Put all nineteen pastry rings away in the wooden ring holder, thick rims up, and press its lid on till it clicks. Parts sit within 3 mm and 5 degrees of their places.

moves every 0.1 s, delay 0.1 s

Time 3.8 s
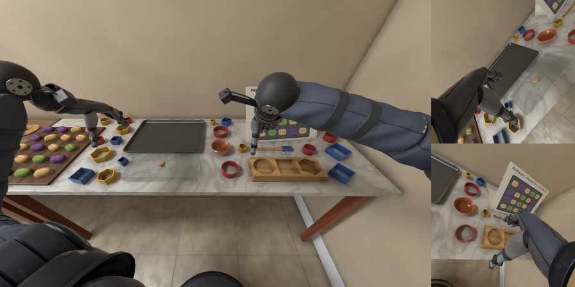C542 R534576339500600500534500594096t515488623i521606624m504606625r487607622l472604602e598543282 L414573344500600500466500406096t515512623i521394624m504394625r487393622l472396602e374580274 E520541

hold
R500498500 L500498500
R500492500e500493500 L500492500e500493500
R500485500e500485500 L500485500e500485500
R500479499e500480500 L500479499e500480500
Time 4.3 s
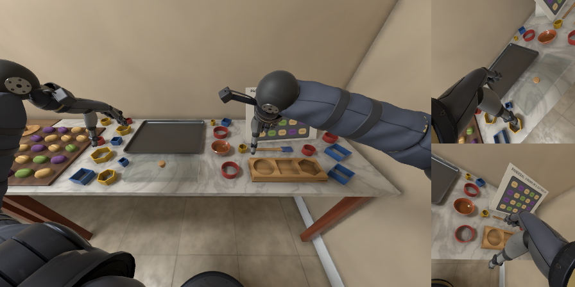C542 R534575339500600500534500594096t515488623i521606624m504606625r487607622l472604602e598543282 L414572344500600500466500406096t515512623i521394624m504394625r487393622l472396602e374581274 E520541

R501475499e500477500 L500474499e499476502
R501476500e500478500 L500476500e499477501
R500480500e500480500 L500481500e500480500
R500482500e500481500 L500482500e500482500
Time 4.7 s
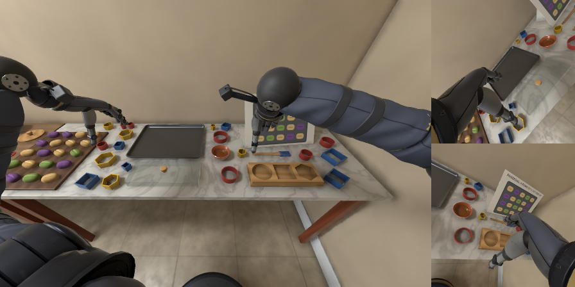C542 R534574339500600500534500594096t515488623i521606624m504606625r487607622l472604602e598543282 L414571344500600500466500406096t515512623i521394624m504394625r487393622l472396602e373580275 E520541

R500483500e500482500 L500482500e500483500
R500482500e500482500 L501482500e500482500
R500481499e500481500 L501481500e500481500
R500480499e500481500 L500480500e500481500
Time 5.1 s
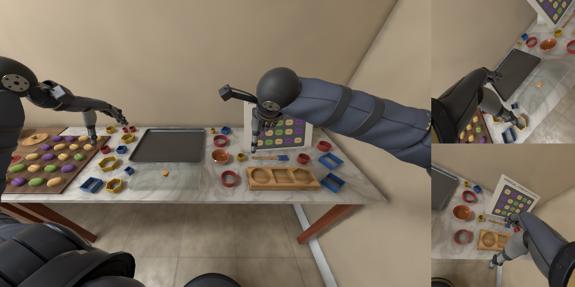C542 R534574339500600500534500594096t515488623i521606624m504606625r487607622l472604602e598542282 L414571344500600500466500406096t515512623i521394624m504394625r487393622l472396602e374580275 E520541

R500481500e500481500 L500481499e500481500
R500483500e500482500 L500482499e500482499
R500485500e501484500 L500485500e501484498
R501491500e501488500 L500491500e501490498
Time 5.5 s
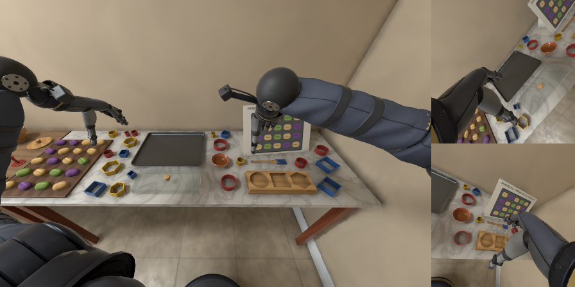C542 R534574339500600500534500594096t515488623i521606624m504606625r487607622l472604602e598543282 L414571343500600500466500406096t515512623i521394624m504394625r487393622l472396602e374580274 E520541

hold
hold
hold
hold
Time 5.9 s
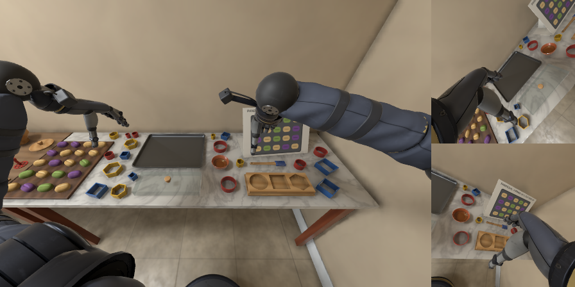C542 R534576339500600500534500594096t515488623i521606624m504606625r487607622l472604602e598542282 L414573343500600500466500406096t515512623i521394624m504394625r487393622l472396602e374580274 E520541

hold
R499499499
R498500499500500502500
R494503498499501506500
R490505496497502510500
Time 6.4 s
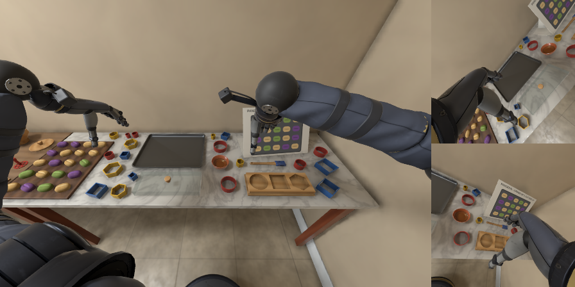C542 R533576338499600500534501594096t515488623i521606624m504606625r487607622l472604602e598542282 L414573343500600500466500406096t515512623i521394624m504394625r487393622l472396602e374580274 E520541

R486506494495502514500e504508499
R482507492494503519500e505508498
R478506490493505523500e507513497
R474504488490506527500e507517497
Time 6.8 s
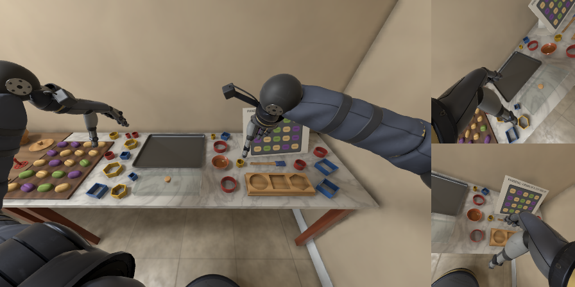C542 R526579336478597494536514592096t515488623i521606624m504606625r487607622l472604602e600546281 L414573343500600500466500406096t515512623i521394624m504394625r487393622l472396602e374580274 E520541

R472500486488508531500e508520496
R470494484485510534500e510521495
R470488483481512537500e510524493
R473480484477514540500e511526491
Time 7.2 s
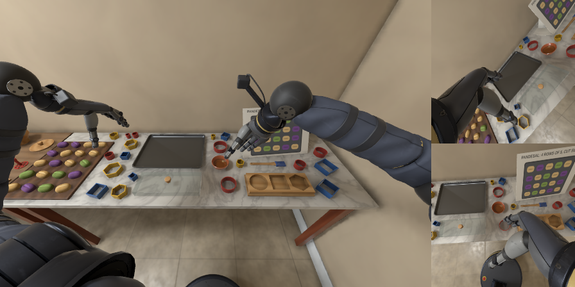C542 R512578329436575483533546582096t515488623i521606624m504606625r487607622l472604602e603555280 L414573343500600500466500406096t515512623i521394624m504394625r487393622l472396602e374580274 E520541

R477472486473516543500e511528489
R484465489468517544500e511531487
R493458493463517546500e511531485
R503453498458517547500e511531483
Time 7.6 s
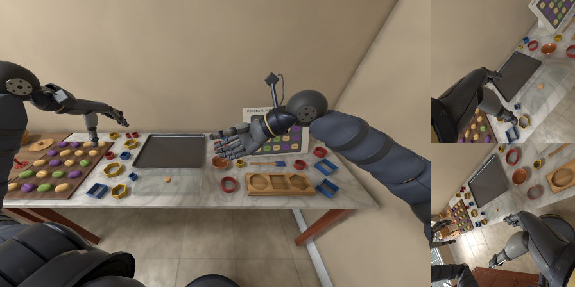C542 R500564323402514486505587549096t515488623i521606624m504606625r487607622l472604602e607567276 L414573343500600500466500406096t515512623i521394624m504394625r487393622l472396602e374580274 E520541

R514452504454515547500e509531482
R522456508450512547500e508530481
R524464508448508545500e506526482
R520473507447502542500e504522485
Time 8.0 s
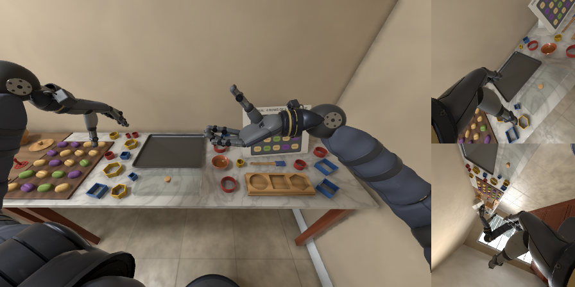C542 R506541326418448524445583490096t515488623i521606624m504606625r487607622l472604602e612579268 L414573343500600500466500406096t515512623i521394624m504394625r487393622l472396602e374580274 E520541

R513483505447497539500e501517489
R506493503446493536500e500514492
R505501504445492534500
R516508510445495535500
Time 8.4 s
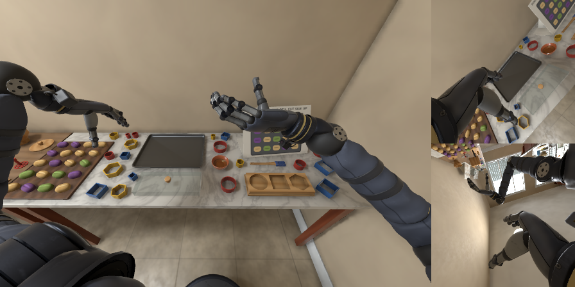C542 R513533330450449570416510447096t515488623i521606624m504606625r487607622l472604602e613586263 L414573343500600500466500406096t515512623i521394624m504394625r487393622l472396602e374580274 E520541

R540512519448503536500
R569518525453512535500
R591526524459520533500e514523455
R599535515462524530500e513522450
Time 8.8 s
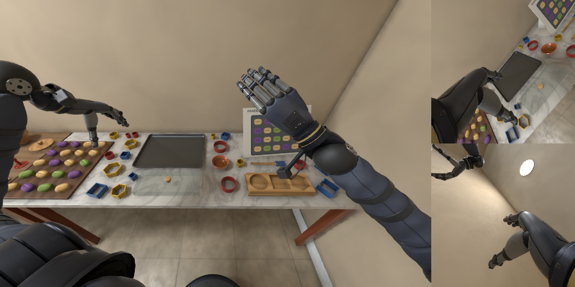C542 R531540339470495595432431475096t515488623i521606624m504606625r487607622l472604602e617593252 L414573343500600500466500406096t515512623i521394624m504394625r487393622l472396602e374580274 E520541

R596542503464524526500e513515448
R587546490467524523500e511508449
R576548479468523521500e510503451
R565547470469521519500e509498455
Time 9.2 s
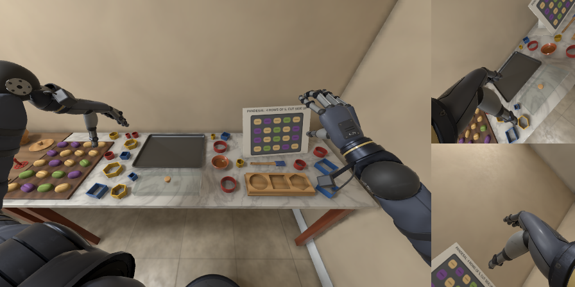C542 R573559341496542591470413539096t515488623i521606624m504606625r487607622l472604602e623599230 L414573343500600500466500406096t515512623i521394624m504394625r487393622l472396602e374580274 E520541

R555545464471519516500e508494458
R545541459472518513500e507490463
R536535456474517511500e507487466
R528530455476515509500e506484470
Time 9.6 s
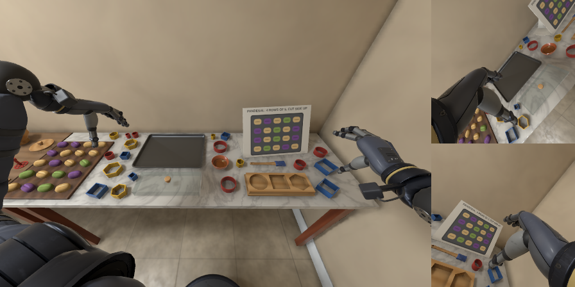C542 R598581324503577564508436577096t515488623i521606624m504606625r487607622l472604602e626597211 L414573343500600500466500406096t515512623i521394624m504394625r487393622l472396602e374580274 E520541

R522525456477513508500e506483474
R516520458478512506500e506482480
R512516460480510504500e505482483
R508513463482509503500
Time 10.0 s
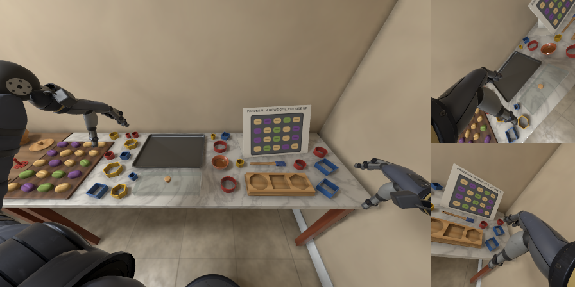C542 R608593304502594533532468589096t515488623i521606624m504606625r487607622l472604602e629590199 L414573343500600500466500406096t515512623i521394624m504394625r487393622l472396602e374580274 E520541

R506510467485508502500
R504506472487506501500
R503504476489504501500
R502503481491504500500
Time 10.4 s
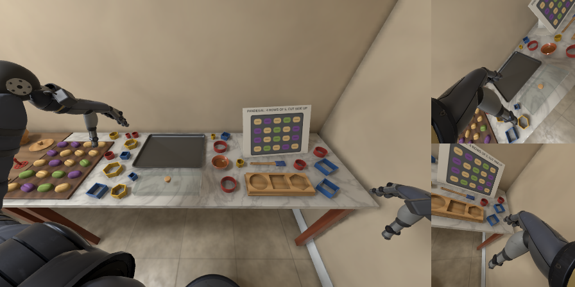C542 R611598288500599511544490589096t515488623i521606624m504606625r487607622l472604602e630584193 L414573343500600500466500406096t515512623i521394624m504394625r487393622l472396602e374580274 E520541

R501502487493503500500
R501501492496501500500
R501500496498500500500e501494498
Re501494500
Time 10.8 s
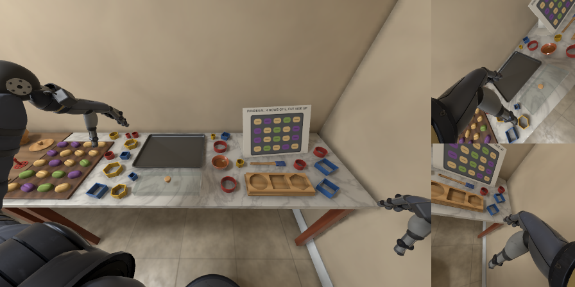C542 R611599282500600501548500588096t515488623i521606624m504606625r487607622l472604602e630581191 L414573343500600500466500406096t515512623i521394624m504394625r487393622l472396602e374580274 E520541

hold
hold
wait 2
R500499500500501500500
hold
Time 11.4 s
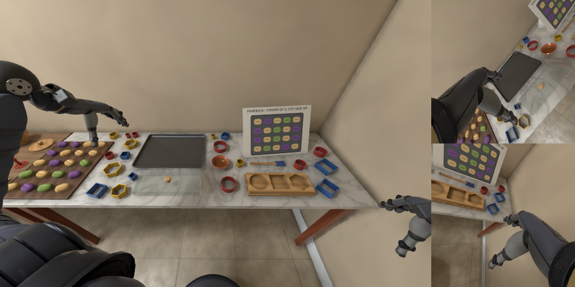C542 R612599281500600500547500588096t515488623i521606624m504606625r487607622l472604602e631580191 L414573343500600500466500406096t515512623i521394624m504394625r487393622l472396602e374580274 E520541

hold
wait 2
Li501500500r500508501l500501501
Li502500500m501500500r500538496l502520507
Lm502500500r502563471l505552498
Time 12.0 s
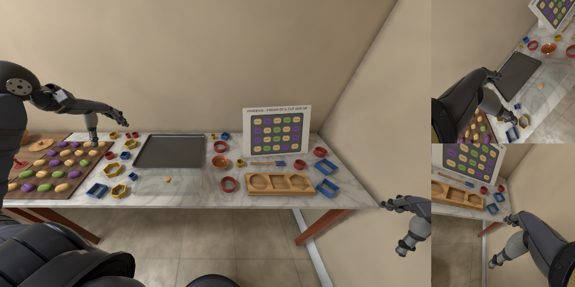C542 R612599281500600500548500588096t515488623i521606624m504606625r487607622l472604602e631579191 L414573343500600500466500406096t515512623i522395624m504394625r487398622l472397603e374580274 E520541

Li502500500r502554450l507563471
Lr502528451l505542452
Lr501505472
Ll500500482
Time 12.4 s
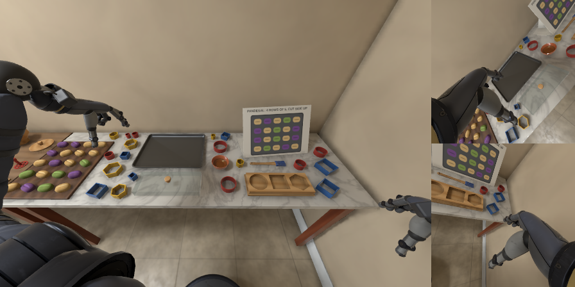C542 R612599281500600500548500588096t515488623i521606624m504606625r487607622l472604602e631580191 L414573343500600500466500406096t515512623i524395624m506394625r489460572l479462570e374580274 E520541

Lr500500497
L498505502t500492501i500511501m500508500l501500498
L495514504500501500500t500488501i500515501m500512500r500500499
L491527507500502500500t500488501i500513500m500512500
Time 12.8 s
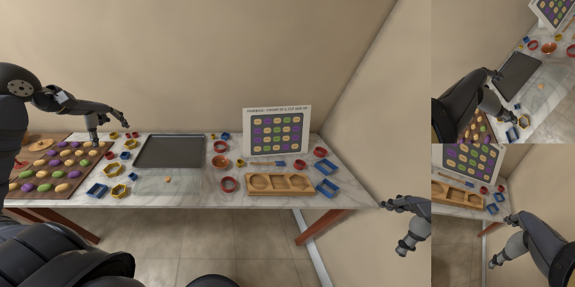C542 R612599281500600500548500588096t515488623i521606624m504606625r487607622l472604602e631579191 L413574344500600500465500406093t515508624i524401626m506398625r490460567l479461560e374581274 E520541

R500500500 L487540511500502500500t500488500i500511500m500512500
L484548513500503500500t500487500i500512500m500512500
L484551513500503500500t500487500i500512500m500512500
L484551513500503500500t500489500i500505500m500511500
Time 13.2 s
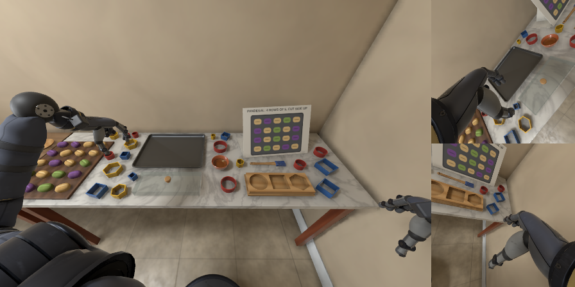C542 R612599281500600500548500588096t515488623i521606624m504606625r487607622l472604602e631580191 L407592349500600500462500408061t515492624i524418625m506414625r490460566l479461560e376590268 E520541

L484550513501503500500t500496500i500503500m500505500e506515486
L484550513501503501500t500497500m500504500e505512489
L484550512500503501500i500503500l500500499
L483550513500503500500t500493499i499505499m500504499r500500498l500500498
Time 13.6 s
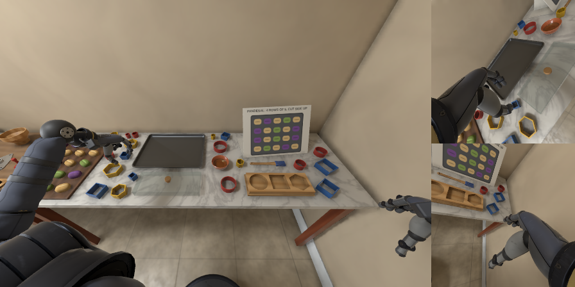C542 R612599281500600500548500588096t515488623i521606624m504606625r487607622l472604602e631580191 L400615355500600500457500410048t515485624i524422625m506422625r490460566l479461560e379598263 E520541

L484549513501503500500t500498500i500502500m500502500r500500499l500500499
L484549513501503500500t500501500i500499500m501500500r500500501
L484549513501503500500r500500501l500500501
L488543510501502500500t500502500i500498500
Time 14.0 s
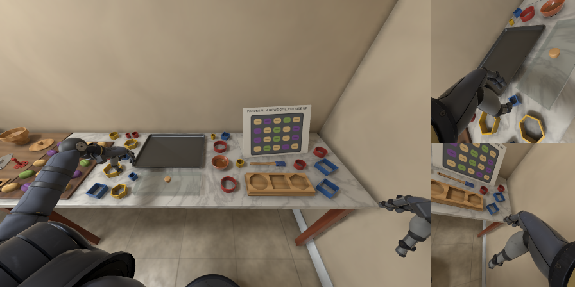C542 R612599281500600500548500588096t515488623i521606624m504606625r487607622l472604602e631580191 L393637361500600500453500412044t515483624i524424625m506424625r490460566l479461559e382602263 E520541

L494533506500501501500m500499500
L498519502500501501500
L499507500
L500501500
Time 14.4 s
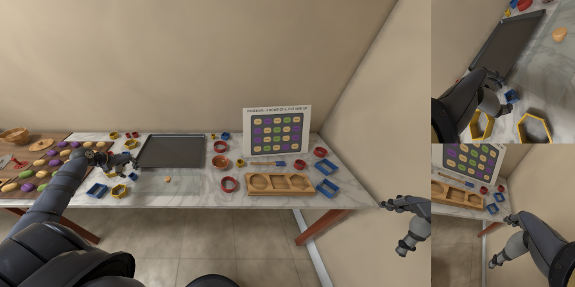C542 R612599281500600500548500588096t515488623i521606624m504606625r487607622l472604602e631580191 L390650363500600499451499413046t515484624i524423625m507423625r490460566l478461560e385605265 E520541

hold
hold
hold
L500507500
L500515501
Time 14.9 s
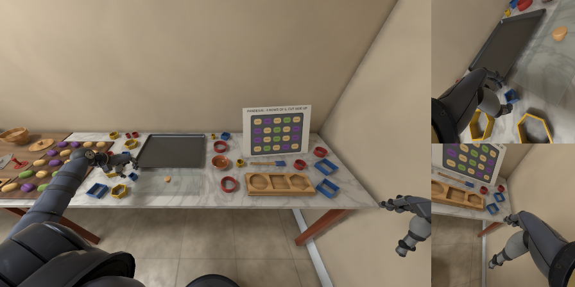C542 R612599281500600500548500588096t515488623i521606624m504606625r487607622l472604602e631580191 L390650363500600500451500413046t515484624i524423625m507423625r490460566l478461560e385606265 E520541

L500518501
R500500500 L499516501t500496500i500504500m500504500
L499511500t500495500i500505500m500505500
L500505499t500495500m500505500
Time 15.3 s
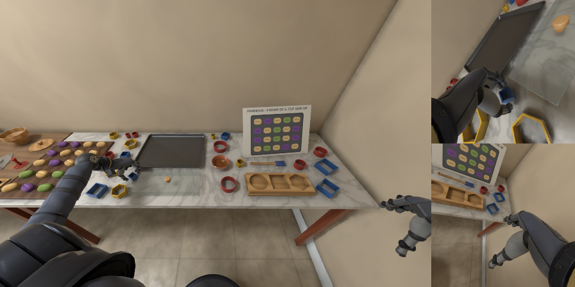C542 R612599281500600500548500588096t515488623i521606624m504606625r487607622l472604602e631580191 L390657363500600500451499413043t515482624i524425625m507425625r490460566l478461560e387608266 E520541

Lt500496500i500505500m500505500
L500500500t500496500i500505500m500505500
Lm500505500
L500500500t500496500i500505500m500505500
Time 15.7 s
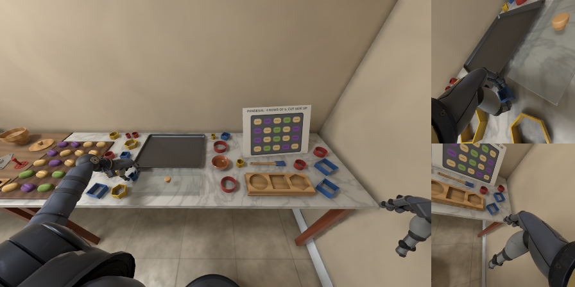C542 R612599281500600500548500588096t515488623i521606624m504606625r487607622l472604602e631580191 L390658363500600500451500413031t515477624i524431625m507431625r490460566l478461560e387608266 E520541

Lt500501500i500505500m500505500
L500498500t500499500i500501500m500501500
L500490500t500492498i500502499m500502498r500500499l501500499
L500478500t501484497i499503499m499504498r500500497l501500497
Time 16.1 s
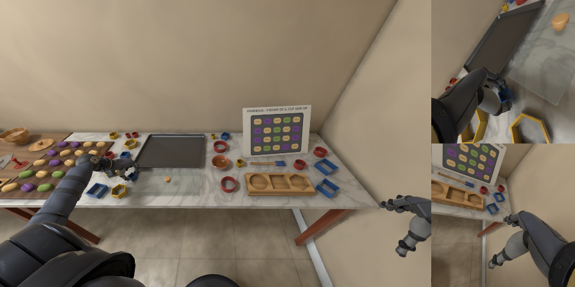C542 R612599281500600500548500588096t515488623i521606624m504606625r487607622l472604602e631580191 L390657363500600500451500413030t515478625i524434626m507434626r490460566l478461560e387608266 E520541

L501465500t502481495i499507498m499507497
L504457499t502483496m499508497r500500497l501500497
L521465494500503499500i499509498m500510497r500500497l501499497
L539479490500506499500t501484496
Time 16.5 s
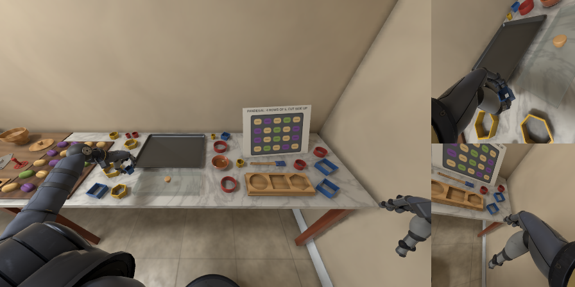C542 R612599281500600500548500588096t515488623i521606624m504606625r487607622l472604602e631580191 L392642363499600500451500413027t515475624i524433625m506433625r490460563l479461556e384604266 E520541

L548491488500508500500m500509497r500500497l500500498
L552497487500509500500r500499497l500500498
L554499487500509499500
L553499487500509499500
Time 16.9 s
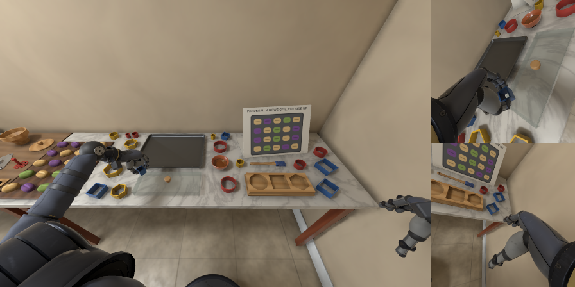C542 R612599281500600500548500588096t515488623i521606624m504606625r487607622l472604602e631580191 L414638357500600500440500420027t515475624i523433625m506434625r490460559l479460553e384605263 E520541

L553499487500509500500r500499498l500499498
L553499487500508500500
L553499487500508499500
L553499486499509499500r499499499l500499499
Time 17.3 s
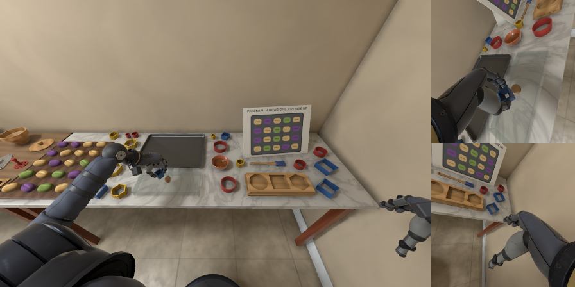C542 R612599281500600500548500588096t515488623i521606624m504606625r487607622l472604602e631580191 L437638352499600501430500428027t515475624i523433625m506434625r490459557l479459551e386607265 E520541

L553499486500509499500
L553499487500509499500
L553498487500509500500r500499499
L553498487500508500500e525515520
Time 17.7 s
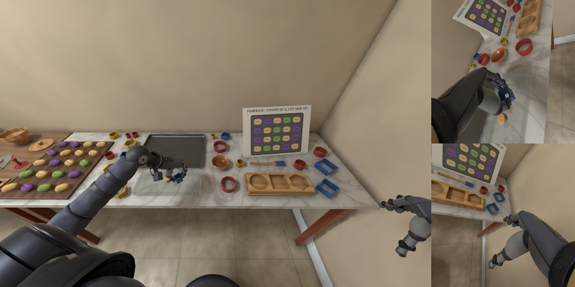C542 R612599281500600500548500588096t515488623i521606624m504606625r487607622l472604602e631580191 L461637345500600500421500439027t515475624i523433625m506434625r490458556l478458551e391611272 E520541

L553499487500508499500e530518519
L554499486500509499500e532516520
L553499486500509500500e534514520
L553498487500508500500e537513519
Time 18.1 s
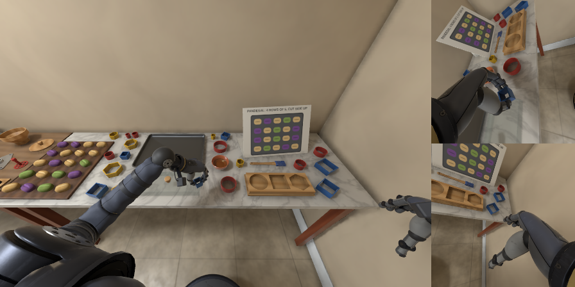C542 R612599281500600500548500588096t515488623i521606624m504606625r487607622l472604602e631580191 L485637339500600500414500449027t515475624i523433625m506434625r490457556l478458551e404617282 E520541

L553498487500508499500e539512518
L553499487500509499500e540511517
L553499487500509499500e542509516
L553498487500508500500e543506514
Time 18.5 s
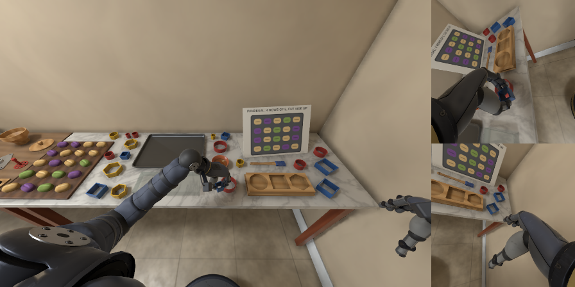C542 R612599281500600500548500588096t515488623i521606624m504606625r487607622l472604602e631580191 L508636334500600500408500461027t515475624i523433625m506434625r490457556l478458551e421623290 E520541

L553498486500508500500
L553499486500509499500
L552499486500509499500
L550498487501508499500e538494512
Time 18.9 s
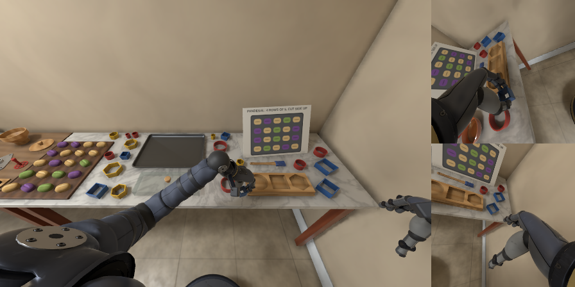C542 R612599281500600500548500588096t515488623i521606624m504606625r487607622l472604602e631580191 L532636328500600500403500474027t515475624i523433625m506434625r490457556l478458551e441624296 E520541

L540498490501506499500e525489515
L526499493500504500500e514488515
L512500497e506493509
L503500499500501499500
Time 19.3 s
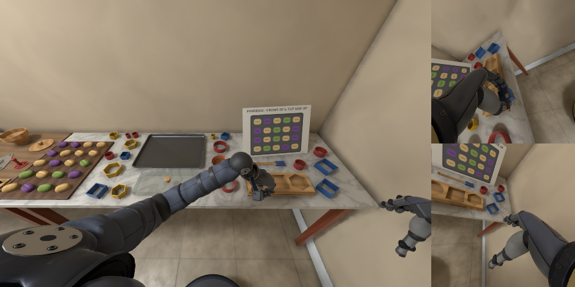C542 R612599281500600500548500588096t515488623i521606624m504606625r487607622l472604602e631580191 L547636323499600500402499482027t515475624i523433625m506434625r490457556l478458551e453620302 E520541

hold
hold
B501500501
B510500506
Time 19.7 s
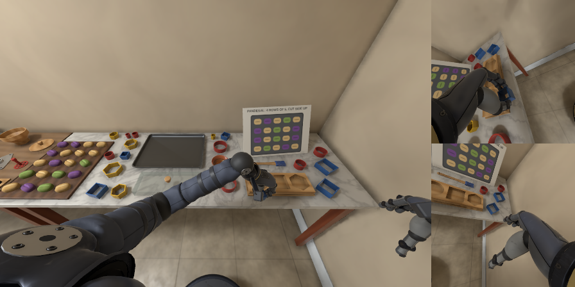C542 R612599281500600500548500588096t515488623i521606624m504606625r487607622l472604602e631580191 L548635323500600500402500483027t515475624i523433625m506434625r490457556l478458551e453620303 E520541

B525500514
L500502504 B537501522
B542501525
B537501521
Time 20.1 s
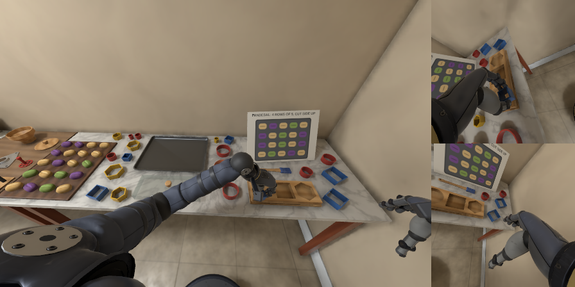C541 R612599281500600500548500588096t515488623i521606624m504606625r487607622l472604602e629580187 L547635324500600501402500483027t515475624i523433625m506434625r490457556l478458551e453620301 E520541

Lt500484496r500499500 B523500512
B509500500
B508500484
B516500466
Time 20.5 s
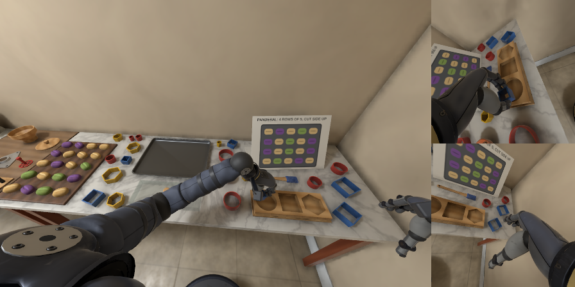C542 R612599281500600499548501588096t515488623i521606624m504606625r487607622l472604602e631579190 L547636323500600500402500483027t515475624i523433625m506433625r490457556l478458551e453619301 E520541

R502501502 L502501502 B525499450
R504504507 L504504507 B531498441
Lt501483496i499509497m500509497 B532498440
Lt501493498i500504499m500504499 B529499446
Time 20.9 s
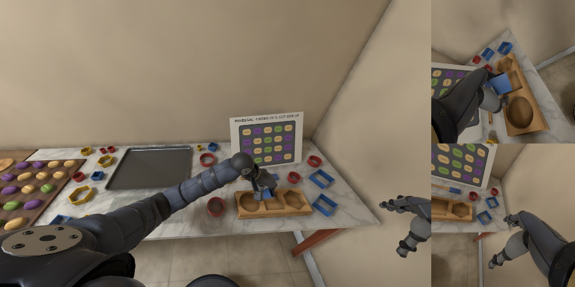C542 R612599281500600500548500588096t515488623i521606624m504606625r487607622l472604602e630580191 L548636323500600500402500483005t515461621i523441624m506441622r490457556l478458551e451619298 E520541

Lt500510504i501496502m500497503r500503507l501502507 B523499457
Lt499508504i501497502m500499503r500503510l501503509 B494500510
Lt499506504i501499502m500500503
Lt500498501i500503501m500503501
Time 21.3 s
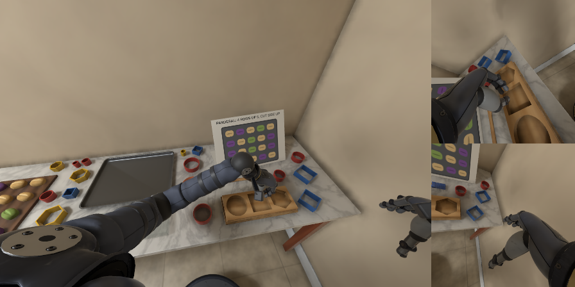C542 R611600280499600499548501588096t515488623i521606624m504606625r487607622l472604602e627580185 L546637322499600500402499482011t515466624i523439625m506441625r490460563l479461558e454619302 E520541

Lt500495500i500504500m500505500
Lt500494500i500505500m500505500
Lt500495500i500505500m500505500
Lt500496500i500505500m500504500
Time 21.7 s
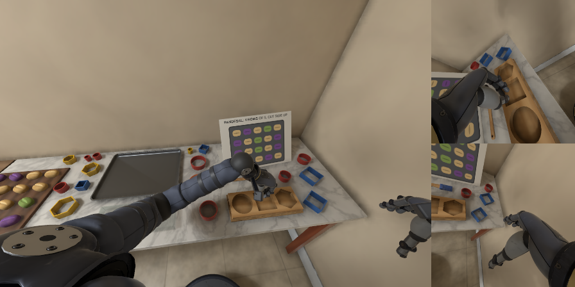C542 R612599281500600500548500588096t515488623i521606624m504606625r487607622l472604602e630580190 L547636323500600500402500483001t515461624i524444626m506446625r490460566l479461559e453619302 E520541

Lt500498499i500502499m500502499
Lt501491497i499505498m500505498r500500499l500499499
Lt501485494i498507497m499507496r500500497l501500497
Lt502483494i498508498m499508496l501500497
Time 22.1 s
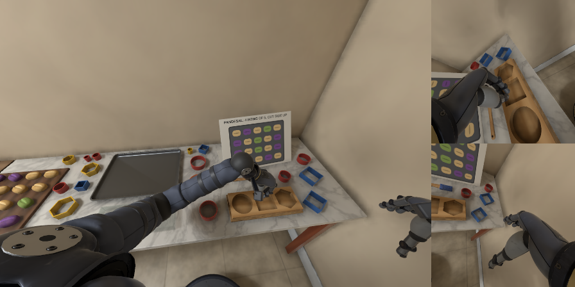C541 R612598281500600500548500588096t515488623i521606624m504606625r487607622l472604602e631580191 L548635324500600501402501483000t515457624i523448625m506449625r490460565l479461559e454620303 E520541

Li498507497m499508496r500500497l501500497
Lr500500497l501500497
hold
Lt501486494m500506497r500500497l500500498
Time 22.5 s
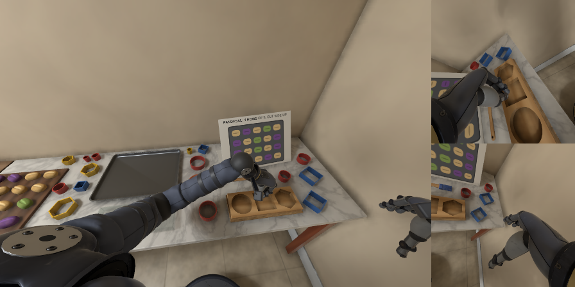C542 R612599281500600500548500588096t515488623i521606624m504606625r487607622l472604602e631580191 L548635324500600500402500483000t515455624i523448625m505450625r490460561l480461555e454620303 E520541

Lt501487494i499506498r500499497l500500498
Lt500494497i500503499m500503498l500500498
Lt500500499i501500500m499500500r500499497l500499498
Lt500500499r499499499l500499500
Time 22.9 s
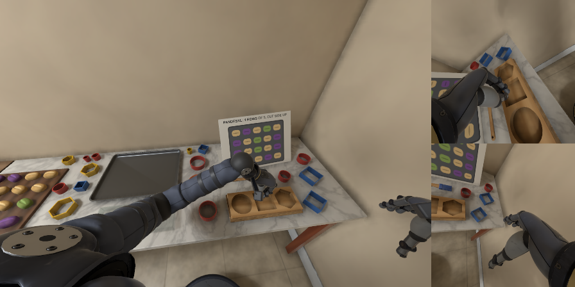C542 R612599281500600500548500588096t515488623i521606624m504606625r487607622l472604602e630580190 L548635323500600500402500483000t515456623i524448625m506450625r490459558l479461553e453620303 E520541

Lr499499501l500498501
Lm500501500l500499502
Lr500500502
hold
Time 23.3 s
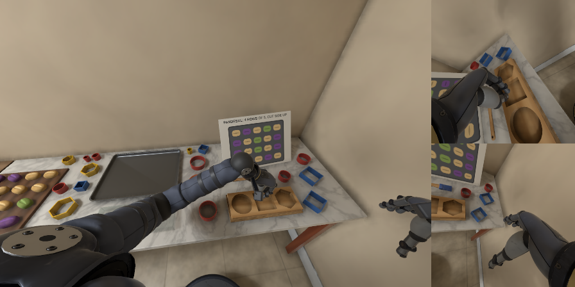C542 R612599281500600500548500588096t515488623i521606624m504606625r487607622l472604602e631580191 L548635323500600500402500483000t515457623i524448625m505450625r490458559l478459553e453620303 E520541

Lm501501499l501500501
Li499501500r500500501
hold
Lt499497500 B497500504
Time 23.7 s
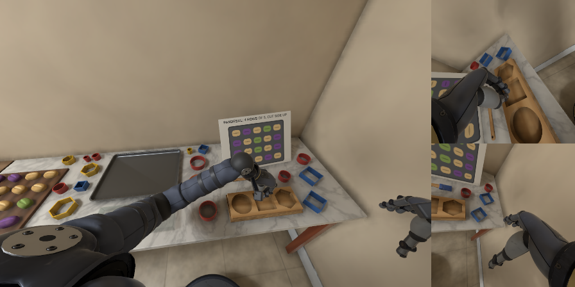C542 R612599281500600500548500588096t515488623i521606624m504606625r487607622l472604602e631580191 L548635324500600500402500483000t515458623i524448625m506450625r490458560l479459554e453620303 E520541

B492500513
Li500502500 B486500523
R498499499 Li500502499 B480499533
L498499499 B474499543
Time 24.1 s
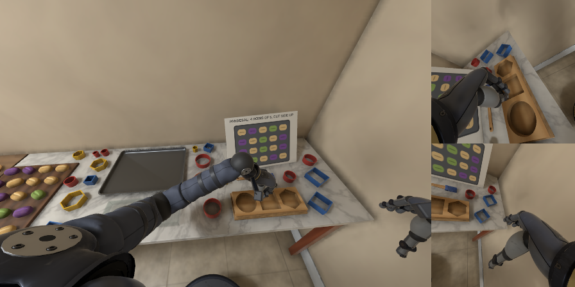C542 R612599281500600500548500588096t515488623i521606624m504606625r487607622l472604602e630580190 L547636323500600500402500483000t515457624i524448626m506449625r490458560l479459555e455619304 E520541

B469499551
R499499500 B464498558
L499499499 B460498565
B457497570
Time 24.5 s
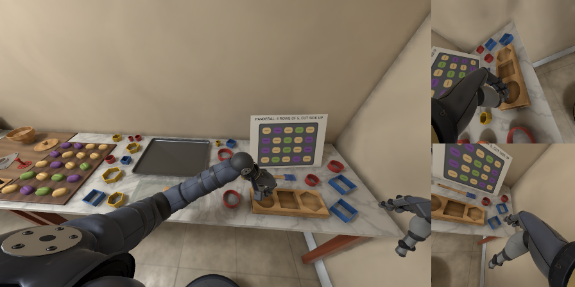C542 R611599281500600500548500588096t515488623i521606624m504606625r487607622l472604602e631580189 L547636323500600500402500483000t515457624i524448625m506449625r490458560l479459555e456619306 E520541

B454497574
B452497576
B452497577
B453496579
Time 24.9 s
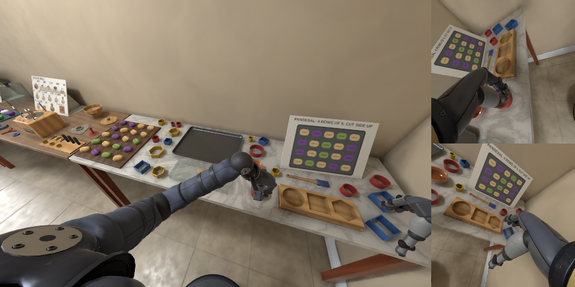C542 R612599281500600500548500588096t515488623i521606624m504606625r487607622l472604602e631579189 L547635324500600500402500483000t515457624i524448625m506449625r490458560l479459555e457620306 E520541

R500500500 L500500500 B454496577
B455497571
B458497566
B462497562
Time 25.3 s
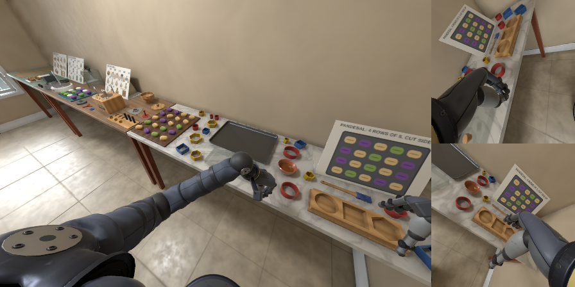C542 R612598281500600500548500588096t515488623i521606624m504606625r487607622l472604602e632579189 L547635324500600500402500483000t515457624i524448625m506449625r490458560l479459555e456620306 E520541

B466498555
R501501501 L501501501 B471498545
Lt500498499 B476499538
R501500500 B482499528
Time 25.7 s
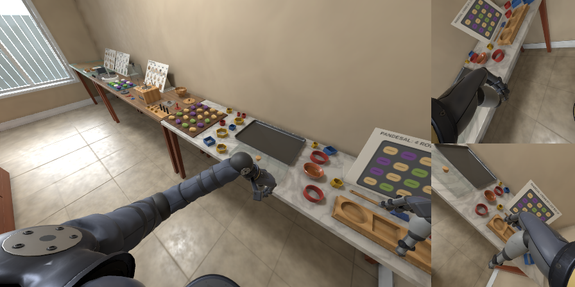C542 R612599281500600500548500588096t515488623i521606624m504606625r487607622l472604602e631579190 L547635324500600500402500483000t515457624i524448625m506449625r490458560l479459555e455620305 E520541

L502500500 B489499518
B495499509
R502501501 B497499499
L501501501 B494499490
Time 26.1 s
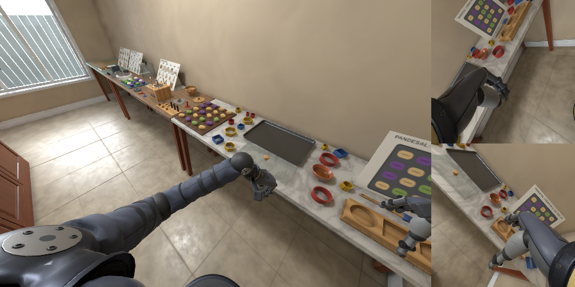C542 R612598281500600500548500588096t515488623i521606624m504606625r487607622l472604602e631580191 L548635324500600500402500483000t515457624i524448625m506449625r490458560l479459555e454620303 E520541

B488500479
B482500467
L500498497 B477500457
R500499497 L501499498 B472501447
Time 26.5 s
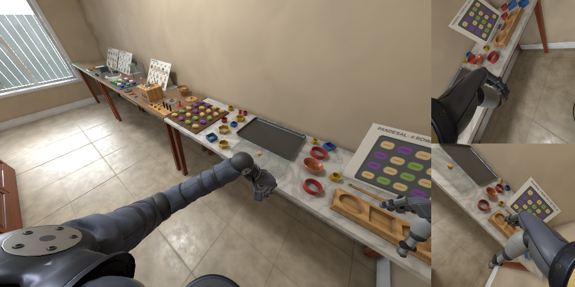C542 R612599281500600500548500588096t515488623i521606624m504606625r487607622l472604602e631580193 L548636323500600500402500483000t515457624i524448625m506449625r490458560l479459555e453620303 E520541

B467501437
R500500498 B464502431
B461503425
Lm500502499 B458503420
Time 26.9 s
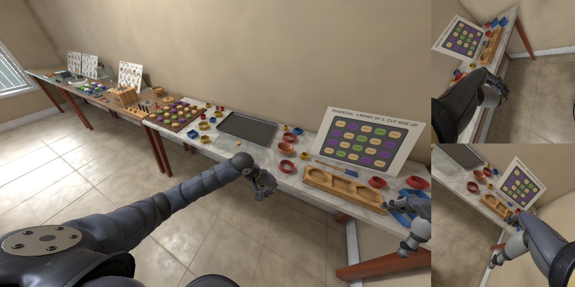C542 R612599280500600500548500588096t515488623i521606624m504606625r487607622l472604602e631581196 L548636323500600500402500483000t515457624i524448625m506449625r490458560l479459555e452619303 E520541

L500499499 B456503419
B455504417
B454504416
B455504418
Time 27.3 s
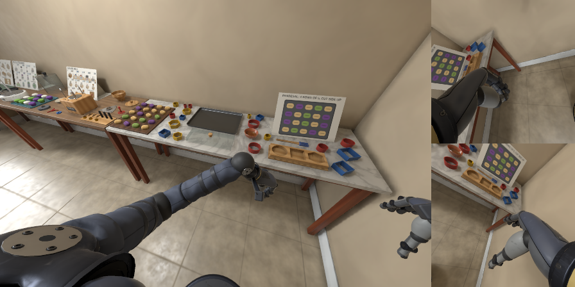C542 R612599281500600500548500588096t515488623i521606624m504606625r487607622l472604602e632581197 L548635323500600500402500483000t515457624i524448625m506449625r490458560l479459555e452619304 E520541

B456504421
B458504425
B460504431
B464503437
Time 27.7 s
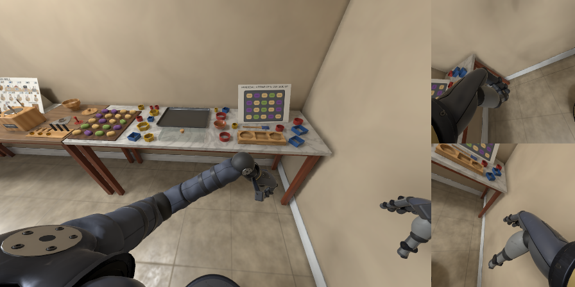C542 R612599281500600500548500588096t515488623i521606624m504606625r487607622l472604602e631581196 L548635323500600501402500483000t515457624i524448625m506449625r490458560l479459555e452619304 E520541

B468503445
B472502453
L499501502 B476502462
R499500502 B482502470
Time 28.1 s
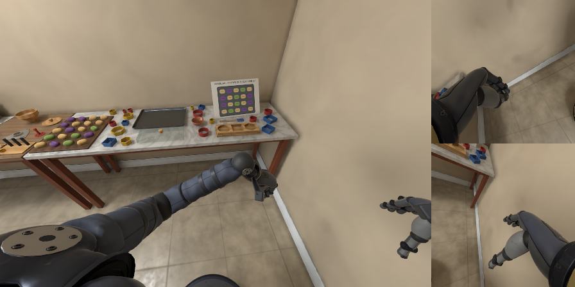C541 R612599281500600500548500588096t515488623i521606624m504606625r487607622l472604602e631581194 L548635324500600501402500483000t515457624i524448625m506449625r490458560l479459555e453620304 E520541

L498500501 B488501479
B493501489
R500501503
hold
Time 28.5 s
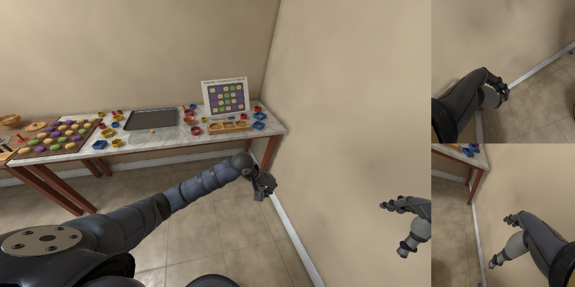C542 R612599281500600500548500588096t515488623i521606624m504606625r487607622l472604602e630581191 L548635324500600501402500483000t515457624i524448625m506449625r490458560l479459555e454620303 E520541

hold
L500500500
hold
hold
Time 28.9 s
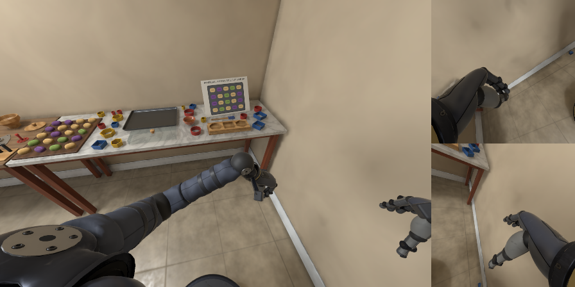C542 R612599281500600500548500588096t515488623i521606624m504606625r487607622l472604602e630580190 L548635323500600500402500483000t515457624i524448625m506449625r490458560l479459555e453620303 E520541

hold
R499500501
hold
hold
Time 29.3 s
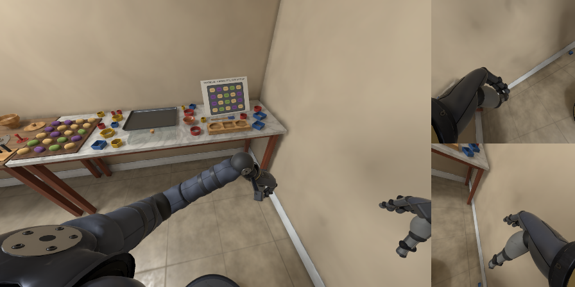C542 R612599281500600500548500588096t515488623i521606624m504606625r487607622l472604602e631580190 L548635323500600500402500483000t515457624i524448625m506449625r490458560l479459555e454620303 E520541

L500501500 B500500500
R500503500e500504500 L500503500e500503500
R500507500e500508500 L500507500e500507500
R500511500e500511500 L500511500e500512500
R500515500e500514500 L500514500e500515500
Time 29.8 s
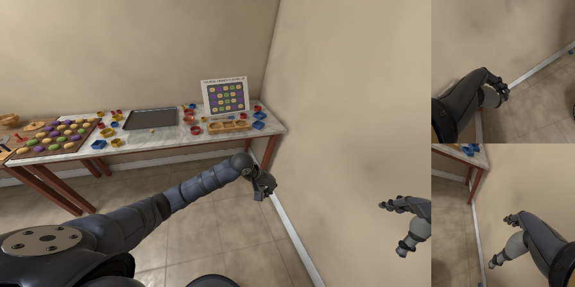C542 R612599281500600500548500588096t515488623i521606624m504606625r487607622l472604602e631580191 L548636323500600500402500483000t515457624i524448625m506449625r490458560l479459555e454620303 E520541

R500518500e500518500 L500518500e500518500
R500521500e499521500 L500521500e499520500
R500524500e499524499 L499524500e499522499
R500525500e499524499 L499525500e499522499
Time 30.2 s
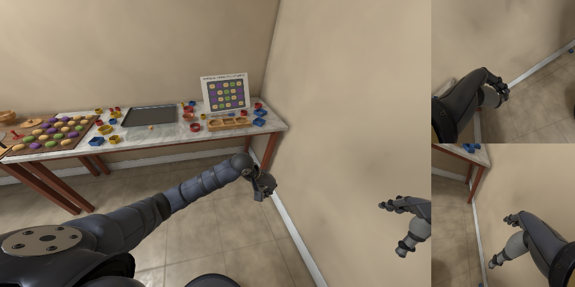C542 R612599281500600500548500588096t515488623i521606624m504606625r487607622l472604602e630581190 L548636323500600500402500483000t515457624i524448625m506449625r490458560l479459555e453620303 E520541

R499523500e499522499 L500523500e499522499
R499520500e500520500 L500520500e500520500
R500519500e500520500 L500519500e500520500
R500520500e500520500 L500520500e500520500
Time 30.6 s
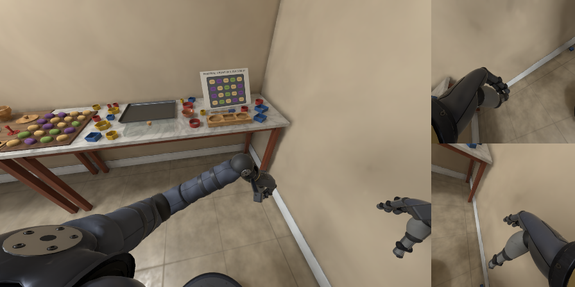C542 R612601281500600500548500588096t515488623i521606624m504606625r487607622l472604602e630581190 L548637323500600500402500483000t515457624i524448625m506449625r490458560l479459555e453620302 E520541

R500519500e500519500 L500519500e500520500
R500519499e500520500 L500520499e500520500
R500519499e500520500 L500519499e500520500
R500521500e500520500 L500520500e500520500
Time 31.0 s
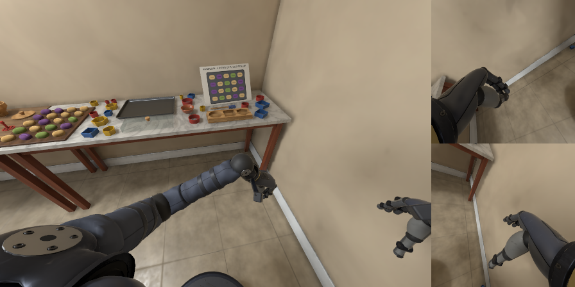C542 R612600281500600500548500588096t515488623i521606624m504606625r487607622l472604602e630581190 L548637323500600500402500483000t515457624i524448625m506449625r490458560l479459555e453620302 E520541

R500520500e500520500 L500520501e500520500
R500519500e500520500 L500520500e500520500
R500519500e500519501 L500519500e500520500
R500520500e500520500 L500520500e500520500
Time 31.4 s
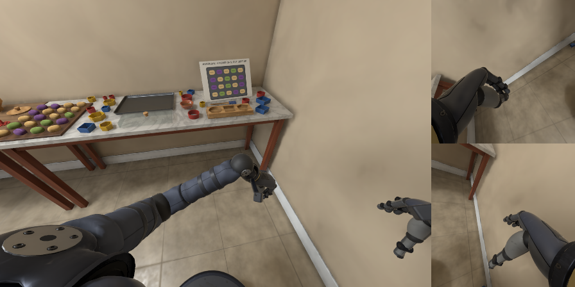C542 R612600281500600500548500588096t515488623i521606624m504606625r487607622l472604602e630581190 L548637323500600500402500483000t515457624i524448625m506449625r490458560l479459555e453620302 E520541

R500520500e500520500 L500520500e500520500
R499519500e500519500 L499519500e500520500
R499518500e501519500 L499518500e500520500
R500520500e500520500 L500520500e500520500
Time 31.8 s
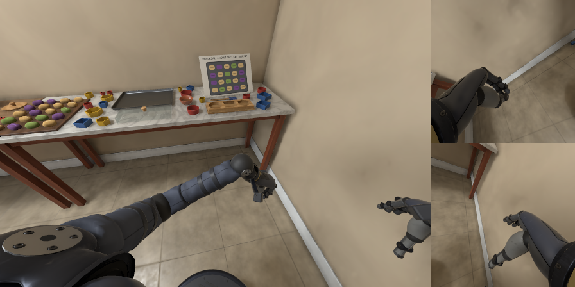C542 R612600281500600500548500588096t515488623i521606624m504606625r487607622l472604602e630581190 L548637323500600500402500483000t515457624i524448625m506449625r490458560l479459555e453620302 E520541

R500521500e500521500 L500521500e500520500
R500520500e500520500 L500520500e500520500
R500519500e500519500 L500519500e500520500
R500519500e500519500 L500519500e500520500
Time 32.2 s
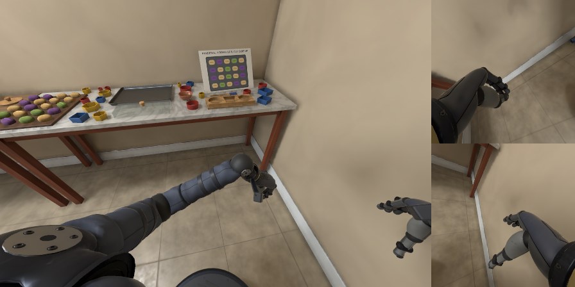C542 R612600281500600500548500588096t515488623i521606624m504606625r487607622l472604602e630581190 L548637323500600500402500483000t515457624i524448625m506449625r490458560l479459555e453620302 E520541

R500519500e500520500 L500519500e500520500
R500520500e500520500 L500520500e500520500
R500520500e500520500 L500520500e500520500
R500520500e500520500 L500520500e500520500
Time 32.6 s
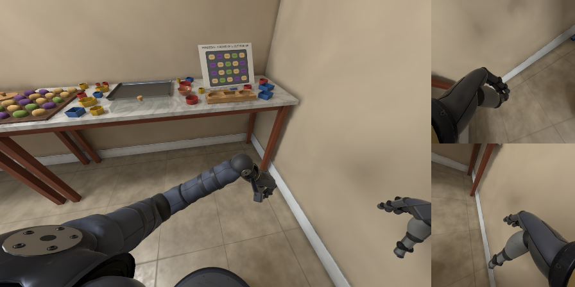C542 R612600281500600500548500588096t515488623i521606624m504606625r487607622l472604602e630581190 L548637324500600500402500483000t515457624i524448625m506449625r490458560l479459555e453620302 E520541

R500519500e500519500 L500519500e500520501
R500520500e500520500 L500520500e500520501
R500519500e500520500 L499519500e500520500
R499516500e501518501 L499516500e500519501
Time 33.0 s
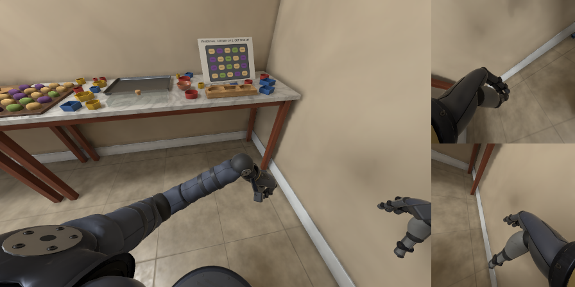C542 R612600281500600500548500588096t515488623i521606624m504606625r487607622l472604602e630581190 L548637324500600500402500483000t515457624i524448625m506449625r490458560l479459555e453620302 E520541

R499512500e502514501 L500513499e501517502
R500509500e501509501 L500509500e501511501
R500505500e500505500 L500504500e501505500
hold
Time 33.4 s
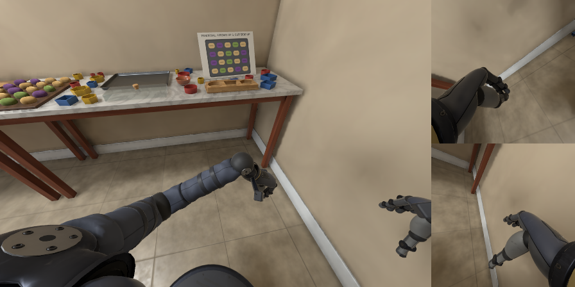C542 R612599281500600500548500588096t515488623i521606624m504606625r487607622l472604602e631580191 L548635323500600500402500483000t515457624i524448625m506449625r490458560l479459555e453620303 E520541

L500501500
hold
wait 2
R500501500 L500501500
R500503500e500504500 L500504500e500504500
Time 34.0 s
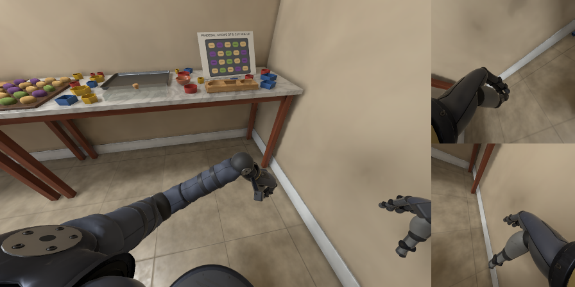C542 R612599281500600500548500588096t515488623i521606624m504606625r487607622l472604602e631580191 L548635323500600500402500483000t515457624i524448625m506449625r490458560l479459555e454620303 E520541

R500507500e500507500 L500507500e500508501
R500511500e500511500 L500511500e500511501
R500515500e500515500 L500514500e500515500
R500518500e500519500 L500518500e500519500
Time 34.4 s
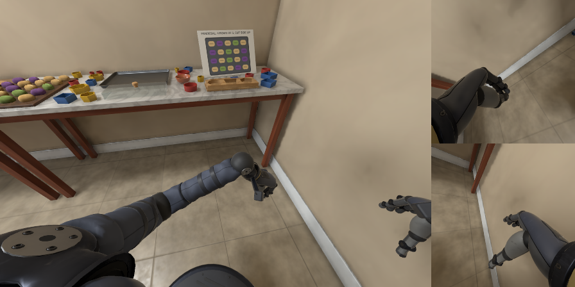C542 R612599281500600500548500588096t515488623i521606624m504606625r487607622l472604602e631580191 L548635323500600500402500483000t515457624i524448625m506449625r490458560l479459555e454619303 E520541

R500521500e500521499 L500522500e499521500
R500525500e499523499 L500525500e499522499
R500526500e498525498 L499526500e499523498
R500524500e499524499 L499524500e499522499
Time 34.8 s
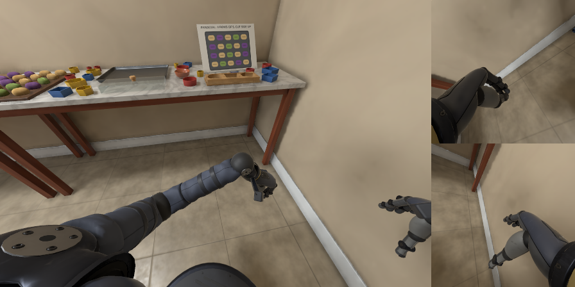C542 R612599281500600500548500588096t515488623i521606624m504606625r487607622l472604602e630581190 L548636323500600500402500483000t515457624i524448625m506449625r490458560l479459555e453620302 E520541

R500521500e500521500 L500521500e500521500
R500520500e500520500 L500520500e500520500
R500520499e500520500 L500520500e500520500
R500521499e500521500 L500521500e500521500
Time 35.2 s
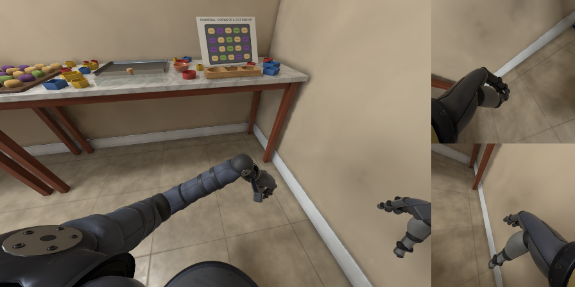C542 R612600281500600500548500588096t515488623i521606624m504606625r487607622l472604602e630581190 L548637323500600500402500483000t515457624i524448625m506449625r490458560l479459555e453620302 E520541

R499522500e500522500 L500522500e500521500
R500520500e500520501 L500520500e500520500
R500518500e500519500 L500519500e500520500
R500520500e500520500 L500520500e500520500
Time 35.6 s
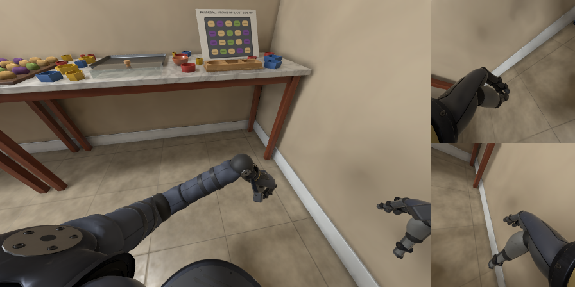C542 R612600281500600500548500588096t515488623i521606624m504606625r487607622l472604602e630581190 L548637323500600500402500483000t515457624i524448625m506449625r490458560l479459555e453620302 E520541

R500521500e500520500 L500520500e500520500
R500520500e500520500 L500519500e500520500
R500518500e500519501 L500518500e500520500
R500520500e500520500 L500520500e500520500
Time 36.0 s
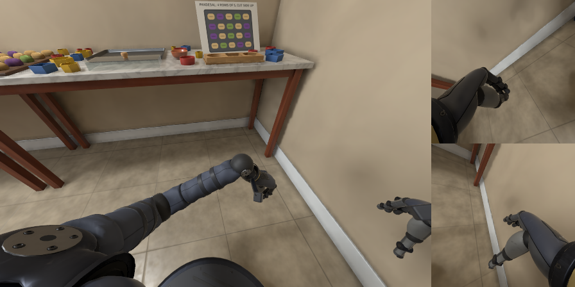C542 R612600281500600500548500588096t515488623i521606624m504606625r487607622l472604602e630581190 L548637324500600500402500483000t515457624i524448625m506449625r490458560l479459555e453620302 E520541

R500520500e500520500 L500520500e500520500
R500519500e500519500 L500520500e500520500
R500520500e500520500 L500520500e500520500
R500520500e500520500 L500519500e500520500
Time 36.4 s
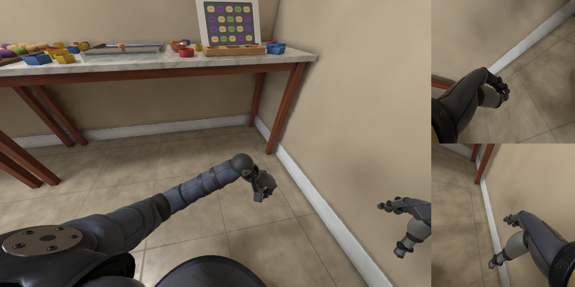C542 R612600281500600500548500588096t515488623i521606624m504606625r487607622l472604602e630581190 L548637324500600500402500483000t515457624i524448625m506449625r490458560l479459555e453620302 E520541

R500520500e500520500 L500520500e500520500
R500519500e500520500 L500520500e500520500
R499520500e500520500 L499520500e500520500
R499519500e500519500 L499519500e500520500
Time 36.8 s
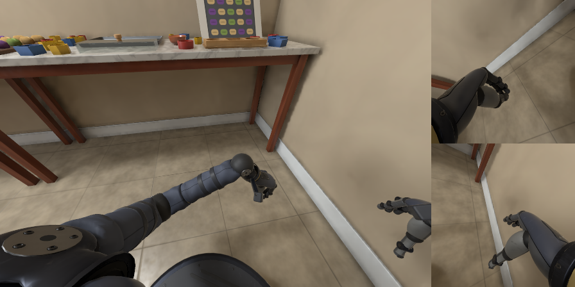C542 R612600281500600500548500588096t515488623i521606624m504606625r487607622l472604602e630581190 L548637324500600500402500483000t515457624i524448625m506449625r490458560l479459555e453620302 E520541

R500519500e500520500 L500520500e500520500
R500520500e500520500 L500520500e500520500
R500520500e500520500 L500520500e500520500
R500519500e500519500 L500519500e500520500
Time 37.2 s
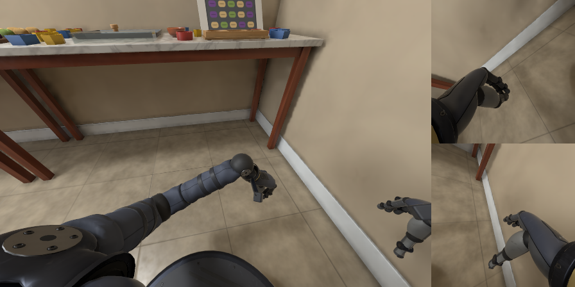C542 R612600281500600500548500588096t515488623i521606624m504606625r487607622l472604602e630581190 L548637324500600500402500483000t515457624i524448625m506449625r490458560l479459555e453620302 E520541

R500519500e500520500 L500520500e500520500
R500519500e500519500 L500518500e500519501
R500516500e501517501 L500515500e501518502
R500511500e502513501 L500511500e501516502
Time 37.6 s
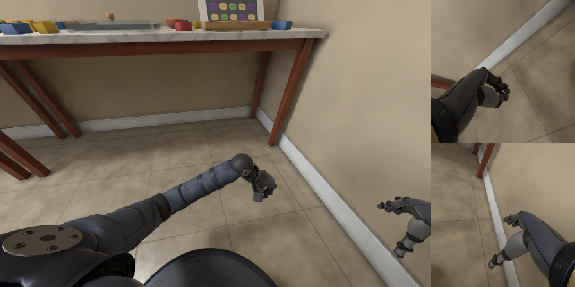C542 R612600281500600500548500588096t515488623i521606624m504606625r487607622l472604602e630581190 L548637324500600500402500483000t515457624i524448625m506449625r490458560l479459555e453620302 E520541

R500507500e501508501 L500508500e501510501
R500504500 Le500504500
hold
hold
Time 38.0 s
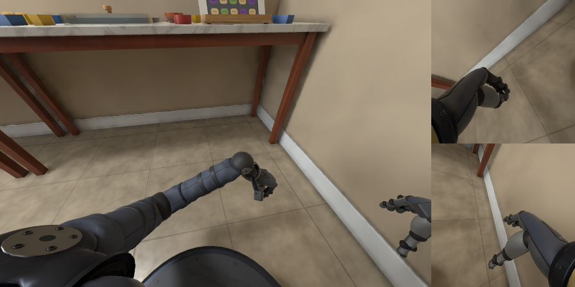C542 R612598281500600500548500588096t515488623i521606624m504606625r487607622l472604602e631580191 L548635324500600500402500483000t515457624i524448625m506449625r490458560l479459555e454619303 E520541

hold
R500500500
Rr500496501
Ri501500500m501500500r500476499l501488505
Ri502500500m502500500r501442481l504457504
Ri502500500r502440455l507437481
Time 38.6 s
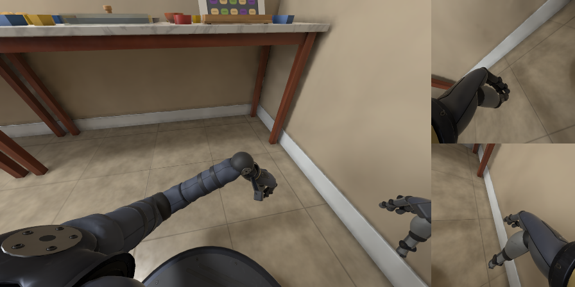C542 R612599281500600500548500588096t515488623i521606624m504606625r488599623l472602604e631580191 L548635324500600500402500483000t515457624i524448625m506449625r490458560l479459555e454619303 E520541

Rr503461449l506449456
Ri501500500l503477456
Rr501499488
Rr500500497l500501494
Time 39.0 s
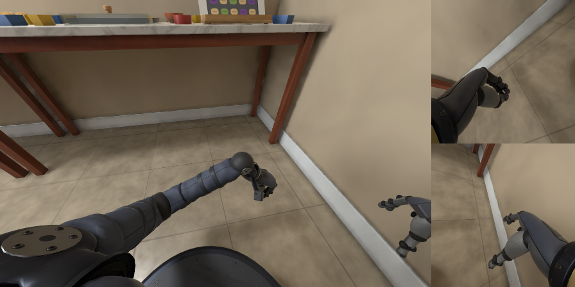C542 R612599281500600500548500588096t515488623i523606624m506606625r490540572l479537569e631580191 L548635324500600500402500483000t515457624i524448625m506449625r490458560l479459555e454620303 E520541

R501502498t500505501i500491501m500494500r500501496l500501497 L498499501500499500500t499499500i500499500m500501500
R506508493499502498500t500512501i500485501m500488500 L490497505500497500500t498516504i502484504m501484504r500500502l500500501
R513515486498505496500m500488500 L480493510500493500500t499538503i503463504m501461504r500502503l501502503
R520523478498507495500t500506500i500496500m500490500 L469488516500489500500t500551499i502454500m500452501r500501505
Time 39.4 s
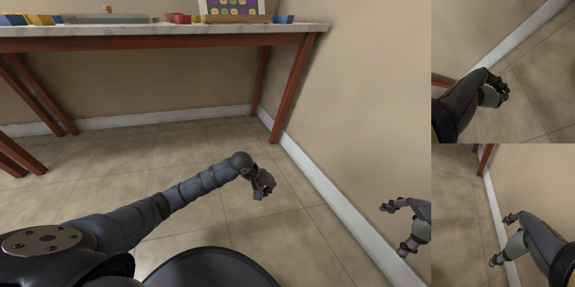C542 R613600280501600499549500587090t515493624i523597626m506601625r490540567l478539560e629582189 L546635325500600500402500480000t515460625i524444626m506447626r490458561l479459555e452620303 E520541

R526529472497509493500t500505500i500498500 L460485520500486500500t501541496i499465496r500502503l500501504
R528532469496510492500t500505501i500498500m500499500 L457484522500485500500i497480495m499478495r500500502l500500502
R528533468495510492500t500502500i500499500m500499500 L456484522500484501500m500490497r500500501
R529533468495510493500t500501500 L455483520500484501500
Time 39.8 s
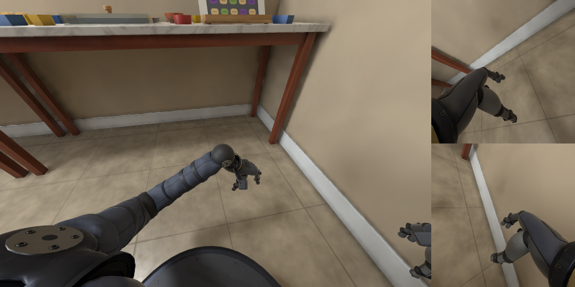C542 R624612268510599495560499580074t515502624i524590625m506591625r490540566l478539560e618595178 L530629333501600501408501461095t515510624i525401626m506399627r490460565l479461559e440619303 E520541

R529532469495510493500 L455483517500484500500
R529533469494511492500t500501500 L455483515500484500500
R528533469494511492500e480502480 L454483513499484501500
R526533468494510493500 L454483510499484501500
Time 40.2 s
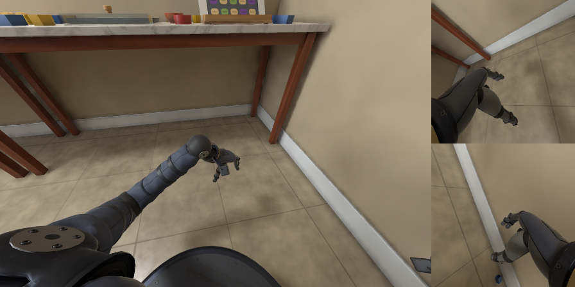C542 R637626254518597485572498570073t515503624i524591625m506591625r490540566l478539560e606601166 L510621341501600501420501440096t515512623i524399626m507394625r490460566l479461559e427616302 E520541

R525532468494510494500 L454483507500484500500
R524532467494510494500 L454483504500484500500
R523532467493511494500 L454483502500484501500
R521532466493511494500e489503494 L455483500500485501500e476493490
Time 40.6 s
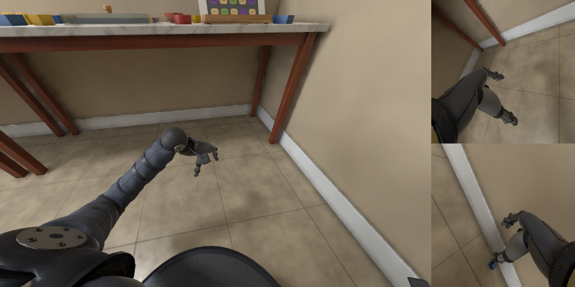C542 R649640239524593473581496558072t515503624i524591625m506591625r490540566l478539560e597602159 L489613344501600500438501422096t515512623i524399626m507394625r490460566l479461559e414613299 E520541

R519532466493511494500 L456484498499485500500e473489489
R518531465492511494500 L456484495499484500500e463479488
R518531466492510495500 L456484494500484501500e456468486
R516531465492511496500 L456484493500485501500e456465482
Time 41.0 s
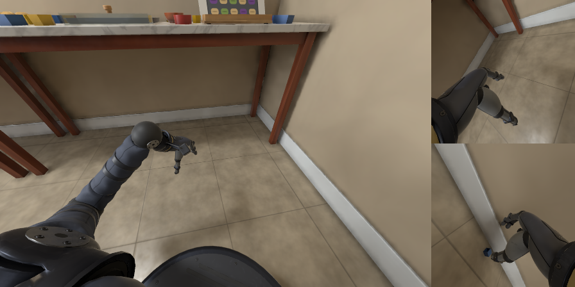C542 R658654223526587458590495544072t515503624i524591625m506591625r490540566l478539560e593604158 L469606343501600500458501409096t515512623i524399626m507394625r490460566l479461559e401607294 E520541

R514530465492511495500 L459485492499486501500e461467480
R513530465491511496500 L469488494499489500500e475478483
R512530464491511497500 L479492496500493500500e488491488
R512529464491511496500 L490497498
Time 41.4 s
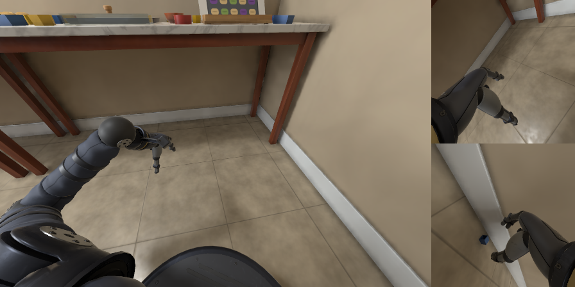C542 R664668206522579443596494529072t515503624i524591625m506591625r490540566l478539560e590608160 L452599340501600500478500403096t515512623i524399626m507394625r490460566l479461559e385594286 E520541

R512529464491511497500
R512529464491511498500
R511528466492510498500
R509522474494508498500
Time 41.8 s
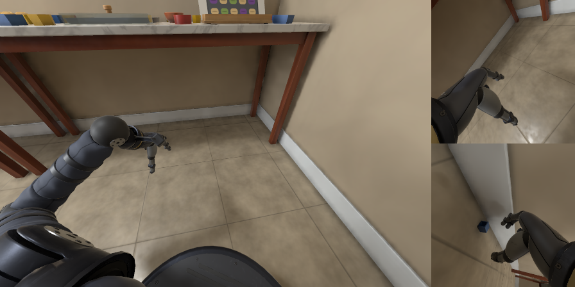C542 R669680190514570430599493513072t515503624i524591625m506591625r490540566l478539560e590613165 L449598340500600500480500402096t515512623i524399626m507394625r490460566l479461559e384593284 E520541

R506514482495505499500
R503506492 L499500500
hold
L500500500
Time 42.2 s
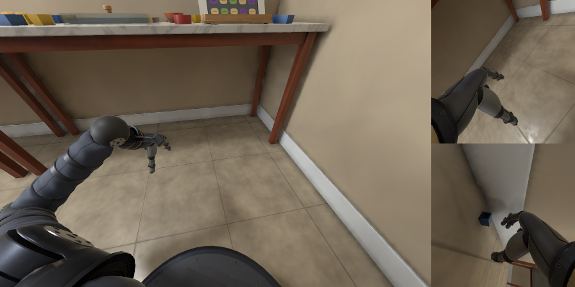C542 R672687181509564424600492505072t515503624i524591625m506591625r490540566l478539560e591616170 L449598340500600500480500402096t515512623i524399626m507394625r490460566l479461559e384593284 E520541

R500500500
hold
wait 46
R507503503
R514507507
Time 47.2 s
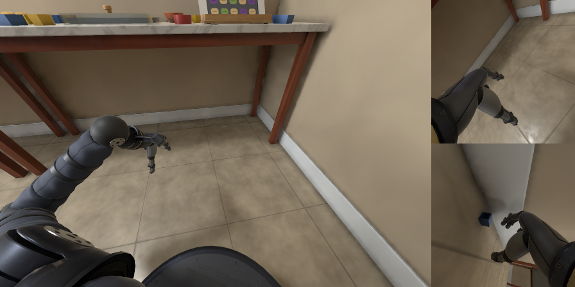C542 R672687181510564424599492505072t515503624i524591625m506591625r490540566l478539560e591616170 L449598340500600500480500402096t515512623i524399626m507394625r490460566l479461559e384593284 E520541

R516510508
R515513507
R509517505
R503519503
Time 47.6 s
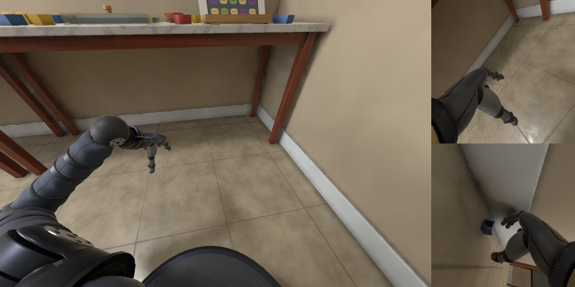C542 R678691184509564424600492505072t515503624i524591625m506591625r490540566l478539560e595618177 L449598340500600500480500402096t515512623i524399626m507394625r490460566l479461559e384593284 E520541

R501519501m501501500
R501517501500500500500
R501512501m502502500
hold
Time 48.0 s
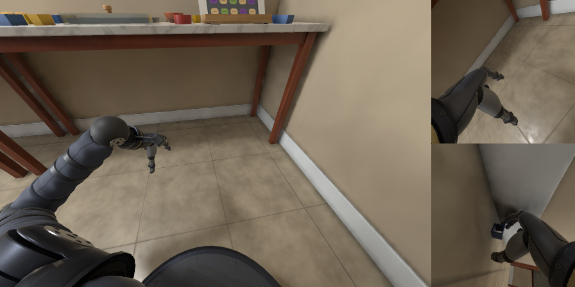C542 R679699184510564424599491505071t515503624i524591625m506589626r490540566l478539560e596621184 L449598340500600500480500402096t515512623i524399626m507394625r490460566l479461559e384593284 E520541

R501501500m502503499
hold
Rt500505500i500495500m500496500
Rm500495500
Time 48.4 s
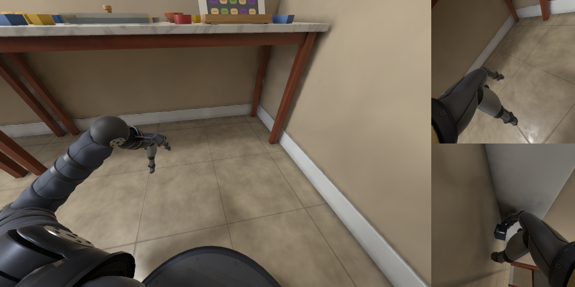C542 R679701184510564424599491505071t515503624i524590625m506588625r490540566l478539560e596622185 L449598340500600500480500402096t515512623i524399626m507394625r490460566l479461559e384593284 E520541

Rm500495500
R500500500t500504500i500495500m500495500
Rt500504500m500495500
Rt500504500i500495500m500495500
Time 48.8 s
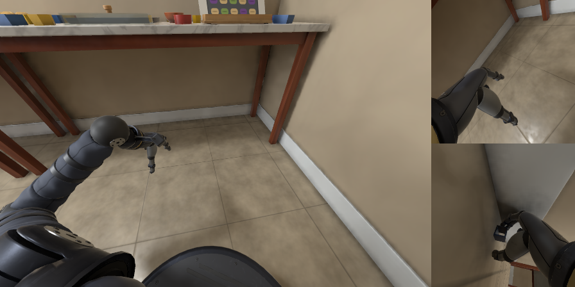C542 R679701185510564424599491505059t515509624i524584625m506582625r490540566l478539560e596622186 L449598340500600500480500402096t515512623i524399626m507394625r490460566l479461559e384593284 E520541

Rt500504500i500495500m500495500
Rt500504500i500495500m500495500
Rt500504500i500495500m500495500
Rt500504500i500495500m500495500
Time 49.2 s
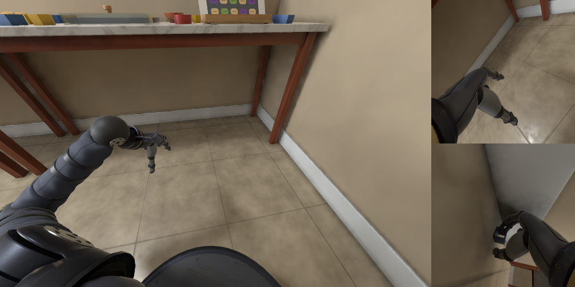C542 R679701185509564424600491505048t515514624i524578626m506576626r490540566l478539560e596622186 L449598340500600500480500402096t515512623i524399626m507394625r490460566l479461559e384593284 E520541

Rt500504500i500495500m500495500
Rt500504500i500495500m500494500
Rt500504500i500495500m500494500
Rt500505500i500495500m500494500
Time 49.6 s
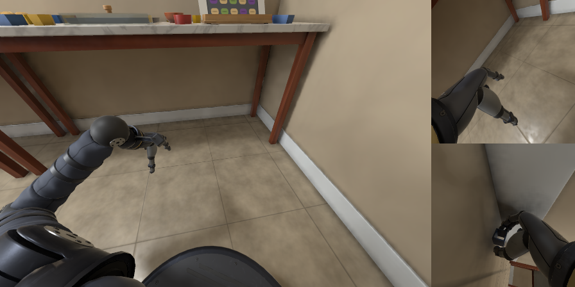C542 R679701185509564424600491505037t515518624i524572626m506570626r490540566l478539560e596622186 L449598340500600500480500402096t515512623i524399626m507394625r490460566l479461559e384593284 E520541

Rt500505500i500495500m500494500
Rt500505500i500495500m500494500
Rt499500500i500494500m500497500
Rt500504499i500498499m500498498
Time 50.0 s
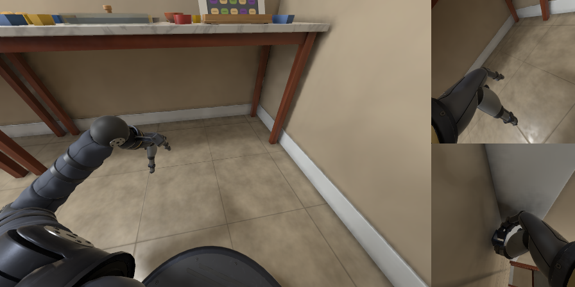C542 R679701185509564424600491505028t515522625i524567626m506564626r490540566l478539560e596622186 L449598340500600500480500402096t515512623i524399626m507394625r490460566l479461559e384593284 E520541

Rt501512497i499496498m500495497r500500498l501500498
Rt502519496i499495498m500493497r500500497
Rt502519495i499493498m500492497l501500497
Ri499492498r500500497
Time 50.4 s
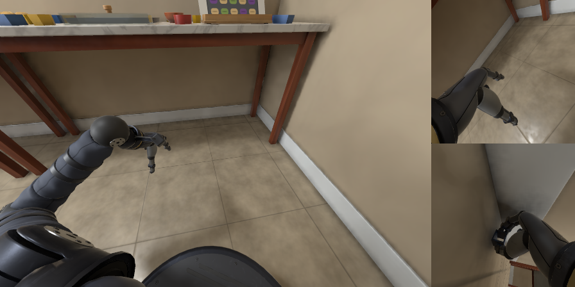C542 R679701185509564424600491505026t515524624i523566625m506564625r490540564l479539558e596622186 L449598340500600500480500402096t515512623i524399626m507394625r490460566l479461559e384593284 E520541

Rt501517496m499491497r500500497l501500497
R501500500r500500497
Rr500500497l500500498
R502500500r500500497l500500498
hold
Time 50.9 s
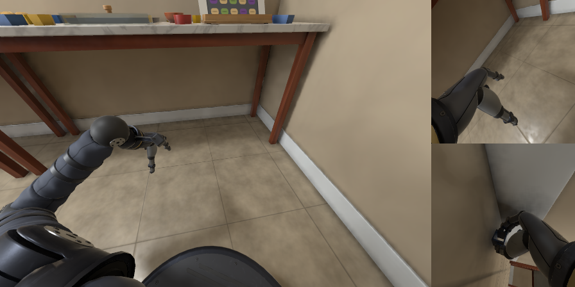C542 R679701184509564424600491505026t515524624i523566625m506564625r491540560l479539555e597622186 L449598340500600500480500402096t515512623i524399626m507394625r490460566l479461559e384593284 E520541

R502500501r499501498l500501498
hold
R502499500
Rr500501499l500501499
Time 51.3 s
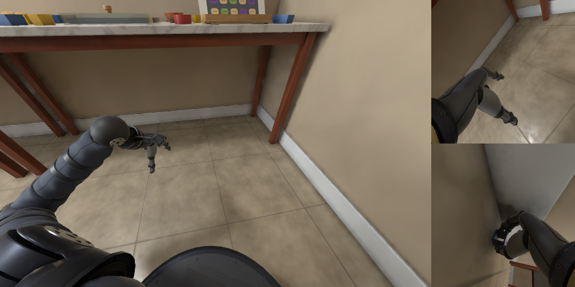C542 R680701185509564424600491505026t515524624i523566625m506564625r490541558l479540553e597622187 L449598340500600500480500402096t515512623i524399626m507394625r490460566l479461559e384593284 E520541

R502500500
hold
R501500500r500501499l500501499
hold
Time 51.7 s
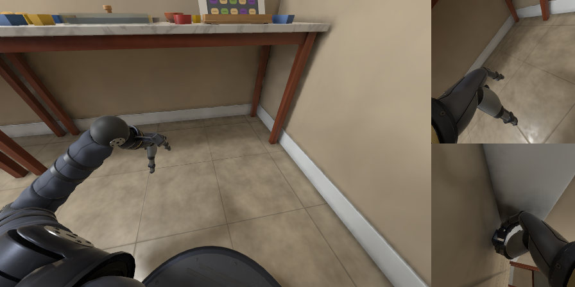C542 R681701185509564424600491505026t515524624i523566625m506564625r490541557l478541552e597621187 L449598340500600500480500402096t515512623i524399626m507394625r490460566l479461559e384593284 E520541

R501500500
hold
hold
R499496500
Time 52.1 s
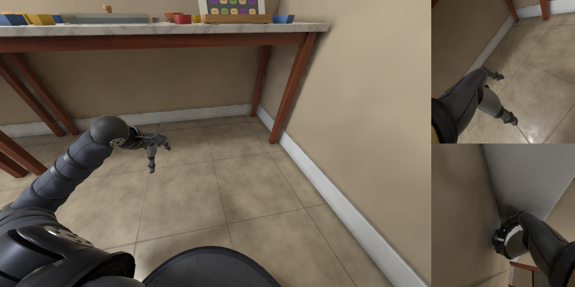C542 R681701185509564424600491505026t515524624i523566625m506564625r490542556l478542551e598621187 L449598340500600500480500402096t515512623i524399626m507394625r490460566l479461559e384593284 E520541

R497489499
R494481498
R490475498e495490474
R485472498e493488471
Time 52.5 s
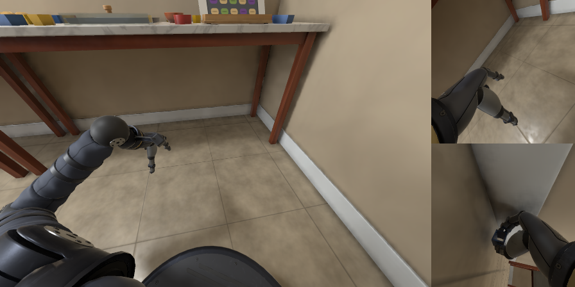C542 R679695184510564424599491505026t515524624i523566625m506564625r490542556l478542551e596620182 L449598340500600500480500402096t515512623i524399626m507394625r490460566l479461559e384593284 E520541

R482470497e491488470
R482472496
R485477497
R491485498
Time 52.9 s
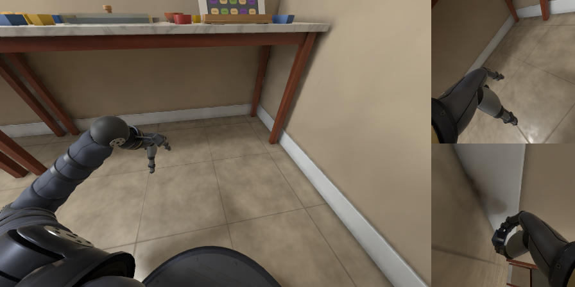C542 R672682183510564424599491506026t515524624i523566625m506564625r490542556l478542551e593615169 L449598340500600500480500402096t515512623i524399626m507394625r490460566l479461559e384593284 E520541

R496493499
hold
hold
hold
hold
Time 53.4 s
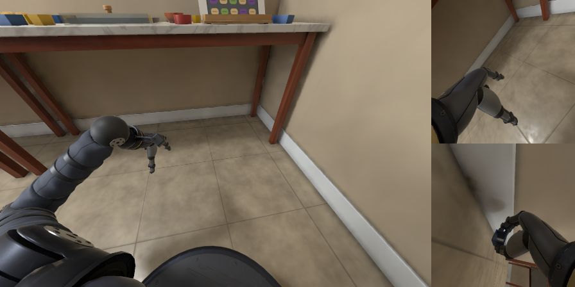C542 R670680183509564424599491505026t515524624i523566625m506564625r490542556l478542551e591613166 L449598340500600500480500402096t515512623i524399626m507394625r490460566l479461559e384593284 E520541

R494498508502498500500
R488494518505495500500
R481490528508492500500
R475488536511489501500
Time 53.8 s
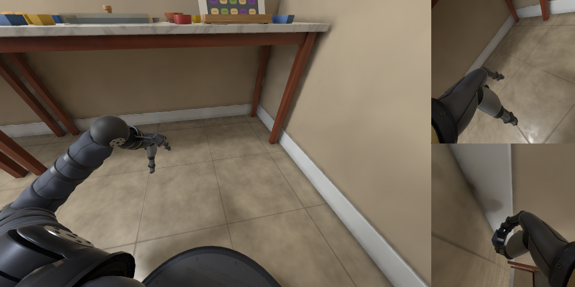C542 R666678188513568428599491510026t515524624i523566625m506564625r490542556l478542551e589613165 L449598340500600500480500402096t515512623i524399626m507394625r490460566l479461559e384593284 E520541

R472487540512488501500e489494487
R472487540511488502500
R473487540511488503500
R473487540511488503500
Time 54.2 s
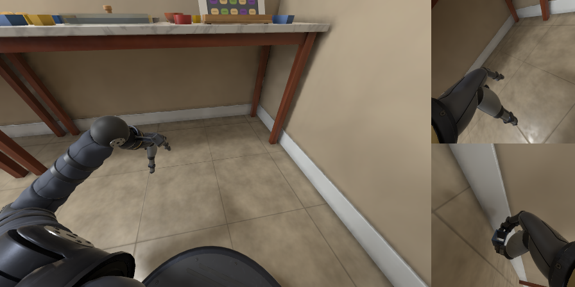C542 R655673207524579444596490526026t515524624i523566625m506564625r490542556l478542551e584611159 L449599340500600500480500402096t515512623i524399626m507394625r490460566l479461559e384593284 E520541

R473487540511489503500e495498496
R473487540511489504500e498498497
R473487540511488505500e499499499
R473487540511488505500e501501500
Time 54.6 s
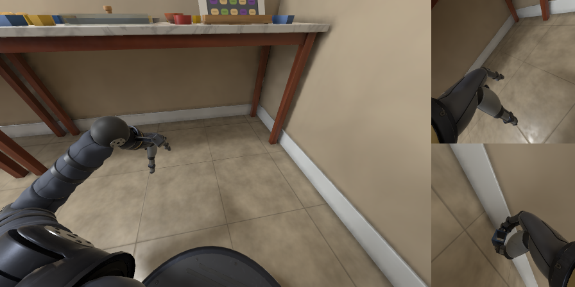C542 R643667225528589463590489541026t515524624i523566625m506564625r490542556l478542551e582611158 L449599340500600500480500402096t515512623i524399626m507394625r490460566l479461559e384593284 E520541

R473488540511488505500e503502502
R474487540510488505500e504503505
R474487540510488506500e506503507
R474488541510488507500e508504509
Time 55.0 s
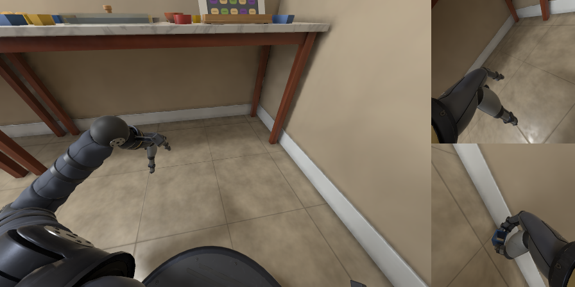C542 R631662244526595482582488556026t515524624i523566625m506564625r490542556l478542551e583612159 L449598340500600500480500402096t515512623i524399626m507394625r490460566l479461559e384593284 E520541

R474488541510488507500e510505511
R474487541510488507500
R474487540509488508500
R475488540509488509500
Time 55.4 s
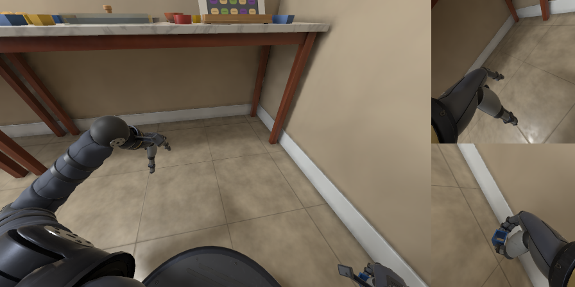C542 R619657263517599500572487568026t515524624i523566625m506564625r490542556l478542551e587614164 L449599340500600500480500402096t515512623i524399626m507394625r490460566l479461559e384593284 E520541

R475488540508488509500
R475488541508488509500
R475488541508487509500
R475488541507488509500
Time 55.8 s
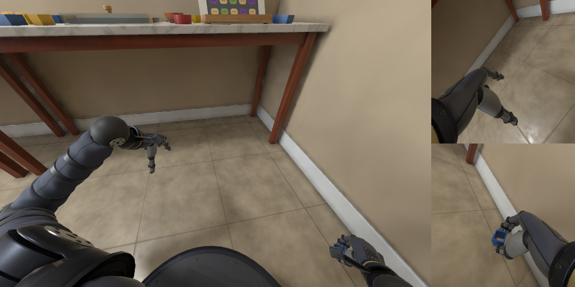C542 R607651281503599514560487579026t515524624i523566625m506564625r490542556l478542551e592618174 L449599340500600500480500402096t515512623i524399626m507394625r490460566l479461559e384593284 E520541

R475488541507488510500e516505531
R476488541507488510500
R476488541506488510500
R475488542506488511500
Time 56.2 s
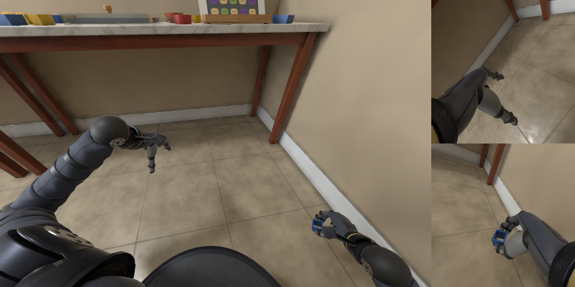C542 R595646300485596523546487588026t515524624i523566625m506564625r490542556l478542551e599621187 L449598340500600500480500402096t515512623i524399626m507394625r490460566l479461559e384593284 E520541

R475488542505488511500
R476488543505488511500
R476489543505488511500
R475489543504488512500
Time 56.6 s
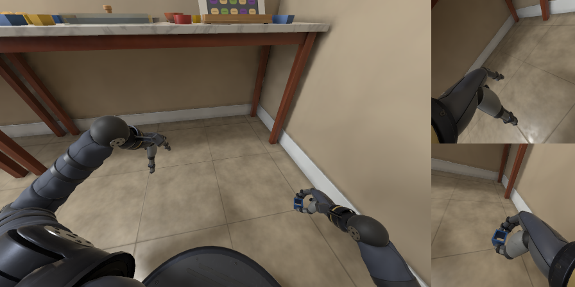C542 R583640319466591525532486594026t515524624i523566625m506564625r490542556l478542551e602623205 L449598340500600500480500402096t515512623i524399626m507394625r490460566l479461559e384593284 E520541

R475489542503488512500
R476489541503489511500
R481491533502491509500
R487494524501494506500
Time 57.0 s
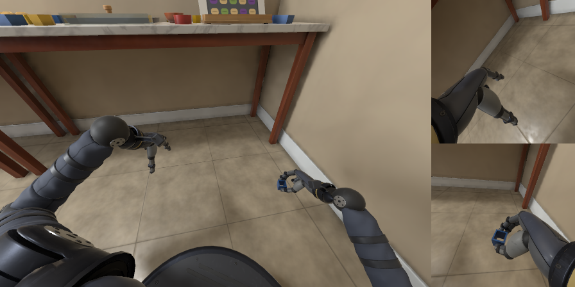C542 R572635337447582521517486598026t515524624i523566625m506564625r490542556l478542551e602623224 L449598340500600500480500402096t515512623i524399626m507394625r490460566l479461559e384593284 E520541

R493497512501497503500
hold
hold
hold
R501500501
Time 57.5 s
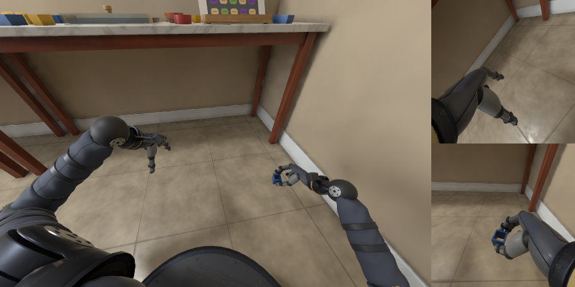C542 R569634341443580519513486598026t515524624i523566625m506564625r490542556l478542551e600622232 L449598340500600500480500402096t515512623i524399626m507394625r490460566l479461559e384593284 E520541

R500499501 L500499500
R500496500e498496500 L500496500e500495501
R500492500e498492500 L500491500e500490500
R500488500e499487500 L500487500e500487500
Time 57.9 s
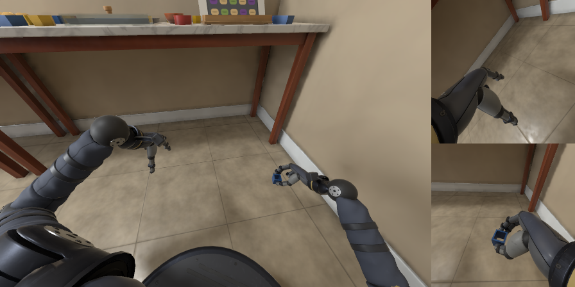C542 R569634341443580519513486598026t515524624i523566625m506564625r490542556l478542551e600623232 L449598340500600500480500402096t515512623i524399626m507394625r490460566l479461559e384594284 E520541

R500484500e500484500 L500485500e500484500
R500480500e500481500 L500481500e500481501
R500477500e501479500 L500477500e500479502
R500475500e501478501 L500474500e500476504
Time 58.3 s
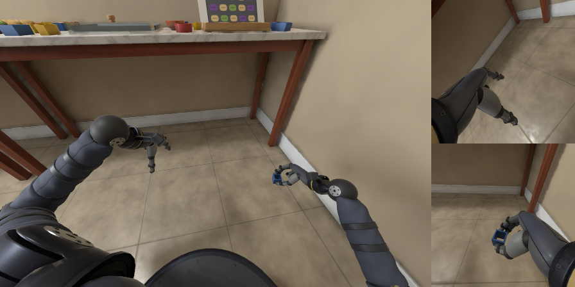C542 R569633341443580519513486598026t515524624i523566625m506564625r490542556l478542551e600623232 L449598340500600500480500402096t515512623i524399626m507394625r490460566l479461559e384594284 E520541

R500476500e501479501 L500476500e500477503
R500479500e500480500 L500480500e500480501
R500481499e500481499 L500481500e500481500
R500482499e499481499 L500482499e500481500
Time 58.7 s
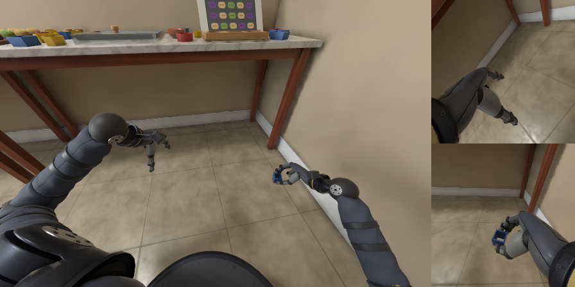C542 R569632341443580519513486598026t515524624i523566625m506564625r490542556l478542551e600623232 L449597340500600500480500402096t515512623i524399626m507394625r490460566l479461559e384593285 E520541

R500481500e500481500 L500481499e500481500
R500481500e500481500 L500481500e500481500
R500482500e500481500 L500482500e500481500
R500482500e500481500 L500482500e500482500
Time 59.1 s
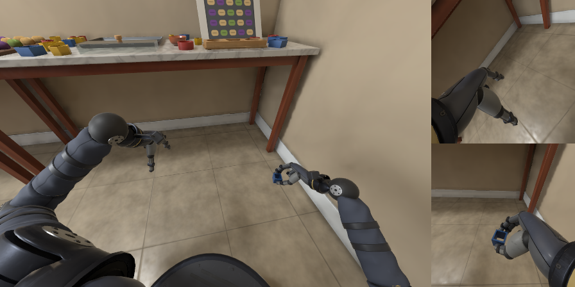C542 R569632341443580519513486598026t515524624i523566625m506564625r490542556l478542551e600623232 L449597340500600500480500402096t515512623i524399626m507394625r490460566l479461559e383593285 E520541

R500482500e500481500 L500482500e501482500
R500480500e500480500 L500480500e500480501
R500480500e500480500 L500480500e500480501
R500480500e500480500 L500480500e500480500
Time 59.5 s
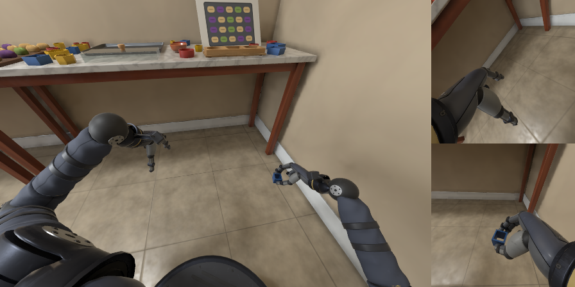C542 R569632341443580519513486598026t515524624i523566625m506564625r490542556l478542551e600623232 L449597340500600500480500402096t515512623i524399626m507394625r490460566l479461559e383593285 E520541

R500481500e499480500 L500481500e500481500
R500481500e499480500 L500481500e500481500
R500480500e500480500 L500480500e500480501
R500480500e500480500 L500480500e500480501
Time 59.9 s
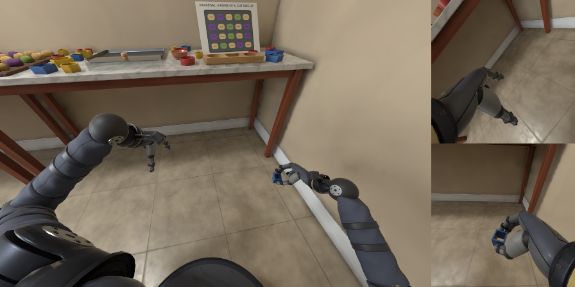C542 R569632341443580519513486598026t515524624i523566625m506564625r490542556l478542551e600623232 L449597340500600500480500402096t515512623i524399626m507394625r490460566l479461559e384593285 E520541

R500480500e500480500 L500481500e500480500
R500480500e500480500 L500480500e500480500
R500481500e499480500 L500480500e500481500
R500480500e499480500 L500480500e500480500
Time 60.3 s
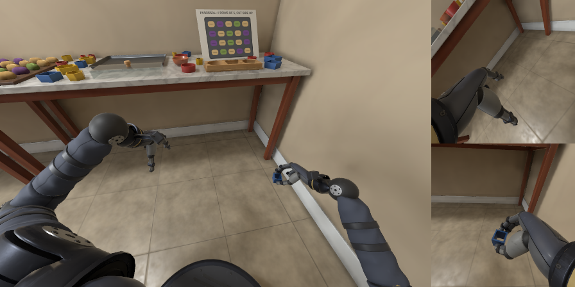C542 R569632341443580519513486598026t515524624i523566625m506564625r490542556l478542551e600623232 L449597340500600500480500402096t515512623i524399626m507394625r490460566l479461559e383593285 E520541

R500480500e500480500 L500480499e500480500
R500480500e500480500 L500480499e500480500
R500479500e500480500 L500480500e500480501
R500480500e500480500 L500481500e500481500
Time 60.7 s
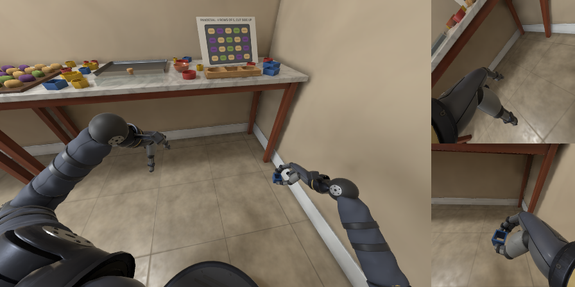C542 R569632341443580519513486598026t515524624i523566625m506564625r490542556l478542551e600623232 L449597339500600500480500402096t515512623i524399626m507394625r490460566l479461559e383593285 E520541

R500480500e500480500 L500480500e500480501
R500481499e500480499 L500480500e500480500
R500481500e500480499 L500481500e500480500
R500481500e500480500 L500481500e500481500
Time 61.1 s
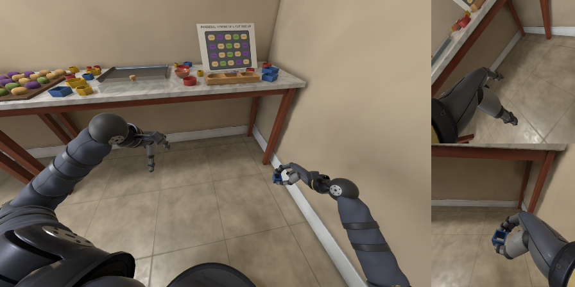C542 R569632341443580519513486598026t515524624i523566625m506564625r490542556l478542551e600623232 L449597340500600500480500402096t515512623i524399626m507394625r490460566l479461559e383593285 E520541

R500482500e499481500 L500482500e500482499
R500485500e498482499 L500485500e501484497
R500489500e499486499 L500489500e501488497
R500494500e500492499 L500493500e500493499
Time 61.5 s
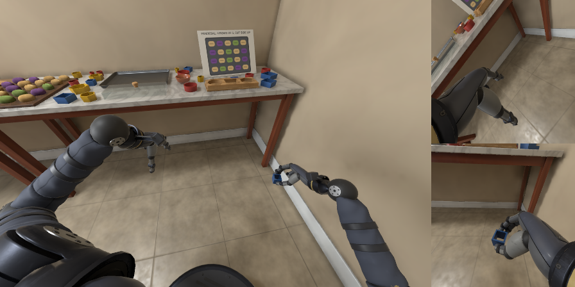C542 R569634341443580519513486598026t515524624i523566625m506564625r490542556l478542551e600623232 L449598340500600500480500402096t515512623i524399626m507394625r490460566l479461559e384594284 E520541

R500498500
hold
hold
hold
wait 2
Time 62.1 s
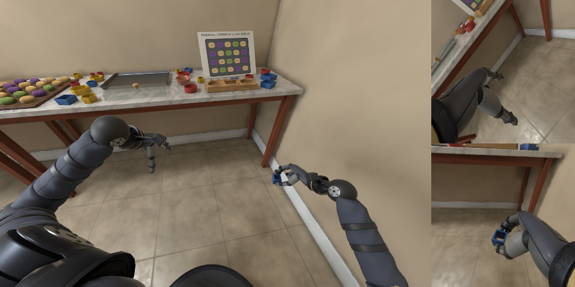C542 R569634341443580519513486598026t515524624i523566625m506564625r490542556l478542551e600622232 L449598340500600500480500402096t515512623i524399626m507394625r490460566l479461559e384593284 E520541

R500498500 L500498500
R500495500e500495500 L500495500e500495500
R500491500e500491500 L500492500e500491500
R500487499e500487499 L500488500e500487500
R500484499e500484499 L500484500e500484500
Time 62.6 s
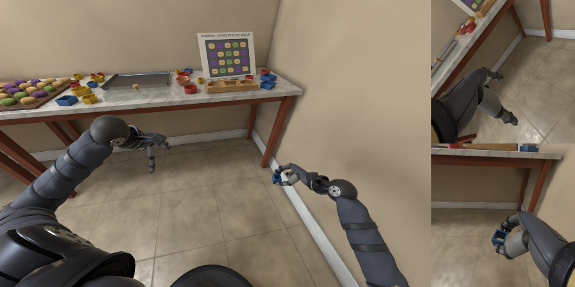C542 R569634341443580519513486598026t515524624i523566625m506564625r490542556l478542551e600622232 L449598340500600500480500402096t515512623i524399626m507394625r490460566l479461559e384593284 E520541

R500481500e500481500 L500480500e500481501
R500478500e500480501 L500477499e500479502
R500475500e501479501 L500476500e500477503
R500476500e501479501 L500477500e500478502
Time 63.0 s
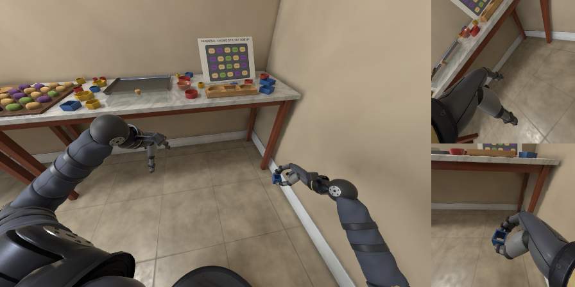C542 R569633341443580519513486598026t515524624i523566625m506564625r490542556l478542551e600622232 L449598340500600500480500402096t515512623i524399626m507394625r490460566l479461559e384593285 E520541

R500480500e500480500 L500480500e500480501
R500481500e499481500 L500481499e500481500
R500481500e500481500 L500481500e500480500
R500481500e500481500 L500481500e500481500
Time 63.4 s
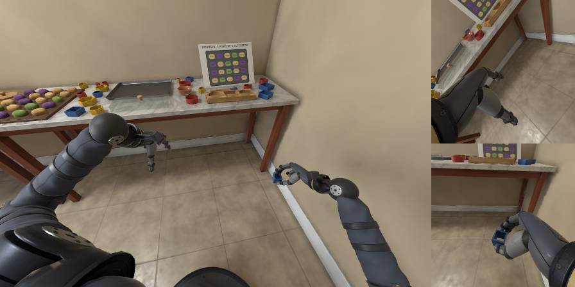C542 R569632341443580519513486598026t515524624i523566625m506564625r490542556l478542551e600622232 L449597340500600500480500402096t515512623i524399626m507394625r490460566l479461559e384592285 E520541

R500480500e500481500 L500480500e500481501
R500481500e500481500 L500481500e500481500
R500481500e500481500 L500481500e500481500
R500481500e500481499 L500481499e500481500
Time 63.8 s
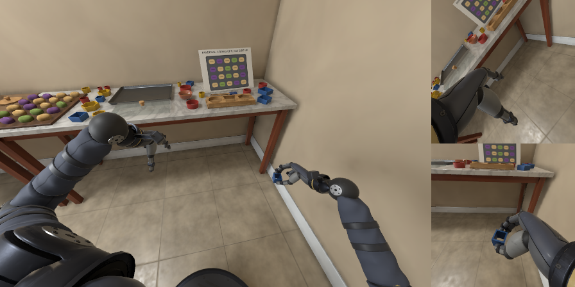C542 R569632341443580519513486598026t515524624i523566625m506564625r490542556l478542551e600622232 L449597340500600500480500402096t515512623i524399626m507394625r490460566l479461559e383592285 E520541

R500481500e500481499 L500481499e500481500
R500481500e500481499 L500482500e500481500
R500481499e500481499 L500482500e500481500
R500481500e500481499 L500481500e500481500
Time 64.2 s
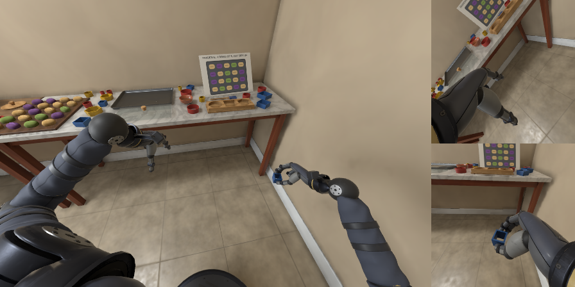C542 R569632341443580519513486598026t515524624i523566625m506564625r490542556l478542551e600622232 L449597340500600500480500402096t515512623i524399626m507394625r490460566l479461559e383592285 E520541

R500481500e499481500 L500480500e501481500
R500480500e500480500 L500479500e500480501
R500480500e500480500 L500480500e500480501
R500480500e500480500 L500481500e500481500
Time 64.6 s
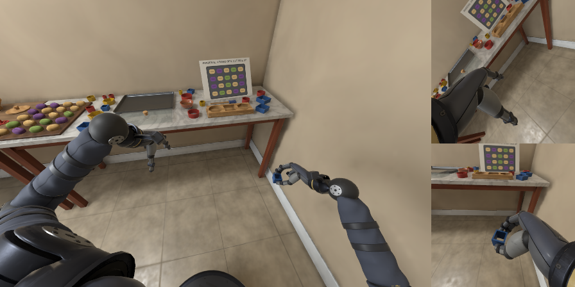C542 R569632341443580519513486598026t515524624i523566625m506564625r490542556l478542551e600622232 L449597340500600500480500402096t515512623i524399626m507394625r490460566l479461559e384592285 E520541

R500480500e500480500 L500480500e500480500
R500481500e500480500 L500480500e500480500
R500480500e500480500 L500480500e500480500
R500480499e500480500 L500480500e500480500
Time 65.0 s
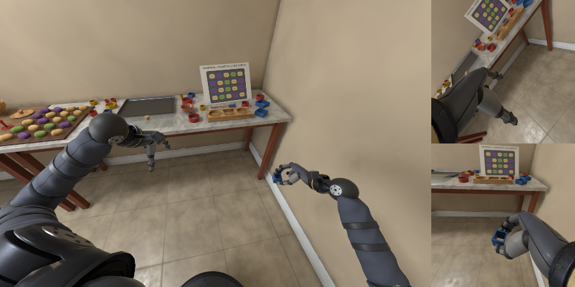C542 R569632341443580519513486598026t515524624i523566625m506564625r490542556l478542551e600622232 L449597340500600500480500402096t515512623i524399626m507394625r490460566l479461559e384592285 E520541

R500480500e500480500 L500480499e500480500
R500481500e500480500 L500481499e500481500
R500480500e500481500 L500481500e500481500
R500481500e499481500 L500481500e500481500
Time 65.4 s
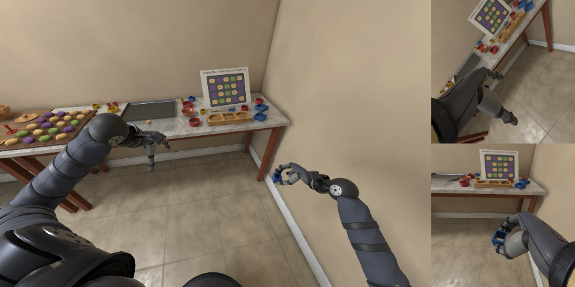C542 R569632341443580519513486598026t515524624i523566625m506564625r490542556l478542551e600622232 L449597339500600500480500402096t515512623i524399626m507394625r490460566l479461559e383592285 E520541

R500481500e499481500 L500481500e500480500
R500481500e500480499 L500481500e500481500
R500480499e500480500 L500480500e500480500
R500481500e500480499 L500481500e500481499
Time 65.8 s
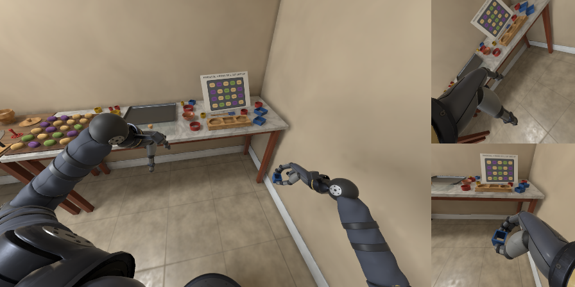C542 R569633341443580519513486598026t515524624i523566625m506564625r490542556l478542551e600622232 L449597340500600500480500402096t515512623i524399626m507394625r490460566l479461559e384592285 E520541

R500484500t500518495m500492497r500501500e499481499 L500484500e501483497
R500488500e499484499 L500489500e501487497
R500493500e499491499 L500492500e500491499
R500496500e500497500
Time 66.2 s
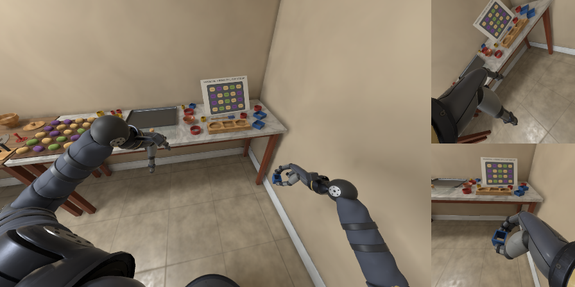C542 R569634341443580519513486598026t515524624i523566625m506564625r490543556l478542551e600622232 L449599340500600500480500402096t515512623i524399626m507394625r490460566l479461559e384593284 E520541

hold
hold
hold
hold
B501500502
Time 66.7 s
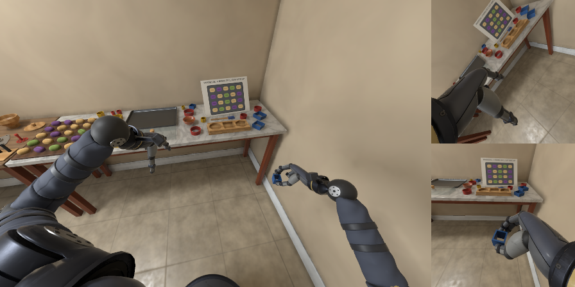C542 R569634341443580519513486598026t514524624i523566625m506564625r490543556l478542551e600622232 L449599340500600500480500402096t515512623i524399626m507394625r490460566l479461559e384593284 E520541

B503500507
Rt502518496 B507500514
B510500520
L499500501 B513500526
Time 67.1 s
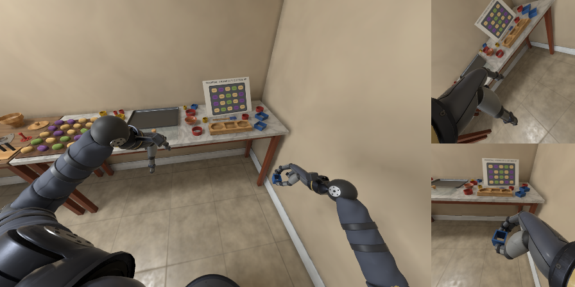C541 R569634341443580519513486598026t514524624i523566625m506564625r490543556l478542551e600622232 L449598340500600501480501402096t515512623i524399626m507394625r490460566l479461559e384593285 E520541

B516500532
R499500500 L499500500500499500500 B520501539
R499500501 B523501544
B525501548
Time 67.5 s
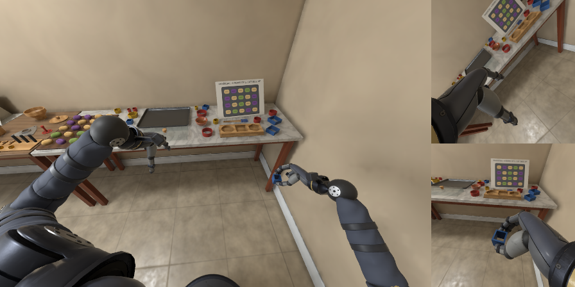C542 R569634341443580519513486598026t515524624i523566625m506564625r490543556l478542551e600622232 L449598340500600501481501402096t515512623i524399626m507394625r490460566l479461559e383593284 E520541

B527501553
B530502559
L499500499 B532502563
R499500501 L499500500 B534502566
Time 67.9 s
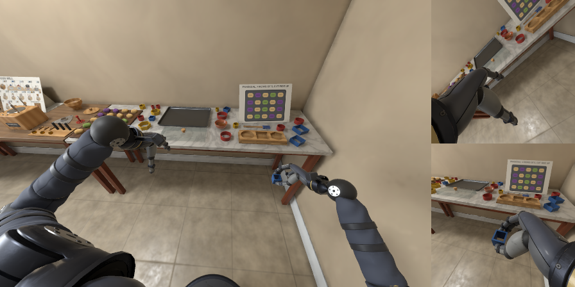C542 R569634342443580519513486598026t515524624i523566625m506564625r490543556l478542551e599622232 L449598340500600501481501402096t515512623i524399626m507394625r490460566l479461559e383593284 E520541

B536502569
B538503573
B539503577
B540503578
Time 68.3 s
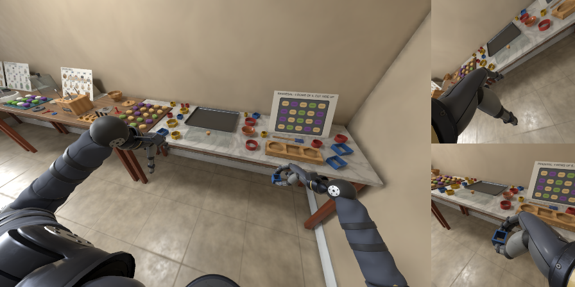C542 R569634342443580519513486598026t515524624i523566625m506564625r490543556l478542551e599622232 L449598339500600500481500402096t515512623i524399626m507394625r490460566l479461559e383593284 E520541

B541503579
R499500500 L499500500 B542504581
B543504583
B543504582
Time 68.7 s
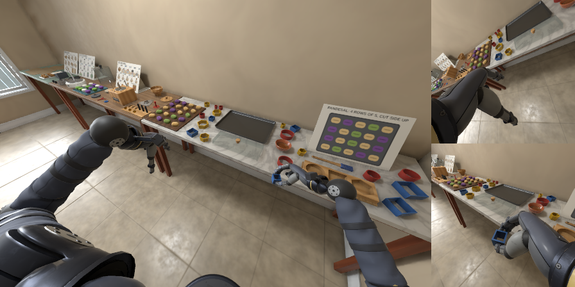C542 R569634342443580519513486598026t515524624i523566625m506564625r490543556l478542551e599622232 L449598339500600500481500402096t515512623i524399626m507394625r490460566l479461559e383593284 E520541

B543504581
B542504581
B542504580
B541504579
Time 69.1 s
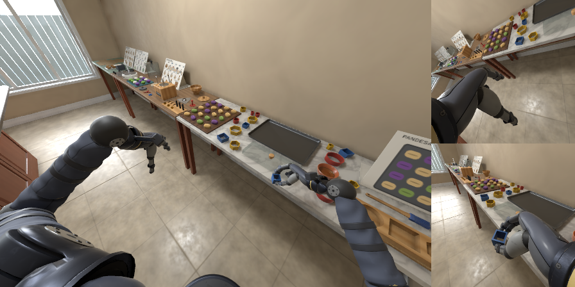C542 R569634342443580519513486598026t515524624i523566625m506564625r490543556l478542551e599622232 L449598339500600500481500402096t515512623i524399626m507394625r490460566l479461559e383593283 E520541

Rt503518495 B540503577
B539503574
R500499499 B538503573
B536503571
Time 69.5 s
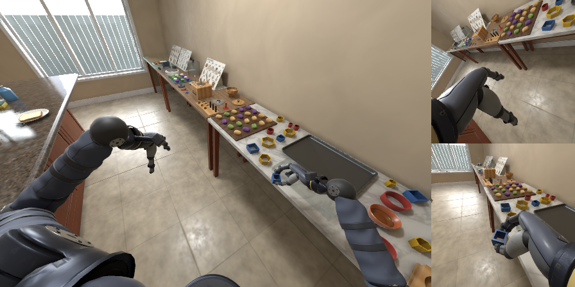C542 R569634342443580519513486598026t516524624i523566625m506564625r490543556l478542551e599622232 L449598339500600500481500402096t515512623i524399626m507394625r490460566l479461559e383593283 E520541

B534503566
B532503561
B530502556
B527502552
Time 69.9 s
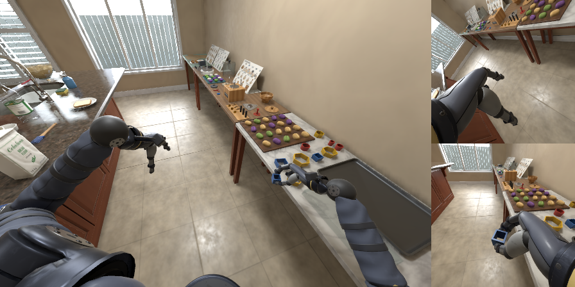C542 R569634341443580519513486598026t516524624i523566625m506564625r490543556l478542551e600622232 L449598339500600500481500402096t515512623i524399626m507394625r490460566l479461559e383593283 E520541

B525502548
R500499499 L500500499 B522502542
B519502535
L501499499 B516501530
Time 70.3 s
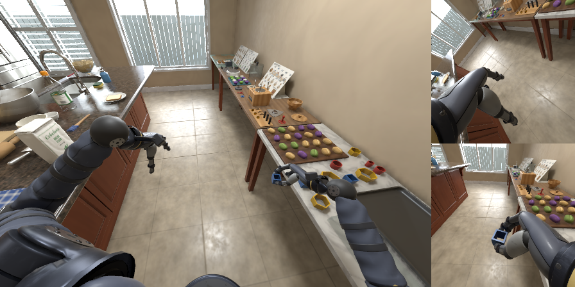C542 R569634341443580519513486598026t516524624i523566625m506564625r490543556l478542551e600622232 L449599339500600500481500402096t515512623i524399626m507394625r490460566l479461559e383593283 E520541

B514501525
R501500499t500518495 B511501520
R501500499 L500500500 B507501514
B503501508
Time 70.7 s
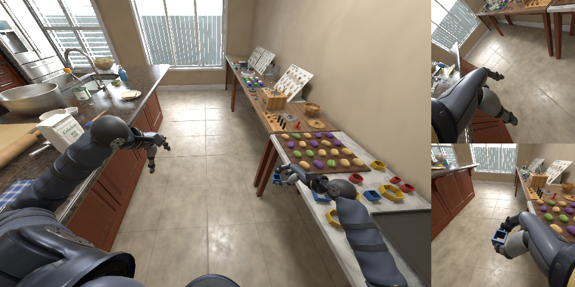C542 R569634341443580519513486598026t516524624i523566625m506564625r490543556l478542551e600622232 L449598339500600500481500402096t515512623i524399626m507394625r490460566l479461559e383593284 E520541

L501499499 B502501503
B506501496
B514501486
R501501502 B523500472
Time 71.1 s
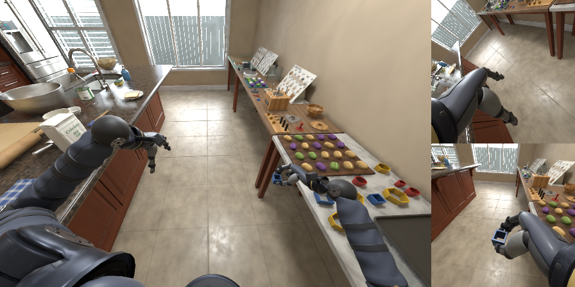C541 R569634342443580519513486598026t515524624i523566625m506564625r490543556l478542551e600622233 L449598340500600501481501402096t515512623i524399626m507394625r490460566l479461559e384593285 E520541

R502502502 L502502504499501500500 B531500457
R503502501 B538499446
R503501500500500501500 L503499501 B545498437
B551496429
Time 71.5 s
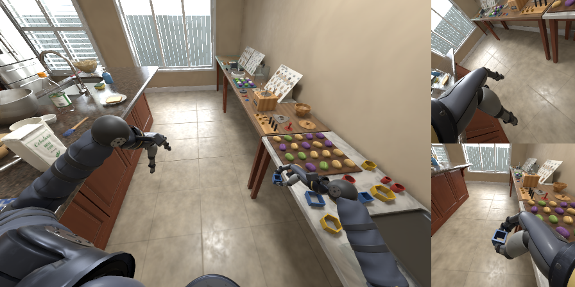C542 R570634341443580519513486598026t515524624i523566625m506564625r490543556l478542551e600622231 L450599340500600500480500402096t515512623i524399626m507394625r490460566l479461559e384593284 E520541

B556495424
R502501501 L502501501 B561495421
B564494419
B567493416
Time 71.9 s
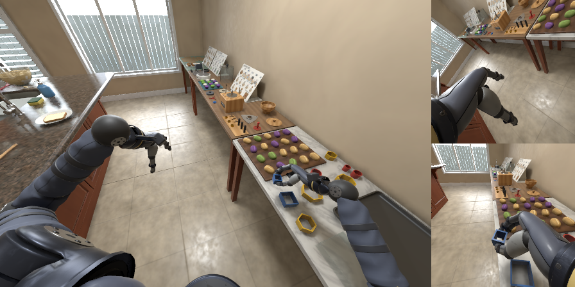C542 R570634341443580519513486598026t515524624i523566625m506564625r490543556l478542551e600622231 L450598340500600500480500402096t515512623i524399626m507394625r490460566l479461559e384593285 E520541

B568493417
B568493420
B568493421
B566494425
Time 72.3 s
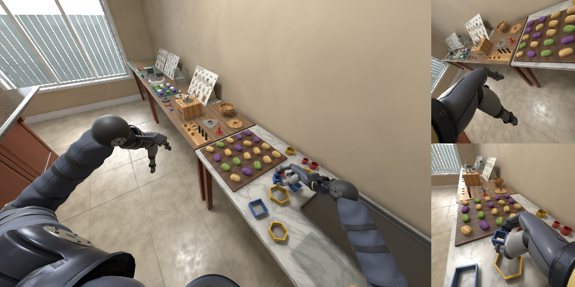C542 R570634341443580519513486598026t515524624i523566625m506564625r490543556l478542551e600622231 L450599340500600500480500402096t515512623i524399626m507394625r490460566l479461559e384593284 E520541

B562494430
B558495435
B553495442
B547496448
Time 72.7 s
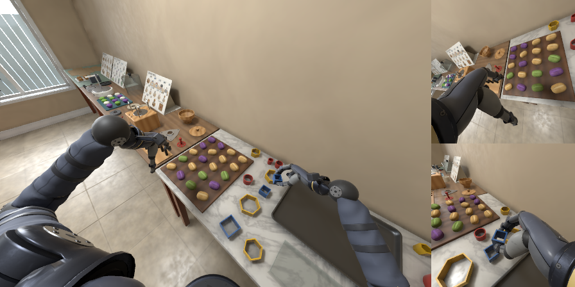C542 R570634341442580519513486598026t515524624i523566625m506564625r490543556l478542551e600622231 L450599340500600500480500402096t515512623i524399626m507394625r490460566l479461559e384593284 E520541

R499499499 B541496456
L499499498 B534497465
B526498474
B517498484
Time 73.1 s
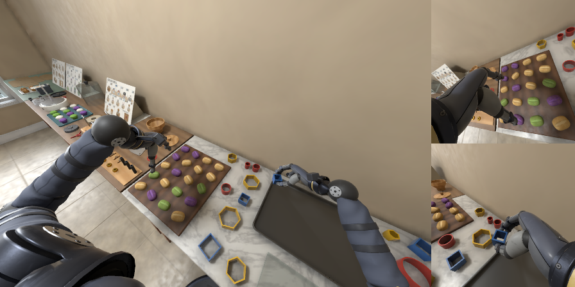C542 R569634341442579519513486598026t515524624i523566625m506564625r490543556l478542551e600622231 L450599339500600500480500402096t515512623i524399626m507394625r490460566l479461559e383593284 E520541

R497498499 L497499497 B509498493
hold
hold
hold
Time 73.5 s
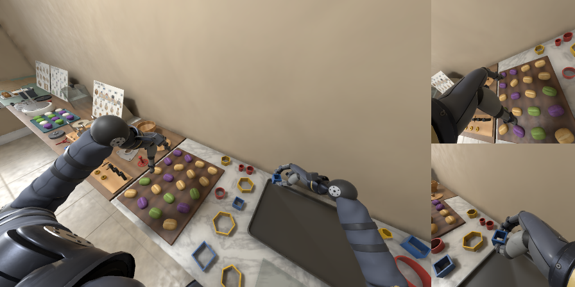C542 R569634341442579519513486598026t515524624i523566625m506564625r490543556l478542551e599622231 L449599339500600500480500402096t515512623i524399626m507394625r490460566l479461559e383593284 E520541

hold
hold
hold
hold
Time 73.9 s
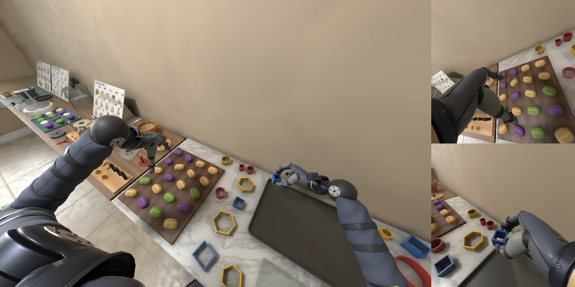C542 R569634341442579519513486598026t515524624i523566625m506564625r490543556l478542551e599622232 L449598340500600500480500402096t515512623i524399626m507394625r490460566l479461559e383593284 E520541

Rt502518495
hold
hold
B500500500
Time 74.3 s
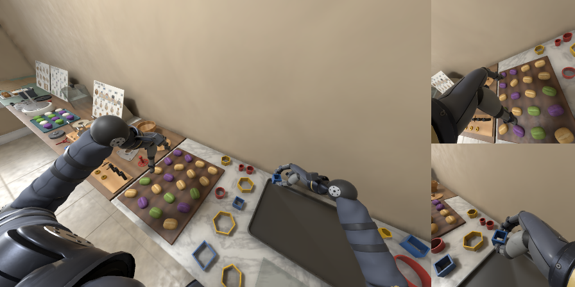C542 R569634341443580519513486598026t515524624i523566625m506564625r490543556l478542551e600622232 L449598340500600500480500402096t515512623i524399626m507394625r490460566l479461559e384593284 E520541

hold
hold
hold
hold
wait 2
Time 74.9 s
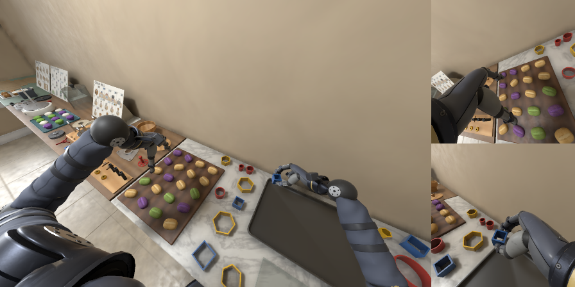C542 R569634341443580519513486598026t515524624i523566625m506564625r490543556l478542551e600622232 L449598340500600500480500402096t515512623i524399626m507394625r490460566l479461559e384593284 E520541

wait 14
E495501
E476505
E445512
E412520
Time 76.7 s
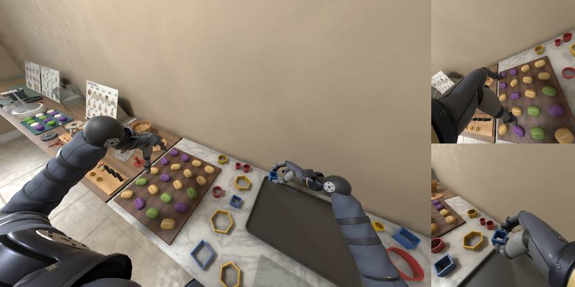C542 R563634345442580516508486599026t515524624i523566625m506564625r490543556l478542551e599622237 L443598337500600500486500401096t515512623i524399626m507394625r490460566l479461559e381593278 E517542

E384527
E367531
E364531
E376528
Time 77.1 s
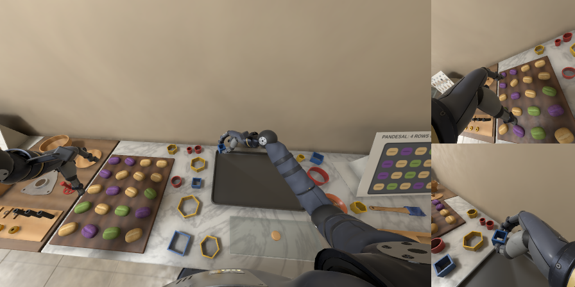C549 R499631362441580486460486590026t515524624i523566625m506564625r490543556l478542551e582619285 L398596297500600500535500406096t515512623i524399626m507394625r490460566l479461559e371590215 E488549

E401523
E435515
hold
hold
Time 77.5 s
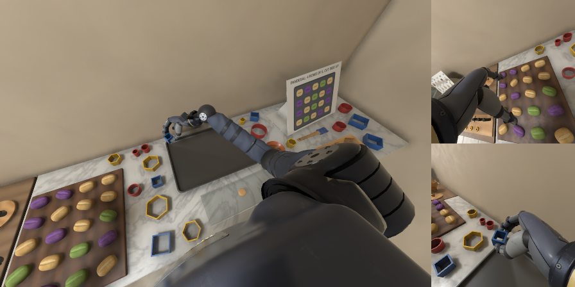C554 R445629351452580463427486567026t515524624i523566625m506564625r490543556l478542551e553617314 L379594251500600500570500428096t515512623i524399626m507394625r490460566l479461559e387588166 E464554

hold
hold
hold
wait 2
R510500502500503500500
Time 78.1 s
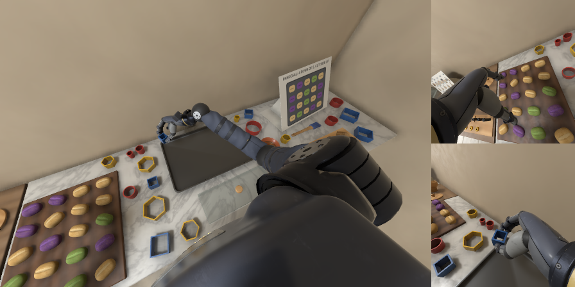C555 R442629350453580462425486565026t515524624i523566625m506564625r490543556l478542551e550617316 L378594248500600500572500430096t515512623i524399626m507394625r490460566l479461559e389588163 E463554

R523500504500506500500
R537501506500510500500
R548501508500513500500
R553501509500514500500
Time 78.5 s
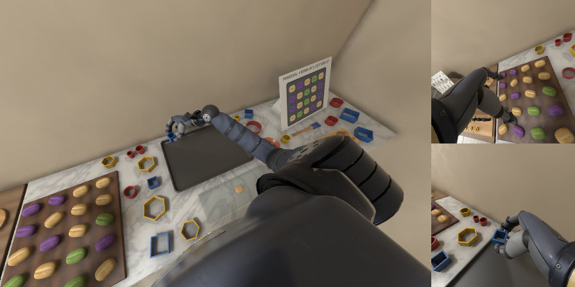C555 R454629352449580468433486573026t515524624i523566625m506564625r490543556l478542551e559618312 L378594248500600500572500430096t515512623i524399626m507394625r490460566l479461559e389588163 E463554

R553501509500515500500
R553502509500515500500
R553502509500514500500e537495470
R554502509499514500500
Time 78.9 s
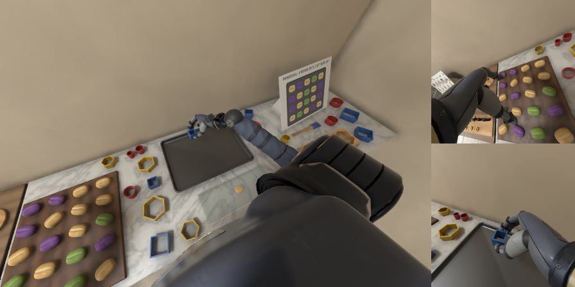C555 R477630357443580481451486586026t515524624i523566625m506564625r490543556l478542551e579616302 L378594248500600500572500430096t515512623i524399626m507394625r490460566l479461559e389588163 E463554

R553502509499515500500
R553502509500515500500
R553502509500515500500
R553502509500515499500
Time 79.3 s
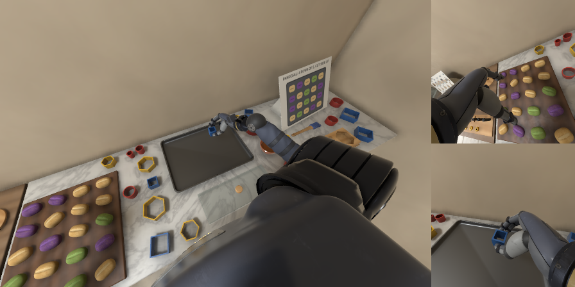C555 R501630361439579494472486595026t515524624i523566625m506564625r490543556l478542551e592613288 L378594248500600500572500430096t515512623i524399626m507394625r490460566l479461559e389588163 E463554

R553502509500515499500
R554502508500515500500
R554503506499516500500
R554503504499516500500
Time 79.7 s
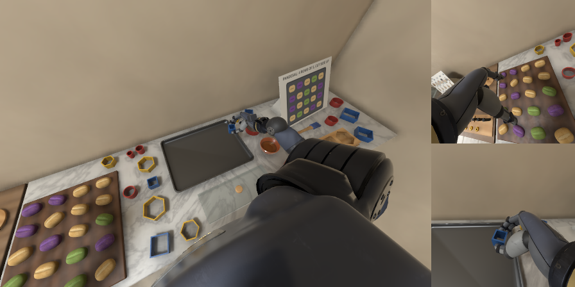C555 R524631365440579508494486599026t515524624i523566625m506564625r490543556l478542551e599610273 L378594248500600500572500430096t515512623i524399626m507394625r490460566l479461559e389588163 E463554

R554503503500515500500
R554502502500515500500
R554502501500515500500
R553502499500515499500
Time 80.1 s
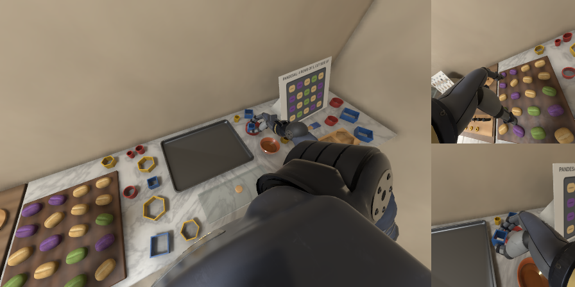C555 R548631367443579521517486598026t515524624i523566625m506564625r490543556l478542551e601608260 L378594248500600500572500430096t515512623i524399626m507394625r490460566l479461559e389588163 E463554

R553502498500516499500
R553502496500516500500
R553502494500515500500
R552502493500515500500
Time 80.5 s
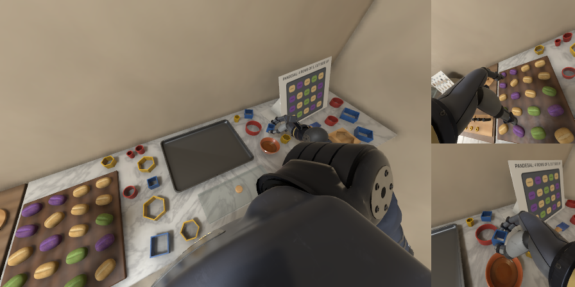C555 R572632366450579534539486591026t515524624i523566625m506564625r490543556l478542551e600606249 L378594248500600500572500430096t515512623i524399626m507394625r490460566l479461559e389588163 E463554

R552502493500515500500
R552501493500515500500
R553502492500515499500
R552502491500515499500
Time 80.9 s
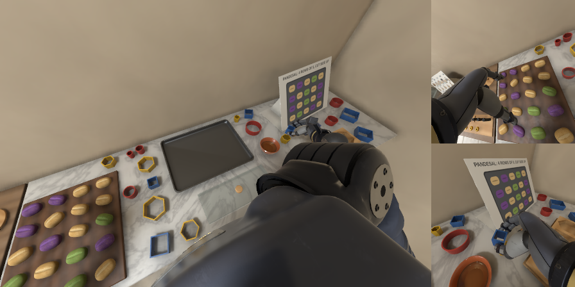C555 R596632363459579545559486580026t515524624i523566625m506564625r490543556l478542551e598605242 L378594248500600500572500430096t515512623i524399626m507394625r490460566l479461559e389588163 E463554

R552501492500515500500
R552501492500515500500
R552502492500515500500
R552502492500515500500
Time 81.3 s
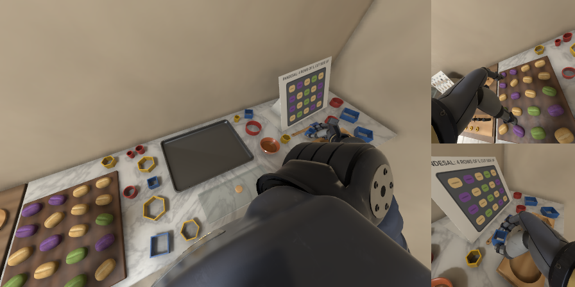C555 R620633360470579553575486564026t515524624i523566625m506564625r490543556l478542551e597606240 L378594248500600500572500430096t515512623i524399626m507394625r490460566l479461559e389588163 E463554

R551501493500515499500
R551501493499515499500
R548502493499514500500e504501511
R536505495500511500500e502502509
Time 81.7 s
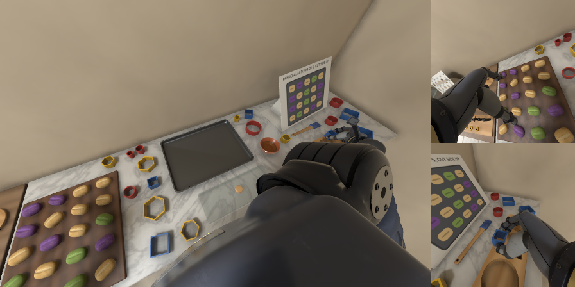C555 R643634356482580558588487546026t515524624i523566625m506564625r490543556l478542551e597607243 L378594248500600500572500430096t515512623i524399626m507394625r490460566l479461559e389588163 E463554

R522508497500507499500e499504506
R509506499t500518495i500493498
hold
R499500500500501500500
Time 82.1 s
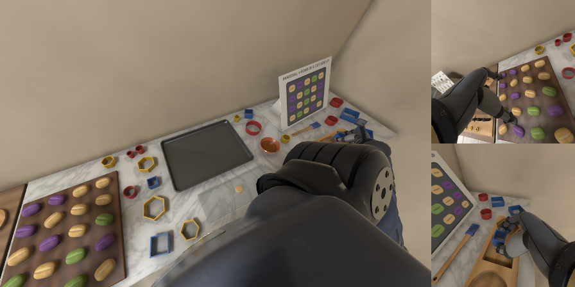C555 R652636355487580559591486538026t515524624i524566625m506564625r490543556l478542551e598607246 L378593248500600500572500430096t515512623i524399626m507394625r490460566l479461559e389588163 E463554

hold
hold
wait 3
Rt502517496
hold
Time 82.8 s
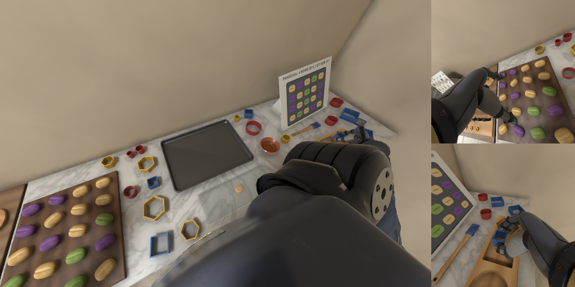C555 R651636355488580559592486538026t515524624i524566625m506564626r490543556l478542551e597608246 L378593248500600500572500430096t515512623i524399626m507394625r490460566l479461559e389588163 E463554

hold
hold
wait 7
Rt503518495i498493498
hold
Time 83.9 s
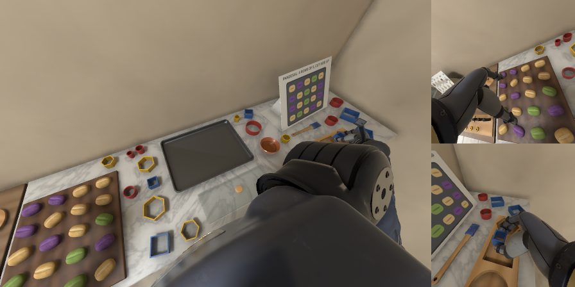C555 R651636355488580559592486538026t515524624i524566625m506564625r490543556l478542551e597608246 L378593248500600500572500430096t515512623i524399626m507394625r490460566l479461559e389588163 E463554

hold
hold
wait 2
Rt500517496i500491498
hold
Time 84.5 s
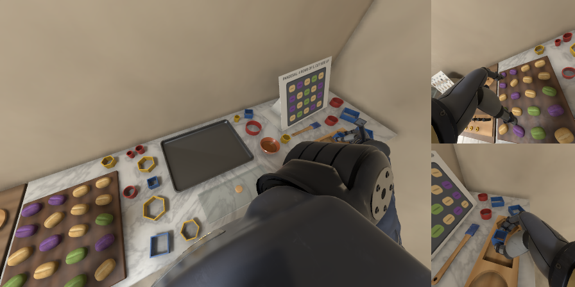C555 R651636355488580559592486538026t516524624i523567625m506564625r490543556l478542551e597608246 L378593248500600500572500430096t515512623i524399626m507394625r490460566l479461559e389588163 E463554

hold
hold
hold
hold
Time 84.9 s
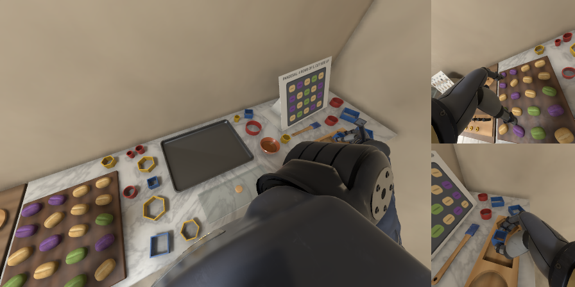C555 R651636355488580559592486538026t515524624i524566625m506564625r490543556l478542551e597608246 L378593248500600500572500430096t515512623i524399626m507394625r490460566l479461559e389588163 E463554

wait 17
Rt502518495i499492498
hold
hold
hold
hold
R501507500500498500500
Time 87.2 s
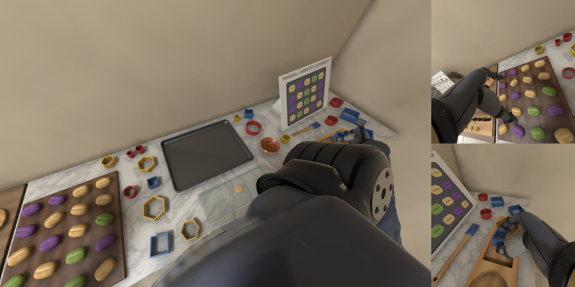C555 R651636355488580559592486538026t516524624i524566625m506564625r490543556l478542551e597608246 L378593248500600500572500430096t515512623i524399626m507394625r490460566l479461559e389588163 E463554

R502514500
R503518499500498500500
R502519499501498500500
R501518499501498500500
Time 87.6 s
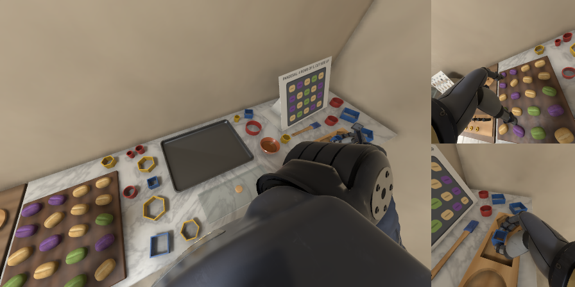C555 R652643355486580559590486540026t516524624i524566625m506564625r490543556l478542551e598608246 L378593248500600500572500430096t515512623i524399626m507394625r490460566l479461559e389588163 E463554

R500516500
R500515500
R500513500
R500509500
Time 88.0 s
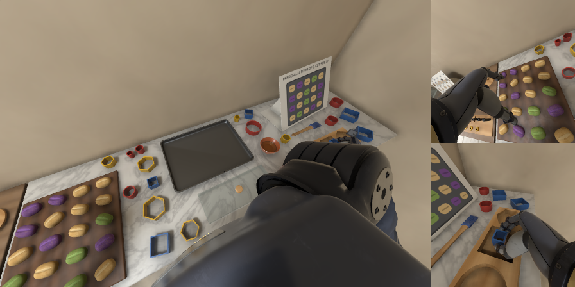C555 R652650355485579559590486542026t516524624i524566625m506564625r490543556l478542551e597608247 L378593248500600500572500430096t515512623i524399626m507394625r490460566l479461559e389588163 E463554

R500504500t501513497i499494499m500493498
Rt500505499i500498499m500498499
R500500500t500499500i500501500m500501500
Rt500498500i500502500m500502500
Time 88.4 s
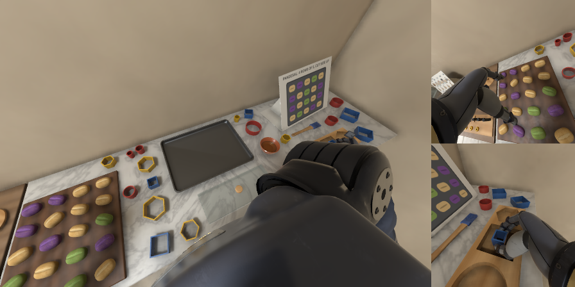C555 R652651355485579559590486542027t515523624i524567625m506565626r490543556l478542551e597609247 L378593248500600500572500430096t515512623i524399626m507394625r490460566l479461559e389588163 E463554

Rt500497500i500503500m500503500
Rt500496500i500504500m500504500
Rt500495500i500506500m500511500r500498503l501498502
Rt500498500m500512500r500498506l500499503
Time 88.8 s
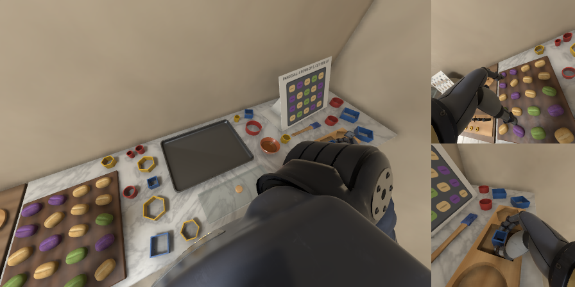C555 R652651355485579559590486542034t515520624i524570625m506567625r490543556l478542551e597609248 L378593248500600500572500430096t515512623i524399626m507394625r490460566l479461559e389588163 E463554

Rm500512500r500499504l501498506
Rm500509500r500499503l500499503
Rm500508500r500500502
Rl500500502
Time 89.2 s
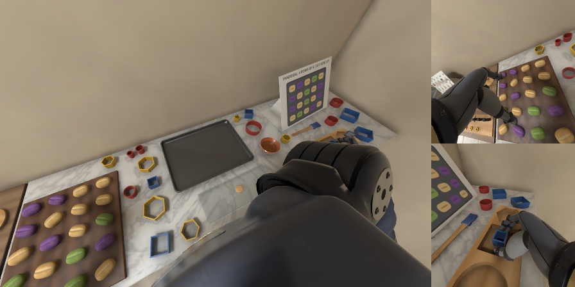C555 R652651355485579559590486541041t515518624i524574625m507574624r490541561l478540556e597609248 L378593248500600500572500430096t515512623i524399626m507394625r490460566l479461559e389588163 E463554

Rr500500502
Rm499505502r500500502
Rr500500502l500500502
Rr500500502
R502502500499500501500
Rr500499501l501499501
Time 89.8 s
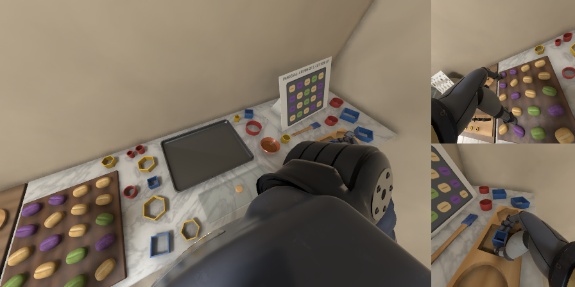C555 R652651355485579559590486541042t515518624i524574625m506576625r490541565l478540559e597609248 L378593248500600500572500430096t515512623i524399626m507394625r490460566l479461559e389588163 E463554

Rm499504502
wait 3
R501503500
Rm499504501
R501502500
R501495500m500503500
R501484500t500499500i500502500m500504500
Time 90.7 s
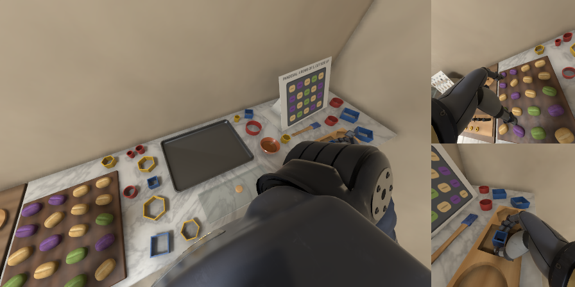C555 R652650355485579559590486542042t515518624i524574625m506576626r490540566l479539560e597609248 L378593248500600500572500430096t515512623i524399626m507394625r490460566l479461559e389588163 E463554

R501468501m500501499
R500456500m500498499
R499451500
R499451500
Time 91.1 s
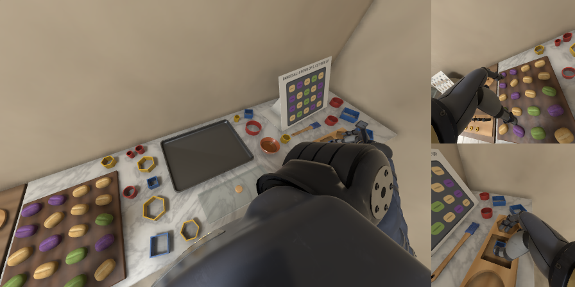C555 R652635355485580559590487541044t515518624i524576625m506578625r490540566l479539560e599606245 L378593248500600500572500430096t515512623i524399626m507394625r490460566l479461559e389588163 E463554

R491455501499498500500
R480460503499496500500e504494499
R465474505498493499500e498502500
R453490505497490499500e495504497
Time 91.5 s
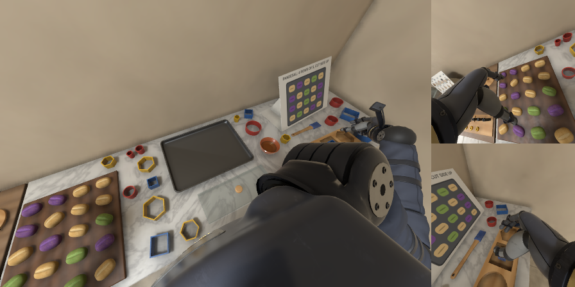C555 R646617356483580557588487545044t515517624i524576625m506577625r490540566l479539560e603601244 L378593248500600500572500430096t515512623i524399626m507394625r490460566l479461559e389588163 E463554

R448500505496489499500
R447504506496489499500
R447506506497489499500
R447506506497489499500
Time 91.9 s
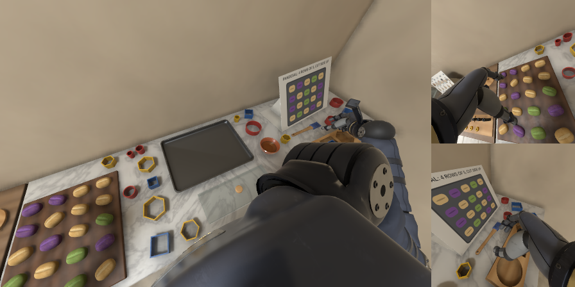C555 R623617358476584549580488559044t515517624i524576625m506577625r490540566l479539560e601603243 L378594248500600500572500430096t515512623i524399626m507394625r490460566l479461559e389588163 E463554

R446505505496489498500
R446505506497489498500
R447505506497489498500e502502509
R447505506497489498500
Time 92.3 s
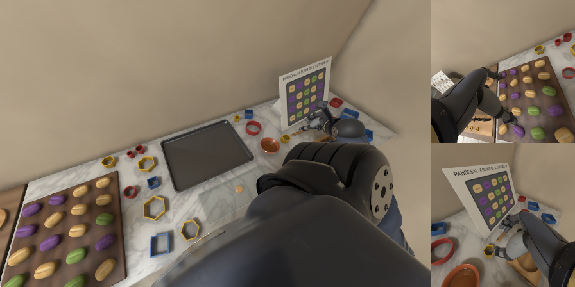C555 R599619360472587541569489572044t515517624i524576625m506577625r490540566l479539560e599606245 L378594248500600500572500430096t515512623i524399626m507394625r490460566l479461559e389588163 E463554

R447505505497489498500
R447505506497489498500
R446505506497489498500
R446505506497489498500
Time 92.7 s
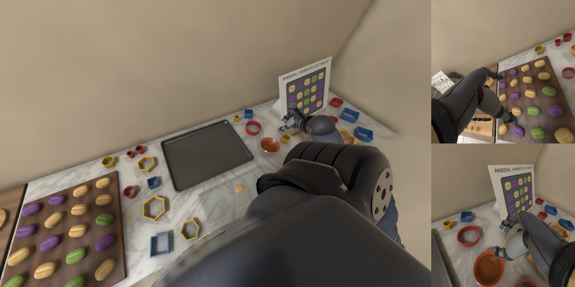C555 R575622362469590532555490583044t515517624i524576625m506577625r490540566l479539560e599608252 L378594248500600500572500430096t515512623i524399626m507394625r490460566l479461559e389588163 E463554

R447505505497489497500e501504530
R446505505497489497500e501503534
R446505504497489497500
R446505503498489497500
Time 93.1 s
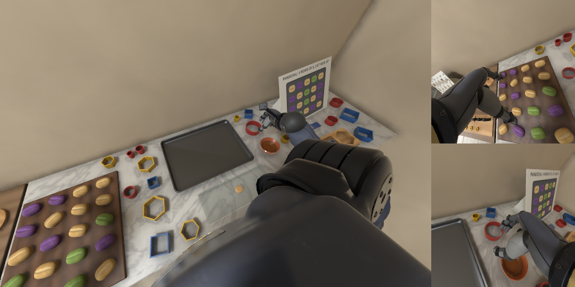C555 R551624364469592523540491591044t515517624i524576625m506577625r490540566l479539560e599610265 L378593248500600500572500430096t515512623i524399626m507394625r490460566l479461559e389588163 E463554

R446505502498489497500
R446505500498489497500
R446504499498489497500
R446505498498489497500
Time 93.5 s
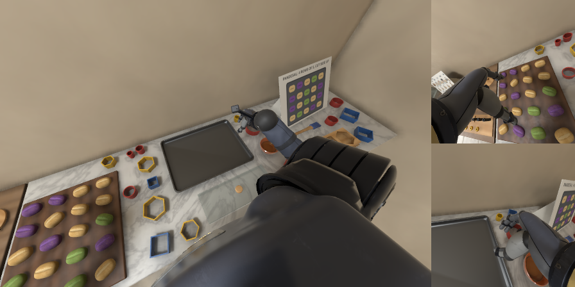C555 R527627364471594515524492597044t515517624i524576625m506577625r490540566l479539560e593614282 L378594248500600500572500430096t515512623i524399626m507394625r490460566l479461559e389588163 E463554

R446505497498489497500
R446505496499489497500
R446505494499489497500e466507527
R446505493499489497500
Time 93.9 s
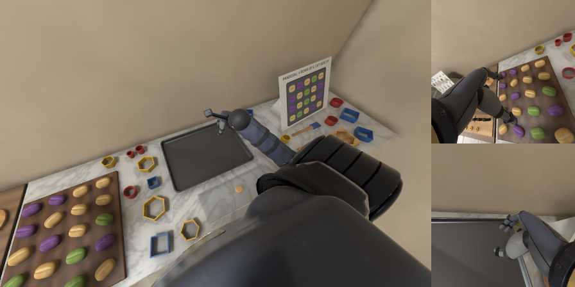C555 R503629362474596508508494600044t515517624i524576625m506577625r490540566l479539560e580618297 L378594248500600500572500430096t515512623i524399626m507394625r490460566l479461559e389588163 E463554

R446505492499489497500
R446505491499489497500
R446505491499489497500
R446504490500489497500
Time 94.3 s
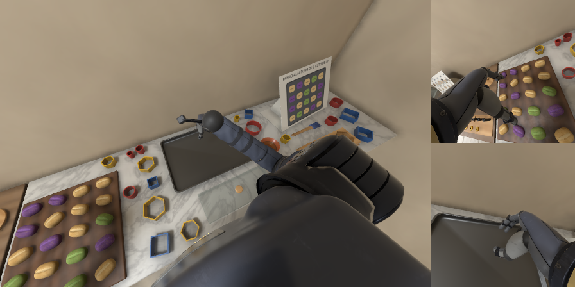C555 R479632359479598502491495599044t515517624i524576625m506577625r490540566l479539560e563621306 L378594248500600500572500430096t515512623i524399626m507394625r490460566l479461559e389588163 E463554

R447504490500489496500
R447505490500489496500
R447505490500489497500e459495509
R447505490500489497500e459493508
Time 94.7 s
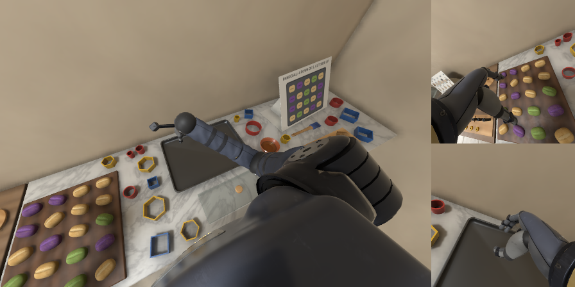C555 R455634354485599499474497596044t515517624i524576625m506577625r490540566l479539560e543621311 L378594248500600500572500430096t515512623i524399626m507394625r490460566l479461559e389588163 E463554

R446505491501490497500e460489508
R446505490501490497500e461484511
R447505490501489497500e461482510
R447505490501489497500e459483503
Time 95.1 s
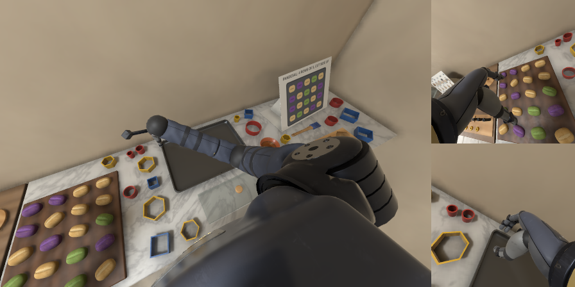C555 R432636350491600498458498591044t515517624i524576625m506577625r490540566l479539560e524616315 L378594248500600500572500430096t515512623i524399626m507394625r490460566l479461559e389588163 E463554

R447505490501490497500
R447505490501490497500
R447505489501489498500e456475495
R448506489501489498500e459467500
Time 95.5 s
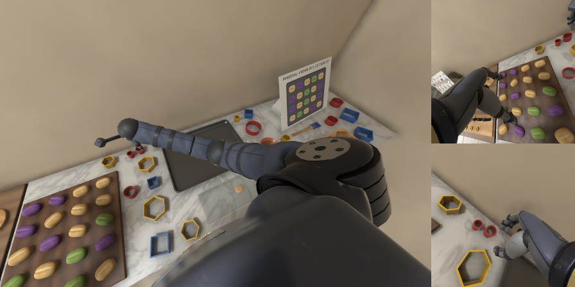C555 R408639345497600498444500583044t515517624i524576625m506577625r490540566l479539560e505607315 L378594248500600500572500430096t515512623i524399626m507394625r490460566l479461559e389588163 E463554

R462510493501493499500e469471502
R480515497501496500500e483483500
R493512500e494493500
R499505500e499499501
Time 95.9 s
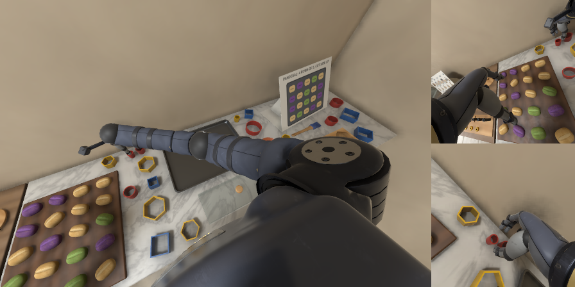C555 R394644343500600500436500577044t515517624i524576625m506577625r490540566l479539560e491596314 L378594248500600500572500430096t515512623i524399626m507394625r490460566l479461559e389588163 E463554

hold
R500500500
hold
hold
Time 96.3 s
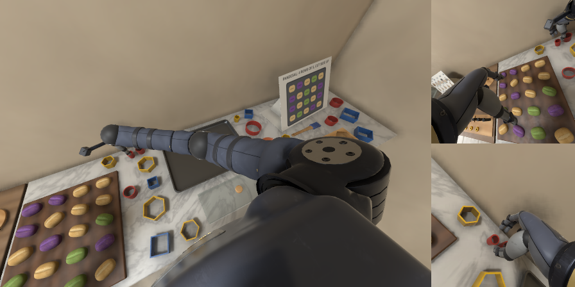C555 R394644343499600500436500577044t515517624i524576625m506577625r490540566l479539560e491595314 L378594248500600500572500430096t515512623i524399626m507394625r490460566l479461559e389588163 E463554

hold
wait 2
R499508500500500499500e498497500
R499517500e496496500
R499519500e497496500
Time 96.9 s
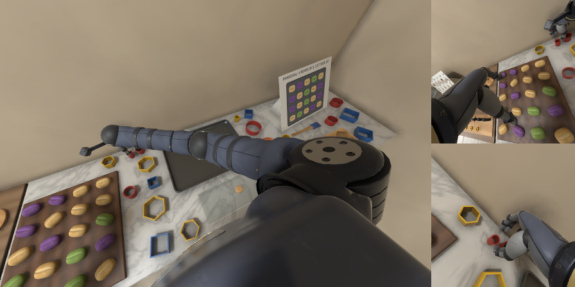C555 R394646343500600500436500577044t515517624i524576625m506577625r490540566l479539560e490595315 L378594248500600500572500430096t515512623i524399626m507394625r490460566l479461559e389588163 E463554

R500518500t500504500i500495500m500496500e498497501
R501512500t500505500m500495500e499497502
R501505500i500495500e499497502
R500501501t500504500i500494500m500495500
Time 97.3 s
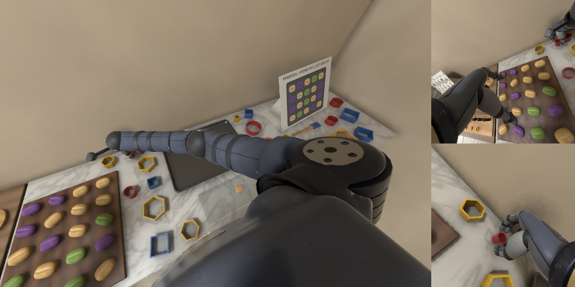C555 R394653343500600500436500577038t515520624i524573625m506574625r490540566l479539560e489593315 L378594248500600500572500430096t515512623i524399626m507394625r490460566l479461559e389588163 E463554

Rt500504500i500495500m500495500
Ri500494500m500495500
Rt500504500i500494500m500495500
Rt499504500i500494500m500495500
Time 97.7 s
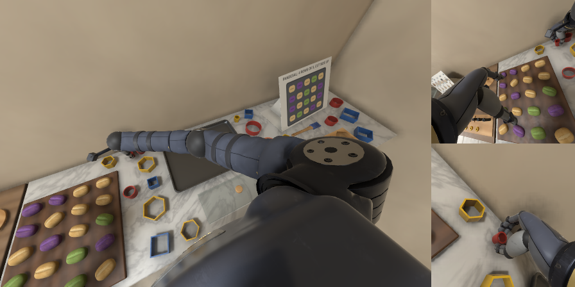C555 R393654343500600500436500577028t516525624i524567626m506568625r490540566l479539560e489593315 L378594248500600500572500430096t515512623i524399626m507394625r490460566l479461559e389588163 E463554

R501498500t500499500i499499500m500495500
R501490500m500495500e502495507
R500479500t501506499i499495499m500499499e502488513
R500466500t501514497i499492498m500498498r500501498l500501498e503478520
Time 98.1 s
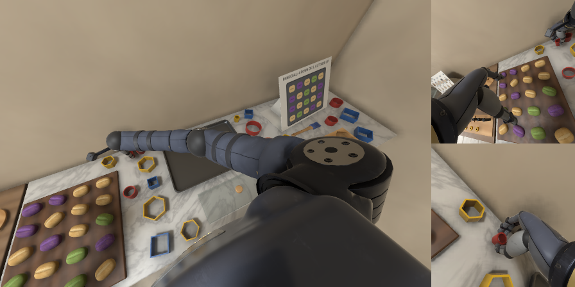C555 R394652343500600500436500577025t515523625i524564626m506563626r490540566l479539560e490592316 L378594248500600500572500430096t515512623i524399626m507394625r490460566l479461559e389588163 E463554

R504458501500501500500r500500497l501500497e506474524
R520464503500504500500t501514497m500496499e518485526
R537475505499507499500t502514497i499492498m500495499r500500497l501500497e531497527
R548485508499509499500t502516496i499491497m500494498r500500497e540503526
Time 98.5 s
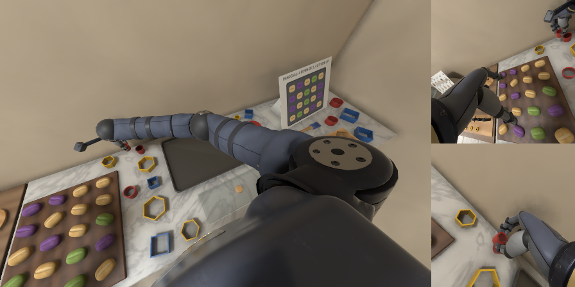C555 R397636343500600501438499578023t514526624i524563626m506564625r491540563l479539557e494584326 L378594248500600500572500430096t515512623i524399626m507394625r490460566l479461559e389588163 E463554

R552491509499510500500t502517496i498489497m500493497l500500497
R553494509500510500500t502518495r500500497l500500498
R553494509500510499500l500500498
R553494508499510499500t503518495r499501497l500501498
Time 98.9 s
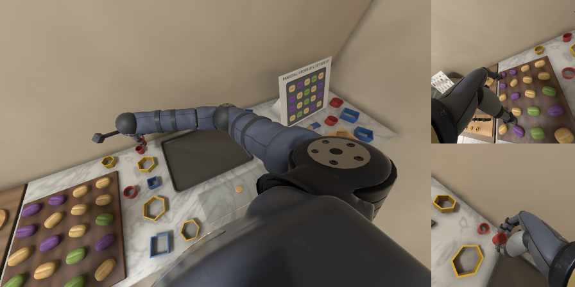C555 R419631347499600500450499586022t514526624i524563626m506563625r491540560l479539554e512586336 L378593248500600500572500430096t515512623i524399626m507394625r490460566l479461559e389588163 E463554

R553494508499510499500e542500512
R553494509500511499500e542497510
R554494509500511499500r500501499l500501499e543497507
R553494509499510499500e544497505
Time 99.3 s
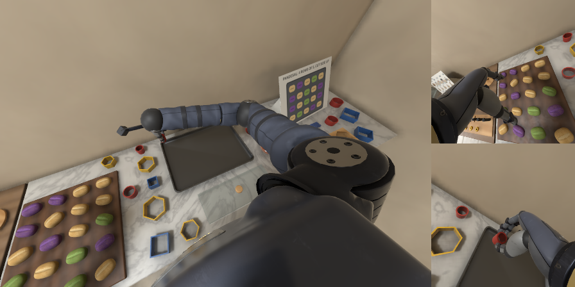C555 R442628350500600500464500593022t515526624i524563626m506563625r490541557l479540552e531586341 L378594248500600500572500430096t515512623i524399626m507394625r490460566l479461559e389588163 E463554

R553495509499510499500e544496503
R553494509500511500500i498489496r500501499l500501499e545494501
R554494509500511500500e545491498
R553494508500510499500
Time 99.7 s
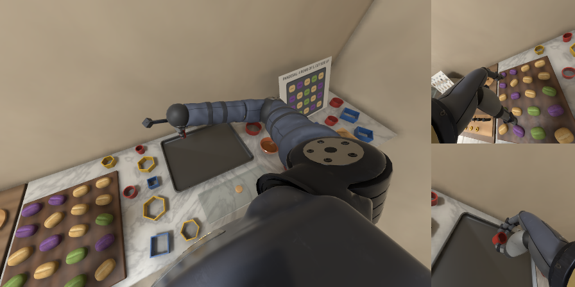C555 R465625354500600500479500598022t515526624i524563626m506563625r490541557l478541551e551584343 L378593248500600500572500430096t515512623i524399626m507394625r490460566l479461559e389588163 E463554

R553494507500510499500
R553494506499510500500
R549494505499510499500
R530496503500506499500
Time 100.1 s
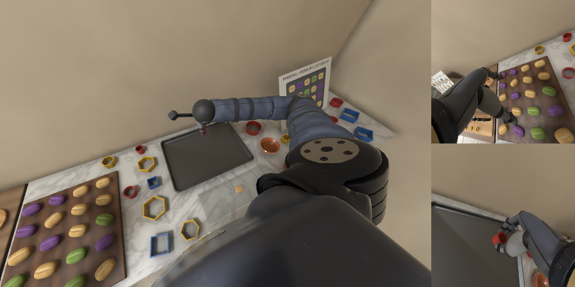C555 R489623357499600500494500600022t515526624i524563626m506563625r490542556l478542551e571579340 L378594248500600500572500430096t515512623i524399626m507394625r490460566l479461559e389588163 E463554

R510499501
hold
hold
hold
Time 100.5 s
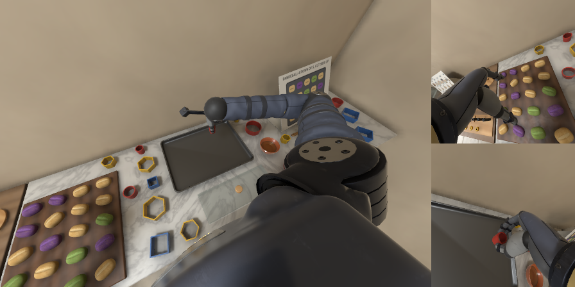C555 R497622358500600500500500600022t515526624i524563626m506563625r490542556l478542551e578576338 L378594248500600500572500430096t515512623i524399626m507394625r490460566l479461559e389588163 E463554

R500499500
R507499500500501500500
R527497501500505500500
R546494502500509500500
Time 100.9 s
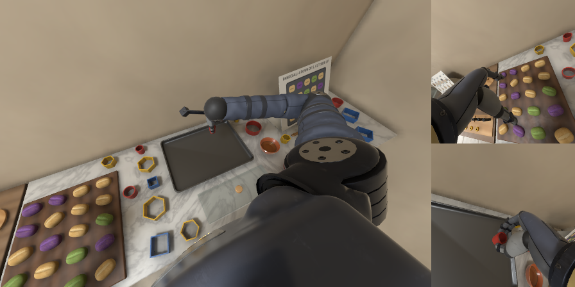C555 R498622358500600500500500600022t515526624i524563626m506563625r490542556l478542551e579576337 L378594248500600500572500430096t515512623i524399626m507394625r490460566l479461559e389588163 E463554

R554493501500511500500
R554494499500511500500
R553494498500510500500
R552493497499510500500
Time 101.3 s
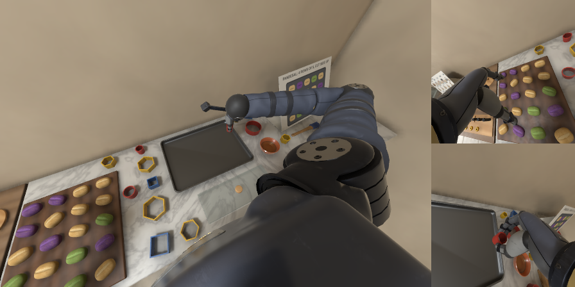C555 R519619358500600500515500599022t515526624i524563626m506563625r490542556l478542551e596563329 L378593248500600500572500430096t515512623i524399626m507394625r490460566l479461559e389588163 E463554

R552493496499510500500
R553493494500510500500e525453463
R554494493500510499500e520457461
R553494493500511500500e516459459
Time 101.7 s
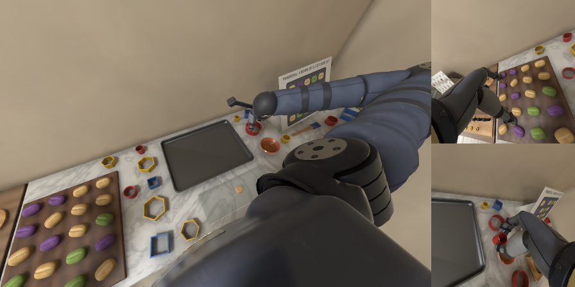C555 R543616356500600500530500595022t515526624i524563626m506563625r490542556l478542551e610542314 L378594248500600500572500430096t515512623i524399626m507394625r490460566l479461559e389588163 E463554

R552493493500511500500e512461458
R552493493500510500500
R552494492500510500500
R553493492500510499500
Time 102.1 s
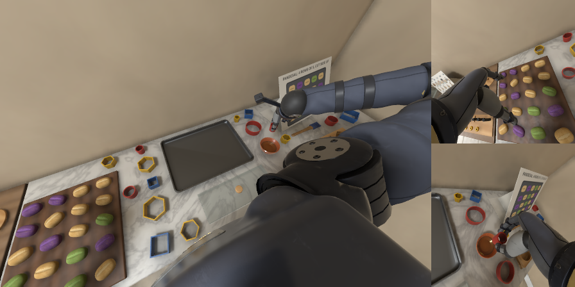C555 R566614353500600500545500589022t515526624i524563626m506563625r490542556l478542551e616525295 L378594248500600500572500430096t515512623i524399626m507394625r490460566l479461559e389588163 E463554

R553493493500510499500
R552494493500510500500
R552494493500510500500
R553493493500510500500
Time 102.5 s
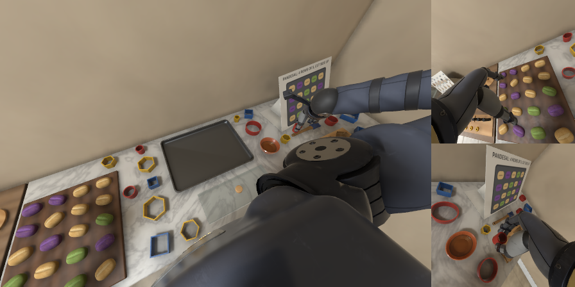C555 R590611350500600500558500581022t515526624i524563626m506563625r490542556l478542551e615514279 L378594248500600500572500430096t515512623i524399626m507394625r490460566l479461559e389588163 E463554

R553493493500510499500
R552495493499510499500
R551501493500510500500
R545512494500509500500
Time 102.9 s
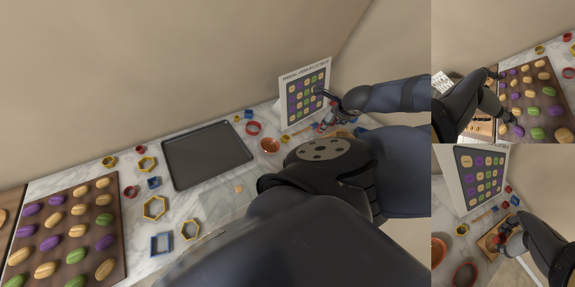C555 R613608347500600500570500571022t515526624i524563626m506563625r490542556l478542551e613508270 L378594248500600500572500430096t515512623i524399626m507394625r490460566l479461559e389588163 E463554

R530528495500506499500
R516541498500503499500
R506547500
R501545500
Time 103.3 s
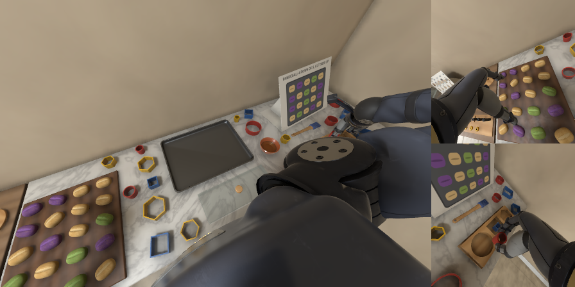C555 R627619345500600500577500564022t515526624i524563626m506563625r490542556l478542551e616515272 L378594248500600500572500430096t515512623i524399626m507394625r490460566l479461559e389588163 E463554

R499535500
R499523500
R499510500
hold
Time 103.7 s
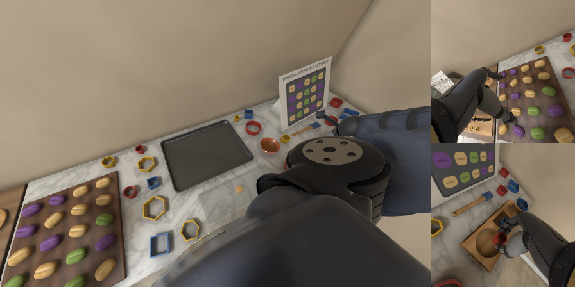C555 R628635344500600500577500564022t515526624i524563626m506563625r490542556l478542551e620526277 L378594248500600500572500430096t515512623i524399626m507394625r490460566l479461559e389588163 E463554

R500500500
hold
hold
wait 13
R500507500502500501500
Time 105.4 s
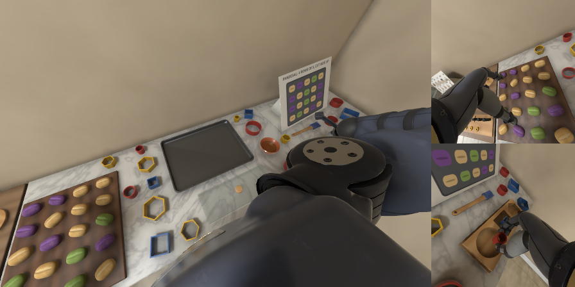C555 R628636345501600500577500564022t515526624i524563626m506563625r490542556l478542551e621527278 L378594248500600500572500430096t515512623i524399626m507394625r490460566l479461559e389588163 E463554

R501516500504500502500
R501521500503500502500
R501523500
R500521500
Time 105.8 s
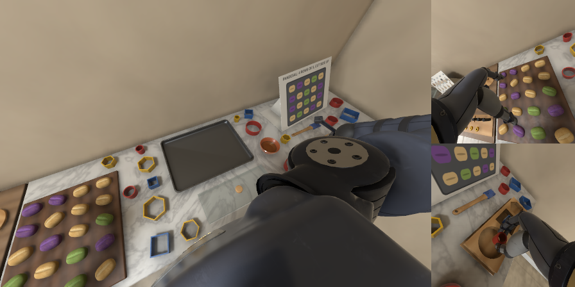C555 R628642345498600503577499564022t515526624i524563626m506563625r490542556l478542551e622532278 L378594248500600500572500430096t515512623i524399626m507394625r490460566l479461559e389588163 E463554

R500517500t503514497i499491498m500496499r500501500
R500511500t501505499i500497499m500499499
Rt500499500i500501500m500501500r500499500
R500501499t499498500i499502500m500502500r500499500
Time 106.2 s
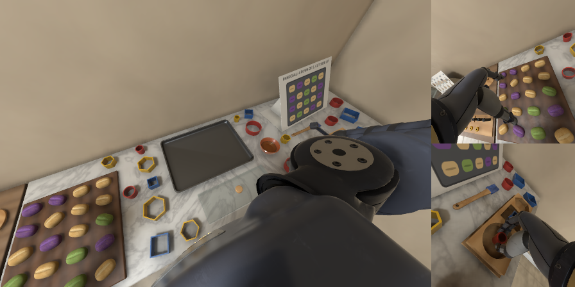C555 R628650345498600504577499564022t515526624i524564626m506564625r490543556l478542551e623537281 L378594248500600500572500430096t515512623i524399626m507394625r490460566l479461559e389588163 E463554

Rt500497500i499503500m500503500
Rt500496500i500504500m500504500
Rt500493500i500509499m500508500r500499502l500498504
Rt500497500i500507499r500499506l500499503
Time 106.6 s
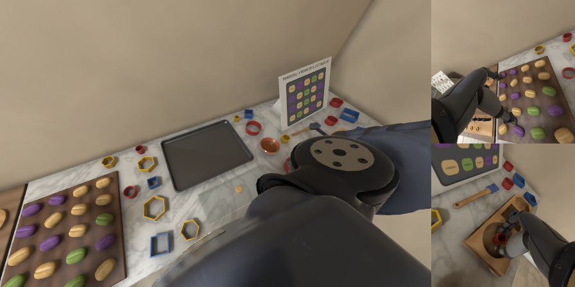C555 R628650345498600504577499564029t515523625i523567626m506567625r490542556l478542551e623538281 L378594248500600500572500430096t515512623i524399626m507394625r490460566l479461559e389588163 E463554

Rl501498506
hold
Rr500500502l500500503
Rr500500502l500500502
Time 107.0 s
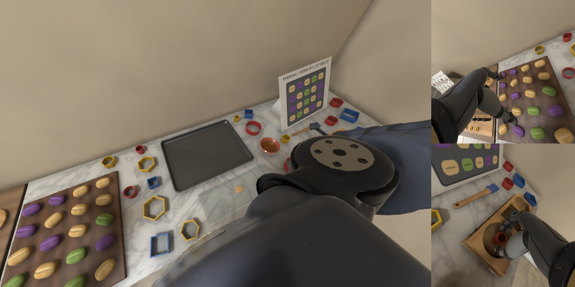C555 R628650345498600504577499564039t515519625i523574625m506573625r490541562l479539556e623538281 L378594248500600500572500430096t515512623i524399626m507394625r490460566l479461559e389588163 E463554

Rl500500502
R500492500r500500502
R500481500t500498500i500502500m500502500r500500502
R500469499t500493500i500507500m500508500
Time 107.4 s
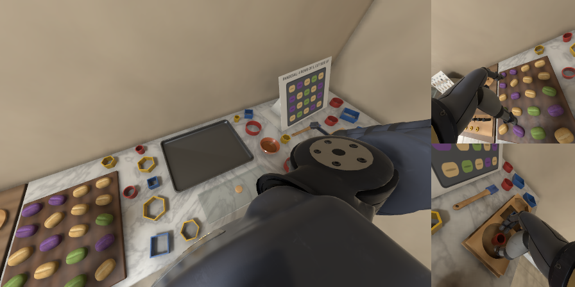C555 R628647345498600503577499564039t515520625i523574625m506574625r490540564l478539559e622537280 L378594248500600500572500430096t515512623i524399626m507394625r490460566l479461559e389588162 E463554

R500458499
R500452500r500500501
R499451501
R488455503499496500500
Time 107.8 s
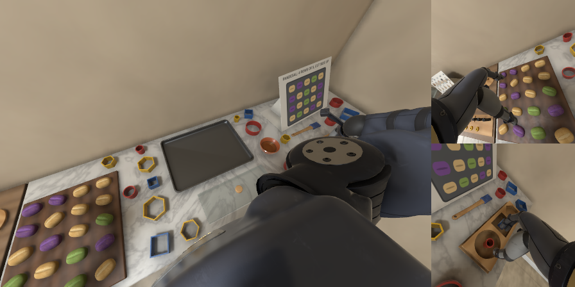C555 R628629345499600504577499564053t515513625i523581625m506581625r490540566l478539559e620524274 L378594248500600500572500430096t515512623i524399626m507394625r490460566l479461559e389588163 E463554

R474463505499491500500
R462478507499486499500
R454494509499483498500
R450504510498481498500
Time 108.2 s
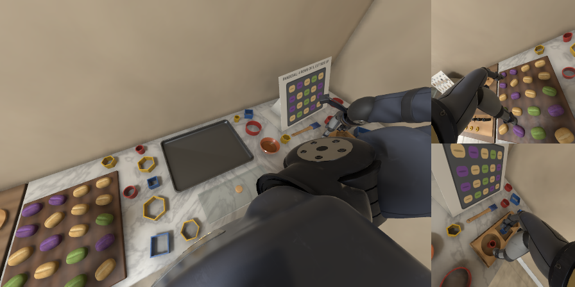C555 R615615347500600502566499576053t515513625i523581625m506581625r490540566l478539559e615512271 L378594248500600500572500430096t515512623i524399626m507394625r490460566l479461559e389588163 E463554

R450507510498481499500
R450507510499481499500
R449506509499481498500
R449506509499482498500
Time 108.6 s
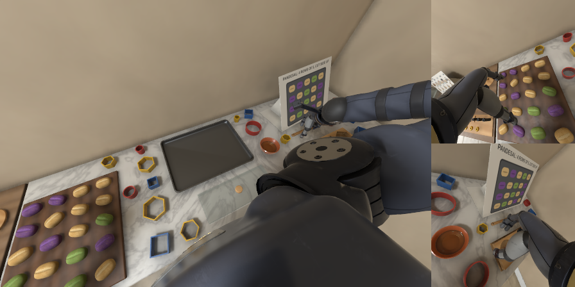C555 R593618351502600500541499591053t515513625i523581625m506581625r490540566l478539559e616515278 L378594248500600500572500430096t515512623i524399626m507394625r490460566l479461559e389588163 E463554

R449506509499482498500
R449506509500481498500
R449507510500481498500
R449507509500481498500
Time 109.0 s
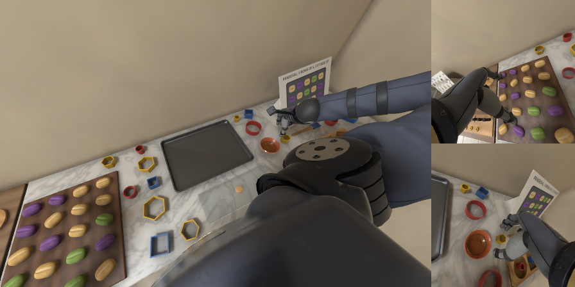C555 R570621355506600500513499599053t515513625i523581625m506581625r490540566l478539559e616522291 L378594248500600500572500430096t515512623i524399626m507394625r490460566l479461559e389588163 E463554

R449506509500481497500
R449505508500481497500
R449506508500482498500
R450506507501482498500
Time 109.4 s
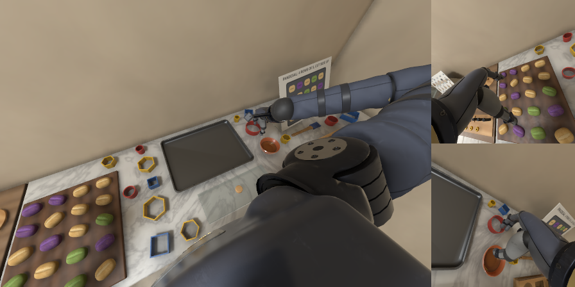C555 R548623359511599502484500599053t515513625i523581625m506581625r490540566l478539559e613534306 L378594248500600500572500430096t515512623i524399626m507394625r490460566l479461559e389588163 E463554

R449506506501481498500
R449506505501481498500
R449506503501481498500
R449506502502482498500
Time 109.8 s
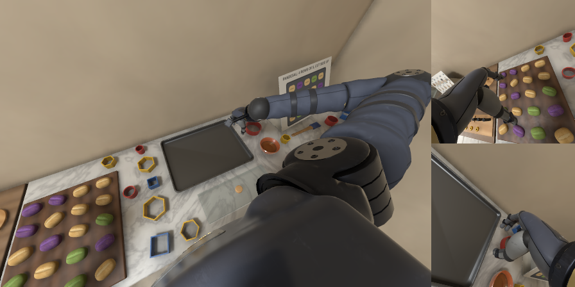C555 R525626362513599506457500590053t515513625i523581625m506581625r490540566l478539559e606550320 L378594248500600500572500430096t515512623i524399626m507394625r490460566l479461559e389588163 E463554

R449506500502482498500
R449506499502481499500e469528522
R450506498502481499500e468525520
R450506497502481498500
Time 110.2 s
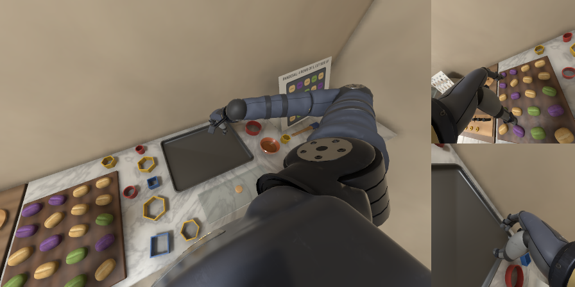C555 R502629362513598513433500574053t515513625i523581625m506581625r490540566l478539559e594565330 L378594248500600500572500430096t515512623i524399626m507394625r490460566l479461559e389588163 E463554

R450506496502482498500
R449506495502482499500
R449506493502481500500
R450506492502481500500
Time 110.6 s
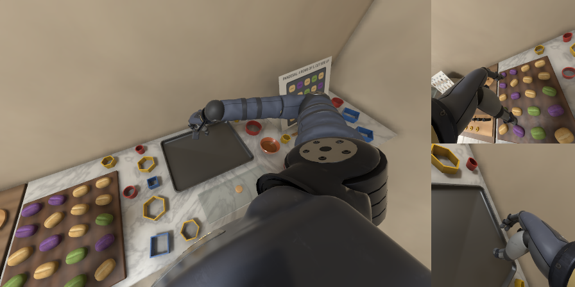C555 R480631360512597519415500552053t515513625i523581625m506581625r490540566l478539559e578576338 L378593248500600500572500430096t515512623i524399626m507394625r490460566l479461559e389588163 E463554

R450506492503481499500
R450506493503481499500e459508509
R450506493503482500500e459505507
R450505493503482501500
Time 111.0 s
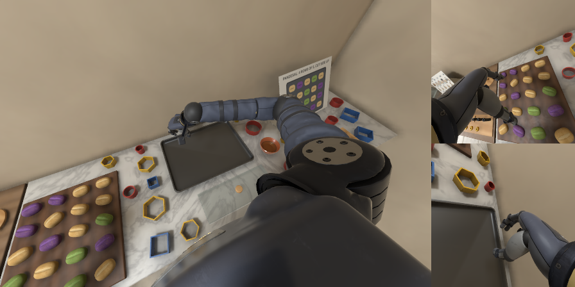C555 R457634358507596525403501525053t515513625i523581625m506581625r490540566l478539559e560582342 L378593248500600500572500430096t515512623i524399626m507394625r490460566l479461559e389588163 E463554

R450506492502481501500
R451506493502481500500
R450505493503481500500
R450506493503482501500
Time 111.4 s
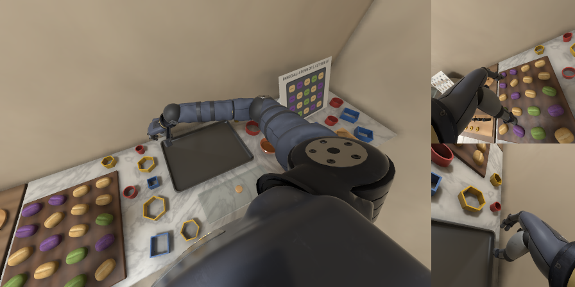C555 R435637355500595530400501497053t515513625i523581625m506581625r490540566l478539559e541583344 L378593248500600500572500430096t515512623i524399626m507394625r490460566l479461559e389588163 E463554

R451506493502482501500
R451506493502481501500
R451506493503481502500
R463510495502486502500
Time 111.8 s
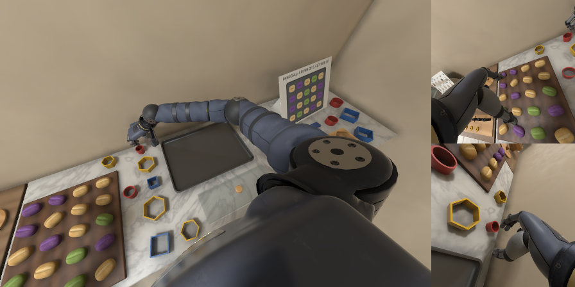C555 R412640352490594532405501469053t515513625i523581625m506581625r490540566l478539559e520583340 L378594248500600500572500430096t515512623i524399626m507394625r490460566l479461559e389588163 E463554

R479516498501492501500
R492513499
R499505500
R501501501
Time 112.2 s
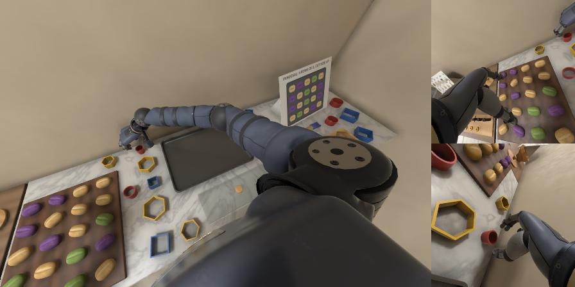C555 R403645350486594532409500458053t515513625i523581625m506582625r490540566l478539559e508584335 L378594248500600500572500430096t515512623i524399626m507394625r490460566l479461559e389588163 E463554

hold
hold
hold
hold
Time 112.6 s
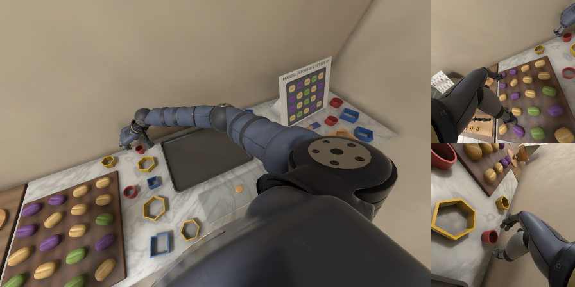C555 R403645351485594532409500459053t515513625i523581625m506582625r490540566l478539559e508585335 L378594248500600500572500430096t515512623i524399626m507394625r490460566l479461559e389588163 E463554

hold
R499507500
R498514500
R499517499
R500517500t500506500i500496500m500496500
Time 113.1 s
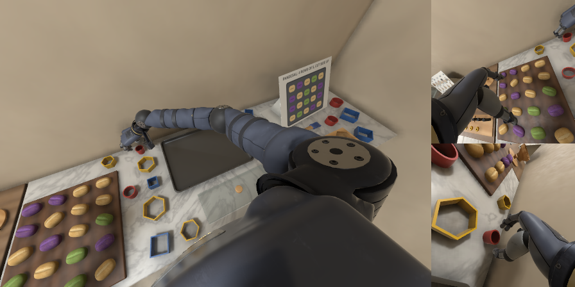C555 R403648351485594532409500459053t515513625i523581625m506582625r490540566l478539559e507586333 L378594248500600500572500430096t515512623i524399626m507394625r490460566l479461559e389588163 E463554

R500512500i500495500m500495500
R500505500t500506500m500495500
Rt500505500i500495500m500495500e500497501
Rt500504500m500495500
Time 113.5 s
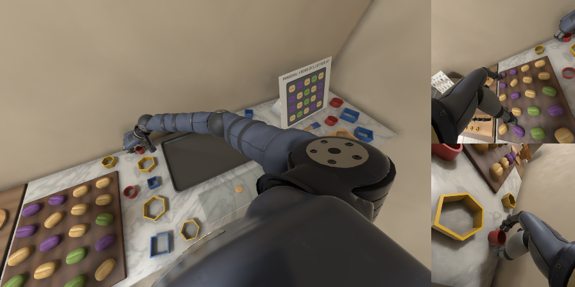C555 R403653351485594532409500459043t515518625i523576625m506577625r490540566l478539559e506589331 L378594248500600500572500430096t515512623i524399626m507394625r490460566l479461559e389588163 E463554

Rt500504500i500496500m500495500
Rt500504500i500496500m500495500
Rt500505500i500499500m500495500
R500498500t500499500i500501500m500495500
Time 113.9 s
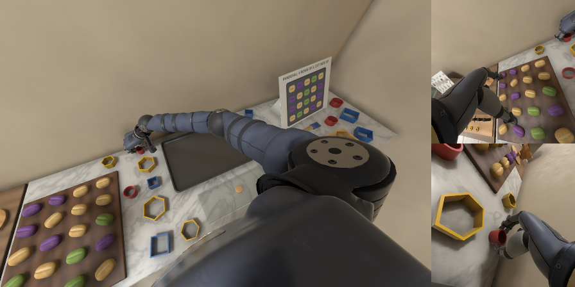C555 R403654351485594532409500459035t515522625i523573625m506571625r490540566l478539559e506588332 L378594248500600500572500430096t515512623i524399626m507394625r490460566l479461559e389588163 E463554

R500491500t500504499i500499500m500499500
R500481500t501511497i500495499m500497498r500500498l500500499
R500468500t501515497i500493499m500496498r500500497l501500497
R500461499500499500500t501511498i500495499
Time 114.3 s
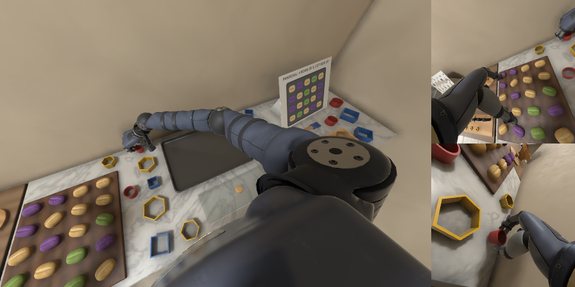C555 R403649351485594532409500459033t515523624i524573625m506570625r490540566l478539559e507586333 L378594248500600500572500430096t515512623i524399626m507394625r490460566l479461559e389588163 E463554

R501466500t501511498i499494499m500495499r500500497
R501476500t501512498r500500497l500500498
R500487500i499493499m500494498l500500498
Rt501512497r499500497l500501498
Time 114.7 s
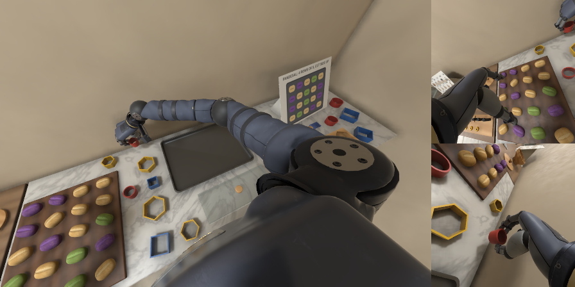C555 R403635350485594532409500458032t515524624i524572625m506570625r491540562l479540556e509580337 L378594248500600500572500430096t515512623i524399626m507394625r490460566l479461559e389588163 E463554

Rt501513497l500501498
Rr500501497l500501498
Rl500501498
Rt501514497i499492499r500501498l500501498e500505498
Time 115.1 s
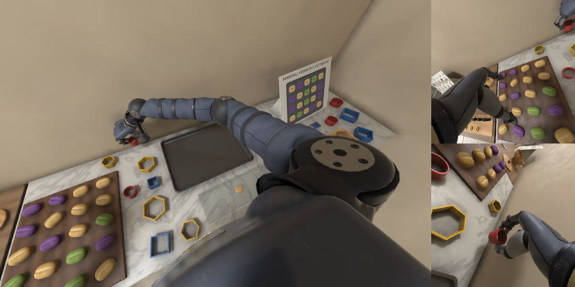C555 R403634350485594532409500458032t515524624i524572625m506569625r490541558l478541553e509580337 L378594248500600500572500430096t515512623i524399626m507394625r490460566l479461559e389588163 E463554

Re500514494
Ri499492498m500494498r499501499e499520490
Rt502515496e498521488
Re497520487
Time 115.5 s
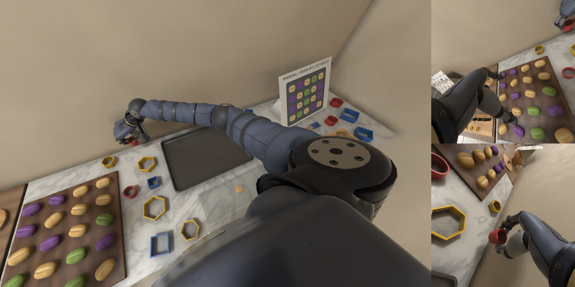C555 R403634350485594532409500458031t515524624i524572625m507569625r490542557l478542551e509585335 L378594248500600500572500430096t515512623i524399626m507394625r490460566l479461559e389588163 E463554

Rt502516496m499493498r500501499e496520486
Ri499491498e495519485
Rr500501499e494518484
Re493516484
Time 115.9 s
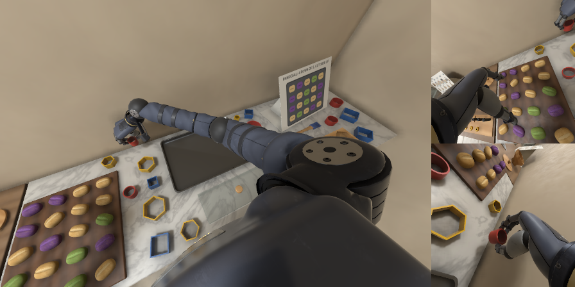C555 R403634350485594532409500458031t515524624i524572625m506569625r490543556l478542551e507594329 L378594248500600500572500430096t515512623i524399626m507394625r490460566l479461559e389588163 E463554

hold
Re498504495
hold
R500500500
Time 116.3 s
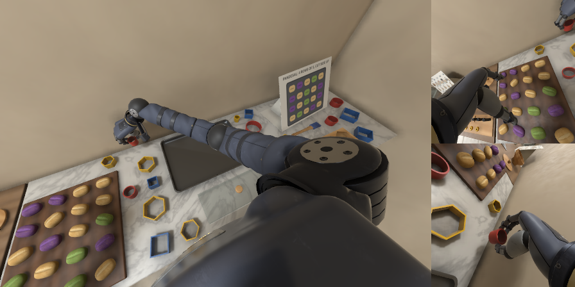C555 R403634350485594532409500458031t515524624i524572625m506569625r490543556l478542551e505598324 L378594248500600500572500430096t515512623i524399626m507394625r490460566l479461559e389588163 E463554

hold
hold
R510500501500504500500
R523500502500509500500
R537500505500513500500
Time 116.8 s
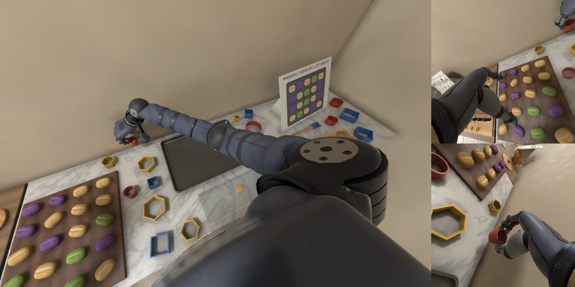C555 R405634351486594532408500460031t515524624i524572625m506569625r490543556l478542551e507599324 L378594248500600500572500430096t515512623i524399626m507394625r490460566l479461559e389588163 E463554

R546500506500517500500
R550500506500519500500
R550500506500519500500
R550501507500519500500
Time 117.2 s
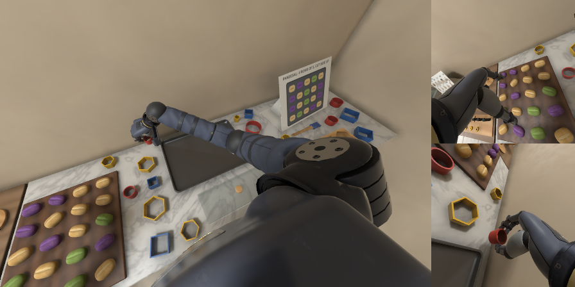C555 R423634353494593535401500483031t515524624i524572625m506569625r490543556l478542551e524607325 L378594248500600500572500430096t515512623i524399626m507394625r490460566l479461559e389588163 E463554

R550501507500519499500
R551500507499519499500
R551500507499519500500
R551501507500519499500
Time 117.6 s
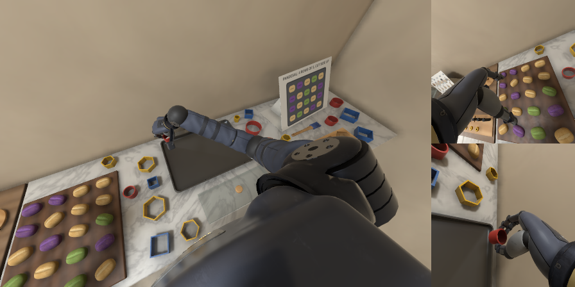C555 R446634356504594535401499512031t515524624i524572625m506569625r490543556l478542551e542612322 L378594248500600500572500430096t515512623i524399626m507394625r490460566l479461559e389588163 E463554

R550501507500519499500
R550501507500519499500
R551501507500519499500e532503486
R551501507500519499500
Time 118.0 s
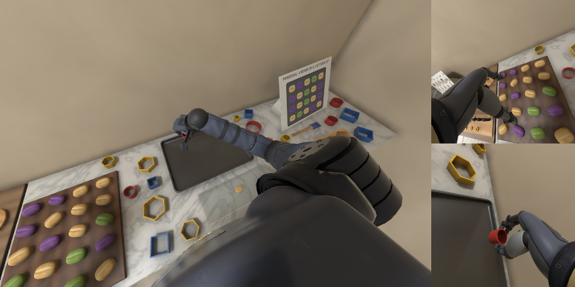C555 R469634359513594533408499540031t515524624i524572625m506569625r490543556l478542551e558614318 L378594248500600500572500430096t515512623i524399626m507394625r490460566l479461559e389588163 E463554

R551501507500519499500
R551500506500519499500
R550501504499520500500
R550501503499520500500
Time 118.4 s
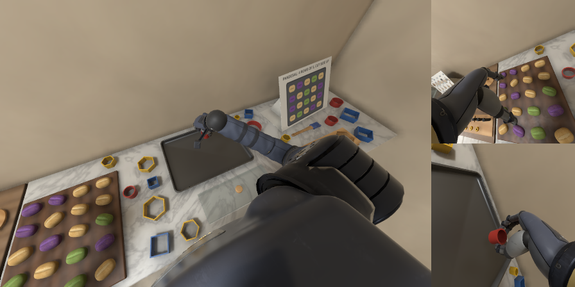C555 R492634361522594528423499564031t515524624i524572625m506569625r490543556l478542551e573613312 L378593248500600500572500430096t515512623i524399626m507394625r490460566l479461559e389588163 E463554

R551501502500519499500
R551500501500519499500
R551501500499519499500
R551501499499519499500
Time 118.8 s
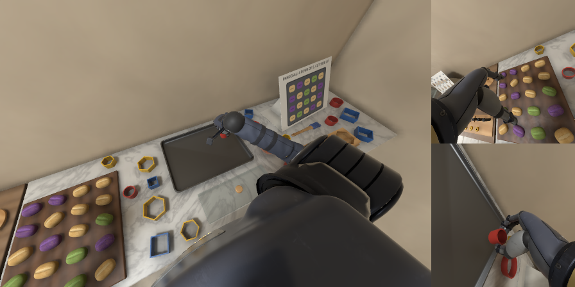C555 R514634362528594520445499584031t515524624i524572625m506569625r490543556l478542551e586610304 L378593248500600500572500430096t515512623i524399626m507394625r490460566l479461559e389588163 E463554

R551501498500519499500
R551501496500519499500
R552501494499519499500
R551501493499519499500
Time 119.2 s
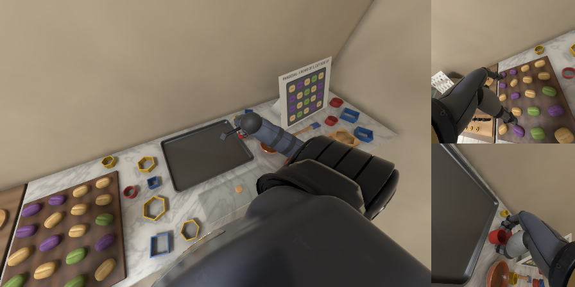C555 R537634360533594511471499596031t515524624i524572625m506569625r490543556l478542551e597607294 L378593248500600500572500430096t515512623i524399626m507394625r490460566l479461559e389588163 E463554

R551501493500520499500
R552501492500520499500
R552502491499519499500
R552502491499519500500e507497473
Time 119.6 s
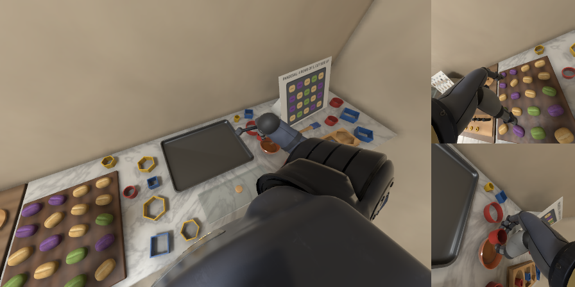C555 R559634357534594501500499600031t515524624i524572625m506569625r490543556l478542551e602605280 L378593248500600500572500430096t515512623i524399626m507394625r490460566l479461559e389588163 E463554

R552501491500519500500
R552501492500519499500
R552501492499519499500
R551501491499519499500
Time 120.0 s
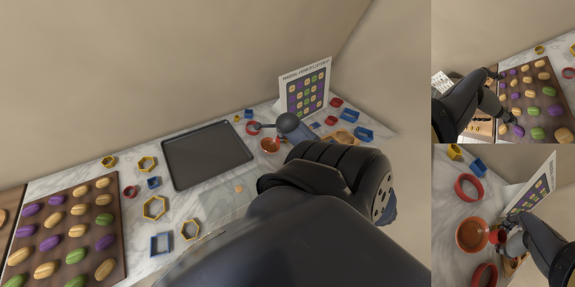C555 R582634353533594491529499596031t515524624i524572625m506569625r490543556l478542551e605605269 L378593248500600500572500430096t515512623i524399626m507394625r490460566l479461559e389588163 E463554

R551501491500519499500t501516496i498490498m501493498e500498487
R552501491500519499500e501498490
R552501491500519500500e500499494
R551500491500519500500e500499497
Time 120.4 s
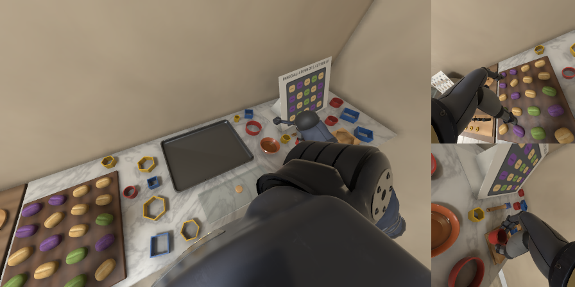C555 R605634349529594481555500583031t515524624i523572625m507569625r490543556l478542551e605604263 L378593248500600500572500430096t515512623i524399626m507394625r490460566l479461559e389588163 E463554

R548501492500518499500
R536505494500513499500
R522508496500508500500
R510505498500504499500
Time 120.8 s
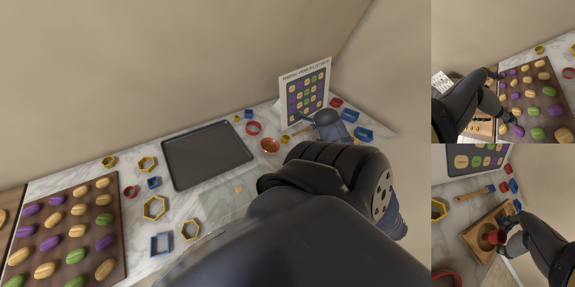C555 R625636345523594474575500567031t515524624i523572625m507569625r490543556l478542551e604604262 L378593248500600500572500430096t515512623i524399626m507394625r490460566l479461559e389588163 E463554

R503501500
hold
hold
hold
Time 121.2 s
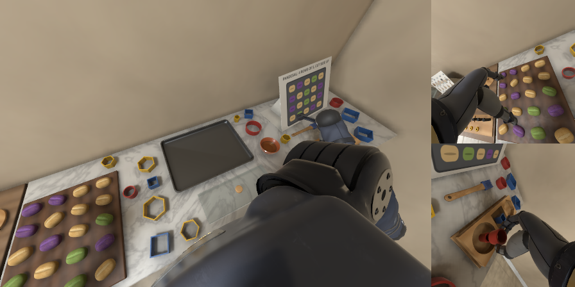C555 R627637344523594473577500564031t515524624i523572625m507569625r490543556l478542551e604605262 L378594248500600500572500430096t515512623i524399626m507394625r490460566l479461559e389588163 E463554

hold
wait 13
R501505498503500502500
R502509497506500504500
R502508497506500503500
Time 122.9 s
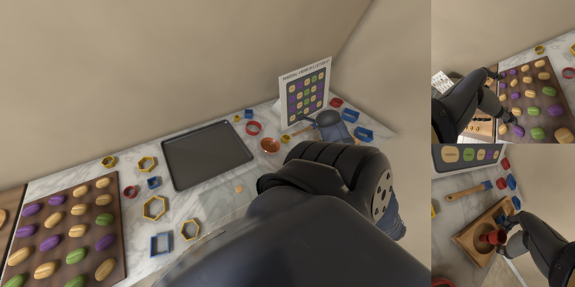C555 R627638344522594475577499564031t515524624i523572625m507569625r490543556l478542551e604605261 L378594248500600500572500430096t515512623i524399626m507394625r490460566l479461559e389588163 E463554

R502505498505500502500
R501505500
R500507500
R500508500
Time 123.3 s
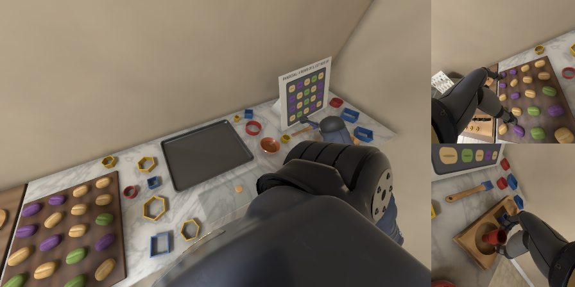C555 R628641344518597482577498564031t515524624i523572625m507569625r490543556l478542551e601607257 L378594248500600500572500430096t515512623i524399626m507394625r490460566l479461559e389588163 E463554

R500509500
R500512500
R500515500
R500514500
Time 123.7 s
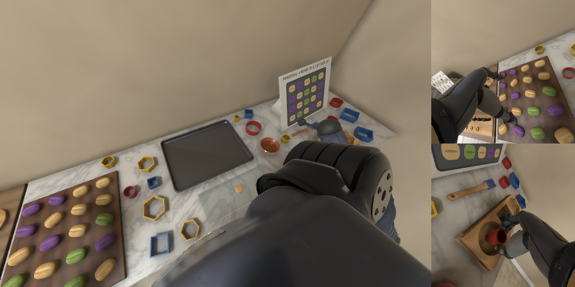C555 R628645344518597482577498564031t515524624i523572625m507569625r490543556l478542551e600608256 L378593248500600500572500430096t515512623i524399626m507394625r490460566l479461559e389588163 E463554

R500511501t501512497i499493498m500495498e500500499
R500506500t500504499i500498499m500498499
R500503500t500499500i500501500m500501500
Rt500498500i500502500m500502500
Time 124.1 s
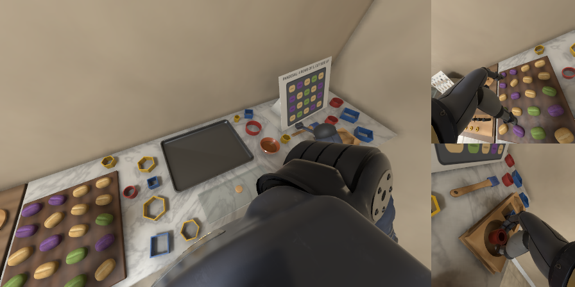C555 R628650344518597482577498564032t515524624i523572625m507569625r490543556l478542551e599609256 L378593248500600500572500430096t515512623i524399626m507394625r490460566l479461559e389588163 E463554

Rt500497500i500503500m500503500
Rt500496500i500504500m500504500
Rt500493500i500506500m500508500r500498504l501498502
Ri500503500r500499504l501497503
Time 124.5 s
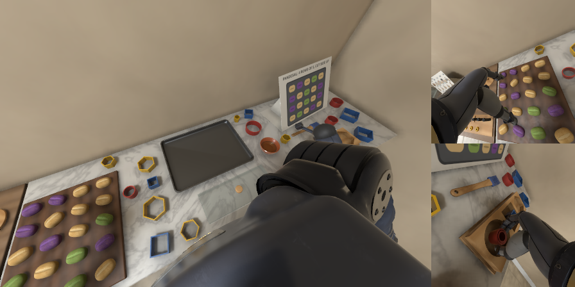C555 R628650344518597482577498564038t515520624i524576625m507572625r490543556l478542551e599609256 L378594248500600500572500430096t515512623i524399626m507394625r490460566l479461559e389588163 E463554

Rr500498507l500498505
Rl500499504
R500499500r500500504
R500491500r500500502l501500502
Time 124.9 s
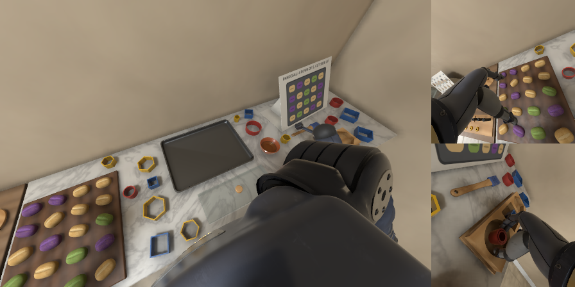C555 R628650344518597482577498564049t514515624i524579625m507579625r490540562l478539556e599609256 L378594248500600500572500430096t515512623i524399626m507394625r490460566l479461559e389588163 E463554

R500481500t500497500i500503500m500502500r500500502l501500502
R500468500m500503500
R499457500r500500502l500500502
R486462503500495501500
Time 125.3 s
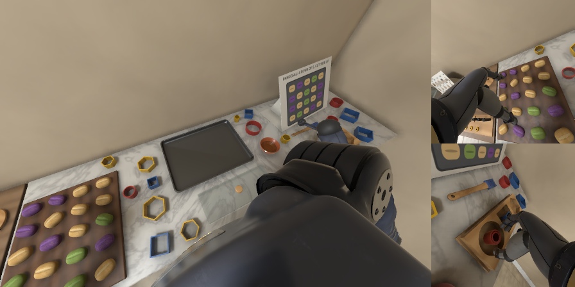C555 R628642344518597482577498564053t514513624i524581625m507581625r490540565l479539558e601607256 L378593248500600500572500430096t515512623i524399626m507394625r490460566l479461559e389588163 E463554

R470476505501488501500e506493500
R459489506501484501500
R454498507501482501500
R452502508501481502500
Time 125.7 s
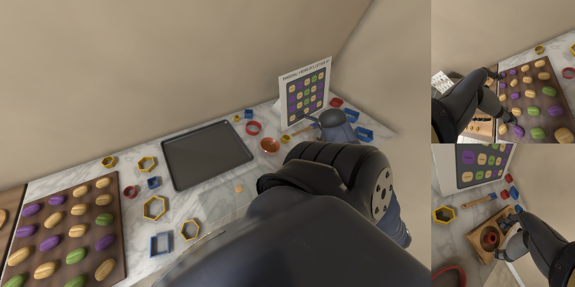C555 R617631346520597486566497575055t514512624i524582625m507582625r490541566l479539560e603605257 L378594248500600500572500430096t515512623i524399626m507394625r490460566l479461559e389588163 E463554

R453503508500481502500
R453503508500481502500
R453502507501481503500e501499506
R453502507501481503500e503498509
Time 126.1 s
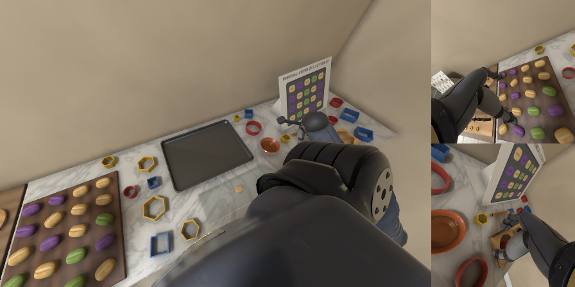C555 R596632350521597492542498591055t514512624i524582625m507582625r490541566l479539560e603606258 L378593248500600500572500430096t515512623i524399626m507394625r490460566l479461559e389588163 E463554

R453502507500482502500e502499513
R453502508500482502500e501500516
R454503508500481502500
R453503508500481503500
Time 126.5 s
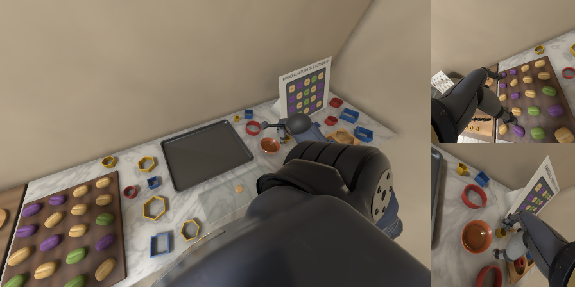C555 R575633353520598499515498599055t514512624i524582625m507582625r490541566l479539560e604606263 L378594248500600500572500430096t515512623i524399626m507394625r490460566l479461559e389588163 E463554

R453502507500481503500
R454502506500482502500
R455502505500482502500
R455502503500481503500
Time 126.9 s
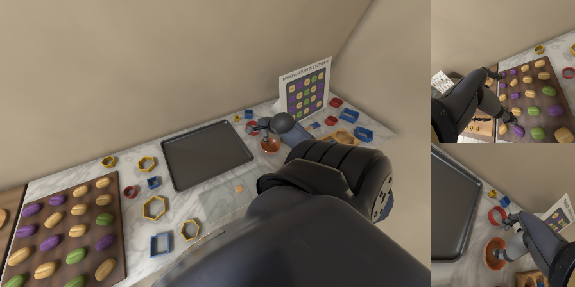C555 R554634356517599504486499599055t514512624i524582625m507582625r490541566l479539560e603606274 L378594248500600500572500430096t515512623i524399626m507394625r490460566l479461559e389588163 E463554

R455502500499481502500
R455502497499481502500
R456502496499481502500e495498526
R456502494499481502500
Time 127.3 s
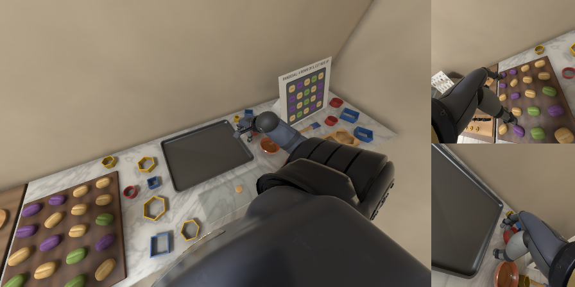C555 R533635357513599507458499591055t514512624i524582625m507582625r490541566l479539560e601606285 L378594248500600500572500430096t515512623i524399626m507394625r490460566l479461559e389588163 E463554

R457502491499482502500
R457502489499482503500
R457502486499481503500
R458502484499481502500
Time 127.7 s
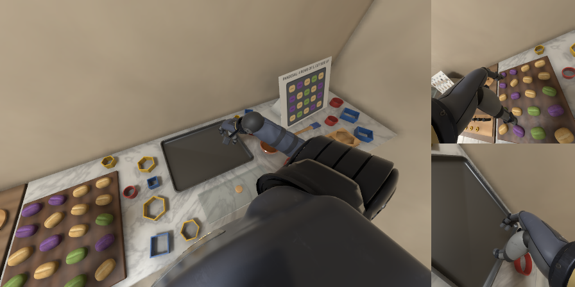C555 R514636353508599508435499576055t514512624i524582625m507582625r490541566l479539560e596606296 L378594248500600500572500430096t515512623i524399626m507394625r490460566l479461559e389588163 E463554

R458502482498481501500
R458502480498481501500
R459502478498482502500
R459502476498482502500
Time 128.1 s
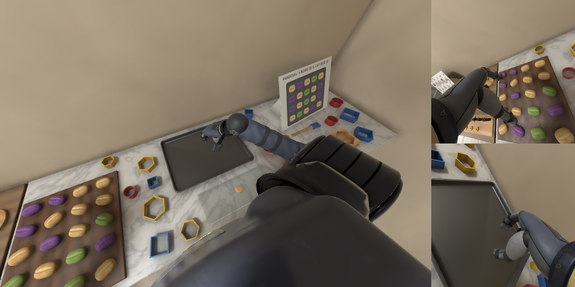C555 R495637345505600508415500553055t514512624i524582625m507582625r490541566l479539560e587609304 L378594248500600500572500430096t515512623i524399626m507394625r490460566l479461559e389588163 E463554

R459502475498481501500
R459502475498481501500
R459502476498481501500
R460502476498481501500
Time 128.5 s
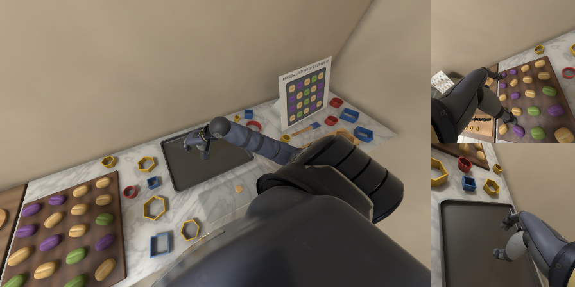C555 R477638334502600506404500527055t514512624i524582625m507582625r490541566l479539560e574614310 L378594248500600500572500430096t515512623i524399626m507394625r490460566l479461559e389588163 E463554

R460502475498482501500e462509506
R459501475499482501500e460508505
R459501475499481501500e459505506
R459502475498481500500e458502505
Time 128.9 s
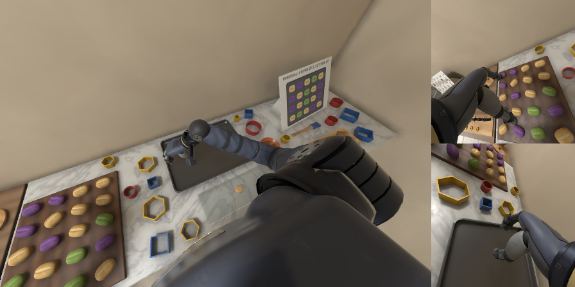C555 R459639323500600504400500499055t514512624i524582625m507582625r490541566l479539560e556617314 L378593248500600500572500430096t515512623i524399626m507394625r490460566l479461559e389588163 E463554

R459502476498482500500
R460502476498482500500
R461503476498482500500
R470507482499486500500
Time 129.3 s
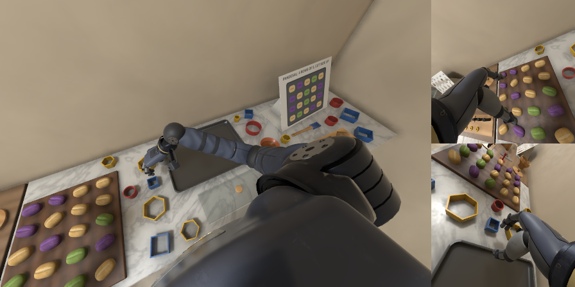C555 R440640312500600501404500471055t514512624i524582625m507582625r490541566l479539560e537617316 L378594248500600500572500430096t515512623i524399626m507394625r490460566l479461559e389588163 E463554

R483513489499492500500
R493511495
R499505499500499501500
hold
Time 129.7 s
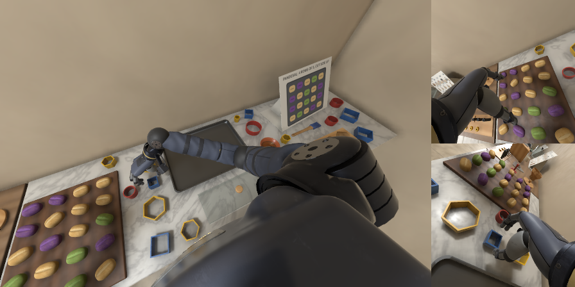C555 R431644307500600500410500457055t514512624i524582625m507582625r490541566l479539560e528617315 L378594248500600500572500430096t515512623i524399626m507394625r490460566l479461559e389588163 E463554

hold
hold
hold
hold
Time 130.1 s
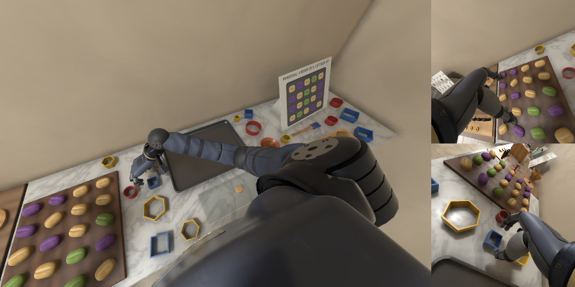C555 R431645307500600500410499457055t514512624i524582625m507582625r490541566l479539560e528617315 L378594248500600500572500430096t515512623i524399626m507394625r490460566l479461559e389588163 E463554

R500507500
R499515499
R499518499
R500517500500501500500t501505500i500496500m500496500
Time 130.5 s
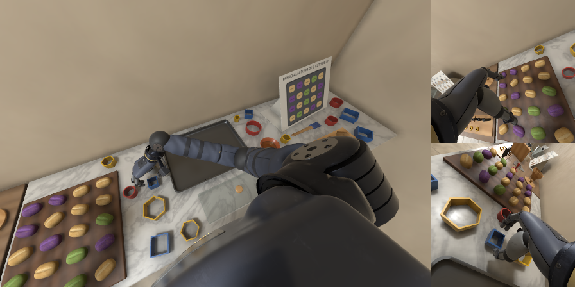C555 R431649306500600500410499457055t514512624i524582625m507582625r490541566l479539560e528617314 L378594248500600500572500430096t515512623i524399626m507394625r490460566l479461559e389588163 E463554

R501511500t501506500i500495500
R500505500m500495500
R500502500t500504500i500496500m500496500
Rt500503500i500496500m500496500
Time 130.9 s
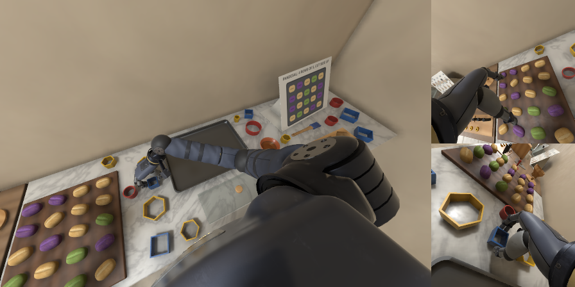C555 R431653307500600500409500457045t515517624i524577625m507577625r490541566l479539560e529619313 L378594248500600500572500430096t515512623i524399626m507394625r490460566l479461559e389588163 E463554

Rt500503500m500496500
Rt500504500i500496500m500496500
Rt500499500m500496500
R500498500t500502500i500500501m500499500
R500489500t500510499i500498500m499497499r500500498l500501498
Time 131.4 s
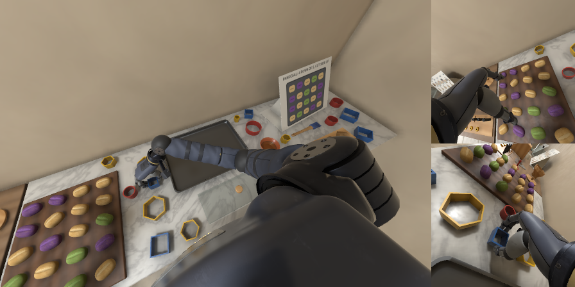C555 R431653306500600500410500457040t515518624i524573625m507573625r490541566l479539560e529619313 L378594248500600500572500430096t515512623i524399626m507394625r490460566l479461559e389588163 E463554

R500478500t501517497i499495499m499495498r500500497l501500497
R500465500t501518496i499493498m499493498l501501497
R500456500t501517496i499490498m500490497r500500497l501501497
R500451500r500500497
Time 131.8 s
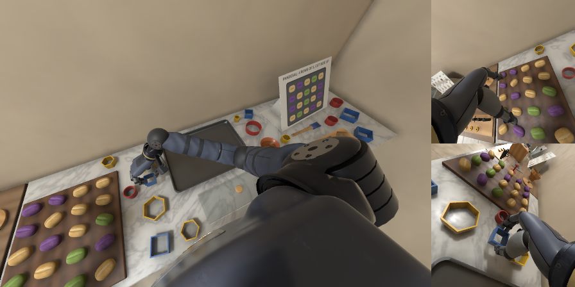C555 R431641306499600500410499457037t515522624i523574625m506573625r490541564l479539557e528617315 L378594248500600500572500430096t515512623i524399626m507394625r490460566l479461559e389588163 E463554

R500450500l500500498
R501451500m500491498r500500497l500500498
R504452501
R515458506500503499500r500501497l500501498e496488511
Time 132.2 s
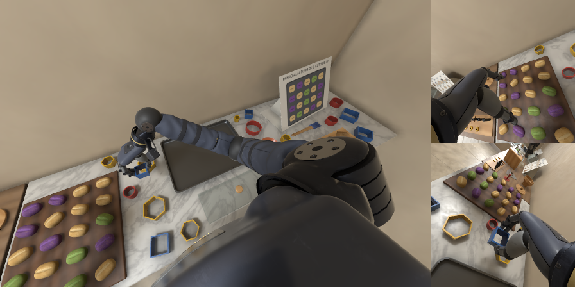C555 R431619306499600500409499457037t515521624i524573625m507573625r490541560l479540554e522610321 L378594248500600500572500430096t515512623i524399626m507394625r490460566l479461559e389588163 E463554

R528467512500506499500e511494510
R540484516500508500500
R548498519500510500500t501517496r500501498l500501498
R551505520500511499500
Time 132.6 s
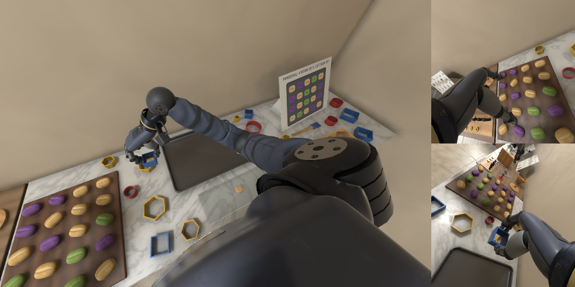C555 R445608312499600500406499467037t515521624i524573625m507573625r490541558l478541552e527607326 L378594248500600500572500430096t515512623i524399626m507394625r490460566l479461559e389588163 E463554

R551507520500511499500
R550508519499510500500
R550507519499510500500e557501490
R551507520500511499500e556497487
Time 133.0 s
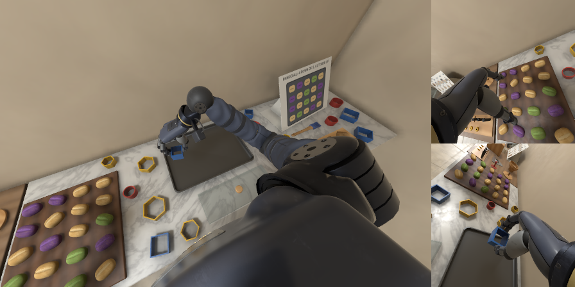C555 R468611321499600500402499483037t515521624i524573625m507573625r490542556l478542551e552609325 L378594248500600500572500430096t515512623i524399626m507394625r490460566l479461559e389588163 E463554

R551507520500511499500e558492484
R550507520500511499500e558488480
R550507519500510499500e555486476
R550507519500510499500e550486471
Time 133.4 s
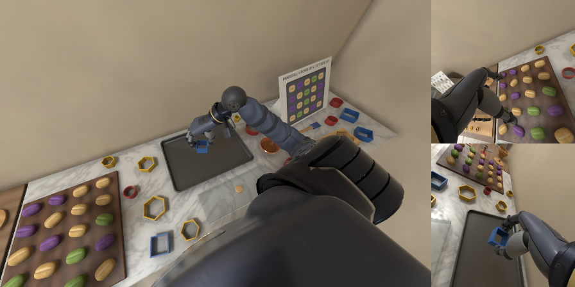C555 R490614329499600500400499500037t515521624i524573625m507573625r490542556l478542551e577606317 L378594248500600500572500430096t515512623i524399626m507394625r490460566l479461559e389588163 E463554

R547507518500510499500e541489469
R529504512500506499500
hold
hold
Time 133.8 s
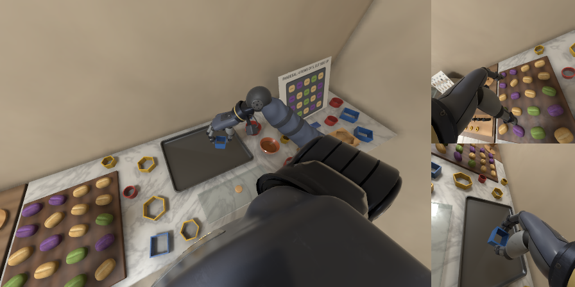C555 R506616336500600500401500511037t515521624i524573625m507573625r490542556l478542551e594602306 L378593248500600500572500430096t515512623i524399626m507394625r490460566l479461559e389588163 E463554

hold
hold
R501500499
R507501502500502500500
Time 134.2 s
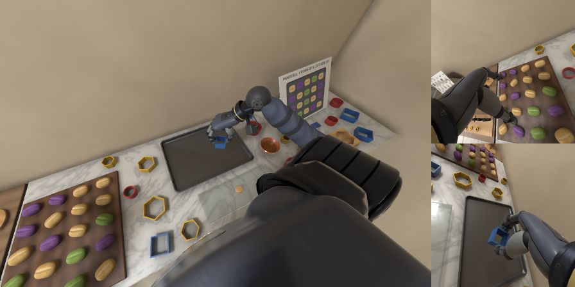C555 R506616336500600500401500511037t515521624i524573625m507573625r490542556l478542551e594602306 L378594248500600500572500430096t515512623i524399626m507394625r490460566l479461559e389588163 E463554

R526504509500506500500
R544506515500509500500
R552506516500511500500e516506458
R553506515500511500500
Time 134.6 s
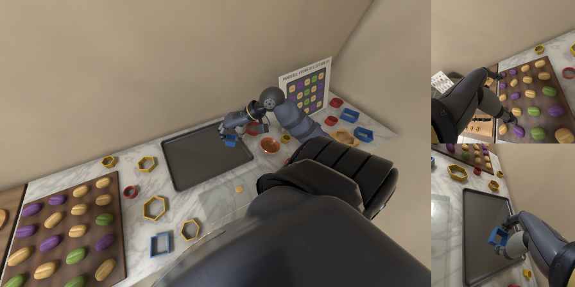C555 R519618340500600500402500521037t515521624i524573625m507573625r490542556l478542551e600602297 L378594248500600500572500430096t515512623i524399626m507394625r490460566l479461559e389588163 E463554

R553507514500511499500
R552507513500511499500
R553507512500511499500
R554507510500511500500
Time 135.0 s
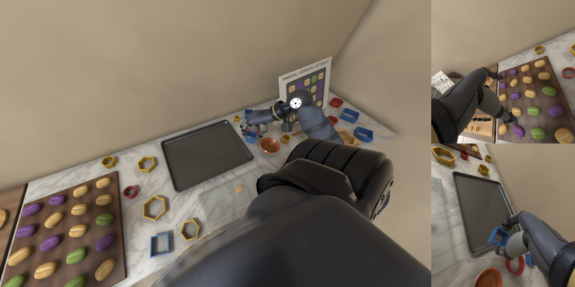C555 R542621346500600500407500537037t515521624i524573625m507573625r490542556l478542551e604604280 L378594248500600500572500430096t515512623i524399626m507394625r490460566l479461559e389588163 E463554

R554507508500511500500
R554507507500511499500
R553507506500510499500
R553507505500510499500
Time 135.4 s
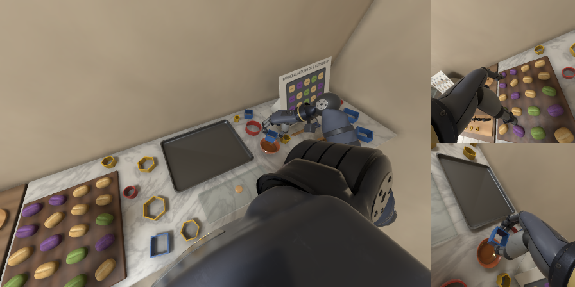C555 R566624350499600500415499552037t515521624i524573625m507573625r490542556l478542551e604605270 L378594248500600500572500430096t515512623i524399626m507394625r490460566l479461559e389588163 E463554

R554507504500511499500
R554507504500511499500
R554507504500511499500
R554506504500511499500
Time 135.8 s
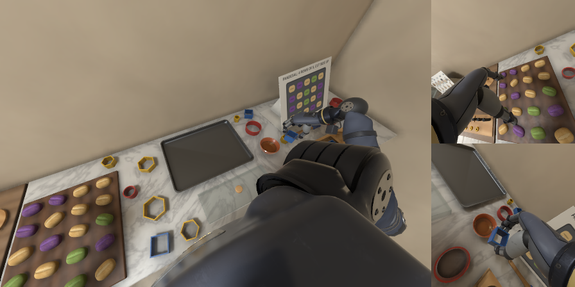C555 R590627351500600500424500565037t515521624i524573625m507573625r490542556l478542551e605604264 L378594248500600500572500430096t515512623i524399626m507394625r490460566l479461559e389588163 E463554

R553506503500511500500
R553507504500511500500
R554507504500511499500
R554506504500510499500
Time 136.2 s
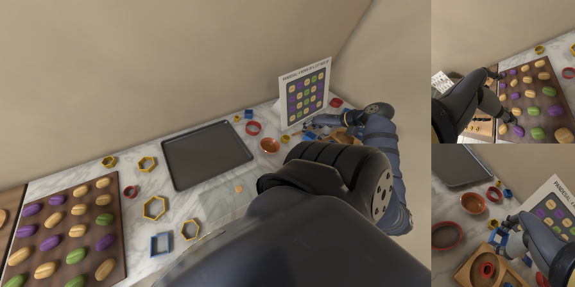C555 R614630353499600500436500577037t515521624i524573625m507573625r490542556l478542551e607601265 L378594248500600500572500430096t515512623i524399626m507394625r490460566l479461559e389588163 E463554

R553506503500510499500
R553506504500511499500
R553506504500511499500
R548507503500510499500
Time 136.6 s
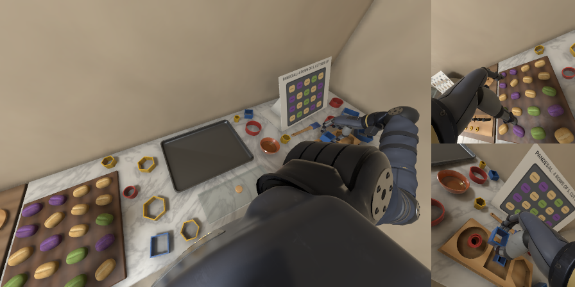C555 R638632354499600500450500586037t515521624i524573625m507573625r490542556l478542551e610597270 L378594248500600500572500430096t515512623i524399626m507394625r490460566l479461559e389588163 E463554

R534510502500507499500
R520510502500504499500
R508505501
hold
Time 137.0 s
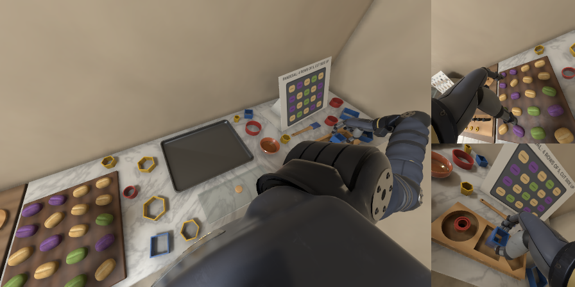C555 R651636355499600500458500591037t515521624i524573625m507573625r490542556l478542551e612593276 L378594248500600500572500430096t515512623i524399626m507394625r490460566l479461559e389588163 E463554

hold
R500500500500500499500i499492499m499490497r499501499
hold
hold
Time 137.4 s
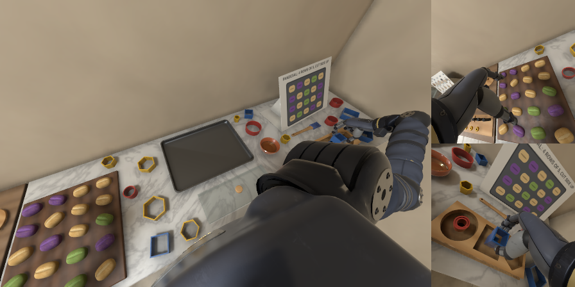C555 R651636355500600500458500591037t515521624i523573625m506573625r490543556l478542551e613593277 L378594248500600500572500430096t515512623i524399626m507394625r490460566l479461559e389588163 E463554

hold
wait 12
Rt500517496
R501504501500500501500
R502510502501500502500
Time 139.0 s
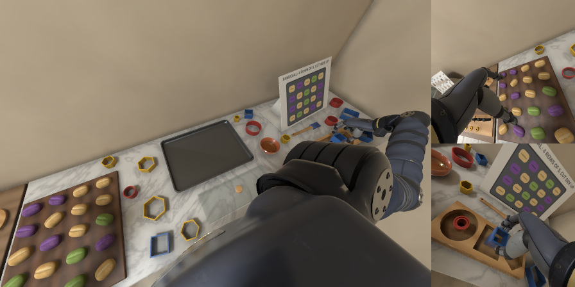C555 R651637355500600500458500591037t515521624i523573626m506572625r489543556l478542551e613593277 L378594248500600500572500430096t515512623i524399626m507394625r490460566l479461559e389588163 E463554

R503513503
R502510502
R500507500
R499508500
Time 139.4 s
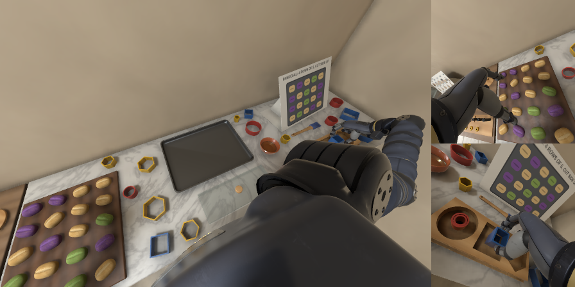C555 R652641356498600501458499591037t515521624i523573626m506572625r489543556l478542551e612593279 L378594248500600500572500430096t515512623i524399626m507394625r490460566l479461559e389588162 E463554

R500511500
R500514500
R500516500
R500513500
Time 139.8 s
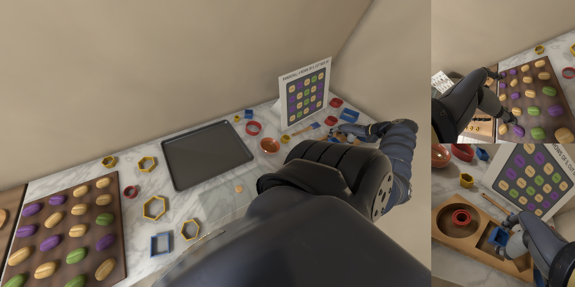C555 R652646356498600501458499591036t515521624i523572626m506572625r489543556l478542551e611594280 L378594248500600500572500430096t515512623i524399626m507394625r490460566l479461559e389588163 E463554

R500508499t500509498i500496499m500495498
R499504499t501500500i500499500m500499500
Rt500499500i500502500m500502500
Rt500498500i500503500m500503500
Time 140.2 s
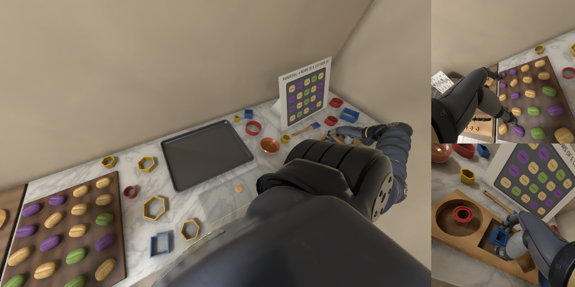C555 R652650356498600501458499591039t515519624i523573626m506573625r489543556l478542551e610595281 L378594248500600500572500430096t515512623i524399626m507394625r490460566l479461559e389588163 E463554

Rt500497500i500504500m500504500
Rt500495500i500506500m500505500r500499502l500499501
Rr501497503l501497503
Ri500503500r500498506l500499504
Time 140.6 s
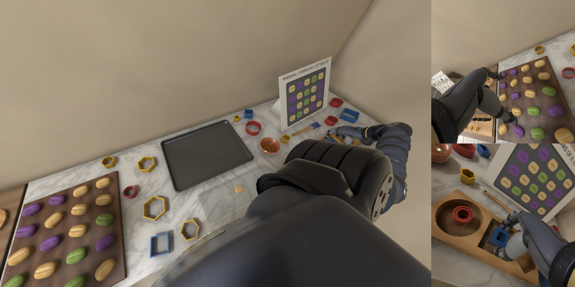C555 R652650356498600501458499591048t515515624i523578626m506578625r490542557l478541551e610595281 L378594248500600500572500430096t515512623i524399626m507394625r490460566l479461559e389588163 E463554

Rr500499504l500499503
Rl501500506
Rr500501504
hold
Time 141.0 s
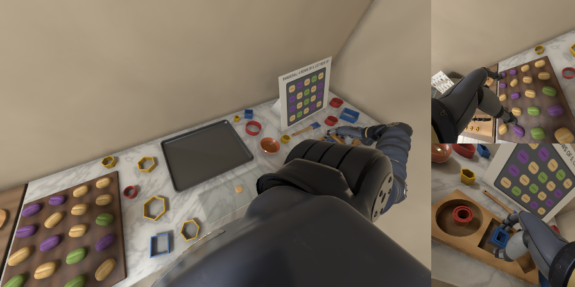C555 R652650356498600501458499591051t515514624i523580626m506579625r490540562l479539557e610595281 L378594248500600500572500430096t515512623i524399626m507394625r490460566l479461559e389588163 E463554

Rr500500502
Rr500500502
hold
Rr500499501
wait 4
R500498500
R500490500
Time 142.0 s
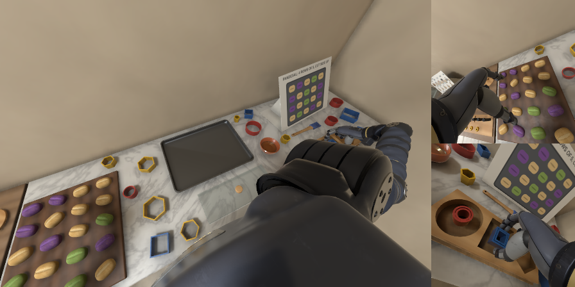C555 R652650356498600501458499591051t515514624i523580626m506579625r490540566l479539559e610595281 L378594248500600500572500430096t515512623i524399626m507394625r490460566l479461559e389588163 E463554

R496481500t500501500
R481478502500502500500t501506500i500497500m500498500
R464481505500504500500t500503500
R453487506500505500500t500506500i500496500m500497500
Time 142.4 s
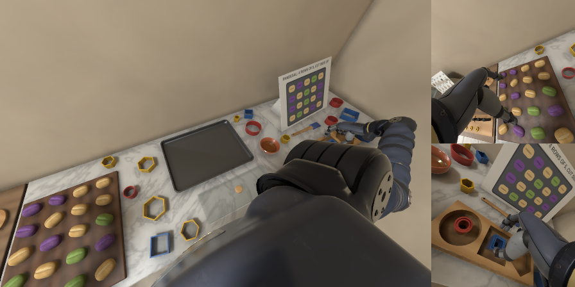C555 R646642357499600501460499591047t515516624i523579626m506579625r490540566l479539559e610596277 L378594248500600500572500430096t515512623i524399626m507394625r490460566l479461559e389588163 E463554

R448493507500506501500t500499500i500499500m500499500
R447495508500506501500
R447495508500505500500
R447495508500505500500
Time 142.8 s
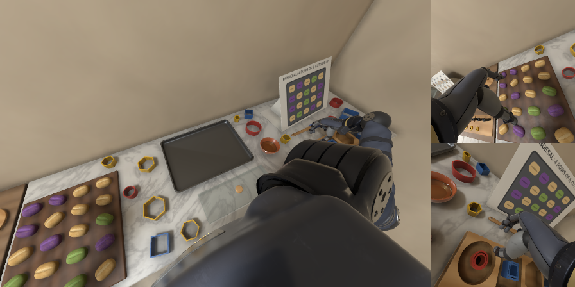C555 R623639360499600501468499595045t515517624i523577626m506577625r490540566l479539559e605604267 L378594248500600500572500430096t515512623i524399626m507394625r490460566l479461559e389588163 E463554

R448495509500506501500
R448495512500506501500
R449495515500506500500
R450495517500506500500
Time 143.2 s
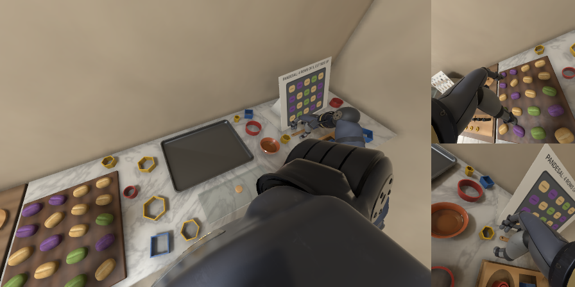C555 R600637365499600501476499597045t515516624i523577626m506577625r490540566l479539559e600610266 L378594248500600500572500430096t515512623i524399626m507394625r490460566l479461559e389588163 E463554

R450495519500506501500
R451495522500506501500
R453495524500506500500
R454495526500506500500
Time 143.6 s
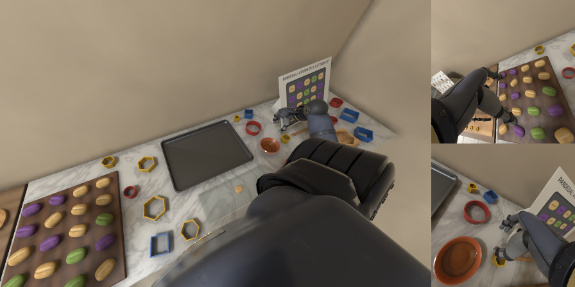C555 R578634374499600501486499599045t515516624i523577626m506577625r490540566l479539559e595614274 L378594248500600500572500430096t515512623i524399626m507394625r490460566l479461559e389588163 E463554

R455495528500505500500
R456495530500505500500
R457495532500506500500
R458495532500506500500
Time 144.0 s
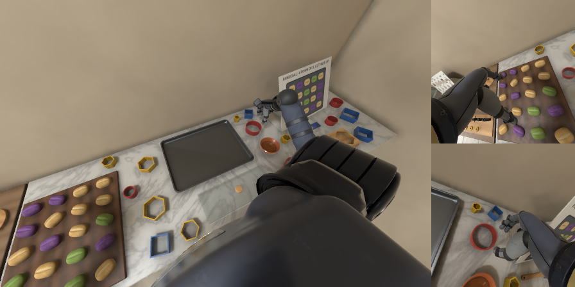C555 R558632386499600500494500600045t515516624i523577626m506577625r490540566l479539559e588615291 L378594248500600500572500430096t515512623i524399626m507394625r490460566l479461559e389588163 E463554

R458495532500506500500
R458496532500506500500
R460500531500505500500
R470516523500503500500
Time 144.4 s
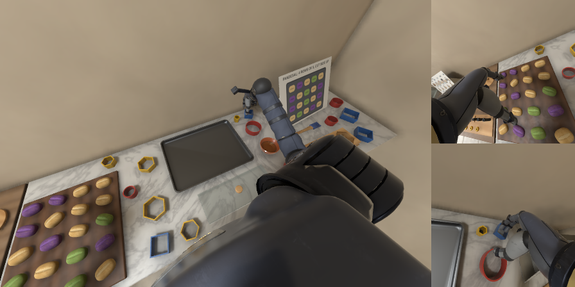C555 R540631401500600499504501600045t515516624i523577626m506577625r490540566l479539559e575614309 L378594248500600500572500430096t515512623i524399626m507394625r490460566l479461559e389588163 E463554

R482532514501502500500
R492534506
R498526501
R501515498
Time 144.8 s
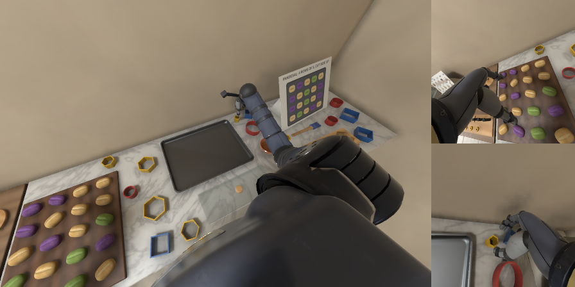C555 R533642407500600500506500600045t515516624i523577626m506577625r490540566l479539559e566615313 L378594248500600500572500430096t515512623i524399626m507394625r490460566l479461559e389588163 E463554

hold
hold
R500500500
hold
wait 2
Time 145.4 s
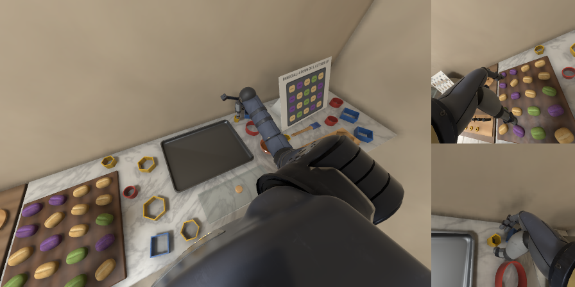C555 R533645406500600500506500600045t515516624i523577626m506577625r490540566l479539559e566616312 L378594248500600500572500430096t515512623i524399626m507394625r490460566l479461559e389588163 E463554

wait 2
R500507500
R500515501
R500518500
R500517500t500504500i500495500m500496500
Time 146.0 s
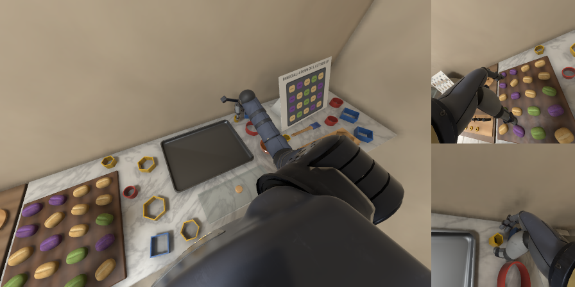C555 R533649407500600500506500600045t515516624i523577626m506577625r490540566l479539559e566617311 L378594248500600500572500430096t515512623i524399626m507394625r490460566l479461559e389588163 E463554

R500512500t500505500m500495500
R500505500i500494500
R500501500t500504500i500494500m500495500
Rt500504500i500494500m500495500
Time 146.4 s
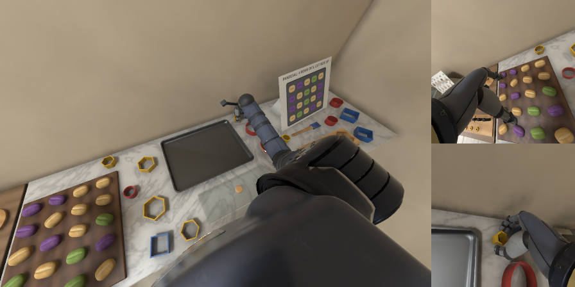C555 R533653407500600500506500600036t515521624i523571626m506572625r490540566l479539559e565618310 L378594248500600500572500430096t515512623i524399626m507394625r490460566l479461559e389588163 E463554

Ri500494500m500495500
Rt500504500i500494500m500495500
Rt500499500i500499500m500495500
R500498500t500504499i500497499m500499499
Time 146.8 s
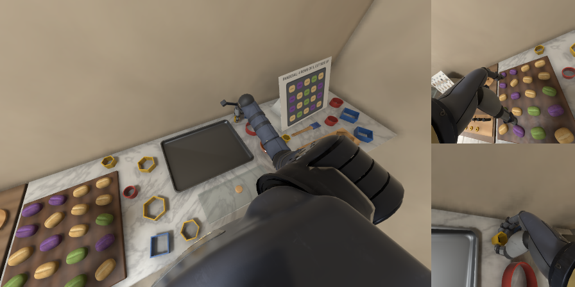C555 R533653407500600500506500600029t515522625i524566626m506567626r490540566l479539559e565618310 L378594248500600500572500430096t515512623i524399626m507394625r490460566l479461559e389588163 E463554

R500489500t501511497i499495498m500497498r500501498l500500499
R500478500t501519496i499492498m500495498r500500497l500500497
R501466499t502518496i499491498m500493498
R504458496500501500500i499490497r500500497
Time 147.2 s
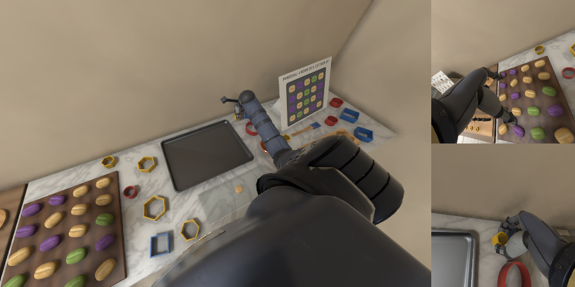C555 R533647406500600500506500600027t515524624i524566626m506567625r490540564l479540557e566617311 L378594248500600500572500430096t515512623i524399626m507394625r490460566l479461559e389588163 E463554

R516466485500504500500m500492497r500500497l501501498
R529481473499508500500l501501498
R537493466499510500500r500500497l501501498
R540498463499510500500l500500498
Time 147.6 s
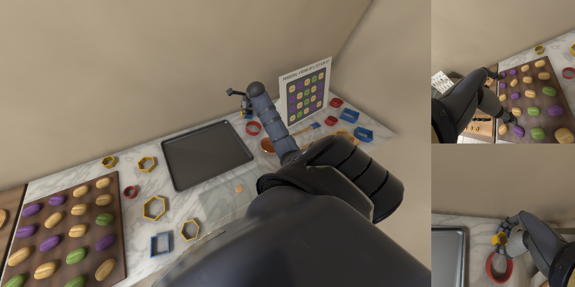C555 R542634398500600500515500599026t515524624i524565625m507566625r490540561l479540555e571616309 L378594248500600500572500430096t515512623i524399626m507394625r490460566l479461559e389588163 E463554

R541501462499510500500
R541502463499510500500r500501498l500500498
R540502463499510500500
R541501463499511500500
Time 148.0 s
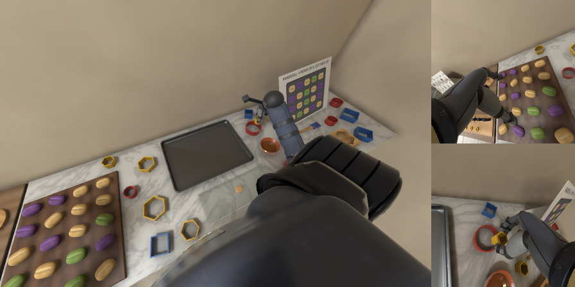C555 R559634382499600500529500596026t515524624i524565625m507566625r490541558l479540553e581619293 L378594248500600500572500430096t515512623i524399626m507394625r490460566l479461559e389588163 E463554

R543501464499511500500r500501499l500501499e514501461
R544501466500511499500e513499462
R546502470500511499500
R547501474499511500500r499501499
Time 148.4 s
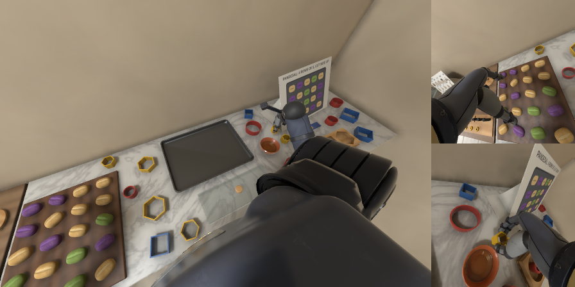C555 R578634367499600501545500590026t515524624i524565625m507566625r490542557l478541552e586620276 L378594248500600500572500430096t515512623i524399626m507394625r490460566l479461559e389588163 E463554

R549501478499511500500
R552501482499511499500
R553501487499511499500
R554500492500511500500
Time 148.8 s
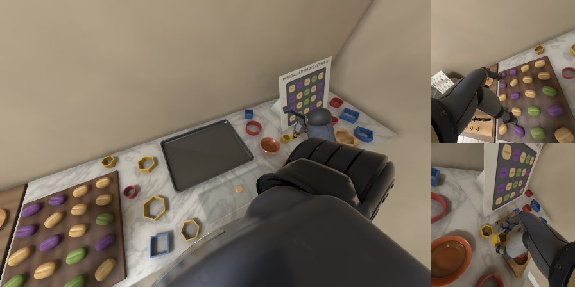C555 R600634358499600500559501581026t515524624i524565625m507566625r490542556l478542551e589619265 L378594248500600500572500430096t515512623i524399626m507394625r490460566l479461559e389588163 E463554

R554500497500512500500
R554500501500511499500e512491507
R553500506500510499500e514489512
R553500509500511499500e514489517
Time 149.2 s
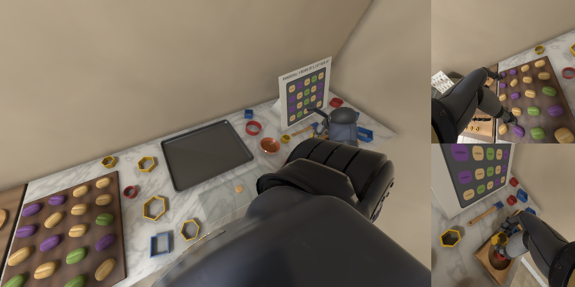C555 R624634357499600500572501570026t515524624i524565625m507566625r490542556l478542551e593616265 L378594248500600500572500430096t515512623i524399626m507394625r490460566l479461559e389588163 E463554

R553501510500511499500
R553500511500510499500
R553500511500510499500
R553500511500510499500
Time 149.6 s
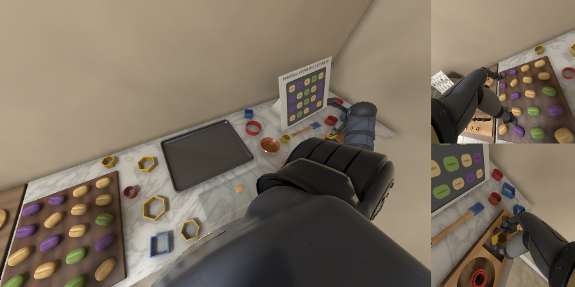C555 R648634361499600500582501558026t515524624i524565625m507566625r490542556l478542551e599610274 L378593248500600500572500430096t515512623i524399626m507394625r490460566l479461559e389588163 E463554

R553500511500510499500
R550500511500510499500
R537504508500507499500
R522507505500504498500
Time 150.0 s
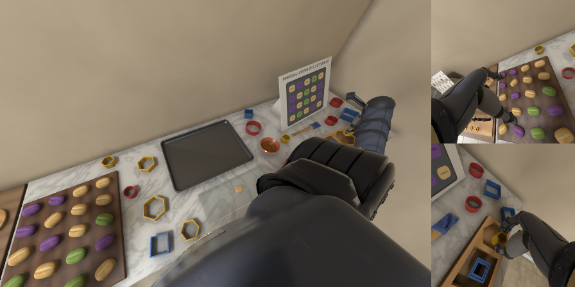C555 R670635366498600500589502545026t515524624i524565625m507566625r490542556l478542551e604601287 L378593248500600500572500430096t515512623i524399626m507394625r490460566l479461559e389588163 E463554

R510505502
R502501501501501499500
hold
hold
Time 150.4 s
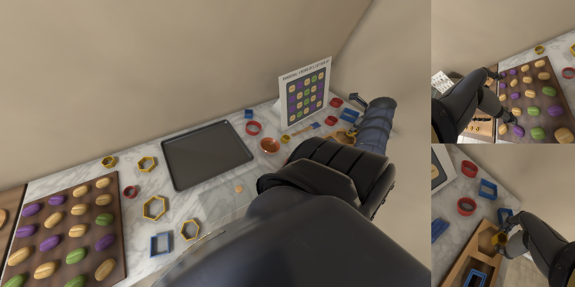C555 R674637366499600500591501543026t515524624i524565625m507566625r490542556l478542551e606598291 L378594248500600500572500430096t515512623i524399626m507394625r490460566l479461559e389588163 E463554

Rt503517495r500501499
hold
hold
hold
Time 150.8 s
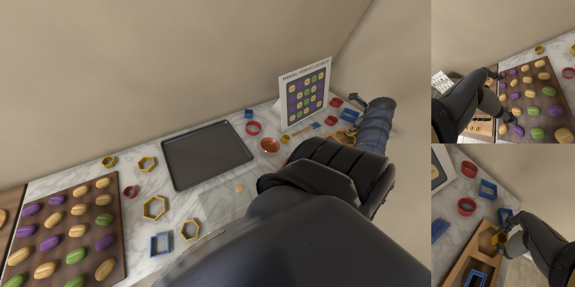C555 R674637366499600500591500543026t516524624i524565625m507566625r490543556l478542551e605598290 L378593248500600500572500430096t515512623i524399626m507394625r490460566l479461559e389588163 E463554

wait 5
R500500500
R501504500500501500500
R502510501500503499500
R502516502500504499500
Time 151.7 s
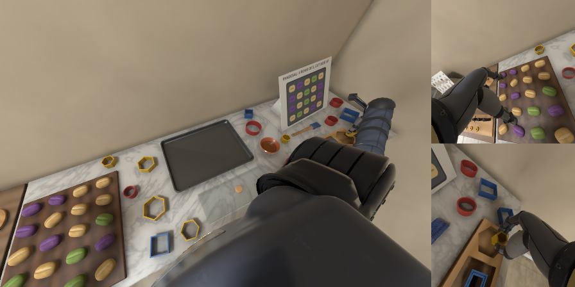C555 R674638367500600500591500541026t516524624i524565625m507566625r490543556l478542551e605598291 L378593248500600500572500430096t515512623i524399626m507394625r490460566l479461559e389588163 E463554

R501521501
R500522500
R500520499t501517496
R500515499t500509499i499495499m500496499
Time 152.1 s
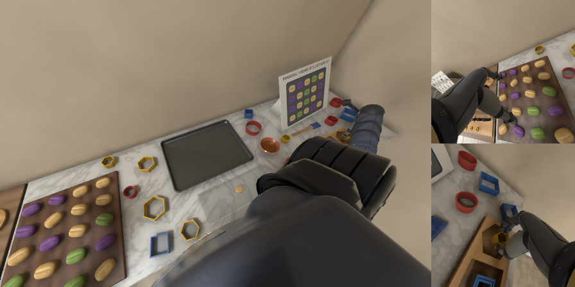C555 R674647367500600500592500539026t516524624i524565625m507566625r490543556l478542551e604600292 L378593248500600500572500430096t515512623i524399626m507394625r490460566l479461559e389588163 E463554

R500508500t501500500i500499500m500499500
Rt500499500i500502500m500502500
R499500500t500498500i500503500m500503500
Rt500497500i500504500m500504500
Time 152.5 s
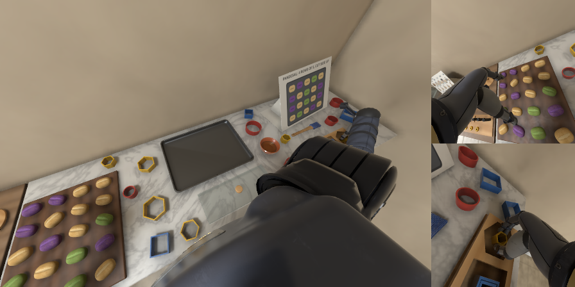C555 R675650367500600500592500539030t516522624i524567626m507567625r490543556l478542551e603600293 L378594248500600500572500430096t515512623i524399626m507394625r490460566l479461559e389588163 E463554

Rt500495500i500508500m500506500r500499502l500499502
Rt500497500r500497503l500499504
Rt499499500i500504500m500504500r500498506l500499503
Rr500499503l501498503
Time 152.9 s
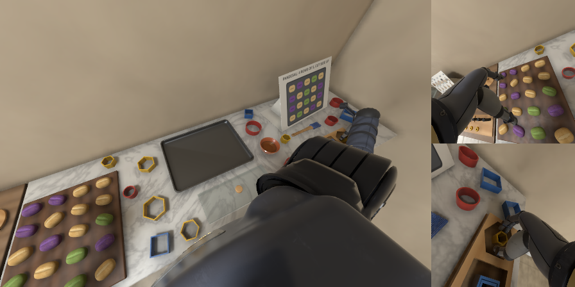C555 R674650367500600500592500539041t516518624i524575626m507573625r490541558l478541554e603601293 L378593248500600500572500430096t515512623i524399626m507394625r490460566l479461559e389588163 E463554

Rr500500502l501498503
R500494500r500500502l501499503
R500484500i500501500
R489479496501498500500t500491500i500509500m500509500r500500502l500500502
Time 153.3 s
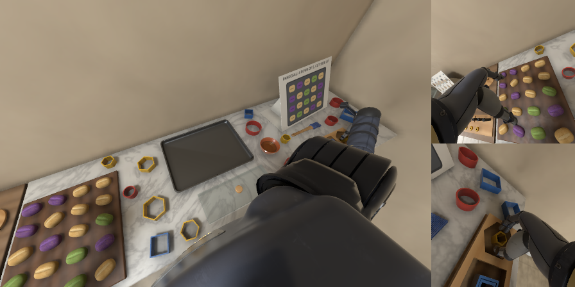C555 R674648367500600500592500539041t515519624i524575626m507575625r490540562l479539557e603601293 L378593248500600500572500430096t515512623i524399626m507394625r490460566l479461559e389588163 E463554

R471480488501495501500t500488500i500513500m500513500r500500502e497515470
R458487482502492502500r500500502l500500502e492522461
R452494480503491502500r500500502e486524460
R450500480502491502500r500500502
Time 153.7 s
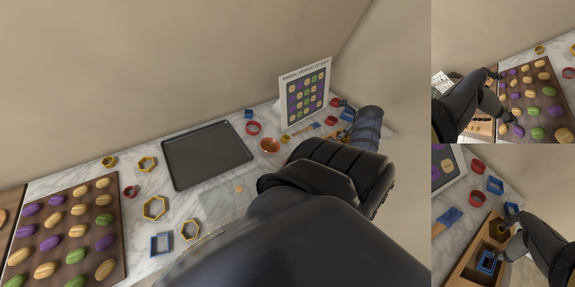C555 R661641362499600503589499547064t515508624i524587626m507587625r490540565l478539559e601606282 L378593248500600500572500430096t515512623i524399626m507394625r490460566l479461559e389588163 E463554

R449501481502491502500
R449501480502490503500
R449501479502490503500
R449501480502490503500
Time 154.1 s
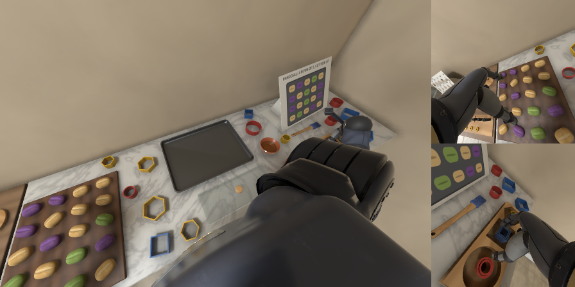C555 R639641353496600506581499558066t515506624i524588626m507588625r490540566l478539560e593616265 L378594248500600500572500430096t515512623i524399626m507394625r490460566l479461559e389588163 E463554

R449501481502490503500e481509468
R448501483502490503500e481507470
R447500487502490503500e480506474
R446500494502489504500
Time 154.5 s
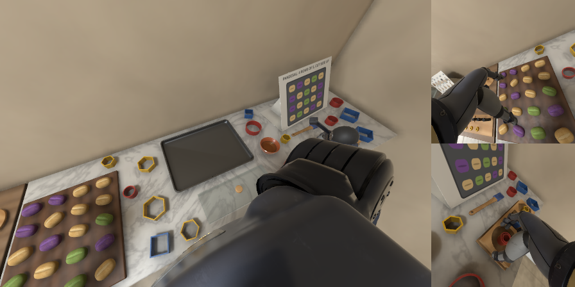C555 R616641345492599509572499569066t515506624i524588626m507588625r490540566l478539560e584620252 L378593248500600500572500430096t515512623i524399626m507394625r490460566l479461559e389588163 E463554

R446501501503488504500
R448501511503487504500
R452500521502487504500
R457500531502488504500e510501521
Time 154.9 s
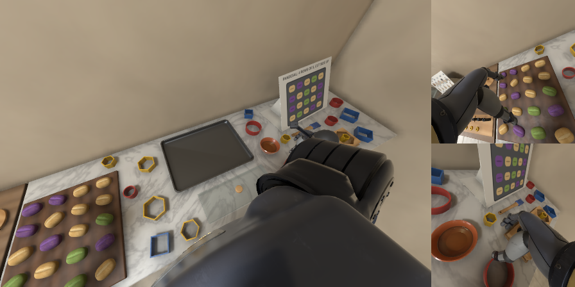C555 R593641348486598511558499581066t515506624i524588626m507588625r490540566l478539560e577623247 L378594248500600500572500430096t515512623i524399626m507394625r490460566l479461559e389588163 E463554

R462501538502488504500e518497529
R468501542502489504500e513499538
R473500546502490504500
R476499548501491504500
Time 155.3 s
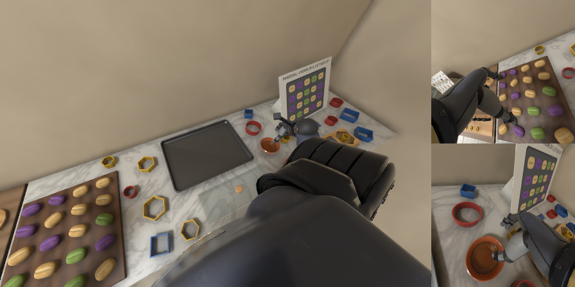C555 R576641365478597510543500590066t515506624i524588626m507588625r490540566l478539560e581623260 L378593248500600500572500430096t515512623i524399626m507394625r490460566l479461559e389588163 E463554

R478499549501491503500
R479500550502491503500
R479500550502491503500
R479500549501491503500
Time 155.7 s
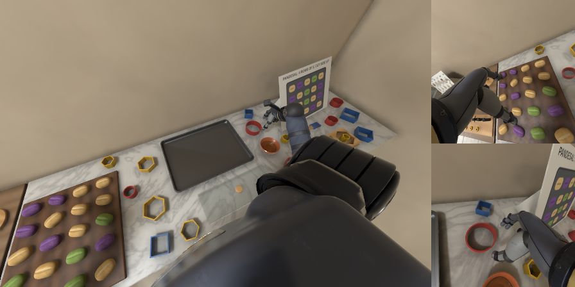C555 R566641386472596508530500595066t515506624i524588626m507588625r490540566l478539560e582622281 L378593248500600500572500430096t515512623i524399626m507394625r490460566l479461559e389588163 E463554

R478500549501491503500
R478500549502491503500
R479500549502491503500
R484505539501493502500
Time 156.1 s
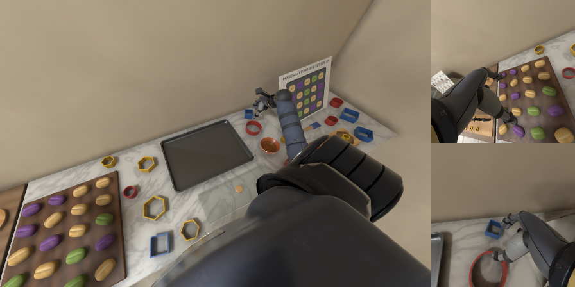C555 R556641408467594505516501599066t515506624i524588626m507588625r490540566l478539560e578617302 L378593248500600500572500430096t515512623i524399626m507394625r490460566l479461559e389588163 E463554

R491512523501497502500
R496512510501499501500
R498506502
hold
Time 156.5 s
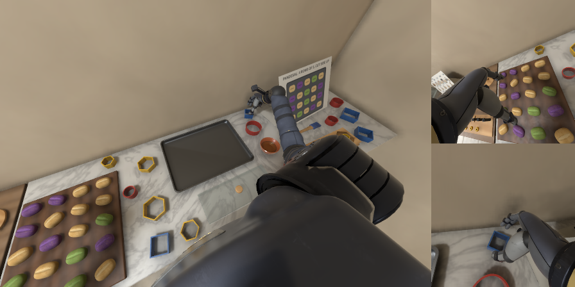C555 R552645417465594503510500599066t515506624i524588626m507588625r490540566l478539560e574612312 L378593248500600500572500430096t515512623i524399626m507394625r490460566l479461559e389588163 E463554

hold
hold
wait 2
R500507500
R500514500
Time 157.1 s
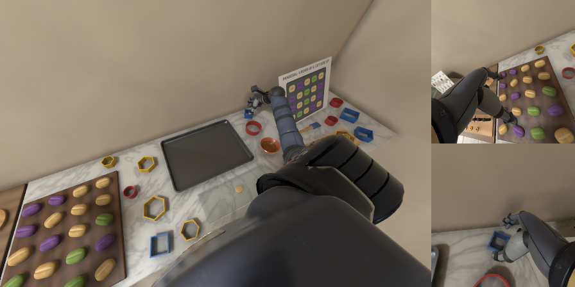C555 R552645417465594504511500599066t515506624i524588626m507588625r490540566l478539560e573613312 L378593248500600500572500430096t515512623i524399626m507394625r490460566l479461559e389588163 E463554

R500516500
R500515500t500505500i500497500m500496500
R500511500t500506500m500495500
R500505500i500496500m500495500
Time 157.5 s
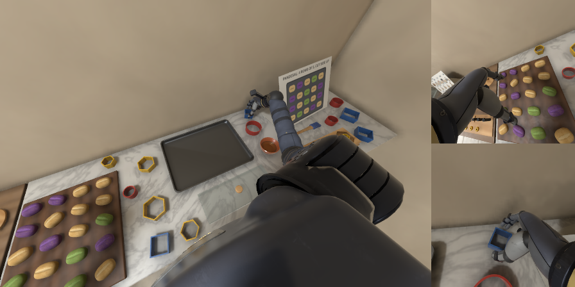C555 R552652417465594504511500599065t515507624i524587626m507587625r490540566l478539560e572614312 L378593248500600500572500430096t515512623i524399626m507394625r490460566l479461559e389588163 E463554

Rt500505500i500496500m500495500
Rt500504500i500496500m500495500
Rt500504500i500495500m500495500
Rt500504500i500495500m500495500
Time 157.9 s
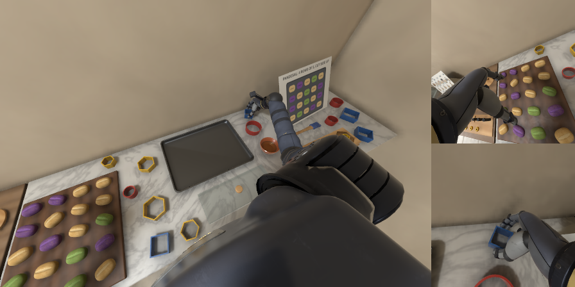C555 R552653417465594504511500599052t515514624i524582626m507580625r490540566l478539560e572614312 L378593248500600500572500430096t515512623i524399626m507394625r490460566l479461559e389588163 E463554

Rt500499500i500495500m499500500
R500498500i500499500m500499500
R500490500t500507499i499497499m500497499r500500499l501500499
R500479500t501515498i499495499m500493498r500500497l501500497
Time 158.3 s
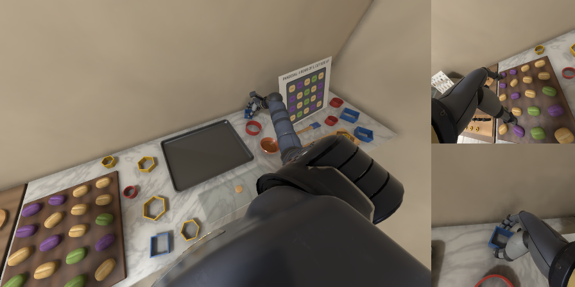C555 R552653417465594504511500599050t515513624i524578626m506579625r490540566l478539560e572614312 L378593248500600500572500430096t515512623i524399626m507394625r490460566l479461559e389588163 E463554

R501466499t501519497i499492499m500492498
R502459496r500500497
R509467481500504500500t501518497i499491499m500491498r500500497l501501497
R516481465500508500500
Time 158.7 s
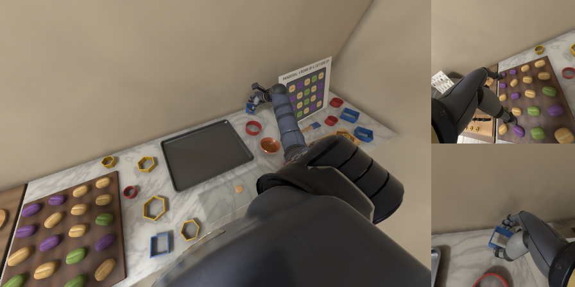C555 R553639416465594504511500599047t515516624i524578625m507577625r490540563l479539557e575612312 L378593248500600500572500430096t515512623i524399626m507394625r490460566l479461559e389588163 E463554

R521491456500510500500r500500497
R523497452499511501500m499491498r500500497l500500498
R523501451499511501500
R523502452499511500500r500501497l500500498
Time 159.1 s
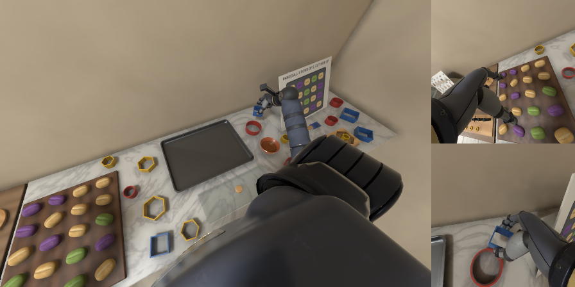C555 R561634399466594509525500597047t515516624i524578625m507577625r490540560l479540554e581618296 L378593248500600500572500430096t515512623i524399626m507394625r490460566l479461559e389588163 E463554

R524501452499511500500
R526501453499512500500
R530501456499512500500r500501499l500501499
R534501459500513500500
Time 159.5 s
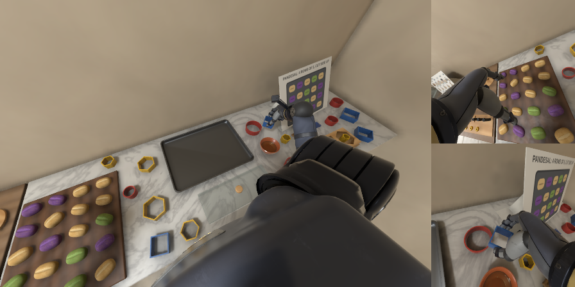C555 R572634378468594515542500591047t515516624i523578625m506577625r490541557l479540552e582623275 L378593248500600500572500430096t515512623i524399626m507394625r490460566l479461559e389588163 E463554

R539501463500513500500
R543501468499513500500r499501499l500501499
R546501474499513500500
R548501480499513500500
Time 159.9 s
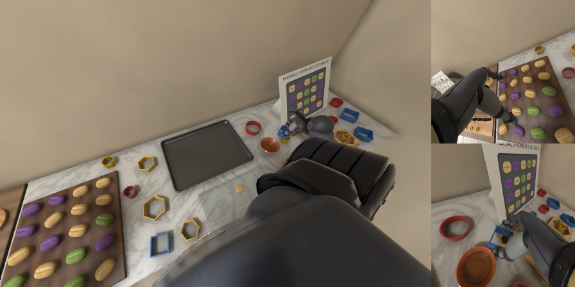C555 R589634362471593521559500581047t515516624i523578625m506577625r490542556l478541551e581623259 L378593248500600500572500430096t515512623i524399626m507394625r490460566l479461559e389588163 E463554

R550501486499513500500
R552501492500513500500
R552500497500512499500
R552500499500511499500
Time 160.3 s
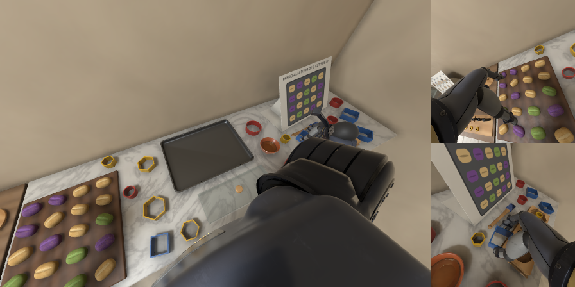C555 R611634356475593526574501568047t515516624i523578625m506577625r490542556l478542551e583621255 L378593248500600500572500430096t515512623i524399626m507394625r490460566l479461559e389588163 E463554

R552500500500511500500
R552500501500512500500
R552500501500512499500
R548501501500511499500
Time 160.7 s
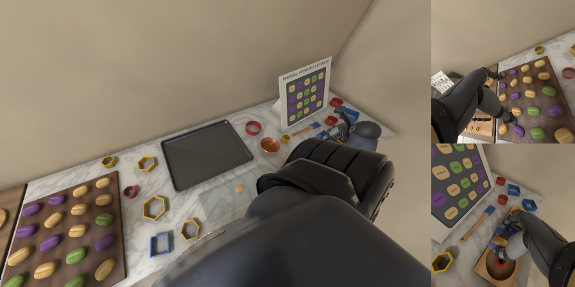C555 R634634356480593530584501554047t515516624i523578625m506577625r490542556l478542551e589618261 L378593248500600500572500430096t515512623i524399626m507394625r490460566l479461559e389588163 E463554

R535505501500508499500
R521507501500505499500
R510505500
hold
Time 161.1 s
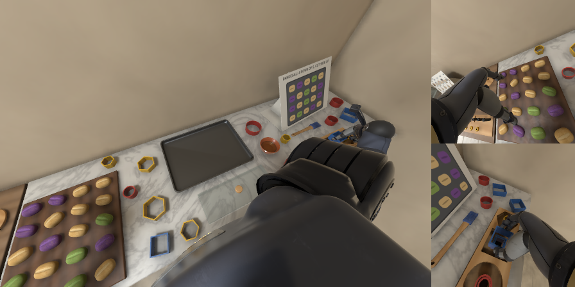C555 R650636356484593532590501543047t515516624i523578625m506577625r490542556l478542551e593615266 L378593248500600500572500430096t515512623i524399626m507394625r490460566l479461559e389588163 E463554

hold
hold
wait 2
Rt500518497r500501500
hold
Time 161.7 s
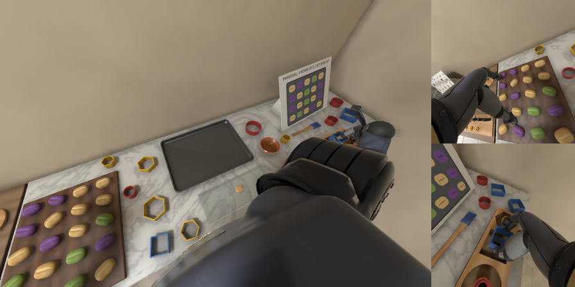C555 R651636356485594532590500543047t515516624i523578625m506577625r490542556l478542551e593615266 L378593248500600500572500430096t515512623i524399626m507394625r490460566l479461559e389588163 E463554

hold
hold
hold
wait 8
R500507500499499499500
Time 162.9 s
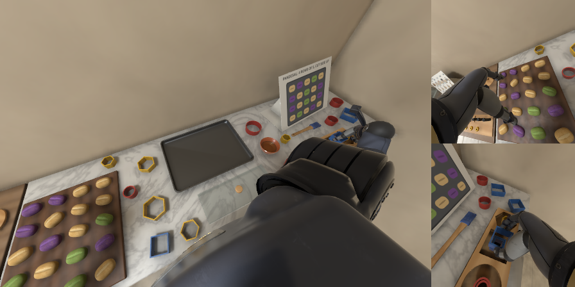C555 R651636356485594532590500543047t514516624i523578625m506577625r490543556l478542551e593615266 L378593248500600500572500430096t515512623i524399626m507394625r490460566l479461559e389588163 E463554

R500513501498498498500
R500512501
R500508500
R500507500
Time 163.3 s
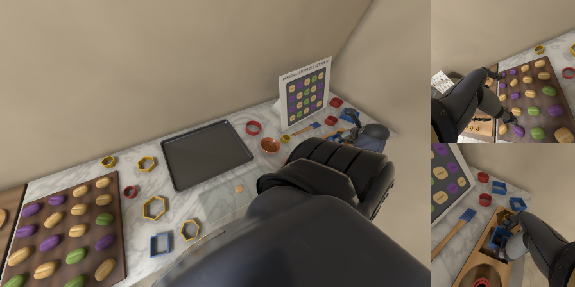C555 R651641356486594530590499544047t514516624i523578625m506577625r490543556l478542551e592616266 L378593248500600500572500430096t515512623i524399626m507394625r490460566l479461559e389588163 E463554

R500509500
R500511500
R500511500
R500509500
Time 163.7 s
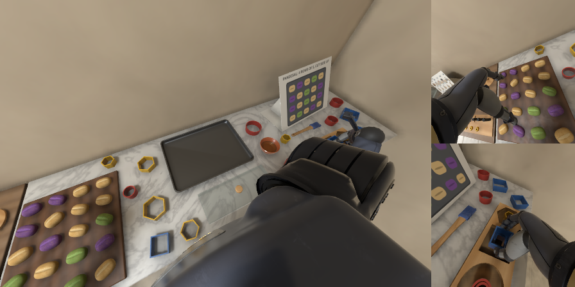C555 R651645356486594530590499544047t514516624i523578625m506577625r490543556l478542551e591617266 L378593248500600500572500430096t515512623i524399626m507394625r490460566l479461559e389588163 E463554

R500507500t501513498i500494499m500493499
R500505500t500504500i500498500m500498500
Rt500499500i500501500m500501500
R500501500t500498500i500502500m500502500
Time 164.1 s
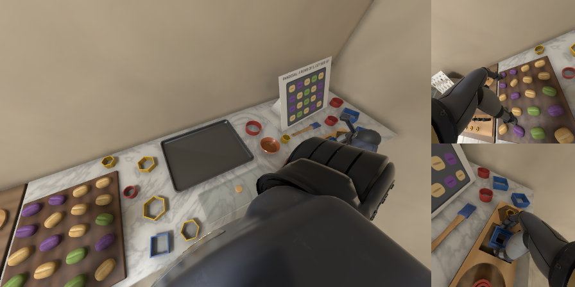C555 R651648356486594530590499544048t514515624i524578625m506578625r490543556l478542551e590617266 L378593248500600500572500430096t515512623i524399626m507394625r490460566l479461559e389588163 E463554

Rt500497500i500503500m500503500
Rt500496500i500504500m500504500
Rt500495500i500505500m500505500r500498503l500499504
Rt501497500r500497504l500499503
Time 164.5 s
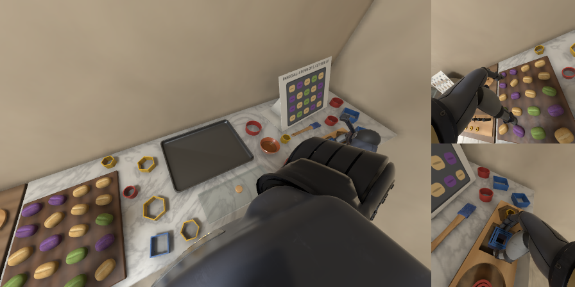C555 R651648356486594530590499544055t514511624i524582626m506582625r490543556l478542551e590618266 L378593248500600500572500430096t515512623i524399626m507394625r490460566l479461559e389588163 E463554

Rr500498506l501498506
Rl501499503
R499498500l500500503
R498489500r500500502l500500502
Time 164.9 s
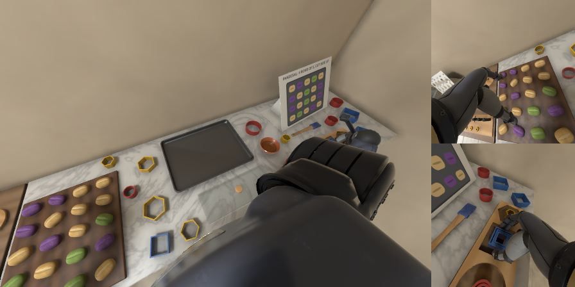C555 R651648356486594530590499544060t515509624i524585625m506585625r490540562l478540556e590618266 L378593248500600500572500430096t515512623i524399626m507394625r490460566l479461559e389588163 E463554

R493481501499497499500t500502500r500500504l501499503
R477483506496491498500t500507500i500497500m500497500r500500502l501499502
R461489509494486497500t500502500m500498500r500500502
R454495511493484496500t500506500i500497500m500497500
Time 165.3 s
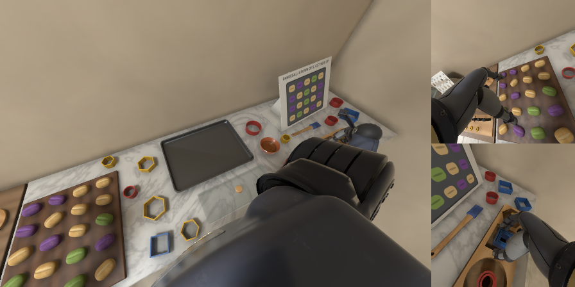C555 R644642358486596525585499552056t515513624i524583625m506583625r490540565l479539559e591617265 L378593248500600500572500430096t515512623i524399626m507394625r490460566l479461559e389588163 E463554

R452499511493484495500t500498500i500499500m500499500e502498496
R452500511494483495500
R452500510494483495500
R452500511494483495500m500501500
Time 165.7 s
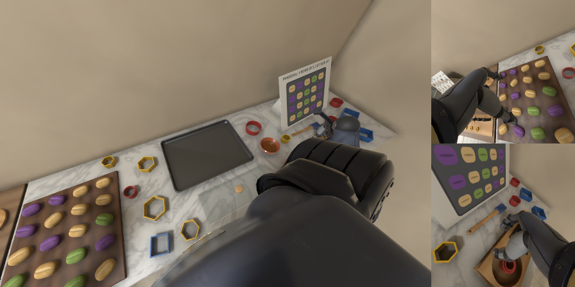C555 R623641362489599512569499572054t515512624i524582625m506582625r490540566l479539559e592616263 L378594248500600500572500430096t515512623i524399626m507394625r490460566l479461559e389588163 E463554

R452500511494483494500
R452500511495483494500
R456501510496484494500
R469508506498489496500
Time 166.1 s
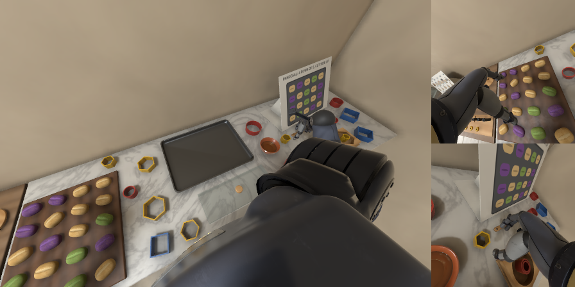C555 R602641366497600502549500587056t515511624i524582625m506583625r490540566l479539559e592616266 L378594248500600500572500430096t515512623i524399626m507394625r490460566l479461559e389588163 E463554

R484513503499495498500
R493510501499498500500
hold
hold
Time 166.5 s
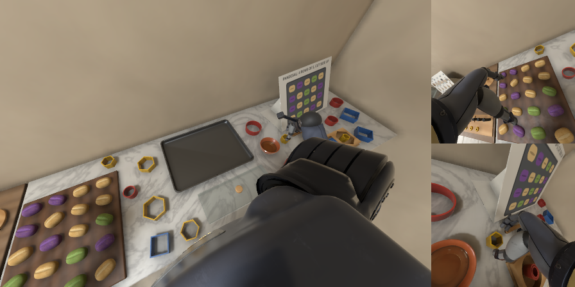C555 R595645367500600499542500591056t515511624i524582625m506583625r490540566l479539559e591617268 L378594248500600500572500430096t515512623i524399626m507394625r490460566l479461559e389588163 E463554

hold
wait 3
R501507500
R501513499501500500500
R500516499
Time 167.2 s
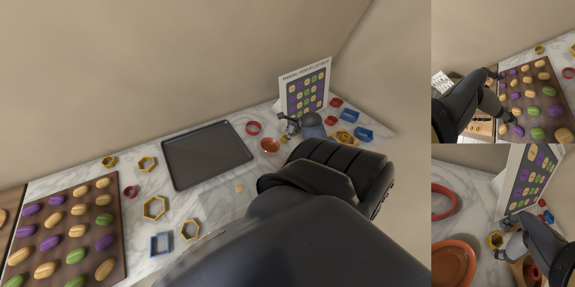C555 R596646368500600500542500591056t515511624i524582625m506583625r490540566l479539559e591617267 L378594248500600500572500430096t515512623i524399626m507394625r490460566l479461559e389588163 E463554

R500515500t500505500i500496500m500496500
R500511501i500495500m500495500
R500506500t500505500i500495500m500495500
Rt500504500i500495500m500495500
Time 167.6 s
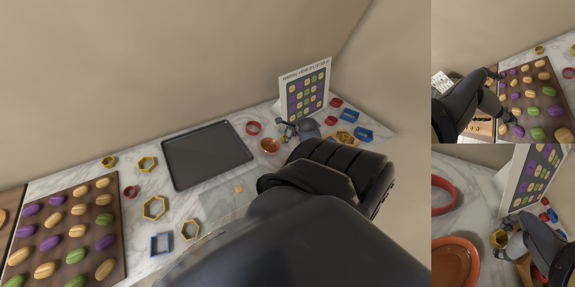C555 R596653367500600500542500591050t515515624i524579625m506580625r490540566l479539559e589618266 L378594248500600500572500430096t515512623i524399626m507394625r490460566l479461559e389588163 E463554

Rt500504500i500495500m500495500
Rt500504500i500495500m500495500
Rt500504500i500495500m500495500
Rt500499500i500499500m500495500
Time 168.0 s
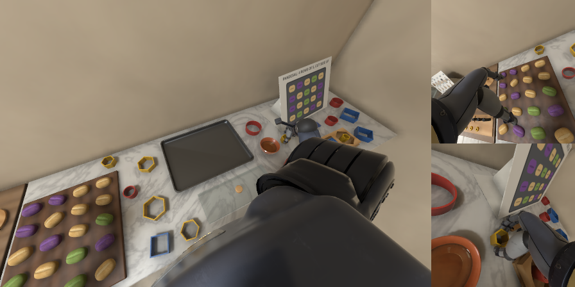C555 R596653367500600500542500591040t515518624i524573626m506573625r490540566l479539559e589618265 L378594248500600500572500430096t515512623i524399626m507394625r490460566l479461559e389588163 E463554

R500498500t500504499i500498499m500498499
R500490500t501511498i499495499m500496498r500500498l500501498
R500479500t501519496i499492498m500495497r500500497l501500497
R500467500m500493498l501500497
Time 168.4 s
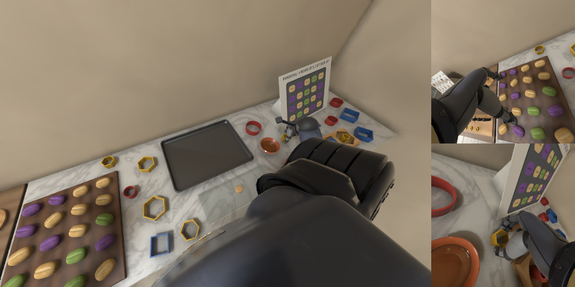C555 R596650367500600500542500591038t515519624i524572625m506572625r490540565l479539558e589618266 L378594248500600500572500430096t515512623i524399626m507394625r490460566l479461559e389588163 E463554

R504460498t501517497i499491498m500492498r500500497l501501497e514489508
R518467492499504500500r500500497l501500498e514489501
R533479485499509500500l500500498
R542490480500511500500r500500497l500500498
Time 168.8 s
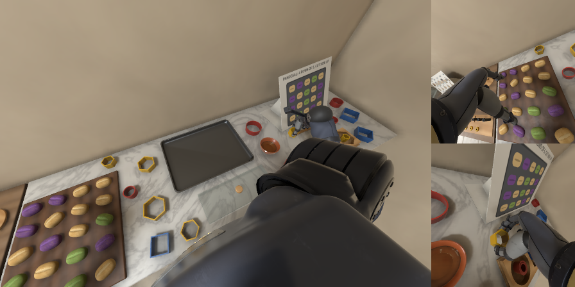C555 R601636365500600500546500589036t515520624i523571625m506572625r490540561l479540555e595614267 L378594248500600500572500430096t515512623i524399626m507394625r490460566l479461559e389588163 E463554

R547497479500512500500
R549500481500513500500r500501497l500501498
R550500484500513500500
R551501489500513500500
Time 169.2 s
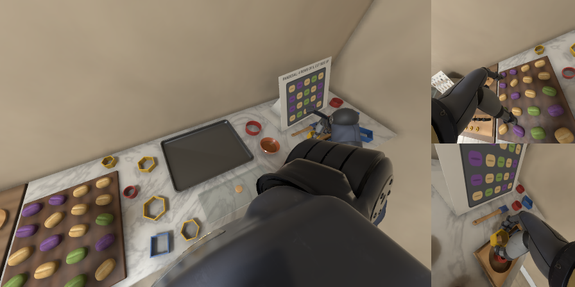C555 R622634356500600500562500579036t515520624i523571625m506572625r490541558l479540553e596613262 L378594248500600500572500430096t515512623i524399626m507394625r490460566l479461559e389588163 E463554

R551501496500513499500r500501499l500501499
R551500503500513499500
R551499509500513499500e514487523
R550499515500513499500r500501499l500501499e515484529
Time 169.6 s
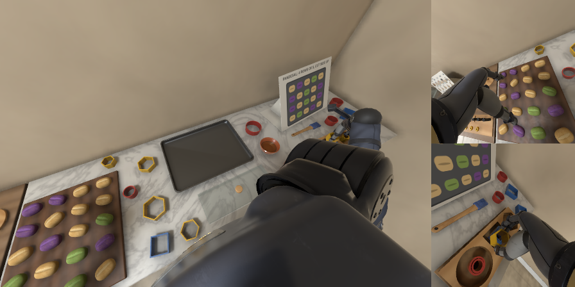C555 R645634355499600500576500565036t515520624i523571625m506572625r490542557l478541552e599610265 L378594248500600500572500430096t515512623i524399626m507394625r490460566l479461559e389588163 E463554

R549500519500513499500
R548500521500513499500
R544500521500512499500
R532503516500509499500
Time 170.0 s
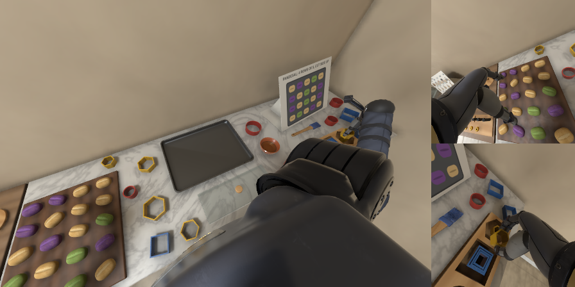C555 R666634363499600500587501549036t515520624i523571625m506572625r490542556l478542551e605602280 L378594248500600500572500430096t515512623i524399626m507394625r490460566l479461559e389588163 E463554

R519506510500505499500
R509505504
hold
hold
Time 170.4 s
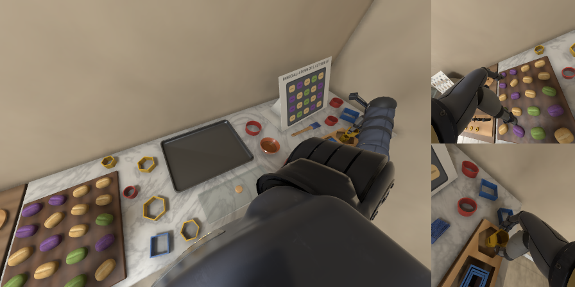C555 R674637367499600500590501543036t515520624i523571625m506572625r490542556l478542551e607597290 L378594248500600500572500430096t515512623i524399626m507394625r490460566l479461559e389588163 E463554

hold
hold
hold
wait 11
R501507501500503500500
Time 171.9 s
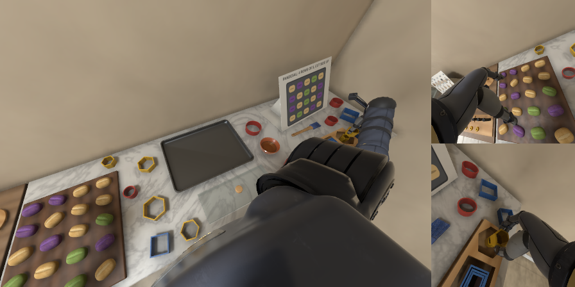C555 R674637367500600500590500543036t515520624i523571625m506572625r490542556l478542551e607597289 L378594248500600500572500430096t515512623i524399626m507394625r490460566l479461559e389588163 E463554

R502514502501504500500
R501513502501503500500
R500509500
R500507499
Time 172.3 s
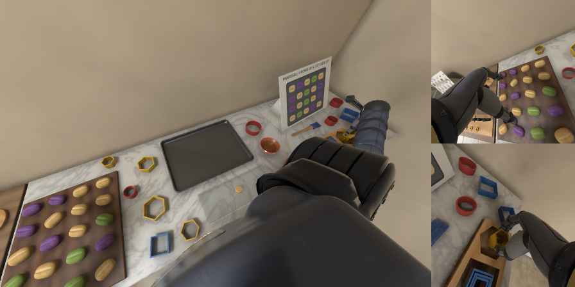C555 R674641367500600501592500539036t515520624i523571625m506572625r490542556l478542551e606598291 L378594248500600500572500430096t515512623i524399626m507394625r490460566l479461559e389588162 E463554

R500508499
R500511500500499499500
R500514501
R500512500500499500500
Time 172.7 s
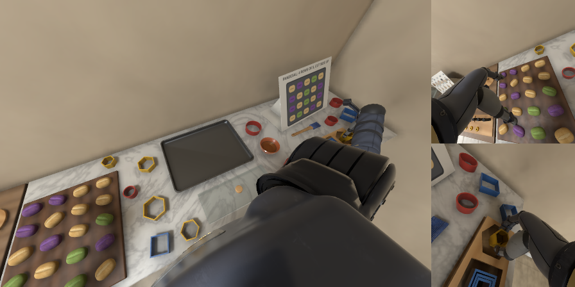C555 R674646367500600501592499540036t515520624i523571625m506572625r490542556l478542551e605599291 L378594248500600500572500430096t515512623i524399626m507394625r490460566l479461559e389588163 E463554

R500509499500498500500t501513498i500493499m500494499
R500506500500499500500t500504500i500498500m500498500
R500503500t500499500i500501500m500501500
Rt500498500i499502500m500502500
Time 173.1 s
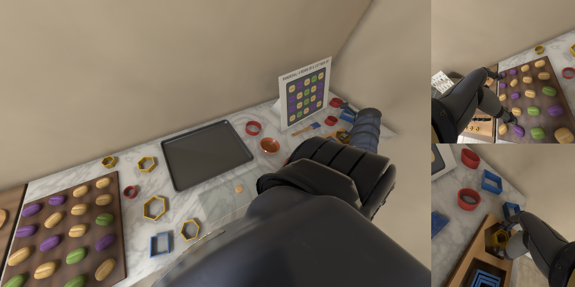C555 R674650367500600501591500541038t515519624i524572625m506572625r490542556l478542551e604600291 L378594248500600500572500430096t515512623i524399626m507394625r490460566l479461559e389588163 E463554

Rt500497500i500504500m500503500
Rt500496500i500504500m500504500
Rt500496500i500505500m500505500r500500503l500498503
Ri500504500m500504500r500499504l500499503
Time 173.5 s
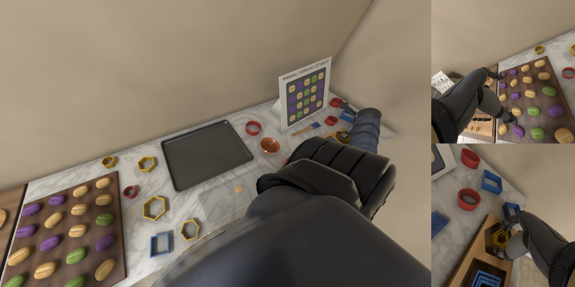C555 R674649367500600501591500541046t515515624i524576625m506576625r490542556l478542551e604599292 L378594248500600500572500430096t515512623i524399626m507394625r490460566l479461559e389588163 E463554

Rr500498507l501498506
Rl500499503
R500498500r499500504l501498503
R500488500r500500502l501499503
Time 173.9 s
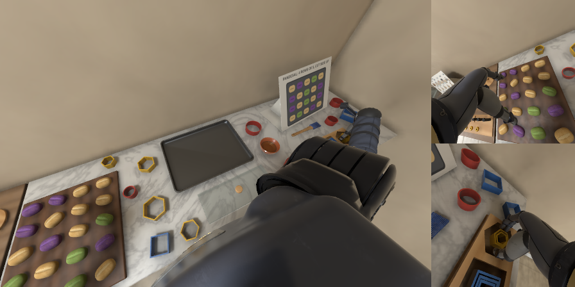C555 R674649367500600501591500541051t515514624i524579625m506579625r490540563l478540556e604599292 L378594248500600500572500430096t515512623i524399626m507394625r490460566l479461559e389588163 E463554

R500476500t500496500i500505500m500505500r500500502
R499464499t500494500i500507500m500507500
R494458499500499500500r500500501l500500501
R477467500500495500500e504501487
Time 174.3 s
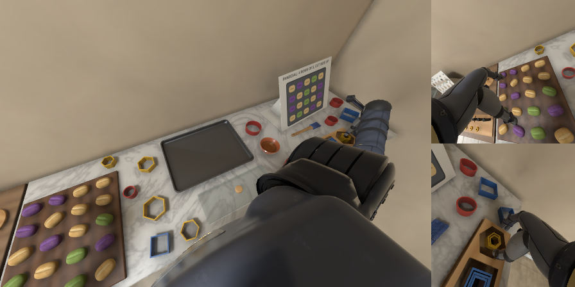C555 R674637367500600501591499541060t515509624i524584625m506584626r490540565l479539559e606598290 L378594248500600500572500430096t515512623i524399626m507394625r490460566l479461559e389588163 E463554

R460481500500492500500e498511481
R450493500499491501500e493516480
R445499500499490501500
R444501500500489501500
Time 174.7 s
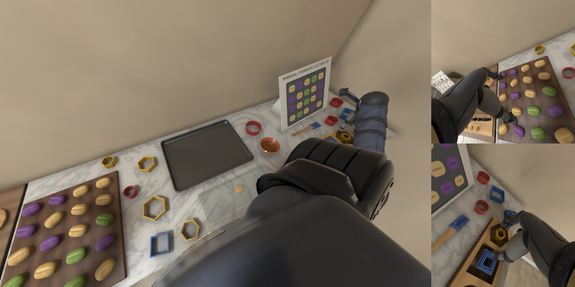C555 R656629367501600501586499551063t515508624i524586625m506586625r490540566l479539559e605601283 L378594248500600500572500430096t515512623i524399626m507394625r490460566l479461559e389588163 E463554

R444501500500489501500
R444501500499490501500
R444502500499490501500
R444502501500489501500e492509491
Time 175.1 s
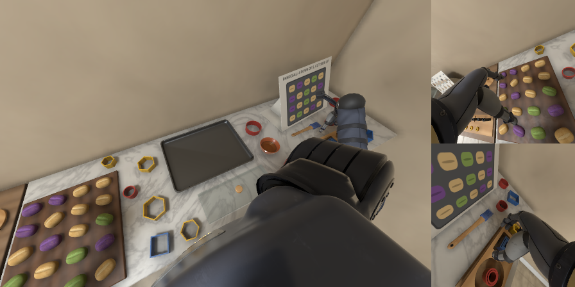C555 R632629367501600500577499564063t515508624i524586625m506586625r490540566l479539559e600608277 L378594248500600500572500430096t515512623i524399626m507394625r490460566l479461559e389588163 E463554

R444501501500489501500e494507493
R445501500500490501500
R445501500500490501500
R444501501500489501500
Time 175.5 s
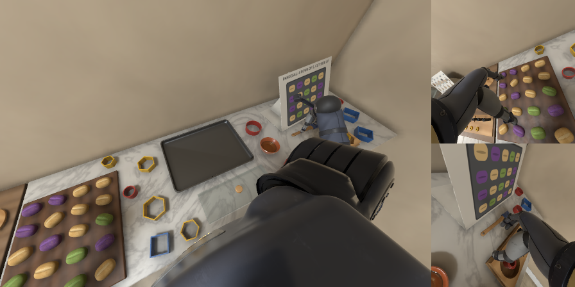C555 R607630367501600501566499575063t515508624i524586625m506586625r490540566l479539559e597612274 L378593248500600500572500430096t515512623i524399626m507394625r490460566l479461559e389588163 E463554

R444500501499489501500
R444500500499490501500
R445500500500490501500e494503510
R445500500500489501500e494502512
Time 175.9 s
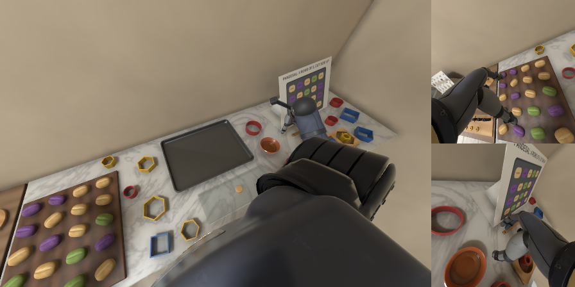C555 R583630367500600500553500585063t515508624i524586625m506586625r490540566l479539559e593615276 L378593248500600500572500430096t515512623i524399626m507394625r490460566l479461559e389588163 E463554

R446500500500489500500e492503515
R445500499500490500500e490504517
R445500497500490501500
R446500494500489501500
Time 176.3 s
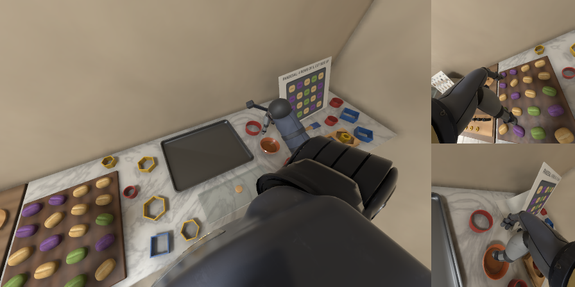C555 R558630367500600501539499592063t515508624i524586625m506586625r490540566l479539559e590616282 L378594248500600500572500430096t515512623i524399626m507394625r490460566l479461559e389588163 E463554

R446500492500489500500
R446500489499490500500
R447500487499489501500
R448500485500489501500e481506515
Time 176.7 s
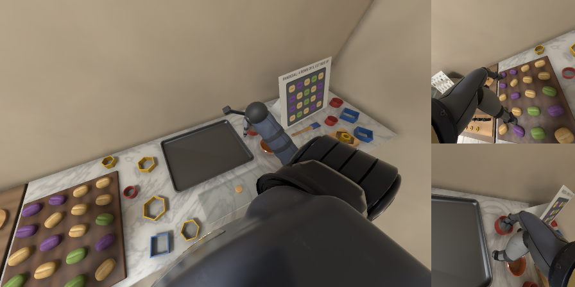C555 R534630363501600500523500597063t515508624i524586625m506586625r490540566l479539559e582619290 L378594248500600500572500430096t515512623i524399626m507394625r490460566l479461559e389588163 E463554

R449500482500489501500
R449500480500489501500
R450500478500490500500
R451500476500490500500
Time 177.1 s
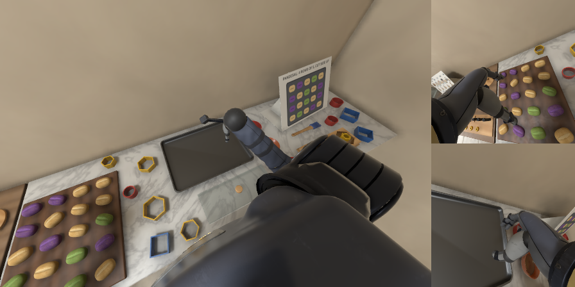C555 R511630354500600501507499600063t515508624i524586625m506586625r490540566l479539559e573622296 L378593248500600500572500430096t515512623i524399626m507394625r490460566l479461559e389588163 E463554

R452500474499490501500
R453500472499489501500
R453500472500489500500e469505504
R453500472500490500500e467503504
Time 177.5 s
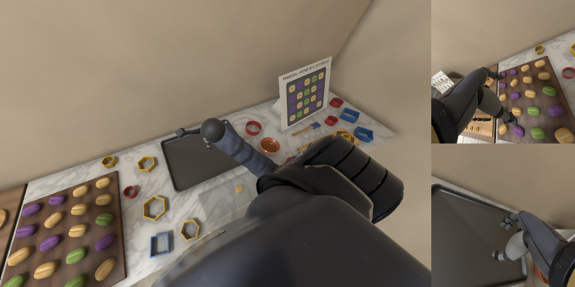C555 R490630343500600500491500600063t515508624i524586625m506586625r490540566l479539559e559626298 L378593248500600500572500430096t515512623i524399626m507394625r490460566l479461559e389588163 E463554

R453500473499490501500
R453500473499490501500
R453500472500490500500
R453499472500489500500
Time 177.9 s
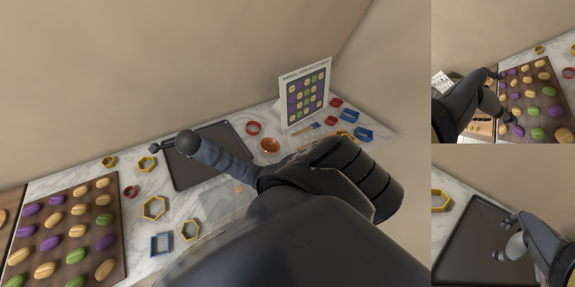C555 R469630330500600500476500597063t515508624i524586625m506586625r490540566l479539559e543627298 L378594248500600500572500430096t515512623i524399626m507394625r490460566l479461559e389588163 E463554

R453499472500489501500
R453500472500490501500e466496496
R453500472500490500500e466495496
R453500473500490500500e466494493
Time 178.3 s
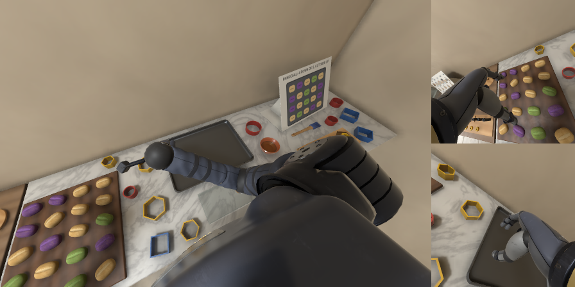C555 R448630318500600501461500592063t515508624i524586625m506586625r490540566l479539559e527626296 L378594248500600500572500430096t515512623i524399626m507394625r490460566l479461559e389588163 E463554

R453500472499490501500e467492495
R453499472499489501500e468486507
R454500472500489501500e468479517
R454501473500490501500e468474519
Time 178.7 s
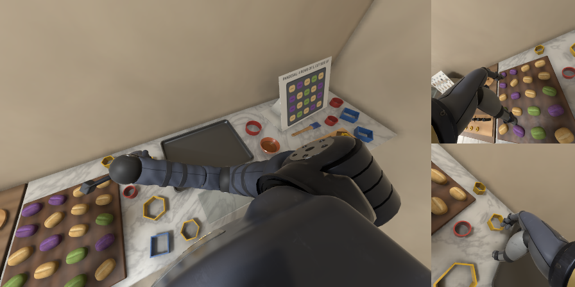C555 R427630306501600500446500584063t515508624i524586625m506586625r490540566l479539559e511622296 L378593248500600500572500430096t515512623i524399626m507394625r490460566l479461559e389588163 E463554

R457505475499491500500e470473517
R468520481499493500500e481479517
R481534488499496501500e493487516
R492534496499498501500e501493514
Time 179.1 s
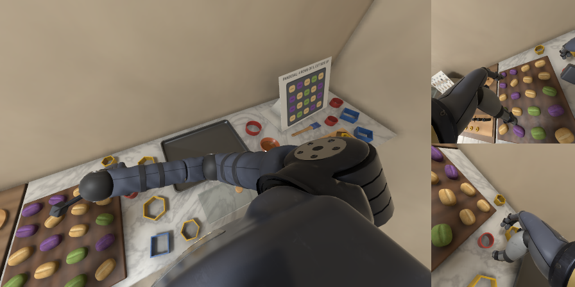C555 R411636296501600501437500577063t515508624i524586625m506586625r490540566l479539559e499611304 L378594248500600500572500430096t515512623i524399626m507394625r490460566l479461559e389588163 E463554

R499526500e504496510
R502514501e504498506
hold
R500500500
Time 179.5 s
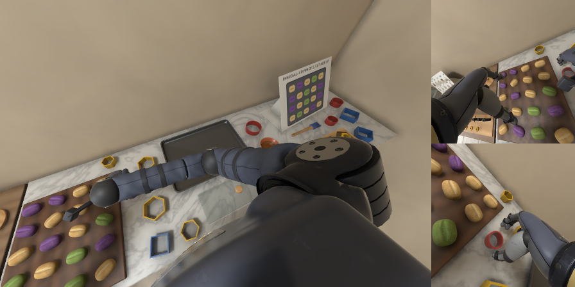C555 R409646295500600500436500577063t515508624i524586625m506586625r490540566l479539559e499609307 L378594248500600500572500430096t515512623i524399626m507394625r490460566l479461559e389588163 E463554

hold
hold
hold
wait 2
R500507500e500498504
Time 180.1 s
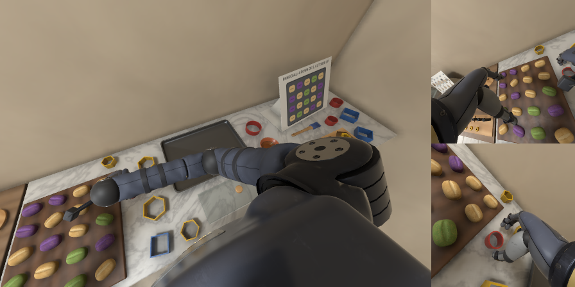C555 R409645295500600500436500577063t515508624i524586625m506586625r490540566l479539559e499609308 L378594248500600500572500430096t515512623i524399626m507394625r490460566l479461559e389588163 E463554

R500514500e500495508
R500516501e500493509
R501516501t500505500i500496500m500496500e499493508
R501511500t500506500i500495500m500495500e499494506
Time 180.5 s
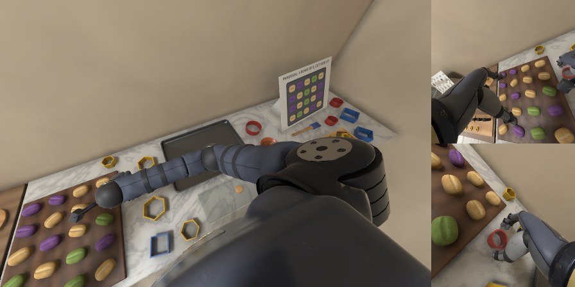C555 R409651295500600500436500577063t515508624i524586625m506586625r490540566l479539559e499607310 L378594248500600500572500430096t515512623i524399626m507394625r490460566l479461559e389588163 E463554

R500505500i500495500m500495500e499495505
Rt500505500i500495500m500495500e499497503
Rt500504500i500495500m500495500
Rt500504500i500495500m500495500
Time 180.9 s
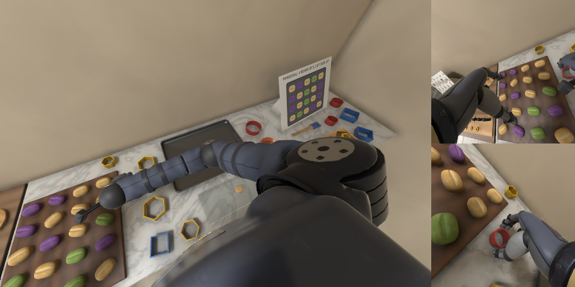C555 R409653295500600500436500577050t515514624i524580625m506580626r490540566l479539559e498605312 L378594248500600500572500430096t515512623i524399626m507394625r490460566l479461559e389588163 E463554

Rt500504500i500495500m500495500
Rt500499500i500495500m500495500
R500498500t500501500i500499500m500499500
R500491500t501508499i500498499m500497499r500500499l500500499e497492506
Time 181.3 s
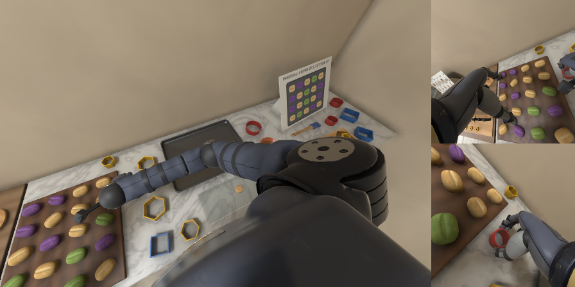C555 R409653295500600500436500577045t515514625i524575626m506575626r490540566l479539559e498605312 L378593248500600500572500430096t515512623i524399626m507394625r490460566l479461559e389588163 E463554

R500481500t501517498i499496499m500496498r500500497l500500498e496489509
R501469500t502519497i499493499m500493498l501500497e495488508
R501461500t501517497i499492499m500492498r500500497e493482511
R500465500t501517497i499490499m500490498r500500497l501501497e491477513
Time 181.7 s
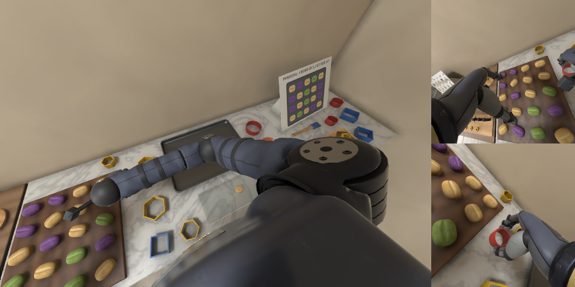C555 R409643295500600500436500577043t515518624i524576625m506576625r490540563l479539557e497601315 L378594248500600500572500430096t515512623i524399626m507394625r490460566l479461559e389588163 E463554

R500476500e493483510
R500488500500500500500r500500497l500500498e496492504
R500496500r500500497l500500498
hold
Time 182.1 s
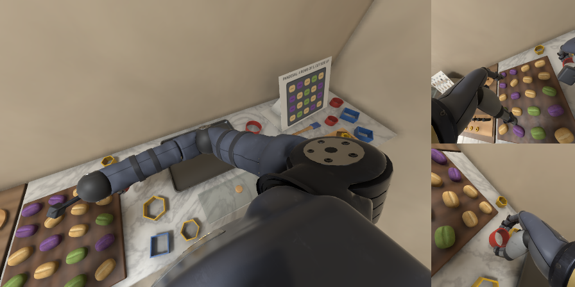C555 R409634295500600500436500577042t515518624i524575626m506575626r490540560l479539554e494594319 L378594248500600500572500430096t515512623i524399626m507394625r490460566l479461559e389588163 E463554

hold
Rr500501498l500501499
R502500502
R507501505500501500500e508506502
R514501511r499501499l500501499e515512503
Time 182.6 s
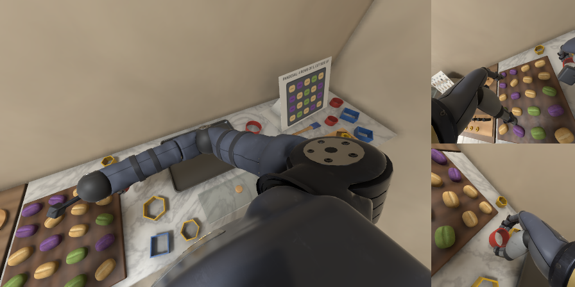C555 R410634296500600500436500577042t515518624i524575626m506575626r491541557l479540552e494594319 L378594248500600500572500430096t515512623i524399626m507394625r490460566l479461559e389588163 E463554

R522501517500502500500e523516505
R528500523500503500500e531519506
R534499530500503500500r500501499l500501499e538521506
R540498536500503500500e545521507
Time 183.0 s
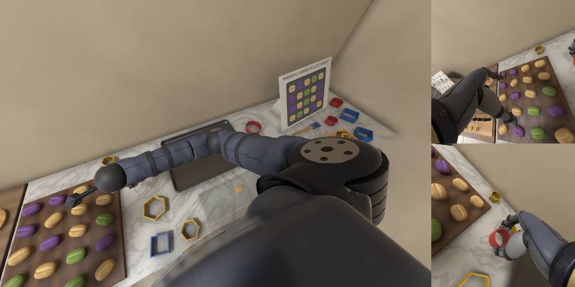C555 R418634303500600500438500579042t515518624i524575626m506575626r490542556l478541551e504601321 L378594248500600500572500430096t515512623i524399626m507394625r490460566l479461559e389588163 E463554

R547497541500503500500e552520506
R554495545500504499500e557517504
R558493545500504499500e560513501
R560491543500503500500e561509498
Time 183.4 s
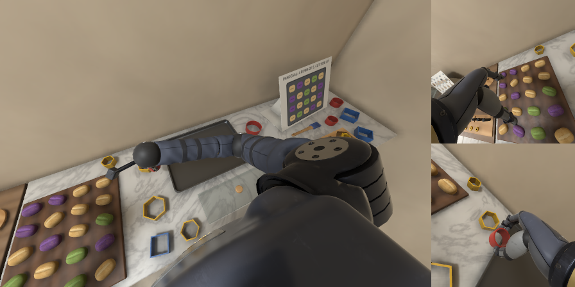C555 R439633320500600500442500582042t515518624i524575626m506575626r490543556l478542551e527609324 L378594248500600500572500430096t515512623i524399626m507394625r490460566l479461559e389588163 E463554

R560490539500502500500e559505496
R558487534e555500495
R555485529501501499500e550495494
R551484524e546492494
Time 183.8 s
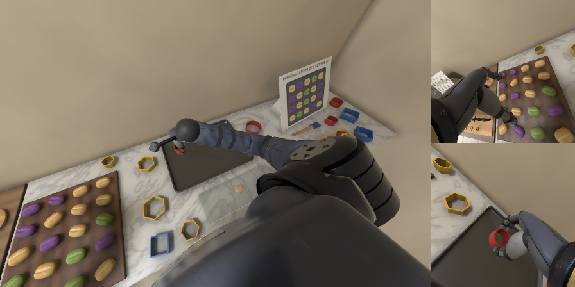C555 R465628338499600499445500583042t515518624i524575626m506575626r490543556l478542551e553611322 L378593248500600500572500430096t515512623i524399626m507394625r490460566l479461559e389588163 E463554

R547483519500499500500e542490494
R542482516e537489494
R537482513500498499500e532488494
R531483509500498499500e527487495
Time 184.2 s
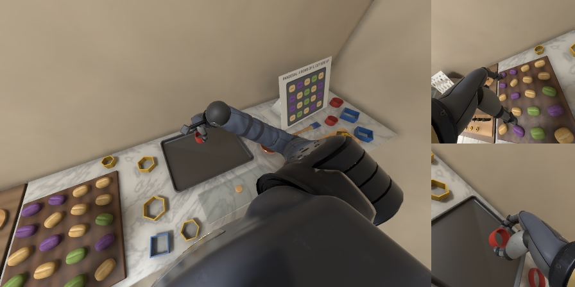C555 R486620347499600500444500583042t515518624i524575626m506575626r490543556l478542551e573607319 L378593248500600500572500430096t515512623i524399626m507394625r490460566l479461559e389588163 E463554

R526485506500498500500e523488496
R521487504500498500500e519490496
R516488503500498499500t500517496e514492498
R512491503500498499500e510493498
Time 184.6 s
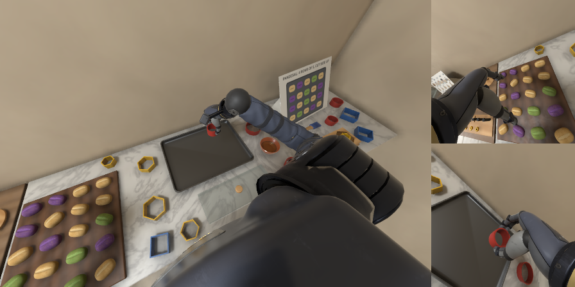C555 R498613350500600500441500581042t515518624i524575626m506575626r490543556l478542551e584602317 L378593248500600500572500430096t515512623i524399626m507394625r490460566l479461559e389588163 E463554

R508494502
R505496501500499500500
hold
hold
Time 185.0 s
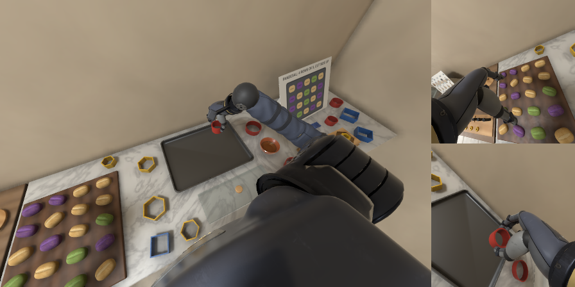C555 R502610351500600500439500580042t514517624i524575626m506575626r490543556l478542551e587600317 L378594248500600500572500430096t515512623i524399626m507394625r490460566l479461559e389588163 E463554

hold
R510502502500504500500
R522505505500508500500
R536507508500512500500
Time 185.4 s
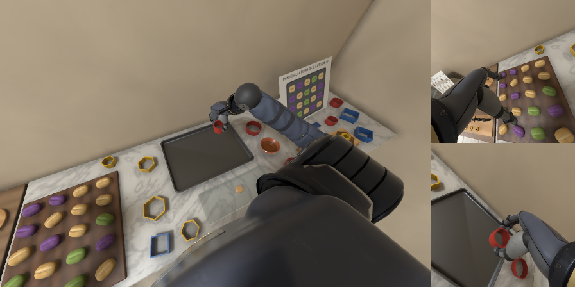C555 R506611351500600500443500582042t514517624i524575626m506575626r490543556l478542551e589600315 L378594248500600500572500430096t515512623i524399626m507394625r490460566l479461559e389588162 E463554

R547508510500516500500
R552510511500518500500e522507461
R553511511500519500500
R553510511500519499500
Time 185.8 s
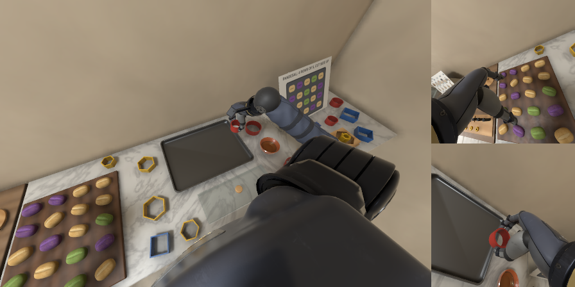C555 R526615356499600500464500593042t514517624i524575626m506575626r490543556l478542551e599600302 L378593248500600500572500430096t515512623i524399626m507394625r490460566l479461559e389588163 E463554

R553510511499519499500
R553511509499519499500
R554511506500519499500
R554511503500519499500
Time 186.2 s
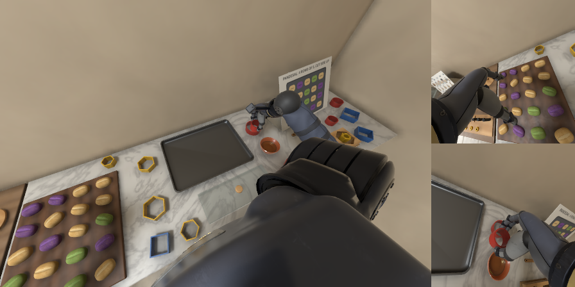C555 R549619360500600499492501600042t514517624i524575626m506575626r490543556l478542551e603604285 L378593248500600500572500430096t515512623i524399626m507394625r490460566l479461559e389588163 E463554

R554511500500519499500
R553511497500519499500
R553511495500519500500t502518497i499491498
R553511492500519500500e498502473
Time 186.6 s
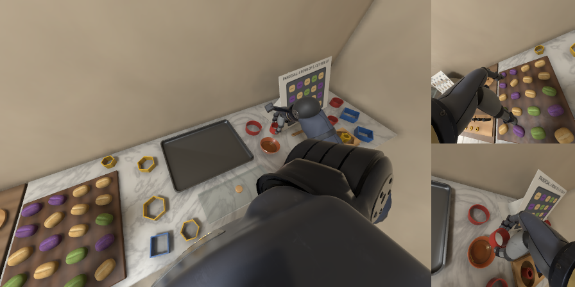C555 R573624360500600500521500598042t514517624i524575626m506575626r490543556l478542551e602607271 L378593248500600500572500430096t515512623i524399626m507394625r490460566l479461559e389588163 E463554

R553511489500519499500
R552510486500519499500
R551510484500519499500
R551510483500518499500
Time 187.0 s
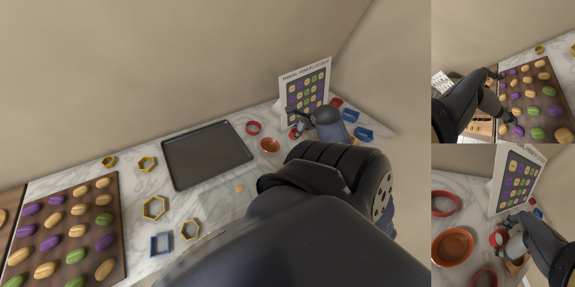C555 R597628354500600500548500588042t515517624i524575625m507575626r490543556l478542551e601608260 L378593248500600500572500430096t515512623i524399626m507394625r490460566l479461559e389588163 E463554

R551510483500518500500
R550510483500518500500e497499487
R547511484500517499500
R535512488500513499500
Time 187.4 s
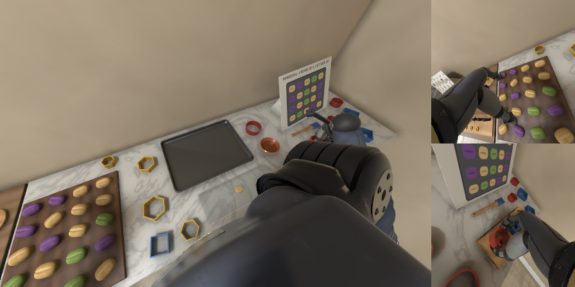C555 R619633347499600500570501571042t515517624i524575625m507575626r490543556l478542551e599609253 L378594248500600500572500430096t515512623i524399626m507394625r490460566l479461559e389588163 E463554

R521512493500508500500
R509507497
R502502500500501499500
hold
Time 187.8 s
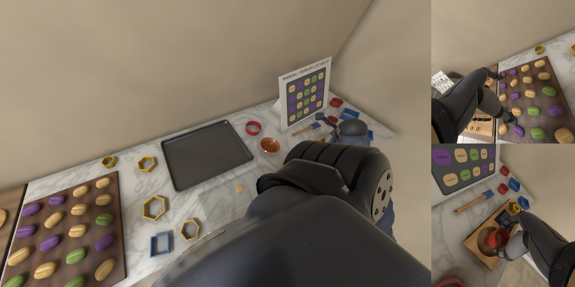C555 R627637344499600500577501564042t515517624i524575625m507575626r490543556l478542551e597610251 L378594248500600500572500430096t515512623i524399626m507394625r490460566l479461559e389588163 E463554

hold
hold
hold
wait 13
R500507500499500499500
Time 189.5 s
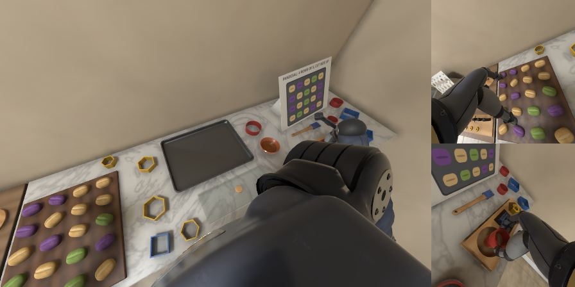C555 R627637344500600500577500564042t515517624i524575625m507575626r490543556l478542551e597610251 L378594248500600500572500430096t515512623i524399626m507394625r490460566l479461559e389588163 E463554

R500513501498500499500
R500512501499500499500
R501509501
R500508500
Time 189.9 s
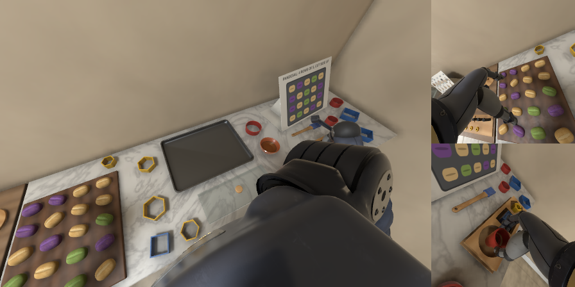C555 R627641344502600498577500564042t515517624i524575625m507575626r490543556l478542551e596610251 L378594248500600500572500430096t515512623i524399626m507394625r490460566l479461559e389588163 E463554

R500508500
R500511500
R500514500
R500512500
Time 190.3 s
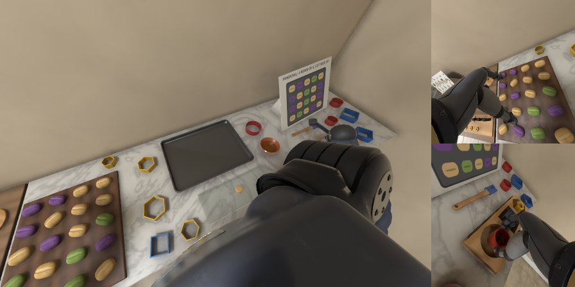C555 R628646345502600498577500564042t515517624i524575625m507575626r490543556l478542551e595612251 L378594248500600500572500430096t515512623i524399626m507394625r490460566l479461559e389588163 E463554

R500509500t502514498i499493499m500493498
R501506500t501505500i500498500m500498500
R501503500t500499500i500501500m500501500
R500501500t499498500i500502500m500502500
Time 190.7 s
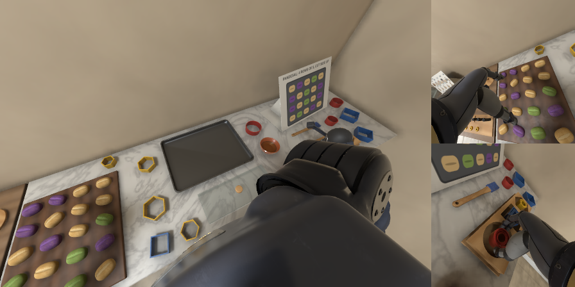C555 R628649345502600498577500564044t515516624i524575625m507575626r490543556l478542551e594613251 L378594248500600500572500430096t515512623i524399626m507394625r490460566l479461559e389588163 E463554

Rt499497500i500503500m500504500
Rt500496500i500504500m500504500
Rt500494500i500507500m500507500r500500503l500498504
Rt500496500r500499503l500499503
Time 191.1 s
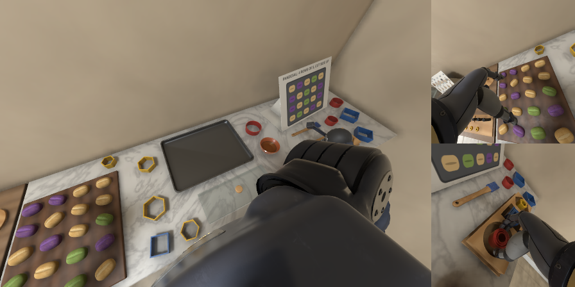C555 R628650345502600498577500564051t515513624i524579625m507579626r490543556l478542551e594613251 L378594248500600500572500430096t515512623i524399626m507394625r490460566l479461559e389588163 E463554

Rt500498500r500498507l501498506
Rr500499504
Rl500500503
Rr500500502l500500502
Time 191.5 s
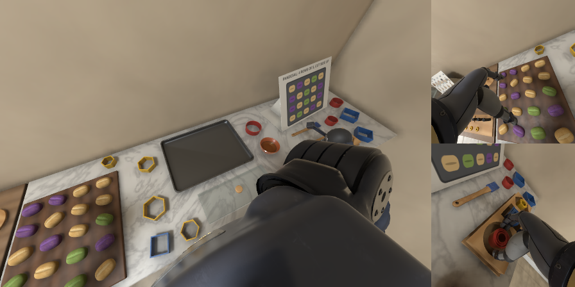C555 R628650345502600498577500564059t515509624i524584625m507584626r490541562l478540557e594613251 L378594248500600500572500430096t515512623i524399626m507394625r490460566l479461559e389588163 E463554

R500499500r500500502l501499502
R500491500r500500502l501499502
R500480500t500498500i500502500m500503500r500500502
R500467500t500497500i500503500m500504500l500500501e513490503
R500458500i500503500e517487506
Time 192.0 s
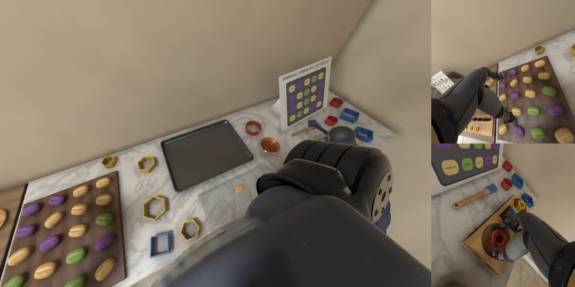C555 R628645345502600499577500564060t515509624i524584625m507584626r490541564l479539559e595612251 L378594248500600500572500430096t515512623i524399626m507394625r490460566l479461559e389588163 E463554

R500476500r500499501
R500505500
R500514500
hold
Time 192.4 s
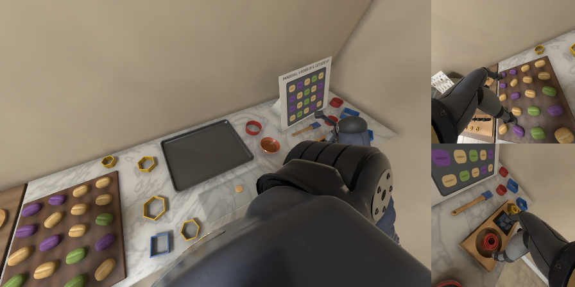C555 R628636345502600499577500564065t515507624i524587625m507588626r490540566l479539560e598609252 L378593248500600500572500430096t515512623i524399626m507394625r490460566l479461559e389588163 E463554

hold
hold
B500500501
B498500507
B496500518
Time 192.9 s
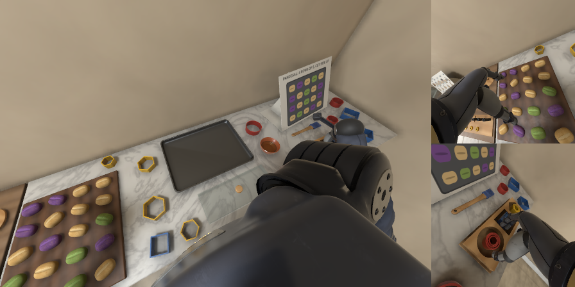C555 R628638345502600499577500564065t515507624i524587625m507588626r490540566l479539560e598609252 L378593248500600500572500430096t515512623i524399626m507394625r490460566l479461559e389588163 E463554

B493500531
R499500500 L500500498 B490500542
B488499551
B486499560
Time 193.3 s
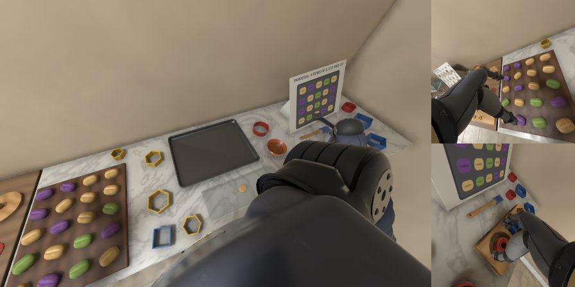C555 R628638345502600498577500564065t515507624i524587625m507588626r490540566l479539560e598609252 L378593248500600500572500430096t515512623i524399626m507394625r490460566l479461559e389588162 E463554

L500499499 B484499566
R500500500 B483499571
L501500499 B483499574
B483499575
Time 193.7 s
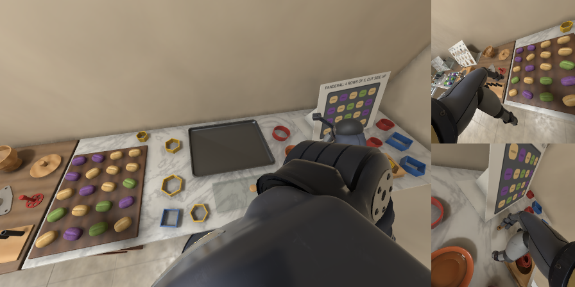C555 R627638345502600498577500564065t515507624i524587625m507588626r490540566l479539560e598609252 L378593248500600500572500430096t515512623i524399626m507394625r490460566l479461559e389588162 E463554

R500500501 L500500500 B483499575
L500500500 B483499572
R500500500 B484499567
B486499560
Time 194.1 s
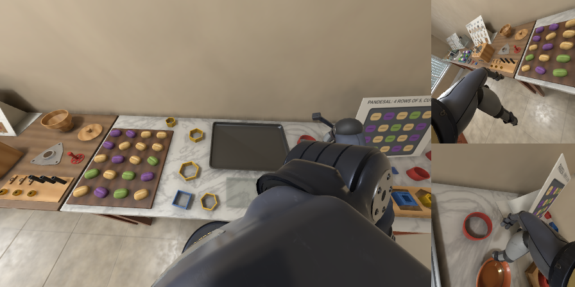C555 R627638345502600498577500564065t515507624i524587625m507588626r490540566l479539560e598609252 L378593248500600500572500430096t515512623i524399626m507394625r490460566l479461559e389588162 E463554

B488499552
L500500502 B490499542
R501500500 B493499531
B496500520
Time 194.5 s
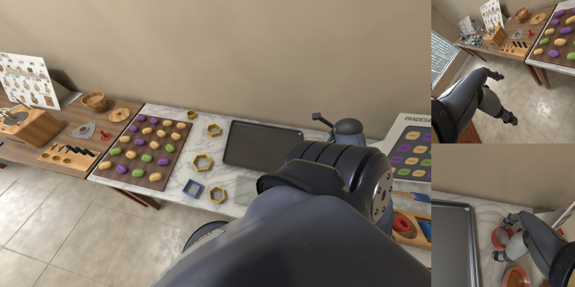C555 R627638345502600498577500564065t515507624i524587625m507588626r490540566l479539560e598610252 L378593248500600500571500430096t515512623i524399626m507394625r490460566l479461559e389588163 E463554

R501501500 L500500501 B498500510
R501501499 L500500502 B499500513
B500500526
R499499501 L499500499 B501500538
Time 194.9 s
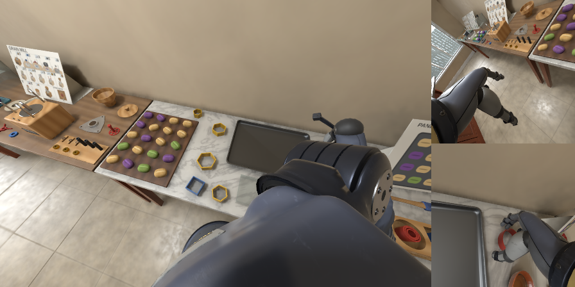C555 R628638345502600498577500564065t515507624i524587625m507588626r490540566l479539560e598609252 L378593248500600500572500430096t515512623i524399626m507394625r490460566l479461559e389588163 E463554

R498499501 B500500536
B500500522
hold
R502501499 L502499501
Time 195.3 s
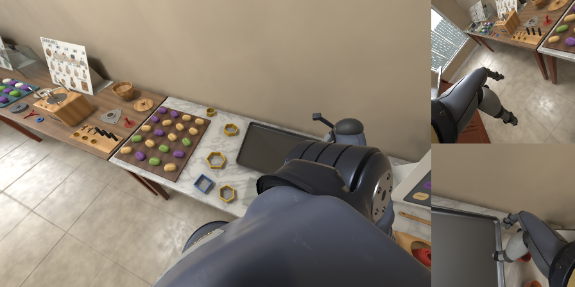C555 R628638345502600498577500564065t515507624i524587625m507588626r490540566l479539560e598610252 L378593248500600500572500430096t515512623i524399626m507394625r490460566l479461559e389588163 E463554

hold
hold
hold
hold
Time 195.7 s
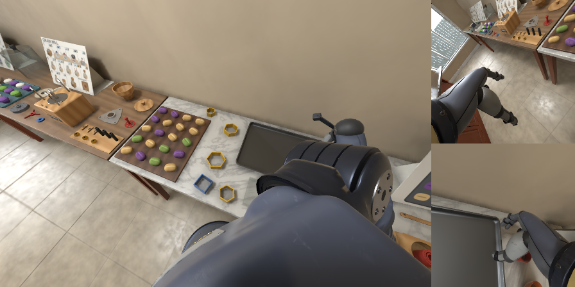C555 R628638345502600498577500564065t515507624i524587625m507588626r490540566l479539560e598609252 L378593248500600500572500430096t515512623i524399626m507394625r490460566l479461559e389588163 E463554

R499490500
R496481502500499500500
R480481507499494499500
R462487511498489498500
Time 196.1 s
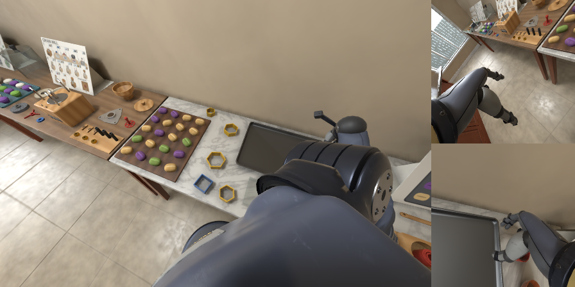C555 R627634345502600499577500564065t515507624i524587625m507588626r490540566l479539560e599609252 L378593248500600500572500430096t515512623i524399626m507394625r490460566l479461559e389588163 E463554

R452495514498486498500
R449501516498486498500e503500513
R448503516498485498500
R448504516498485498500
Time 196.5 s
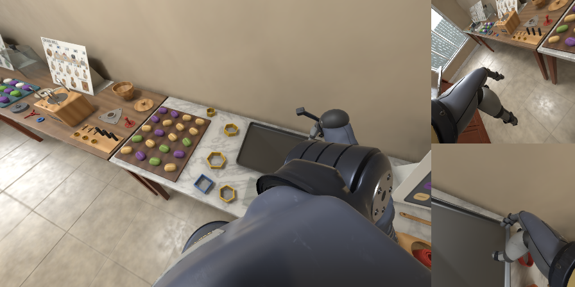C555 R608631351506600496563499578065t515507624i524587625m507588626r490540566l479539560e600608257 L378593248500600500572500430096t515512623i524399626m507394625r490460566l479461559e389588163 E463554

R447504516498485498500
R448504516498485497500
R448504517498485497500e501499531
R449504518499485498500
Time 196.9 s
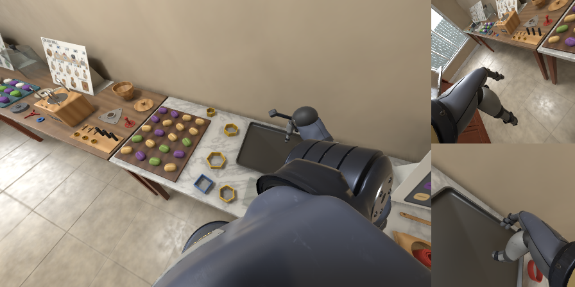C555 R585633358511599495543499590065t515507624i524587625m507588626r490540566l479539560e600609267 L378593248500600500572500430096t515512623i524399626m507394625r490460566l479461559e389588163 E463554

R450504520499485498500
R450504522499485497500
R451503524499485497500
R452503525500485498500
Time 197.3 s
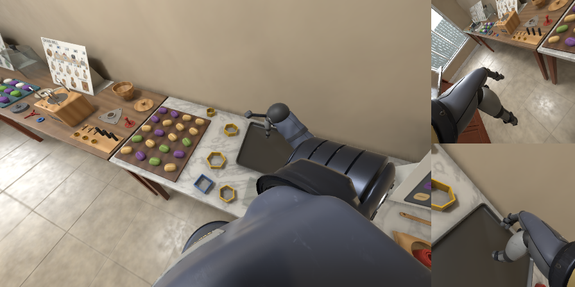C555 R562635366517598496522500598065t515507624i524587625m507588626r490540566l479539560e598609284 L378593248500600500572500430096t515512623i524399626m507394625r490460566l479461559e389588163 E463554

R453504527500485498500
R454504529500485498500
R455504530500484497500
R456504532501484497500
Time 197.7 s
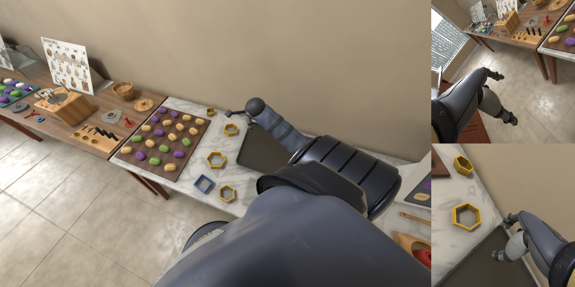C555 R542636378523597500499500600065t515507624i524587625m507588626r490540566l479539560e590609302 L378593248500600500572500430096t515512623i524399626m507394625r490460566l479461559e389588163 E463554

R457504534501485498500
R457504534501485498500
R458503535501485498500
R459504535501485498500
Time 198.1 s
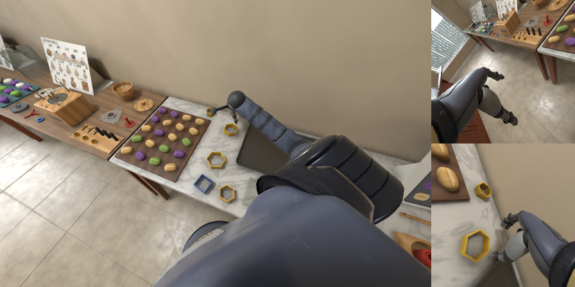C555 R523638393528596506476501597065t515507624i524587625m507588626r490540566l479539560e576608316 L378593248500600500572500430096t515512623i524399626m507394625r490460566l479461559e389588163 E463554

R459504535502485498500
R458504535502485499500
R459504535502485499500
R462505533502485498500
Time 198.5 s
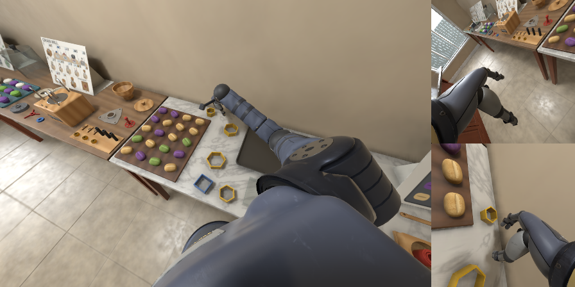C555 R505639409529595514455501589065t515507624i524587625m507588626r490540566l479539560e559606326 L378593248500600500572500430096t515512623i524399626m507394625r490460566l479461559e389588163 E463554

R473510523502489499500
R485515512
R493512504501498501500
hold
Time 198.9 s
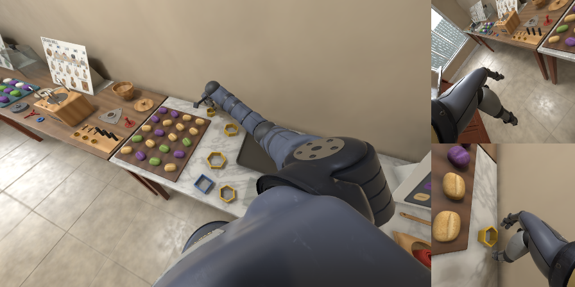C555 R494644420529593520442501582065t515507624i524587625m507588626r490540566l479539560e547603332 L378593248500600500572500430096t515512623i524399626m507394625r490460566l479461559e389588163 E463554

hold
hold
hold
hold
R501507500
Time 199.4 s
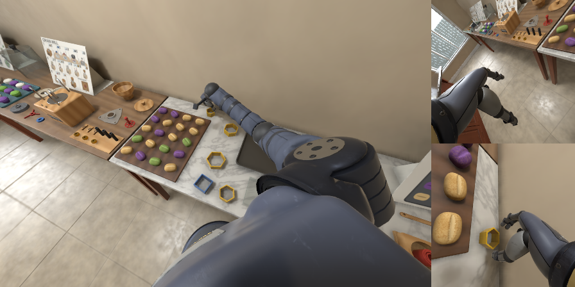C555 R493645420529594521441500581065t515507624i524587625m507588626r490540566l479539560e547603331 L378593248500600500572500430096t515512623i524399626m507394625r490460566l479461559e389588163 E463554

R501514500
R500517499
R500515500t500504500i500496500m500496500
R500511500t500505500i500495500m500495500
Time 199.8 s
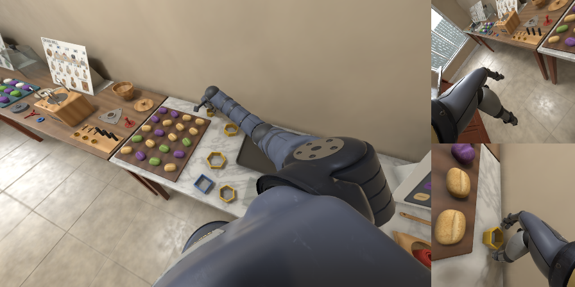C555 R493649420529594521441500581065t515507624i524587625m507588626r490540566l479539560e546604331 L378593248500600500572500430096t515512623i524399626m507394625r490460566l479461559e389588163 E463554

R500505499t500505500m500495500
R500502499t500505500i500495500m500495500
Rt500504500i500495500m500495500
Rt500504500i500495500m500494500
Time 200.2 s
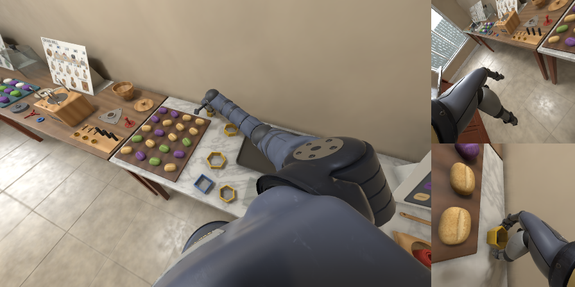C555 R493653420529594521441500581055t515512624i524582625m507582626r490540566l479539560e545605330 L378593248500600500572500430096t515512623i524399626m507394625r490460566l479461559e389588163 E463554

Rt500504500i500495500m500494500
Rt500499500i500498500m500499500
R500498500t501506500i499498500m500497499r500500499l500500499
R500490500t501514498i499495499m500495498r500500497l501500497
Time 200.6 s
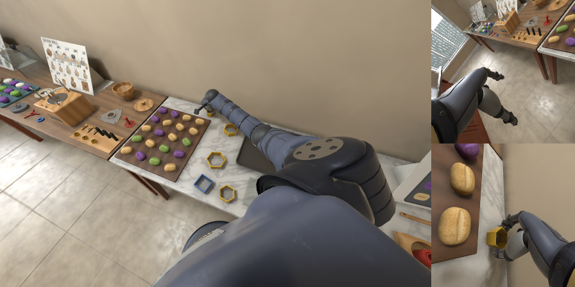C555 R493653420529594521441500581049t515513625i524577626m507577626r490540566l479539560e545605330 L378593248500600500572500430096t515512623i524399626m507394625r490460566l479461559e389588163 E463554

R501480500t501520497i499493499m499492498
R501467500t501518497i499492499r500500497
R501457499t501518497i499490499m500490498r500500497l501500497
R502453497e509487509
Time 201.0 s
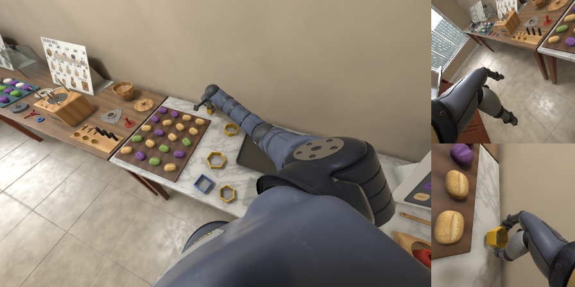C555 R493644420529594521441500581047t515515624i523577625m506578625r490540563l479539557e547603331 L378593248500600500572500430096t515512623i524399626m507394625r490460566l479461559e389588163 E463554

R506456492500501500500r500500497
R515468480499502500500r500500497l500500498
R524481468499504500500
R529493461500505500500
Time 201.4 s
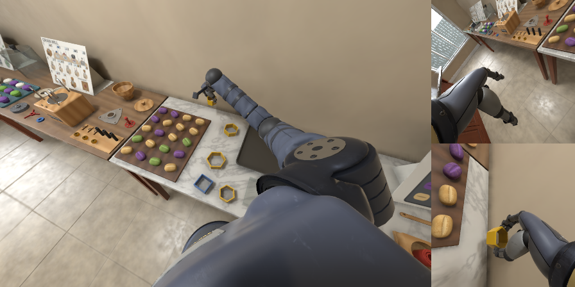C555 R496626415529594521442500582046t515515624i523577626m507577626r490540560l479539554e554600333 L378593248500600500572500430096t515512623i524399626m507394625r490460566l479461559e389588163 E463554

R531502459500505500500t500518497r500501498l500501498
R531506458499505500500
R531507458499505500500
R531507458499505499500t501518497r499501499l500501499
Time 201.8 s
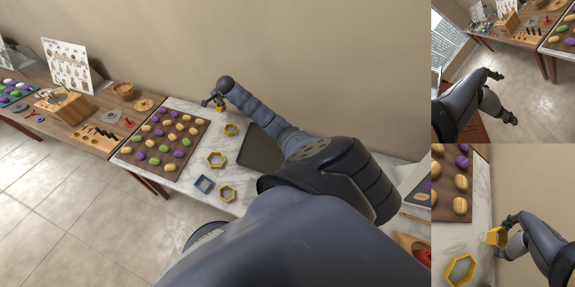C555 R509625398529594519448499586046t515515624i523577626m507577626r491540557l479540552e571603325 L378593248500600500572500430096t515512623i524399626m507394625r490460566l479461559e389588163 E463554

R531506458499505499500
R531506458499505500500
R532506458499506500500r500502499l500501500
R532506458499506499500
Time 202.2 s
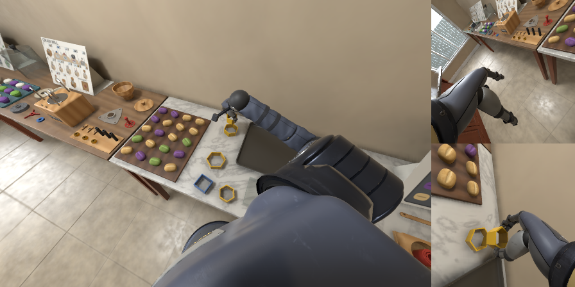C555 R523627379531594517454499589046t514515624i523577626m507577626r490541556l478541551e588603313 L378593248500600500572500430096t515512623i524399626m507394625r490460566l479461559e389588163 E463554

R531506458499505499500
R530506459499505500500
R529505461500505500500
R524504469500504499500
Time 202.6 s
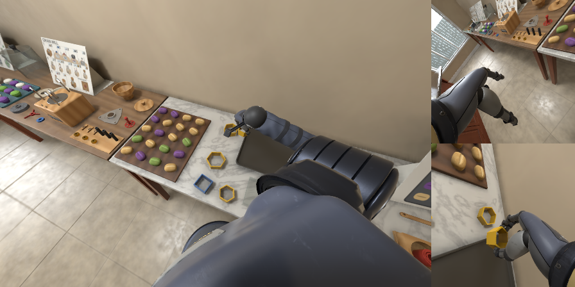C555 R536630360532594514461499592046t514515624i523577626m507577626r490543556l478542551e601600297 L378593248500600500572500430096t515512623i524399626m507394625r490460566l479461559e389588163 E463554

R516504478499503499500e512495477
R508502490
R503501498
hold
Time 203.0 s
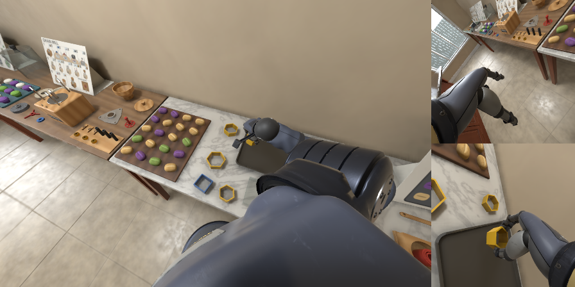C555 R543631351533594513465500594046t514515624i523577626m507577626r490543556l478542551e607598286 L378593248500600500572500430096t515512623i524399626m507394625r490460566l479461559e389588163 E463554

hold
hold
B500500494
B500500480
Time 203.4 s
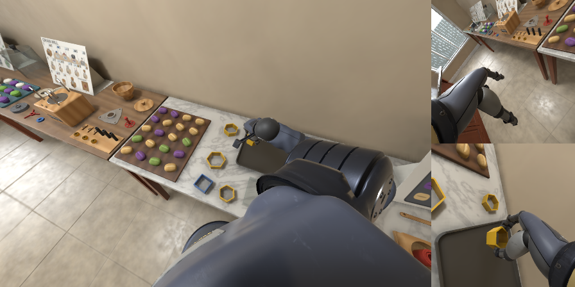C555 R544631351533594512465500594046t514515624i523577626m507577626r490543556l478542551e607598286 L378593248500600500572500430096t515512623i524399626m507394625r490460566l479461559e389588163 E463554

L500500501 B500500463
R501501500 L501500502 B500500449
R502501500 B500500439
B500500434
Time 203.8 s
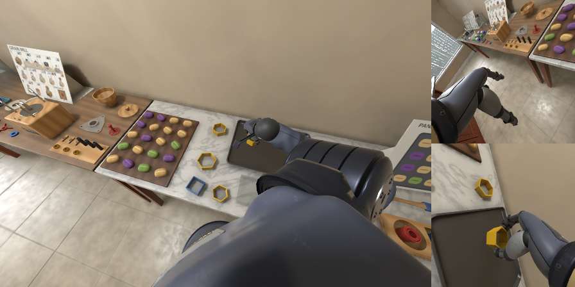C555 R544631350533594512465500594046t514515624i523577626m507577626r490543556l478542551e606598288 L378593248500600500572500430096t515512623i524399626m507394625r490460566l479461559e390588160 E463554

R501499499500501500500 B500500436
R500499499 B500500444
B500500456
R499500500 B500500471
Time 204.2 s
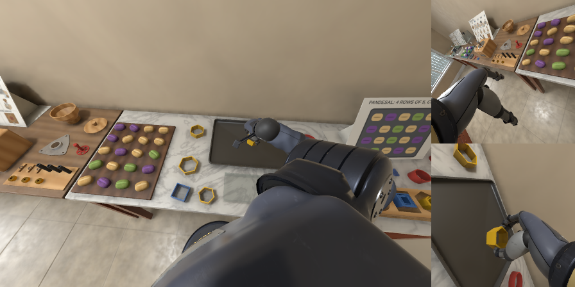C555 R544631350533594512466500594046t514515624i523577626m507577626r490543556l478542551e606598287 L378593248500600500572500430096t515512623i524399626m507394625r490460566l479461559e389588161 E463554

L500500499 B499500487
R498500500 L500500498 B495500490
R499499500 B486500479
R502499499 L501499499 B476501462
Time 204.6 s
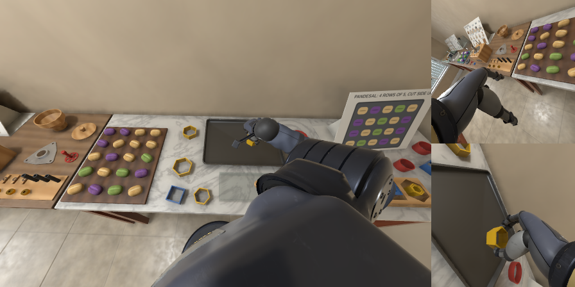C555 R544631350533594512466500594046t514515624i523577626m507577626r490543556l478542551e607598286 L378593248500600500572500430096t515512623i524399626m507394625r490460566l479461559e389588162 E463554

L503498499 B468501447
B463502438
B459503433
R500499499 L499500500 B458503432
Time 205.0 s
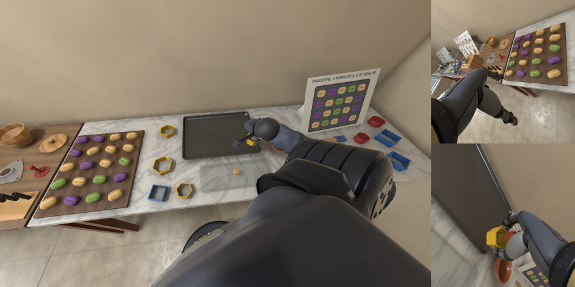C555 R544631350533594512466500594046t514515624i523577626m507577626r490543556l478542551e603598290 L378593248500600500572500430096t515512623i524399626m507394625r490460566l479461559e388588161 E463554

B460502436
B464502442
B471502452
R498501501 B479501466
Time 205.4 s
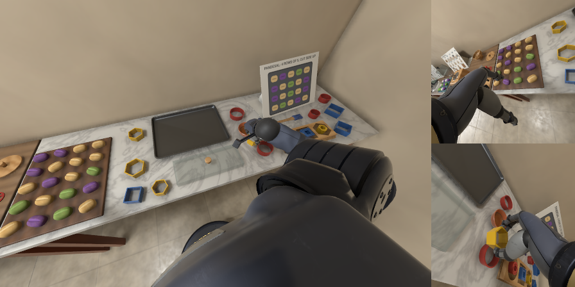C555 R544631350533594512466500594046t514515624i523577626m507577626r490543556l478542551e604598289 L378593248500600500572500430096t515512623i524399626m507394625r490460566l479461559e388588162 E463554

L498502501 B489501483
R497500502
R497500502 L498501500
hold
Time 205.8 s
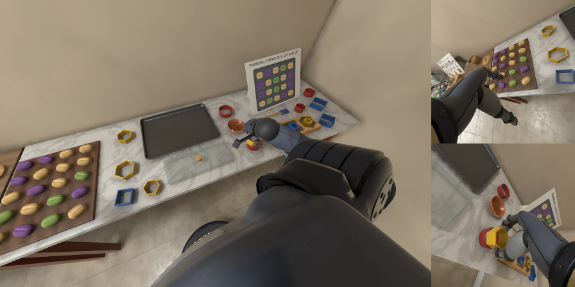C555 R544631351533594512466500594046t514515624i523577626m507577626r490543556l478542551e607598285 L378593248500600500572500430096t515512623i524399626m507394625r490460566l479461559e389588163 E463554

hold
L501499499
R500499499500499500500
R499500500
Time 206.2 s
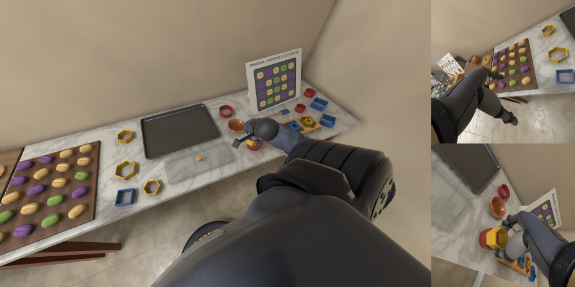C555 R543631351533594512466500594046t514515624i523577626m507577626r490543556l478542551e607598286 L378593248500600500572500430096t515512623i524399626m507394625r490460566l479461559e389588163 E463554

hold
hold
hold
R508500507500501500500 B500500500
R516500516500503500500
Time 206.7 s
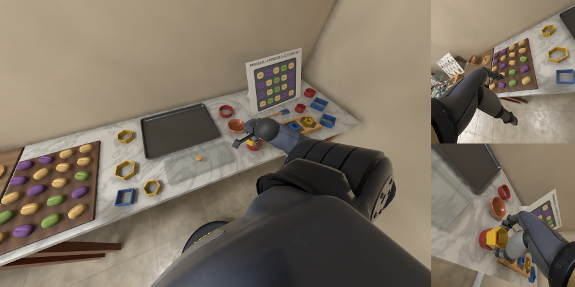C555 R543631350533594512465500594046t514515624i523577626m507577626r490543556l478542551e607598286 L378593248500600500572500430096t515512623i524399626m507394625r490460566l479461559e389588163 E463554

R526501526500505500500
R534502534500506500500
R538502538500507500500
R539501539500508500500e503493507
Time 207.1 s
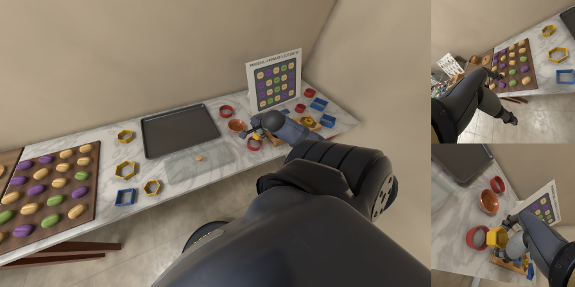C555 R554631361534594509472500596046t514515624i523577626m507577626r490543556l478542551e609597285 L378593248500600500572500430096t515512623i524399626m507394625r490460566l479461559e389588163 E463554

R540501537501508500500e503492508
R541501535501507500500
R544501531500507500500t502518497i500491498m499490497
R546501528501507499500
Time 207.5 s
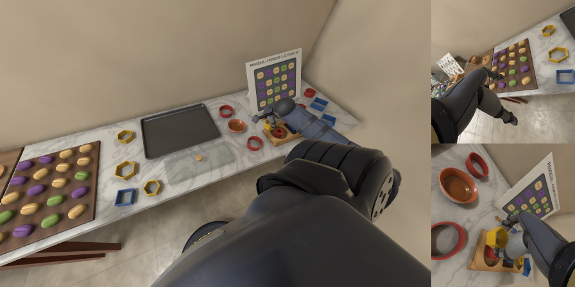C555 R572632377534594505483501599046t514515624i523577626m507577626r490543556l478542551e610594288 L378593248500600500572500430096t515512623i524399626m507394625r490460566l479461559e389588163 E463554

R548501524501508499500
R550501520500508500500
R552501515501507500500e503494501
R553502512501507499500
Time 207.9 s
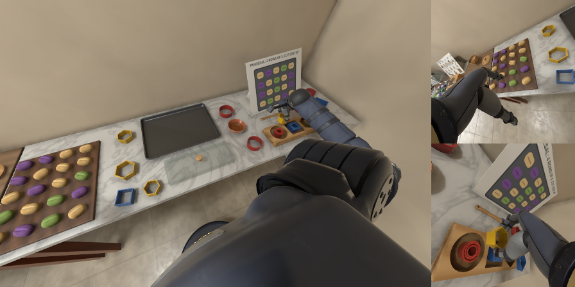C555 R593633388535594501495501600046t515515624i524576625m506577625r490543556l478542551e610592290 L378593248500600500572500430096t515512623i524399626m507394625r490460566l479461559e389588163 E463554

R553502509500507499500
R553501507500507500500
R553501506501508500500
R550502506501507499500
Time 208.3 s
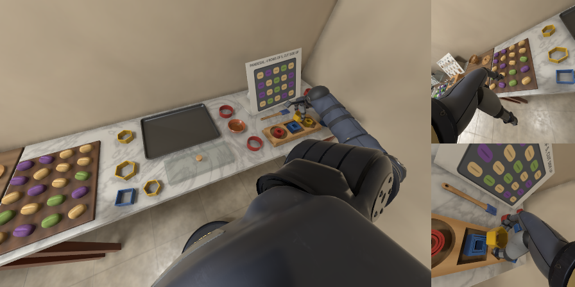C555 R617634393535594497505501600046t515515624i524576625m506577625r490543556l478542551e611590290 L378593248500600500572500430096t515512623i524399626m507394625r490460566l479461559e389588163 E463554

R537505505500505499500
R522507503500503499500
R510505501
hold
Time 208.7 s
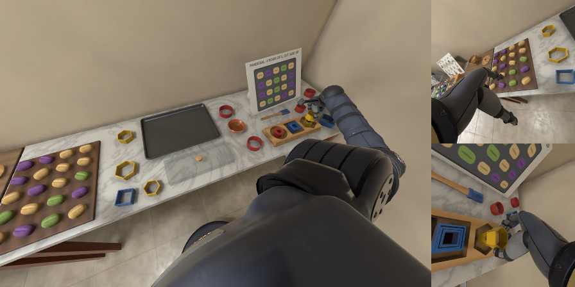C555 R634636395535594495514501599046t515515624i524576625m506577625r490543556l478542551e611589293 L378593248500600500572500430096t515512623i524399626m507394625r490460566l479461559e389588163 E463554

hold
hold
hold
Rt501518497m499491498
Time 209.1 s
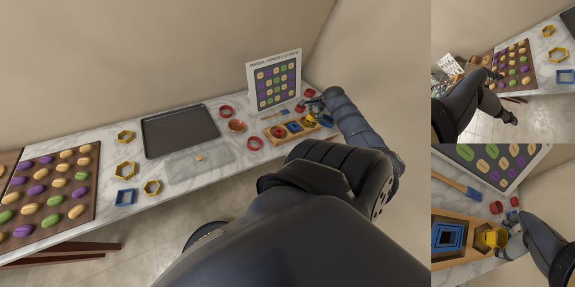C555 R635636395535594495514500599046t515515624i524576625m506577625r490543556l478542551e611589293 L378593248500600500572500430096t515512623i524399626m507394625r490460566l479461559e389588163 E463554

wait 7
R500500500
hold
hold
hold
hold
Rt500518497
hold
R500502500
R501508502500501501500
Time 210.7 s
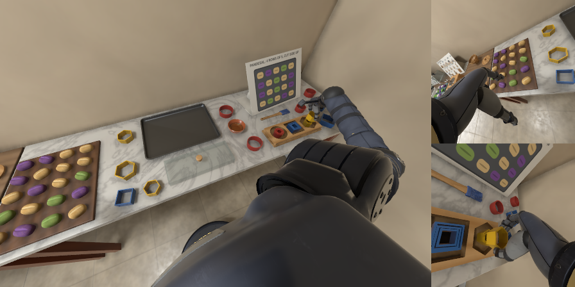C555 R635636395535593495514500599046t515515624i524576625m506577625r490543556l478542551e611589293 L378593248500600500572500430096t515512623i524399626m507394625r490460566l479461559e389588163 E463554

R501513503
R500511502e500499503
R500508500
R500507500
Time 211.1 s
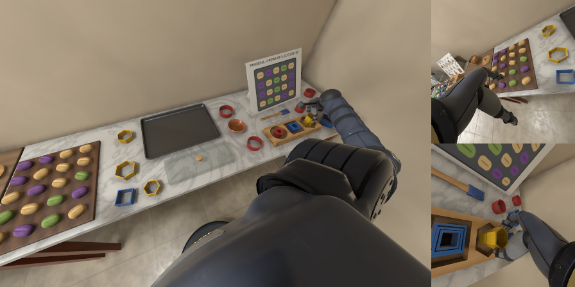C555 R635640395534594494515501599046t514515624i524576625m506577625r490543556l478542551e610589294 L378593248500600500572500430096t515512623i524399626m507394625r490460566l479461559e389588162 E463554

R500509499
R500511499
R500511500500499500500
R500509499
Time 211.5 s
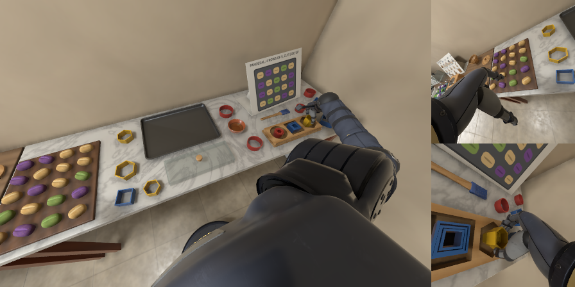C555 R635644395534594495515500599046t514515624i524576625m506577625r490543556l478542551e609590295 L378593248500600500572500430096t515512623i524399626m507394625r490460566l479461559e389588163 E463554

R500506498t500512498i500494499m500494499
R500503499t500503500i500499500m500499500
R500502500t500499500i500501500m500501500
Rt500498500i500503500m500502500
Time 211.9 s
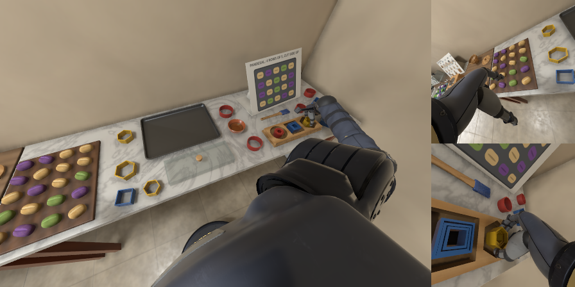C555 R635647395534594495514501599047t514514624i524577625m506577626r490543556l478542551e609591295 L378593248500600500572500430096t515512623i524399626m507394625r490460566l479461559e389588163 E463554

Rt500497500i500504500m500503500
Rt500495500i500506500m500506500r500500501l500500501
Ri500505500m500506500r500500503l500498504
Rt501498500r500499504l500499503
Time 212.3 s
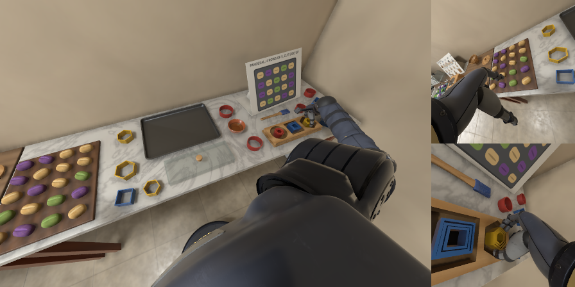C555 R635648395534594495514501599055t514511624i524581625m506581626r490543556l478542551e609591295 L378593248500600500572500430096t515512623i524399626m507394625r490460566l479461559e389588163 E463554

Rr500498507l501498505
Rr500499504l500500503
R499496500r500501503l500500503
R498487499r500500502l500500502
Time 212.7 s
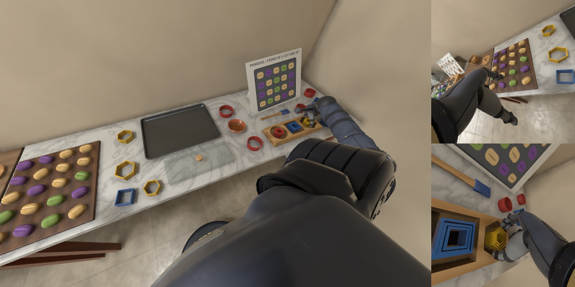C555 R635648395534594495514501599061t515509624i524584625m506585626r490541562l478540556e609591295 L378593248500600500572500430096t515512623i524399626m507394625r490460566l479461559e389588163 E463554

R490481497500498501500t500494500i499507500m500506500
R472483491500493502500t500492500i499508500m500507500
R458489486500490502500r500500502l501500501
R451494484500490502500t500497500i500503500r500500502
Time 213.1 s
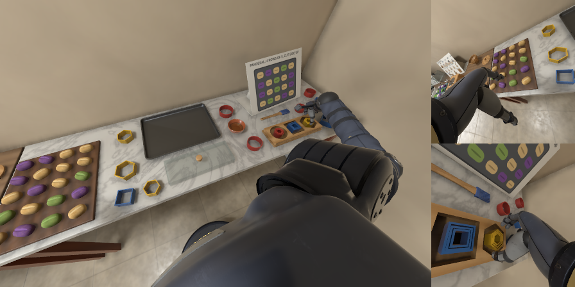C555 R629641393533594497509500600070t515504624i524590625m506590626r490541564l478540558e610591291 L378593248500600500572500430096t515512623i524399626m507394625r490460566l479461559e389588163 E463554

R449496484500489502500r500499501
R449498484499488502500l500499501e502503486
R449498484499489503500e501502490
R448499484499489503500e500503492
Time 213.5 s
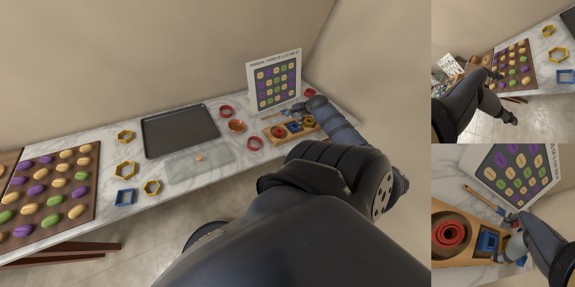C555 R607639387531595502492500600076t515501624i523592625m506592626r490540566l479539559e611593283 L378593248500600500572500430096t515512623i524399626m507394625r490460566l479461559e389588163 E463554

R448498484499488503500e499503495
R449498484499489503500e499502497
R449498484499489503500
R449498484499489503500
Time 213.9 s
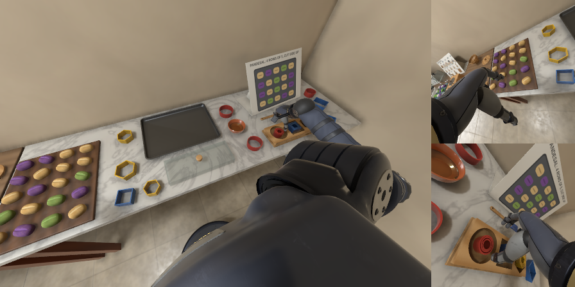C555 R584638380527596507475500597076t515501624i523592625m506592626r490540566l479539560e611595281 L378593248500600500572500430096t515512623i524399626m507394625r490460566l479461559e389588163 E463554

R449498484499489503500
R449497485499488502500
R449497485499488502500
R449497485499489503500
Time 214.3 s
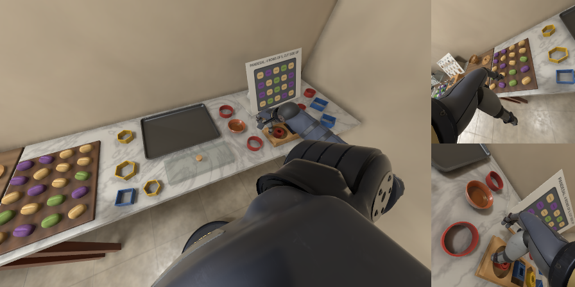C555 R561637373523597510458501591076t515501624i523592625m506592626r490540566l479539560e609596283 L378593248500600500572500430096t515512623i524399626m507394625r490460566l479461559e389588163 E463554

R449497484499489503500
R450497483499488502500e493500521
R450497482498488502500
R451498481498489502500
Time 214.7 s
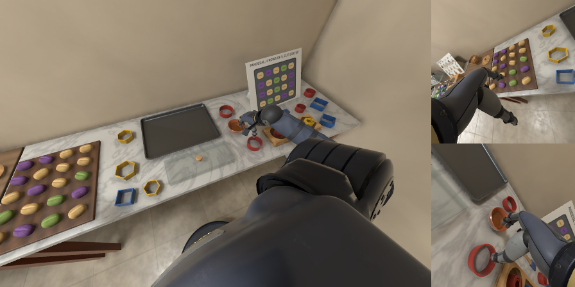C555 R538636366518598512443500582076t515501624i523592625m506592626r490540566l479539560e606597291 L378593248500600500572500430096t515512623i524399626m507394625r490460566l479461559e389588163 E463554

R451498480498489503500
R451497479498488503500
R452497478499488502500
R452497477499489502500
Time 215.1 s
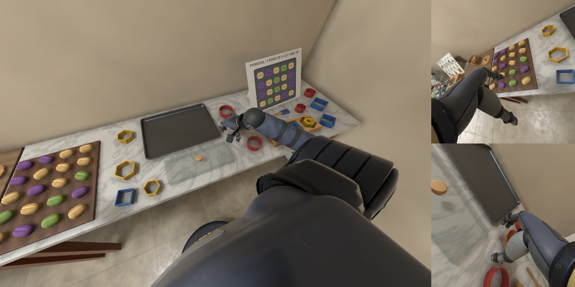C555 R516635357513598512430501571076t515501624i523592625m506592626r490540566l479539560e599600301 L378593248500600500572500430096t515512623i524399626m507394625r490460566l479461559e389588163 E463554

R452497476498489502500
R453497475498488502500
R454497474498488502500
R455497473498489502500
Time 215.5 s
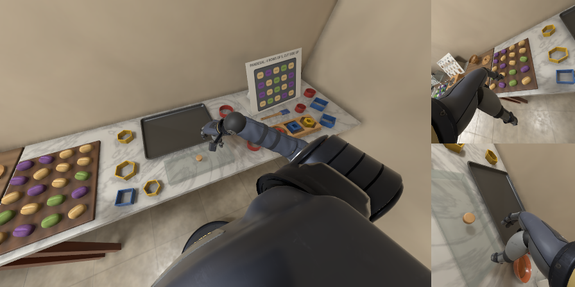C555 R495634346509599512418500558076t515501624i523592625m506592626r490540566l479539560e585608308 L378593248500600500572500430096t515512623i524399626m507394625r490460566l479461559e389588163 E463554

R455497472498489502500
R455497471498489501500
R455497471497489501500
R455497472497488502500
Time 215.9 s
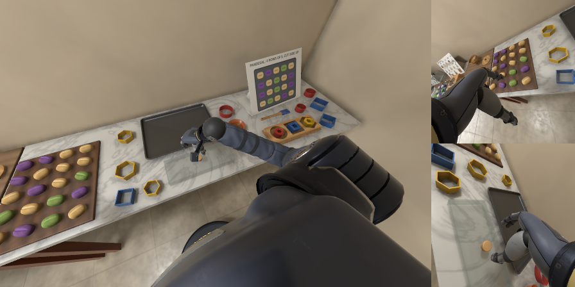C555 R475633334505599511410500543076t515501624i523592625m506592626r490540566l479539560e567616312 L378593248500600500572500430096t515512623i524399626m507394625r490460566l479461559e389588163 E463554

R455498472498488502500
R456497472498489501500
R456497471498489501500
R455497471498489501500
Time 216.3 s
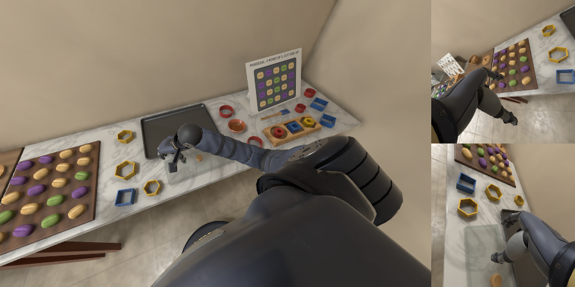C555 R454632321503600508404500526076t515501624i523592625m506592626r490540566l479539560e548620313 L378593248500600500572500430096t515512623i524399626m507394625r490460566l479461559e389588163 E463554

R455497471498489501500
R455497471498489501500
R455497472498488501500e460489505
R456497472497488501500e461486505
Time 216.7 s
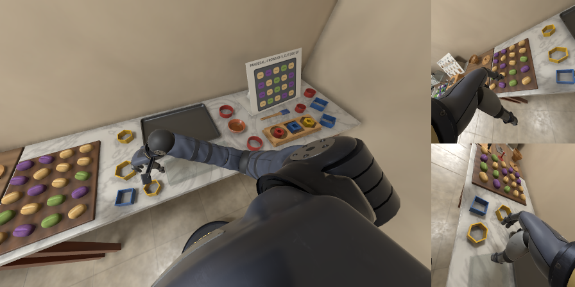C555 R434630308501600505400500509076t515501624i523592625m506592626r490540566l479539560e528619311 L378593248500600500572500430096t515512623i524399626m507394625r490460566l479461559e389588163 E463554

R456498472497489501500
R456499472498489501500
R460506475498490500500
R472522482498493500500
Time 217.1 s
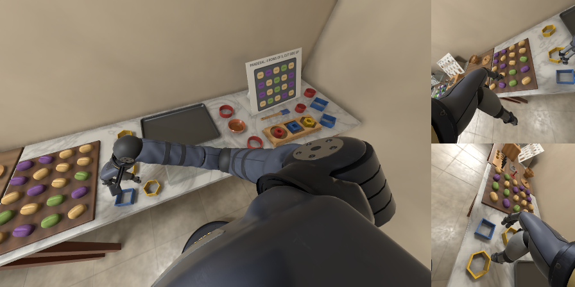C555 R414630295500600502400500491076t515501624i523592625m506592626r490540566l479539560e510613310 L378593248500600500572500430096t515512623i524399626m507394625r490460566l479461559e389588163 E463554

R484534490499497501500e497501496
R495533497e505501503
R500523501500500501500e507502503
R502512501
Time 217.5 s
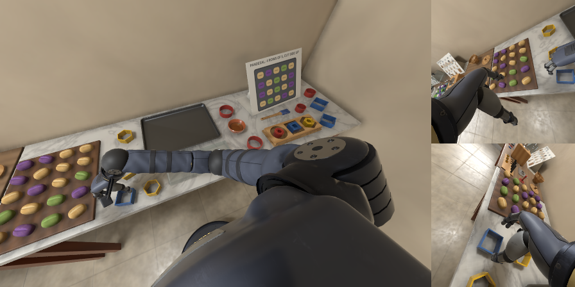C555 R406641290500600500401500485076t515501624i523592625m506592626r490540566l479539560e505612308 L378593248500600500572500430096t515512623i524399626m507394625r490460566l479461559e389588163 E463554

hold
hold
hold
hold
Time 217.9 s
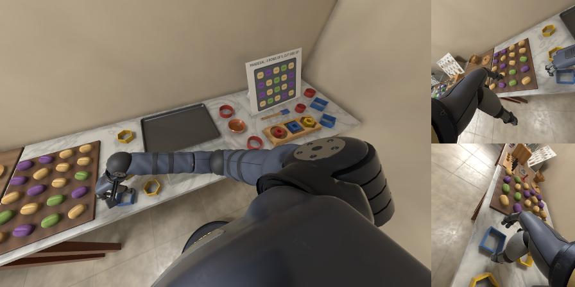C555 R406644290500600500401500484076t515501624i523592625m506592626r490540566l479539560e506613308 L378593248500600500572500430096t515512623i524399626m507394625r490460566l479461559e389588163 E463554

hold
R501507501
R501514502
R501517501
R500517500t500504500i500495500m500496500
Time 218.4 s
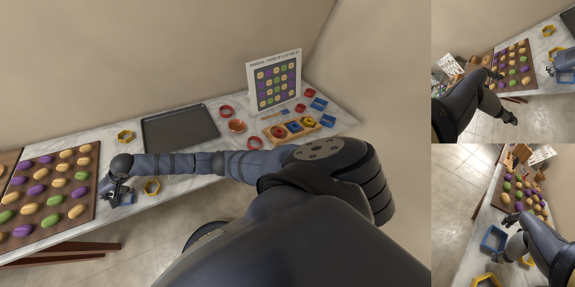C555 R406648291500600500401500485076t515501624i523592625m506592626r490540566l479539560e507614308 L378593248500600500572500430096t515512623i524399626m507394625r490460566l479461559e389588163 E463554

R500512500t500505500m500495500
R500505500t500505500i500495500
Rt500505500i500495500m500495500
Rt500505500i500495500m500495500
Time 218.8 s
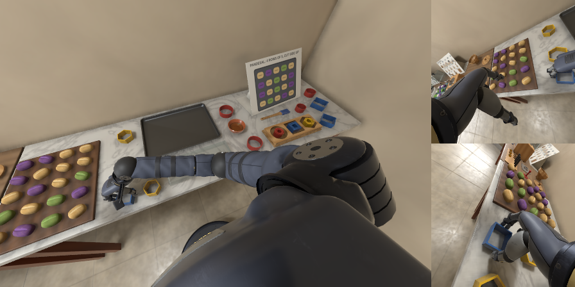C555 R406652291500600500401500484066t515506624i523587625m506587626r490540566l479539560e508615307 L378593248500600500572500430096t515512623i524399626m507394625r490460566l479461559e389588163 E463554

Ri500495500m500495500
Rt500504500i500495500m500495500
Rt500503500i500499500m500499499
R500498500t500510500i500496500m500496499r500501498l500501498
R501489500t501517499i500494500m500494499r500500497l501500497
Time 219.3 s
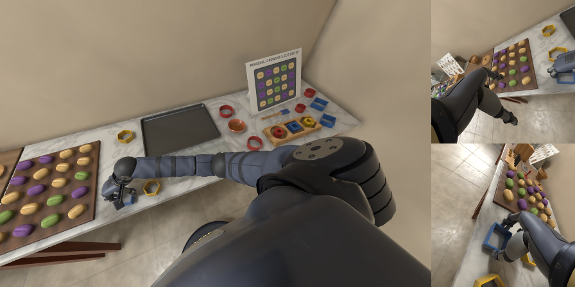C555 R406652291500600500401500484059t515508624i524583625m506583626r490540566l479539560e508615307 L378593248500600500572500430096t515512623i524399626m507394625r490460566l479461559e389588163 E463554

R501478500t501518499i499492500m500492499l501501497
R500466500t501518498i499490499m500491498r500500497l501501497
R500456501m500490498r500500497
R504451504499501500500l500500498
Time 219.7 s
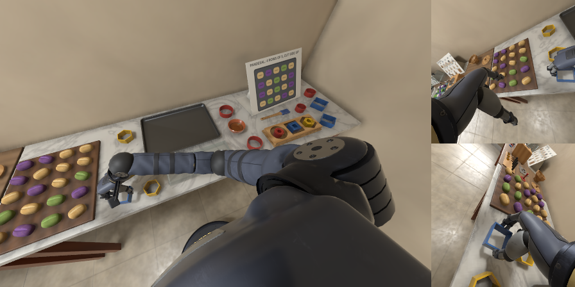C555 R406643290500600500401500485057t515511625i523583626m506583625r490540563l479540556e506613309 L378593248500600500572500430096t515512623i524399626m507394625r490460566l479461559e389588163 E463554

R510455509499502500500t501518498r500500497l500500498
R522468520500505500500
R532482530500507499500r500501497l500501498
R538494536500508499500
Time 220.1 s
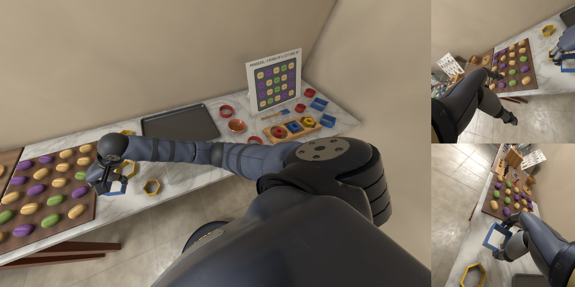C555 R411624295499600500401499489057t515510625i523582625m506582625r490540559l479540554e507609315 L378593248500600500572500430096t515512623i524399626m507394625r490460566l479461559e389588163 E463554

R540501538500509500500
R540504538500509500500r499501499l500501498
R540503537500509499500
R540503537500509499500
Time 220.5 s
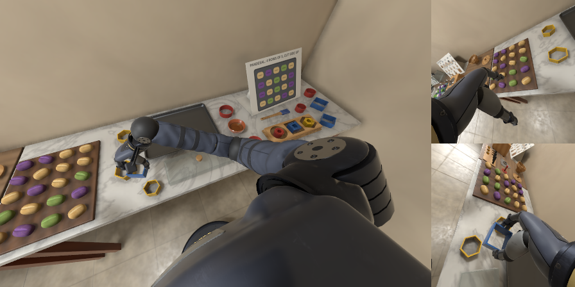C555 R428624311499600500400499502057t515510625i523582625m506582625r490541557l479541552e523611321 L378593248500600500572500430096t515512623i524399626m507394625r490460566l479461559e389588163 E463554

R539503537500508499500r500501499
R539503537499508500500
R540503538500509500500
R540503538500509499500
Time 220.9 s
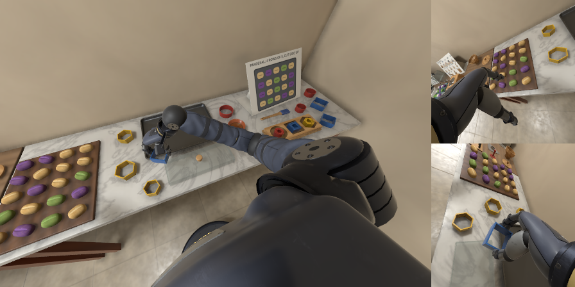C555 R446625328499600500401499515057t515510625i523582625m506582625r490542556l478542551e542610325 L378593248500600500572500430096t515512623i524399626m507394625r490460566l479461559e389588163 E463554

R540503537500509499500
R539503537500509500500
R537502534500508500500
R523501521500505499500
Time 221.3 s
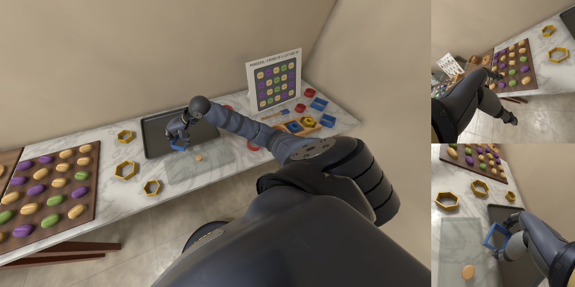C555 R464626344499600500404500529057t515510625i523582625m506582625r490542556l478542551e560606326 L378593248500600500572500430096t515512623i524399626m507394625r490460566l479461559e389588163 E463554

hold
hold
R499500499
R501500501
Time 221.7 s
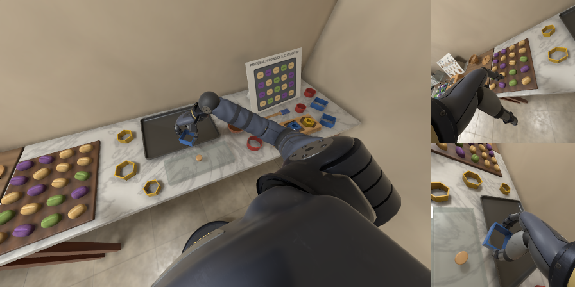C555 R469626350500600500406500533057t515510625i523582625m506582625r490542556l478542551e565605326 L378593248500600500572500430096t515512623i524399626m507394625r490460566l479461559e389588163 E463554

R516501512500503500500
R533502525500507501500
R543503530500509501500
R547503530500509500500
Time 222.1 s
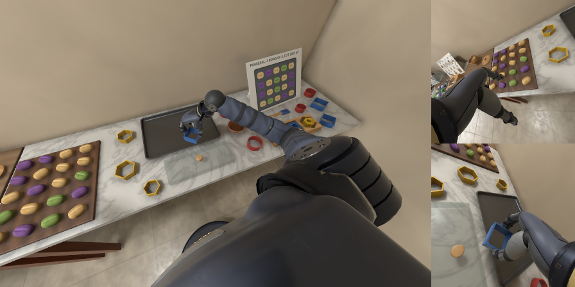C555 R477627355500600500407500538057t515510625i523582625m506582625r490542556l478542551e572602325 L378593248500600500572500430096t515512623i524399626m507394625r490460566l479461559e389588163 E463554

R548503527500509499500
R548503524500509499500
R549503521500510500500
R551503519500510500500e535476483
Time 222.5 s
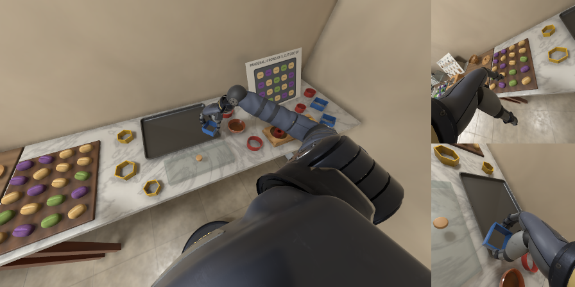C555 R497628367500600500413500550057t515510625i523582625m506582625r490542556l478542551e589593321 L378593248500600500572500430096t515512623i524399626m507394625r490460566l479461559e389588163 E463554

R553503515500509500500e533476481
R553503513500509500500e531478478
R553503510500509499500e524488475
R553503508500509499500e519500470
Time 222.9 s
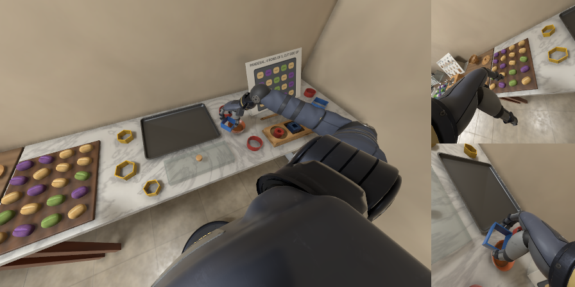C555 R520629375499600500422499562057t515510625i523582625m506582625r490542556l478542551e604583312 L378593248500600500571500430096t515512623i524399626m507394625r490460566l479461559e389588163 E463554

R554503506500509499500e514509468
R555503506499509499500m500492499r500501500e510511469
R555504506499509499500e508510471
R555504505500509499500e506508474
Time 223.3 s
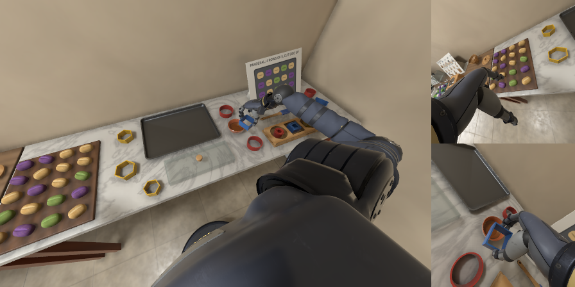C555 R544630378499600500431499572057t515510625i523582625m506582625r490542556l478542551e610585299 L378593248500600500572500430096t515512623i524399626m507394625r490460566l479461559e389588163 E463554

R555504505500509499500
R554504506499509500500
R554504506499509500500
R554503506500509499500
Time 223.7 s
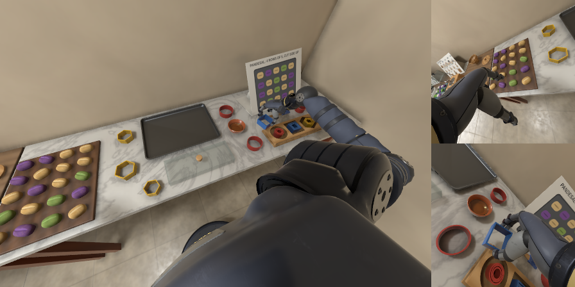C555 R569632381499600500442500581057t515510625i523582625m506582625r490543556l478542551e612589288 L378593248500600500572500430096t515512623i524399626m507394625r490460566l479461559e389588163 E463554

R554503506500508499500
R554503505500508499500
R553503506500509499500
R552503506500509499500e502495502
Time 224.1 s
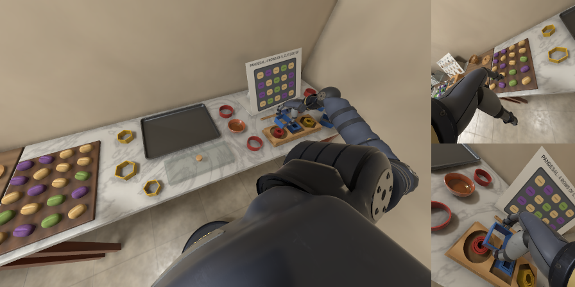C555 R593633383499600500453500588057t515510625i523582625m506582625r490543556l478542551e613589285 L378593248500600500572500430096t515512623i524399626m507394625r490460566l479461559e389588163 E463554

R540505505500507500500e502496503
R525508503500504500500
R512507501500502499500
hold
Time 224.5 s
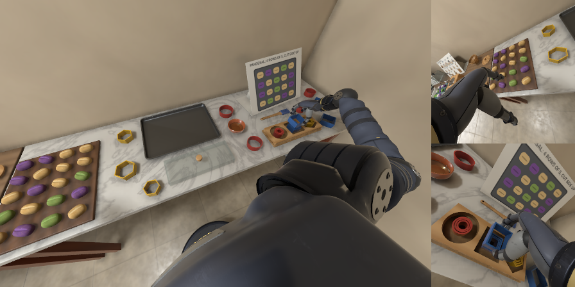C555 R610635385499600500462500592057t515510625i523582625m506582625r490543556l478542551e613588286 L378593248500600500572500430096t515512623i524399626m507394625r490460566l479461559e389588163 E463554

hold
hold
hold
hold
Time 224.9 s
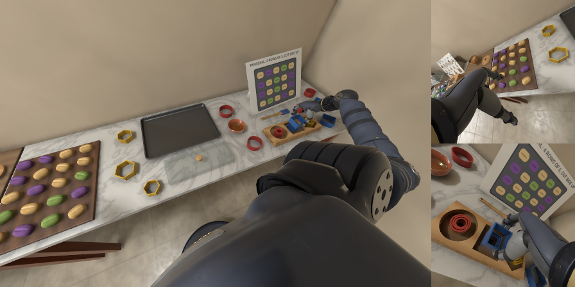C555 R611636385500600500463500593057t515510625i523582625m506582625r490543556l478542551e613588286 L378593248500600500572500430096t515512623i524399626m507394625r490460566l479461559e389588163 E463554

hold
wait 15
R501505502499500501500
R502510503
R502510502
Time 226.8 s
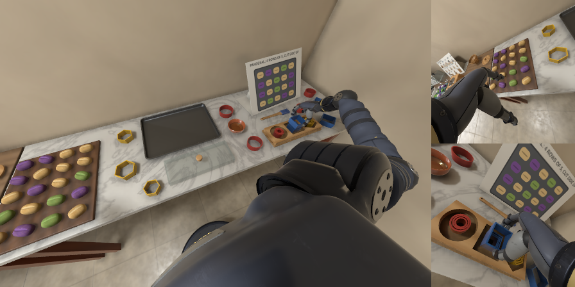C555 R611638386499600499463501593057t515510625i523582625m506582625r490543556l478542551e613588286 L378593248500600500572500430096t515512623i524399626m507394625r490460566l479461559e389588163 E463554

R501508501
R500508500
R500509499
R500512499
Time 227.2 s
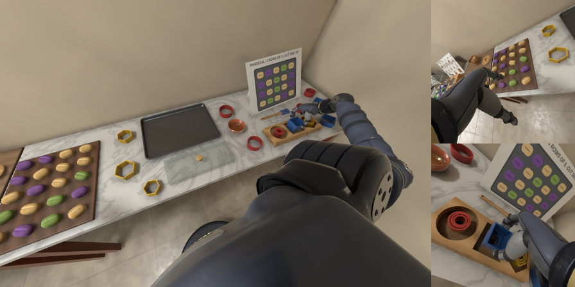C555 R612642386499600499463501593057t515510625i523582625m506582625r490543556l478542551e612590287 L378593248500600500572500430096t515512623i524399626m507394625r490460566l479461559e389588163 E463554

R500513500
R500511500
R500509499t501514499i500494500m500494500
R500506499t500505500i500498500m500498500
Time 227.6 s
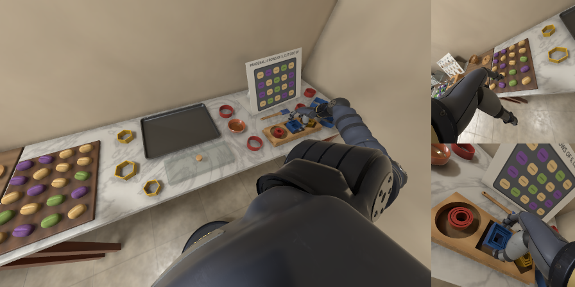C555 R612647386499600499463501593057t515510625i523582625m506582625r490543556l478542551e611592288 L378593248500600500572500430096t515512623i524399626m507394625r490460566l479461559e389588163 E463554

Rt500499500i500501500m500501500
Rt500498500i500502500m500502500
R500500500t500497500i500503500m500503500
Rt500496500i500504500m500504500
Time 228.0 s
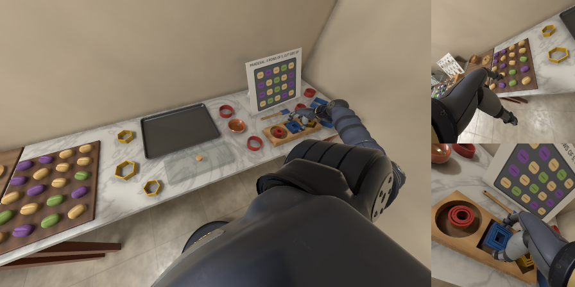C555 R612648386499600499463501593061t515508625i524584625m506584626r490543556l478542551e611592288 L378593248500600500572500430096t515512623i524399626m507394625r490460566l479461559e389588163 E463554

Rt500495500i500505500m500505500r500498503l500498504
Rt500497500i500505500r500497504l500499503
Ri500506500r500498507l501498506
Ri500506500m500503500
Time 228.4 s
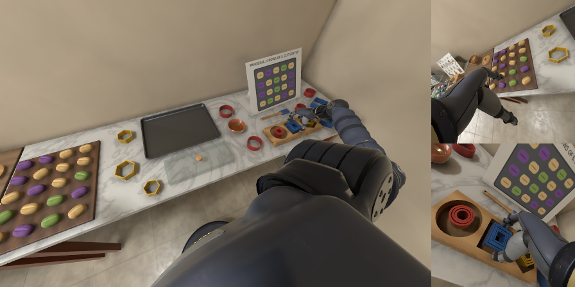C555 R612648386499600499463501593068t515504625i524586626m506588626r490541559l478540554e610592288 L378593248500600500572500430096t515512623i524399626m507394625r490460566l479461559e389588163 E463554

R499498501r500500504l500500503
R498490501i500507500r500500502l500500502
R494482499t500497499i500506499m500504499r500500502l500500502
R478481493500497500500t500498500i500501500m500502500r500500502
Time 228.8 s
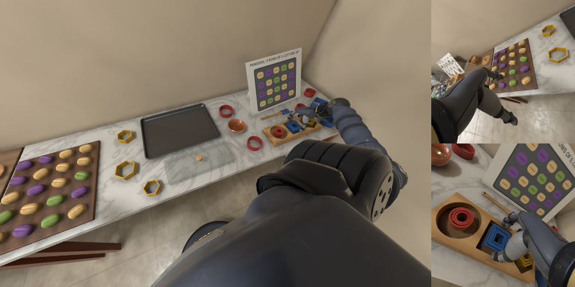C555 R611645386499600499463501593073t515504625i524593626m506591626r490540564l478540558e611592287 L378593248500600500572500430096t515512623i524399626m507394625r490460566l479461559e389588163 E463554

R461485489500495501500t500498500
R453490487500494500500e503499489
R450495486499493500500i500499500e502499491
R449497486499493501500e500501494
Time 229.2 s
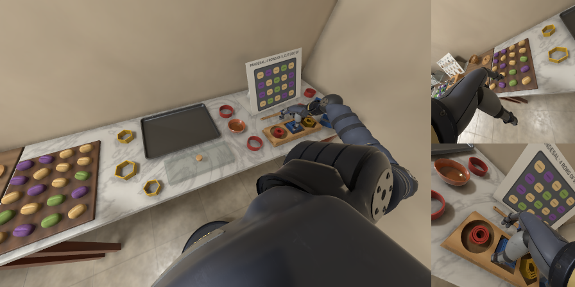C555 R594639381500600499456501590076t515501624i524593626m506593625r490540566l479539559e613591283 L378593248500600500572500430096t515512623i524399626m507394625r490460566l479461559e389588163 E463554

R449498486500493501500
R449497485500493500500
R449496486500493500500
R449496486500493501500
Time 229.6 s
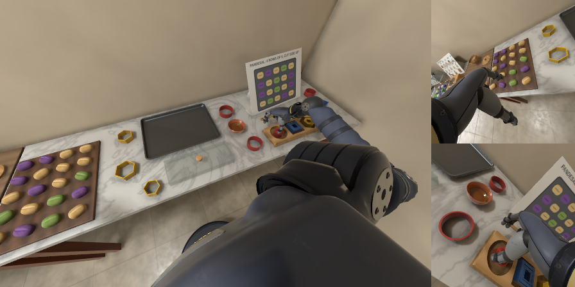C555 R571638375500600499446501584076t515501624i524592626m506593625r490540566l479539559e612592281 L378593248500600500572500430096t515512623i524399626m507394625r490460566l479461559e389588163 E463554

R449497486500494501500
R450497486500494500500
R450497486500493500500
R450496485500493501500
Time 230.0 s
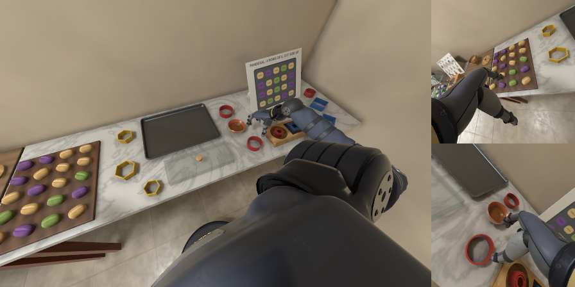C555 R549637368500600499438501579076t515501624i524592626m506593625r490540566l479539559e611593285 L378593248500600500572500430096t515512623i524399626m507394625r490460566l479461559e389588163 E463554

R450496483500493501500
R450496482500493500500
R451497481500493500500
R452497479500493501500
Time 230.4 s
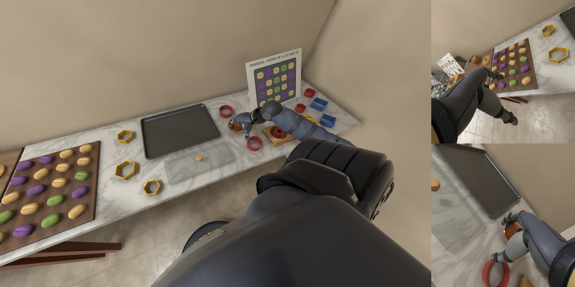C555 R527636361500600499430501572076t515501624i524592626m506593625r490540566l479539559e607594294 L378593248500600500572500430096t515512623i524399626m507394625r490460566l479461559e389588163 E463554

R452497478500493501500
R452496477500493501500
R453496475500494501500
R454496474500494501500
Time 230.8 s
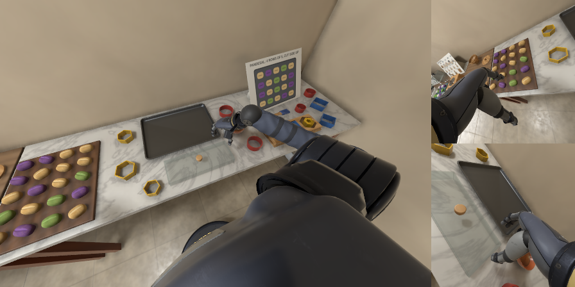C555 R505634351500600499423501564076t515501624i524592626m506593625r490540566l479539559e598599304 L378593248500600500572500430096t515512623i524399626m507394625r490460566l479461559e389588163 E463554

R455496473500493500500
R456497471500493500500
R456497470500493501500
R457496470500493501500
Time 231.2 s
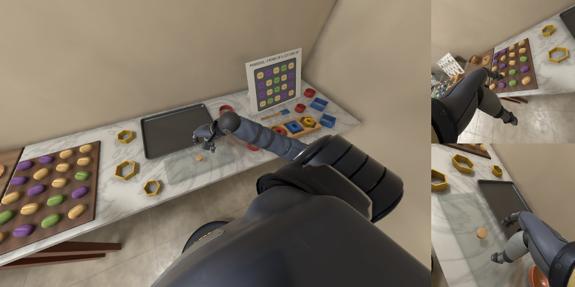C555 R486633338500600499417501556076t515501624i524592626m506593625r490540566l479539559e583609310 L378593248500600500572500430096t515512623i524399626m507394625r490460566l479461559e389588163 E463554

R457496470500493500500
R457497469500493500500
R457497469500494501500
R457496469500494501500
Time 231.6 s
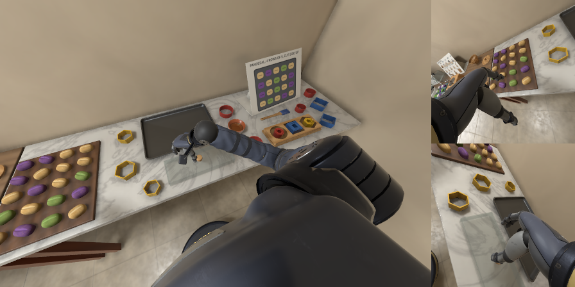C555 R466631325500600499412500547076t515501624i524592626m506593625r490540566l479539559e563617312 L378593248500600500572500430096t515512623i524399626m507394625r490460566l479461559e389588163 E463554

R458496469500493500500
R458497470500493500500
R457497470500493500500
R457498470500493501500
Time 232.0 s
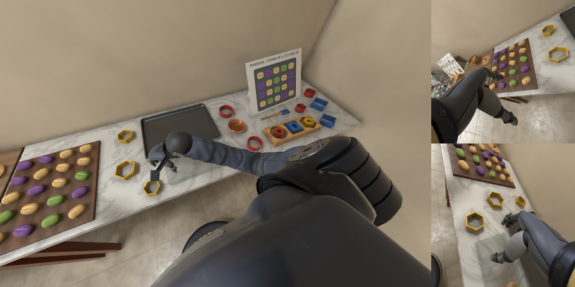C555 R447630311500600499407500538076t515501624i524592626m506593625r490540566l479539559e542621310 L378593248500600500572500430096t515512623i524399626m507394625r490460566l479461559e389588163 E463554

R461503471500494501500e465495501
R472519479500496500500e483497501
R484533489500497501500e500503494
R494533495500499501500
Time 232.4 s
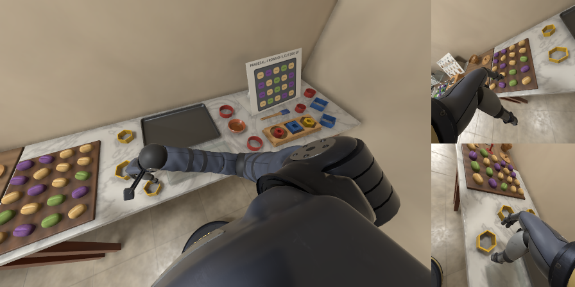C555 R432635301501600500405501530076t515501624i524592626m506593625r490540566l479539559e527620309 L378593248500600500572500430096t515512623i524399626m507394625r490460566l479461559e389588163 E463554

R500525499
R501513501
R501505500
hold
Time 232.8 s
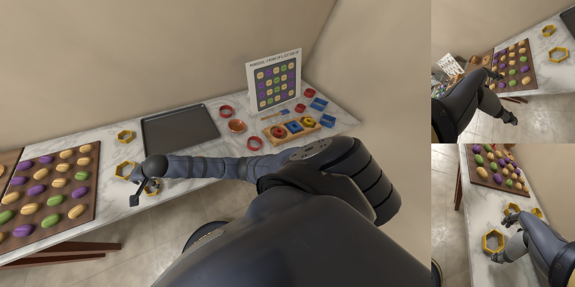C555 R431644300500600500405500530076t515501624i524592626m506593625r490540566l479539559e529622307 L378593248500600500572500430096t515512623i524399626m507394625r490460566l479461559e389588163 E463554

hold
hold
hold
R501507500
R502514500
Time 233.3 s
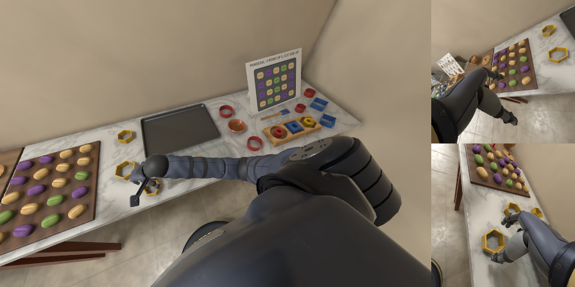C555 R431644300500600500405500530076t515501624i524592626m506593625r490540566l479539559e530622306 L378593248500600500572500430096t515512623i524399626m507394625r490460566l479461559e389588163 E463554

R502517500
R501517500t500504500i500496500m500496500
R500512500m500495500
R500505500t500504500i500496500m500495500
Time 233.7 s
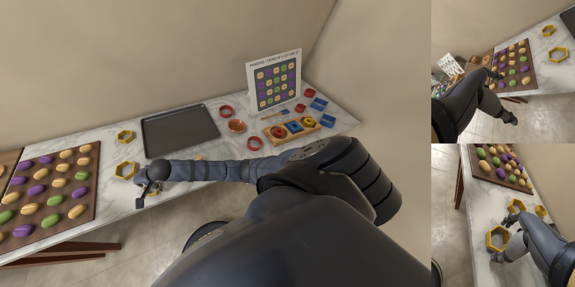C555 R432652300500600500405500530072t515503625i524590626m506591626r490540566l479539559e532624305 L378593248500600500572500430096t515512623i524399626m507394625r490460566l479461559e389588163 E463554

Rt500504500i500496500m500495500
Rt500504500i500496500m500495500
R500500500t500504500i500496500m500495500
Rt500504500i500496500m500495500
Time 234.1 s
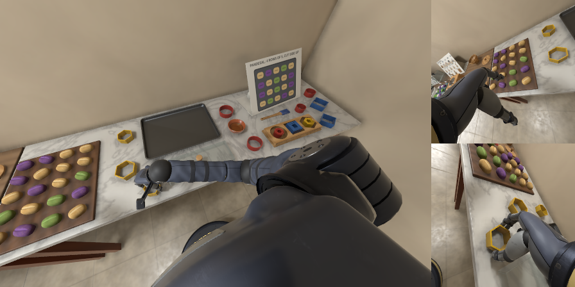C555 R432652300500600500405500530062t515508624i524585626m506584626r490540566l479539559e533624305 L378593248500600500572500430096t515512623i524399626m507394625r490460566l479461559e389588163 E463554

Rt500504500i500495500m500498500
R500498500t500499500i500495500m500500499
R500489500t500503500i500499500m500498499
R500478500t501510500i500497500m500495499r500500498l500500499
R501465501t501518499i499494500m500492499r500500497l501500497
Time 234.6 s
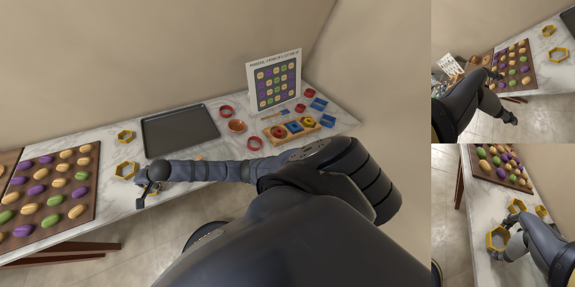C555 R432650300500600500405500530060t515507624i524582626m506583625r490540566l479539559e532624305 L378593248500600500572500430096t515512623i524399626m507394625r490460566l479461559e389588163 E463554

R504458504t501519498i499492499m500491499
R516467515500503500500i499491499r500500497
R529482528500507500500m500490498r500500497l500500498
R538493535499509499500l500500498
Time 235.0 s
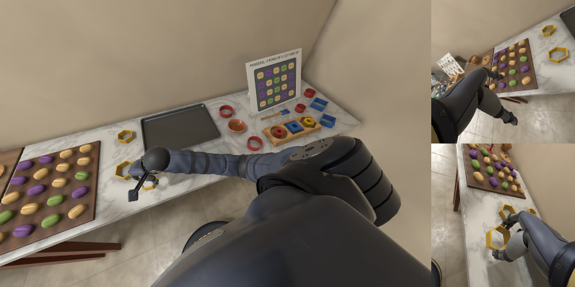C555 R435635303499600500405499532057t515510624i523582625m506582625r490540563l479539556e530621309 L378593248500600500572500430096t515512623i524399626m507394625r490460566l479461559e389588163 E463554

R540498538499510500500r500500497l500500498
R540500538500510500500l501501498
R539501538500509499500t500518498r500501497l500501498e542490510
R539501538500509499500e541488509
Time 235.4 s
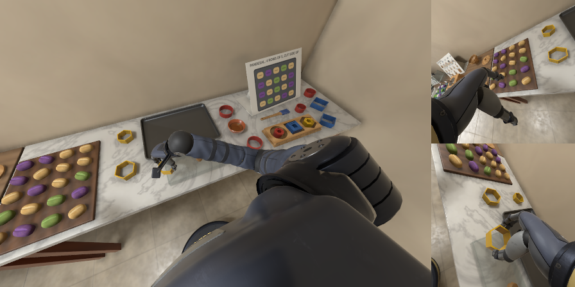C555 R452633319499600499411499545057t515510624i523582625m506582625r490540560l479540554e547619313 L378593248500600500572500430096t515512623i524399626m507394625r490460566l479461559e389588163 E463554

R540501538500509500500r500501498l500501498e541487506
R540500537500509500500
R539500537500510500500
R539500538500510499500t501518498r499501499l500501499
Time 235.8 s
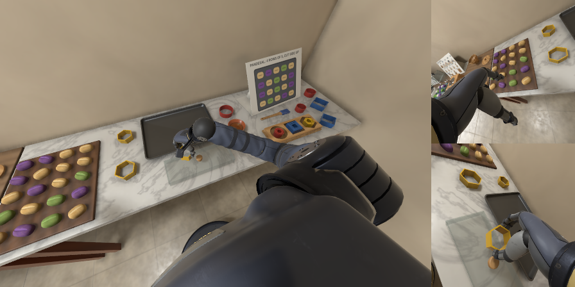C555 R470633336499600499418500557057t515510624i523582625m506582625r491541557l479541552e565613316 L378593248500600500572500430096t515512623i524399626m507394625r490460566l479461559e389588163 E463554

R539501538500509499500
R539501538501509500500
R540500537501510500500
R542500536500510499500
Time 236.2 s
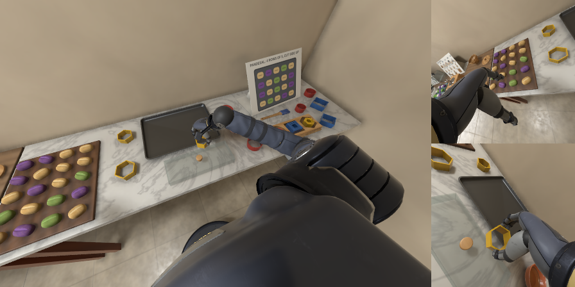C555 R487634353499600500427500568057t515510624i523582625m506582625r490542556l478542551e581605316 L378593248500600500572500430096t515512623i524399626m507394625r490460566l479461559e389588163 E463554

R539500532500509499500
R524500520
hold
R500500500
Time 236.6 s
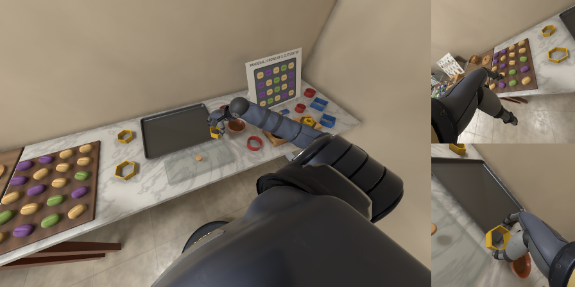C555 R502634366500600500436500577057t515510624i523582625m506582625r490542556l478542551e591598315 L378593248500600500572500430096t515512623i524399626m507394625r490460566l479461559e389588163 E463554

hold
hold
hold
R520500513500505500500
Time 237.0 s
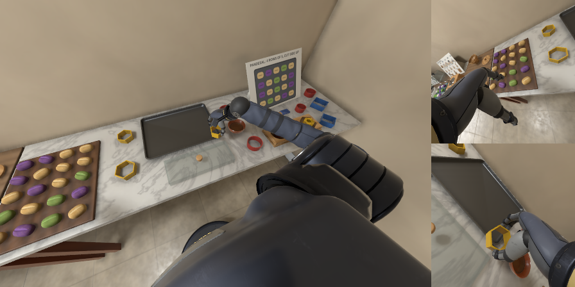C555 R502634366500600500436500577057t515510624i523582625m506582625r490542556l478542551e591598315 L378593248500600500572500430096t515512623i524399626m507394625r490460566l479461559e389588163 E463554

R540500525500509500500
R549500527500510501500
R550500525500510500500
R550500522500510500500
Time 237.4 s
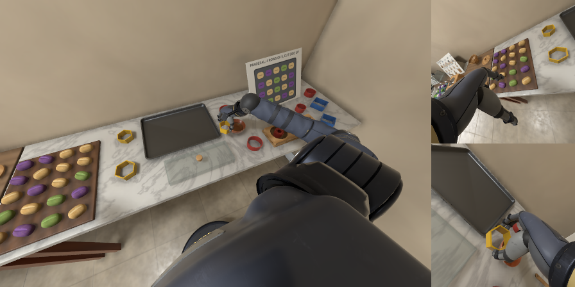C555 R516634374499600500444500583057t515510624i523582625m506582625r490542556l478542551e599591312 L378593248500600500572500430096t515512623i524399626m507394625r490460566l479461559e389588163 E463554

R550500519500510500500
R552501516500510499500
R553500513500510499500
R554500510500510500500
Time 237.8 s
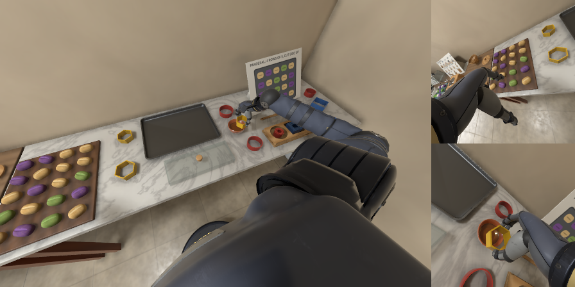C555 R539634383499600500457500590057t515510624i523582625m506582625r490542556l478542551e607585305 L378593248500600500572500430096t515512623i524399626m507394625r490460566l479461559e389588163 E463554

R554501508500509499500
R554501507500509499500
R554500507500510499500
R554500506500510499500
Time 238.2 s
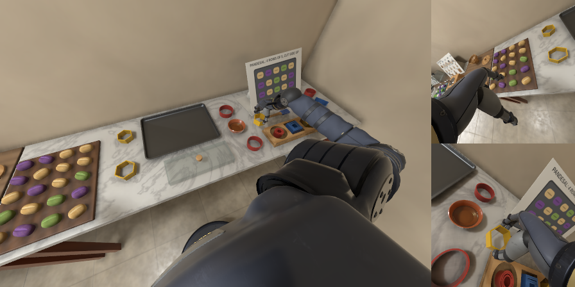C555 R563634387499600500471500596057t515510624i523582625m506582625r490542556l478542551e611587294 L378593248500600500572500430096t515512623i524399626m507394625r490460566l479461559e389588163 E463554

R553500506500509500500
R554501506500509500500
R554500506500509499500
R554500506500509499500
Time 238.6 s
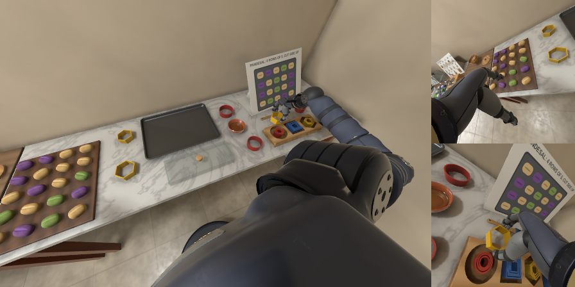C555 R587634390499600500485500599057t515510624i523582625m506582625r490542556l478542551e612588289 L378593248500600500572500430096t515512623i524399626m507394625r490460566l479461559e389588163 E463554

R554500507500510499500
R554500507500510500500
R553500507500509500500e502492507
R553500506500509499500
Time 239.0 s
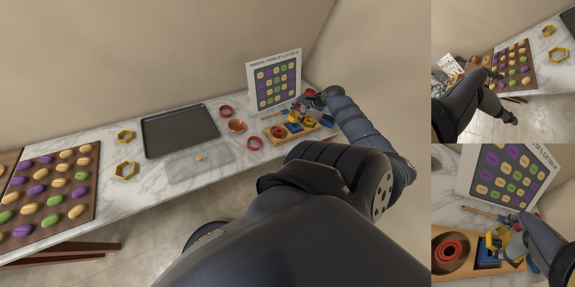C555 R611634392499600500500500600057t515510624i523582625m506582625r490542556l478542551e613588289 L378593248500600500572500430096t515512623i524399626m507394625r490460566l479461559e389588163 E463554

R550500506500509499500
R537504504500507499500
R523507503500504499500
R511506501500502499500
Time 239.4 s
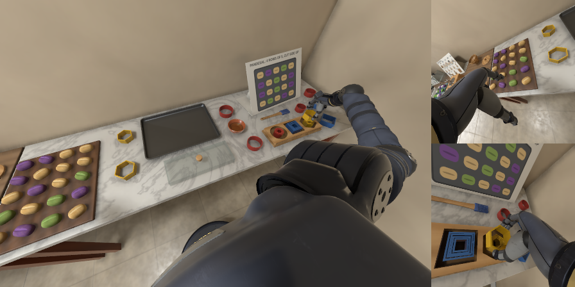C555 R632635395499600500512501599057t515510624i523582625m506582625r490542556l478542551e613585293 L378593248500600500572500430096t515512623i524399626m507394625r490460566l479461559e389588163 E463554

hold
hold
hold
hold
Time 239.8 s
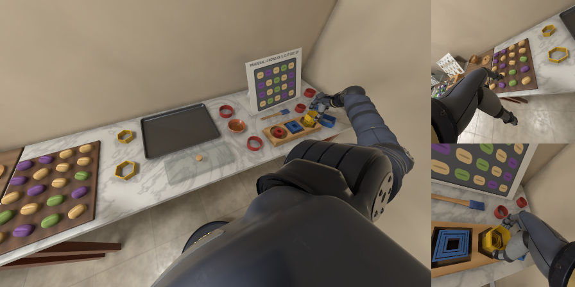C555 R635636395500600499514501599057t515510624i523582625m506582625r490542556l478542551e612585294 L378593248500600500572500430096t515512623i524399626m507394625r490460566l479461559e389588163 E463554

hold
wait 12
R502505500501499501500
R503510501501497502500
R502511500500498502500
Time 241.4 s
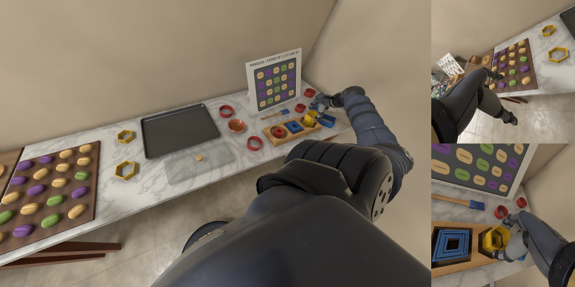C555 R635637395499600500513500599057t515510624i523582625m506582625r490542556l478542551e612585295 L378593248500600500572500430096t515512623i524399626m507394625r490460566l479461559e389588163 E463554

R501508500
R501508500
R500508500
R499511500
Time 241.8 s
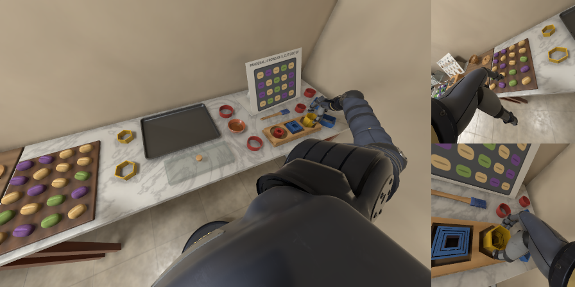C555 R635641395498600500511500599057t515510624i523582625m506582625r490542556l478542551e611586296 L378593248500600500572500430096t515512623i524399626m507394625r490460566l479461559e389588163 E463554

R499514500500501500500
R499512500
R499509500500501500500t501514499i500494500m499493499r500501499
R499505500t500505500i500498500m500497500r500501500
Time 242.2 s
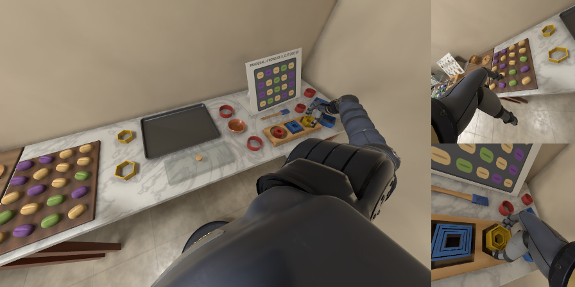C555 R635647395497600500512500599057t515510624i523582625m506582625r490542556l478542551e610588297 L378593248500600500572500430096t515512623i524399626m507394625r490460566l479461559e389588163 E463554

R499502500t500499500i500501500m500501500r500499500
Rt500498500i500502500m500502500r500499500
Rt500497500i500503500m500503500
R500500500t500496500i500504500m500504500
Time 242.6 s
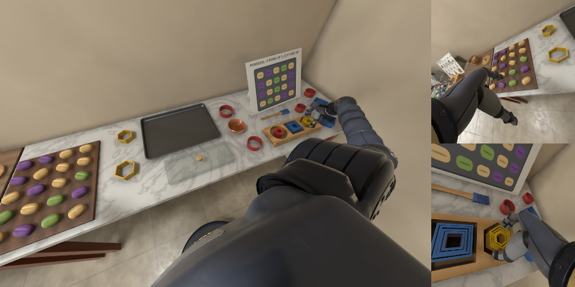C555 R635648395498600500513500599060t515508624i524583625m506583625r490542556l478542551e609589297 L378593248500600500572500430096t515512623i524399626m507394625r490460566l479461559e389588163 E463554

Rt500494500i500506500m500506500r500499502l500498504
Rt500494500i500507500r500499506l500499503
Rt500493500i500508500m500505500r500499505l501498506
Rt500499500i500508499m500504500l500500503
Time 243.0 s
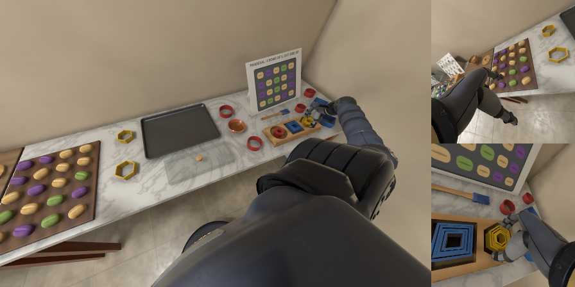C555 R635648395498600500513500599067t515504625i523585626m506587625r490541558l478541553e609589297 L378593248500600500572500430096t515512623i524399626m507394625r490460566l479461559e389588163 E463554

R500498501t500501500i500508499m500504500r500501504l500500503
R499490501t500502500i500505499l500500502
R494482500t500495500i500505500m500508500
R476480498500497500500t500494500r500500502e507495488
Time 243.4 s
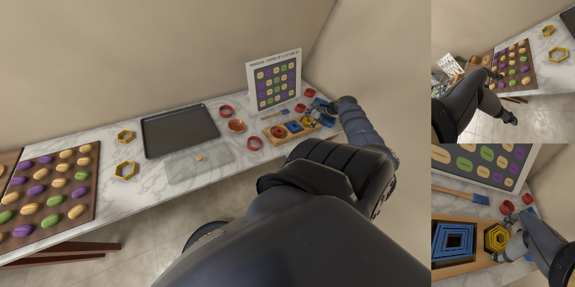C555 R635646395497600500513500599075t515503625i523593625m506591625r490541564l478540557e610588296 L378593248500600500572500430096t515512623i524399626m507394625r490460566l479461559e389588162 E463554

R458485496500494500500l500500501e506498486
R449492497500493500500m500501500r500499501
R447497497500493500500l500499501
R446498497500493501500
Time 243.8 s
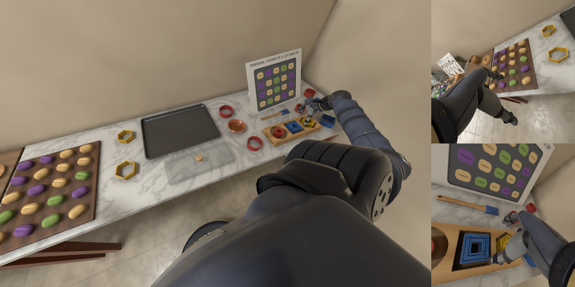C555 R619640394498600500506500600086t515497624i523597625m506598625r490541566l478540559e612588291 L378593248500600500572500430096t515512623i524399626m507394625r490460566l479461559e389588163 E463554

R446497497500493501500l501499501
R446497496500493500500
R446497497500493500500e499500505
R446497497499493501500
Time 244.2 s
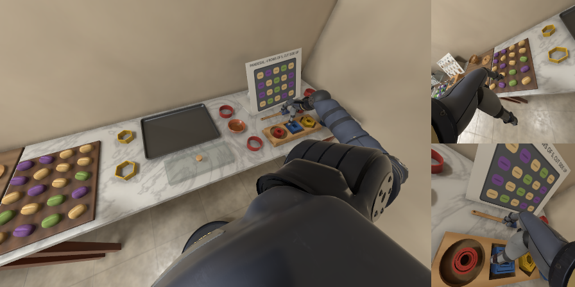C555 R595639393498600500495500600086t515496624i523597625m506597625r490540566l479539560e611590290 L378593248500600500572500430096t515512623i524399626m507394625r490460566l479461559e389588163 E463554

R446498497499493501500
R446498497500493501500
R446497497500493500500
R446497496500493500500
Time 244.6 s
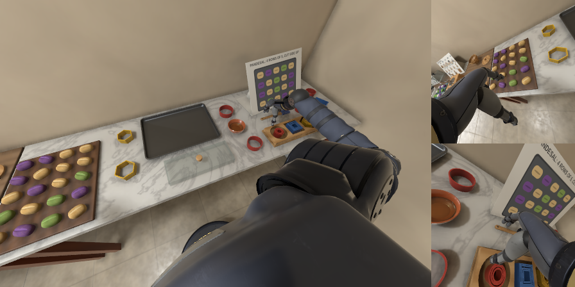C555 R571638391498600499485500599086t515496624i523597625m506597625r490540566l479539560e609590295 L378593248500600500572500430096t515512623i524399626m507394625r490460566l479461559e389588163 E463554

R446497497500492501500
R447497496500492501500
R447497495500493500500
R447497494500493500500
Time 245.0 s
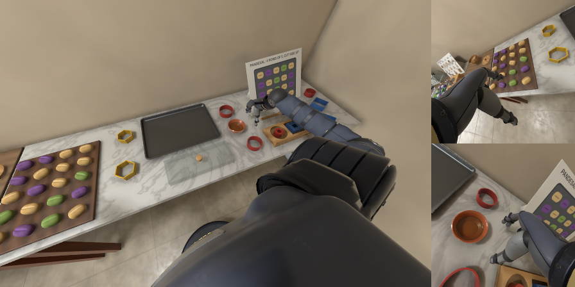C555 R547637390498600499473500596086t515496624i523597625m506597625r490540566l479539560e605590304 L378593248500600500572500430096t515512623i524399626m507394625r490460566l479461559e389588163 E463554

R446496493500493501500
R446497492500493501500
R447497490500493501500
R447497489500493501500
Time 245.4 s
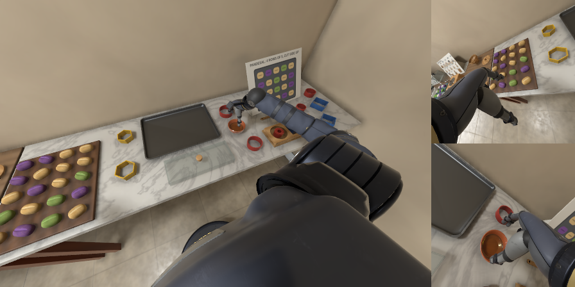C555 R523635387498600499463501593086t515496624i523597625m506597625r490540566l479539560e595594314 L378593248500600500572500430096t515512623i524399626m507394625r490460566l479461559e389588163 E463554

R447497488500493500500
R448497486501492500500
R448497485501492501500
R449497484500493501500
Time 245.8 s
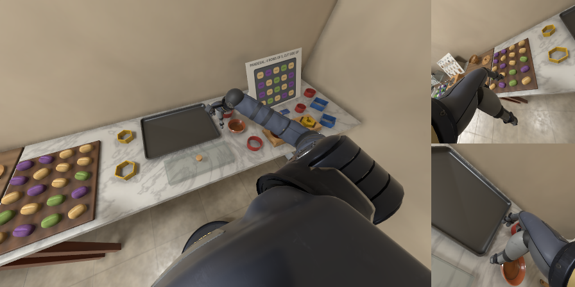C555 R500634381499600499453500588086t515496624i523597625m506597625r490540566l479539560e580602320 L378593248500600500572500430096t515512623i524399626m507394625r490460566l479461559e389588163 E463554

R449497483500493500500
R449498482500493500500
R449498481500493500500
R450497481500493500500
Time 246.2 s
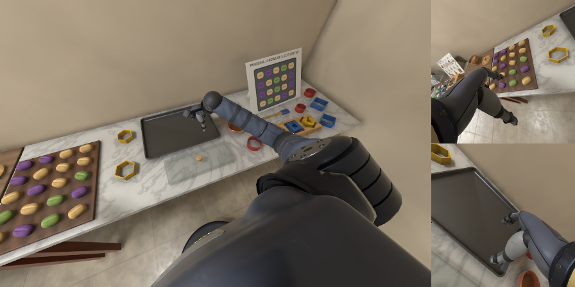C555 R477633374499600499444500583086t515496624i523597625m506597625r490540566l479539560e563608324 L378593248500600500572500430096t515512623i524399626m507394625r490460566l479461559e389588163 E463554

R450497481500493501500
R450497482500493501500
R450497481500493500500
R449497481500493500500
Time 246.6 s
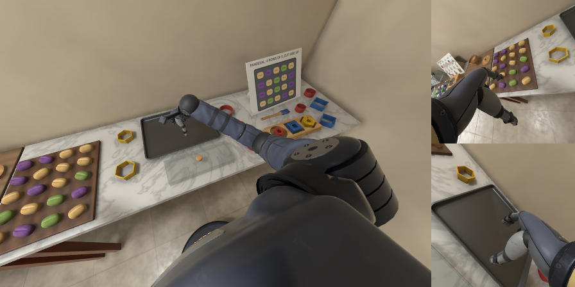C555 R454632366498600498435500576086t515496624i523597625m506597625r490540566l479539560e544610325 L378593248500600500572500430096t515512623i524399626m507394625r490460566l479461559e389588163 E463554

R449497481500493501500
R450497482500493501500
R450497481500493500500
R450497481501493500500
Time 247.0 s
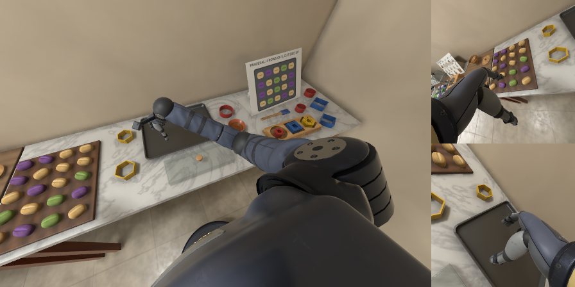C555 R432631357499600498427501569086t515497624i523597625m506597625r490540566l479539560e525608324 L378593248500600500572500430096t515512623i524399626m507394625r490460566l479461559e389588163 E463554

R450498481501493501500
R452504482500494501500
R459510485500495501500e468488491
R475517491500497501500
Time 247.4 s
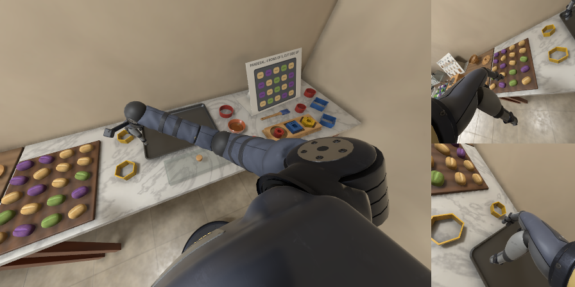C555 R410631349499600498421501561086t515497624i523597625m506597625r490540566l479539560e506603320 L378593248500600500572500430096t515512623i524399626m507394625r490460566l479461559e389588163 E463554

R491519497
R499513499
hold
R501500500500499500500
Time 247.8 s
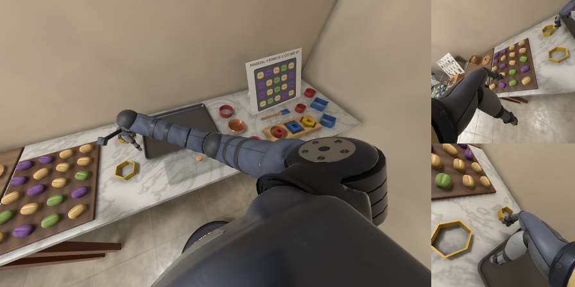C555 R403638346499600498419500559086t515497624i523597625m506597625r490540566l479539560e501602318 L378593248500600500572500430096t515512623i524399626m507394625r490460566l479461559e389588163 E463554

hold
hold
hold
B500500508
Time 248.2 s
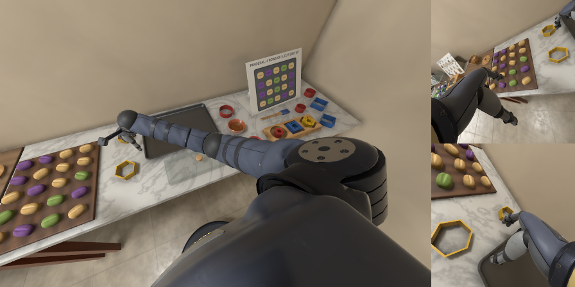C555 R403638347499600498418500558086t515497624i523597625m506597625r490540566l479539560e502602318 L378593248500600500572500430096t515512623i524399626m507394625r490460566l479461559e389588163 E463554

B500500524
R499500499 B500500542
L499500497 B500500553
R498499497 B500500556
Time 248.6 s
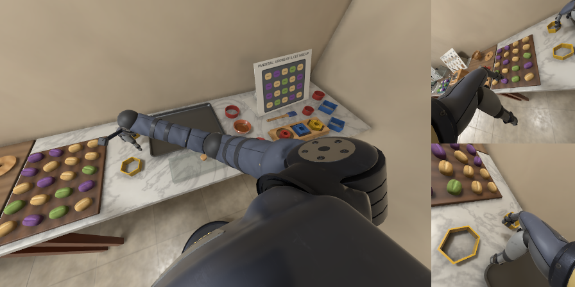C555 R403638346499600498418500558086t515497624i523597625m506597625r490540566l479539560e501602317 L378593248500600500572500430096t515512623i524399626m507394625r490460566l479461559e388588162 E463554

B500500550
R501500501 B500500536
B500500517
R503500503 L501500503 B507500503
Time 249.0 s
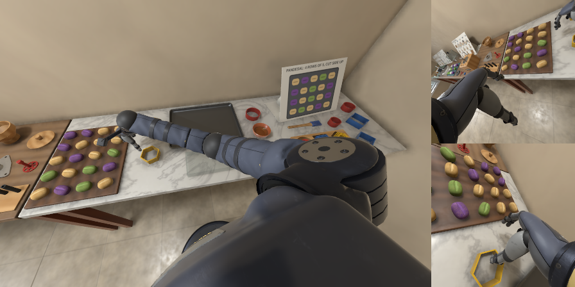C555 R403638346499600498418500558086t515497624i523597625m506597625r490540566l479539560e501602318 L378593248500600500572500430096t515512623i524399626m507394625r490460566l479461559e389588163 E463554

B520500498
B534500500
B545500501
B553500501
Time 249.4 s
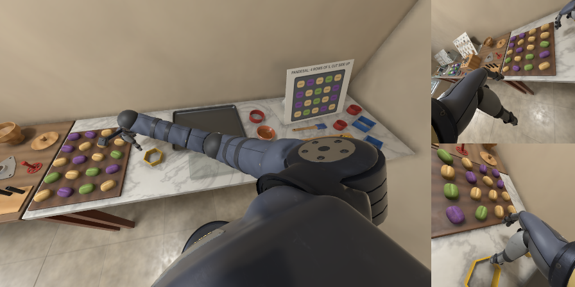C554 R403637347498600498418500558086t515497624i523597625m506597625r490540566l479539560e500602319 L378593248500600501572501430096t515512623i524399626m507394625r490460566l479461559e388588164 E463554

B554500501
B549500501
B540500501
B526500501
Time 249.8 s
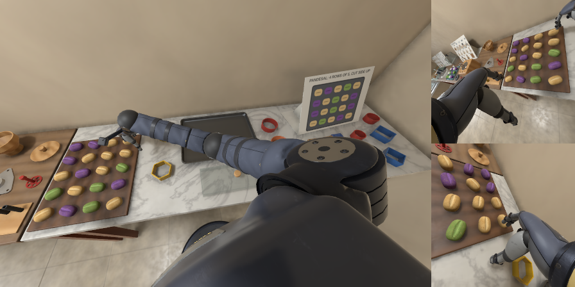C555 R403638346499600498418501558086t515497624i523597625m506597625r490540566l479539560e502602317 L378593248500600500572500430096t515512623i524399626m507394625r490460566l479461559e389588162 E463554

R501498497 B511500499
B502500489
B499500472
R503499501 B499500455
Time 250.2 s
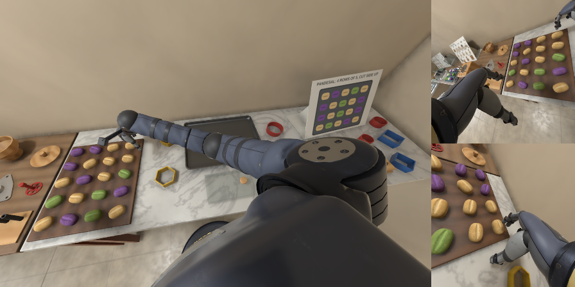C555 R403638346499600498418501558086t515497624i523597625m506597625r490540566l479539560e502602318 L378593248500600500572500430096t515512623i524399626m507394625r490460566l479461559e389588163 E463554

R502502504500501500500 L501500504 B500500444
R501502504 L500500504 B500500443
L500500501 B500500451
R500498498 B500500466
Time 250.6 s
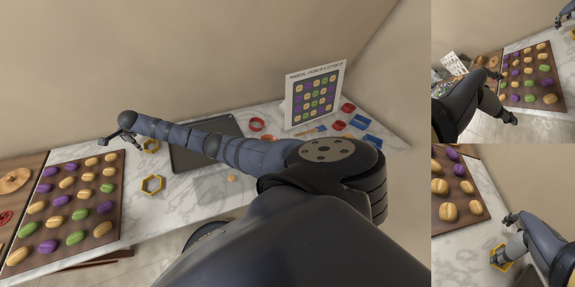C555 R404638347499600498419500558086t515497624i523597625m506597625r490540566l479539560e502602317 L378593248500600500572500430096t515512623i524399626m507394625r490460566l479461559e389588162 E463554

B500500485
R498500498 L499500498
hold
R499500499
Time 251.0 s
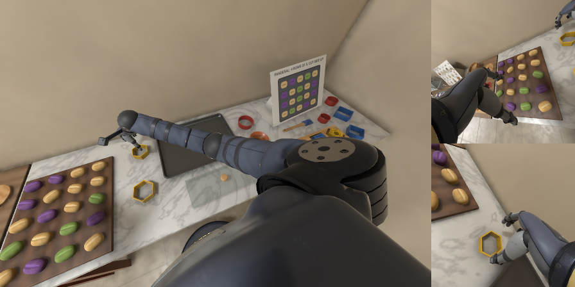C555 R403638347499600498419500558086t515497624i523597625m506597625r490540566l479539560e501602318 L378593248500600500572500430096t515512623i524399626m507394625r490460566l479461559e388588163 E463554

L501500500
hold
hold
hold
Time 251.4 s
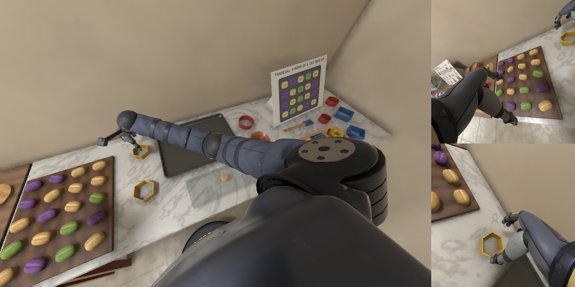C555 R403638346499600498419500558086t515497624i523597625m506597625r490540566l479539560e501602318 L378593248500600500572500430096t515512623i524399626m507394625r490460566l479461559e389588163 E463554

hold
hold
R502508501
R504517501501500499500
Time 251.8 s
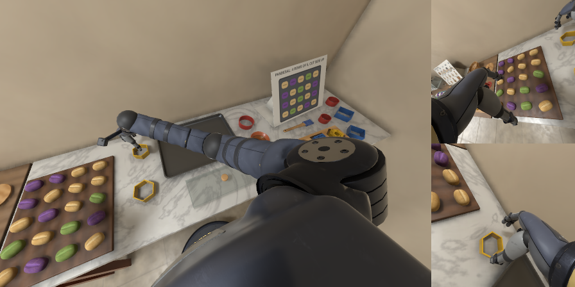C555 R403638347499600498419500558086t515497624i523597625m506597625r490540566l479539560e501602318 L378593248500600500572500430096t515512623i524399626m507394625r490460566l479461559e389588163 E463554

R505523501
R505524501501501500500
R504523501501501500500
R501519500t500504500i500494500m500495500
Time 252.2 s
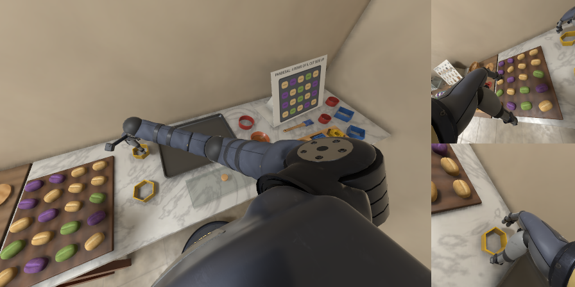C555 R405647347500600499419500559086t515497624i523597625m506597625r490540566l479539560e503605316 L378593248500600500572500430096t515512623i524399626m507394625r490460566l479461559e389588163 E463554

R500511500
R500505500t500504500i500494500m500495500
R500502500t500504500i500494500m500495500
Rt500504500i500494500m500495500
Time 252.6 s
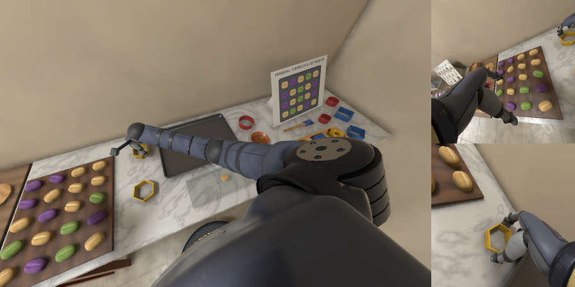C555 R405652347500600500419500559076t515500625i523591625m506593625r490540566l479539560e503606315 L378593248500600500572500430096t515512623i524399626m507394625r490460566l479461559e389588163 E463554

Rt500504500i500494500m500495500
Rt500499500i500499500m500495500
Rm500495500
R500498500t500503500i500498500m500499500
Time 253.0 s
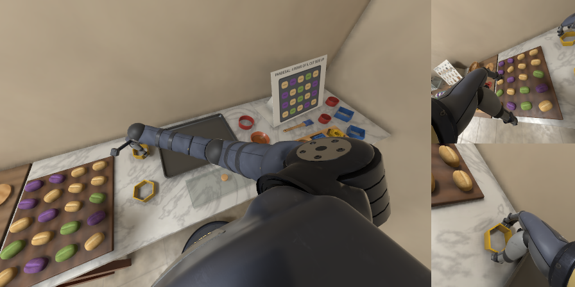C555 R405653347500600500419500559070t515502624i523587625m506587625r490540566l479539560e503606315 L378593248500600500572500430096t515512623i524399626m507394625r490460566l479461559e389588163 E463554

R501489500t500512500i500494500m500498499r500500498l500500498
R501478500t501519500i500491500m500495499r500500497
R501465500t501519500i499490500m500492499l501500497
R505457501500501500500t501519499i499489500m500491499r500500497l501501497
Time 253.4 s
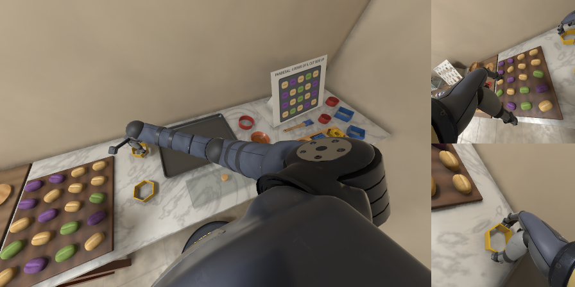C555 R405648347500600500419500559067t515504624i524586625m506587625r490540564l479539558e504606316 L378593248500600500572500430096t515512623i524399626m507394625r490460566l479461559e389588163 E463554

R523466503500505500500r500500497
R542483504500510499500m500491499r500500497l500500498
R552494505500512499500r500500497l500500498e540515507
R555498505499513500500e543515505
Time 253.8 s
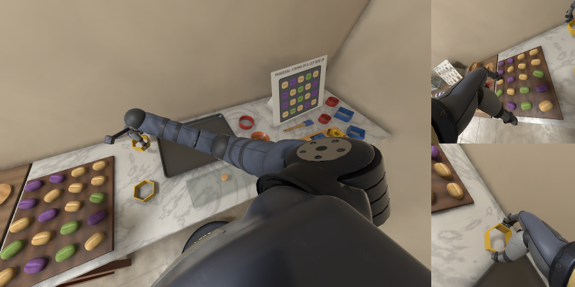C555 R415634348500600501424500565067t515504624i524586625m506586625r490540561l479540555e511607320 L378593248500600500572500430096t515512623i524399626m507394625r490460566l479461559e389588163 E463554

R556501505499513500500r500501497l500501498e543514502
R555502505500513499500
R555501505500513499500
R556501505499513499500r500501498l500501498
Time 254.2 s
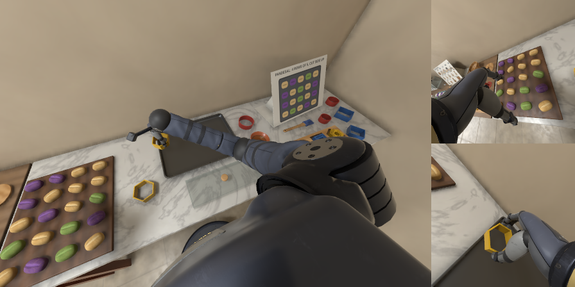C555 R439633350499600501438499579067t515504624i524586625m506586625r490541558l479540553e530613320 L378593248500600500572500430096t515512623i524399626m507394625r490460566l479461559e389588163 E463554

R556501505499513499500
R556501505500513499500
R556501505500513499500r499502499
R555501505499514499500
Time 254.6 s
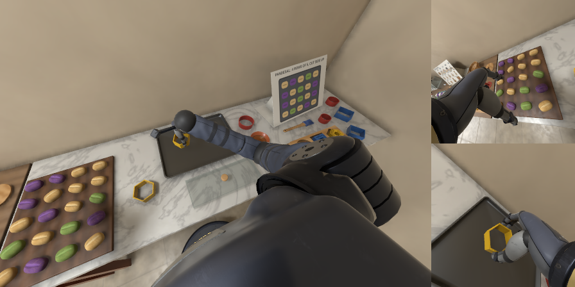C555 R463633352499600500455499589067t515504624i524586625m506586625r490542556l478541551e548616318 L378593248500600500572500430096t515512623i524399626m507394625r490460566l479461559e389588163 E463554

R555501506499514499500e544495492
R556501506500513499500e546491491
R556501505500513500500e546490488
R551501504500512500500e541489487
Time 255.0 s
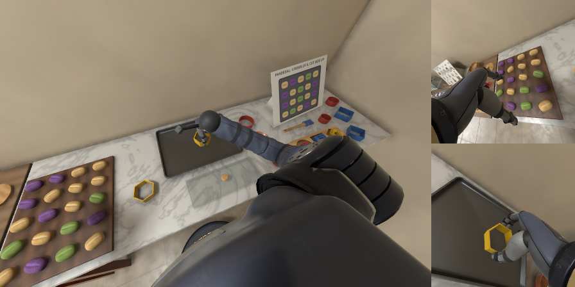C555 R488633355500600500474500597067t515504624i524586625m506586625r490543556l478541551e568614314 L378593248500600500572500430096t515512623i524399626m507394625r490460566l479461559e389588163 E463554

R531500503500507499500
hold
hold
R499501500
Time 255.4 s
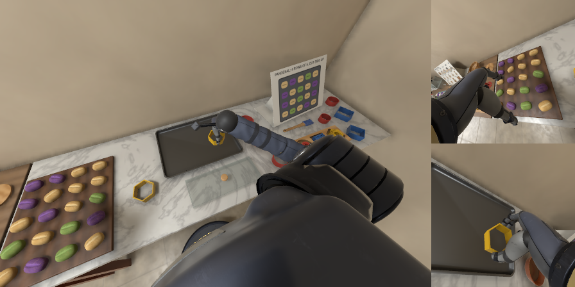C555 R502633356500600500485500599067t515504624i524586625m506586625r490543556l478541551e579610310 L378593248500600500572500430096t515512623i524399626m507394625r490460566l479461559e388588163 E463554

R502500500500501500500
R520500501500505500500
R542500504500510500500
R553500505500512500500
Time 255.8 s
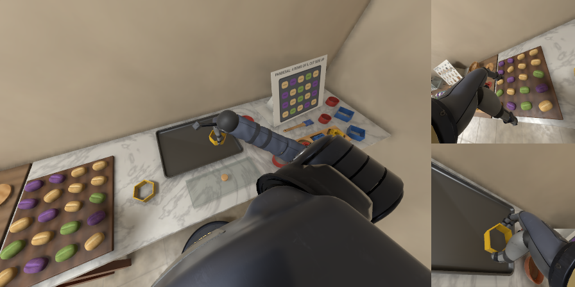C555 R505633356500600500488500599067t515504624i524586625m506586625r490543556l478541551e582610309 L378593248500600500572500430096t515512623i524399626m507394625r490460566l479461559e389588163 E463554

R555500504500513500500
R555500505500513500500
R554500505500513499500
R555500505500513499500
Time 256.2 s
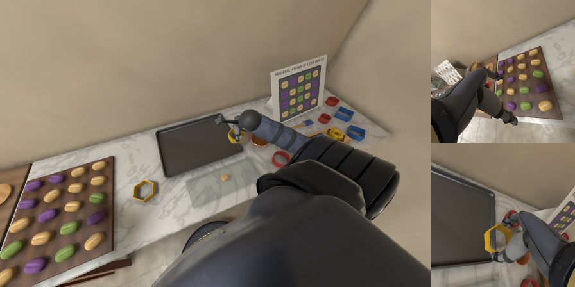C555 R529633358499600500508500600067t515504624i524586625m506586625r490543556l478541551e599602299 L378593248500600500572500430096t515512623i524399626m507394625r490460566l479461559e389588163 E463554

R555500505500513499500
R555500505500513499500
R555500505500514499500e510496470
R554500505500514500500e508496473
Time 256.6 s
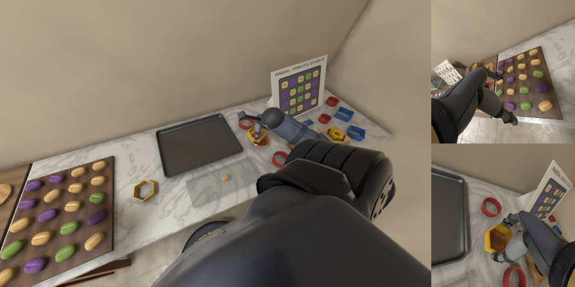C555 R553633361500600500527500596067t515504624i524586625m506586625r490543556l478541551e608598284 L378593248500600500572500430096t515512623i524399626m507394625r490460566l479461559e389588163 E463554

R554501505500513500500e505498476
R555501505500513499500e503499479
R555500505500513499500e503498483
R554500505500513499500e502499487
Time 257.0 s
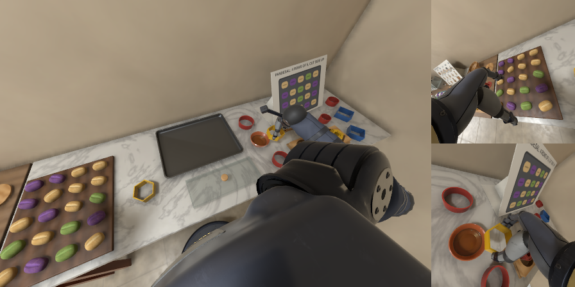C555 R578634363500600500546500589067t515504624i524586625m506586625r490543556l478541551e610597273 L378593248500600500572500430096t515512623i524399626m507394625r490460566l479461559e389588163 E463554

R554500504500513499500e501499490
R554499505500513499500e502498494
R554500505500513499500e502498498
R554500505500513500500e502498501
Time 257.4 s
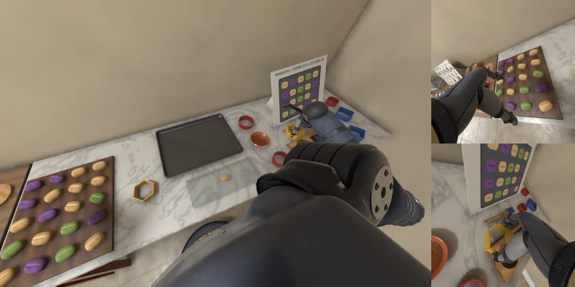C555 R602633365500600500563500578067t515504624i524586625m506586625r490543556l478541551e611596269 L378593248500600500572500430096t515512623i524399626m507394625r490460566l479461559e389588163 E463554

R555500505500513500500e502497504
R555500505501513499500e502496507
R554499505501513499500e502495510
R554499505500513499500t502519499e503494514
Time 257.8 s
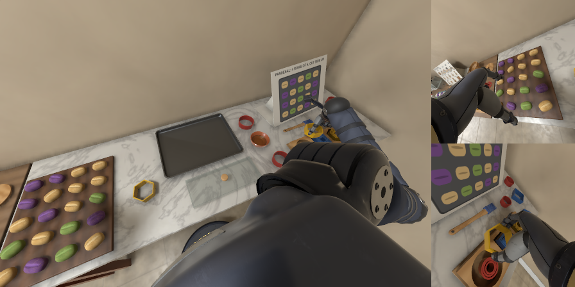C555 R626633367499600500577501564067t515504624i524586625m506586625r490543556l478541551e612594271 L378593248500600500572500430096t515512623i524399626m507394625r490460566l479461559e389588163 E463554

R554500506500513499500e503493517
R553500506500513499500e502492520
R552500505501513499500e502490522
R541503504500510499500
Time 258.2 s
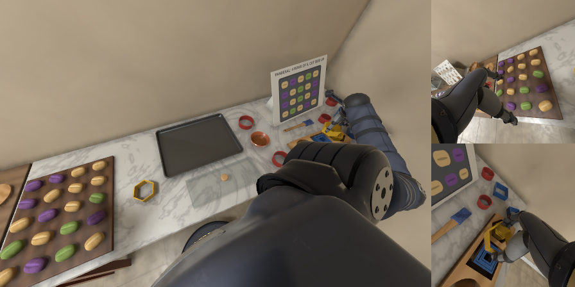C555 R650633369499600500588501547067t516504624i524586625m506586625r490543556l478541551e613591278 L378593248500600500572500430096t515512623i524399626m507394625r490460566l479461559e389588163 E463554

R526506503500506499500
R512505502
R503502501500501499500
hold
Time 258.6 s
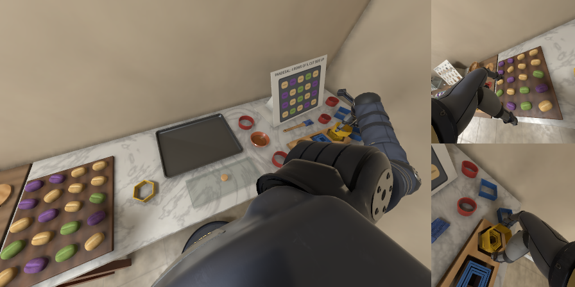C555 R663636370499600500593501538067t516504624i524586625m506586625r490543556l478541551e613589284 L378593248500600500572500430096t515512623i524399626m507394625r490460566l479461559e389588162 E463554

hold
hold
hold
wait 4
Rt500519499
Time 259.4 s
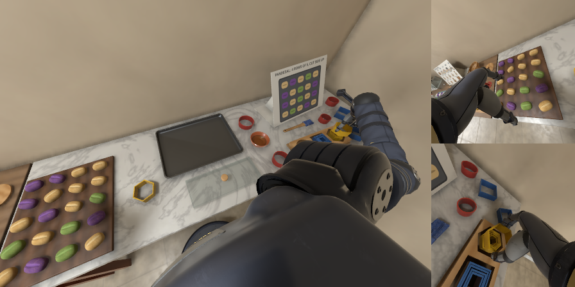C555 R663636371500600500593500538067t516504624i524586625m506586625r490543556l478541551e613589285 L378593248500600500572500430096t515512623i524399626m507394625r490460566l479461559e389588163 E463554

hold
hold
hold
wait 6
R501507500503499500500
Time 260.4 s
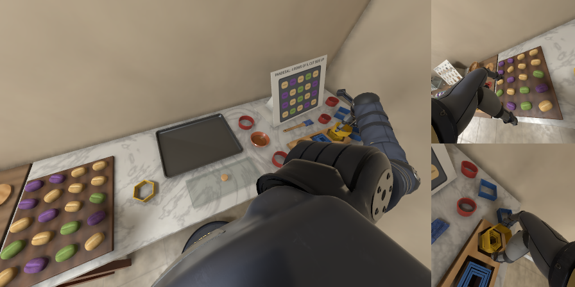C555 R663636371500600500593500538067t515504624i524586625m506586625r490543556l478541551e613589285 L378593248500600500572500430096t515512623i524399626m507394625r490460566l479461559e389588163 E463554

R502513501505498501500
R502513500504499501500
R501508501
R500508500
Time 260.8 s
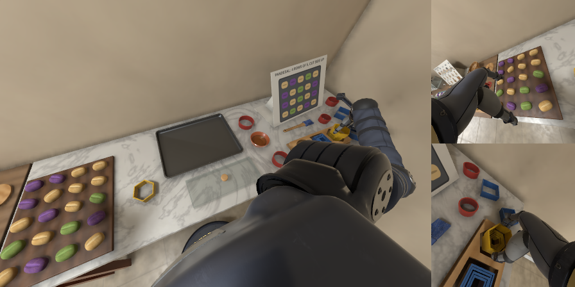C555 R664640371499600505592499539067t515504624i524586625m506586625r490543556l478541551e612591283 L378593248500600500572500430096t515512623i524399626m507394625r490460566l479461559e389588163 E463554

R500509500
R500511499
R500513499500501500500
R500511499
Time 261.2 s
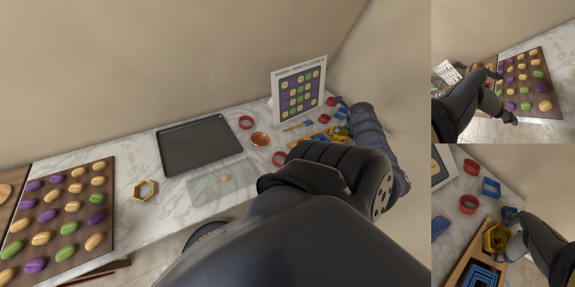C555 R664645371499600505592499539067t515504624i524586625m506586625r490543556l478541551e611593284 L378593248500600500572500430096t515512623i524399626m507394625r490460566l479461559e389588163 E463554

R500508500500501500500t500514500i500492500m500494500
R501505499t500505500i500497500m500498500
R501503500t500499500i500501500m500501500
R500501500t500498500i500502500m500502500
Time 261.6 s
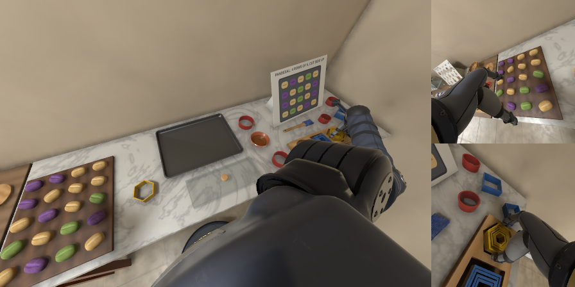C555 R664648371499600505593499538068t515503624i524586625m506586625r490543556l478541551e610594284 L378593248500600500572500430096t515512623i524399626m507394625r490460566l479461559e389588163 E463554

Rt500497500i500504500m500504500
Rt500497500i500505500m500505500
Rt500495500i500507500m500509500r500498504l500500503
Rt500498500m500510500r500499504l500499503
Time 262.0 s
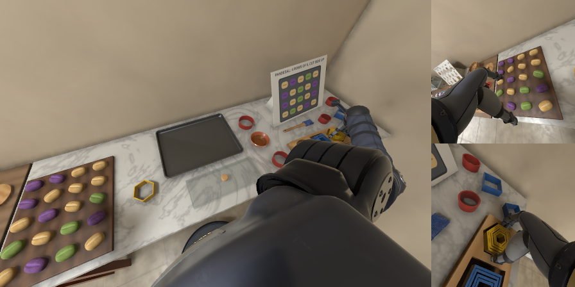C555 R664648371499600505593499538075t515499624i524591625m506588625r490543556l478541551e610594284 L378593248500600500572500430096t515512623i524399626m507394625r490460566l479461559e389588163 E463554

Rm500509500r500498507l501498506
Rt500502500m500505500r500500504l500499504
R500499500r500500504l500500503
R498490500r500500502l500500502
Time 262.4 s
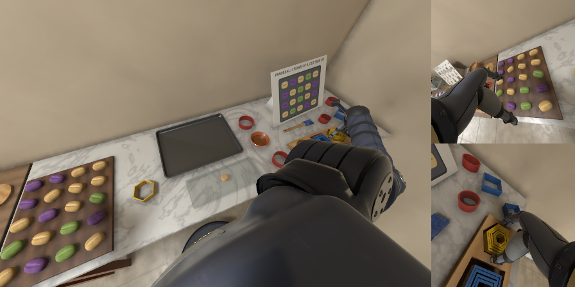C555 R664648371499600505593499538083t515498624i524595625m506598625r490541562l478540557e610594284 L378593248500600500572500430096t515512623i524399626m507394625r490460566l479461559e389588163 E463554

R494481500500498500500t500496500i500504500m500502500r500500502
R477481499500492500500t500492500i500508500m500504500e506497485
R459486499500487500500m500503500r500500501l501500501
R449492499500484500500r500499501
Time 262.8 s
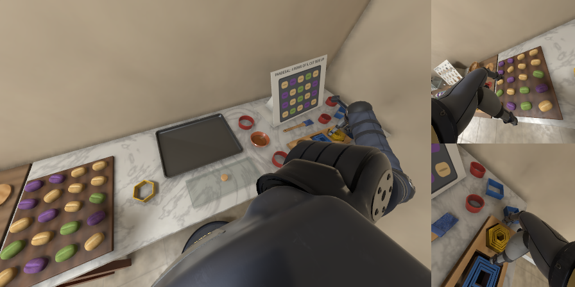C555 R657641371499600505589498545094t515493624i524602625m506602625r490541565l478540558e612593281 L378593248500600500572500430096t515512623i524399626m507394625r490460566l479461559e389588163 E463554

R445496500499482500500
R445498500499482500500r500499501
R445498500499482501500e500501486
R444498499499481501500e501499489
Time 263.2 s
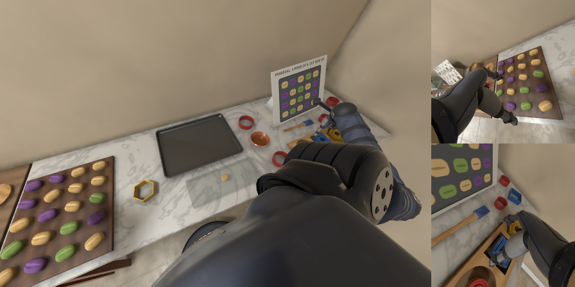C555 R633639371499600504575498567096t515491624i524603625m506602625r490540566l479540559e611596272 L378593248500600500572500430096t515512623i524399626m507394625r490460566l479461559e389588163 E463554

R444498500500481501500e500500492
R445498500500482501500e500501496
R445498500500482501500e500500499
R445498500499482500500e501499503
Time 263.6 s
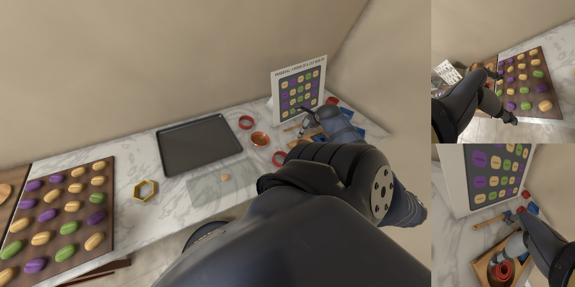C555 R609638370498600503553499585096t515491624i524603625m506602625r490540566l479540559e611596268 L378593248500600500572500430096t515512623i524399626m507394625r490460566l479461559e389588163 E463554

R445498500499482500500e501498507
R445498499500482501500e501498509
R445497500500482501500e501497512
R445498499500482500500e500497517
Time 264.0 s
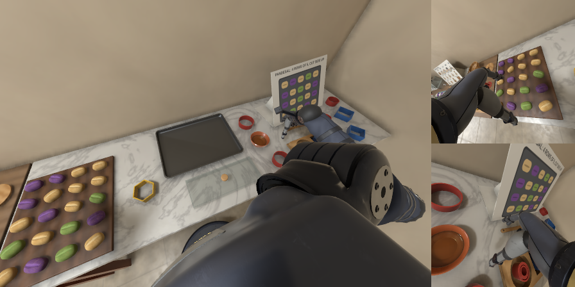C555 R584637370497600502528499596096t515491624i524603625m506602625r490540566l479540559e612595271 L378593248500600500572500430096t515512623i524399626m507394625r490460566l479461559e389588163 E463554

R445498499500482500500
R446497498500482500500
R446497496500482501500
R446497493499482501500e498494526
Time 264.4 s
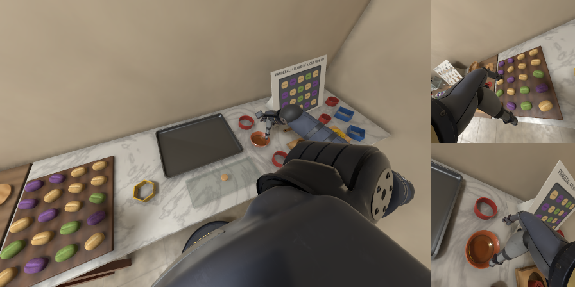C555 R560636369498600501501499600096t515491624i524603625m506602625r490540566l479540559e611594279 L378593248500600500572500430096t515512623i524399626m507394625r490460566l479461559e389588163 E463554

R446497491500482500500e497492529
R447497489500481500500
R447497486500481501500
R448497483500482501500
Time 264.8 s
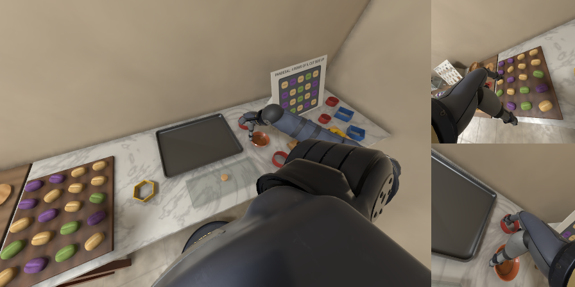C555 R536635365498600500472500596096t515491624i524603625m506602625r490540566l479540559e610591292 L378593248500600500572500430096t515512623i524399626m507394625r490460566l479461559e389588163 E463554

R449497480500482500500
R450497478500481500500
R451497476500481501500
R452498473500482501500
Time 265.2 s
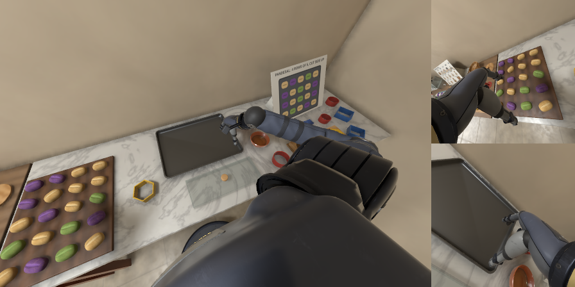C555 R514634356499600500447500585096t515491624i524603625m506602625r490540566l479540559e604591305 L378593248500600500572500430096t515512623i524399626m507394625r490460566l479461559e389588163 E463554

R453498471500482501500
R453497470500482500500
R454497469500482500500
R454497469499482501500
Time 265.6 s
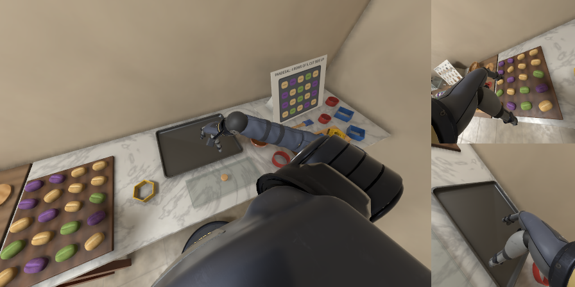C555 R493633343500600500426500567096t515491624i524603625m506602625r490540566l479540559e592599312 L378593248500600500572500430096t515512623i524399626m507394625r490460566l479461559e389588163 E463554

R454497470499482501500
R454497470500482500500
R455497469500483500500
R455497470500483500500
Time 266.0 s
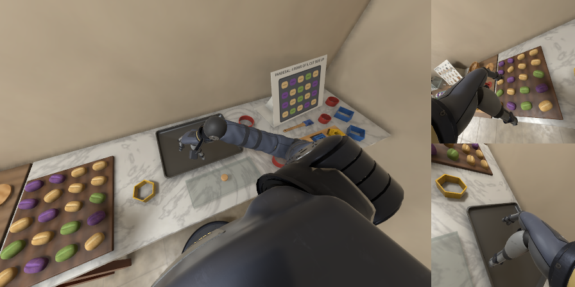C555 R473632329500600499410500544096t515491624i524603625m506602625r490540566l479540559e573609317 L378593248500600500572500430096t515512623i524399626m507394625r490460566l479461559e389588163 E463554

R455497470500482500500
R455498469500482501500
R454498469500482501500
R454497469500482500500
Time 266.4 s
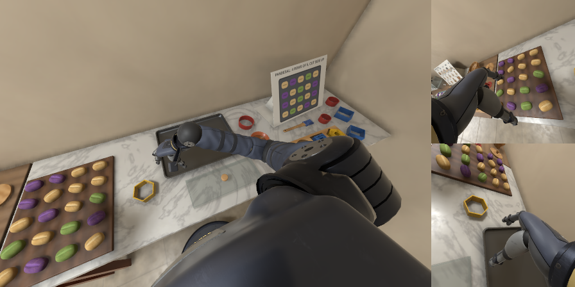C555 R453631315500600499402500518096t515491624i524603625m506602625r490540566l479540559e552614320 L378593248500600500572500430096t515512623i524399626m507394625r490460566l479461559e389588163 E463554

R455497470500482500500
R455498470500483501500
R457501471500484501500
R468517478500487501500
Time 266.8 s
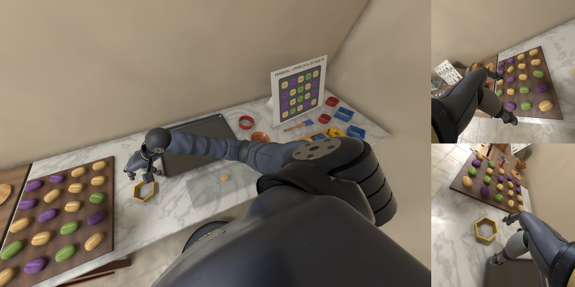C555 R432630302501600500400501491096t515491624i524603625m506602625r490540566l479540559e530614320 L378593248500600500572500430096t515512623i524399626m507394625r490460566l479461559e389588163 E463554

R481532486500492501500
R492534494
R499527499
R501515501
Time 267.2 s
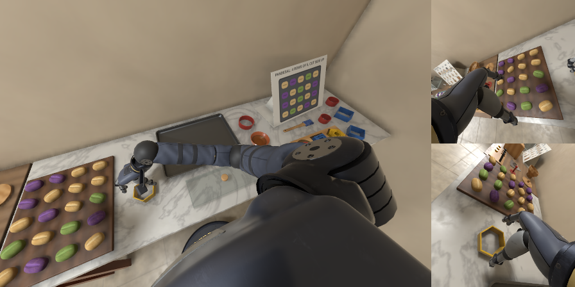C555 R425642297500600500402500480096t515491624i524603625m506602625r490540566l479540559e523615316 L378593248500600500572500430096t515512623i524399626m507394625r490460566l479461559e389588163 E463554

hold
R500501500500500500500
hold
hold
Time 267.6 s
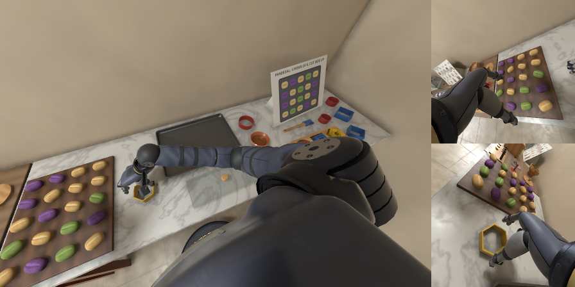C555 R425645297500600500402500481096t515491624i524603625m506602625r490540566l479540559e524616315 L378593248500600500572500430096t515512623i524399626m507394625r490460566l479461559e389588163 E463554

hold
hold
R500506500500499500500
R499513500
R500517500
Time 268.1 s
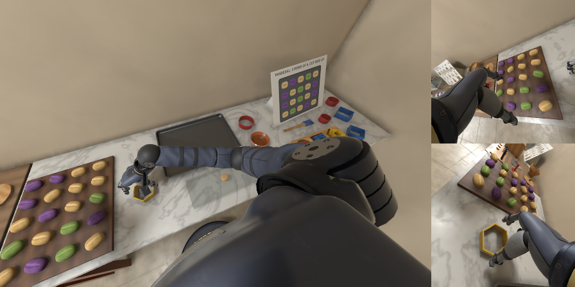C555 R425647297500600500402500480096t515491624i524603625m506602625r490540566l479540559e524616314 L378593248500600500572500430096t515512623i524399626m507394625r490460566l479461559e389588163 E463554

R500515500t500505500i500497500m500495500
R500510501t500506500
R500505500i500496500m500494500
Rt500505500i500496500m500495500
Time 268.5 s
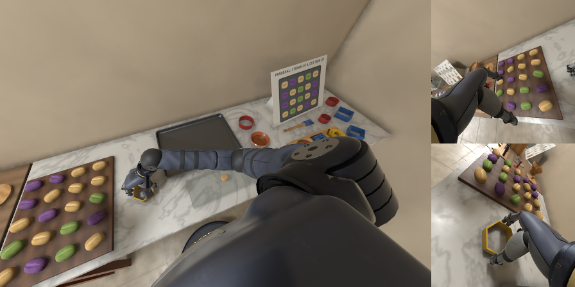C555 R424652297500600500402500480087t515496624i524599626m506598625r490540566l479540559e525618313 L378593248500600500572500430096t515512623i524399626m507394625r490460566l479461559e389588163 E463554

Rt500506500i500495500m500495500
Rt500506500i500496500m500495500
Rt500501500i500496500m500499500
Rt500503500i500501500
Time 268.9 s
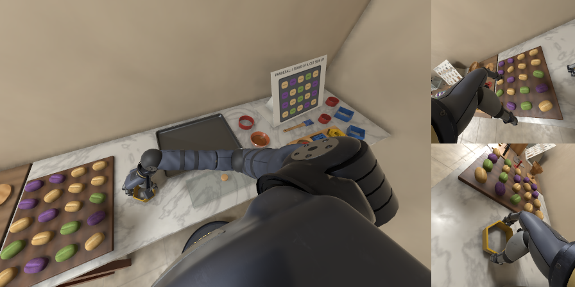C555 R424653297500600500402500480079t515500624i524594626m506594625r490540566l479540559e525618313 L378593248500600500572500430096t515512623i524399626m507394625r490460566l479461559e389588163 E463554

R500498500t500510501i500498500m500496500r500500499
R500490500t500518501i499495501m500493500r500500497l500500497
R500480500t501520500i499491501m500490500
R500467500r500500497
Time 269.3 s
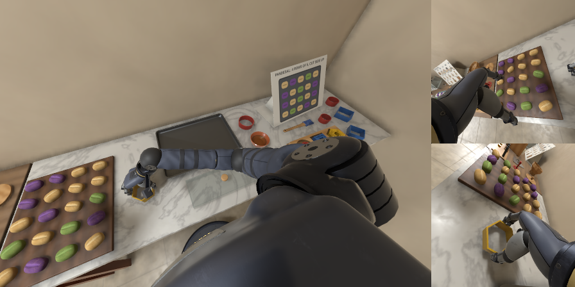C555 R424650297500600500402500480077t515502624i524595626m506595625r490540564l479540558e525617313 L378593248500600500572500430096t515512623i524399626m507394625r490460566l479461559e389588163 E463554

R501458500i500490501m500489500r500500497l501501498
R503454502t500518500l501501498
R508455505500501500500r500500497l501501498
R521464512500505500500
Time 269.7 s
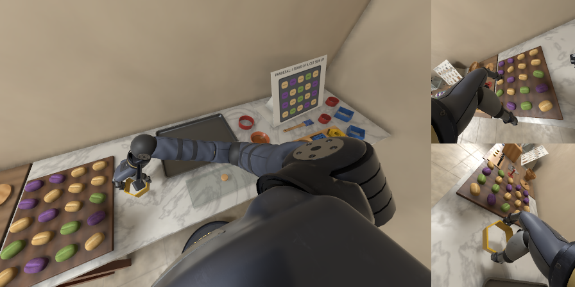C555 R425631298500600500402500480076t515502624i524594626m506594625r490540561l479540555e521613317 L378593248500600500572500430096t515512623i524399626m507394625r490460566l479461559e389588163 E463554

R533476518499507499500r500501497l500500498
R541488522499509499500
R545496525500510500500
R546501525500510500500r500501498l500501498
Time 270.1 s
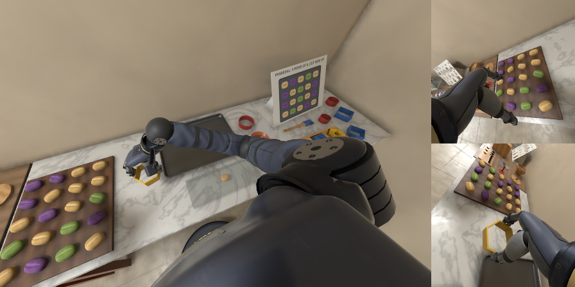C555 R440622306500600500400500492076t515502624i524594626m506594625r490541558l479541553e530611323 L378593248500600500572500430096t515512623i524399626m507394625r490460566l479461559e389588163 E463554

R546501525500510499500
R546501525500510499500
R545501525500510499500r499502499
R545500525500510500500
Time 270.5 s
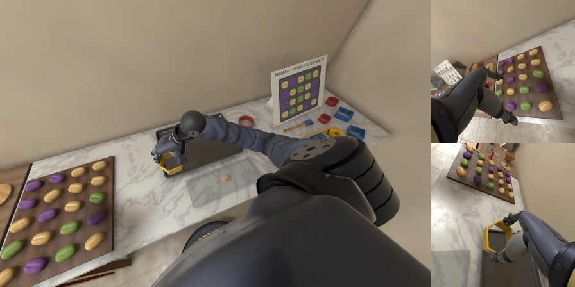C555 R461622317500600500400500507076t515502624i524594626m506594625r490541556l478542551e553610324 L378593248500600500572500430096t515512623i524399626m507394625r490460566l479461559e389588163 E463554

R546500525500510500500e553485493
R546500525500510499500
R545500525500510499500
R545501525500510500500
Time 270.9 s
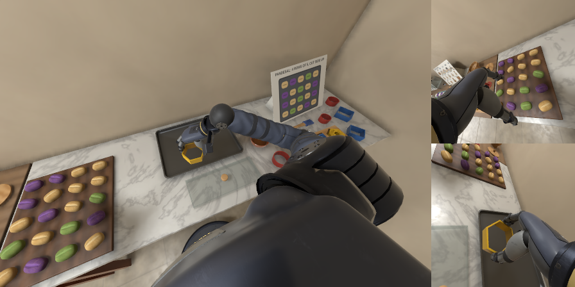C555 R481622328500600500403500523076t515502624i524594626m506594625r490543556l478542551e577602322 L378593248500600500572500430096t515512623i524399626m507394625r490460566l479461559e389588163 E463554

R545501525500510500500
R541500523500510499500
R536500520500509499500
R533500519500507500500e528470484
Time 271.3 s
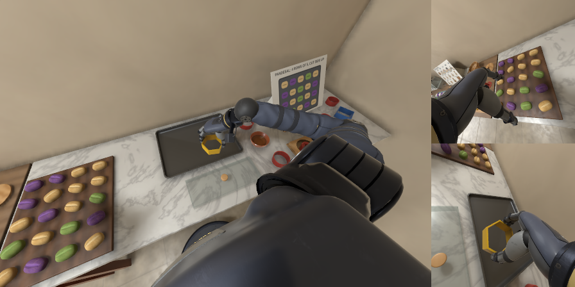C555 R500622338500600500407500537076t515502624i524594626m506594625r490543556l478542551e599585317 L378593248500600500572500430096t515512623i524399626m507394625r490460566l479461559e389588163 E463554

R534500519500507500500e521497472
R538501521500509499500e516513466
R543501523500510499500e513516464
R546501524500510499500
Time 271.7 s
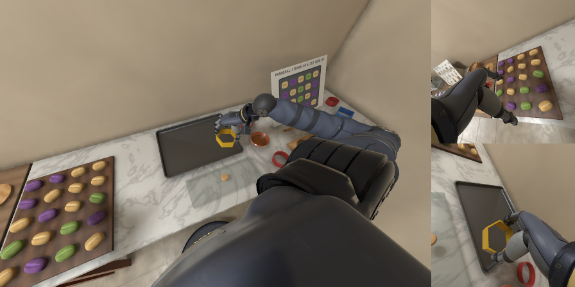C555 R515622347499600500412500548076t515502624i524594626m506594625r490543556l478542551e609581306 L378593248500600500572500430096t515512623i524399626m507394625r490460566l479461559e389588163 E463554

R544506523500510499500
R539513521500509499500
R525519514
R511521506500502499500
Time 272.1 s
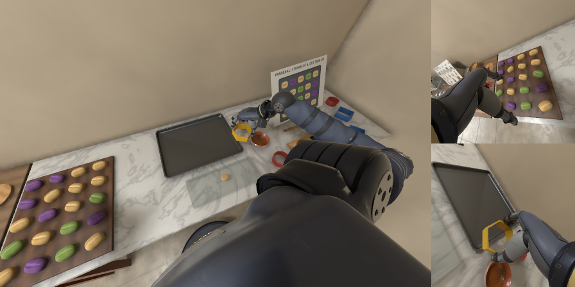C555 R533626357500600500420500560076t515502624i524594626m506594625r490543556l478542551e612586292 L378593248500600500572500430096t515512623i524399626m507394625r490460566l479461559e389588163 E463554

R503514501t502519500
R500504500500501500500
hold
hold
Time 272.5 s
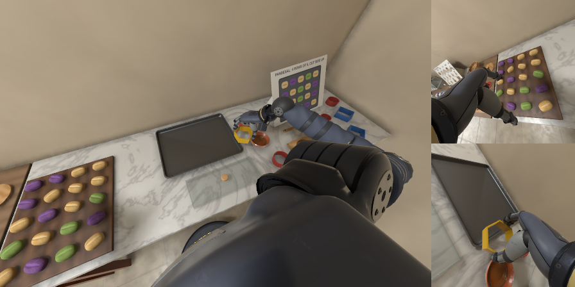C555 R535631358500600500420500561076t516502624i524594626m506594625r490543556l478542551e612588290 L378593248500600500572500430096t515512623i524399626m507394625r490460566l479461559e389588163 E463554

hold
B500500502
B500500509
B500500518
B500500528
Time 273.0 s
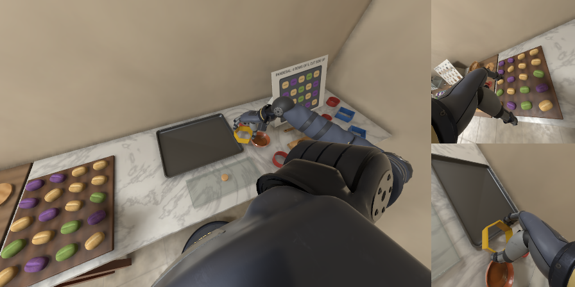C555 R535631358500600500421500561076t516502624i524594626m506594625r490543556l478542551e612588290 L378593248500600500572500430096t515512623i524399626m507394625r490460566l479461559e389588163 E463554

R499500500t500519500 L499500499 B500500537
B500500545
R499500500 L500500499 B500500552
B500500559
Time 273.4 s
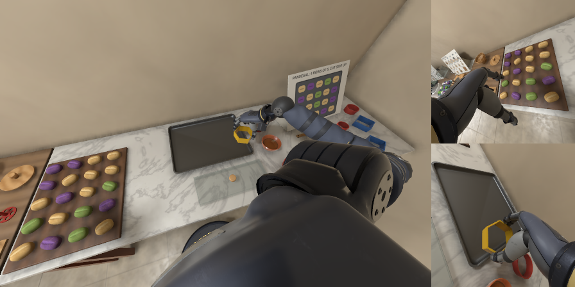C555 R535631358500600500421500561076t516502624i524594626m506594625r490543556l478542551e612588290 L378593248500600500572500430096t515512623i524399626m507394625r490460566l479461559e389588163 E463554

R499499499500499500500 B500500566
L500500499 B500500571
B500500574
R500500500 B500500577
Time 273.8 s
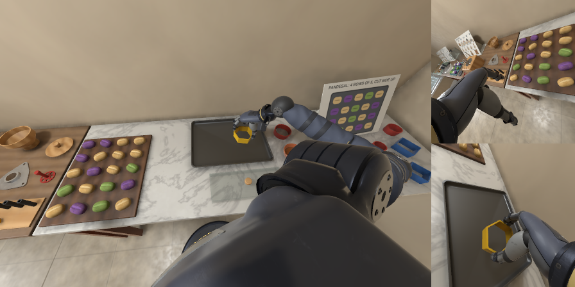C555 R534631358500600500420500560076t516502624i524594626m506594625r490543556l478542551e612588290 L378593248500600500572500430096t515512623i524399626m507394625r490460566l479461559e389588162 E463554

B500500579
B500500580
B500500579
B500500578
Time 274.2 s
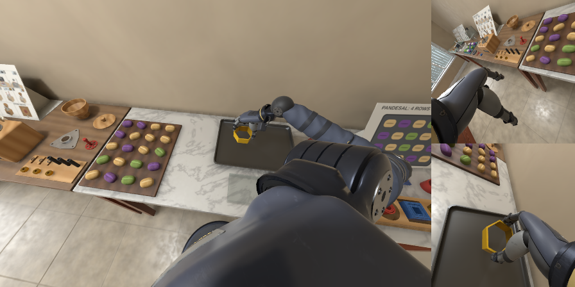C555 R534631358500600500420500560076t516502624i524594626m506594625r490543556l478542551e612588290 L378593247500600500572500430096t515512623i524399626m507394625r490460566l479461559e389588162 E463554

B500500575
B500500572
Rt499519500 B500500567
B500500561
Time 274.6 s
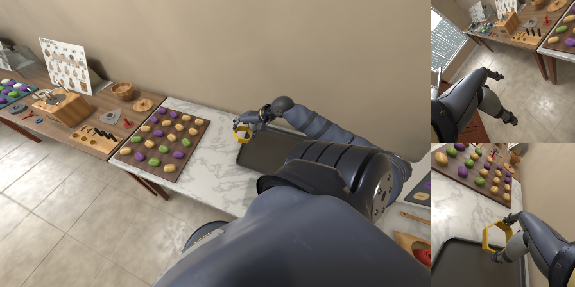C555 R534631358500600500420500560076t516502624i524594626m506594625r490543556l478542551e612588290 L378593247500600500572500430096t515512623i524399626m507394625r490460566l479461559e389588162 E463554

B500500554
B500500546
R501500500 B500500538
B500500530
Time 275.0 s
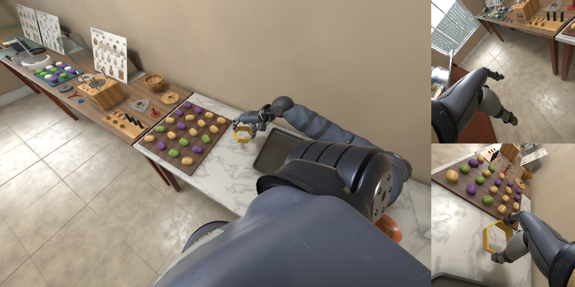C555 R534631358500600500420500560076t514502624i524594626m506594625r490543556l478542551e612588290 L378593248500600500572500430096t515512623i524399626m507394625r490460566l479461559e389588162 E463554

R501500500 L500500501 B500500521
B500500511
R501500500500501500500 L501500501 B499500503
B493500500
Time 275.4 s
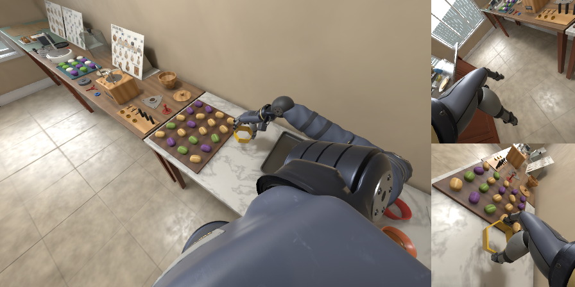C555 R534631358500600500420500560076t514502624i524594626m506594625r490543556l478542551e612588290 L378593248500600500572500430096t515512623i524399626m507394625r490460566l479461559e389588163 E463554

B485500499
Rt502519500 B477500499
B469500499
B461500499
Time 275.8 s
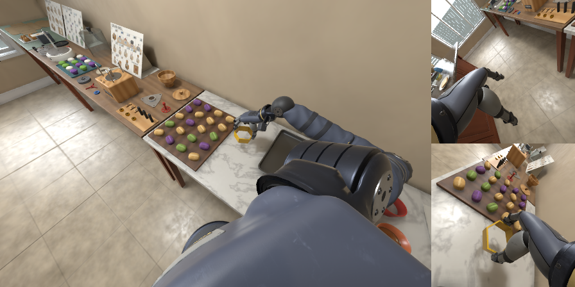C555 R535631357500600499421501561076t515502624i524594626m506594625r490543556l478542551e613588289 L378593248500600500572500430096t515512623i524399626m507394625r490460566l479461559e389588162 E463554

B454500498
B448500498
B443500499
B438500499
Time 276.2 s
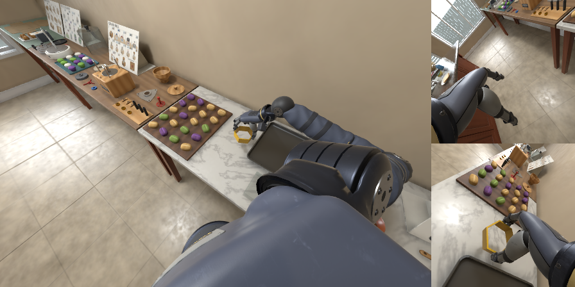C555 R535631357500600500421500561076t515502624i524594626m506594625r490543556l478542551e612588289 L378593248500600500572500430096t515512623i524399626m507394625r490460566l479461559e389588162 E463554

B435500499
B433500499
B431500499
B430500499
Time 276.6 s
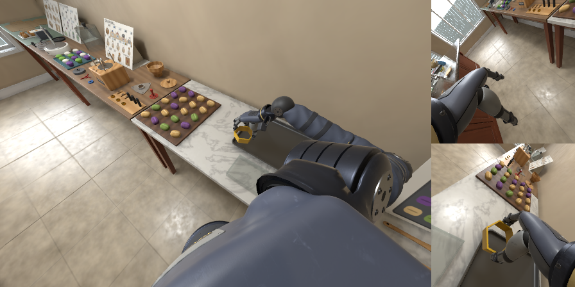C555 R535631358500600500421500561076t515502624i524594626m506594625r490543556l478542551e612588290 L378593248500600500572500430096t515512623i524399626m507394625r490460566l479461559e389588163 E463554

B431500499
B433500499
B435500498
B439500499
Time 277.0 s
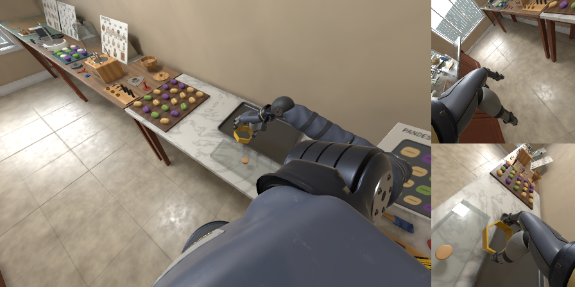C555 R534631358500600500421500561076t515502624i524594626m506594625r490543556l478542551e612588290 L378593248500600500572500430096t515512623i524399626m507394625r490460566l479461559e389588163 E463554

B444500499
B449500499
B455500499
B462500499
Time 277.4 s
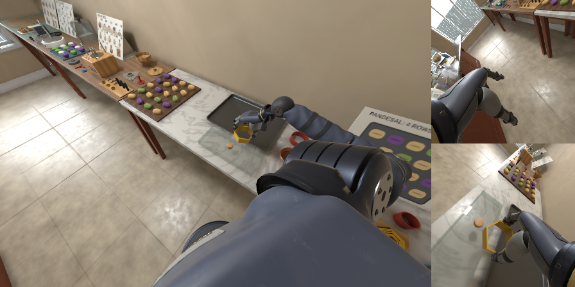C555 R534631358500600500421500561076t515502624i524594626m506594625r490543556l478542551e612588290 L378593248500600500572500430096t515512623i524399626m507394625r490460566l479461559e389588163 E463554

B470500500
B478500500
L498501502 B486500500
B494500499
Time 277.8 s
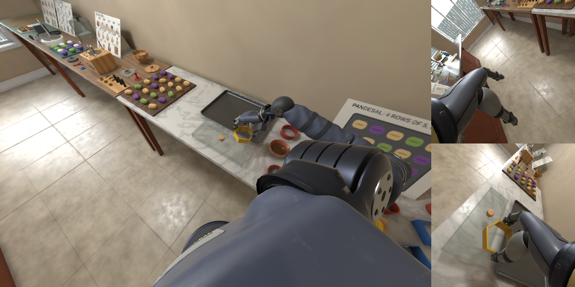C554 R534631358500600500421500561076t515502624i524594626m506594625r490543556l478542551e612588290 L378593248500600500572500430096t515512623i524399626m507394625r490460566l479461559e388588163 E463554

B499500496
B500500489
B500500479
R502500499 L501499500 B500500469
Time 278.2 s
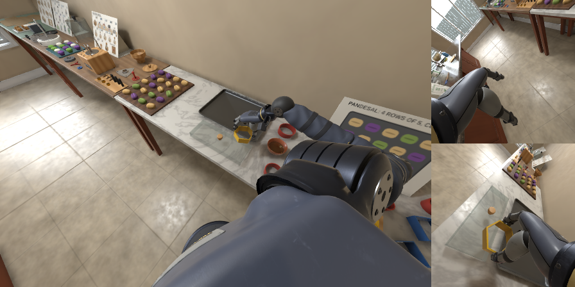C555 R535631358500600500421500561076t515502624i524594626m506594625r490543556l478542551e612588290 L378593248500600500572500430096t515512623i524399626m507394625r490460566l479461559e389588162 E463554

B500500460
R501500500 B500500452
L500500501 B500500445
B500500439
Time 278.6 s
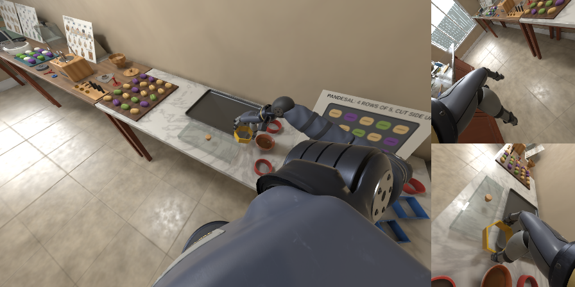C555 R535631358500600500420500561076t515502624i524594626m506594625r490543556l478542551e612588290 L378593248500600500572500430096t515512623i524399626m507394625r490460566l479461559e389588163 E463554

R501500500 B500500433
L501500500 B500500428
B500500424
B500500422
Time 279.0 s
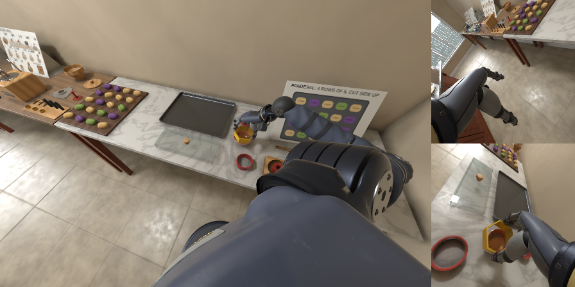C555 R535631358500600500420500561076t515502624i524594626m506594625r490543556l478542551e612588290 L378593248500600500572500430096t515512623i524399626m507394625r490460566l479461559e389588163 E463554

B500500421
R501499499 L500500500 B500500421
Rt500519500m500490499 B500500421
B500500423
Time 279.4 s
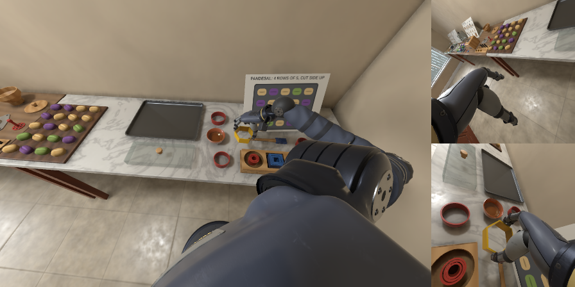C555 R535631357500600500421500561076t515502624i524594626m506594625r490543556l478542551e612588289 L378593248500600500572500430096t515512623i524399626m507394625r490460566l479461559e389588163 E463554

B500500426
R499500500 B500500430
B500500435
B500500441
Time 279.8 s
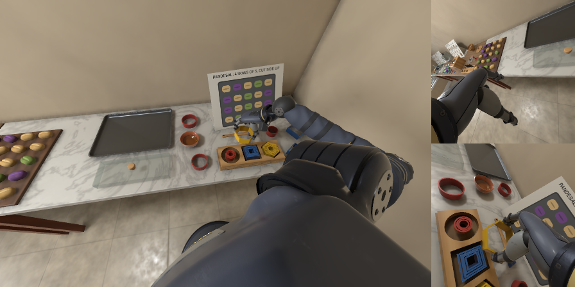C555 R535631357500600500420500561076t515502624i524594626m507594625r490543556l478542551e612588289 L378593248500600500572500430096t515512623i524399626m507394625r490460566l479461559e388588163 E463554

B500500448
L500500499 B500500456
B500500465
R499500500 B500500474
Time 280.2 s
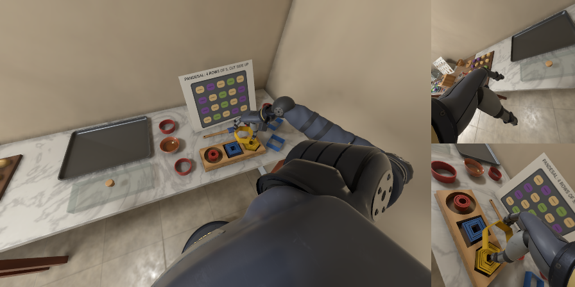C555 R535631357500600500421500561076t515502624i524594626m507594625r490543556l478542551e612588289 L378593248500600500572500430096t515512623i524399626m507394625r490460566l479461559e388588163 E463554

B500500482
R499500500 L499500499 B500500491
R499499500
R499499500 L500500499
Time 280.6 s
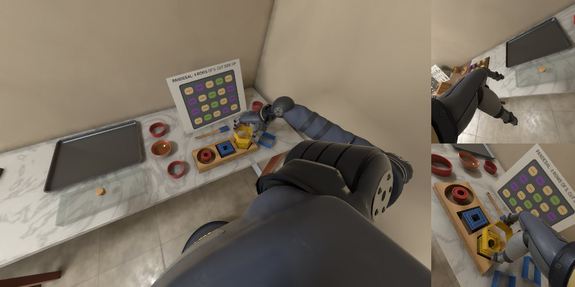C555 R535631357500600500421500561076t515502624i524594626m507594625r490543556l478542551e612588289 L378593248500600500572500430096t515512623i524399626m507394625r490460566l479461559e389588163 E463554

hold
hold
hold
R502505501
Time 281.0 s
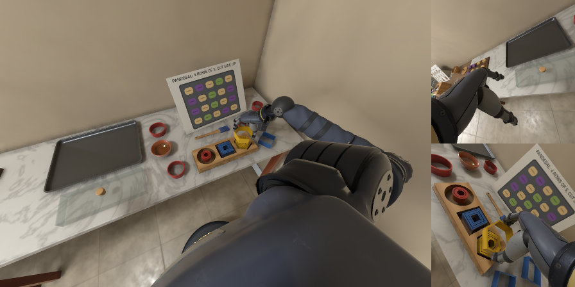C555 R535631358500600500421500561076t515502624i524594626m507594625r490543556l478542551e612588290 L378593248500600500572500430096t515512623i524399626m507394625r490460566l479461559e389588163 E463554

R504510502
R504512501500499500500
R502511501
hold
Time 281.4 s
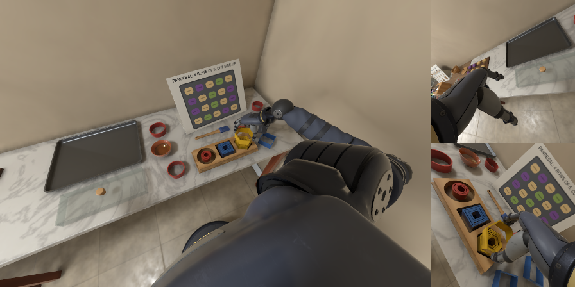C555 R536635358500600500420500560076t515502624i524594626m507594625r490543556l478542551e612589289 L378593248500600500572500430096t515512623i524399626m507394625r490460566l479461559e389588163 E463554

R500502500
hold
hold
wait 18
R501506500500499500500
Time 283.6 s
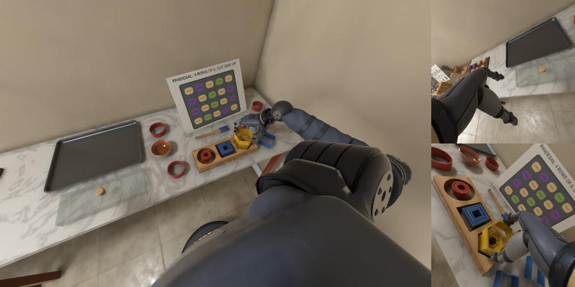C555 R536636358500600500420500560076t515502624i524594626m507594625r490543556l478542551e612589289 L378593248500600500572500430096t515512623i524399626m507394625r490460566l479461559e389588163 E463554

R502512500501498500500
R501511500
R501509500500499500500
R500507500
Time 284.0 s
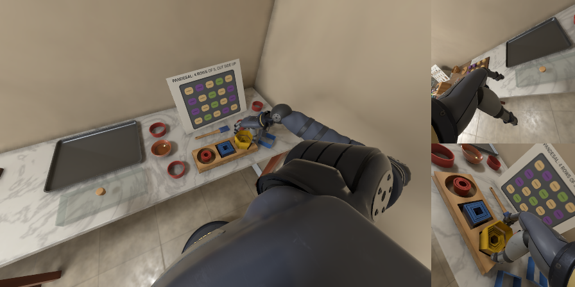C555 R536640358500600501419500558076t515502624i524594626m507594625r490543556l478542551e612590288 L378593248500600500572500430096t515512623i524399626m507394625r490460566l479461559e389588163 E463554

R500508500
R500511500500501500500
R500513500
R500512500500501500500
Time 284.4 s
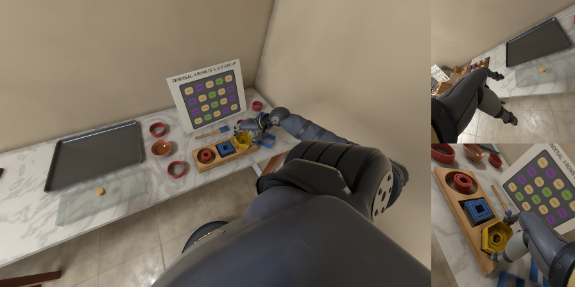C555 R537644358500600500419500558076t515502624i524594626m507594625r490543556l478542551e611591288 L378593248500600500572500430096t515512623i524399626m507394625r490460566l479461559e389588163 E463554

R501509501500502500500t501514501i499493501m500492500
R500506500t500505500i500498500m500497500
Rt500499500i500501500m500501500
R500501500t500498500i500502500m500503500
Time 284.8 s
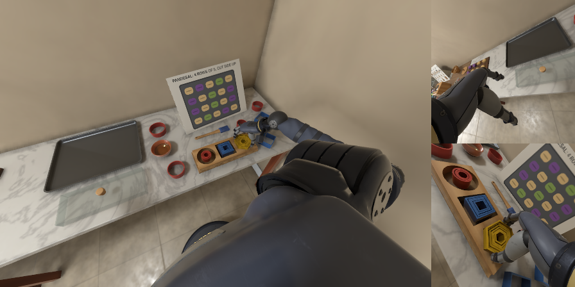C555 R537648359500600500420500560077t515501625i524594626m507594625r490543556l478542551e610593287 L378593248500600500572500430096t515512623i524399626m507394625r490460566l479461559e389588163 E463554

Rt500497500i500504500m500504500
Rt500497500i500504500m500505500
Rt500495500m500506500r500498504l500498504
Rm500506500r500499504l500499503
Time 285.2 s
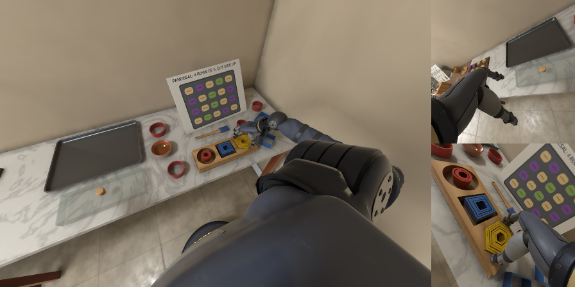C555 R537648359500600500420500560084t515498624i524598626m507597625r490543556l478542551e610593287 L378593248500600500572500430096t515512623i524399626m507394625r490460566l479461559e389588163 E463554

R500500500r500498507l501498506
Rm500503500r500500504l501499504
Rr500500503l500500503
R500493501m499501500r500500502l500500502
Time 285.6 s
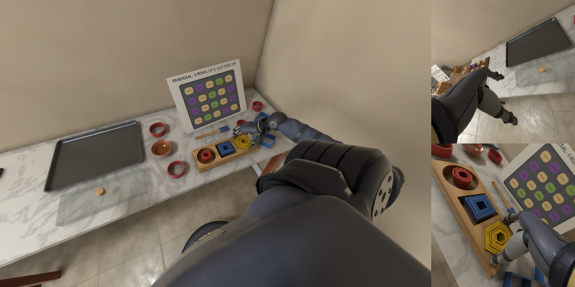C555 R537648359500600500420500560092t515494624i524599626m507602625r490541562l479539557e610593287 L378593248500600500572500430096t515512623i524399626m507394625r490460566l479461559e389588163 E463554

R500483503t500503500i500499499m499498500r500499503l500500502
R501481517500504500500t500505500i500496500m500489500
R502486534500508500500t500505500i500496500
R502492546500510500500t500505500i500495500m500495500
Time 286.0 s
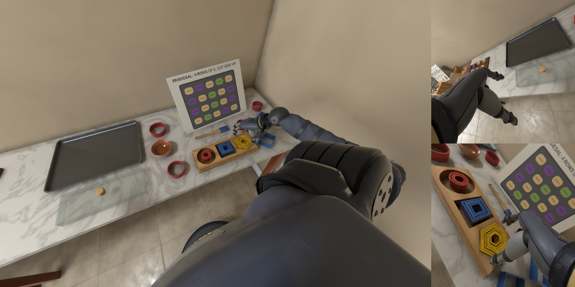C555 R537643362500600500422500562087t515496624i524597625m506599625r490540565l478539559e610592290 L378593248500600500572500430096t515512623i524399626m507394625r490460566l479461559e389588163 E463554

R502497551500511500500t500504500i500496500m500497500
R503500551500511500500t500504500i500499500m500497500l501500500 L500500501
R504501549500511500500t500502500i500499500m500498500
R502506536501508500500
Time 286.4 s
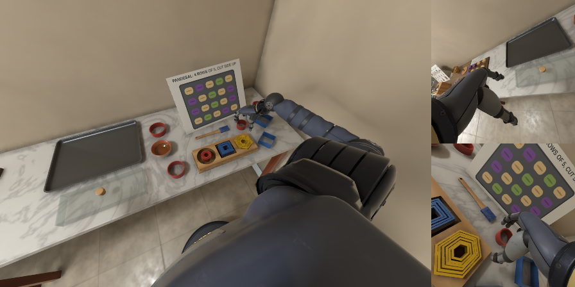C555 R538641383500600500432500574075t515502624i524593625m506592625r490540566l478539559e605590304 L378593248500600500572500430096t515512623i524399626m507394625r490460566l479461559e389588163 E463554

R500512519501505500500m500501500 L500500499
R500511507
R500505501
hold
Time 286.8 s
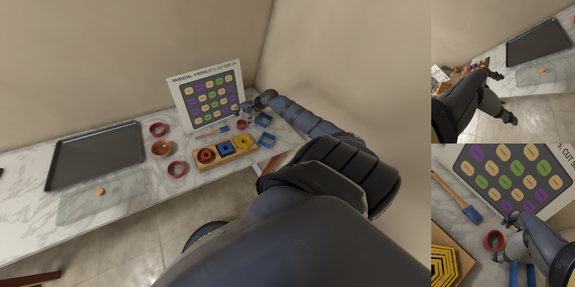C555 R539644394500600500439500579074t515503624i524592625m506591625r490540566l479539559e599592310 L378593248500600500572500430096t515512623i524399626m507394625r490460566l479461559e389588162 E463554

hold
hold
hold
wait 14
R500506500
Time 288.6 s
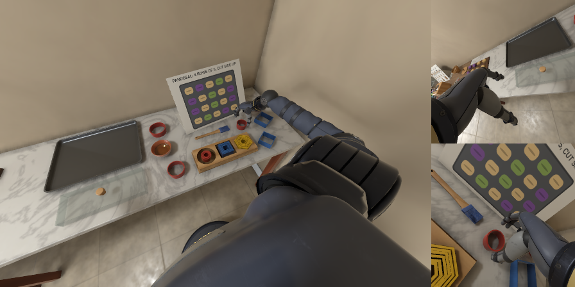C555 R539645394500600500439500579074t515503624i524592625m506591625r490540566l479539559e599593310 L378593248500600500572500430096t515512623i524399626m507394625r490460566l479461559e389588163 E463554

R500513501
R500516500
R500515500t500504500i500496500m500496500
R500510500t500505500i500495500m500495500
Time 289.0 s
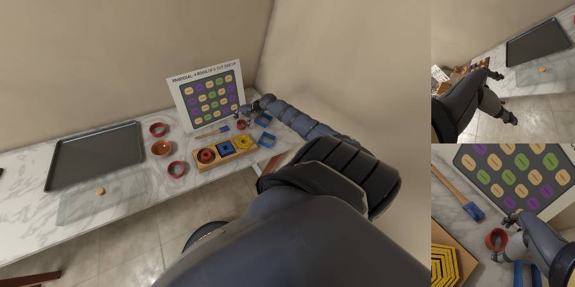C555 R539650394500600500439500579074t515503624i524592625m506591625r490540566l479539559e598595309 L378593248500600500572500430096t515512623i524399626m507394625r490460566l479461559e389588163 E463554

R500505500i500495500m500495500
Rt500505500i500495500m500495500
Rt500504500i500495500m500495500
Rt500504500i500495500m500495500
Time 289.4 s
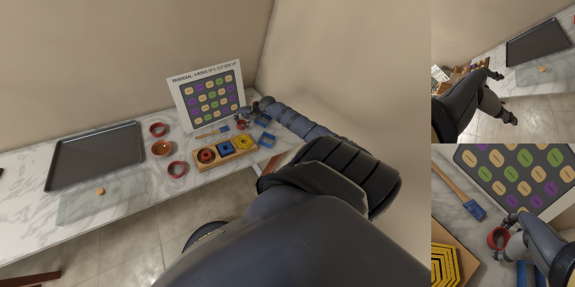C555 R539652394500600500439500579061t515509624i524585625m506585625r490540566l479539559e597596309 L378593248500600500572500430096t515512623i524399626m507394625r490460566l479461559e389588163 E463554

Rt500504500i500495500m500495500
Rt500504500i500495500m500495500
R500498500t499499500i500495500m500501500
R500490500t500504500i500499500m500499500
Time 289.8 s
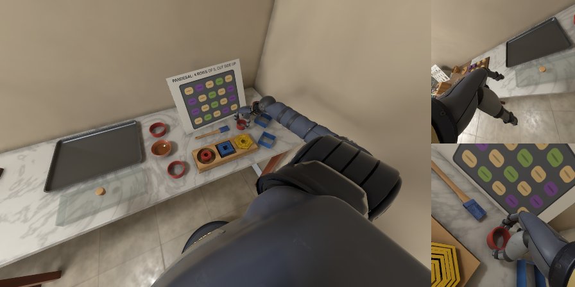C555 R539652394500600500439500579055t515510624i524580626m506581625r490540566l479539559e597596309 L378593248500600500572500430096t515512623i524399626m507394625r490460566l479461559e389588163 E463554

R500479500t500512499i499497499m500496499r500500498l500500498
R500465499t501520498i499494499m500492498r500500497
R497458496i499492499m500492498l501500497
R485467483500498500500t501518498i499490499m500490498r500500497
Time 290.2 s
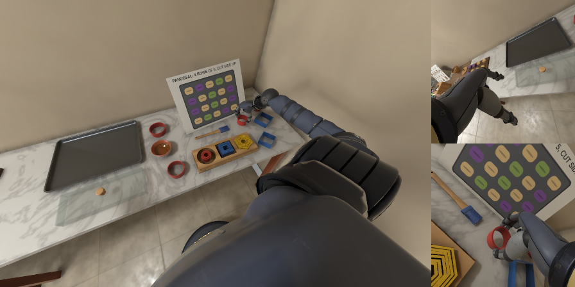C555 R538641394500600501439500579053t515512624i524580625m506581625r490540564l479539558e600592310 L378593248500600500572500430096t515512623i524399626m507394625r490460566l479461559e389588163 E463554

R473482470499496500500r500500497l501501498
R467493463499495500500l500500498
R464497461500494500500r500500497l500500498
R464500460500494500500
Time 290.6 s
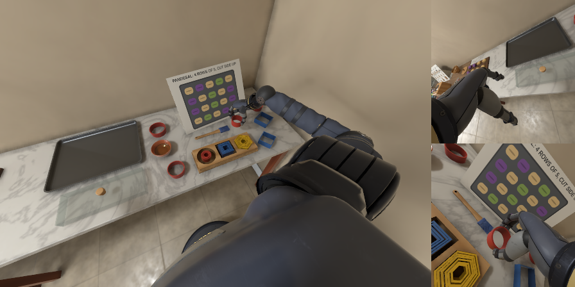C555 R527633380500600500434500575053t515512624i524580625m506580625r490540561l479540555e602589309 L378593248500600500572500430096t515512623i524399626m507394625r490460566l479461559e389588163 E463554

R464500460499494500500r500501497l500501498
R464500460499494500500
R464500460500495501500
R464500460500495501500r500501498l500501498
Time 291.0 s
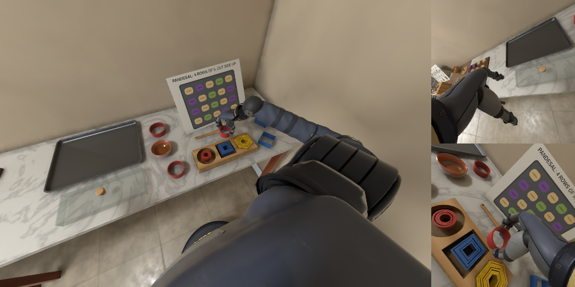C555 R510634362500600500428500569053t515512624i524580625m506580625r490541558l478541553e599594309 L378593248500600500572500430096t515512623i524399626m507394625r490460566l479461559e389588163 E463554

R464499460500494500500
R464499460500494500500
R466501463499495501500r500502499
R475504472499496501500
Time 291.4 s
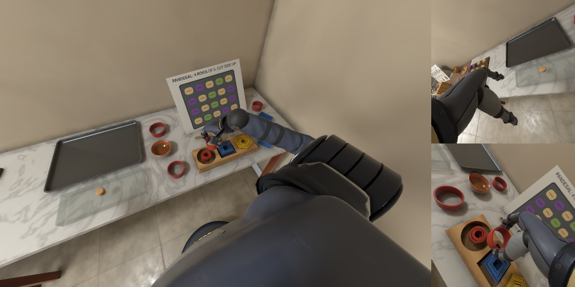C555 R495634345500600500423500563053t515512624i524580625m506580625r490541556l478541551e591603309 L378593248500600500572500430096t515512623i524399626m507394625r490460566l479461559e389588163 E463554

R485507483
R494506492500499500500
hold
hold
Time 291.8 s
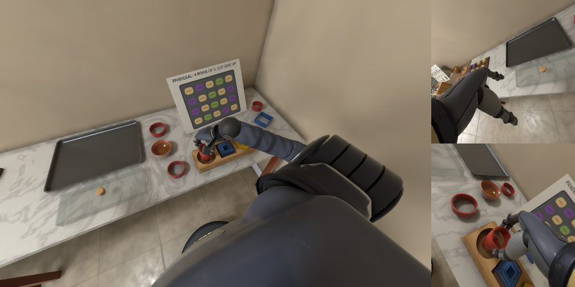C555 R489636338500600500421500561053t515512624i524580625m506580625r490543556l478542551e585609308 L378593248500600500572500430096t515512623i524399626m507394625r490460566l479461559e389588163 E463554

hold
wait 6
Rt502519497
hold
hold
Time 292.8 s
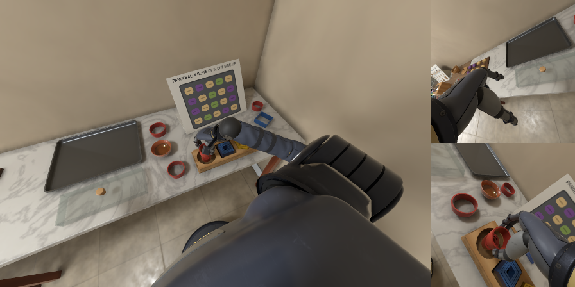C555 R489636338500600500421500561053t515512624i524580625m506580625r490543556l478542551e585609308 L378593248500600500572500430096t515512623i524399626m507394625r490460566l479461559e389588163 E463554

hold
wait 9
R500507500501500499500
R500513499501500498500
R500512499
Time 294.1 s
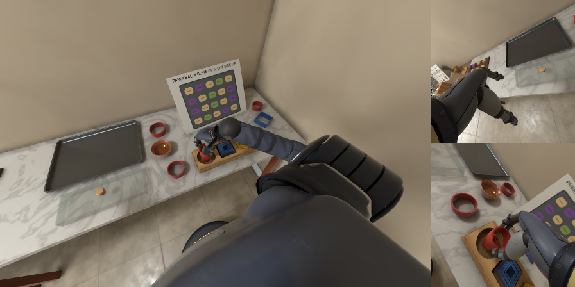C555 R489637338500600501421500561052t516512624i524580625m506580625r490543556l478542551e585609308 L378593248500600500572500430096t515512623i524399626m507394625r490460566l479461559e389588163 E463554

R500509500
R500508500501500500500
R500509500t500518497
R500511500
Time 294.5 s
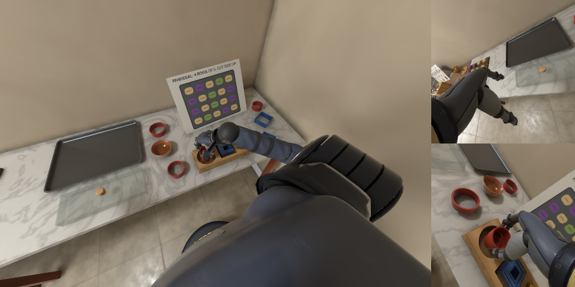C555 R489642338502600501421500561052t516512624i524580625m506580625r490543556l478542551e585610306 L378593248500600500572500430096t515512623i524399626m507394625r490460566l479461559e389588163 E463554

R500513500
R500511500
R500508500t501514499i500493500m500493499
R501505500t500505500i500498500m500498500
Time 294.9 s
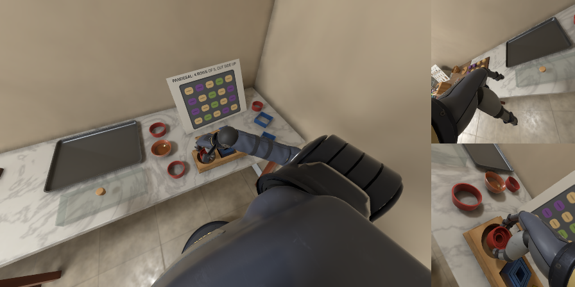C555 R489647338502600502421500561053t515512624i524580625m506580625r490543556l478542551e585611304 L378593248500600500572500430096t515512623i524399626m507394625r490460566l479461559e389588163 E463554

R501503500t500499500i500501500m500501500
Rt500498500i500502500m500502500
Rt500497500i500503500m500503500
Rt500496500i500504500m500504500
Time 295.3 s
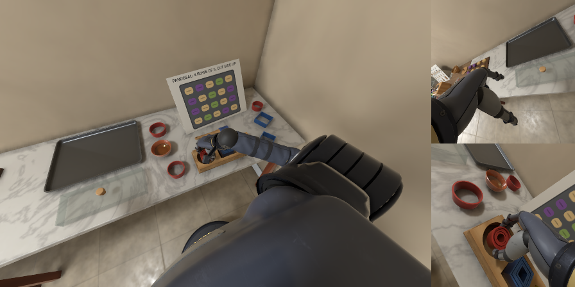C555 R489648338502600502421500561056t515510624i524581625m506582625r490543556l478542551e585611304 L378593248500600500572500430096t515512623i524399626m507394625r490460566l479461559e389588163 E463554

Rt500494500i500507500m500506500r500498504l500499504
Rt500496500r500499504l500499503
Rr500498507l501498506
Rl500500503
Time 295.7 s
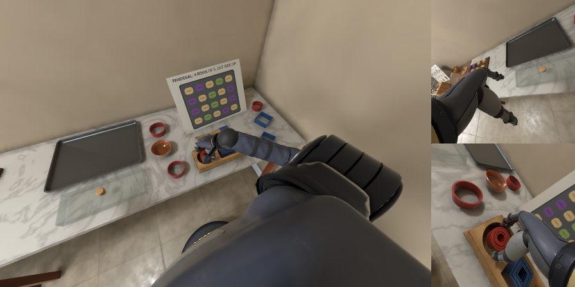C555 R489648338502600502421500561068t515505624i524588625m506588625r490542559l478541554e585611304 L378593248500600500572500430096t515512623i524399626m507394625r490460566l479461559e389588163 E463554

R500499500r500500504l500500503
R500491501r500500502l500500502
R503483502500501500500t500497500i499503500m500503500r500500502
R515481510500504500500t500493500i499508500m500508500
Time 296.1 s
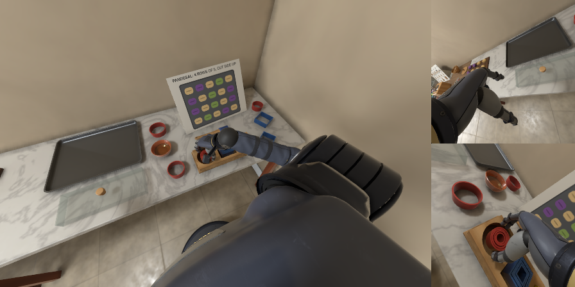C555 R489647338502600502421500561069t515504624i524589625m506588625r490541564l478540557e585611304 L378593248500600500572500430096t515512623i524399626m507394625r490460566l479461559e389588163 E463554

R529483520499508500500r500500502l501500501
R538488526499511500500i500504500
R541493529500512500500
R543496530500512500500r500499500l500499501e526479491
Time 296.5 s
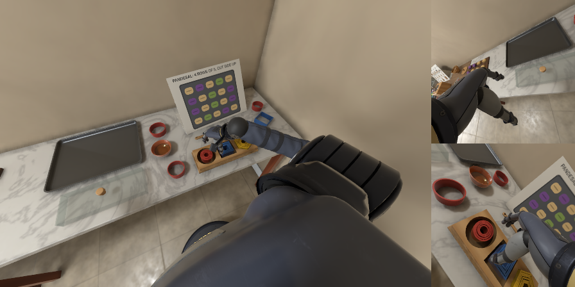C555 R500639346502600501428500569083t515498624i523596626m506596625r490541566l479540559e593603305 L378593248500600500572500430096t515512623i524399626m507394625r490460566l479461559e389588163 E463554

R543496530500512500500
R542495530500512500500
R541495531500512500500
R539496533500512500500
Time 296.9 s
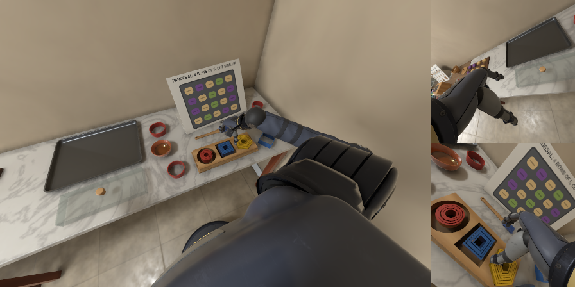C555 R519637359501600500442500581084t515497624i523596626m506596625r490540566l479539560e604594301 L378593248500600500572500430096t515512623i524399626m507394625r490460566l479461559e389588163 E463554

R538496535500512500500
R536496537500513499500
R534496539500513499500
R532495541500512500500
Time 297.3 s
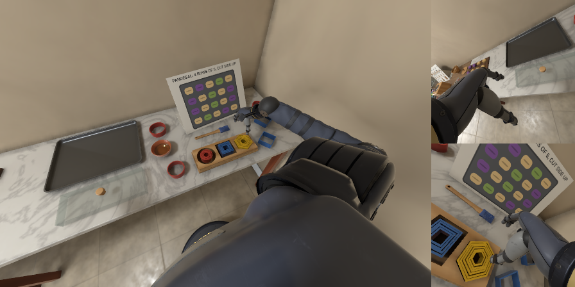C555 R536635375501600500458500591084t515497624i524596626m506596625r490540566l479539560e607591300 L378593248500600500572500430096t515512623i524399626m507394625r490460566l479461559e389588163 E463554

R531495542501512500500 L500500501
R528495543501513500500 L500500500
R525496545500513500500
R523495546500512499500
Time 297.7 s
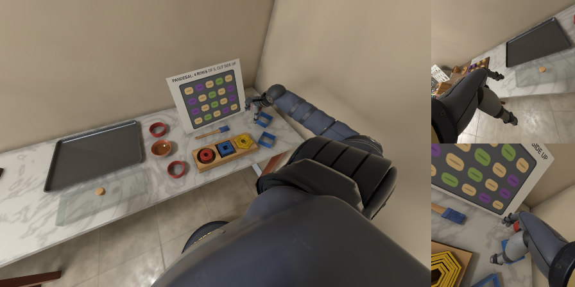C555 R549633393500600500476500597084t515497624i524596626m506596625r490540566l479539560e604589306 L378593248500600500572500430096t515512623i524399626m507394625r490460566l479461559e389588163 E463554

R521495547501512499500
R520496547501512500500
R520496547501512500500
R521497548501512500500
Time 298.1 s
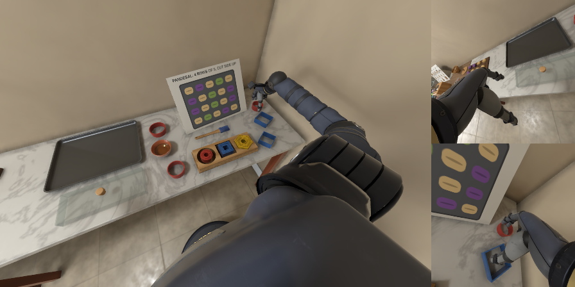C555 R560631414500600499495501600084t515497624i524596626m506596625r490540566l479539560e597586318 L378593248500600500572500430096t515512623i524399626m507394625r490460566l479461559e389588163 E463554

R519501546501511500500
R513516534501508499500
R507531520501505499500
R503533509
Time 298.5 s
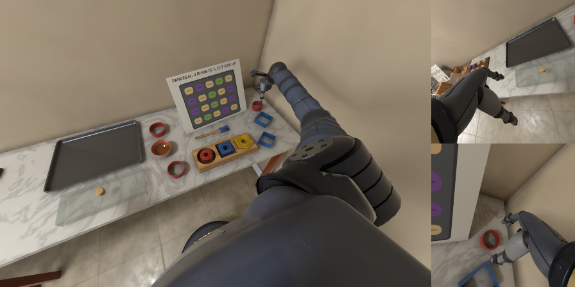C555 R568633433499600499511501599084t515497624i524596626m506596625r490540566l479539560e582587330 L378593248500600500572500430096t515512623i524399626m507394625r490460566l479461559e389588163 E463554

R500526503
R499515500501500499500
hold
R499501499
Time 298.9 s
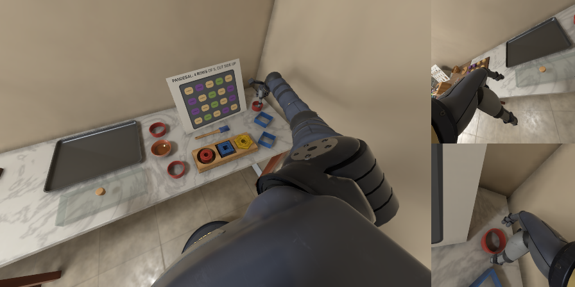C555 R569644435500600500513500599084t515497624i524596626m506596625r490540566l479539560e576590332 L378593248500600500572500430096t515512623i524399626m507394625r490460566l479461559e389588163 E463554

hold
R500500500
hold
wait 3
R500507500
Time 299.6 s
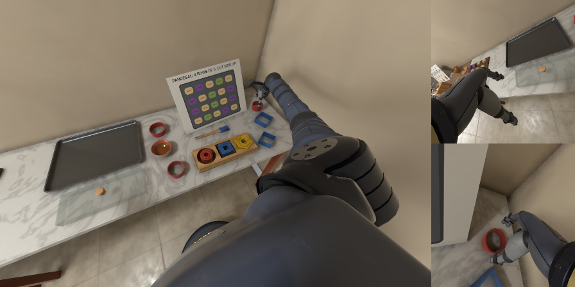C555 R569645435500600500513500599084t515497624i524596626m506596625r490540566l479539560e577590332 L378593248500600500572500430096t515512623i524399626m507394625r490460566l479461559e389588163 E463554

R500514500
R500516500
R501515500t500505500i500496500m500496500
R500510500t500506500m500495500
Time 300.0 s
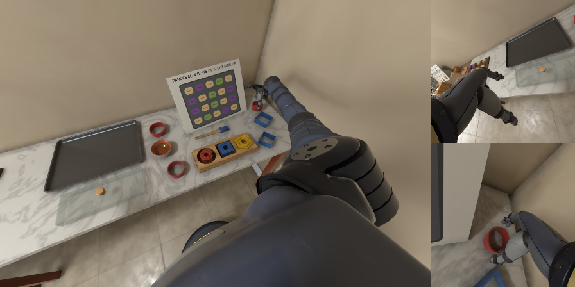C555 R569649435500600500513500599084t515497624i524596626m506596625r490540566l479539560e575591332 L378593248500600500572500430096t515512623i524399626m507394625r490460566l479461559e389588163 E463554

R500504500t500506500i500496500m500495500
R500501500t500505500i500496500m500495500
Rt500505500i500496500m500495500
Rt500505500i500496500m500495500
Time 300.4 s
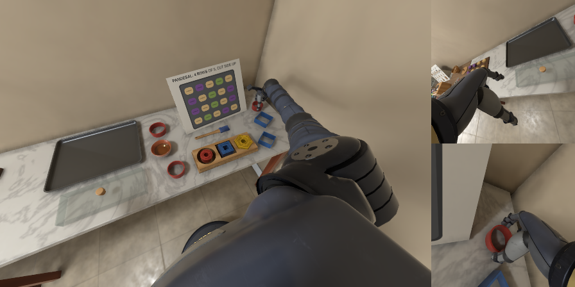C555 R569652435500600500513500599072t515504624i523591626m506591625r490540566l479539560e573592332 L378593248500600500572500430096t515512623i524399626m507394625r490460566l479461559e389588163 E463554

Rt500505500i500496500m500495500
Rt499500500i500496500m501500500
R500498500i500496500
R500489500t500504500i500499500m500498500
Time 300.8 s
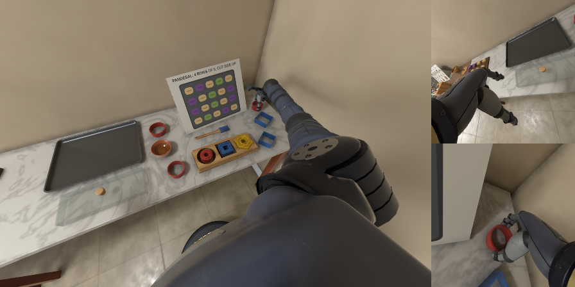C555 R569652435500600500513500599066t515506624i524587625m507587625r490540566l479539560e573592332 L378593248500600500572500430096t515512623i524399626m507394625r490460566l479461559e389588163 E463554

R501478500t501513500i500497500m499494500r500501498l500501498
R501465500t502520499i500494500m499491499r500500497l501500497
R499456499t502519499i499492500l501501497
R496452495500499500500t501519499i499491500m500490499r500500497l501501497
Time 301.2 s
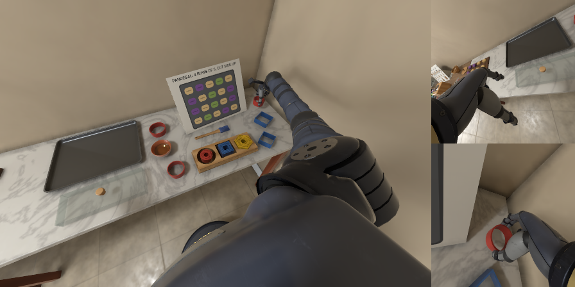C555 R569641435500600500513500599063t515509624i524586625m506587625r490540564l479539558e577590331 L378593248500600500572500430096t515512623i524399626m507394625r490460566l479461559e389588163 E463554

R492455489500497500500r500500497
R482469478499493500500l500500498
R472484466499489500500m500490498r500500497l500500498e527495483
R467496460499487501500
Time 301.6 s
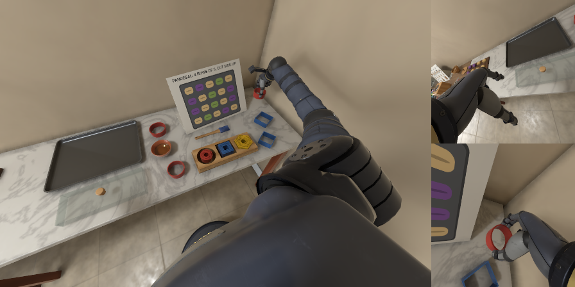C555 R563624428501600500505500600062t515509625i523586626m506587626r491540561l479540555e585586329 L378593248500600500572500430096t515512623i524399626m507394625r490460566l479461559e389588163 E463554

R466503458499487501500r500500497l500501498
R465506457499487501500
R465506458499487501500
R466505458499487500500t500518498r499501499l500501498
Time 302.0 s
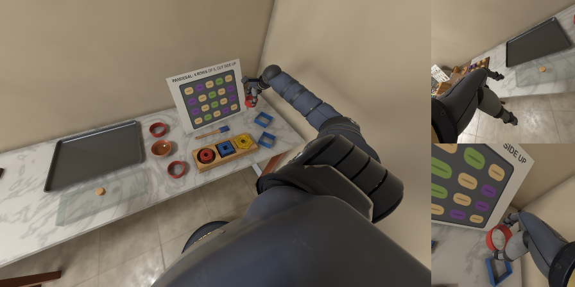C555 R548625410500600500486500599062t515509625i523586626m506586625r491540558l479541553e596585320 L378593248500600500572500430096t515512623i524399626m507394625r490460566l479461559e389588163 E463554

R466505458499486500500
R465506458499486501500
R466506458500487501500r500501499
R466505458500487500500 L500500501
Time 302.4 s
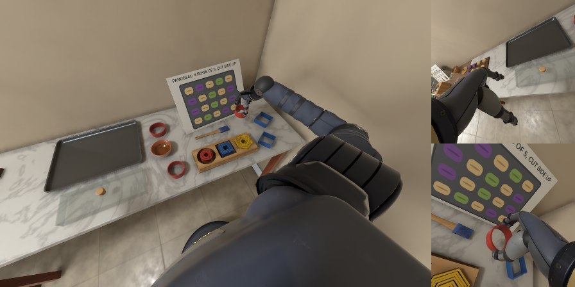C555 R532627391500600500466500594062t515509625i523586626m506586625r490541557l478542551e600587314 L378593248500600500572500430096t515512623i524399626m507394625r490460566l479461559e389588163 E463554

R465505458499487500500
R465505458499487501500r500502499 L500500499
R465505459499487501500 L500500499
R465505458499487500500
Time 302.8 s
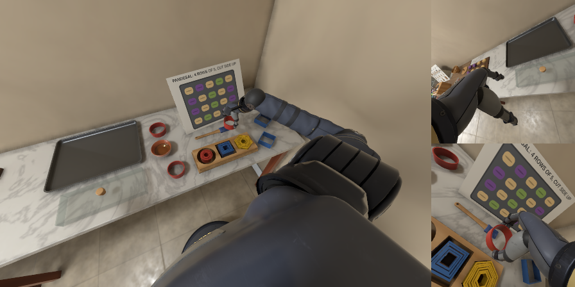C555 R517629372500600500448500585062t515509625i523586626m506586625r490542556l478542551e600590312 L378593248500600500572500430096t515512623i524399626m507394625r490460566l479461559e389588163 E463554

R466505459500487500500
R466505459500487501500
R466504458499487501500
R466504459499487500500
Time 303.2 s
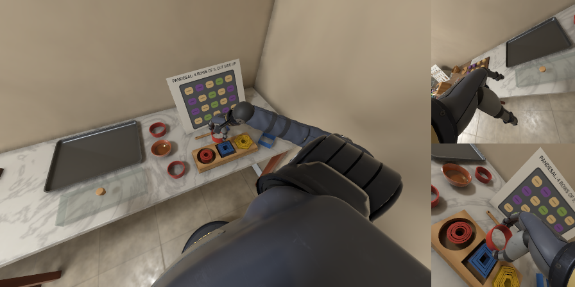C555 R502632354500600500432500574062t515509625i523586626m506586625r490543556l478542551e595596312 L378593248500600500572500430096t515512623i524399626m507394625r490460566l479461559e389588163 E463554

R468505462500488500500
R476508471500491500500
R486509482500494500500
R493506492
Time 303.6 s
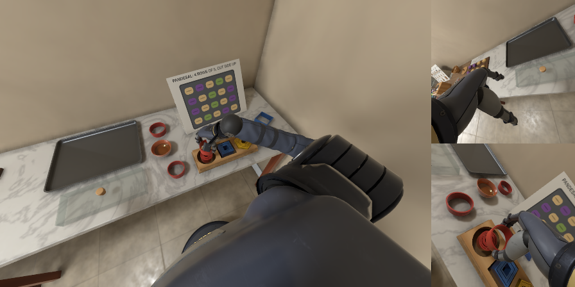C555 R490635340501600500422500562062t515509625i523586626m506586625r490543556l478542551e587604312 L378593248500600500572500430096t515512623i524399626m507394625r490460566l479461559e389588163 E463554

R498502498499499501500
hold
hold
hold
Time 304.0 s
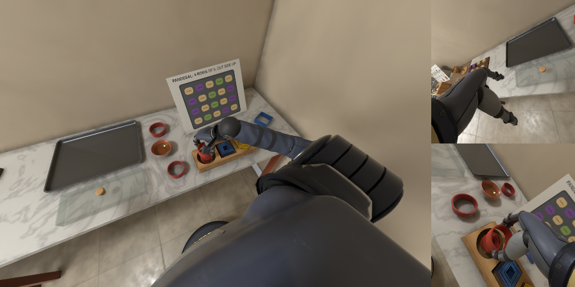C555 R489636338500600500420500561062t515509625i523586626m506586625r490543556l478542551e586605311 L378593248500600500572500430096t515512623i524399626m507394625r490460566l479461559e389588163 E463554

hold
hold
hold
hold
R501500500
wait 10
Rm501491499
hold
hold
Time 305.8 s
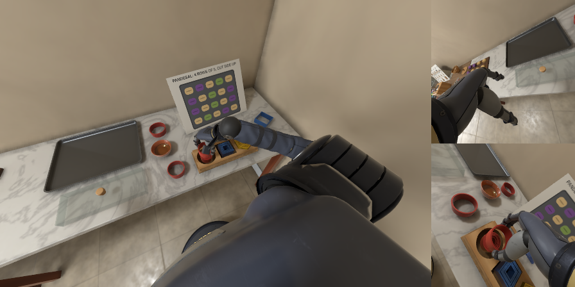C555 R489636338500600499420500561062t515509625i523586626m506586625r490543556l478542551e586605311 L378593248500600500572500430096t515512623i524399626m507394625r490460566l479461559e389588163 E463554

hold
hold
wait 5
R501508499501500499500
R502514498
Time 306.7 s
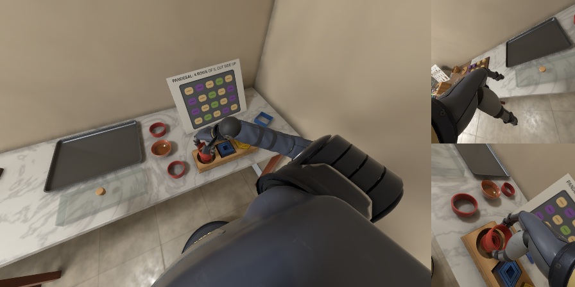C555 R489636338500600500420500561062t515509624i524586626m507587625r490543556l478542551e586605311 L378593248500600500572500430096t515512623i524399626m507394625r490460566l479461559e389588163 E463554

R501513498
R500509499
R500508500
R500508500
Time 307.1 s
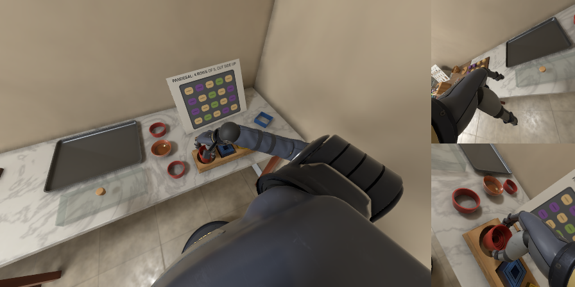C555 R490641338501600500420501561062t515509624i524586626m507587625r490543556l478542551e587606309 L378593248500600500572500430096t515512623i524399626m507394625r490460566l479461559e389588163 E463554

R500511500
R500513500t502518498i498491499
R499511500
R499507500t501514499i499493500m500493499
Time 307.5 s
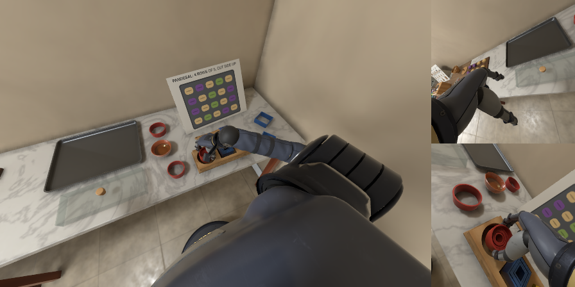C555 R489646338501600500420501561062t515508624i523586625m507586625r490543556l478542551e587607307 L378593248500600500572500430096t515512623i524399626m507394625r490460566l479461559e389588163 E463554

R500505500t500505500i500498500m500498500
Rt499499500i501501500m500501500
R500501500t499498500i500502500m500502500
Rt500497500i500503500m500503500
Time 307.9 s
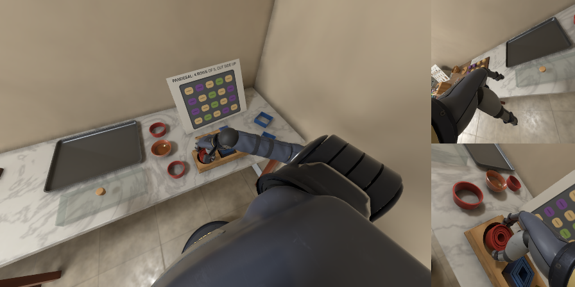C555 R489648338501600500420500561065t515507624i524587625m507588625r490543556l478542551e587608307 L378593248500600500572500430096t515512623i524399626m507394625r490460566l479461559e389588163 E463554

Rt500496500i500504500m500504500
Rt500492500i500506500m500506500r500498504l500498504
Rt500494500i500504500m500504500l500499503
Rt500497500i500505500r500498507l501498506
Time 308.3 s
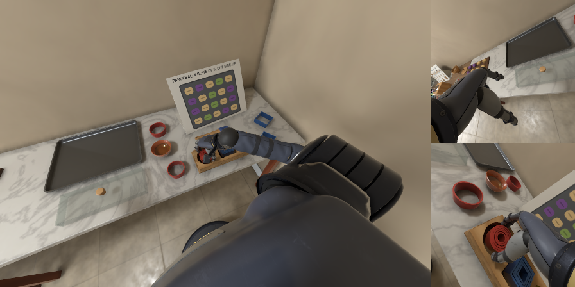C555 R489648338501600500420500561075t515501624i524590626m507592625r490542558l478541553e587608307 L378593248500600500572500430096t515512623i524399626m507394625r490460566l479461559e389588163 E463554

Ri500505500r500500504
R499498500i500506500m499502500r500500502l500500503
R498490500r500500502l500500502
R494481498500499500500t500496500i500507499m500505500l500500502
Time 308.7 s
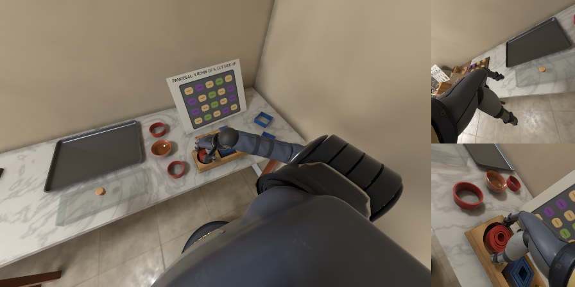C555 R489647338501600500420500561080t515500624i523595626m506594625r490541563l479540557e587608307 L378593248500600500572500430096t515512623i524399626m507394625r490460566l479461559e389588163 E463554

R480482491500496500500t500493500i500506500m500507500r500500502
R463488483500492500500r500500502
R453494479500490500500l500500501
R450498478500489500500i500499500r500499501
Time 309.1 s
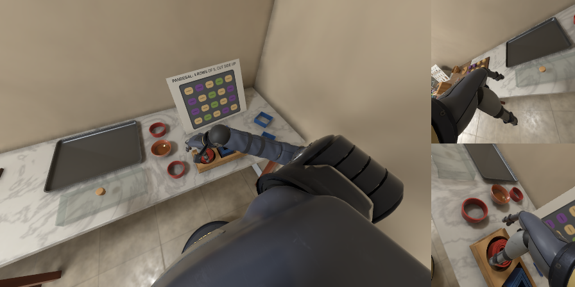C555 R478641333501600500416500554094t515493624i524602626m506601625r490541565l479539559e578612310 L378593248500600500572500430096t515512623i524399626m507394625r490460566l479461559e389588163 E463554

R451500477500489500500
R455501478500490500500
R469507485500493501500
R483513492
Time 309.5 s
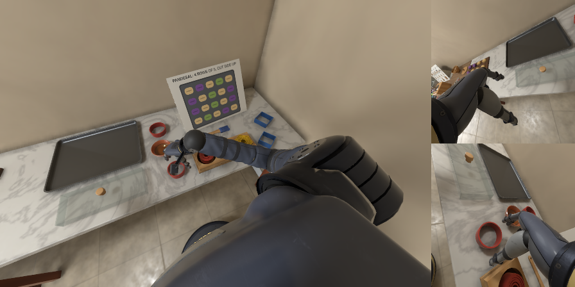C555 R457641323501600501408501540093t515492624i524601626m506601625r490540566l478539560e557619312 L378593248500600500572500430096t515512623i524399626m507394625r490460566l479461559e389588163 E463554

R493510497500499501500
hold
R501500500
hold
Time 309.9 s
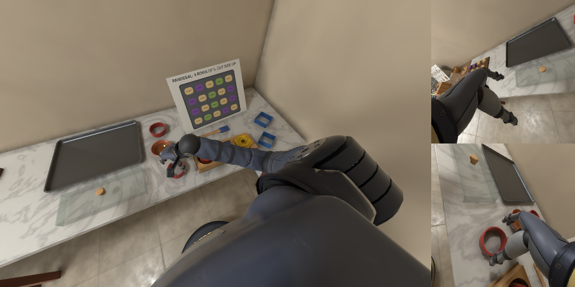C555 R454645322500600501408500538093t515492624i524601626m506601625r490540566l478539560e553620311 L378593248500600500572500430096t515512623i524399626m507394625r490460566l479461559e389588163 E463554

hold
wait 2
R501507500499500500500
R501514500
R501517500
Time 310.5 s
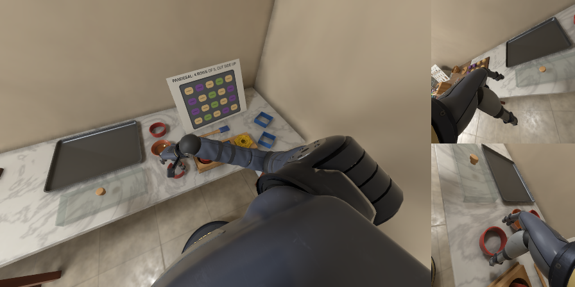C555 R455646322500600500408500539093t515492624i524601626m506601625r490540566l478539560e554620311 L378593248500600500572500430096t515512623i524399626m507394625r490460566l479461559e389588163 E463554

R500515500t500504500i500496500m500496500
R500510500t500505500i500495500m500495500
R500505500m500495500
Rt500504500i500496500m500495500
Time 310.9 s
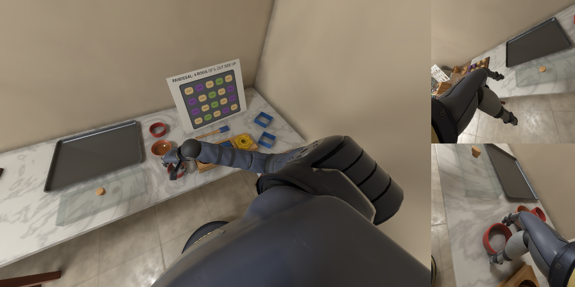C555 R455652322500600500408500538087t515496625i523597626m506598625r490540566l478539560e555621309 L378593248500600500572500430096t515512623i524399626m507394625r490460566l479461559e389588163 E463554

Rt500504500i500496500m500495500
Rt500504500i500496500m500495500
Rt500504500i500496500m500495500
Rt500499500i500496500m500495500
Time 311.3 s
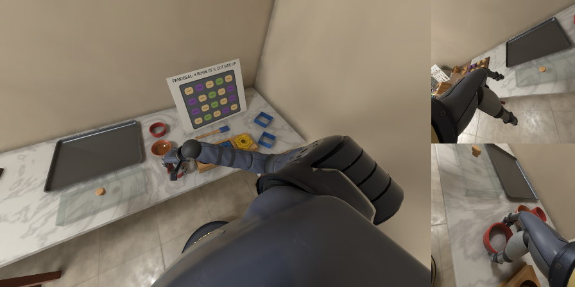C555 R455653322500600500408500538076t515501624i523592626m506592625r490540566l478539560e555621309 L378593248500600500572500430096t515512623i524399626m507394625r490460566l479461559e389588163 E463554

R500498500t500503500i500499500m500499500
R500490500t500511501i500498501m500497500r500501499l501500498
R500479500t501519500i500495500m500495499r500500497
R501466500t501519500i500492500m500492499l501500497
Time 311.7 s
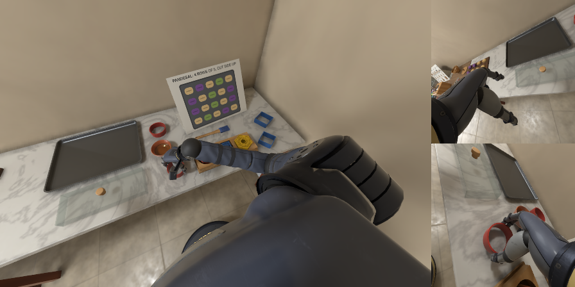C555 R455650322500600500408500539074t515502625i524592626m506591625r490540565l479539559e555621309 L378593248500600500572500430096t515512623i524399626m507394625r490460566l479461559e389588163 E463554

R504458502500501500500i499491500m500490499r500500497
R519467510500504500500t500517500i499490501r500500497l500500497
R535481517500507499500r500500497
R546492521499509499500r500500497l500500498
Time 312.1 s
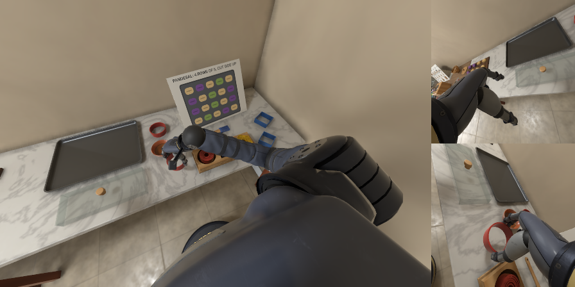C555 R461635325500600500409500542073t515503625i524591626m506591625r490540561l479539556e555618314 L378593248500600500572500430096t515512623i524399626m507394625r490460566l479461559e389588163 E463554

R549498523499511500500r500500497l500501498
R548500523500511500500
R544501521500510500500r500501498l500501498
R533505515500507500500
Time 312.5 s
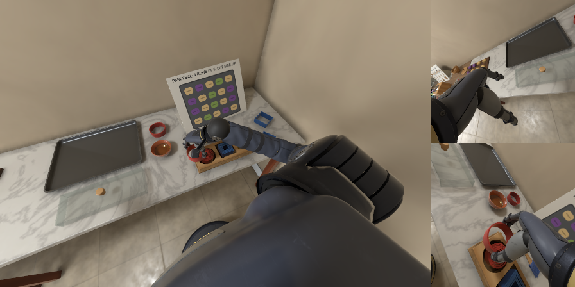C555 R481634335500600500417500556073t515503625i524591626m506591625r491540558l479540553e575611313 L378593248500600500572500430096t515512623i524399626m507394625r490460566l479461559e389588163 E463554

R520508509500504499500
R509505505r499501499l500501499
hold
hold
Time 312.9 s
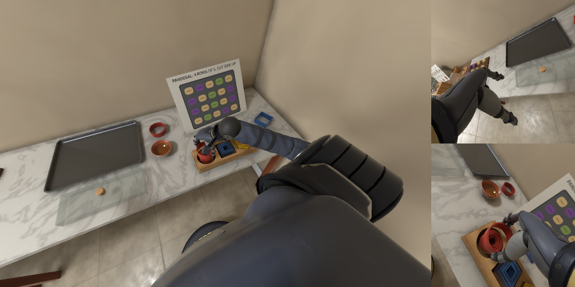C555 R489636338500600499420501561073t515503625i524591626m506591625r490541557l478541552e585607310 L378593248500600500572500430096t515512623i524399626m507394625r490460566l479461559e389588163 E463554

Rr500501499
R500500500
hold
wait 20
R502507501500500501500
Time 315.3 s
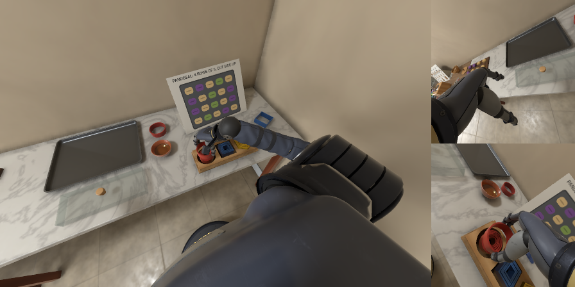C555 R489636338501600499420501561073t515503625i524591626m506591625r490542556l478542551e585607310 L378593248500600500572500430096t515512623i524399626m507394625r490460566l479461559e389588163 E463554

R503514501499500502500
R503513501
R501509500
R500508500
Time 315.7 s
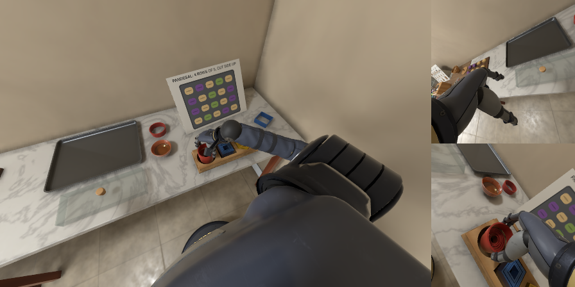C555 R490641339499600499420500561073t515503625i524591626m506591625r490542556l478542551e587607308 L378593248500600500572500430096t515512623i524399626m507394625r490460566l479461559e389588163 E463554

R500509500
R500511499
R500512499
R499510499
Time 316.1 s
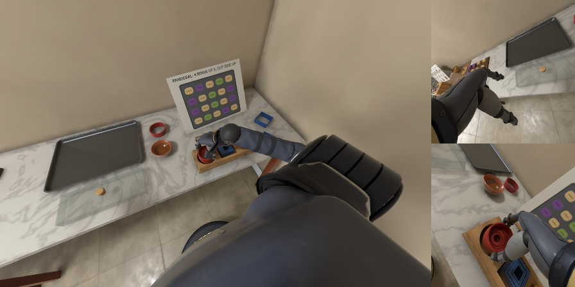C555 R490645339499600499420500561073t515503625i524591626m506591625r490542556l478542551e588608307 L378593248500600500572500430096t515512623i524399626m507394625r490460566l479461559e389588163 E463554

R499508499t500513500i499493500m500493500r500501500
R499505499t500504500i500498500m500497500
R500503500t500499500i500501500m500501500r500499500
Rt500498500i500502500m500502500r500499500
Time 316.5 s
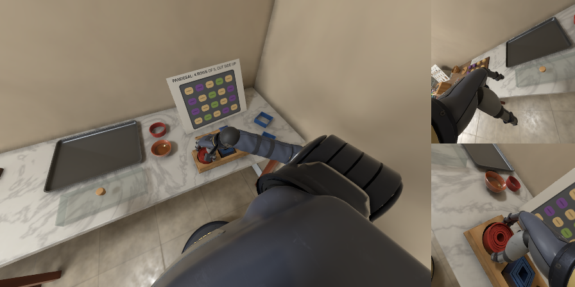C555 R489648338499600499420500561074t515502624i524592626m506591625r490543556l478542551e587609305 L378593248500600500572500430096t515512623i524399626m507394625r490460566l479461559e389588163 E463554

Rt500497500i500504500m500504500
Rt500497500i500505500m500505500
Rt500495500m500509500r500500503l500499501
Ri500503500m500510500r500499504l501498505
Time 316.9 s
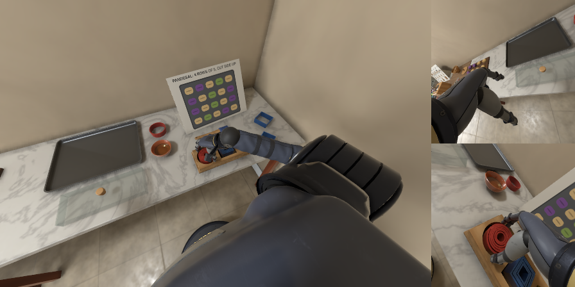C555 R490648338499600499420500561081t515498624i524597626m506592625r490542556l478542551e587609305 L378593248500600500572500430096t515512623i524399626m507394625r490460566l479461559e389588163 E463554

Rm500511500r500499508l500499504
Rm500512500r500499506l500499503
R499498501m500512499l500500502
R498490502m500513499r500500502
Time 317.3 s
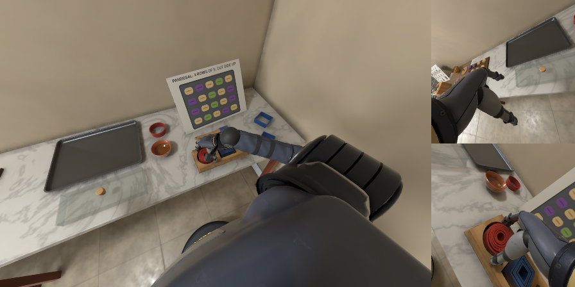C555 R490648338499600499420500561088t515495624i524599626m506596626r490540564l478540556e587609305 L378593248500600500572500430096t515512623i524399626m507394625r490460566l479461559e389588163 E463554

R494482504t500496499i500505499m500506499r500500502l500500502
R481479512500498500500t500493499i500506499
R467482520500496500500i500506499m500501501l500500502
R459487526500496499500
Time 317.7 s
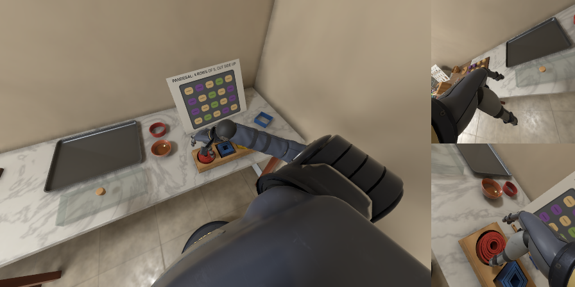C555 R484641342499600499419499559096t515490623i524604625m506607625r490540566l478540558e583609310 L378593248500600500572500430096t515512623i524399626m507394625r490460566l479461559e389588163 E463554

R456491529500496499500m500499501l501499501
R456493529500495500500m500499500l501499501 L500500501
R456492528501495501500
R456492528501495501500
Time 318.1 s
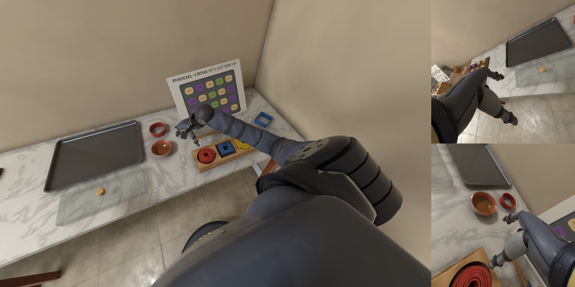C555 R465637354500600498415501553096t515488623i524606624m506606625r490540566l479539559e562611320 L378593248500600500572500430096t515512623i524399626m507394625r490460566l479461559e389588163 E463554

R455493528501495500500 L500500499
R455493528501496500500
R455493528501496501500
R456493528501496501500
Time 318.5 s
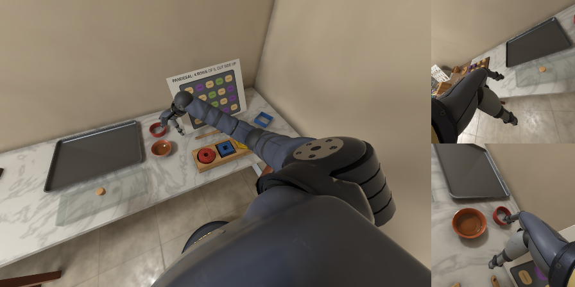C555 R445633367500600499412501547096t515488623i524606624m506606625r490540566l479539560e540607328 L378593248500600500572500430096t515512623i524399626m507394625r490460566l479461559e389588163 E463554

R456493529501496501500
R456495529501495500500
R459500527501496500500
R470517520501497501500
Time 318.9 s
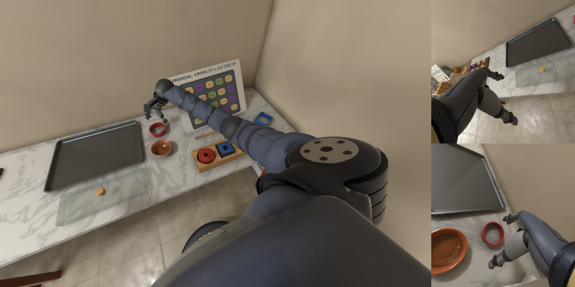C555 R425631380501600499408501540096t515488623i524606624m506606625r490540566l479539560e518596332 L378593248500600500572500430096t515512623i524399626m507394625r490460566l479461559e389588163 E463554

R482533512
R493534505
R500526502
R502515501
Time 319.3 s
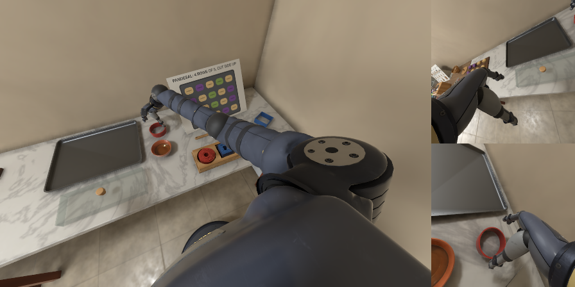C555 R418642384500600499408500538096t515488623i524606624m506606625r490540566l479539560e504590330 L378593248500600500572500430096t515512623i524399626m507394625r490460566l479461559e389588163 E463554

hold
hold
hold
R501501500
hold
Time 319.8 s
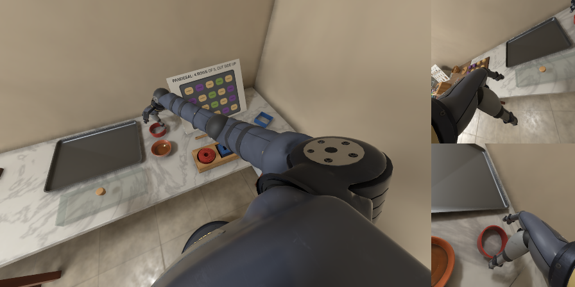C555 R418644384500600500408500539096t515488623i524606624m506606625r490540566l479539560e504591329 L378593248500600500572500430096t515512623i524399626m507394625r490460566l479461559e389588163 E463554

hold
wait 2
R500507500
R501514499
R501516499
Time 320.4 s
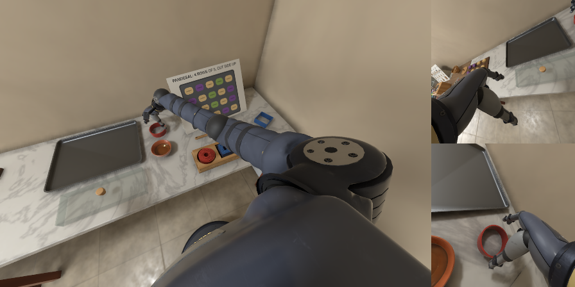C555 R418646384500600500408500539096t515488623i524606624m506606625r490540566l479539560e504591329 L378593248500600500572500430096t515512623i524399626m507394625r490460566l479461559e389588163 E463554

R501515500t500509501i500496501m500496500
R500510500t500510501i500495501m500495500
R499505500i500494501m500495500
Rt500507500i500495500m500495500
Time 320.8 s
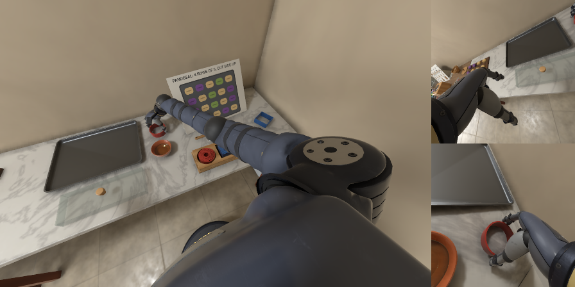C555 R419652384500600500408500539093t515495624i524602625m506603625r490540566l479539560e502592327 L378593248500600500572500430096t515512623i524399626m507394625r490460566l479461559e389588163 E463554

R500500500t500507500i500495500m500495500
Rt500502501i500501500m500495500
Rt500504500i500498500m500499500
Rt500511501i500494501m500496500r500500499l500500499
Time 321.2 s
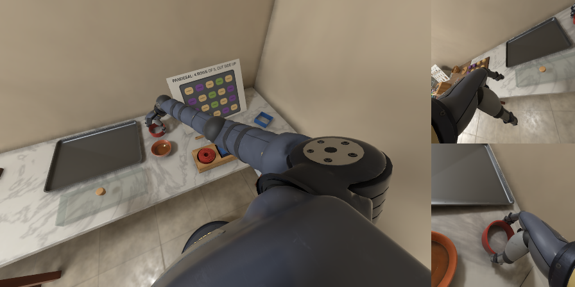C555 R418653384500600500408500539085t515499624i524599625m506599625r490540566l479539560e502592327 L378593248500600500572500430096t515512623i524399626m507394625r490460566l479461559e389588163 E463554

R500498500t500519500i499491501m500493500r500500497l500500497
R500490500t501522500i499490501m500490500l501500497
R500479500r500500497
R501466500i499489502r500500497l501501497
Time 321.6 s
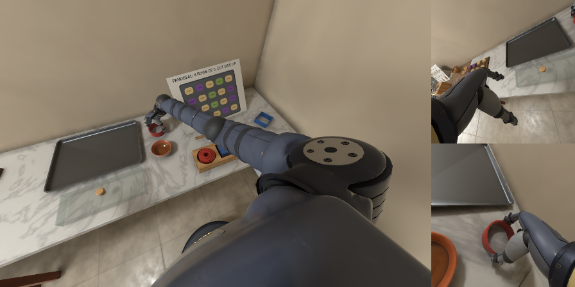C555 R418651384500600500408500539083t515501624i524599625m506599625r490540564l479539557e503592327 L378593248500600500572500430096t515512623i524399626m507394625r490460566l479461559e389588163 E463554

R504459498m500490500
R517466489r500500497
R532480479r500500497l500500498
R541492474e551525502
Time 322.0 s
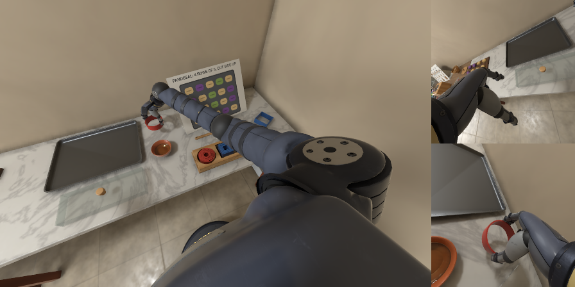C555 R422636382499600500408499539082t515501624i524599625m506599625r491540561l479540554e511594331 L378593248500600500572500430096t515512623i524399626m507394625r490460566l479461559e389588163 E463554

R544498472r499501497l500500498
R545501471
R545501470499499499500
R545501470r500501499l500501499
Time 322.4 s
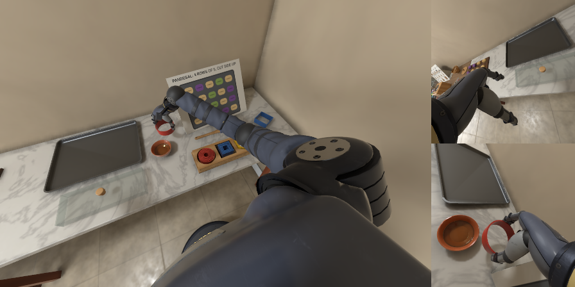C555 R440633370499600501408499539082t515501624i524599625m506599625r490541558l479540552e533604330 L378593248500600500572500430096t515512623i524399626m507394625r490460566l479461559e389588163 E463554

R545501471
R545501472
R545502471r500501499l500501499
R545502471
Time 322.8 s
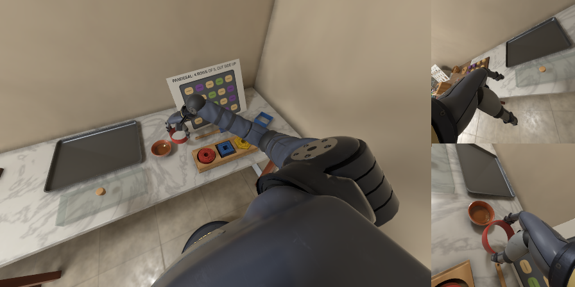C555 R460633357500600501408499538082t515501624i524599625m506599625r490541557l479541551e555608325 L378593248500600500572500430096t515512623i524399626m507394625r490460566l479461559e389588163 E463554

R545501471
R544501472
R542501473
R531505480
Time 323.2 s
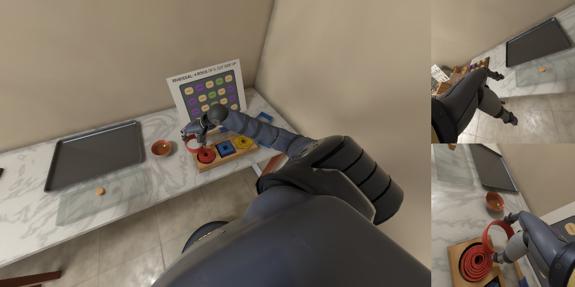C555 R479633344500600501408499538082t515501624i524599625m506599625r490542556l478542551e577605318 L378593248500600500572500430096t515512623i524399626m507394625r490460566l479461559e389588163 E463554

R518508488
R508506496
R502503499
hold
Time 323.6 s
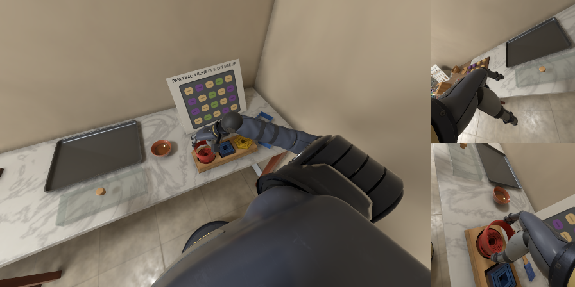C555 R489636338500600500407500538082t515501624i524599625m506599625r490542556l478542551e588601314 L378593248500600500572500430096t515512623i524399626m507394625r490460566l479461559e389588163 E463554

hold
hold
hold
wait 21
R502505500
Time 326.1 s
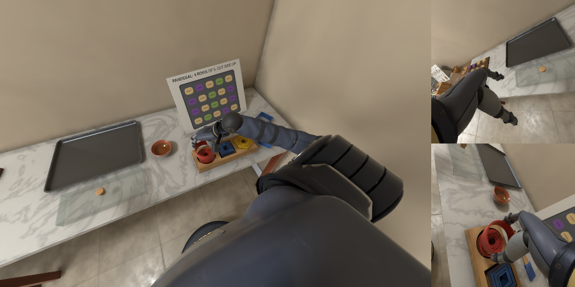C555 R489636338500600500407500538082t515501624i524599625m506599625r490542556l478542551e589601314 L378593248500600500572500430096t515512623i524399626m507394625r490460566l479461559e389588163 E463554

R504509499
R505509499500500499500
R503506500
R501506500
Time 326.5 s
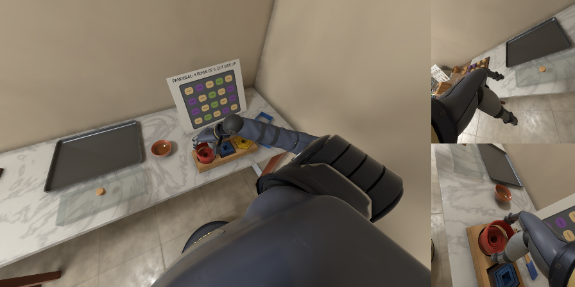C555 R490639338501600500407501538082t515501624i524599625m506599625r490542556l478542551e590601313 L378593248500600500572500430096t515512623i524399626m507394625r490460566l479461559e389588163 E463554

R500507500
R500508500
R500507499
R499504500
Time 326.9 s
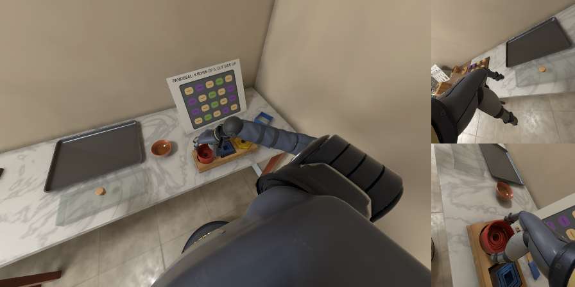C555 R491642338501600500407501538082t515501624i524599625m506599625r490542556l478542551e590602312 L378593248500600500572500430096t515512623i524399626m507394625r490460566l479461559e389588163 E463554

R498502501
R498501501
R498500501
R499501501
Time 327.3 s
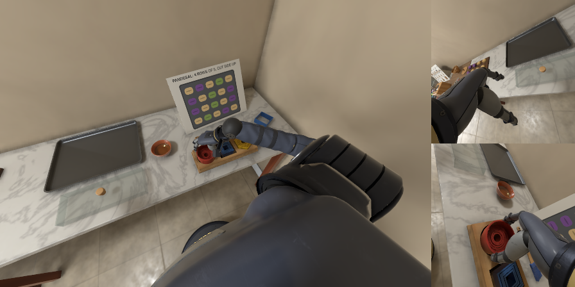C555 R490643338501600500407501538082t515501624i524599625m506599625r490542556l478542551e589602311 L378593248500600500572500430096t515512623i524399626m507394625r490460566l479461559e389588163 E463554

R500502500
R500506499
R501510499
R501509500
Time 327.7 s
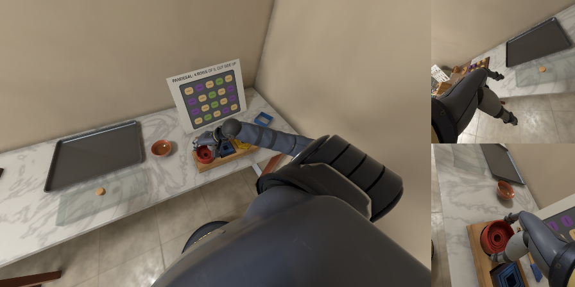C555 R490645338501600500407501538082t515501624i524599625m506599625r490542556l478542551e589603311 L378593248500600500572500430096t515512623i524399626m507394625r490460566l479461559e389588163 E463554

R500506500t501515500i499492501m500492500r500501500
R500504500t500505500i500497500m500497500
R501503500t500499500i500501500m500501500r500499500
Rt500498500i500503500m500503500r500499500
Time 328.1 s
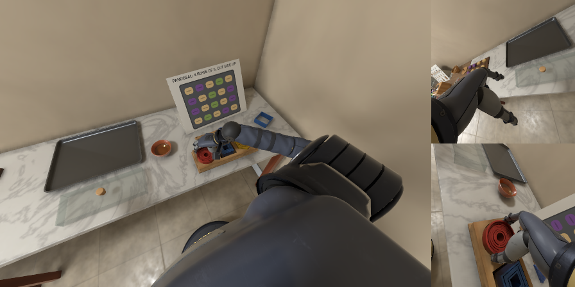C555 R490648338501600500407501538083t515500624i524599625m506599625r490543556l478542551e589604310 L378593248500600500572500430096t515512623i524399626m507394625r490460566l479461559e389588163 E463554

Rt500497500i500500501m500503500
Rt500497500i500502500m500505500
Rt500491499i500505499m500507500r500500503l501498502
Ri500505499r500499504l500498505
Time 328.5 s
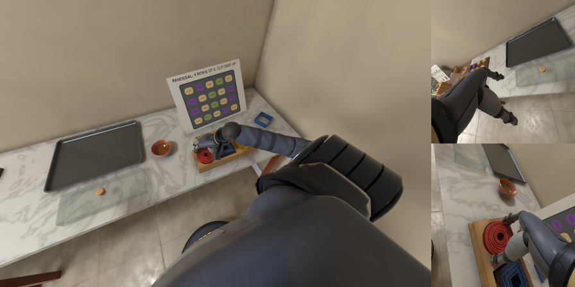C555 R490648338501600500407501538089t515497624i524601625m506602625r490542556l478542551e589604310 L378593248500600500572500430096t515512623i524399626m507394625r490460566l479461559e389588163 E463554

Rt501495500i500501500r500499508l500499504
Rl500499506
Rm500499501
Rm500499500r500500502l501499504
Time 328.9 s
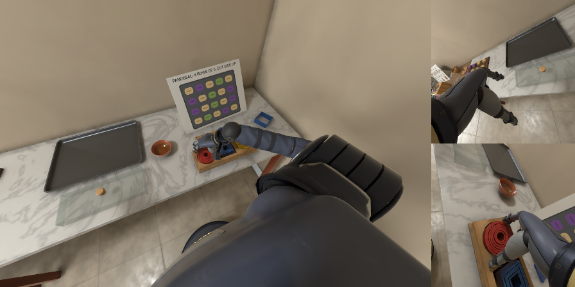C555 R490648338501600500407501538096t515489623i524604625m506608625r490541563l478540556e589604310 L378593248500600500572500430096t515512623i524399626m507394625r490460566l479461559e389588163 E463554

R500499500r500500502
R501491500500501500500
R502482502500502500500t500503500i500495500m500496500
R510482509500508500500t500504501i500494501m500494501
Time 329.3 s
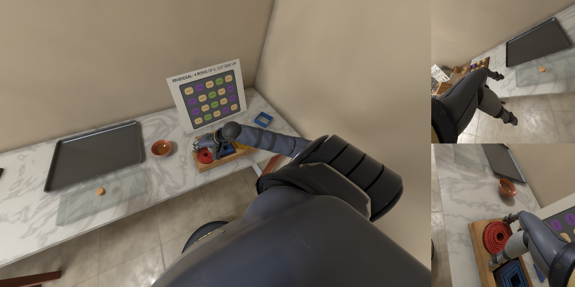C555 R490647338501600500408501538096t515490624i524604625m506607625r490541566l479539559e590603310 L378593248500600500572500430096t515512623i524399626m507394625r490460566l479461559e389588163 E463554

R519487517500514500500t500506500i500495500m500494500
R525494521499517500500m500495500
R526498522500518500500t500501500i499500500m501500500
R525500522500519500500t499500500i499500500m500497500
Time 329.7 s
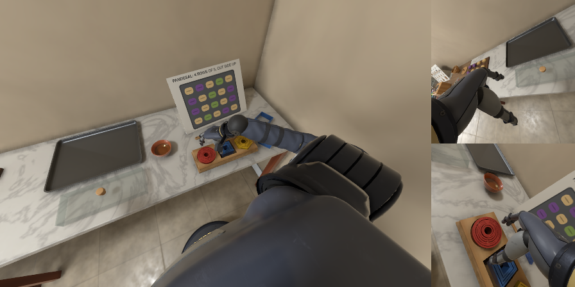C555 R497641345501600499416501555088t516496624i524597625m506600625r490541566l479539559e594599310 L378593248500600500572500430096t515512623i524399626m507394625r490460566l479461559e389588163 E463554

R525500522500519500500i500499500m500498500
R525500522500518499500i501499500
R525500520500518499500
R526500519501518500500
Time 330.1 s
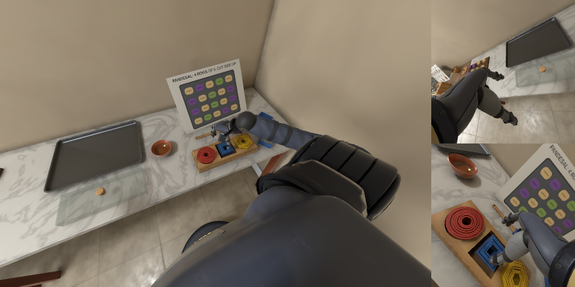C555 R508641355500600499435501576086t515496624i523597625m506598625r490541566l479539559e599597306 L378593248500600500572500430096t515512623i524399626m507394625r490460566l479461559e389588163 E463554

R527500517501518500500
R528500514500519499500
R528500513500519499500
R528501511500518500500
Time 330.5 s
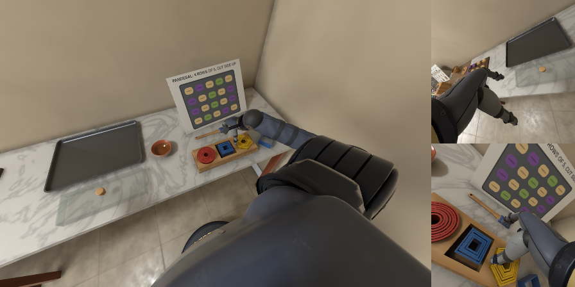C555 R520641362500600499459501591086t515496624i524597625m506598625r490541566l479539559e601598301 L378593248500600500572500430096t515512623i524399626m507394625r490460566l479461559e389588163 E463554

R529501509500518500500
R530500507500518499500
R531500505500518499500
R531500503500518499500
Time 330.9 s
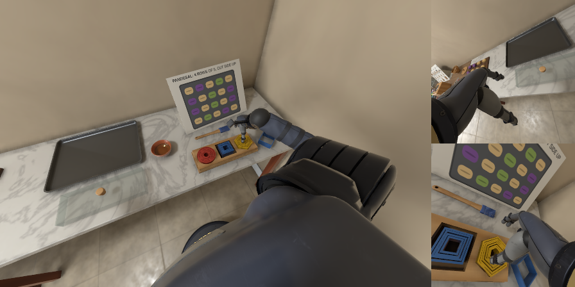C555 R533641366500600499486501599086t515496624i524597625m506598625r490541566l479539559e602600295 L378593248500600500572500430096t515512623i524399626m507394625r490460566l479461559e389588163 E463554

R532500501500518499500
R532500500501518500500
R533500499501519500500
R533500498500519499500
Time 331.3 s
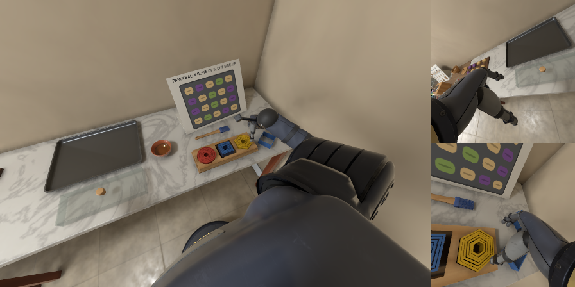C555 R548641367499600500514500599086t515496624i524597625m506598625r490541566l479539559e603602287 L378593248500600500572500430096t515512623i524399626m507394625r490460566l479461559e389588163 E463554

R533500498500518499500
R533501498500518499500
R532501498500518500500
R524507498500513500500
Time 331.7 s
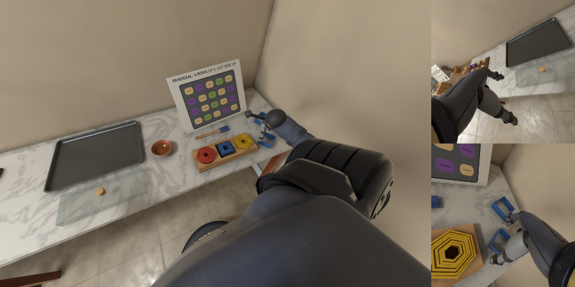C555 R562641366500600500541500591086t515496624i524597625m506598625r490541566l479539559e603605281 L378593248500600500572500430096t515512623i524399626m507394625r490460566l479461559e389588163 E463554

R515513498500508499500
R507511500500504499500
hold
R500500500
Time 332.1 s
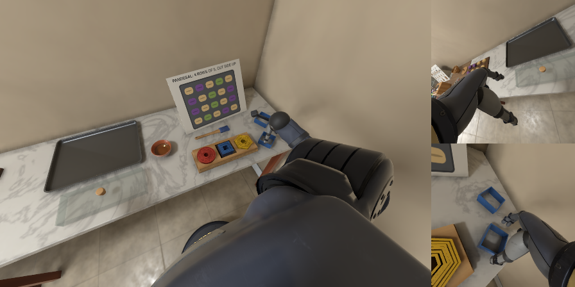C555 R570645366500600500554500584086t515496624i524597625m506598625r490541566l479539559e602607278 L378593248500600500572500430096t515512623i524399626m507394625r490460566l479461559e389588163 E463554

hold
hold
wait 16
R499507500e501499501
R499513500
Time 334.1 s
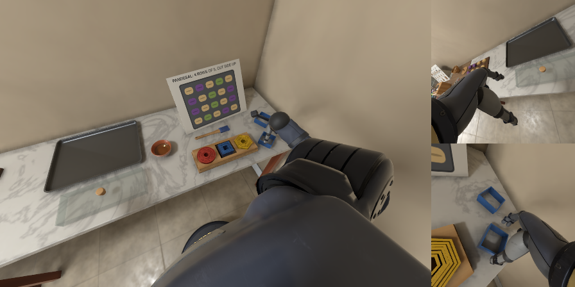C555 R570645366500600500554500584086t515496624i524597625m506598625r490541566l479539559e602607278 L378593248500600500572500430096t515512623i524399626m507394625r490460566l479461559e389588163 E463554

R500516500
R500515500t500505500i500496500m500496500
R500510500t500506500i500495500m500495500
R500505500i500495500m500495500
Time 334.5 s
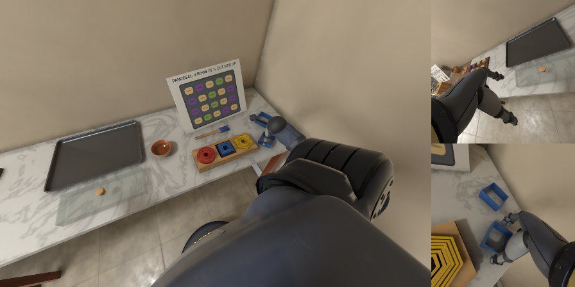C555 R570651366500600500554500584085t515497624i524596625m506597625r490541566l479539559e601607277 L378593248500600500572500430096t515512623i524399626m507394625r490460566l479461559e389588163 E463554

Rt500505500i500495500m500495500
Rt500505500i500495500m500495500
Rt500505500i500495500m500495500
Rt500505500i500495500m500495500
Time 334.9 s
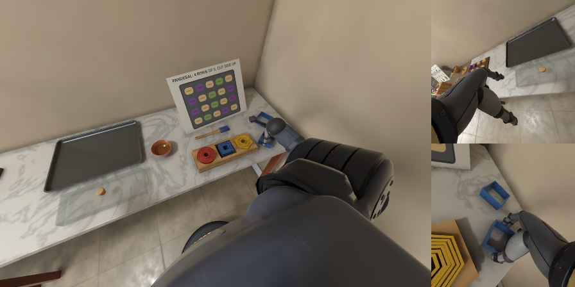C555 R570652366500600500554500584071t515504624i524589625m506590625r490541566l479539559e601608277 L378593248500600500572500430096t515512623i524399626m507394625r490460566l479461559e389588163 E463554

Rt500502500i500499500m500499500
R500498500t501509500i499497500m500497499r500500499l500501499
R500491500t501516500i499494500m500494499r500500497l500500498
R500481500t501520499i499491500m500492499l501500497
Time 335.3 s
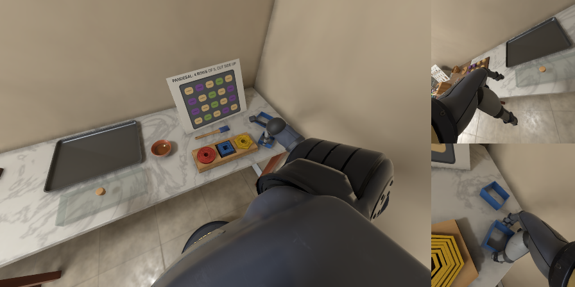C555 R570652366500600500554500584068t515505624i524588625m506588625r490541566l479539559e601608276 L378593248500600500572500430096t515512623i524399626m507394625r490460566l479461559e389588163 E463554

R499469500t501518499r500500497l501500497
R497461499499499500500t500519499i499489500m500490499r500500497e507490511
R487466496499494500500l500500497e507489511
R476478493500488500500r499500497e505492508
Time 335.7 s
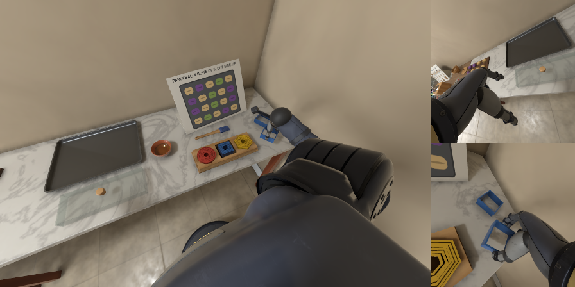C555 R569638365500600500552500585066t515506624i524588625m506588625r491541562l479539556e603605279 L378593248500600500572500430096t515512623i524399626m507394625r490460566l479461559e389588163 E463554

R468489491500484500500e503495506
R465496490500483500500i500490500r500500497l500501498e502497506
R464499489500483501500e501497506
R465500489499482501500
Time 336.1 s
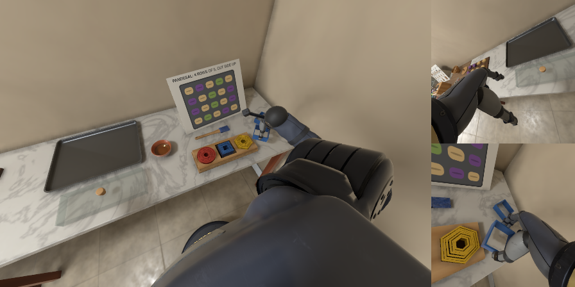C555 R554634361501600500531500595066t515506624i524588625m506588625r490540559l479539553e604603283 L378593248500600500572500430096t515512623i524399626m507394625r490460566l479461559e389588163 E463554

R465500489499482500500t501519499r500501498l500501499
R465500489500483500500
R465500490500483501500
R465500490500483501500r499501499l500501499
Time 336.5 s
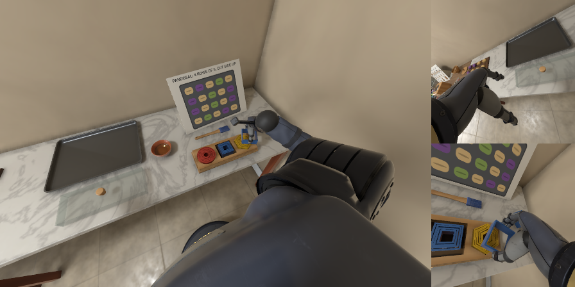C555 R539634356501600500504500600066t515506624i524588625m506588625r490541557l478541552e604602287 L378593248500600500572500430096t515512623i524399626m507394625r490460566l479461559e389588163 E463554

R465500489500483501500e496497517
R464499489500482501500
R465499489500482501500
R466500490500484501500
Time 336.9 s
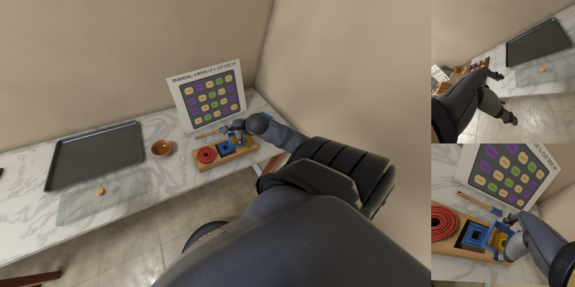C555 R523633352500600500477500597066t515506624i524588625m506588625r490542556l478541551e602601294 L378593248500600500572500430096t515512623i524399626m507394625r490460566l479461559e389588163 E463554

R474505492500488500500
R483508495500492500500
R492505498500496501500
R498501499
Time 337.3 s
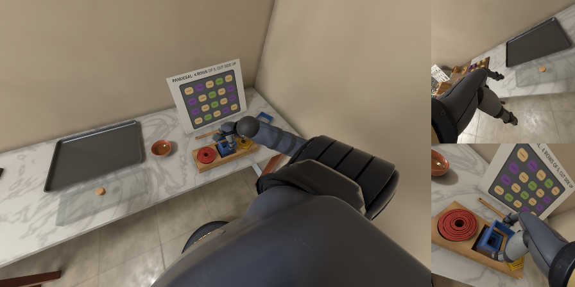C555 R513636349500600500462500592066t515506624i524588625m506588625r490542556l478541551e598603300 L378593248500600500572500430096t515512623i524399626m507394625r490460566l479461559e389588163 E463554

hold
hold
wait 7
Rt502519499i499490500r500501499
hold
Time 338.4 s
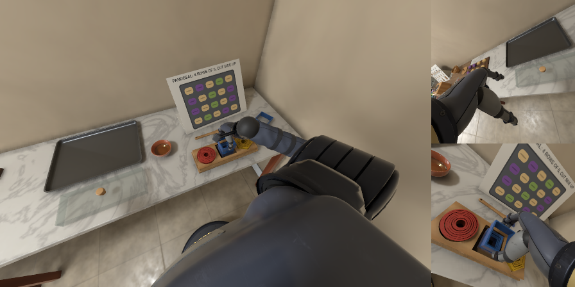C555 R513636349500600500462500592066t515506624i524588625m506588625r490542556l478541551e598603299 L378593248500600500572500430096t515512623i524399626m507394625r490460566l479461559e389588163 E463554

hold
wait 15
R500501500
R500507500499500500500
R501513500
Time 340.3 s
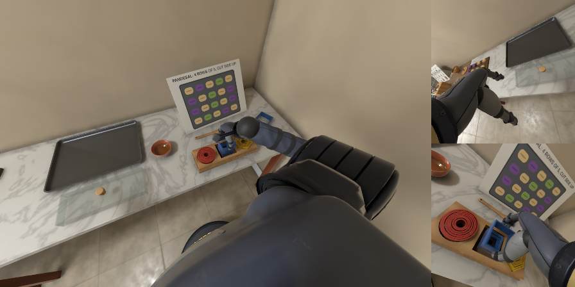C555 R513636349500600500462500592066t515506624i524588625m506588625r490543556l478542551e598603299 L378593248500600500572500430096t515512623i524399626m507394625r490460566l479461559e389588163 E463554

R501512500
R500509500500500501500
R500508500
R500509500
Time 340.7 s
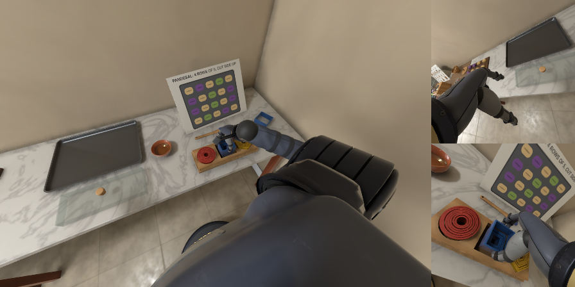C555 R513641349499600499461501592066t515506624i524588625m506588625r490543556l478542551e598604297 L378593248500600500572500430096t515512623i524399626m507394625r490460566l479461559e389588163 E463554

R500511500
R500512500t500519499
R500511500
R500508499t500514500i500493500m500493500
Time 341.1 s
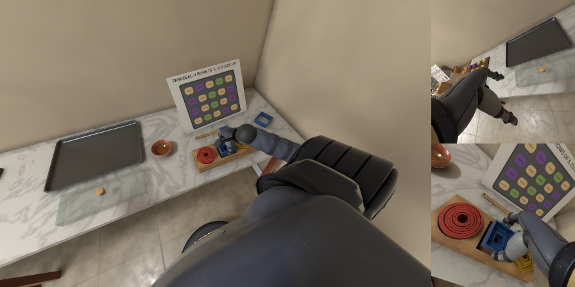C555 R513646349499600499461500592066t515506624i524588625m506588625r490543556l478542551e597605295 L378593248500600500572500430096t515512623i524399626m507394625r490460566l479461559e389588163 E463554

R500505499t500505500i500498500m500498500
R500503500t501499500i500501500m500501500
Rt501498500i500502500m500502500
Rt500497500i500503500m500503500
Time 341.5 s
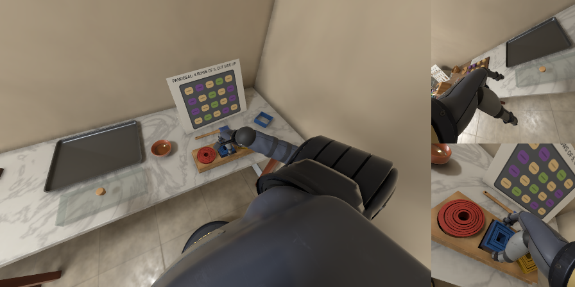C555 R513648348499600499461500592068t515505624i524588625m506588625r490543556l478542551e597606294 L378593248500600500572500430096t515512623i524399626m507394625r490460566l479461559e389588163 E463554

Rt500497500i500505500m500505500
Rt500495500i500505500m500508500r500499504l500499504
Rm500509500r500499503l500499503
Rt500498500m500510500r500498507l501498506
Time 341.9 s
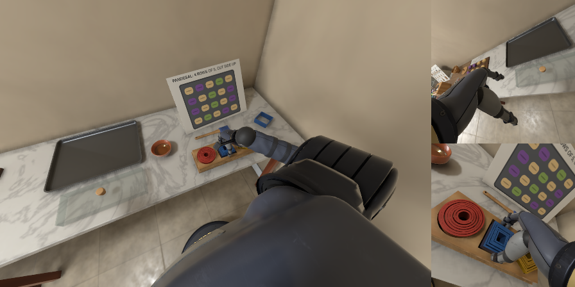C555 R513648348499600499462500592076t515501624i524593625m506590625r490542556l478541551e597606294 L378593248500600500572500430096t515512623i524399626m507394625r490460566l479461559e389588163 E463554

Rm500508500r500499504l500500503
R500498500l500500503
R501490500m500502500r500500502l500500502
R506483502500502500500t500494500i499506500m500503500r500500502
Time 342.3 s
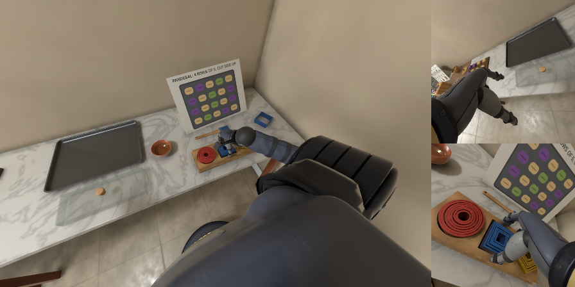C555 R513648348499600499462500592083t515499624i524594625m506600625r490541562l478540556e597606294 L378593248500600500572500430096t515512623i524399626m507394625r490460566l479461559e389588163 E463554

R520483507500508500500t500493500i499508500r500500502
R535487513500514499500r500500502l501500501
R544493515500516500500i500502500
R547498516500517500500l501500501
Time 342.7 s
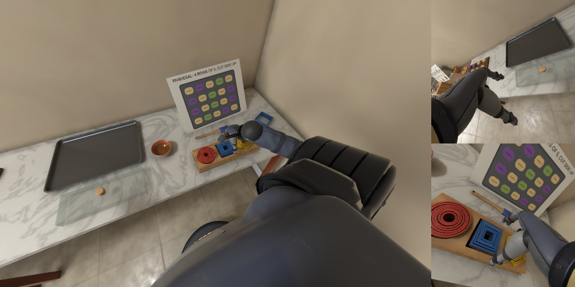C555 R521641352499600499473500596095t515492624i523603625m506602625r490541565l478540558e601602293 L378593248500600500572500430096t515512623i524399626m507394625r490460566l479461559e389588163 E463554

R546500518500518499500e511493484
R543500520500518499500l500499501e506496489
R541501523500518499500e502500494
R538500527500518499500e498502500
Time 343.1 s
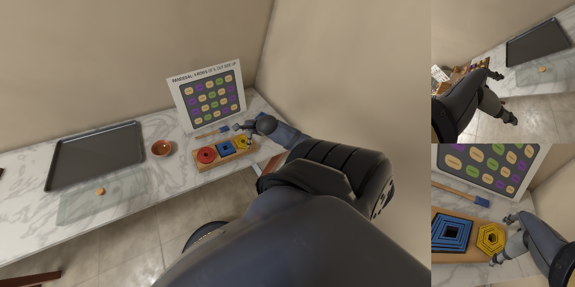C555 R541641360499600499499501600096t515492624i524602625m506602625r490541566l479539559e606599286 L378593248500600500572500430096t515512623i524399626m507394625r490460566l479461559e389588163 E463554

R534500530500518499500e495503508
R531500533500518499500e493503514
R528500537501517499500e491503521
R525500540501517499500e489501527
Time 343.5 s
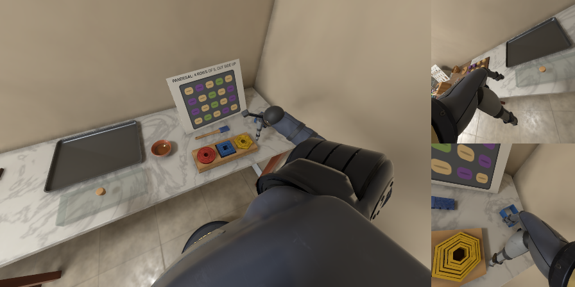C555 R557641373499600499526501596096t515492624i524602625m506602625r490541566l478539560e605600288 L378593248500600500572500430096t515512623i524399626m507394625r490460566l479461559e389588163 E463554

R522500543500518499500
R520499545500518499500
R520500545501517499500
R518502541501516499500
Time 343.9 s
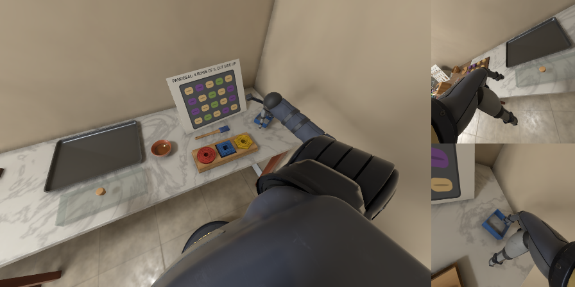C555 R567641391500600499551501586096t515492624i524602625m506602625r490541566l478539560e598600302 L378593248500600500572500430096t515512623i524399626m507394625r490460566l479461559e389588163 E463554

R512508527501511500500
R505513513500505500500
R501510504
hold
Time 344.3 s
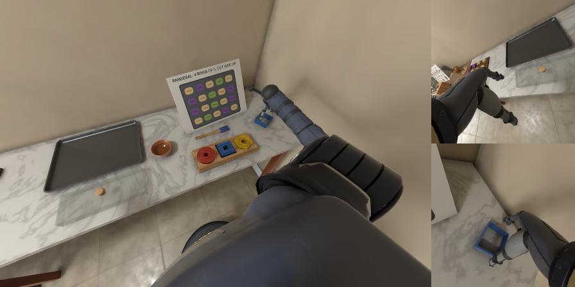C555 R573644404500600499565501576096t515492624i524602625m506602625r490541566l478539560e591601311 L378593248500600500572500430096t515512623i524399626m507394625r490460566l479461559e389588162 E463554

R500500499501500500500
hold
hold
hold
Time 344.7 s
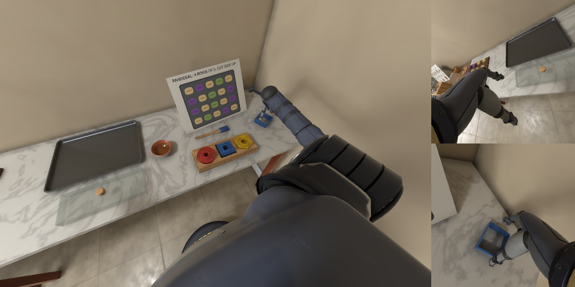C555 R573645404500600500565500576096t515492624i524602625m506602625r490541566l478539560e591601311 L378593248500600500572500430096t515512623i524399626m507394625r490460566l479461559e389588163 E463554

hold
R500506500
R500513500
R499516500
R499516500t500504500i500497500m500495500
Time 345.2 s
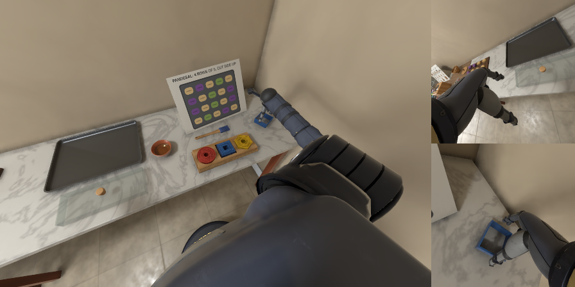C555 R573648404500600500565500576096t515492624i524602625m506602625r490541566l478539560e590602311 L378593248500600500572500430096t515512623i524399626m507394625r490460566l479461559e389588163 E463554

R500511500t500505500m500494500
R500504500t500505500i500496500
Rt500504500i500496500m500494501
Rt500505500i500496500m500494500
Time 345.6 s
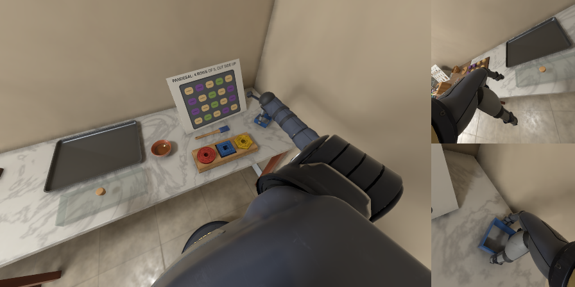C555 R573652404500600500565500576085t515497624i523598626m506597625r490541566l478539560e589604310 L378593248500600500572500430096t515512623i524399626m507394625r490460566l479461559e389588163 E463554

Rt500505500i500496500
Rt499500500i500497500m500501500
R500500500i500496500m500501500
R500498500t500504500i500501500m500498500
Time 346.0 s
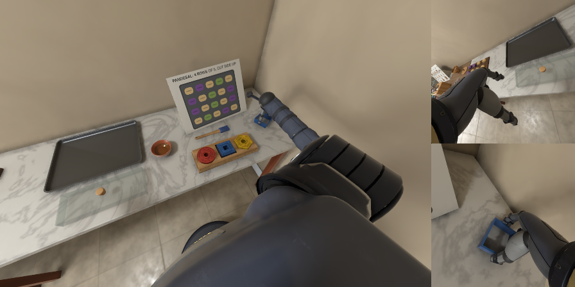C555 R573652404500600500565500576080t515499624i523594626m506594625r490541566l478539560e589604310 L378593248500600500572500430096t515512623i524399626m507394625r490460566l479461559e389588163 E463554

R500490500t501513501i500498500m500494500r500500499l500501498
R500478500t501519501i500495501m500491500r500500497l501500497e507491504
R500464500t501519501i500491501m500490500l501501497e510486506
R500455499t501518500m500489499r500500497l501501497e509484507
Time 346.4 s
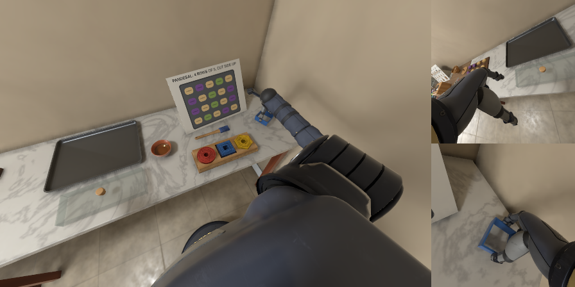C555 R573645404500600500565500576077t515502625i524594626m506594625r490541564l479539558e590602311 L378593248500600500572500430096t515512623i524399626m507394625r490460566l479461559e389588163 E463554

R495452495500498500500r500500497
R489456490500494500500l500500498
R479471480499489500500r500500497l500500498
R470487472499484500500
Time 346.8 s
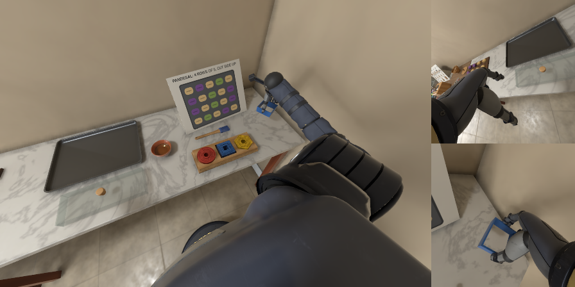C555 R569626401500600501560499580076t516502625i524593626m506593625r490541561l479540555e594596313 L378593248500600500572500430096t515512623i524399626m507394625r490460566l479461559e389588163 E463554

R466499468500481500500r500501497l500501498
R465505467500481500500e508505483
R464507467499481500500e507504485
R464507467499481500500r500501498l500501498e505504487
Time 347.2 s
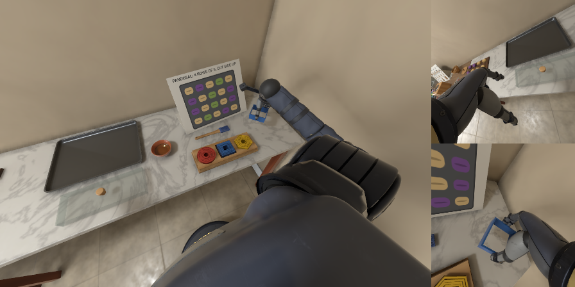C555 R554626387501600500536499593076t516502625i524593626m506593625r490541558l478541553e598598306 L378593248500600500572500430096t515512623i524399626m507394625r490460566l479461559e389588163 E463554

R465507468500481501500e505504488
R465507467500481501500
R465507467499481500500
R465506468499481500500
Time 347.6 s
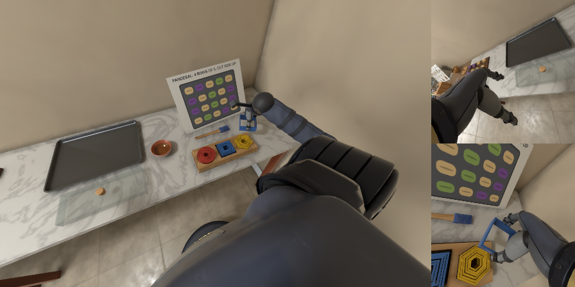C555 R538629372501600501507499600076t516502625i524593626m506593625r490542556l478542551e600599301 L378593248500600500572500430096t515512623i524399626m507394625r490460566l479461559e389588163 E463554

R465507468499481501500
R465507467500482501500
R465506467500482500500e497501502
R466506470500482500500
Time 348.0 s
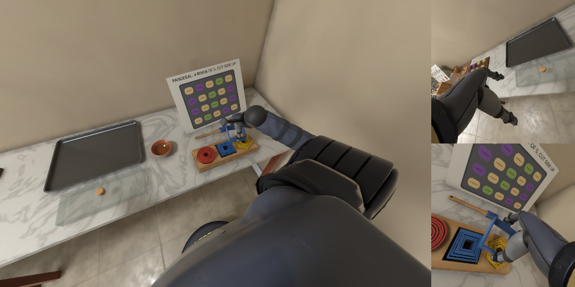C555 R523632358501600500479500598076t516502625i524593626m506593625r490542556l478542551e600601299 L378593248500600500572500430096t515512623i524399626m507394625r490460566l479461559e389588163 E463554

R474509477499486501500
R484511485499491501500
R493507493
hold
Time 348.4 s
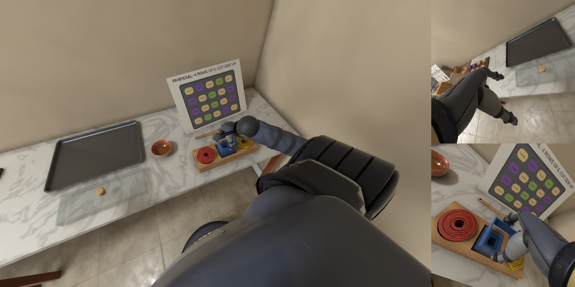C555 R513636349501600500461500592076t516502625i524593626m506593625r490542556l478542551e598602300 L378593248500600500572500430096t515512623i524399626m507394625r490460566l479461559e389588163 E463554

hold
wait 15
Rt501518500i498491501m500490500r499501500
hold
hold
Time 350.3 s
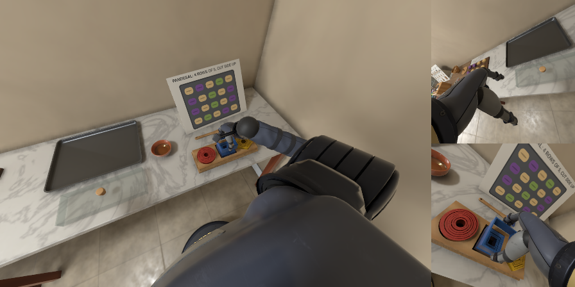C555 R513636349500600500461500592076t516502625i524593626m506593625r490542556l478542551e598603299 L378593248500600500572500430096t515512623i524399626m507394625r490460566l479461559e389588163 E463554

hold
hold
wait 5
R500508499501499500500
R501515498502498500500
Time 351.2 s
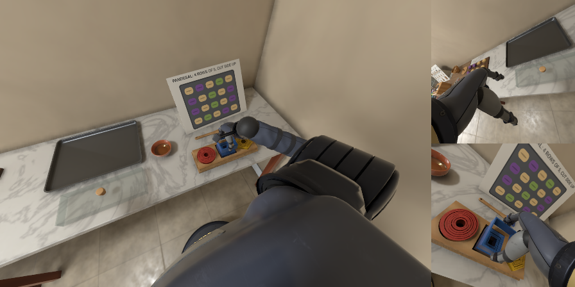C555 R513636349500600500461500592076t516502625i523593626m506593625r489543556l478542551e598603299 L378593248500600500572500430096t515512623i524399626m507394625r490460566l479461559e389588163 E463554

R501514498
R501509499501500500500
R500507500501500500500
R500508501
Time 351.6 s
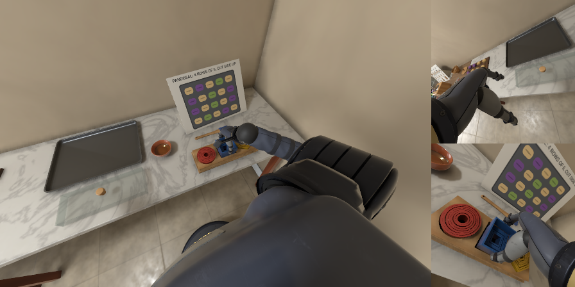C555 R513642348500600502460498592076t516502625i523593626m506593625r489543556l478542551e598604296 L378593248500600500572500430096t515512623i524399626m507394625r490460566l479461559e389588163 E463554

R500511501t500518500i500492500
R500512500
R500510500
R500507500t500513501i500494501m500493500
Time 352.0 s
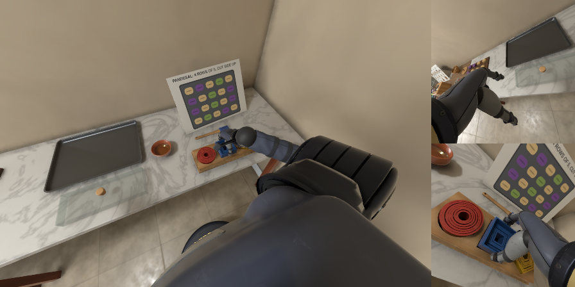C555 R513647348500600502460498592076t516502625i523593626m506593625r489543556l478542551e598605295 L378593248500600500572500430096t515512623i524399626m507394625r490460566l479461559e389588163 E463554

R499504500t500504500i500498500m500498500
R499502500t500499500i500501500m500501500
R500501500t500498500i500502500m500502500
Rt500497500i500503500m500503500
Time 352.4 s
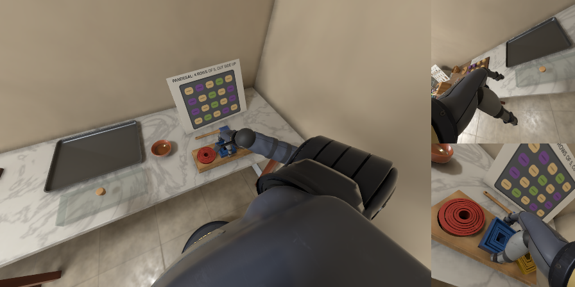C555 R513648348500600502460498592079t516500624i524594625m506594625r489543556l478542551e598606294 L378593248500600500572500430096t515512623i524399626m507394625r490460566l479461559e389588163 E463554

Rt500496500i499503500m500504500
Rt500494500i500504500m500505500r500499502l500498504
Rt499494500r500498506l500499503
Rr500499504l501498506
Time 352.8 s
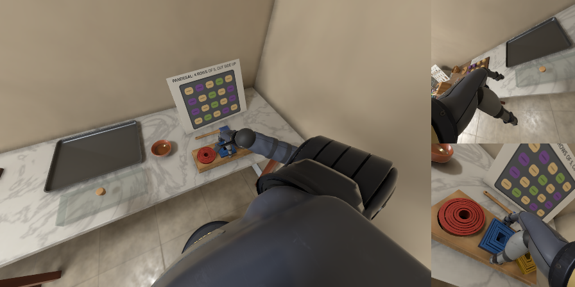C555 R513648348500600502460498592089t516495625i523599625m506599626r490542557l478541553e598606294 L378593248500600500572500430096t515512623i524399626m507394625r490460566l479461559e389588163 E463554

Rt499498500l501500503
Rr500499505l501499505
Rt500506501i500497500m500497500r500499504l501500502
Rt500511502i500495501m500495500r500500501l501500499
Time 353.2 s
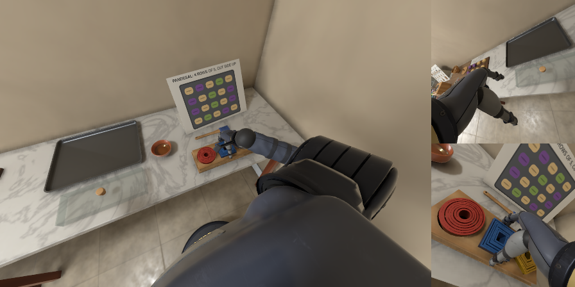C555 R513648348500600502460498592093t515492624i524600626m506600626r490540563l479539558e598606294 L378593248500600500572500430096t515512623i524399626m507394625r490460566l479461559e389588163 E463554

Rt500513502i500494501m500494500r500500497
Rt500509501i500497501m500497500
Rt500495499i500504499m500504500r500500502l500499502
Rt501493499i500506499m500505500
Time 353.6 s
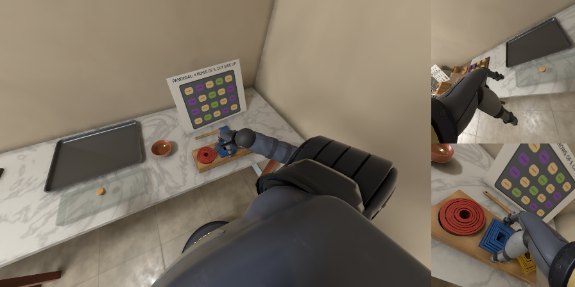C555 R513648348500600502460498592081t514499626i524595626m506595625r490540562l479540556e598606294 L378593248500600500572500430096t515512623i524399626m507394625r490460566l479461559e389588163 E463554

Rt501492498r500501503
Ri500502500r500500502l500500502
Rt500497499
Ri500499500
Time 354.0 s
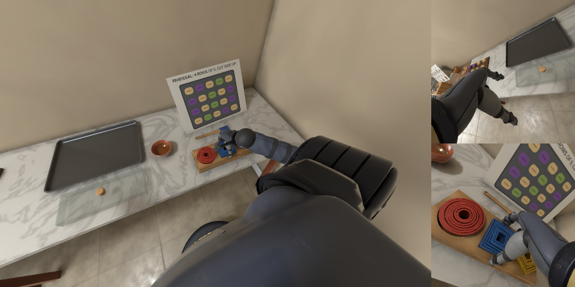C555 R513648348500600502460498592093t515492624i524601626m506600625r490541565l478539559e598606294 L378593248500600500572500430096t515512623i524399626m507394625r490460566l479461559e389588163 E463554

Rt500501501
Rt500503501
hold
hold
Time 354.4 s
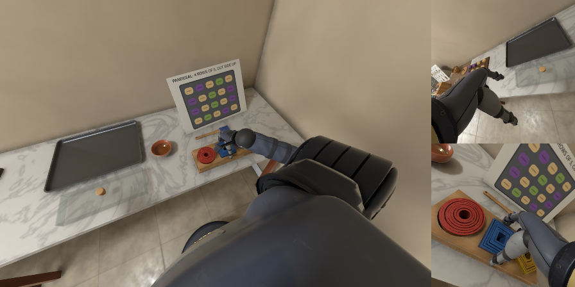C555 R513648348500600502460498592091t515493624i524600625m506600625r490540566l478539560e598606294 L378593248500600500572500430096t515512623i524399626m507394625r490460566l479461559e389588163 E463554

Rt500502500
Rt500502500
Rt500502500
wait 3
R500497500
R500488500
R500477500t500507500i500494500m500495500
R500465500t500512500i500488500m500488500e503488517
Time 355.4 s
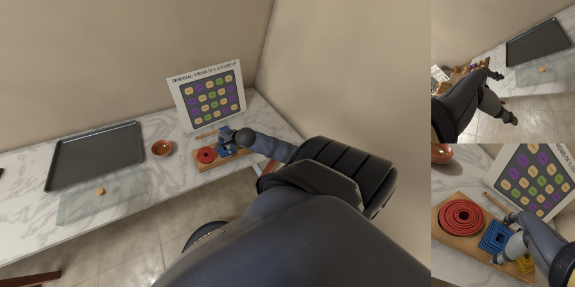C555 R513646348500600502460498592090t515495624i524600625m506600625r490540566l478539560e598605294 L378593248500600500572500430096t515512623i524399626m507394625r490460566l479461559e389588163 E463554

R496458500500499500500t500512500i500489500
R485461498500497500500t500511500i500489500m500488500
R473471495499495499500t500512500i500489500m500488500
R459485494499494499500t500512500i500489500m500488500
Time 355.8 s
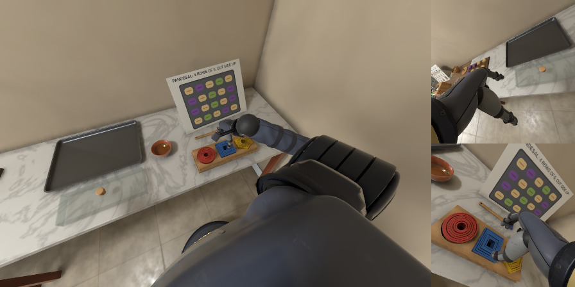C555 R510630348500600503458498591064t515507624i524587626m506587626r490540566l478539560e596602303 L378593248500600500572500430096t515512623i524399626m507394625r490460566l479461559e389588163 E463554

R450496493500493500500t500510500i500489500m500489500
R447500491500492500500t500502500i500498500m500498500l501500499
R448500491500491500500t500498500i500498500m500499500l501500500
R448500491500491501500t500499500i500498500m500499500
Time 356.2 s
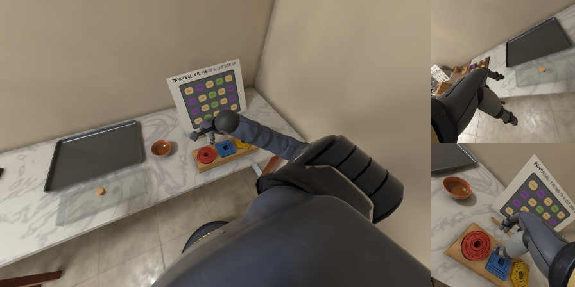C555 R490626345501600502449499586040t515519625i524574626m506574626r490540566l479539560e576610313 L378593248500600500572500430096t515512623i524399626m507394625r490460566l479461559e389588163 E463554

R448500490499492501500t500507499i500494499m500494499r500500499l500500499
R449500489499492500500t500504500i500498500m500497500r501500500l500501500
R449500488500491500500t500507499i500497499m500497499r500500499l500500499
R450500485500491501500t500499500i500501500m500501500r500500501l500500501
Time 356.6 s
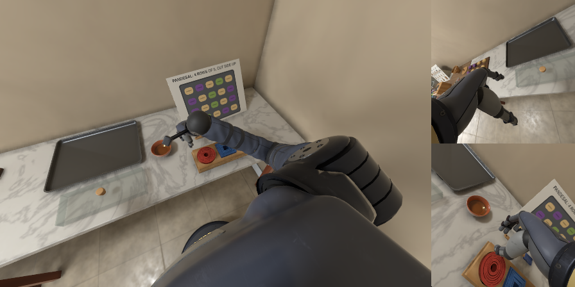C555 R467626340501600501438500578034t515522624i524571625m506571625r490540565l479539559e553615318 L378593248500600500572500430096t515512623i524399626m507394625r490460566l479461559e389588163 E463554

R451500483500492501500t500499500i500501500
R451500481500492501500
R451500479500492501500
R453499477500491501500e462492499
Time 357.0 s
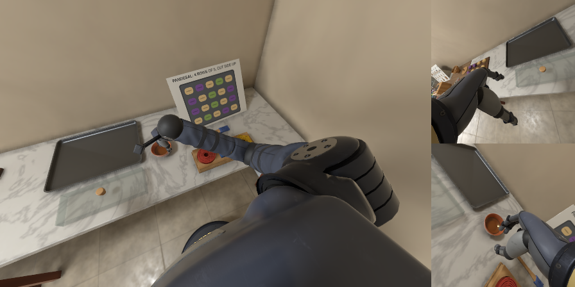C555 R444626333500600501428500570035t515522624i524572625m506572625r490540566l479539560e533616318 L378593248500600500572500430096t515512623i524399626m507394625r490460566l479461559e389588163 E463554

R454499475500491500500e465486505
R455500474500492500500e464487501
R456500472499492501500e464491493
R458500469499492501500
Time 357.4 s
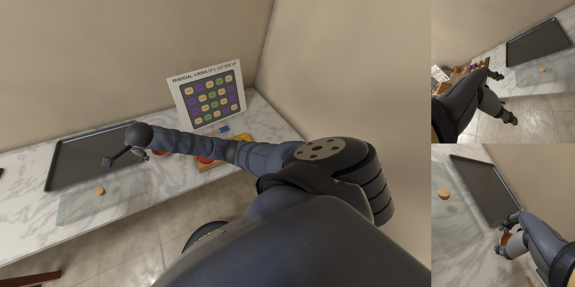C555 R424626322501600501420500560035t515522624i524572625m506572625r490540566l479539560e516611318 L378593248500600500572500430096t515512623i524399626m507394625r490460566l479461559e389588163 E463554

R458499468500492501500
R458499468500492501500e466483492
R459500468500492500500e467472501
R459500469500492500500e467467503
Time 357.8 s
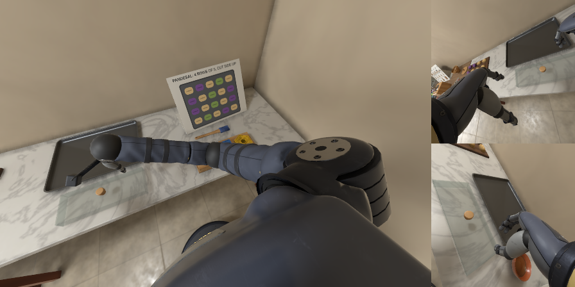C555 R405626308500600500413500549035t515522624i524572625m506572625r490540566l479539560e500606313 L378593248500600500572500430096t515512623i524399626m507394625r490460566l479461559e389588163 E463554

R461504470499492501500e468467500
R467515474499493501500e474471498
R475524481500495501500e481478496
R488525491e491489498
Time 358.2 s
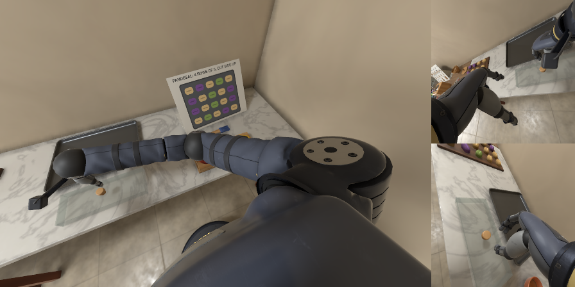C555 R388629295501600501408501538035t515522624i524572625m506572625r490540566l479539560e486591312 L378593248500600500572500430096t515512623i524399626m507394625r490460566l479461559e389588163 E463554

R498521498e498496501
R501511501
R501503501499500500500
hold
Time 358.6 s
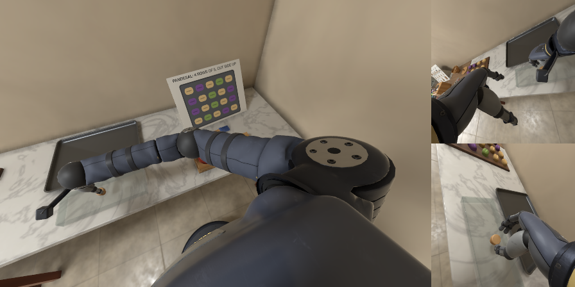C555 R384638293500600501407500537035t515522624i524572625m506572625r490540566l479539560e483588312 L378593248500600500572500430096t515512623i524399626m507394625r490460566l479461559e389588163 E463554

hold
hold
hold
hold
hold
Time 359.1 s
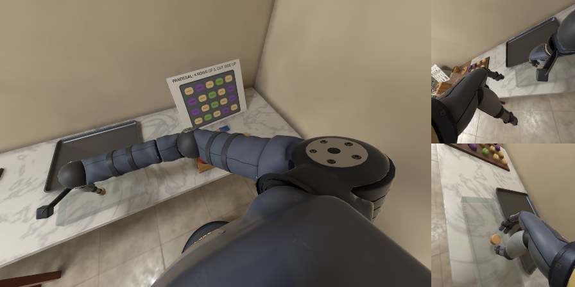C555 R384638293500600500407500537035t515522624i524572625m506572625r490540566l479539560e483588312 L378593248500600500572500430096t515512623i524399626m507394625r490460566l479461559e389588163 E463554

hold
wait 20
R500507500e500498502
R501514501e500496503
R501517502e500500500
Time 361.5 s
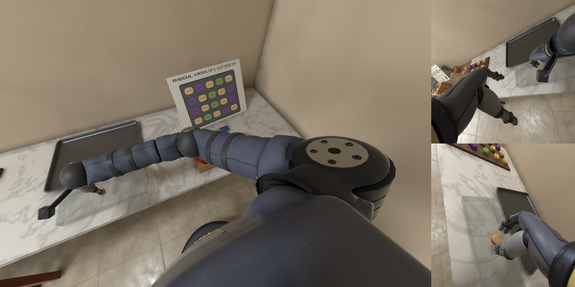C555 R384640293500600500407500536035t515522624i524572625m506572625r490540566l479539560e483588312 L378593248500600500572500430096t515512623i524399626m507394625r490460566l479461559e389588163 E463554

R500516501t500504500i500496500m500496500e501504497
R500511499e501503498 L500500500
R500505499t500504500i500496500m500495500e501502499
Rt500504500i500496500m500495500
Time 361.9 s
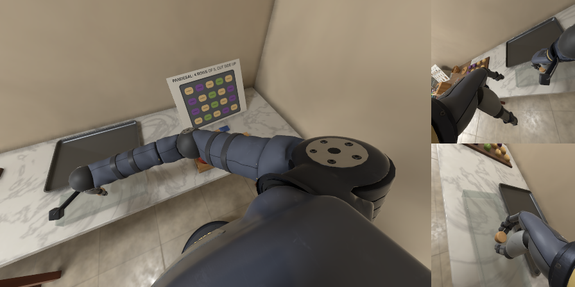C555 R384646293500600500407500536029t515525624i524569625m506569625r490540566l479539560e483588311 L378593248500600500572500430096t515512623i524399626m507394625r490460566l479461559e389588163 E463554

Ri500496500m500495500
Rt500503500i500501500m500501500
Rt500503499i500498499m500498499
Rt501514496i499493498m500493497r500500497l500500498
Rt502523493i498488497m499487496l501500497
Rt502525491i498487496m499486494r500500497
R500498500i498487496m499487495r500500497l501501497
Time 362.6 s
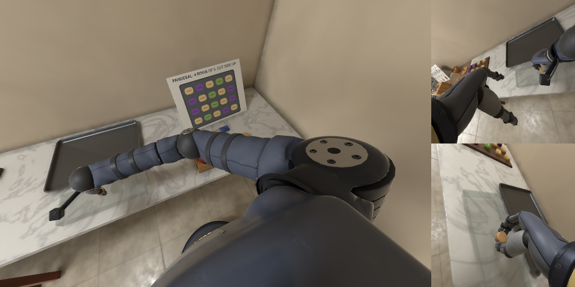C555 R384646293500600500407500536022t515529624i524566625m506566625r490540564l479539558e483589311 L378593248500600500572500430096t515512623i524399626m507394625r490460566l479461559e389588163 E463554

R500489501m500487495r500500497
R501477501r500500497l500500498
R504465501500500501500r500500497l500500498e500477517
R511459504e504472524
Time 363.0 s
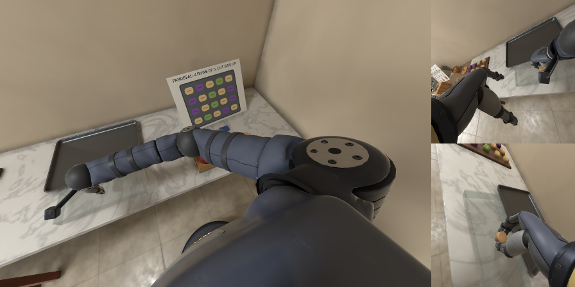C555 R385641293500600500407500537021t515529624i523566625m506566625r490540561l479540555e483587313 L378593248500600500572500430096t515512623i524399626m507394625r490460566l479461559e389588163 E463554

R528470511r500501497l500501498e519485530
R544487517e533499534
R551497520l500501498e543504535
R553499520e544503531
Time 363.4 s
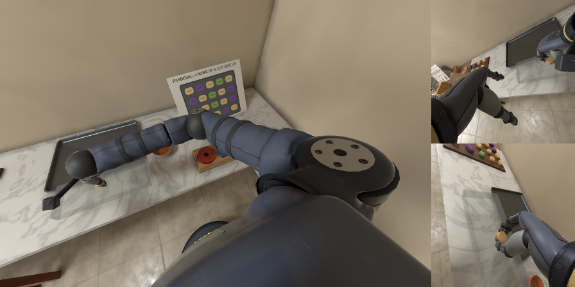C555 R396629297499600501407499537021t515529624i523566625m506566625r490541558l479540553e492581326 L378593248500600500571500430096t515512623i524399626m507394625r490460566l479461559e389588163 E463554

R552500520r500501499e547507526
R552500519e550508522
R552500519e550503519
R552500520r499501499l500501499e552498517
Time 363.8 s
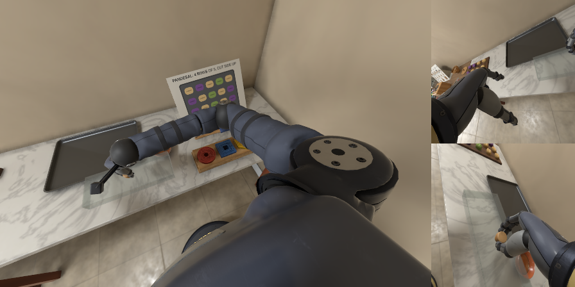C555 R419629306499600500407499537021t515529624i523566625m506566625r490542557l478541552e512583337 L378593248500600500572500430096t515512623i524399626m507394625r490460566l479461559e389588163 E463554

R552500520e554496515
R552500520e555492512
R552500520
R552499519
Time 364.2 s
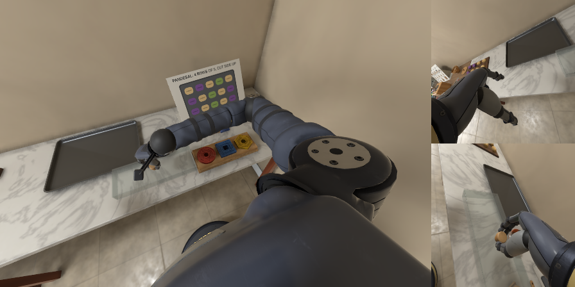C555 R441629314499600500407499537021t515529624i523566625m506566625r490542556l478542551e536582344 L378593248500600500572500430096t515512623i524399626m507394625r490460566l479461559e389588162 E463554

R552499519
R551500519
R551500519
R551499519
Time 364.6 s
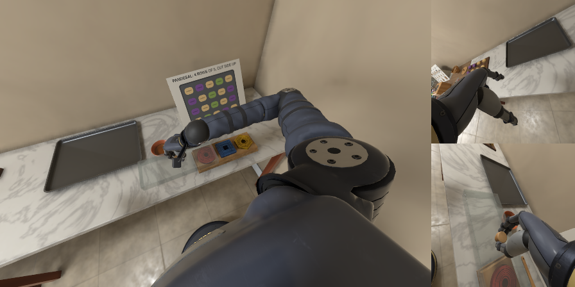C555 R464629323499600500407499537021t515529624i523566625m506566625r490542556l478542551e563576343 L378593248500600500572500430096t515512623i524399626m507394625r490460566l479461559e389588163 E463554

R551499519
R551500519
R551500519
R552500519
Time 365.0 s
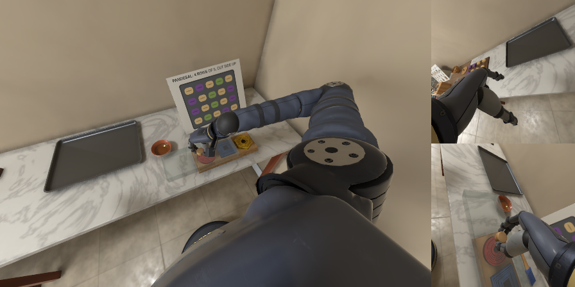C555 R487629332499600500407499536021t515529624i523566625m506566625r490542556l478542551e588565334 L378593248500600500572500430096t515512623i524399626m507394625r490460566l479461559e389588163 E463554

R551499519
R548500518
R536503514
R522506509
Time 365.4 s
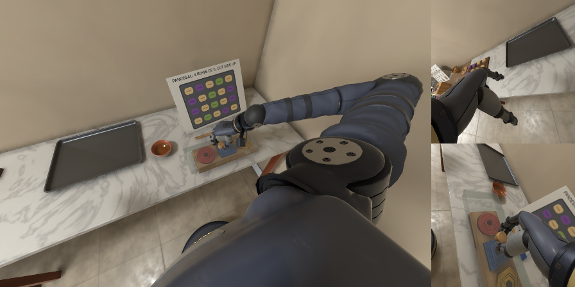C555 R509629340499600500407499536021t515529624i523566625m506566625r490542556l478542551e606552320 L378593248500600500572500430096t515512623i524399626m507394625r490460566l479461559e389588163 E463554

R510505505500501499500
hold
hold
hold
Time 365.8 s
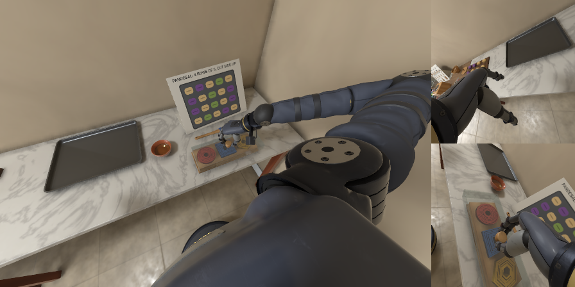C555 R515631342500600500407500537021t515529624i523566625m506566625r490542556l478542551e608549317 L378593248500600500572500430096t515512623i524399626m507394625r490460566l479461559e389588162 E463554

hold
hold
hold
hold
R500499499
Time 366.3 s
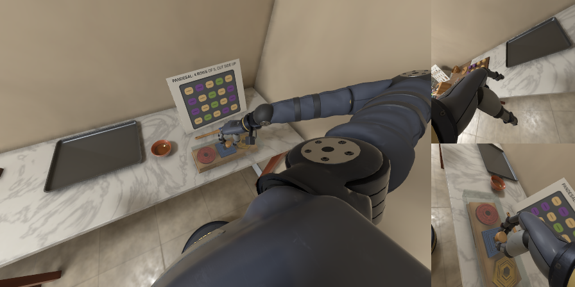C555 R515631342500600500407500537021t515529624i523566625m506566625r490542556l478542551e608549317 L378593248500600500572500430096t515512623i524399626m507394625r490460566l479461559e389588162 E463554

hold
R500499499
hold
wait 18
R496501505502499501500
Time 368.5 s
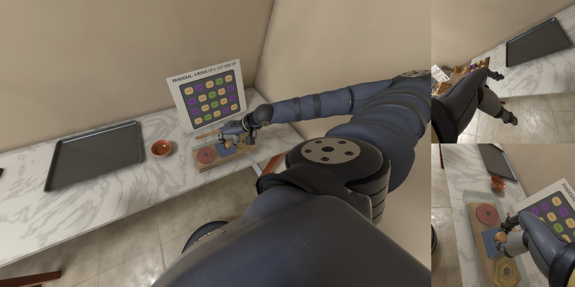C555 R515631342500600500407500537021t515529624i523566625m506566625r490542556l478542551e608549317 L378593248500600500572500430096t515512623i524399626m507394625r490460566l479461559e389588163 E463554

R493503510503499501500
R494504510503499501500
R496504507
R498507502501500500500
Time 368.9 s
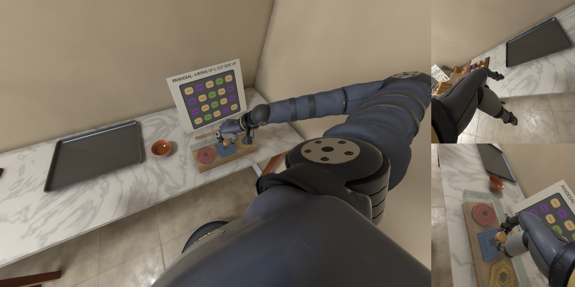C555 R513633346499600504407497536021t515529624i523566625m506566625r490542556l478542551e607551319 L378593248500600500572500430096t515512623i524399626m507394625r490460566l479461559e389588162 E463554

R499509499501500500500
R500506499
hold
hold
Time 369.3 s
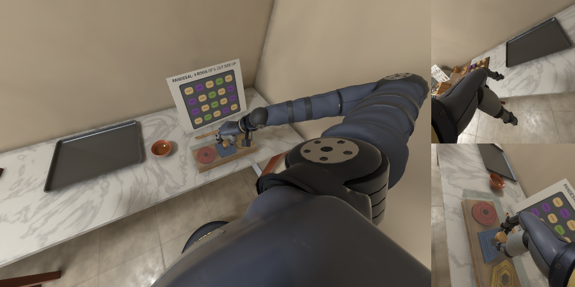C555 R513636346499600505407497536021t515529624i523566625m506566625r490542556l478542551e606553320 L378593248500600500572500430096t515512623i524399626m507394625r490460566l479461559e389588162 E463554

hold
R501500498503500500500
R501500496505500500500
R501500497
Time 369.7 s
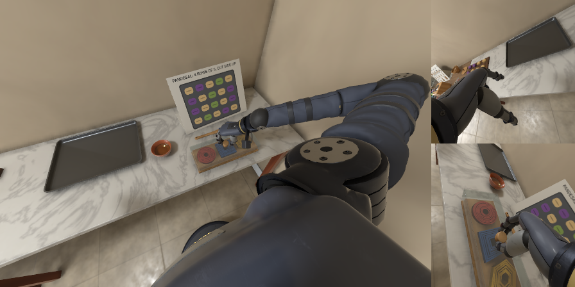C555 R513636346499600508407496536021t515529624i523566625m506566625r490542556l478542551e606553320 L378593248500600500572500430096t515512623i524399626m507394625r490460566l479461559e389588162 E463554

R502499500
R503499501501500500500
R503499501
R502500501500500501500
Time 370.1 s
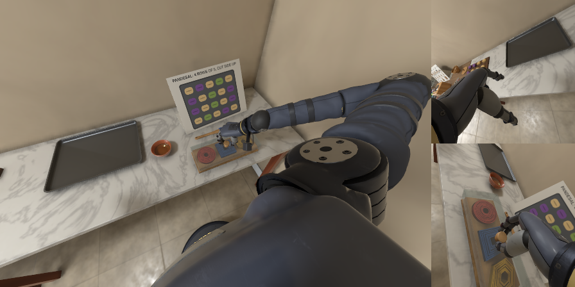C555 R514636346499600510407495536021t515529624i523566625m506566625r490542556l478542551e606552320 L378593248500600500572500430096t515512623i524399626m507394625r490460566l479461559e389588162 E463554

R501501501499500501500
R501501501499500501500
R500501501499500502500
R500500502
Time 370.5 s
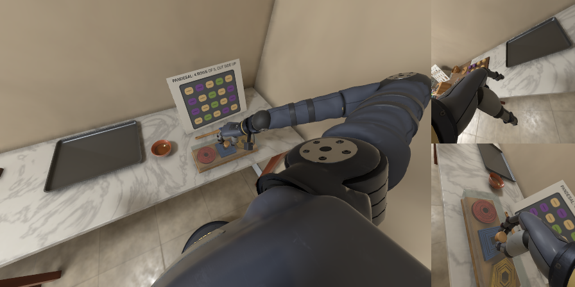C555 R514637346497600509407494536021t515529624i523566625m506566625r490542556l478542551e607552319 L378593248500600500572500430096t515512623i524399626m507394625r490460566l479461559e389588163 E463554

R498499502
R498499502
R498499502
R499500502
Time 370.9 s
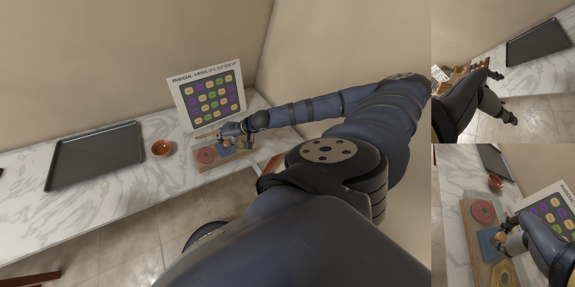C555 R513637347496600508407494536021t515529624i523566625m506566625r490542556l478542551e606552320 L378593248500600500572500430096t515512623i524399626m507394625r490460566l479461559e389588163 E463554

R499501502498500499500t501524492m499486494r500501500
R499502503496500498500
R499503503495500497500
R499504502496500498500
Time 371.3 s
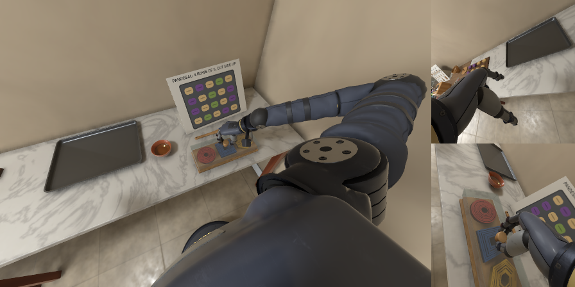C555 R513638348498600504407497536021t515529624i523565625m505565625r490543556l478542551e605553321 L378593248500600500572500430096t515512623i524399626m507394625r490460566l479461559e389588163 E463554

R500503500
R501501499
R501500499
hold
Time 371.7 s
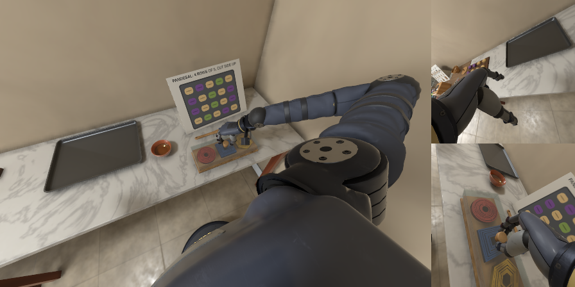C555 R513640348499600501407499536021t515529624i523565625m505565625r490543556l478542551e604554322 L378593248500600500572500430096t515512623i524399626m507394625r490460566l479461559e389588163 E463554

hold
hold
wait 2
R500503500
R500508500t502530487i498485495m500484492
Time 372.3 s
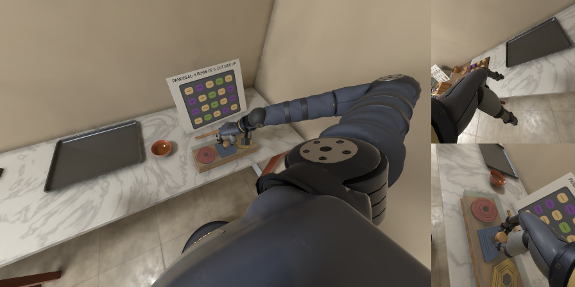C555 R513640348499600502407499536021t515529624i523565625m505565625r490543556l478542551e604554322 L378593248500600500572500430096t515512623i524399626m507394625r490460566l479461559e389588163 E463554

R500508499t502532486i498484495m500483492
R499506499t502533486i498483495m500482492
R500505500
R500507500
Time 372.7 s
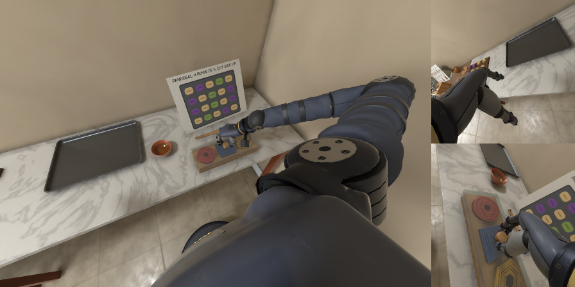C555 R513643348499600502407499536020t514529624i524565625m505565625r490543556l478542551e603555323 L378593248500600500572500430096t515512623i524399626m507394625r490460566l479461559e389588163 E463554

R501510500
R501512500
Rt505533486i498483494m501483493
hold
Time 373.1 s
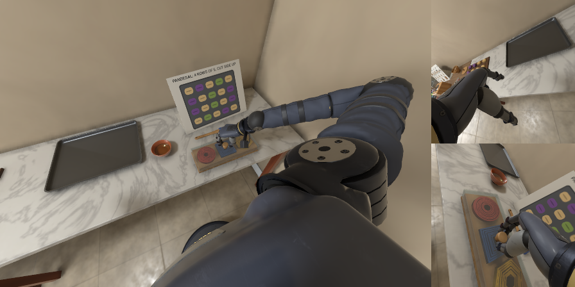C554 R513643349499600502407498536020t514529624i524564625m505564625r490543556l478542551e603556324 L378593248500600500572500430096t515512623i524399626m507394625r490460566l479461559e389588163 E463554

hold
hold
R501507499
R501503499
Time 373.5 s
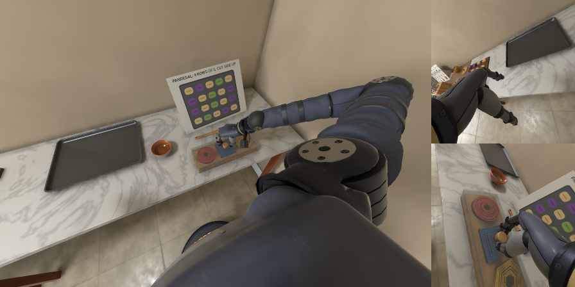C554 R513643349499600502407498536020t515529624i525564625m506565625r490543556l478542551e603556324 L378593248500600500572500430096t515512623i524399626m507394625r490460566l479461559e389588163 E463554

R501501500
R501499499
R501497499
R501497499
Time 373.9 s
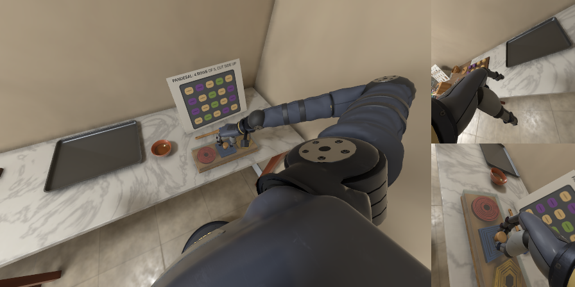C555 R513642348500600502407499536020t516529624i525564625m506565625r490543556l478542551e604555323 L378593248500600500572500430096t515512623i524399626m507394625r490460566l479461559e389588162 E463554

L501499500
hold
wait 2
R500499499t501522492i497488496m499488495
R500500499t500505499i499497499m500497499
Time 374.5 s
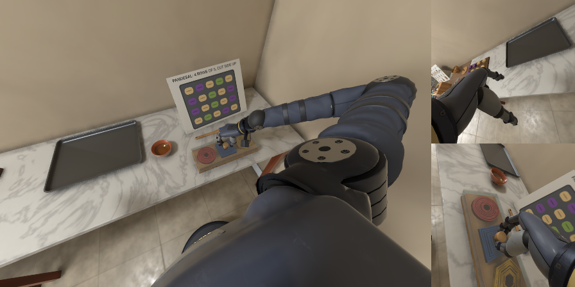C555 R513642348500600501407499536020t516529624i525565625m506565625r490543556l478542551e604555322 L378593248500600500572500430096t515512623i524399626m507394625r490460566l479461559e389588163 E463554

Rt500499500i500501500m500501500
Rt500498500i501502500m500502500
R500501500t500497500i500503500m500503500 L500501499
Rt500495500i500505500m500505500r500499501l500500501
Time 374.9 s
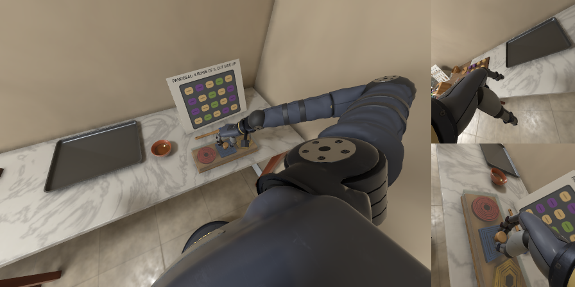C555 R513642348499600502407499536025t516527624i526567625m506567626r490543556l478542551e604555323 L378593248500600500572500430096t515512623i524399626m507394625r490460566l479461559e389588163 E463554

Rt500486500i499513500m500513500r500498503l500498504
R500498500t500496500i499503500m500503500r500497505l500499503
R500489500t499491500i499508500m500508499r500499506l501499504
R500477500t499487500i499512500m500512499
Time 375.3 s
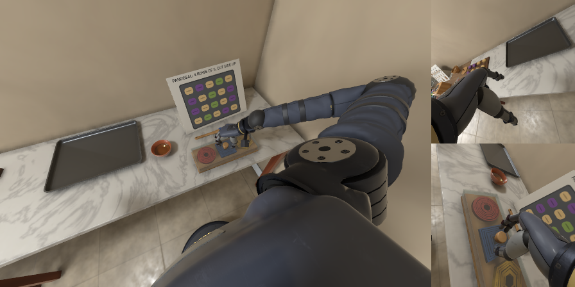C555 R513642348500600502407499536042t516518624i525575626m506575626r490541560l478541554e604555323 L378593248500600500572500430096t515512623i524399626m507394625r490460566l479461559e389588162 E463554

R500465500t499478500i499522500m500522500r500500502l501498504
R500455500t500476499i499524499m500525500r500500502
R501451499t500482499i500517499m500519500r500500502l501499503
R502453498t500490498r500500502l500500502e512491486
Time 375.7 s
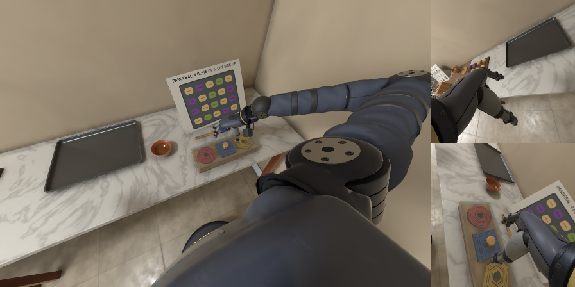C555 R513625348499600502407499536091t515494624i524600626m506600626r490541564l479539558e607550319 L378593248500600500572500430096t515512623i524399626m507394625r490460566l479461559e389588163 E463554

R505465494499500500500i500503499r500500502
R508478492498500500500 L500499500
R507490494
hold
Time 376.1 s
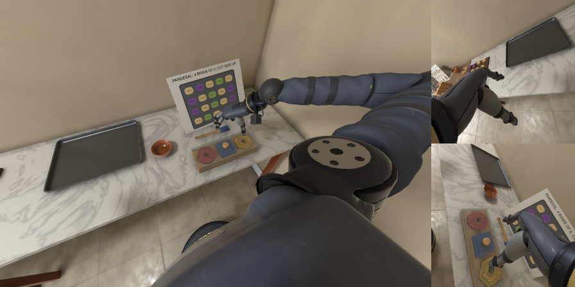C555 R516611346499600501407499536096t515488623i524604625m506606625r490541566l478539560e612546312 L378593248500600500572500430096t515512623i524399626m507394625r490460566l479461559e389588163 E463554

hold
hold
hold
L500500500
hold
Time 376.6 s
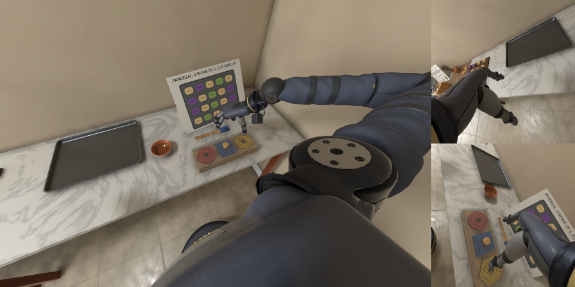C555 R516611345499600500407499536096t515488623i524604625m506606625r490541566l478539560e612545311 L378593248500600500572500430096t515512623i524399626m507394625r490460566l479461559e389588163 E463554

hold
hold
hold
hold
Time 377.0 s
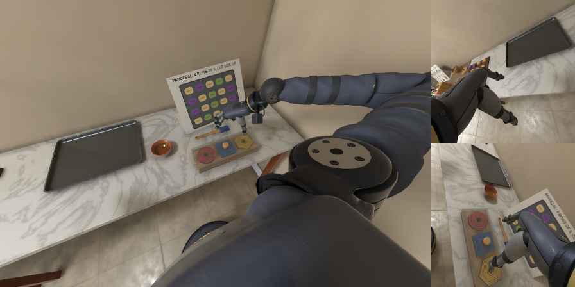C555 R516611345500600500407499536096t515488623i524604625m506606625r490541566l478539560e612545311 L378593248500600500572500430096t515512623i524399626m507394625r490460566l479461559e389588163 E463554

hold
hold
hold
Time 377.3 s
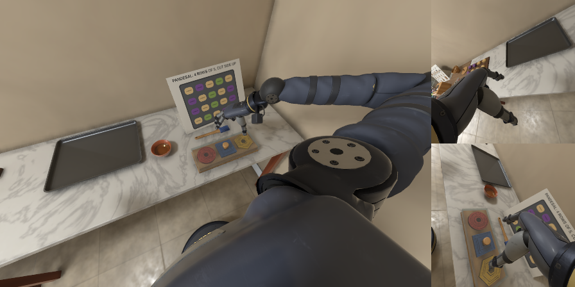C555 R516611345499600500407499536096t515488623i524604625m506606625r490541566l478539560e612545311 L378593248500600500572500430096t515512623i524399626m507394625r490460566l479461559e389588163 E463554

hold
hold
hold
hold
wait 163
done
